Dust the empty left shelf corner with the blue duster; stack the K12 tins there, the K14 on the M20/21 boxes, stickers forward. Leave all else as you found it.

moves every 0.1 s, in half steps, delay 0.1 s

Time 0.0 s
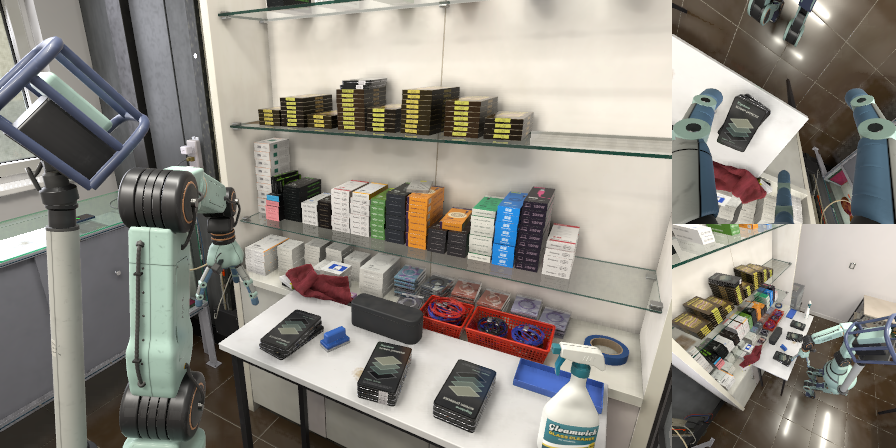C520 R425641494499600499412500548142t500418647i571541647m429541647e426552412

hold
R500496500
R500486500e498486500
R500474500e498472500
R500462500e496462499
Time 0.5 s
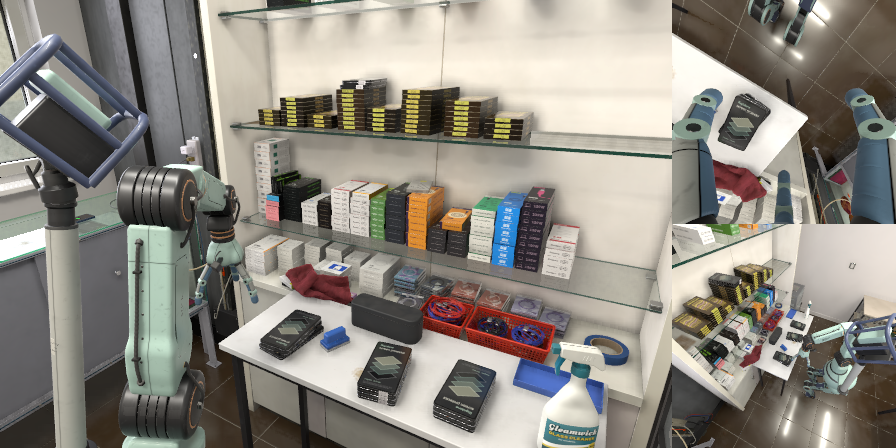C520 R425638494500600500412500548142t500418647i571541647m429541647e425549412

R500454500e497460497
R500446500e497458497
R500454500e498460500
R501460502e498462500
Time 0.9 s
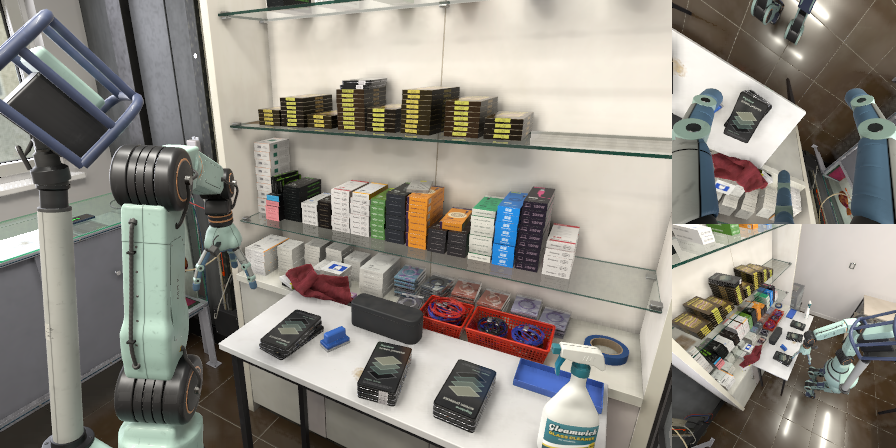C520 R425627494500600500412500548142t500418647i571541647m429541647e425540411

R501462502e498462500
R500458500e498460500
R500458500e498458500
R500460500e498458500
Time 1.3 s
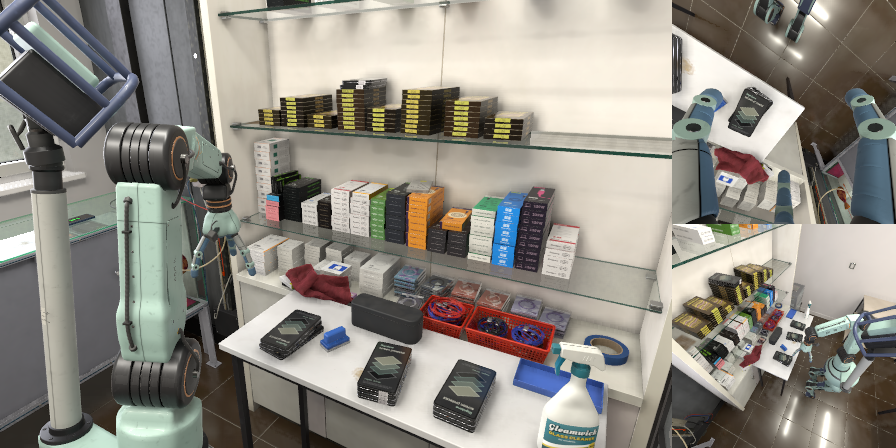C520 R425618494499600500412500548142t500418647i571541647m429541647e425531411

R501460502e500458500
R501458502e498456500
R500460500e498454500
R500460500e498454500
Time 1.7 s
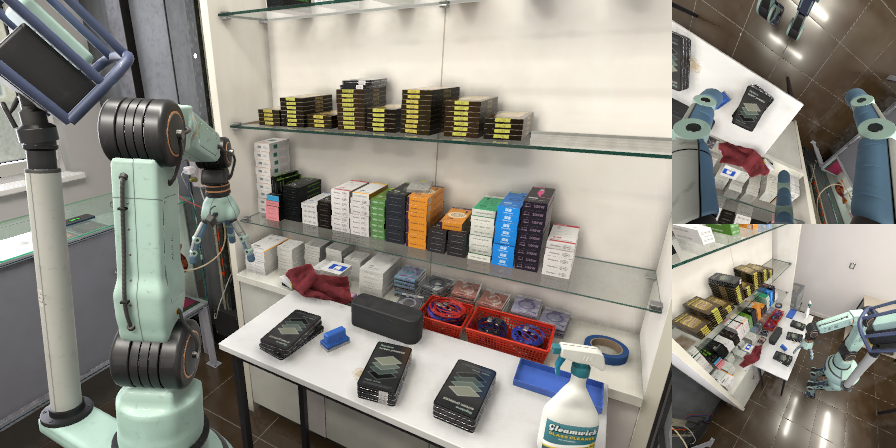C520 R425609494500600500412500548142t500418647i571541647m429541647e424522411

R500462500e498454501
R500470500e497454503
R500484500e499460506
R499496498
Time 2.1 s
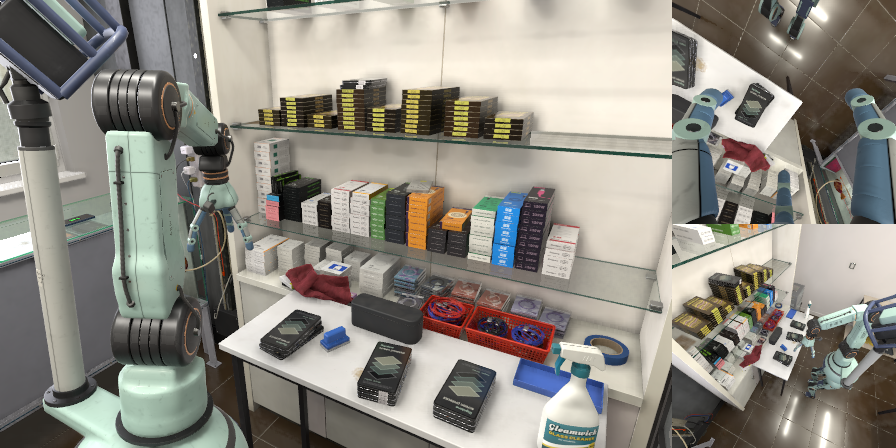C520 R425603494500600500412500548142t500418647i571541647m429541647e424512412

hold
hold
R499494498
hold
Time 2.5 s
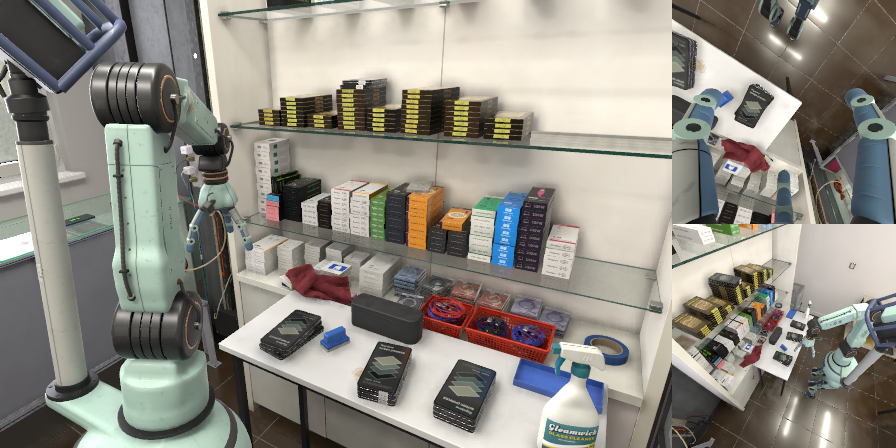C520 R424603493499600500412500548142t500418647i571541647m429541647e424512412

R505502505t500505500i495497500m505497500
R515512506500496502500t500512500i490494500m510494500
R531526509500492502500t500511500i490494500m510494500
R553546519499486504500t500509499i491495499m509495499
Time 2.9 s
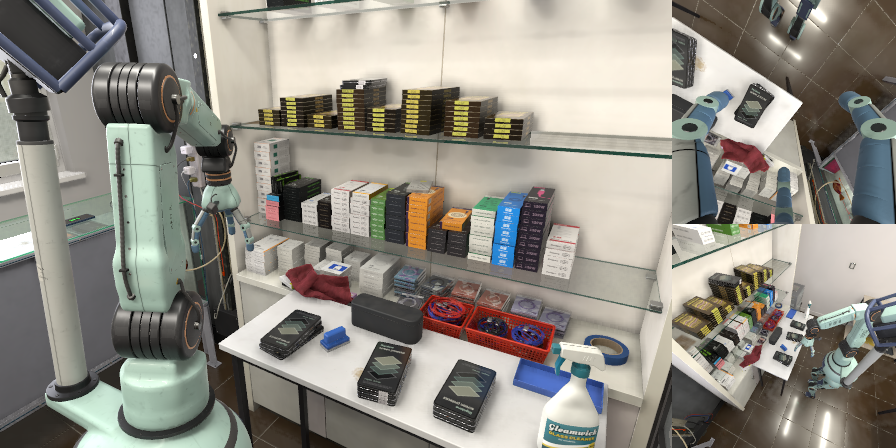C520 R428606495498600499411499546126t500429647i561535647m439535647e424512415

R570562527499482504500t500506500i491495500m509495500
R581570532499480504500t500505500i490495500m510495500
R587576531501478506500t500506500i490494500m510494500
R587578531502478507500t500507500i490494500m510494500
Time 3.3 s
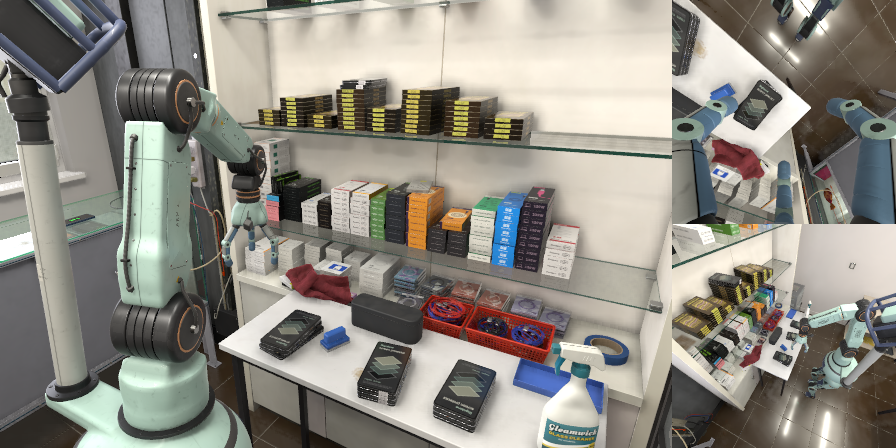C520 R445621501494600498405495532103t500437647i550529647m450529647e429515430

R587578531503478505500t500508500i490494500m510494500
R587578531503478503500t500508500i490494500m510494500
R587578531505480503500t500508500i496498500m504498500
R587580531505480503500t500509500i496498500m504498500
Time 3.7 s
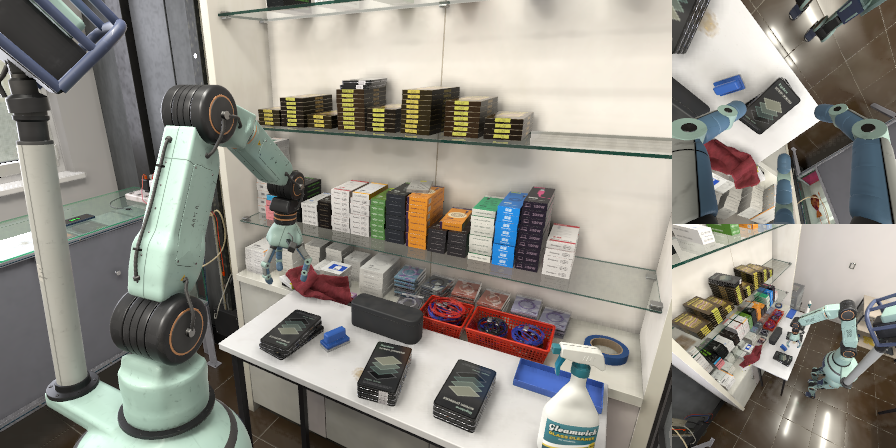C520 R464638508489599499402490516080t500447647i539523647m461523647e440524446

R589580532505480503500t500509500i498499500m502499500
R587578533506480501500t500502500i495497499m505497499
R587580531506482501500t500509499i486492497m514492497
R579582529508484502500t500504499i496498499m504498499
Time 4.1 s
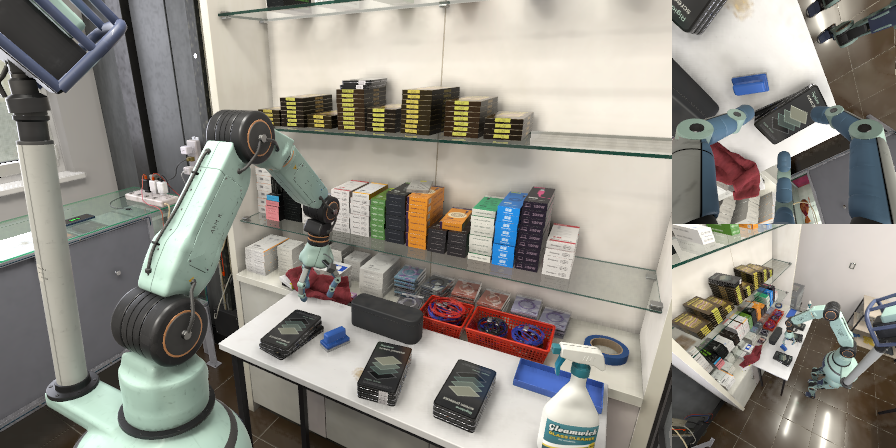C520 R483656514486599500401486501065t500455647i533519646m467519646e454537460

R568588525508484502500t500502500i504502501m496502501
R545590517504490499500
R524590510502496499500i505503501m495503501
R507570506502498499500
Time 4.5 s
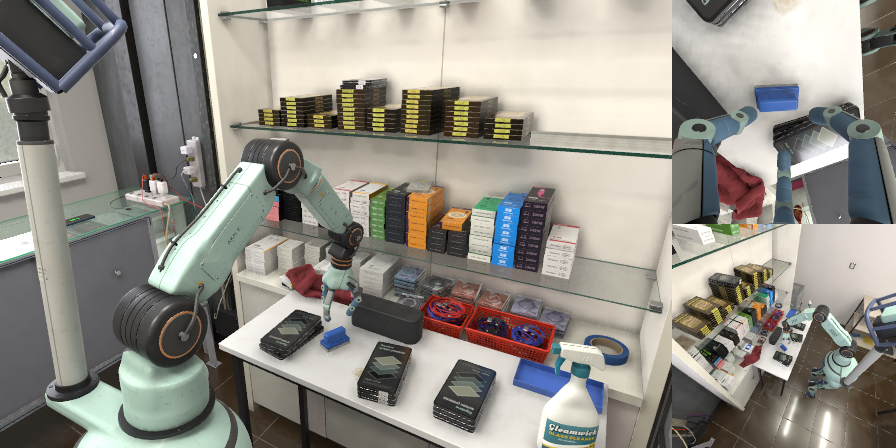C520 R493675518485599502401485493068t500457647i536521647m464521647e465553468

R500546502
R498522500
hold
R500500500
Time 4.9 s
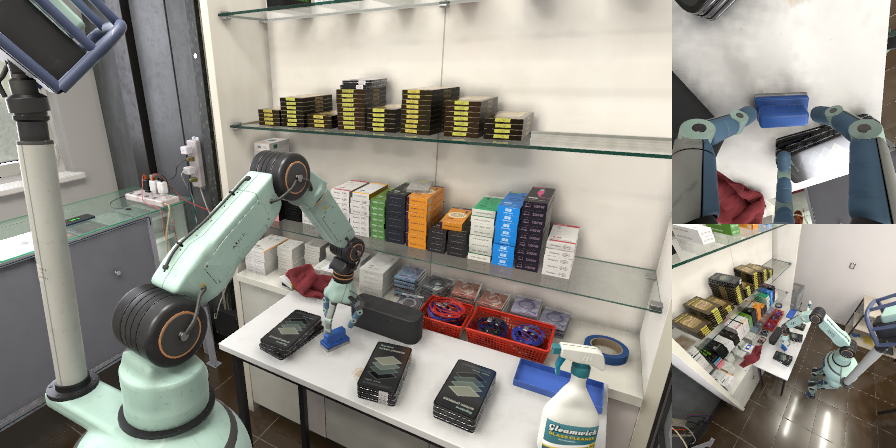C520 R494682518485599503401486492069t500457647i537521647m463521647e466556470

hold
hold
R499516498
R496534493
R497542495
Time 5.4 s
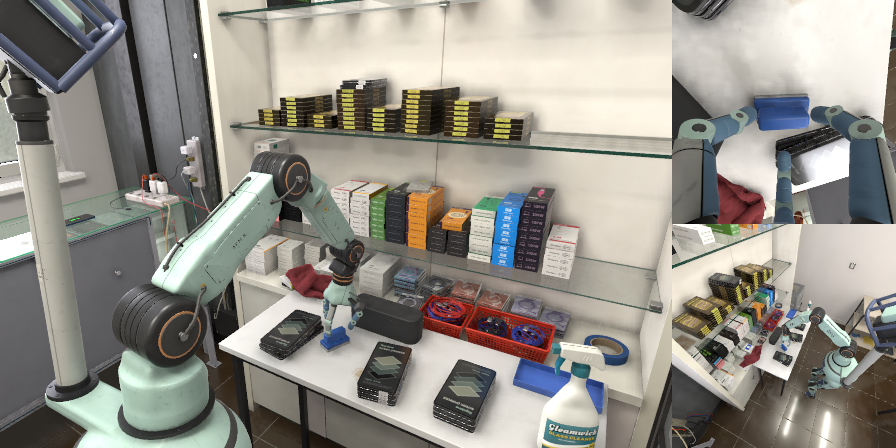C520 R493685518485599503401485493069t500457647i537521647m463521647e467558471

R500536498
R500522500
hold
R500500500
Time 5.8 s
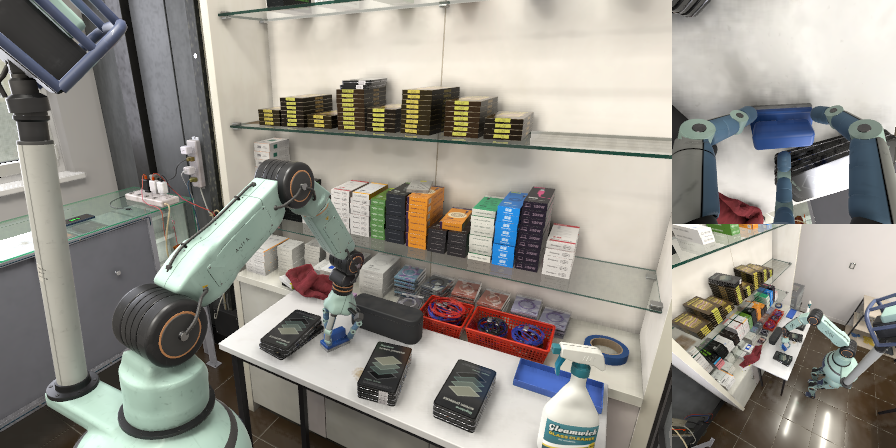C520 R493690517485599503401486493069t500457647i537521647m463521647e468562472

hold
Rt500506500i495497500m505497500
Rt500512500i490494500m510494500
Rt500512500i489494500m511494500
Rt500512500i489494500m511494500
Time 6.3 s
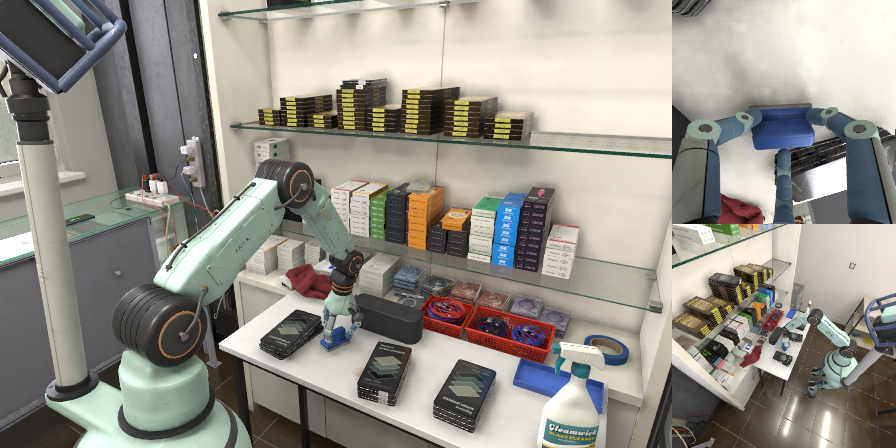C520 R493690517485599503401486493050t500467647i529517647m471517647e468562472

Rt500512500i489494500m511494500
Rt500512500i489494500m511494500
Rt500503499i496497498m504497498
Rt500504497i493496496m509494495
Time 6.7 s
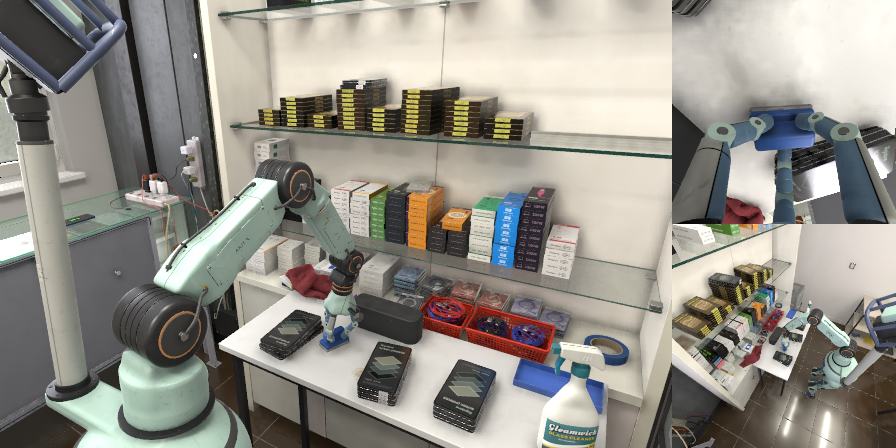C520 R493690517485599503401486493031t500478647i520511647m478513648e468562472

Rt500508495i489495493m514490491
Ri489497495m514491493
Rt500509497i488498496m515491493
Ri489500497m514491494
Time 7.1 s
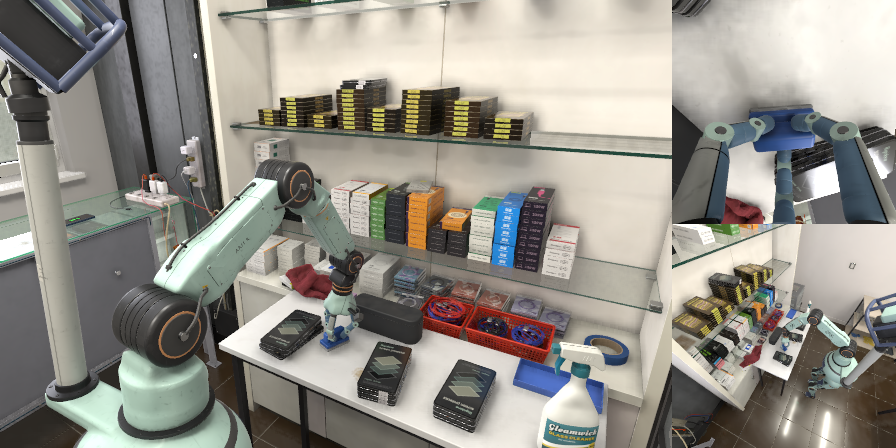C520 R493690517485599503401486493027t500479645i518507644m479512646e468562472

hold
Rm514490493
hold
R500496500
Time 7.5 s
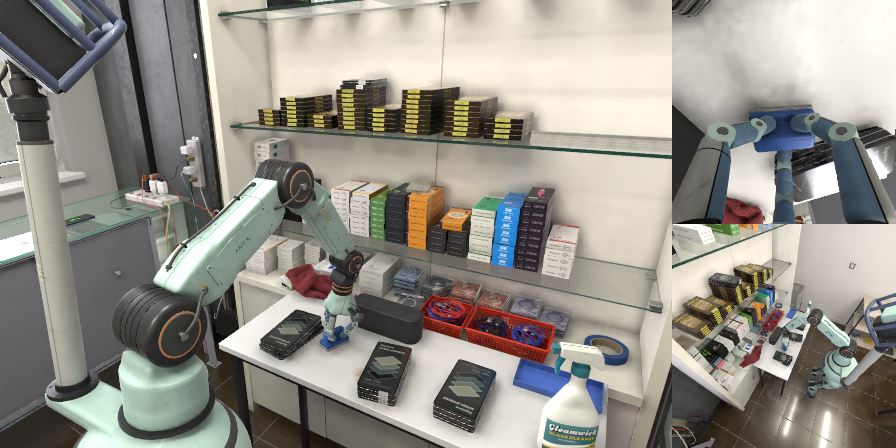C520 R493690517485599503401486493026t500480645i517508645m479513647e468562472

R500484500i490502497m515489493
R500470500
R500458500
R500452500t500507497i490496495m516491493
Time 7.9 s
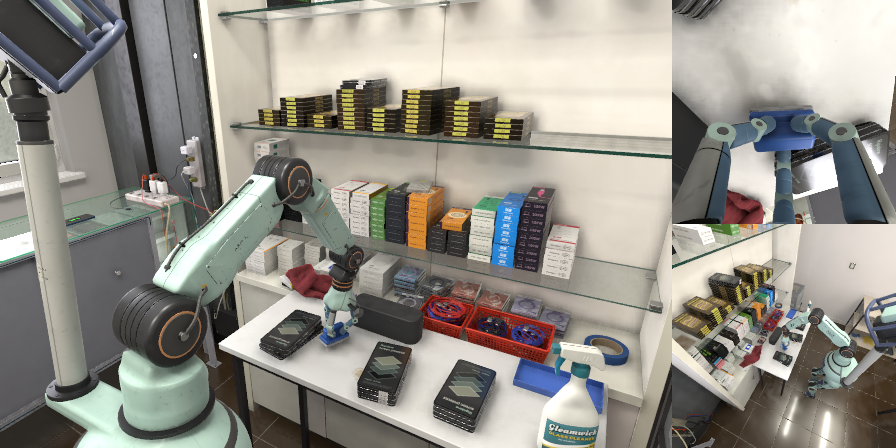C520 R493685517485599503401486493026t500481645i516508645m478512647e467558470

R500456500
R500470500
R500486500
R500496500i491500497m515490493
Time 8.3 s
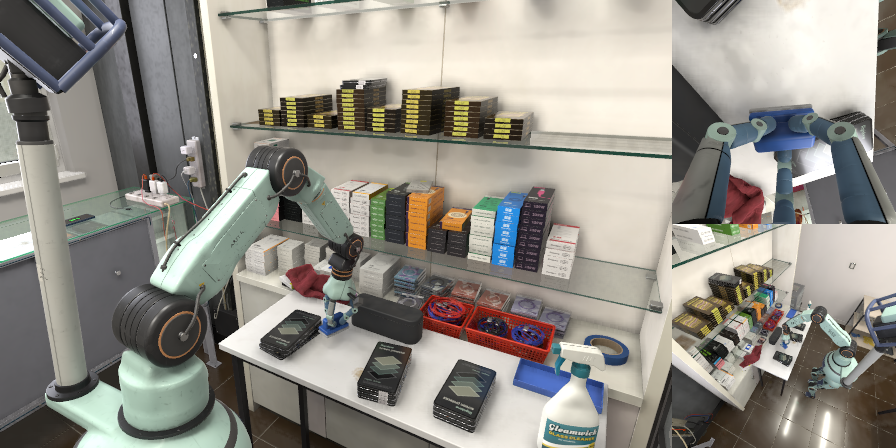C520 R493678517485599503401486493024t500481645i516505644m479513647e465553468

hold
hold
R500478500
R500452500i491501497m514489493
R500426500
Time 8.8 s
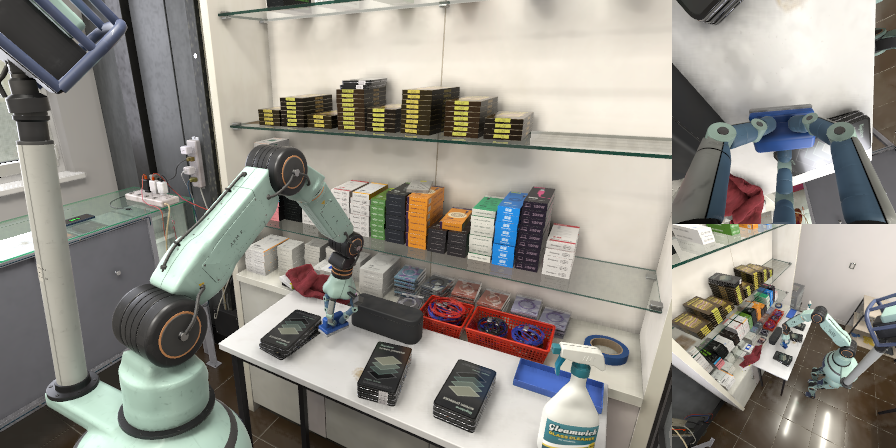C520 R493675517485599503401486493024t500481645i516505644m479513647e464550467

R500406498500502500500
R496396491500508500500
R493392480498514500500
R489394462498524500500t500507497i491502498m515489493
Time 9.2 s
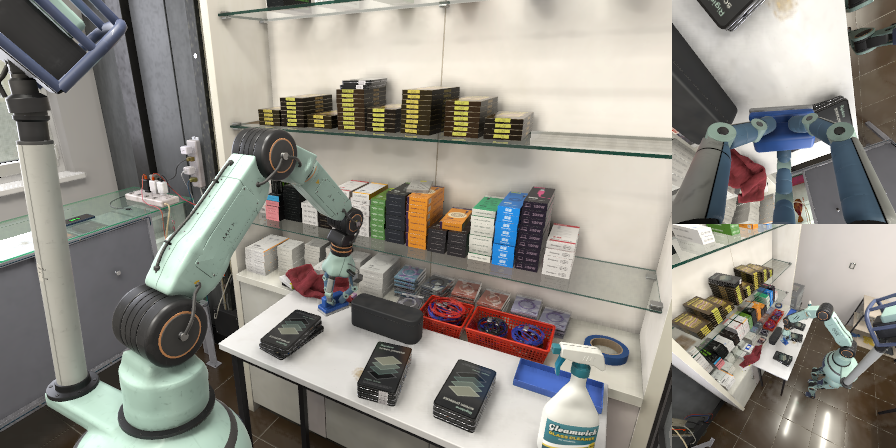C520 R492654516486599504401486497024t500481645i515506644m478513647e458538458

R485398445498536500500
R480402431500546500500
R476408422500552500500
R473410417498554500500
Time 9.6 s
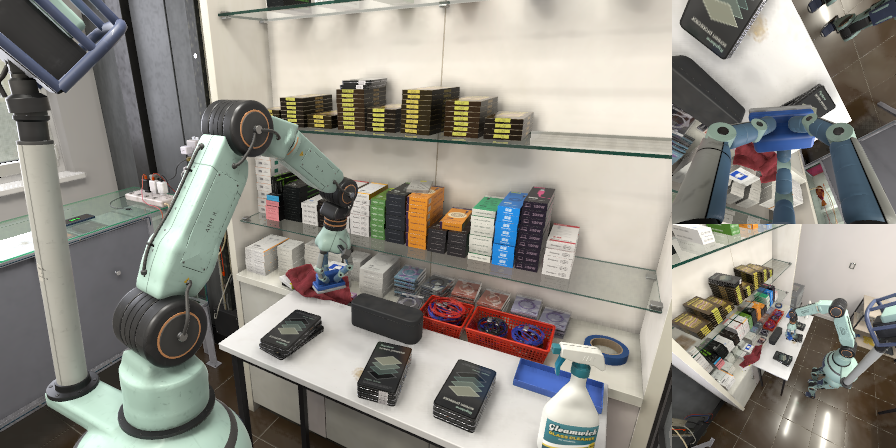C520 R489632503488599507404487525024t500481645i515506645m478512647e446523440

R475412418498552500500
R475410418500554502500i492498496m516491493
R475408418500554502500
R473410424500548502500
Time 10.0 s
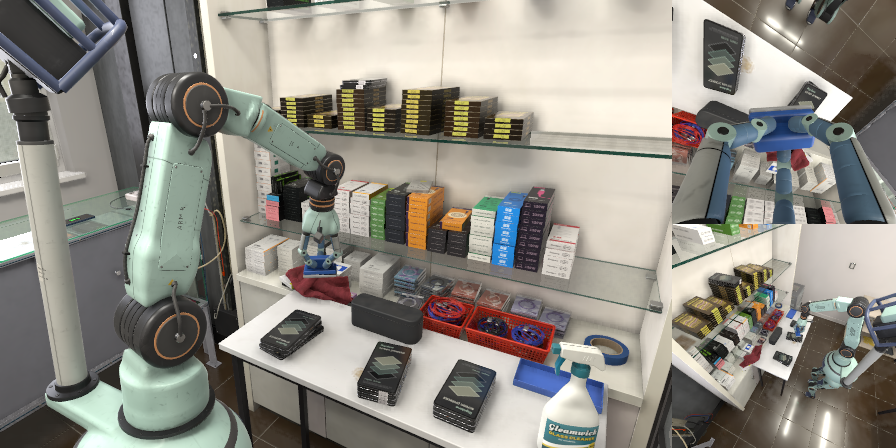C520 R483613485492599512422487561024t500481645i515505644m478513647e430513420

R474410428500544502500
R475406432500538502500
R474404438498532501500
R474404444498526500500i491501496m515490492
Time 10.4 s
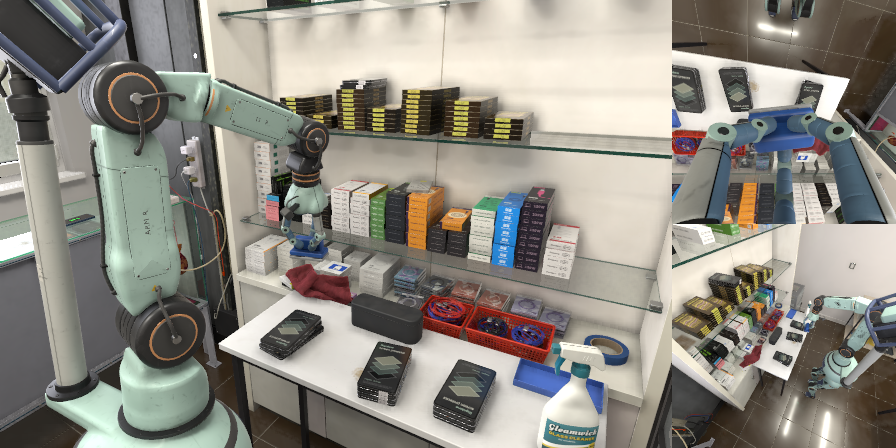C520 R477592470496599514444486582023t500482645i515504644m479513647e414512404

R475402449500520500500
R476402455500514502500
R474402461500508502500
R475404465
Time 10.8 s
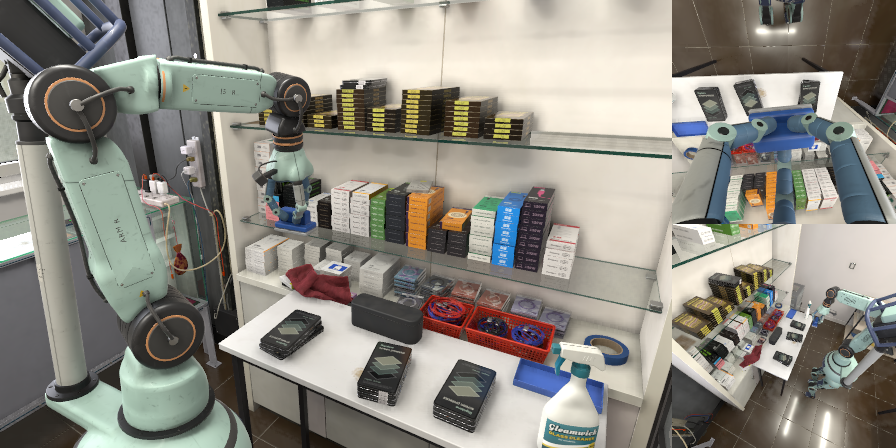C520 R471571459498599515456486589023t500482645i515504644m479513647e403513397

R477404466498502501500i491502497m514489493
R477402468
R476402470
R476406470
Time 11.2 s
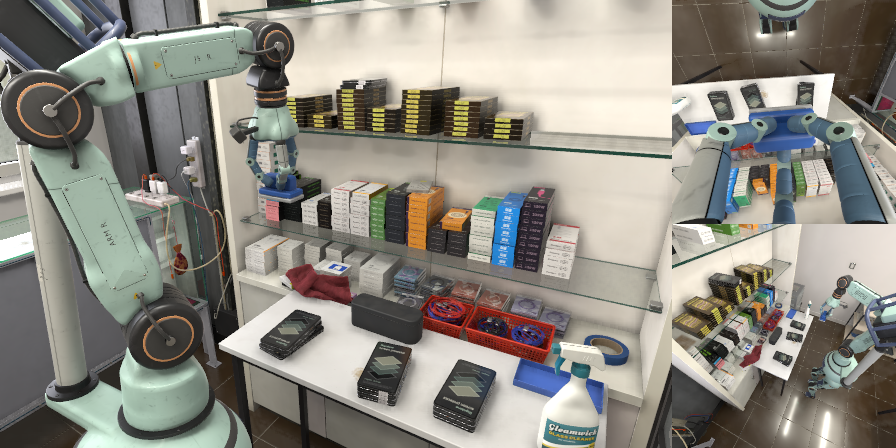C520 R465550452498599514458486590023t500482645i515505644m478512647e399514396

R478414472
R484436480
R491456487
R497480495
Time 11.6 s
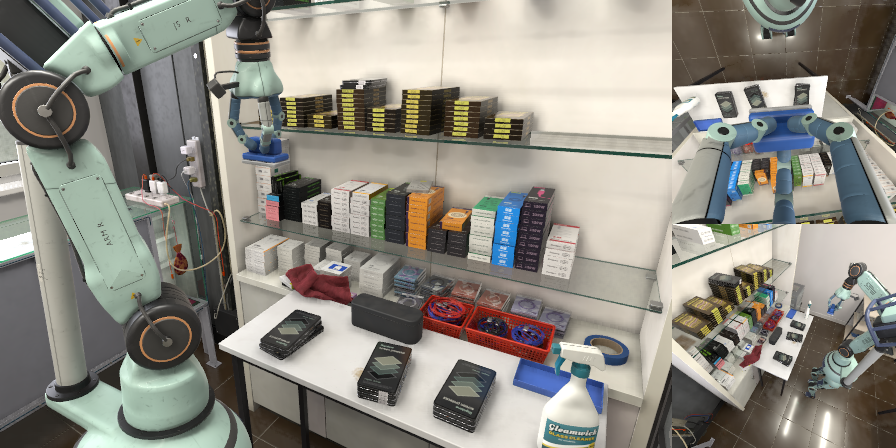C520 R461533446498599514457486589023t500482645i515505644m478512647e398514398

R500494498500500500500i491503497
hold
R500500500
hold
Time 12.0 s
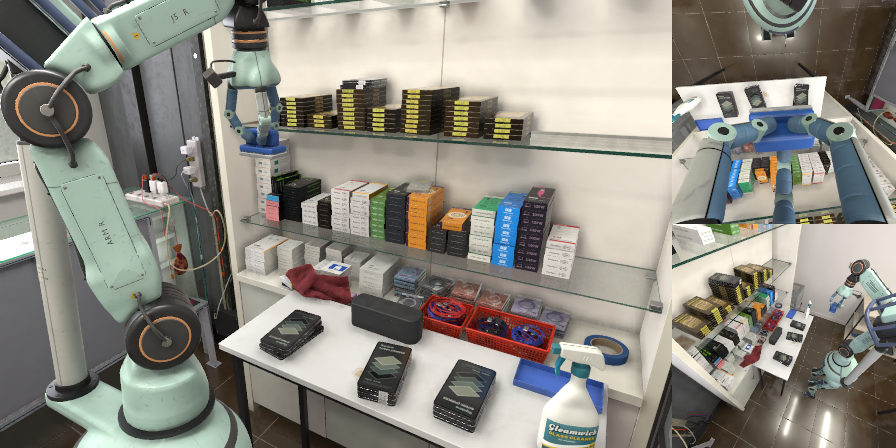C520 R461532446497599514457486589023t500482645i514505644m478512647e399514399

B500501500
B500504500
B501507499
B502510499
B502513499
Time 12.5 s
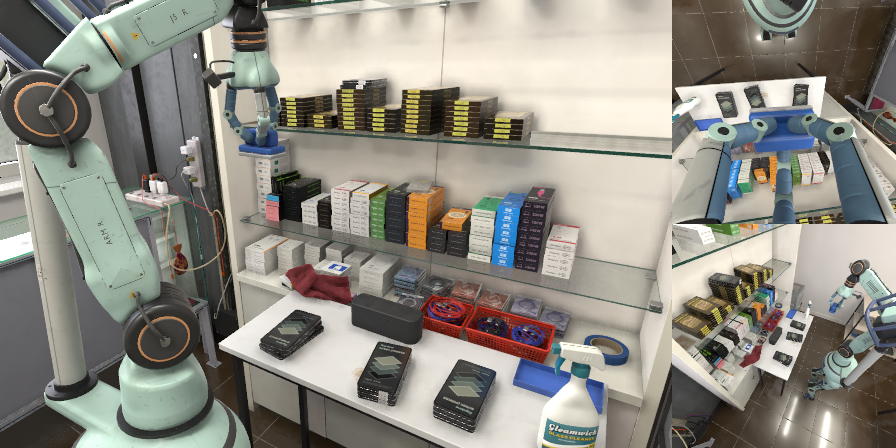C520 R459532447497599514458486589023t500482645i514505644m478512647e396514400

B502516499
B502519499
B502521499
Ri491504498m515489493 B502523499
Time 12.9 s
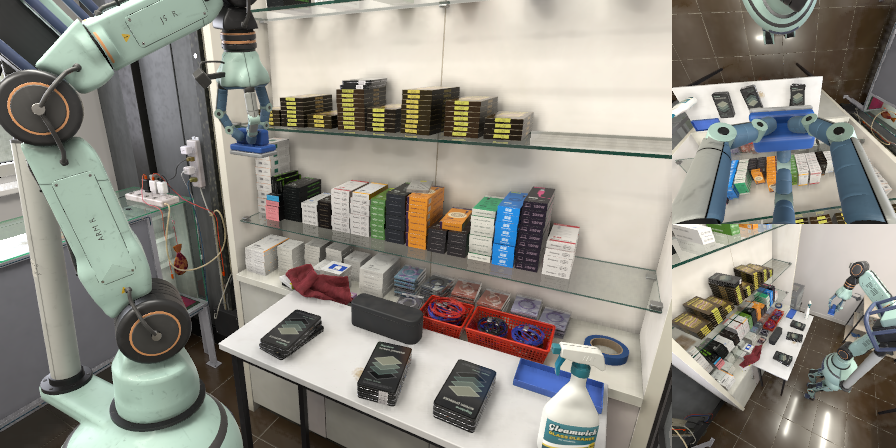C520 R453532451497599514458486590023t500482645i514505644m478512647e390514405

B503525498
B503527498
Ri493498496m516491492 B504530498
B504532498
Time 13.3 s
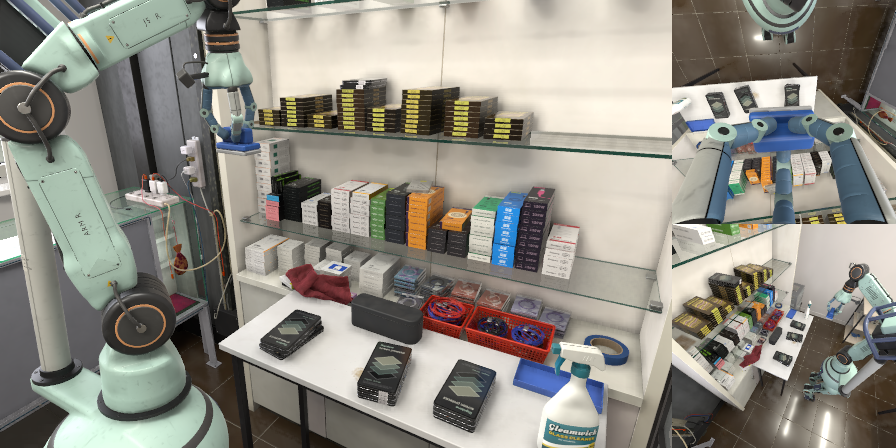C520 R444532458497599514458486590024t500482645i514506644m477512647e380514412

B504533498
B504535498
B504536498
Ri491501497m514490494 B504537497
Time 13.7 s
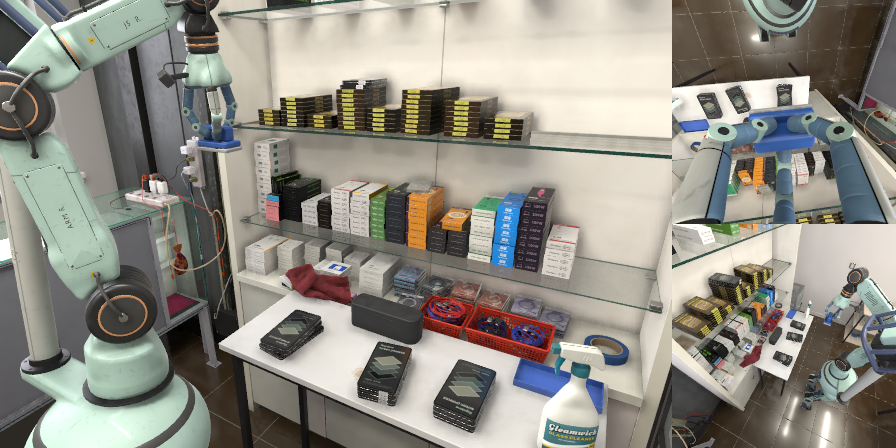C520 R432532466498599514459486590023t500482645i515504643m479513646e368514421

B505539497
B505539497
B505539498
B504539498
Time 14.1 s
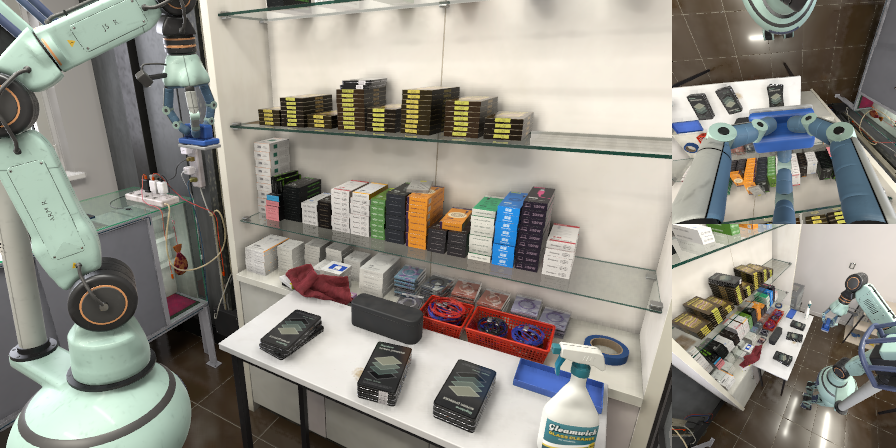C520 R419532476498599514460486590023t500482645i515505643m478513647e354514432

B504540497
Ri491501497m514489493 B505539497
B505538498
B504538498
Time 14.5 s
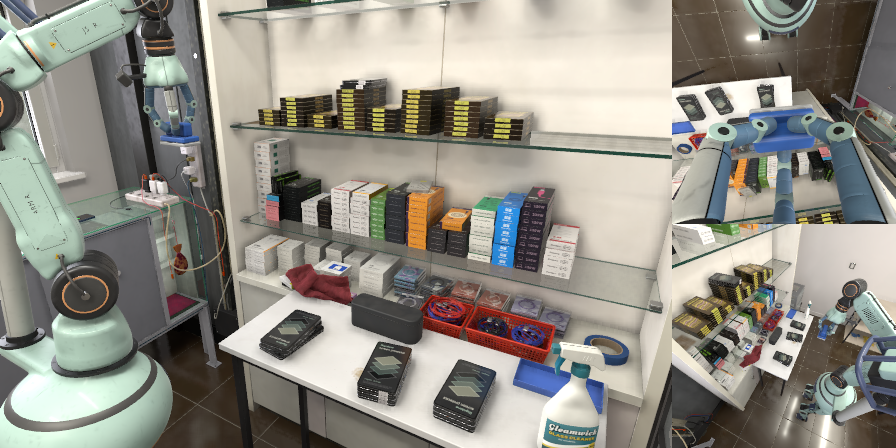C520 R405532486498599514460486591023t500482645i514505643m478513647e340514442

B504538497
B504536497
B504535498
B504534498
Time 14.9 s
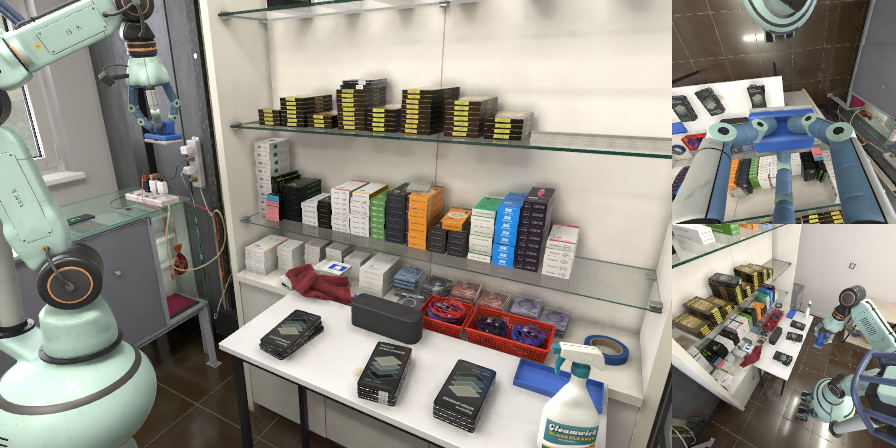C520 R392532496498599514461486591023t500482645i514505643m478513647e327514452

B504532498
Ri492502497m515489493 B504530498
B504528498
B503526498
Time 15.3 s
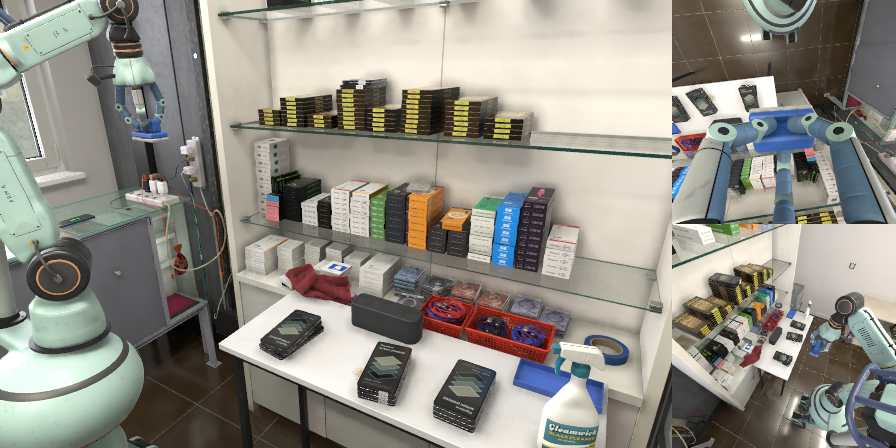C520 R382532504498599514462486591023t500482645i514505643m478513647e316514461

B502524499
B502521499
B502519499
B502516499
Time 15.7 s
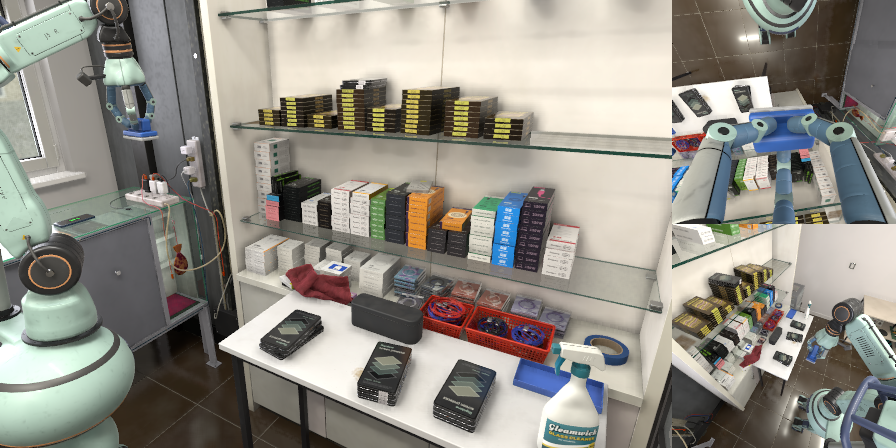C520 R373532510498599514462486591023t500482645i514505643m478513647e308514466

B502513499
B502510499
B501508499
B500505500
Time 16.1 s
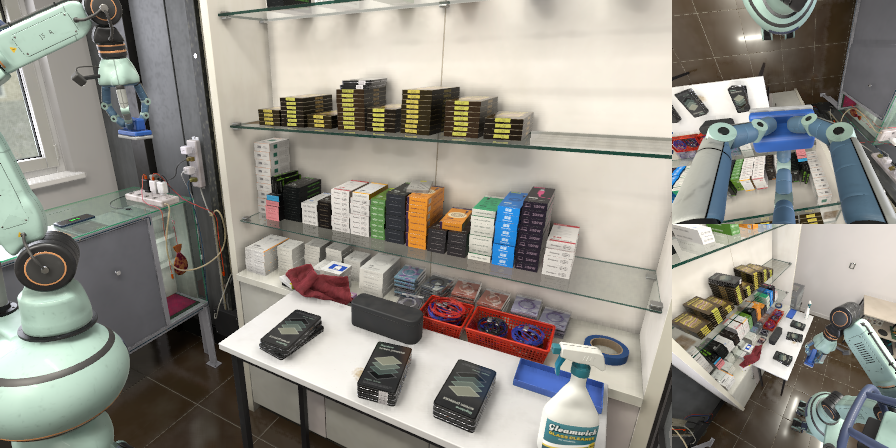C520 R370532514498599514462486592023t500482645i514505643m478513647e305514470

hold
Ri491503498m514488493 B503503500
B509509500
B515516500
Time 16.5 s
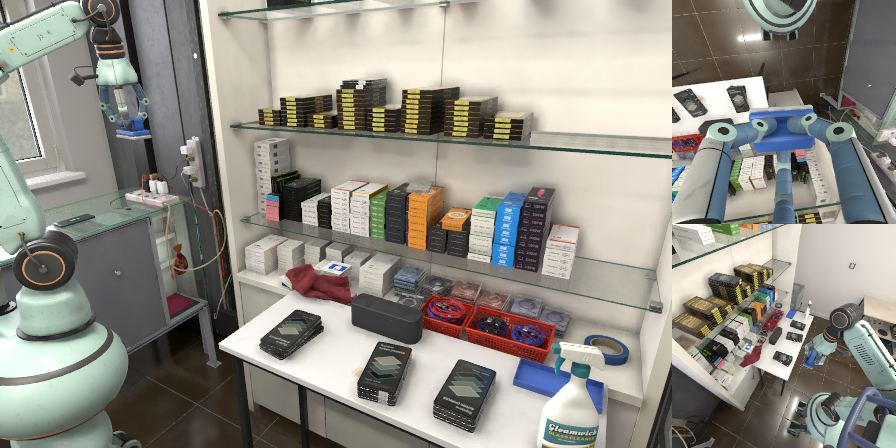C520 R369532514498599515462486591023t500482645i514505644m477512647e304514472

Ri493499496m517492492 B520522499
B524527499
B528530500
Rm515490493 B530532500
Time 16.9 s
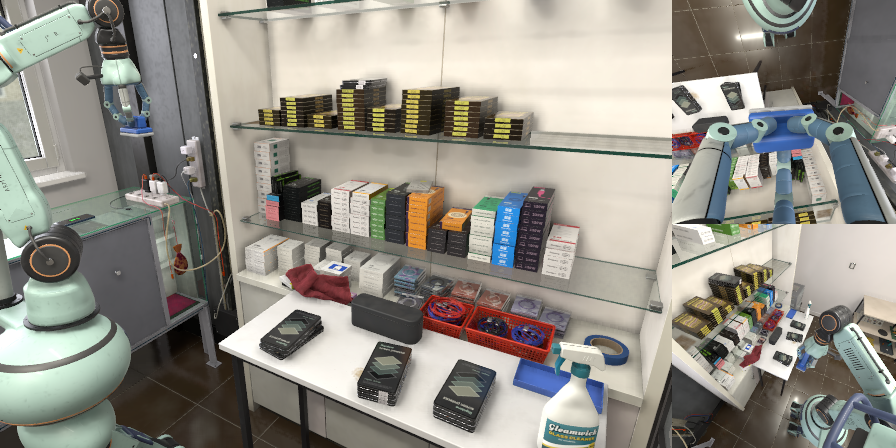C520 R365532528498599514462486592023t500482645i515504643m479513647e300514487

B532534499
B531535499
B530534500
B528531500
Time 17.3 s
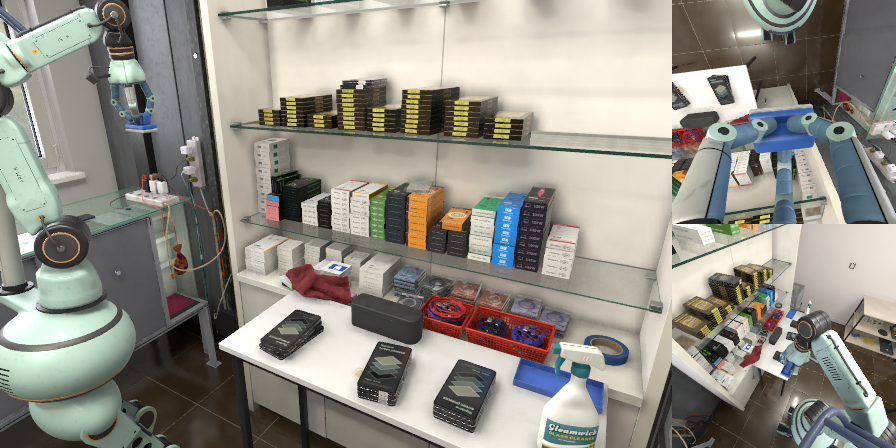C520 R360532548498599514463486592023t500482645i515504643m479513647e294514506

B525526500
Ri491501497m514489493 B521522500
B516517500
B510511499
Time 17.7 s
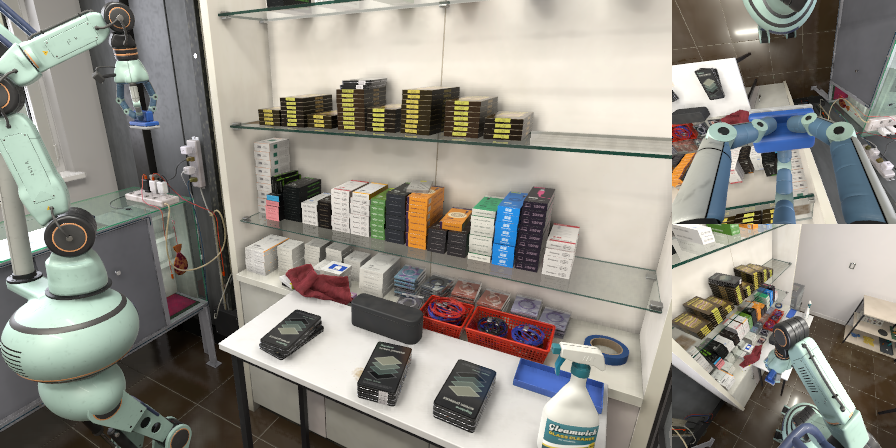C520 R356532563498599514462486592023t500482645i515504643m478513647e290514520

B504504499
B506500500
B516499500
B529499500
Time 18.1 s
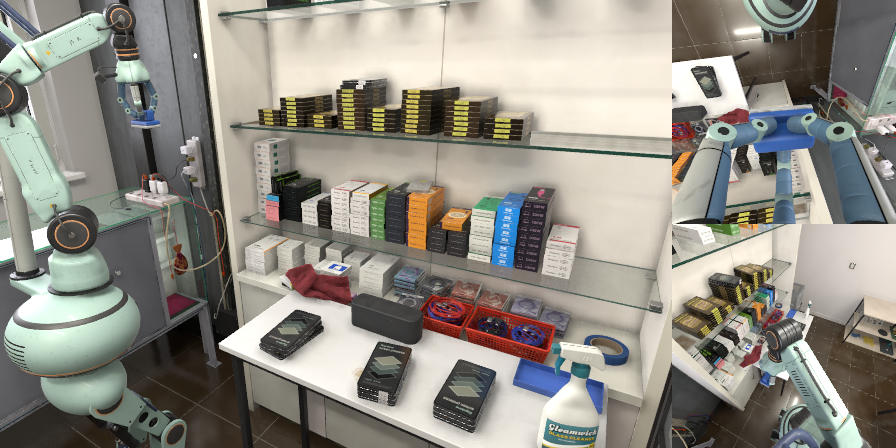C520 R355532565498599515463486592023t500482645i515504643m478513647e292514523

B541499500
B551499500
B557498500
Ri491502497m514489493 B562498500
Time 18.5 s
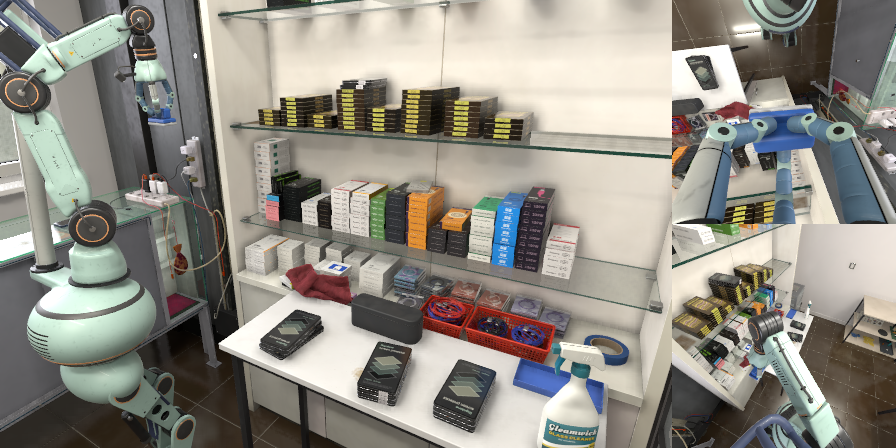C520 R366532582498599514463486592023t500482645i515504643m478513647e303514541

B564498500
B562498500
B558498500
B552498500
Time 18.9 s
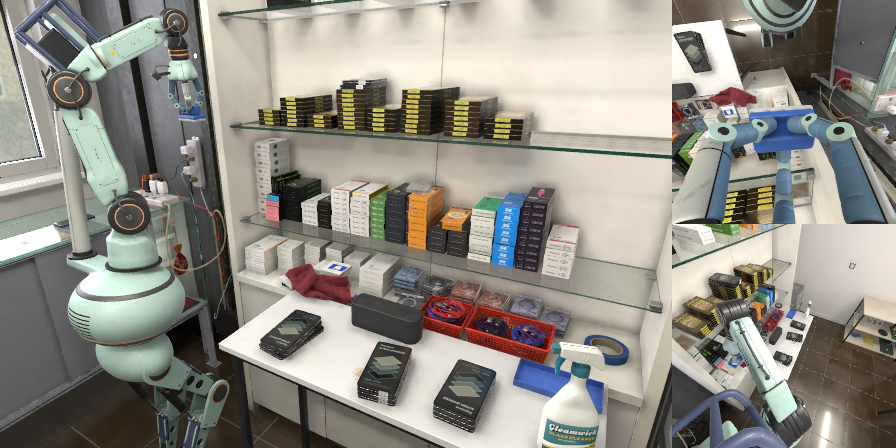C520 R382532605498599514463486592023t500482645i514505643m478512647e318514563

B545498500
B534498500
B523499499
B510500499
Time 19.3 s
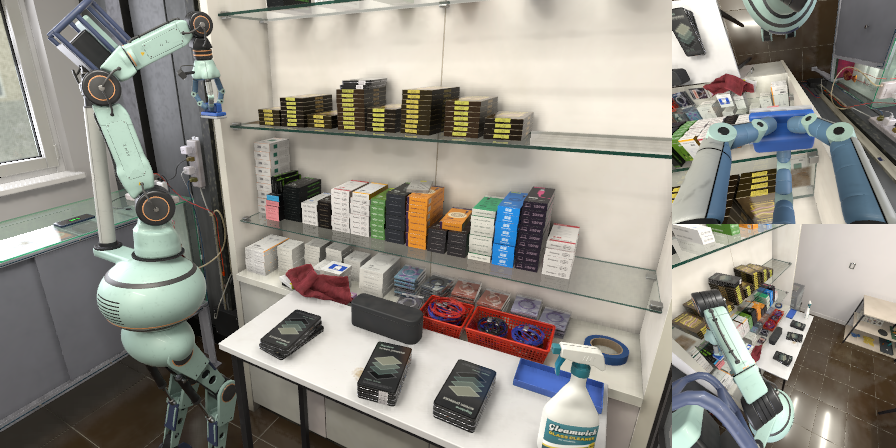C520 R392532620498599514463486592023t500482645i514505643m478512647e328514577

hold
hold
hold
hold
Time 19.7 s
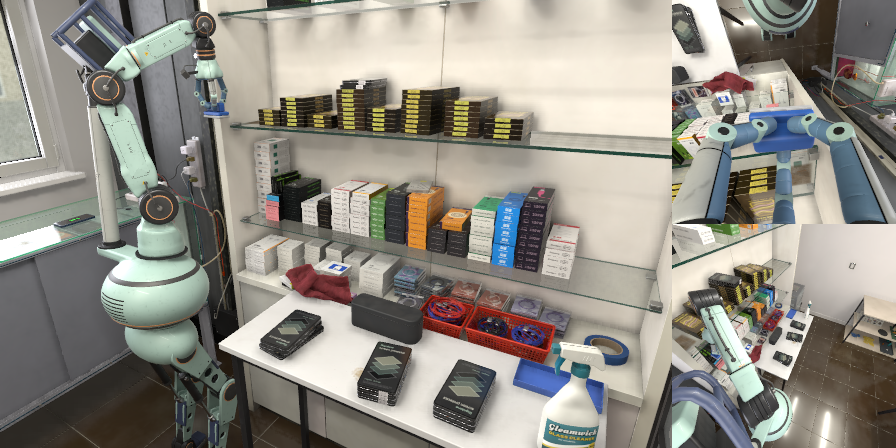C520 R392532620498599514463486592023t500482645i514505643m478512647e327514577

hold
hold
hold
R504504517500498500500
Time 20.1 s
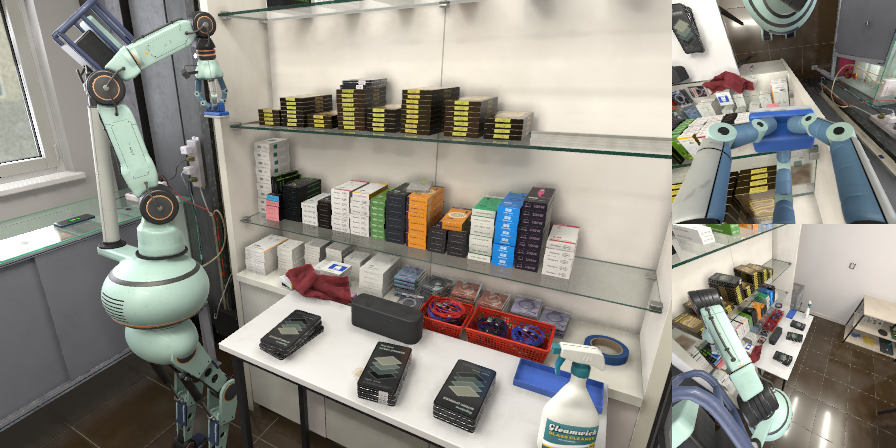C520 R392532620498599514463486592023t500482645i514505643m478512647e328514577

R511510540
R516516553500496500500
R515518557500494500500i491503498m514488494
R514516559502494500500
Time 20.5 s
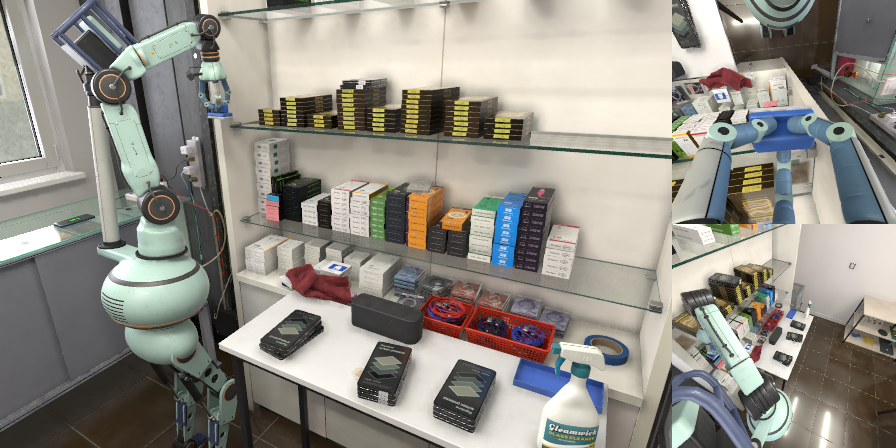C520 R395535629498599514461487591023t500482645i514505643m478512647e335513576

R514516561502496500500
R518516562502496500500i494498496m518492492
R524514563
R532508563500498500500
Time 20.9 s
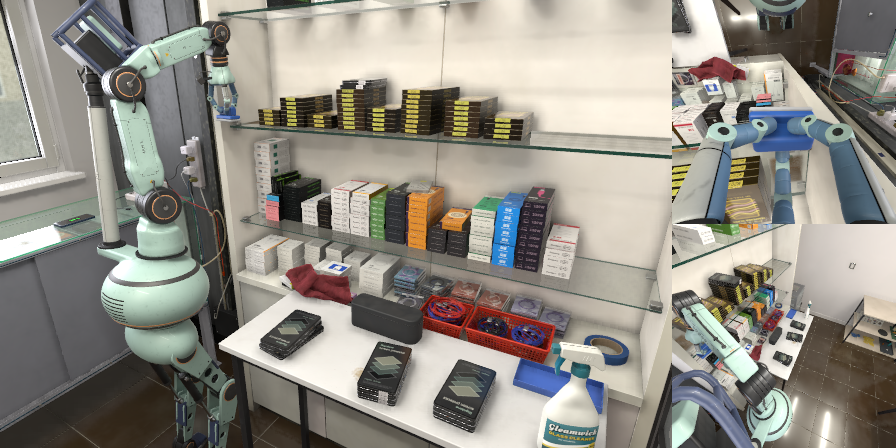C520 R399538642497599514458486589023t500482645i514505643m477512647e344512581

R538504565
R540504565i492501497m514490493
R538504565502500499500
R538502563
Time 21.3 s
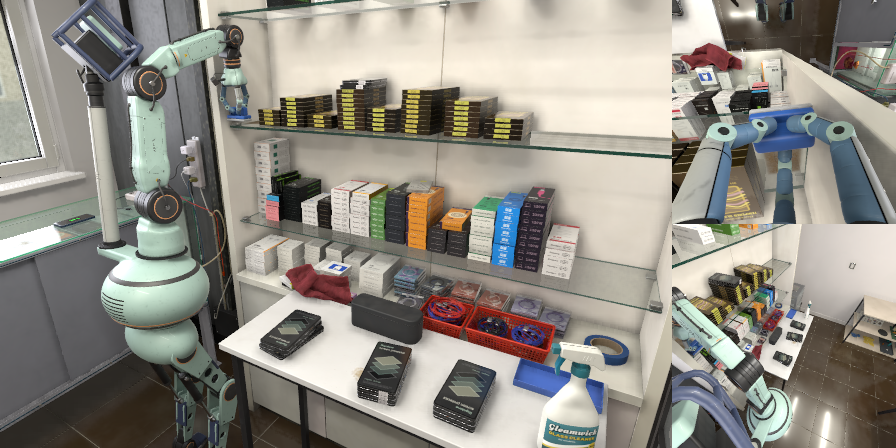C520 R407539657497599513457487589023t500482645i515504643m479513647e356512592

R537504560
R529512548m514489493
R520520529
R506524510i491502497
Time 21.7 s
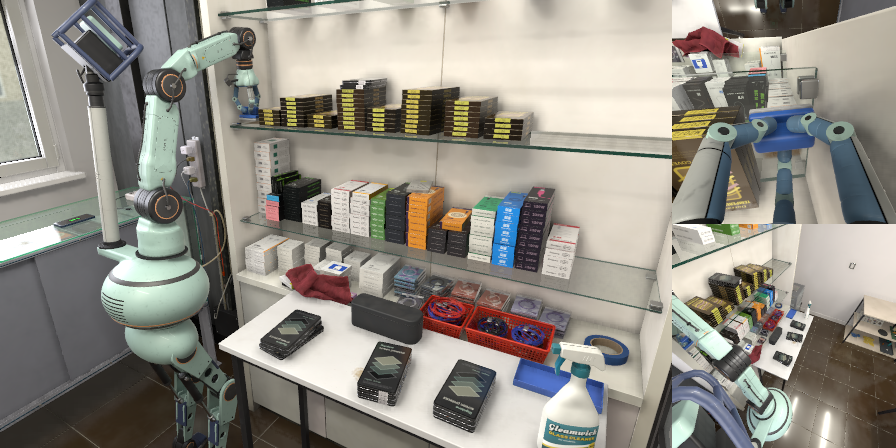C520 R414541668497599514457486589023t500482645i515504643m479513647e363515601

R499524498
R497514495
hold
hold
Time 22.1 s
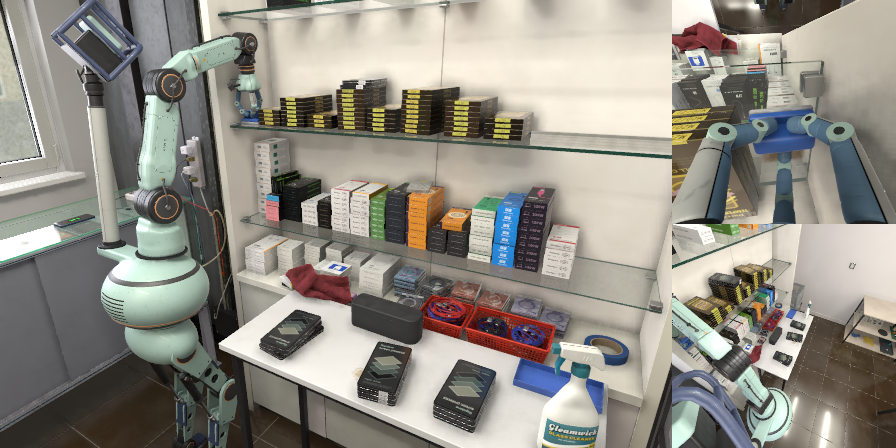C520 R414544668498599515457486589022t500483644i514504643m478513646e362514599

R508506508i492502498m514488493
R516504518
R530504544
R541504568
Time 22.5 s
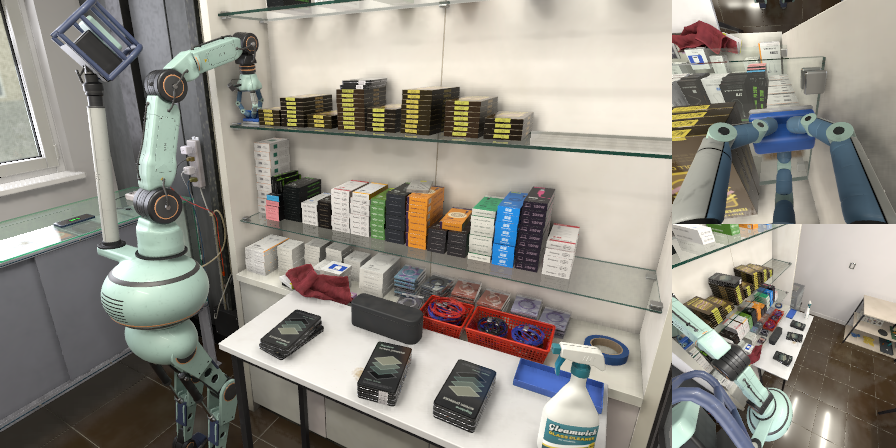C520 R416544671498599515457486589022t500483644i514504643m478513646e366516604

R547504577
R546504575
R537504560
R524506539
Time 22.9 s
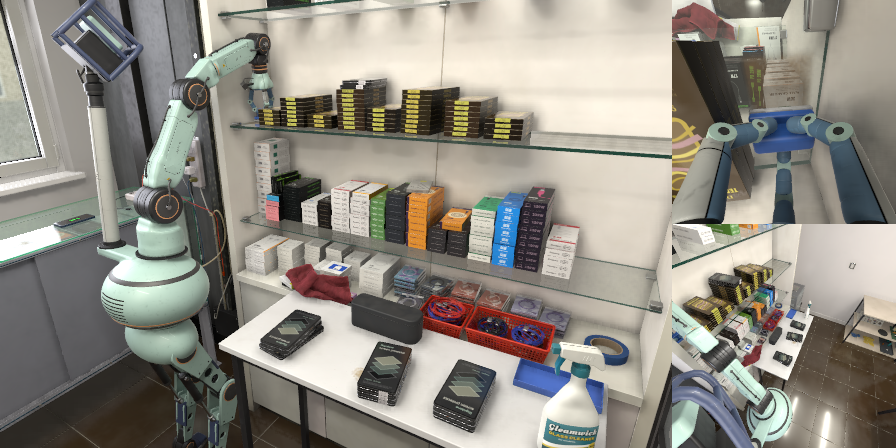C520 R426544687498599514457486589022t500483644i514504643m478513646e381527622

R504504507
R487504478
R469504449
R457504430
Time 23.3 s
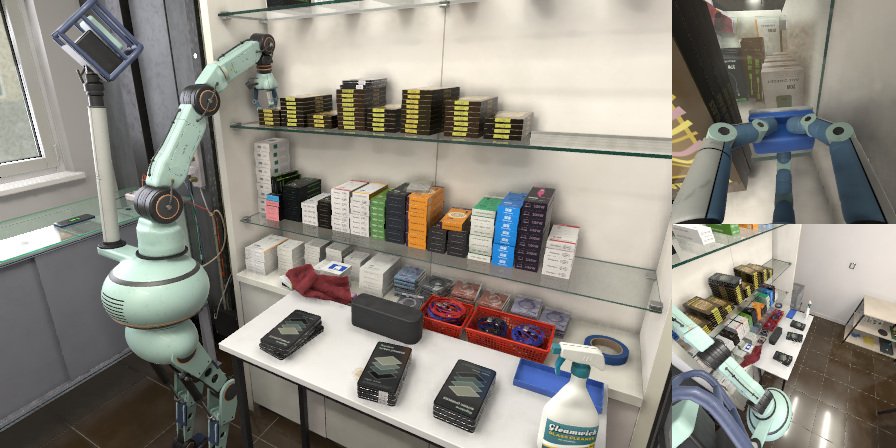C520 R426544686498599515457486589022t500483644i513504643m477513646e377523617

R453504423
R454504425
R465504440498498501500
R478504462
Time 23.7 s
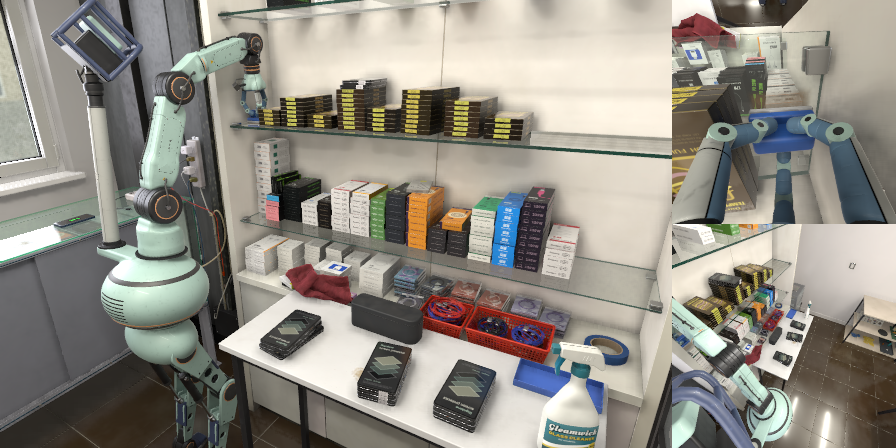C520 R416544671498599515457486589022t500483644i513504643m477513646e363515601

R498504493i492503498
R513504522
R531504551
R543504570
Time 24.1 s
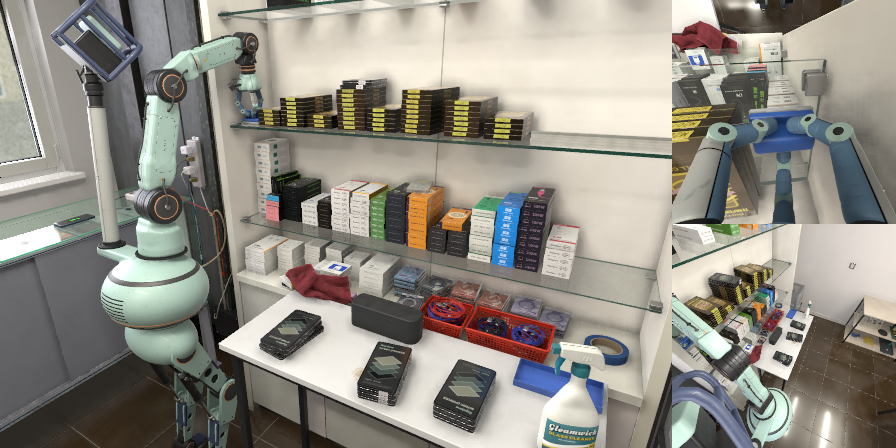C520 R416544671498599514456486589022t500483644i513505643m477513646e367516604

R549504580
R545504577
R535506558
R524506537
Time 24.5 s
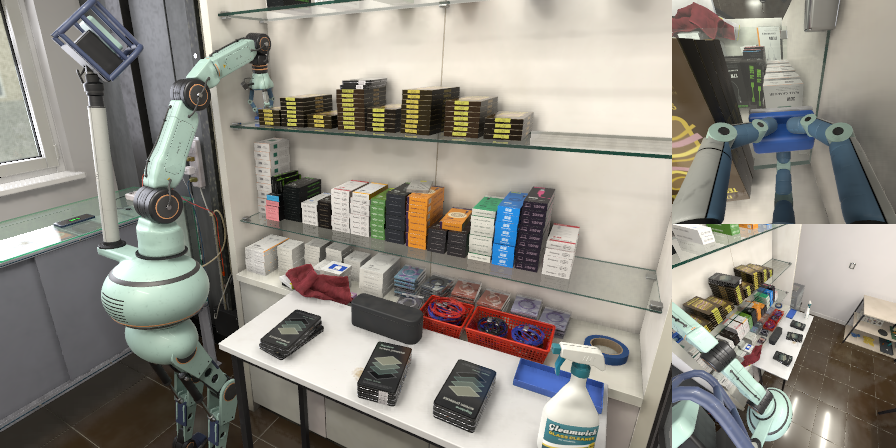C520 R426544687497599514456486589022t500483644i513505643m477512646e381527622

R504504507
R488504481
R469504451
R457504430i494499497m517491493
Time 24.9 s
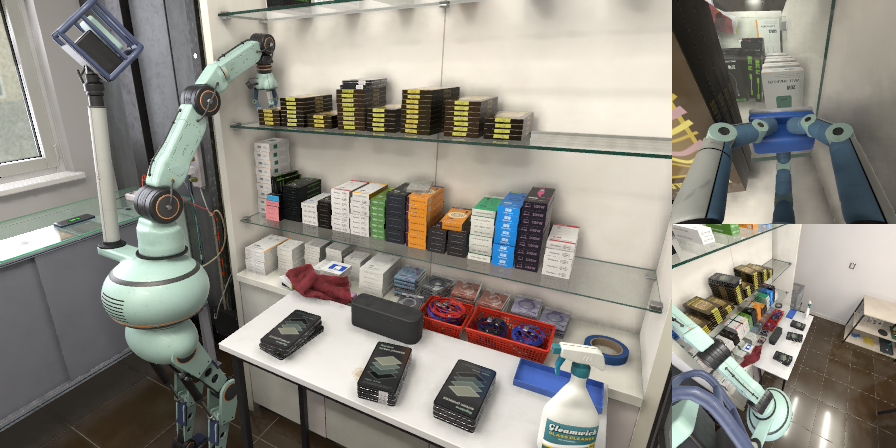C520 R426544686497599514456486589022t500483644i513505643m477513646e377523617

R453504421
R456504426
R465504442
R475504459
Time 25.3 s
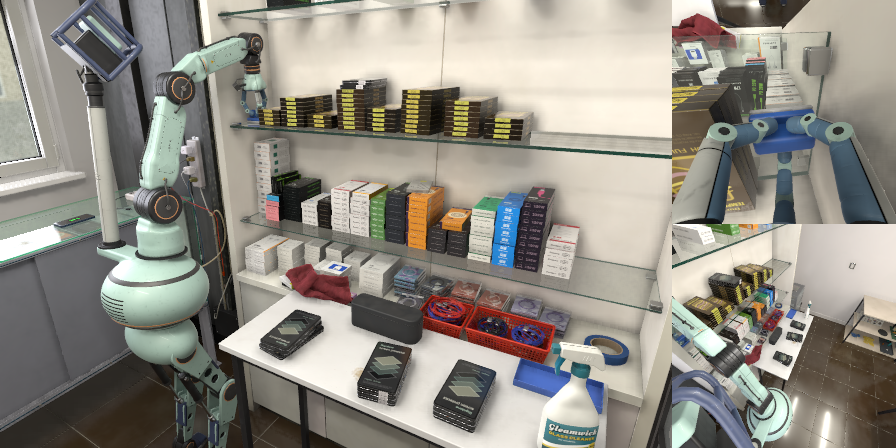C520 R416544671498599515456486589022t500483644i514503643m478514646e363515601

R488502481i493502498m514489494
hold
R500504500
hold
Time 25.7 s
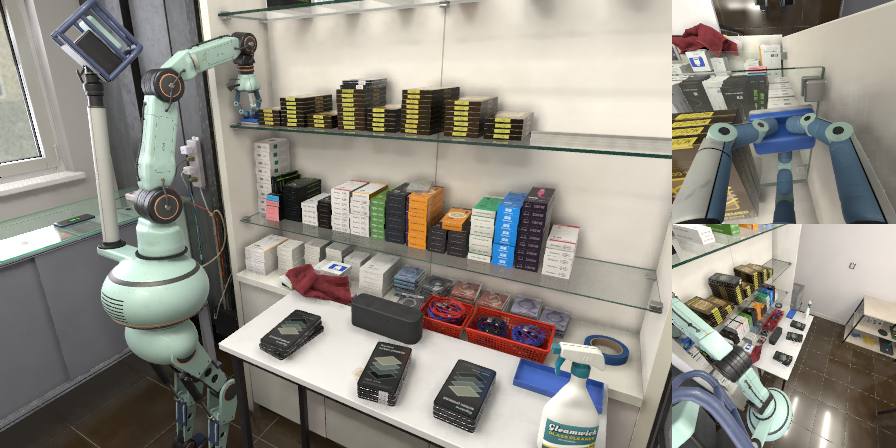C520 R414544667497599514456486589022t500483644i514503643m479514646e361514598

R500500500i492503498m514488494
R502488500
R502474500
R494470490
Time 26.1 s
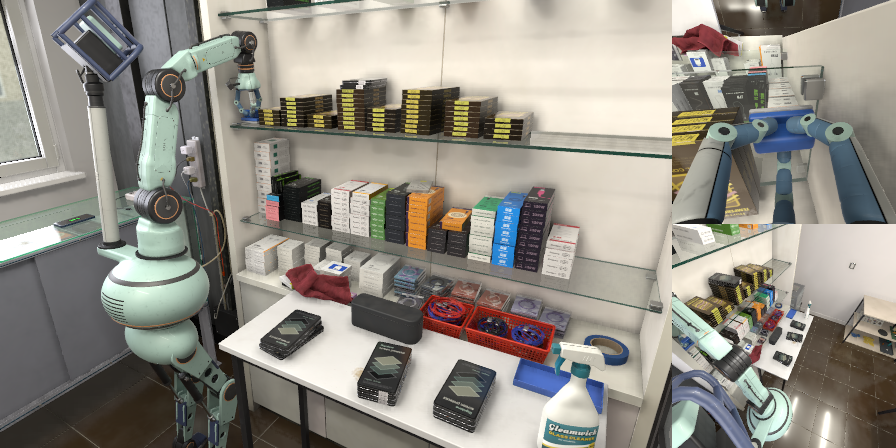C520 R414541667497599514456486589022t500483644i513504643m477513647e363514600

R484476473
R471484452
R462490437
R457492432
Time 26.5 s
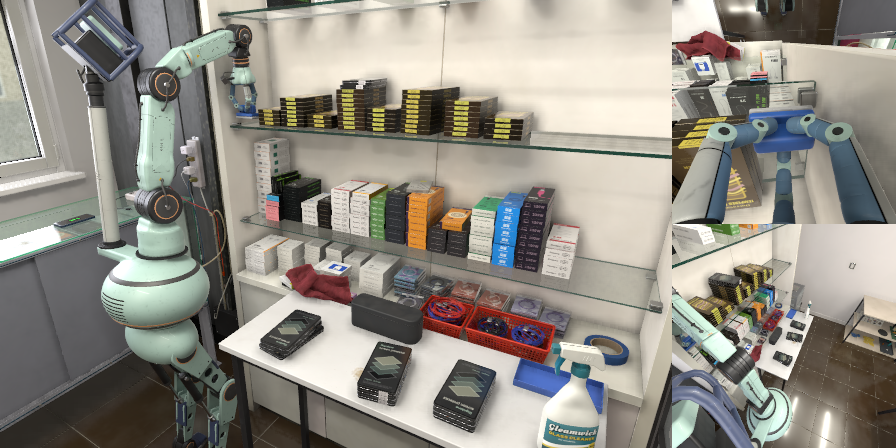C520 R408538658497599514456486589022t500483644i513504643m477513647e356512592

R459494430m515488493
R462494429500504500500
R465494426500510500500
R475496424498518500500
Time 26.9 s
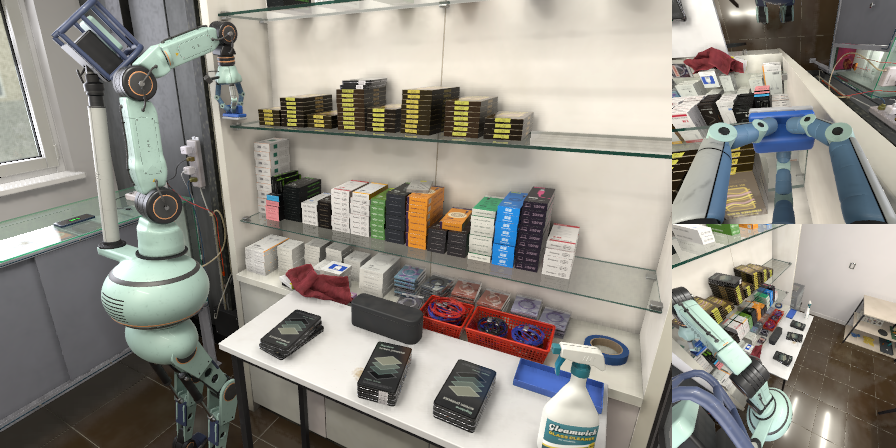C520 R400536642498599515460485590022t500483644i513504643m477512647e343512580

R484498428498524501500i494500498m517491493
R493500445500524502500
R499500463500518500500
R500500482498510500500
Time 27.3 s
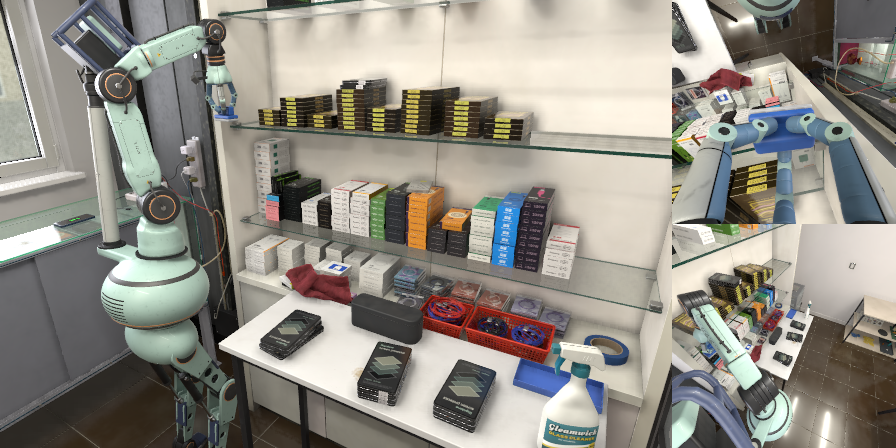C520 R398536630500599515475485596022t500483644i514503643m478514647e334513577

Ri492501497m514489493
hold
hold
hold
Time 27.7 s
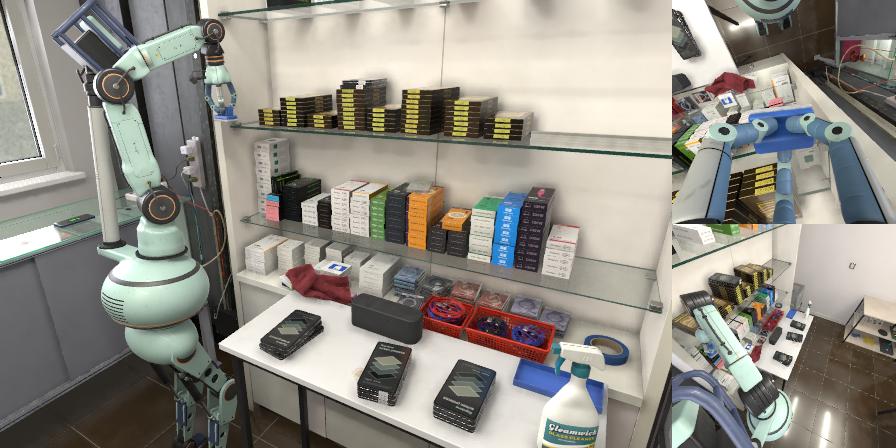C520 R398536629500599515476486596022t500483644i514503643m478513647e333513576

B499500500
B493500500
B483501500
Ri492502497m514488493 B471502500
B458502500
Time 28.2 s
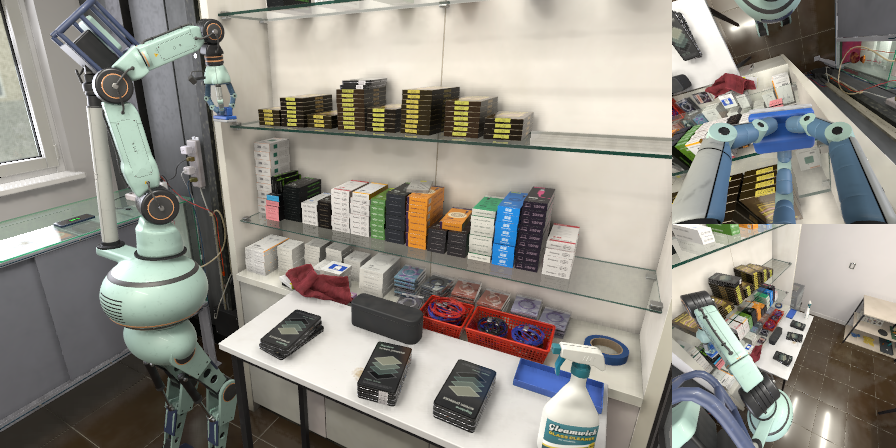C520 R396537626500599514476486596022t500483644i514503643m478513647e330513571

R494496492 B449502500
B442503500
B438503499
B437503499
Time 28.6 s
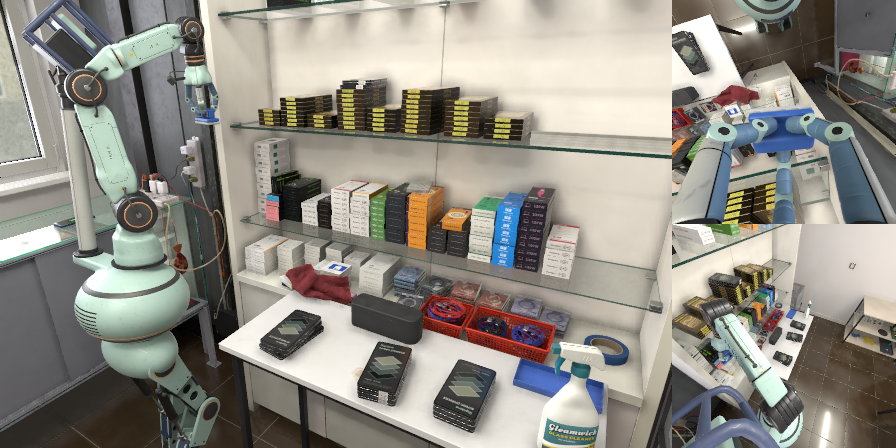C520 R382536607500599514476486596022t500483644i514503643m478512647e316513551

B437503500
B440503500
B446503500
B454503500
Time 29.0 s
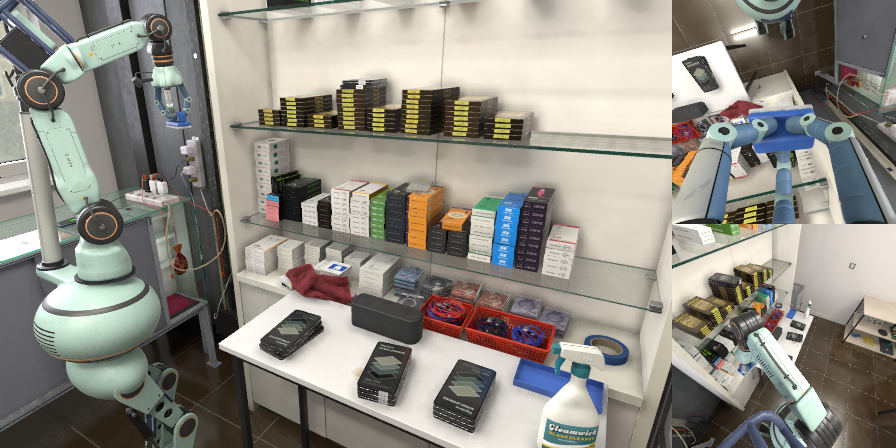C520 R366536584500599515476486596022t500483644i514503643m478512647e301513529

B463502500
Ri492503497m514488493 B474501500
B487501500
B496499500
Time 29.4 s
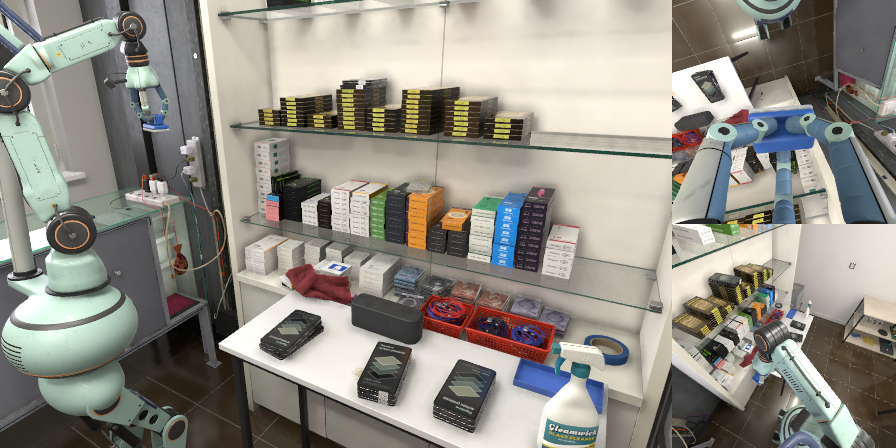C520 R357536571500599515476486596022t500482645i513503643m477512647e293513519

B496494500
B491488500
B484482500
B479476499
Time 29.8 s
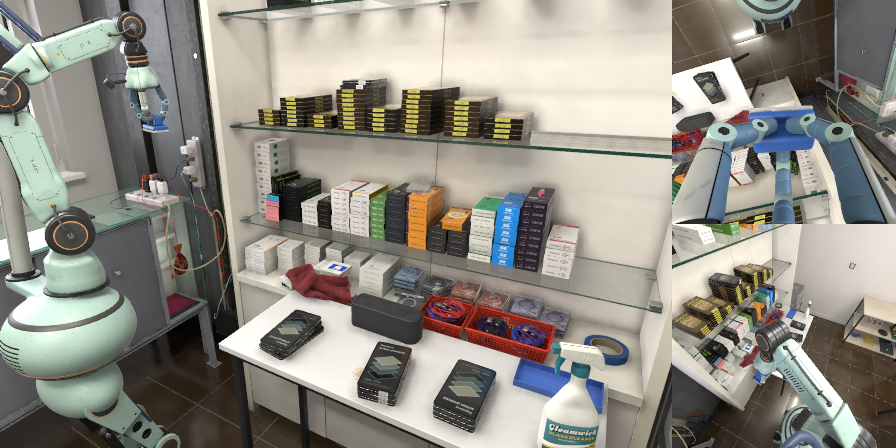C520 R359536569500599514476486596022t500482645i513504643m477512647e296513514

B475472499
B472469500
B471467500
B470465500
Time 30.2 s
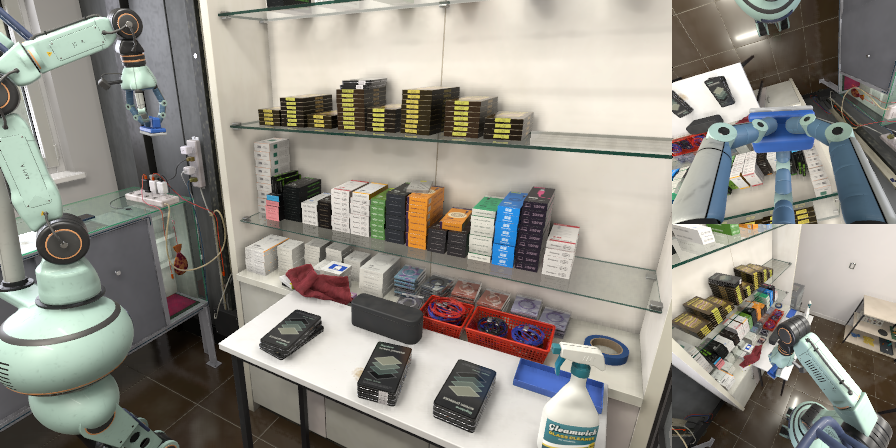C520 R364536552500599514477486596022t500482645i513504643m477512647e301513497

B470465500
B471467500
B474470499
B477473499
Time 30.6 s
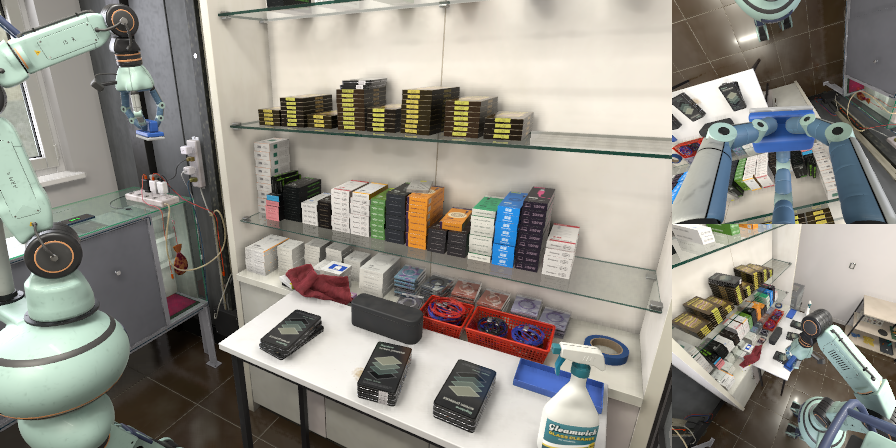C520 R370536533500599515477486596022t500482645i513504643m477512647e306513478

B481478500
B486484500
B491490500
hold
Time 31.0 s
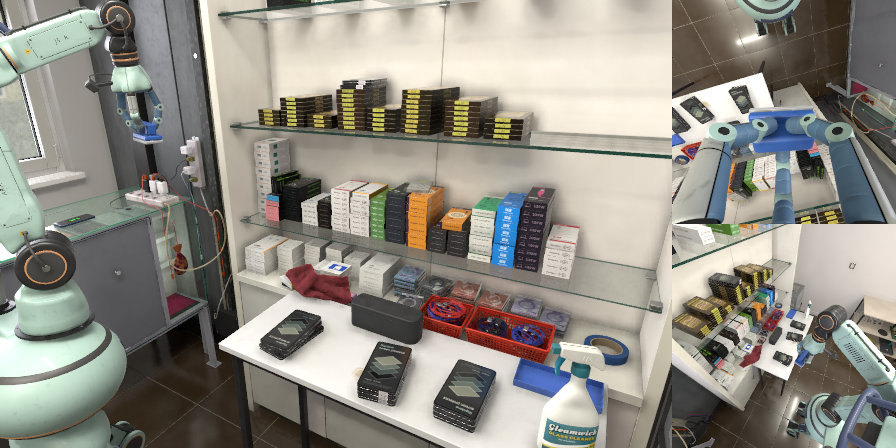C520 R374536521500599515477486596022t500482645i513504643m477512647e309513469

B499499500
B500497500
B500494500
B500491500
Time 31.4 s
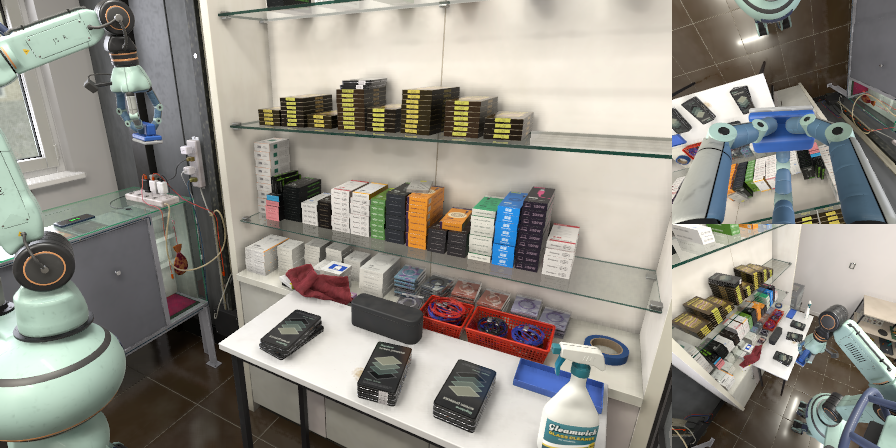C520 R374536521500599514477486596022t500482645i513504643m477512647e310513468

B500488500
B500486500
B500484500
B500482500
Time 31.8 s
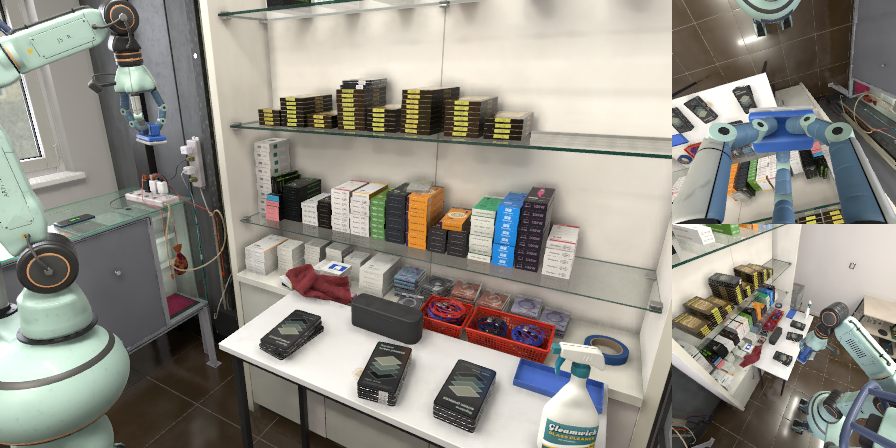C520 R379536518500599514477486596022t500482645i513504643m477512647e315513465

B500479500
B500477500
B500475500
B500474500
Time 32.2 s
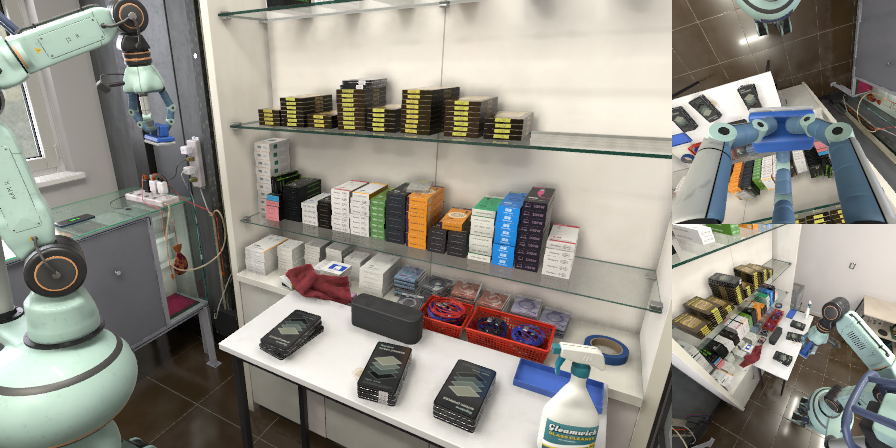C520 R387536513500599514477486596022t500482645i513504643m477512647e324513459

B500472500
B500470500
B500468500
B500466499
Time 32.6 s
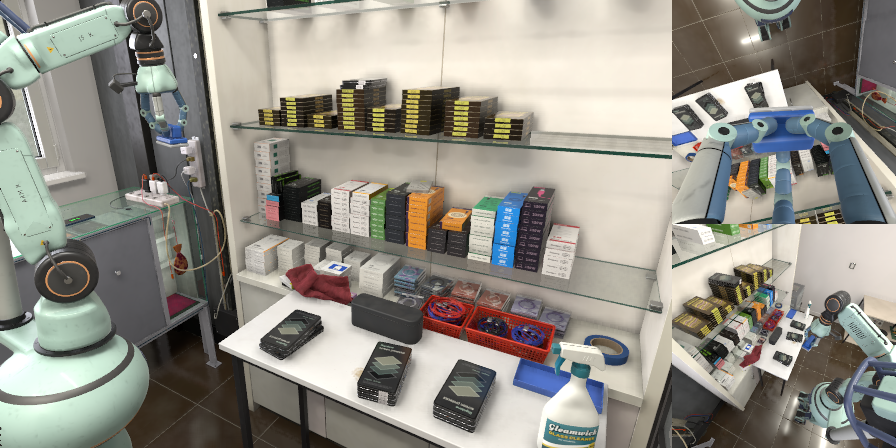C520 R397536506500599514477486596022t500482645i513504643m477512647e335513452

B500465499
B500464500
B500463500
B500462500
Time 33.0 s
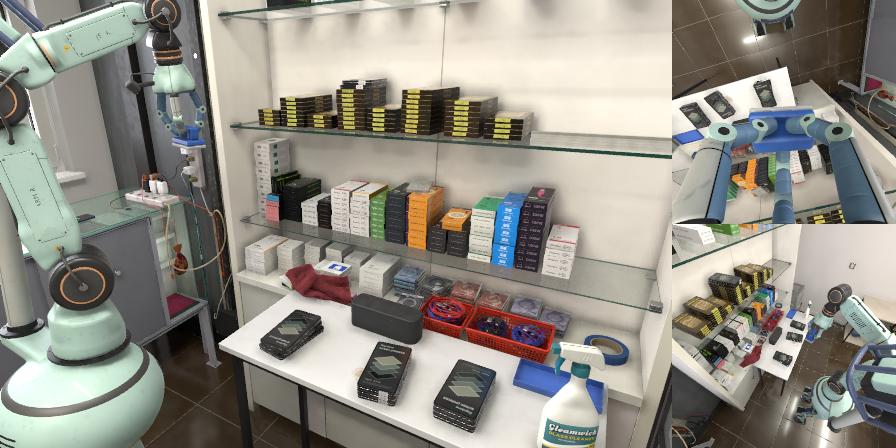C520 R410536498500599514477486596022t500482645i513504643m477512647e348513444

B500461500
Ri493503498m515489493 B500461500
B500460500
B500461500
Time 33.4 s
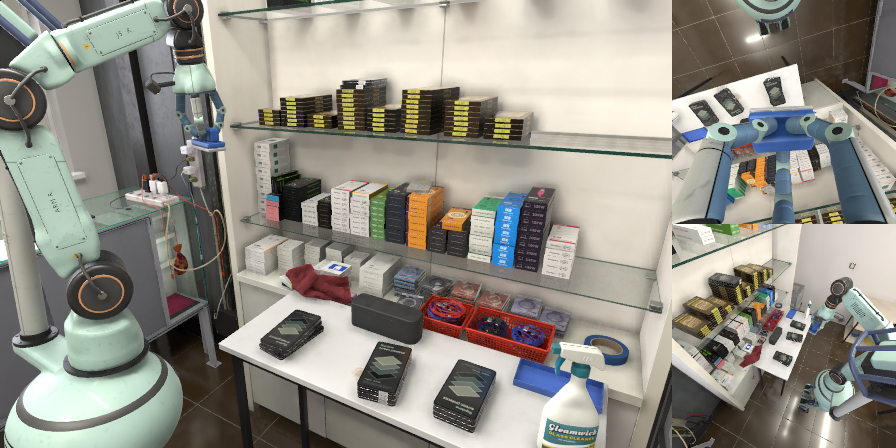C520 R425536488500599514477486596022t500482645i513504643m477512647e363513435

B500461500
B500461500
B500460500
B500460499
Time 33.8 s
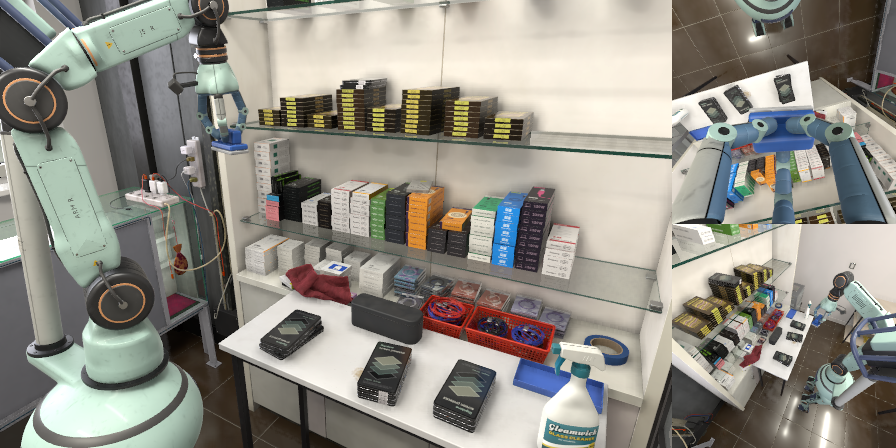C520 R439536479500599514477486596022t500483644i513504643m477512647e377513426

B500461499
B500462500
B500464500
B500465500
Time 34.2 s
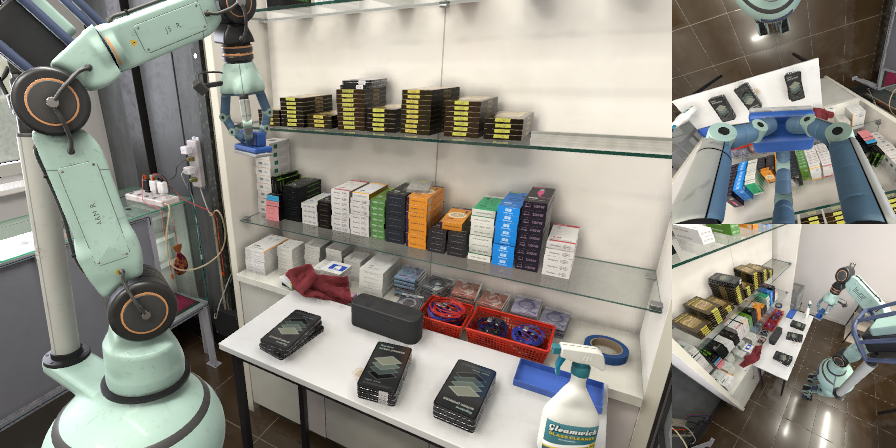C520 R454536470500599514477486596022t500483644i513504643m477512647e391513417

B500465500
B500467500
B500469500
B500470500
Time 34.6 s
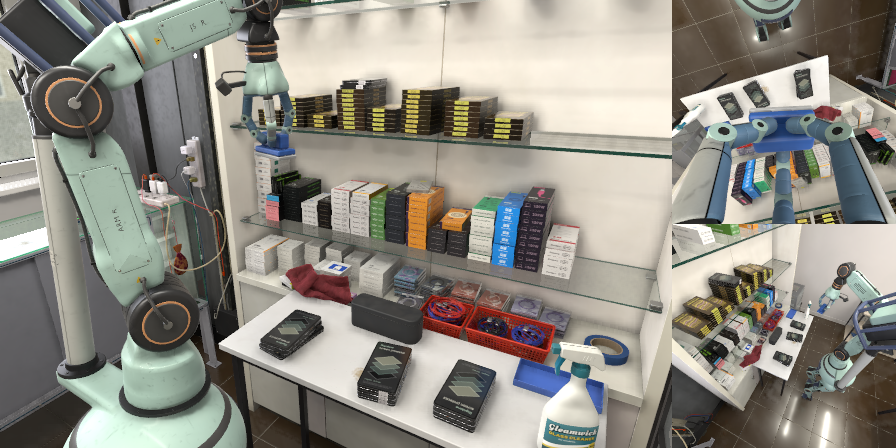C520 R467536462500599515477486596022t500483644i513504643m477512647e403513409

B500472500
B500474500
B500476500
B500478500
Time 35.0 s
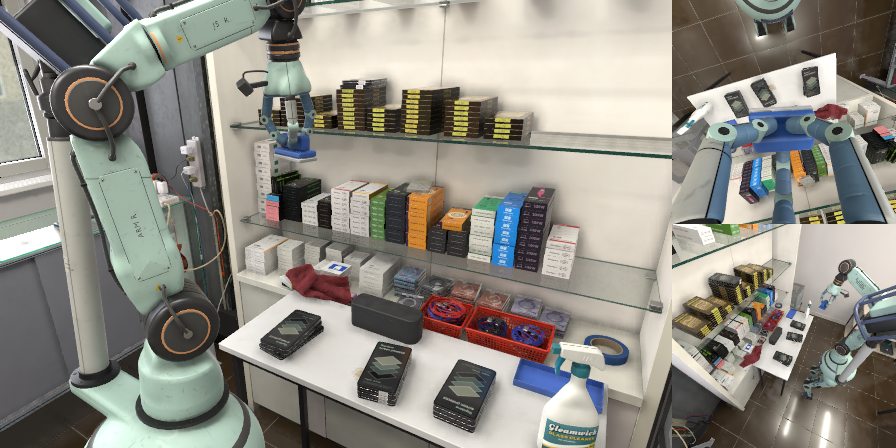C520 R477536455500599514477486596022t500483644i513504643m477512647e413513403

B500480500
B500482500
B500485499
B500488499
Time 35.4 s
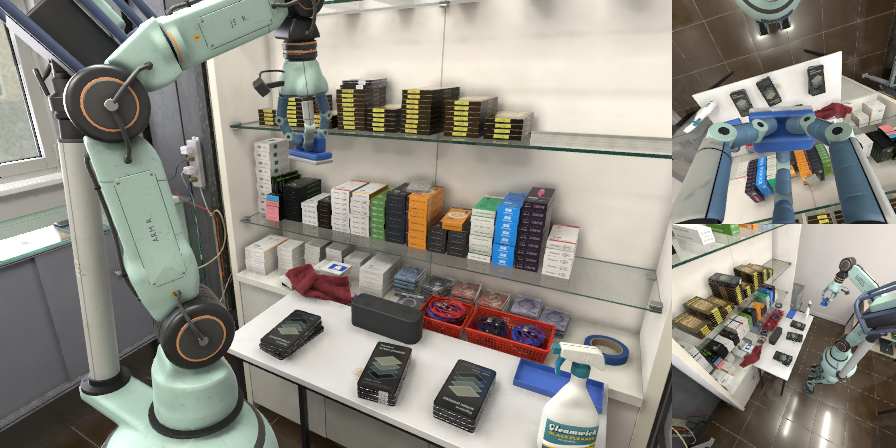C520 R484536451500599514477486596022t500483644i513504643m477512647e420513398

B500490500
B500492501
B500495500
hold
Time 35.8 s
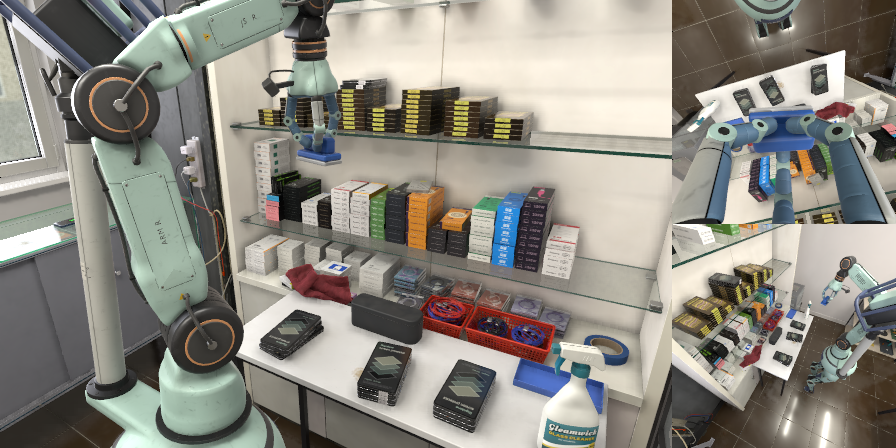C520 R488536449500599514477486596022t500483644i513504643m477512647e423513396

hold
R498502501
R505520503
R510544509
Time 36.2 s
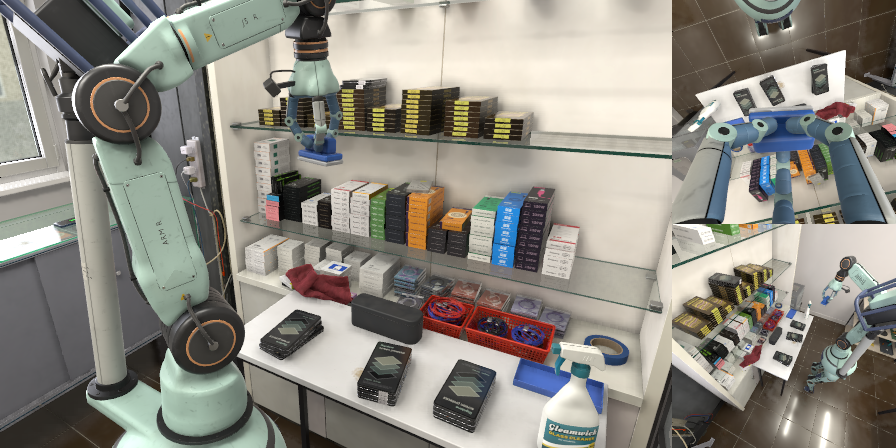C520 R488537449500599514477486596022t500483644i513504643m477512647e423513396

R515570514
R518590519
R522606522
R523614524500498500500
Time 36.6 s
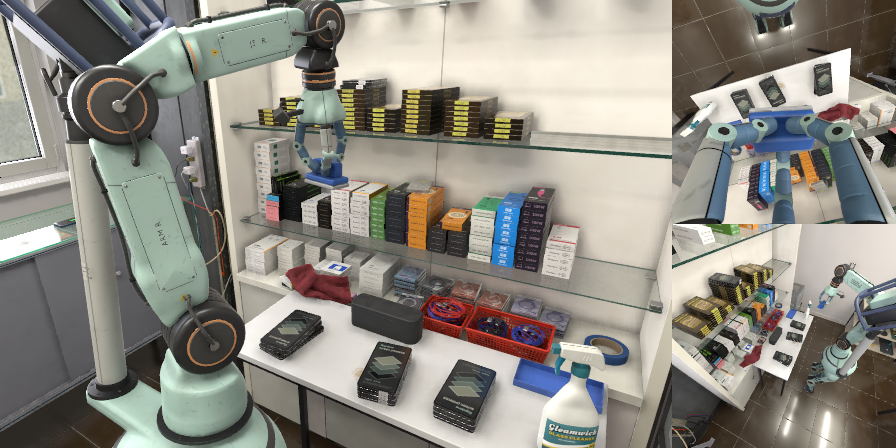C520 R491554452500599514477486596022t500483644i513504643m477512647e423513395

R522614530500494500500i494500498m517492493
R518612537500488498500
R514612545500482498500
R510608552500476500500i492501497m515489493
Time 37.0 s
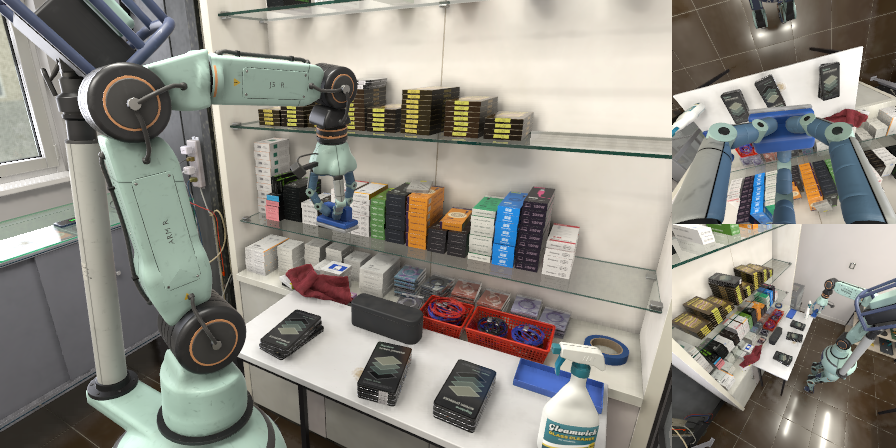C520 R496579459499599514471486595022t500483644i514503643m479514647e429512398

R508606560500470500500
R506602567500464498500
R501594574500456498500
R495592581500452500500
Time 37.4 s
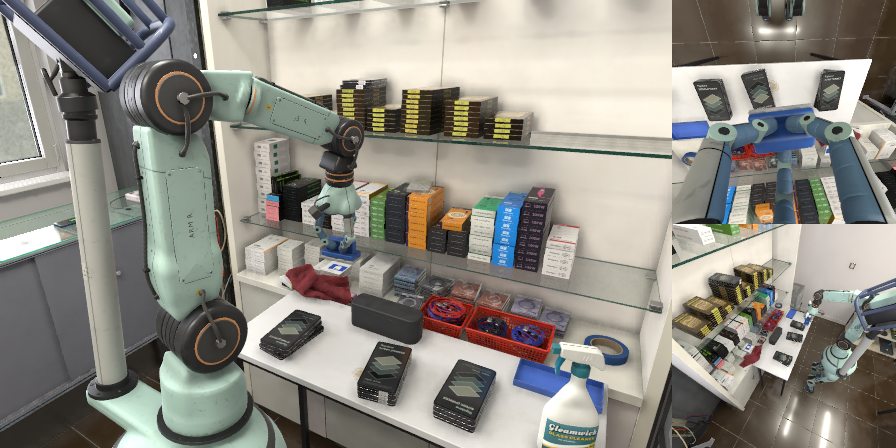C520 R497602472496599513449487585022t500483644i514503643m478513647e443512409

R494590585500448500500i492502497m514488493
R493586587502446500500
R491586588502444500500
R491586586502446500500
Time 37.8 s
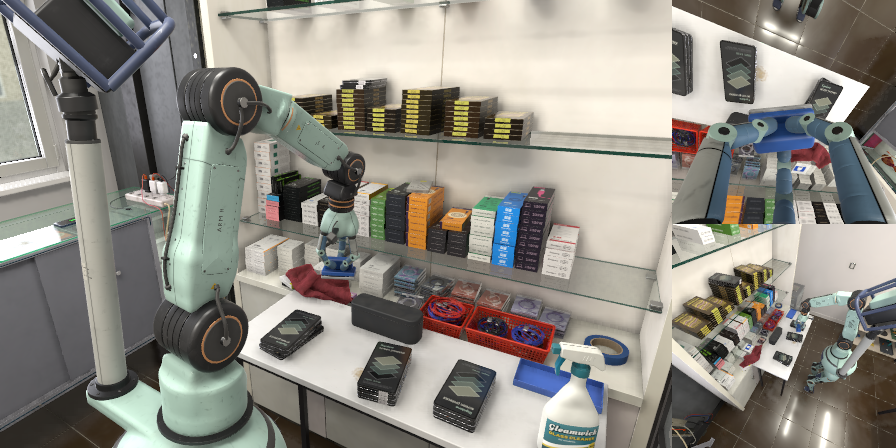C520 R496622491491599509420487559022t500483644i514503643m478513647e457517428

R493586587502446500500
R493586587502446500500
R492590583502448500500
R492594574504454501500
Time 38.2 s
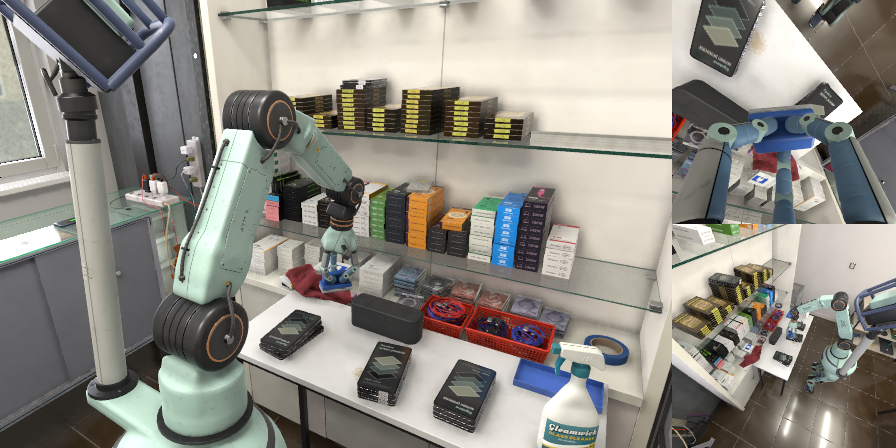C520 R494641509487599505404486523022t500483644i514503643m478513647e466529449

R495596556504464501500i492503497m514488493
R497600538502474499500
R499600522502486499500
R501596513
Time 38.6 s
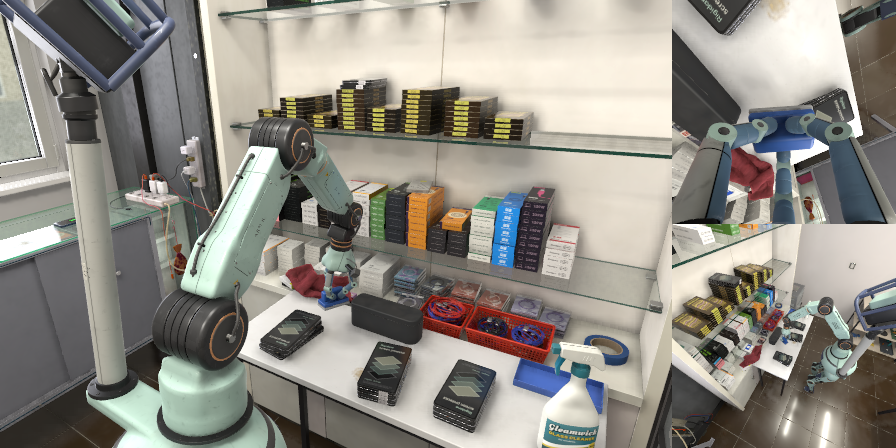C520 R493662519486599502401486499022t500483644i513503643m477512647e472543463

R501594504
R500590500502500500500
R500578498
R500562500
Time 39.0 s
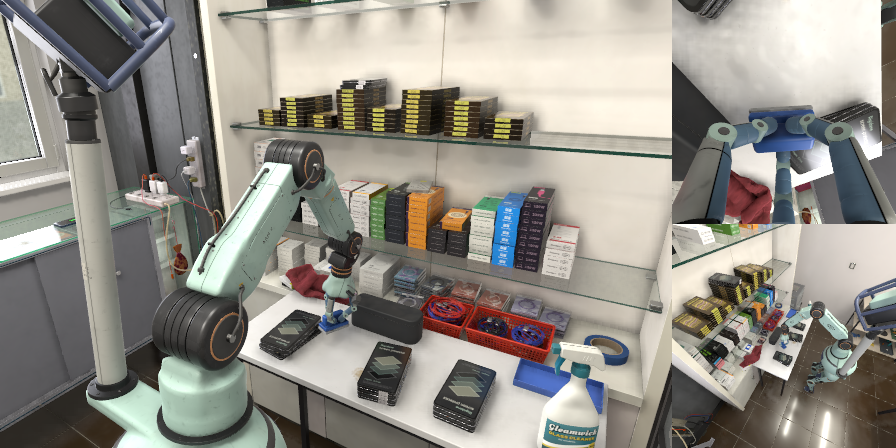C520 R493683520486599503401486498022t500483644i513503643m477512647e476554471

R500546500
R500532500
R500516500
hold
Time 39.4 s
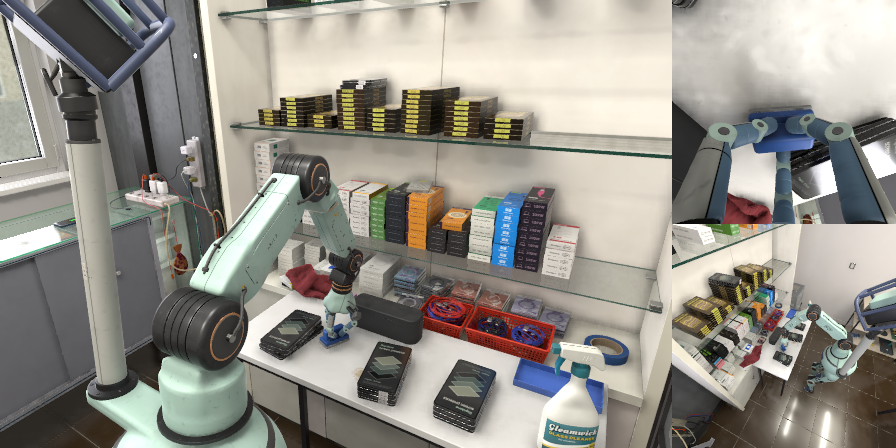C520 R493691520486599504401486498022t500483644i513503642m477512647e478559473

hold
R500504500t500502499i496502499m508494497
R500500498t500499500i500500501m501500500
Rt500498500i502501500m498501500
Rt500496500i504502500m497502500
Rt500489501i511508501m494504499
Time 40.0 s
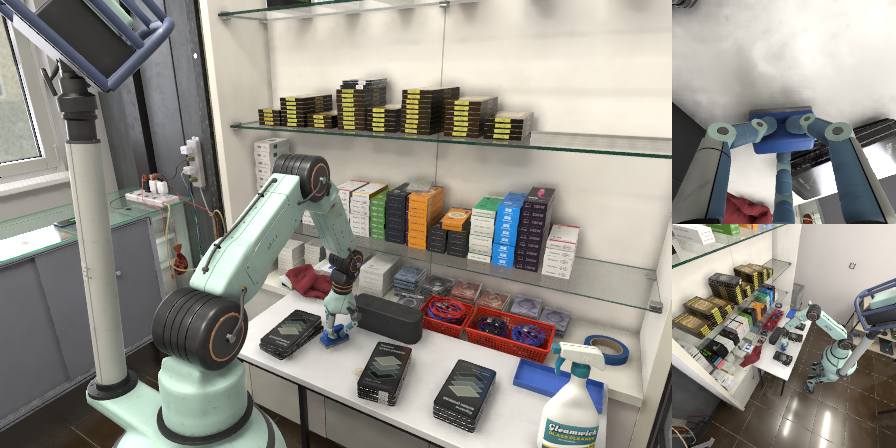C520 R493691520486599504401486498025t500481644i514504643m475514647e478559473

Rt500488502i511509503
Ri509508503m498501500
R500496500t500493501i508507502m498502500
R500478500t500480501i516511502m488507500
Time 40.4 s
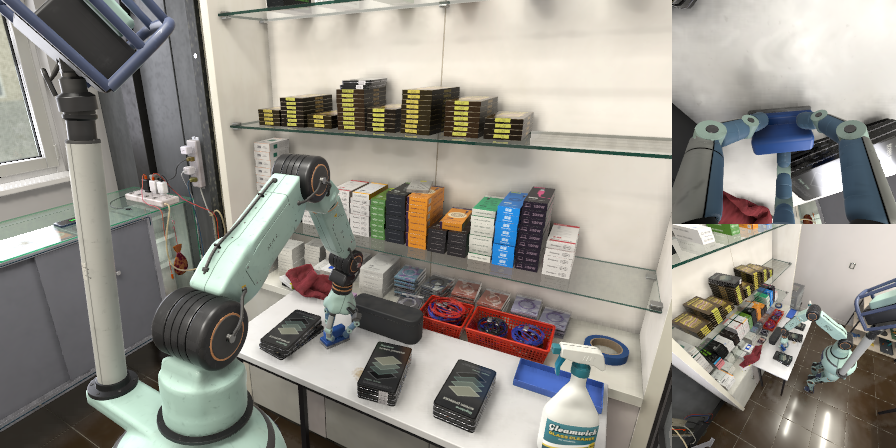C520 R493691520486599504401486498046t500470646i525513645m471517647e477559473

R498454501498502500500t500471500i525516501m478513500
R495430503496514499500t500466500i531519501m471517500
R492418506496532501500i526515499m475514499
R489434510492552500500t500487500
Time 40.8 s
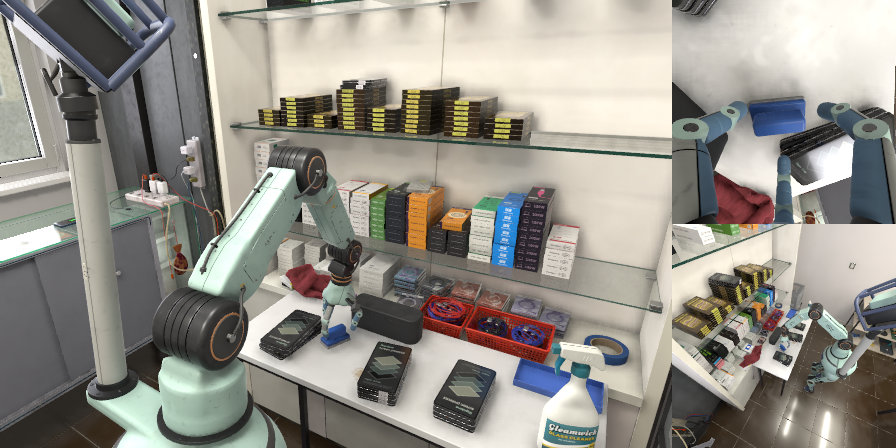C520 R492679521487599503401486506111t500435647i554531648m446531648e474550468

R485460513489568502500t500492500
R482478516489576502500
R482486514488578499500
R482492514490578500500t500501499
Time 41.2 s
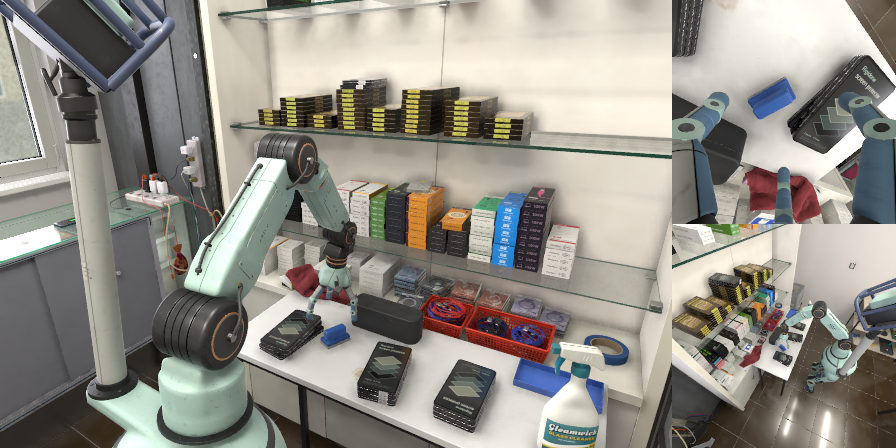C520 R489671523487599502417488555134t500424647i564537646m436537646e470547468

R482496514490578500500
R482500514490576500500t500501500
R482500514492576498500
R482500514492576498500
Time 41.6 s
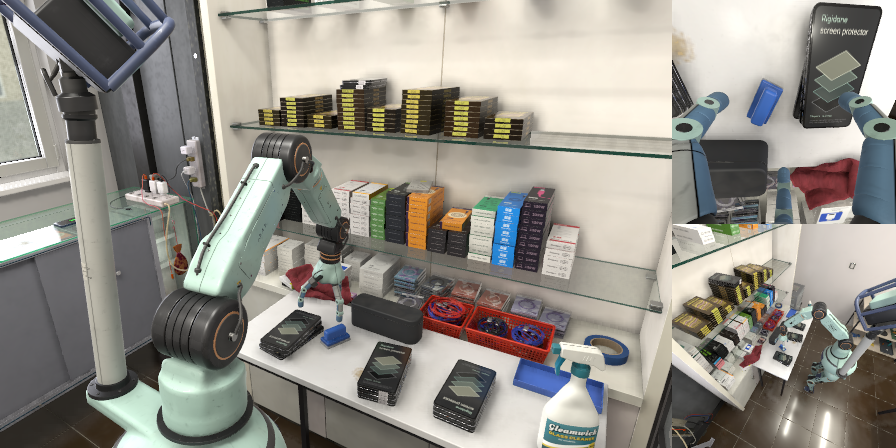C520 R485670526489599501461495592133t500425646i565537646m435537646e468547469

R483500512492578498500
R483500512492578498500
R482500514492576498500
R482500514494578499500
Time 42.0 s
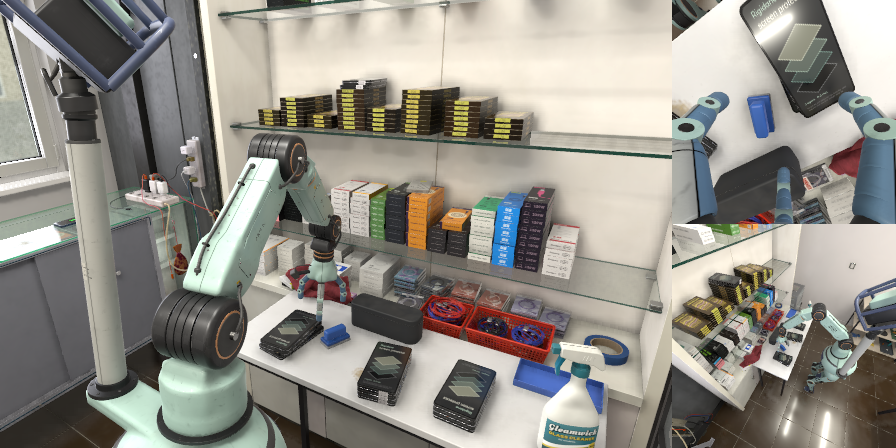C520 R481670529492600500519501598133t500425647i565537646m435537646e465548471

R482502514494578499500
R483500512494578499500
R483500512495578497500
R482500514497576497500
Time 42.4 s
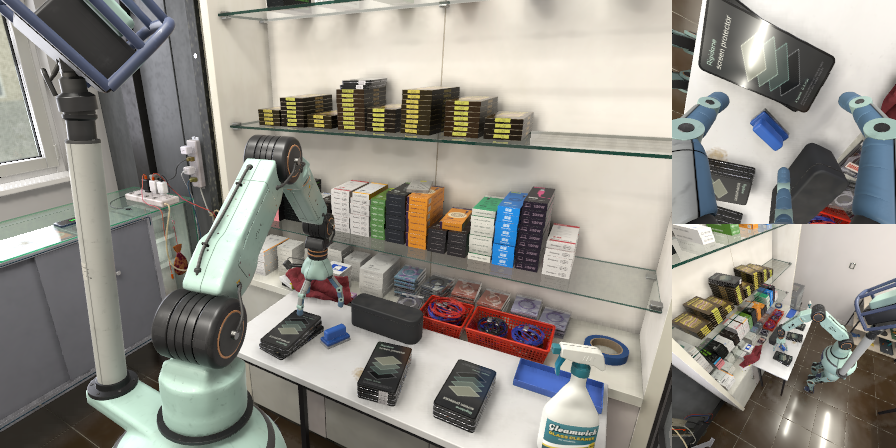C520 R478670532493600500570505571133t500425647i565537646m435537646e463548472

R482500514497578497500
R482500514497578497500
R482500514497578497500
R482500514497578497500
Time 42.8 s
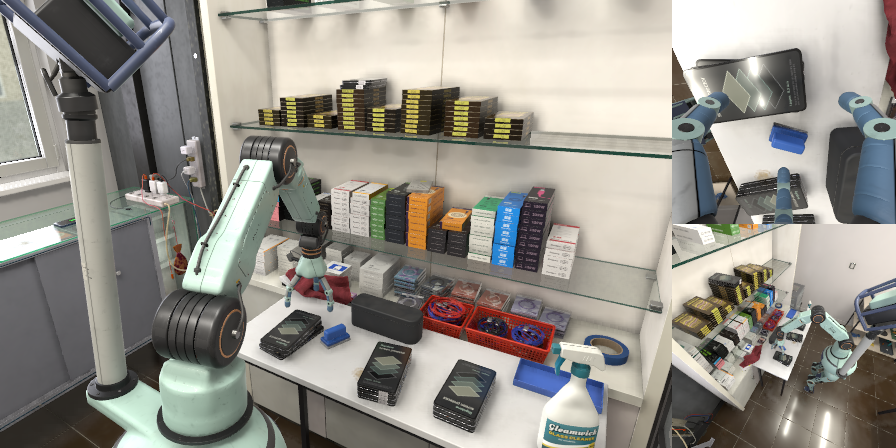C520 R474670535496600500598504521133t500425647i565537646m435537646e460549474

R482500514499578498500
R481502512499576498500
R483504512499576498500
R482508514499578498500
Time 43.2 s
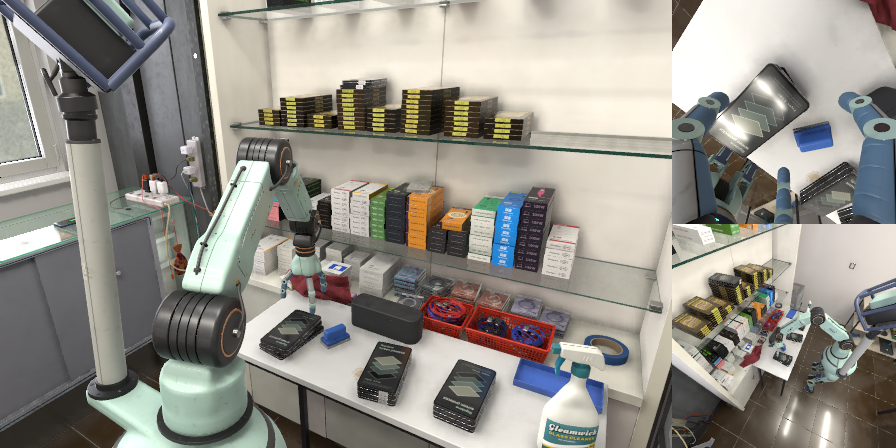C520 R470671538498600499593502464133t500425647i565537646m435537646e457551475

R482514514500578498500
R483530512501572496500
R487546509500560498500
R492548506500536498500
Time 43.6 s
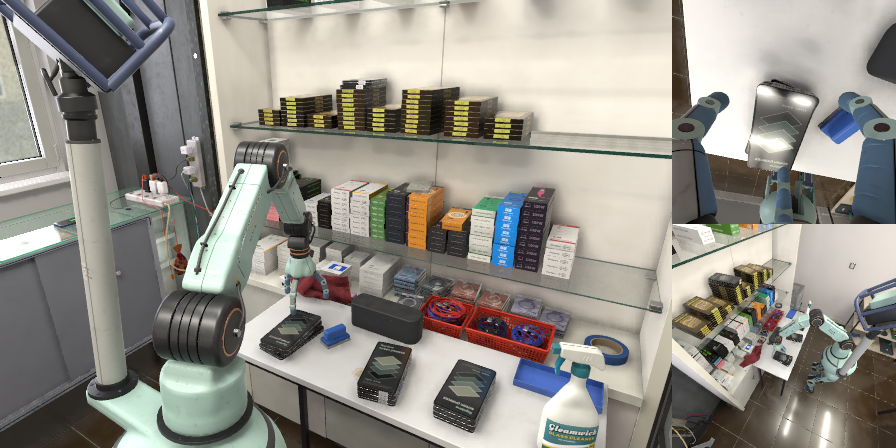C520 R466676541500600500560500420133t500425647i565537646m435537646e456555479

R498542501
R500524500
R500508500
hold
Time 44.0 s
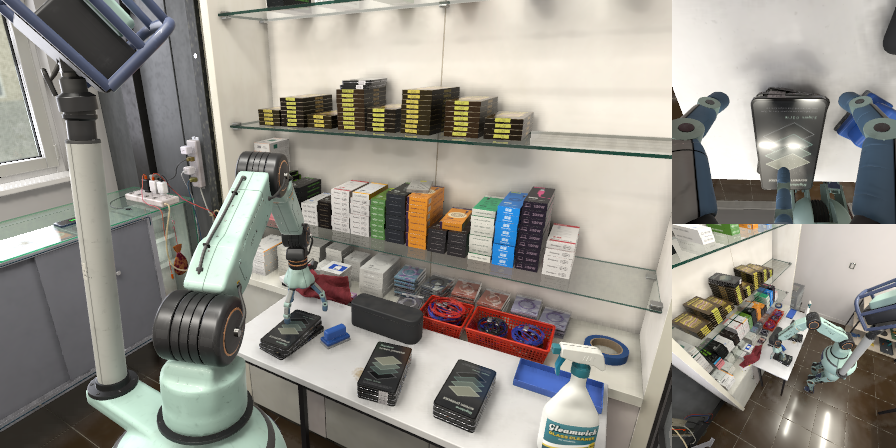C520 R466683542500600500551500414133t500425647i565537646m435537646e456559481

hold
hold
R492500482
R482502463
R474502446
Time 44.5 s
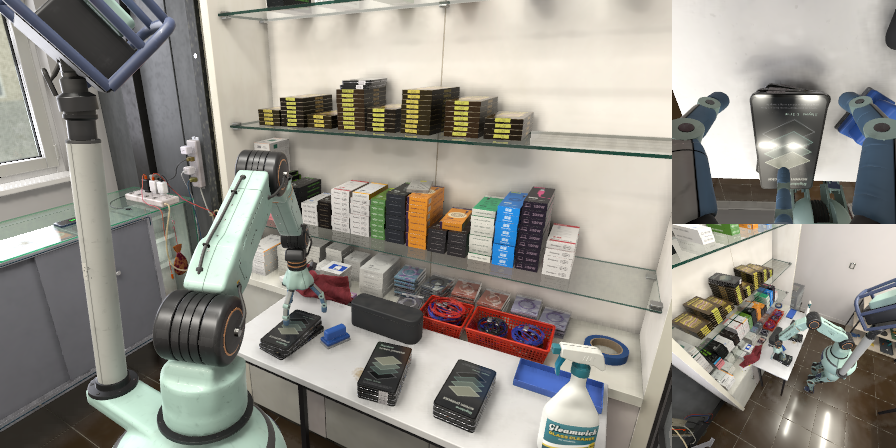C520 R464683538500600500551500414133t500425647i565537646m435537646e455556480

R468504435
R467504430
R467504432500502502500
R471510442
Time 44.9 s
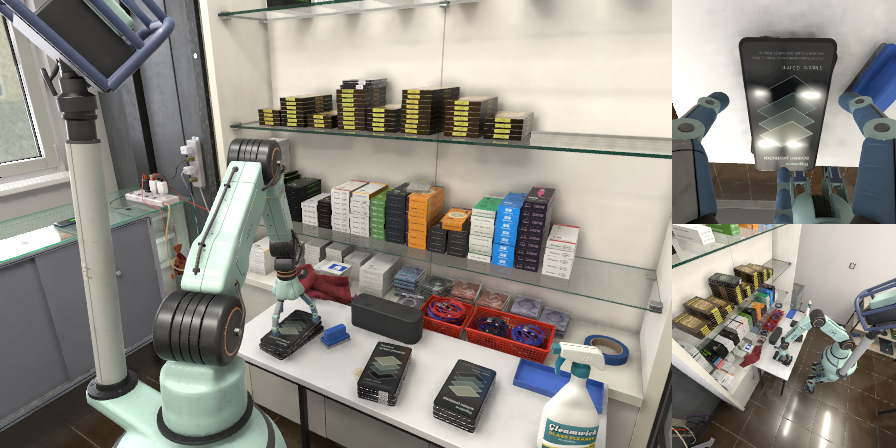C520 R457684523500600500551500414133t500425647i565537646m435537646e452549475

R480518456
R491526477
R498528493
R500518500
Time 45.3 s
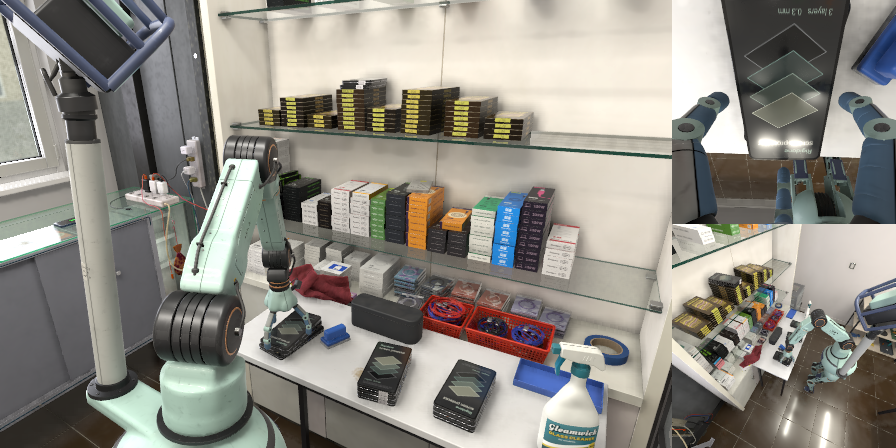C520 R454689517500600500551500414133t500425647i565537646m435537646e451550476

hold
hold
R500500500t500506500i494497500m506497500
Rt500512500i489494500m511494500
Ri489494500m511494500
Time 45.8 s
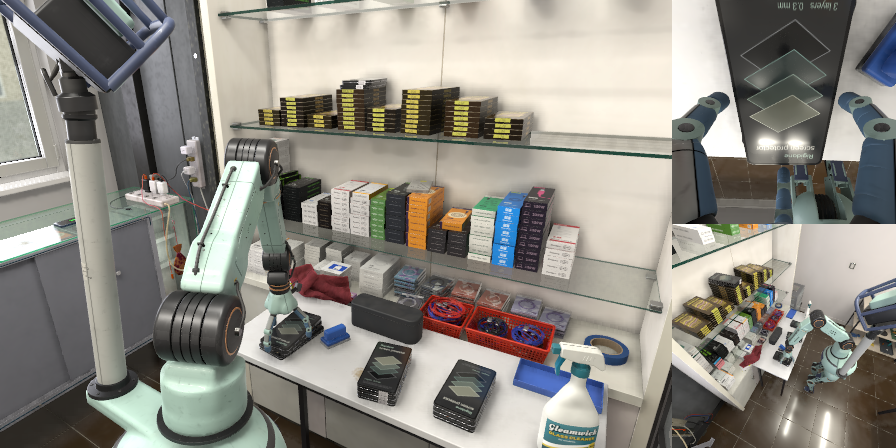C520 R454690517500600500551500414125t500429647i561535647m439535646e451550477

Rt500507500i495497500m505498500
Rt500495500i499498500
Rt500499501i493495501m506496501
Rt500505501i487492501m511493501
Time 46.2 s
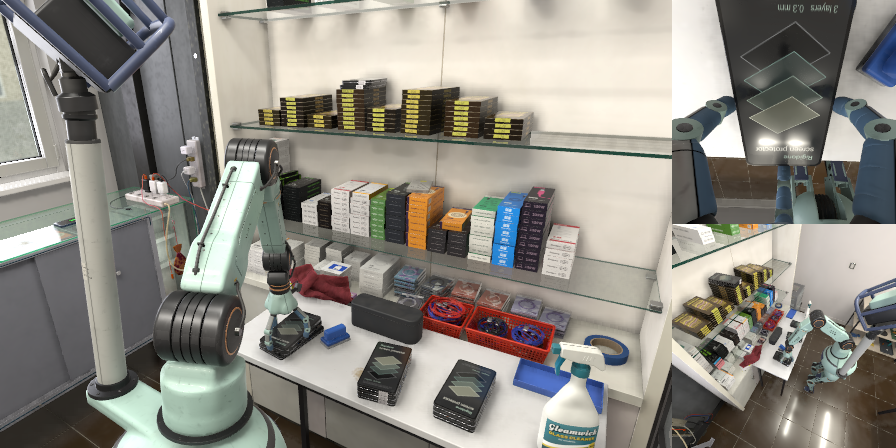C520 R454690517500600500551500414116t500432647i557533646m445532646e451550477

Rt500511502i486492502m513492501
Ri489493501m510494500
Ri490492501
Rt500510501m510493500
Ri490491501
Rm509493501
R500498500
R500484500
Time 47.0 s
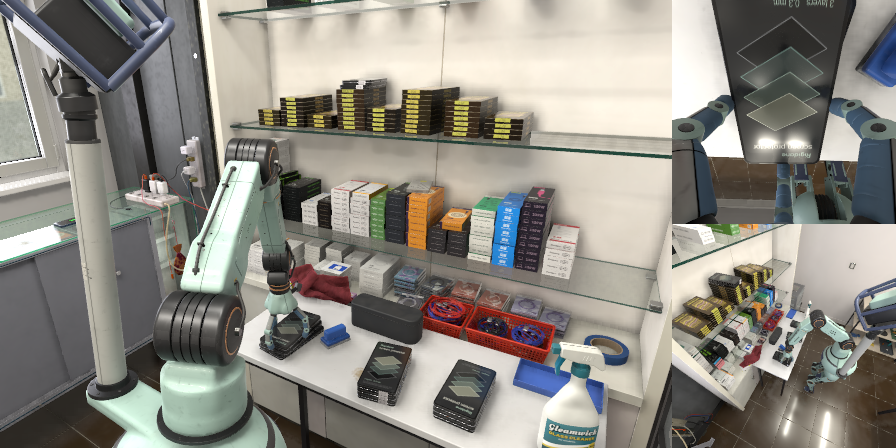C520 R454690517500600500551500414111t500432647i554531647m448529647e451550477

R500470500
R500466500i490490500m508493500
R500468500
R500480500
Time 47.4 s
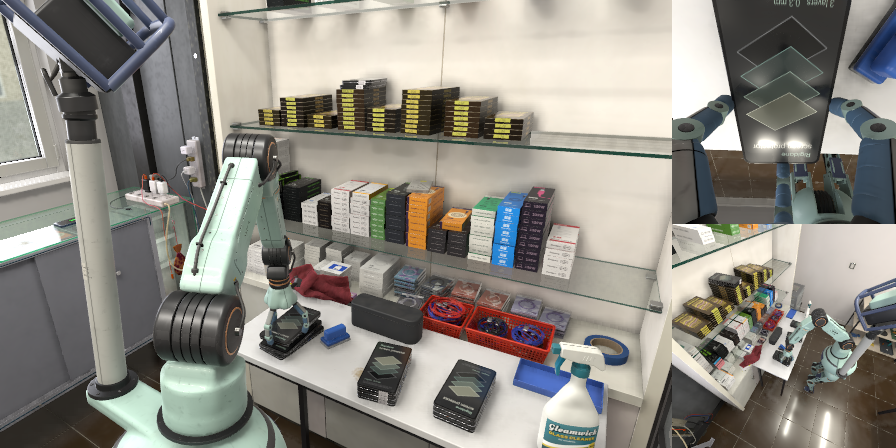C520 R454684517500600500551500414111t500432647i554531647m448528647e451546473

hold
Ri491490500
hold
R498500501500496500500
R493500502500480500500
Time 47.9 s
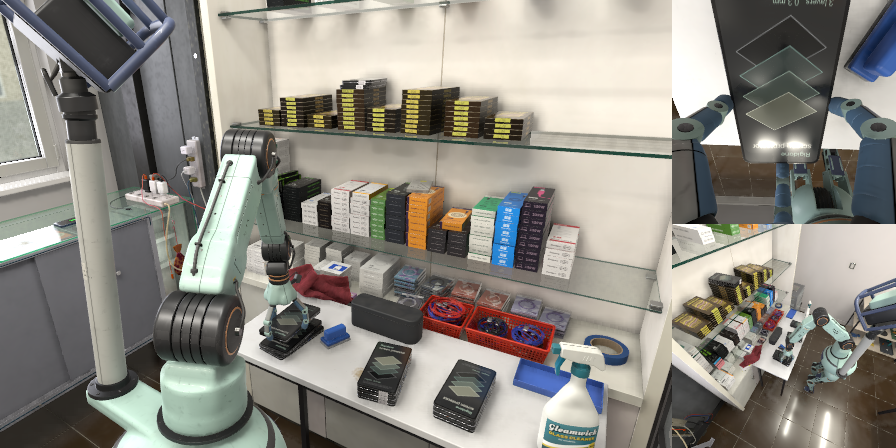C520 R454682517500600500551500414111t500431647i554530647m448528647e451545473

R486500507500462500500i491489500m506493500
R477500509500442500500
R473500510500428500500
R472498512500422500500t500510501m506494500
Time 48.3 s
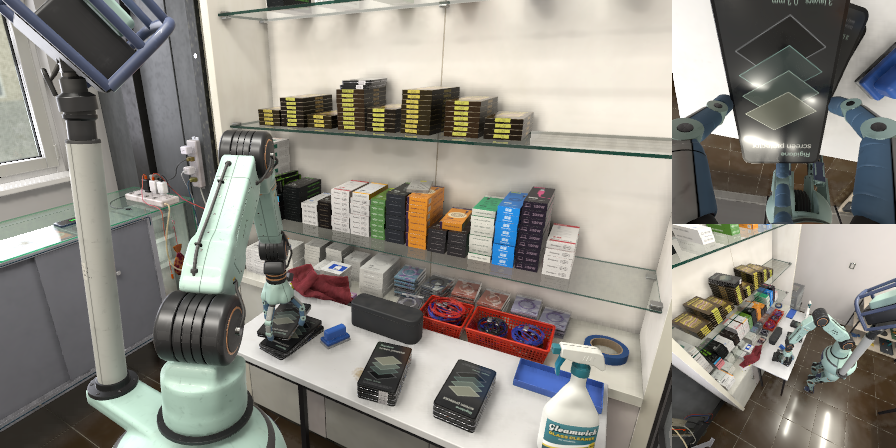C520 R450682519500600499577500436111t500431647i555530647m448527647e448546474

R470498513502422500500
R470500513502422500500
R470500511500422500500
R472500512500422500500
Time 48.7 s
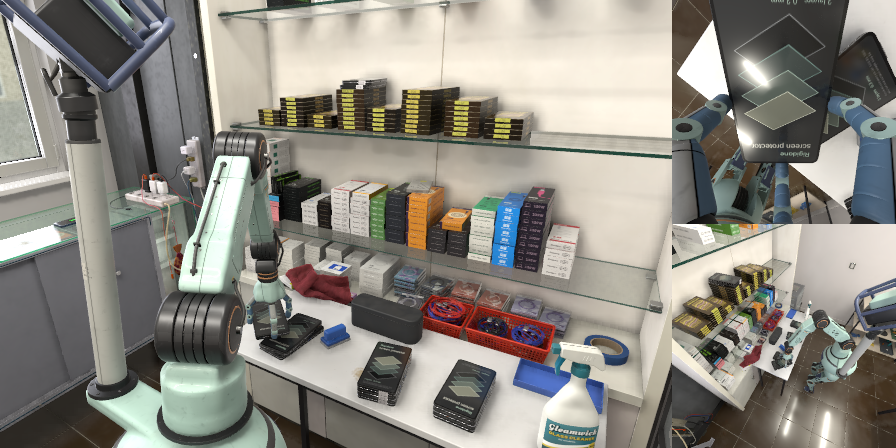C520 R444682522500600500600500491111t500430647i555529647m448527647e444547475

R472500512500424500500
R470500511500422500500
R470498511500424500500t501512502i492491501m505494500
R470498513502422500500
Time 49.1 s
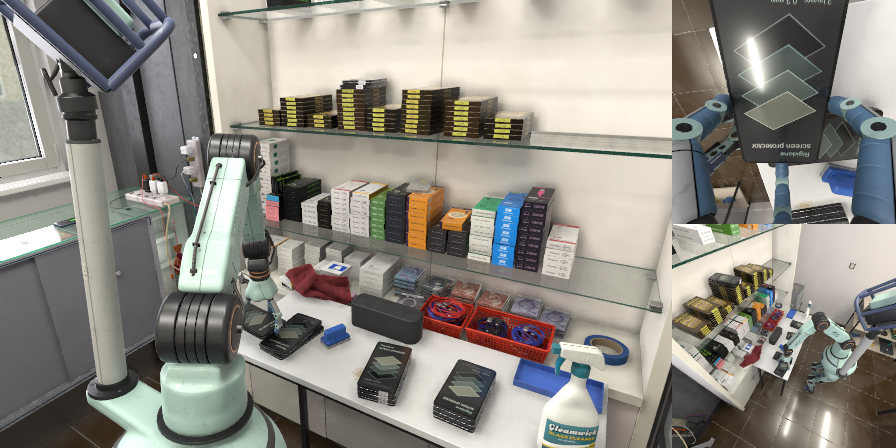C520 R438682524500600500588500548111t500430647i555529647m448527647e441548476

R472500512502422500500
R472500512500422500500
R470500511500422500500
R470500511500422500500
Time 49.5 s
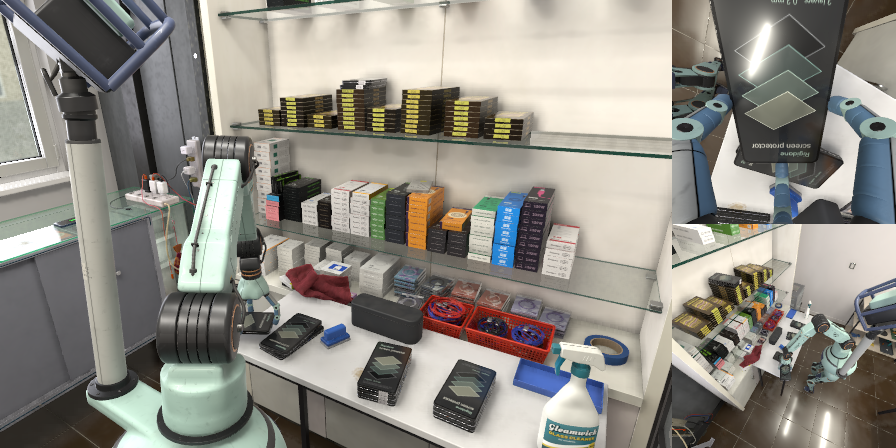C520 R432682527500600500546500589111t500430647i555529647m448526647e437549477

R470500511500422500500
R472500512500424500500
R472504514500424500500
R472520512500426500500
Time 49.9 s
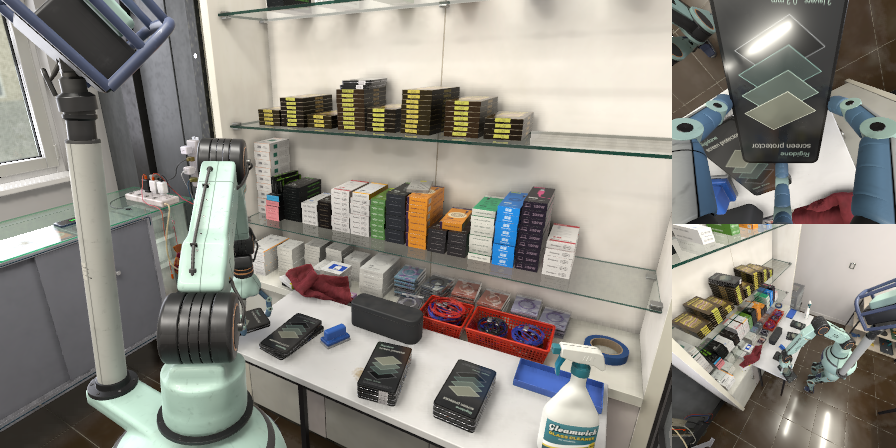C520 R425682530500600500489500599111t500430647i555529647m448526647e434551478

R477538509500436500500
R486546505500462500500
R495544503500486500500
R500526500
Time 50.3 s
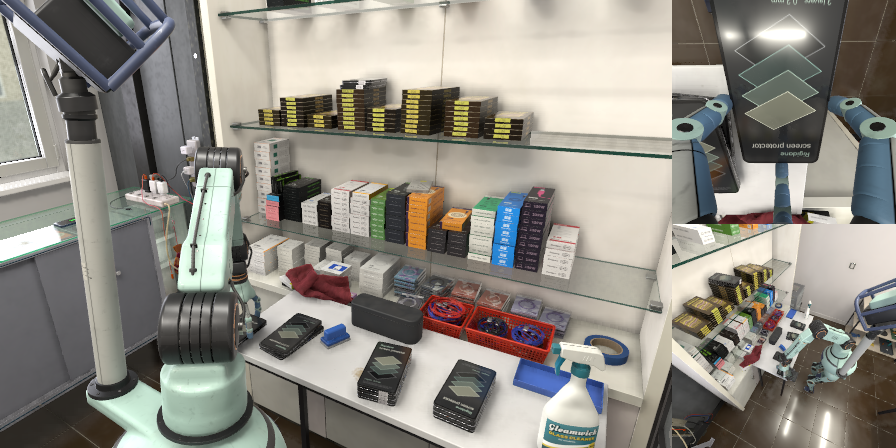C520 R421691531500600500453500588111t500430647i555529647m448526647e431558482

hold
hold
hold
hold
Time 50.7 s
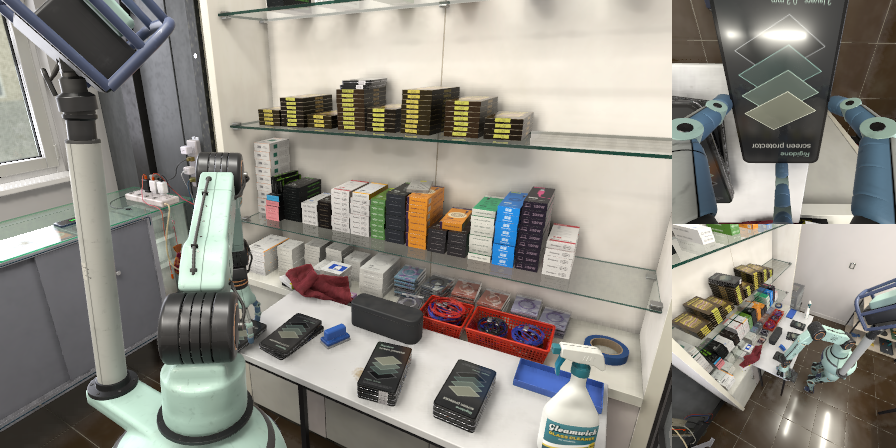C520 R421693531500600500452500588111t500430647i555529647m448526647e431559483

R501508504
R502516507498502500500
R503518505
R501514502
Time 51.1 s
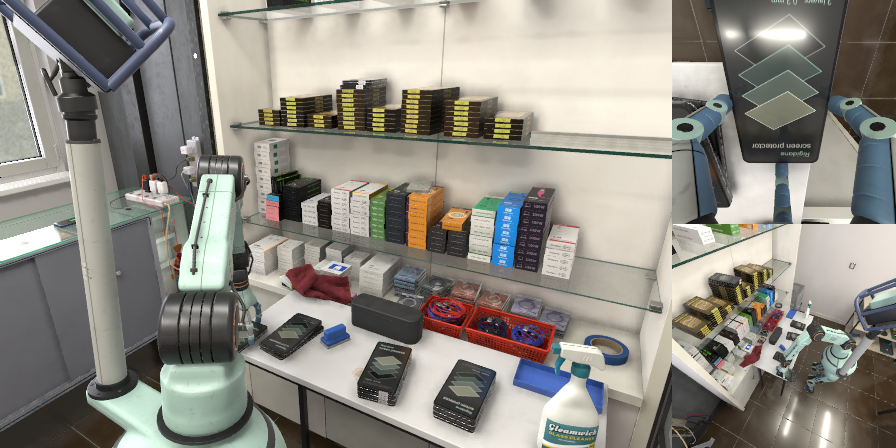C520 R422695532500600500453501588111t500430647i555529647m448526647e431561484

R500508500
hold
Rt501512501i491491500m504495500
Rt501512501
R500502500t501509501i493493500m503496500
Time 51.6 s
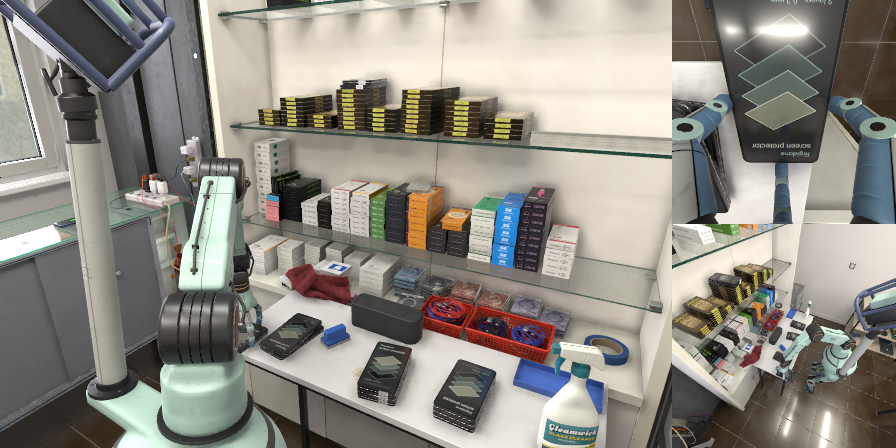C520 R422696532500600500453500588113t500429647i555530647m447527647e431562485

Rt500503501i498498501m501499500
Rt500499500i501500500m499501500
Rt500497500i503501500m497502500
Rt500495500i504502500m496502500
Rt500494500i510507500m489508500
Rt500497500i507506500m490508500
Rt500501500
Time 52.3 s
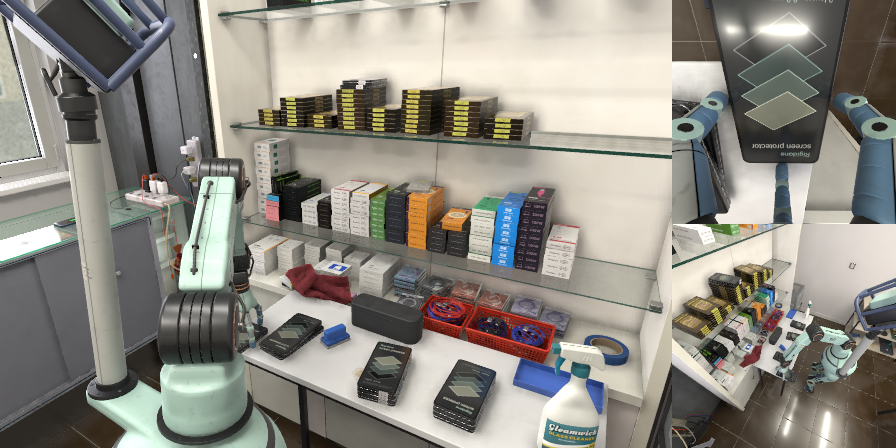C520 R422697532500600500453501588132t500423647i564536647m437534647e431562485

Rm498503500
hold
Rt500501500
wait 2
R500476500500502500500
R502452499502508500500
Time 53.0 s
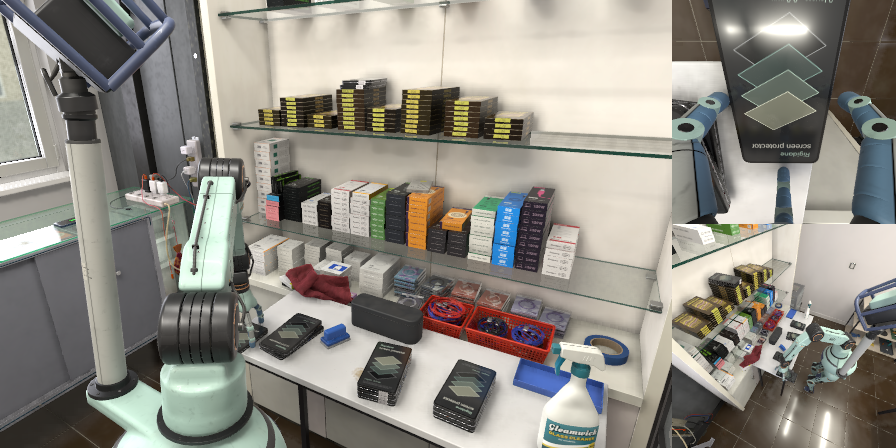C520 R422696532500600499453501588133t500426647i564537647m435537647e431561484

R512448495500530500500
R521458491500556500500
R527476490500572500500
R530492489500578502500
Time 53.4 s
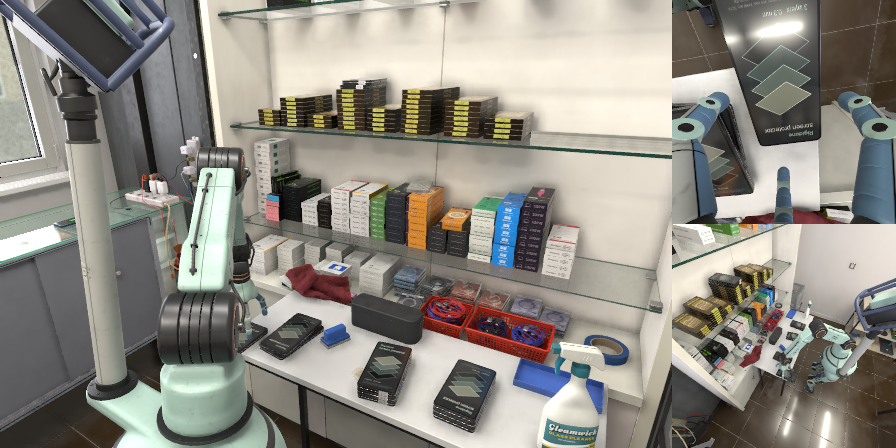C520 R425686531500600500481500598133t500426647i564537647m435537647e434553480

R530500487500578502500
R528500486500578500500
R528500486500578500500
R530500487500580500500
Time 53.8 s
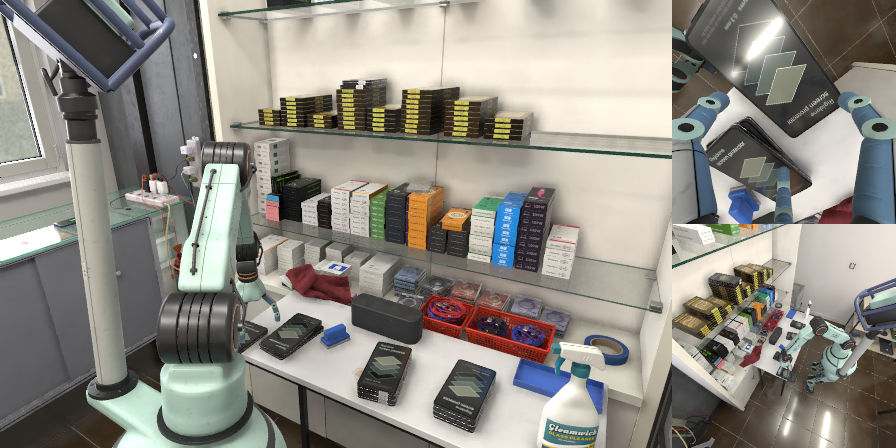C520 R431686528500600500539500592133t500426647i564537647m435537647e438552479

R530500487500580500500
R530502487500580500500
R528500488500578500500
R528500486500578500500
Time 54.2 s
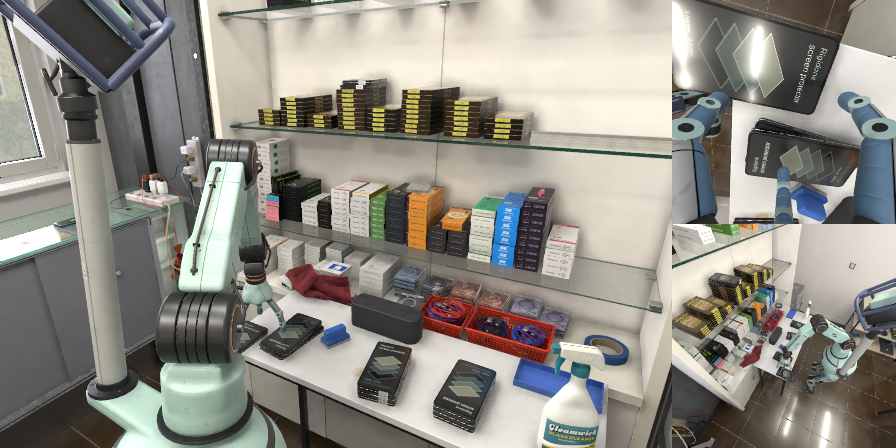C520 R438686525500600500585500553133t500426647i564537647m435537647e441550478

R528500486500578500500
R530500487500580500500
R530500487500580500500
R528500486500578500500
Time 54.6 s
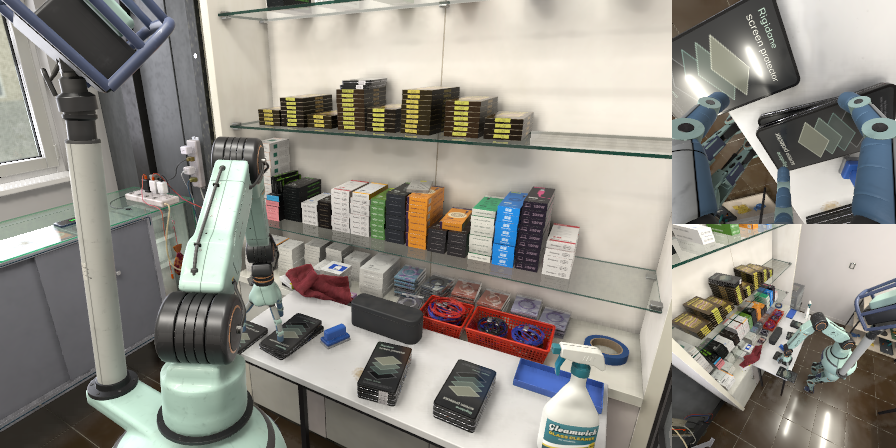C520 R444686522500600500600500496133t500426647i564537647m435537647e445549477

R528500486500578500500
R528500488500578500500
R528500488500578500500
R528500488500574500500
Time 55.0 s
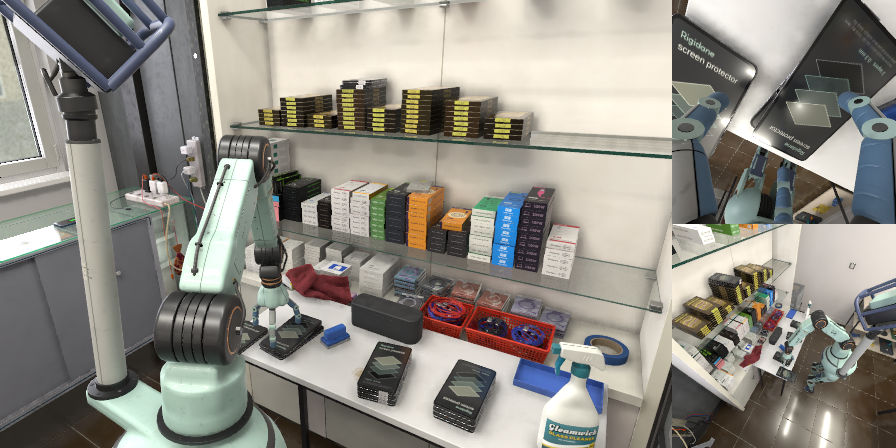C520 R450686519500600500580500440133t500426647i564537647m435537647e449548475

R521500491500556500500
R514500493500540500500
R507500496500520500500
hold
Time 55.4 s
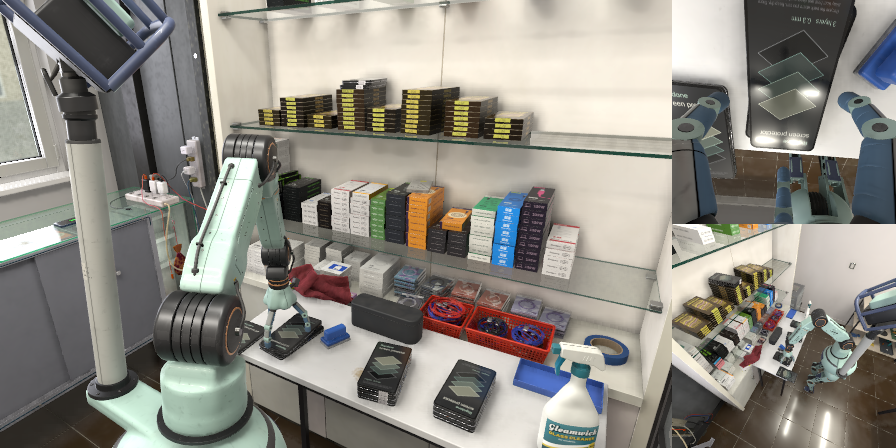C520 R454686517500600500551500414133t500426647i564537647m435537647e451548475

hold
R500500500500500500500
hold
hold
R500516502500504500500
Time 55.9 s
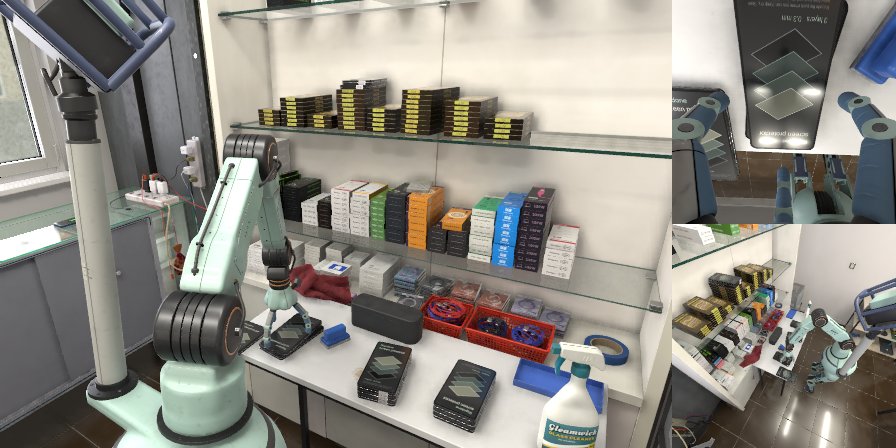C520 R454686517500600500551500414133t500426647i564537647m435537647e451548475

R499530504500508500500
R500534502500508500500
R500530500
R500516500
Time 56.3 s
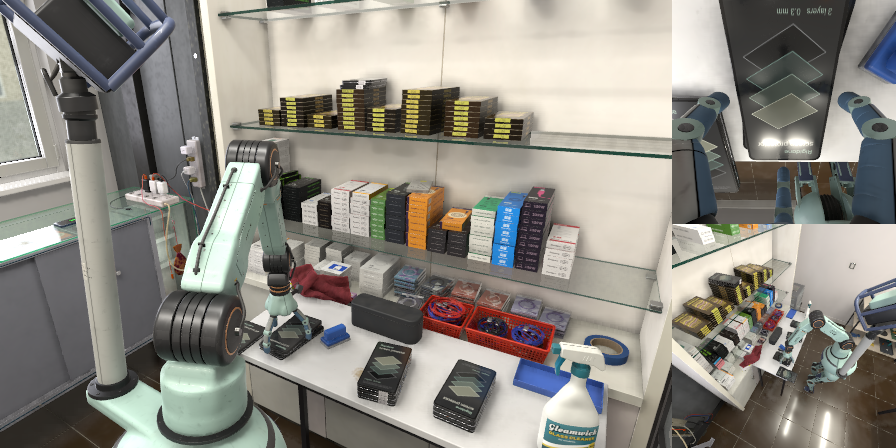C520 R454692517500600500547500411133t500426647i564537647m435537647e451553478

hold
hold
Rt500506500i495498500m504499500
Rt500512500i490495500m509495500
Ri490495500m509495500
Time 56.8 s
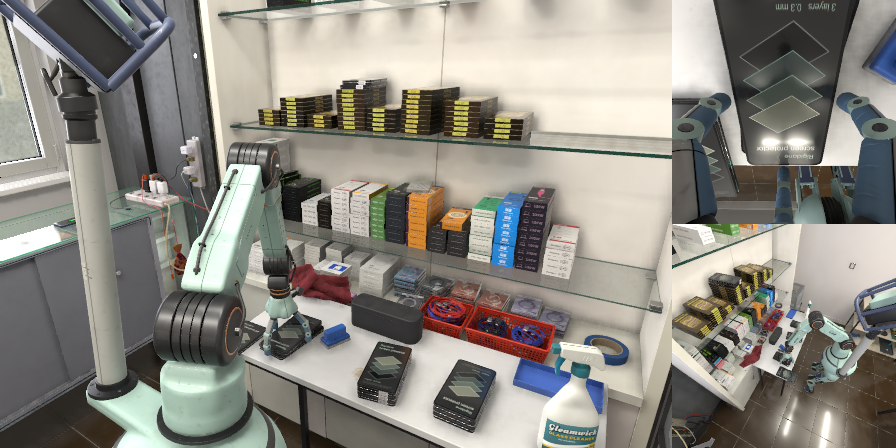C520 R454693517500600500547500412122t500432647i559534647m440535647e451553478

Rt500507499i492495499m508495499
Rt500496500i499498500m500501500
Rt500501501i494494501m504498501
Rt500507502i488491502m509495502
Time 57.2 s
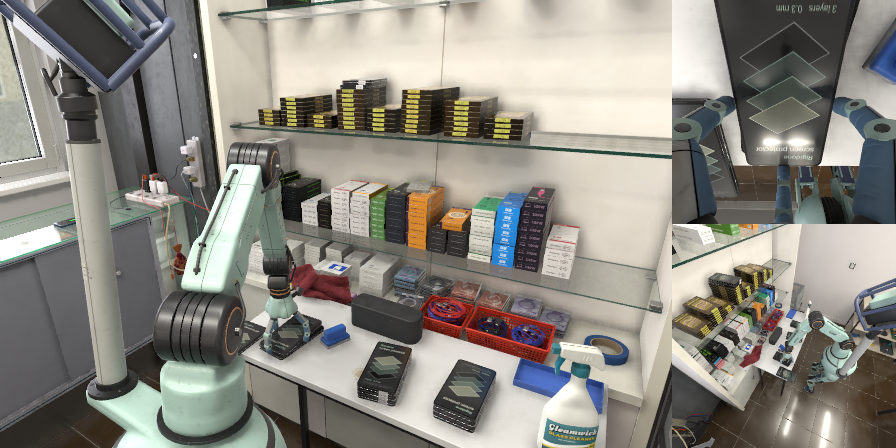C520 R454693517500600500547500412116t500432647i556533646m444532647e451553478

Rt500509502i490493502m510494502
Rt500514501i487491501m513493500
hold
Ri487490500m512492500
Rt500512500i486490500m511492500
hold
R500498500
R500484500
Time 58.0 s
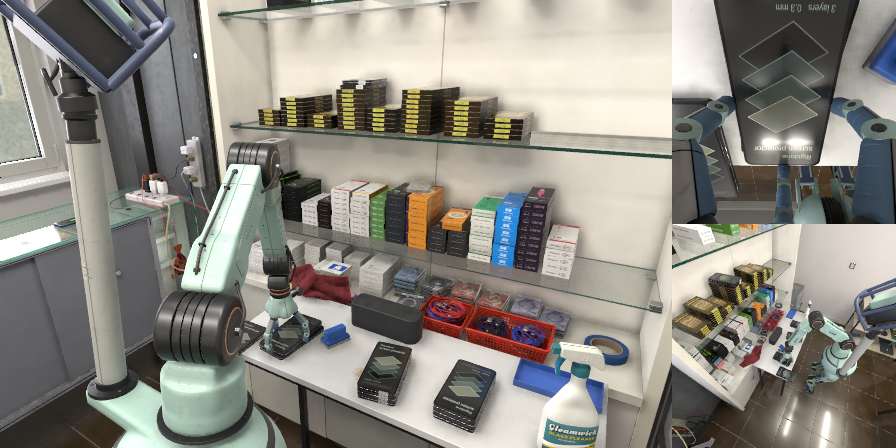C520 R454693517500600500547500412112t500433647i555532647m446531647e451553478

R500470500i487489500m511492500
R500466500
R500468500
R500482500
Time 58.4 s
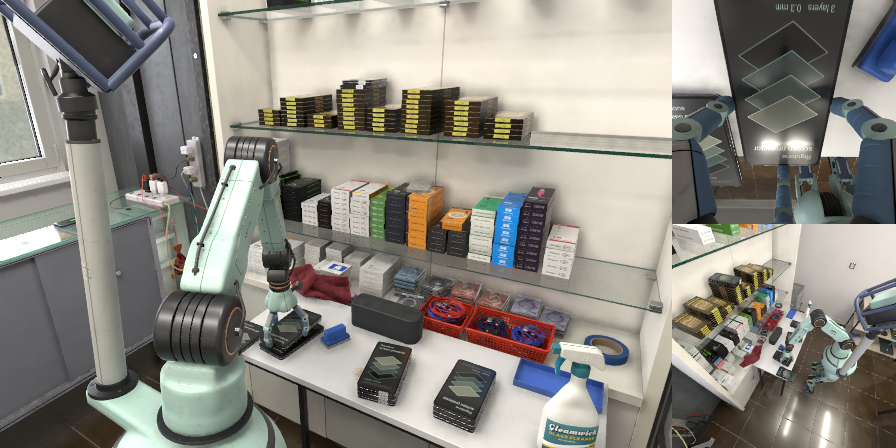C520 R454686518500600500547500412112t500433646i555532647m446530647e451548475

R500494500
hold
hold
R500476498500498498500t500512501i488489500m510492500
R503456497500490498500
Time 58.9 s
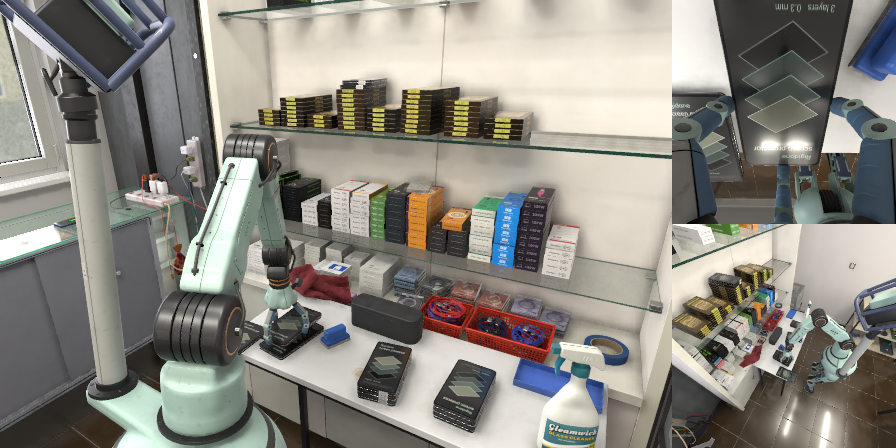C520 R454685517500600500547500412112t500433646i555532647m446530647e451546474

R511460490500466500500
R521478482498442500500
R528490480498428500500
R528498478500424500500i489488500
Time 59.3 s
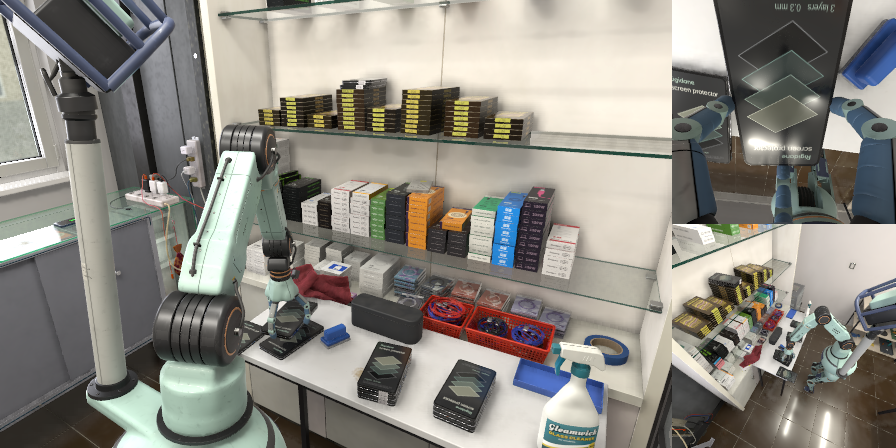C520 R457678515500600500572500430112t500433646i555531647m446530647e452542469

R526500477500422500500
R527500476500422500500
R527500476500422500500
R528500476500422500500m509492500
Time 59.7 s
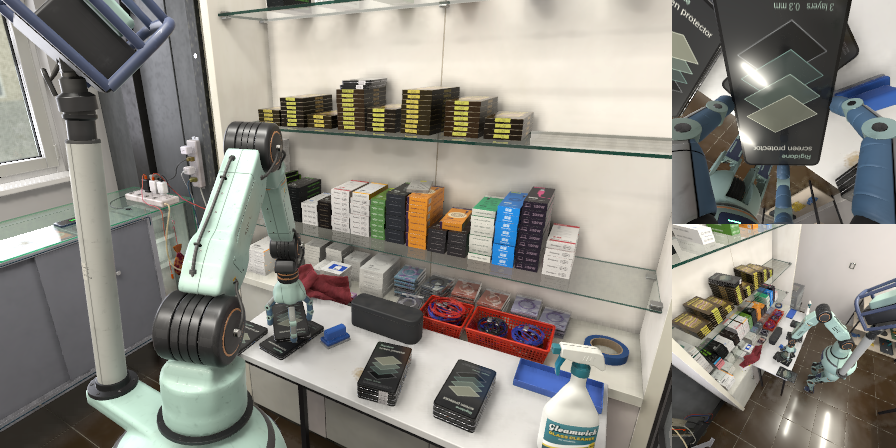C520 R463678510500600500598500482112t500432646i556531647m446530647e456540467

R528498478500422500500
R528498476500420500500
R526500477500422500500
R526500477500420498500
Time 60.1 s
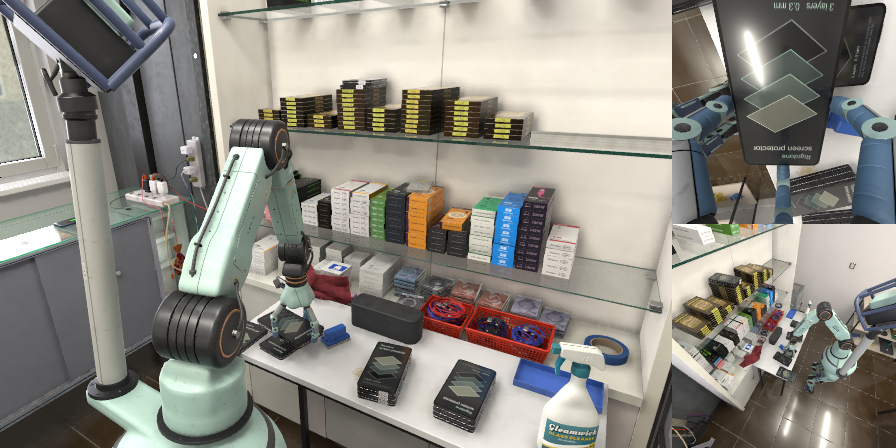C520 R469678504499600500591500540112t500432646i555530647m446530647e460539464

R527500476499420498500
R527500476498422500500m508492501
R528500478500422500500
R528500478500422500500
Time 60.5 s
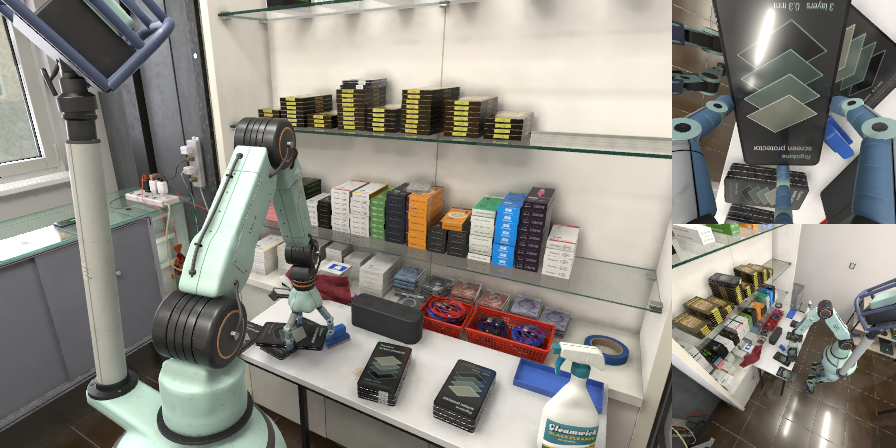C520 R475678499500600500552500585112t500432646i555530647m446529647e463538462

R526498477500422500500
R526500477500422500500
R527504476498420500500
R526514477498424500500
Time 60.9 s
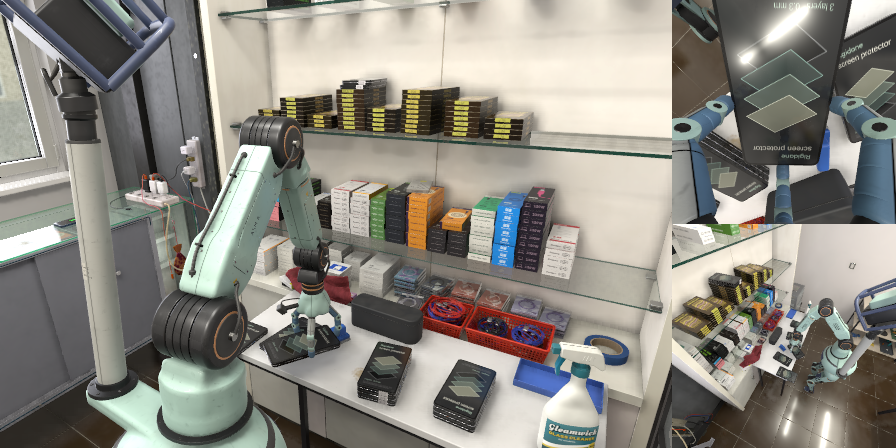C520 R481678494500600500496500600112t500432646i555530646m446529647e466537460

R523538481500434498500i490489500m508492500
R516562485500452498500
R508562492498472500500
R502546499
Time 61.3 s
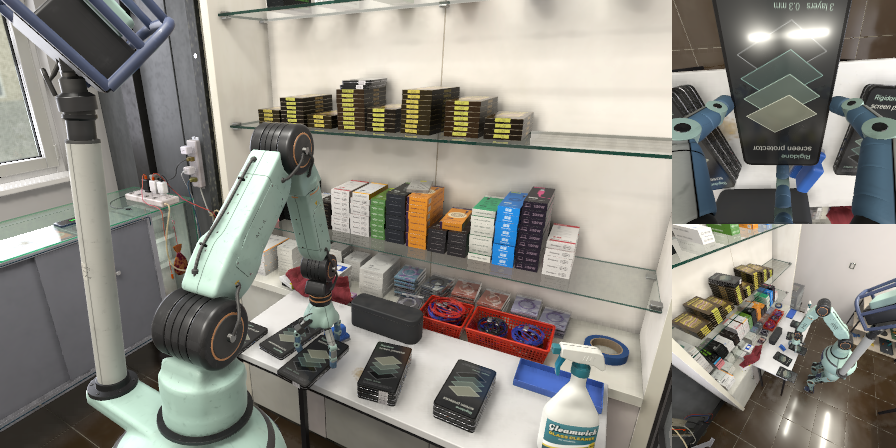C520 R485688490500600500453500589112t500432646i555530646m446529647e472545465

R500526500
hold
hold
hold
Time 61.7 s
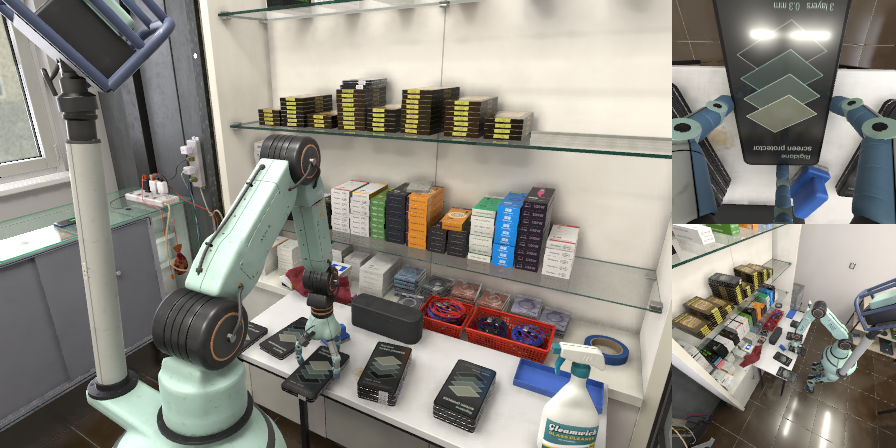C520 R485693490500600500452501588112t500432646i555530646m446529647e473547467

hold
R501508502
R501516504
R501518504
R501514504
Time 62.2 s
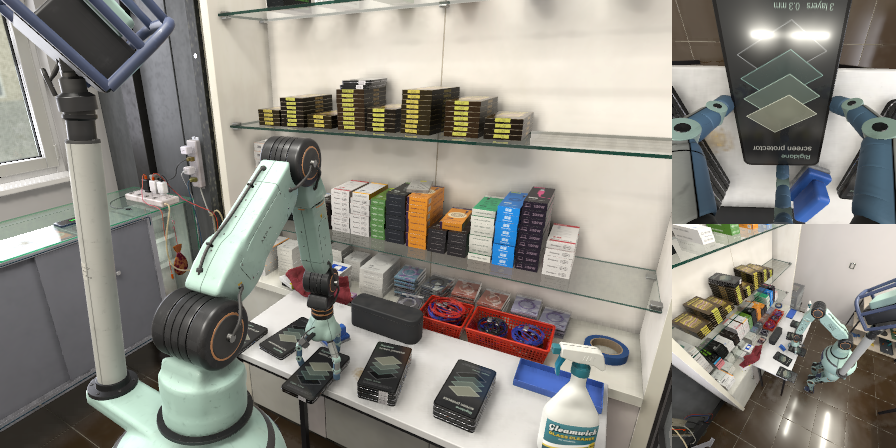C520 R485695491500600500452501588112t500432646i555530646m446529647e474550469

R500510500
hold
hold
R500500500502500500500
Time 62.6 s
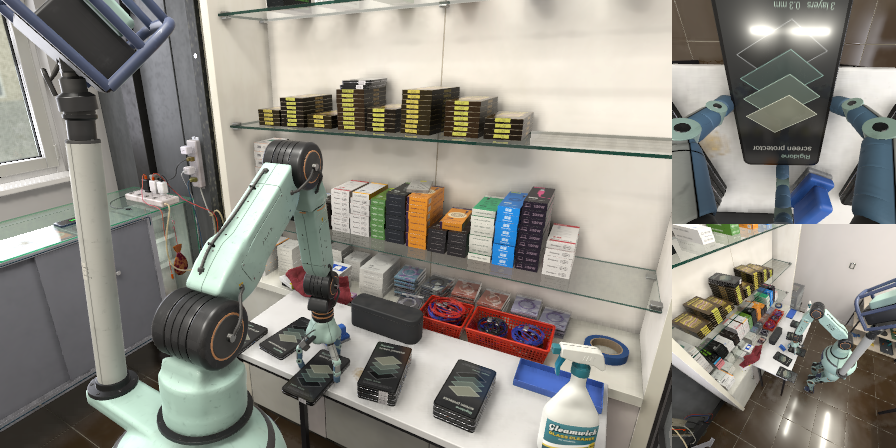C520 R485697491500600499452501588112t500432646i555530646m446529647e474551469

hold
hold
Rt500510501i493492501m506494500
Rt500503500i498497500m502498500
Rt500499500i501501500m499501500
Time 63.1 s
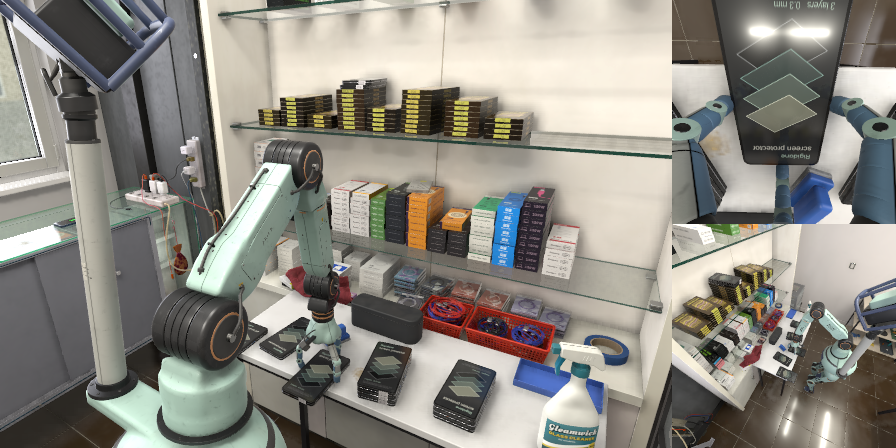C520 R485697491500600500452500588115t500431646i556531646m445529647e474551469

Rt500497500i503502500m497502500
Rt500495500i504502500m495503500
Rt500492500i509506500m490507500
Rt500496500i507505500m492506500
Rt500500501i504503500
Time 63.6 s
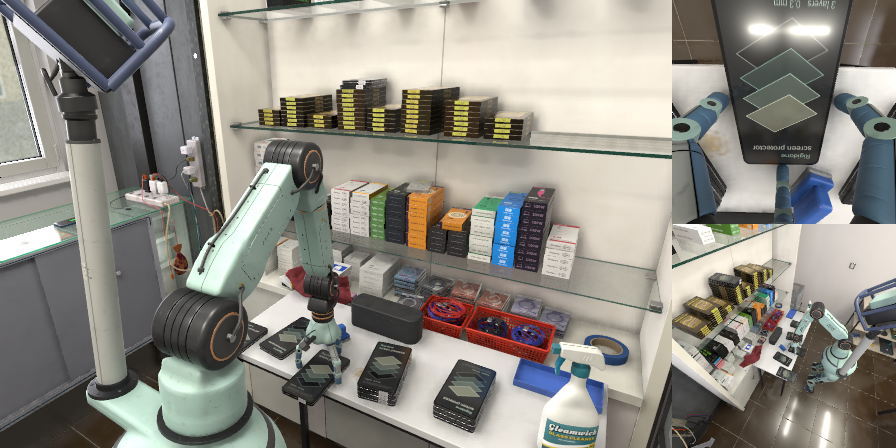C520 R485697491500600500452500588133t500423646i564536646m436535647e474551469

Ri500501500
hold
Rt500501500m500501500
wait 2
R500478500
R498452501500504500500
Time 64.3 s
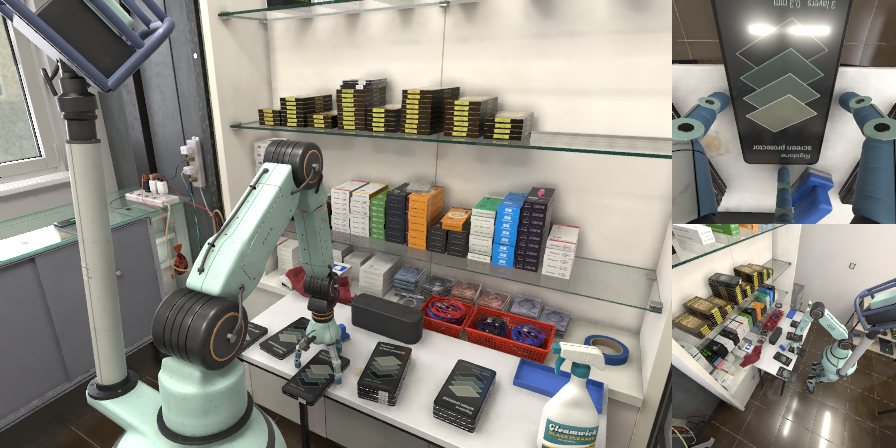C520 R485695491500600500452500588133t500425647i565537646m435537647e474549468

R492438506500524500500
R485438513500544500500
R477456519500562500500
R474478523500572502500
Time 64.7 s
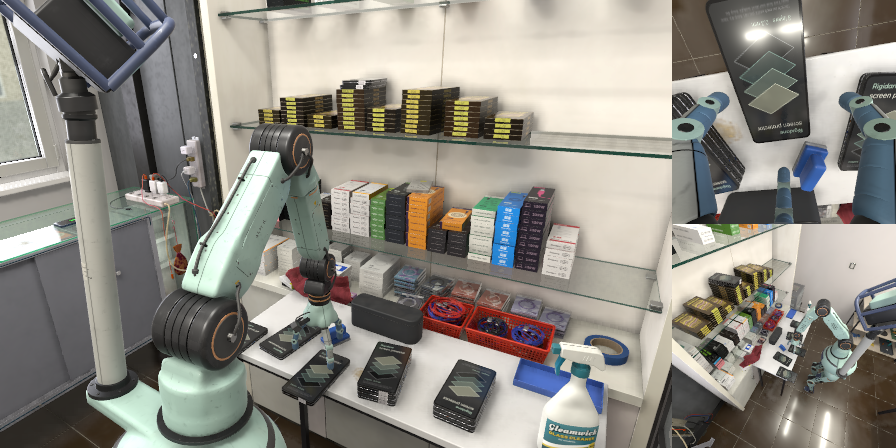C520 R482682494501600500481500598133t500425647i565537646m435537647e468540462

R474494523500576502500
R476500523500576500500
R474500523500578500500
R472500522500578502500
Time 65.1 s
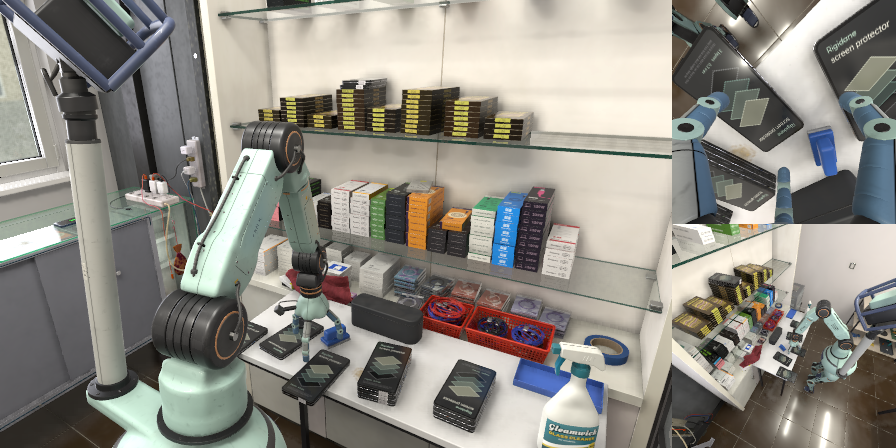C520 R477682499500600500538500592133t500425647i565537646m435537647e464540464

R472500522502576500500
R474500523502576500500
R474500521500576500500
R474502521500578502500
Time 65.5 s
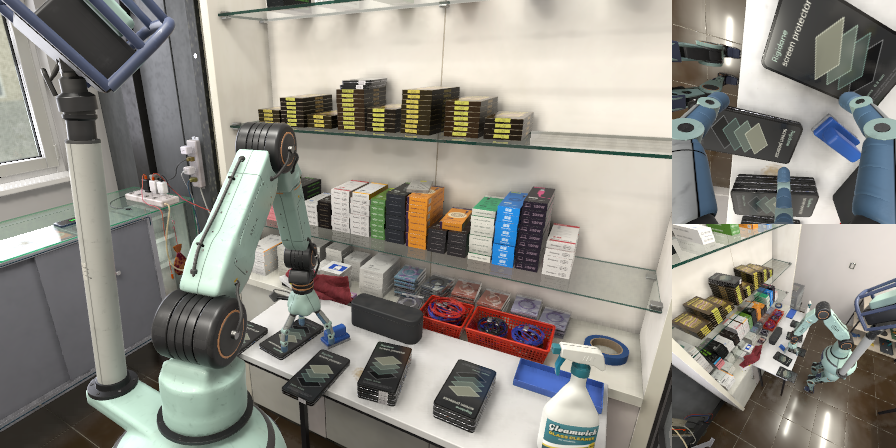C520 R471682503500600500583500556133t500425647i565537646m435537647e460541467

R474500523502578500500
R474500523500578500500
R472500522500578500500
R472500522502576500500
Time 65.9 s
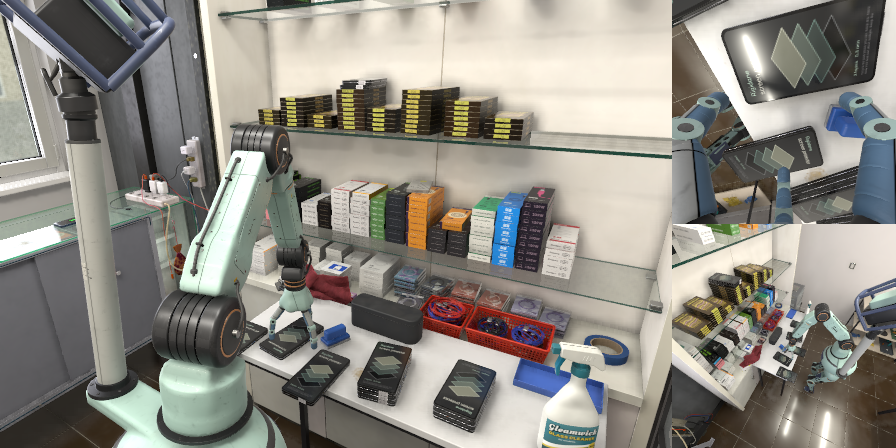C520 R465682508500600499600500501133t500425647i565537646m435537647e457543469

R474500523502578500500
R474500521500576500500
R474500523500576500500
R472502522500576500500
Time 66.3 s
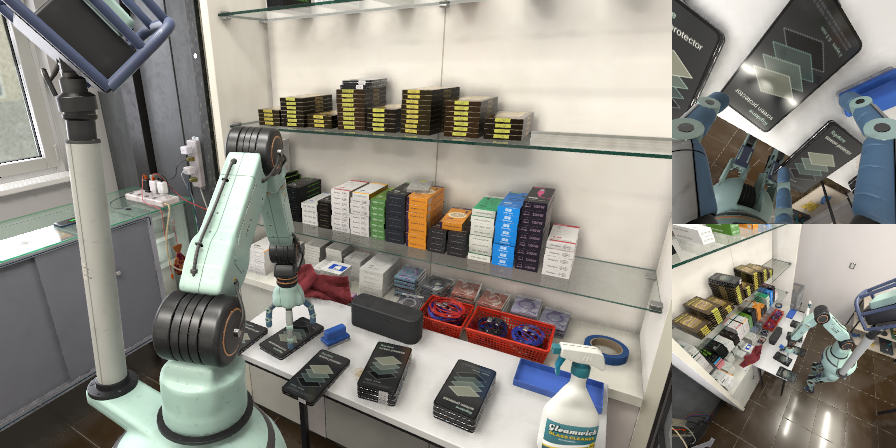C520 R459682513500600500584500445133t500425647i565537646m435537647e453544471

R474510521502574500500
R477522519502568500500
R485532513500546500500
R492536506500522500500
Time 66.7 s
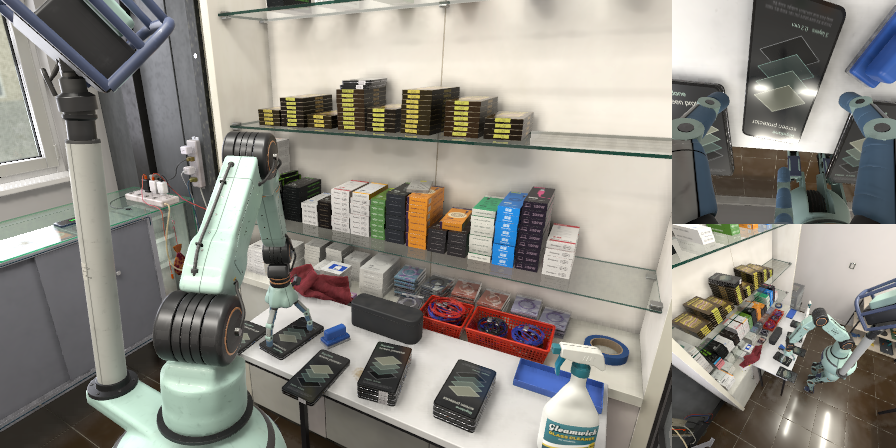C520 R455686517500600500549499413133t500425647i565537646m435537647e451548475

R498524501
R500508500
hold
hold
R497512503500514500500
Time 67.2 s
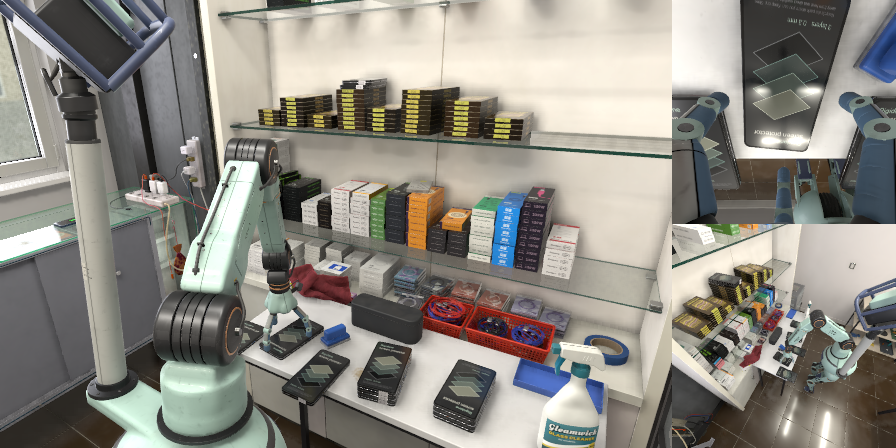C520 R454689517500600500547500412133t500425647i565537646m435537647e451550477

R492526506500526500500
R494534507500520500500
R498534501
R500522498
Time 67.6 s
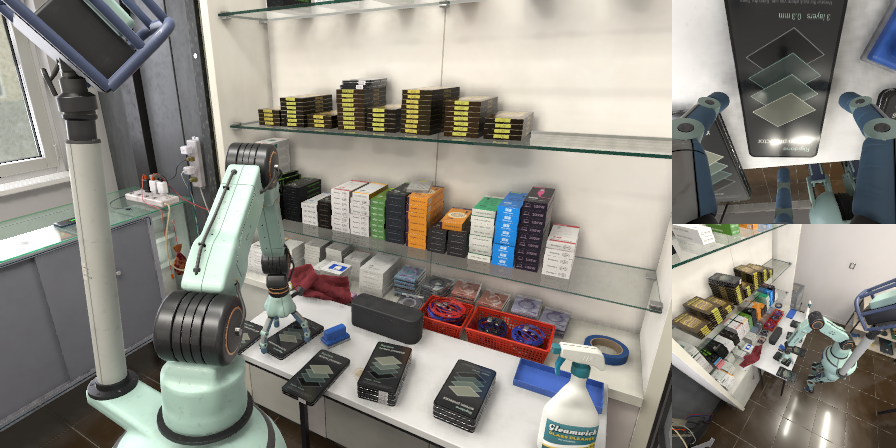C520 R453695519500600499535499406133t500425647i565537646m435537647e451555480

R500506500502500500500
hold
hold
Rt500506500i494497500m505498500
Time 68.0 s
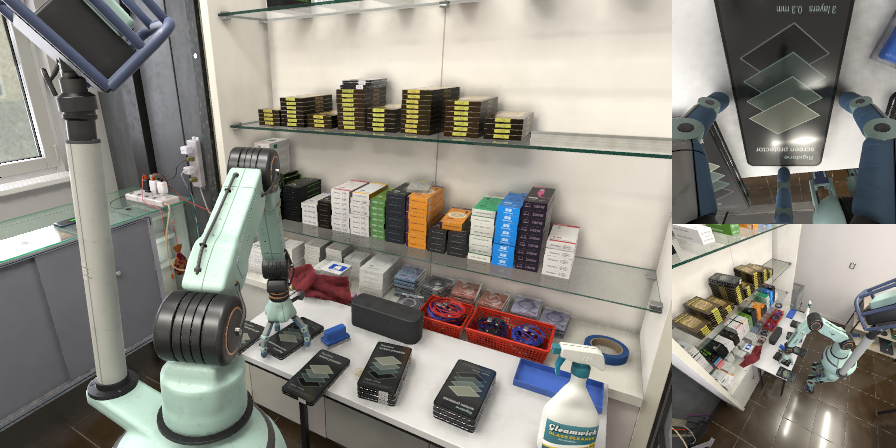C520 R453697518500600500535500406133t500425647i565537646m435537647e451556480

Rt500512500i489494500m510495500
Ri489494500m509495500
Rt500507500i495497500m509495500
Rt500497500i497497501m501499500
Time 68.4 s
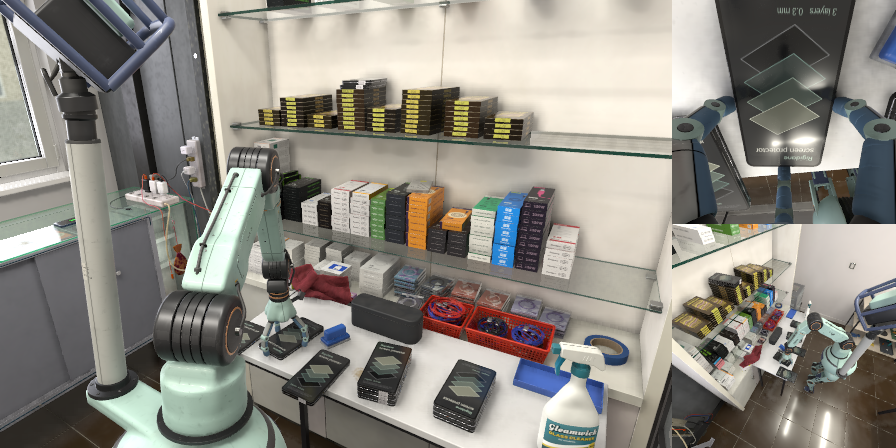C520 R453697518500600500535500406115t500434647i557534646m444533647e451556481

Rt500501502i491493502m505497502
Rt500507502i485490502m510494502
Ri488492501
Rt500509501
Ri490492501
hold
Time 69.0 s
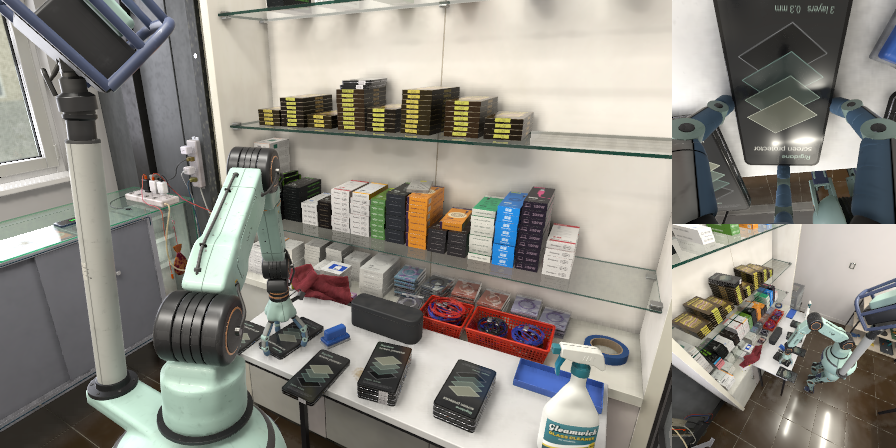C520 R453696518500600500535500406113t500432647i555532647m445531648e451556480

hold
R500486500
R500470500
R500464500i490491501
R500468500
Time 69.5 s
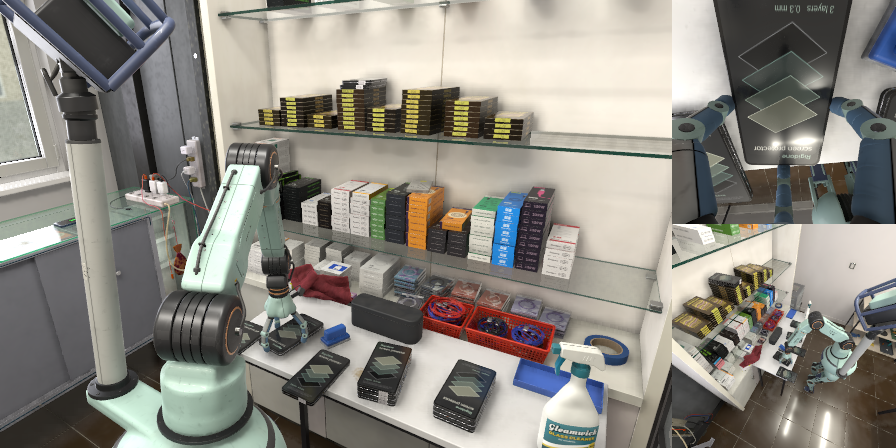C520 R453691518500600500535500406113t500432647i555531647m446531648e451552478

R500480500i490490501m508494501
hold
hold
R497490503500490500500
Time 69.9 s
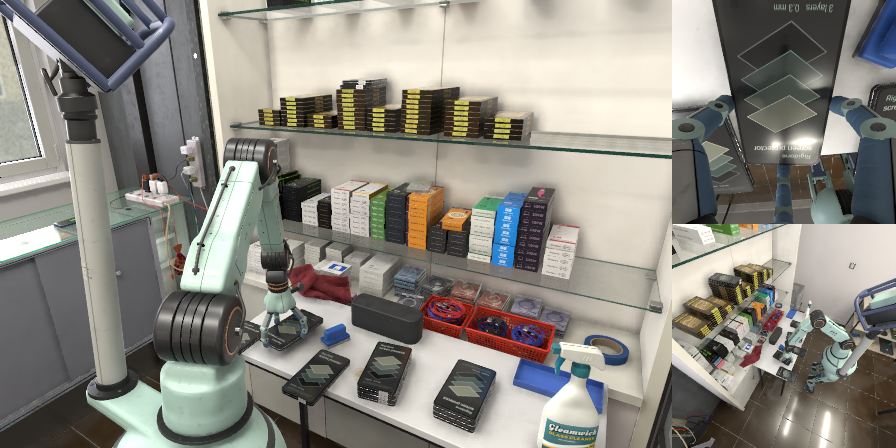C520 R453689518500600500535500406113t500432647i556531647m446531648e450550477

R493482504500476500500
R484486506500454500500m507494500
R478494507500434500500
R475500510500426500500
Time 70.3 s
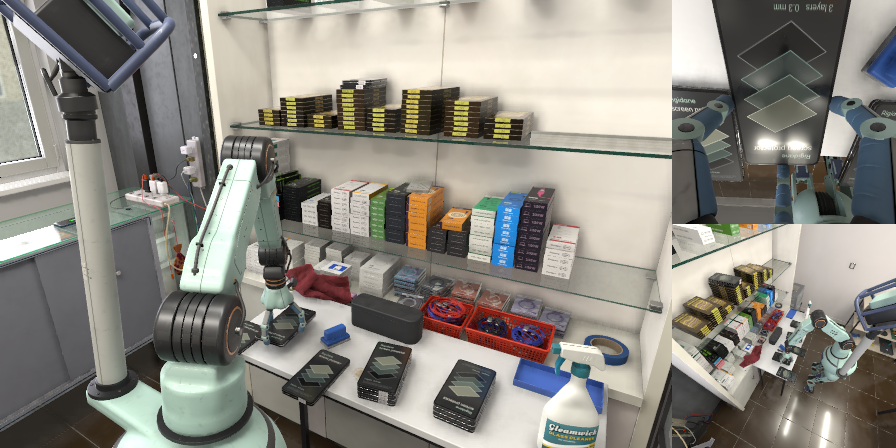C520 R450686520500600500563500422113t500432647i555531647m446530648e448549476

R473500510500424500500
R475500508500426500500
R475500508500426500500t500510501i491490500m506494500
R475500510500424500500
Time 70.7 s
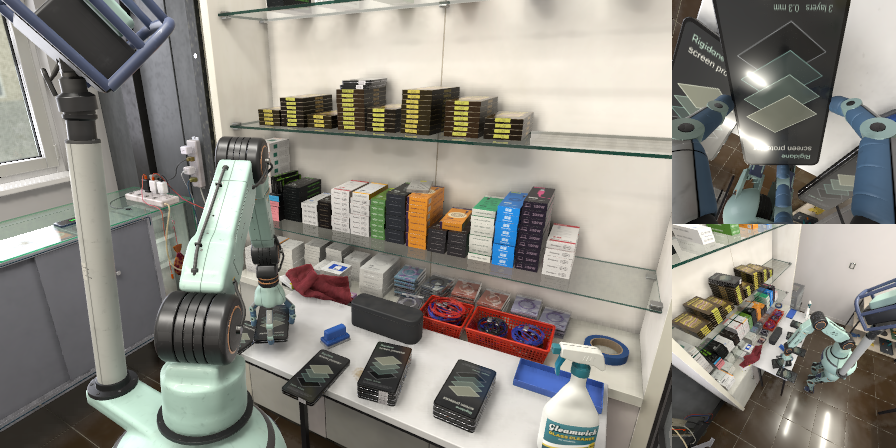C520 R444687522500600500595500470113t500432647i555530647m445530648e445550477

R475498510500424500500
R475498510500424500500
R475500510502424500500
R475500510502426500500
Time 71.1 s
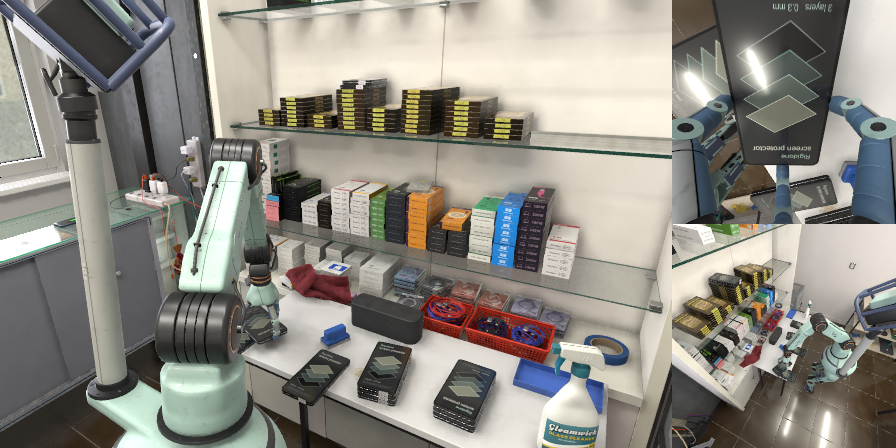C520 R439686524500600500596500527113t500431647i555530647m445529647e442551478

R473500510500424500500
R473500510500424500500
R475500510500424500500
R475498510500426500500
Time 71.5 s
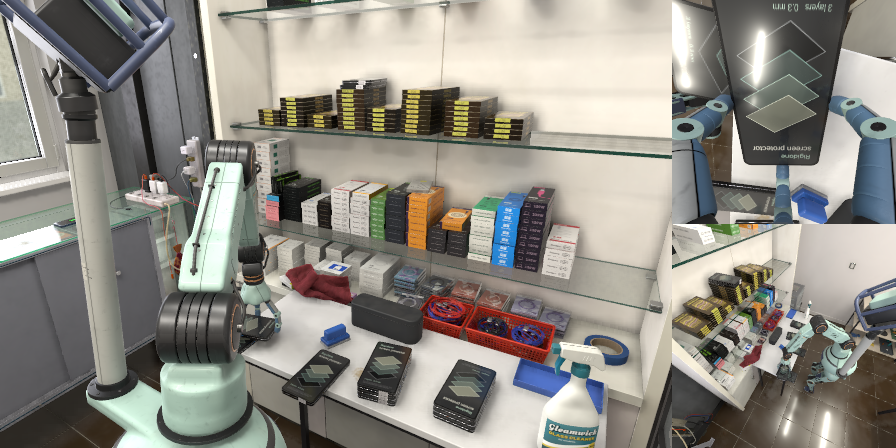C520 R433686526500600500566500575113t500431647i555530647m445529647e438552479

R475500510500424500500
R475500508500424500500
R475498508500426500500i492490501m505495501
R475498510500424500500
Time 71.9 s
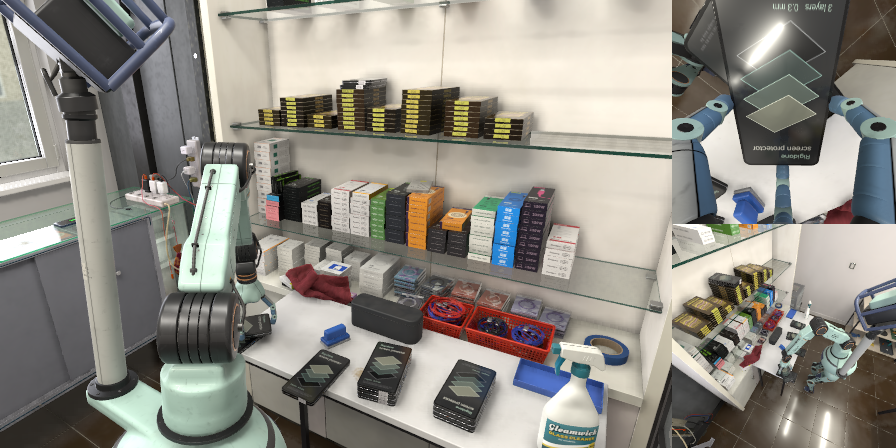C520 R428686529500600500515500599113t500431647i556530647m445529647e435553479

R475500510500424500500
R475504508500428500500
R479506509500436500500
R486514505500458500500
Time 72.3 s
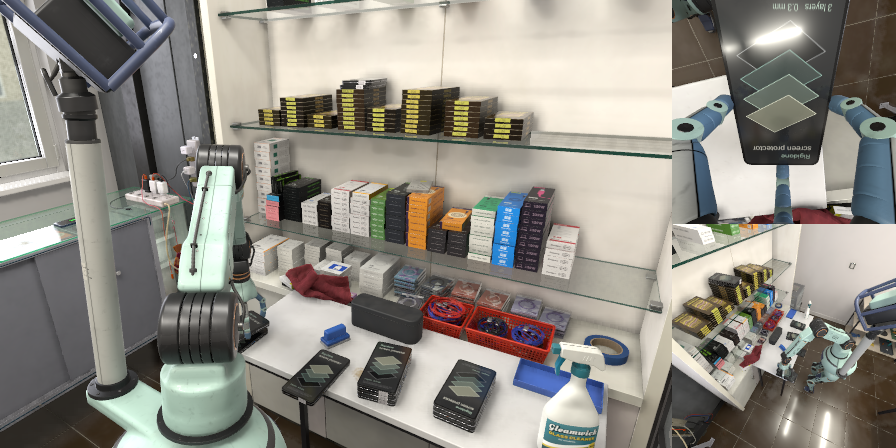C520 R423687531500600500462500592113t500431647i556530647m445529648e432555480

R493520502500480500500
R498526501
R498526500500498500500
R500516500
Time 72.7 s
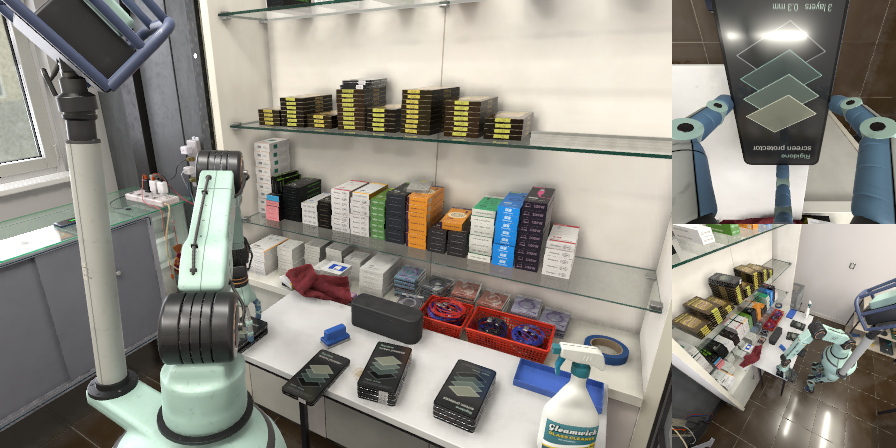C520 R422692531500600500453500588113t500431647i556530647m445529648e431558483

hold
Rm504494500
hold
Rt500508501i493493500m503496500
Rt500503500i498498500m501499500
Rt500499500i501501500m499501500
Rt500497500i503501500m498502500
Rt500495500i504502500m496503500
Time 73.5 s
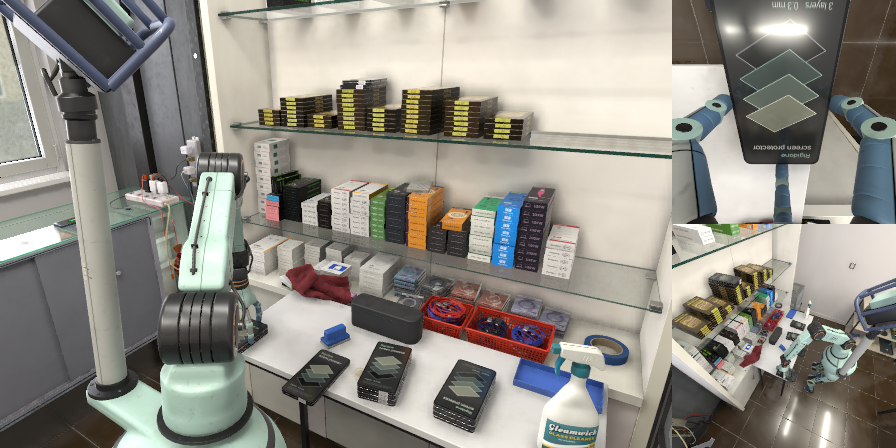C520 R422693531500600500453500588117t500429647i558531647m444529648e431559483

Rt500494500i508505500m493506500
Rt500497500i506505500m493506500
Rt500500499i503504500m495505499
Rt500502500
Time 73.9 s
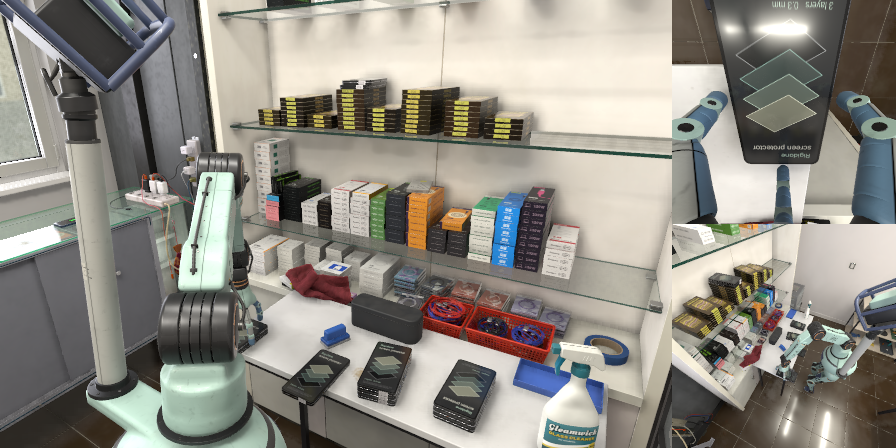C520 R422693531500600500453500588132t500424647i564536647m436536647e431559483

hold
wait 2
R500478500
R505454497
R523442489
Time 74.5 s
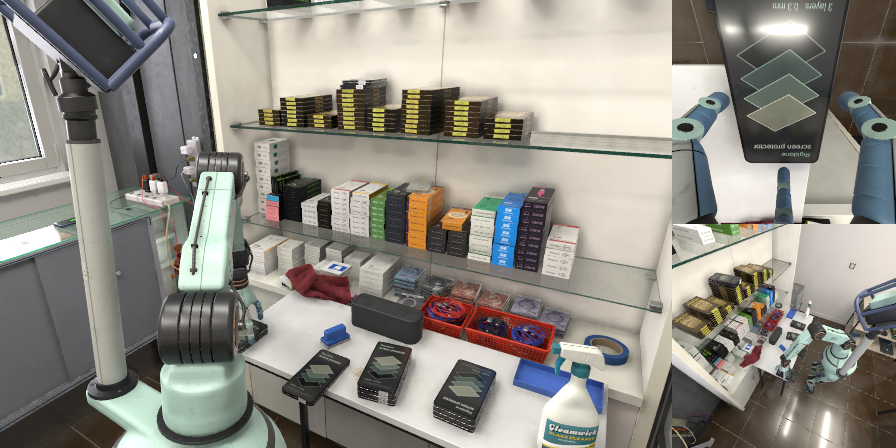C520 R422690531500600500453500588133t500425647i564537647m435537647e432555481

R547442483500498500500
R579462472498496501500
R604486463498494501500
R613498459498494500500
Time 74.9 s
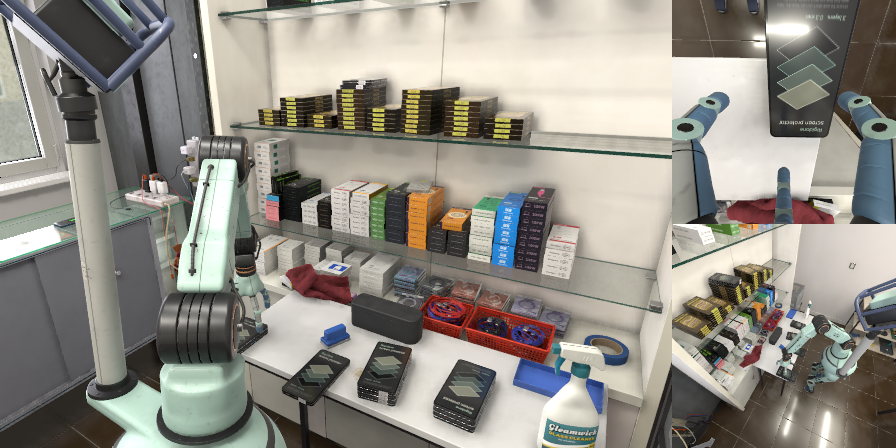C520 R435680526499600500451500587133t500425647i564537647m435537647e441547475

R616500456498494500500
R616500454498494500500
R618500456
R615500458499496498500
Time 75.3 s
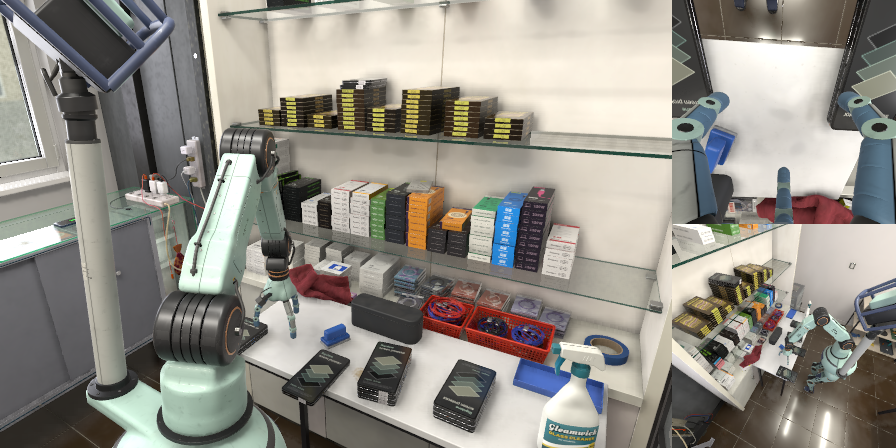C520 R460680516499600499447500585133t500425647i564537647m435537647e456544470

R615500458500494498500
R616500456500494500500
R616500456498494500500
R618500456499494498500
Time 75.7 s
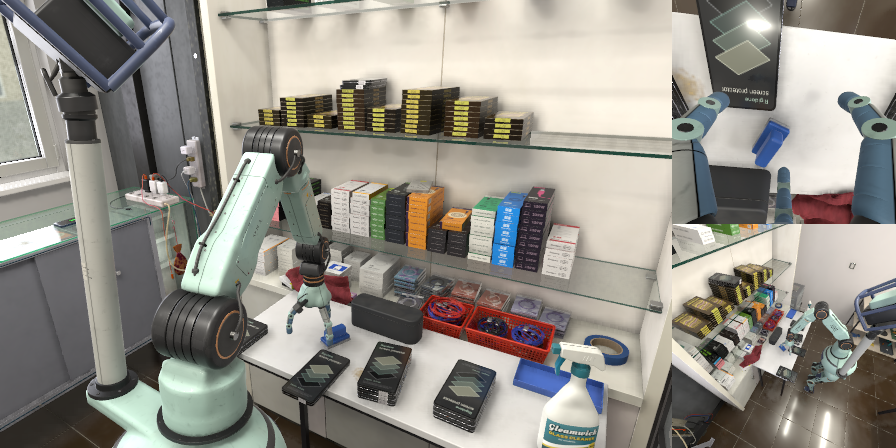C520 R485680507498600499444500583133t500425647i564537647m435537647e470543465

R616500456500494498500
R614500456500496498500
R613500457500496498500
R608502460500494498500
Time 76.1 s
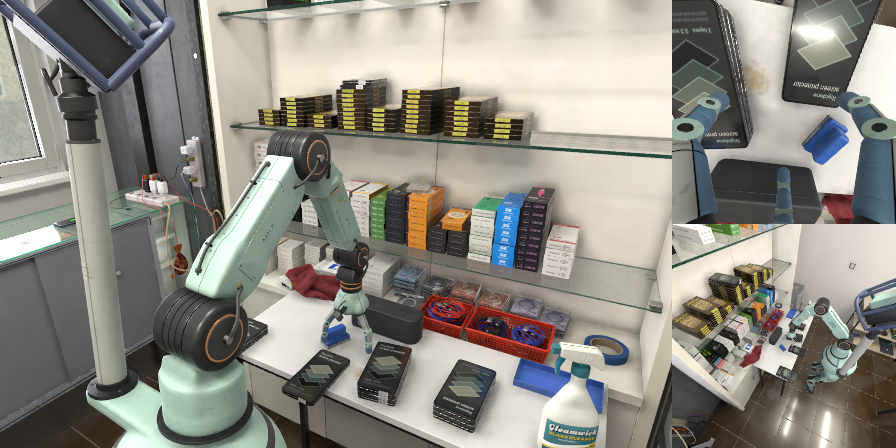C520 R511680497499600500441499581133t500425647i564537647m435537647e483545458

R593504465
R566510475499498496500
R536516486
R515512496500498498500
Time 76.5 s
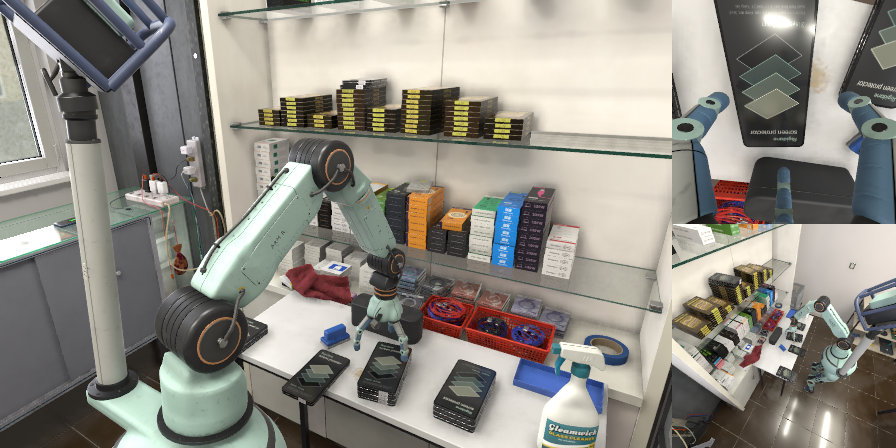C520 R528681490500600500438500579133t500425647i564537647m435537647e491549456

R504504499
R500500500500500500500
hold
hold
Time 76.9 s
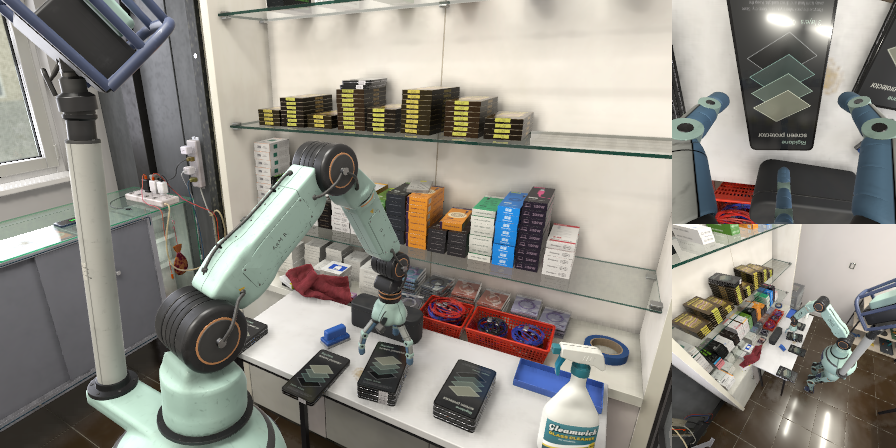C520 R529682490500600500438500579133t500425647i564537647m435537647e491550455

R502516500500502500500
R504530499
R504534501500502500500
R502528500
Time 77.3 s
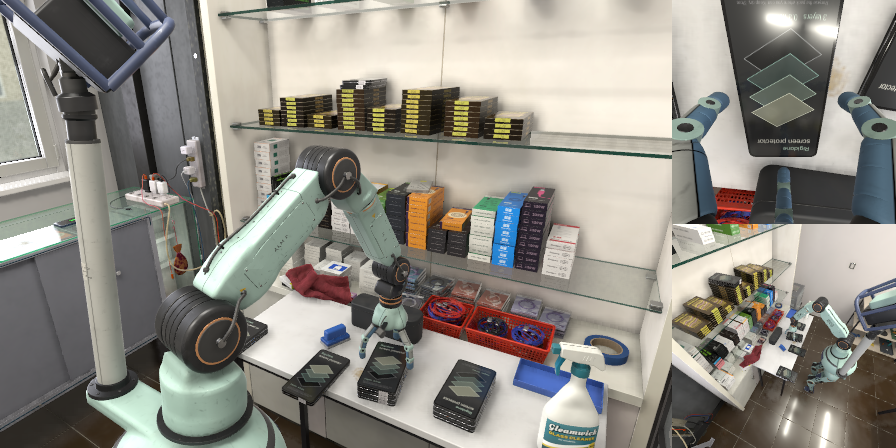C520 R530687490500600500439500579133t500425647i564537647m435537647e493553457

R500518500
hold
hold
Rt500507500i496498500m505497500
Rt500513500i490495500m510494500
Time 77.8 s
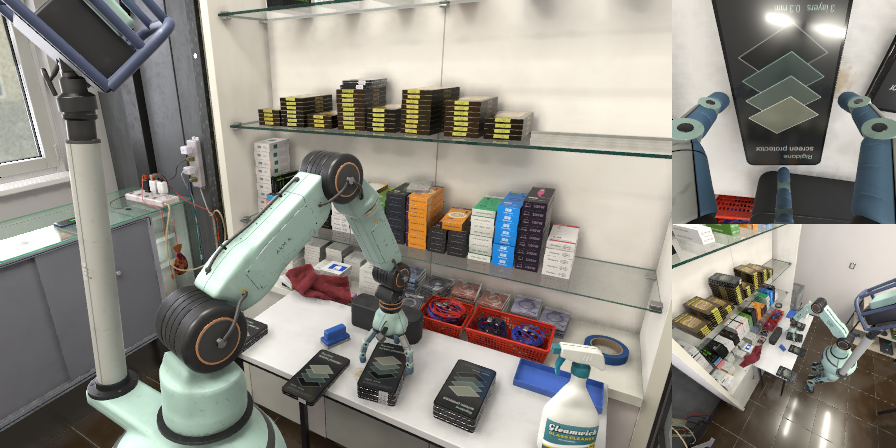C520 R530690490500600500439500579130t500427647i563536647m437536647e494555458

Rm510495500
Rt500507500i491495500m509496500
Rt500495500i499498500m501500500
Rt500499501i494495501m506496501
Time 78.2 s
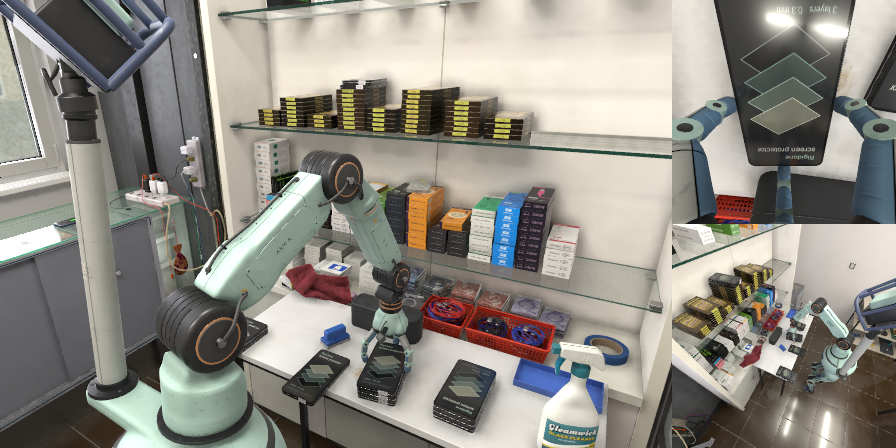C520 R530690490500600500439500579116t500434647i558534647m444532647e494555458

Rt500506501i489493501m511494501
Rt500510501i488493501m511493501
Rt500511501i486491500m512492500
Rt500513501
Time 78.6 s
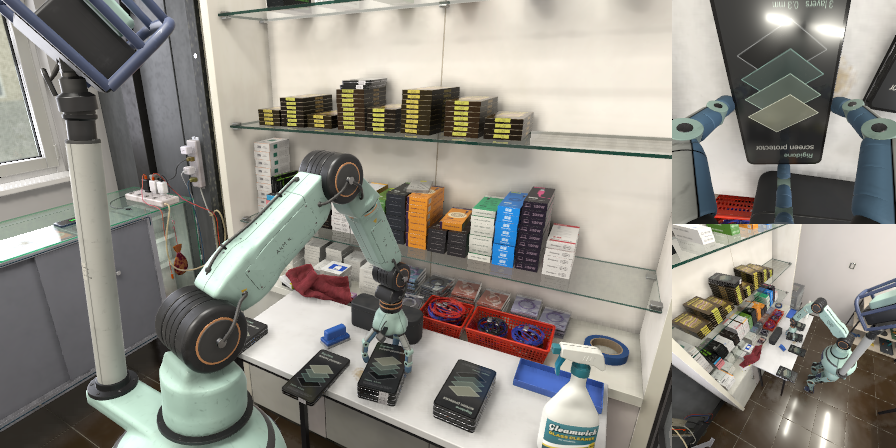C520 R530689490500600500439500579112t500433647i555532647m447530647e494555458

hold
Ri488490501
hold
R500498500
R500484500
R500470500i487489501m510493500
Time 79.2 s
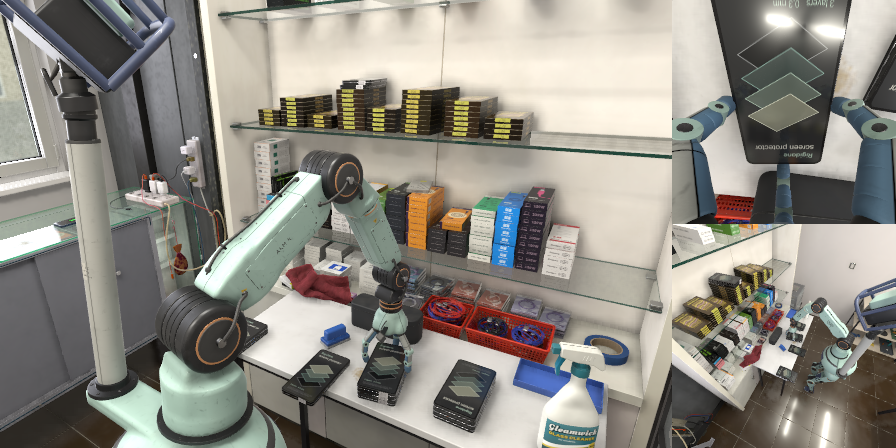C520 R530688490500600500439500579111t500433647i556532647m447529647e494554457

R500464500
R500468498
R500480500i487488500m510492500
hold
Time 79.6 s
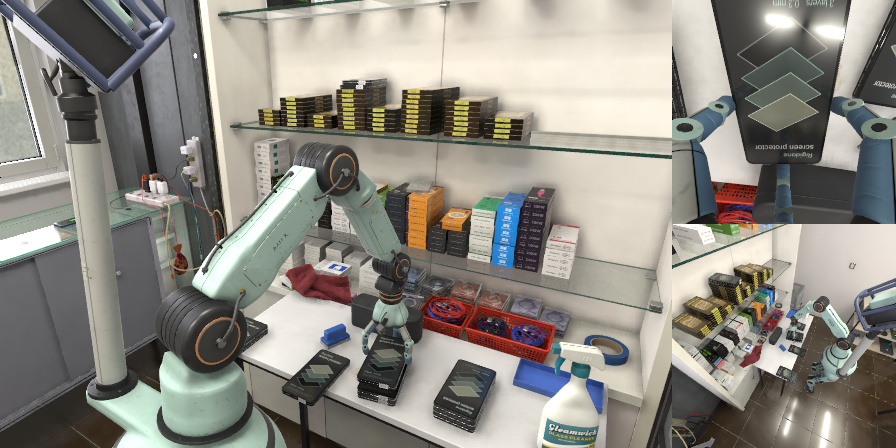C520 R530682490500600500439500579111t500433647i556531647m447529647e492550455

R500500500
Rt500512500i488488500
hold
hold
R500482500
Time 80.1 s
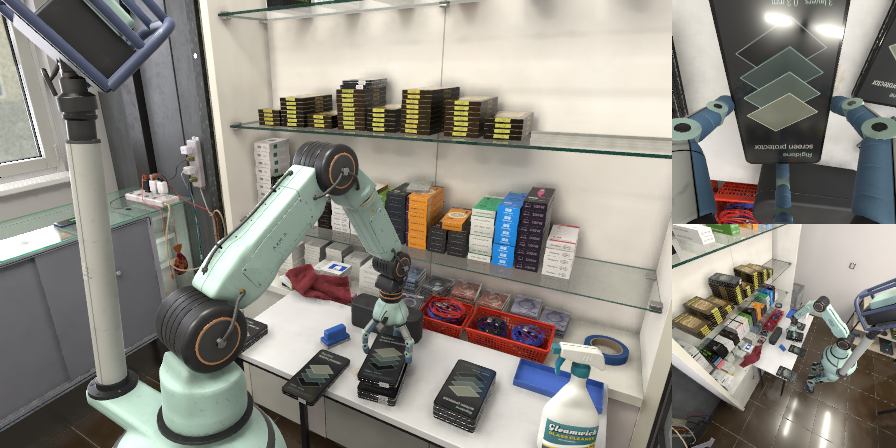C520 R530682490500600500439500579111t500432646i556530647m448528647e492550455

R496466501m509493500
R477472501500502500500
R452488501498506500500
R427496503498508500500i489488500m508493500
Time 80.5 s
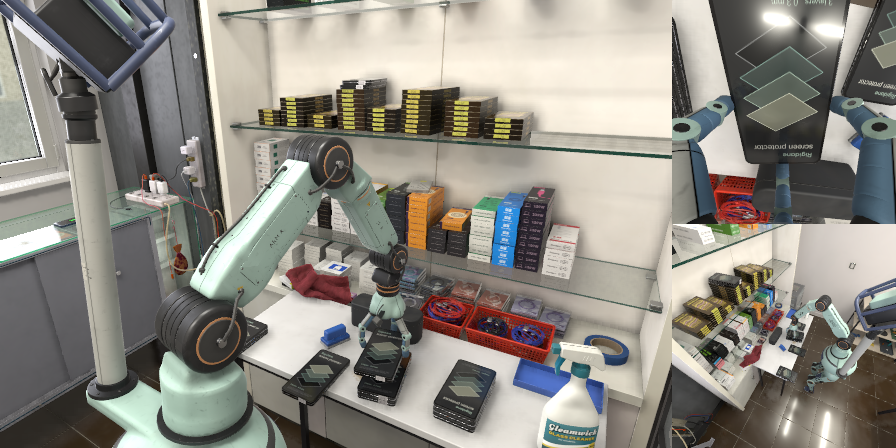C520 R525677490500600500441500581111t500432646i556530647m447528647e487545454

R403500503500510500500
R390500504500512500500
R386500503500514502500
R386506503500514502500
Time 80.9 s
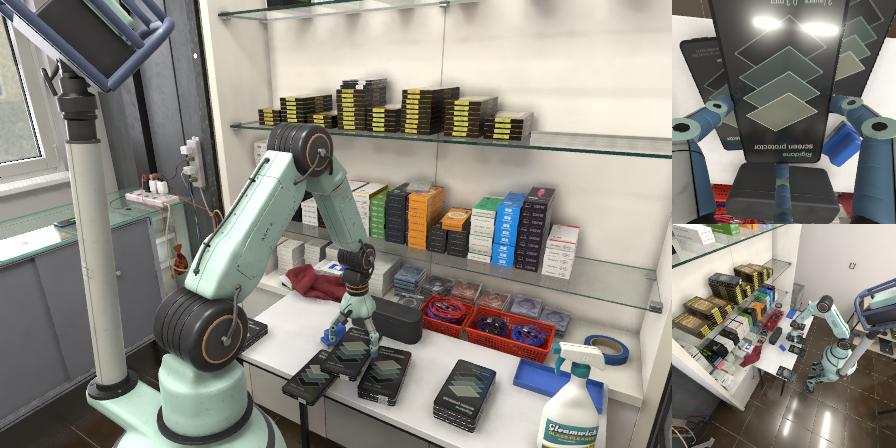C520 R502677491501600500448501586111t500432646i556530647m447528647e476539456

R401514503500510502500
R429532503501506502500
R463546501501504502500
R485552501m507493500
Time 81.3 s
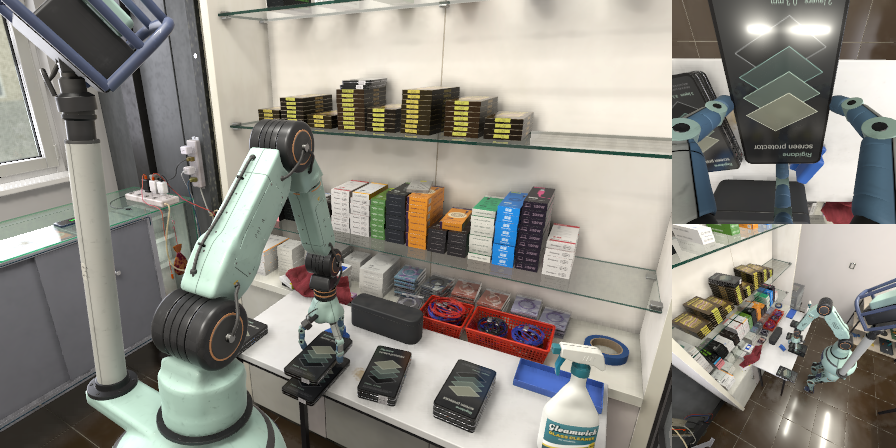C520 R486684491500600500453500589111t500432646i556530647m447528647e471541462

R496550501
R500540500
R500528500
R502514500
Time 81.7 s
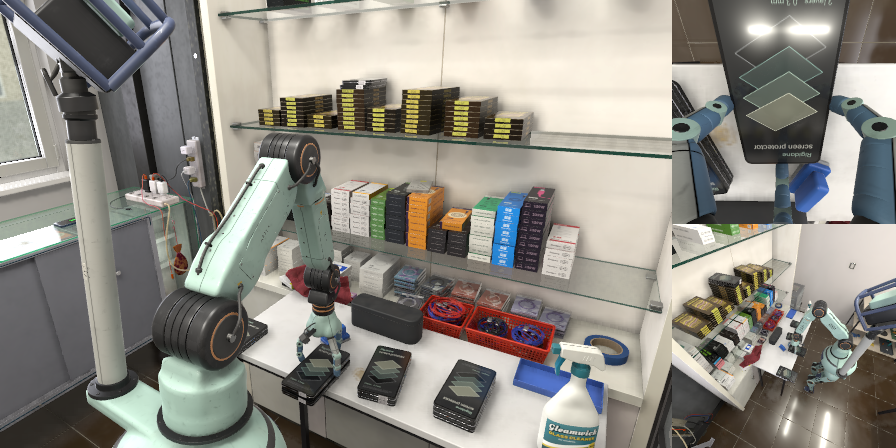C520 R486693491500600500454500589111t500432646i556530647m447527647e473548467

hold
Rt501513502i488489501m506493500
hold
Rt501510501i491492500m504495500
Rt500504500i497497500m502499500
Rt500499500i501501500m500501500
Rt500497500i503501500m498502500
Rt500496500i505502500m496503500
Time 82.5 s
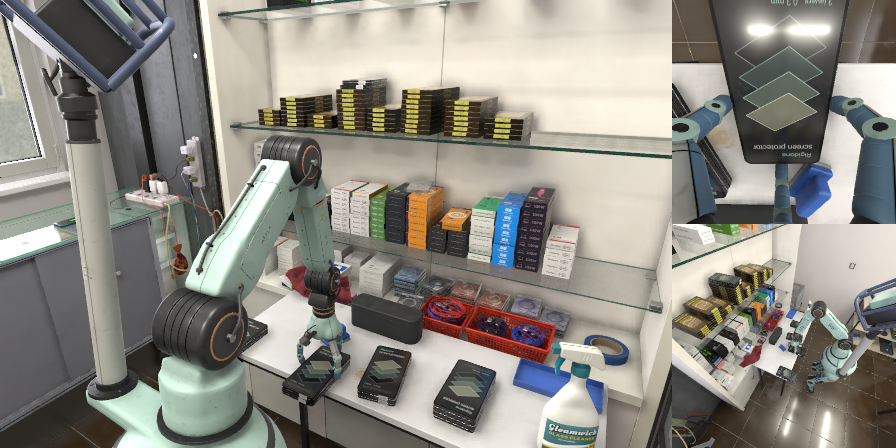C520 R486693491500600500454500589115t500429646i557531646m446528647e474548467

Rt500492500i510506500m488508500
Rt500496500i507506500m490508500
Rt500500501i503504500m494506500
hold
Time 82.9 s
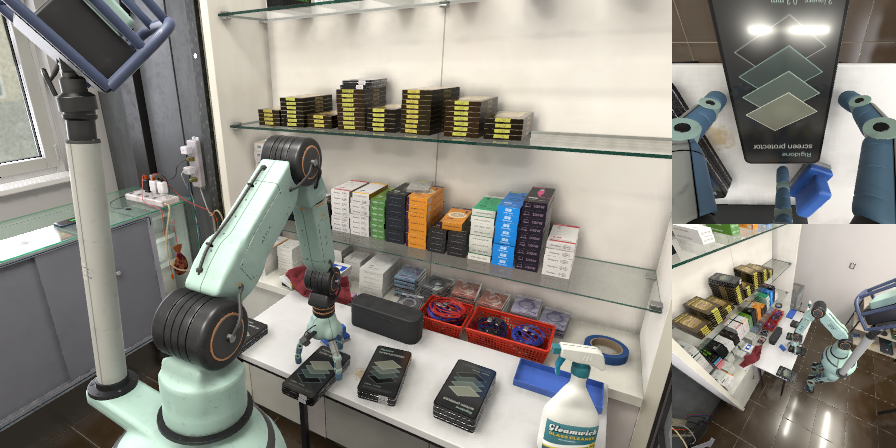C520 R486693491500600500454500589134t500425647i565537647m435537647e474548467

Rm500501500
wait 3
R500480500
R504462499
R525464500500498498500
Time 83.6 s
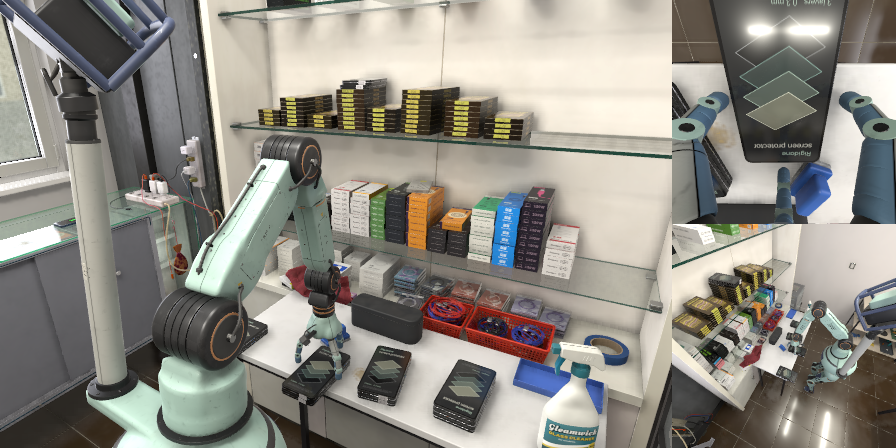C520 R486690491500600500454500589134t500425647i565537647m435537647e473545465

R549476500499494498500
R579488498498492500500
R600496495500490500500
R610500496500488500500
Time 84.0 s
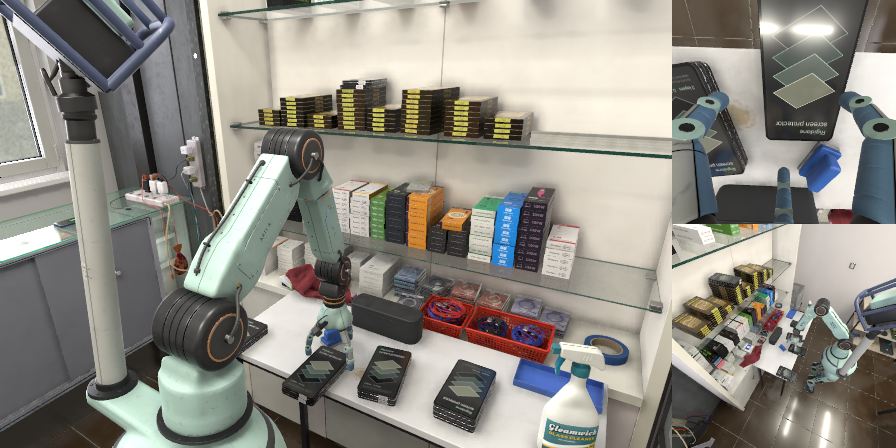C520 R499686491500600500450500586134t500425647i565537647m435537647e479545461

R614500497500486500500
R604500496500488500500
R589500497500490498500
R564500497500492498500
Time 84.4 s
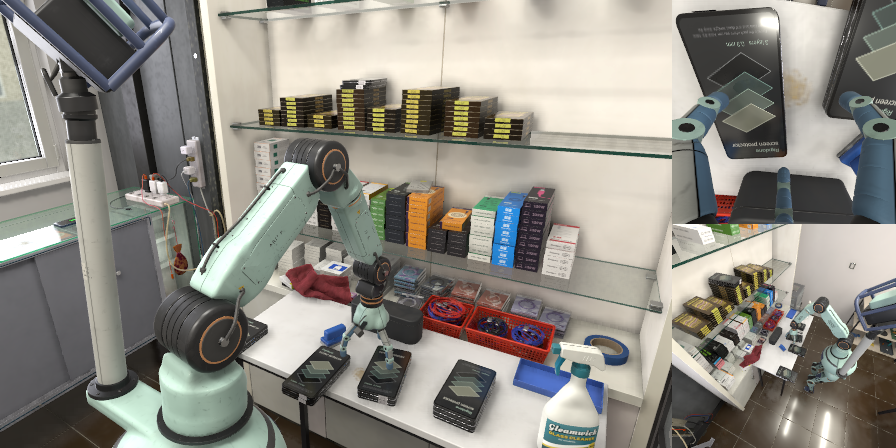C520 R522686490499600500442499581134t500425647i565537647m435537647e490550457

R542500498
R521500499
hold
hold
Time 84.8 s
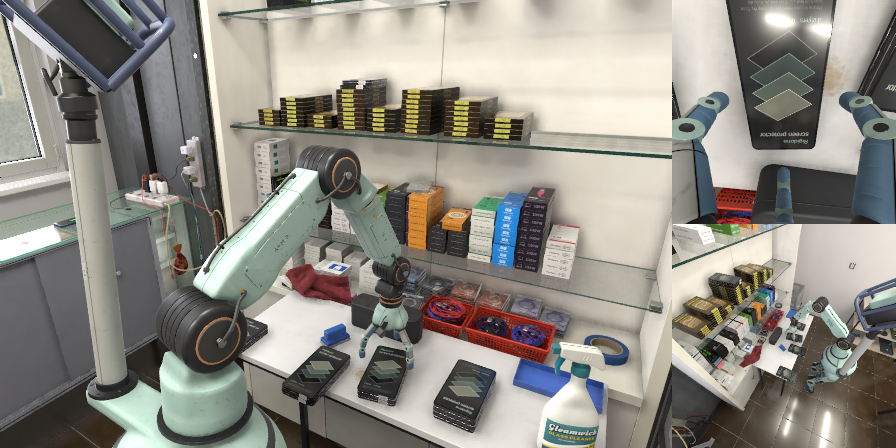C520 R530686490500600500440500580134t500425647i565537647m435537647e493552456

hold
R500516500500498500500
R502532500500496500500
R501534502
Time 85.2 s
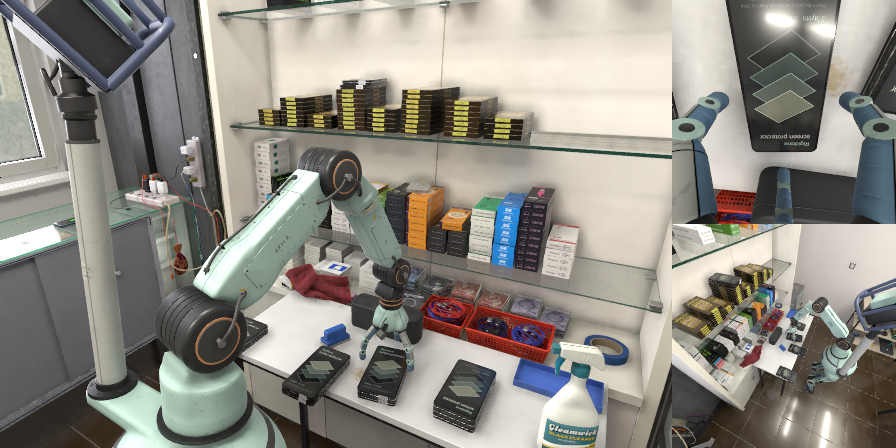C520 R530689490500600500438500579134t500425647i565537647m435537647e494555458

R501528502
R500516500
hold
hold
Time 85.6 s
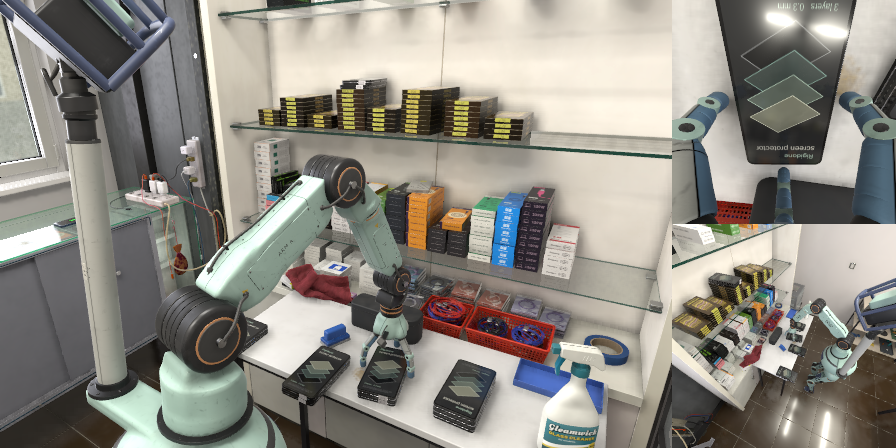C520 R530693490500600500438500579134t500425647i565537647m435537647e495557459

hold
Rt500506500i495497500m505498500
Rt500512500i489494500m510495500
Ri490494500m510495500
Rt500507500i491495500m509495500
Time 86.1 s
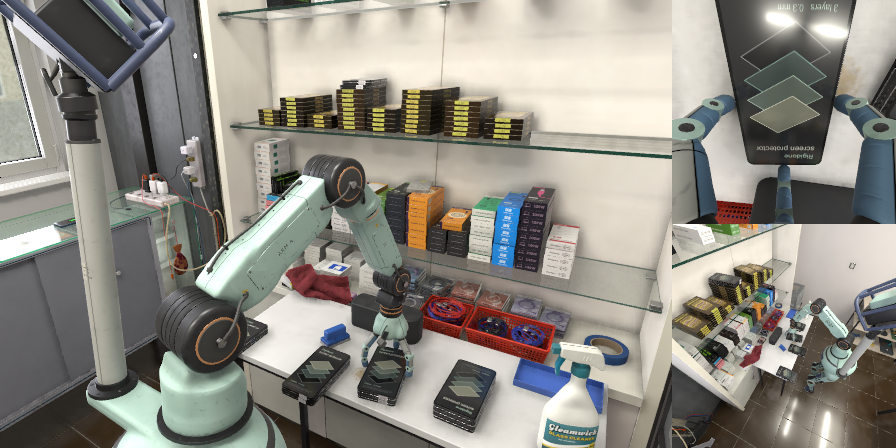C520 R530693490500600500438500579116t500434647i557534646m443533647e495557459

Rt500496501i498498501m501499501
Rt500501501i493494501m505497501
Rt500507502i488491502m510494502
Rt500509501
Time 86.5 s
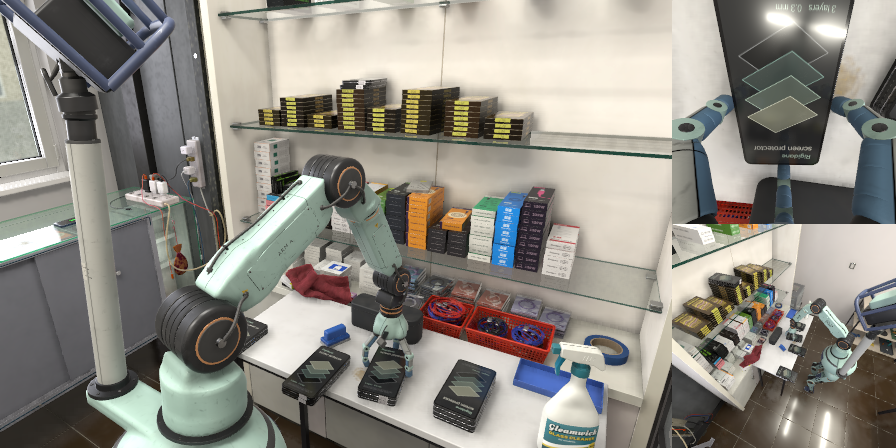C520 R530693490500600500438500579113t500433647i555532647m446531648e495557459

Rt500513500i486491500m513493500
hold
Ri486490500
Rm511493500
hold
R500498500
R500484500
R500470500i487489500m511492500
R500464500
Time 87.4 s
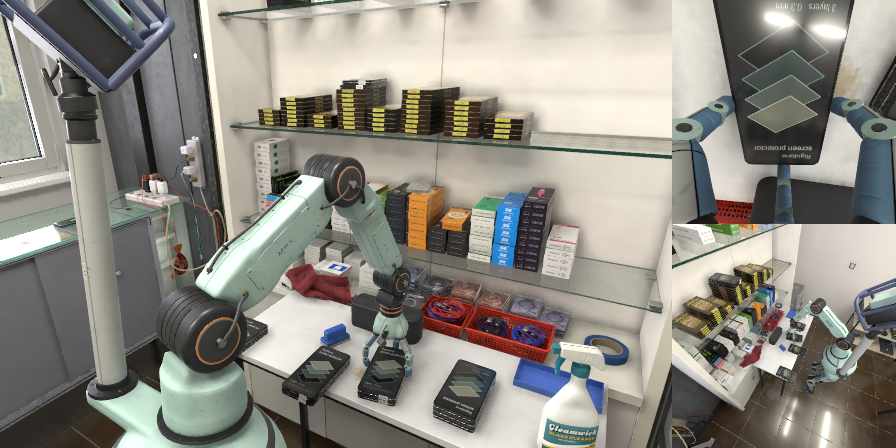C520 R530691490500600500438500579112t500433647i555532647m446531647e494555458

R500470500
R500482500
hold
Rt500512501i488488500
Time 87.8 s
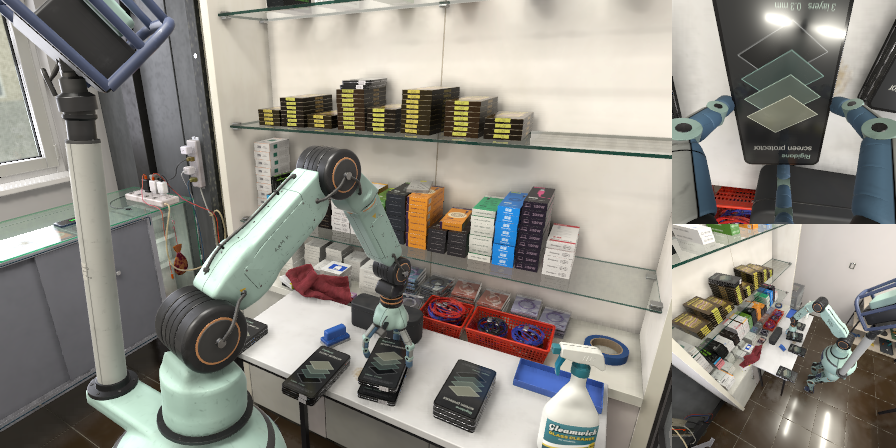C520 R530685490500600500438500579112t500433647i555531647m446530647e493552456

hold
R500496500
R498480500
R491468502t500512501m509492500
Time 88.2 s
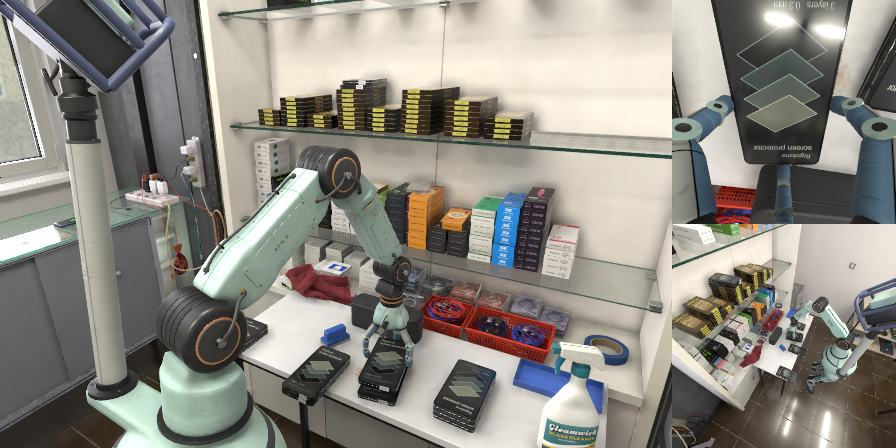C520 R530684490500600500438500579112t500432647i556530647m447530647e492551456

R470476511498502500500
R445492522
R415498535500504502500
R393500542500504502500
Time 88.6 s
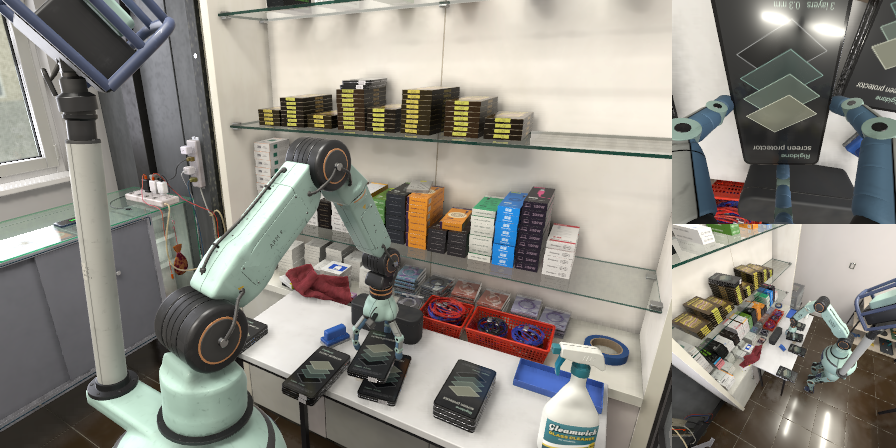C520 R519681494500600500440500580112t500432646i556530647m446529647e485547458

R385500542500504502500
R380498545500506502500
R380500545500506502500
R378500545500506500500i489488500m508493500
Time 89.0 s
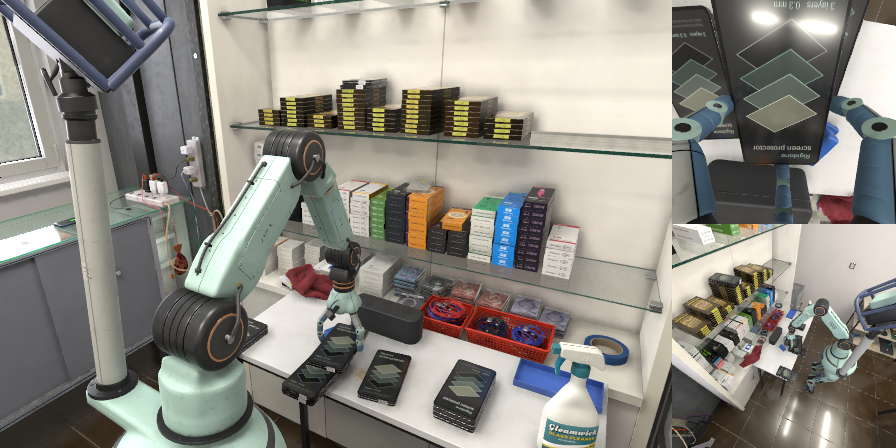C520 R493681504500600499443501582112t500432646i555530647m446529647e472544465

R380500545
R380498547500504502500
R378500545500506502500
R380500545501506502500
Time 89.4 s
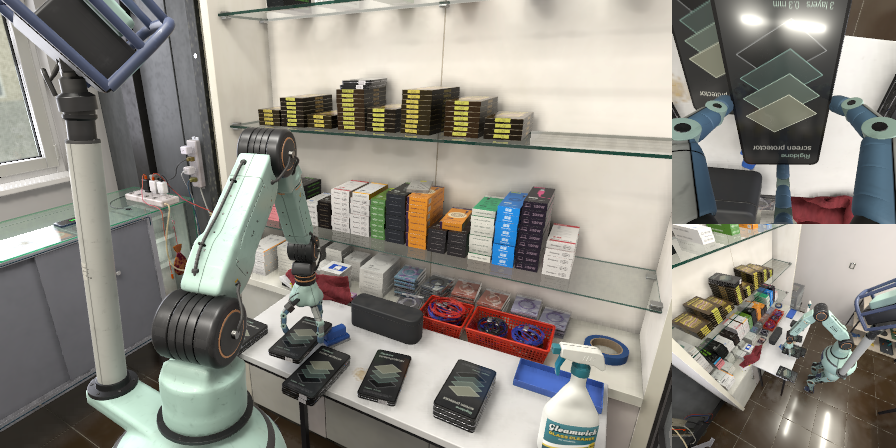C520 R467681514500600498446501584112t500432646i556530647m446529647e457544470

R380500545501504502500
R380500545500504500500
R380500545502506500500
R380500543501506502500
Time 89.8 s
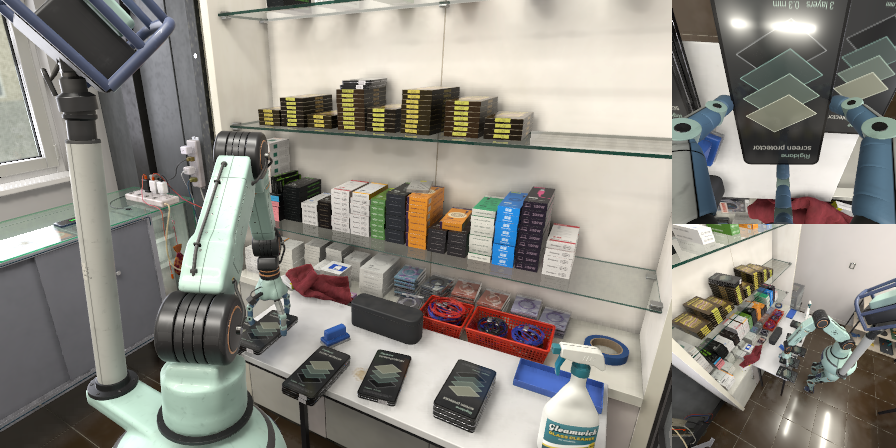C520 R441681524501600499450501586112t500432646i556530647m447529647e443547475

R396504539501504502500m507492500
R416510531502504500500
R450524519
R479536509
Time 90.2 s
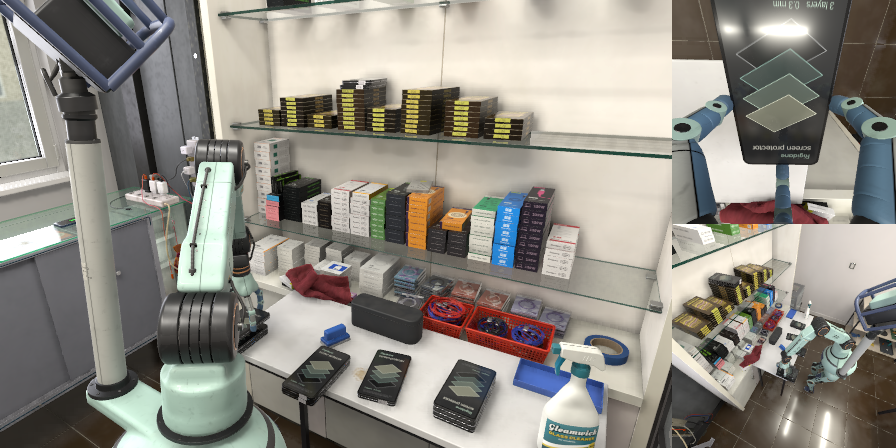C520 R422683531501600500452501588112t500431646i556529646m446528647e432552479

R495536503
R500528500
R502516499
hold
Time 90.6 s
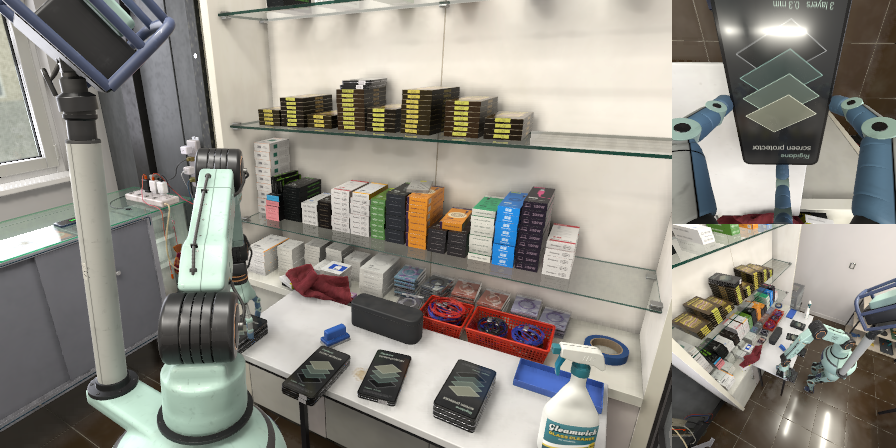C520 R422690531500600500452500588112t500431646i556529646m446528647e432557482

R500500500
hold
Rt500510502i492492501m505494501
Rt500503500i497497500m502498500
Rt500499500i501501500m499501500
Rt500497500i503502500m497502500
Rt500496500i504502500m496503500
Rt500492500i509506500m490507500
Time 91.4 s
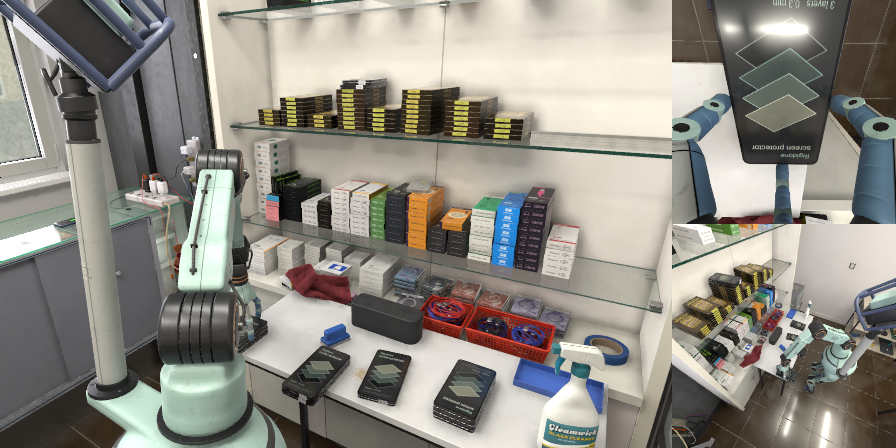C520 R422690531500600500452500588120t500427646i558531646m443530647e432557482

Rt500497500i507506500m492507500
Ri504504500
Rt500503501
hold
Rt500501500
hold
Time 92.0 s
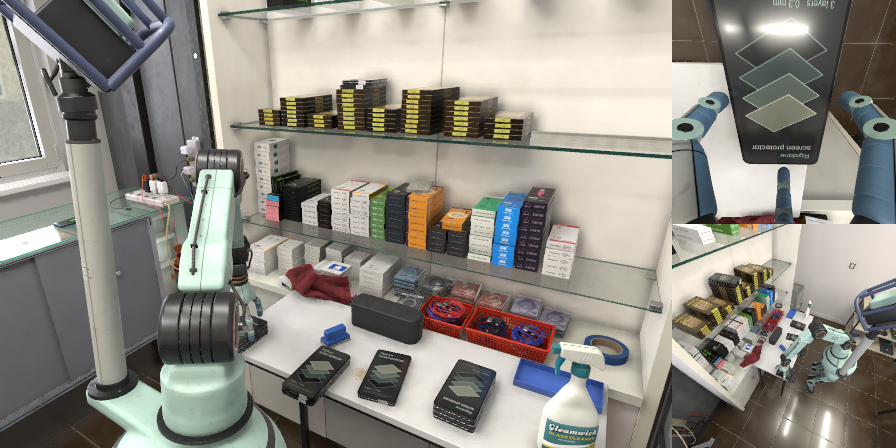C520 R422690531500600500452500588133t500425647i565537647m435537647e432557482

hold
R502478500
R507456498
R530458489
R557474479498498500500
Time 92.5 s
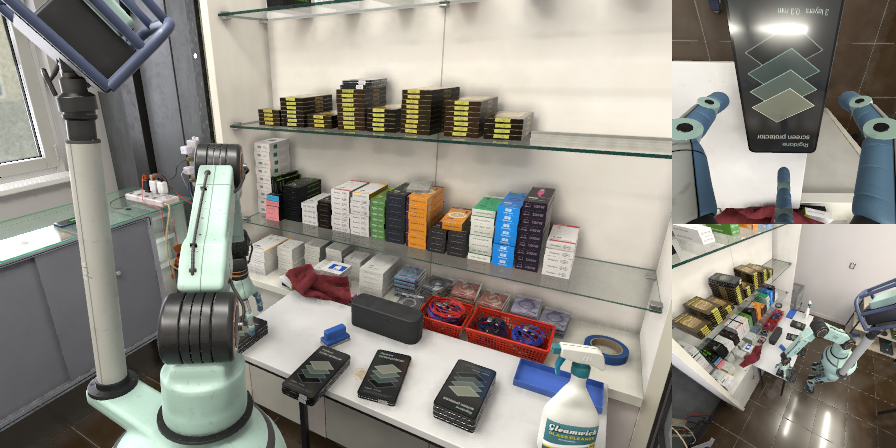C520 R424683530500600500452500588133t500425646i565537647m435537647e434551478

R586488469498496500500
R608496460498494501500
R618500456498494501500
R620500455500494500500
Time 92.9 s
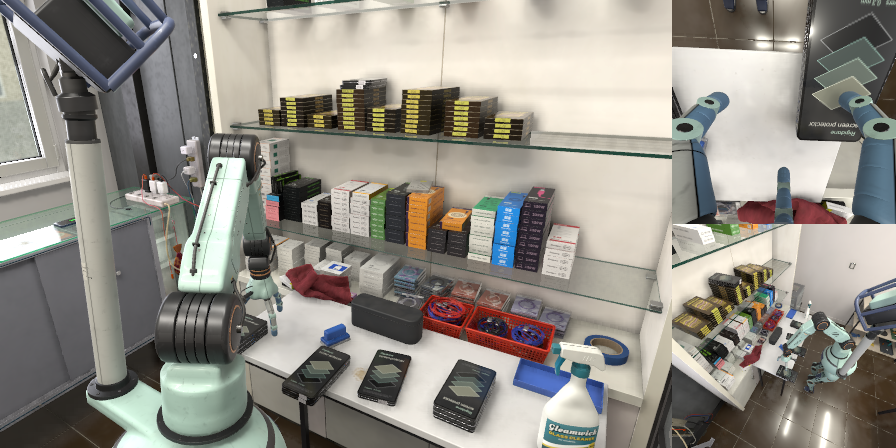C520 R446681522499600499449500586133t500425646i565537647m435537647e446547475

R620502455
R620500455499496498500
R620500455498494500500
R620500455498494500500
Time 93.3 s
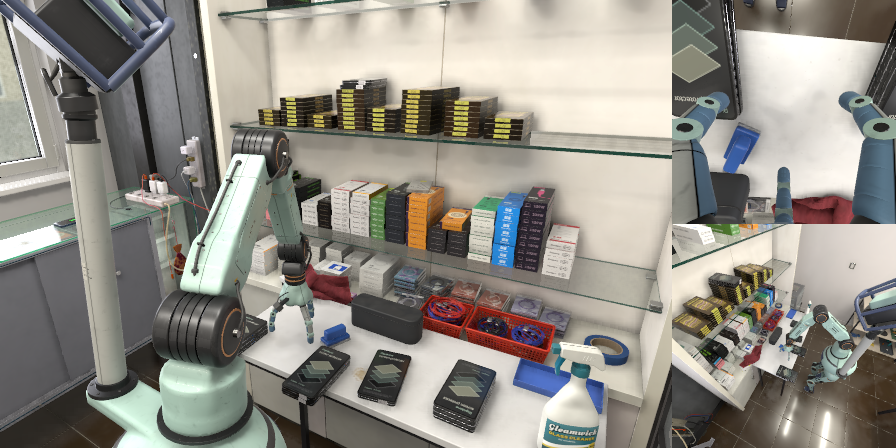C520 R472682512499600499446500584133t500425646i565537647m435537647e461545469

R618500456500494498500
R618500456500496498500
R620500455499496498500
R620500457499494498500
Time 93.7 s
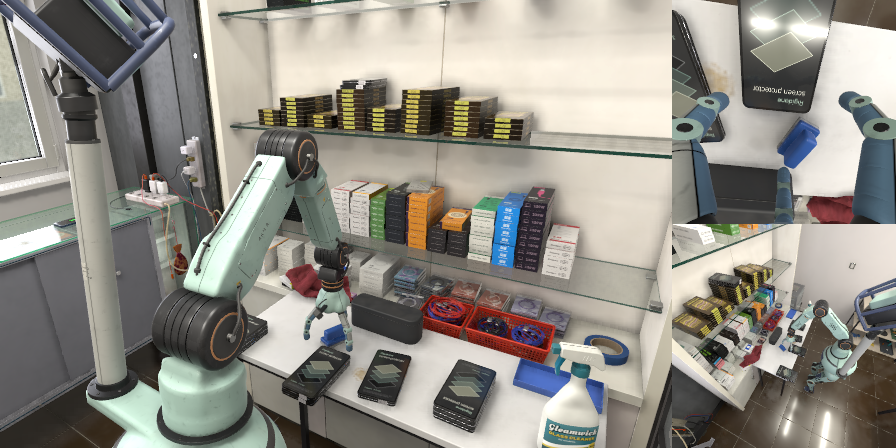C520 R498681502499600499442500582133t500425646i565537647m435537647e475545463

R620500455500494498500
R618502456500496498500
R606510462500496498500
R589522466500496498500
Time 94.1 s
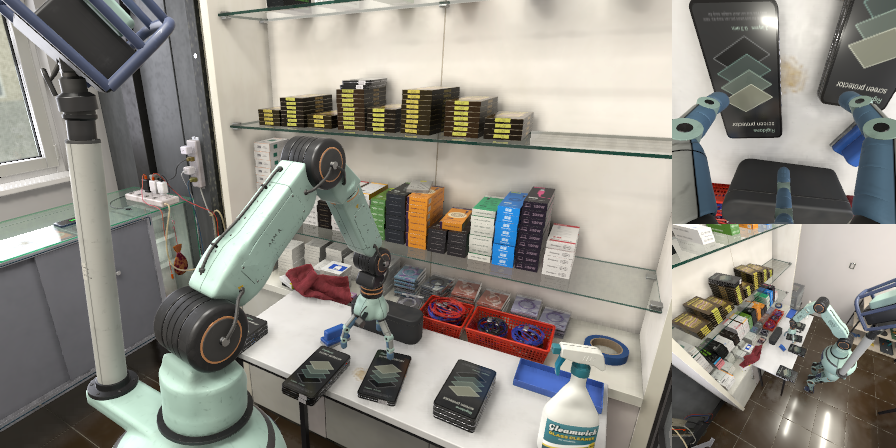C520 R523682493499600500439499579133t500425646i565537647m435537647e488549457

R555532478
R520536493
R502524500
hold
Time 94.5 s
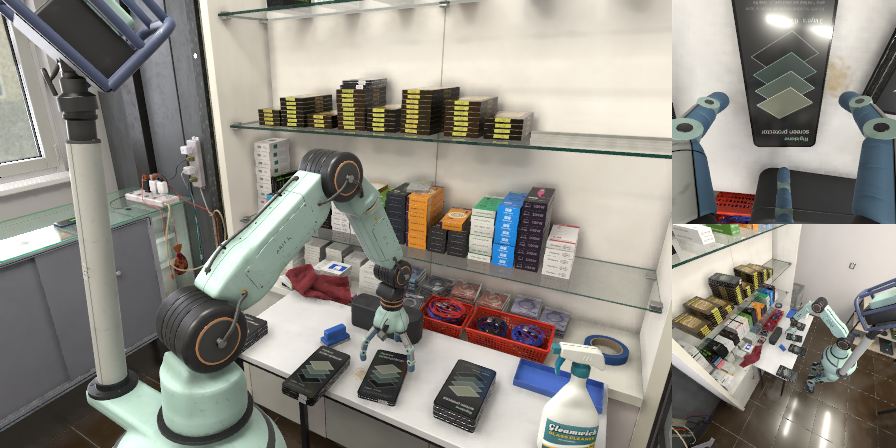C520 R530689490499600500438500579133t500425646i565537647m435537647e494555457

R500500500
hold
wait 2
R498516500
R498532500
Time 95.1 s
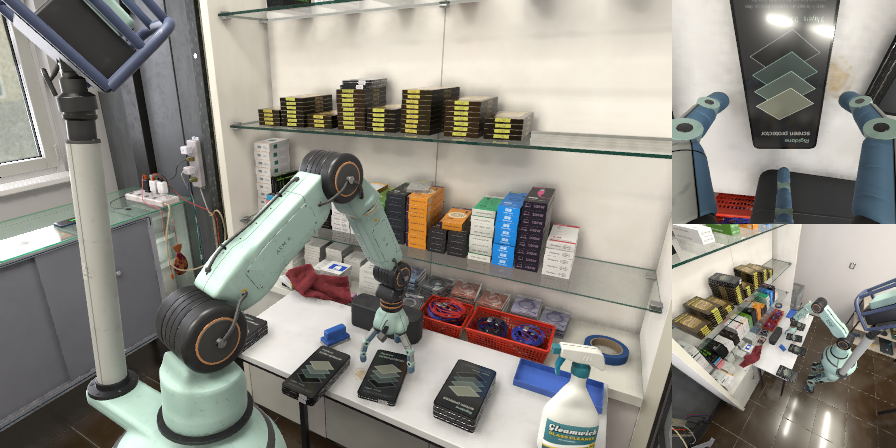C520 R530689490500600500439500579133t500425646i565537647m435537647e494555458

R500536500
R500528500
R498516500
hold
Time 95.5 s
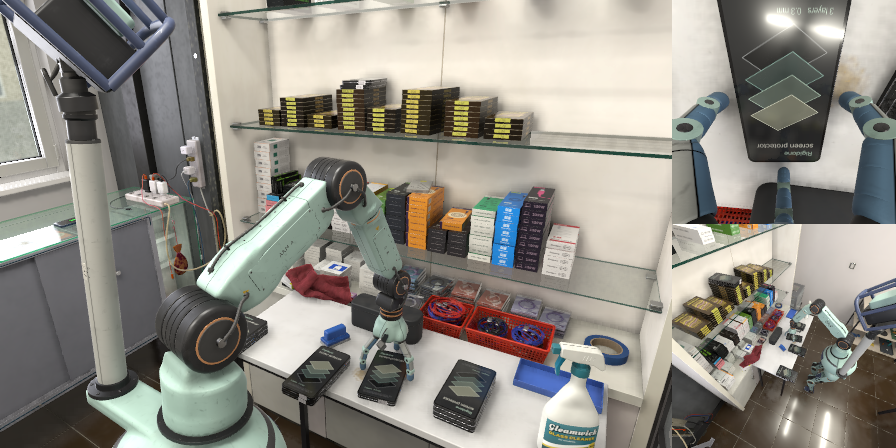C520 R530696490500600500439500579133t500425646i565537647m435537647e496560460

hold
hold
Rt500506500i494497500m505498500
Rt500512500i489494500m510495500
Rt500511500i489494500m510495500
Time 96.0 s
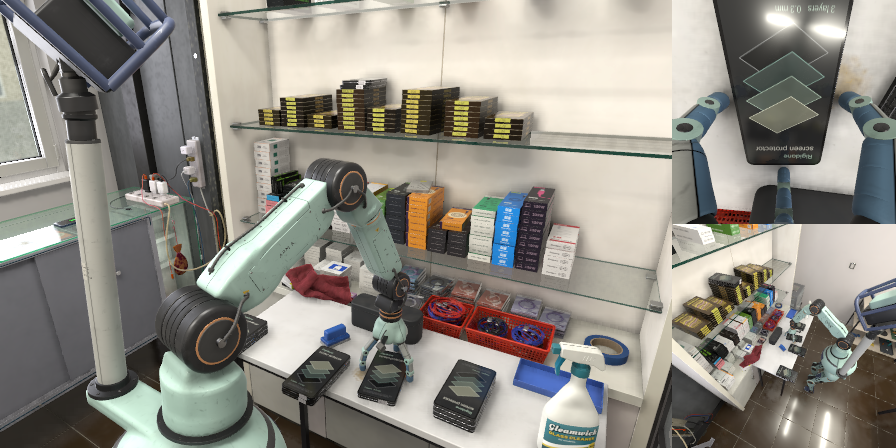C520 R530696490500600500439500579126t500429647i562535647m438536647e496560460

Rt500507500i496498500m509495500
Rt500497501i497497501m501499501
Rt500501502i491493502m505496502
Rt500507502i485490502m510494502
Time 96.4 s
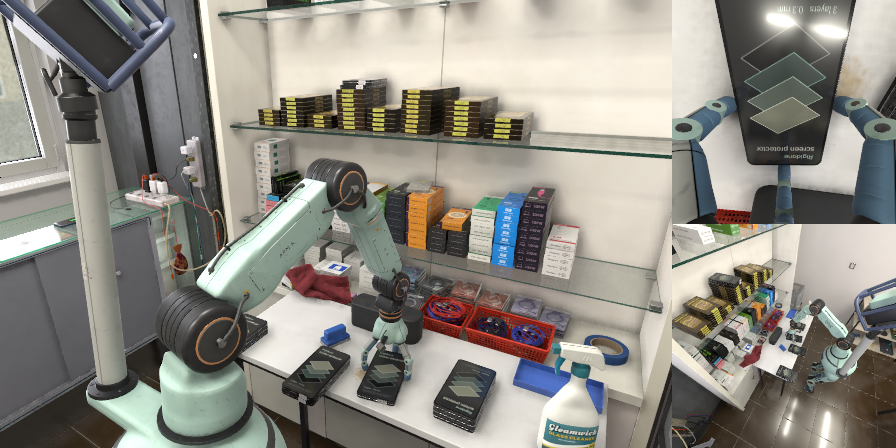C520 R530696490500600500439500579116t500432647i557533646m444532647e496560460

Ri488492501
Rt500509501
Rm509496500
Ri490492501
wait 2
R502484500
R502470500
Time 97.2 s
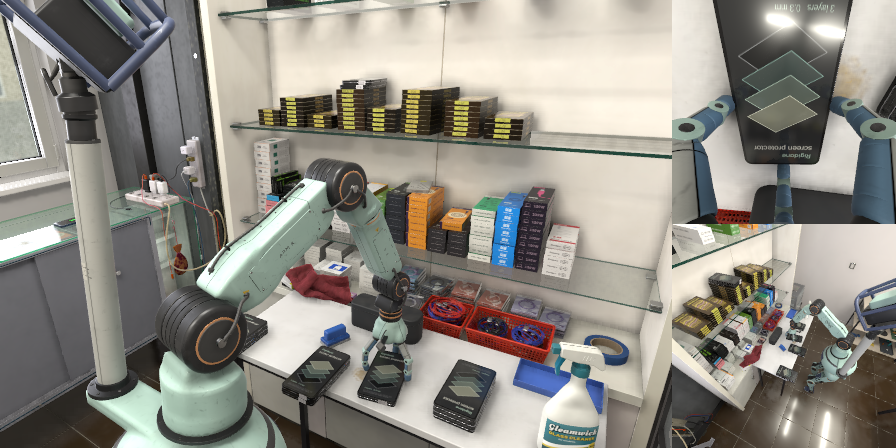C520 R530696490500600500439500579113t500433647i555531647m446531648e496559459

R500464500i490491501m508495501
R500470500
R500480500
hold
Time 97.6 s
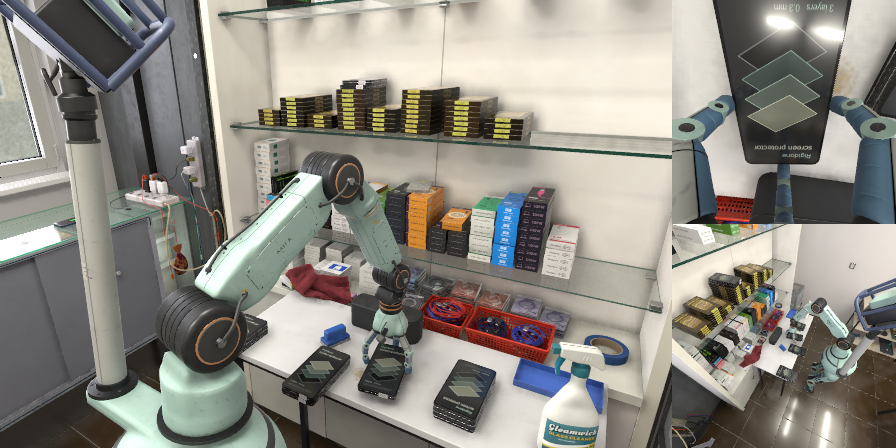C520 R530689490500600500439500579113t500432647i556531647m446531648e494554457

hold
hold
R500476500i490490501m507495501
R494456501
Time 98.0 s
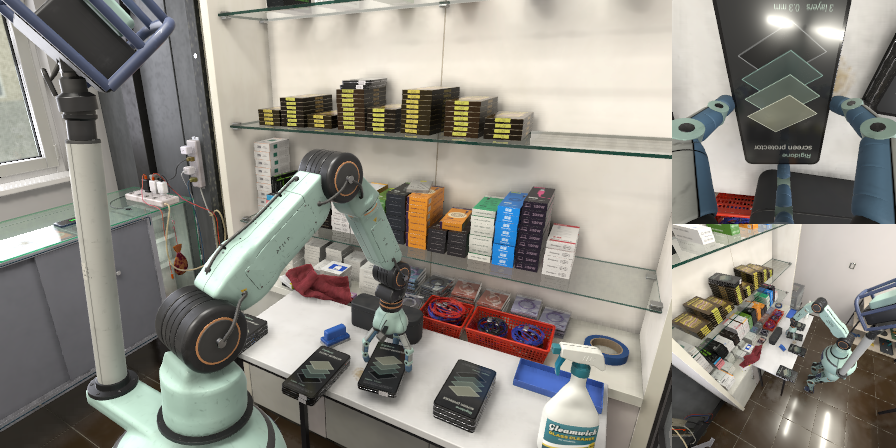C520 R530687490500600500439500579113t500432647i556531647m446531648e493553457

R469458501498502500500
R440472502498506500500
R409486503500510500500
R386496503500512500500
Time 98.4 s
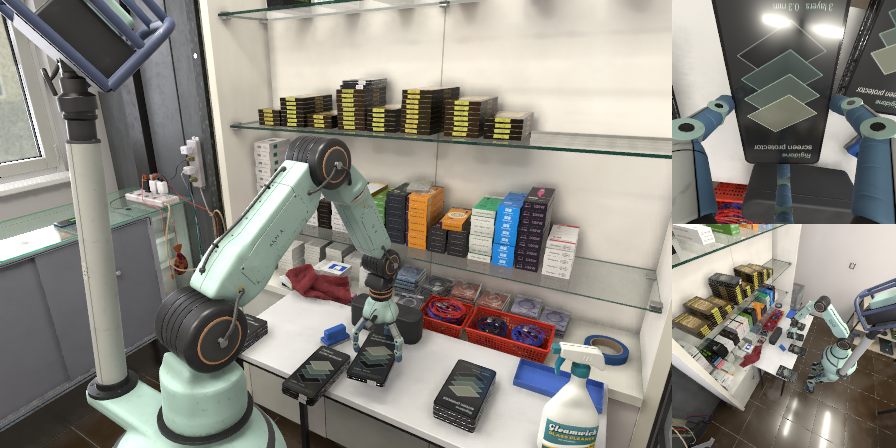C520 R518680490501600500442500581113t500432647i556530647m446530648e485545456

R376500503500514500500m506494500
R380500504500514502500
R394504503500512502500
R413512502500508502500
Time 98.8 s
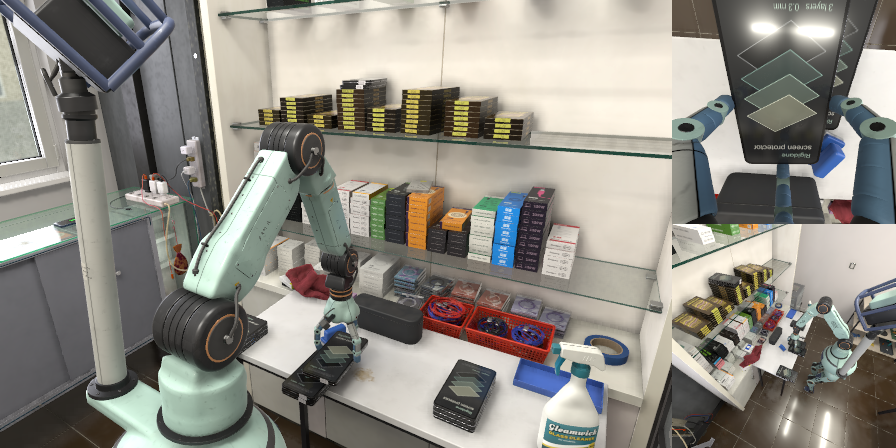C520 R492681491501600500451501587113t500432647i556530647m446530648e473540459

R450524502501504502500
R479534501
R494536499t501510501i491490500
R500530500
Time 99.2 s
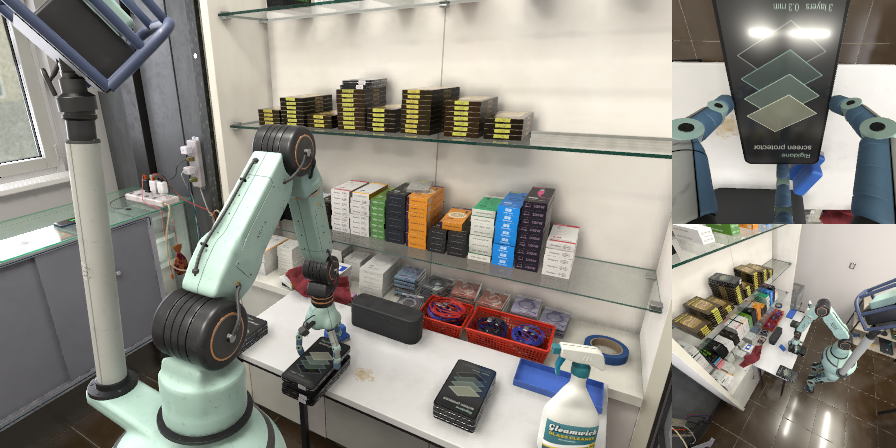C520 R486687491500600500452500588113t500432647i556530647m446529648e471543464

R500516500m505495500
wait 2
Rt500507501i493493501m504497501
Rt500503500i498498500m501499500
Rt500499500i501501500m499501500
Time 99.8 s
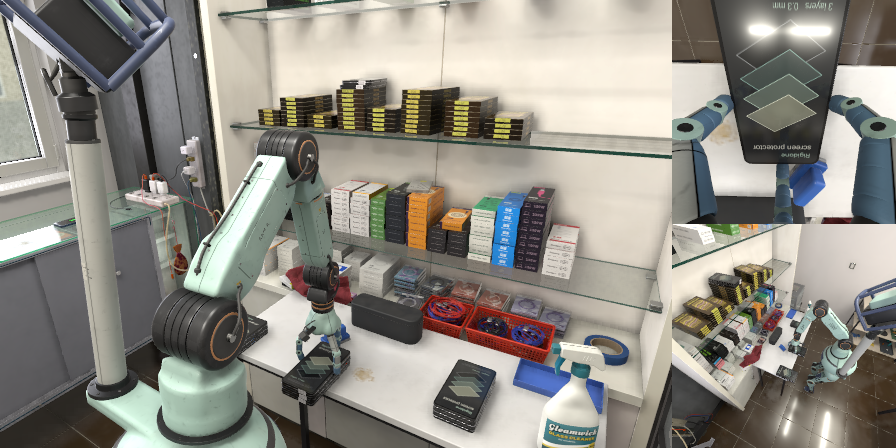C520 R486689491500600500452500588116t500430647i557531647m445530647e472545465

Rt500497500i503501500m497502500
Rt500495500i504502500m496502500
Rt500494500i508505500m492506500
Rt500497500i506505500
Ri503504500m495504499
Rt500501500m498502499
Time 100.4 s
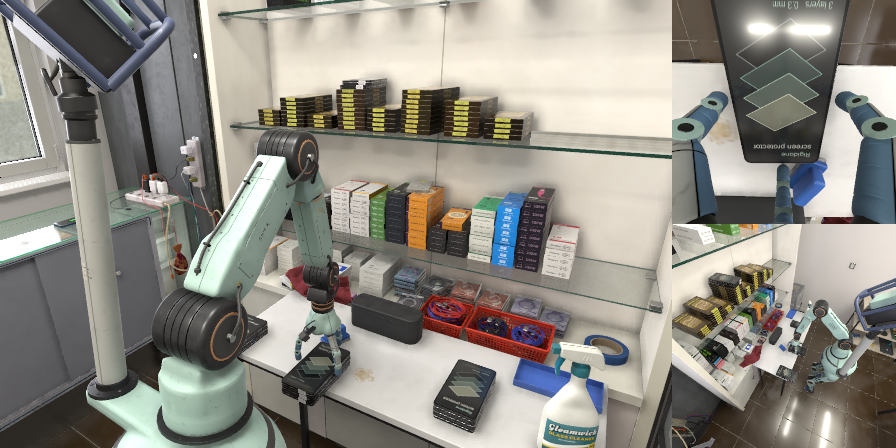C520 R486689491500600500452500588132t500424647i565536647m437535648e472545465

Rt500501500
hold
Rt500501500
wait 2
R502480500500502500500
R506460499500508500500
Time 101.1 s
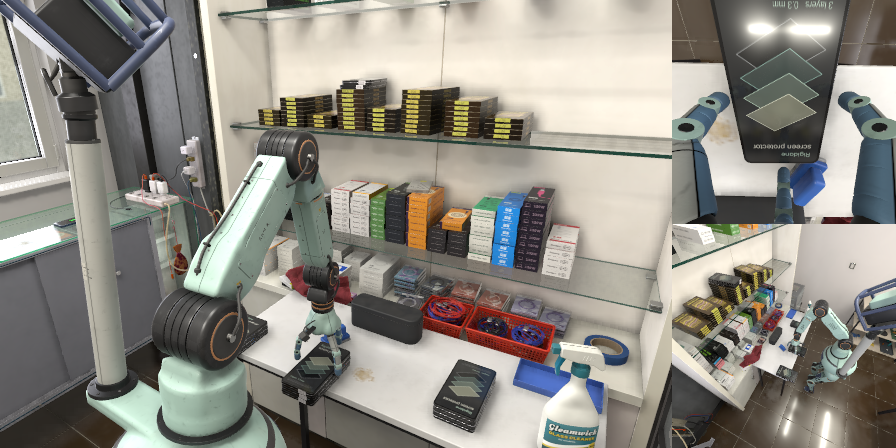C520 R486688491500600500453500588133t500426647i565537647m436537647e472544464

R526464494500524500500
R547480491498544500500
R566492489498562500500
R579498488500572500500
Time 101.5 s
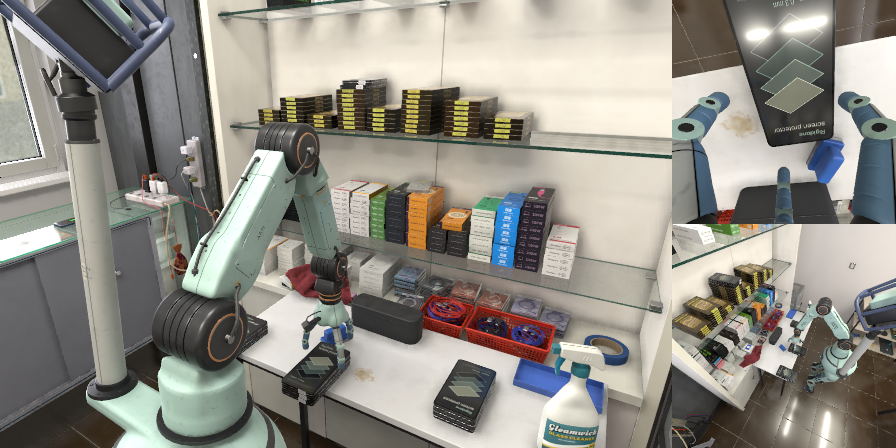C520 R495682489500600500482500598133t500426647i565537647m436537647e475541459

R582502485500576498500
R584500485499578498500
R581500487500574498500
R582500485500576498500
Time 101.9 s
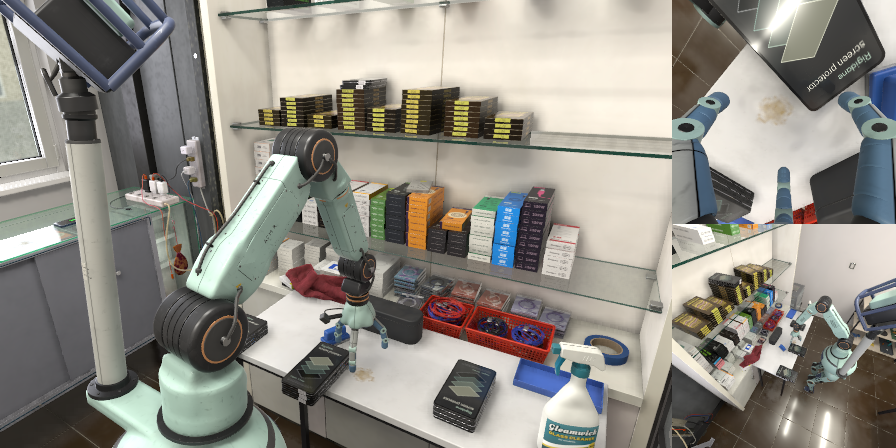C520 R513682486500600499539500592133t500426647i565537647m436537647e484544456

R582500485500576500500
R582500485500576498500
R580500484500576498500
R581500487500576498500
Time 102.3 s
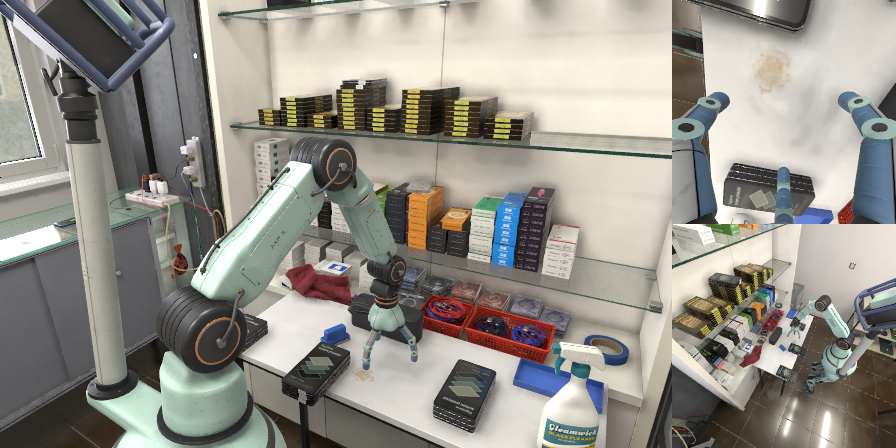C520 R531682483500600499584500555133t500426647i565537647m436537647e493548453

R581500487500574498500
R581500487500574498500
R581500487500576498500
R582500485500578498500
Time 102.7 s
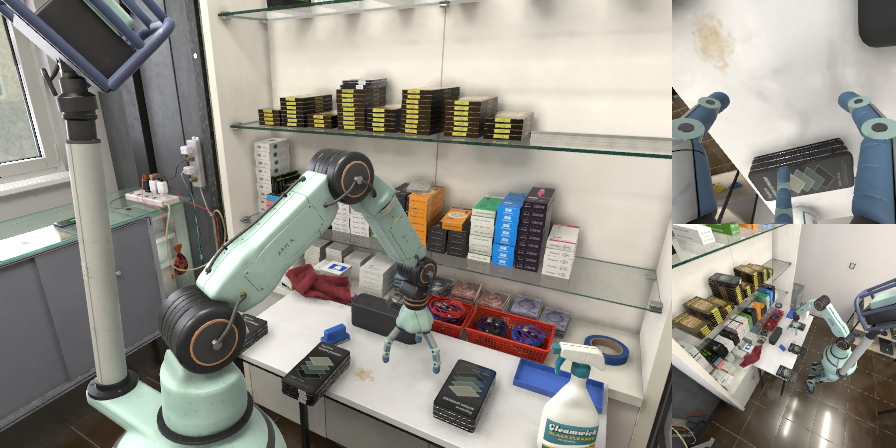C520 R549682480500600499600500501133t500426647i565537647m436537647e501554450

R584500483500578498500
R584500485500576498500
R584500485502576499500
R579500486502574499500
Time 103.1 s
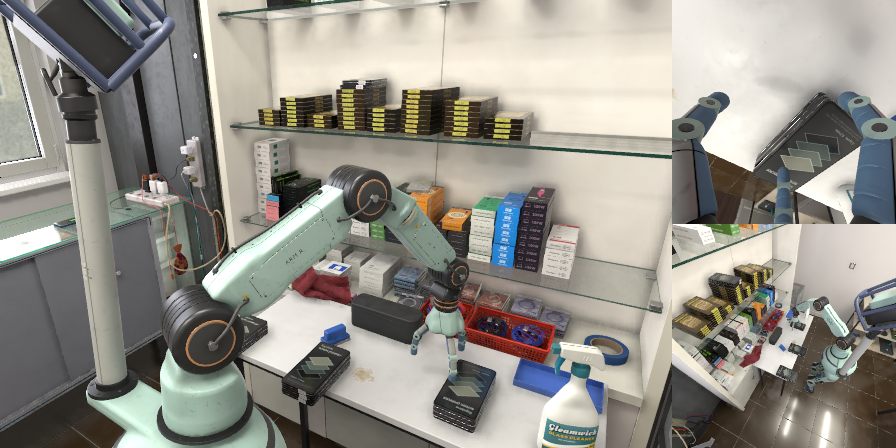C520 R567682477500600499584500445133t500426647i565537647m436537647e509563446

R573500487500570498500
R567500487500562498500
R549500491500546498500
R530502495500530498500
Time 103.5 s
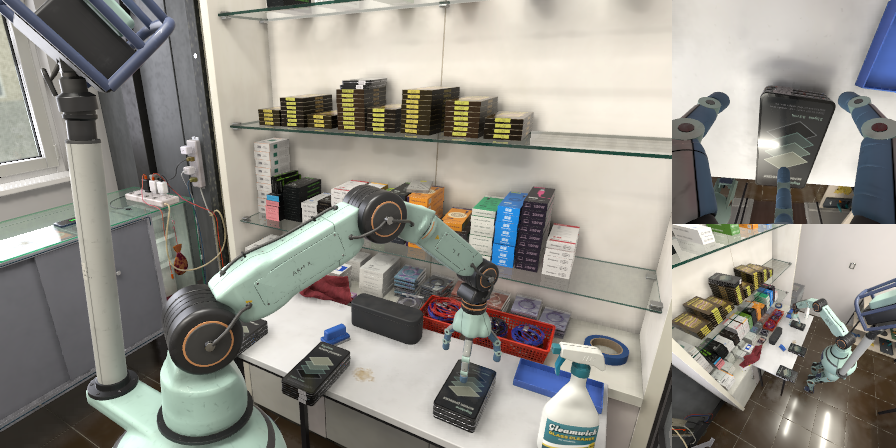C520 R581682474500600500551500414133t500426647i565537647m436537647e515572444

R513500497
R504500499500502500500
hold
hold
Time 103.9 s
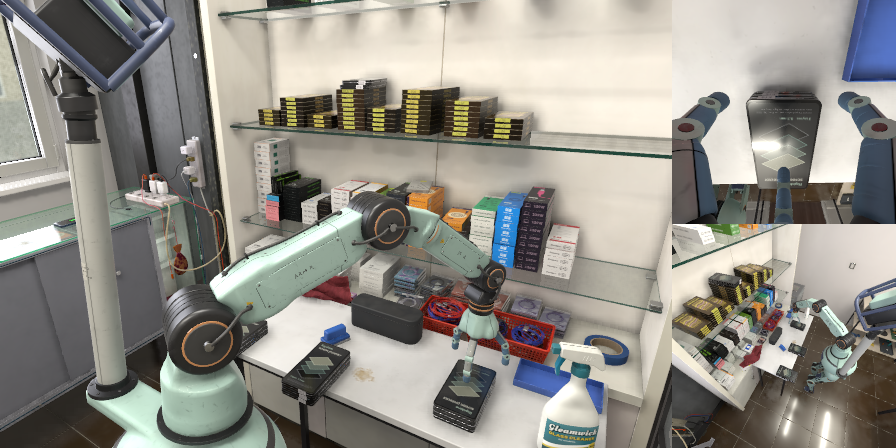C520 R583682473500600500546500411133t500426647i565537647m436537647e516574443

hold
R487502485
R477502468
R469502451
R461504439500502500500
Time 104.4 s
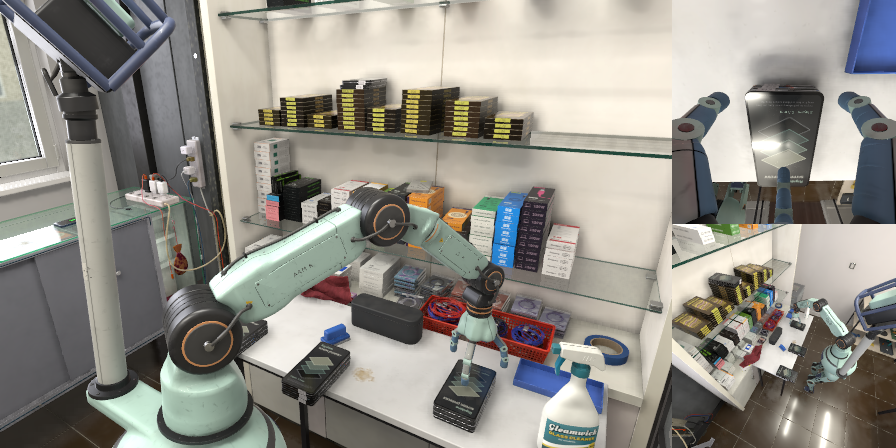C520 R580683469500600500546500411133t500426647i565537647m436537647e515568441

R457506432
R460506437
R466510446
R474518461
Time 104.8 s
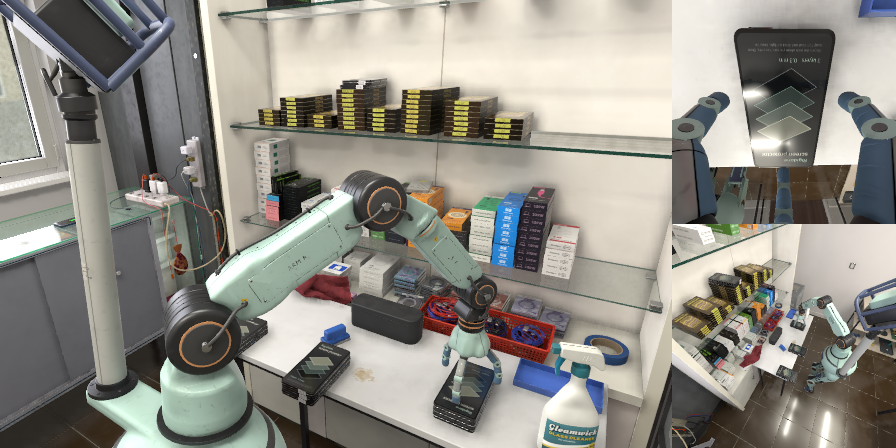C520 R571684455500600500545500411133t500426647i565537647m436537647e513559435

R487526478
R496530493
R500518500
hold
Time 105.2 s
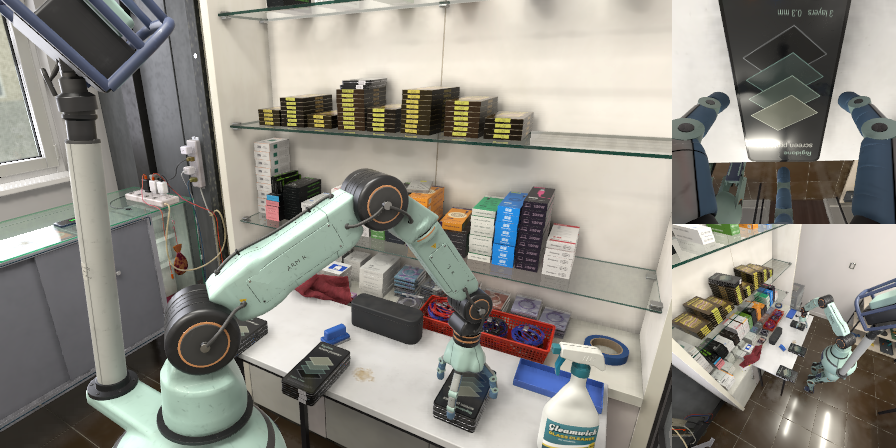C520 R568689451500600500545500411133t500426647i565537647m436537647e514561435

hold
Rt500506500i496498500m505498500
Rt500512500i490495500m510494500
Rm510494500
Rt500507500i491495500m508495500
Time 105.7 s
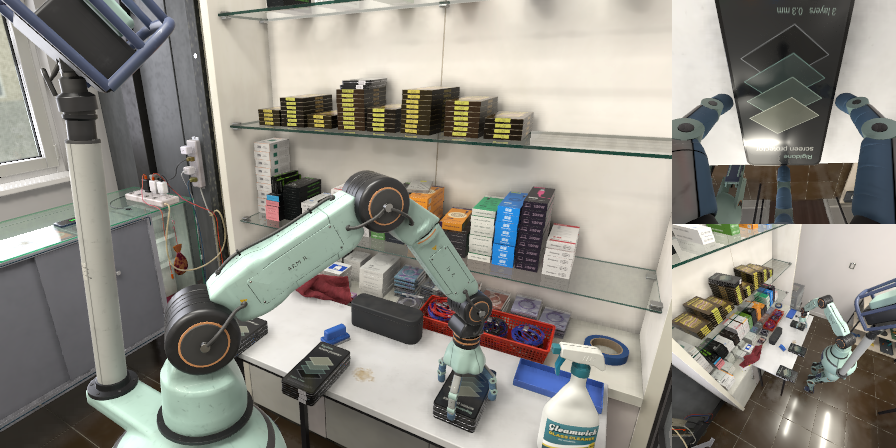C520 R568689451500600500545500411117t500434647i558534647m443533647e514561435

Rt500496500i499499500m502499500
Rt500500501i493495501m507497501
Rt500506502i489493502m511494502
Rt500510501i488492501m511494501
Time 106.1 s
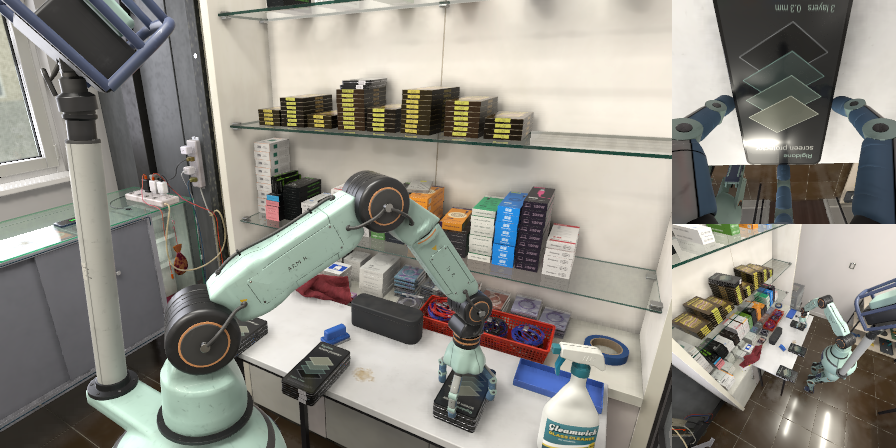C520 R568689451500600500545500411114t500432647i556532647m446531647e514561435

Rt500513501i487491500m512493500
Rt500513500
Ri487490500m511492499
Rm511492500
Ri487489501
R500498500
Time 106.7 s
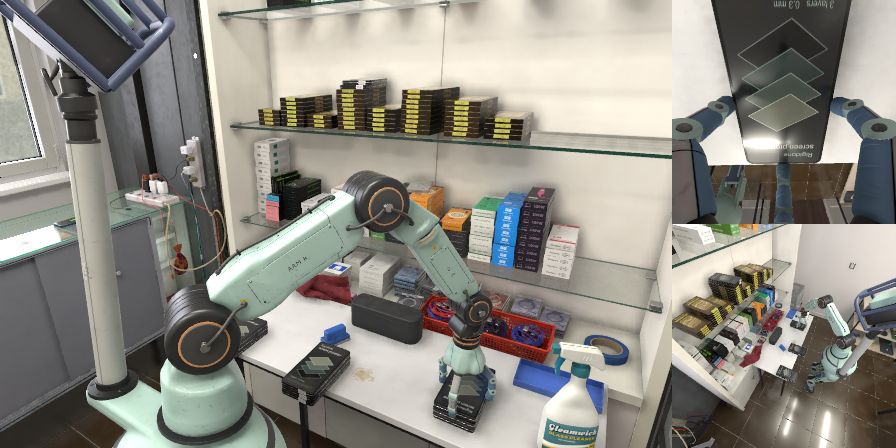C520 R568689451500600500545500411111t500434647i555532647m447530647e514561435

R500484500
R500470500
R500464500i488488500m510492500
R500468500
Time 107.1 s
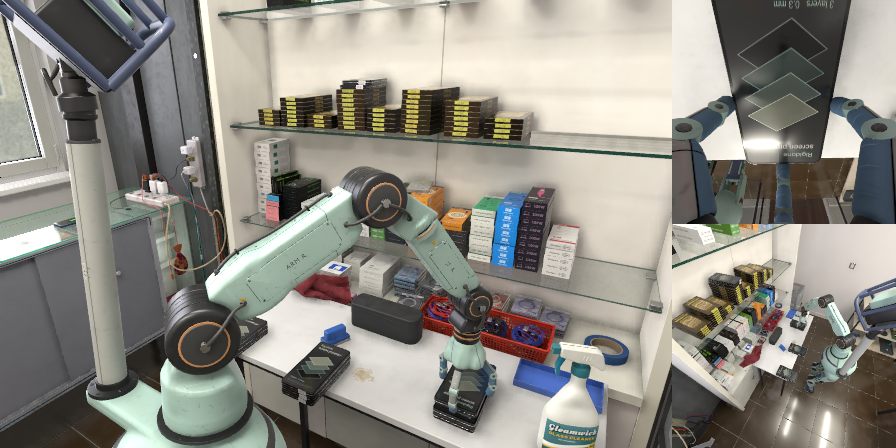C520 R568684451500600500545500411111t500433647i555532647m448530647e512558434

R500482500
hold
hold
R491490504500496500500
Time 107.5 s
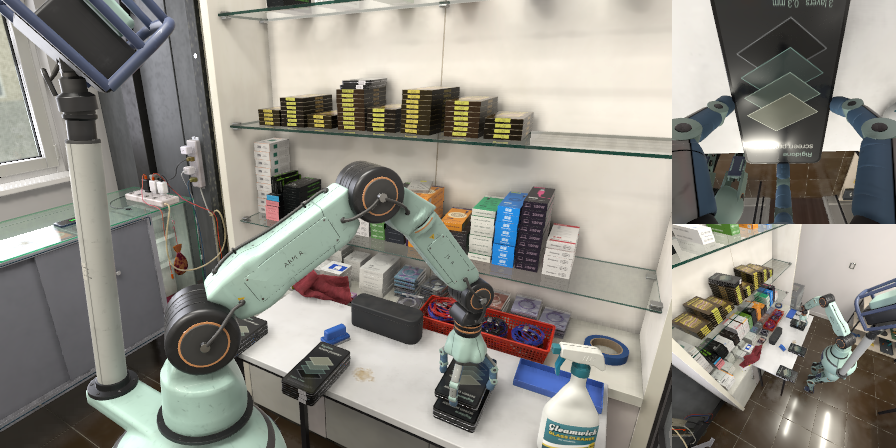C520 R568682451500600500545500411111t500433647i556531647m448529647e512556434

R481482510500490500500t500512501i489488500m509492500
R459486523500476500500
R438496534500462502500
R414500547500448502500
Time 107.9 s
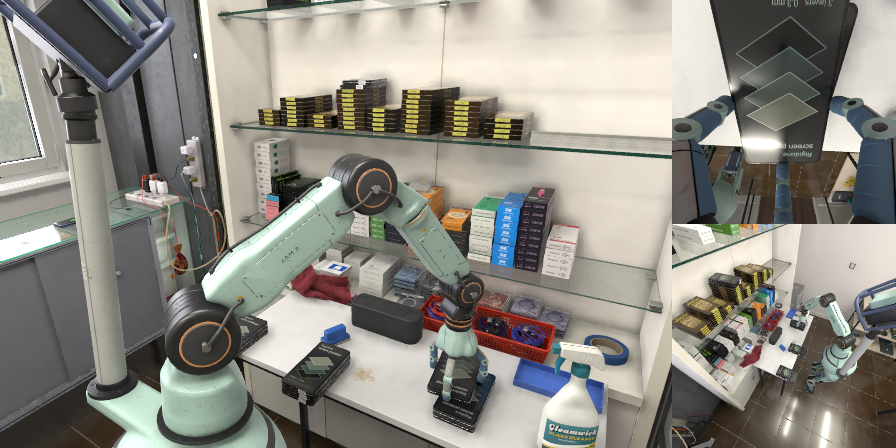C520 R560679456500600499560500420111t500432646i556530647m448528647e507551436

R400500554500438502500
R393498559500434502500m508493500
R391498560500432502500
R393500559500434502500
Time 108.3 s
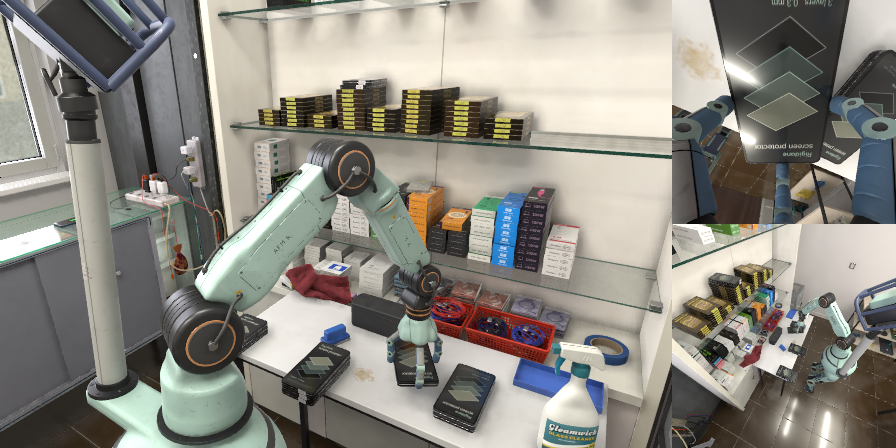C520 R537679468500600498591499457111t500432646i556530647m448528647e496545444

R391500560499434504500
R391500560499434504500
R391500560501434502500
R389500560501432502500t501512501m507493500
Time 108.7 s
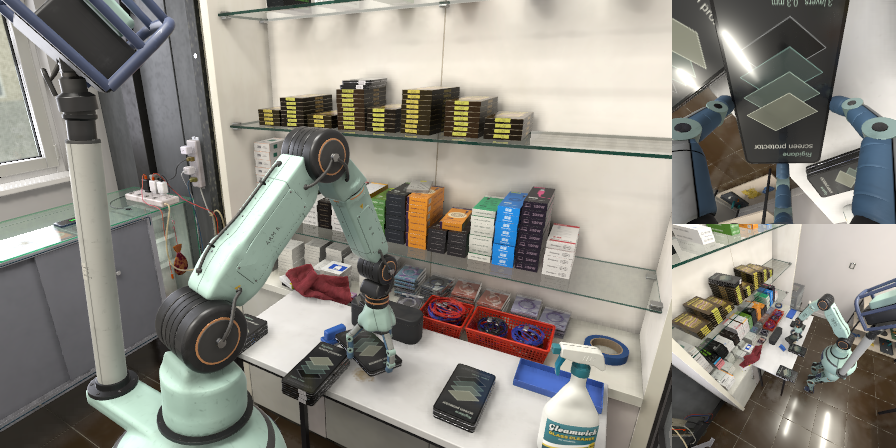C520 R514680481500600498600500507111t500432646i556530647m448528647e484541453

R391500558501434502500
R391500560501434504500
R391500560501434502500
R393500559501434502500
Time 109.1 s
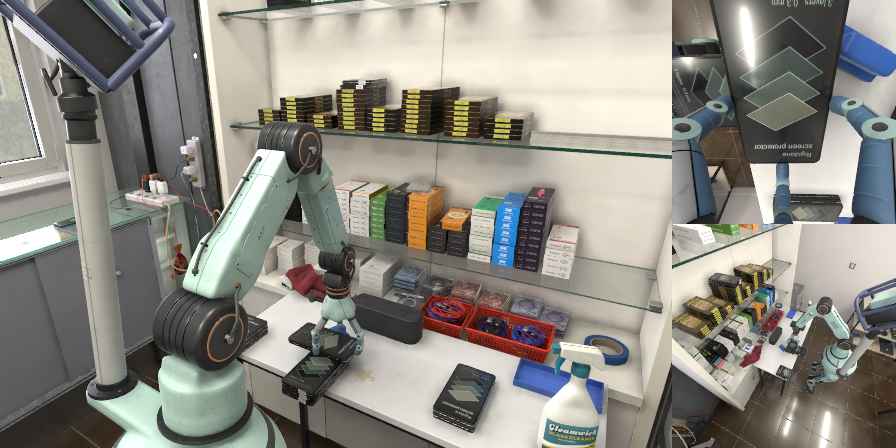C520 R490680494500600498583501555111t500432646i556530646m447528647e471540461

R393498559501434502500
R391498560501434502500
R391500560501436502500t501513501m506493500
R391500560500434502500
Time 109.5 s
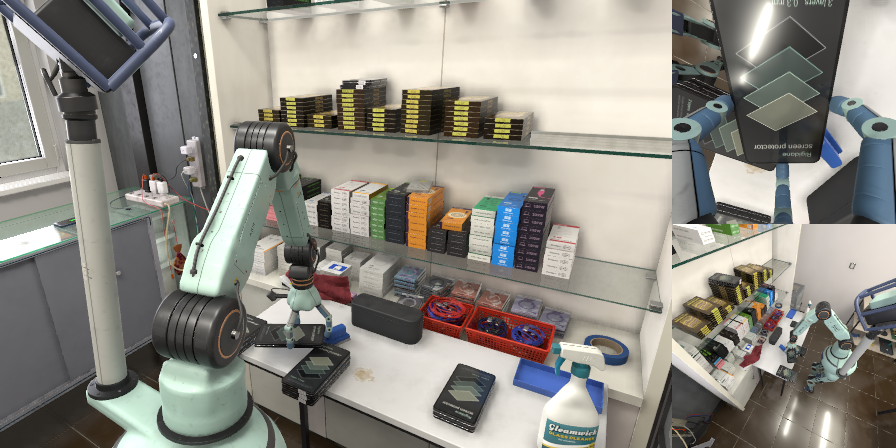C520 R466679507500600498546502589111t500432646i556530646m447528647e457541467

R391500558501434502500
R391500558501432502500
R391500558501434502500
R396500557501436502500
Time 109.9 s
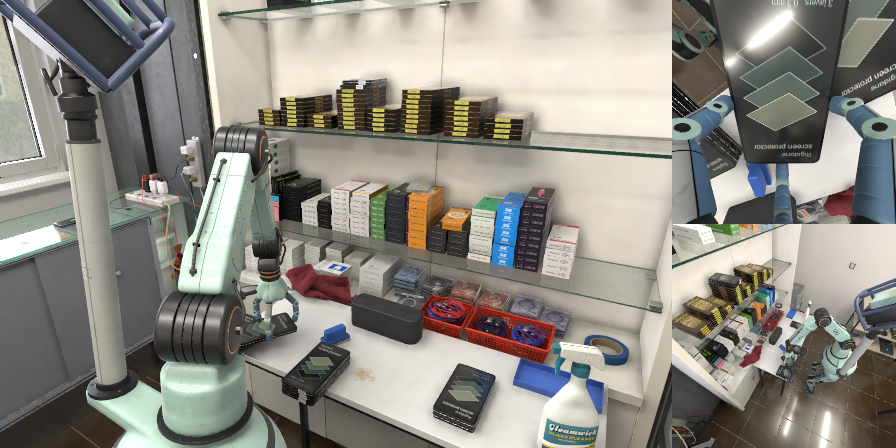C520 R442679520501600498496502600111t500432646i555530646m447528647e444545473

R400500554502440500500
R417502544502450500500
R436506534501462502500
R465514518501478502500
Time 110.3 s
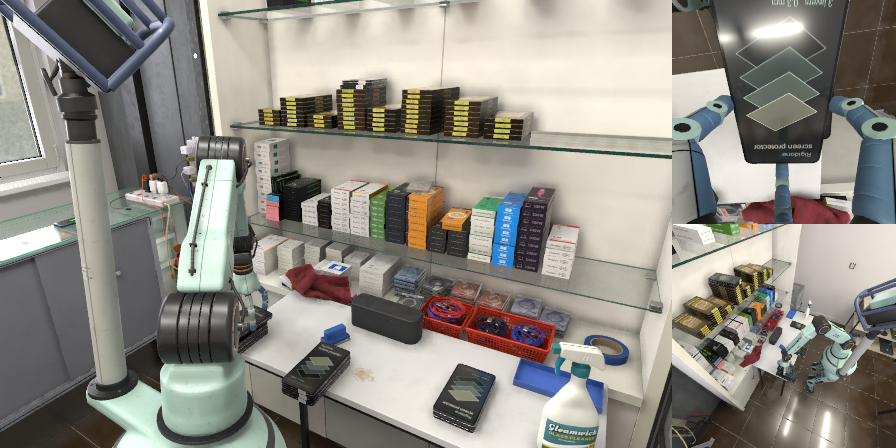C520 R424680530501600499459501591111t500432646i555530646m447528647e433550477

R486520509502490500500
R495526503
R500526500
R502516499
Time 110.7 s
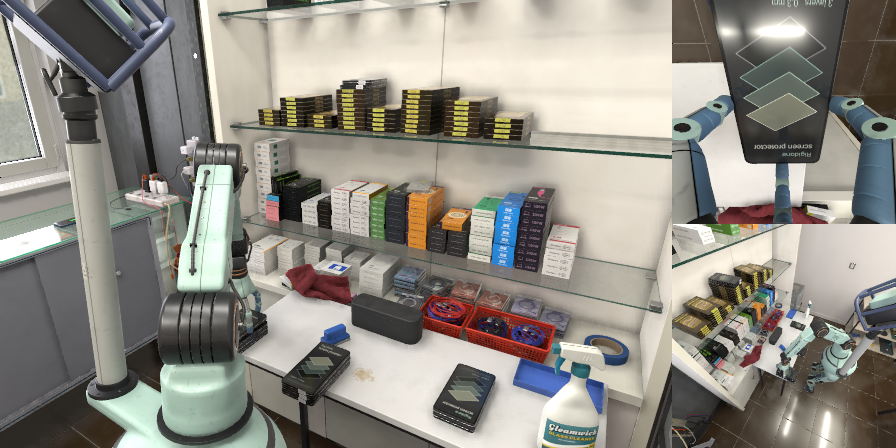C520 R422686531501600500455500589111t500432646i555530646m447528647e432554480

hold
R500500500
hold
Rt501510501i492492501m504495500
Rt500503500i497497500m501498500
Rt500499500i501501500m499501500
Rt500497500i503502500m497502500
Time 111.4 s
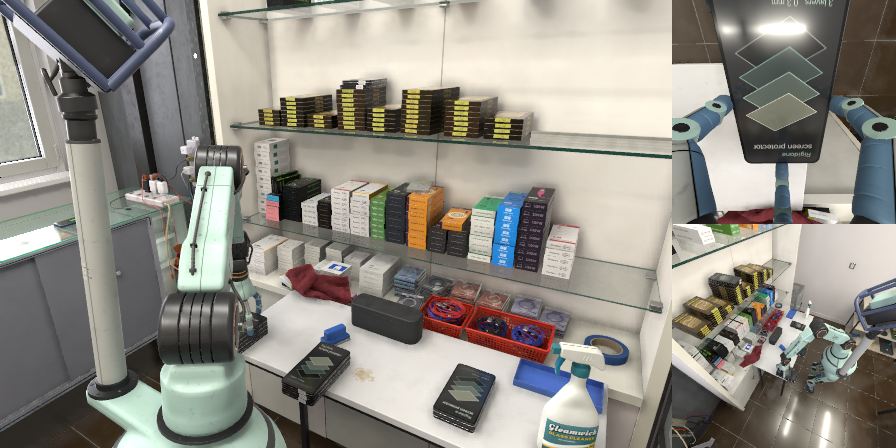C520 R422686531500600500455500589115t500430646i556531646m446528646e432554480

Rt500496500i504502500m496503500
Rt500492500i510506500m489508500
Rt500496500i507505500m491507500
Rt500499501
Rt500502501i500501500m499502500
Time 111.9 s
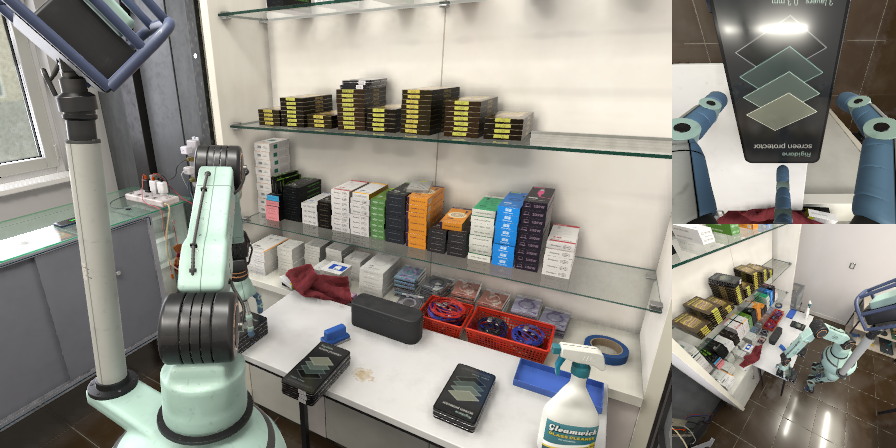C520 R422686531500600500455500589134t500423646i565537646m436535647e432554480

hold
Rm500501500
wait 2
R502478500
R507458498500504500500
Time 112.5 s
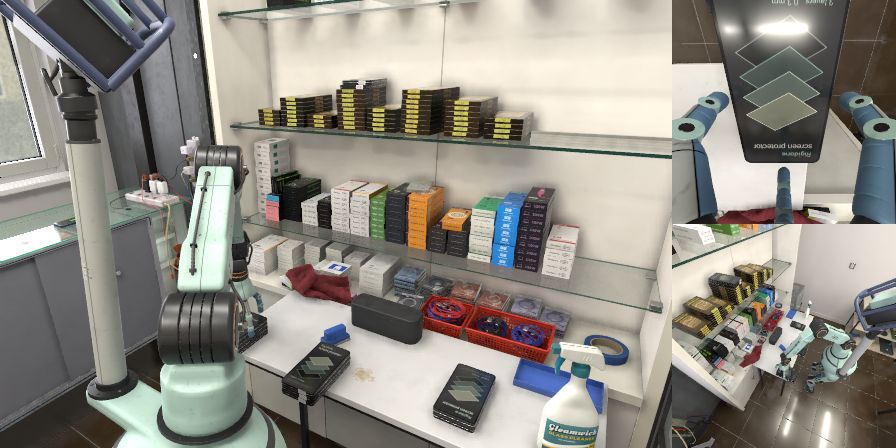C520 R422684531500600500455500589133t500425647i565537646m435537647e432553479

R526460486500516500500
R550474473498530501500
R575488461498544501500
R595496449498558500500
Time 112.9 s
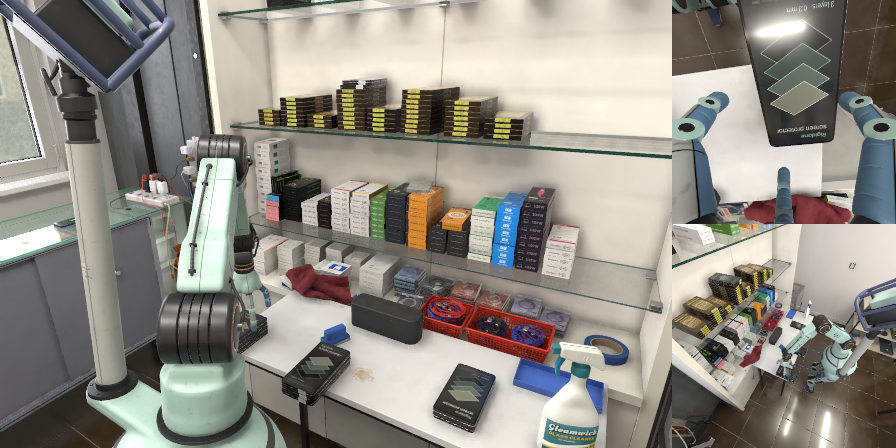C520 R432678526500600499475501597133t500425647i565537646m435537647e438546475

R606500443498566500500
R611500440498568500500
R611500440498568500500
R609500442499566498500
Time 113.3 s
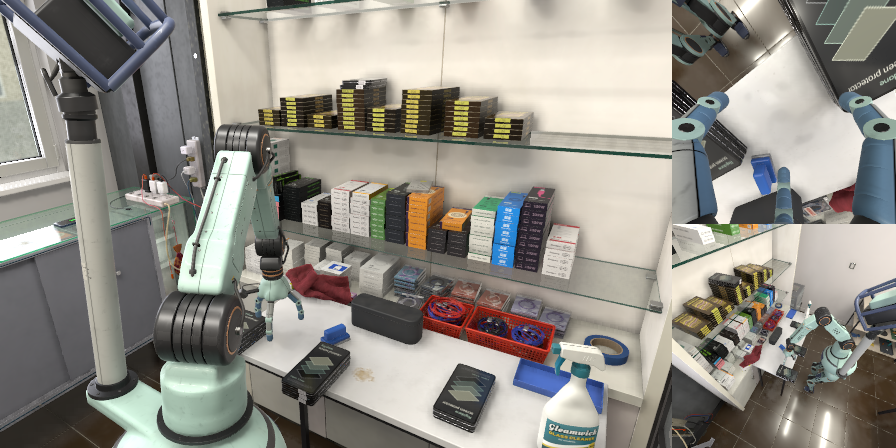C520 R456678513499600499525502597133t500425647i565537646m435537647e452541469

R611500440499568498500
R609500440499568498500
R609500442499566498500
R611500440498566500500
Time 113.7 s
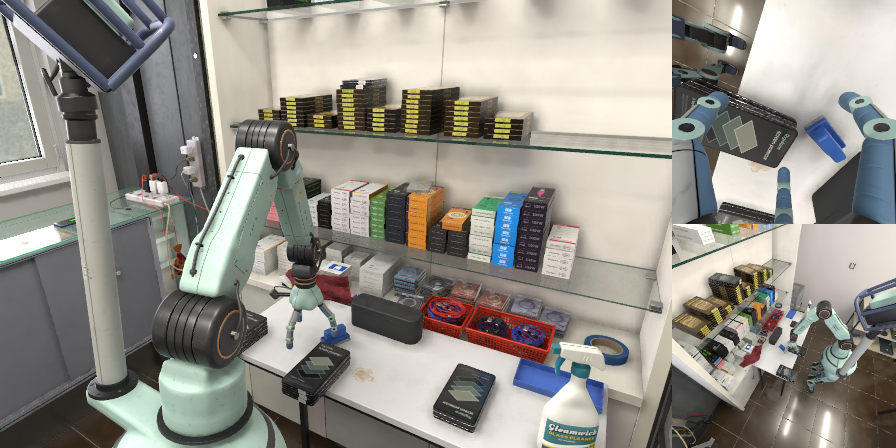C520 R480678500499600498570502572133t500425647i565537646m435537647e465539463

R611500440498568500500
R609500440499568498500
R609500442499566498500
R609500442499566498500
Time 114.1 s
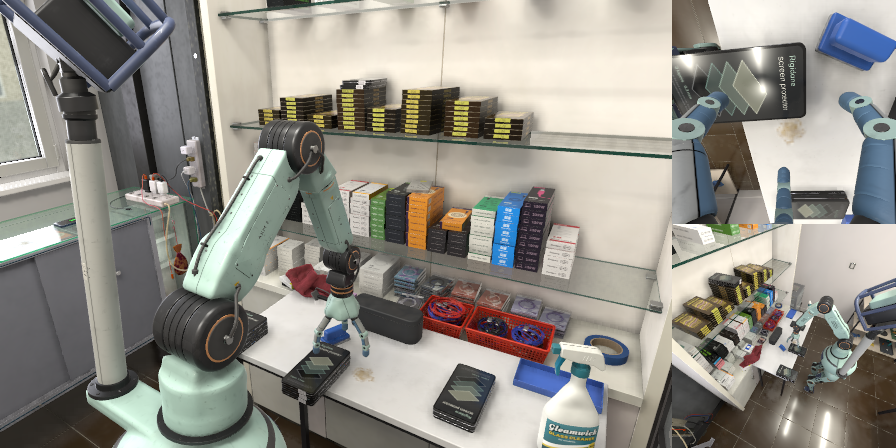C520 R504678487498600498596502528133t500425647i565537646m435537647e479540455

R609500440499566498500
R612500439499568498500
R609500440499566498500
R609500442499566496500
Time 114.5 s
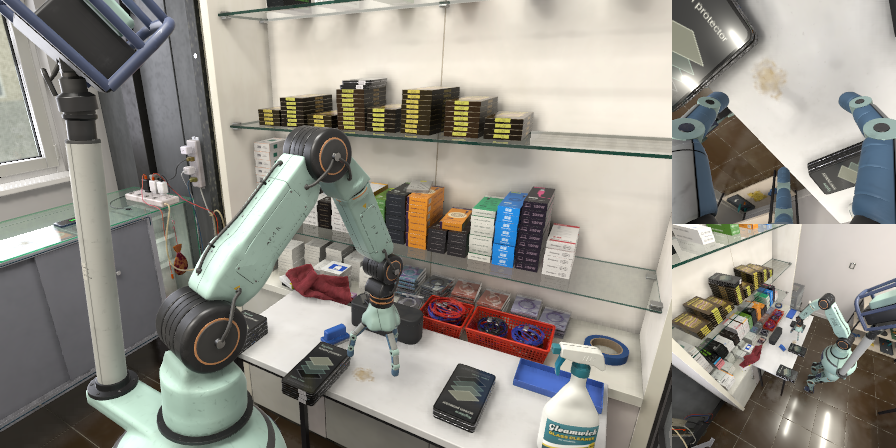C520 R528678473498600499597502477133t500425647i565537646m435537647e491542447

R609500442499566496500
R609502440500568498500
R609500442500566498500
R604502443501564496500
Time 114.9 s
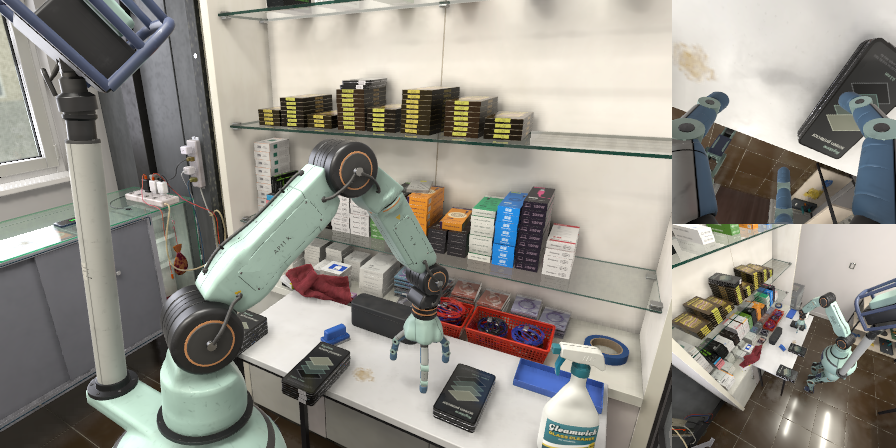C520 R552678460498600500573501432133t500425647i565537646m435537647e503548439

R595510449501558496500
R574522458499546498500
R545534474499528498500
R516538492500510498500
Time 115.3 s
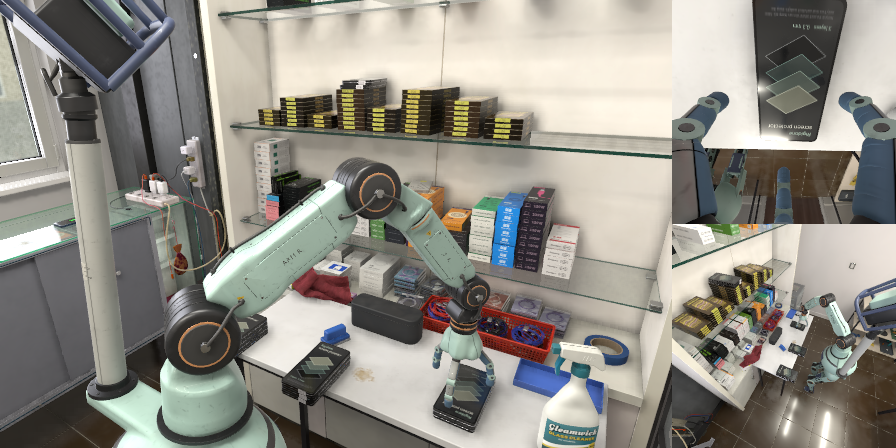C520 R568683451499600500545500411133t500425647i565537646m435537647e512556434

R502524500
hold
hold
hold
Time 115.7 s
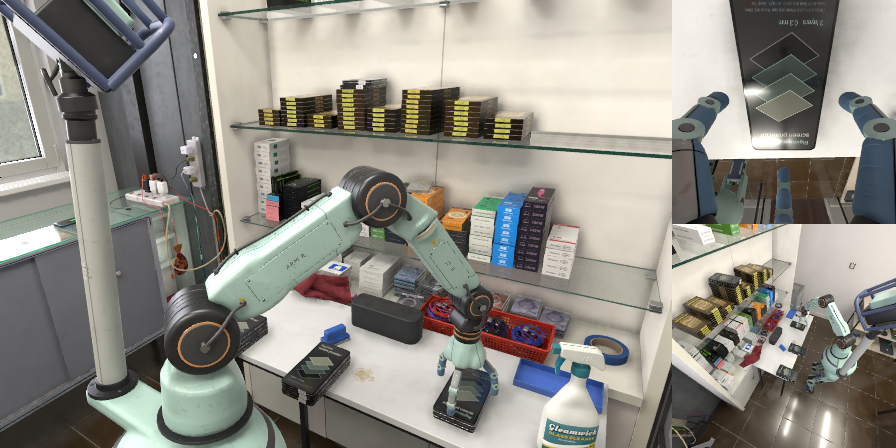C520 R568686451500600500545500411133t500425647i565537646m435537647e513558434

R500516500
R500532498
R500534498
R500528500
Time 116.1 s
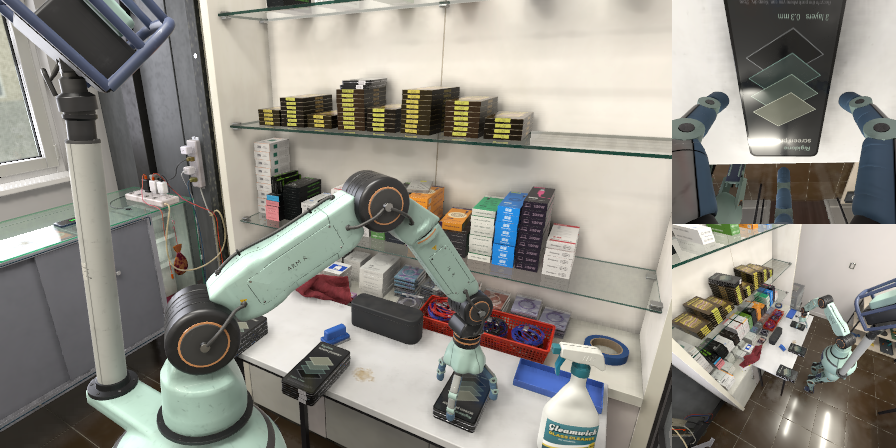C520 R568691451500600500545500411133t500425647i565537646m435537647e515562435

R500516502
R500506500
hold
hold
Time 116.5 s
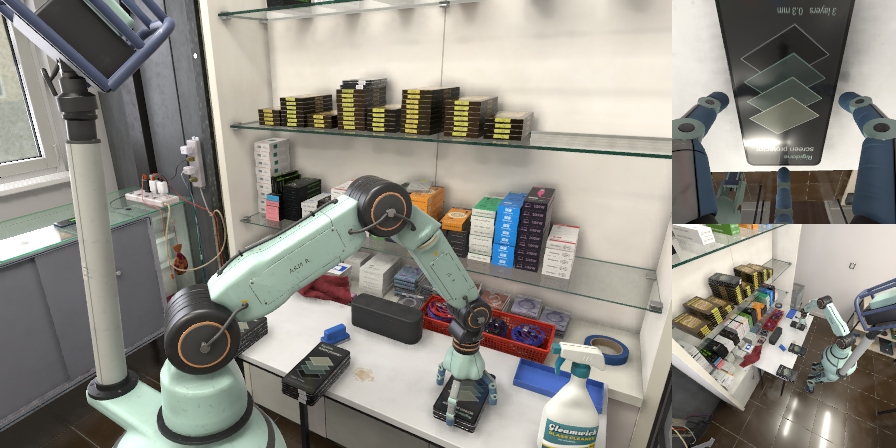C520 R568693451500600500545500411133t500425647i565537646m435537647e515563435

Rt500506500i494497500m505497500
Rt500512500i489494500m510494500
Ri489494500m510494500
Rt500507500i496497500m509495500
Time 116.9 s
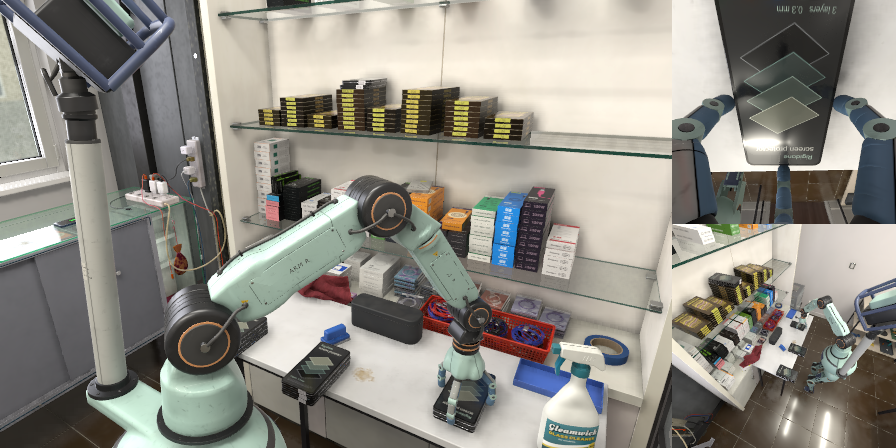C520 R568693451500600500545500411116t500434647i557534646m443532647e515563435

Rt500495500m501500500
Rt500499501i492495501m505497501
Rt500505501i486492501m510495501
Rt500511501i487492501m512493501
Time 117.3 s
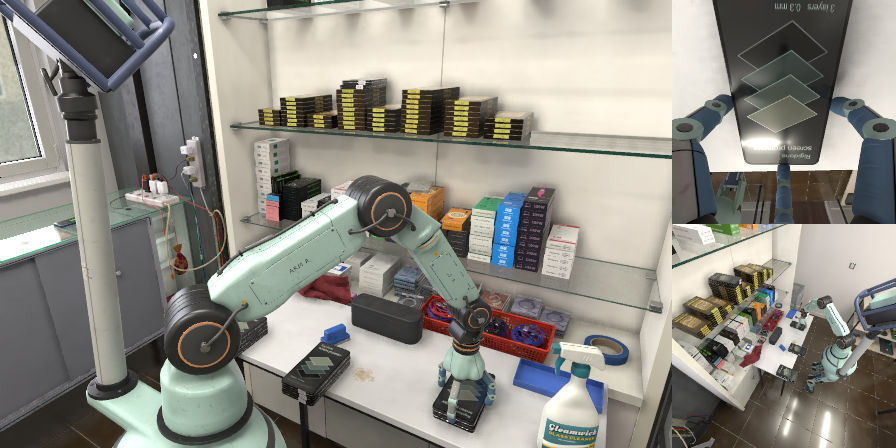C520 R568693451500600500545500411112t500432647i554532647m447530647e515563435

Ri490493501m510494501
Ri490492501
hold
Ri490491501m509493501
hold
R500498500
R500484500
R500470500
R500464500i490490500m508493500
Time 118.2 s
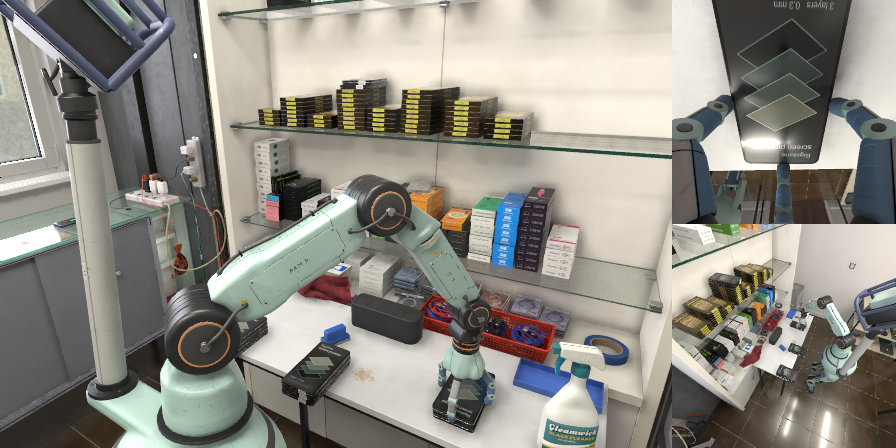C520 R568691451500600500545500411112t500432647i554531647m447530647e514561434

R500468500
R500482500
R500494500
Rt500511502i491490501m507494500
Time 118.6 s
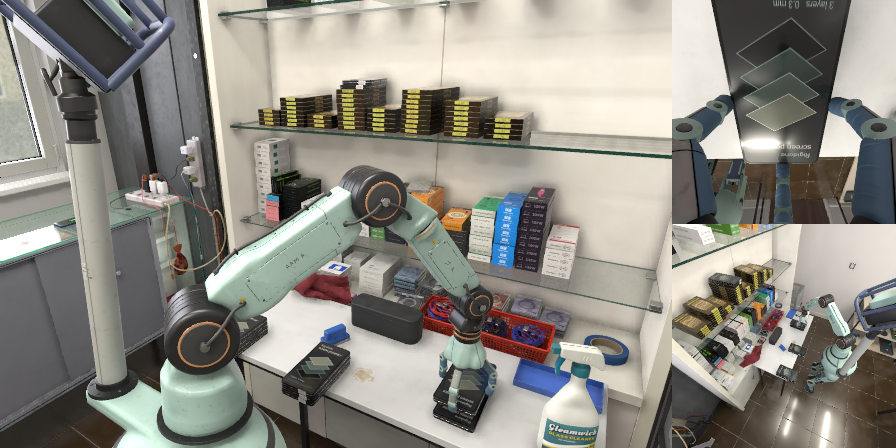C520 R568685451500600500545500411112t500431647i554531647m447529647e513558434

hold
R498496500
R498476501m506493500
R495456505500498500500
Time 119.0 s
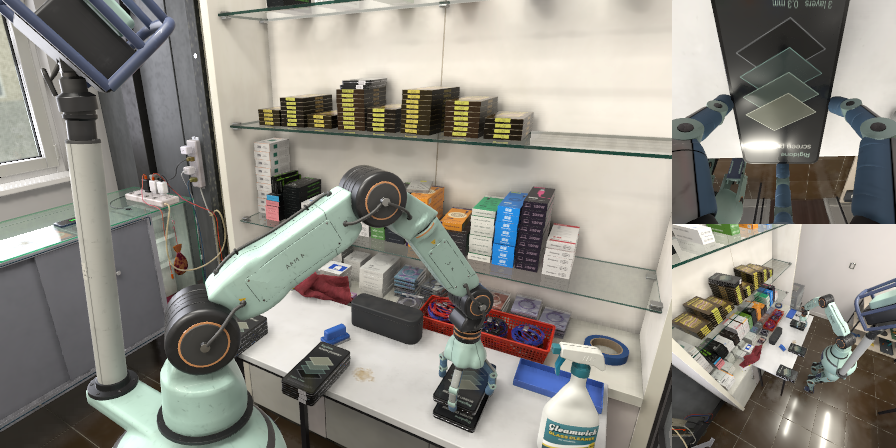C520 R568684451500600500545500411112t500431647i555530647m447529647e512557434

R474456514500484500500
R450468527500468500500
R424482541500454502500t500511501i492490500m505494500
R405494553500442502500
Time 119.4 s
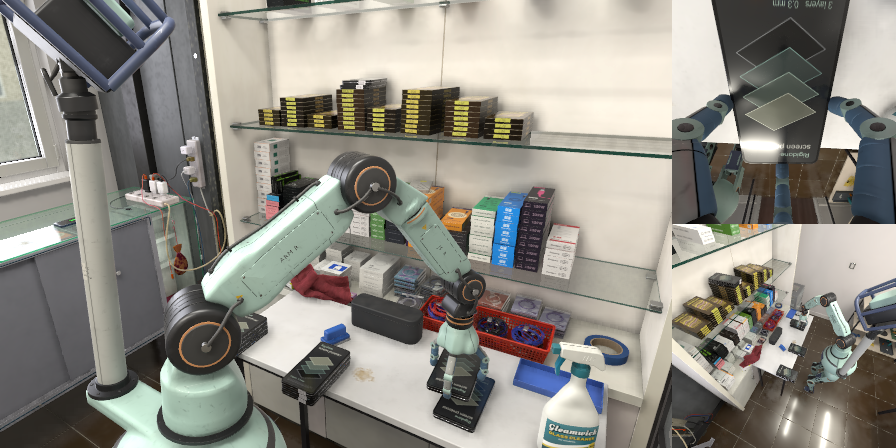C520 R560676455500600500559500420112t500431647i554530647m447528647e504548436

R393500559498434501500
R391500560500432502500
R391498560500432502500
R388498561499432504500
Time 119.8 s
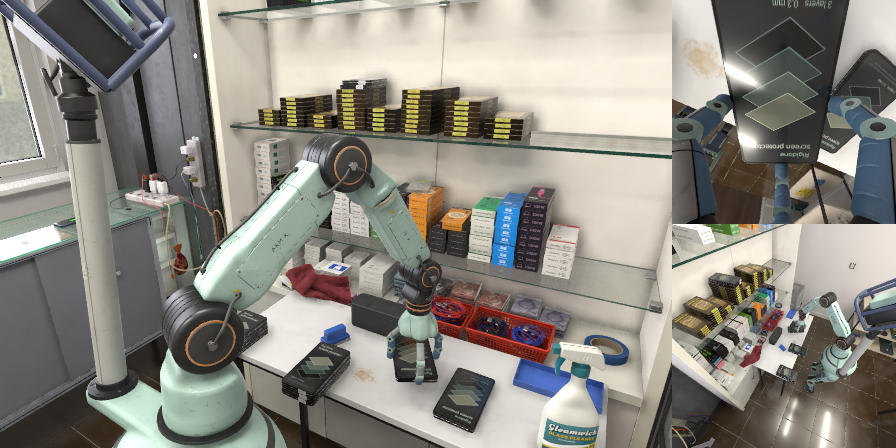C520 R537676468500600499591500458112t500430647i554529647m447527647e493542444

R386500563499432504500
R388500561501432502500
R391500560501432502500
R388500561501432502500
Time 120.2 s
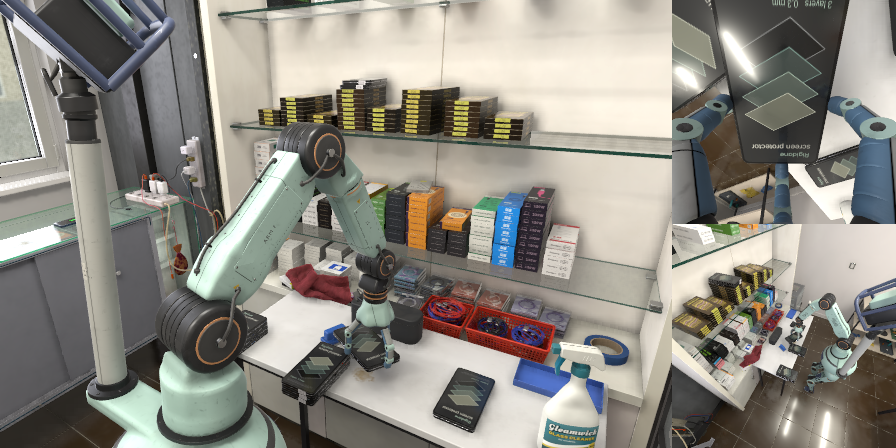C520 R513676481500600498600500509112t500430647i554529647m447527647e480539452

R386500563501432504500
R388498561501432502500
R391498560501432502500
R388500561500432502500
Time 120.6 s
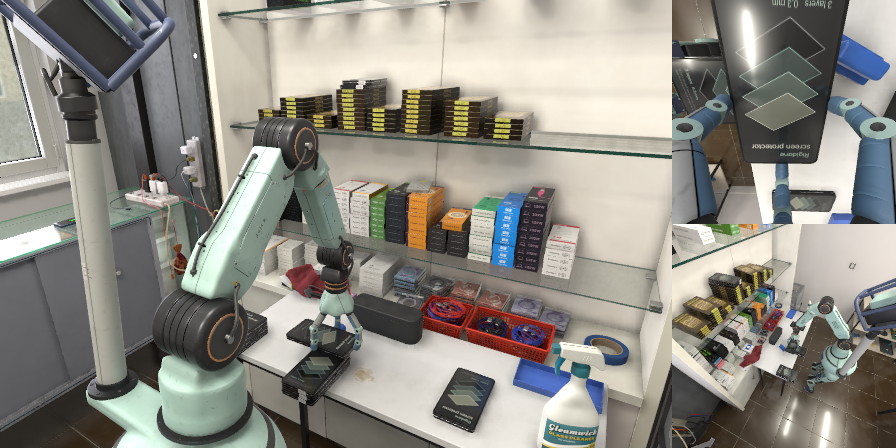C520 R489676495500600498582501558112t500430647i554529647m447527647e467538460

R388500561500432502500
R390500562501432502500
R391500558501432502500m504494500
R389500560501432502500
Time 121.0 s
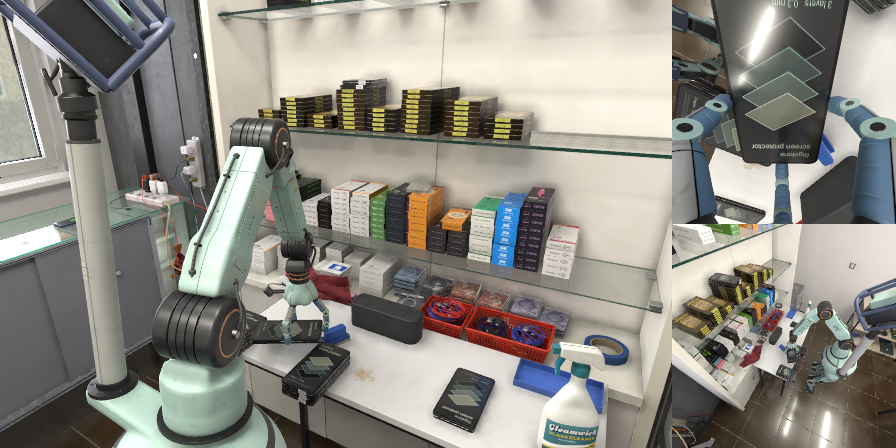C520 R464676508501600498542502591112t500430647i554529647m447527647e454539467

R388500561501432502500
R391500560501434502500
R389500558501432502500
R397500553501436502500
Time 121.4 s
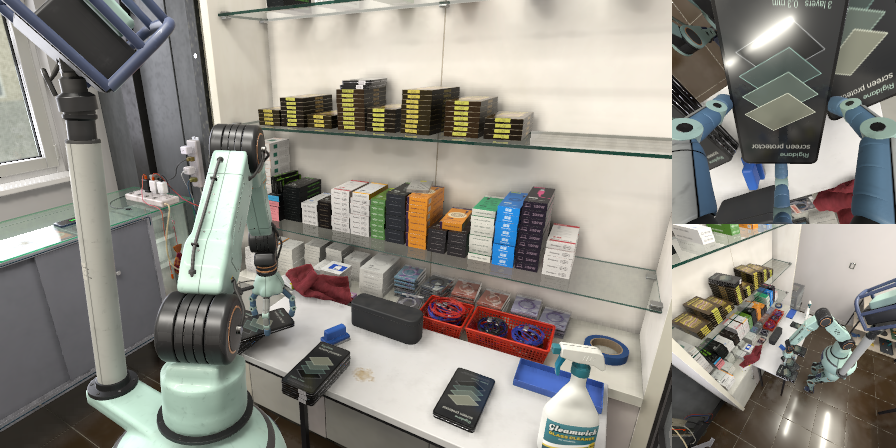C520 R440676522501600499491501600112t500430647i554529647m446527647e441544473

R412500549501446502500
R434504535501460502500
R462514522501476502500
R483522510502490500500
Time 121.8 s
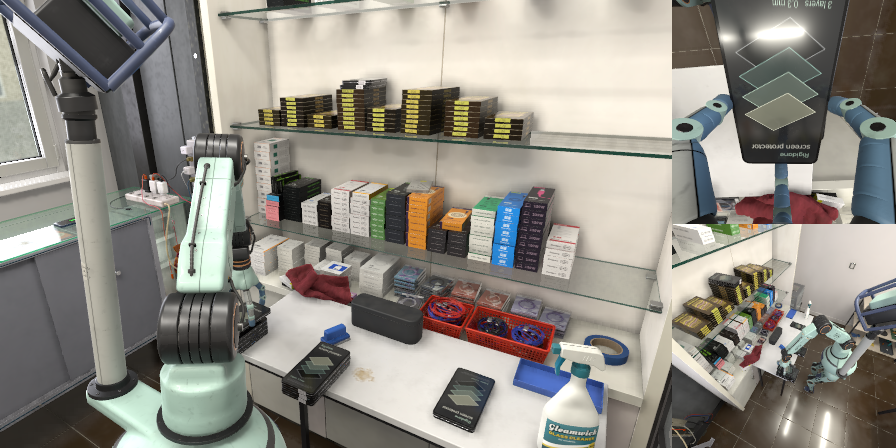C520 R423677531501600500455501589112t500430647i554529647m446526647e433549477

R495526503
R500524500
R500516500500500502500
hold
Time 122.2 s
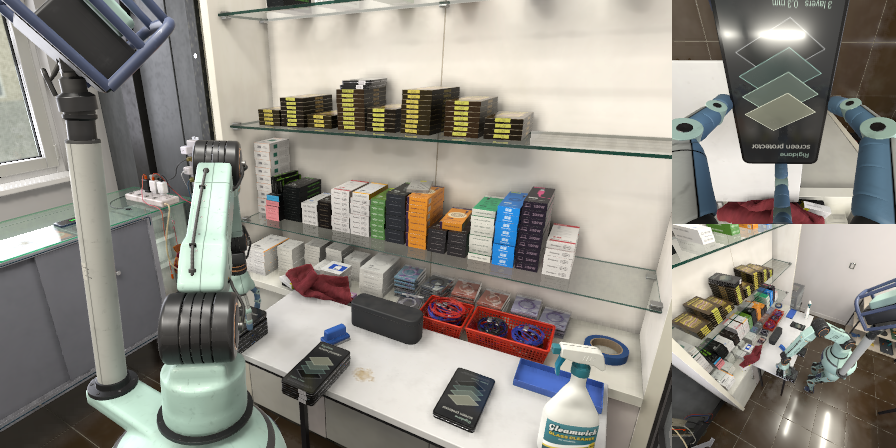C520 R422683532500600500453500588112t500430647i555529647m446526647e432552479

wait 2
Rt500506501i496495500m503498500
Rt500499500i500500501m501500500
Rt500498500i502501500m498501500
Rt500496500i503502500m496502500
R500502500t500491499i509506500m489507500
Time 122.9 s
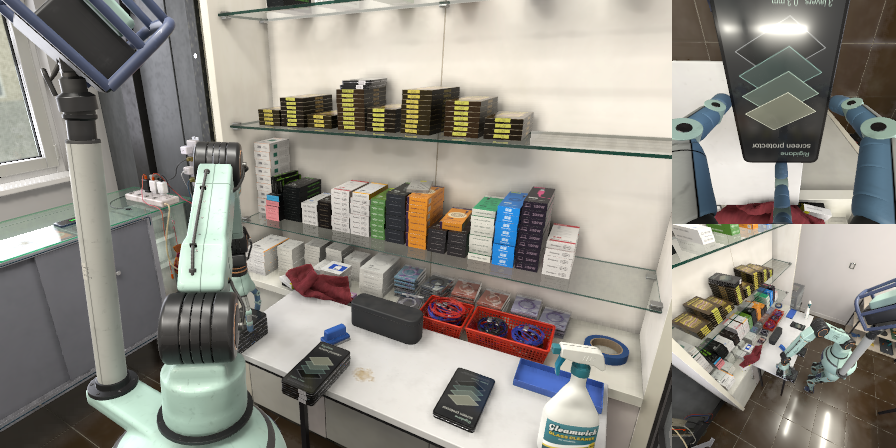C520 R422683532500600500453500588117t500427647i557531647m444527647e432552479

Rt500495500m491508500
Rt500500499m494507500
Rt500503500
Rt500503500
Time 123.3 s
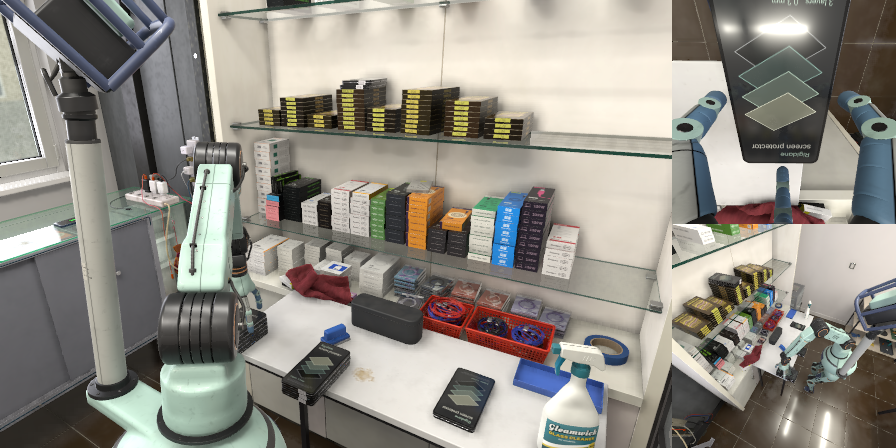C520 R422683532500600500453500588133t500425646i565537647m435537647e432552479

Ri499501500m500501500
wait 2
R502478499
R507458496500504500500
R524460487500514500500
R545478476498528500500
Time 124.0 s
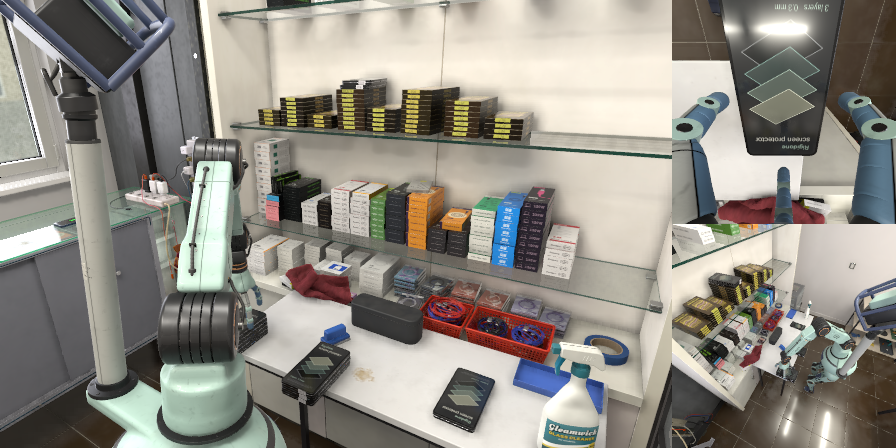C520 R423677531500600500455500589133t500426646i564537647m435537647e434547475

R569490463498542500500
R589498454498554500500
R601500446498562500500
R606500443498564500500
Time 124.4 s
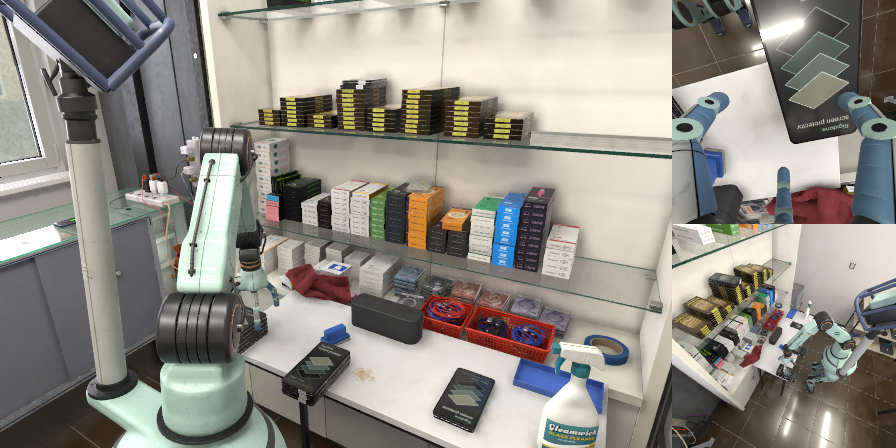C520 R439675522500600499488501599133t500426646i564537647m435537647e444542471

R607500441498566500500
R607500441499566498500
R606500443499564498500
R606498443499564498500
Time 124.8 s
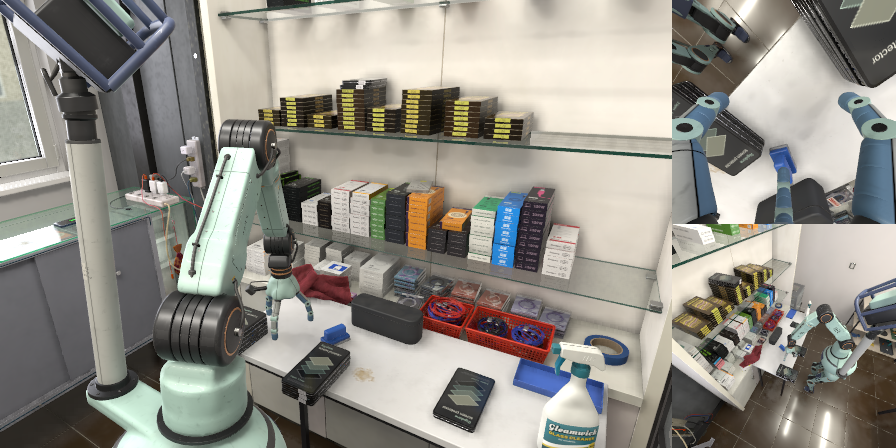C520 R462675509499600499538502593133t500426646i564537647m435537647e456538465

R607500441498566500500
R604500443498566500500
R606500443499564498500
R609500442499566498500
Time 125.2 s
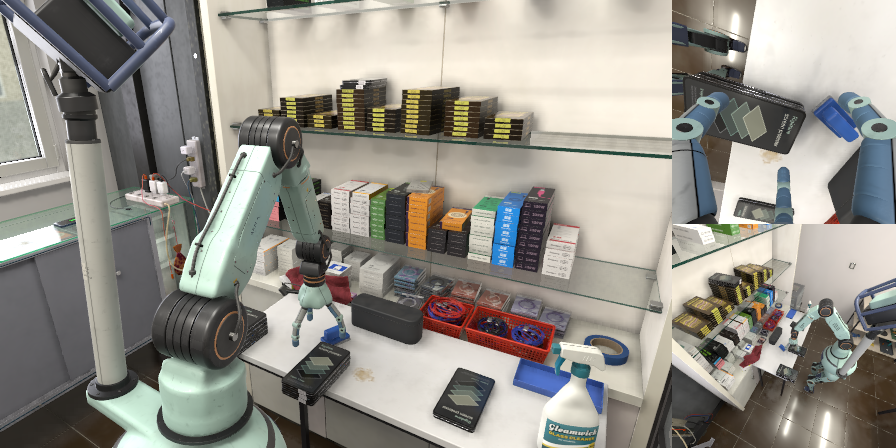C520 R485675497498600498578502563133t500426646i564537647m435537647e469537458

R607500441499566498500
R604500443499564498500
R607500441499566498500
R607500441499566498500
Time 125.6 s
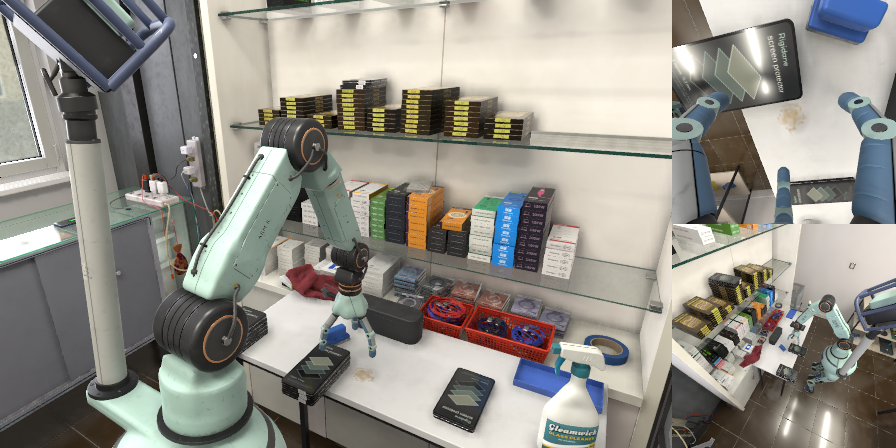C520 R509675484498600498598502517133t500426646i564537647m435537647e482538451

R606500443499564498500
R604500443499564498500
R604500443499564496500
R607500441501566496500
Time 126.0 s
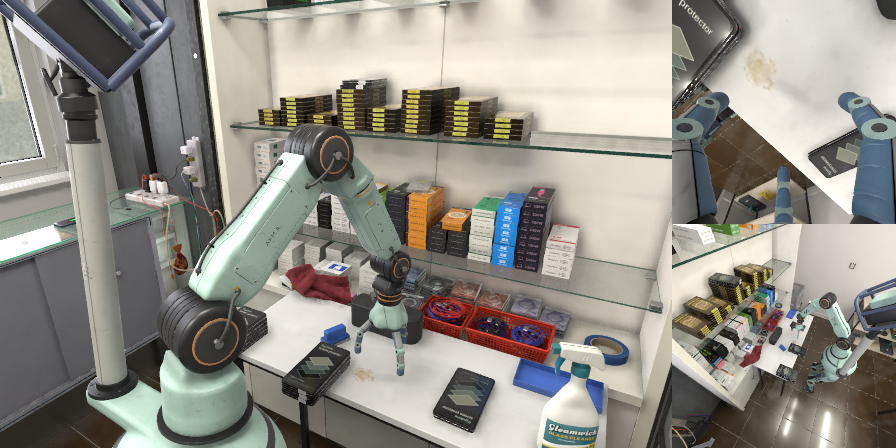C520 R532675471498600499595501468133t500426646i564537647m435537647e493542444

R607500441500566498500
R607502441500566498500
R604506443499562496500
R595514449499556496500
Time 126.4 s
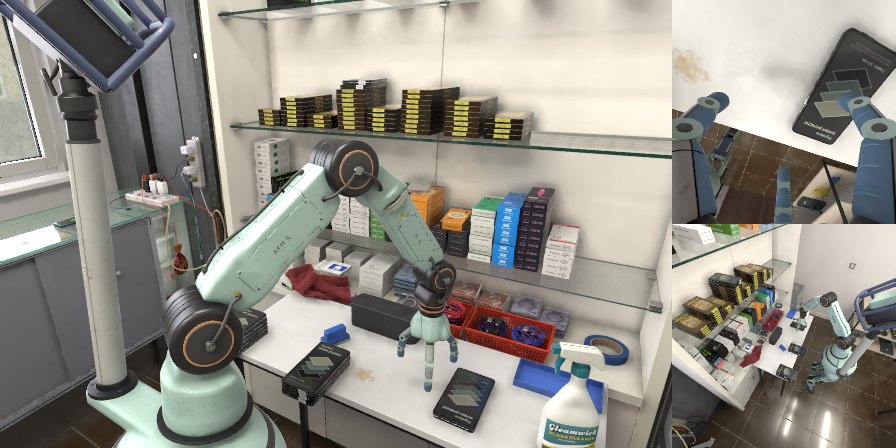C520 R555675458499600500568501426133t500426646i564537647m435537647e504548436

R569538463500542498500
R540560479500526498500
R519560490500512498500
R504544499
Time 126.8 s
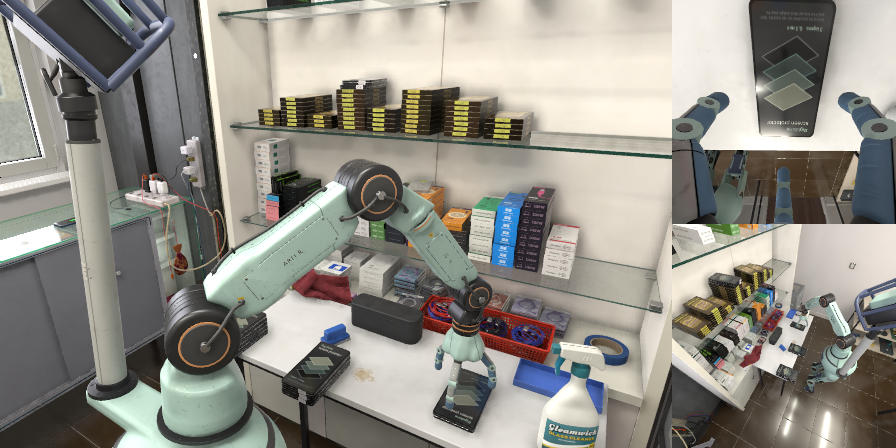C520 R568685451499600500545500410133t500426646i564537647m435537647e513559434

R498524501
hold
hold
R500500500
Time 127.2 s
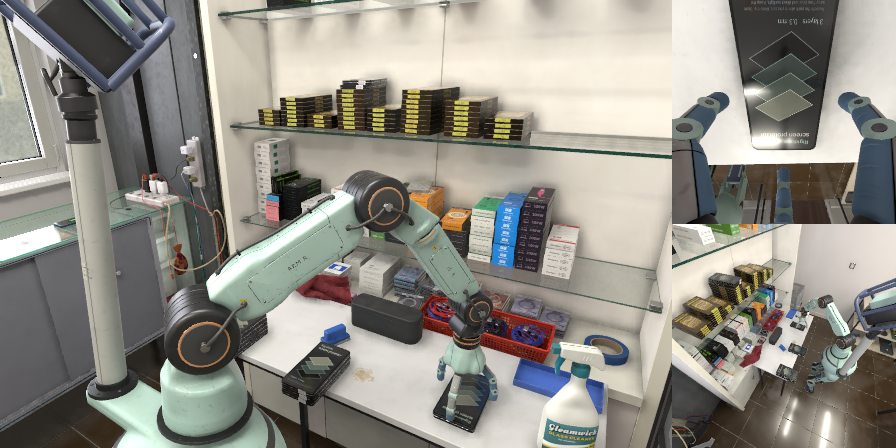C520 R568689451500600500545500410133t500426646i564537647m435537647e514561434

hold
hold
R500516500
R499532498
R499534498
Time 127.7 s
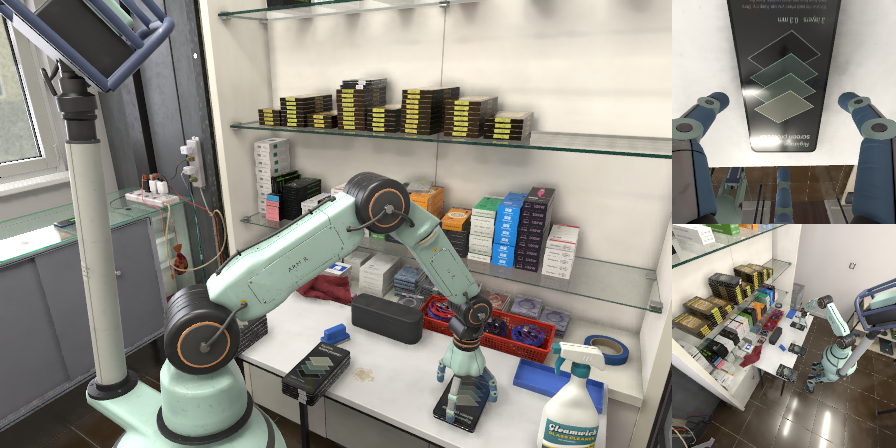C520 R568693451500600500545500411133t500426646i564537647m435537647e515563435

R500526500
R500516500
R500506500
hold
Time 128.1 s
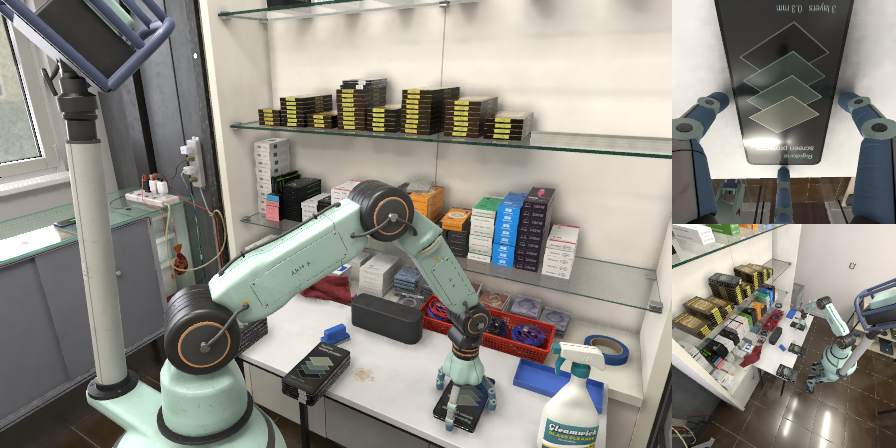C520 R568696451500600500545500411133t500426646i564537647m435537647e517566435

hold
Rt500512500i491495499m509495499
hold
Rt500510500i491495499m509495499
Rt500498501i499498501m501500501
Rt500499502i493494502m505498502
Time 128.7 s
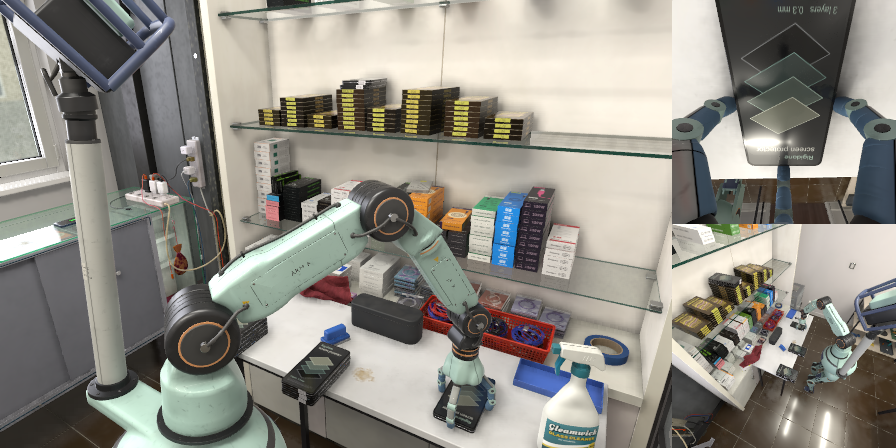C520 R568696451500600500545500411115t500435646i557534646m444532646e517566435

Rt500504502i488491502m510495502
Rt500508501i488492501m512493501
Rt500511501i487492501m513493500
Rt500513500i487492500m512493500
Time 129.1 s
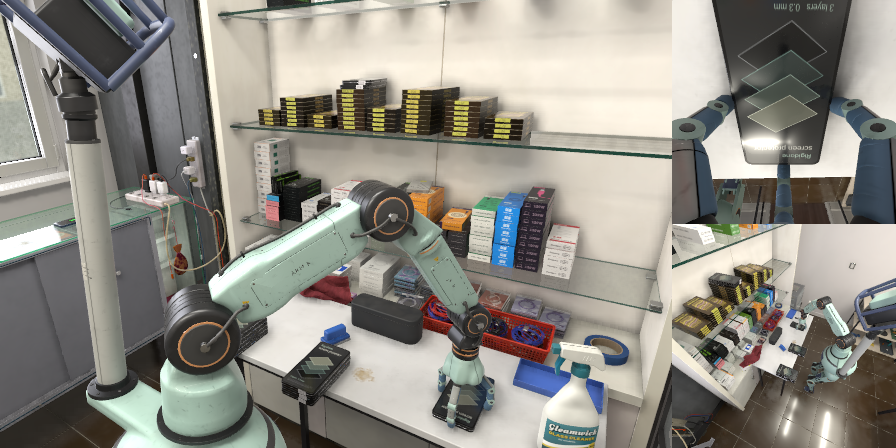C520 R568696451500600500545500411112t500433648i555532647m447530648e517566435

Rt500512500m511493500
Ri487491500
R500490500i487490501
R500476500
R500466500
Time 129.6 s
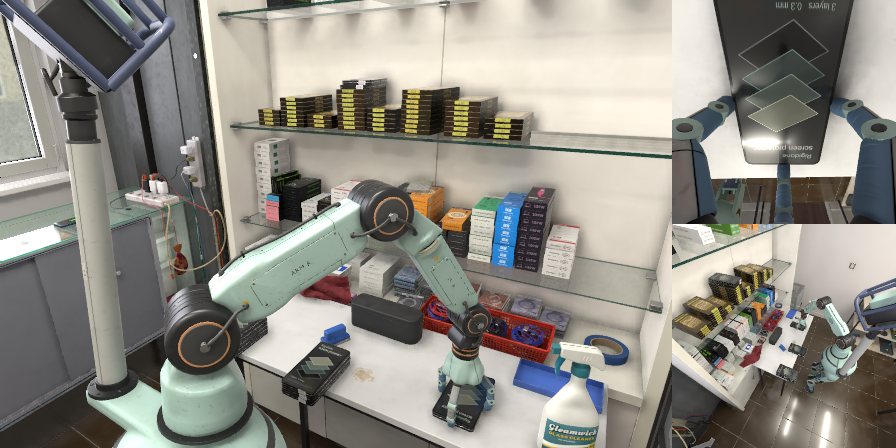C520 R568695451500600500545500411112t500434647i555532647m447530647e516564435

R500466500i488489500m510492500
R502474500
R500488500
hold
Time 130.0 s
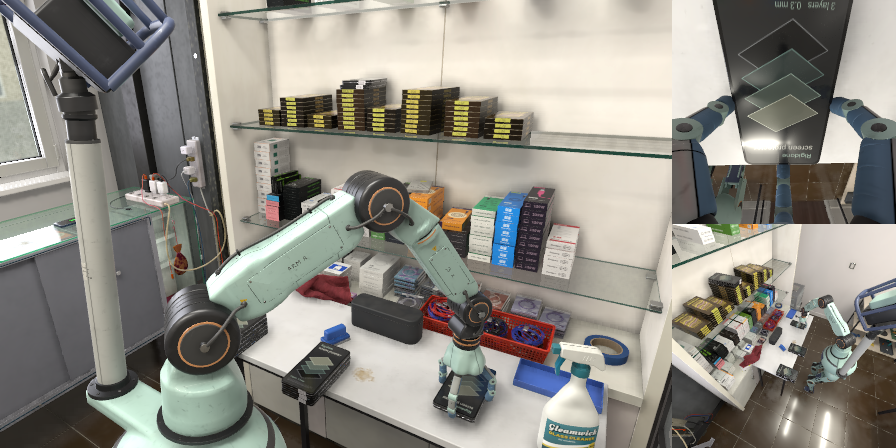C520 R568689451500600500545500411111t500433647i555532647m447529647e514560434

hold
R500476502
R495454503500494500500
R474456512500474500500t500511501i489489500m509493500
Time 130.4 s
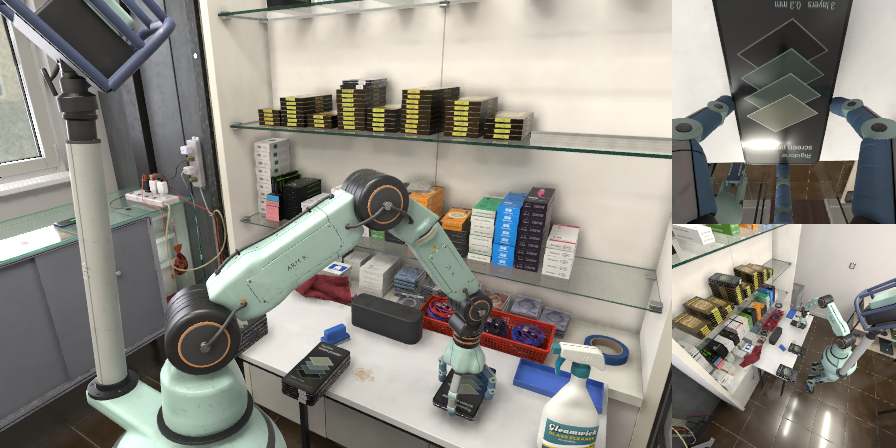C520 R568685451500600500545500411111t500433647i555531647m447529647e512557434

R454470522498452500500
R439484531498434500500
R434494533500426502500
R430498534500422502500
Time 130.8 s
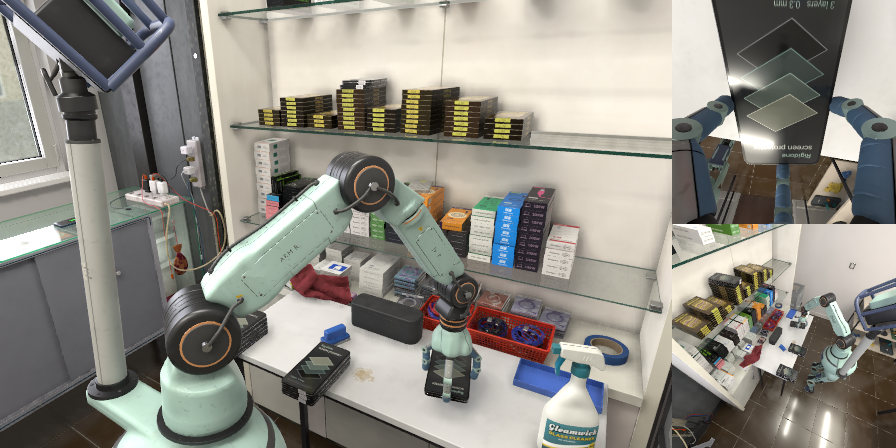C520 R557680456501600499576499436112t500432647i555531647m447529647e505550437

R430500534500422502500
R427500536500420502500
R430500534500422502500i489489501m508493500
R430500534500422502500
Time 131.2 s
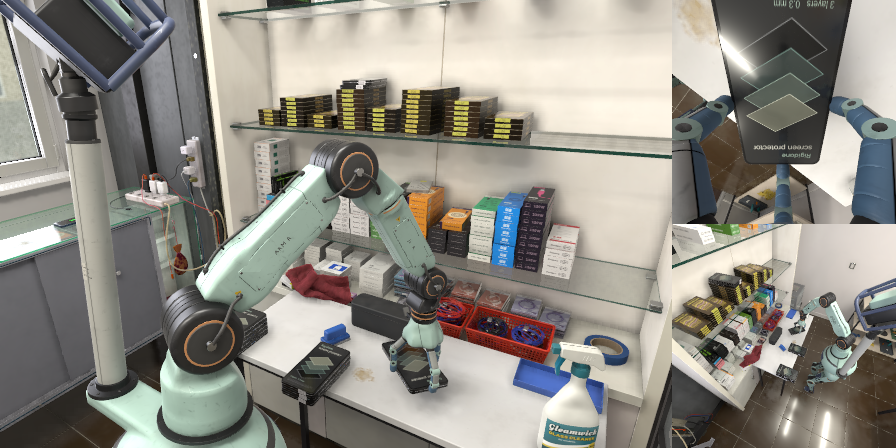C520 R542680464500600499599500490112t500432647i555531647m447529647e498545442

R427500536500422502500
R427500536500422502500
R430498534500422500500
R430498533500424502500
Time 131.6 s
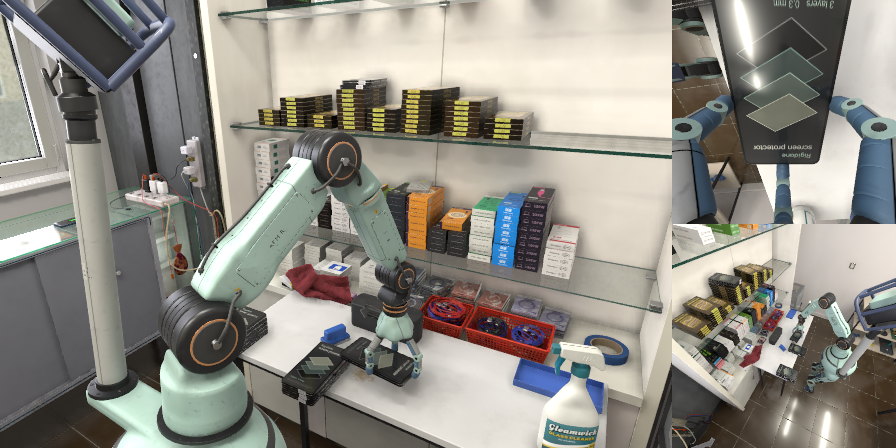C520 R526680471501600498588500547112t500432647i556530647m447529647e490542448

R430500534500422502500
R430500534501422502500
R430500534501422502500
R430498534500422502500i490488500m507493500
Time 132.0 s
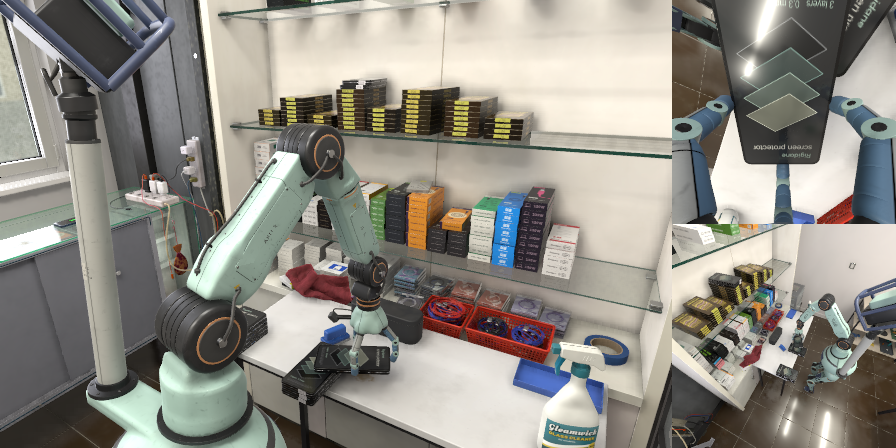C520 R511680479501600499546500589112t500432647i556530647m447529647e482540452

R430500534500422502500
R428500534500422502500
R430500534501424502500
R437502530501432502500
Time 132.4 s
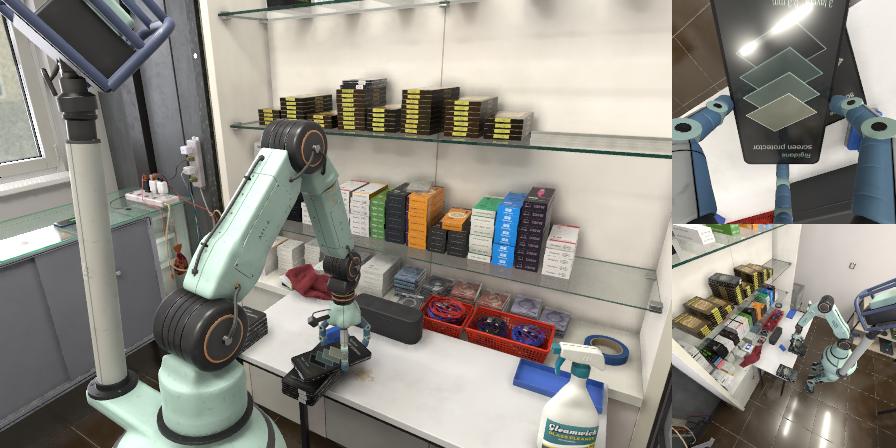C520 R496680486501600499488501599112t500432646i556530647m447528647e474538457

R446506526500442500500i489490500m506493500
R465512516500462500500
R484520508501482502500
R496526501
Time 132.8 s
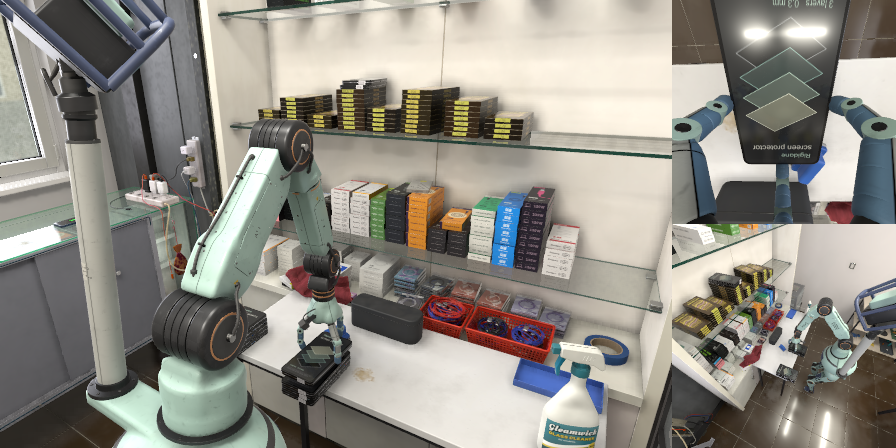C520 R486682491501600500453501588112t500432646i555530647m447528647e470540461

R500526500
R500516500500500500500
hold
R500500500
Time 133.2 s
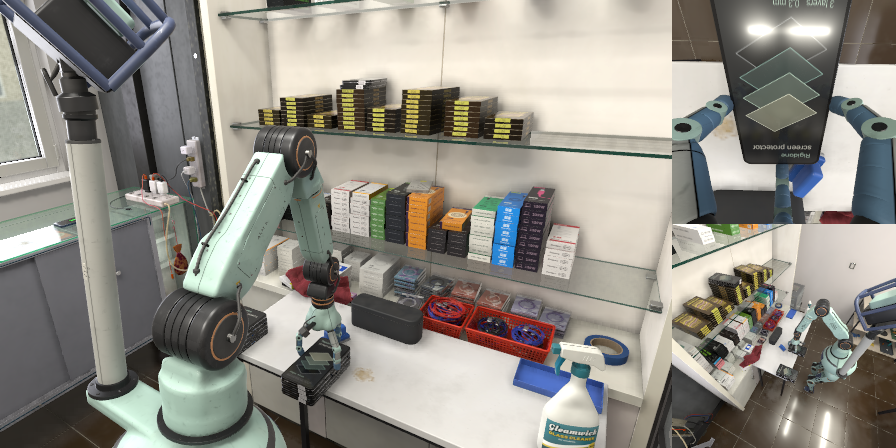C520 R486686491500600500452500588112t500432646i555530646m447528647e471543463

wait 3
Rt500506501i495495501m503496500
Rt500501500i500500501m500500501
Rt500498500i502501500m498501500
Rt500496500i503502500m497502500
Rt500491500i509505500m490507500
Rt500494500i508506500m491507500
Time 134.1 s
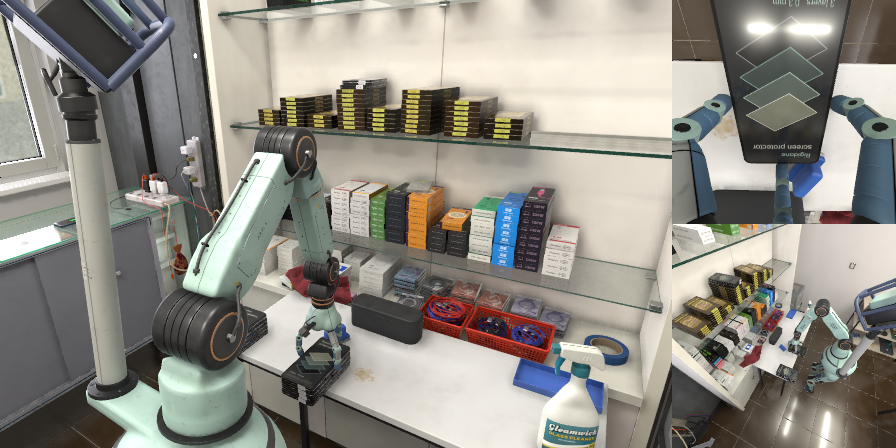C520 R486686491500600500452500588119t500427646i558532647m444529647e471543463

Rt500499500i505504500m494506499
hold
Rt500502500
Ri499500500
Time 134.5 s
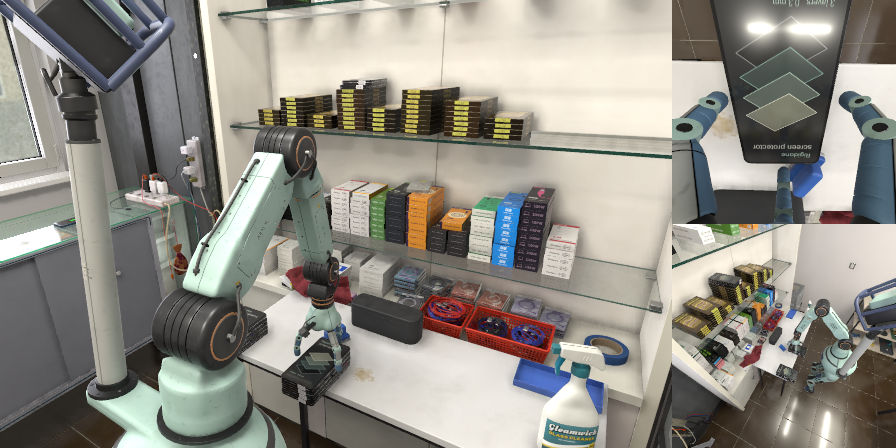C520 R486686491500600500452500588133t500425646i565537647m436537647e471543463

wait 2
R500480500
R500456500
R500428498498502500500
R505410495498506501500
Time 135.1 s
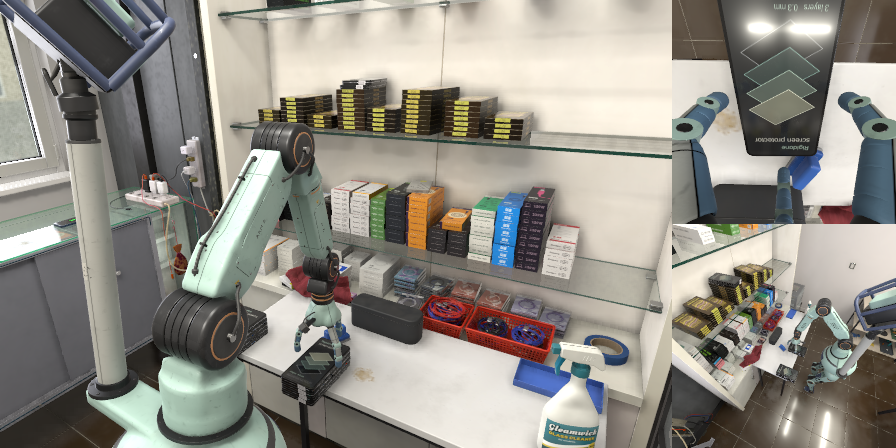C520 R486680491500600500452500588133t500425646i564537647m436537646e468536458

R516402483494520507500
R528404470489534512500
R534424463486544515500
R532448460486546515500
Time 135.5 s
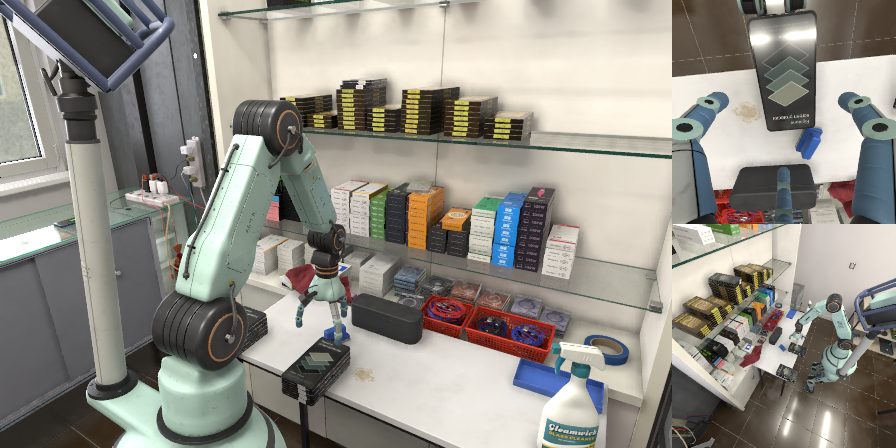C520 R490659486494600496469502595133t500425646i564537647m436537646e466526444

R524468469488538514500
R515482481492526508500
R506494491495512505500
R501498496498504501500
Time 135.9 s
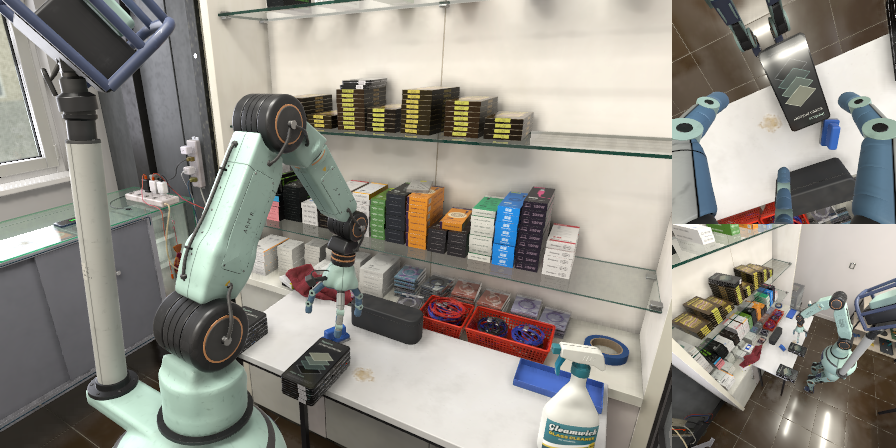C520 R494652481484598492494508600133t500425646i564537647m436537646e468526441

hold
hold
hold
B500501500
B500503500
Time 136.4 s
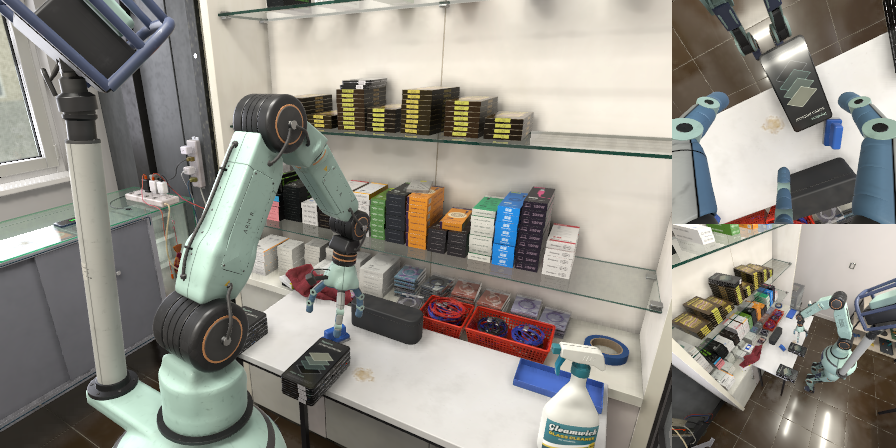C520 R494652480483598491494508600133t500425646i564537647m436537646e468526441

B500506500
B500510500
B501512500
B501515500
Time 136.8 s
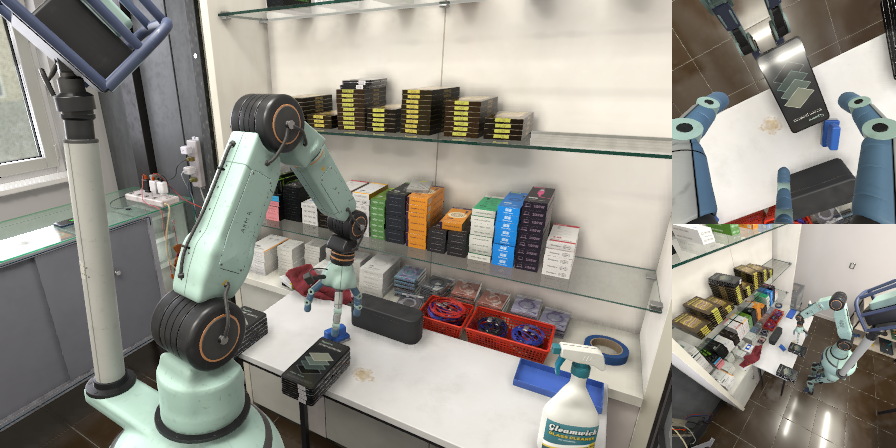C520 R491652482483598491494508600133t500425646i564537647m436537646e465526444

B501517500
B500519500
B500522500
R500500500 B501524500
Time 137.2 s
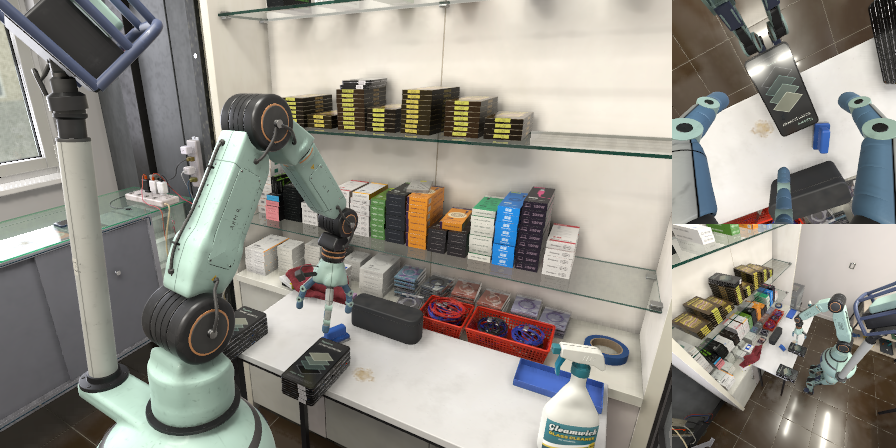C520 R485652486483598491494508600133t500425646i564537647m436537646e458526448

B501526501
B501528501
B501530500
B501531500
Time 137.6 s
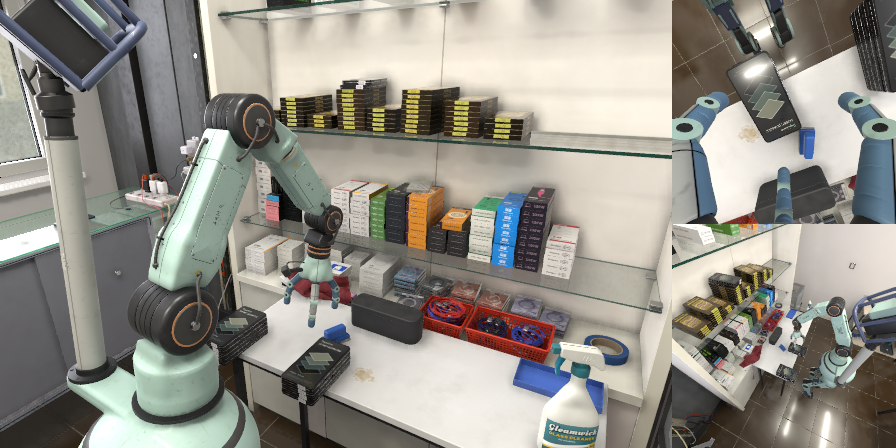C520 R475652493483598491494508599133t500425646i564537647m436537646e448526455

B501532500
B501534500
B501536500
B501537500
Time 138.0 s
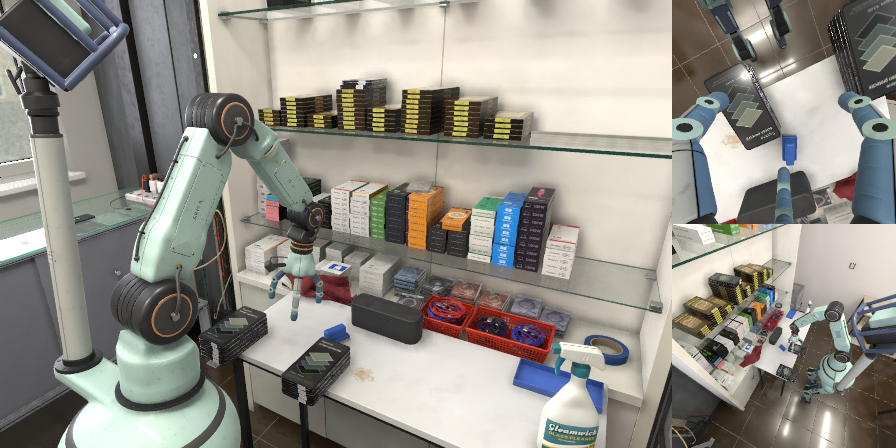C520 R463652501483598491494508599133t500425646i564537647m436537646e436526464

B501538501
B501538501
B501540500
B501540500
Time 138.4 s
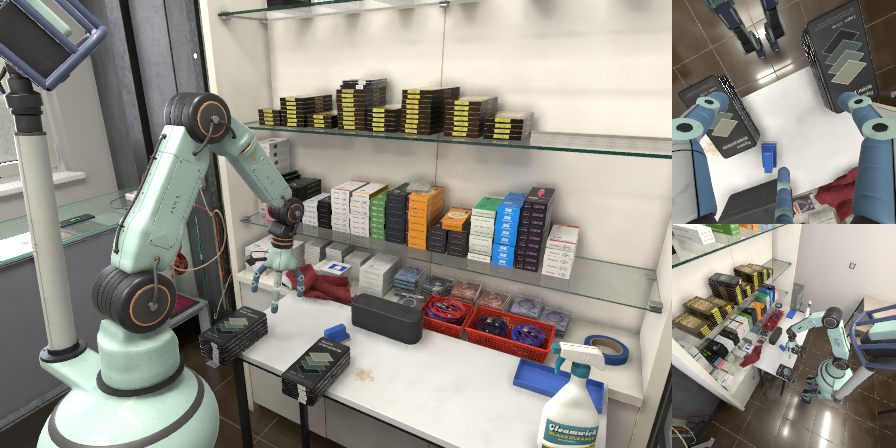C520 R449652511483598491494508599133t500425646i564537647m436537646e421526473

B501540500
B502539500
B502539500
B501539501
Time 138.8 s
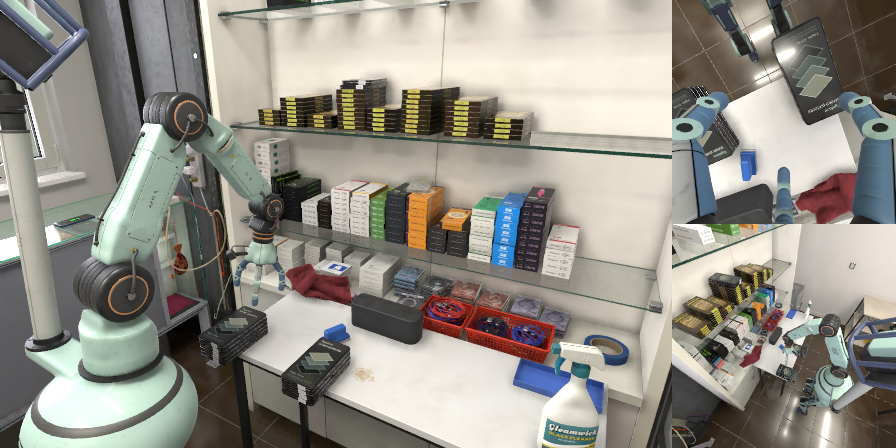C520 R434652521483598491494508599133t500425646i564537647m436537646e407526483

B501538501
B501538500
B501537500
B501536500
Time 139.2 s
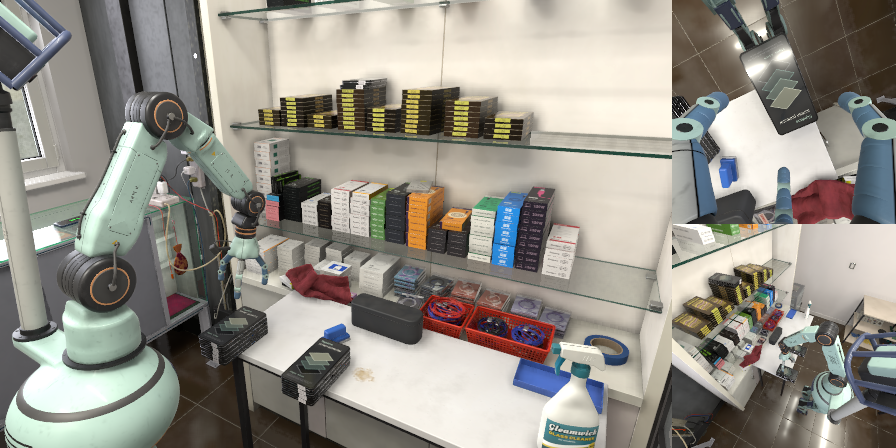C520 R420652530483598491494508599133t500425646i564537647m436537646e393526492

B501534500
B501533500
B501531501
B501530501
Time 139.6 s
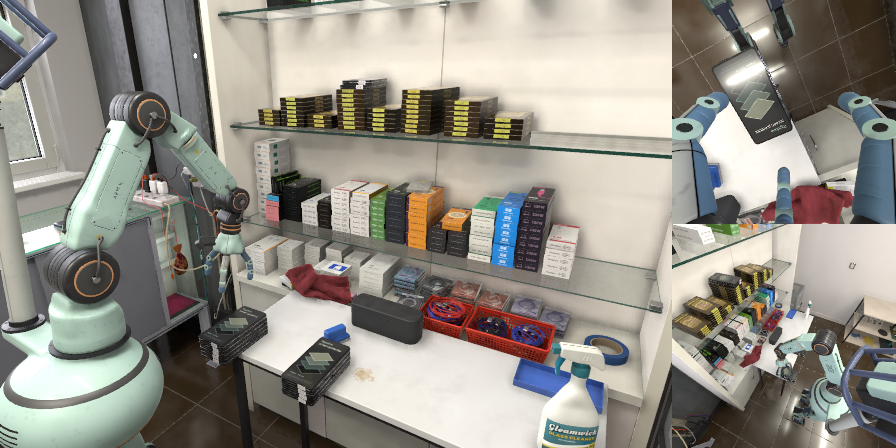C520 R408652539483598491494508599133t500425646i564537647m436537646e381526500

B501528500
B501525500
B501524500
B501521500
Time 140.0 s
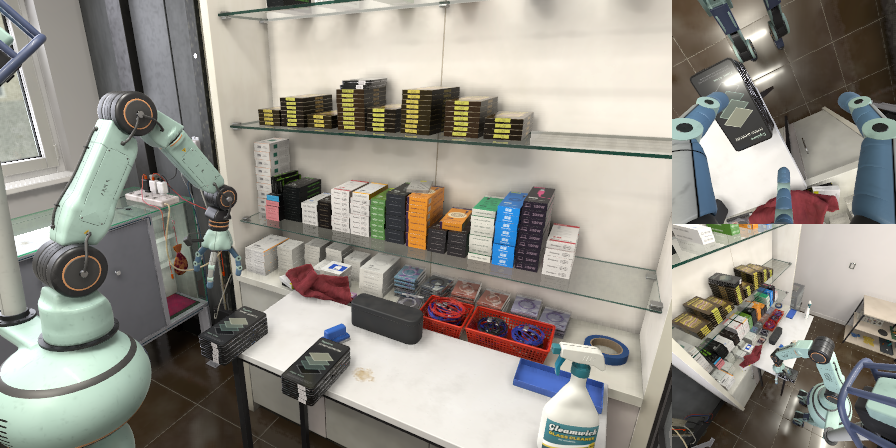C520 R398652545484598491494508599133t500425646i564537647m436537646e371526507

B500519500
B500517500
B500514500
B501511500
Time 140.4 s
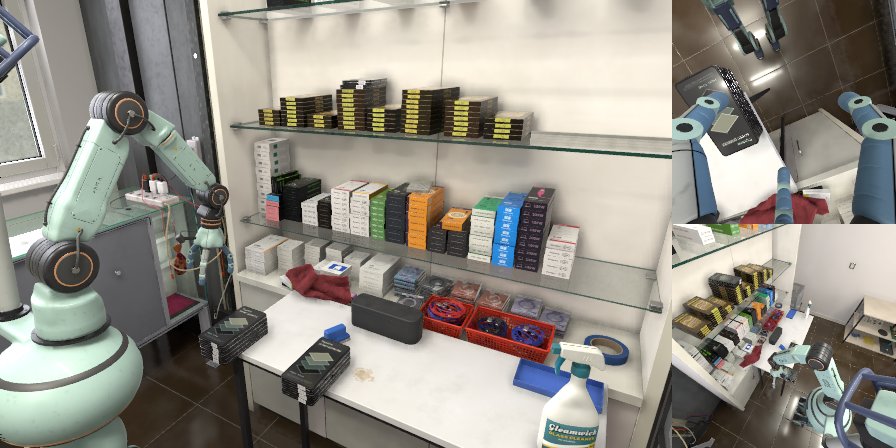C520 R391652550483598491494508599133t500425646i564537647m436537646e365526511

B501509500
B500506500
B500504500
hold
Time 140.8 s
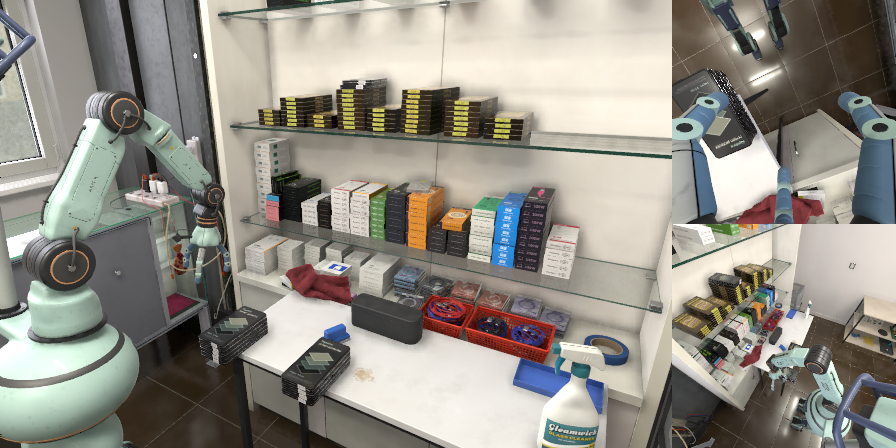C520 R388652552483598491494508599133t500425646i564537647m436537646e363526513

hold
hold
hold
hold
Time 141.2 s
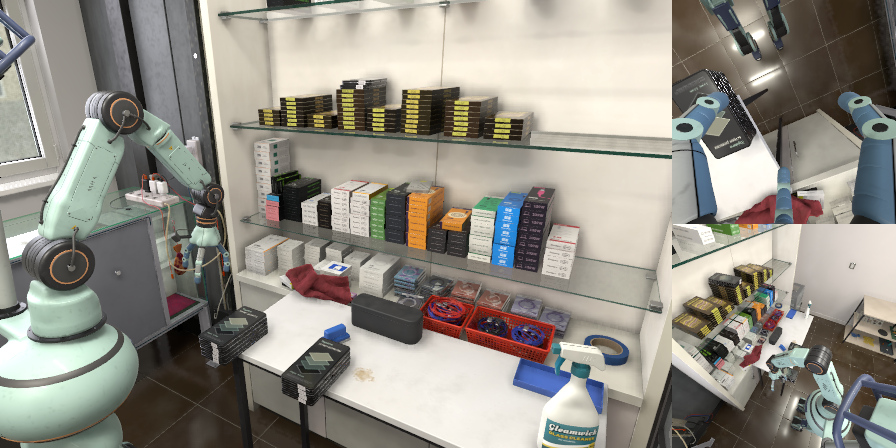C520 R388652552483598491494508599133t500425646i564537647m436537646e363526513

R509502490497514505500t500510500i492496500m509495500
R517504480493532513500t500512500i490494500m511494500
R526506469489548520500t500510500i490494500m511494500
R532506462486560525500t500506500i490494500m511494500
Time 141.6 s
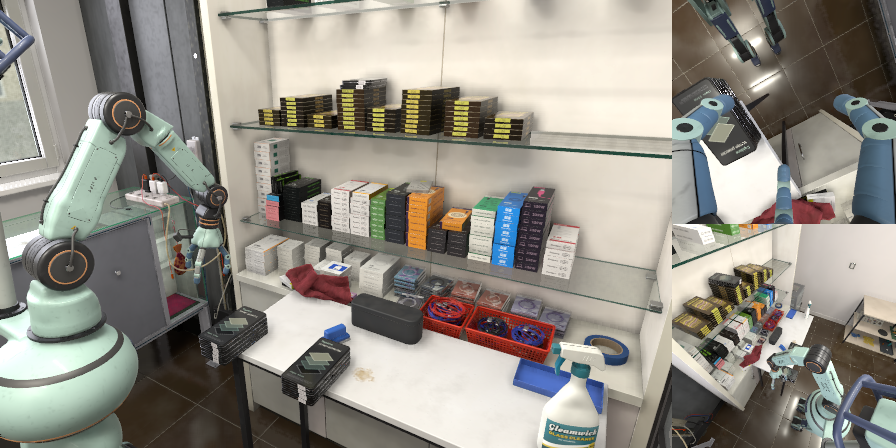C520 R390653549476597491509512599113t500435646i556533647m444532646e368528513

R532506460485566529500t500504500i490494500m511494500
R534508463487568530500t500505500i490494500m511494500
R535508465488568532500t500507500i490494500m511494500
R539508468490568533500t500509500i490494500m510494500
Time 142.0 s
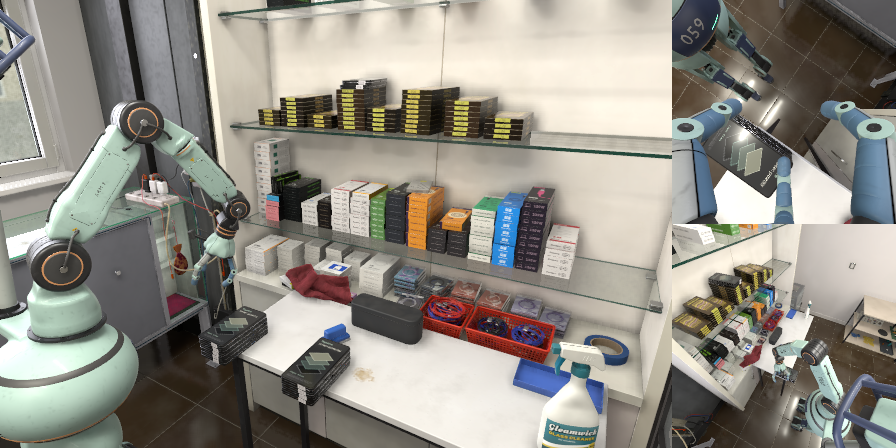C520 R397654541452588500551528581090t500441646i544526647m457525647e382534510

R540510471492566533500t500509500i490494500m510494500
R542510469493566535500t500509500i489494500m510494500
R549510467495566536500t500511500i489494500m510494500
R554510466497566536500t500512500i495497500m504498500
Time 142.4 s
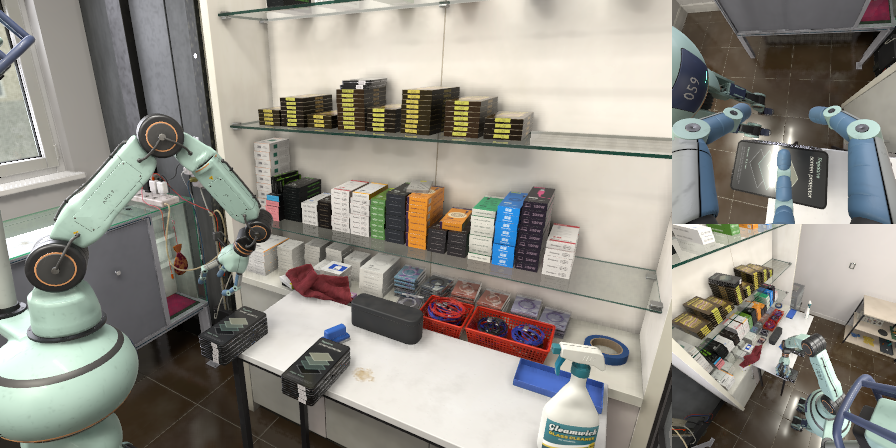C520 R405655535436573524574549547063t500453647i532518647m469518647e396542502

R558510463499566537500t500512500i495497500m504498500
R563510460503564538500t500512500
R569510451507564539500t500504499i491495497m509495498
R575510444509566537500t500504500i499499500m501499500
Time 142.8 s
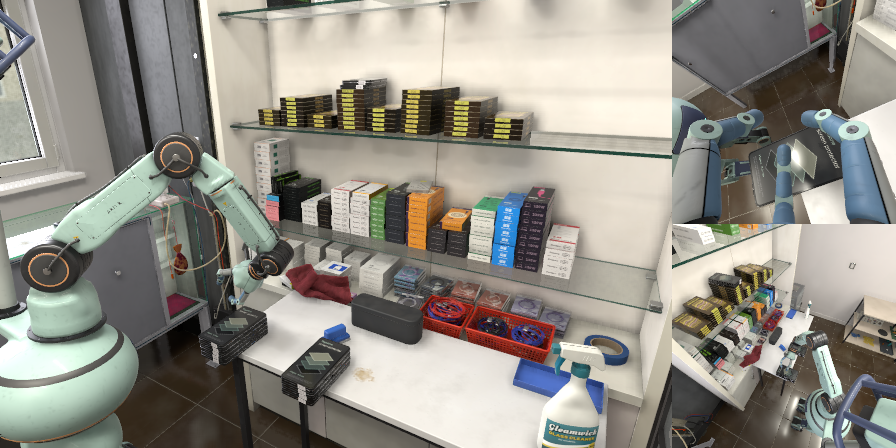C520 R419657528437554556570571510045t500468647i526515647m475515647e410554488

R575510436512564536500t500506499i493496498m507496498
R578510424516564537500t500513496i487493494m513493494
R579510410522562536500t500500501i503502501m497502501
R580512398525562533500
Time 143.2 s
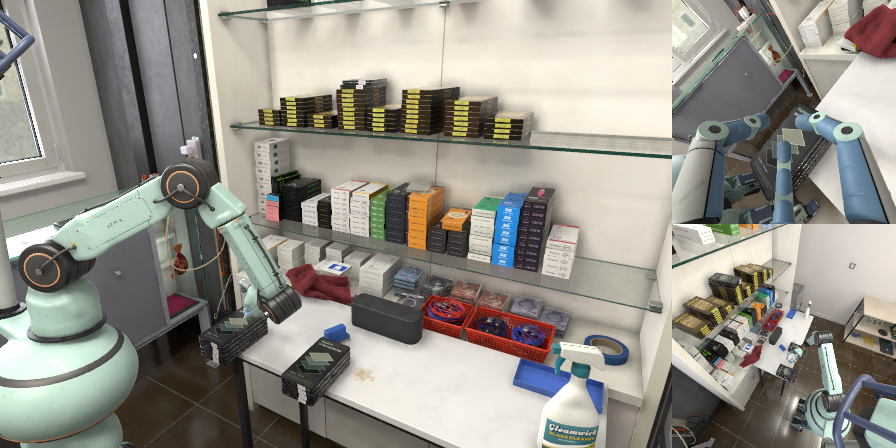C520 R437658513460531586547588490023t500477644i515509643m485509643e418567467

R575512384527562531500t500494502
R567510374530560530500
R557512368533556524500
R545516365532552520500
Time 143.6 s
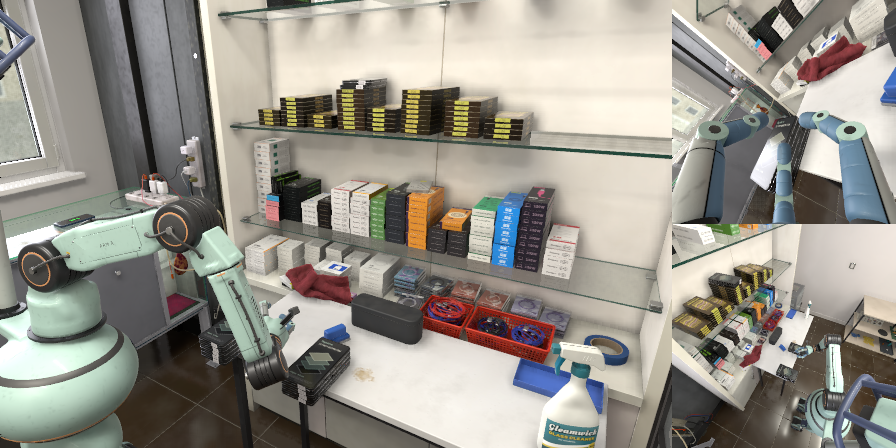C520 R454659487499505600521598495041t500471647i525514647m476514647e419582442

R532526368531546516500
R522536376530542511500
R512554390527536509500
R506570409521530505500
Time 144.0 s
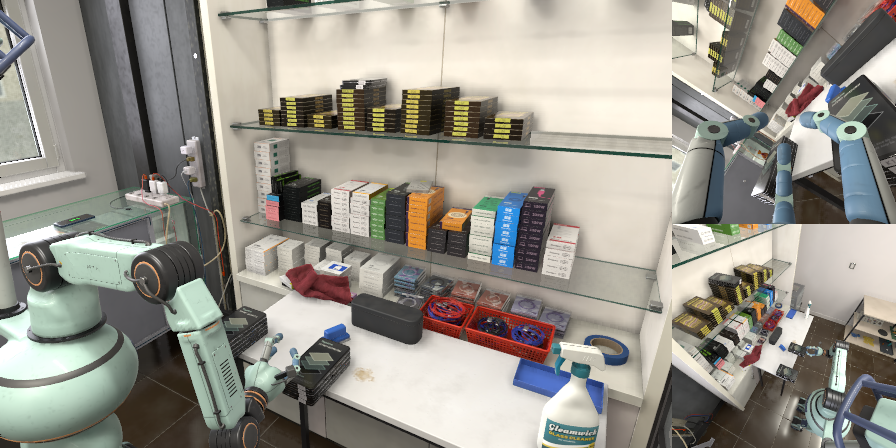C520 R462665458533484593511598513042t500471646i525515647m475515647e413600424

R503586443516522504500
R504596474510514502500
R505596497
R506590510
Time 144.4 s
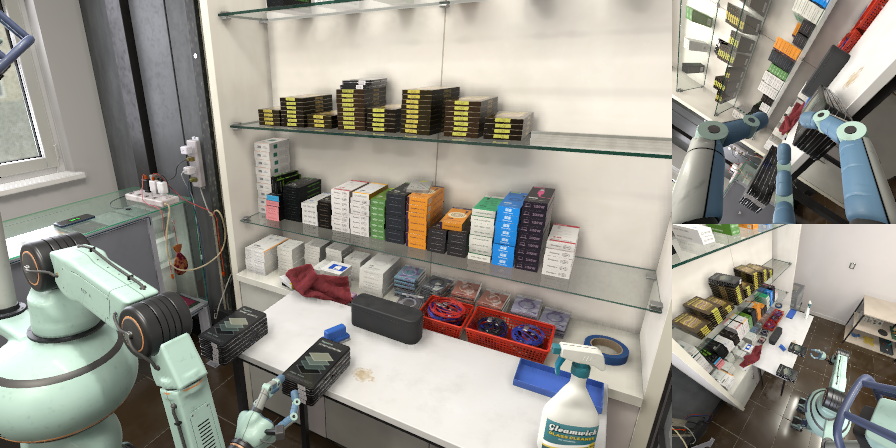C520 R463684446546475585511597522042t500471646i525515647m475515647e409624420

R505570514
R502548509
R501524504
hold
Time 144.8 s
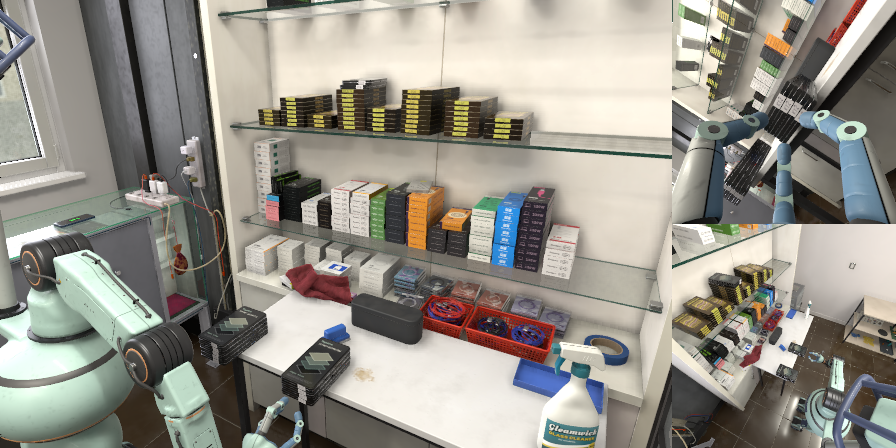C520 R463697448546475585512597522042t500471646i525515647m475515647e406636422

hold
R500500502
Rt500486500
Rt500479502
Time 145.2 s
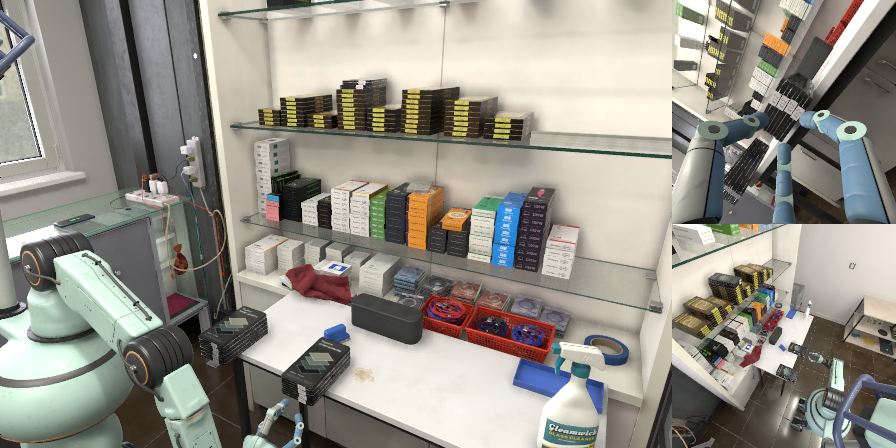C520 R463697448546475585511597522042t500470646i525515647m475515647e406636422

Rt500479501
Rt500484501
Rt500488500
Rt500491501
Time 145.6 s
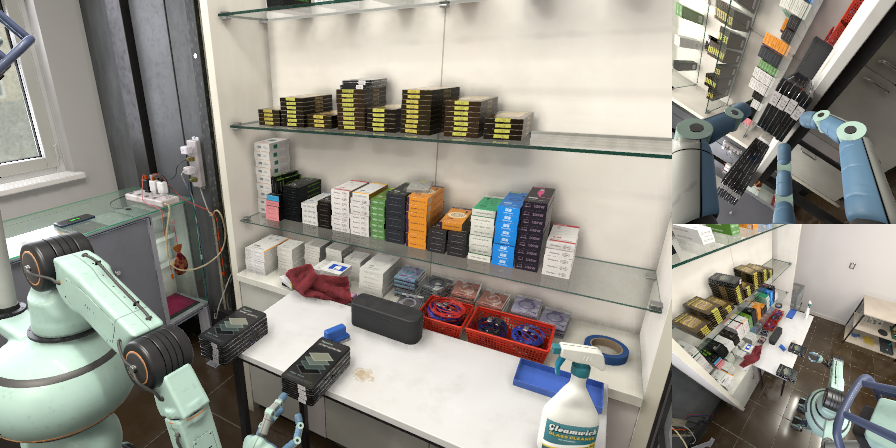C520 R463697448546475585511597522059t500445648i525515647m475515647e406636422

Rt500492501
Rt500493500
Rt500492500
Rt500493500
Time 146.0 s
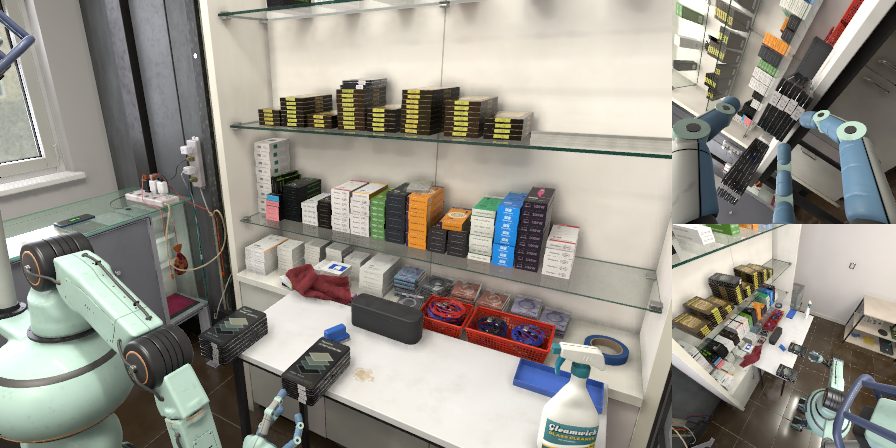C520 R463697448546475585511597522066t500435649i525515647m475515647e407636422

Rt500493500
Rt500493499
Rt500492499
R501502502t500492498
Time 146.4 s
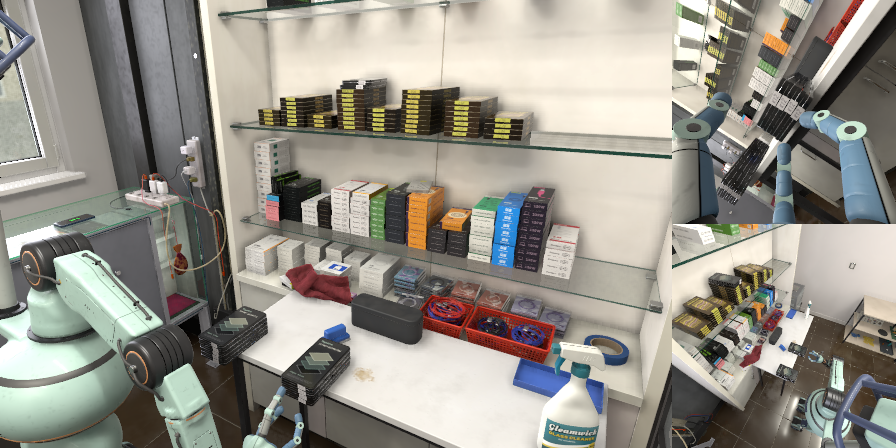C520 R463697448546475585511597522073t500425648i525515647m475515647e407636422

R502508517t500492498
R503514532t500492497
R509514541t500493497
R514510545
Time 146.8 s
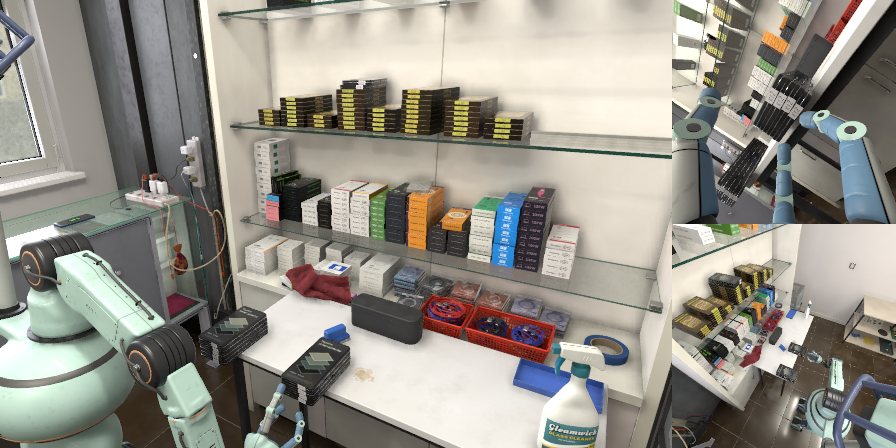C520 R464699453546475585511597522080t500414645i525515647m475515647e408637426

R518506544
R525502541t500499500
R527500542
R525498541
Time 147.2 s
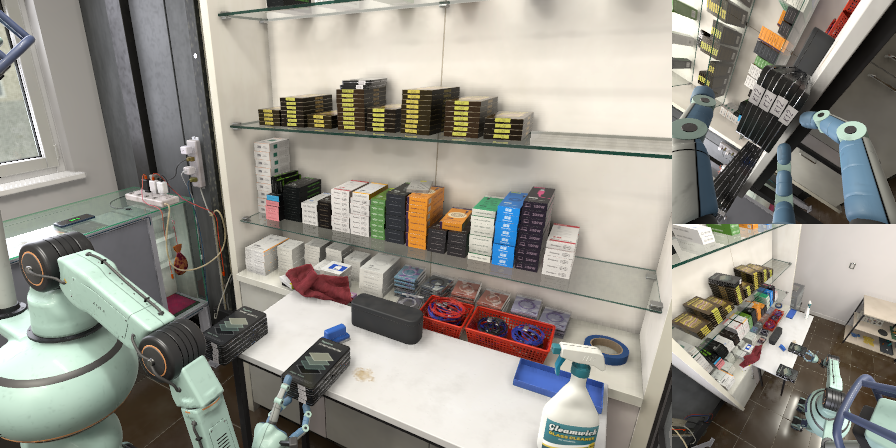C520 R469700462546475585511597522082t500411644i525515647m475515647e412638433

R521494534
R515490524
R509484514500500498500
R503480505
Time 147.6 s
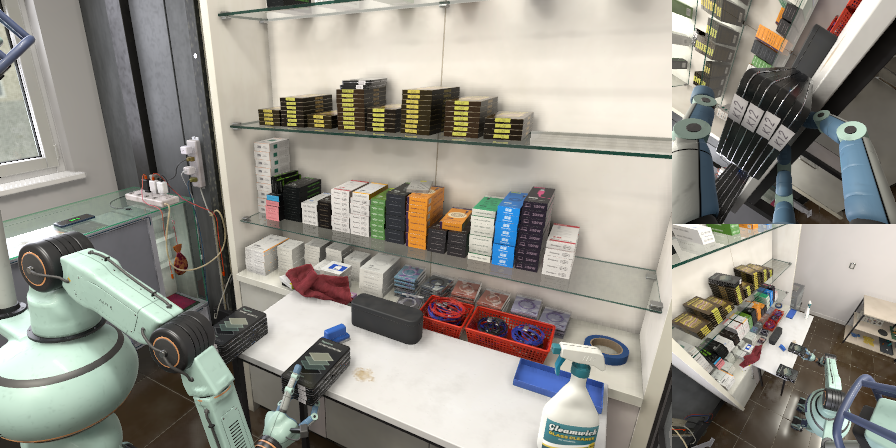C520 R473699469546475585511597522082t500411644i525515647m475515647e415635437

R500484500
hold
hold
hold
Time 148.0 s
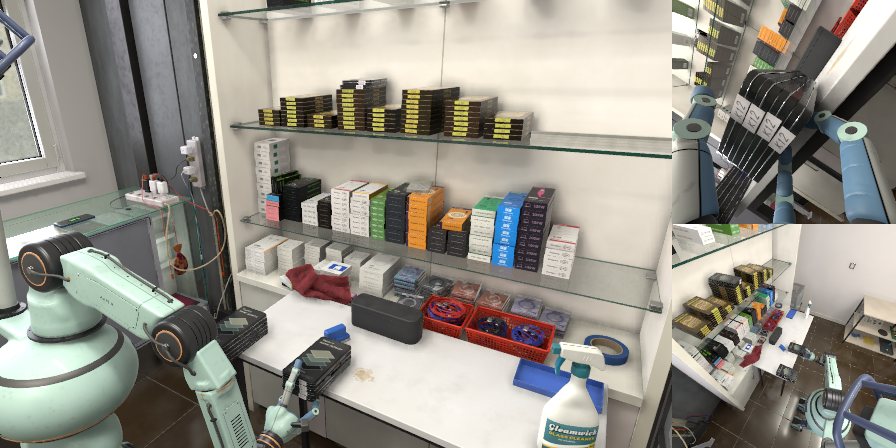C520 R473696469546475585512597522083t500411644i525516647m475516647e415633437

Rt500504501
Rt500512505
Rt500513505
Rt500513504
Rt500509502
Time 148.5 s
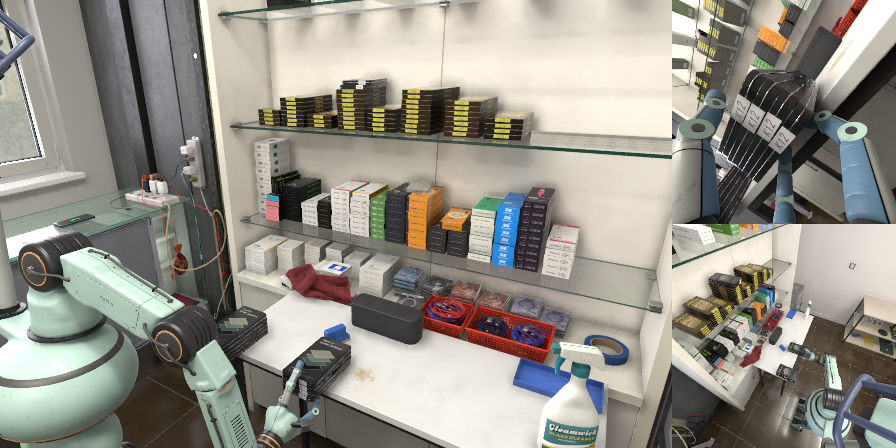C520 R473696469546475585512597522074t500425650i525516647m475516647e415633437

Rt500508501
Rt500508500
hold
hold
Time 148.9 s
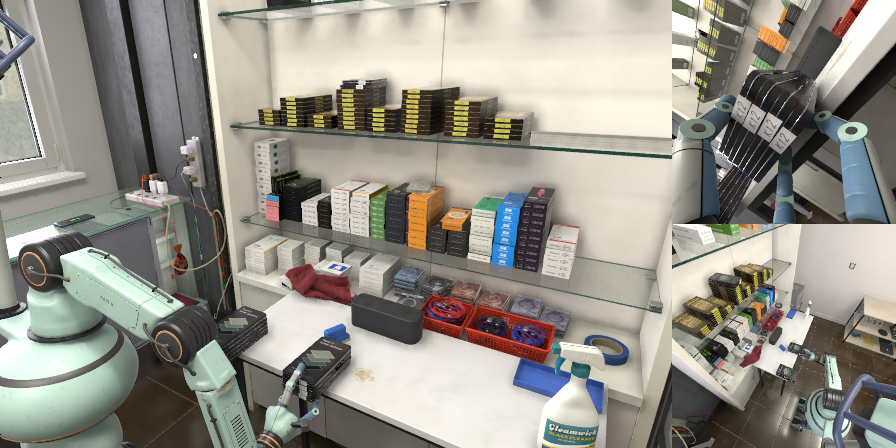C520 R473696469546475585512597522067t500435650i525517647m475517647e415633436

hold
hold
R501488502
R504478507502500499500
R504476507t500511499
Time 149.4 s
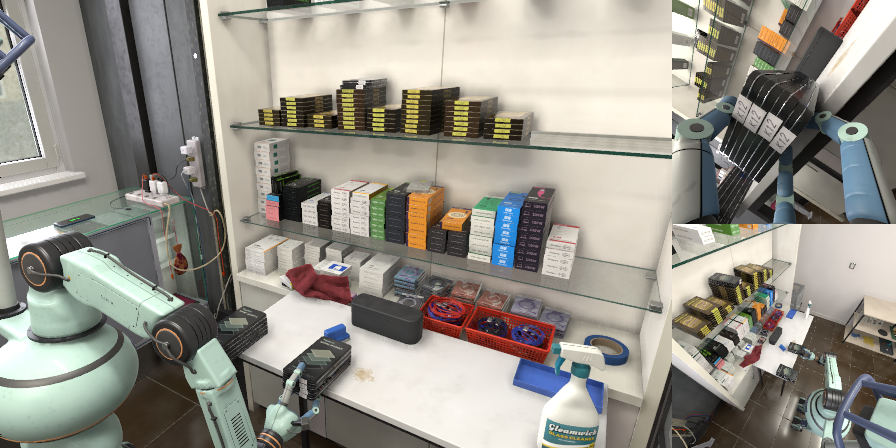C520 R474694470546475585512597522068t500435650i525518647m475518647e416631437

R504480507502500499500
R501486504t500514500
R500494502502498499500t500516499
Rt500517498
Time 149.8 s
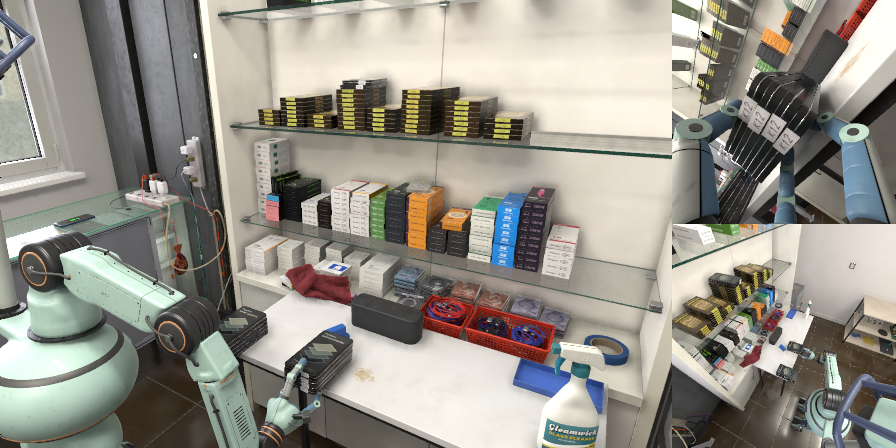C520 R474691471545474585512597523063t500446649i525521647m475520647e417629437

R500498500502500499500t500516497
R500498500
hold
R500496500
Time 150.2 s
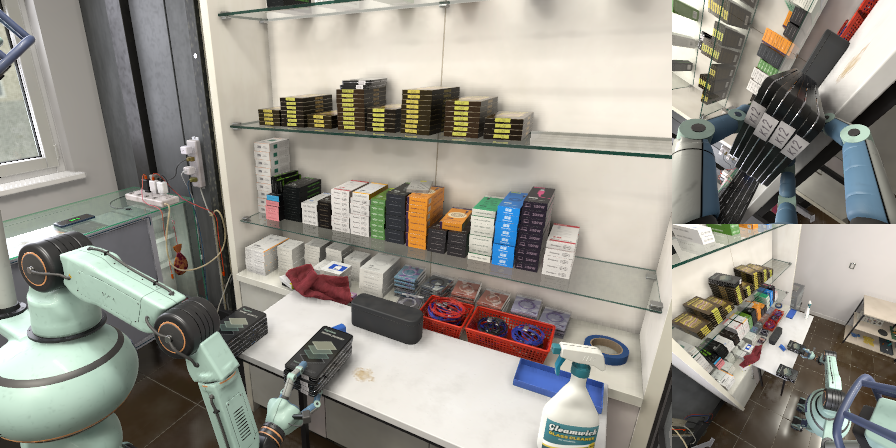C520 R474691471545473585513596523059t500454647i525522647m475522647e417629437

R500480500
R500458500
R500436502
R496420507
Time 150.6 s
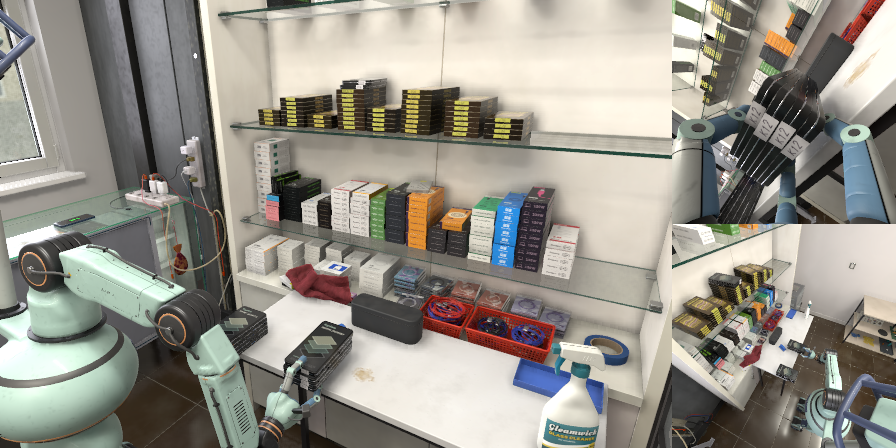C520 R474683471546474585513596523059t500454647i525523647m475522647e419620437

R492410517
R490406526
R484404539
R478408550
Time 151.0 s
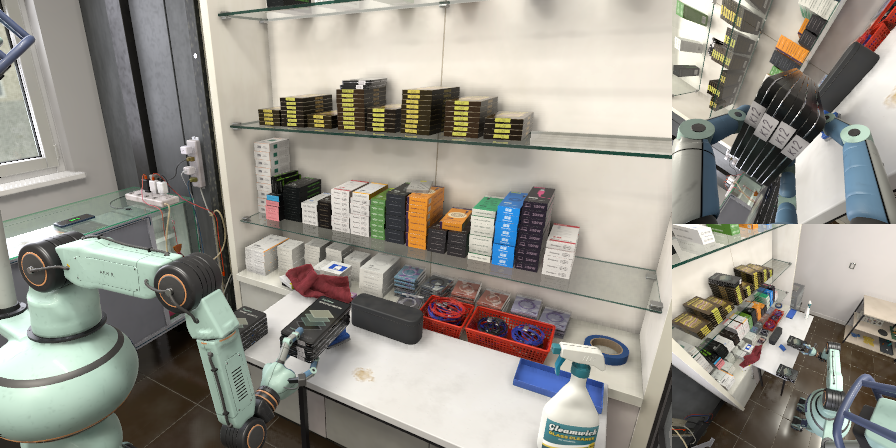C520 R472663476546474585512597523059t500454647i525523647m475522647e421598441

R474408557
R470410563
R470412565
R469412567
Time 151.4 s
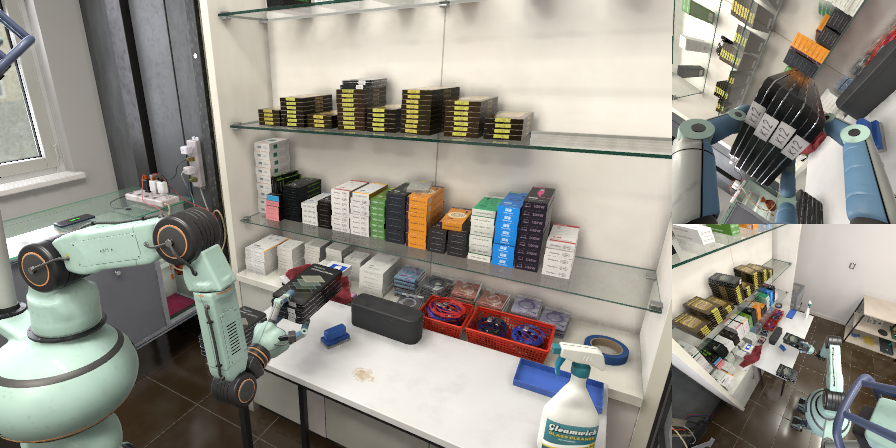C520 R465644490546474585512597523059t500454647i525523647m475522647e420576451

R469410569
R469410569
R469410569
R469412567
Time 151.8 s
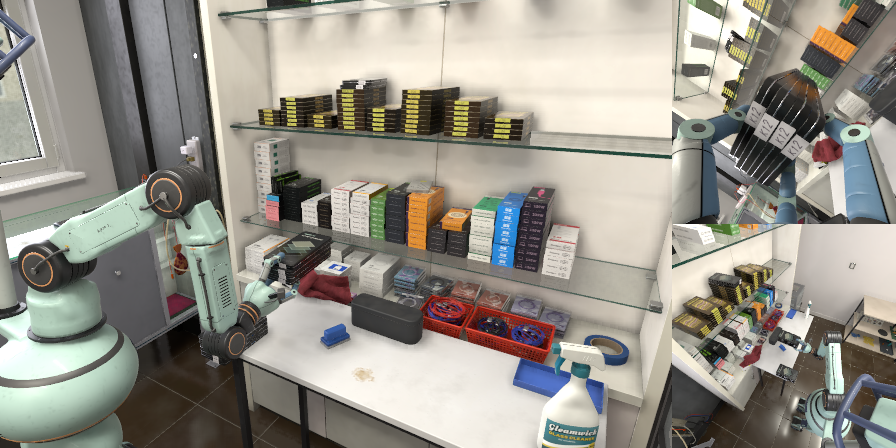C520 R459625505546474585512597523059t500454647i525523647m475522647e413557463

R469410567
R469410567
R469410567500500498500
R467412566
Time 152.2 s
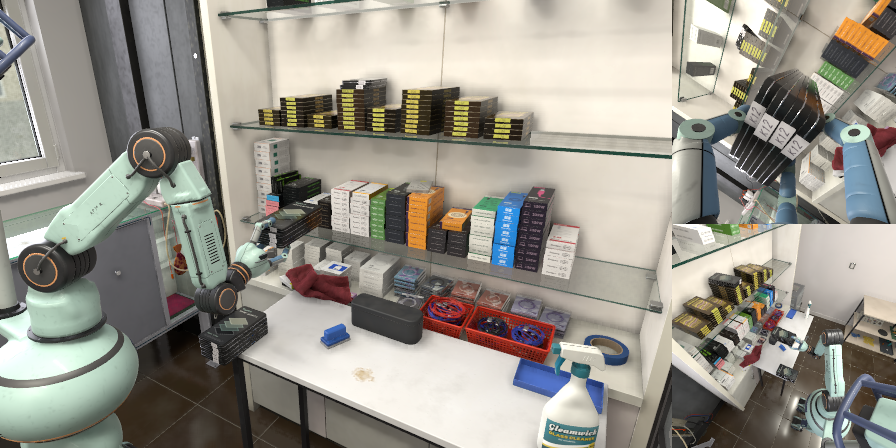C520 R452605520546474585513597522059t500454647i525523647m475522647e399538475

R467412566
R469410569
R469412567
R470412565
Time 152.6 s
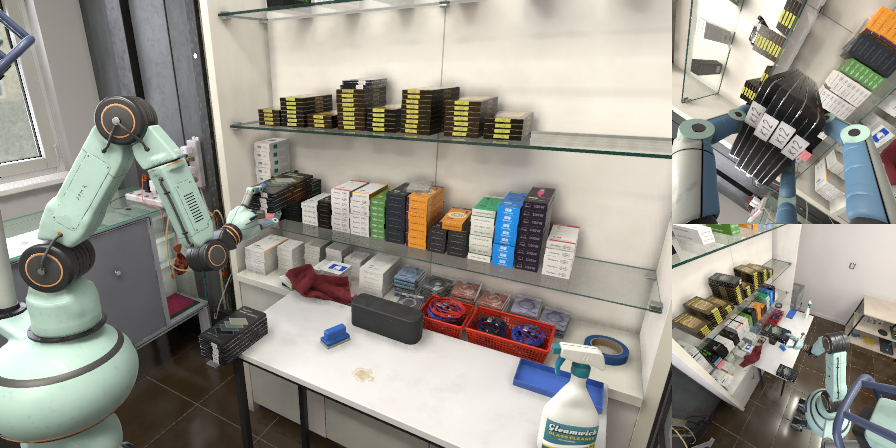C520 R445586535546474585512597522059t500454647i525523647m475522647e379524484

R469410567500500498500
R467410568
R467410566
R468412564
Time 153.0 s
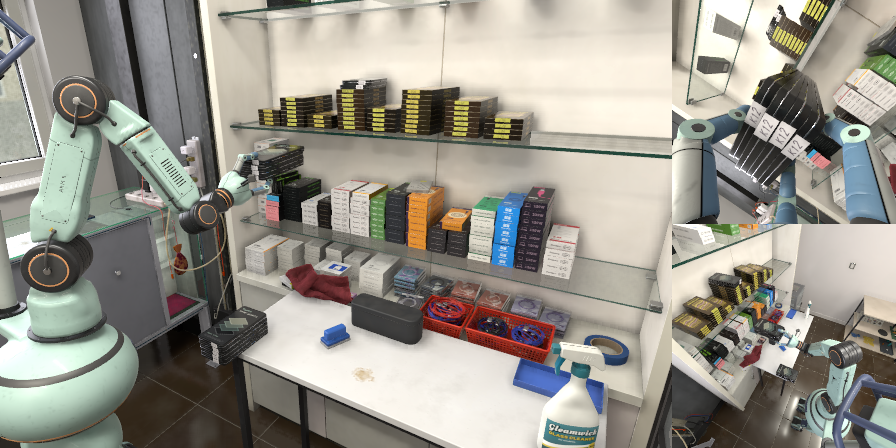C520 R438567549546475585513597522059t500454647i525523647m475522647e356515486

R470412565500500498500
R470412565
R474424555
R479436546
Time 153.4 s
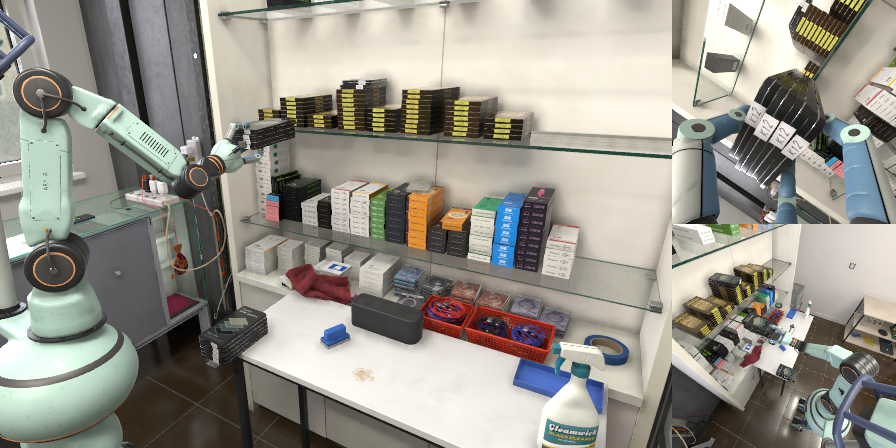C520 R432549563546475585513597522059t500454647i525523647m475522647e340512482

R486454534
R490468524
R495484511
hold
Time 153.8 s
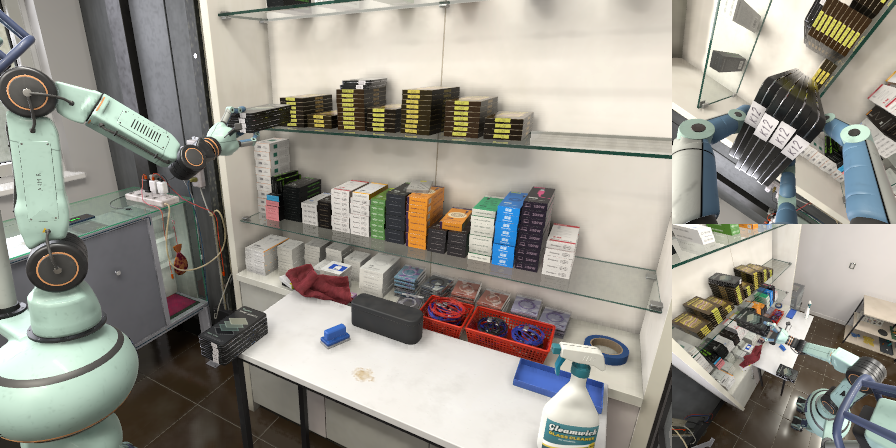C520 R430542569546475585513597522059t500454647i525523647m475522647e336512480

hold
hold
B500502500
B500506500
R498498501 B500512500
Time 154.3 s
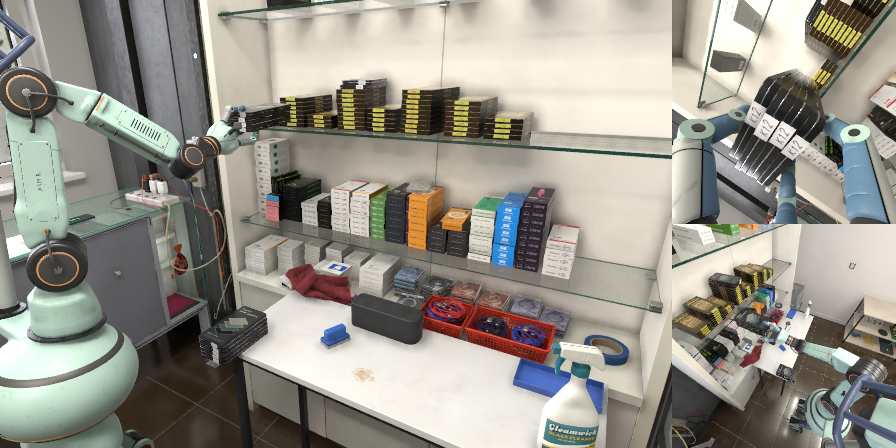C520 R430542569546475585513597522059t500454647i525523647m475522647e336512481

B500516500
B500521500
B501524500
B501528500
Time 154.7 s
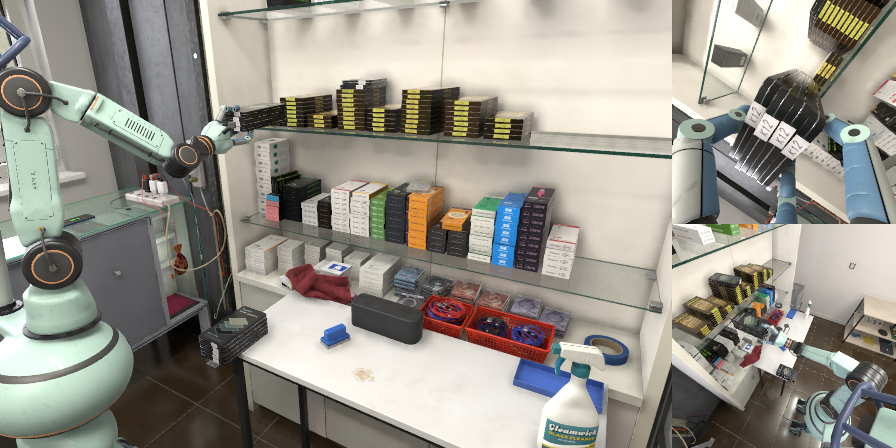C520 R423542573545475585513597522059t500454647i525523647m475522647e328512485

B500530500
B500533500
B500535500
B500536501
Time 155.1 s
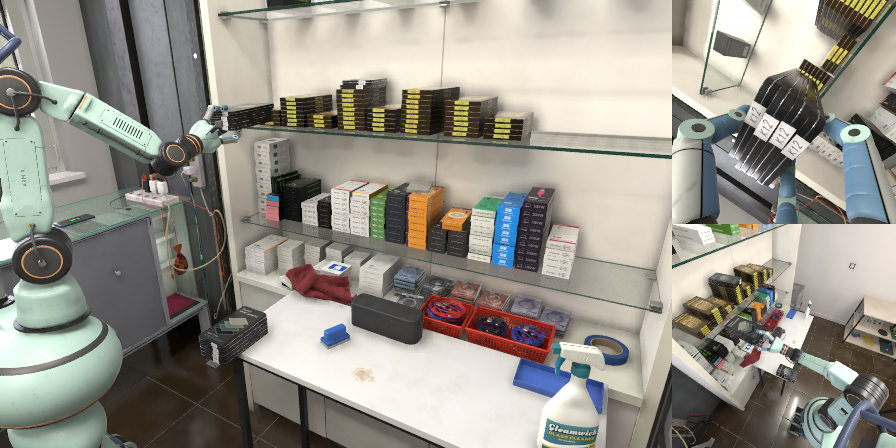C520 R411542580545475585513597522059t500454647i525523647m475522647e316512493

B501536501
B501536500
B500536500
B500536500
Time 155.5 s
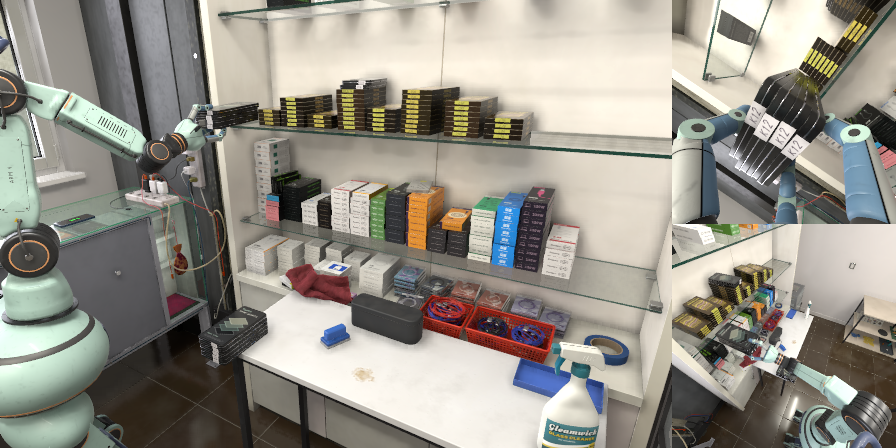C520 R398542589545475585513597522059t500454647i525523647m475522647e303512502

B500534500
B501532500
B501529500
B500526500
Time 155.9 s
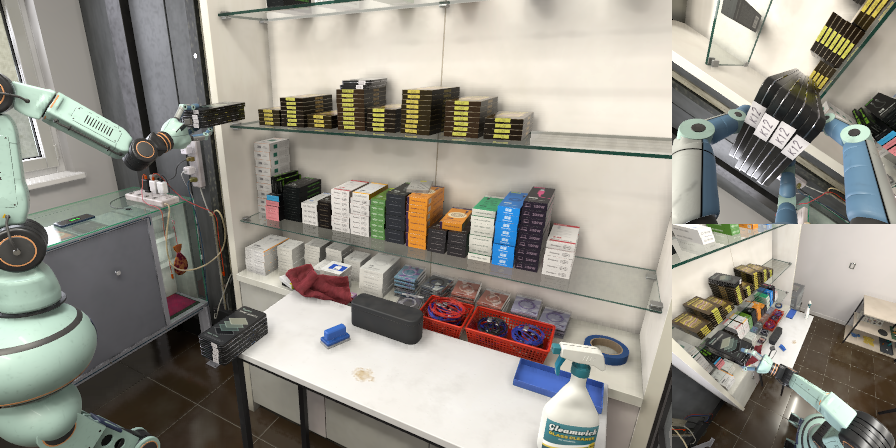C520 R385542597545475585513597522059t500454647i525523647m475522647e291512509

B500522500
B500517500
B500513500
B500509500
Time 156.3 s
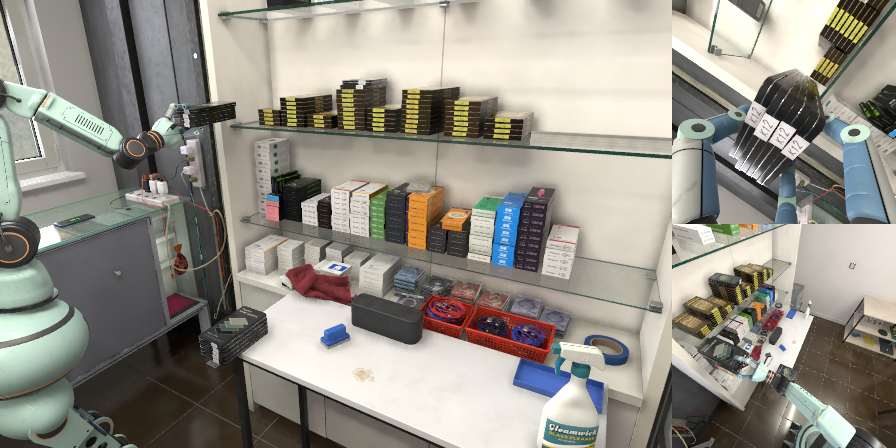C520 R377542602545475585513597522059t500454647i525523647m475522647e284512514

hold
hold
hold
hold
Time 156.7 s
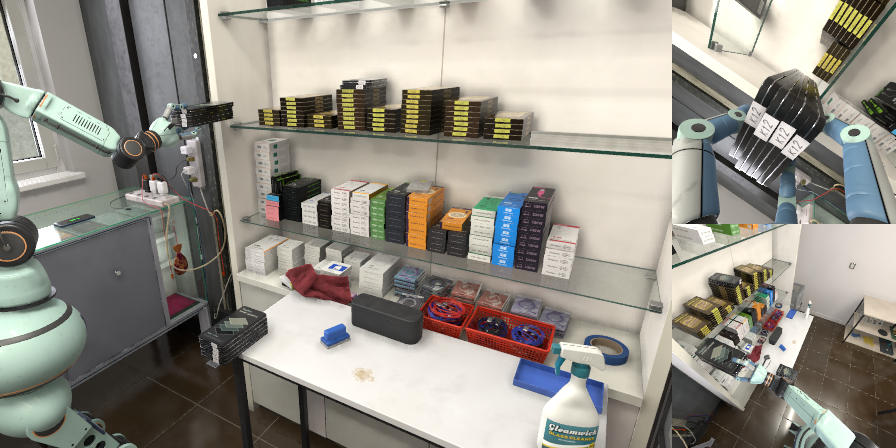C520 R376542603545475585513597522059t500454647i525523647m475522647e283512514

hold
R508502516500500500500
R521508532498500500500
R528510544498500500500
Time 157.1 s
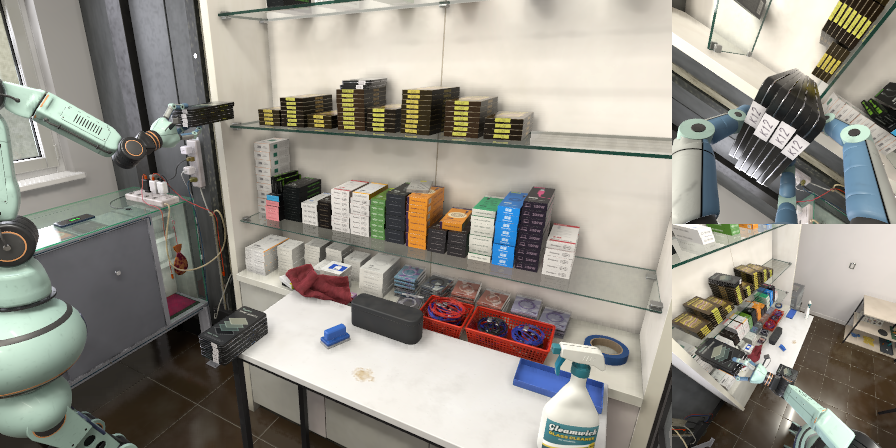C520 R378542605545476586513597521059t500454647i525523647m475522647e286512516

R529508548498502500500
R527506550
R525504549500500500500
R525504551
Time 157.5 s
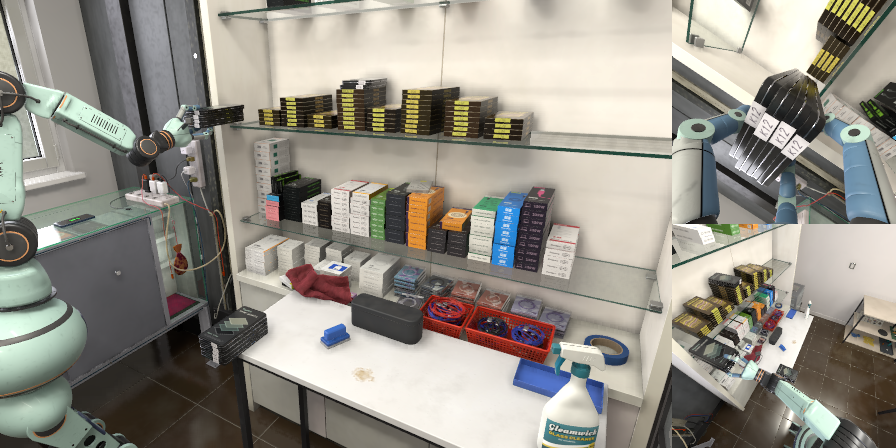C520 R384544616546478586512597519059t500454647i525523647m475522647e294514522

R525504549
R526502547
R526500545
R527498543
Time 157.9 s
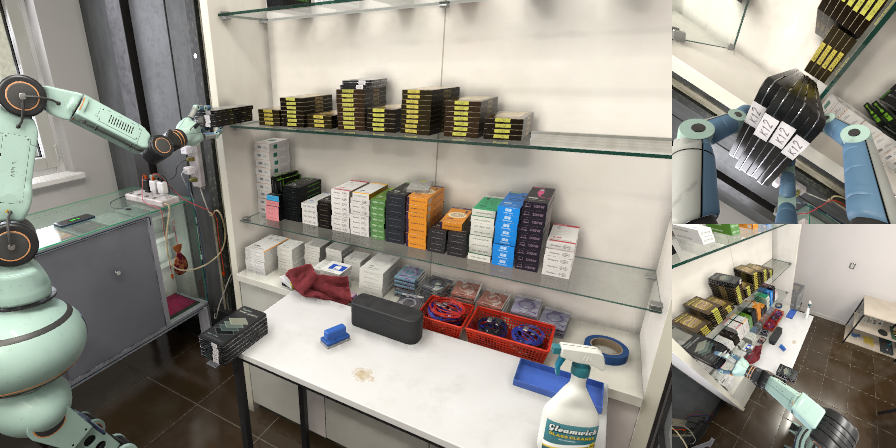C520 R390545627546478586512598519059t500454647i525523647m475522647e302517528

R527498542
R525500541
R525500543
R525498541
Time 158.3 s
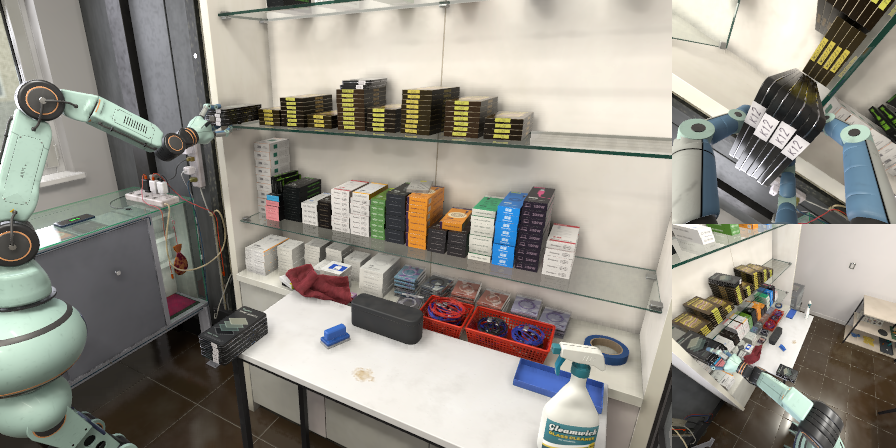C520 R396546636546478586512598519059t500454647i525523647m475522647e308520535

R527500542500500500500
R522500536
R516498527
R509498514
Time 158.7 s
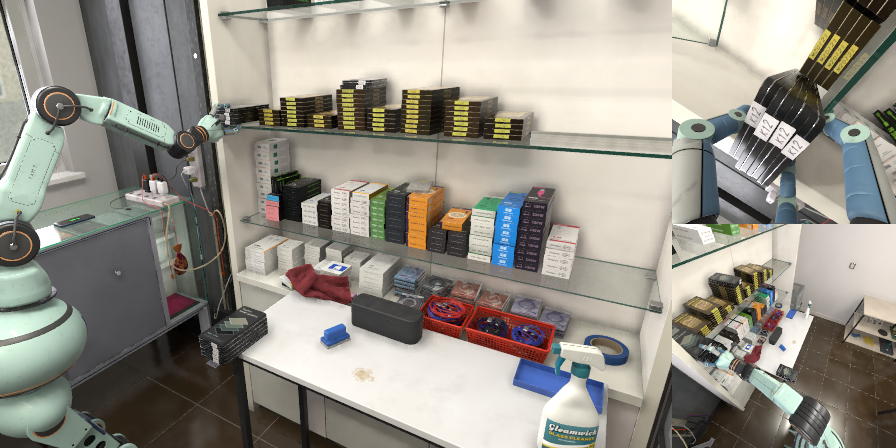C520 R402546645546479586512598518059t500454647i525523647m475522647e313524540

hold
hold
hold
hold
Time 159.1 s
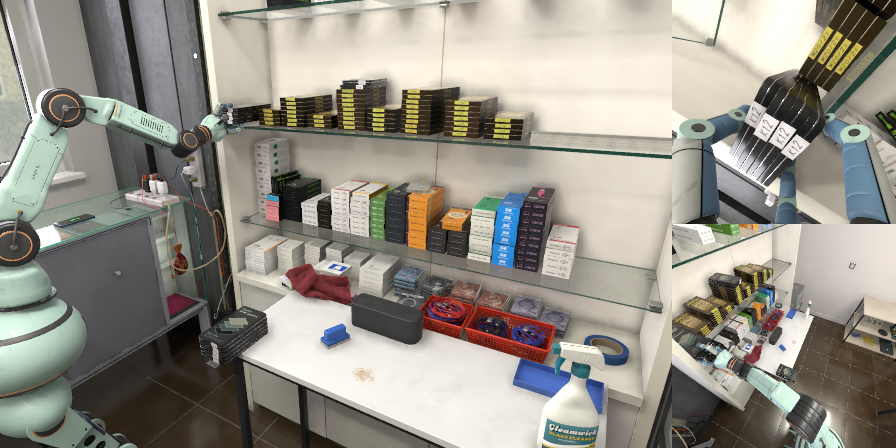C520 R402546646546479586512598518059t500454647i525523647m475522647e313524540

R499506504505500505500
R498512508507500512500
R501516506506500510500
R502514500505500505500
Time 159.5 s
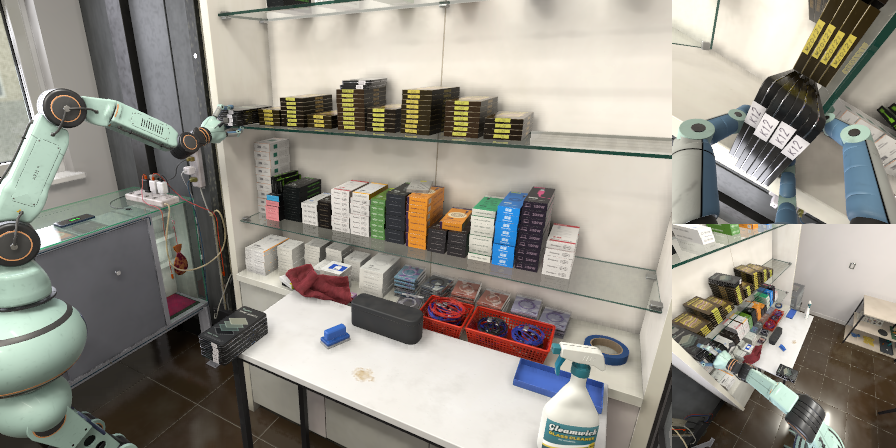C520 R402548647547479586506598521059t500454647i525523647m475522647e314525541

R500508498
hold
hold
hold
Rt500483499
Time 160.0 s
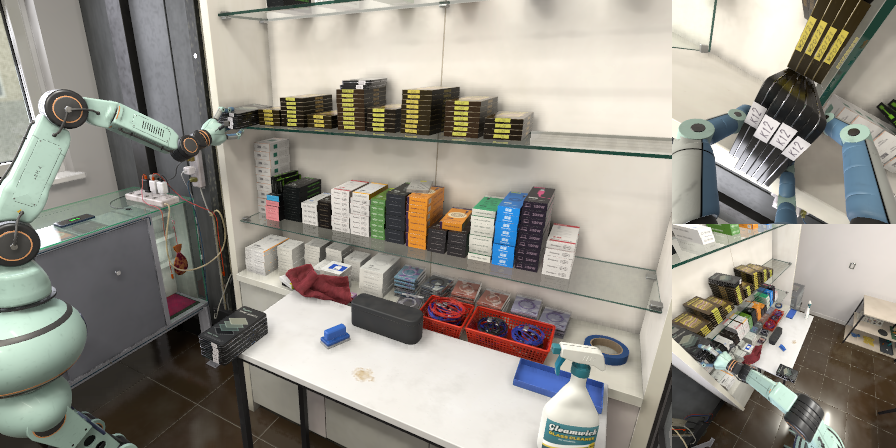C520 R402549647547478585504597522059t500454647i525522647m475521647e314525542

Rt500488501
Rt500487500
Rt500492500
Rt500494501
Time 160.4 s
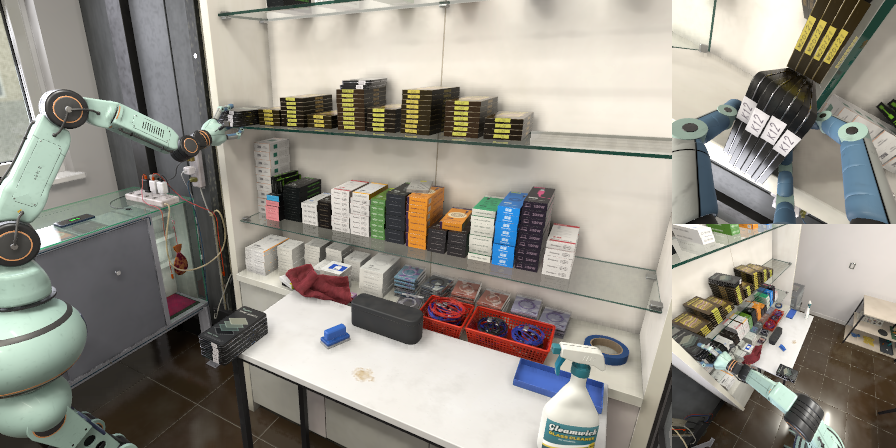C520 R402549647547478585504597522065t500439648i526517647m475517647e314525542

Ri500499500
Rt500497501
hold
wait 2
R497510497
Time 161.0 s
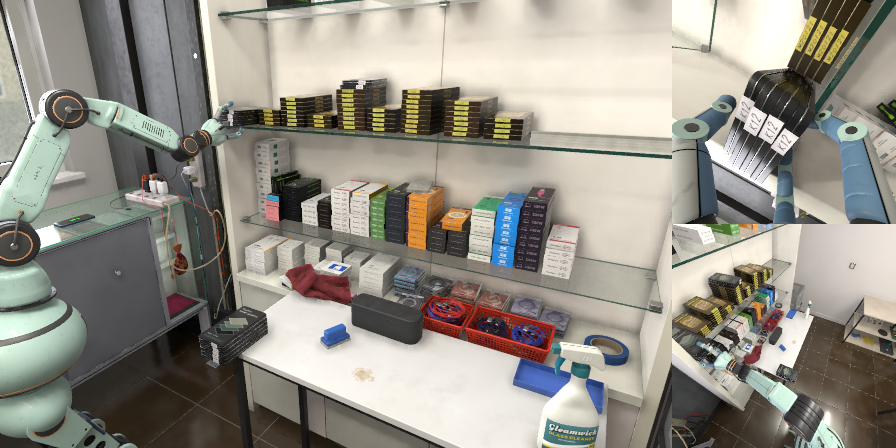C520 R402549647547478585505597522069t500432649i526516647m475517647e314525542

R492518490
R482514471t500494500
R472506452498500501500
R468500445495500503500t500494499
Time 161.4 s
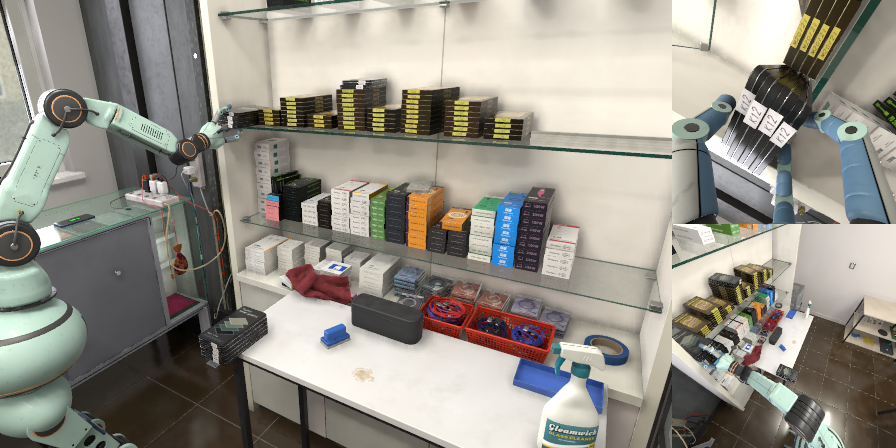C520 R399552643547478585505597522071t500428649i526516647m475515647e311523538

R469496449491500504500t500493499
R484488471478502513500t500493499
R500480490466502521500t500493498
R505478497464502522500t500492497
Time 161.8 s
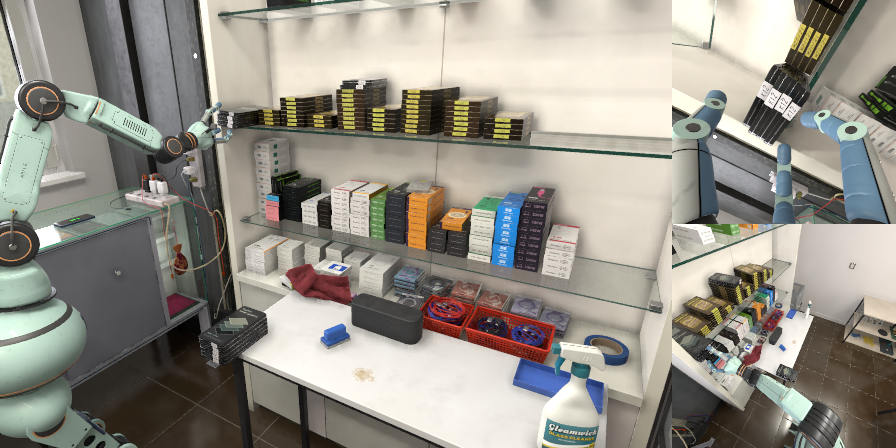C520 R394551634549492587497599511077t500420647i526516647m475515647e302517530

R507482498469504519500t500492497
R507484498476504515500
R506486499481502510500
R504490501484500508500
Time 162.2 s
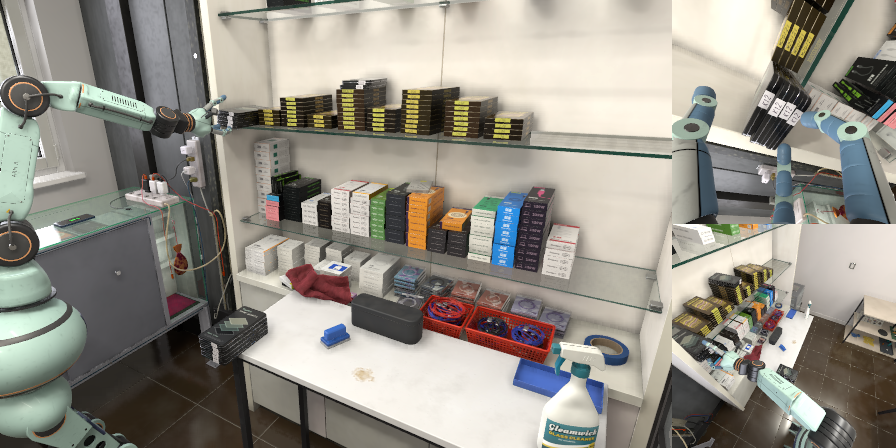C520 R396547634550517585484598490083t500411644i526516647m475515647e299516527

R504494501487500509500
R502494500487502509500
R502494500488502507500
R502496499
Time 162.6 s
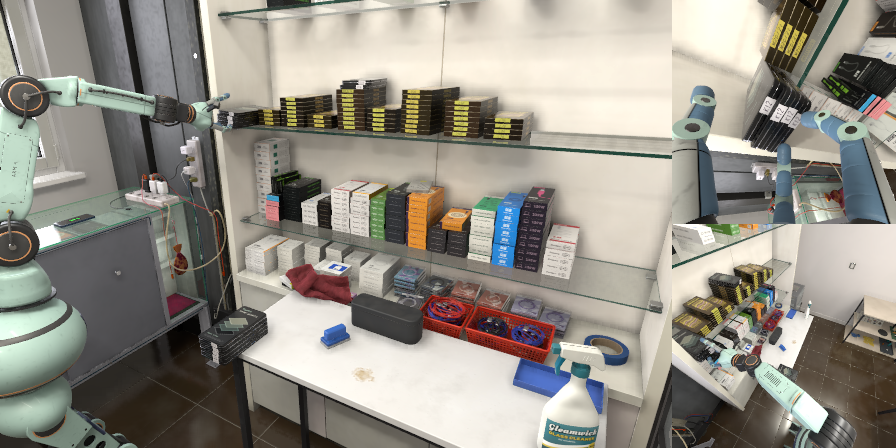C520 R396546634549528582478596480083t500411644i526516647m475515647e300516527

R502500499498500501500
hold
hold
R506500510
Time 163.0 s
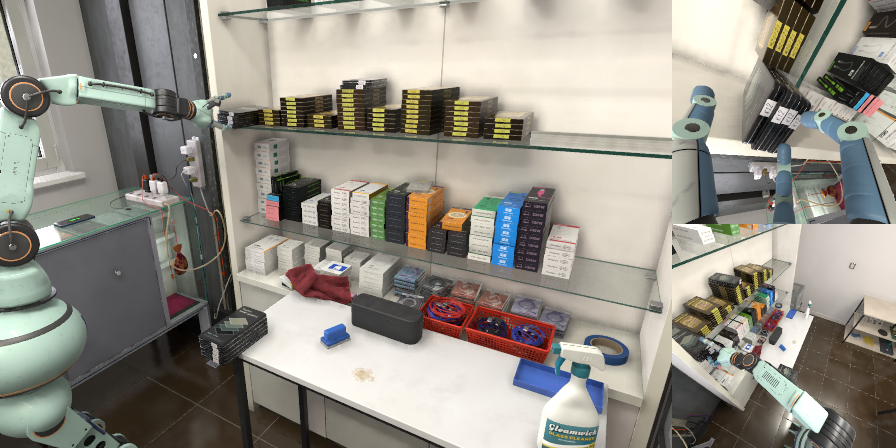C520 R397546634549531582477595478083t500411644i526516647m475515647e300516528

R514500518
R519500523
R518498527
R517500531
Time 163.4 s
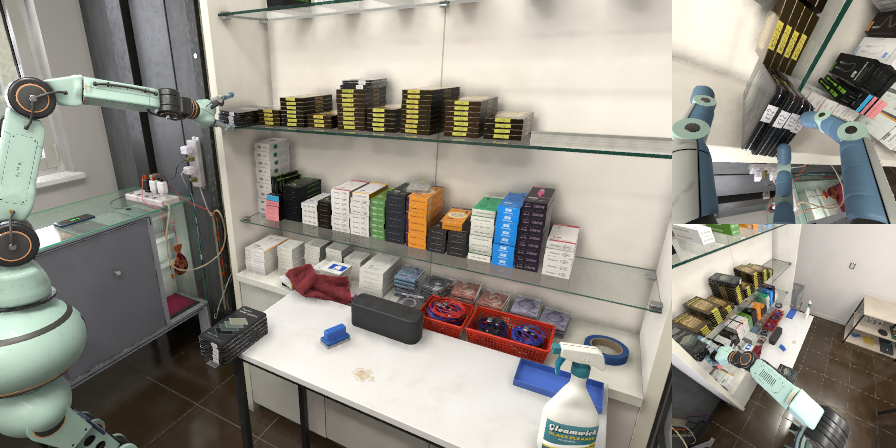C520 R400546637549531582477595478083t500411644i526516647m475515647e304518531

R519500531
R521498534
R521498534
R521500534
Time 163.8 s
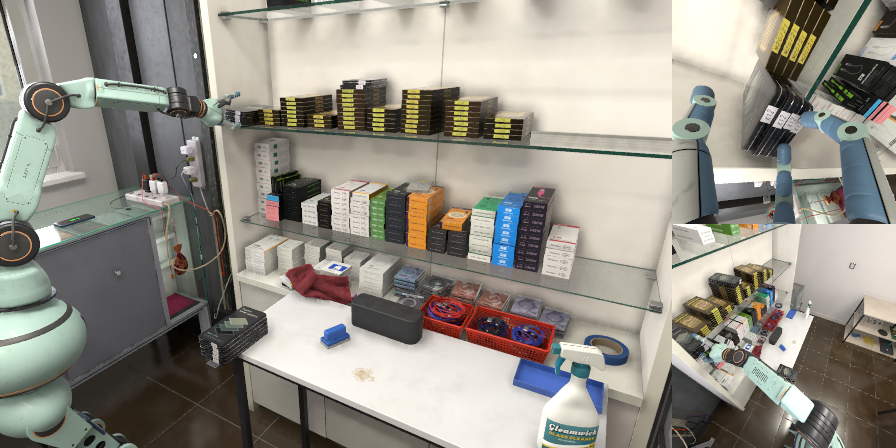C520 R404546645549531582477595478083t500411644i526516647m475515647e309521537

R521498534500500498500
R520494536499500496500
R518494535496500493500
R519494533496500493500
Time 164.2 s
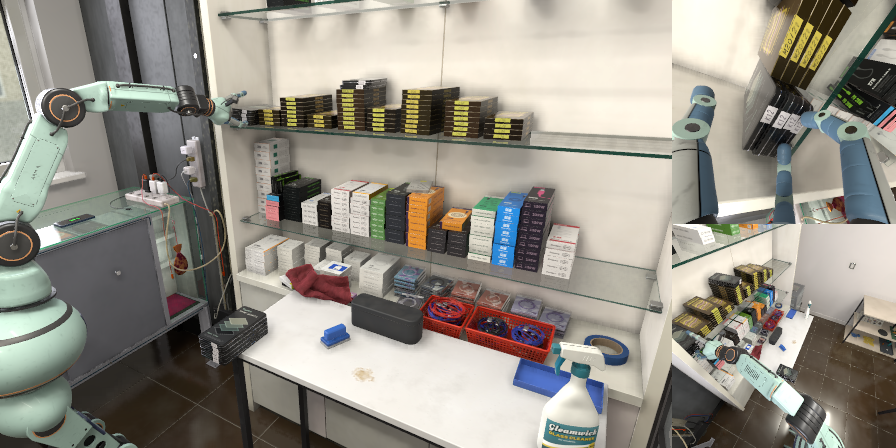C520 R409545652549531581479595477083t500411644i526516647m475515647e315526543

R517494531496500493500
R516496527
R513498522
R511504515503502503500
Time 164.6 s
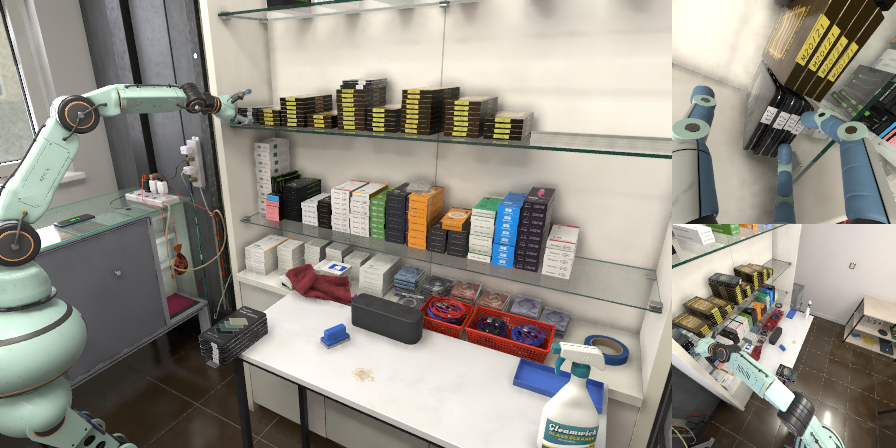C520 R413544659550532580483595474083t500411644i526516647m475516647e319531548

R506508508507500506500
R503506503505500505500
hold
hold
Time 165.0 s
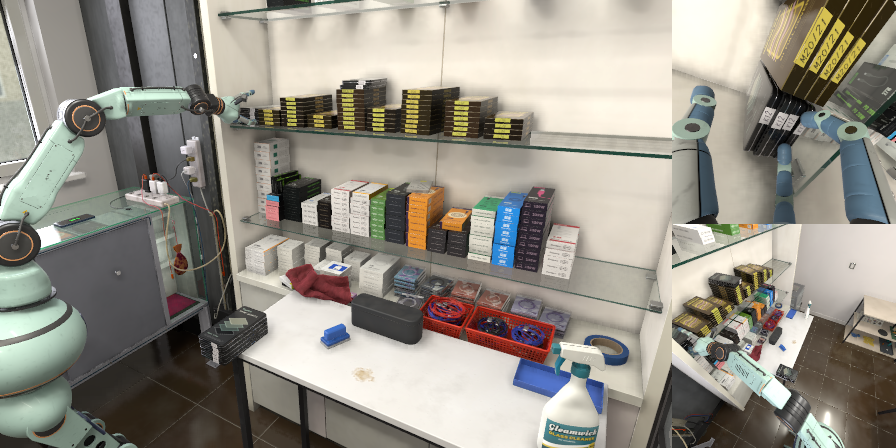C520 R414545660550531581479595476083t500411644i526516647m475515647e320532549

hold
R503502497499500498500
R508504494497500495500
R504506491496500493500
R498506491
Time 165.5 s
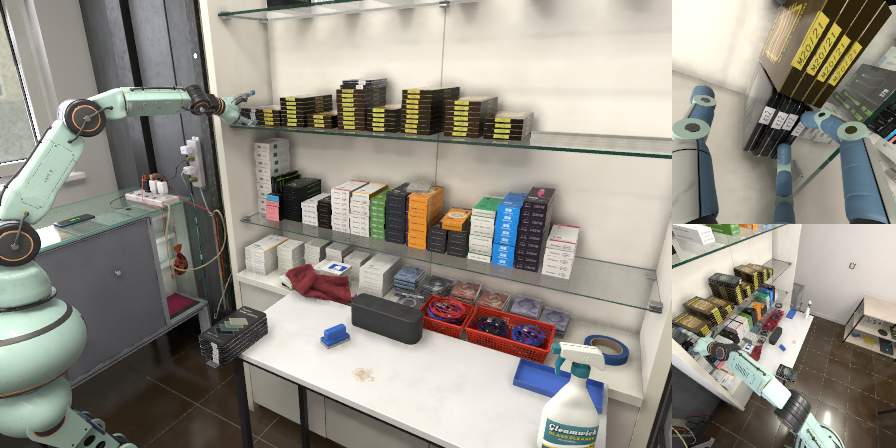C520 R415546659550531581482595475083t500411644i526516647m475515647e320532549

R497502495499500498500
hold
hold
hold
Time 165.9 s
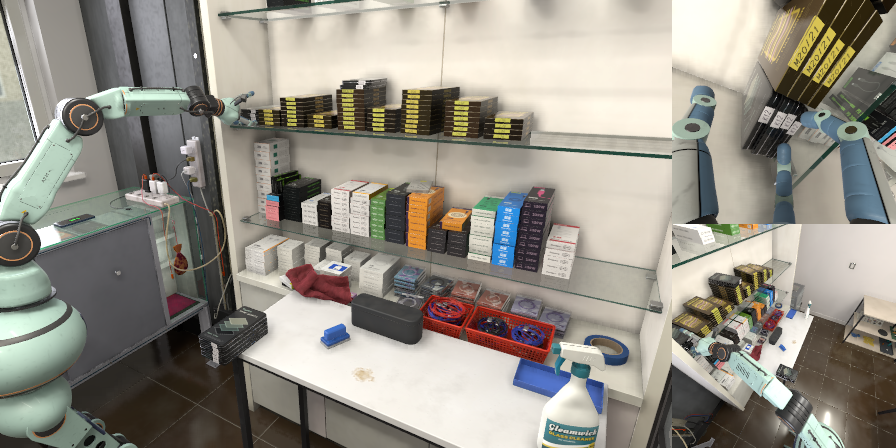C520 R415546658551531580483595474083t500411644i526516647m475515647e320531548

hold
R488498481
R477496457
R468490437
R465490424
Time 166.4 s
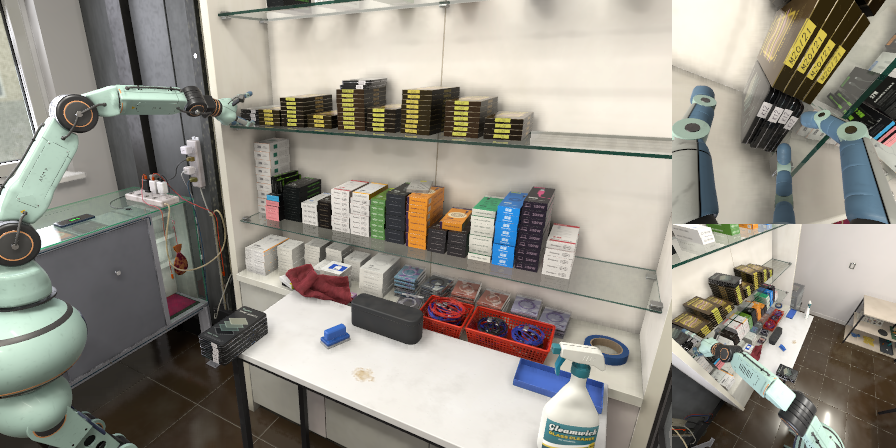C520 R411546652551531580483595474083t500411644i526515647m475515647e314525542

R477488408502500499500
R496486398505500495500
R517486395507500496500
R529486398510498494500
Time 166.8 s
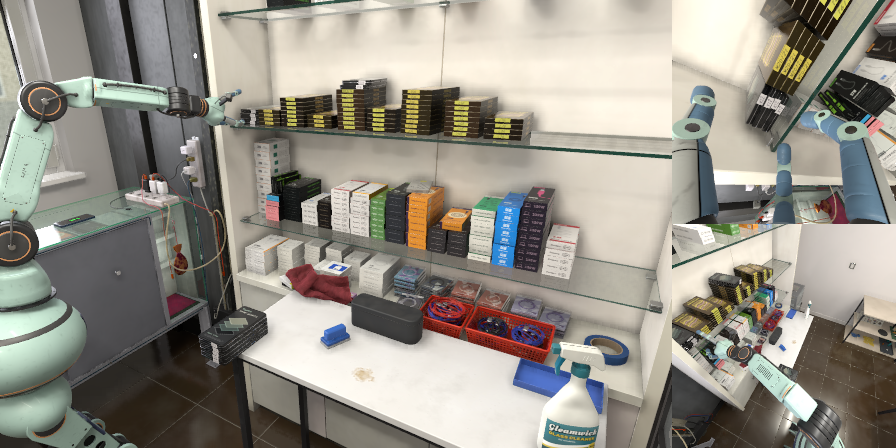C520 R408543632552527581486596477083t500411644i526515647m475515647e305518529

R532486401510500494500
R529486412507500496500
R520490435505500495500
R514494458505500497500
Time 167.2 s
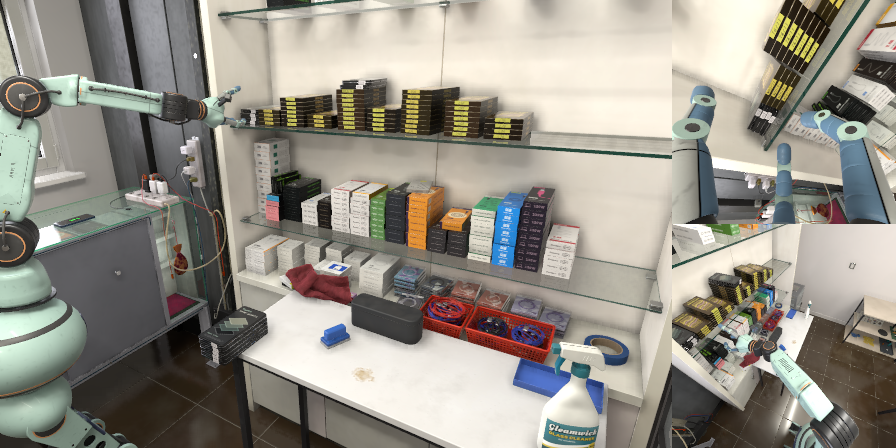C520 R414539611553519583490598484083t500411644i526515647m475515647e303516523

R507498481
R503500497
hold
R500500500
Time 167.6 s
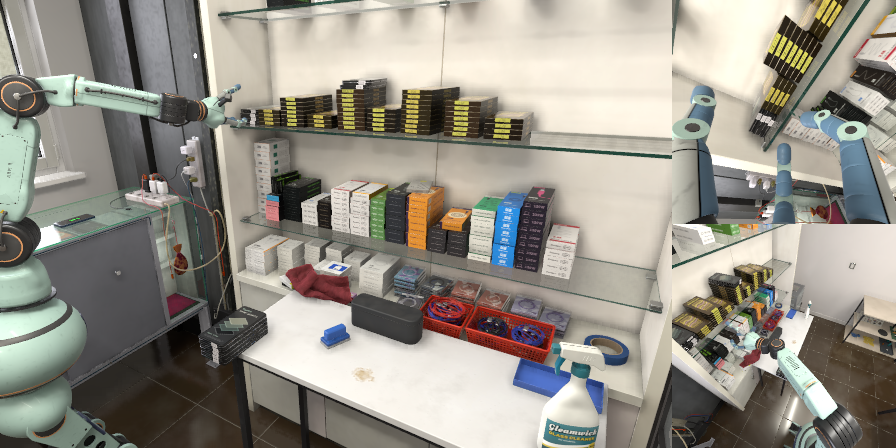C520 R415539607553517583491598485083t500411644i526515647m475515647e303516523

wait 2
R513514491496498499500t500510503i506503500m493504500
R528530480492498500500t500519503
R543550465489496502500
R553566449487494501500t500520500
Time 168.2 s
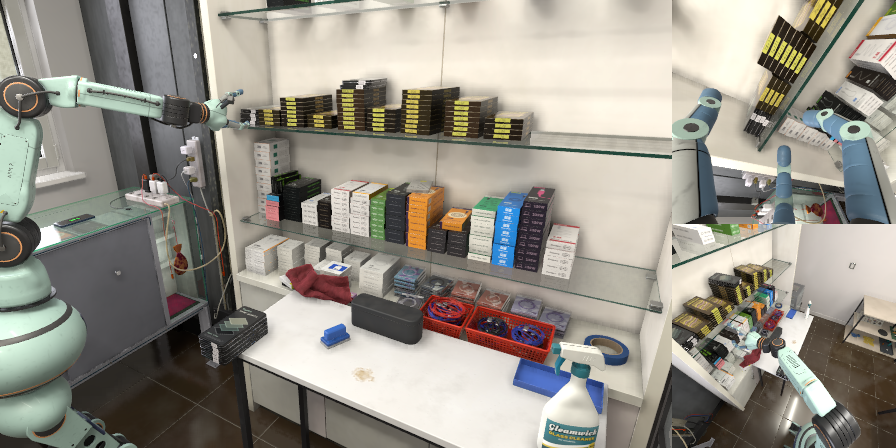C520 R419543604552521583491598481081t500425647i530518647m470518647e308517523

R561582428485492503500t500520499i501500499
R562592414485490503500t500518499
R555600400489488503500t500514500
R544600395491488504500t500512500
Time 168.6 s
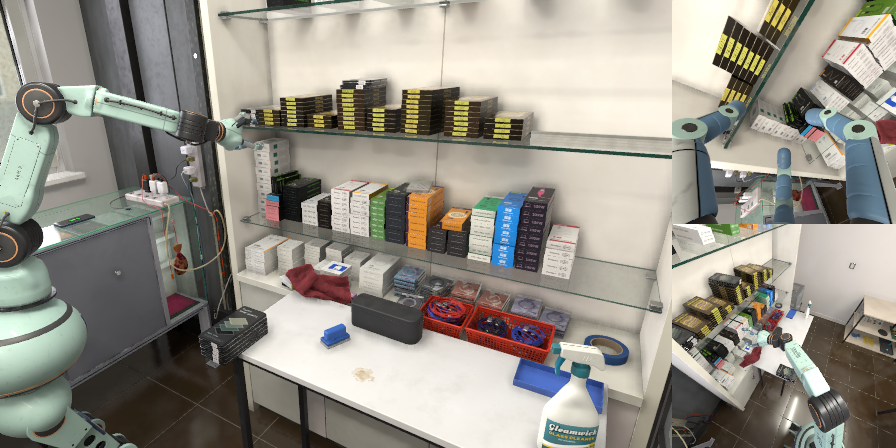C520 R432562588545530584491595470067t500449647i532518646m468519647e322523521

R531600390495490505500t500512500
R519600387497490505500t500502499i496498499m504498499
R507598386501492504500t500508498i487493497m513492496
R497600384503492503500t500503499i498499499m503498499
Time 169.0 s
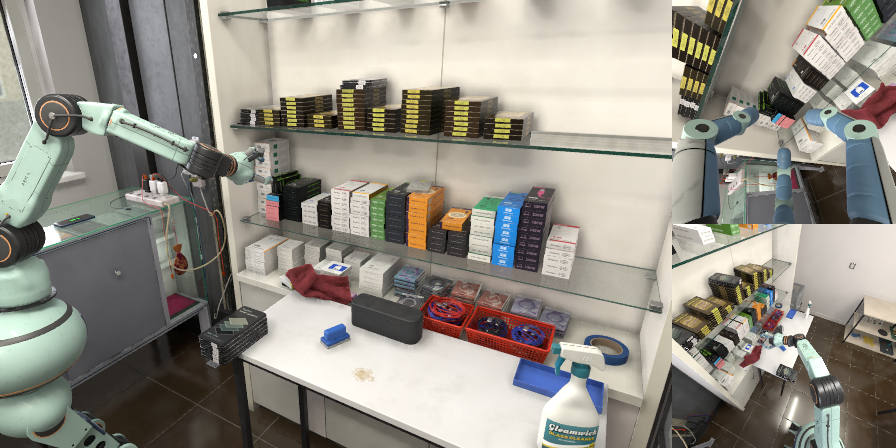C520 R437584564538534586491594467057t500459646i530517646m470517646e335530512

R487600384507492504500t500510499i493496498m507496498
R480598386510494502500t500500501i507504502m492504502
R472598388512496501500t500499501m493504502
R462598392515496499500
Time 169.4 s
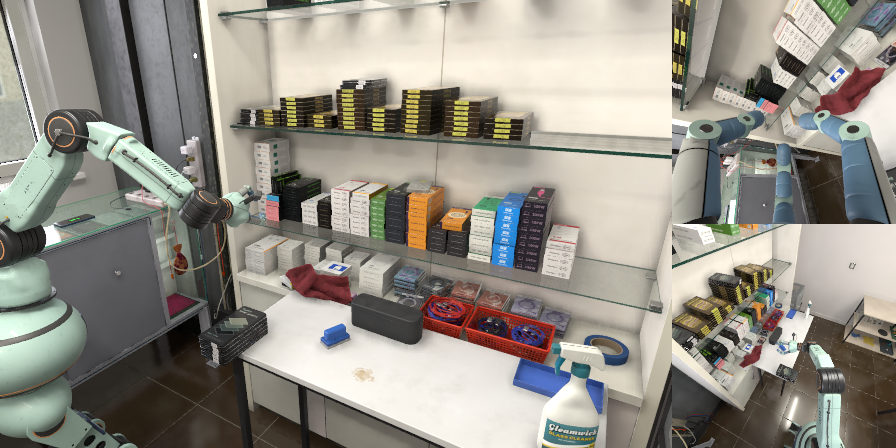C520 R434605538533529590491596473048t500465646i527515645m473515646e346539499

R454600392519498496500
R449598397520502495500
R441600397522504495500
R436600400522504493500
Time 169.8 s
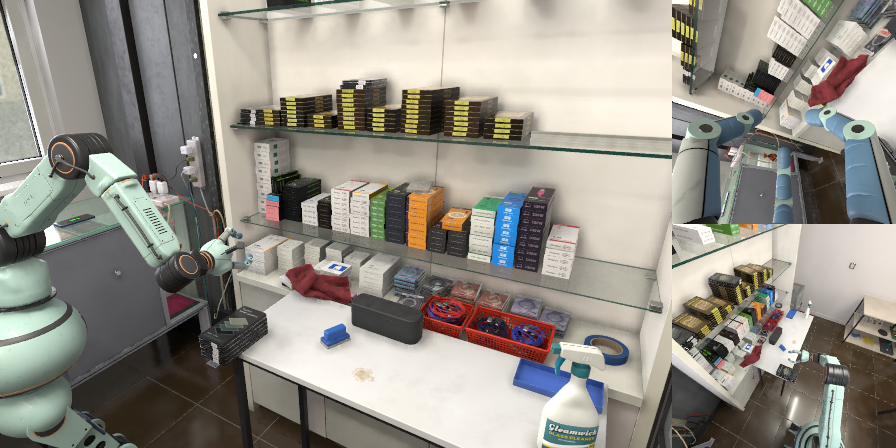C520 R423627515534515593494599487056t500464646i531518647m469518647e354553481

R432600405525508490500
R430600413525510490500
R435604427523512489500
R443610439519512488500
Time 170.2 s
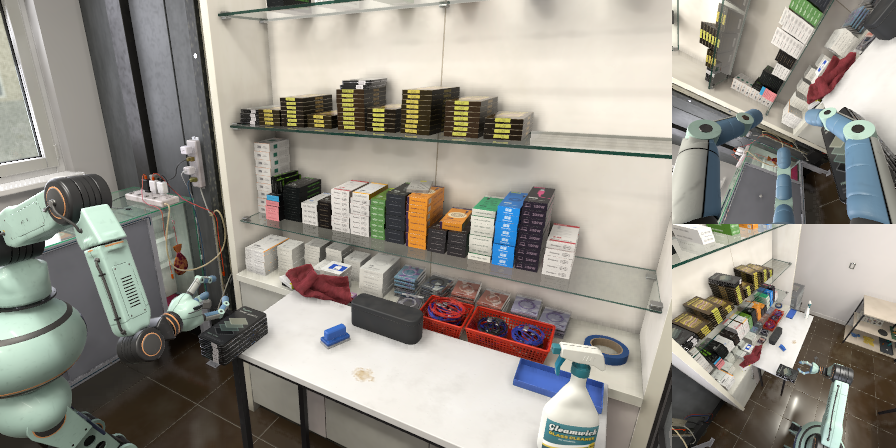C520 R408648495541495591502600505056t500464646i531518647m469518647e357576462

R455614456514510491500
R469610474512508495500
R484608490507506496500
R496604501
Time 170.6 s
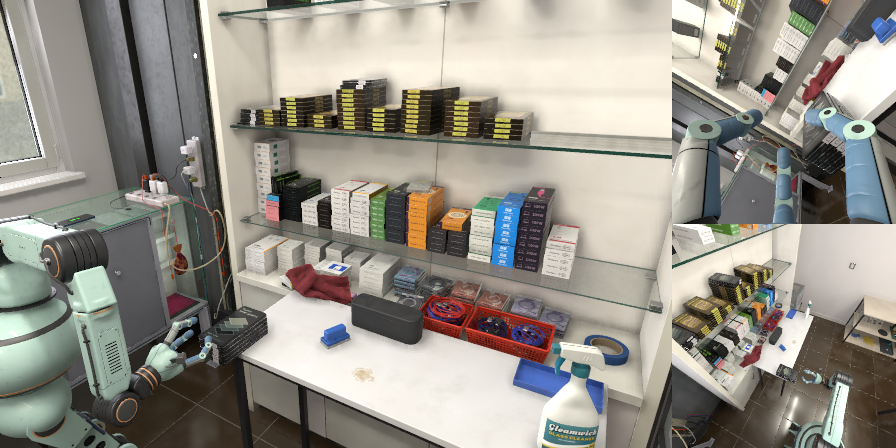C520 R400672486547482586509598516056t500464646i531518647m469518647e357604453

R502596509
R503586511
R504568509
R503544505
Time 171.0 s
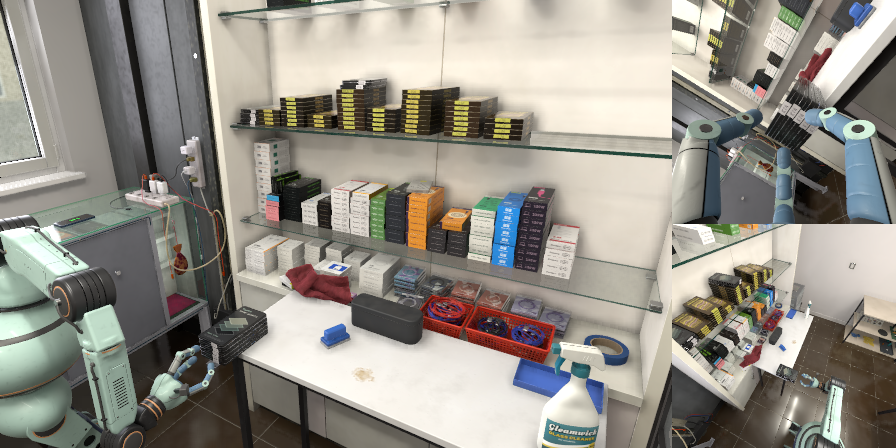C520 R400692488547481586510598517056t500464646i531518647m469518647e356623454

R501522502
hold
hold
hold
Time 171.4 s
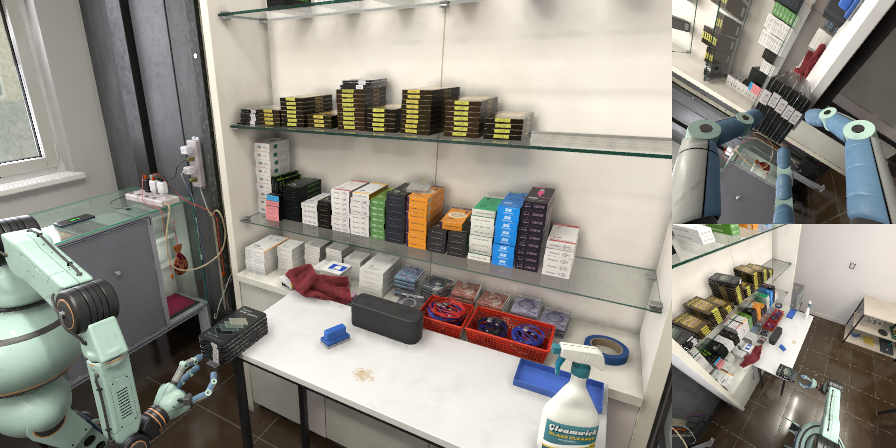C520 R400696488547481586510598516056t500464646i531518647m469518647e356625455

hold
R500500500502500500500t500489500
Rt500479501
Rt500480500
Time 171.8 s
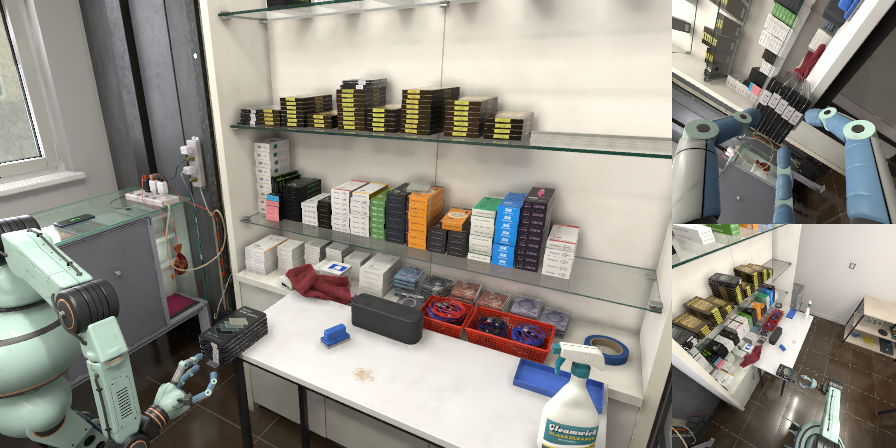C520 R400696488547481586509598517063t500453647i531518647m469518647e355626455

Rt500481499
Rt500486499
Rt500489499
Rt500492500
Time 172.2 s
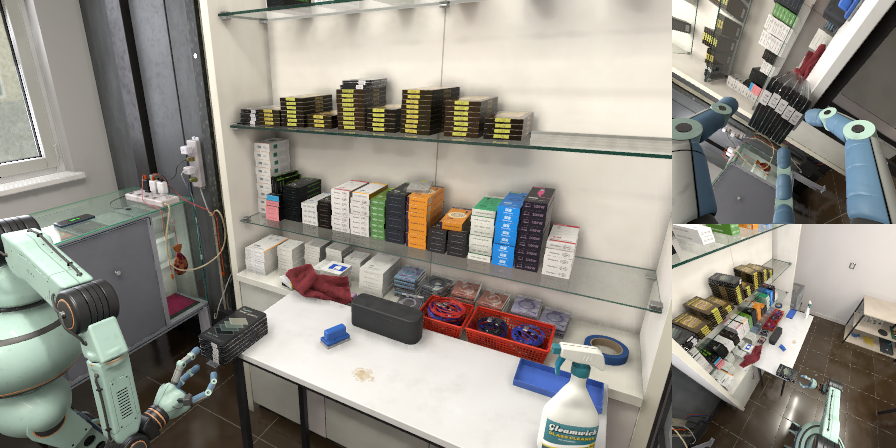C520 R400696488547481586509598517077t500432646i531518647m469518647e355626455

Rt500493500
Rt500493500
Rt500493499
Rt500493499
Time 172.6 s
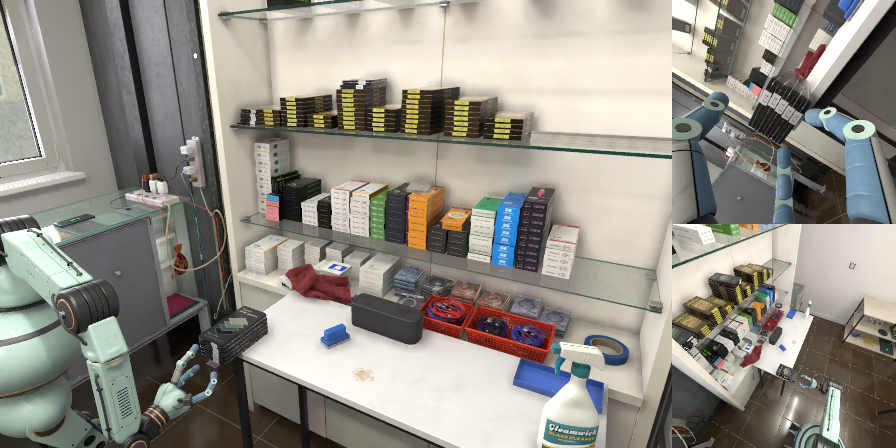C520 R400696488547481586509598517083t500423646i531518647m469518647e356626455

Rt500493498
R500500502t500493498
R496508517t500493498
R496514534t500494498
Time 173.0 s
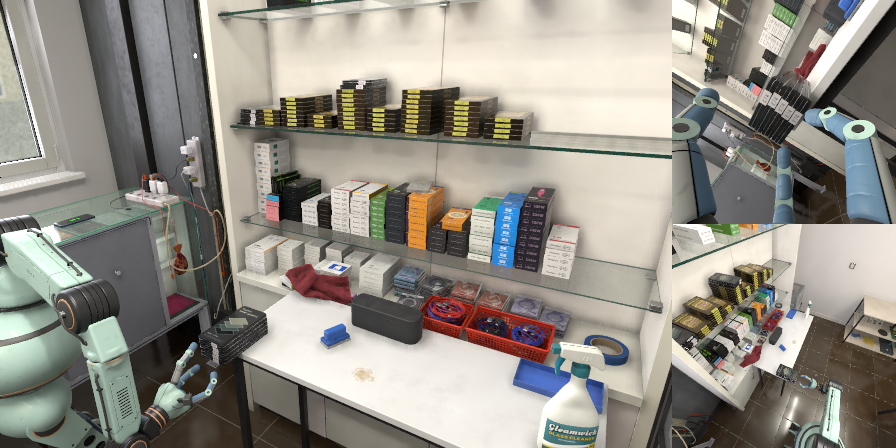C520 R400697490547481586509598517090t500414644i531518647m469518647e356626456

R500514543t500494498
R508512545t500494498
R518506545t500495498
R524502545t500494497
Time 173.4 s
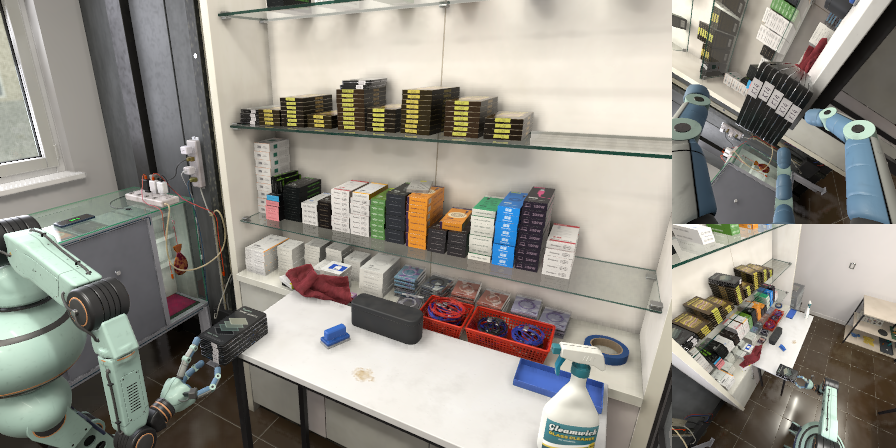C520 R402699499547481586509598517095t500406641i531518647m469518647e360627462

R527500542t500493496
R527498542
R521494534
R513488522
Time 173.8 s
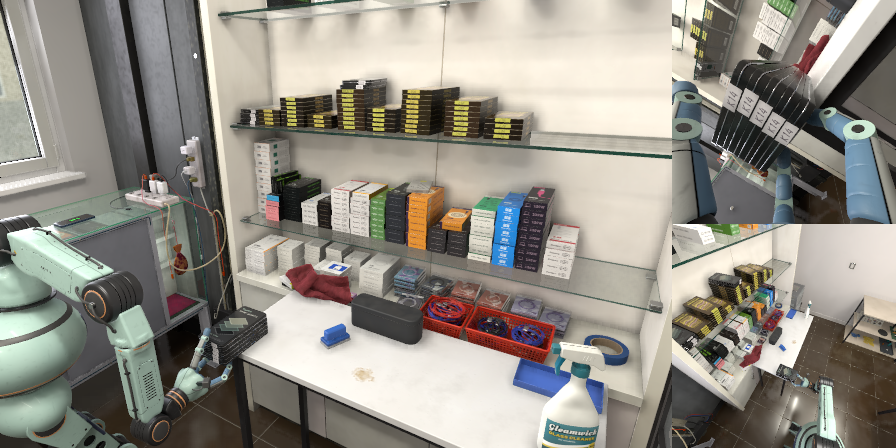C520 R407699508547481586509598517099t500399637i531518647m469518647e363627470

R508480510t500501500
R503478505
R500484502
hold
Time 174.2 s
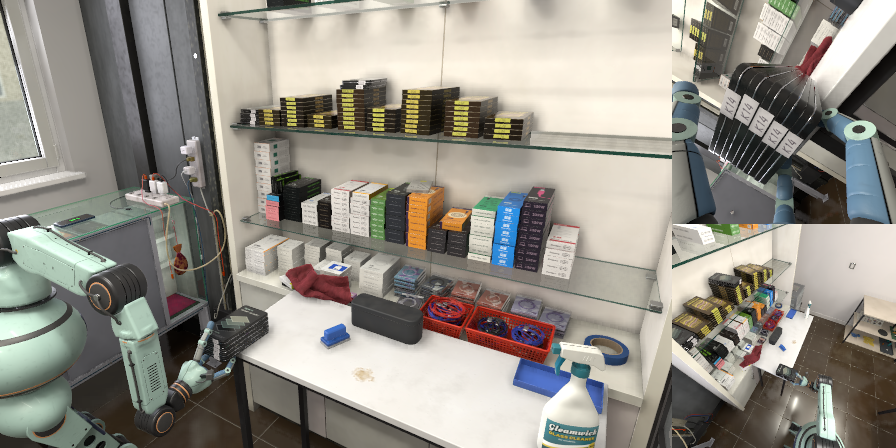C520 R408695510547481586509598517100t500400637i531520647m469520647e365623471

Rt500499500
R500498498
hold
R500498500
Rt500516509
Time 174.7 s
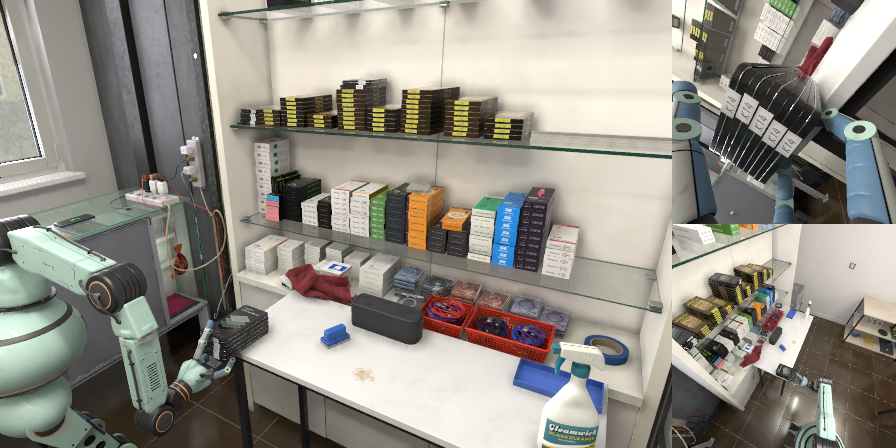C520 R408695509547481586509598517101t500399637i531520647m469520647e365623471

Rt500511507
Rt500513507
Rt500509504
Rt500507502
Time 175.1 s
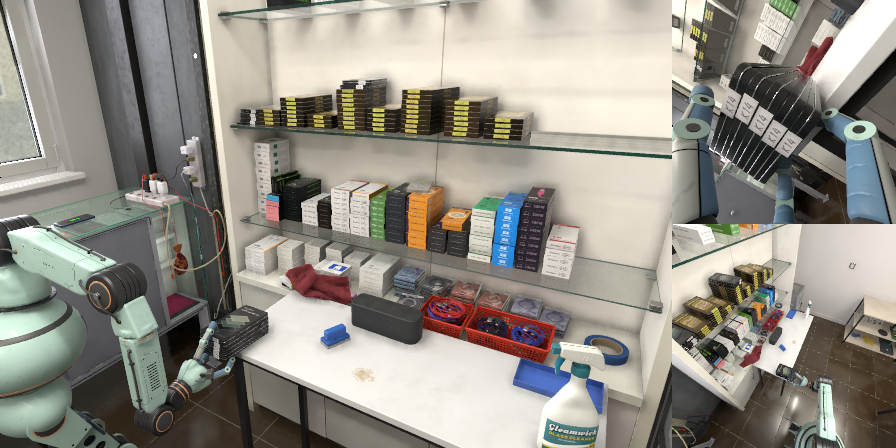C520 R408695509547481586509598517091t500413646i531520647m469520647e365623471

Rt500506501
Rt500505501
Rt500507501
hold
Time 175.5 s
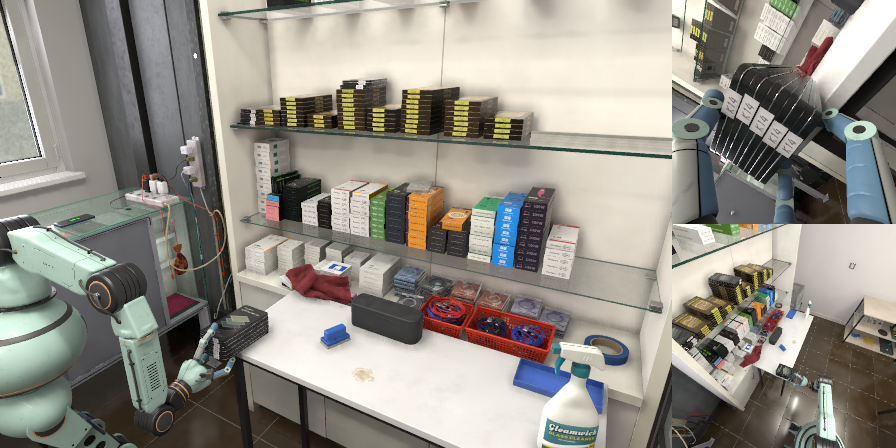C520 R408695509547481586509598517086t500421647i531520647m469520647e365623471

hold
hold
R501488502
R503478505502500499500
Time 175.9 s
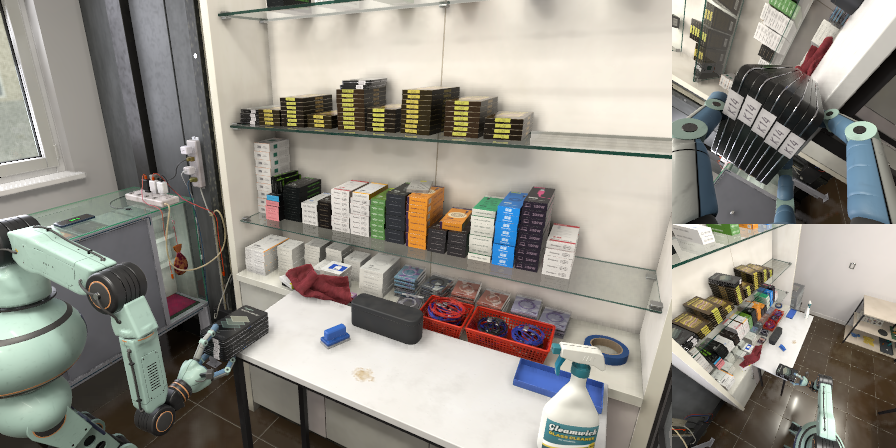C520 R408694510547481586509598517085t500425648i531521647m469521647e365622471

R504476507
R504480507503500497500
R503486505
Rt500501500
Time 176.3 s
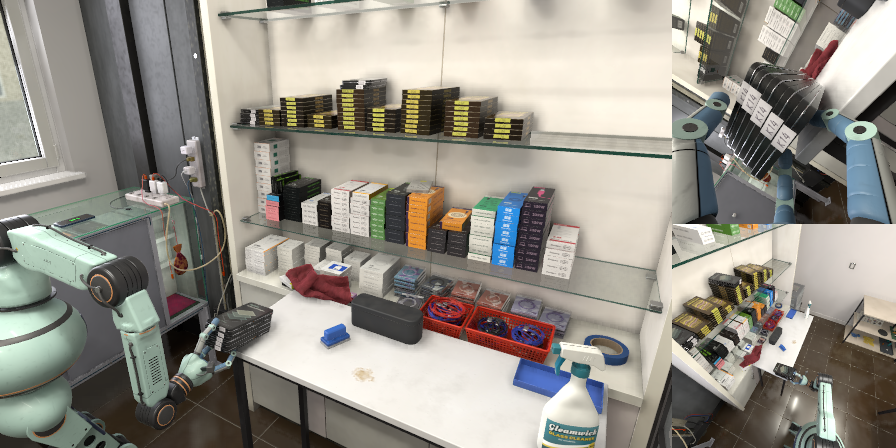C520 R409690511547479586511598518083t500426648i531521647m469520647e366619472

Rm500499500
Rm500499500
R500502500
hold
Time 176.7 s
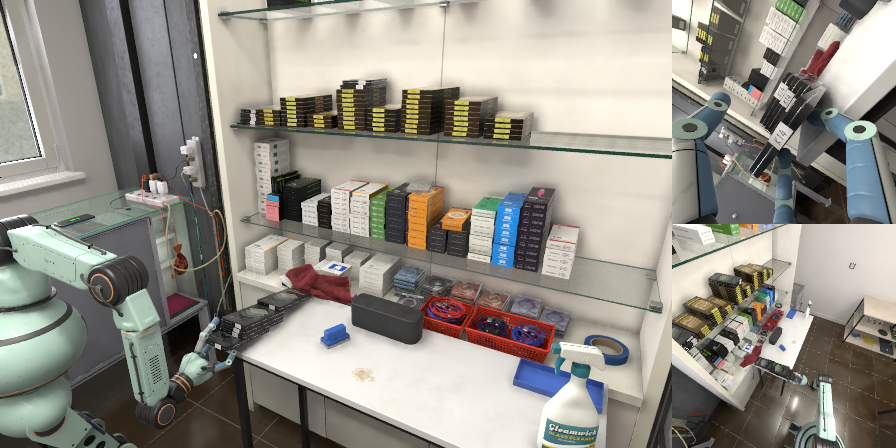C520 R409690511547479586511598518082t500426648i532520647m468519647e366619472

hold
hold
hold
hold
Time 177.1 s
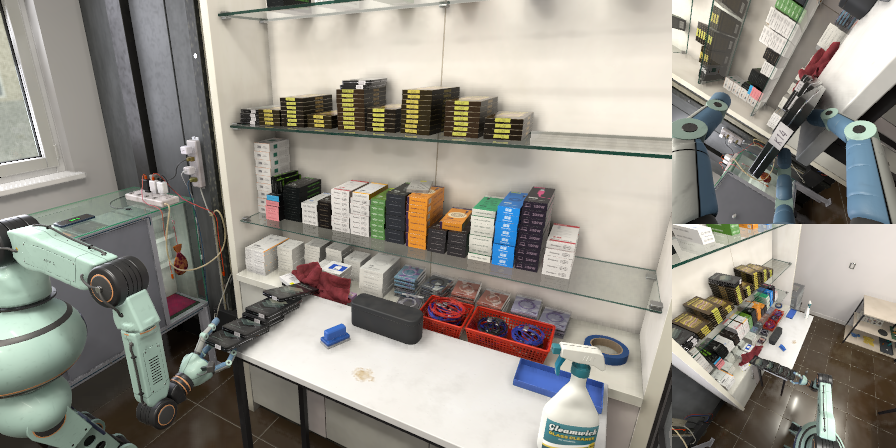C520 R409690511547479586511598518082t500426648i532520647m468519647e366619472

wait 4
R499506498500500502500
R497512495498500501500
R497514495498500501500
R499514498
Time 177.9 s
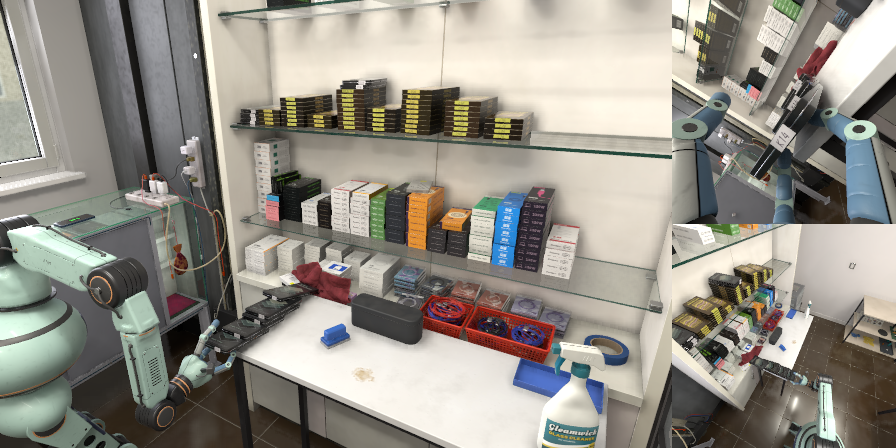C520 R409692510547480586510598517082t500426648i532519647m468519647e366620471

R498512500
R498512500
R500512500
R500512500
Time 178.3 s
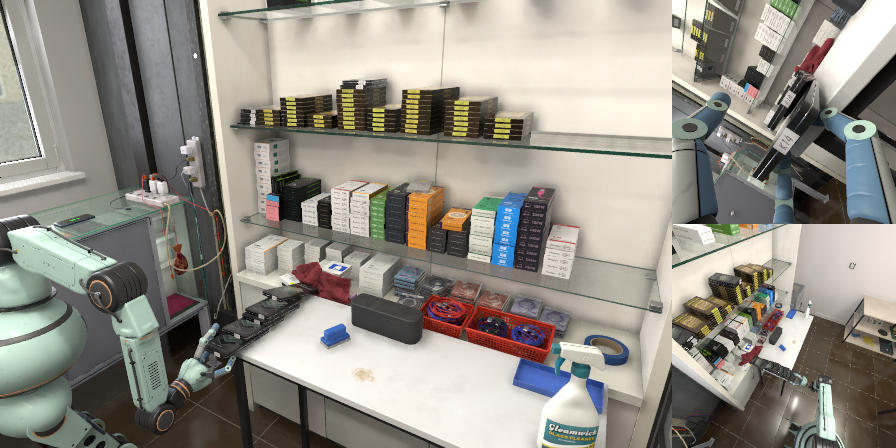C520 R409695510547480586509598517082t500426648i532519647m468519647e365623471

R500512500
R500512500
R500512500
R499512498
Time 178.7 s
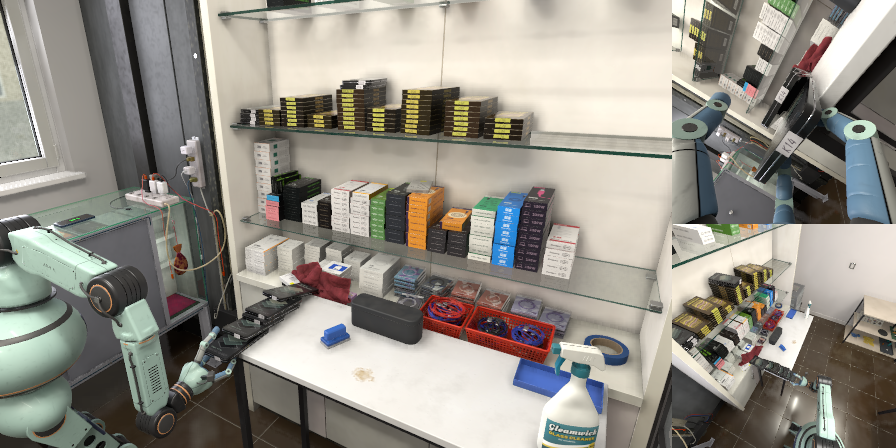C520 R409698510547480586509598517082t500426648i532519647m468519647e364626471

R493510488
R485506478
R479504466
R475502459
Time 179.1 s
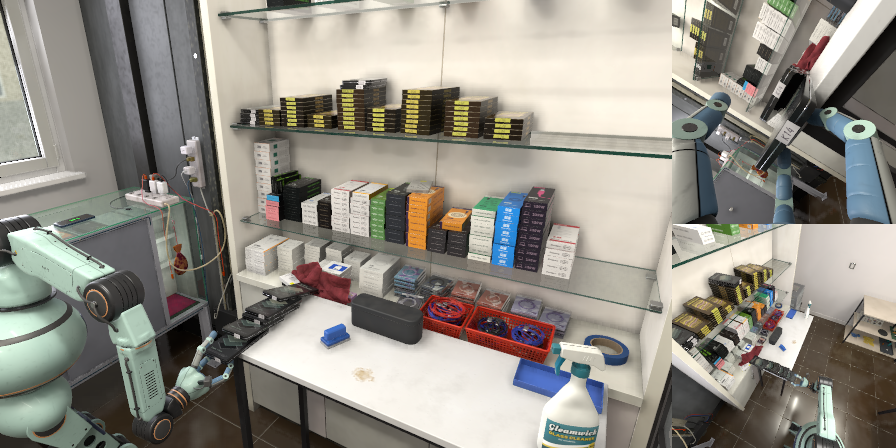C520 R406699505548480586509598517082t500426648i532518647m468519647e362628468

R473500458
R475498459
R480494454
R485490451
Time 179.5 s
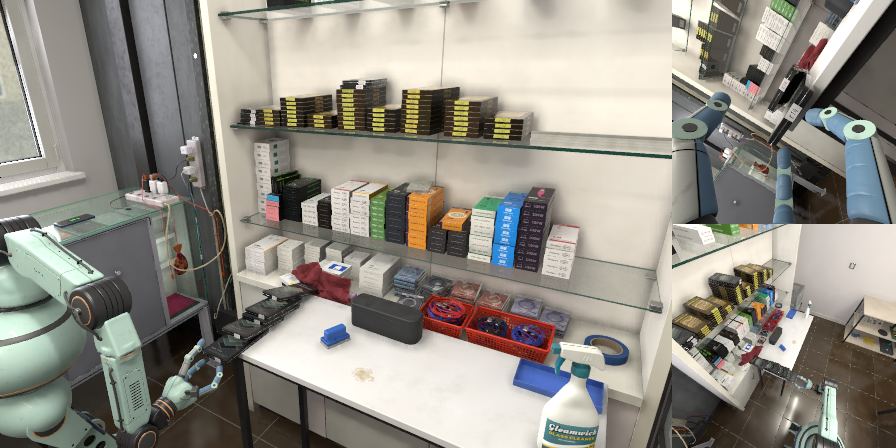C520 R400699496548481586509598517082t500426648i532518647m468519647e358627460

R494488455
R500488465
R503492480
hold
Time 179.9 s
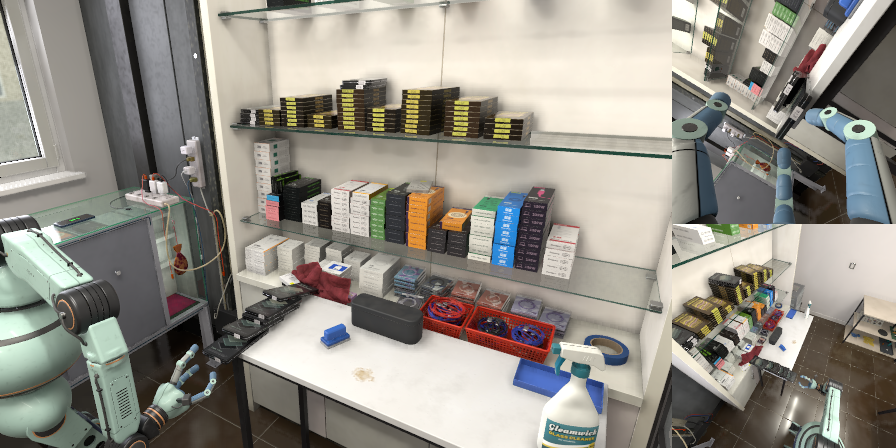C520 R400697488547481586509598517082t500426648i532518647m468519647e355626455

hold
hold
R500478500t500511499i523513500m477513500
R500452500t500498499i533519500m467519500
R500428500t500494499
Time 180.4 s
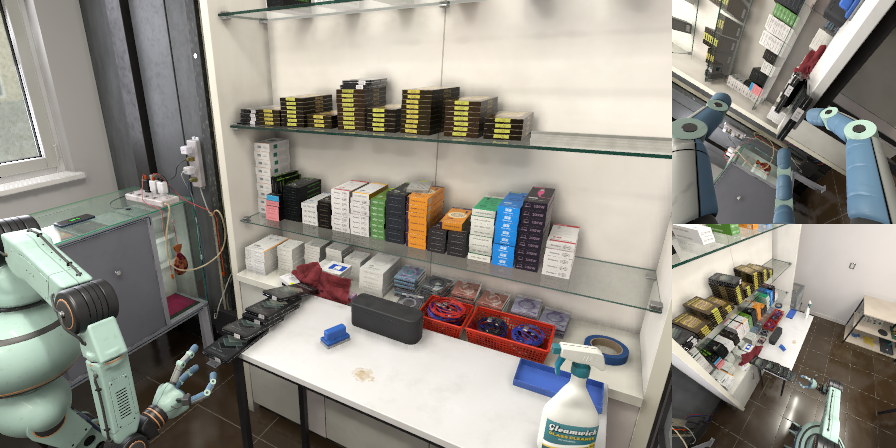C520 R400693488548480586510598517096t500432648i543525648m457525648e356621454

R500414500500498500500t500492499
R499404504498496500500
R500402510494494499500
R496406532485484494500t500501500
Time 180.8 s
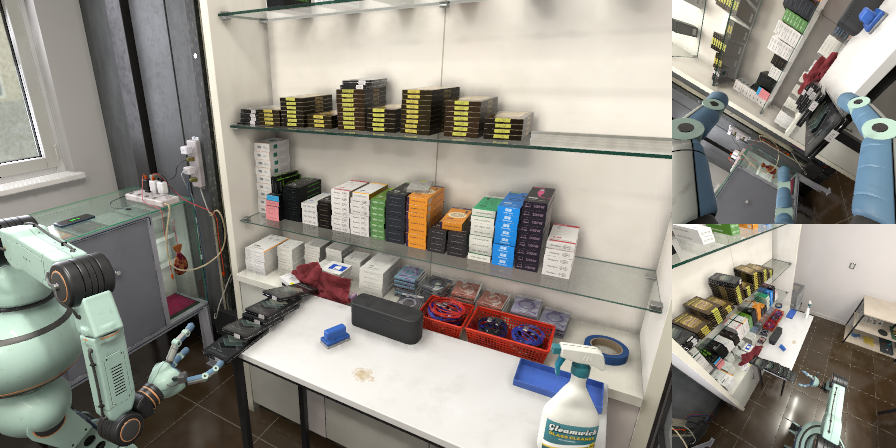C520 R399674489547482587509598516133t500424647i564537647m436537647e358599455

R492416558476472490500
R485434579465458483500
R479452587456448477500
R476472581455446475500
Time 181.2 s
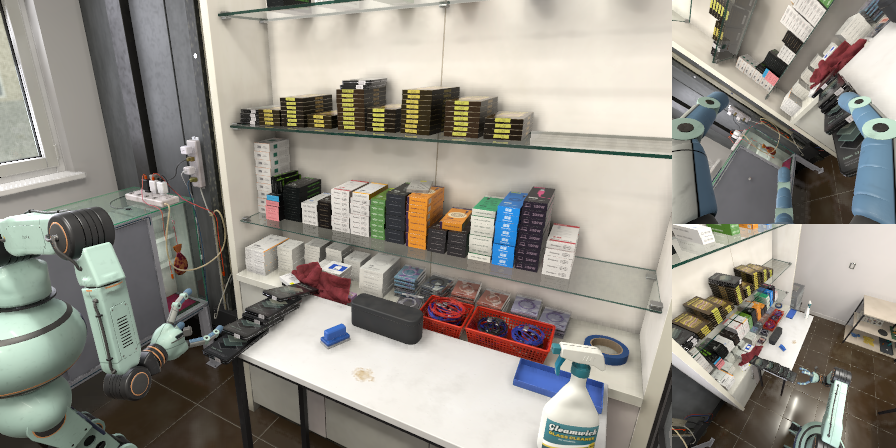C520 R396658503524499597517599497133t500425647i564537647m436537647e359576467

R474484572454444470500
R474492557457444467500
R477494546459442465500
R483496535463442464500
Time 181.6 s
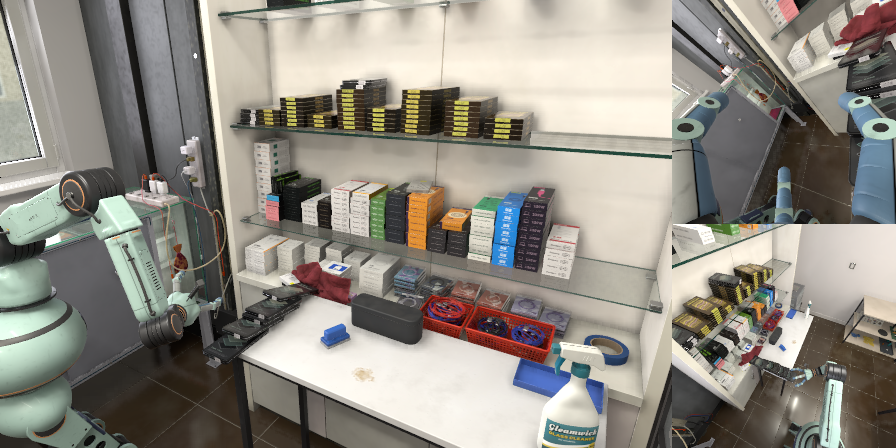C520 R389656517487531594544587477133t500425647i564537647m436537647e359560484

R491496527466444463500
R499496520466444461500
R504496515469444459500
R514496512471442458500
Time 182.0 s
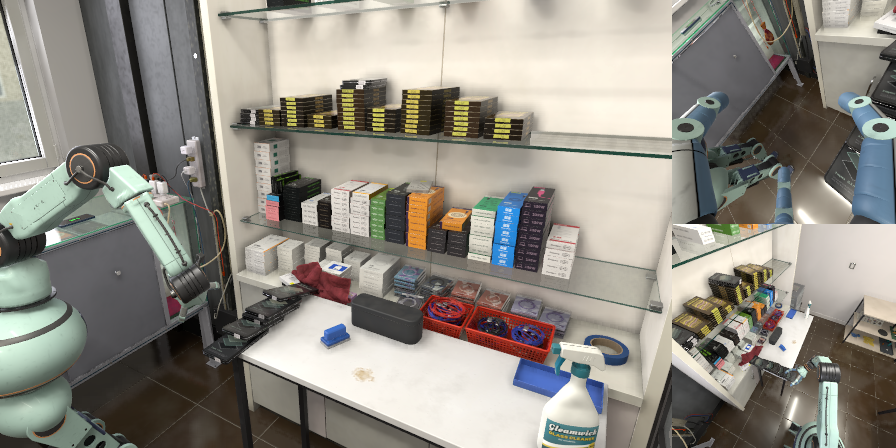C520 R387656522464561571575564483133t500425647i564537647m436537647e356551498

R522496510473442458500
R533496510475442459500
R540496512477440457500
R548496516479440460500
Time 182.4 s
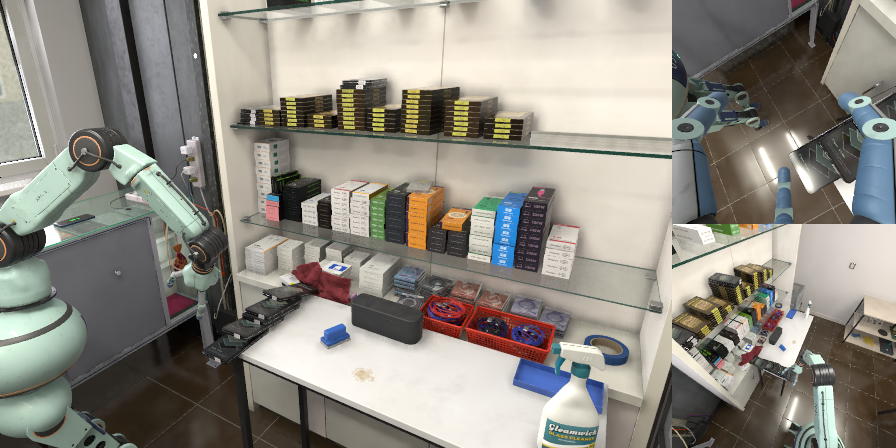C520 R392656524463584539593535512133t500425647i564537647m436537647e351545510

R553498521479440458500
R559498527480440456500
R560498531481442458500
R557498535484448463500
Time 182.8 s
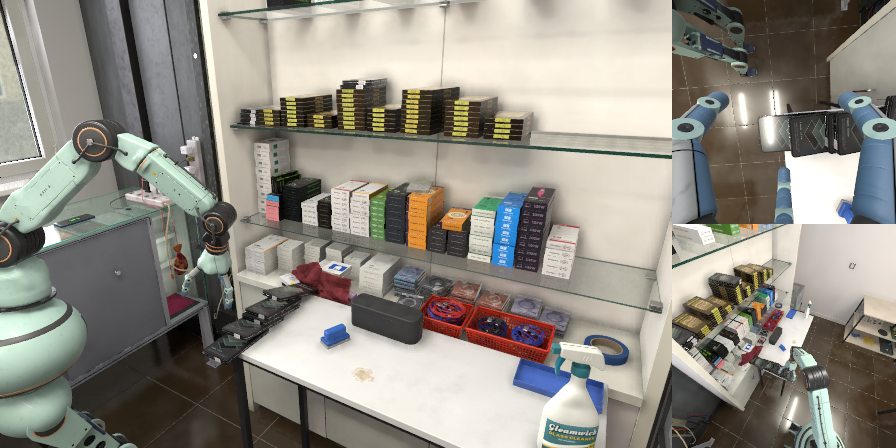C520 R405656527481597512586511550133t500425647i564537647m436537647e348542520

R547498534489458470500
R535498527493470478500
R519500515495482486500
R509500506498492493500
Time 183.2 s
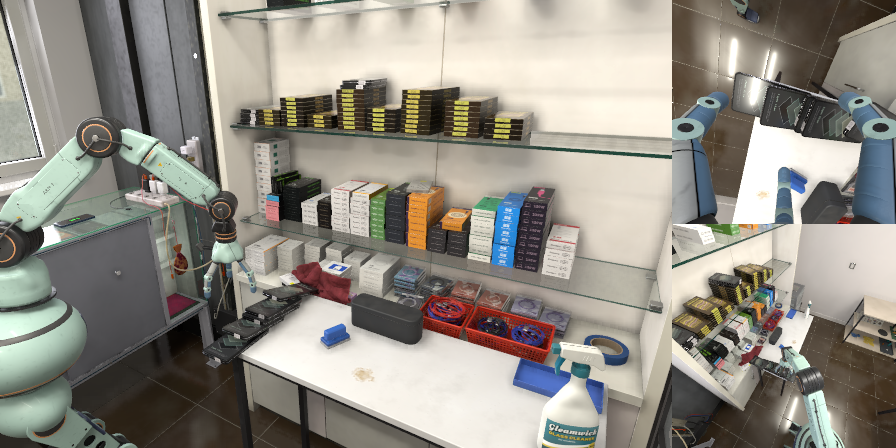C520 R415656533499600501569500572133t500425647i564537647m436537647e346541525

hold
hold
hold
B504500500
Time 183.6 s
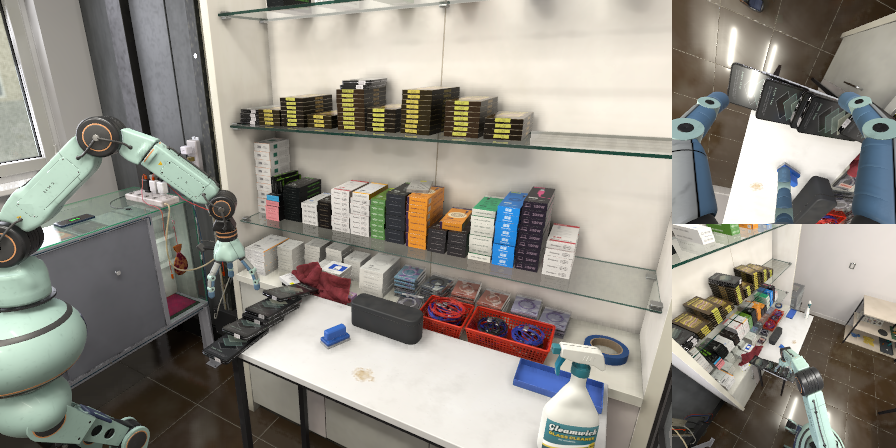C520 R415656534500600500567500574133t500425647i564537647m436537647e346541525

B514499500
B529498500
B543498500
B553498500
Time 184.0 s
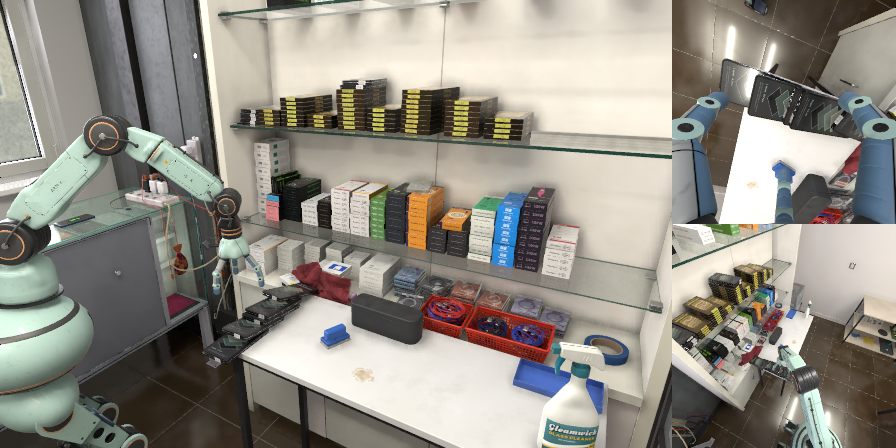C520 R422655542501600501568499574133t500425647i564537647m436537647e353541534

B557498500
B557498500
B551498500
B541498500
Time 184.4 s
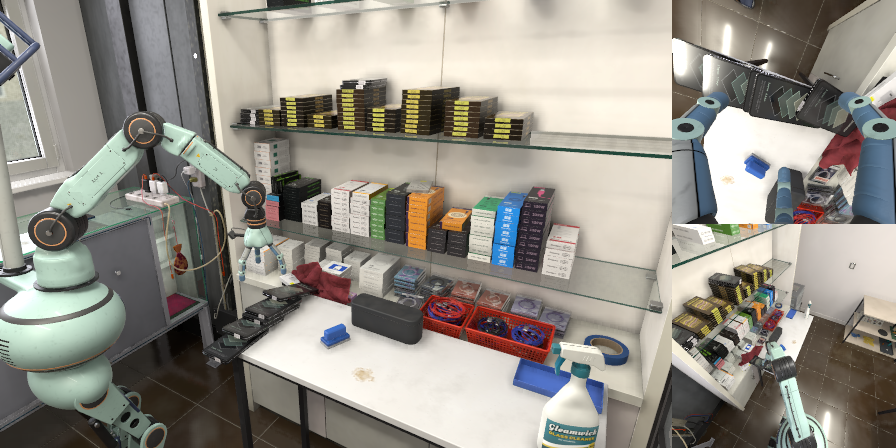C520 R436656564500600500567500574133t500425647i564537647m436537647e366541554

B530499500
B514499500
hold
hold
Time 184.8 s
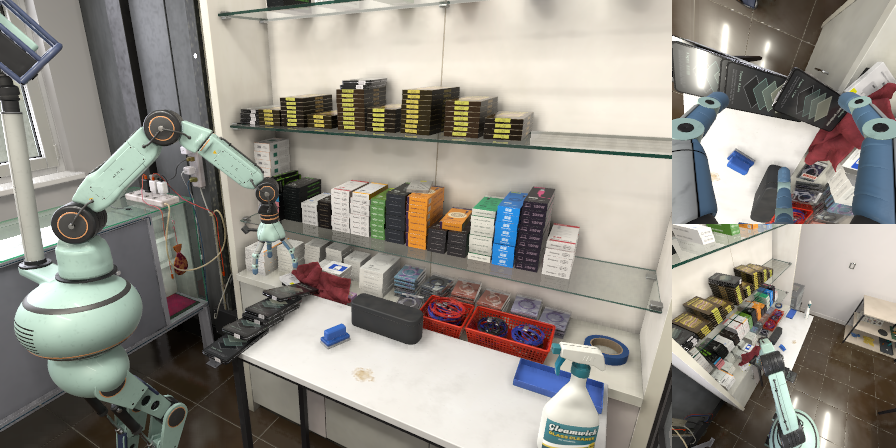C520 R441656570500600500567500574133t500425647i564537647m436537647e371541561

hold
hold
hold
hold
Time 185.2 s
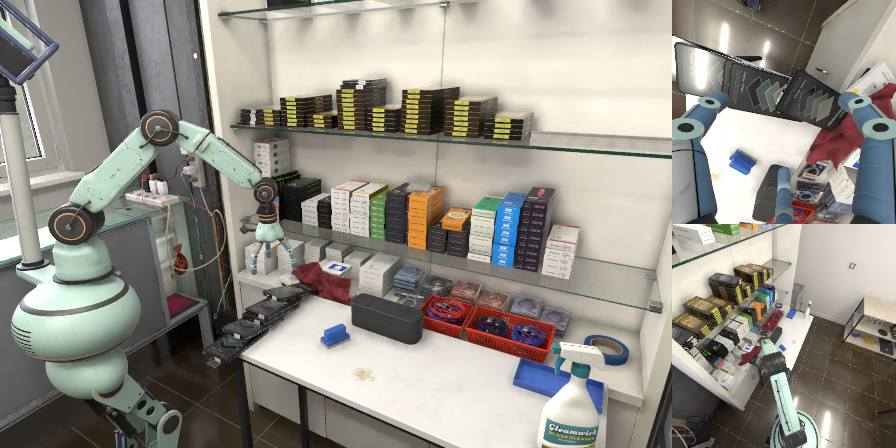C520 R440656570500600500568500574133t500425647i564537647m436537647e371541560

hold
R504518509495500503500
R511538523490500506500
R518560535486500509500
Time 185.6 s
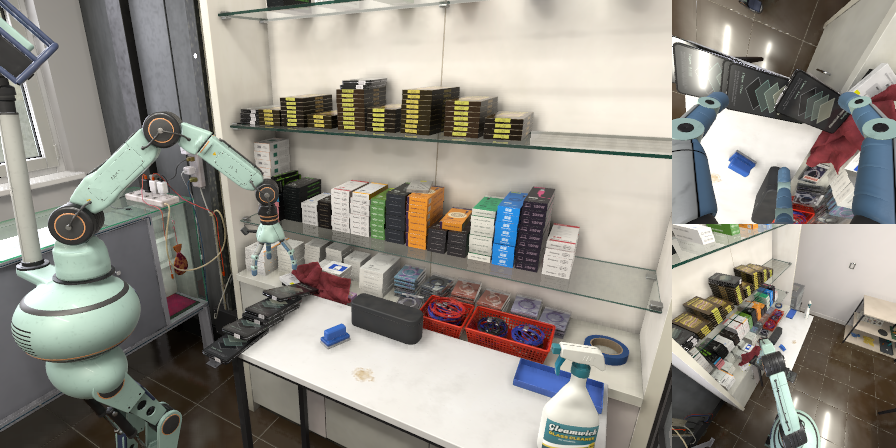C520 R441660572498600497567504574133t500425647i564537647m436537647e374545563

R521574542483500512500
R520578544483500512500
R519574542483498510500
R514560534486498507500
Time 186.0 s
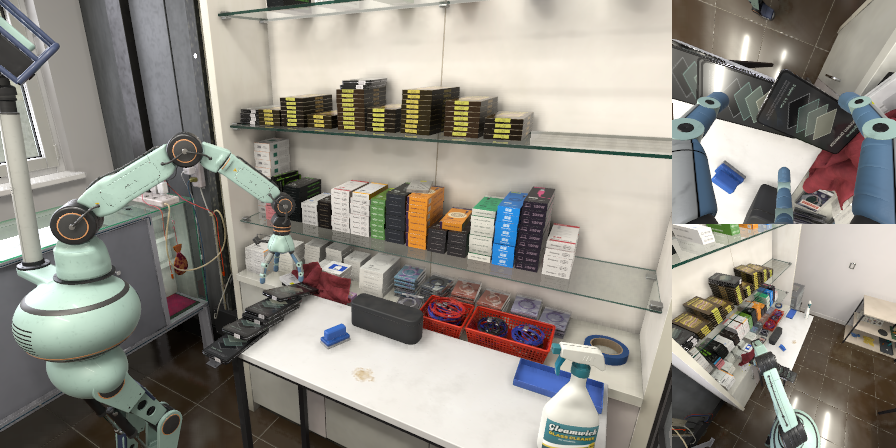C520 R445676580488598484566520573133t500425647i564537647m436537647e384565572

R509538523493500504500
R504518509497500503500
R501506502
hold
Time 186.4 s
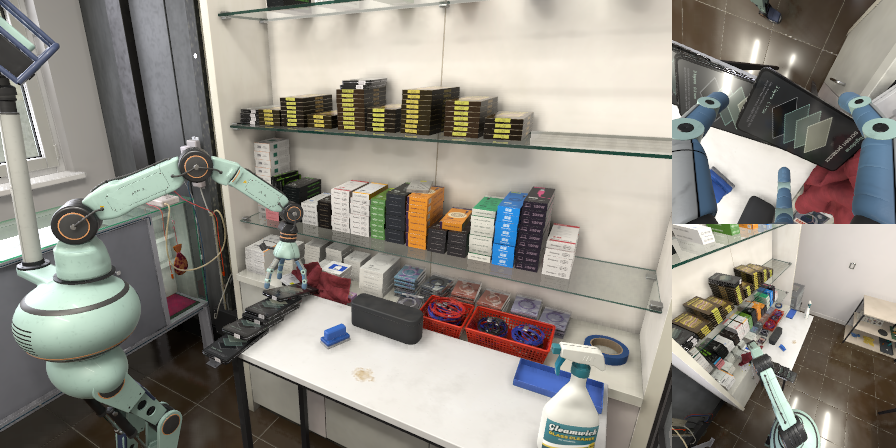C520 R446681583485597480565525572133t500425647i564537647m436537647e386572575

hold
hold
R497516495
R494532490499502498500
R494536490
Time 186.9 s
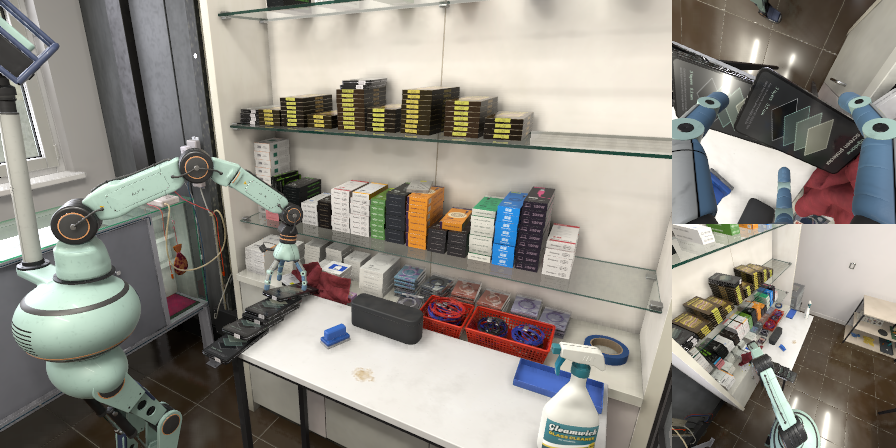C520 R446685582486597479566525571133t500425647i564537647m436537647e387573575

R498528493
R499518496
hold
hold
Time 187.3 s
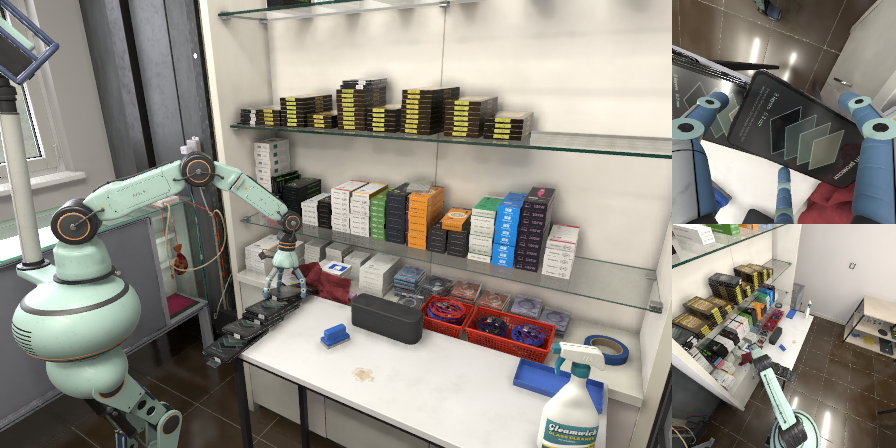C520 R445689581487597479566524571133t500425647i564537647m436537647e388576575

hold
Rt500512500i490494500m509494500
hold
Rt500510500i490494500m509495500
Rt500505500i501501500m499501500
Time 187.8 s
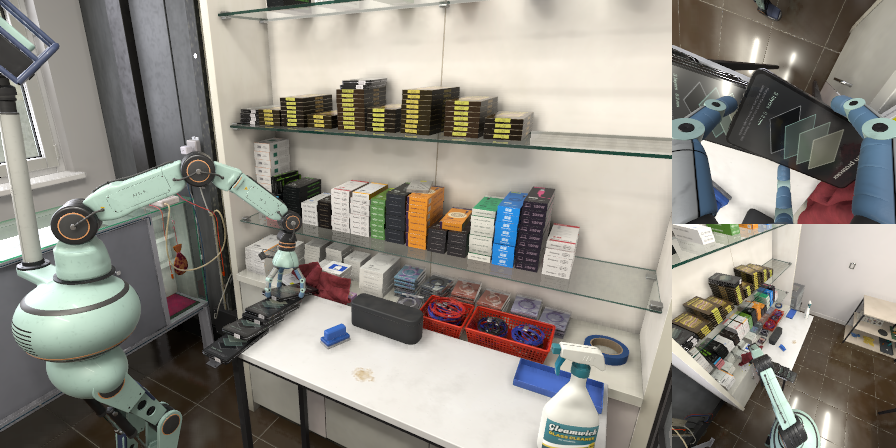C520 R445689581487597479566524571115t500436647i557532647m442533647e388575575

Rt500497501i494497501m506497501
Rt500502501i485492501m514492501
Rt500508502i479489501m520489501
Rt500510501
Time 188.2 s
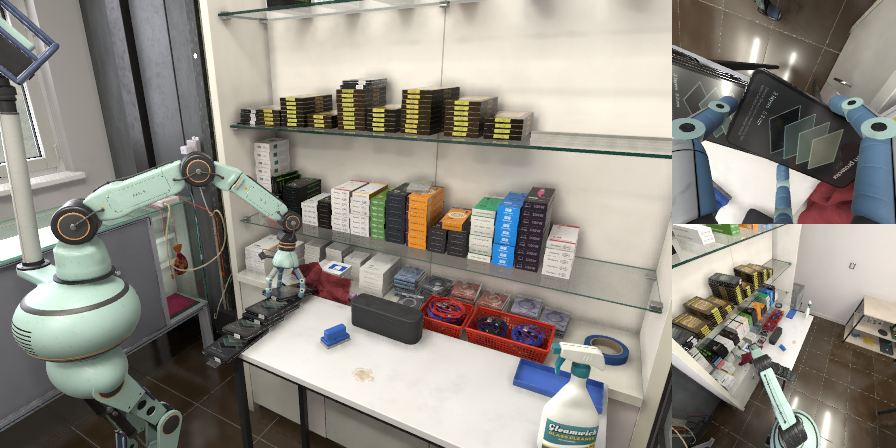C520 R445688581487597479566524571112t500436648i556530647m443530647e388575575

hold
hold
R492494492m520493501
R484490482
R479488476
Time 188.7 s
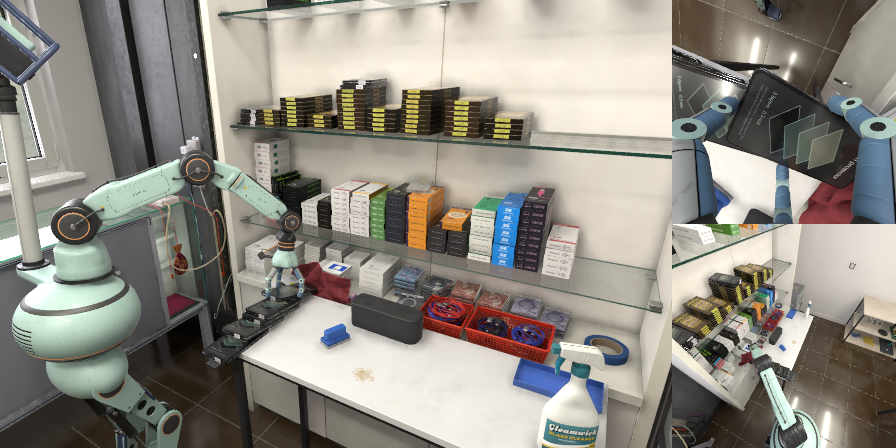C520 R444688579487597479566524571112t500436648i556530647m443530647e387573574

R479484476
R481482477505500497500
R484478473510500494500
R487470470519500490500
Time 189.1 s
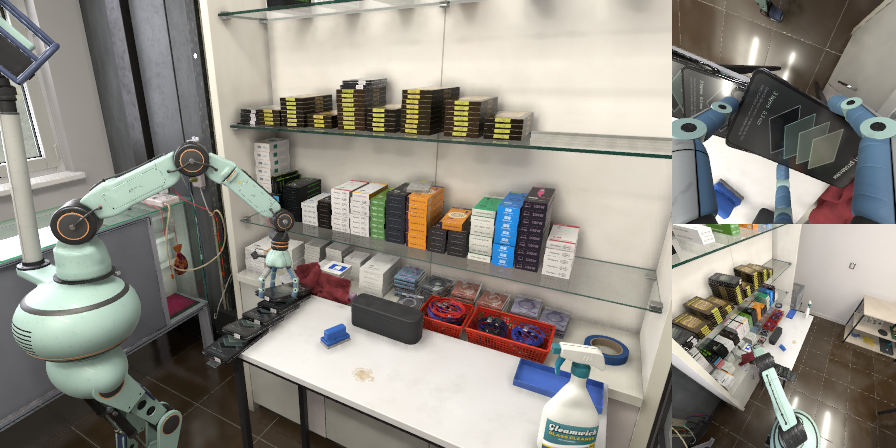C520 R440684574489598483566520572112t500436648i556530647m443531647e384564570

R493466469524500485500
R496470472522500485500
R499478479517500490500
R500488490510500494500
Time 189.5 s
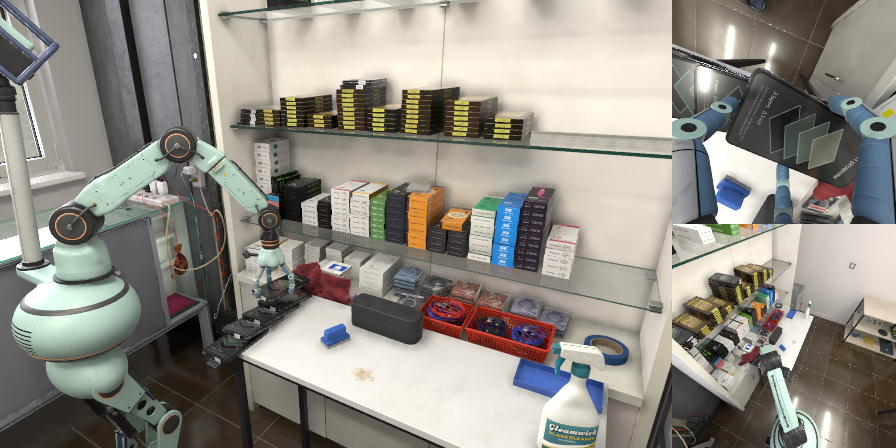C520 R439678569499600498568502574112t500436648i556530647m443531647e380553563

Ri480493500
hold
hold
R501500478500498500500
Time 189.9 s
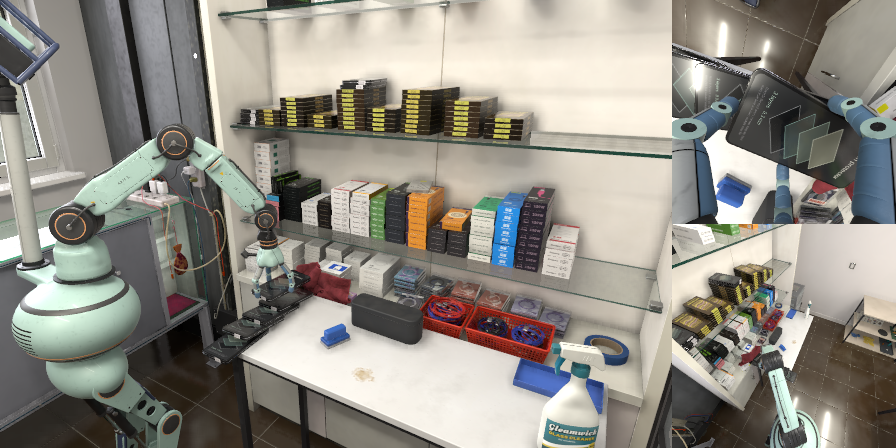C520 R439677569500600500568500574112t500436648i556530647m443531647e379552562

R504500451500496500500
R507498421500496500500
R508500397500494500500
R510500381500492500500
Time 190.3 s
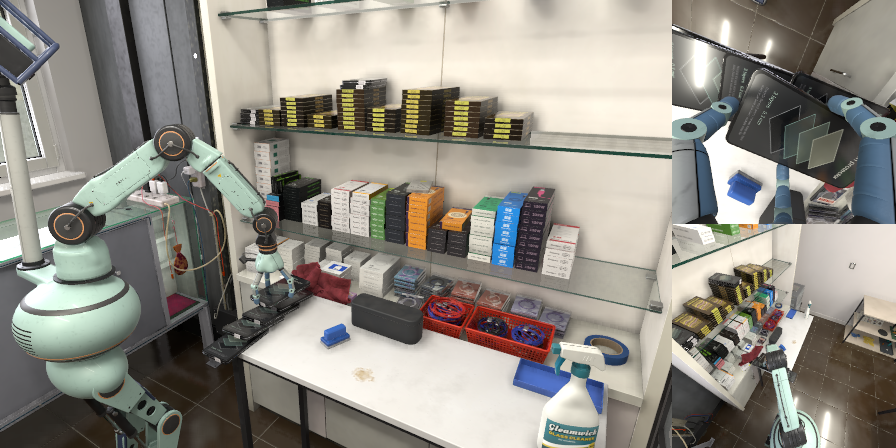C520 R440677553500600500565500576112t500436648i556530647m443531647e381551554

R510500375500492502500
R510500373500492502500
R510500375498492500500
R510498375498492500500
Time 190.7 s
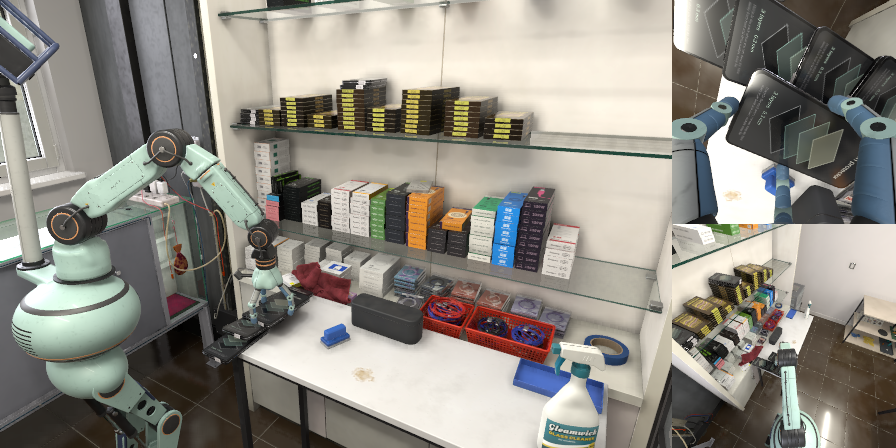C520 R442677525500600500560500580112t500436648i556530647m443531647e383553538

R509500377500492500500
R511506379500492500500
R510516389498494500500
R507540419499496498500
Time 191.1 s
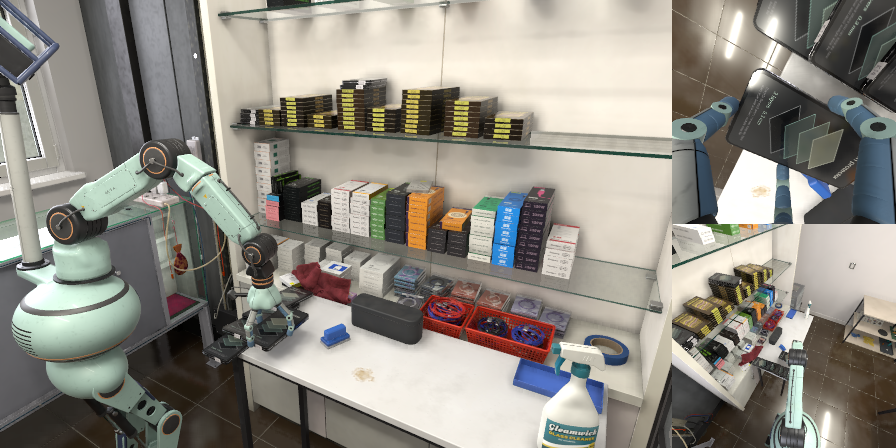C520 R444679499499600501555500583112t500436648i556530647m443531647e384559524

R503562453
R501562480i479494500m520493500
R501546494
R500526500
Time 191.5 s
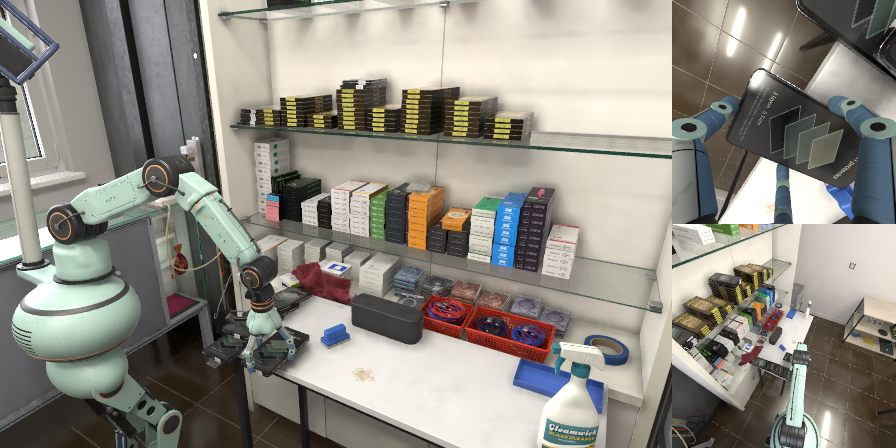C520 R445691493500600500554500584112t500436648i556531647m443531647e388569519

hold
R500500502500498500500
hold
hold
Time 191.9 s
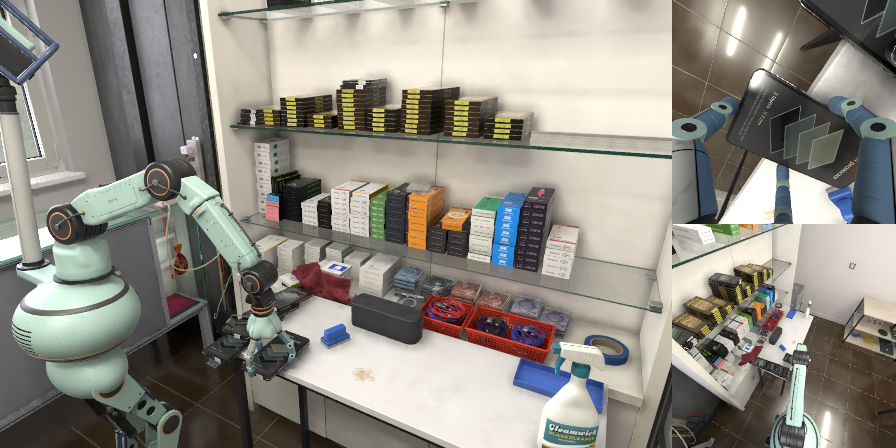C520 R445692493500600500554500584112t500437648i555531647m443531647e388569519

Rm521494500
R500500500
R500508500
R500516500
R500518500t500507501
R500514500
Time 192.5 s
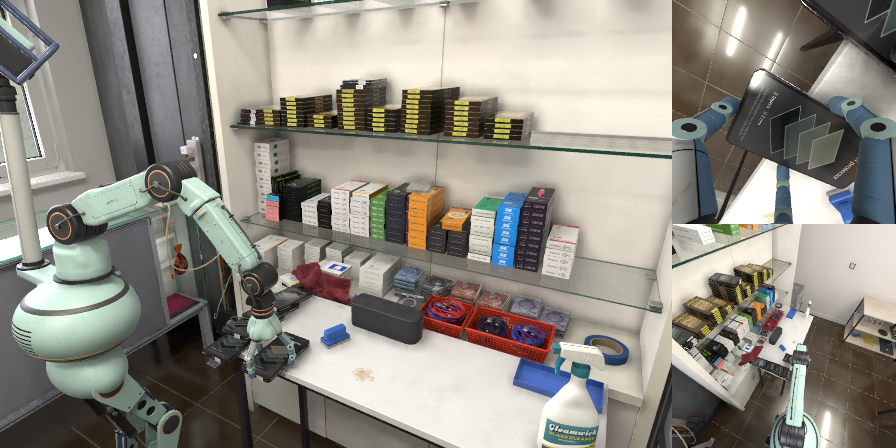C520 R445695493500600500554500584112t500437648i556531647m443531647e389572518

R500508500
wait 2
Rt500505501i484495501m516495501
Rt500502500i495498501m505498501
Rt500499500i501501500m499501500
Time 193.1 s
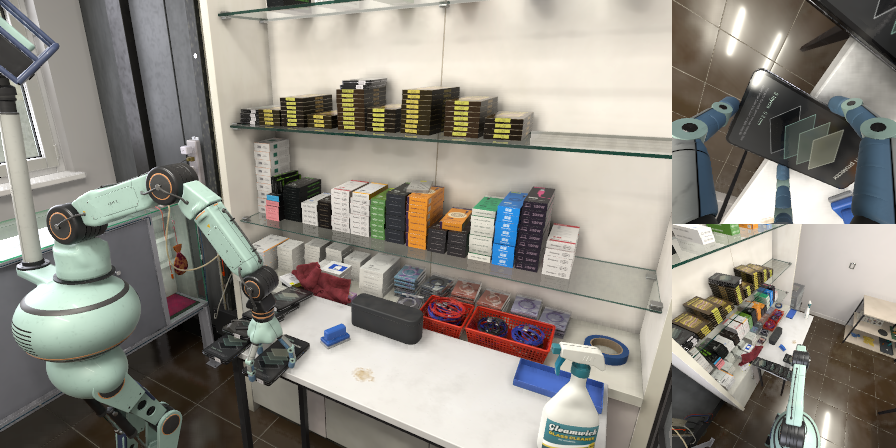C520 R445696493500600500554500584112t500436648i556531647m443531647e389572518

Rt500497500i503502500m497502500
Rt500495500i504502500m496502500
Rt500491499i508505500m493505500
Ri506504500m495504500
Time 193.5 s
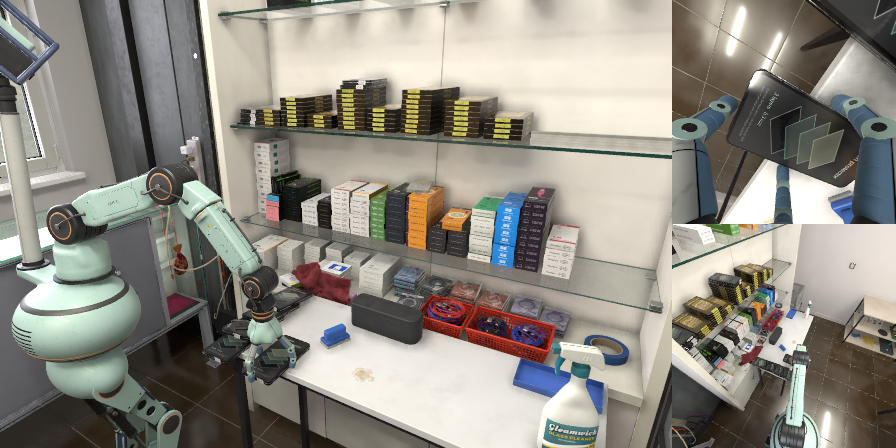C520 R445696493500600500554500584121t500432648i560533647m439533647e389572518

Rm498503500
Ri500501499
hold
hold
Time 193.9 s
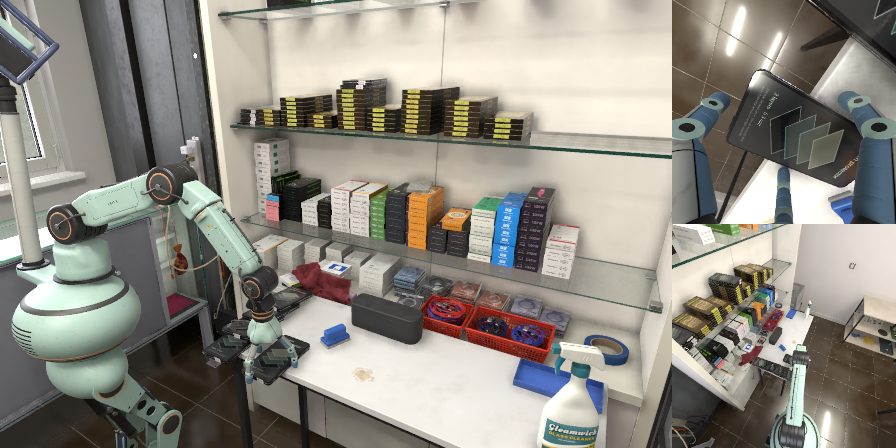C520 R445696493500600500554500584133t500426647i564536647m435537647e389572518

hold
R500480500
R500458502i500501500
R498440516
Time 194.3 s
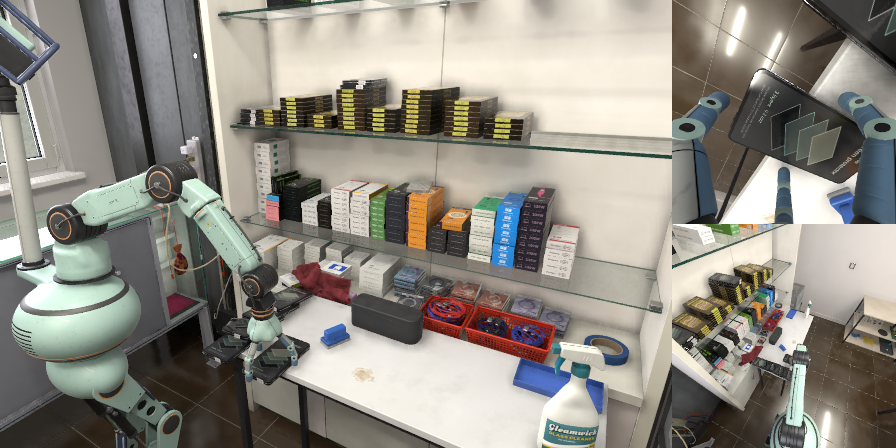C520 R445692493500600500554500584133t500426647i564537646m435537647e388569519

R499436537500500502500
R500454568497500505500
R500476595496500507500
R502490612497500505500
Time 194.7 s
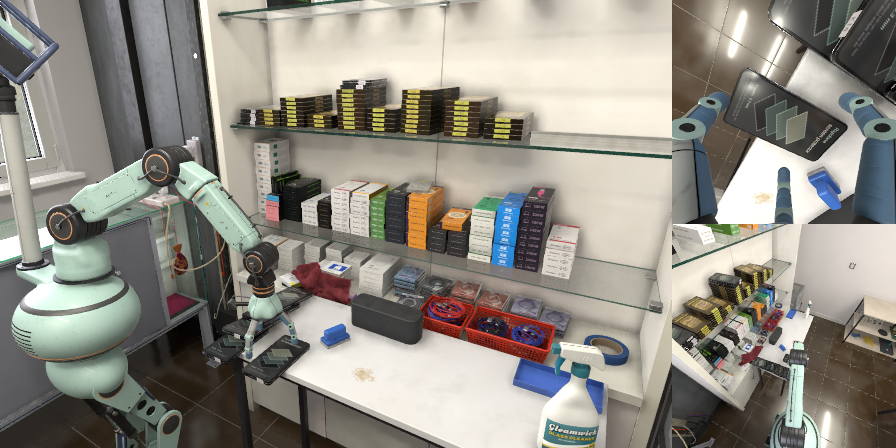C520 R444682507497600498554503584133t500426647i564537646m435537647e386560528

R499498615497500505500
R498500617497500505500
R498500617497500505500
R499500615495502505500
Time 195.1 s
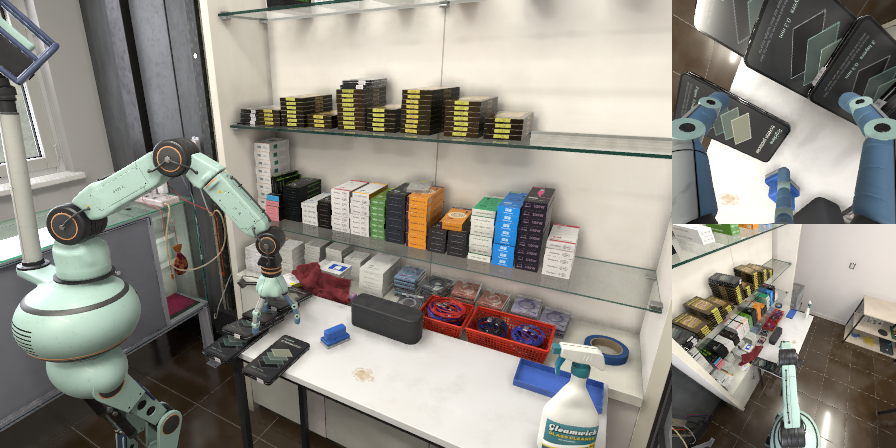C520 R444681532493600495554508584133t500426647i564537646m435537647e386559544

R499500615495502503500
R498500617493500502500
R499500615493500502500
R500500601496500501500
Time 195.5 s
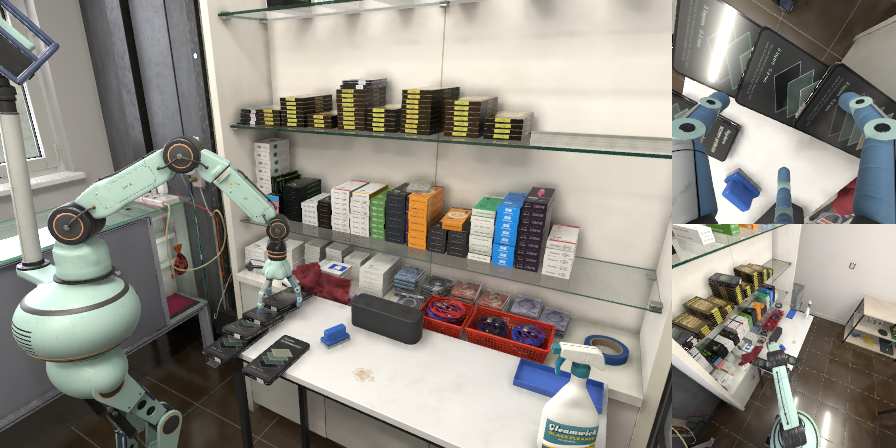C520 R444681557491599489554514583133t500426647i564537646m435537647e386561559

R497500588496500499500
R499500565
R498500541498500500500
R502500519
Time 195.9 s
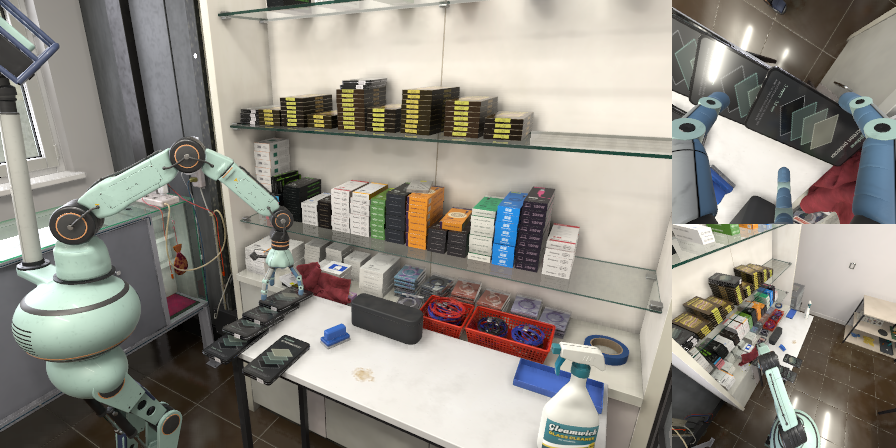C520 R444681571492599487554516582133t500426647i564537646m435537647e385563567

hold
hold
hold
hold
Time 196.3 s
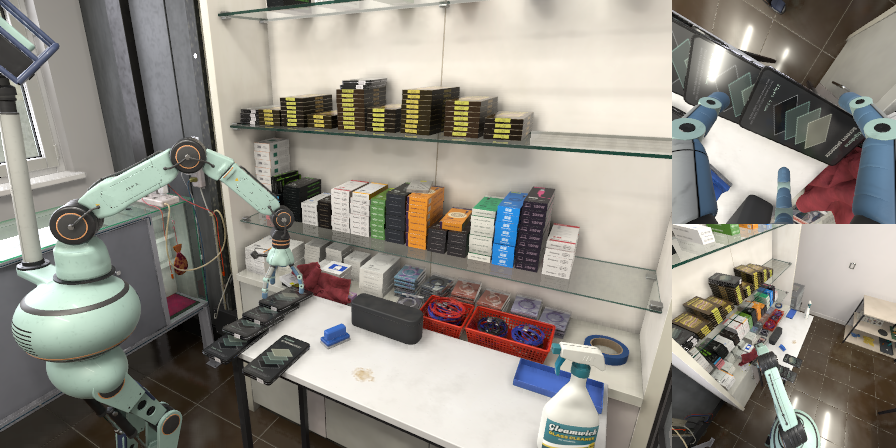C520 R444681572492599487554516583133t500426647i564537646m435537647e385563568

R499514498500500502500
R497528497499500504500
R497532495
R497530495
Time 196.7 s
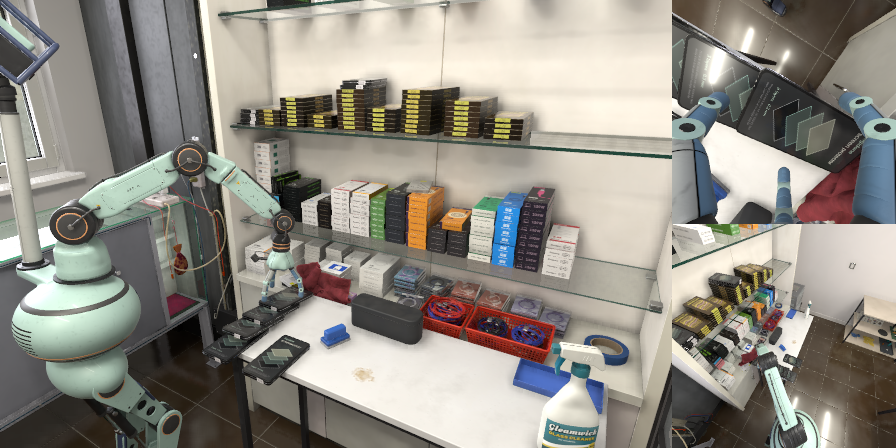C520 R443686572490599486554517582133t500426647i564537646m435537647e386567568

R497528495
R499522498
R498512500
R498504500
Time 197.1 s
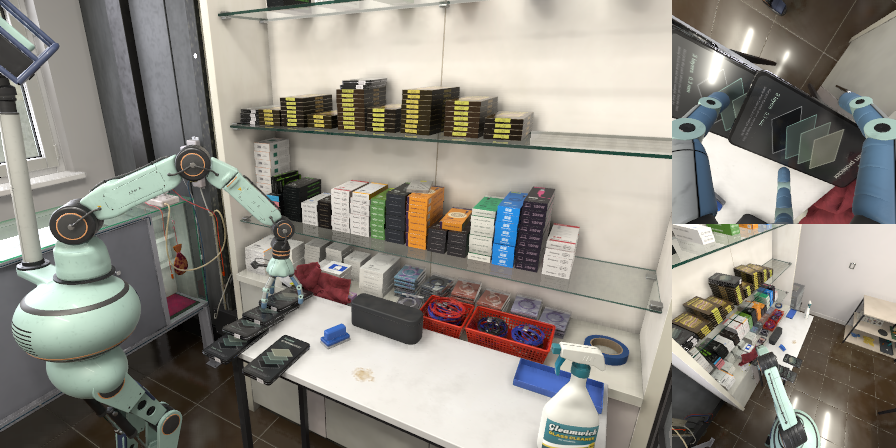C520 R443691571490599486554517582133t500426647i564537646m435537647e388569568

R500500500
hold
Rt500506499i494496500m504498499
Rt500512499i489493500m510495499
Ri489493500m510495499
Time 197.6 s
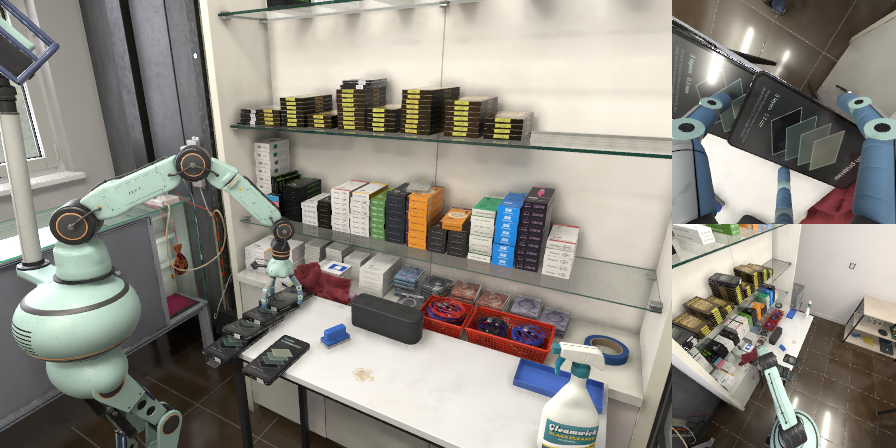C520 R443691571490599486554517582120t500432647i559534646m440535647e388569568

Rt500507500i495497500m509495500
Rt500502501i500501501m499501501
Rt500497501i492497501m507496501
Rt500501501i485492501m514492501
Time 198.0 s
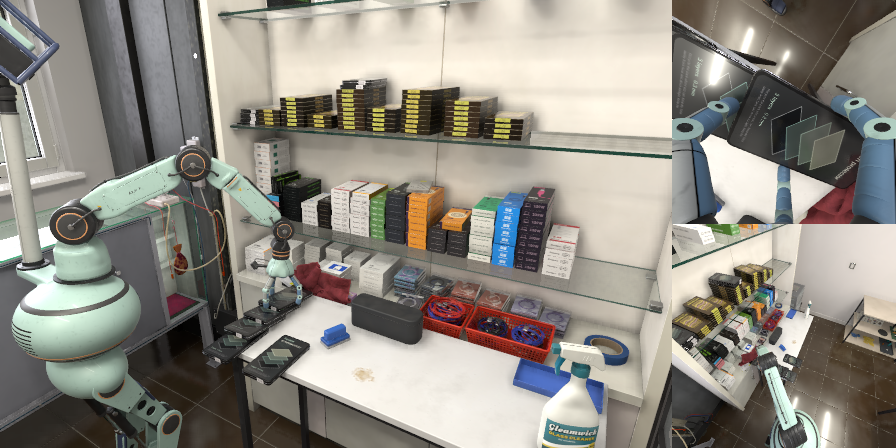C520 R443691571490599486554517582115t500436647i557532647m442533646e387569568

Rt500506501i481490500m519489501
Rm518492501
Rt500508501i482494501
Rm518494501
hold
Rt500507501
R500500500
R502492500
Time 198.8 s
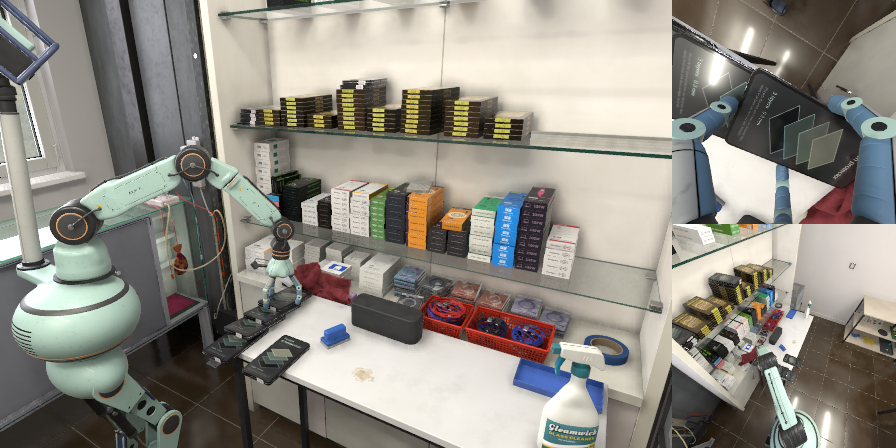C520 R443691571490599486554517582112t500436648i556529647m443530646e388569568

R501482502
R500474502507500496500
R498470500514500491500
R499474496517498488500
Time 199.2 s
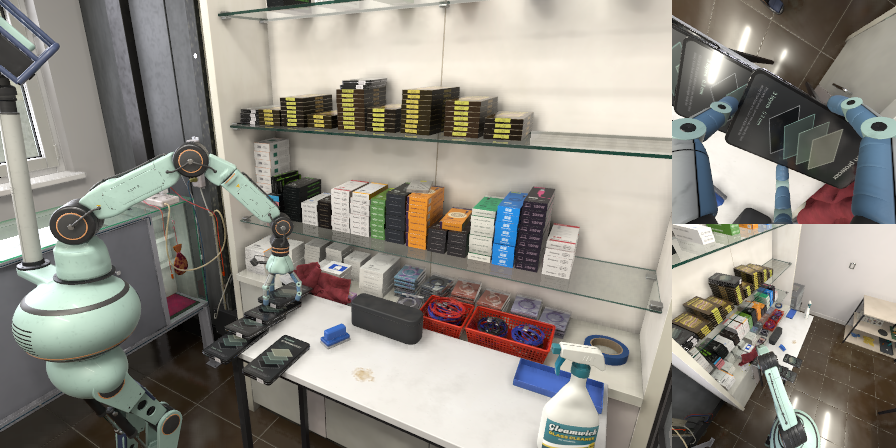C520 R443686571493599491555511583112t500436648i556529647m443530646e385564566

R497482495520498486500
R497490497513500491500
hold
hold
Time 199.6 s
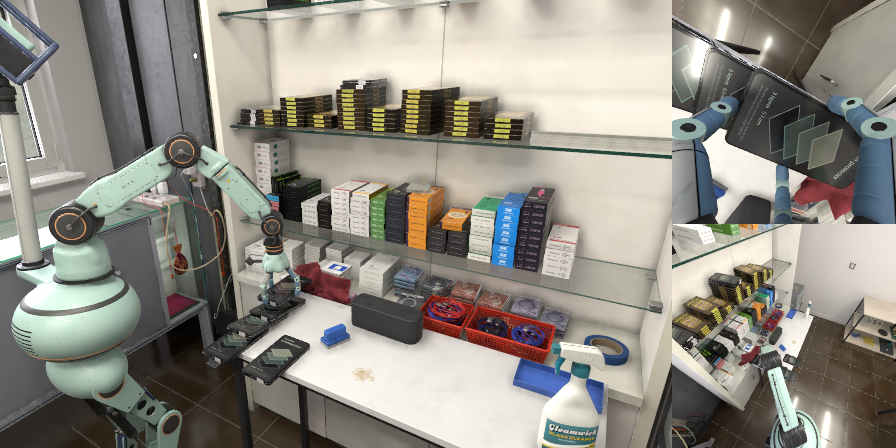C520 R443683571500600500554500584112t500436648i556529647m443530646e383558563

hold
R500500498
hold
hold
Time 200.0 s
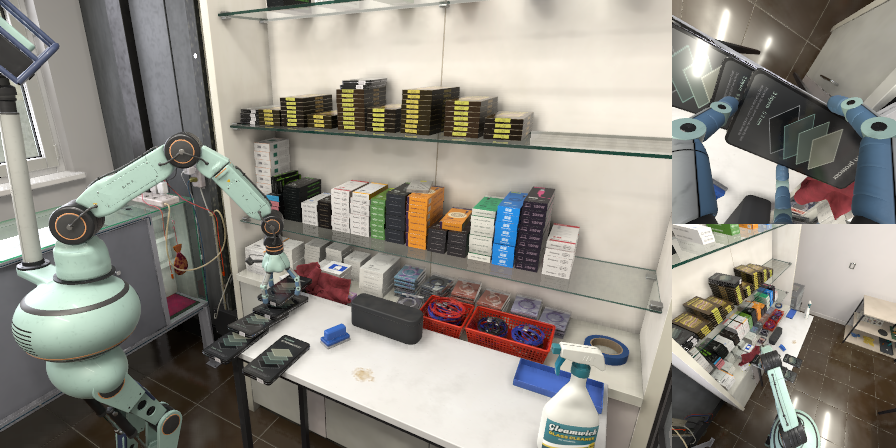C520 R443683571500600500554500584112t500436648i556529647m443530646e383558563

hold
hold
hold
hold
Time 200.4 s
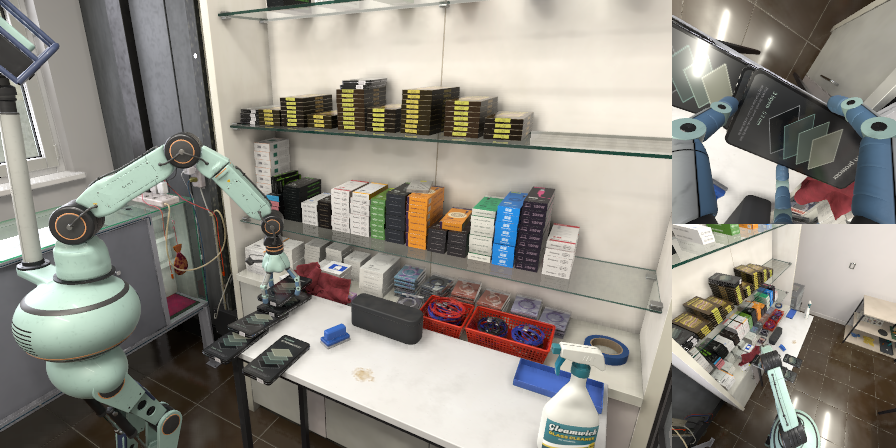C520 R443683571500600500554500584112t500436648i556529647m443530646e383558563

hold
Ri481495500m519495501
hold
hold
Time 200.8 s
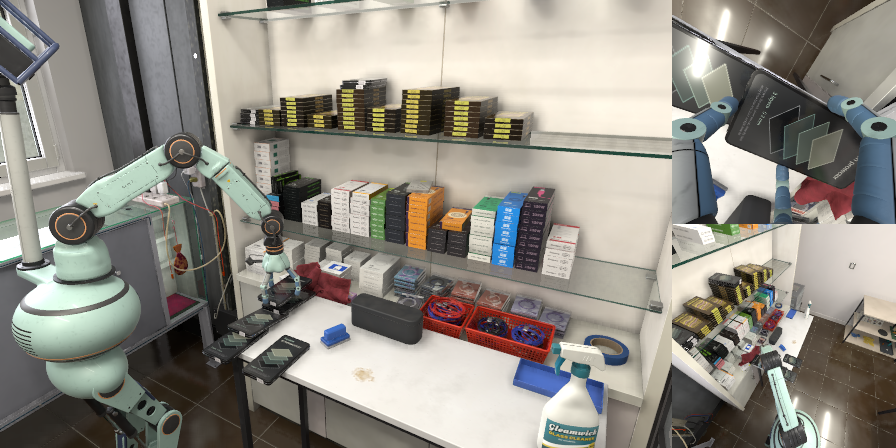C520 R443683571500600500554500584112t500436648i556530647m443531646e383558563

Rm519494501
R500496498
R500488490
R500484473
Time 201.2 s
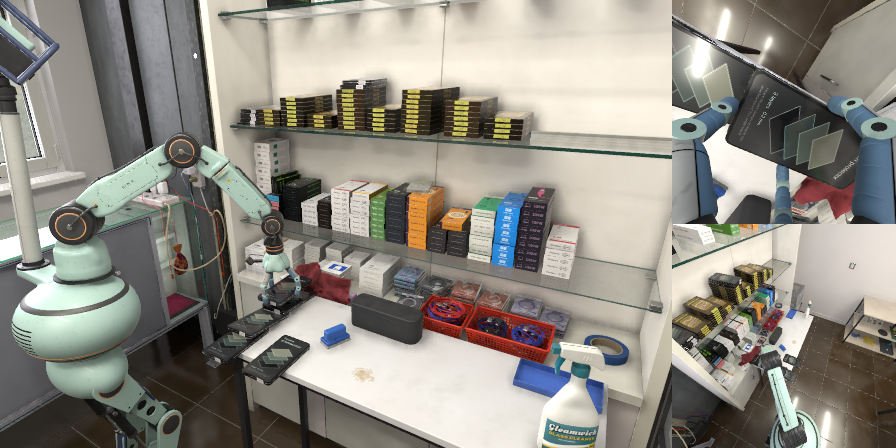C520 R443682570500600500554500584112t500436648i555530647m443531646e383557563

R502488443
R502496414
R504498390
R503500375
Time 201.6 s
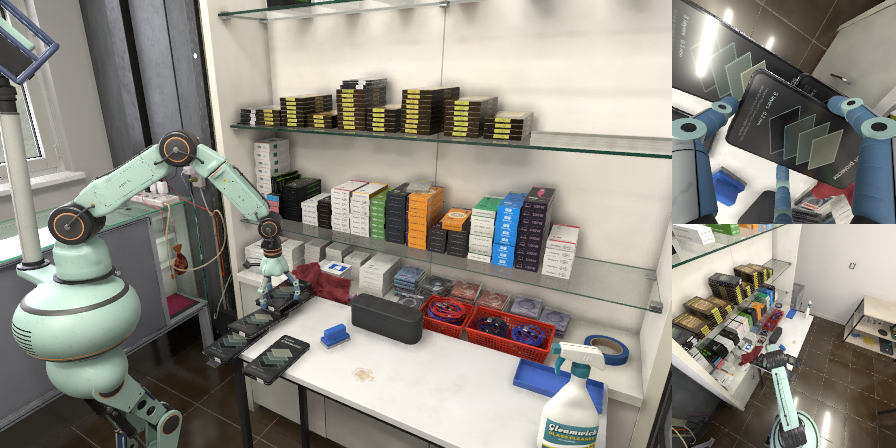C520 R443681552500600500554500584112t500436648i555530647m443531646e383555553

R504500373
R502500371m520494501
R503500375
R504500371
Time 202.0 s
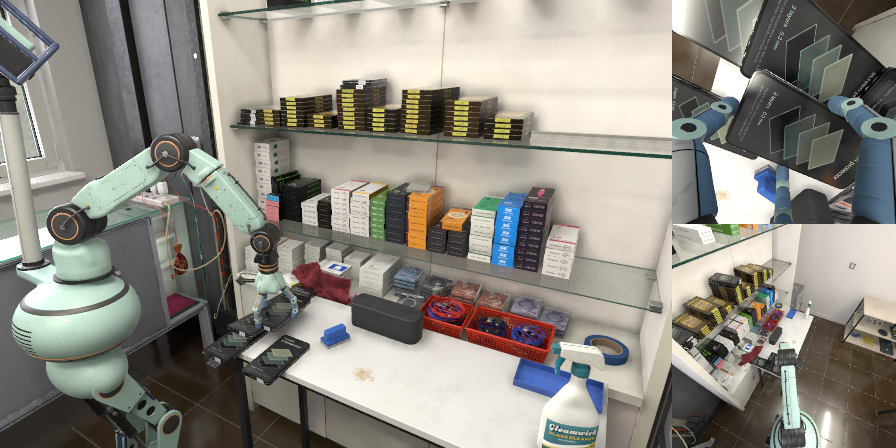C520 R444681525500600501554500584112t500436648i555530647m443531646e385556538

R504500371
R503502379
R503512396
R501524420
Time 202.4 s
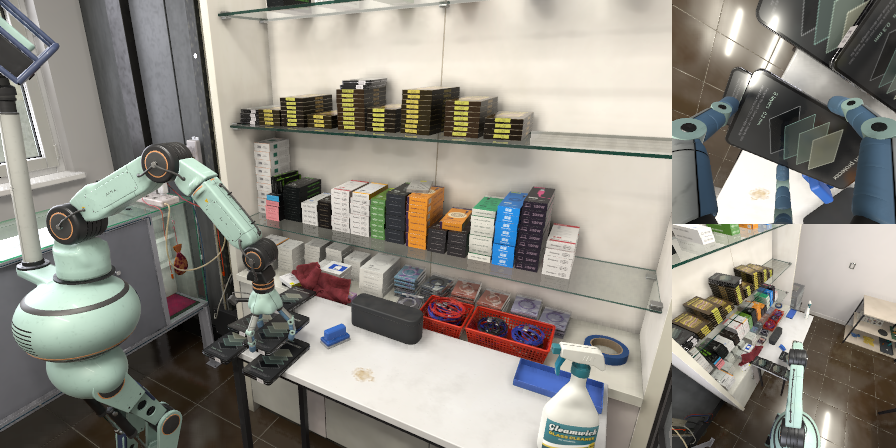C520 R445682499500600501554499584112t500436648i555530647m443531647e385561523

R501538455
R501548486
R502542500t500506500m520495501
R500530502
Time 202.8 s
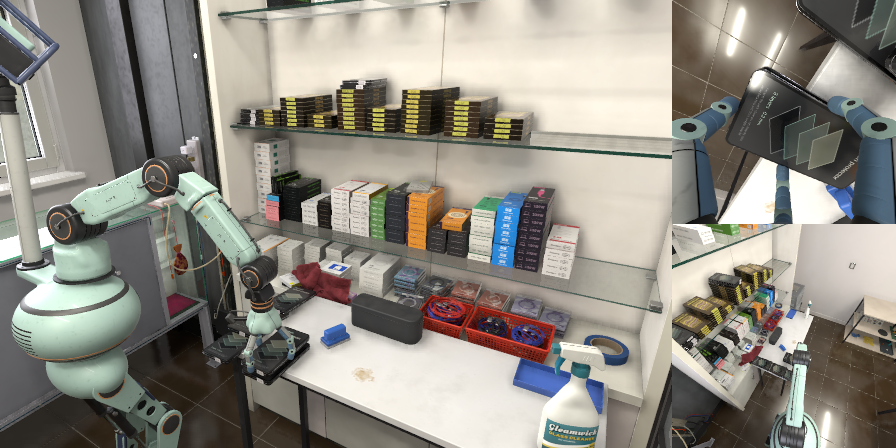C520 R445691493500600500554500584112t500436648i555530647m443531647e388569519

R500514500
hold
hold
R500502500500498500500t500504501i486496501m514496501
Rt500501500i496499500m504499500
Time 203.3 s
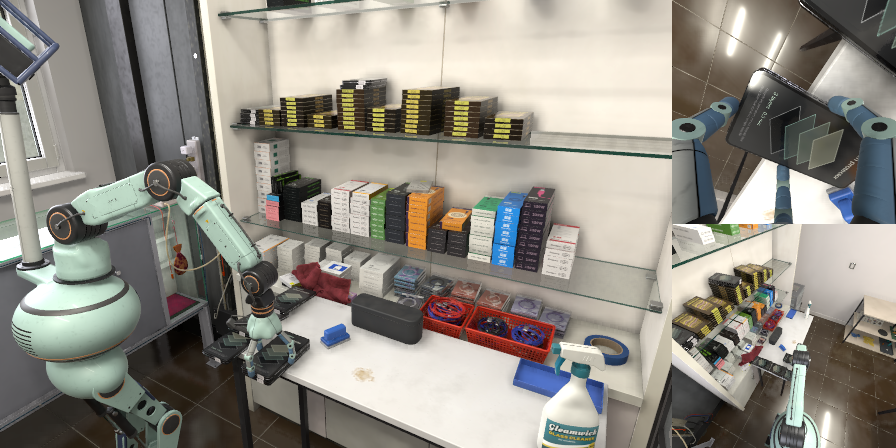C520 R445693493500600500554500584112t500436647i556530647m443531647e388570519

Rt500499500i501501500m499501500
Rt500497500i503502500m497502500
Rt500494500i505503500m496503500
Rt500491499i508506500m492505500
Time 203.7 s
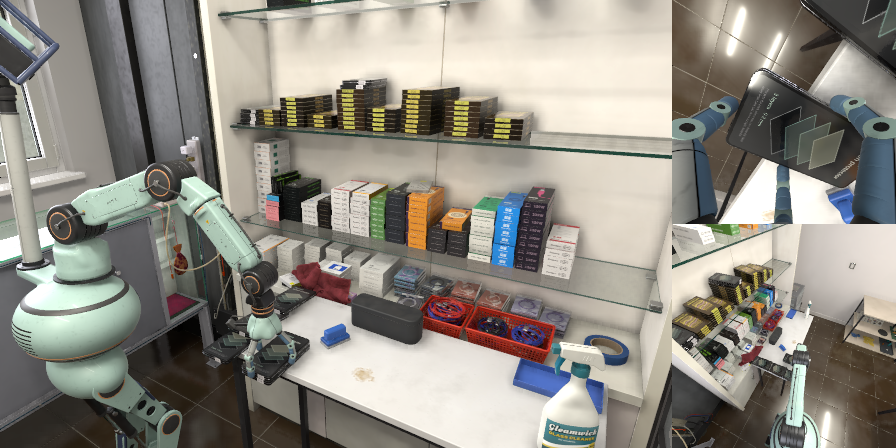C520 R445693493500600500554500584118t500434648i558532646m440533646e388570519

Ri506505500m495504500
Ri503503500m498502500
Ri500501500
hold
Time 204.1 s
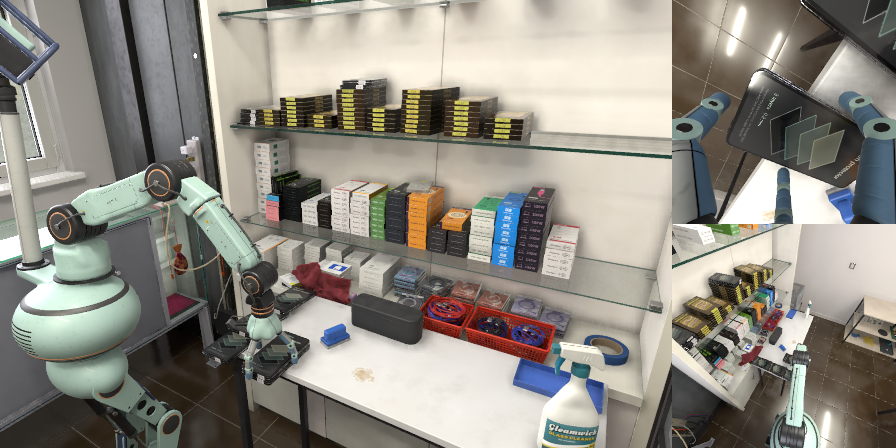C520 R445693493500600500554500584133t500426647i565537646m435537646e388570519

hold
hold
R500480500
R499458504
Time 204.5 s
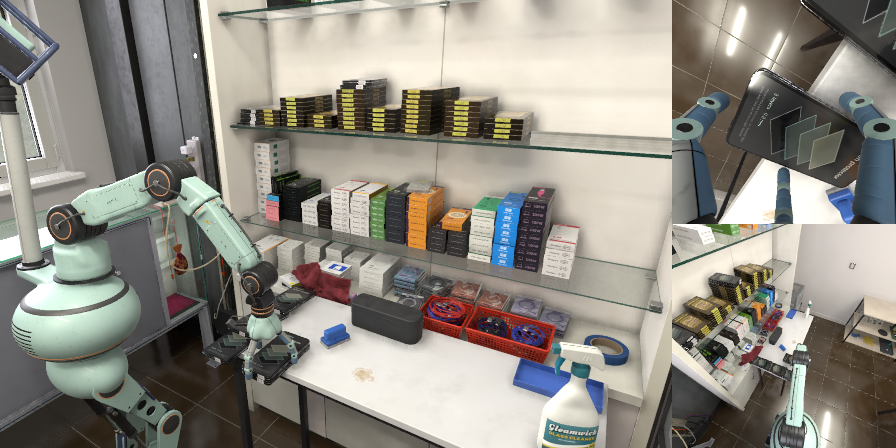C520 R445691493500600500554500584133t500426646i565537646m435537646e388569519

R499448520
R500452543500500502500
R503470573499500504500
R503488597497500503500
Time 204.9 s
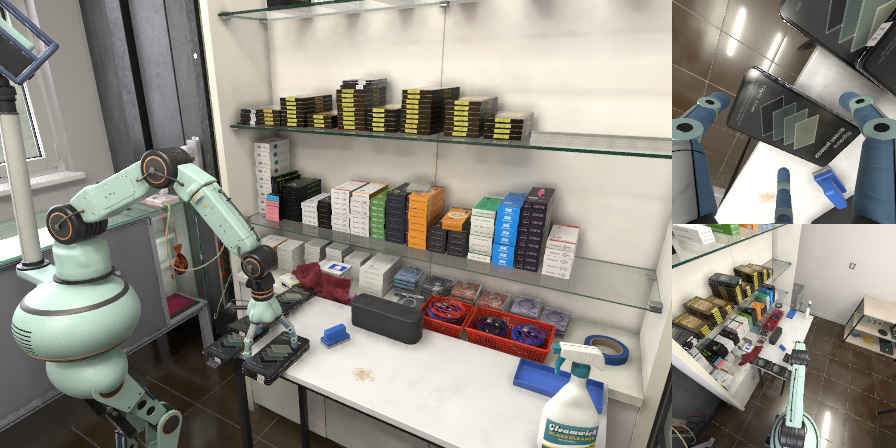C520 R445682502499600500554501584133t500426646i565537646m435537646e385561525

R502498610497500503500
R501500614497500503500
R501500615
R503500616500500502500
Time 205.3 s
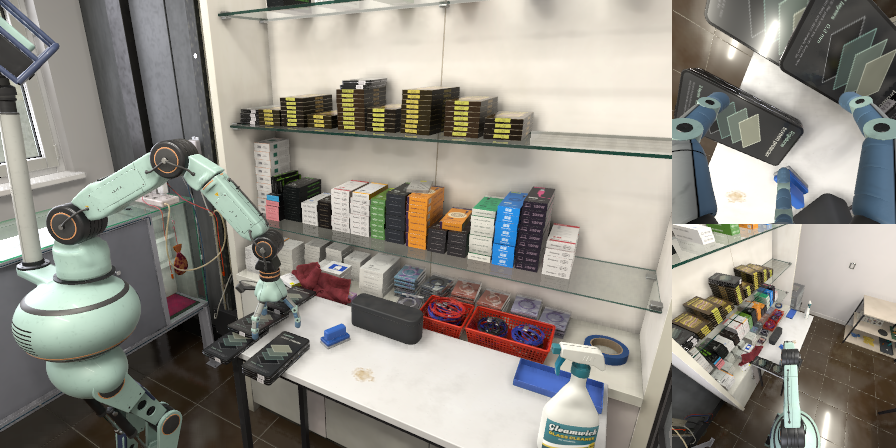C520 R445682527497600497554504584133t500426646i565537646m435537646e386559540

R501500614497502503500
R501500614
R503500616498500501500
R502500612496500501500
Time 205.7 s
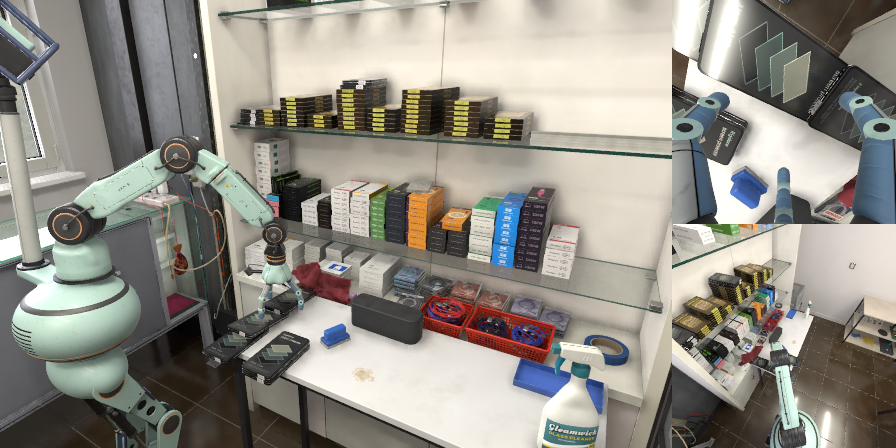C520 R446681551495600495554507584133t500426646i565537646m435537646e386560554

R501502605
R501504591498500500500
R500510560
R502516535
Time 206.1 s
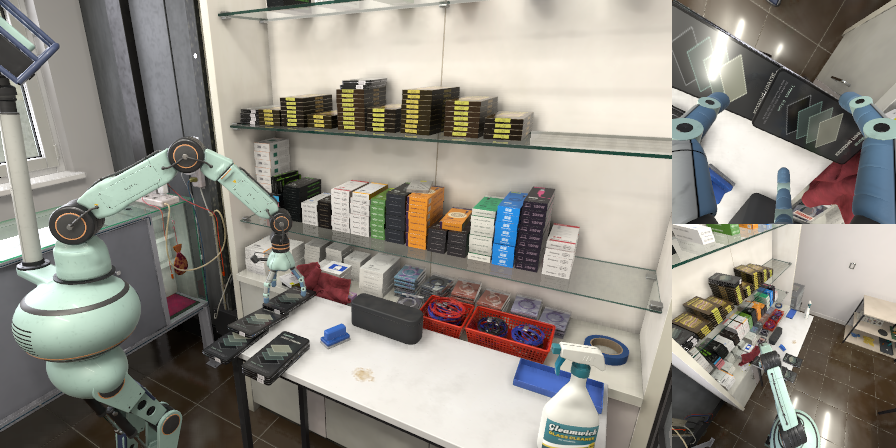C520 R446683571495600492554510583133t500426646i565537646m435537646e385563565

R501512515
hold
hold
hold
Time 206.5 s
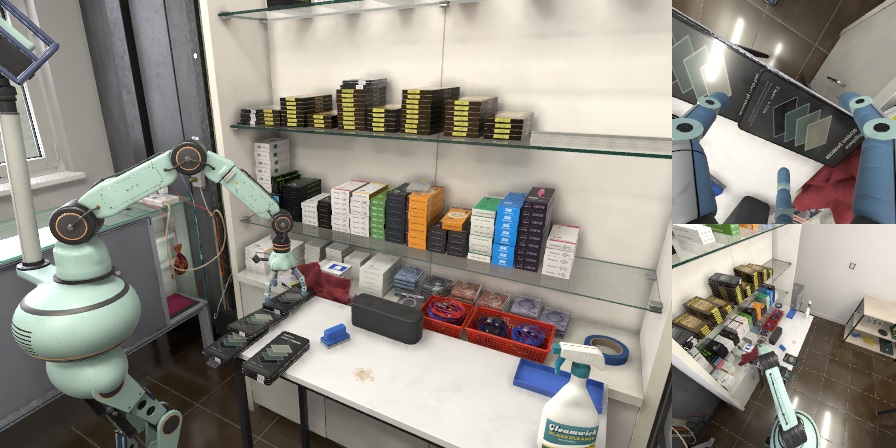C520 R446684573495600492554509583133t500426646i565537646m435537646e386564566

hold
R500520498500498502500
R501538496499496504500
R499542496
R499534496
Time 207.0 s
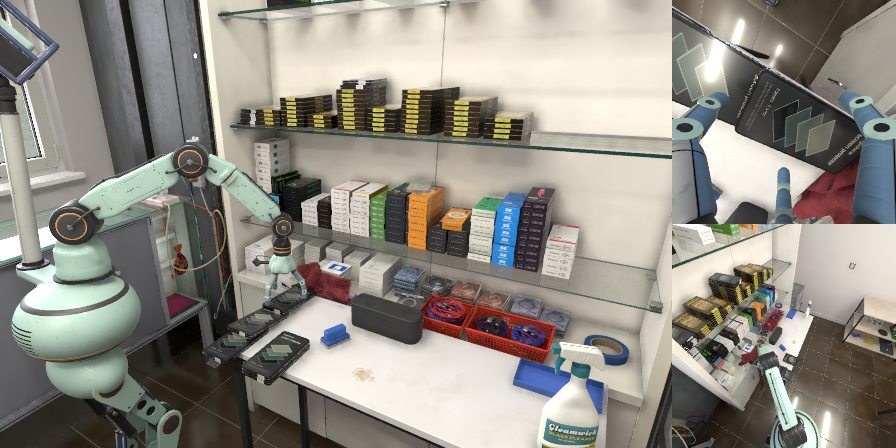C520 R446689572493599492553511584133t500426646i565537646m435537646e388569566

R499520498
hold
hold
Rt500506500i494497500m506497500
Rt500512500i489494500m511494500
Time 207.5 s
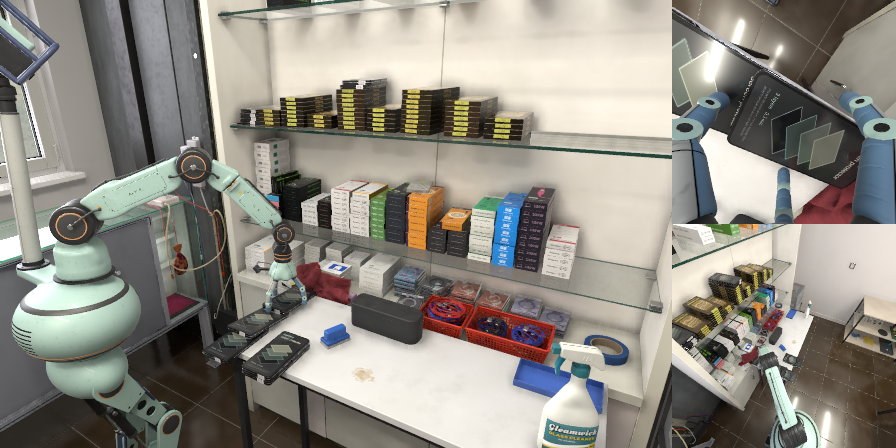C520 R446693572493599492553510584133t500426647i565537646m435537646e388570566

Rt500511500i489494500m511494500
Rt500507500i496497500m505498500
Rt500501500i499500500m502500500
R500500500t500496501i492496501m508496501
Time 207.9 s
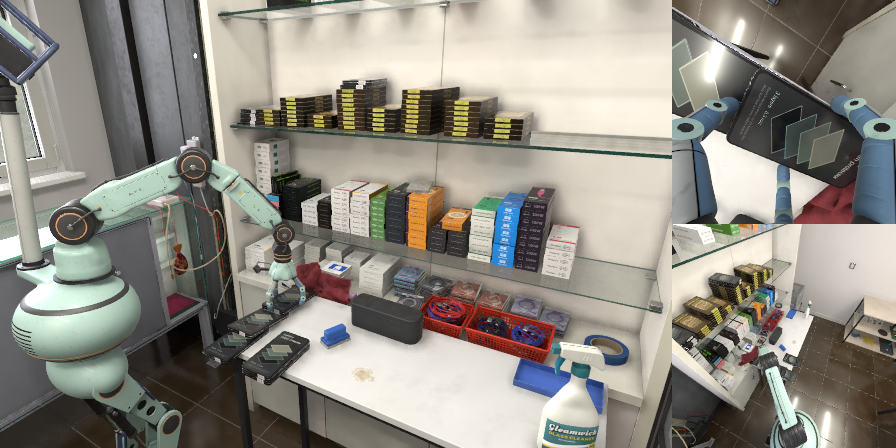C520 R446693572493599492553510584114t500437647i558533646m443533646e389570566

Rt500501501i485492501m514492501
Rt500507501i482490501m518490501
Rt500508501
Ri483493501m518494501
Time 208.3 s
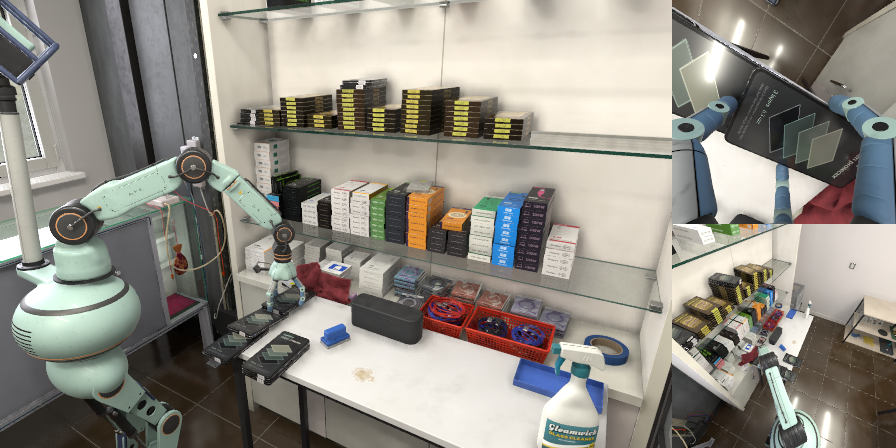C520 R446693572493599492553510584112t500435647i557530646m444529646e388570566

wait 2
R496492491i482494501m517494501
R494484482502500499500
R499474479508500494500
R503470478510500492500
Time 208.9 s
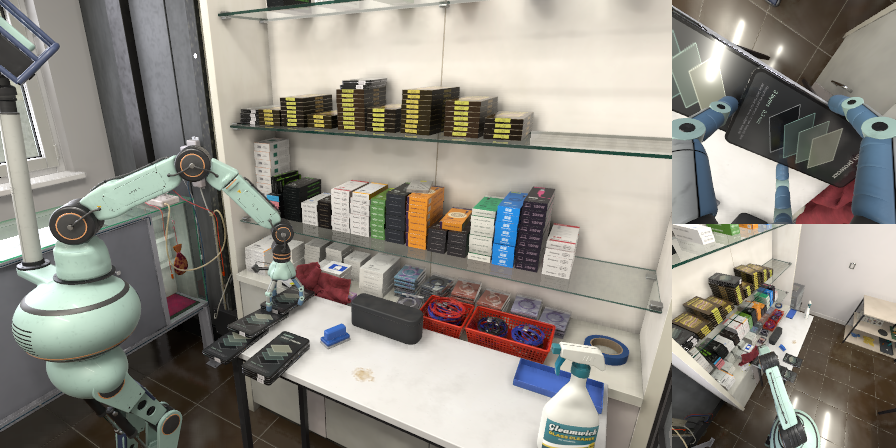C520 R445691569494600493553509584112t500435648i556530647m444530647e387566564

R507470481510500492500
R508476485508500494500
R506486493
hold
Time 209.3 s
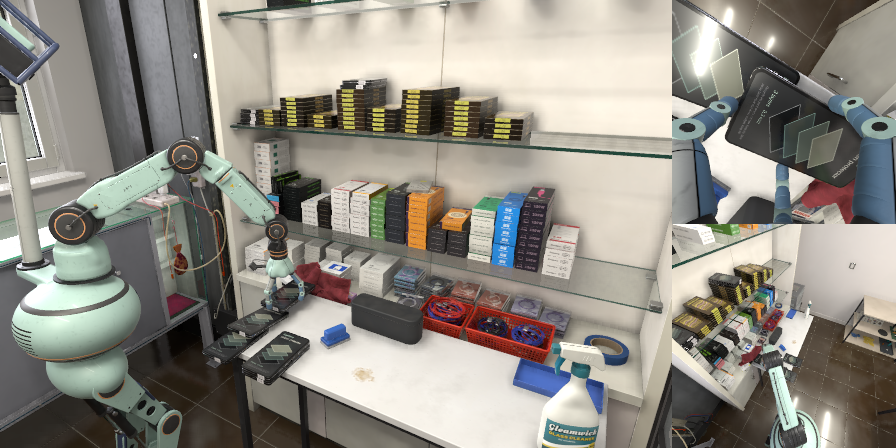C520 R447685566500600500553500585112t500435648i556530647m444530647e386561561

hold
hold
R499482498
R500466492
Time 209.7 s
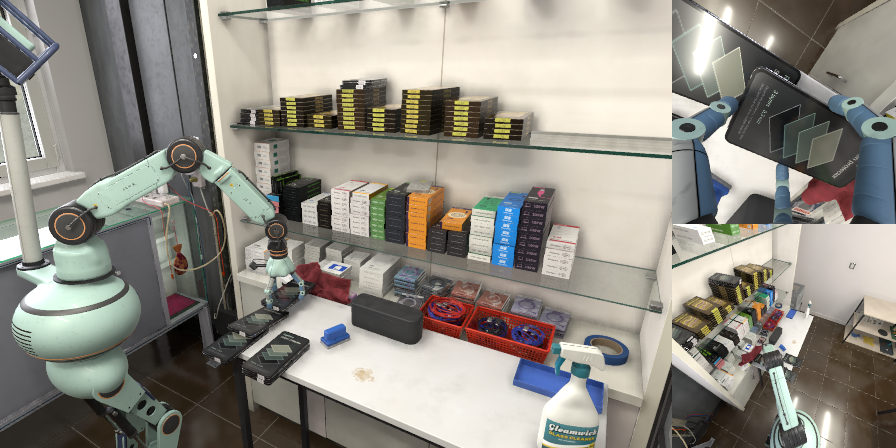C520 R447684566500600500553500585112t500435648i556530647m444530647e385560560

R499474471
R499490444
R500498414
R499500386
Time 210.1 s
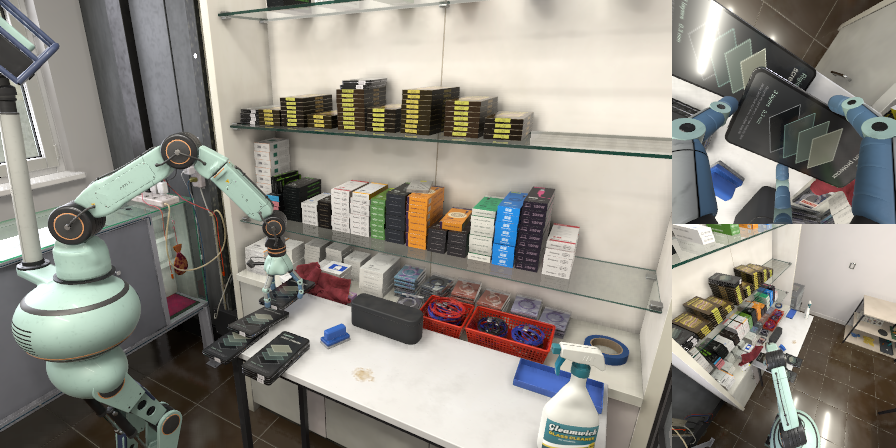C520 R447680554500600500553500585112t500435648i556530647m444530647e384557554

R497500378
R498500374
R498500374
R498500374
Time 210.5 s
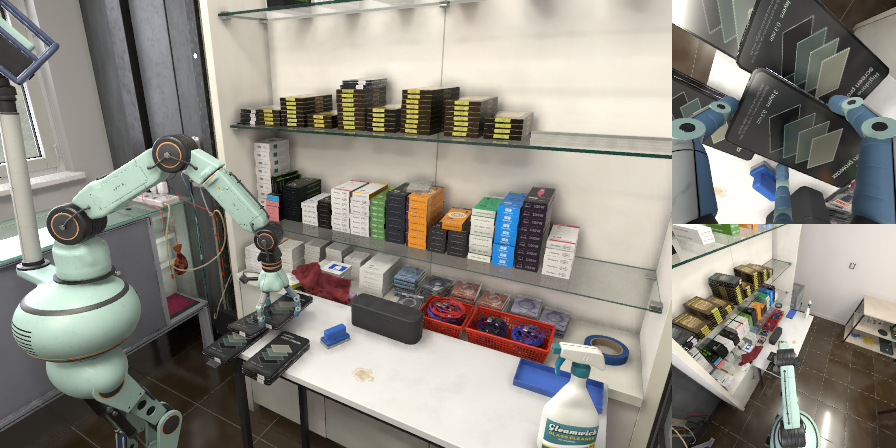C520 R446680527500600500553500585112t500435648i556530647m444530647e385557539

R498500374i482495501m518495501
R497500378
R498504390
R497510411t500506501
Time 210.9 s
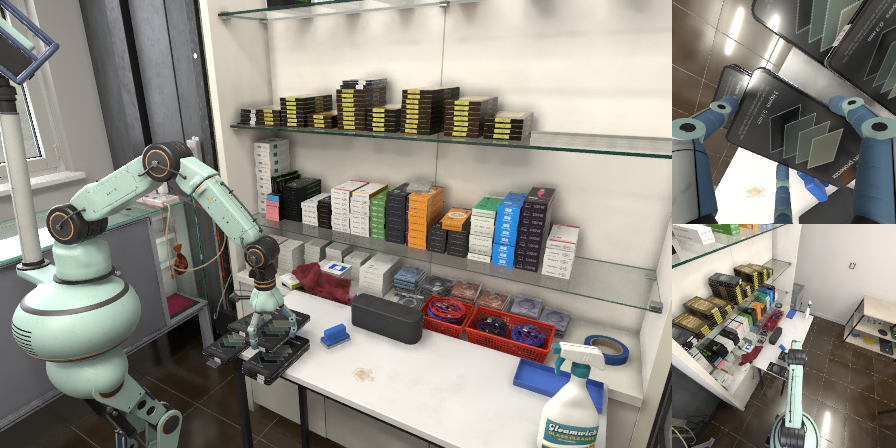C520 R445680500500600500553500585112t500436648i556531647m444530647e385560524

R499524446
R499534479
R501536494
R500530500500500500500i481494501
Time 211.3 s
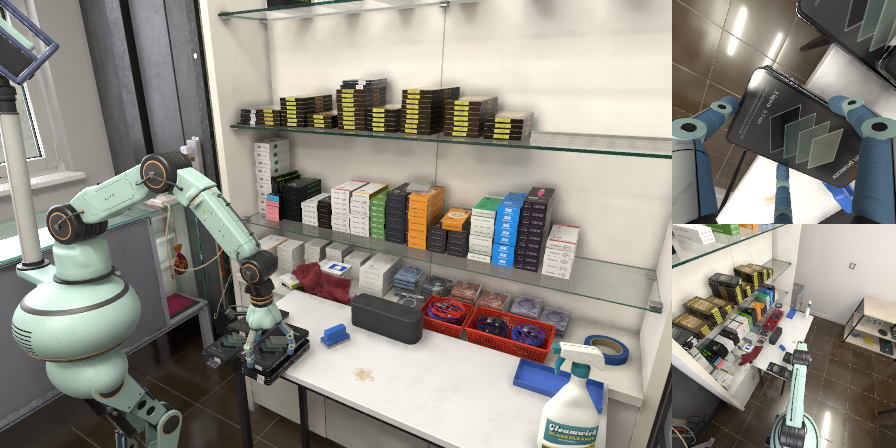C520 R445687493500600500553500585112t500436648i556531647m444530647e387566519

R500516502m519494501
hold
R500500500
hold
Rt500504501i486496501m514496501
Rt500501500i495498500m505499500
Rt500499500i501501500m499501500
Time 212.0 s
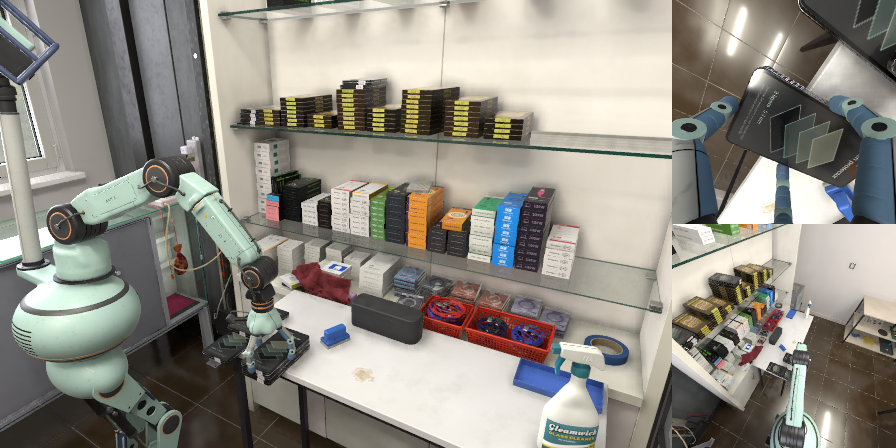C520 R445689493500600500553500585113t500435648i556531647m443530647e387567519

Rt500497500i503502500m497502500
Rt500495500i504502500m496502500
Rt500492499i507505500m493505500
Ri505505500m495505500
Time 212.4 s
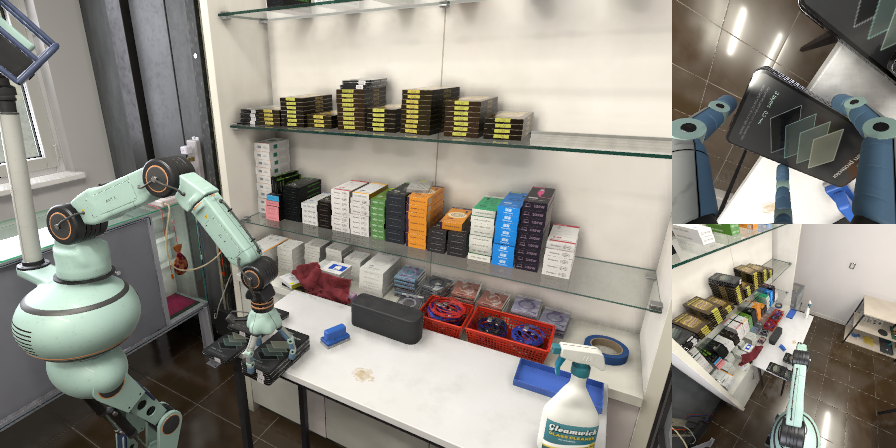C520 R445689493500600500553500585122t500431648i560533647m440533647e387567519

Rt500496499
hold
hold
hold
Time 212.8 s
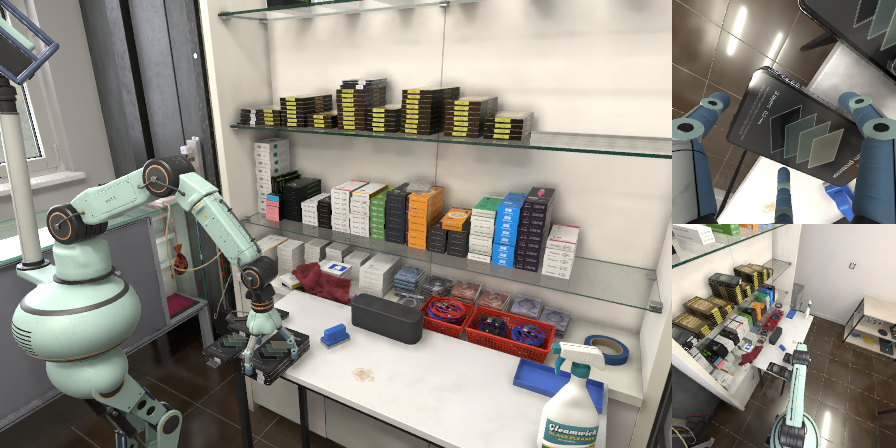C520 R445689493500600500553500585133t500426647i565537647m435537647e387567519

hold
R500480502
R496462507
R487466528498500501500
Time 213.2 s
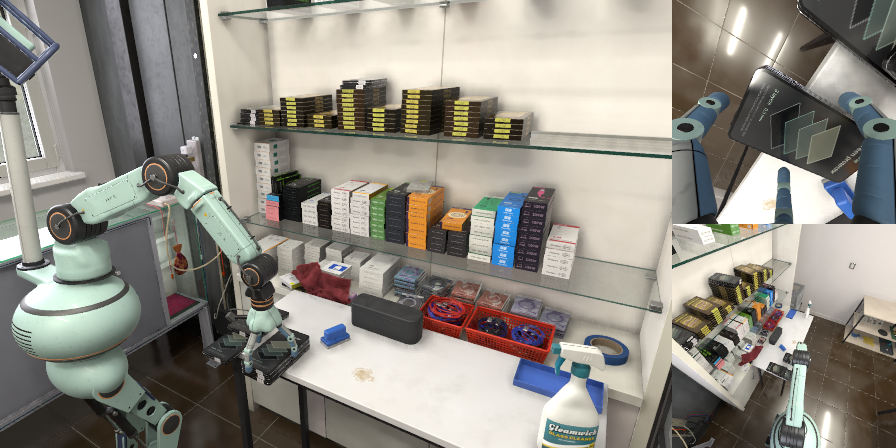C520 R445685493500600500553500585133t500426647i565537647m435537647e386564520

R477480552495502503500
R466492582494502507500
R457498601494502507500
R450500611492502506500
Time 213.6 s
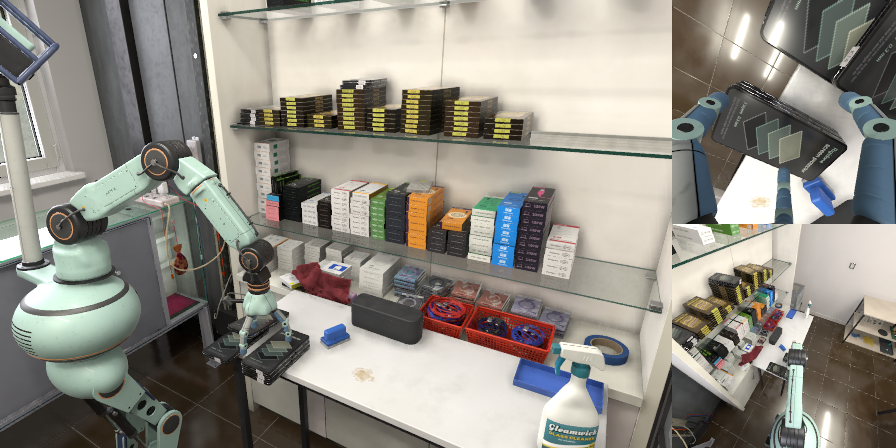C520 R438682510497600496554505584133t500426647i565537647m435537647e384556531

R447500615492500506500
R451500608493500504500
R460500589495500503500
R469500569497500503500
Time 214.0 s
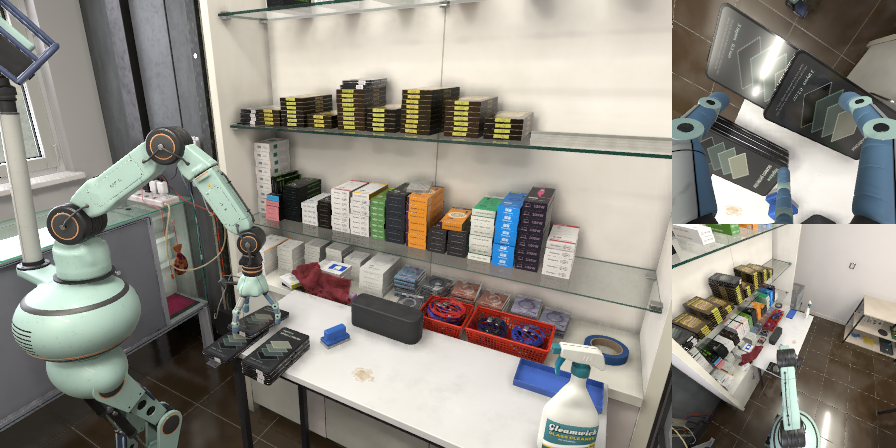C520 R427682532494599490554512583133t500426647i565537647m435537647e381550546

R481502545498500501500
R491502520
R499500506
hold
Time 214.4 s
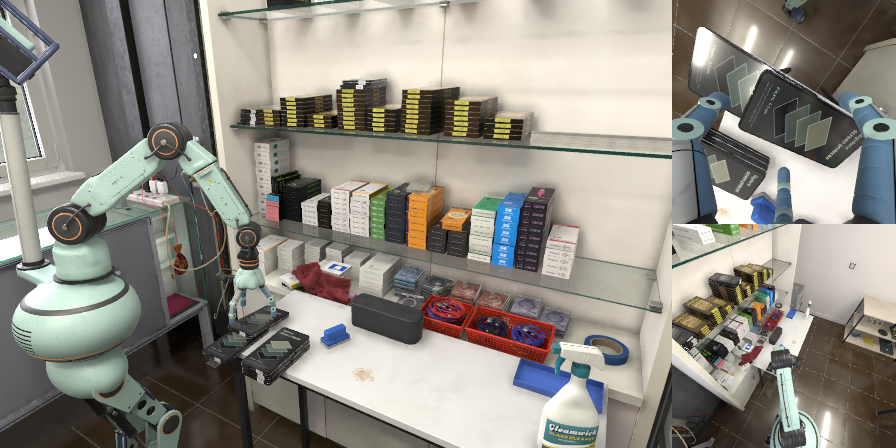C520 R424683538493599489554513583133t500426647i565537647m435537647e380549550

R500500500
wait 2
R501520496500500502500
R503540495499498504500
R501544494
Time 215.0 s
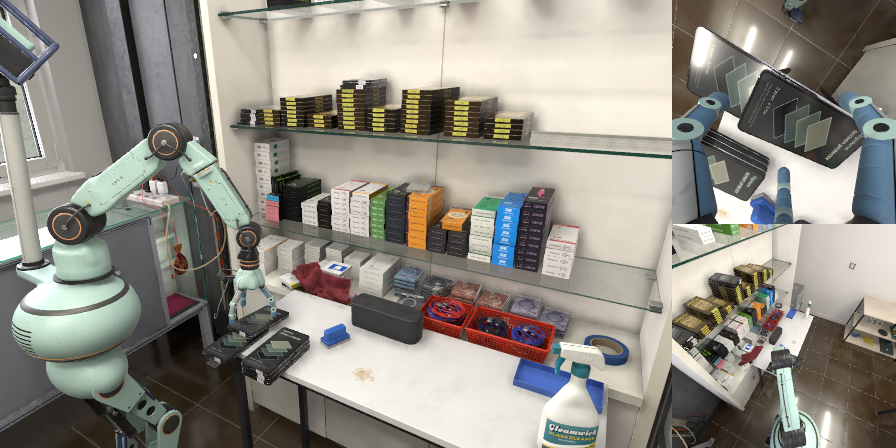C520 R424686538492599489554514583133t500426647i565537647m435537647e382553550

R499534496
R499518498
R500506500
hold
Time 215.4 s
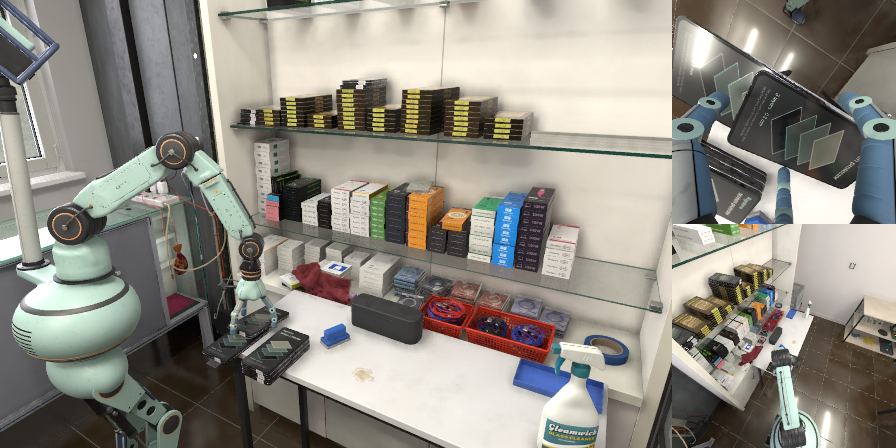C520 R425691537491599488553515584133t500426647i565537647m435537647e384556550

hold
Rt500507500i495497500m505497500
Rt500513500i490494500m510494500
Ri490494500m510494500
Rt500507500i496498500m509495500
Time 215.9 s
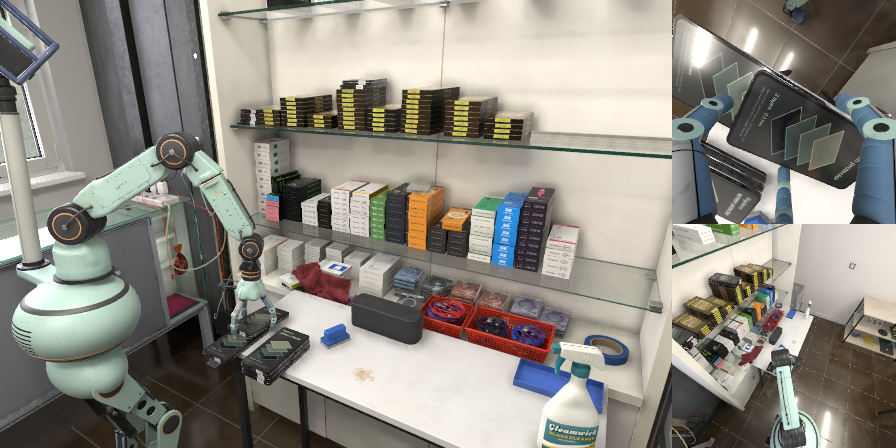C520 R424692537491599488553514584116t500435647i558533647m442533647e384556550

Rt500497500m502500500
Rt500497501i491496501m507497501
Rt500503501i485492501m513494501
Rt500507501i482491501m517491501
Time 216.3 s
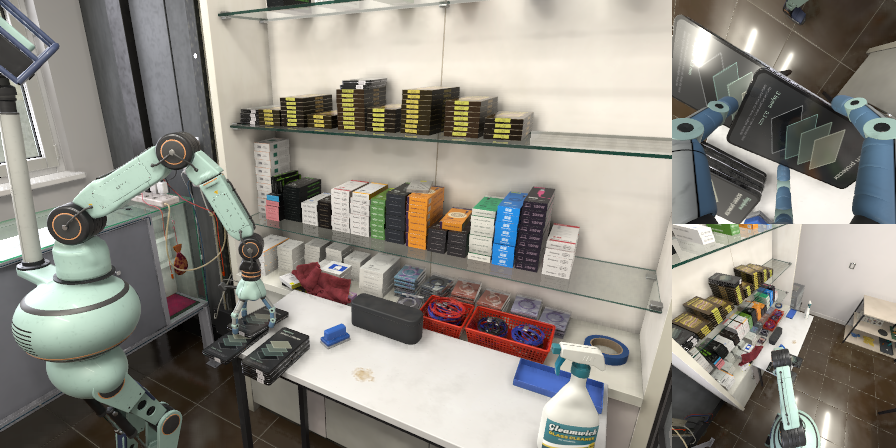C520 R424692537491599488553515584115t500434647i557532646m443531646e384556550

Rt500507501
hold
Rm517494501
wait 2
R500490502
R501480502
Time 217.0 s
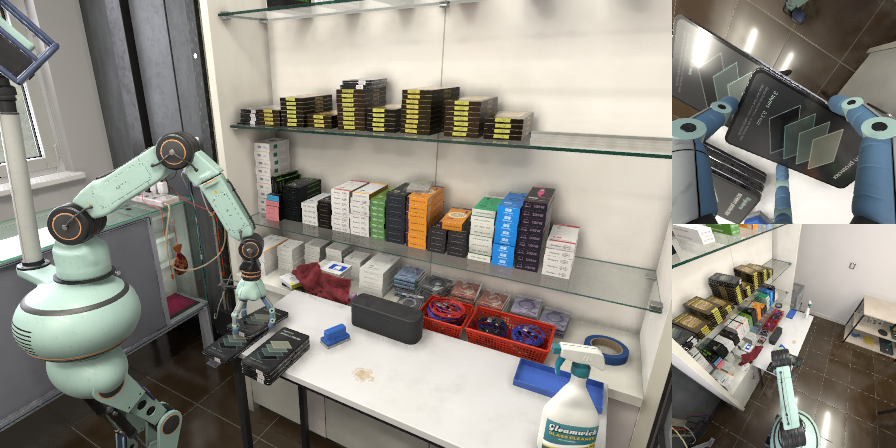C520 R424691537491599488553515584112t500436648i556530647m443530647e384556550

R502474500505500497500
R500472498510500492500
R497474497515500489500i483494501m517495501
R497480495517500488500
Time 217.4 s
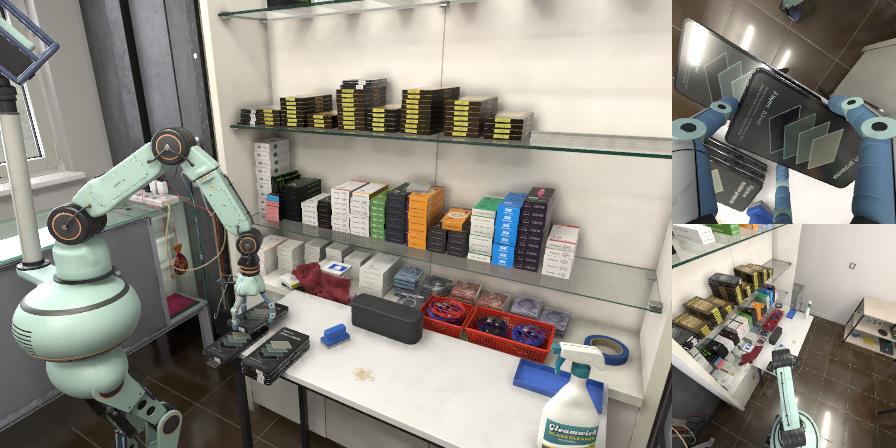C520 R425686537495600493553508584112t500436648i556530647m443530647e380550548

R499490496512500493500
R499498498
hold
hold
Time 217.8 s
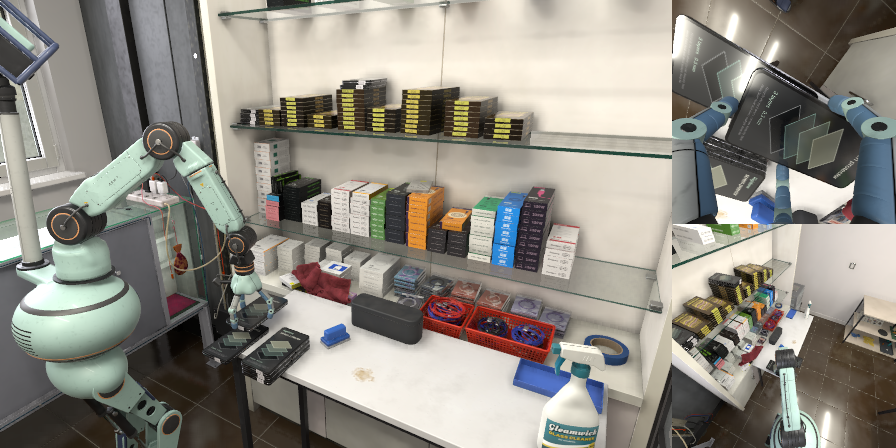C520 R424684537500600500554500584112t500436648i556530647m444530647e379548545

hold
R500482498i483495501
R503468495
R510474478
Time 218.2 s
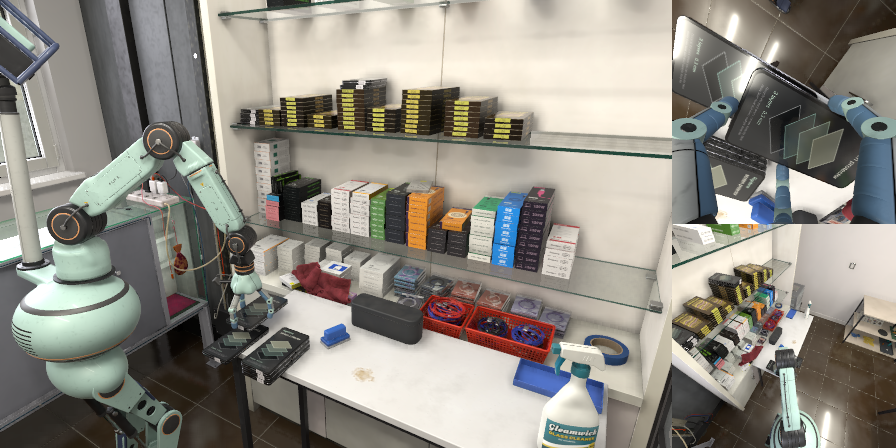C520 R425682537500600500554500584112t500436648i556530647m443530647e377546545

R519490457
R531498433
R541500415
R547500400
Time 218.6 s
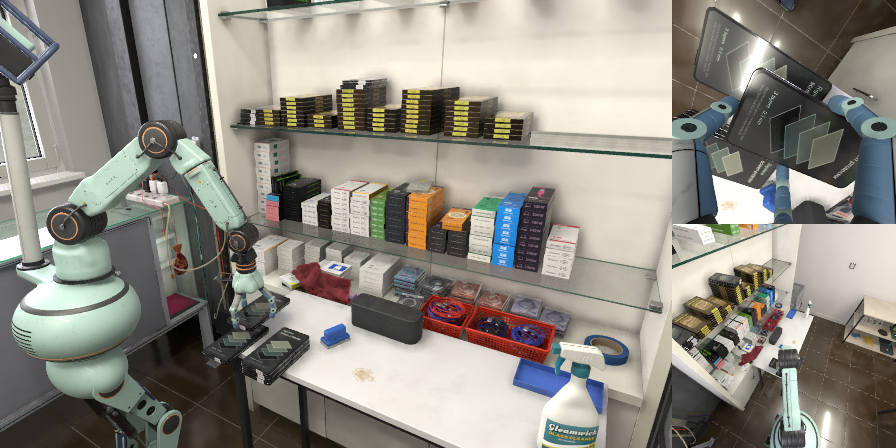C520 R430679526499600500554500584112t500436648i556530647m444530647e379549537

R548500396
R545500398
R544502404
R538504421
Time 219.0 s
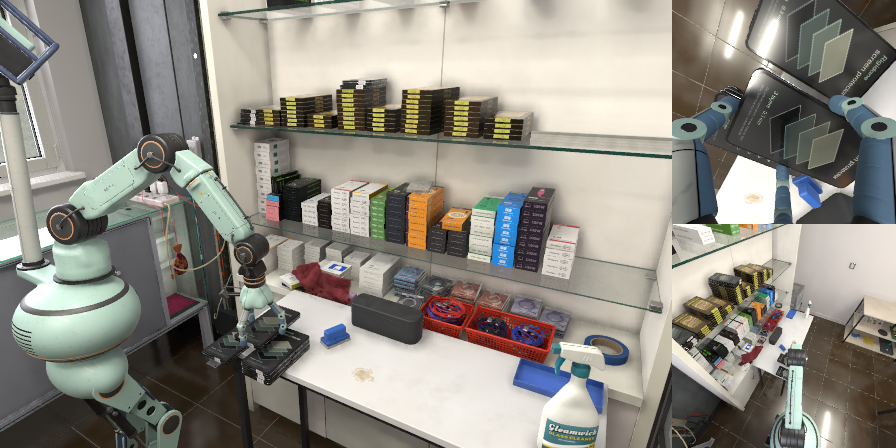C520 R440679504499600501554500584112t500436648i556530647m443530647e383557525

R527506441m518495501
R514514466
R507522487i482495501
R502524499
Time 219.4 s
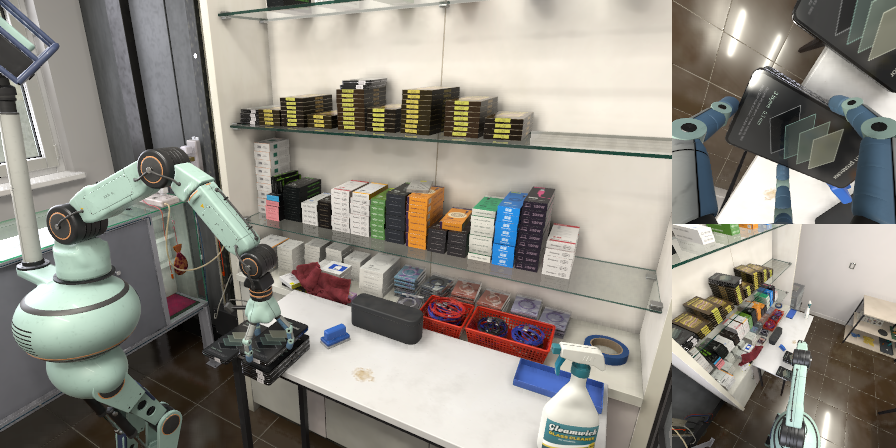C520 R445682493499600501554500584112t500436648i556530647m444531647e385564519

R500522500
R498516500
hold
hold
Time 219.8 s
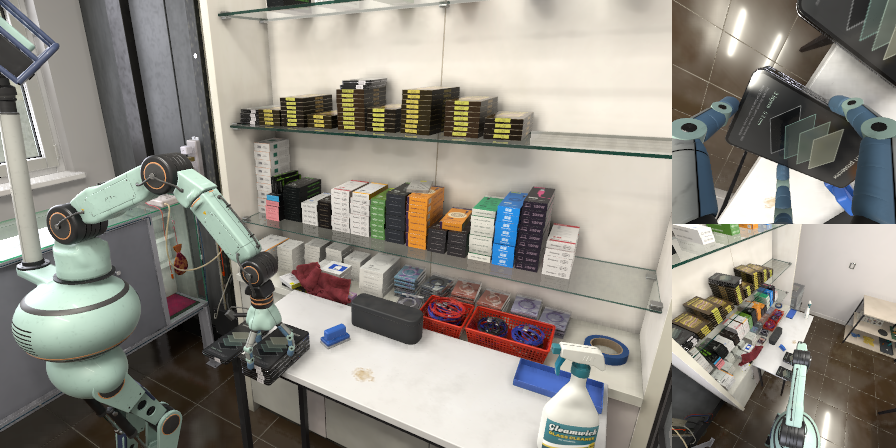C520 R445686493499600500554500584112t500436648i556531647m444531647e386566519

Rt500504500i486496501m513496501
Rt500501500i495499500m505499500
Rt500499500i501500500m499501500
Rt500497500i503502500m497502500
Rt500495500i504502500m496502500
Rt500491499i507506500m493505500
Ri505505500m495504500
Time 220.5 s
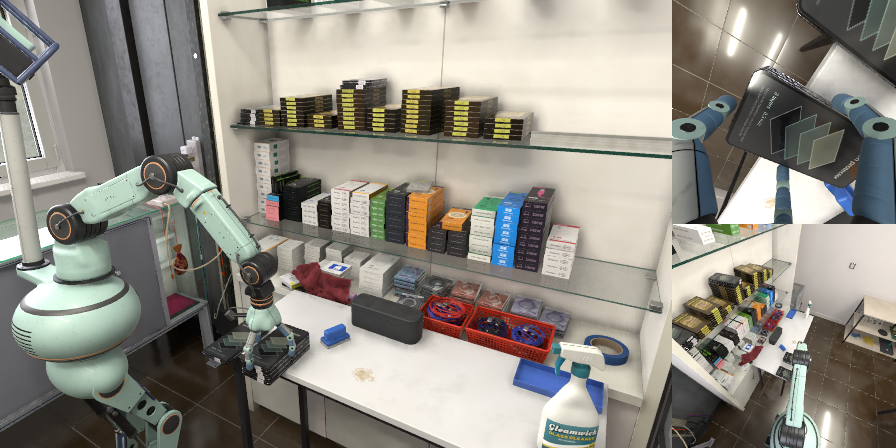C520 R445686493500600500554500584125t500430648i562534647m438534647e386565519

Rm497503500
hold
hold
hold
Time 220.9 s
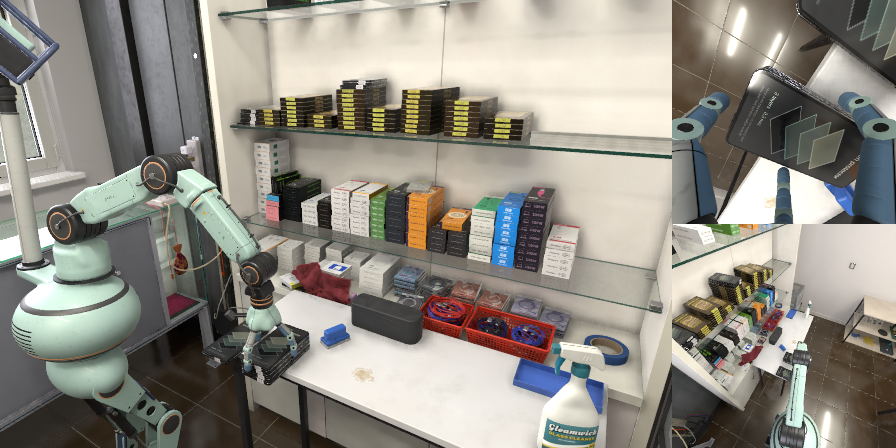C520 R445686493500600500554500584133t500426647i565537647m435537647e386565519

hold
R500482502
R495468505
R478474515
R458488527
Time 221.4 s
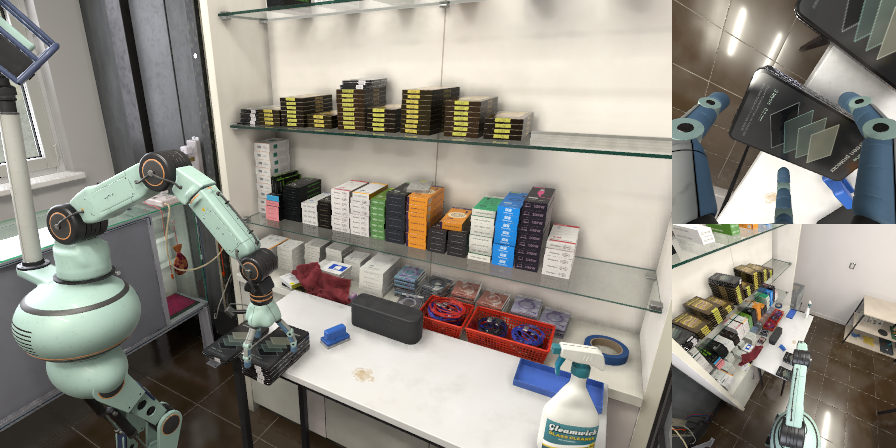C520 R444682493500600500554500584133t500426647i565537647m435537647e384561521

R439496539
R427500548502500499500
R419500554
R412500557
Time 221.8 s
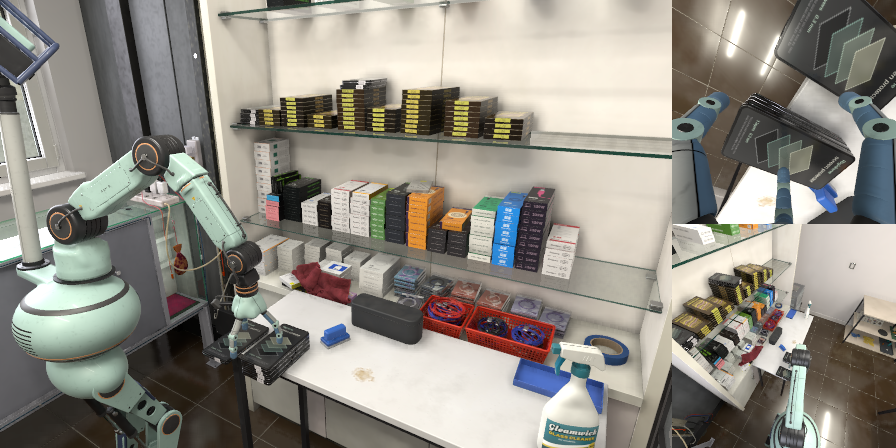C520 R430681503501600501554499584133t500426647i565537647m435537647e379550526

R415508555500500502500
R427516548
R454526530500502502500
R481532512
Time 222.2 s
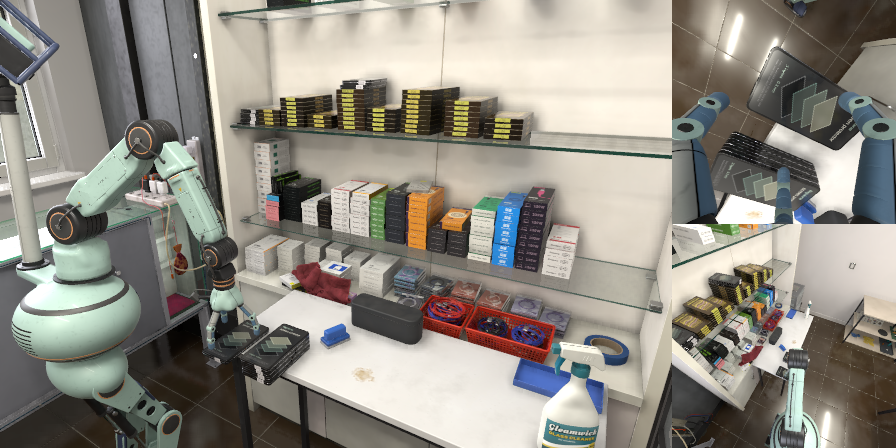C520 R413683514501600500554499584133t500426647i565537647m435537647e375545531

R495524505
hold
hold
hold
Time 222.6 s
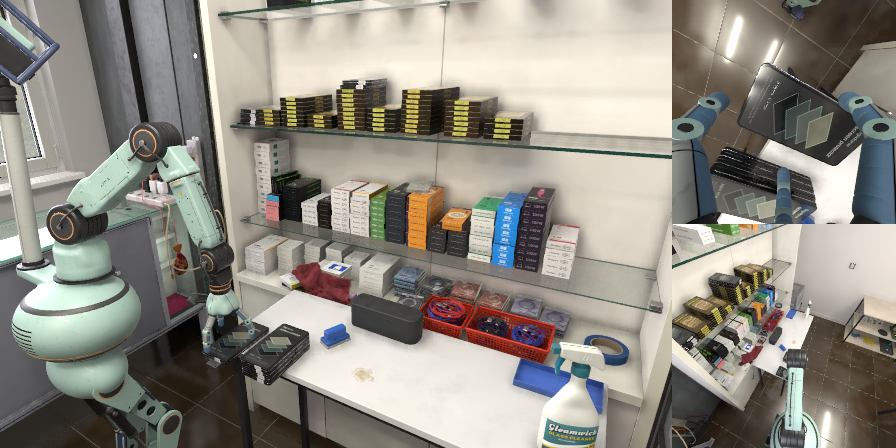C520 R412687515500600500554500584133t500426647i565537647m435537647e377547531

R500500498
hold
hold
hold
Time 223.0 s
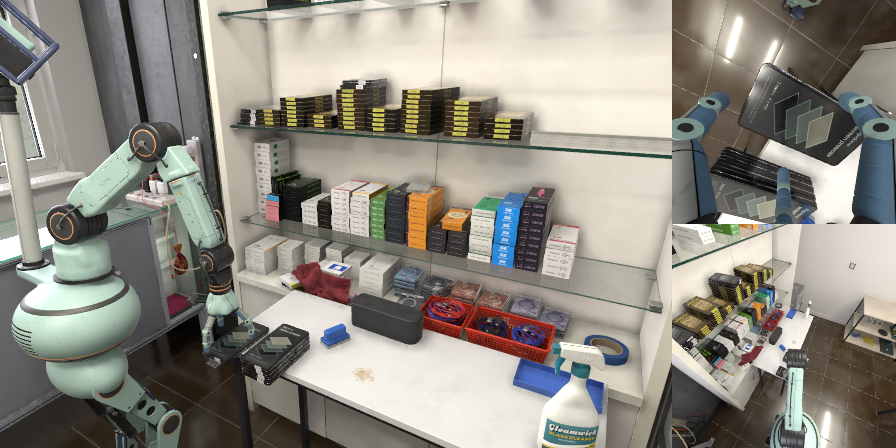C520 R412687514500600500555500584133t500426647i565537647m435537647e377547531

R496520501500498500500
R494540501
R494544501
R498534500
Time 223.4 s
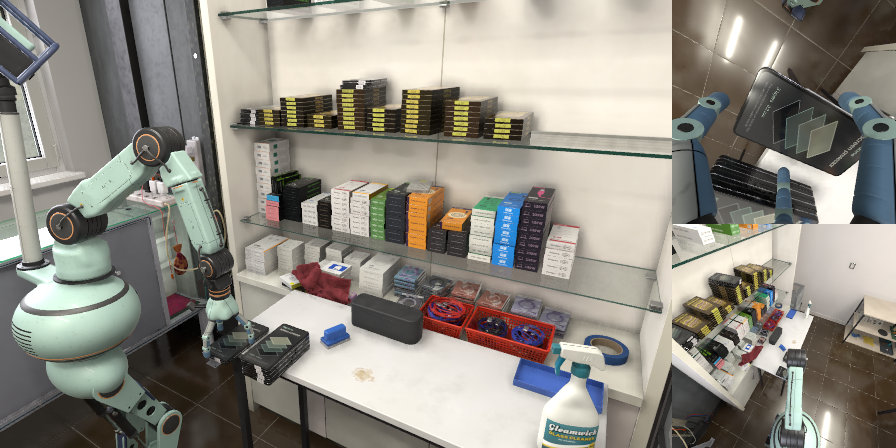C520 R410694515500600500554500584133t500426647i565537647m435537647e380551530

R500518500
hold
hold
R500500500
Rt500507500i495497500m505498500
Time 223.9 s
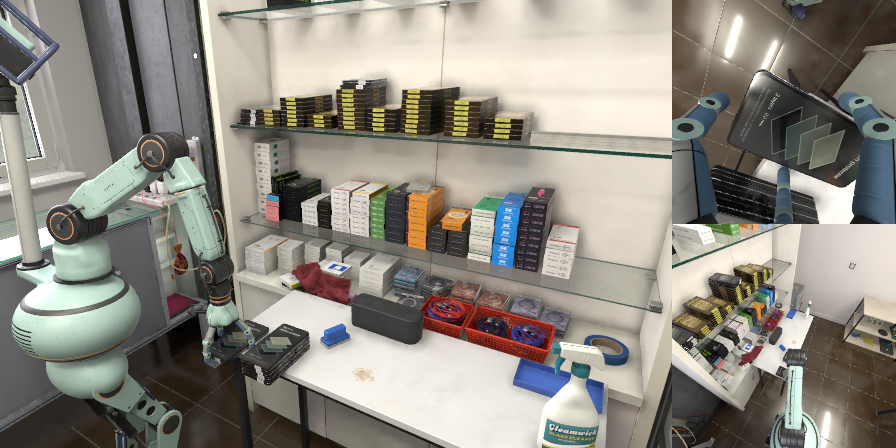C520 R410696515500600500554500584133t500426647i565537647m435537647e382553530

Rt500513500i490494500m511495500
Ri490494500m510495500
Rt500507500i492495500m509495500
Rt500497500i498500500m501499500
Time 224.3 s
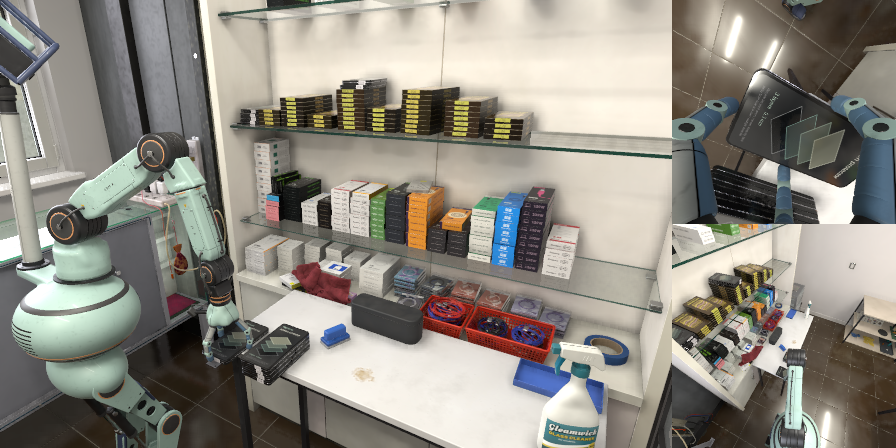C520 R410696515500600500554500584114t500437647i557532646m443533646e382553530

Rt500497501i492497501m507496501
Rt500503501i486494501m513493501
Rt500508501i483491501m517492501
hold
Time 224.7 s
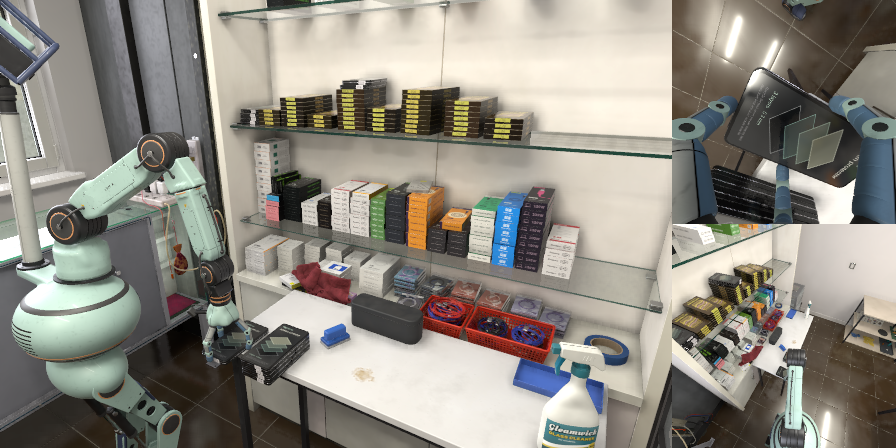C520 R410696515500600500554500584112t500435647i556530647m443530647e382553530

Ri484493501
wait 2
R500492500
R500484500i483494501
R500478500
R500476500
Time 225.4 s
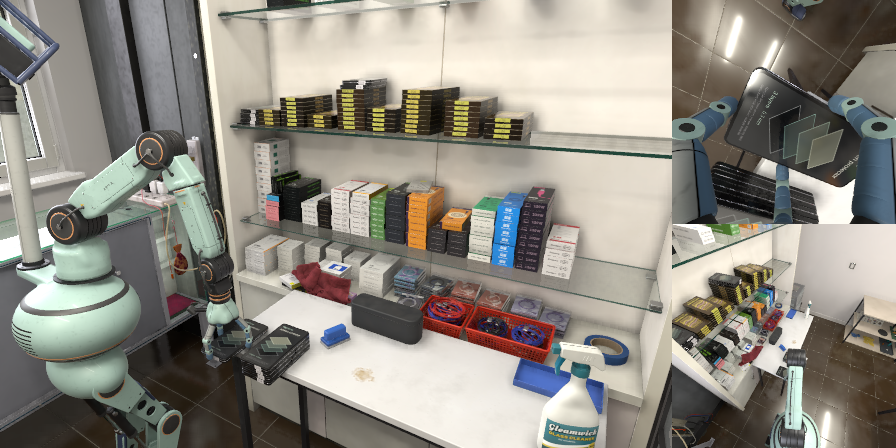C520 R410693515500600500554500584112t500435647i556530647m443530647e380551530

R500474500
R498476500
R500484500
hold
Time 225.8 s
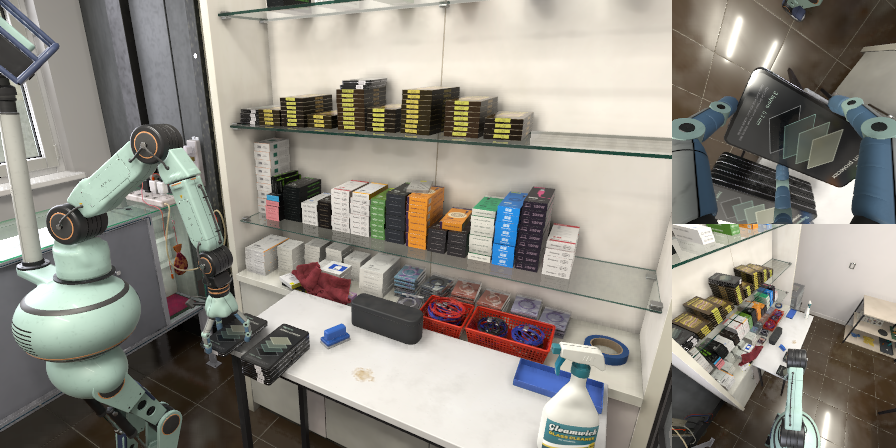C520 R410689515500600500554500584112t500435647i556530647m443530647e378547531

hold
hold
R500476500
R505452497
R522440485
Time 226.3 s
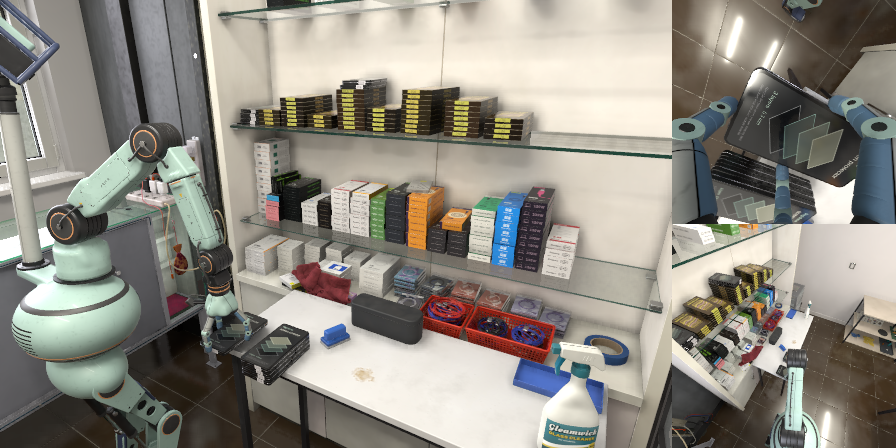C520 R411685515500600500554500584112t500435647i556530647m443530647e375544531

R546446470
R570468455502498500500i483495501m517494501
R590488444
R592500442
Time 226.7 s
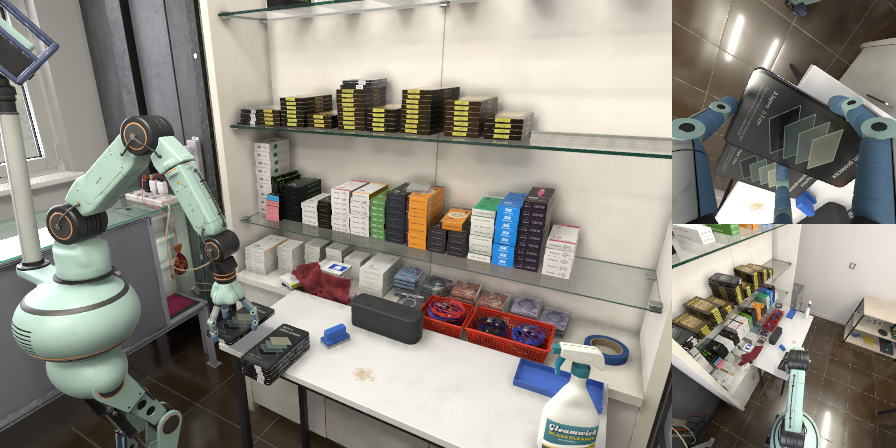C520 R422676507500600501553499585112t500436647i556530647m443530647e376546527

R585502447
R577502453498500500500m517495501
R566504458
R543514473
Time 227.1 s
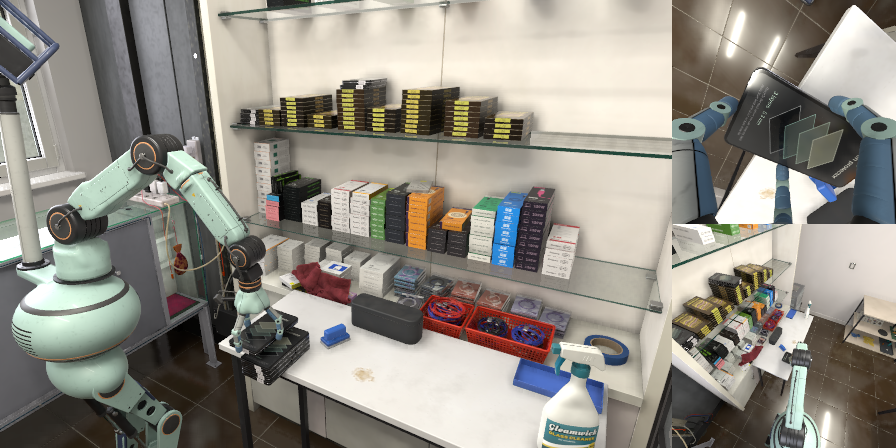C520 R441676496499600501553500585112t500436647i556531647m443530647e383558521

R519522488t500506501
R505526497
R502524500
R500516500
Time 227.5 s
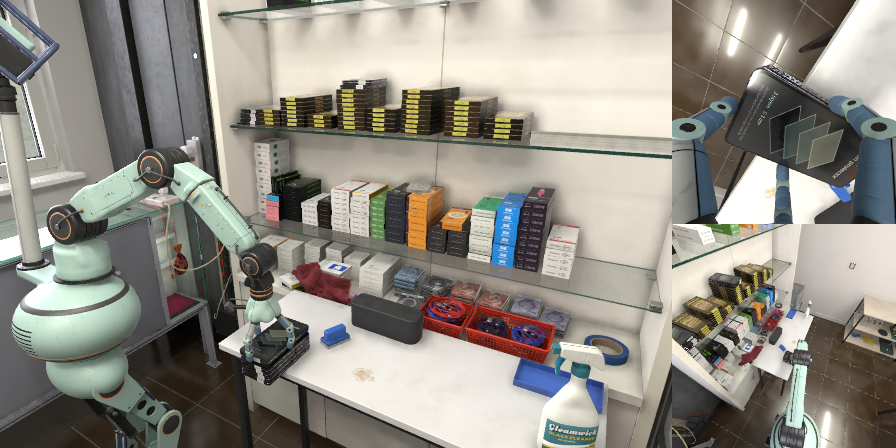C520 R445681493499600501553500585112t500436648i556531647m443530647e385563520

hold
hold
Ri482495501
R500500500t500504501i487496501m513496501
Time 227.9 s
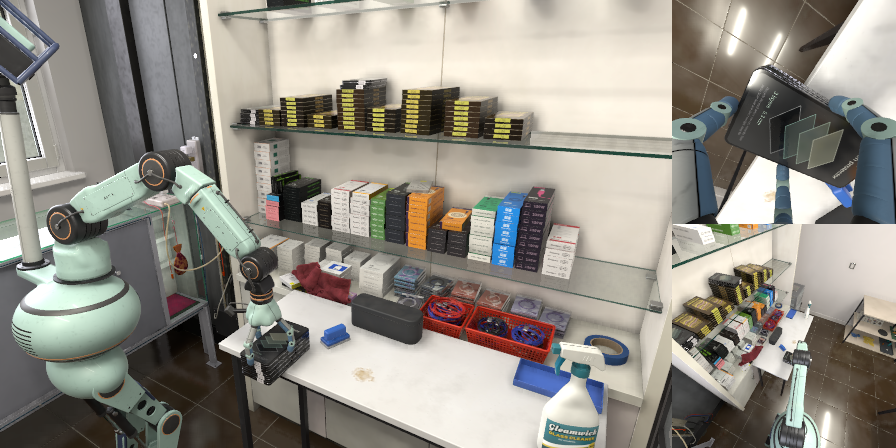C520 R445683493500600500553500585113t500436648i556531647m443531647e385563520

Rt500501500i496499500m504499500
Rt500499500i501500500m499501500
Rt500497500i503501500m497502500
Rt500495500i504502500m496502500
Rt500491499i507505500m493505500
Rt500493499m495505500
Ri503503500
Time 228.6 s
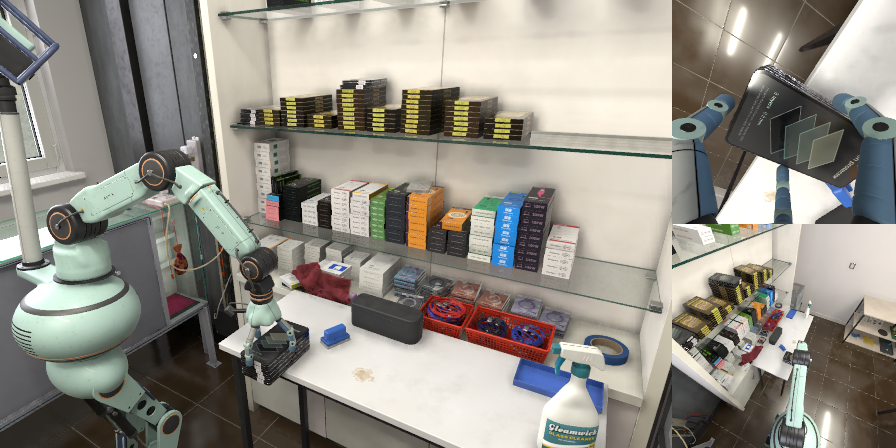C520 R445683493500600500553500585129t500428647i563535647m436535647e385563520

Rm500501500
Ri500501500
hold
hold
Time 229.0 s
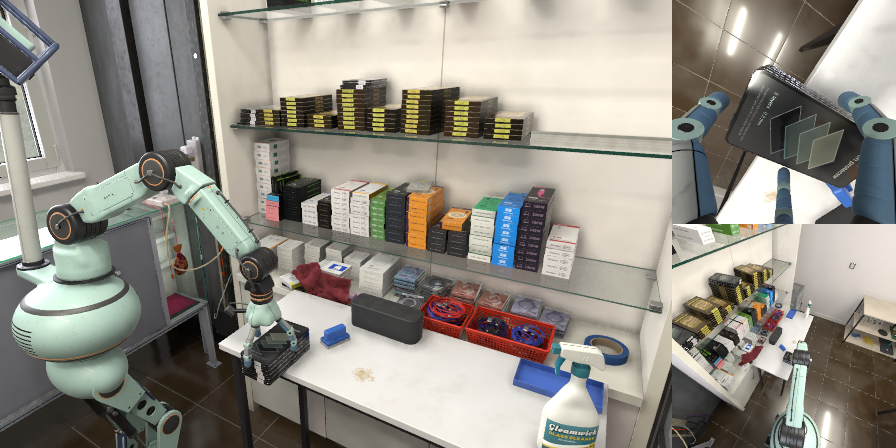C520 R445683493500600501553500585133t500425647i565537647m435537647e385563520

hold
R500476500
R500450500
R498424501502504500500
R490412506505512503500
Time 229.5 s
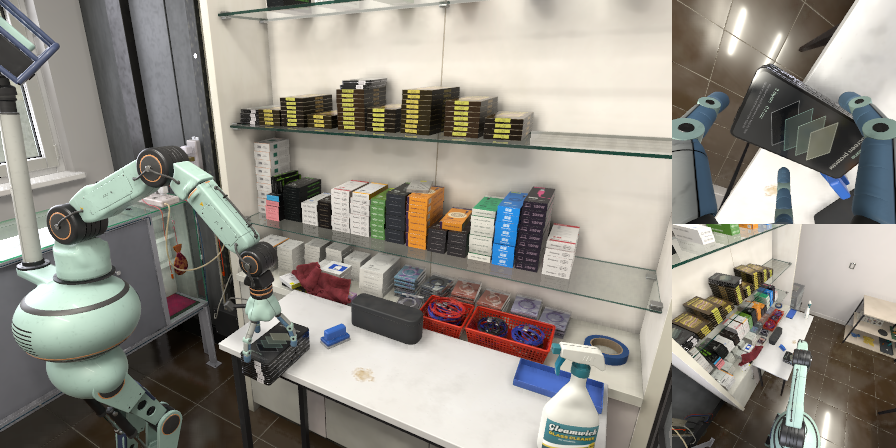C520 R445675493500600501553500585133t500425647i565537647m435537647e382557521

R475416519516532512500
R461434532526554521500
R460458538531562524500
R464478539531558524500
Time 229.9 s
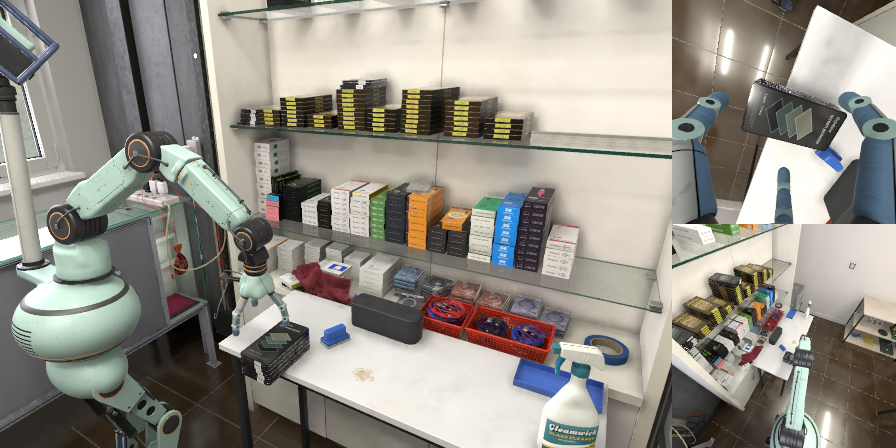C520 R439659498493599515575496566133t500425647i565537647m435537647e377550520

R474488533524544520500
R485494521517528514500
R491498512511514507500
R497500503503504503500
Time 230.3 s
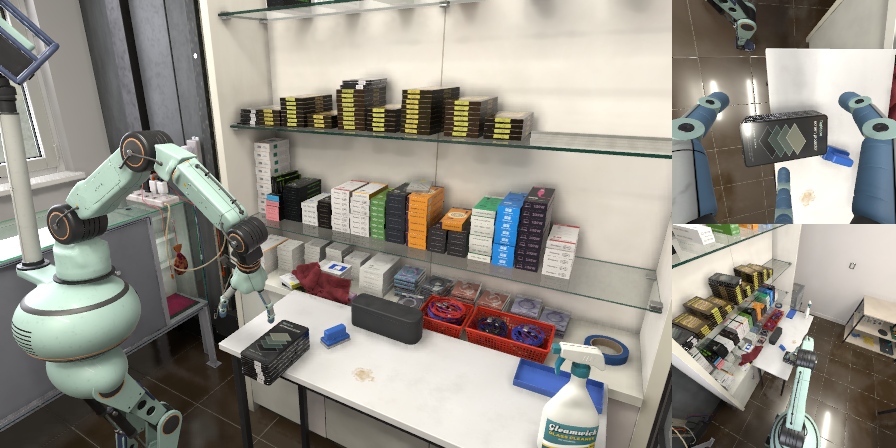C520 R434656505487593533591498541133t500425647i565537647m435537647e377551518

hold
hold
B499500500
B493497500
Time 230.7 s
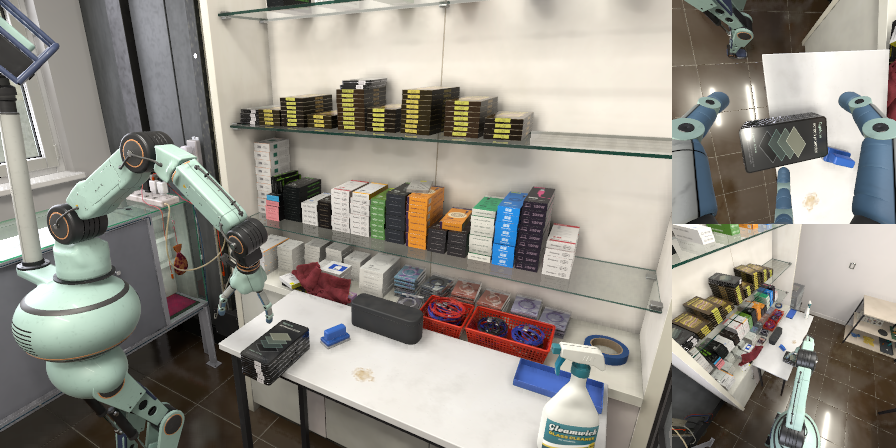C520 R433656505487593534592498540133t500425647i565537647m435537647e377551517

B481492500
B468486500
B457481501
B450477501
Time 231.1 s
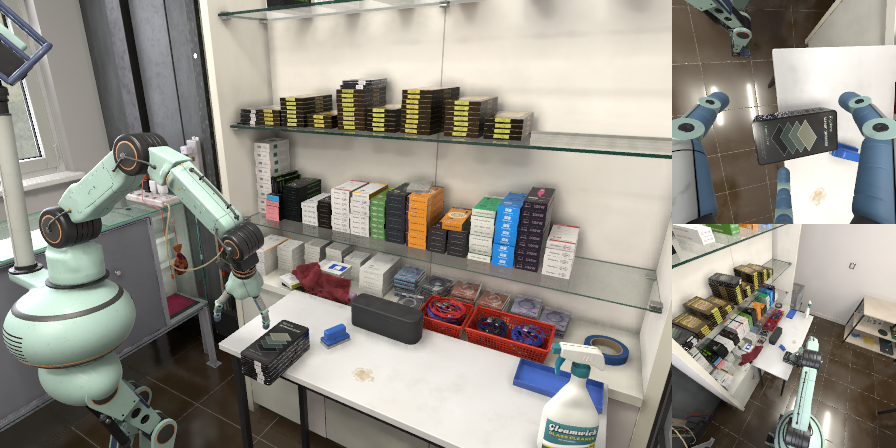C520 R431656492487593534592498540133t500425647i565537647m435537647e375551504

B446476501
B445476500
B451478500
B457481501
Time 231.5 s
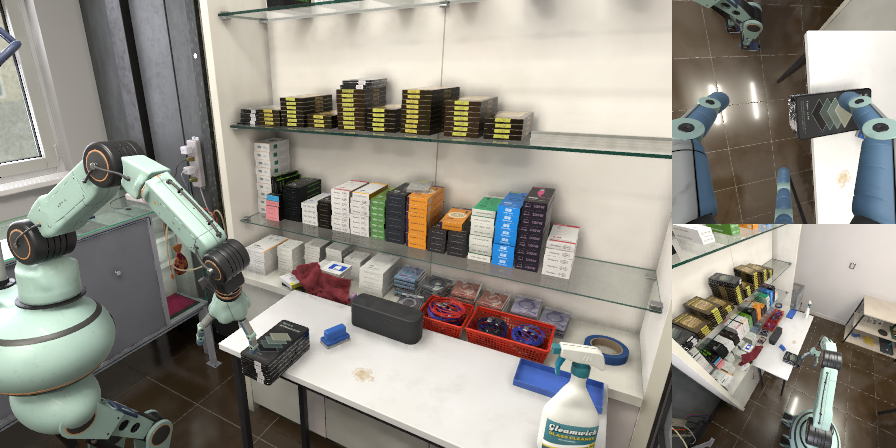C520 R428656466487593534592498540133t500425647i565537647m435537647e371551479

B466485501
B479491500
B492496500
hold
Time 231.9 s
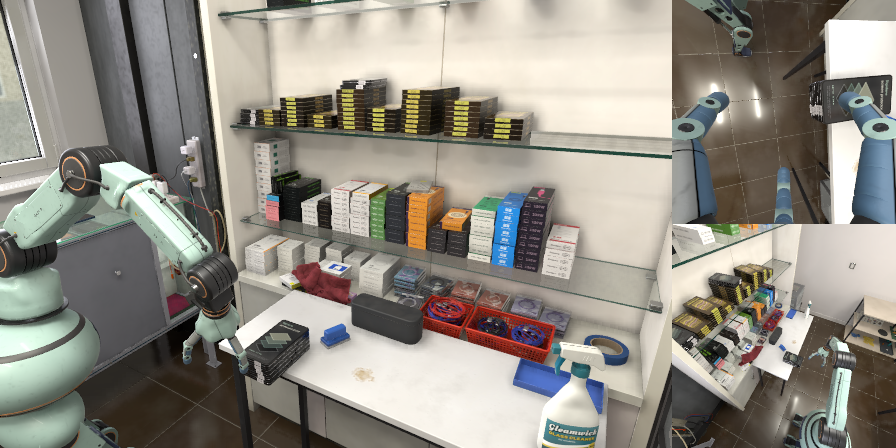C520 R426656455487593534591498540133t500425647i565537647m435537647e370551468

hold
hold
hold
hold
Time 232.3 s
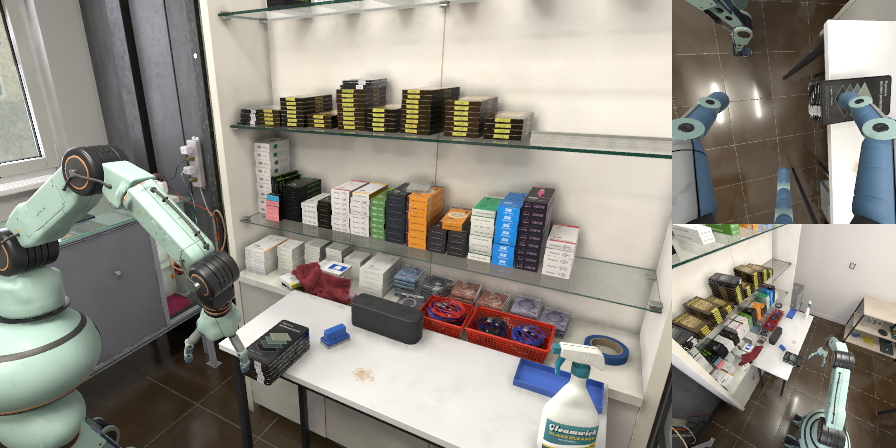C520 R426656456487593534591498540133t500425647i565537647m435537647e370551468

hold
hold
R494502509507512506500t500512500i490494500m511494500
R489504518515528514500
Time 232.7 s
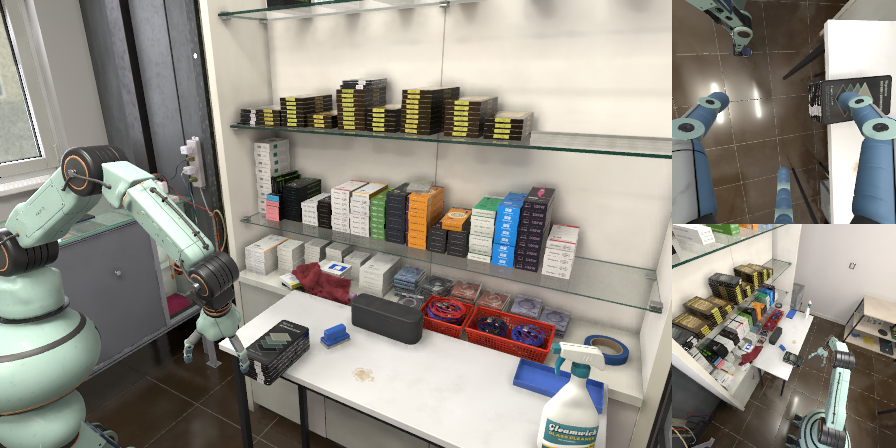C520 R426656457486592536593499537127t500428647i562536647m438535647e370551468

R485506529523542522500t500510500i490495500m510494500
R483506537530552530500t500505500i490495500m510494500
R485508537535554535500t500504500i490494500m511494500
R489508536536556538500t500505500i490494500m511494500
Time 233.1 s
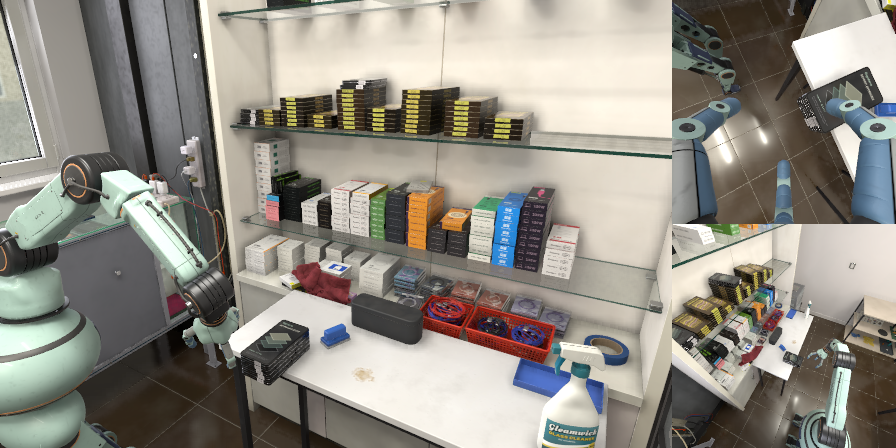C520 R423657465486579559599515503099t500440647i549528647m452527647e372556463

R494508534538556540500t500507500i490494500m511494500
R497510530540554540500t500508500i490494500m510494500
R502510525540552540500t500509500i490494500m510494500
R506510518541550543500t500508500i496497500m504498500
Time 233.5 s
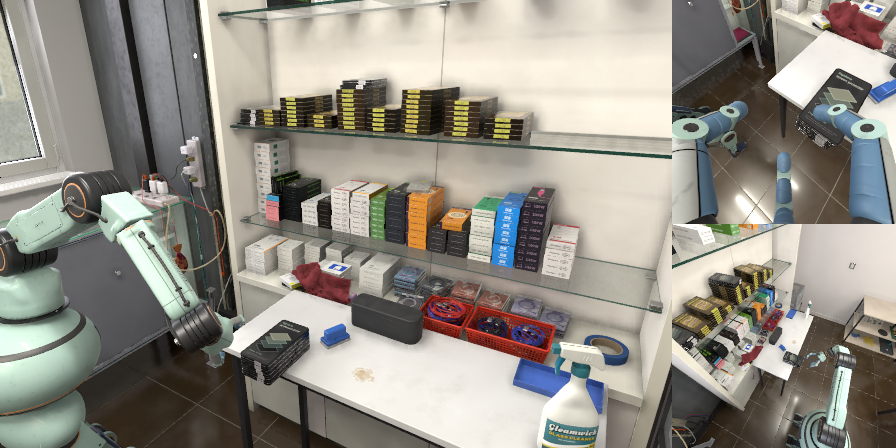C520 R423658472495555583584548474074t500449647i537521647m465520647e374565456

R509510513543546543500t500511500i495497500m504498500
R511510505543544541500t500512500
R513512497545544542500t500505499i491495498m509495498
R515514489549542543500t500504500i498499500m501500500
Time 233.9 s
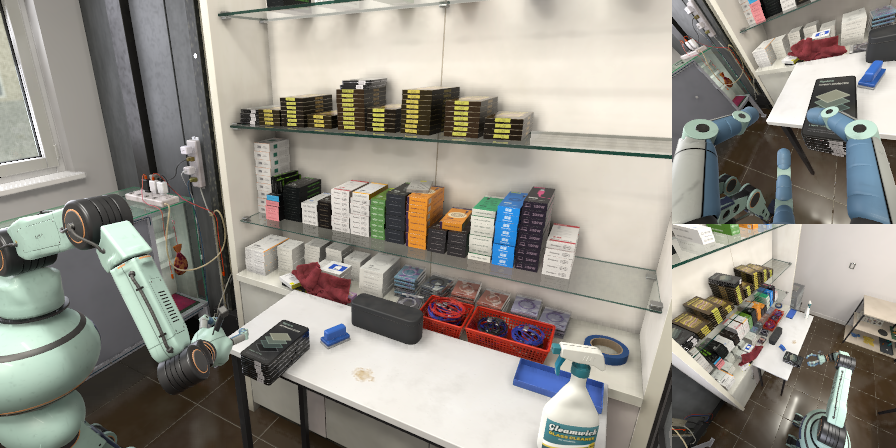C520 R426659474512525596553580472057t500461647i531518646m470518646e375577449

R515522481552538541500t500502500m499501500
R514532475552536539500
R514554468553534537500
R514576468551530535500
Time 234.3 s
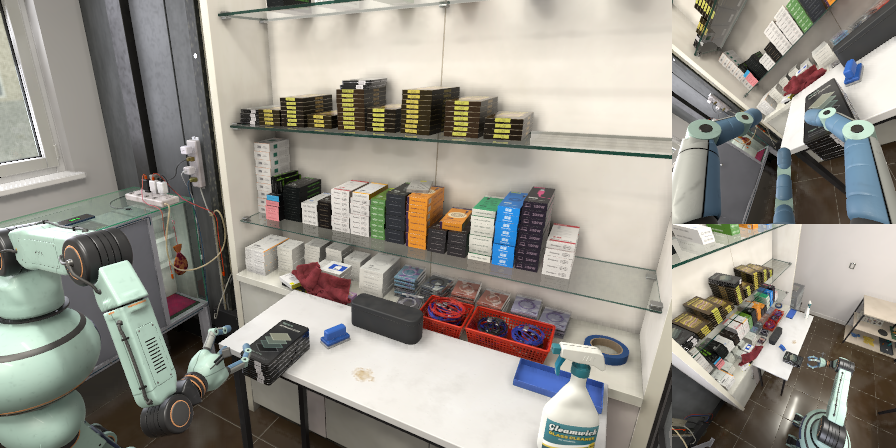C520 R430666468536494593520598499056t500463647i531518647m469518646e375596441

R511592480538520523500
R508600494522512511500
R505598503509506504500
R504592509
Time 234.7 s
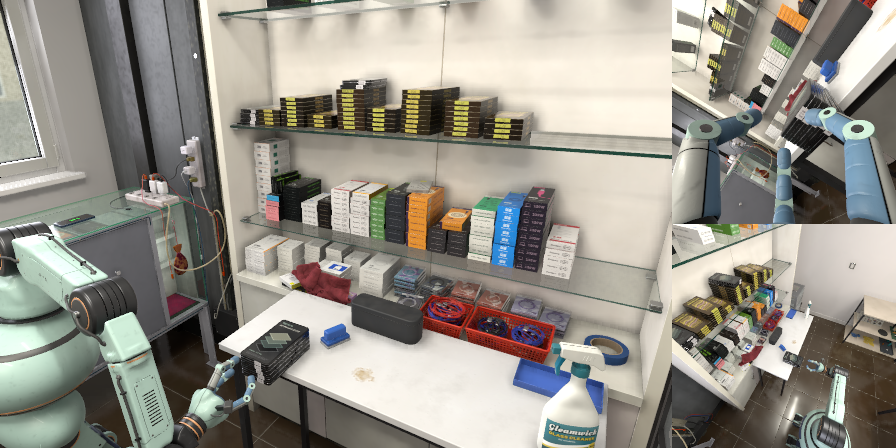C520 R432686465546480586509598517057t500463647i531518647m469518646e374623440

R503570511
R504548509
R501524504
R500508502
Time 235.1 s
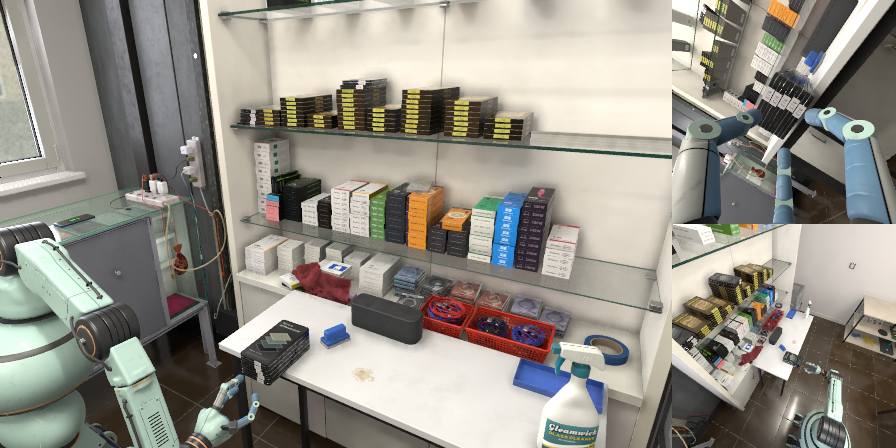C520 R433697467546480586509598517057t500463647i531518647m469518646e371635443

hold
hold
Rt500479500
Rt500482501
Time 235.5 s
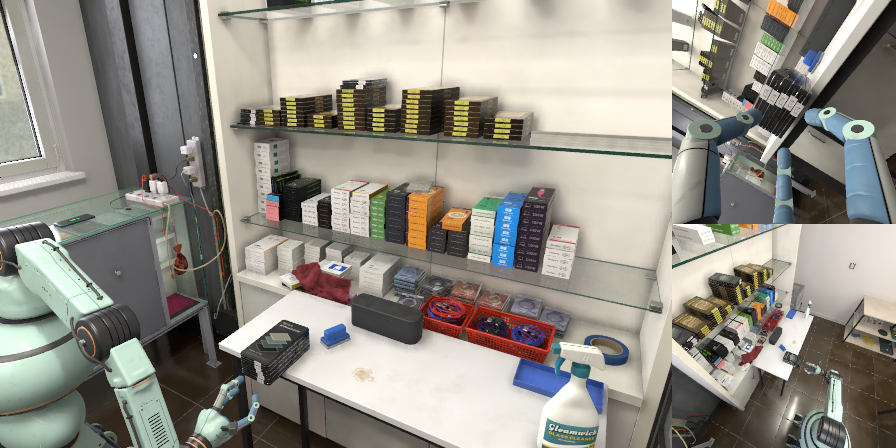C520 R433697467547481586509598517060t500458647i531518647m469518646e371635443

Rt500479499
Rt500483499
Rt500486499
Rt500490499
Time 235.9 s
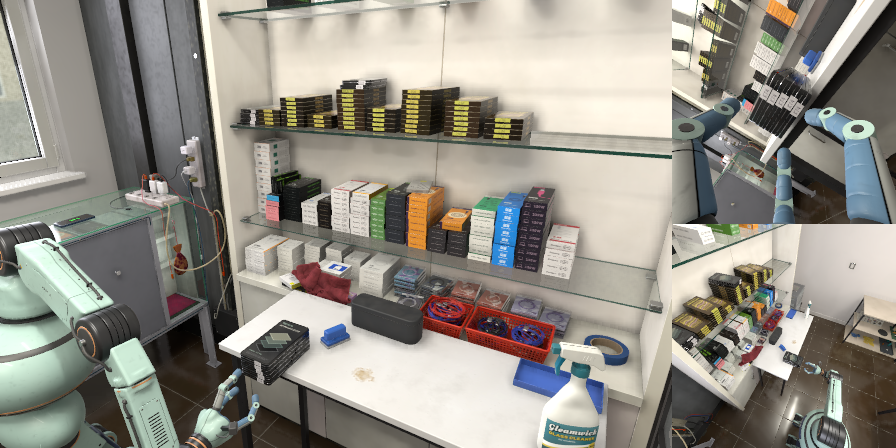C520 R433697467547481586509598517077t500433647i531518647m469518646e371635443

Rt500491499
Rt500492499
Rt500493499
Rt500493499
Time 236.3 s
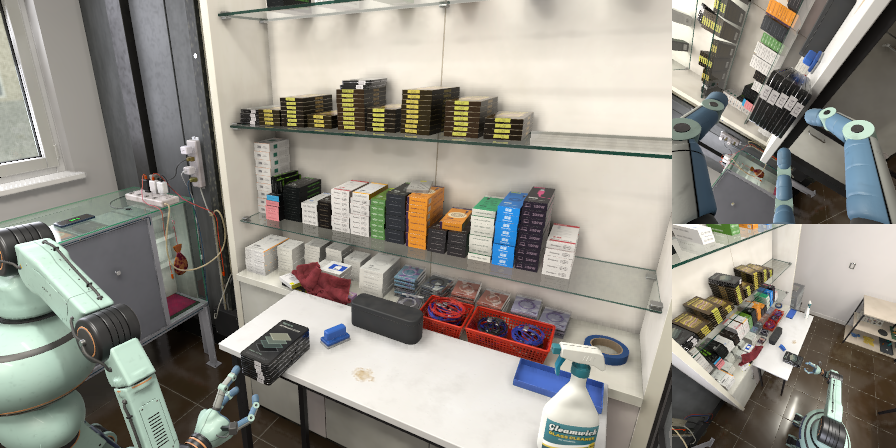C520 R433697467547481586509598517084t500422646i531518647m469518646e371635443

Rt500494499
Rt500494499
R501502502t500493498
R504506517t500493498
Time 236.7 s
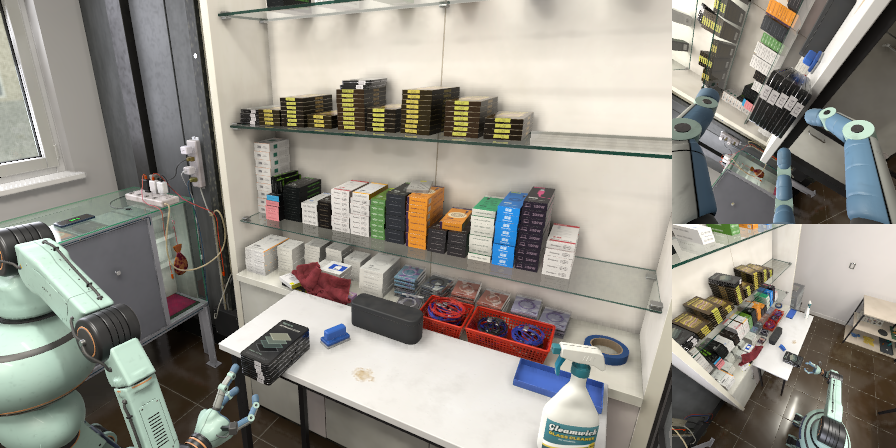C520 R433698467547481586509598517090t500414644i531518647m469518646e371635443

R506510534t500493497
R512508542t500493497
R518506545500502500500t500493497
R522504544t500494497
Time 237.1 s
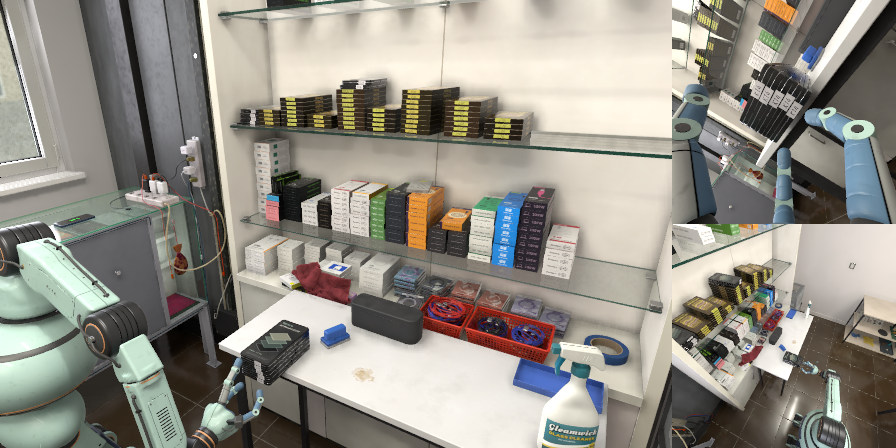C520 R436699475547481586509598517096t500404640i531518647m469518646e374635448

R526502545t500495497
R527500543
R525498541t500499499
R521494532
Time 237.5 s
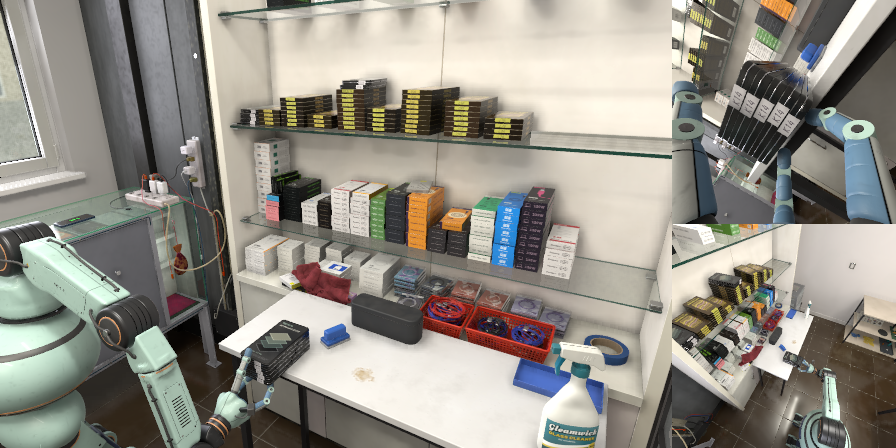C520 R441699485547481586509598517099t500399637i531518647m469518646e378635455

R513488522
R507482512
R503478505
R500484500
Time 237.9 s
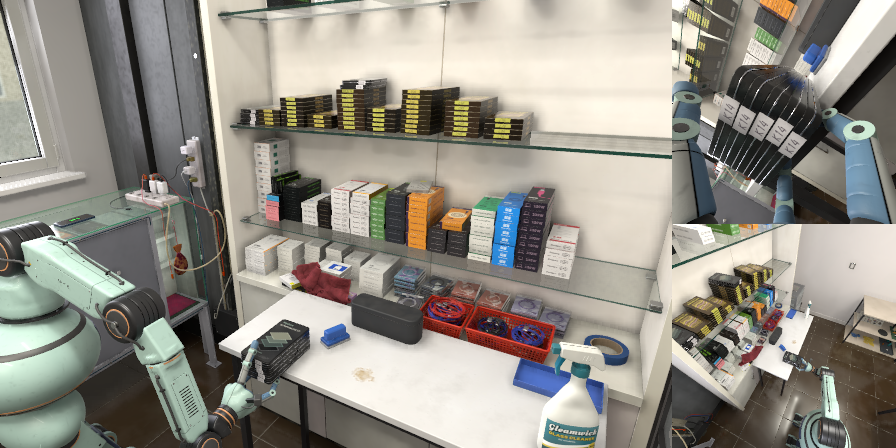C520 R443696488547481586509598517100t500400637i531520647m469520646e380631457

R500492500
hold
hold
Rt500516508
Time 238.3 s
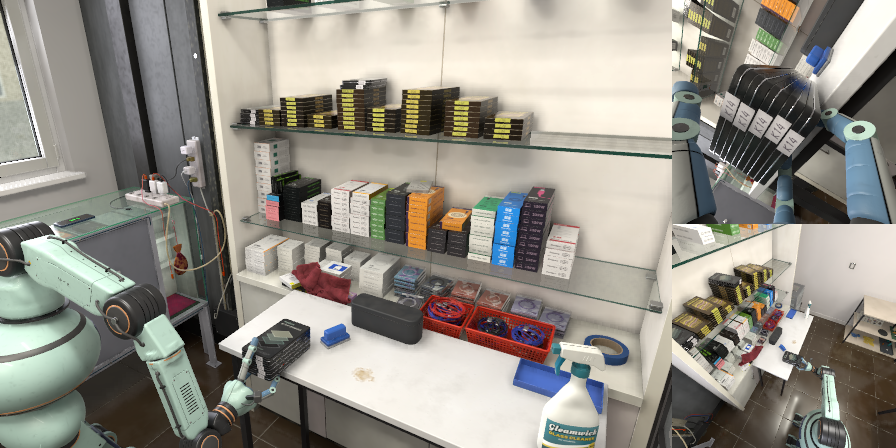C520 R443695488547481586509598517100t500400637i531520647m469520646e381630457

Rt500515508
Rt500517507
Rt500514504
Rt500513503
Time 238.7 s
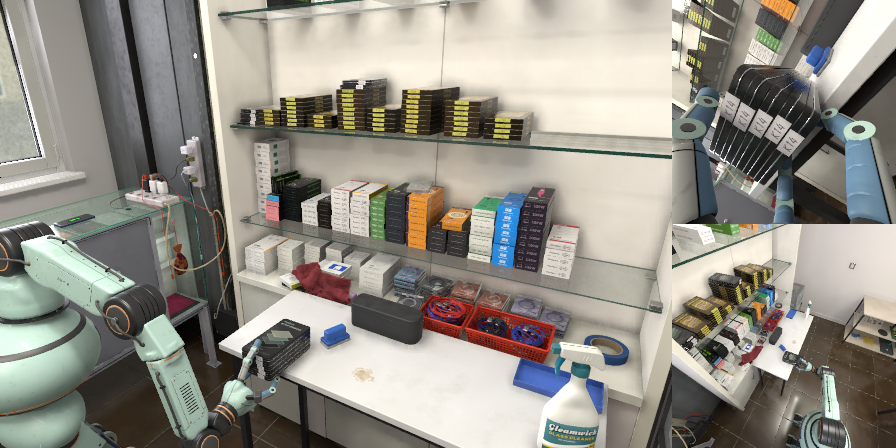C520 R443695488547481586509598517086t500420647i531520647m469520646e381630457

Rt500513502
Rt500516502
Rt500519502
hold
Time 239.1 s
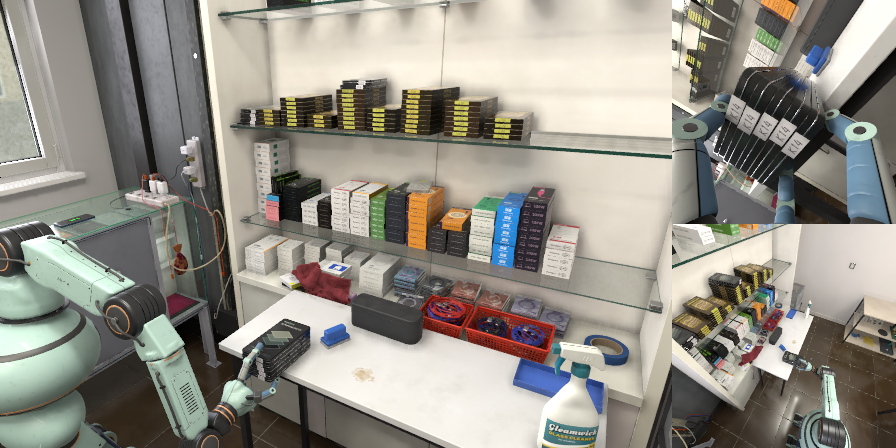C520 R443695488547481586509598516080t500435649i531524647m469524647e381630456

Rt500510499
Rt500509498
Rt500509498
Rt500512498
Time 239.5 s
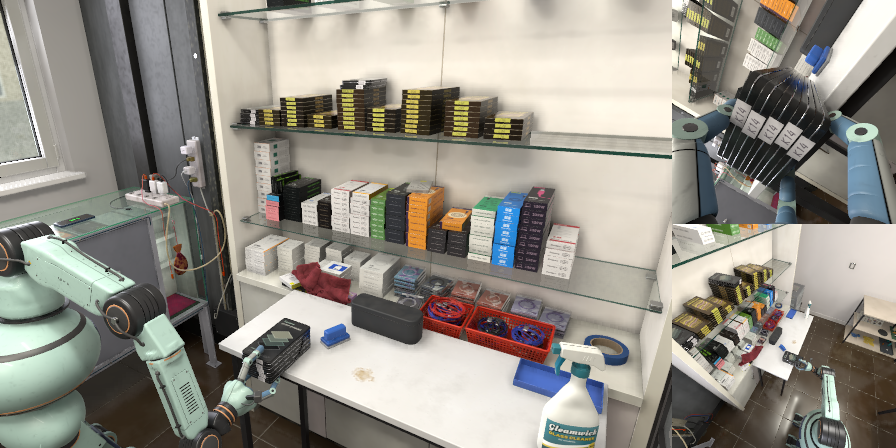C520 R443695488547482586509598516077t500442647i531526647m469525647e381630456

R501492502502500499500t500516498
R501486502505500497500t500519498
R501490502
hold
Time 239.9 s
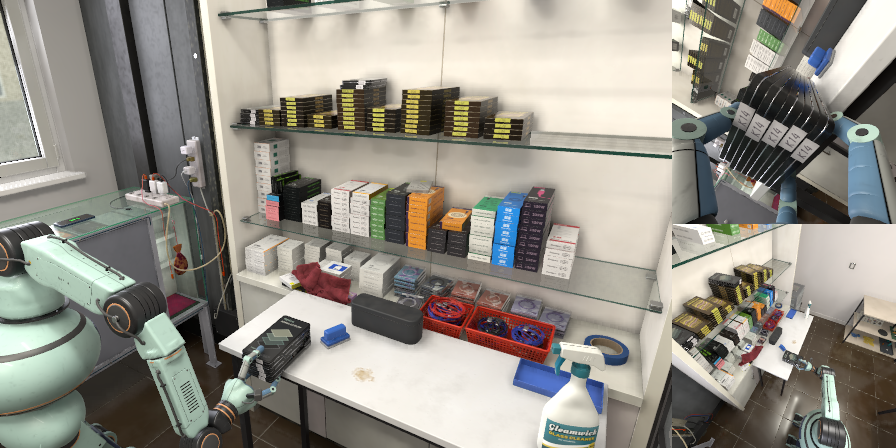C520 R444694488547480586510598517075t500448646i531528647m468528647e381629457

R500498500502500499500
hold
hold
R500476502502500499500
R500452502
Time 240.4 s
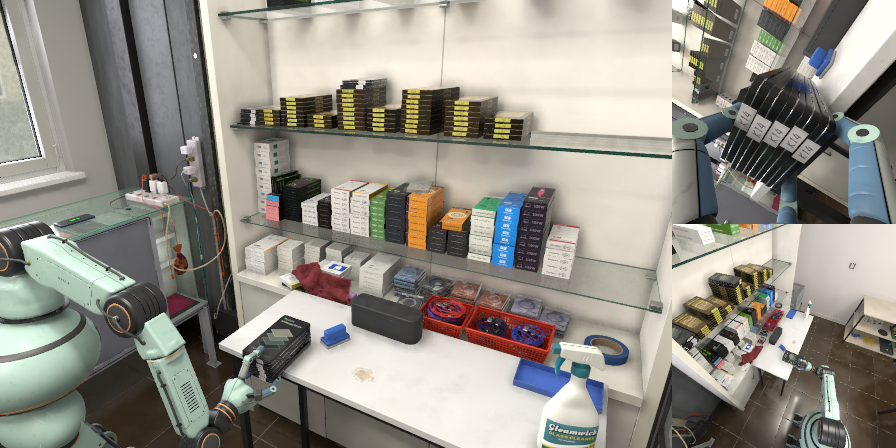C520 R444692488547480586510598518075t500449646i531529647m468529646e382627457

R500432502
R497418505
R492406517
R487402528
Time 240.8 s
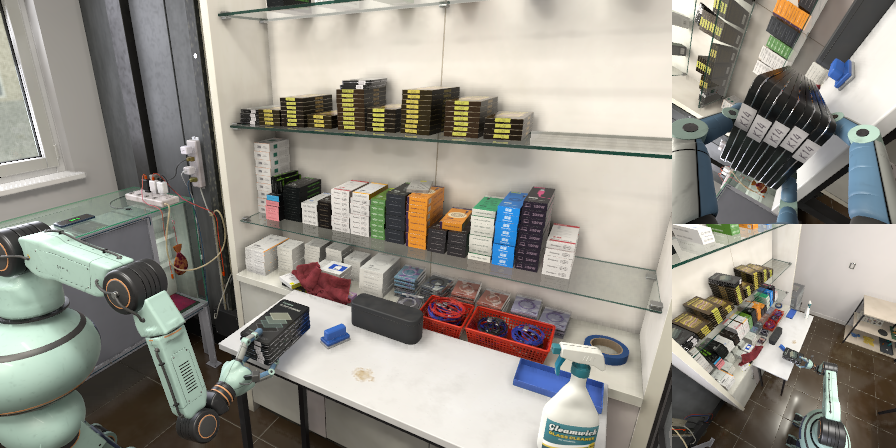C520 R443675490548480585510598518075t500449646i531529647m468529646e384608457

R482400539
R480400549
R476400558
R473402561
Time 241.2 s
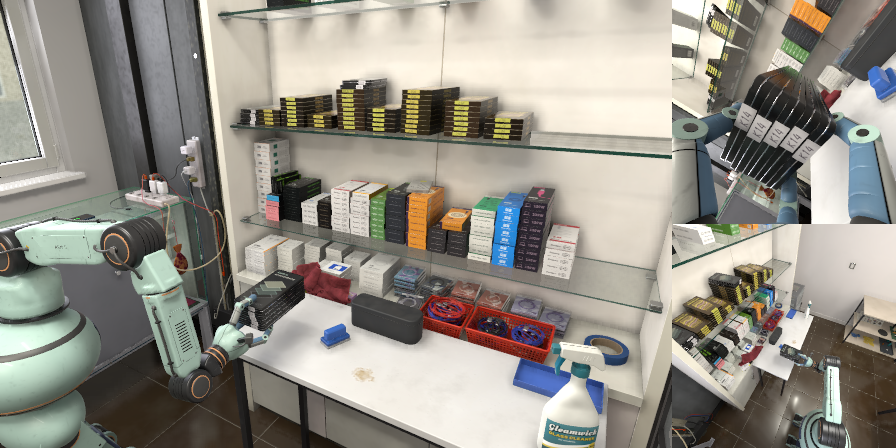C520 R439653500548480585510598517075t500449646i531529647m468529646e385584464

R470404563500498498500
R470404563
R472402565
R472404563
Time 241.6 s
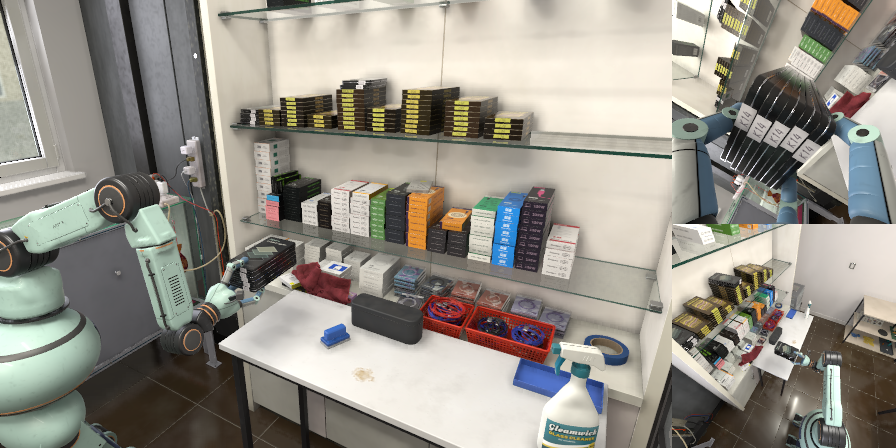C520 R432633514548481586510598517075t500449646i531529647m468529646e379563475

R470402565
R470402565
R470402565
R470404563500498500500
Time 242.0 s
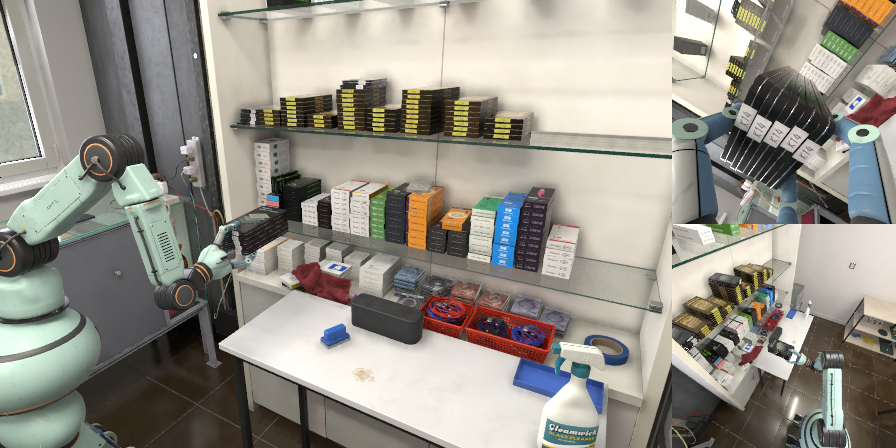C520 R426611529548481586510598517075t500449646i531529647m468529646e367543488

R470406563
R470402563
R472404563
R472402565
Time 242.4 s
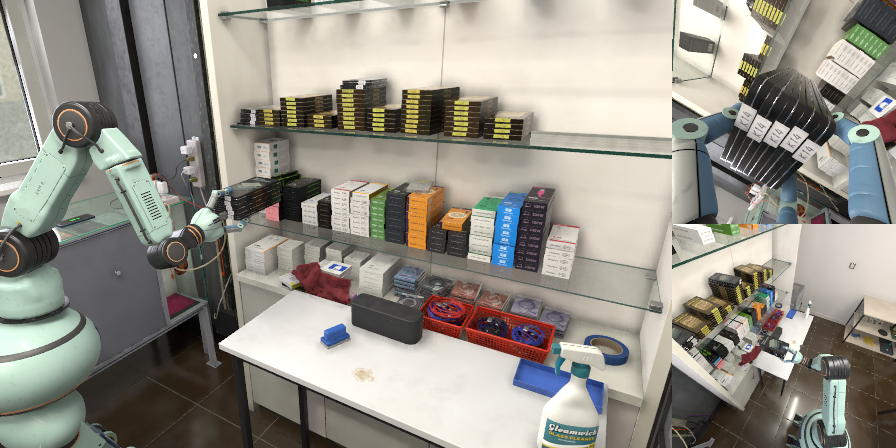C520 R420591543547482586509598516075t500449646i531529647m468529646e349527497

R470402565500500498500
R470404563
R471404561
R471404561
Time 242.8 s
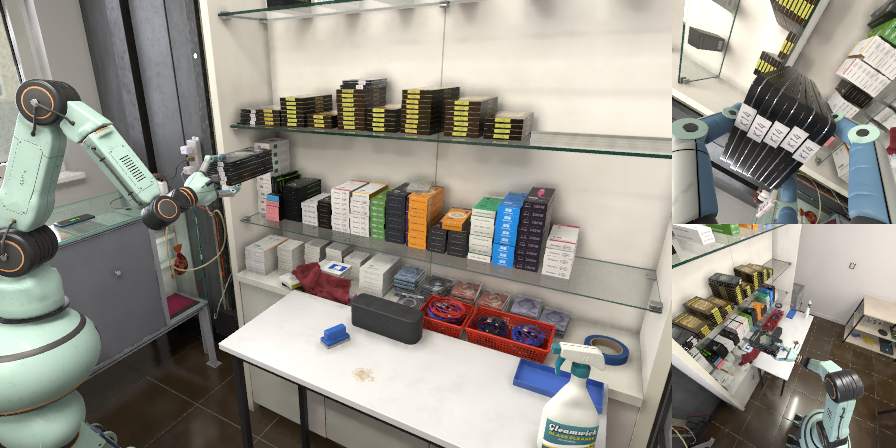C520 R413570557547482586509598515075t500449646i532529647m468529647e326517503

R470402563
R470404563500502500500
R470402565
R470404563
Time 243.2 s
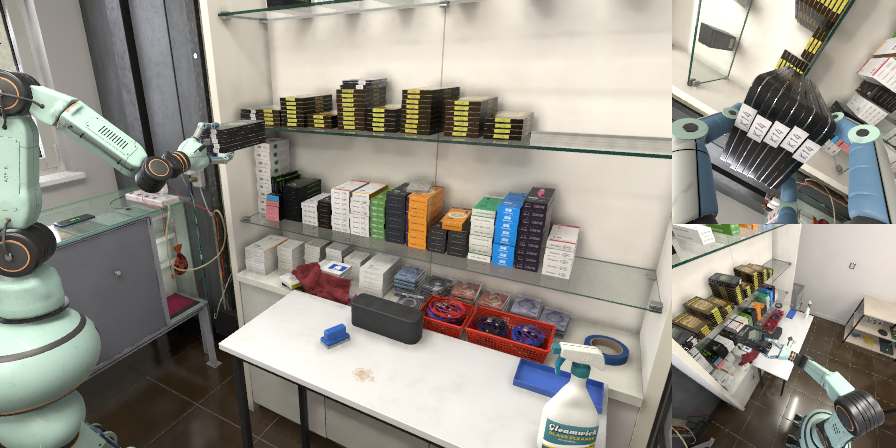C520 R407549571548483586508599515075t500449646i532529647m468529647e306512502

R474408564
R479412571
R489426580
R502446585
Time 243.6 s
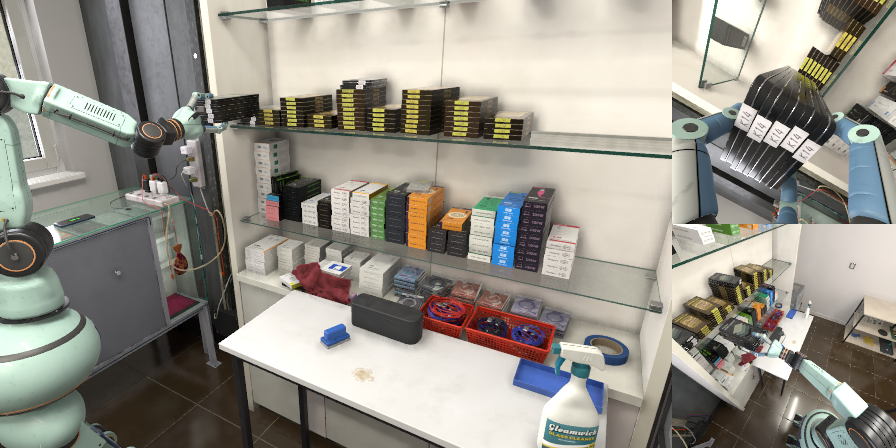C520 R402531586548483586508599515075t500449646i532529647m468529647e298512499

R517472584
R524492578
R525502559500500498500
R519504540
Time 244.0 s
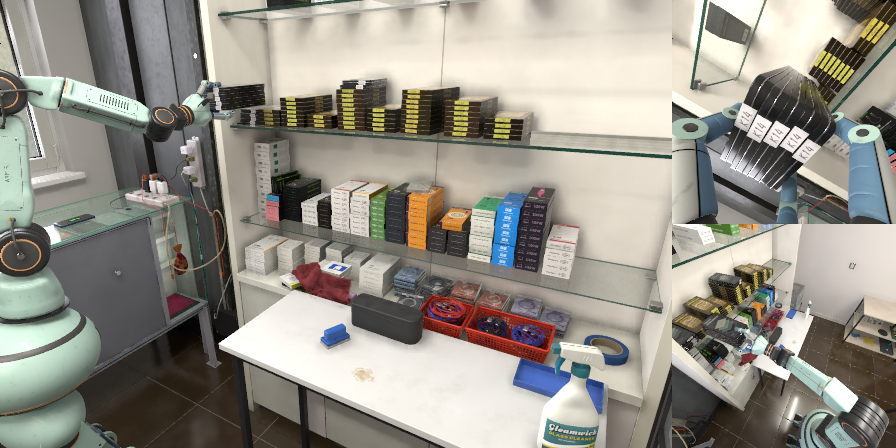C520 R407528603548484586508599514075t500449646i532529647m468529647e307513504

R510504519
hold
hold
hold
hold
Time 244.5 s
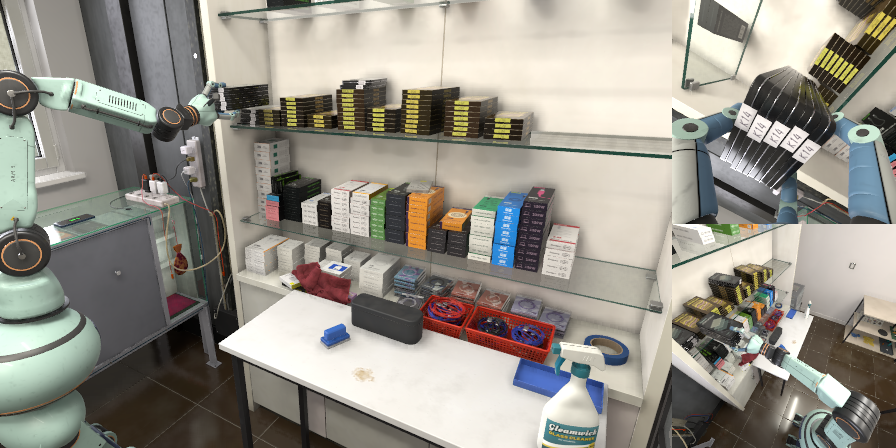C520 R408528605548484586508599514075t500449646i532529647m468529647e309513505

R508500516
R519500533
R526502545
R529502552
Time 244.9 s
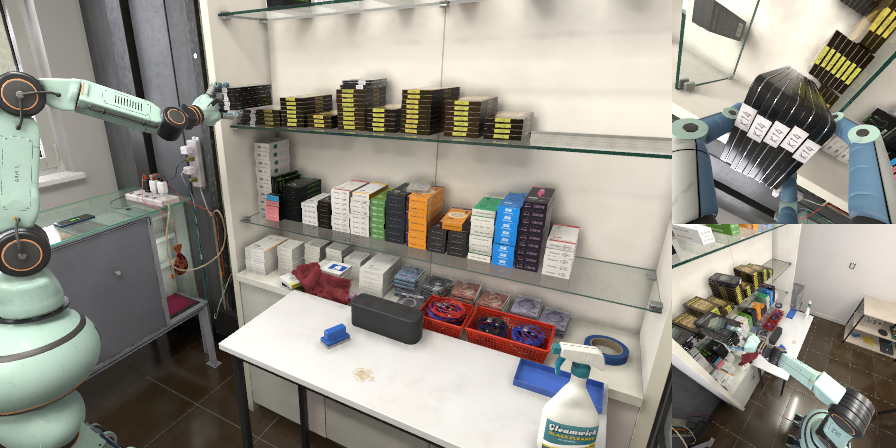C520 R411529612548484586508599514075t500449646i532529647m468529647e314514509

R530500555
R532500555
R534500554
R534500554
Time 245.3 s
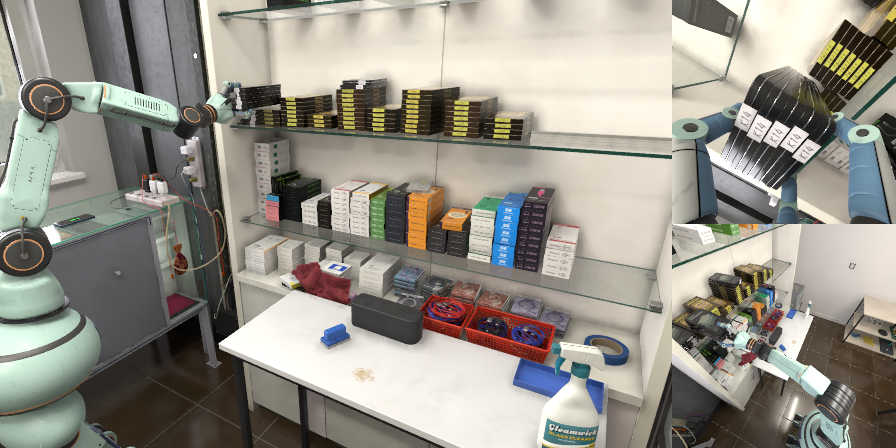C520 R419529624548484586508599514075t500449646i532529647m468529647e323518517

R534500554
R534500556
R534500554
R531500549
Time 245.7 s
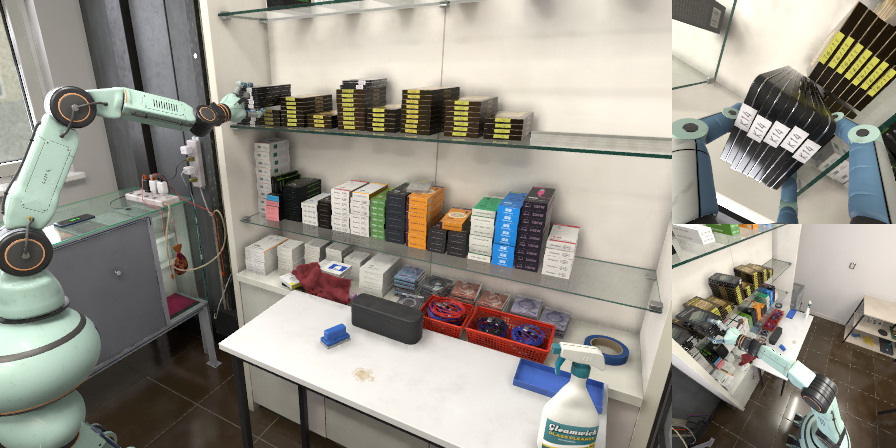C520 R426530636548484586508599514075t500449646i532529647m468529647e332524526

R526500539
R518498529
hold
R501496502
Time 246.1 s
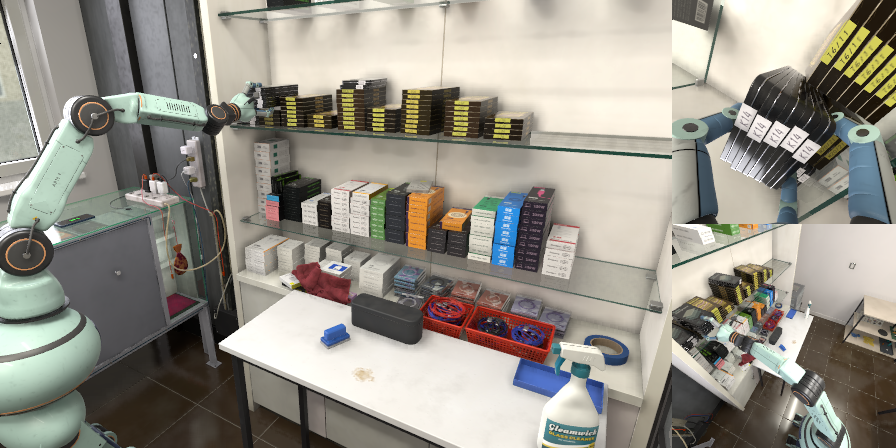C520 R431530643548484586508599514075t500449646i532529647m468529647e336529531

hold
hold
R502506507500500500500
R505514512
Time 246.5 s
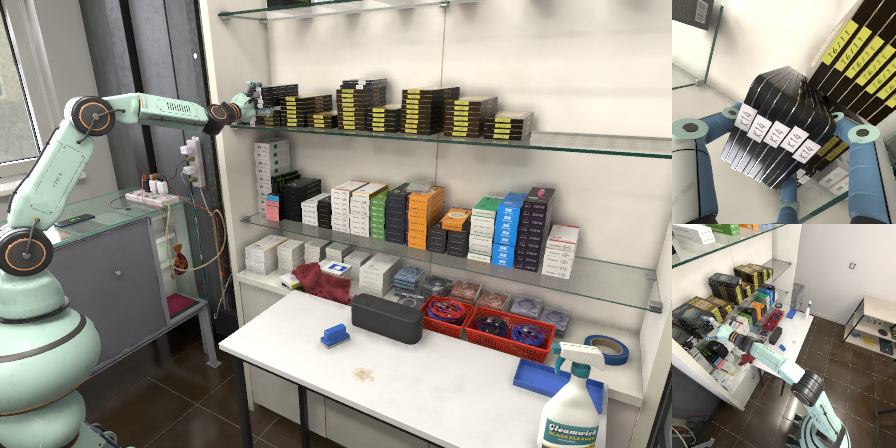C520 R431530643548484586508599514075t500449646i532529647m468529647e337529532

R506518510
R501514502
R500508500
R500504500500500500500
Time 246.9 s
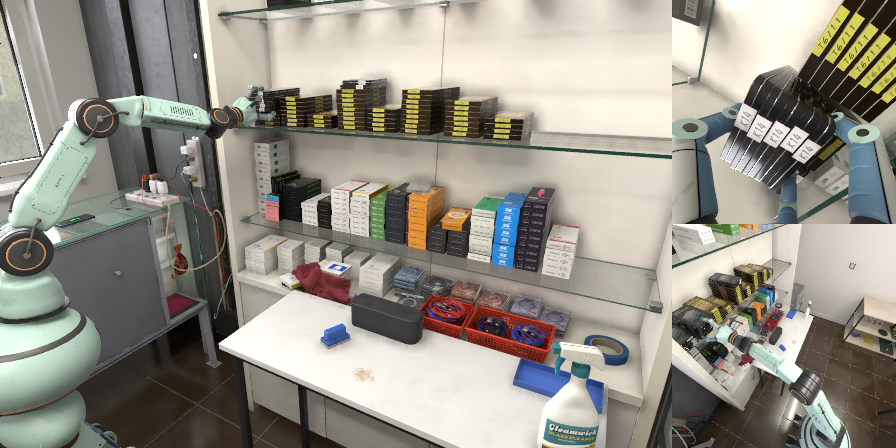C520 R432534644548484586508599514075t500448646i532529647m468528647e338531533

hold
R500502500t500502501
Rt500490501
Rt500494502
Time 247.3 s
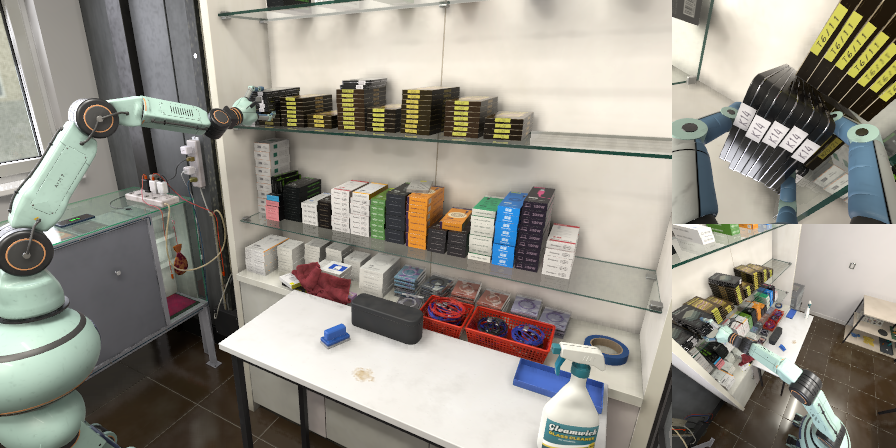C520 R432534645548485587507599513076t500443647i532526647m468525647e338531533

Rt500486499
Rt500481496
Rt500479494
Rt500485495
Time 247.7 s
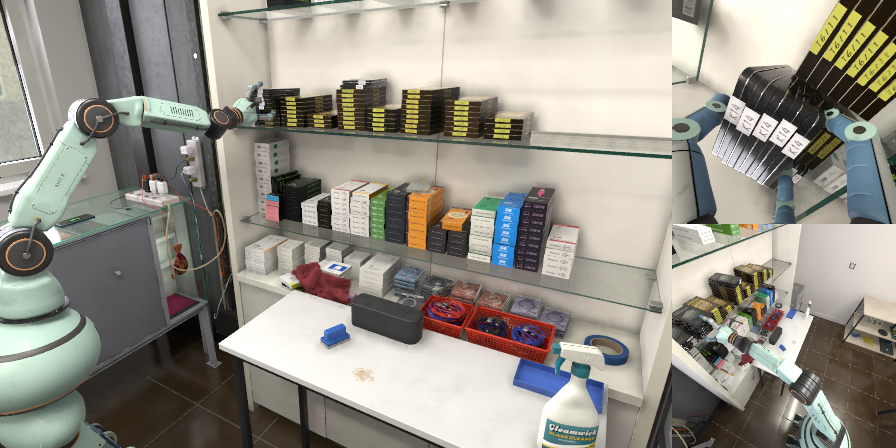C520 R432534644548485587508599513087t500421644i532521647m468521646e338531533

Rt500495500
hold
hold
hold
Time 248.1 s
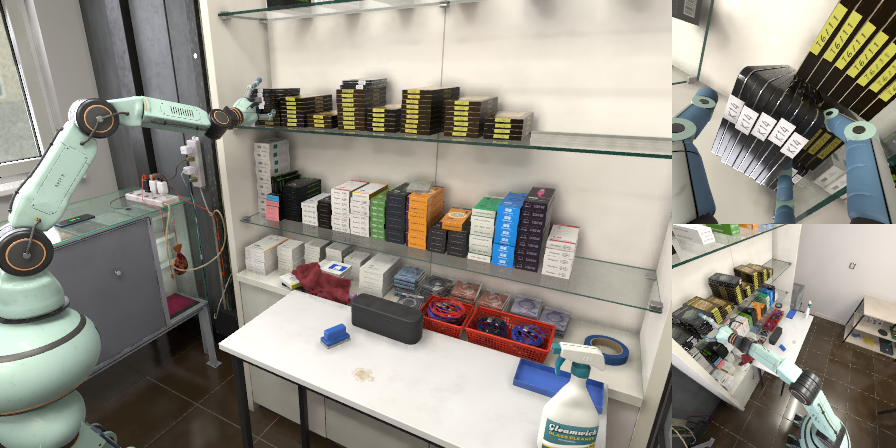C520 R432534644548485586508599513091t500416643i531521647m468520646e338531533

R499510498
R497520495
R493518488
R485512476498500500500t500495499
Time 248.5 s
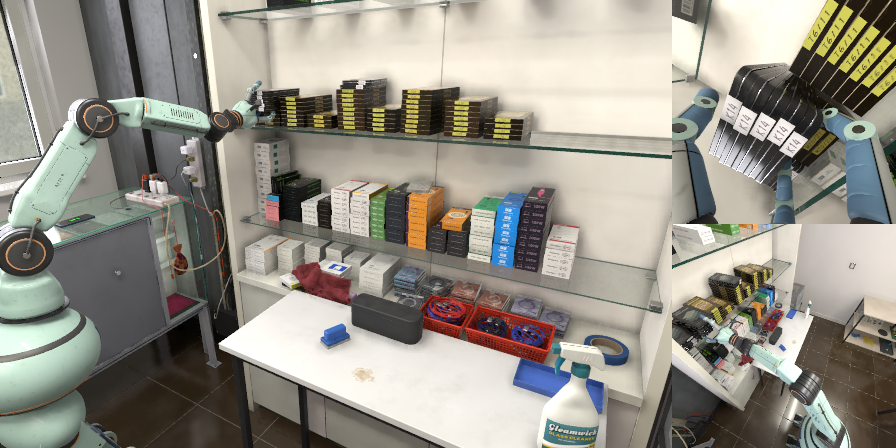C520 R431537643548484586508599514089t500416644i532519647m468519646e337530532

R475506459t500496499
R467500449498500501500t500496499
R470492454495502505500t500495499
R479486466490504508500
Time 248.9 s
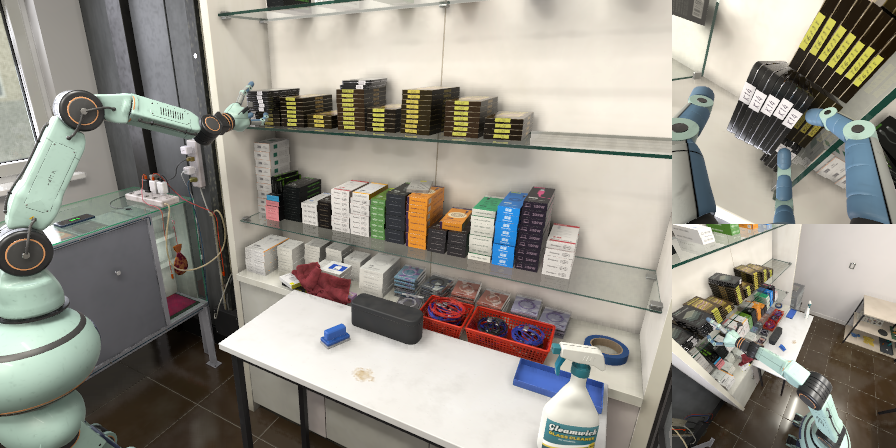C520 R425537634549487586507599511093t500410642i532518647m468519646e331524525

R492480484481504510500t500494497
R501476496478506513500t500492495
R504476499480508514500t500492496
R504480499486506509500
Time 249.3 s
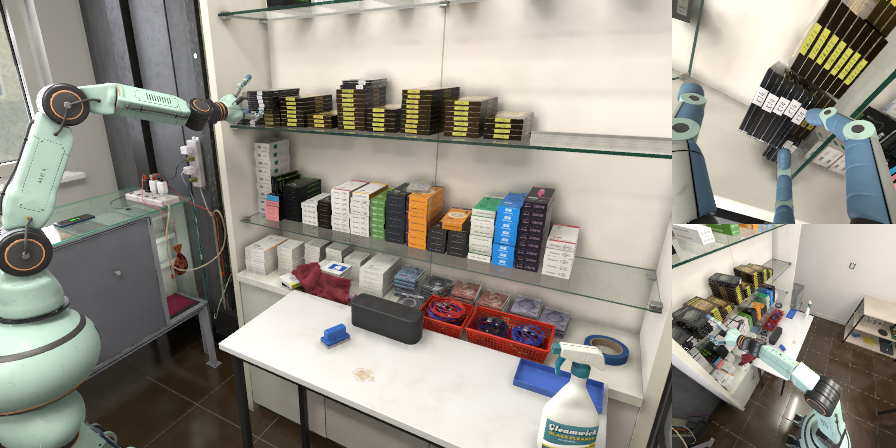C520 R424533631553503585498600497100t500400638i532518647m468519646e326521522

R502488499493504504500
Rt500501501
R500500500
hold
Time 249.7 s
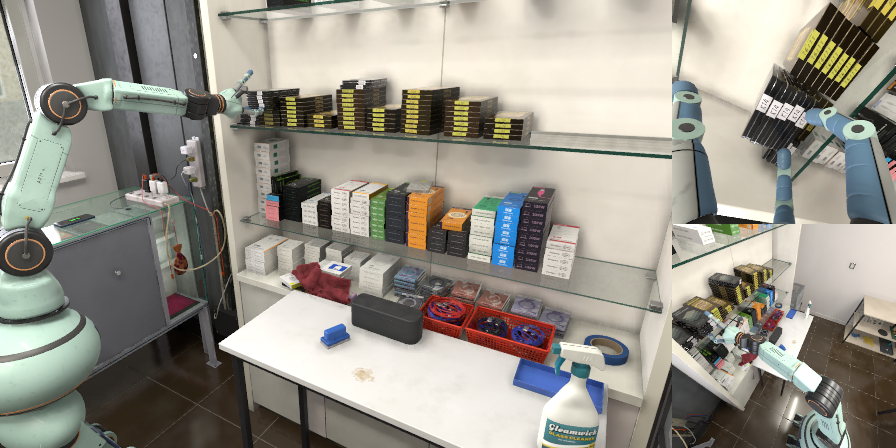C520 R425532631554507584496600494100t500399638i532518647m468519646e326520522

Rt500502501
Rt500501500
R500500502
R501500513t500499499
R503502523t500498499
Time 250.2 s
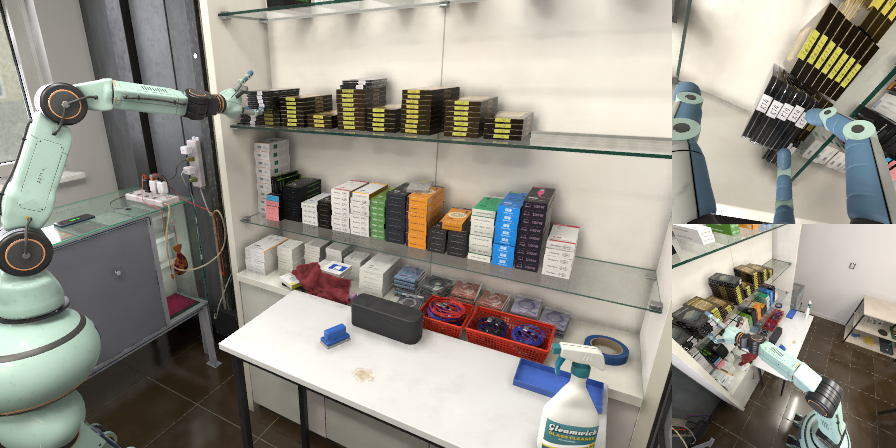C520 R425532631554507584496600494099t500401638i532518647m468519646e326521522

R506502524
R510502519
R514500518t500501500
R518500521
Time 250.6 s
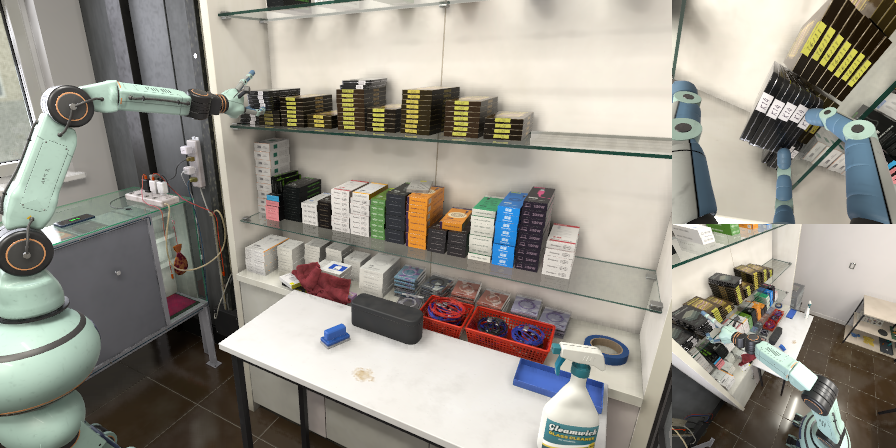C520 R426532636554507584496600494100t500399637i531518647m468519646e329523526

R517500523
R517500525
R517500523t500499500
R517500523
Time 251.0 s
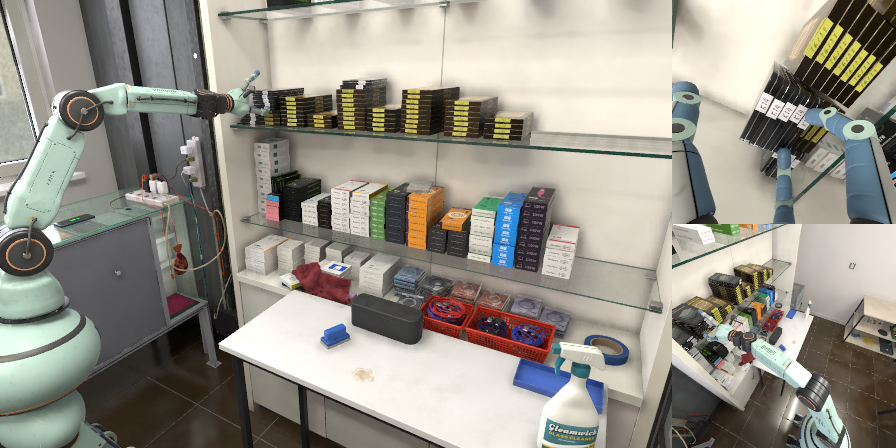C520 R430532641554507584496600494099t500400637i531518647m468518646e333527530

R515500524
R513500522
R509498514
Rt500501500
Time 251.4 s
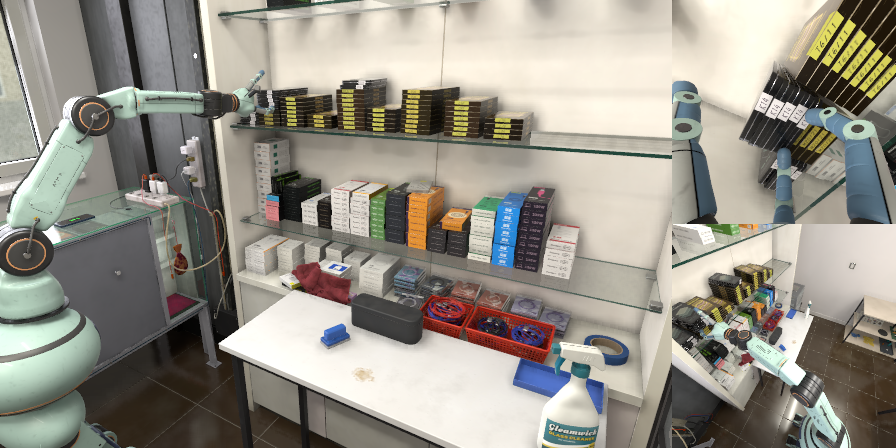C520 R433532645554507584496600494100t500399637i531518647m468519646e336530533

R500498500
hold
R499500498t500510505i524514500m475514500
R490498481t500523510i535521500m465520501
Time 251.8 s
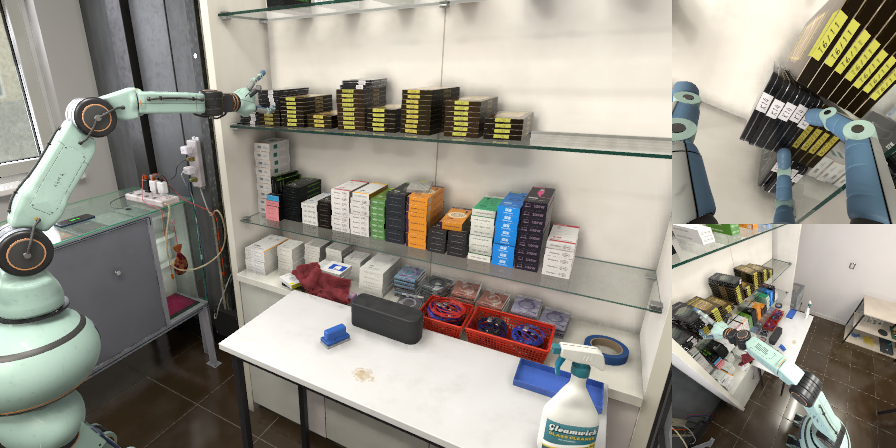C520 R433532646554507584496600494100t500401637i532518647m468519646e336530533

R480494462t500514508i534520499m466519500
R469492441m481511498
R460492427
R454492419i503501499m498501499
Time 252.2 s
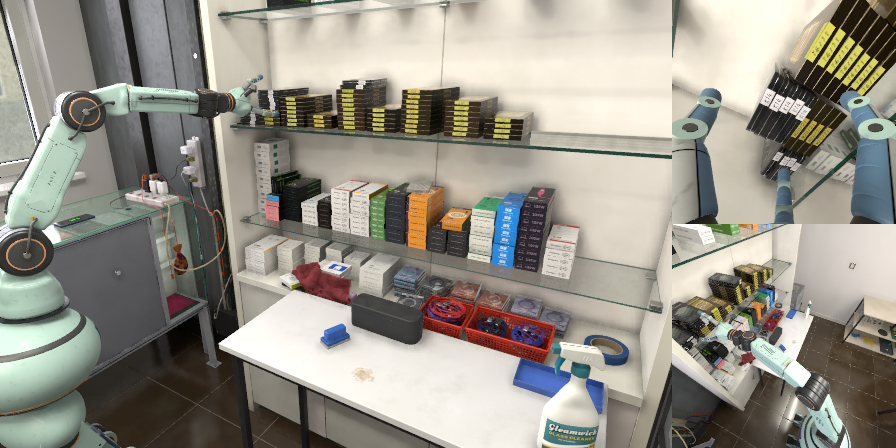C520 R428531636554507584496600495142t500417646i569540647m431540647e328522524

R448492417t500501500
R445492421
R447494430t500501500
R459496449
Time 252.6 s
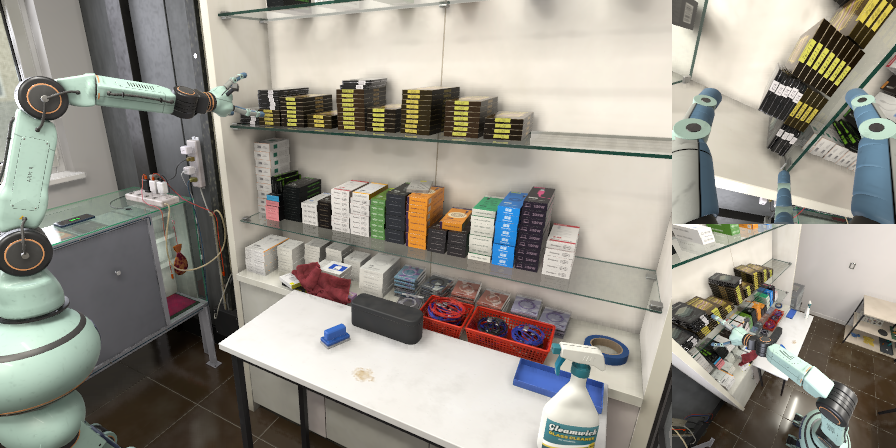C520 R416529618554506584496600495142t500418647i571541646m429541646e314515510

R474498465
R488500483
hold
hold
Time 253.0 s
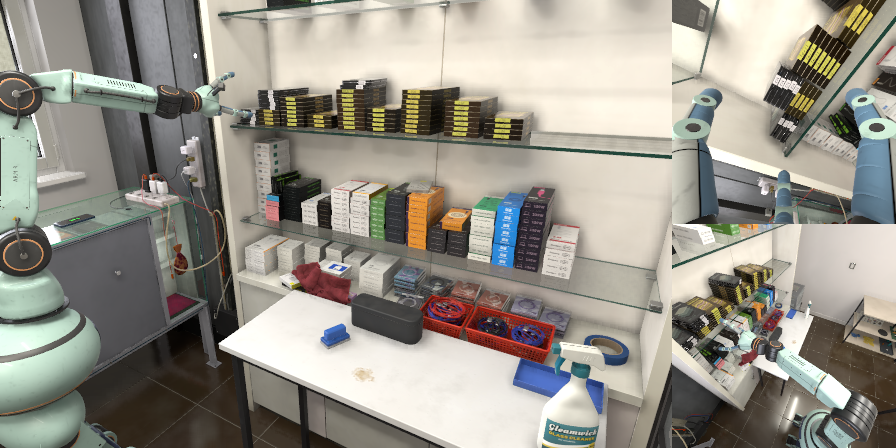C520 R411528612554507584496600495142t500418647i571541646m429541646e309513507

hold
hold
hold
hold
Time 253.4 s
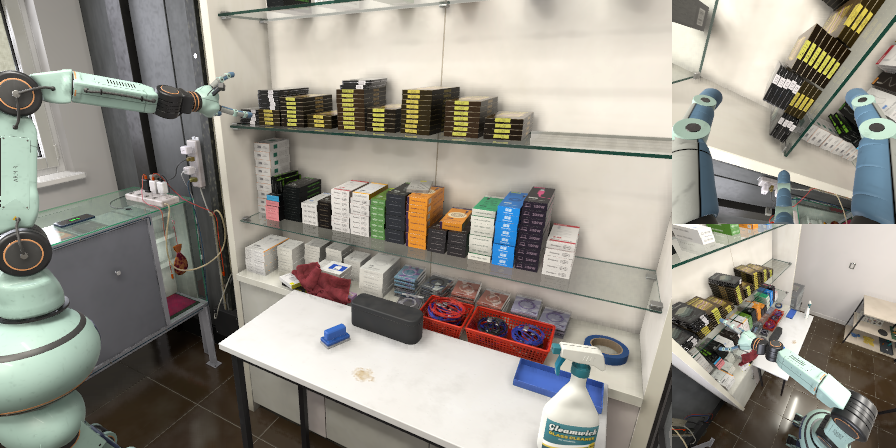C520 R411528612554507584496600494142t500418647i571541646m429541646e310513507

hold
hold
hold
hold
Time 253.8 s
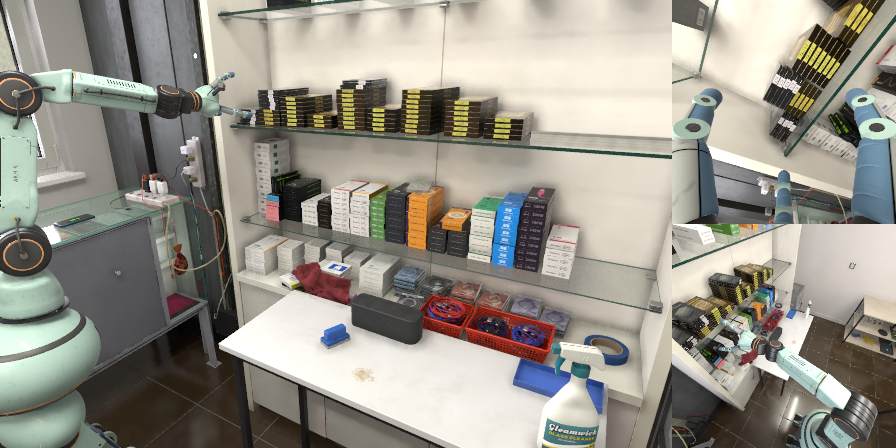C520 R411528612554507584496600494142t500418647i571541646m429541646e310513507

done
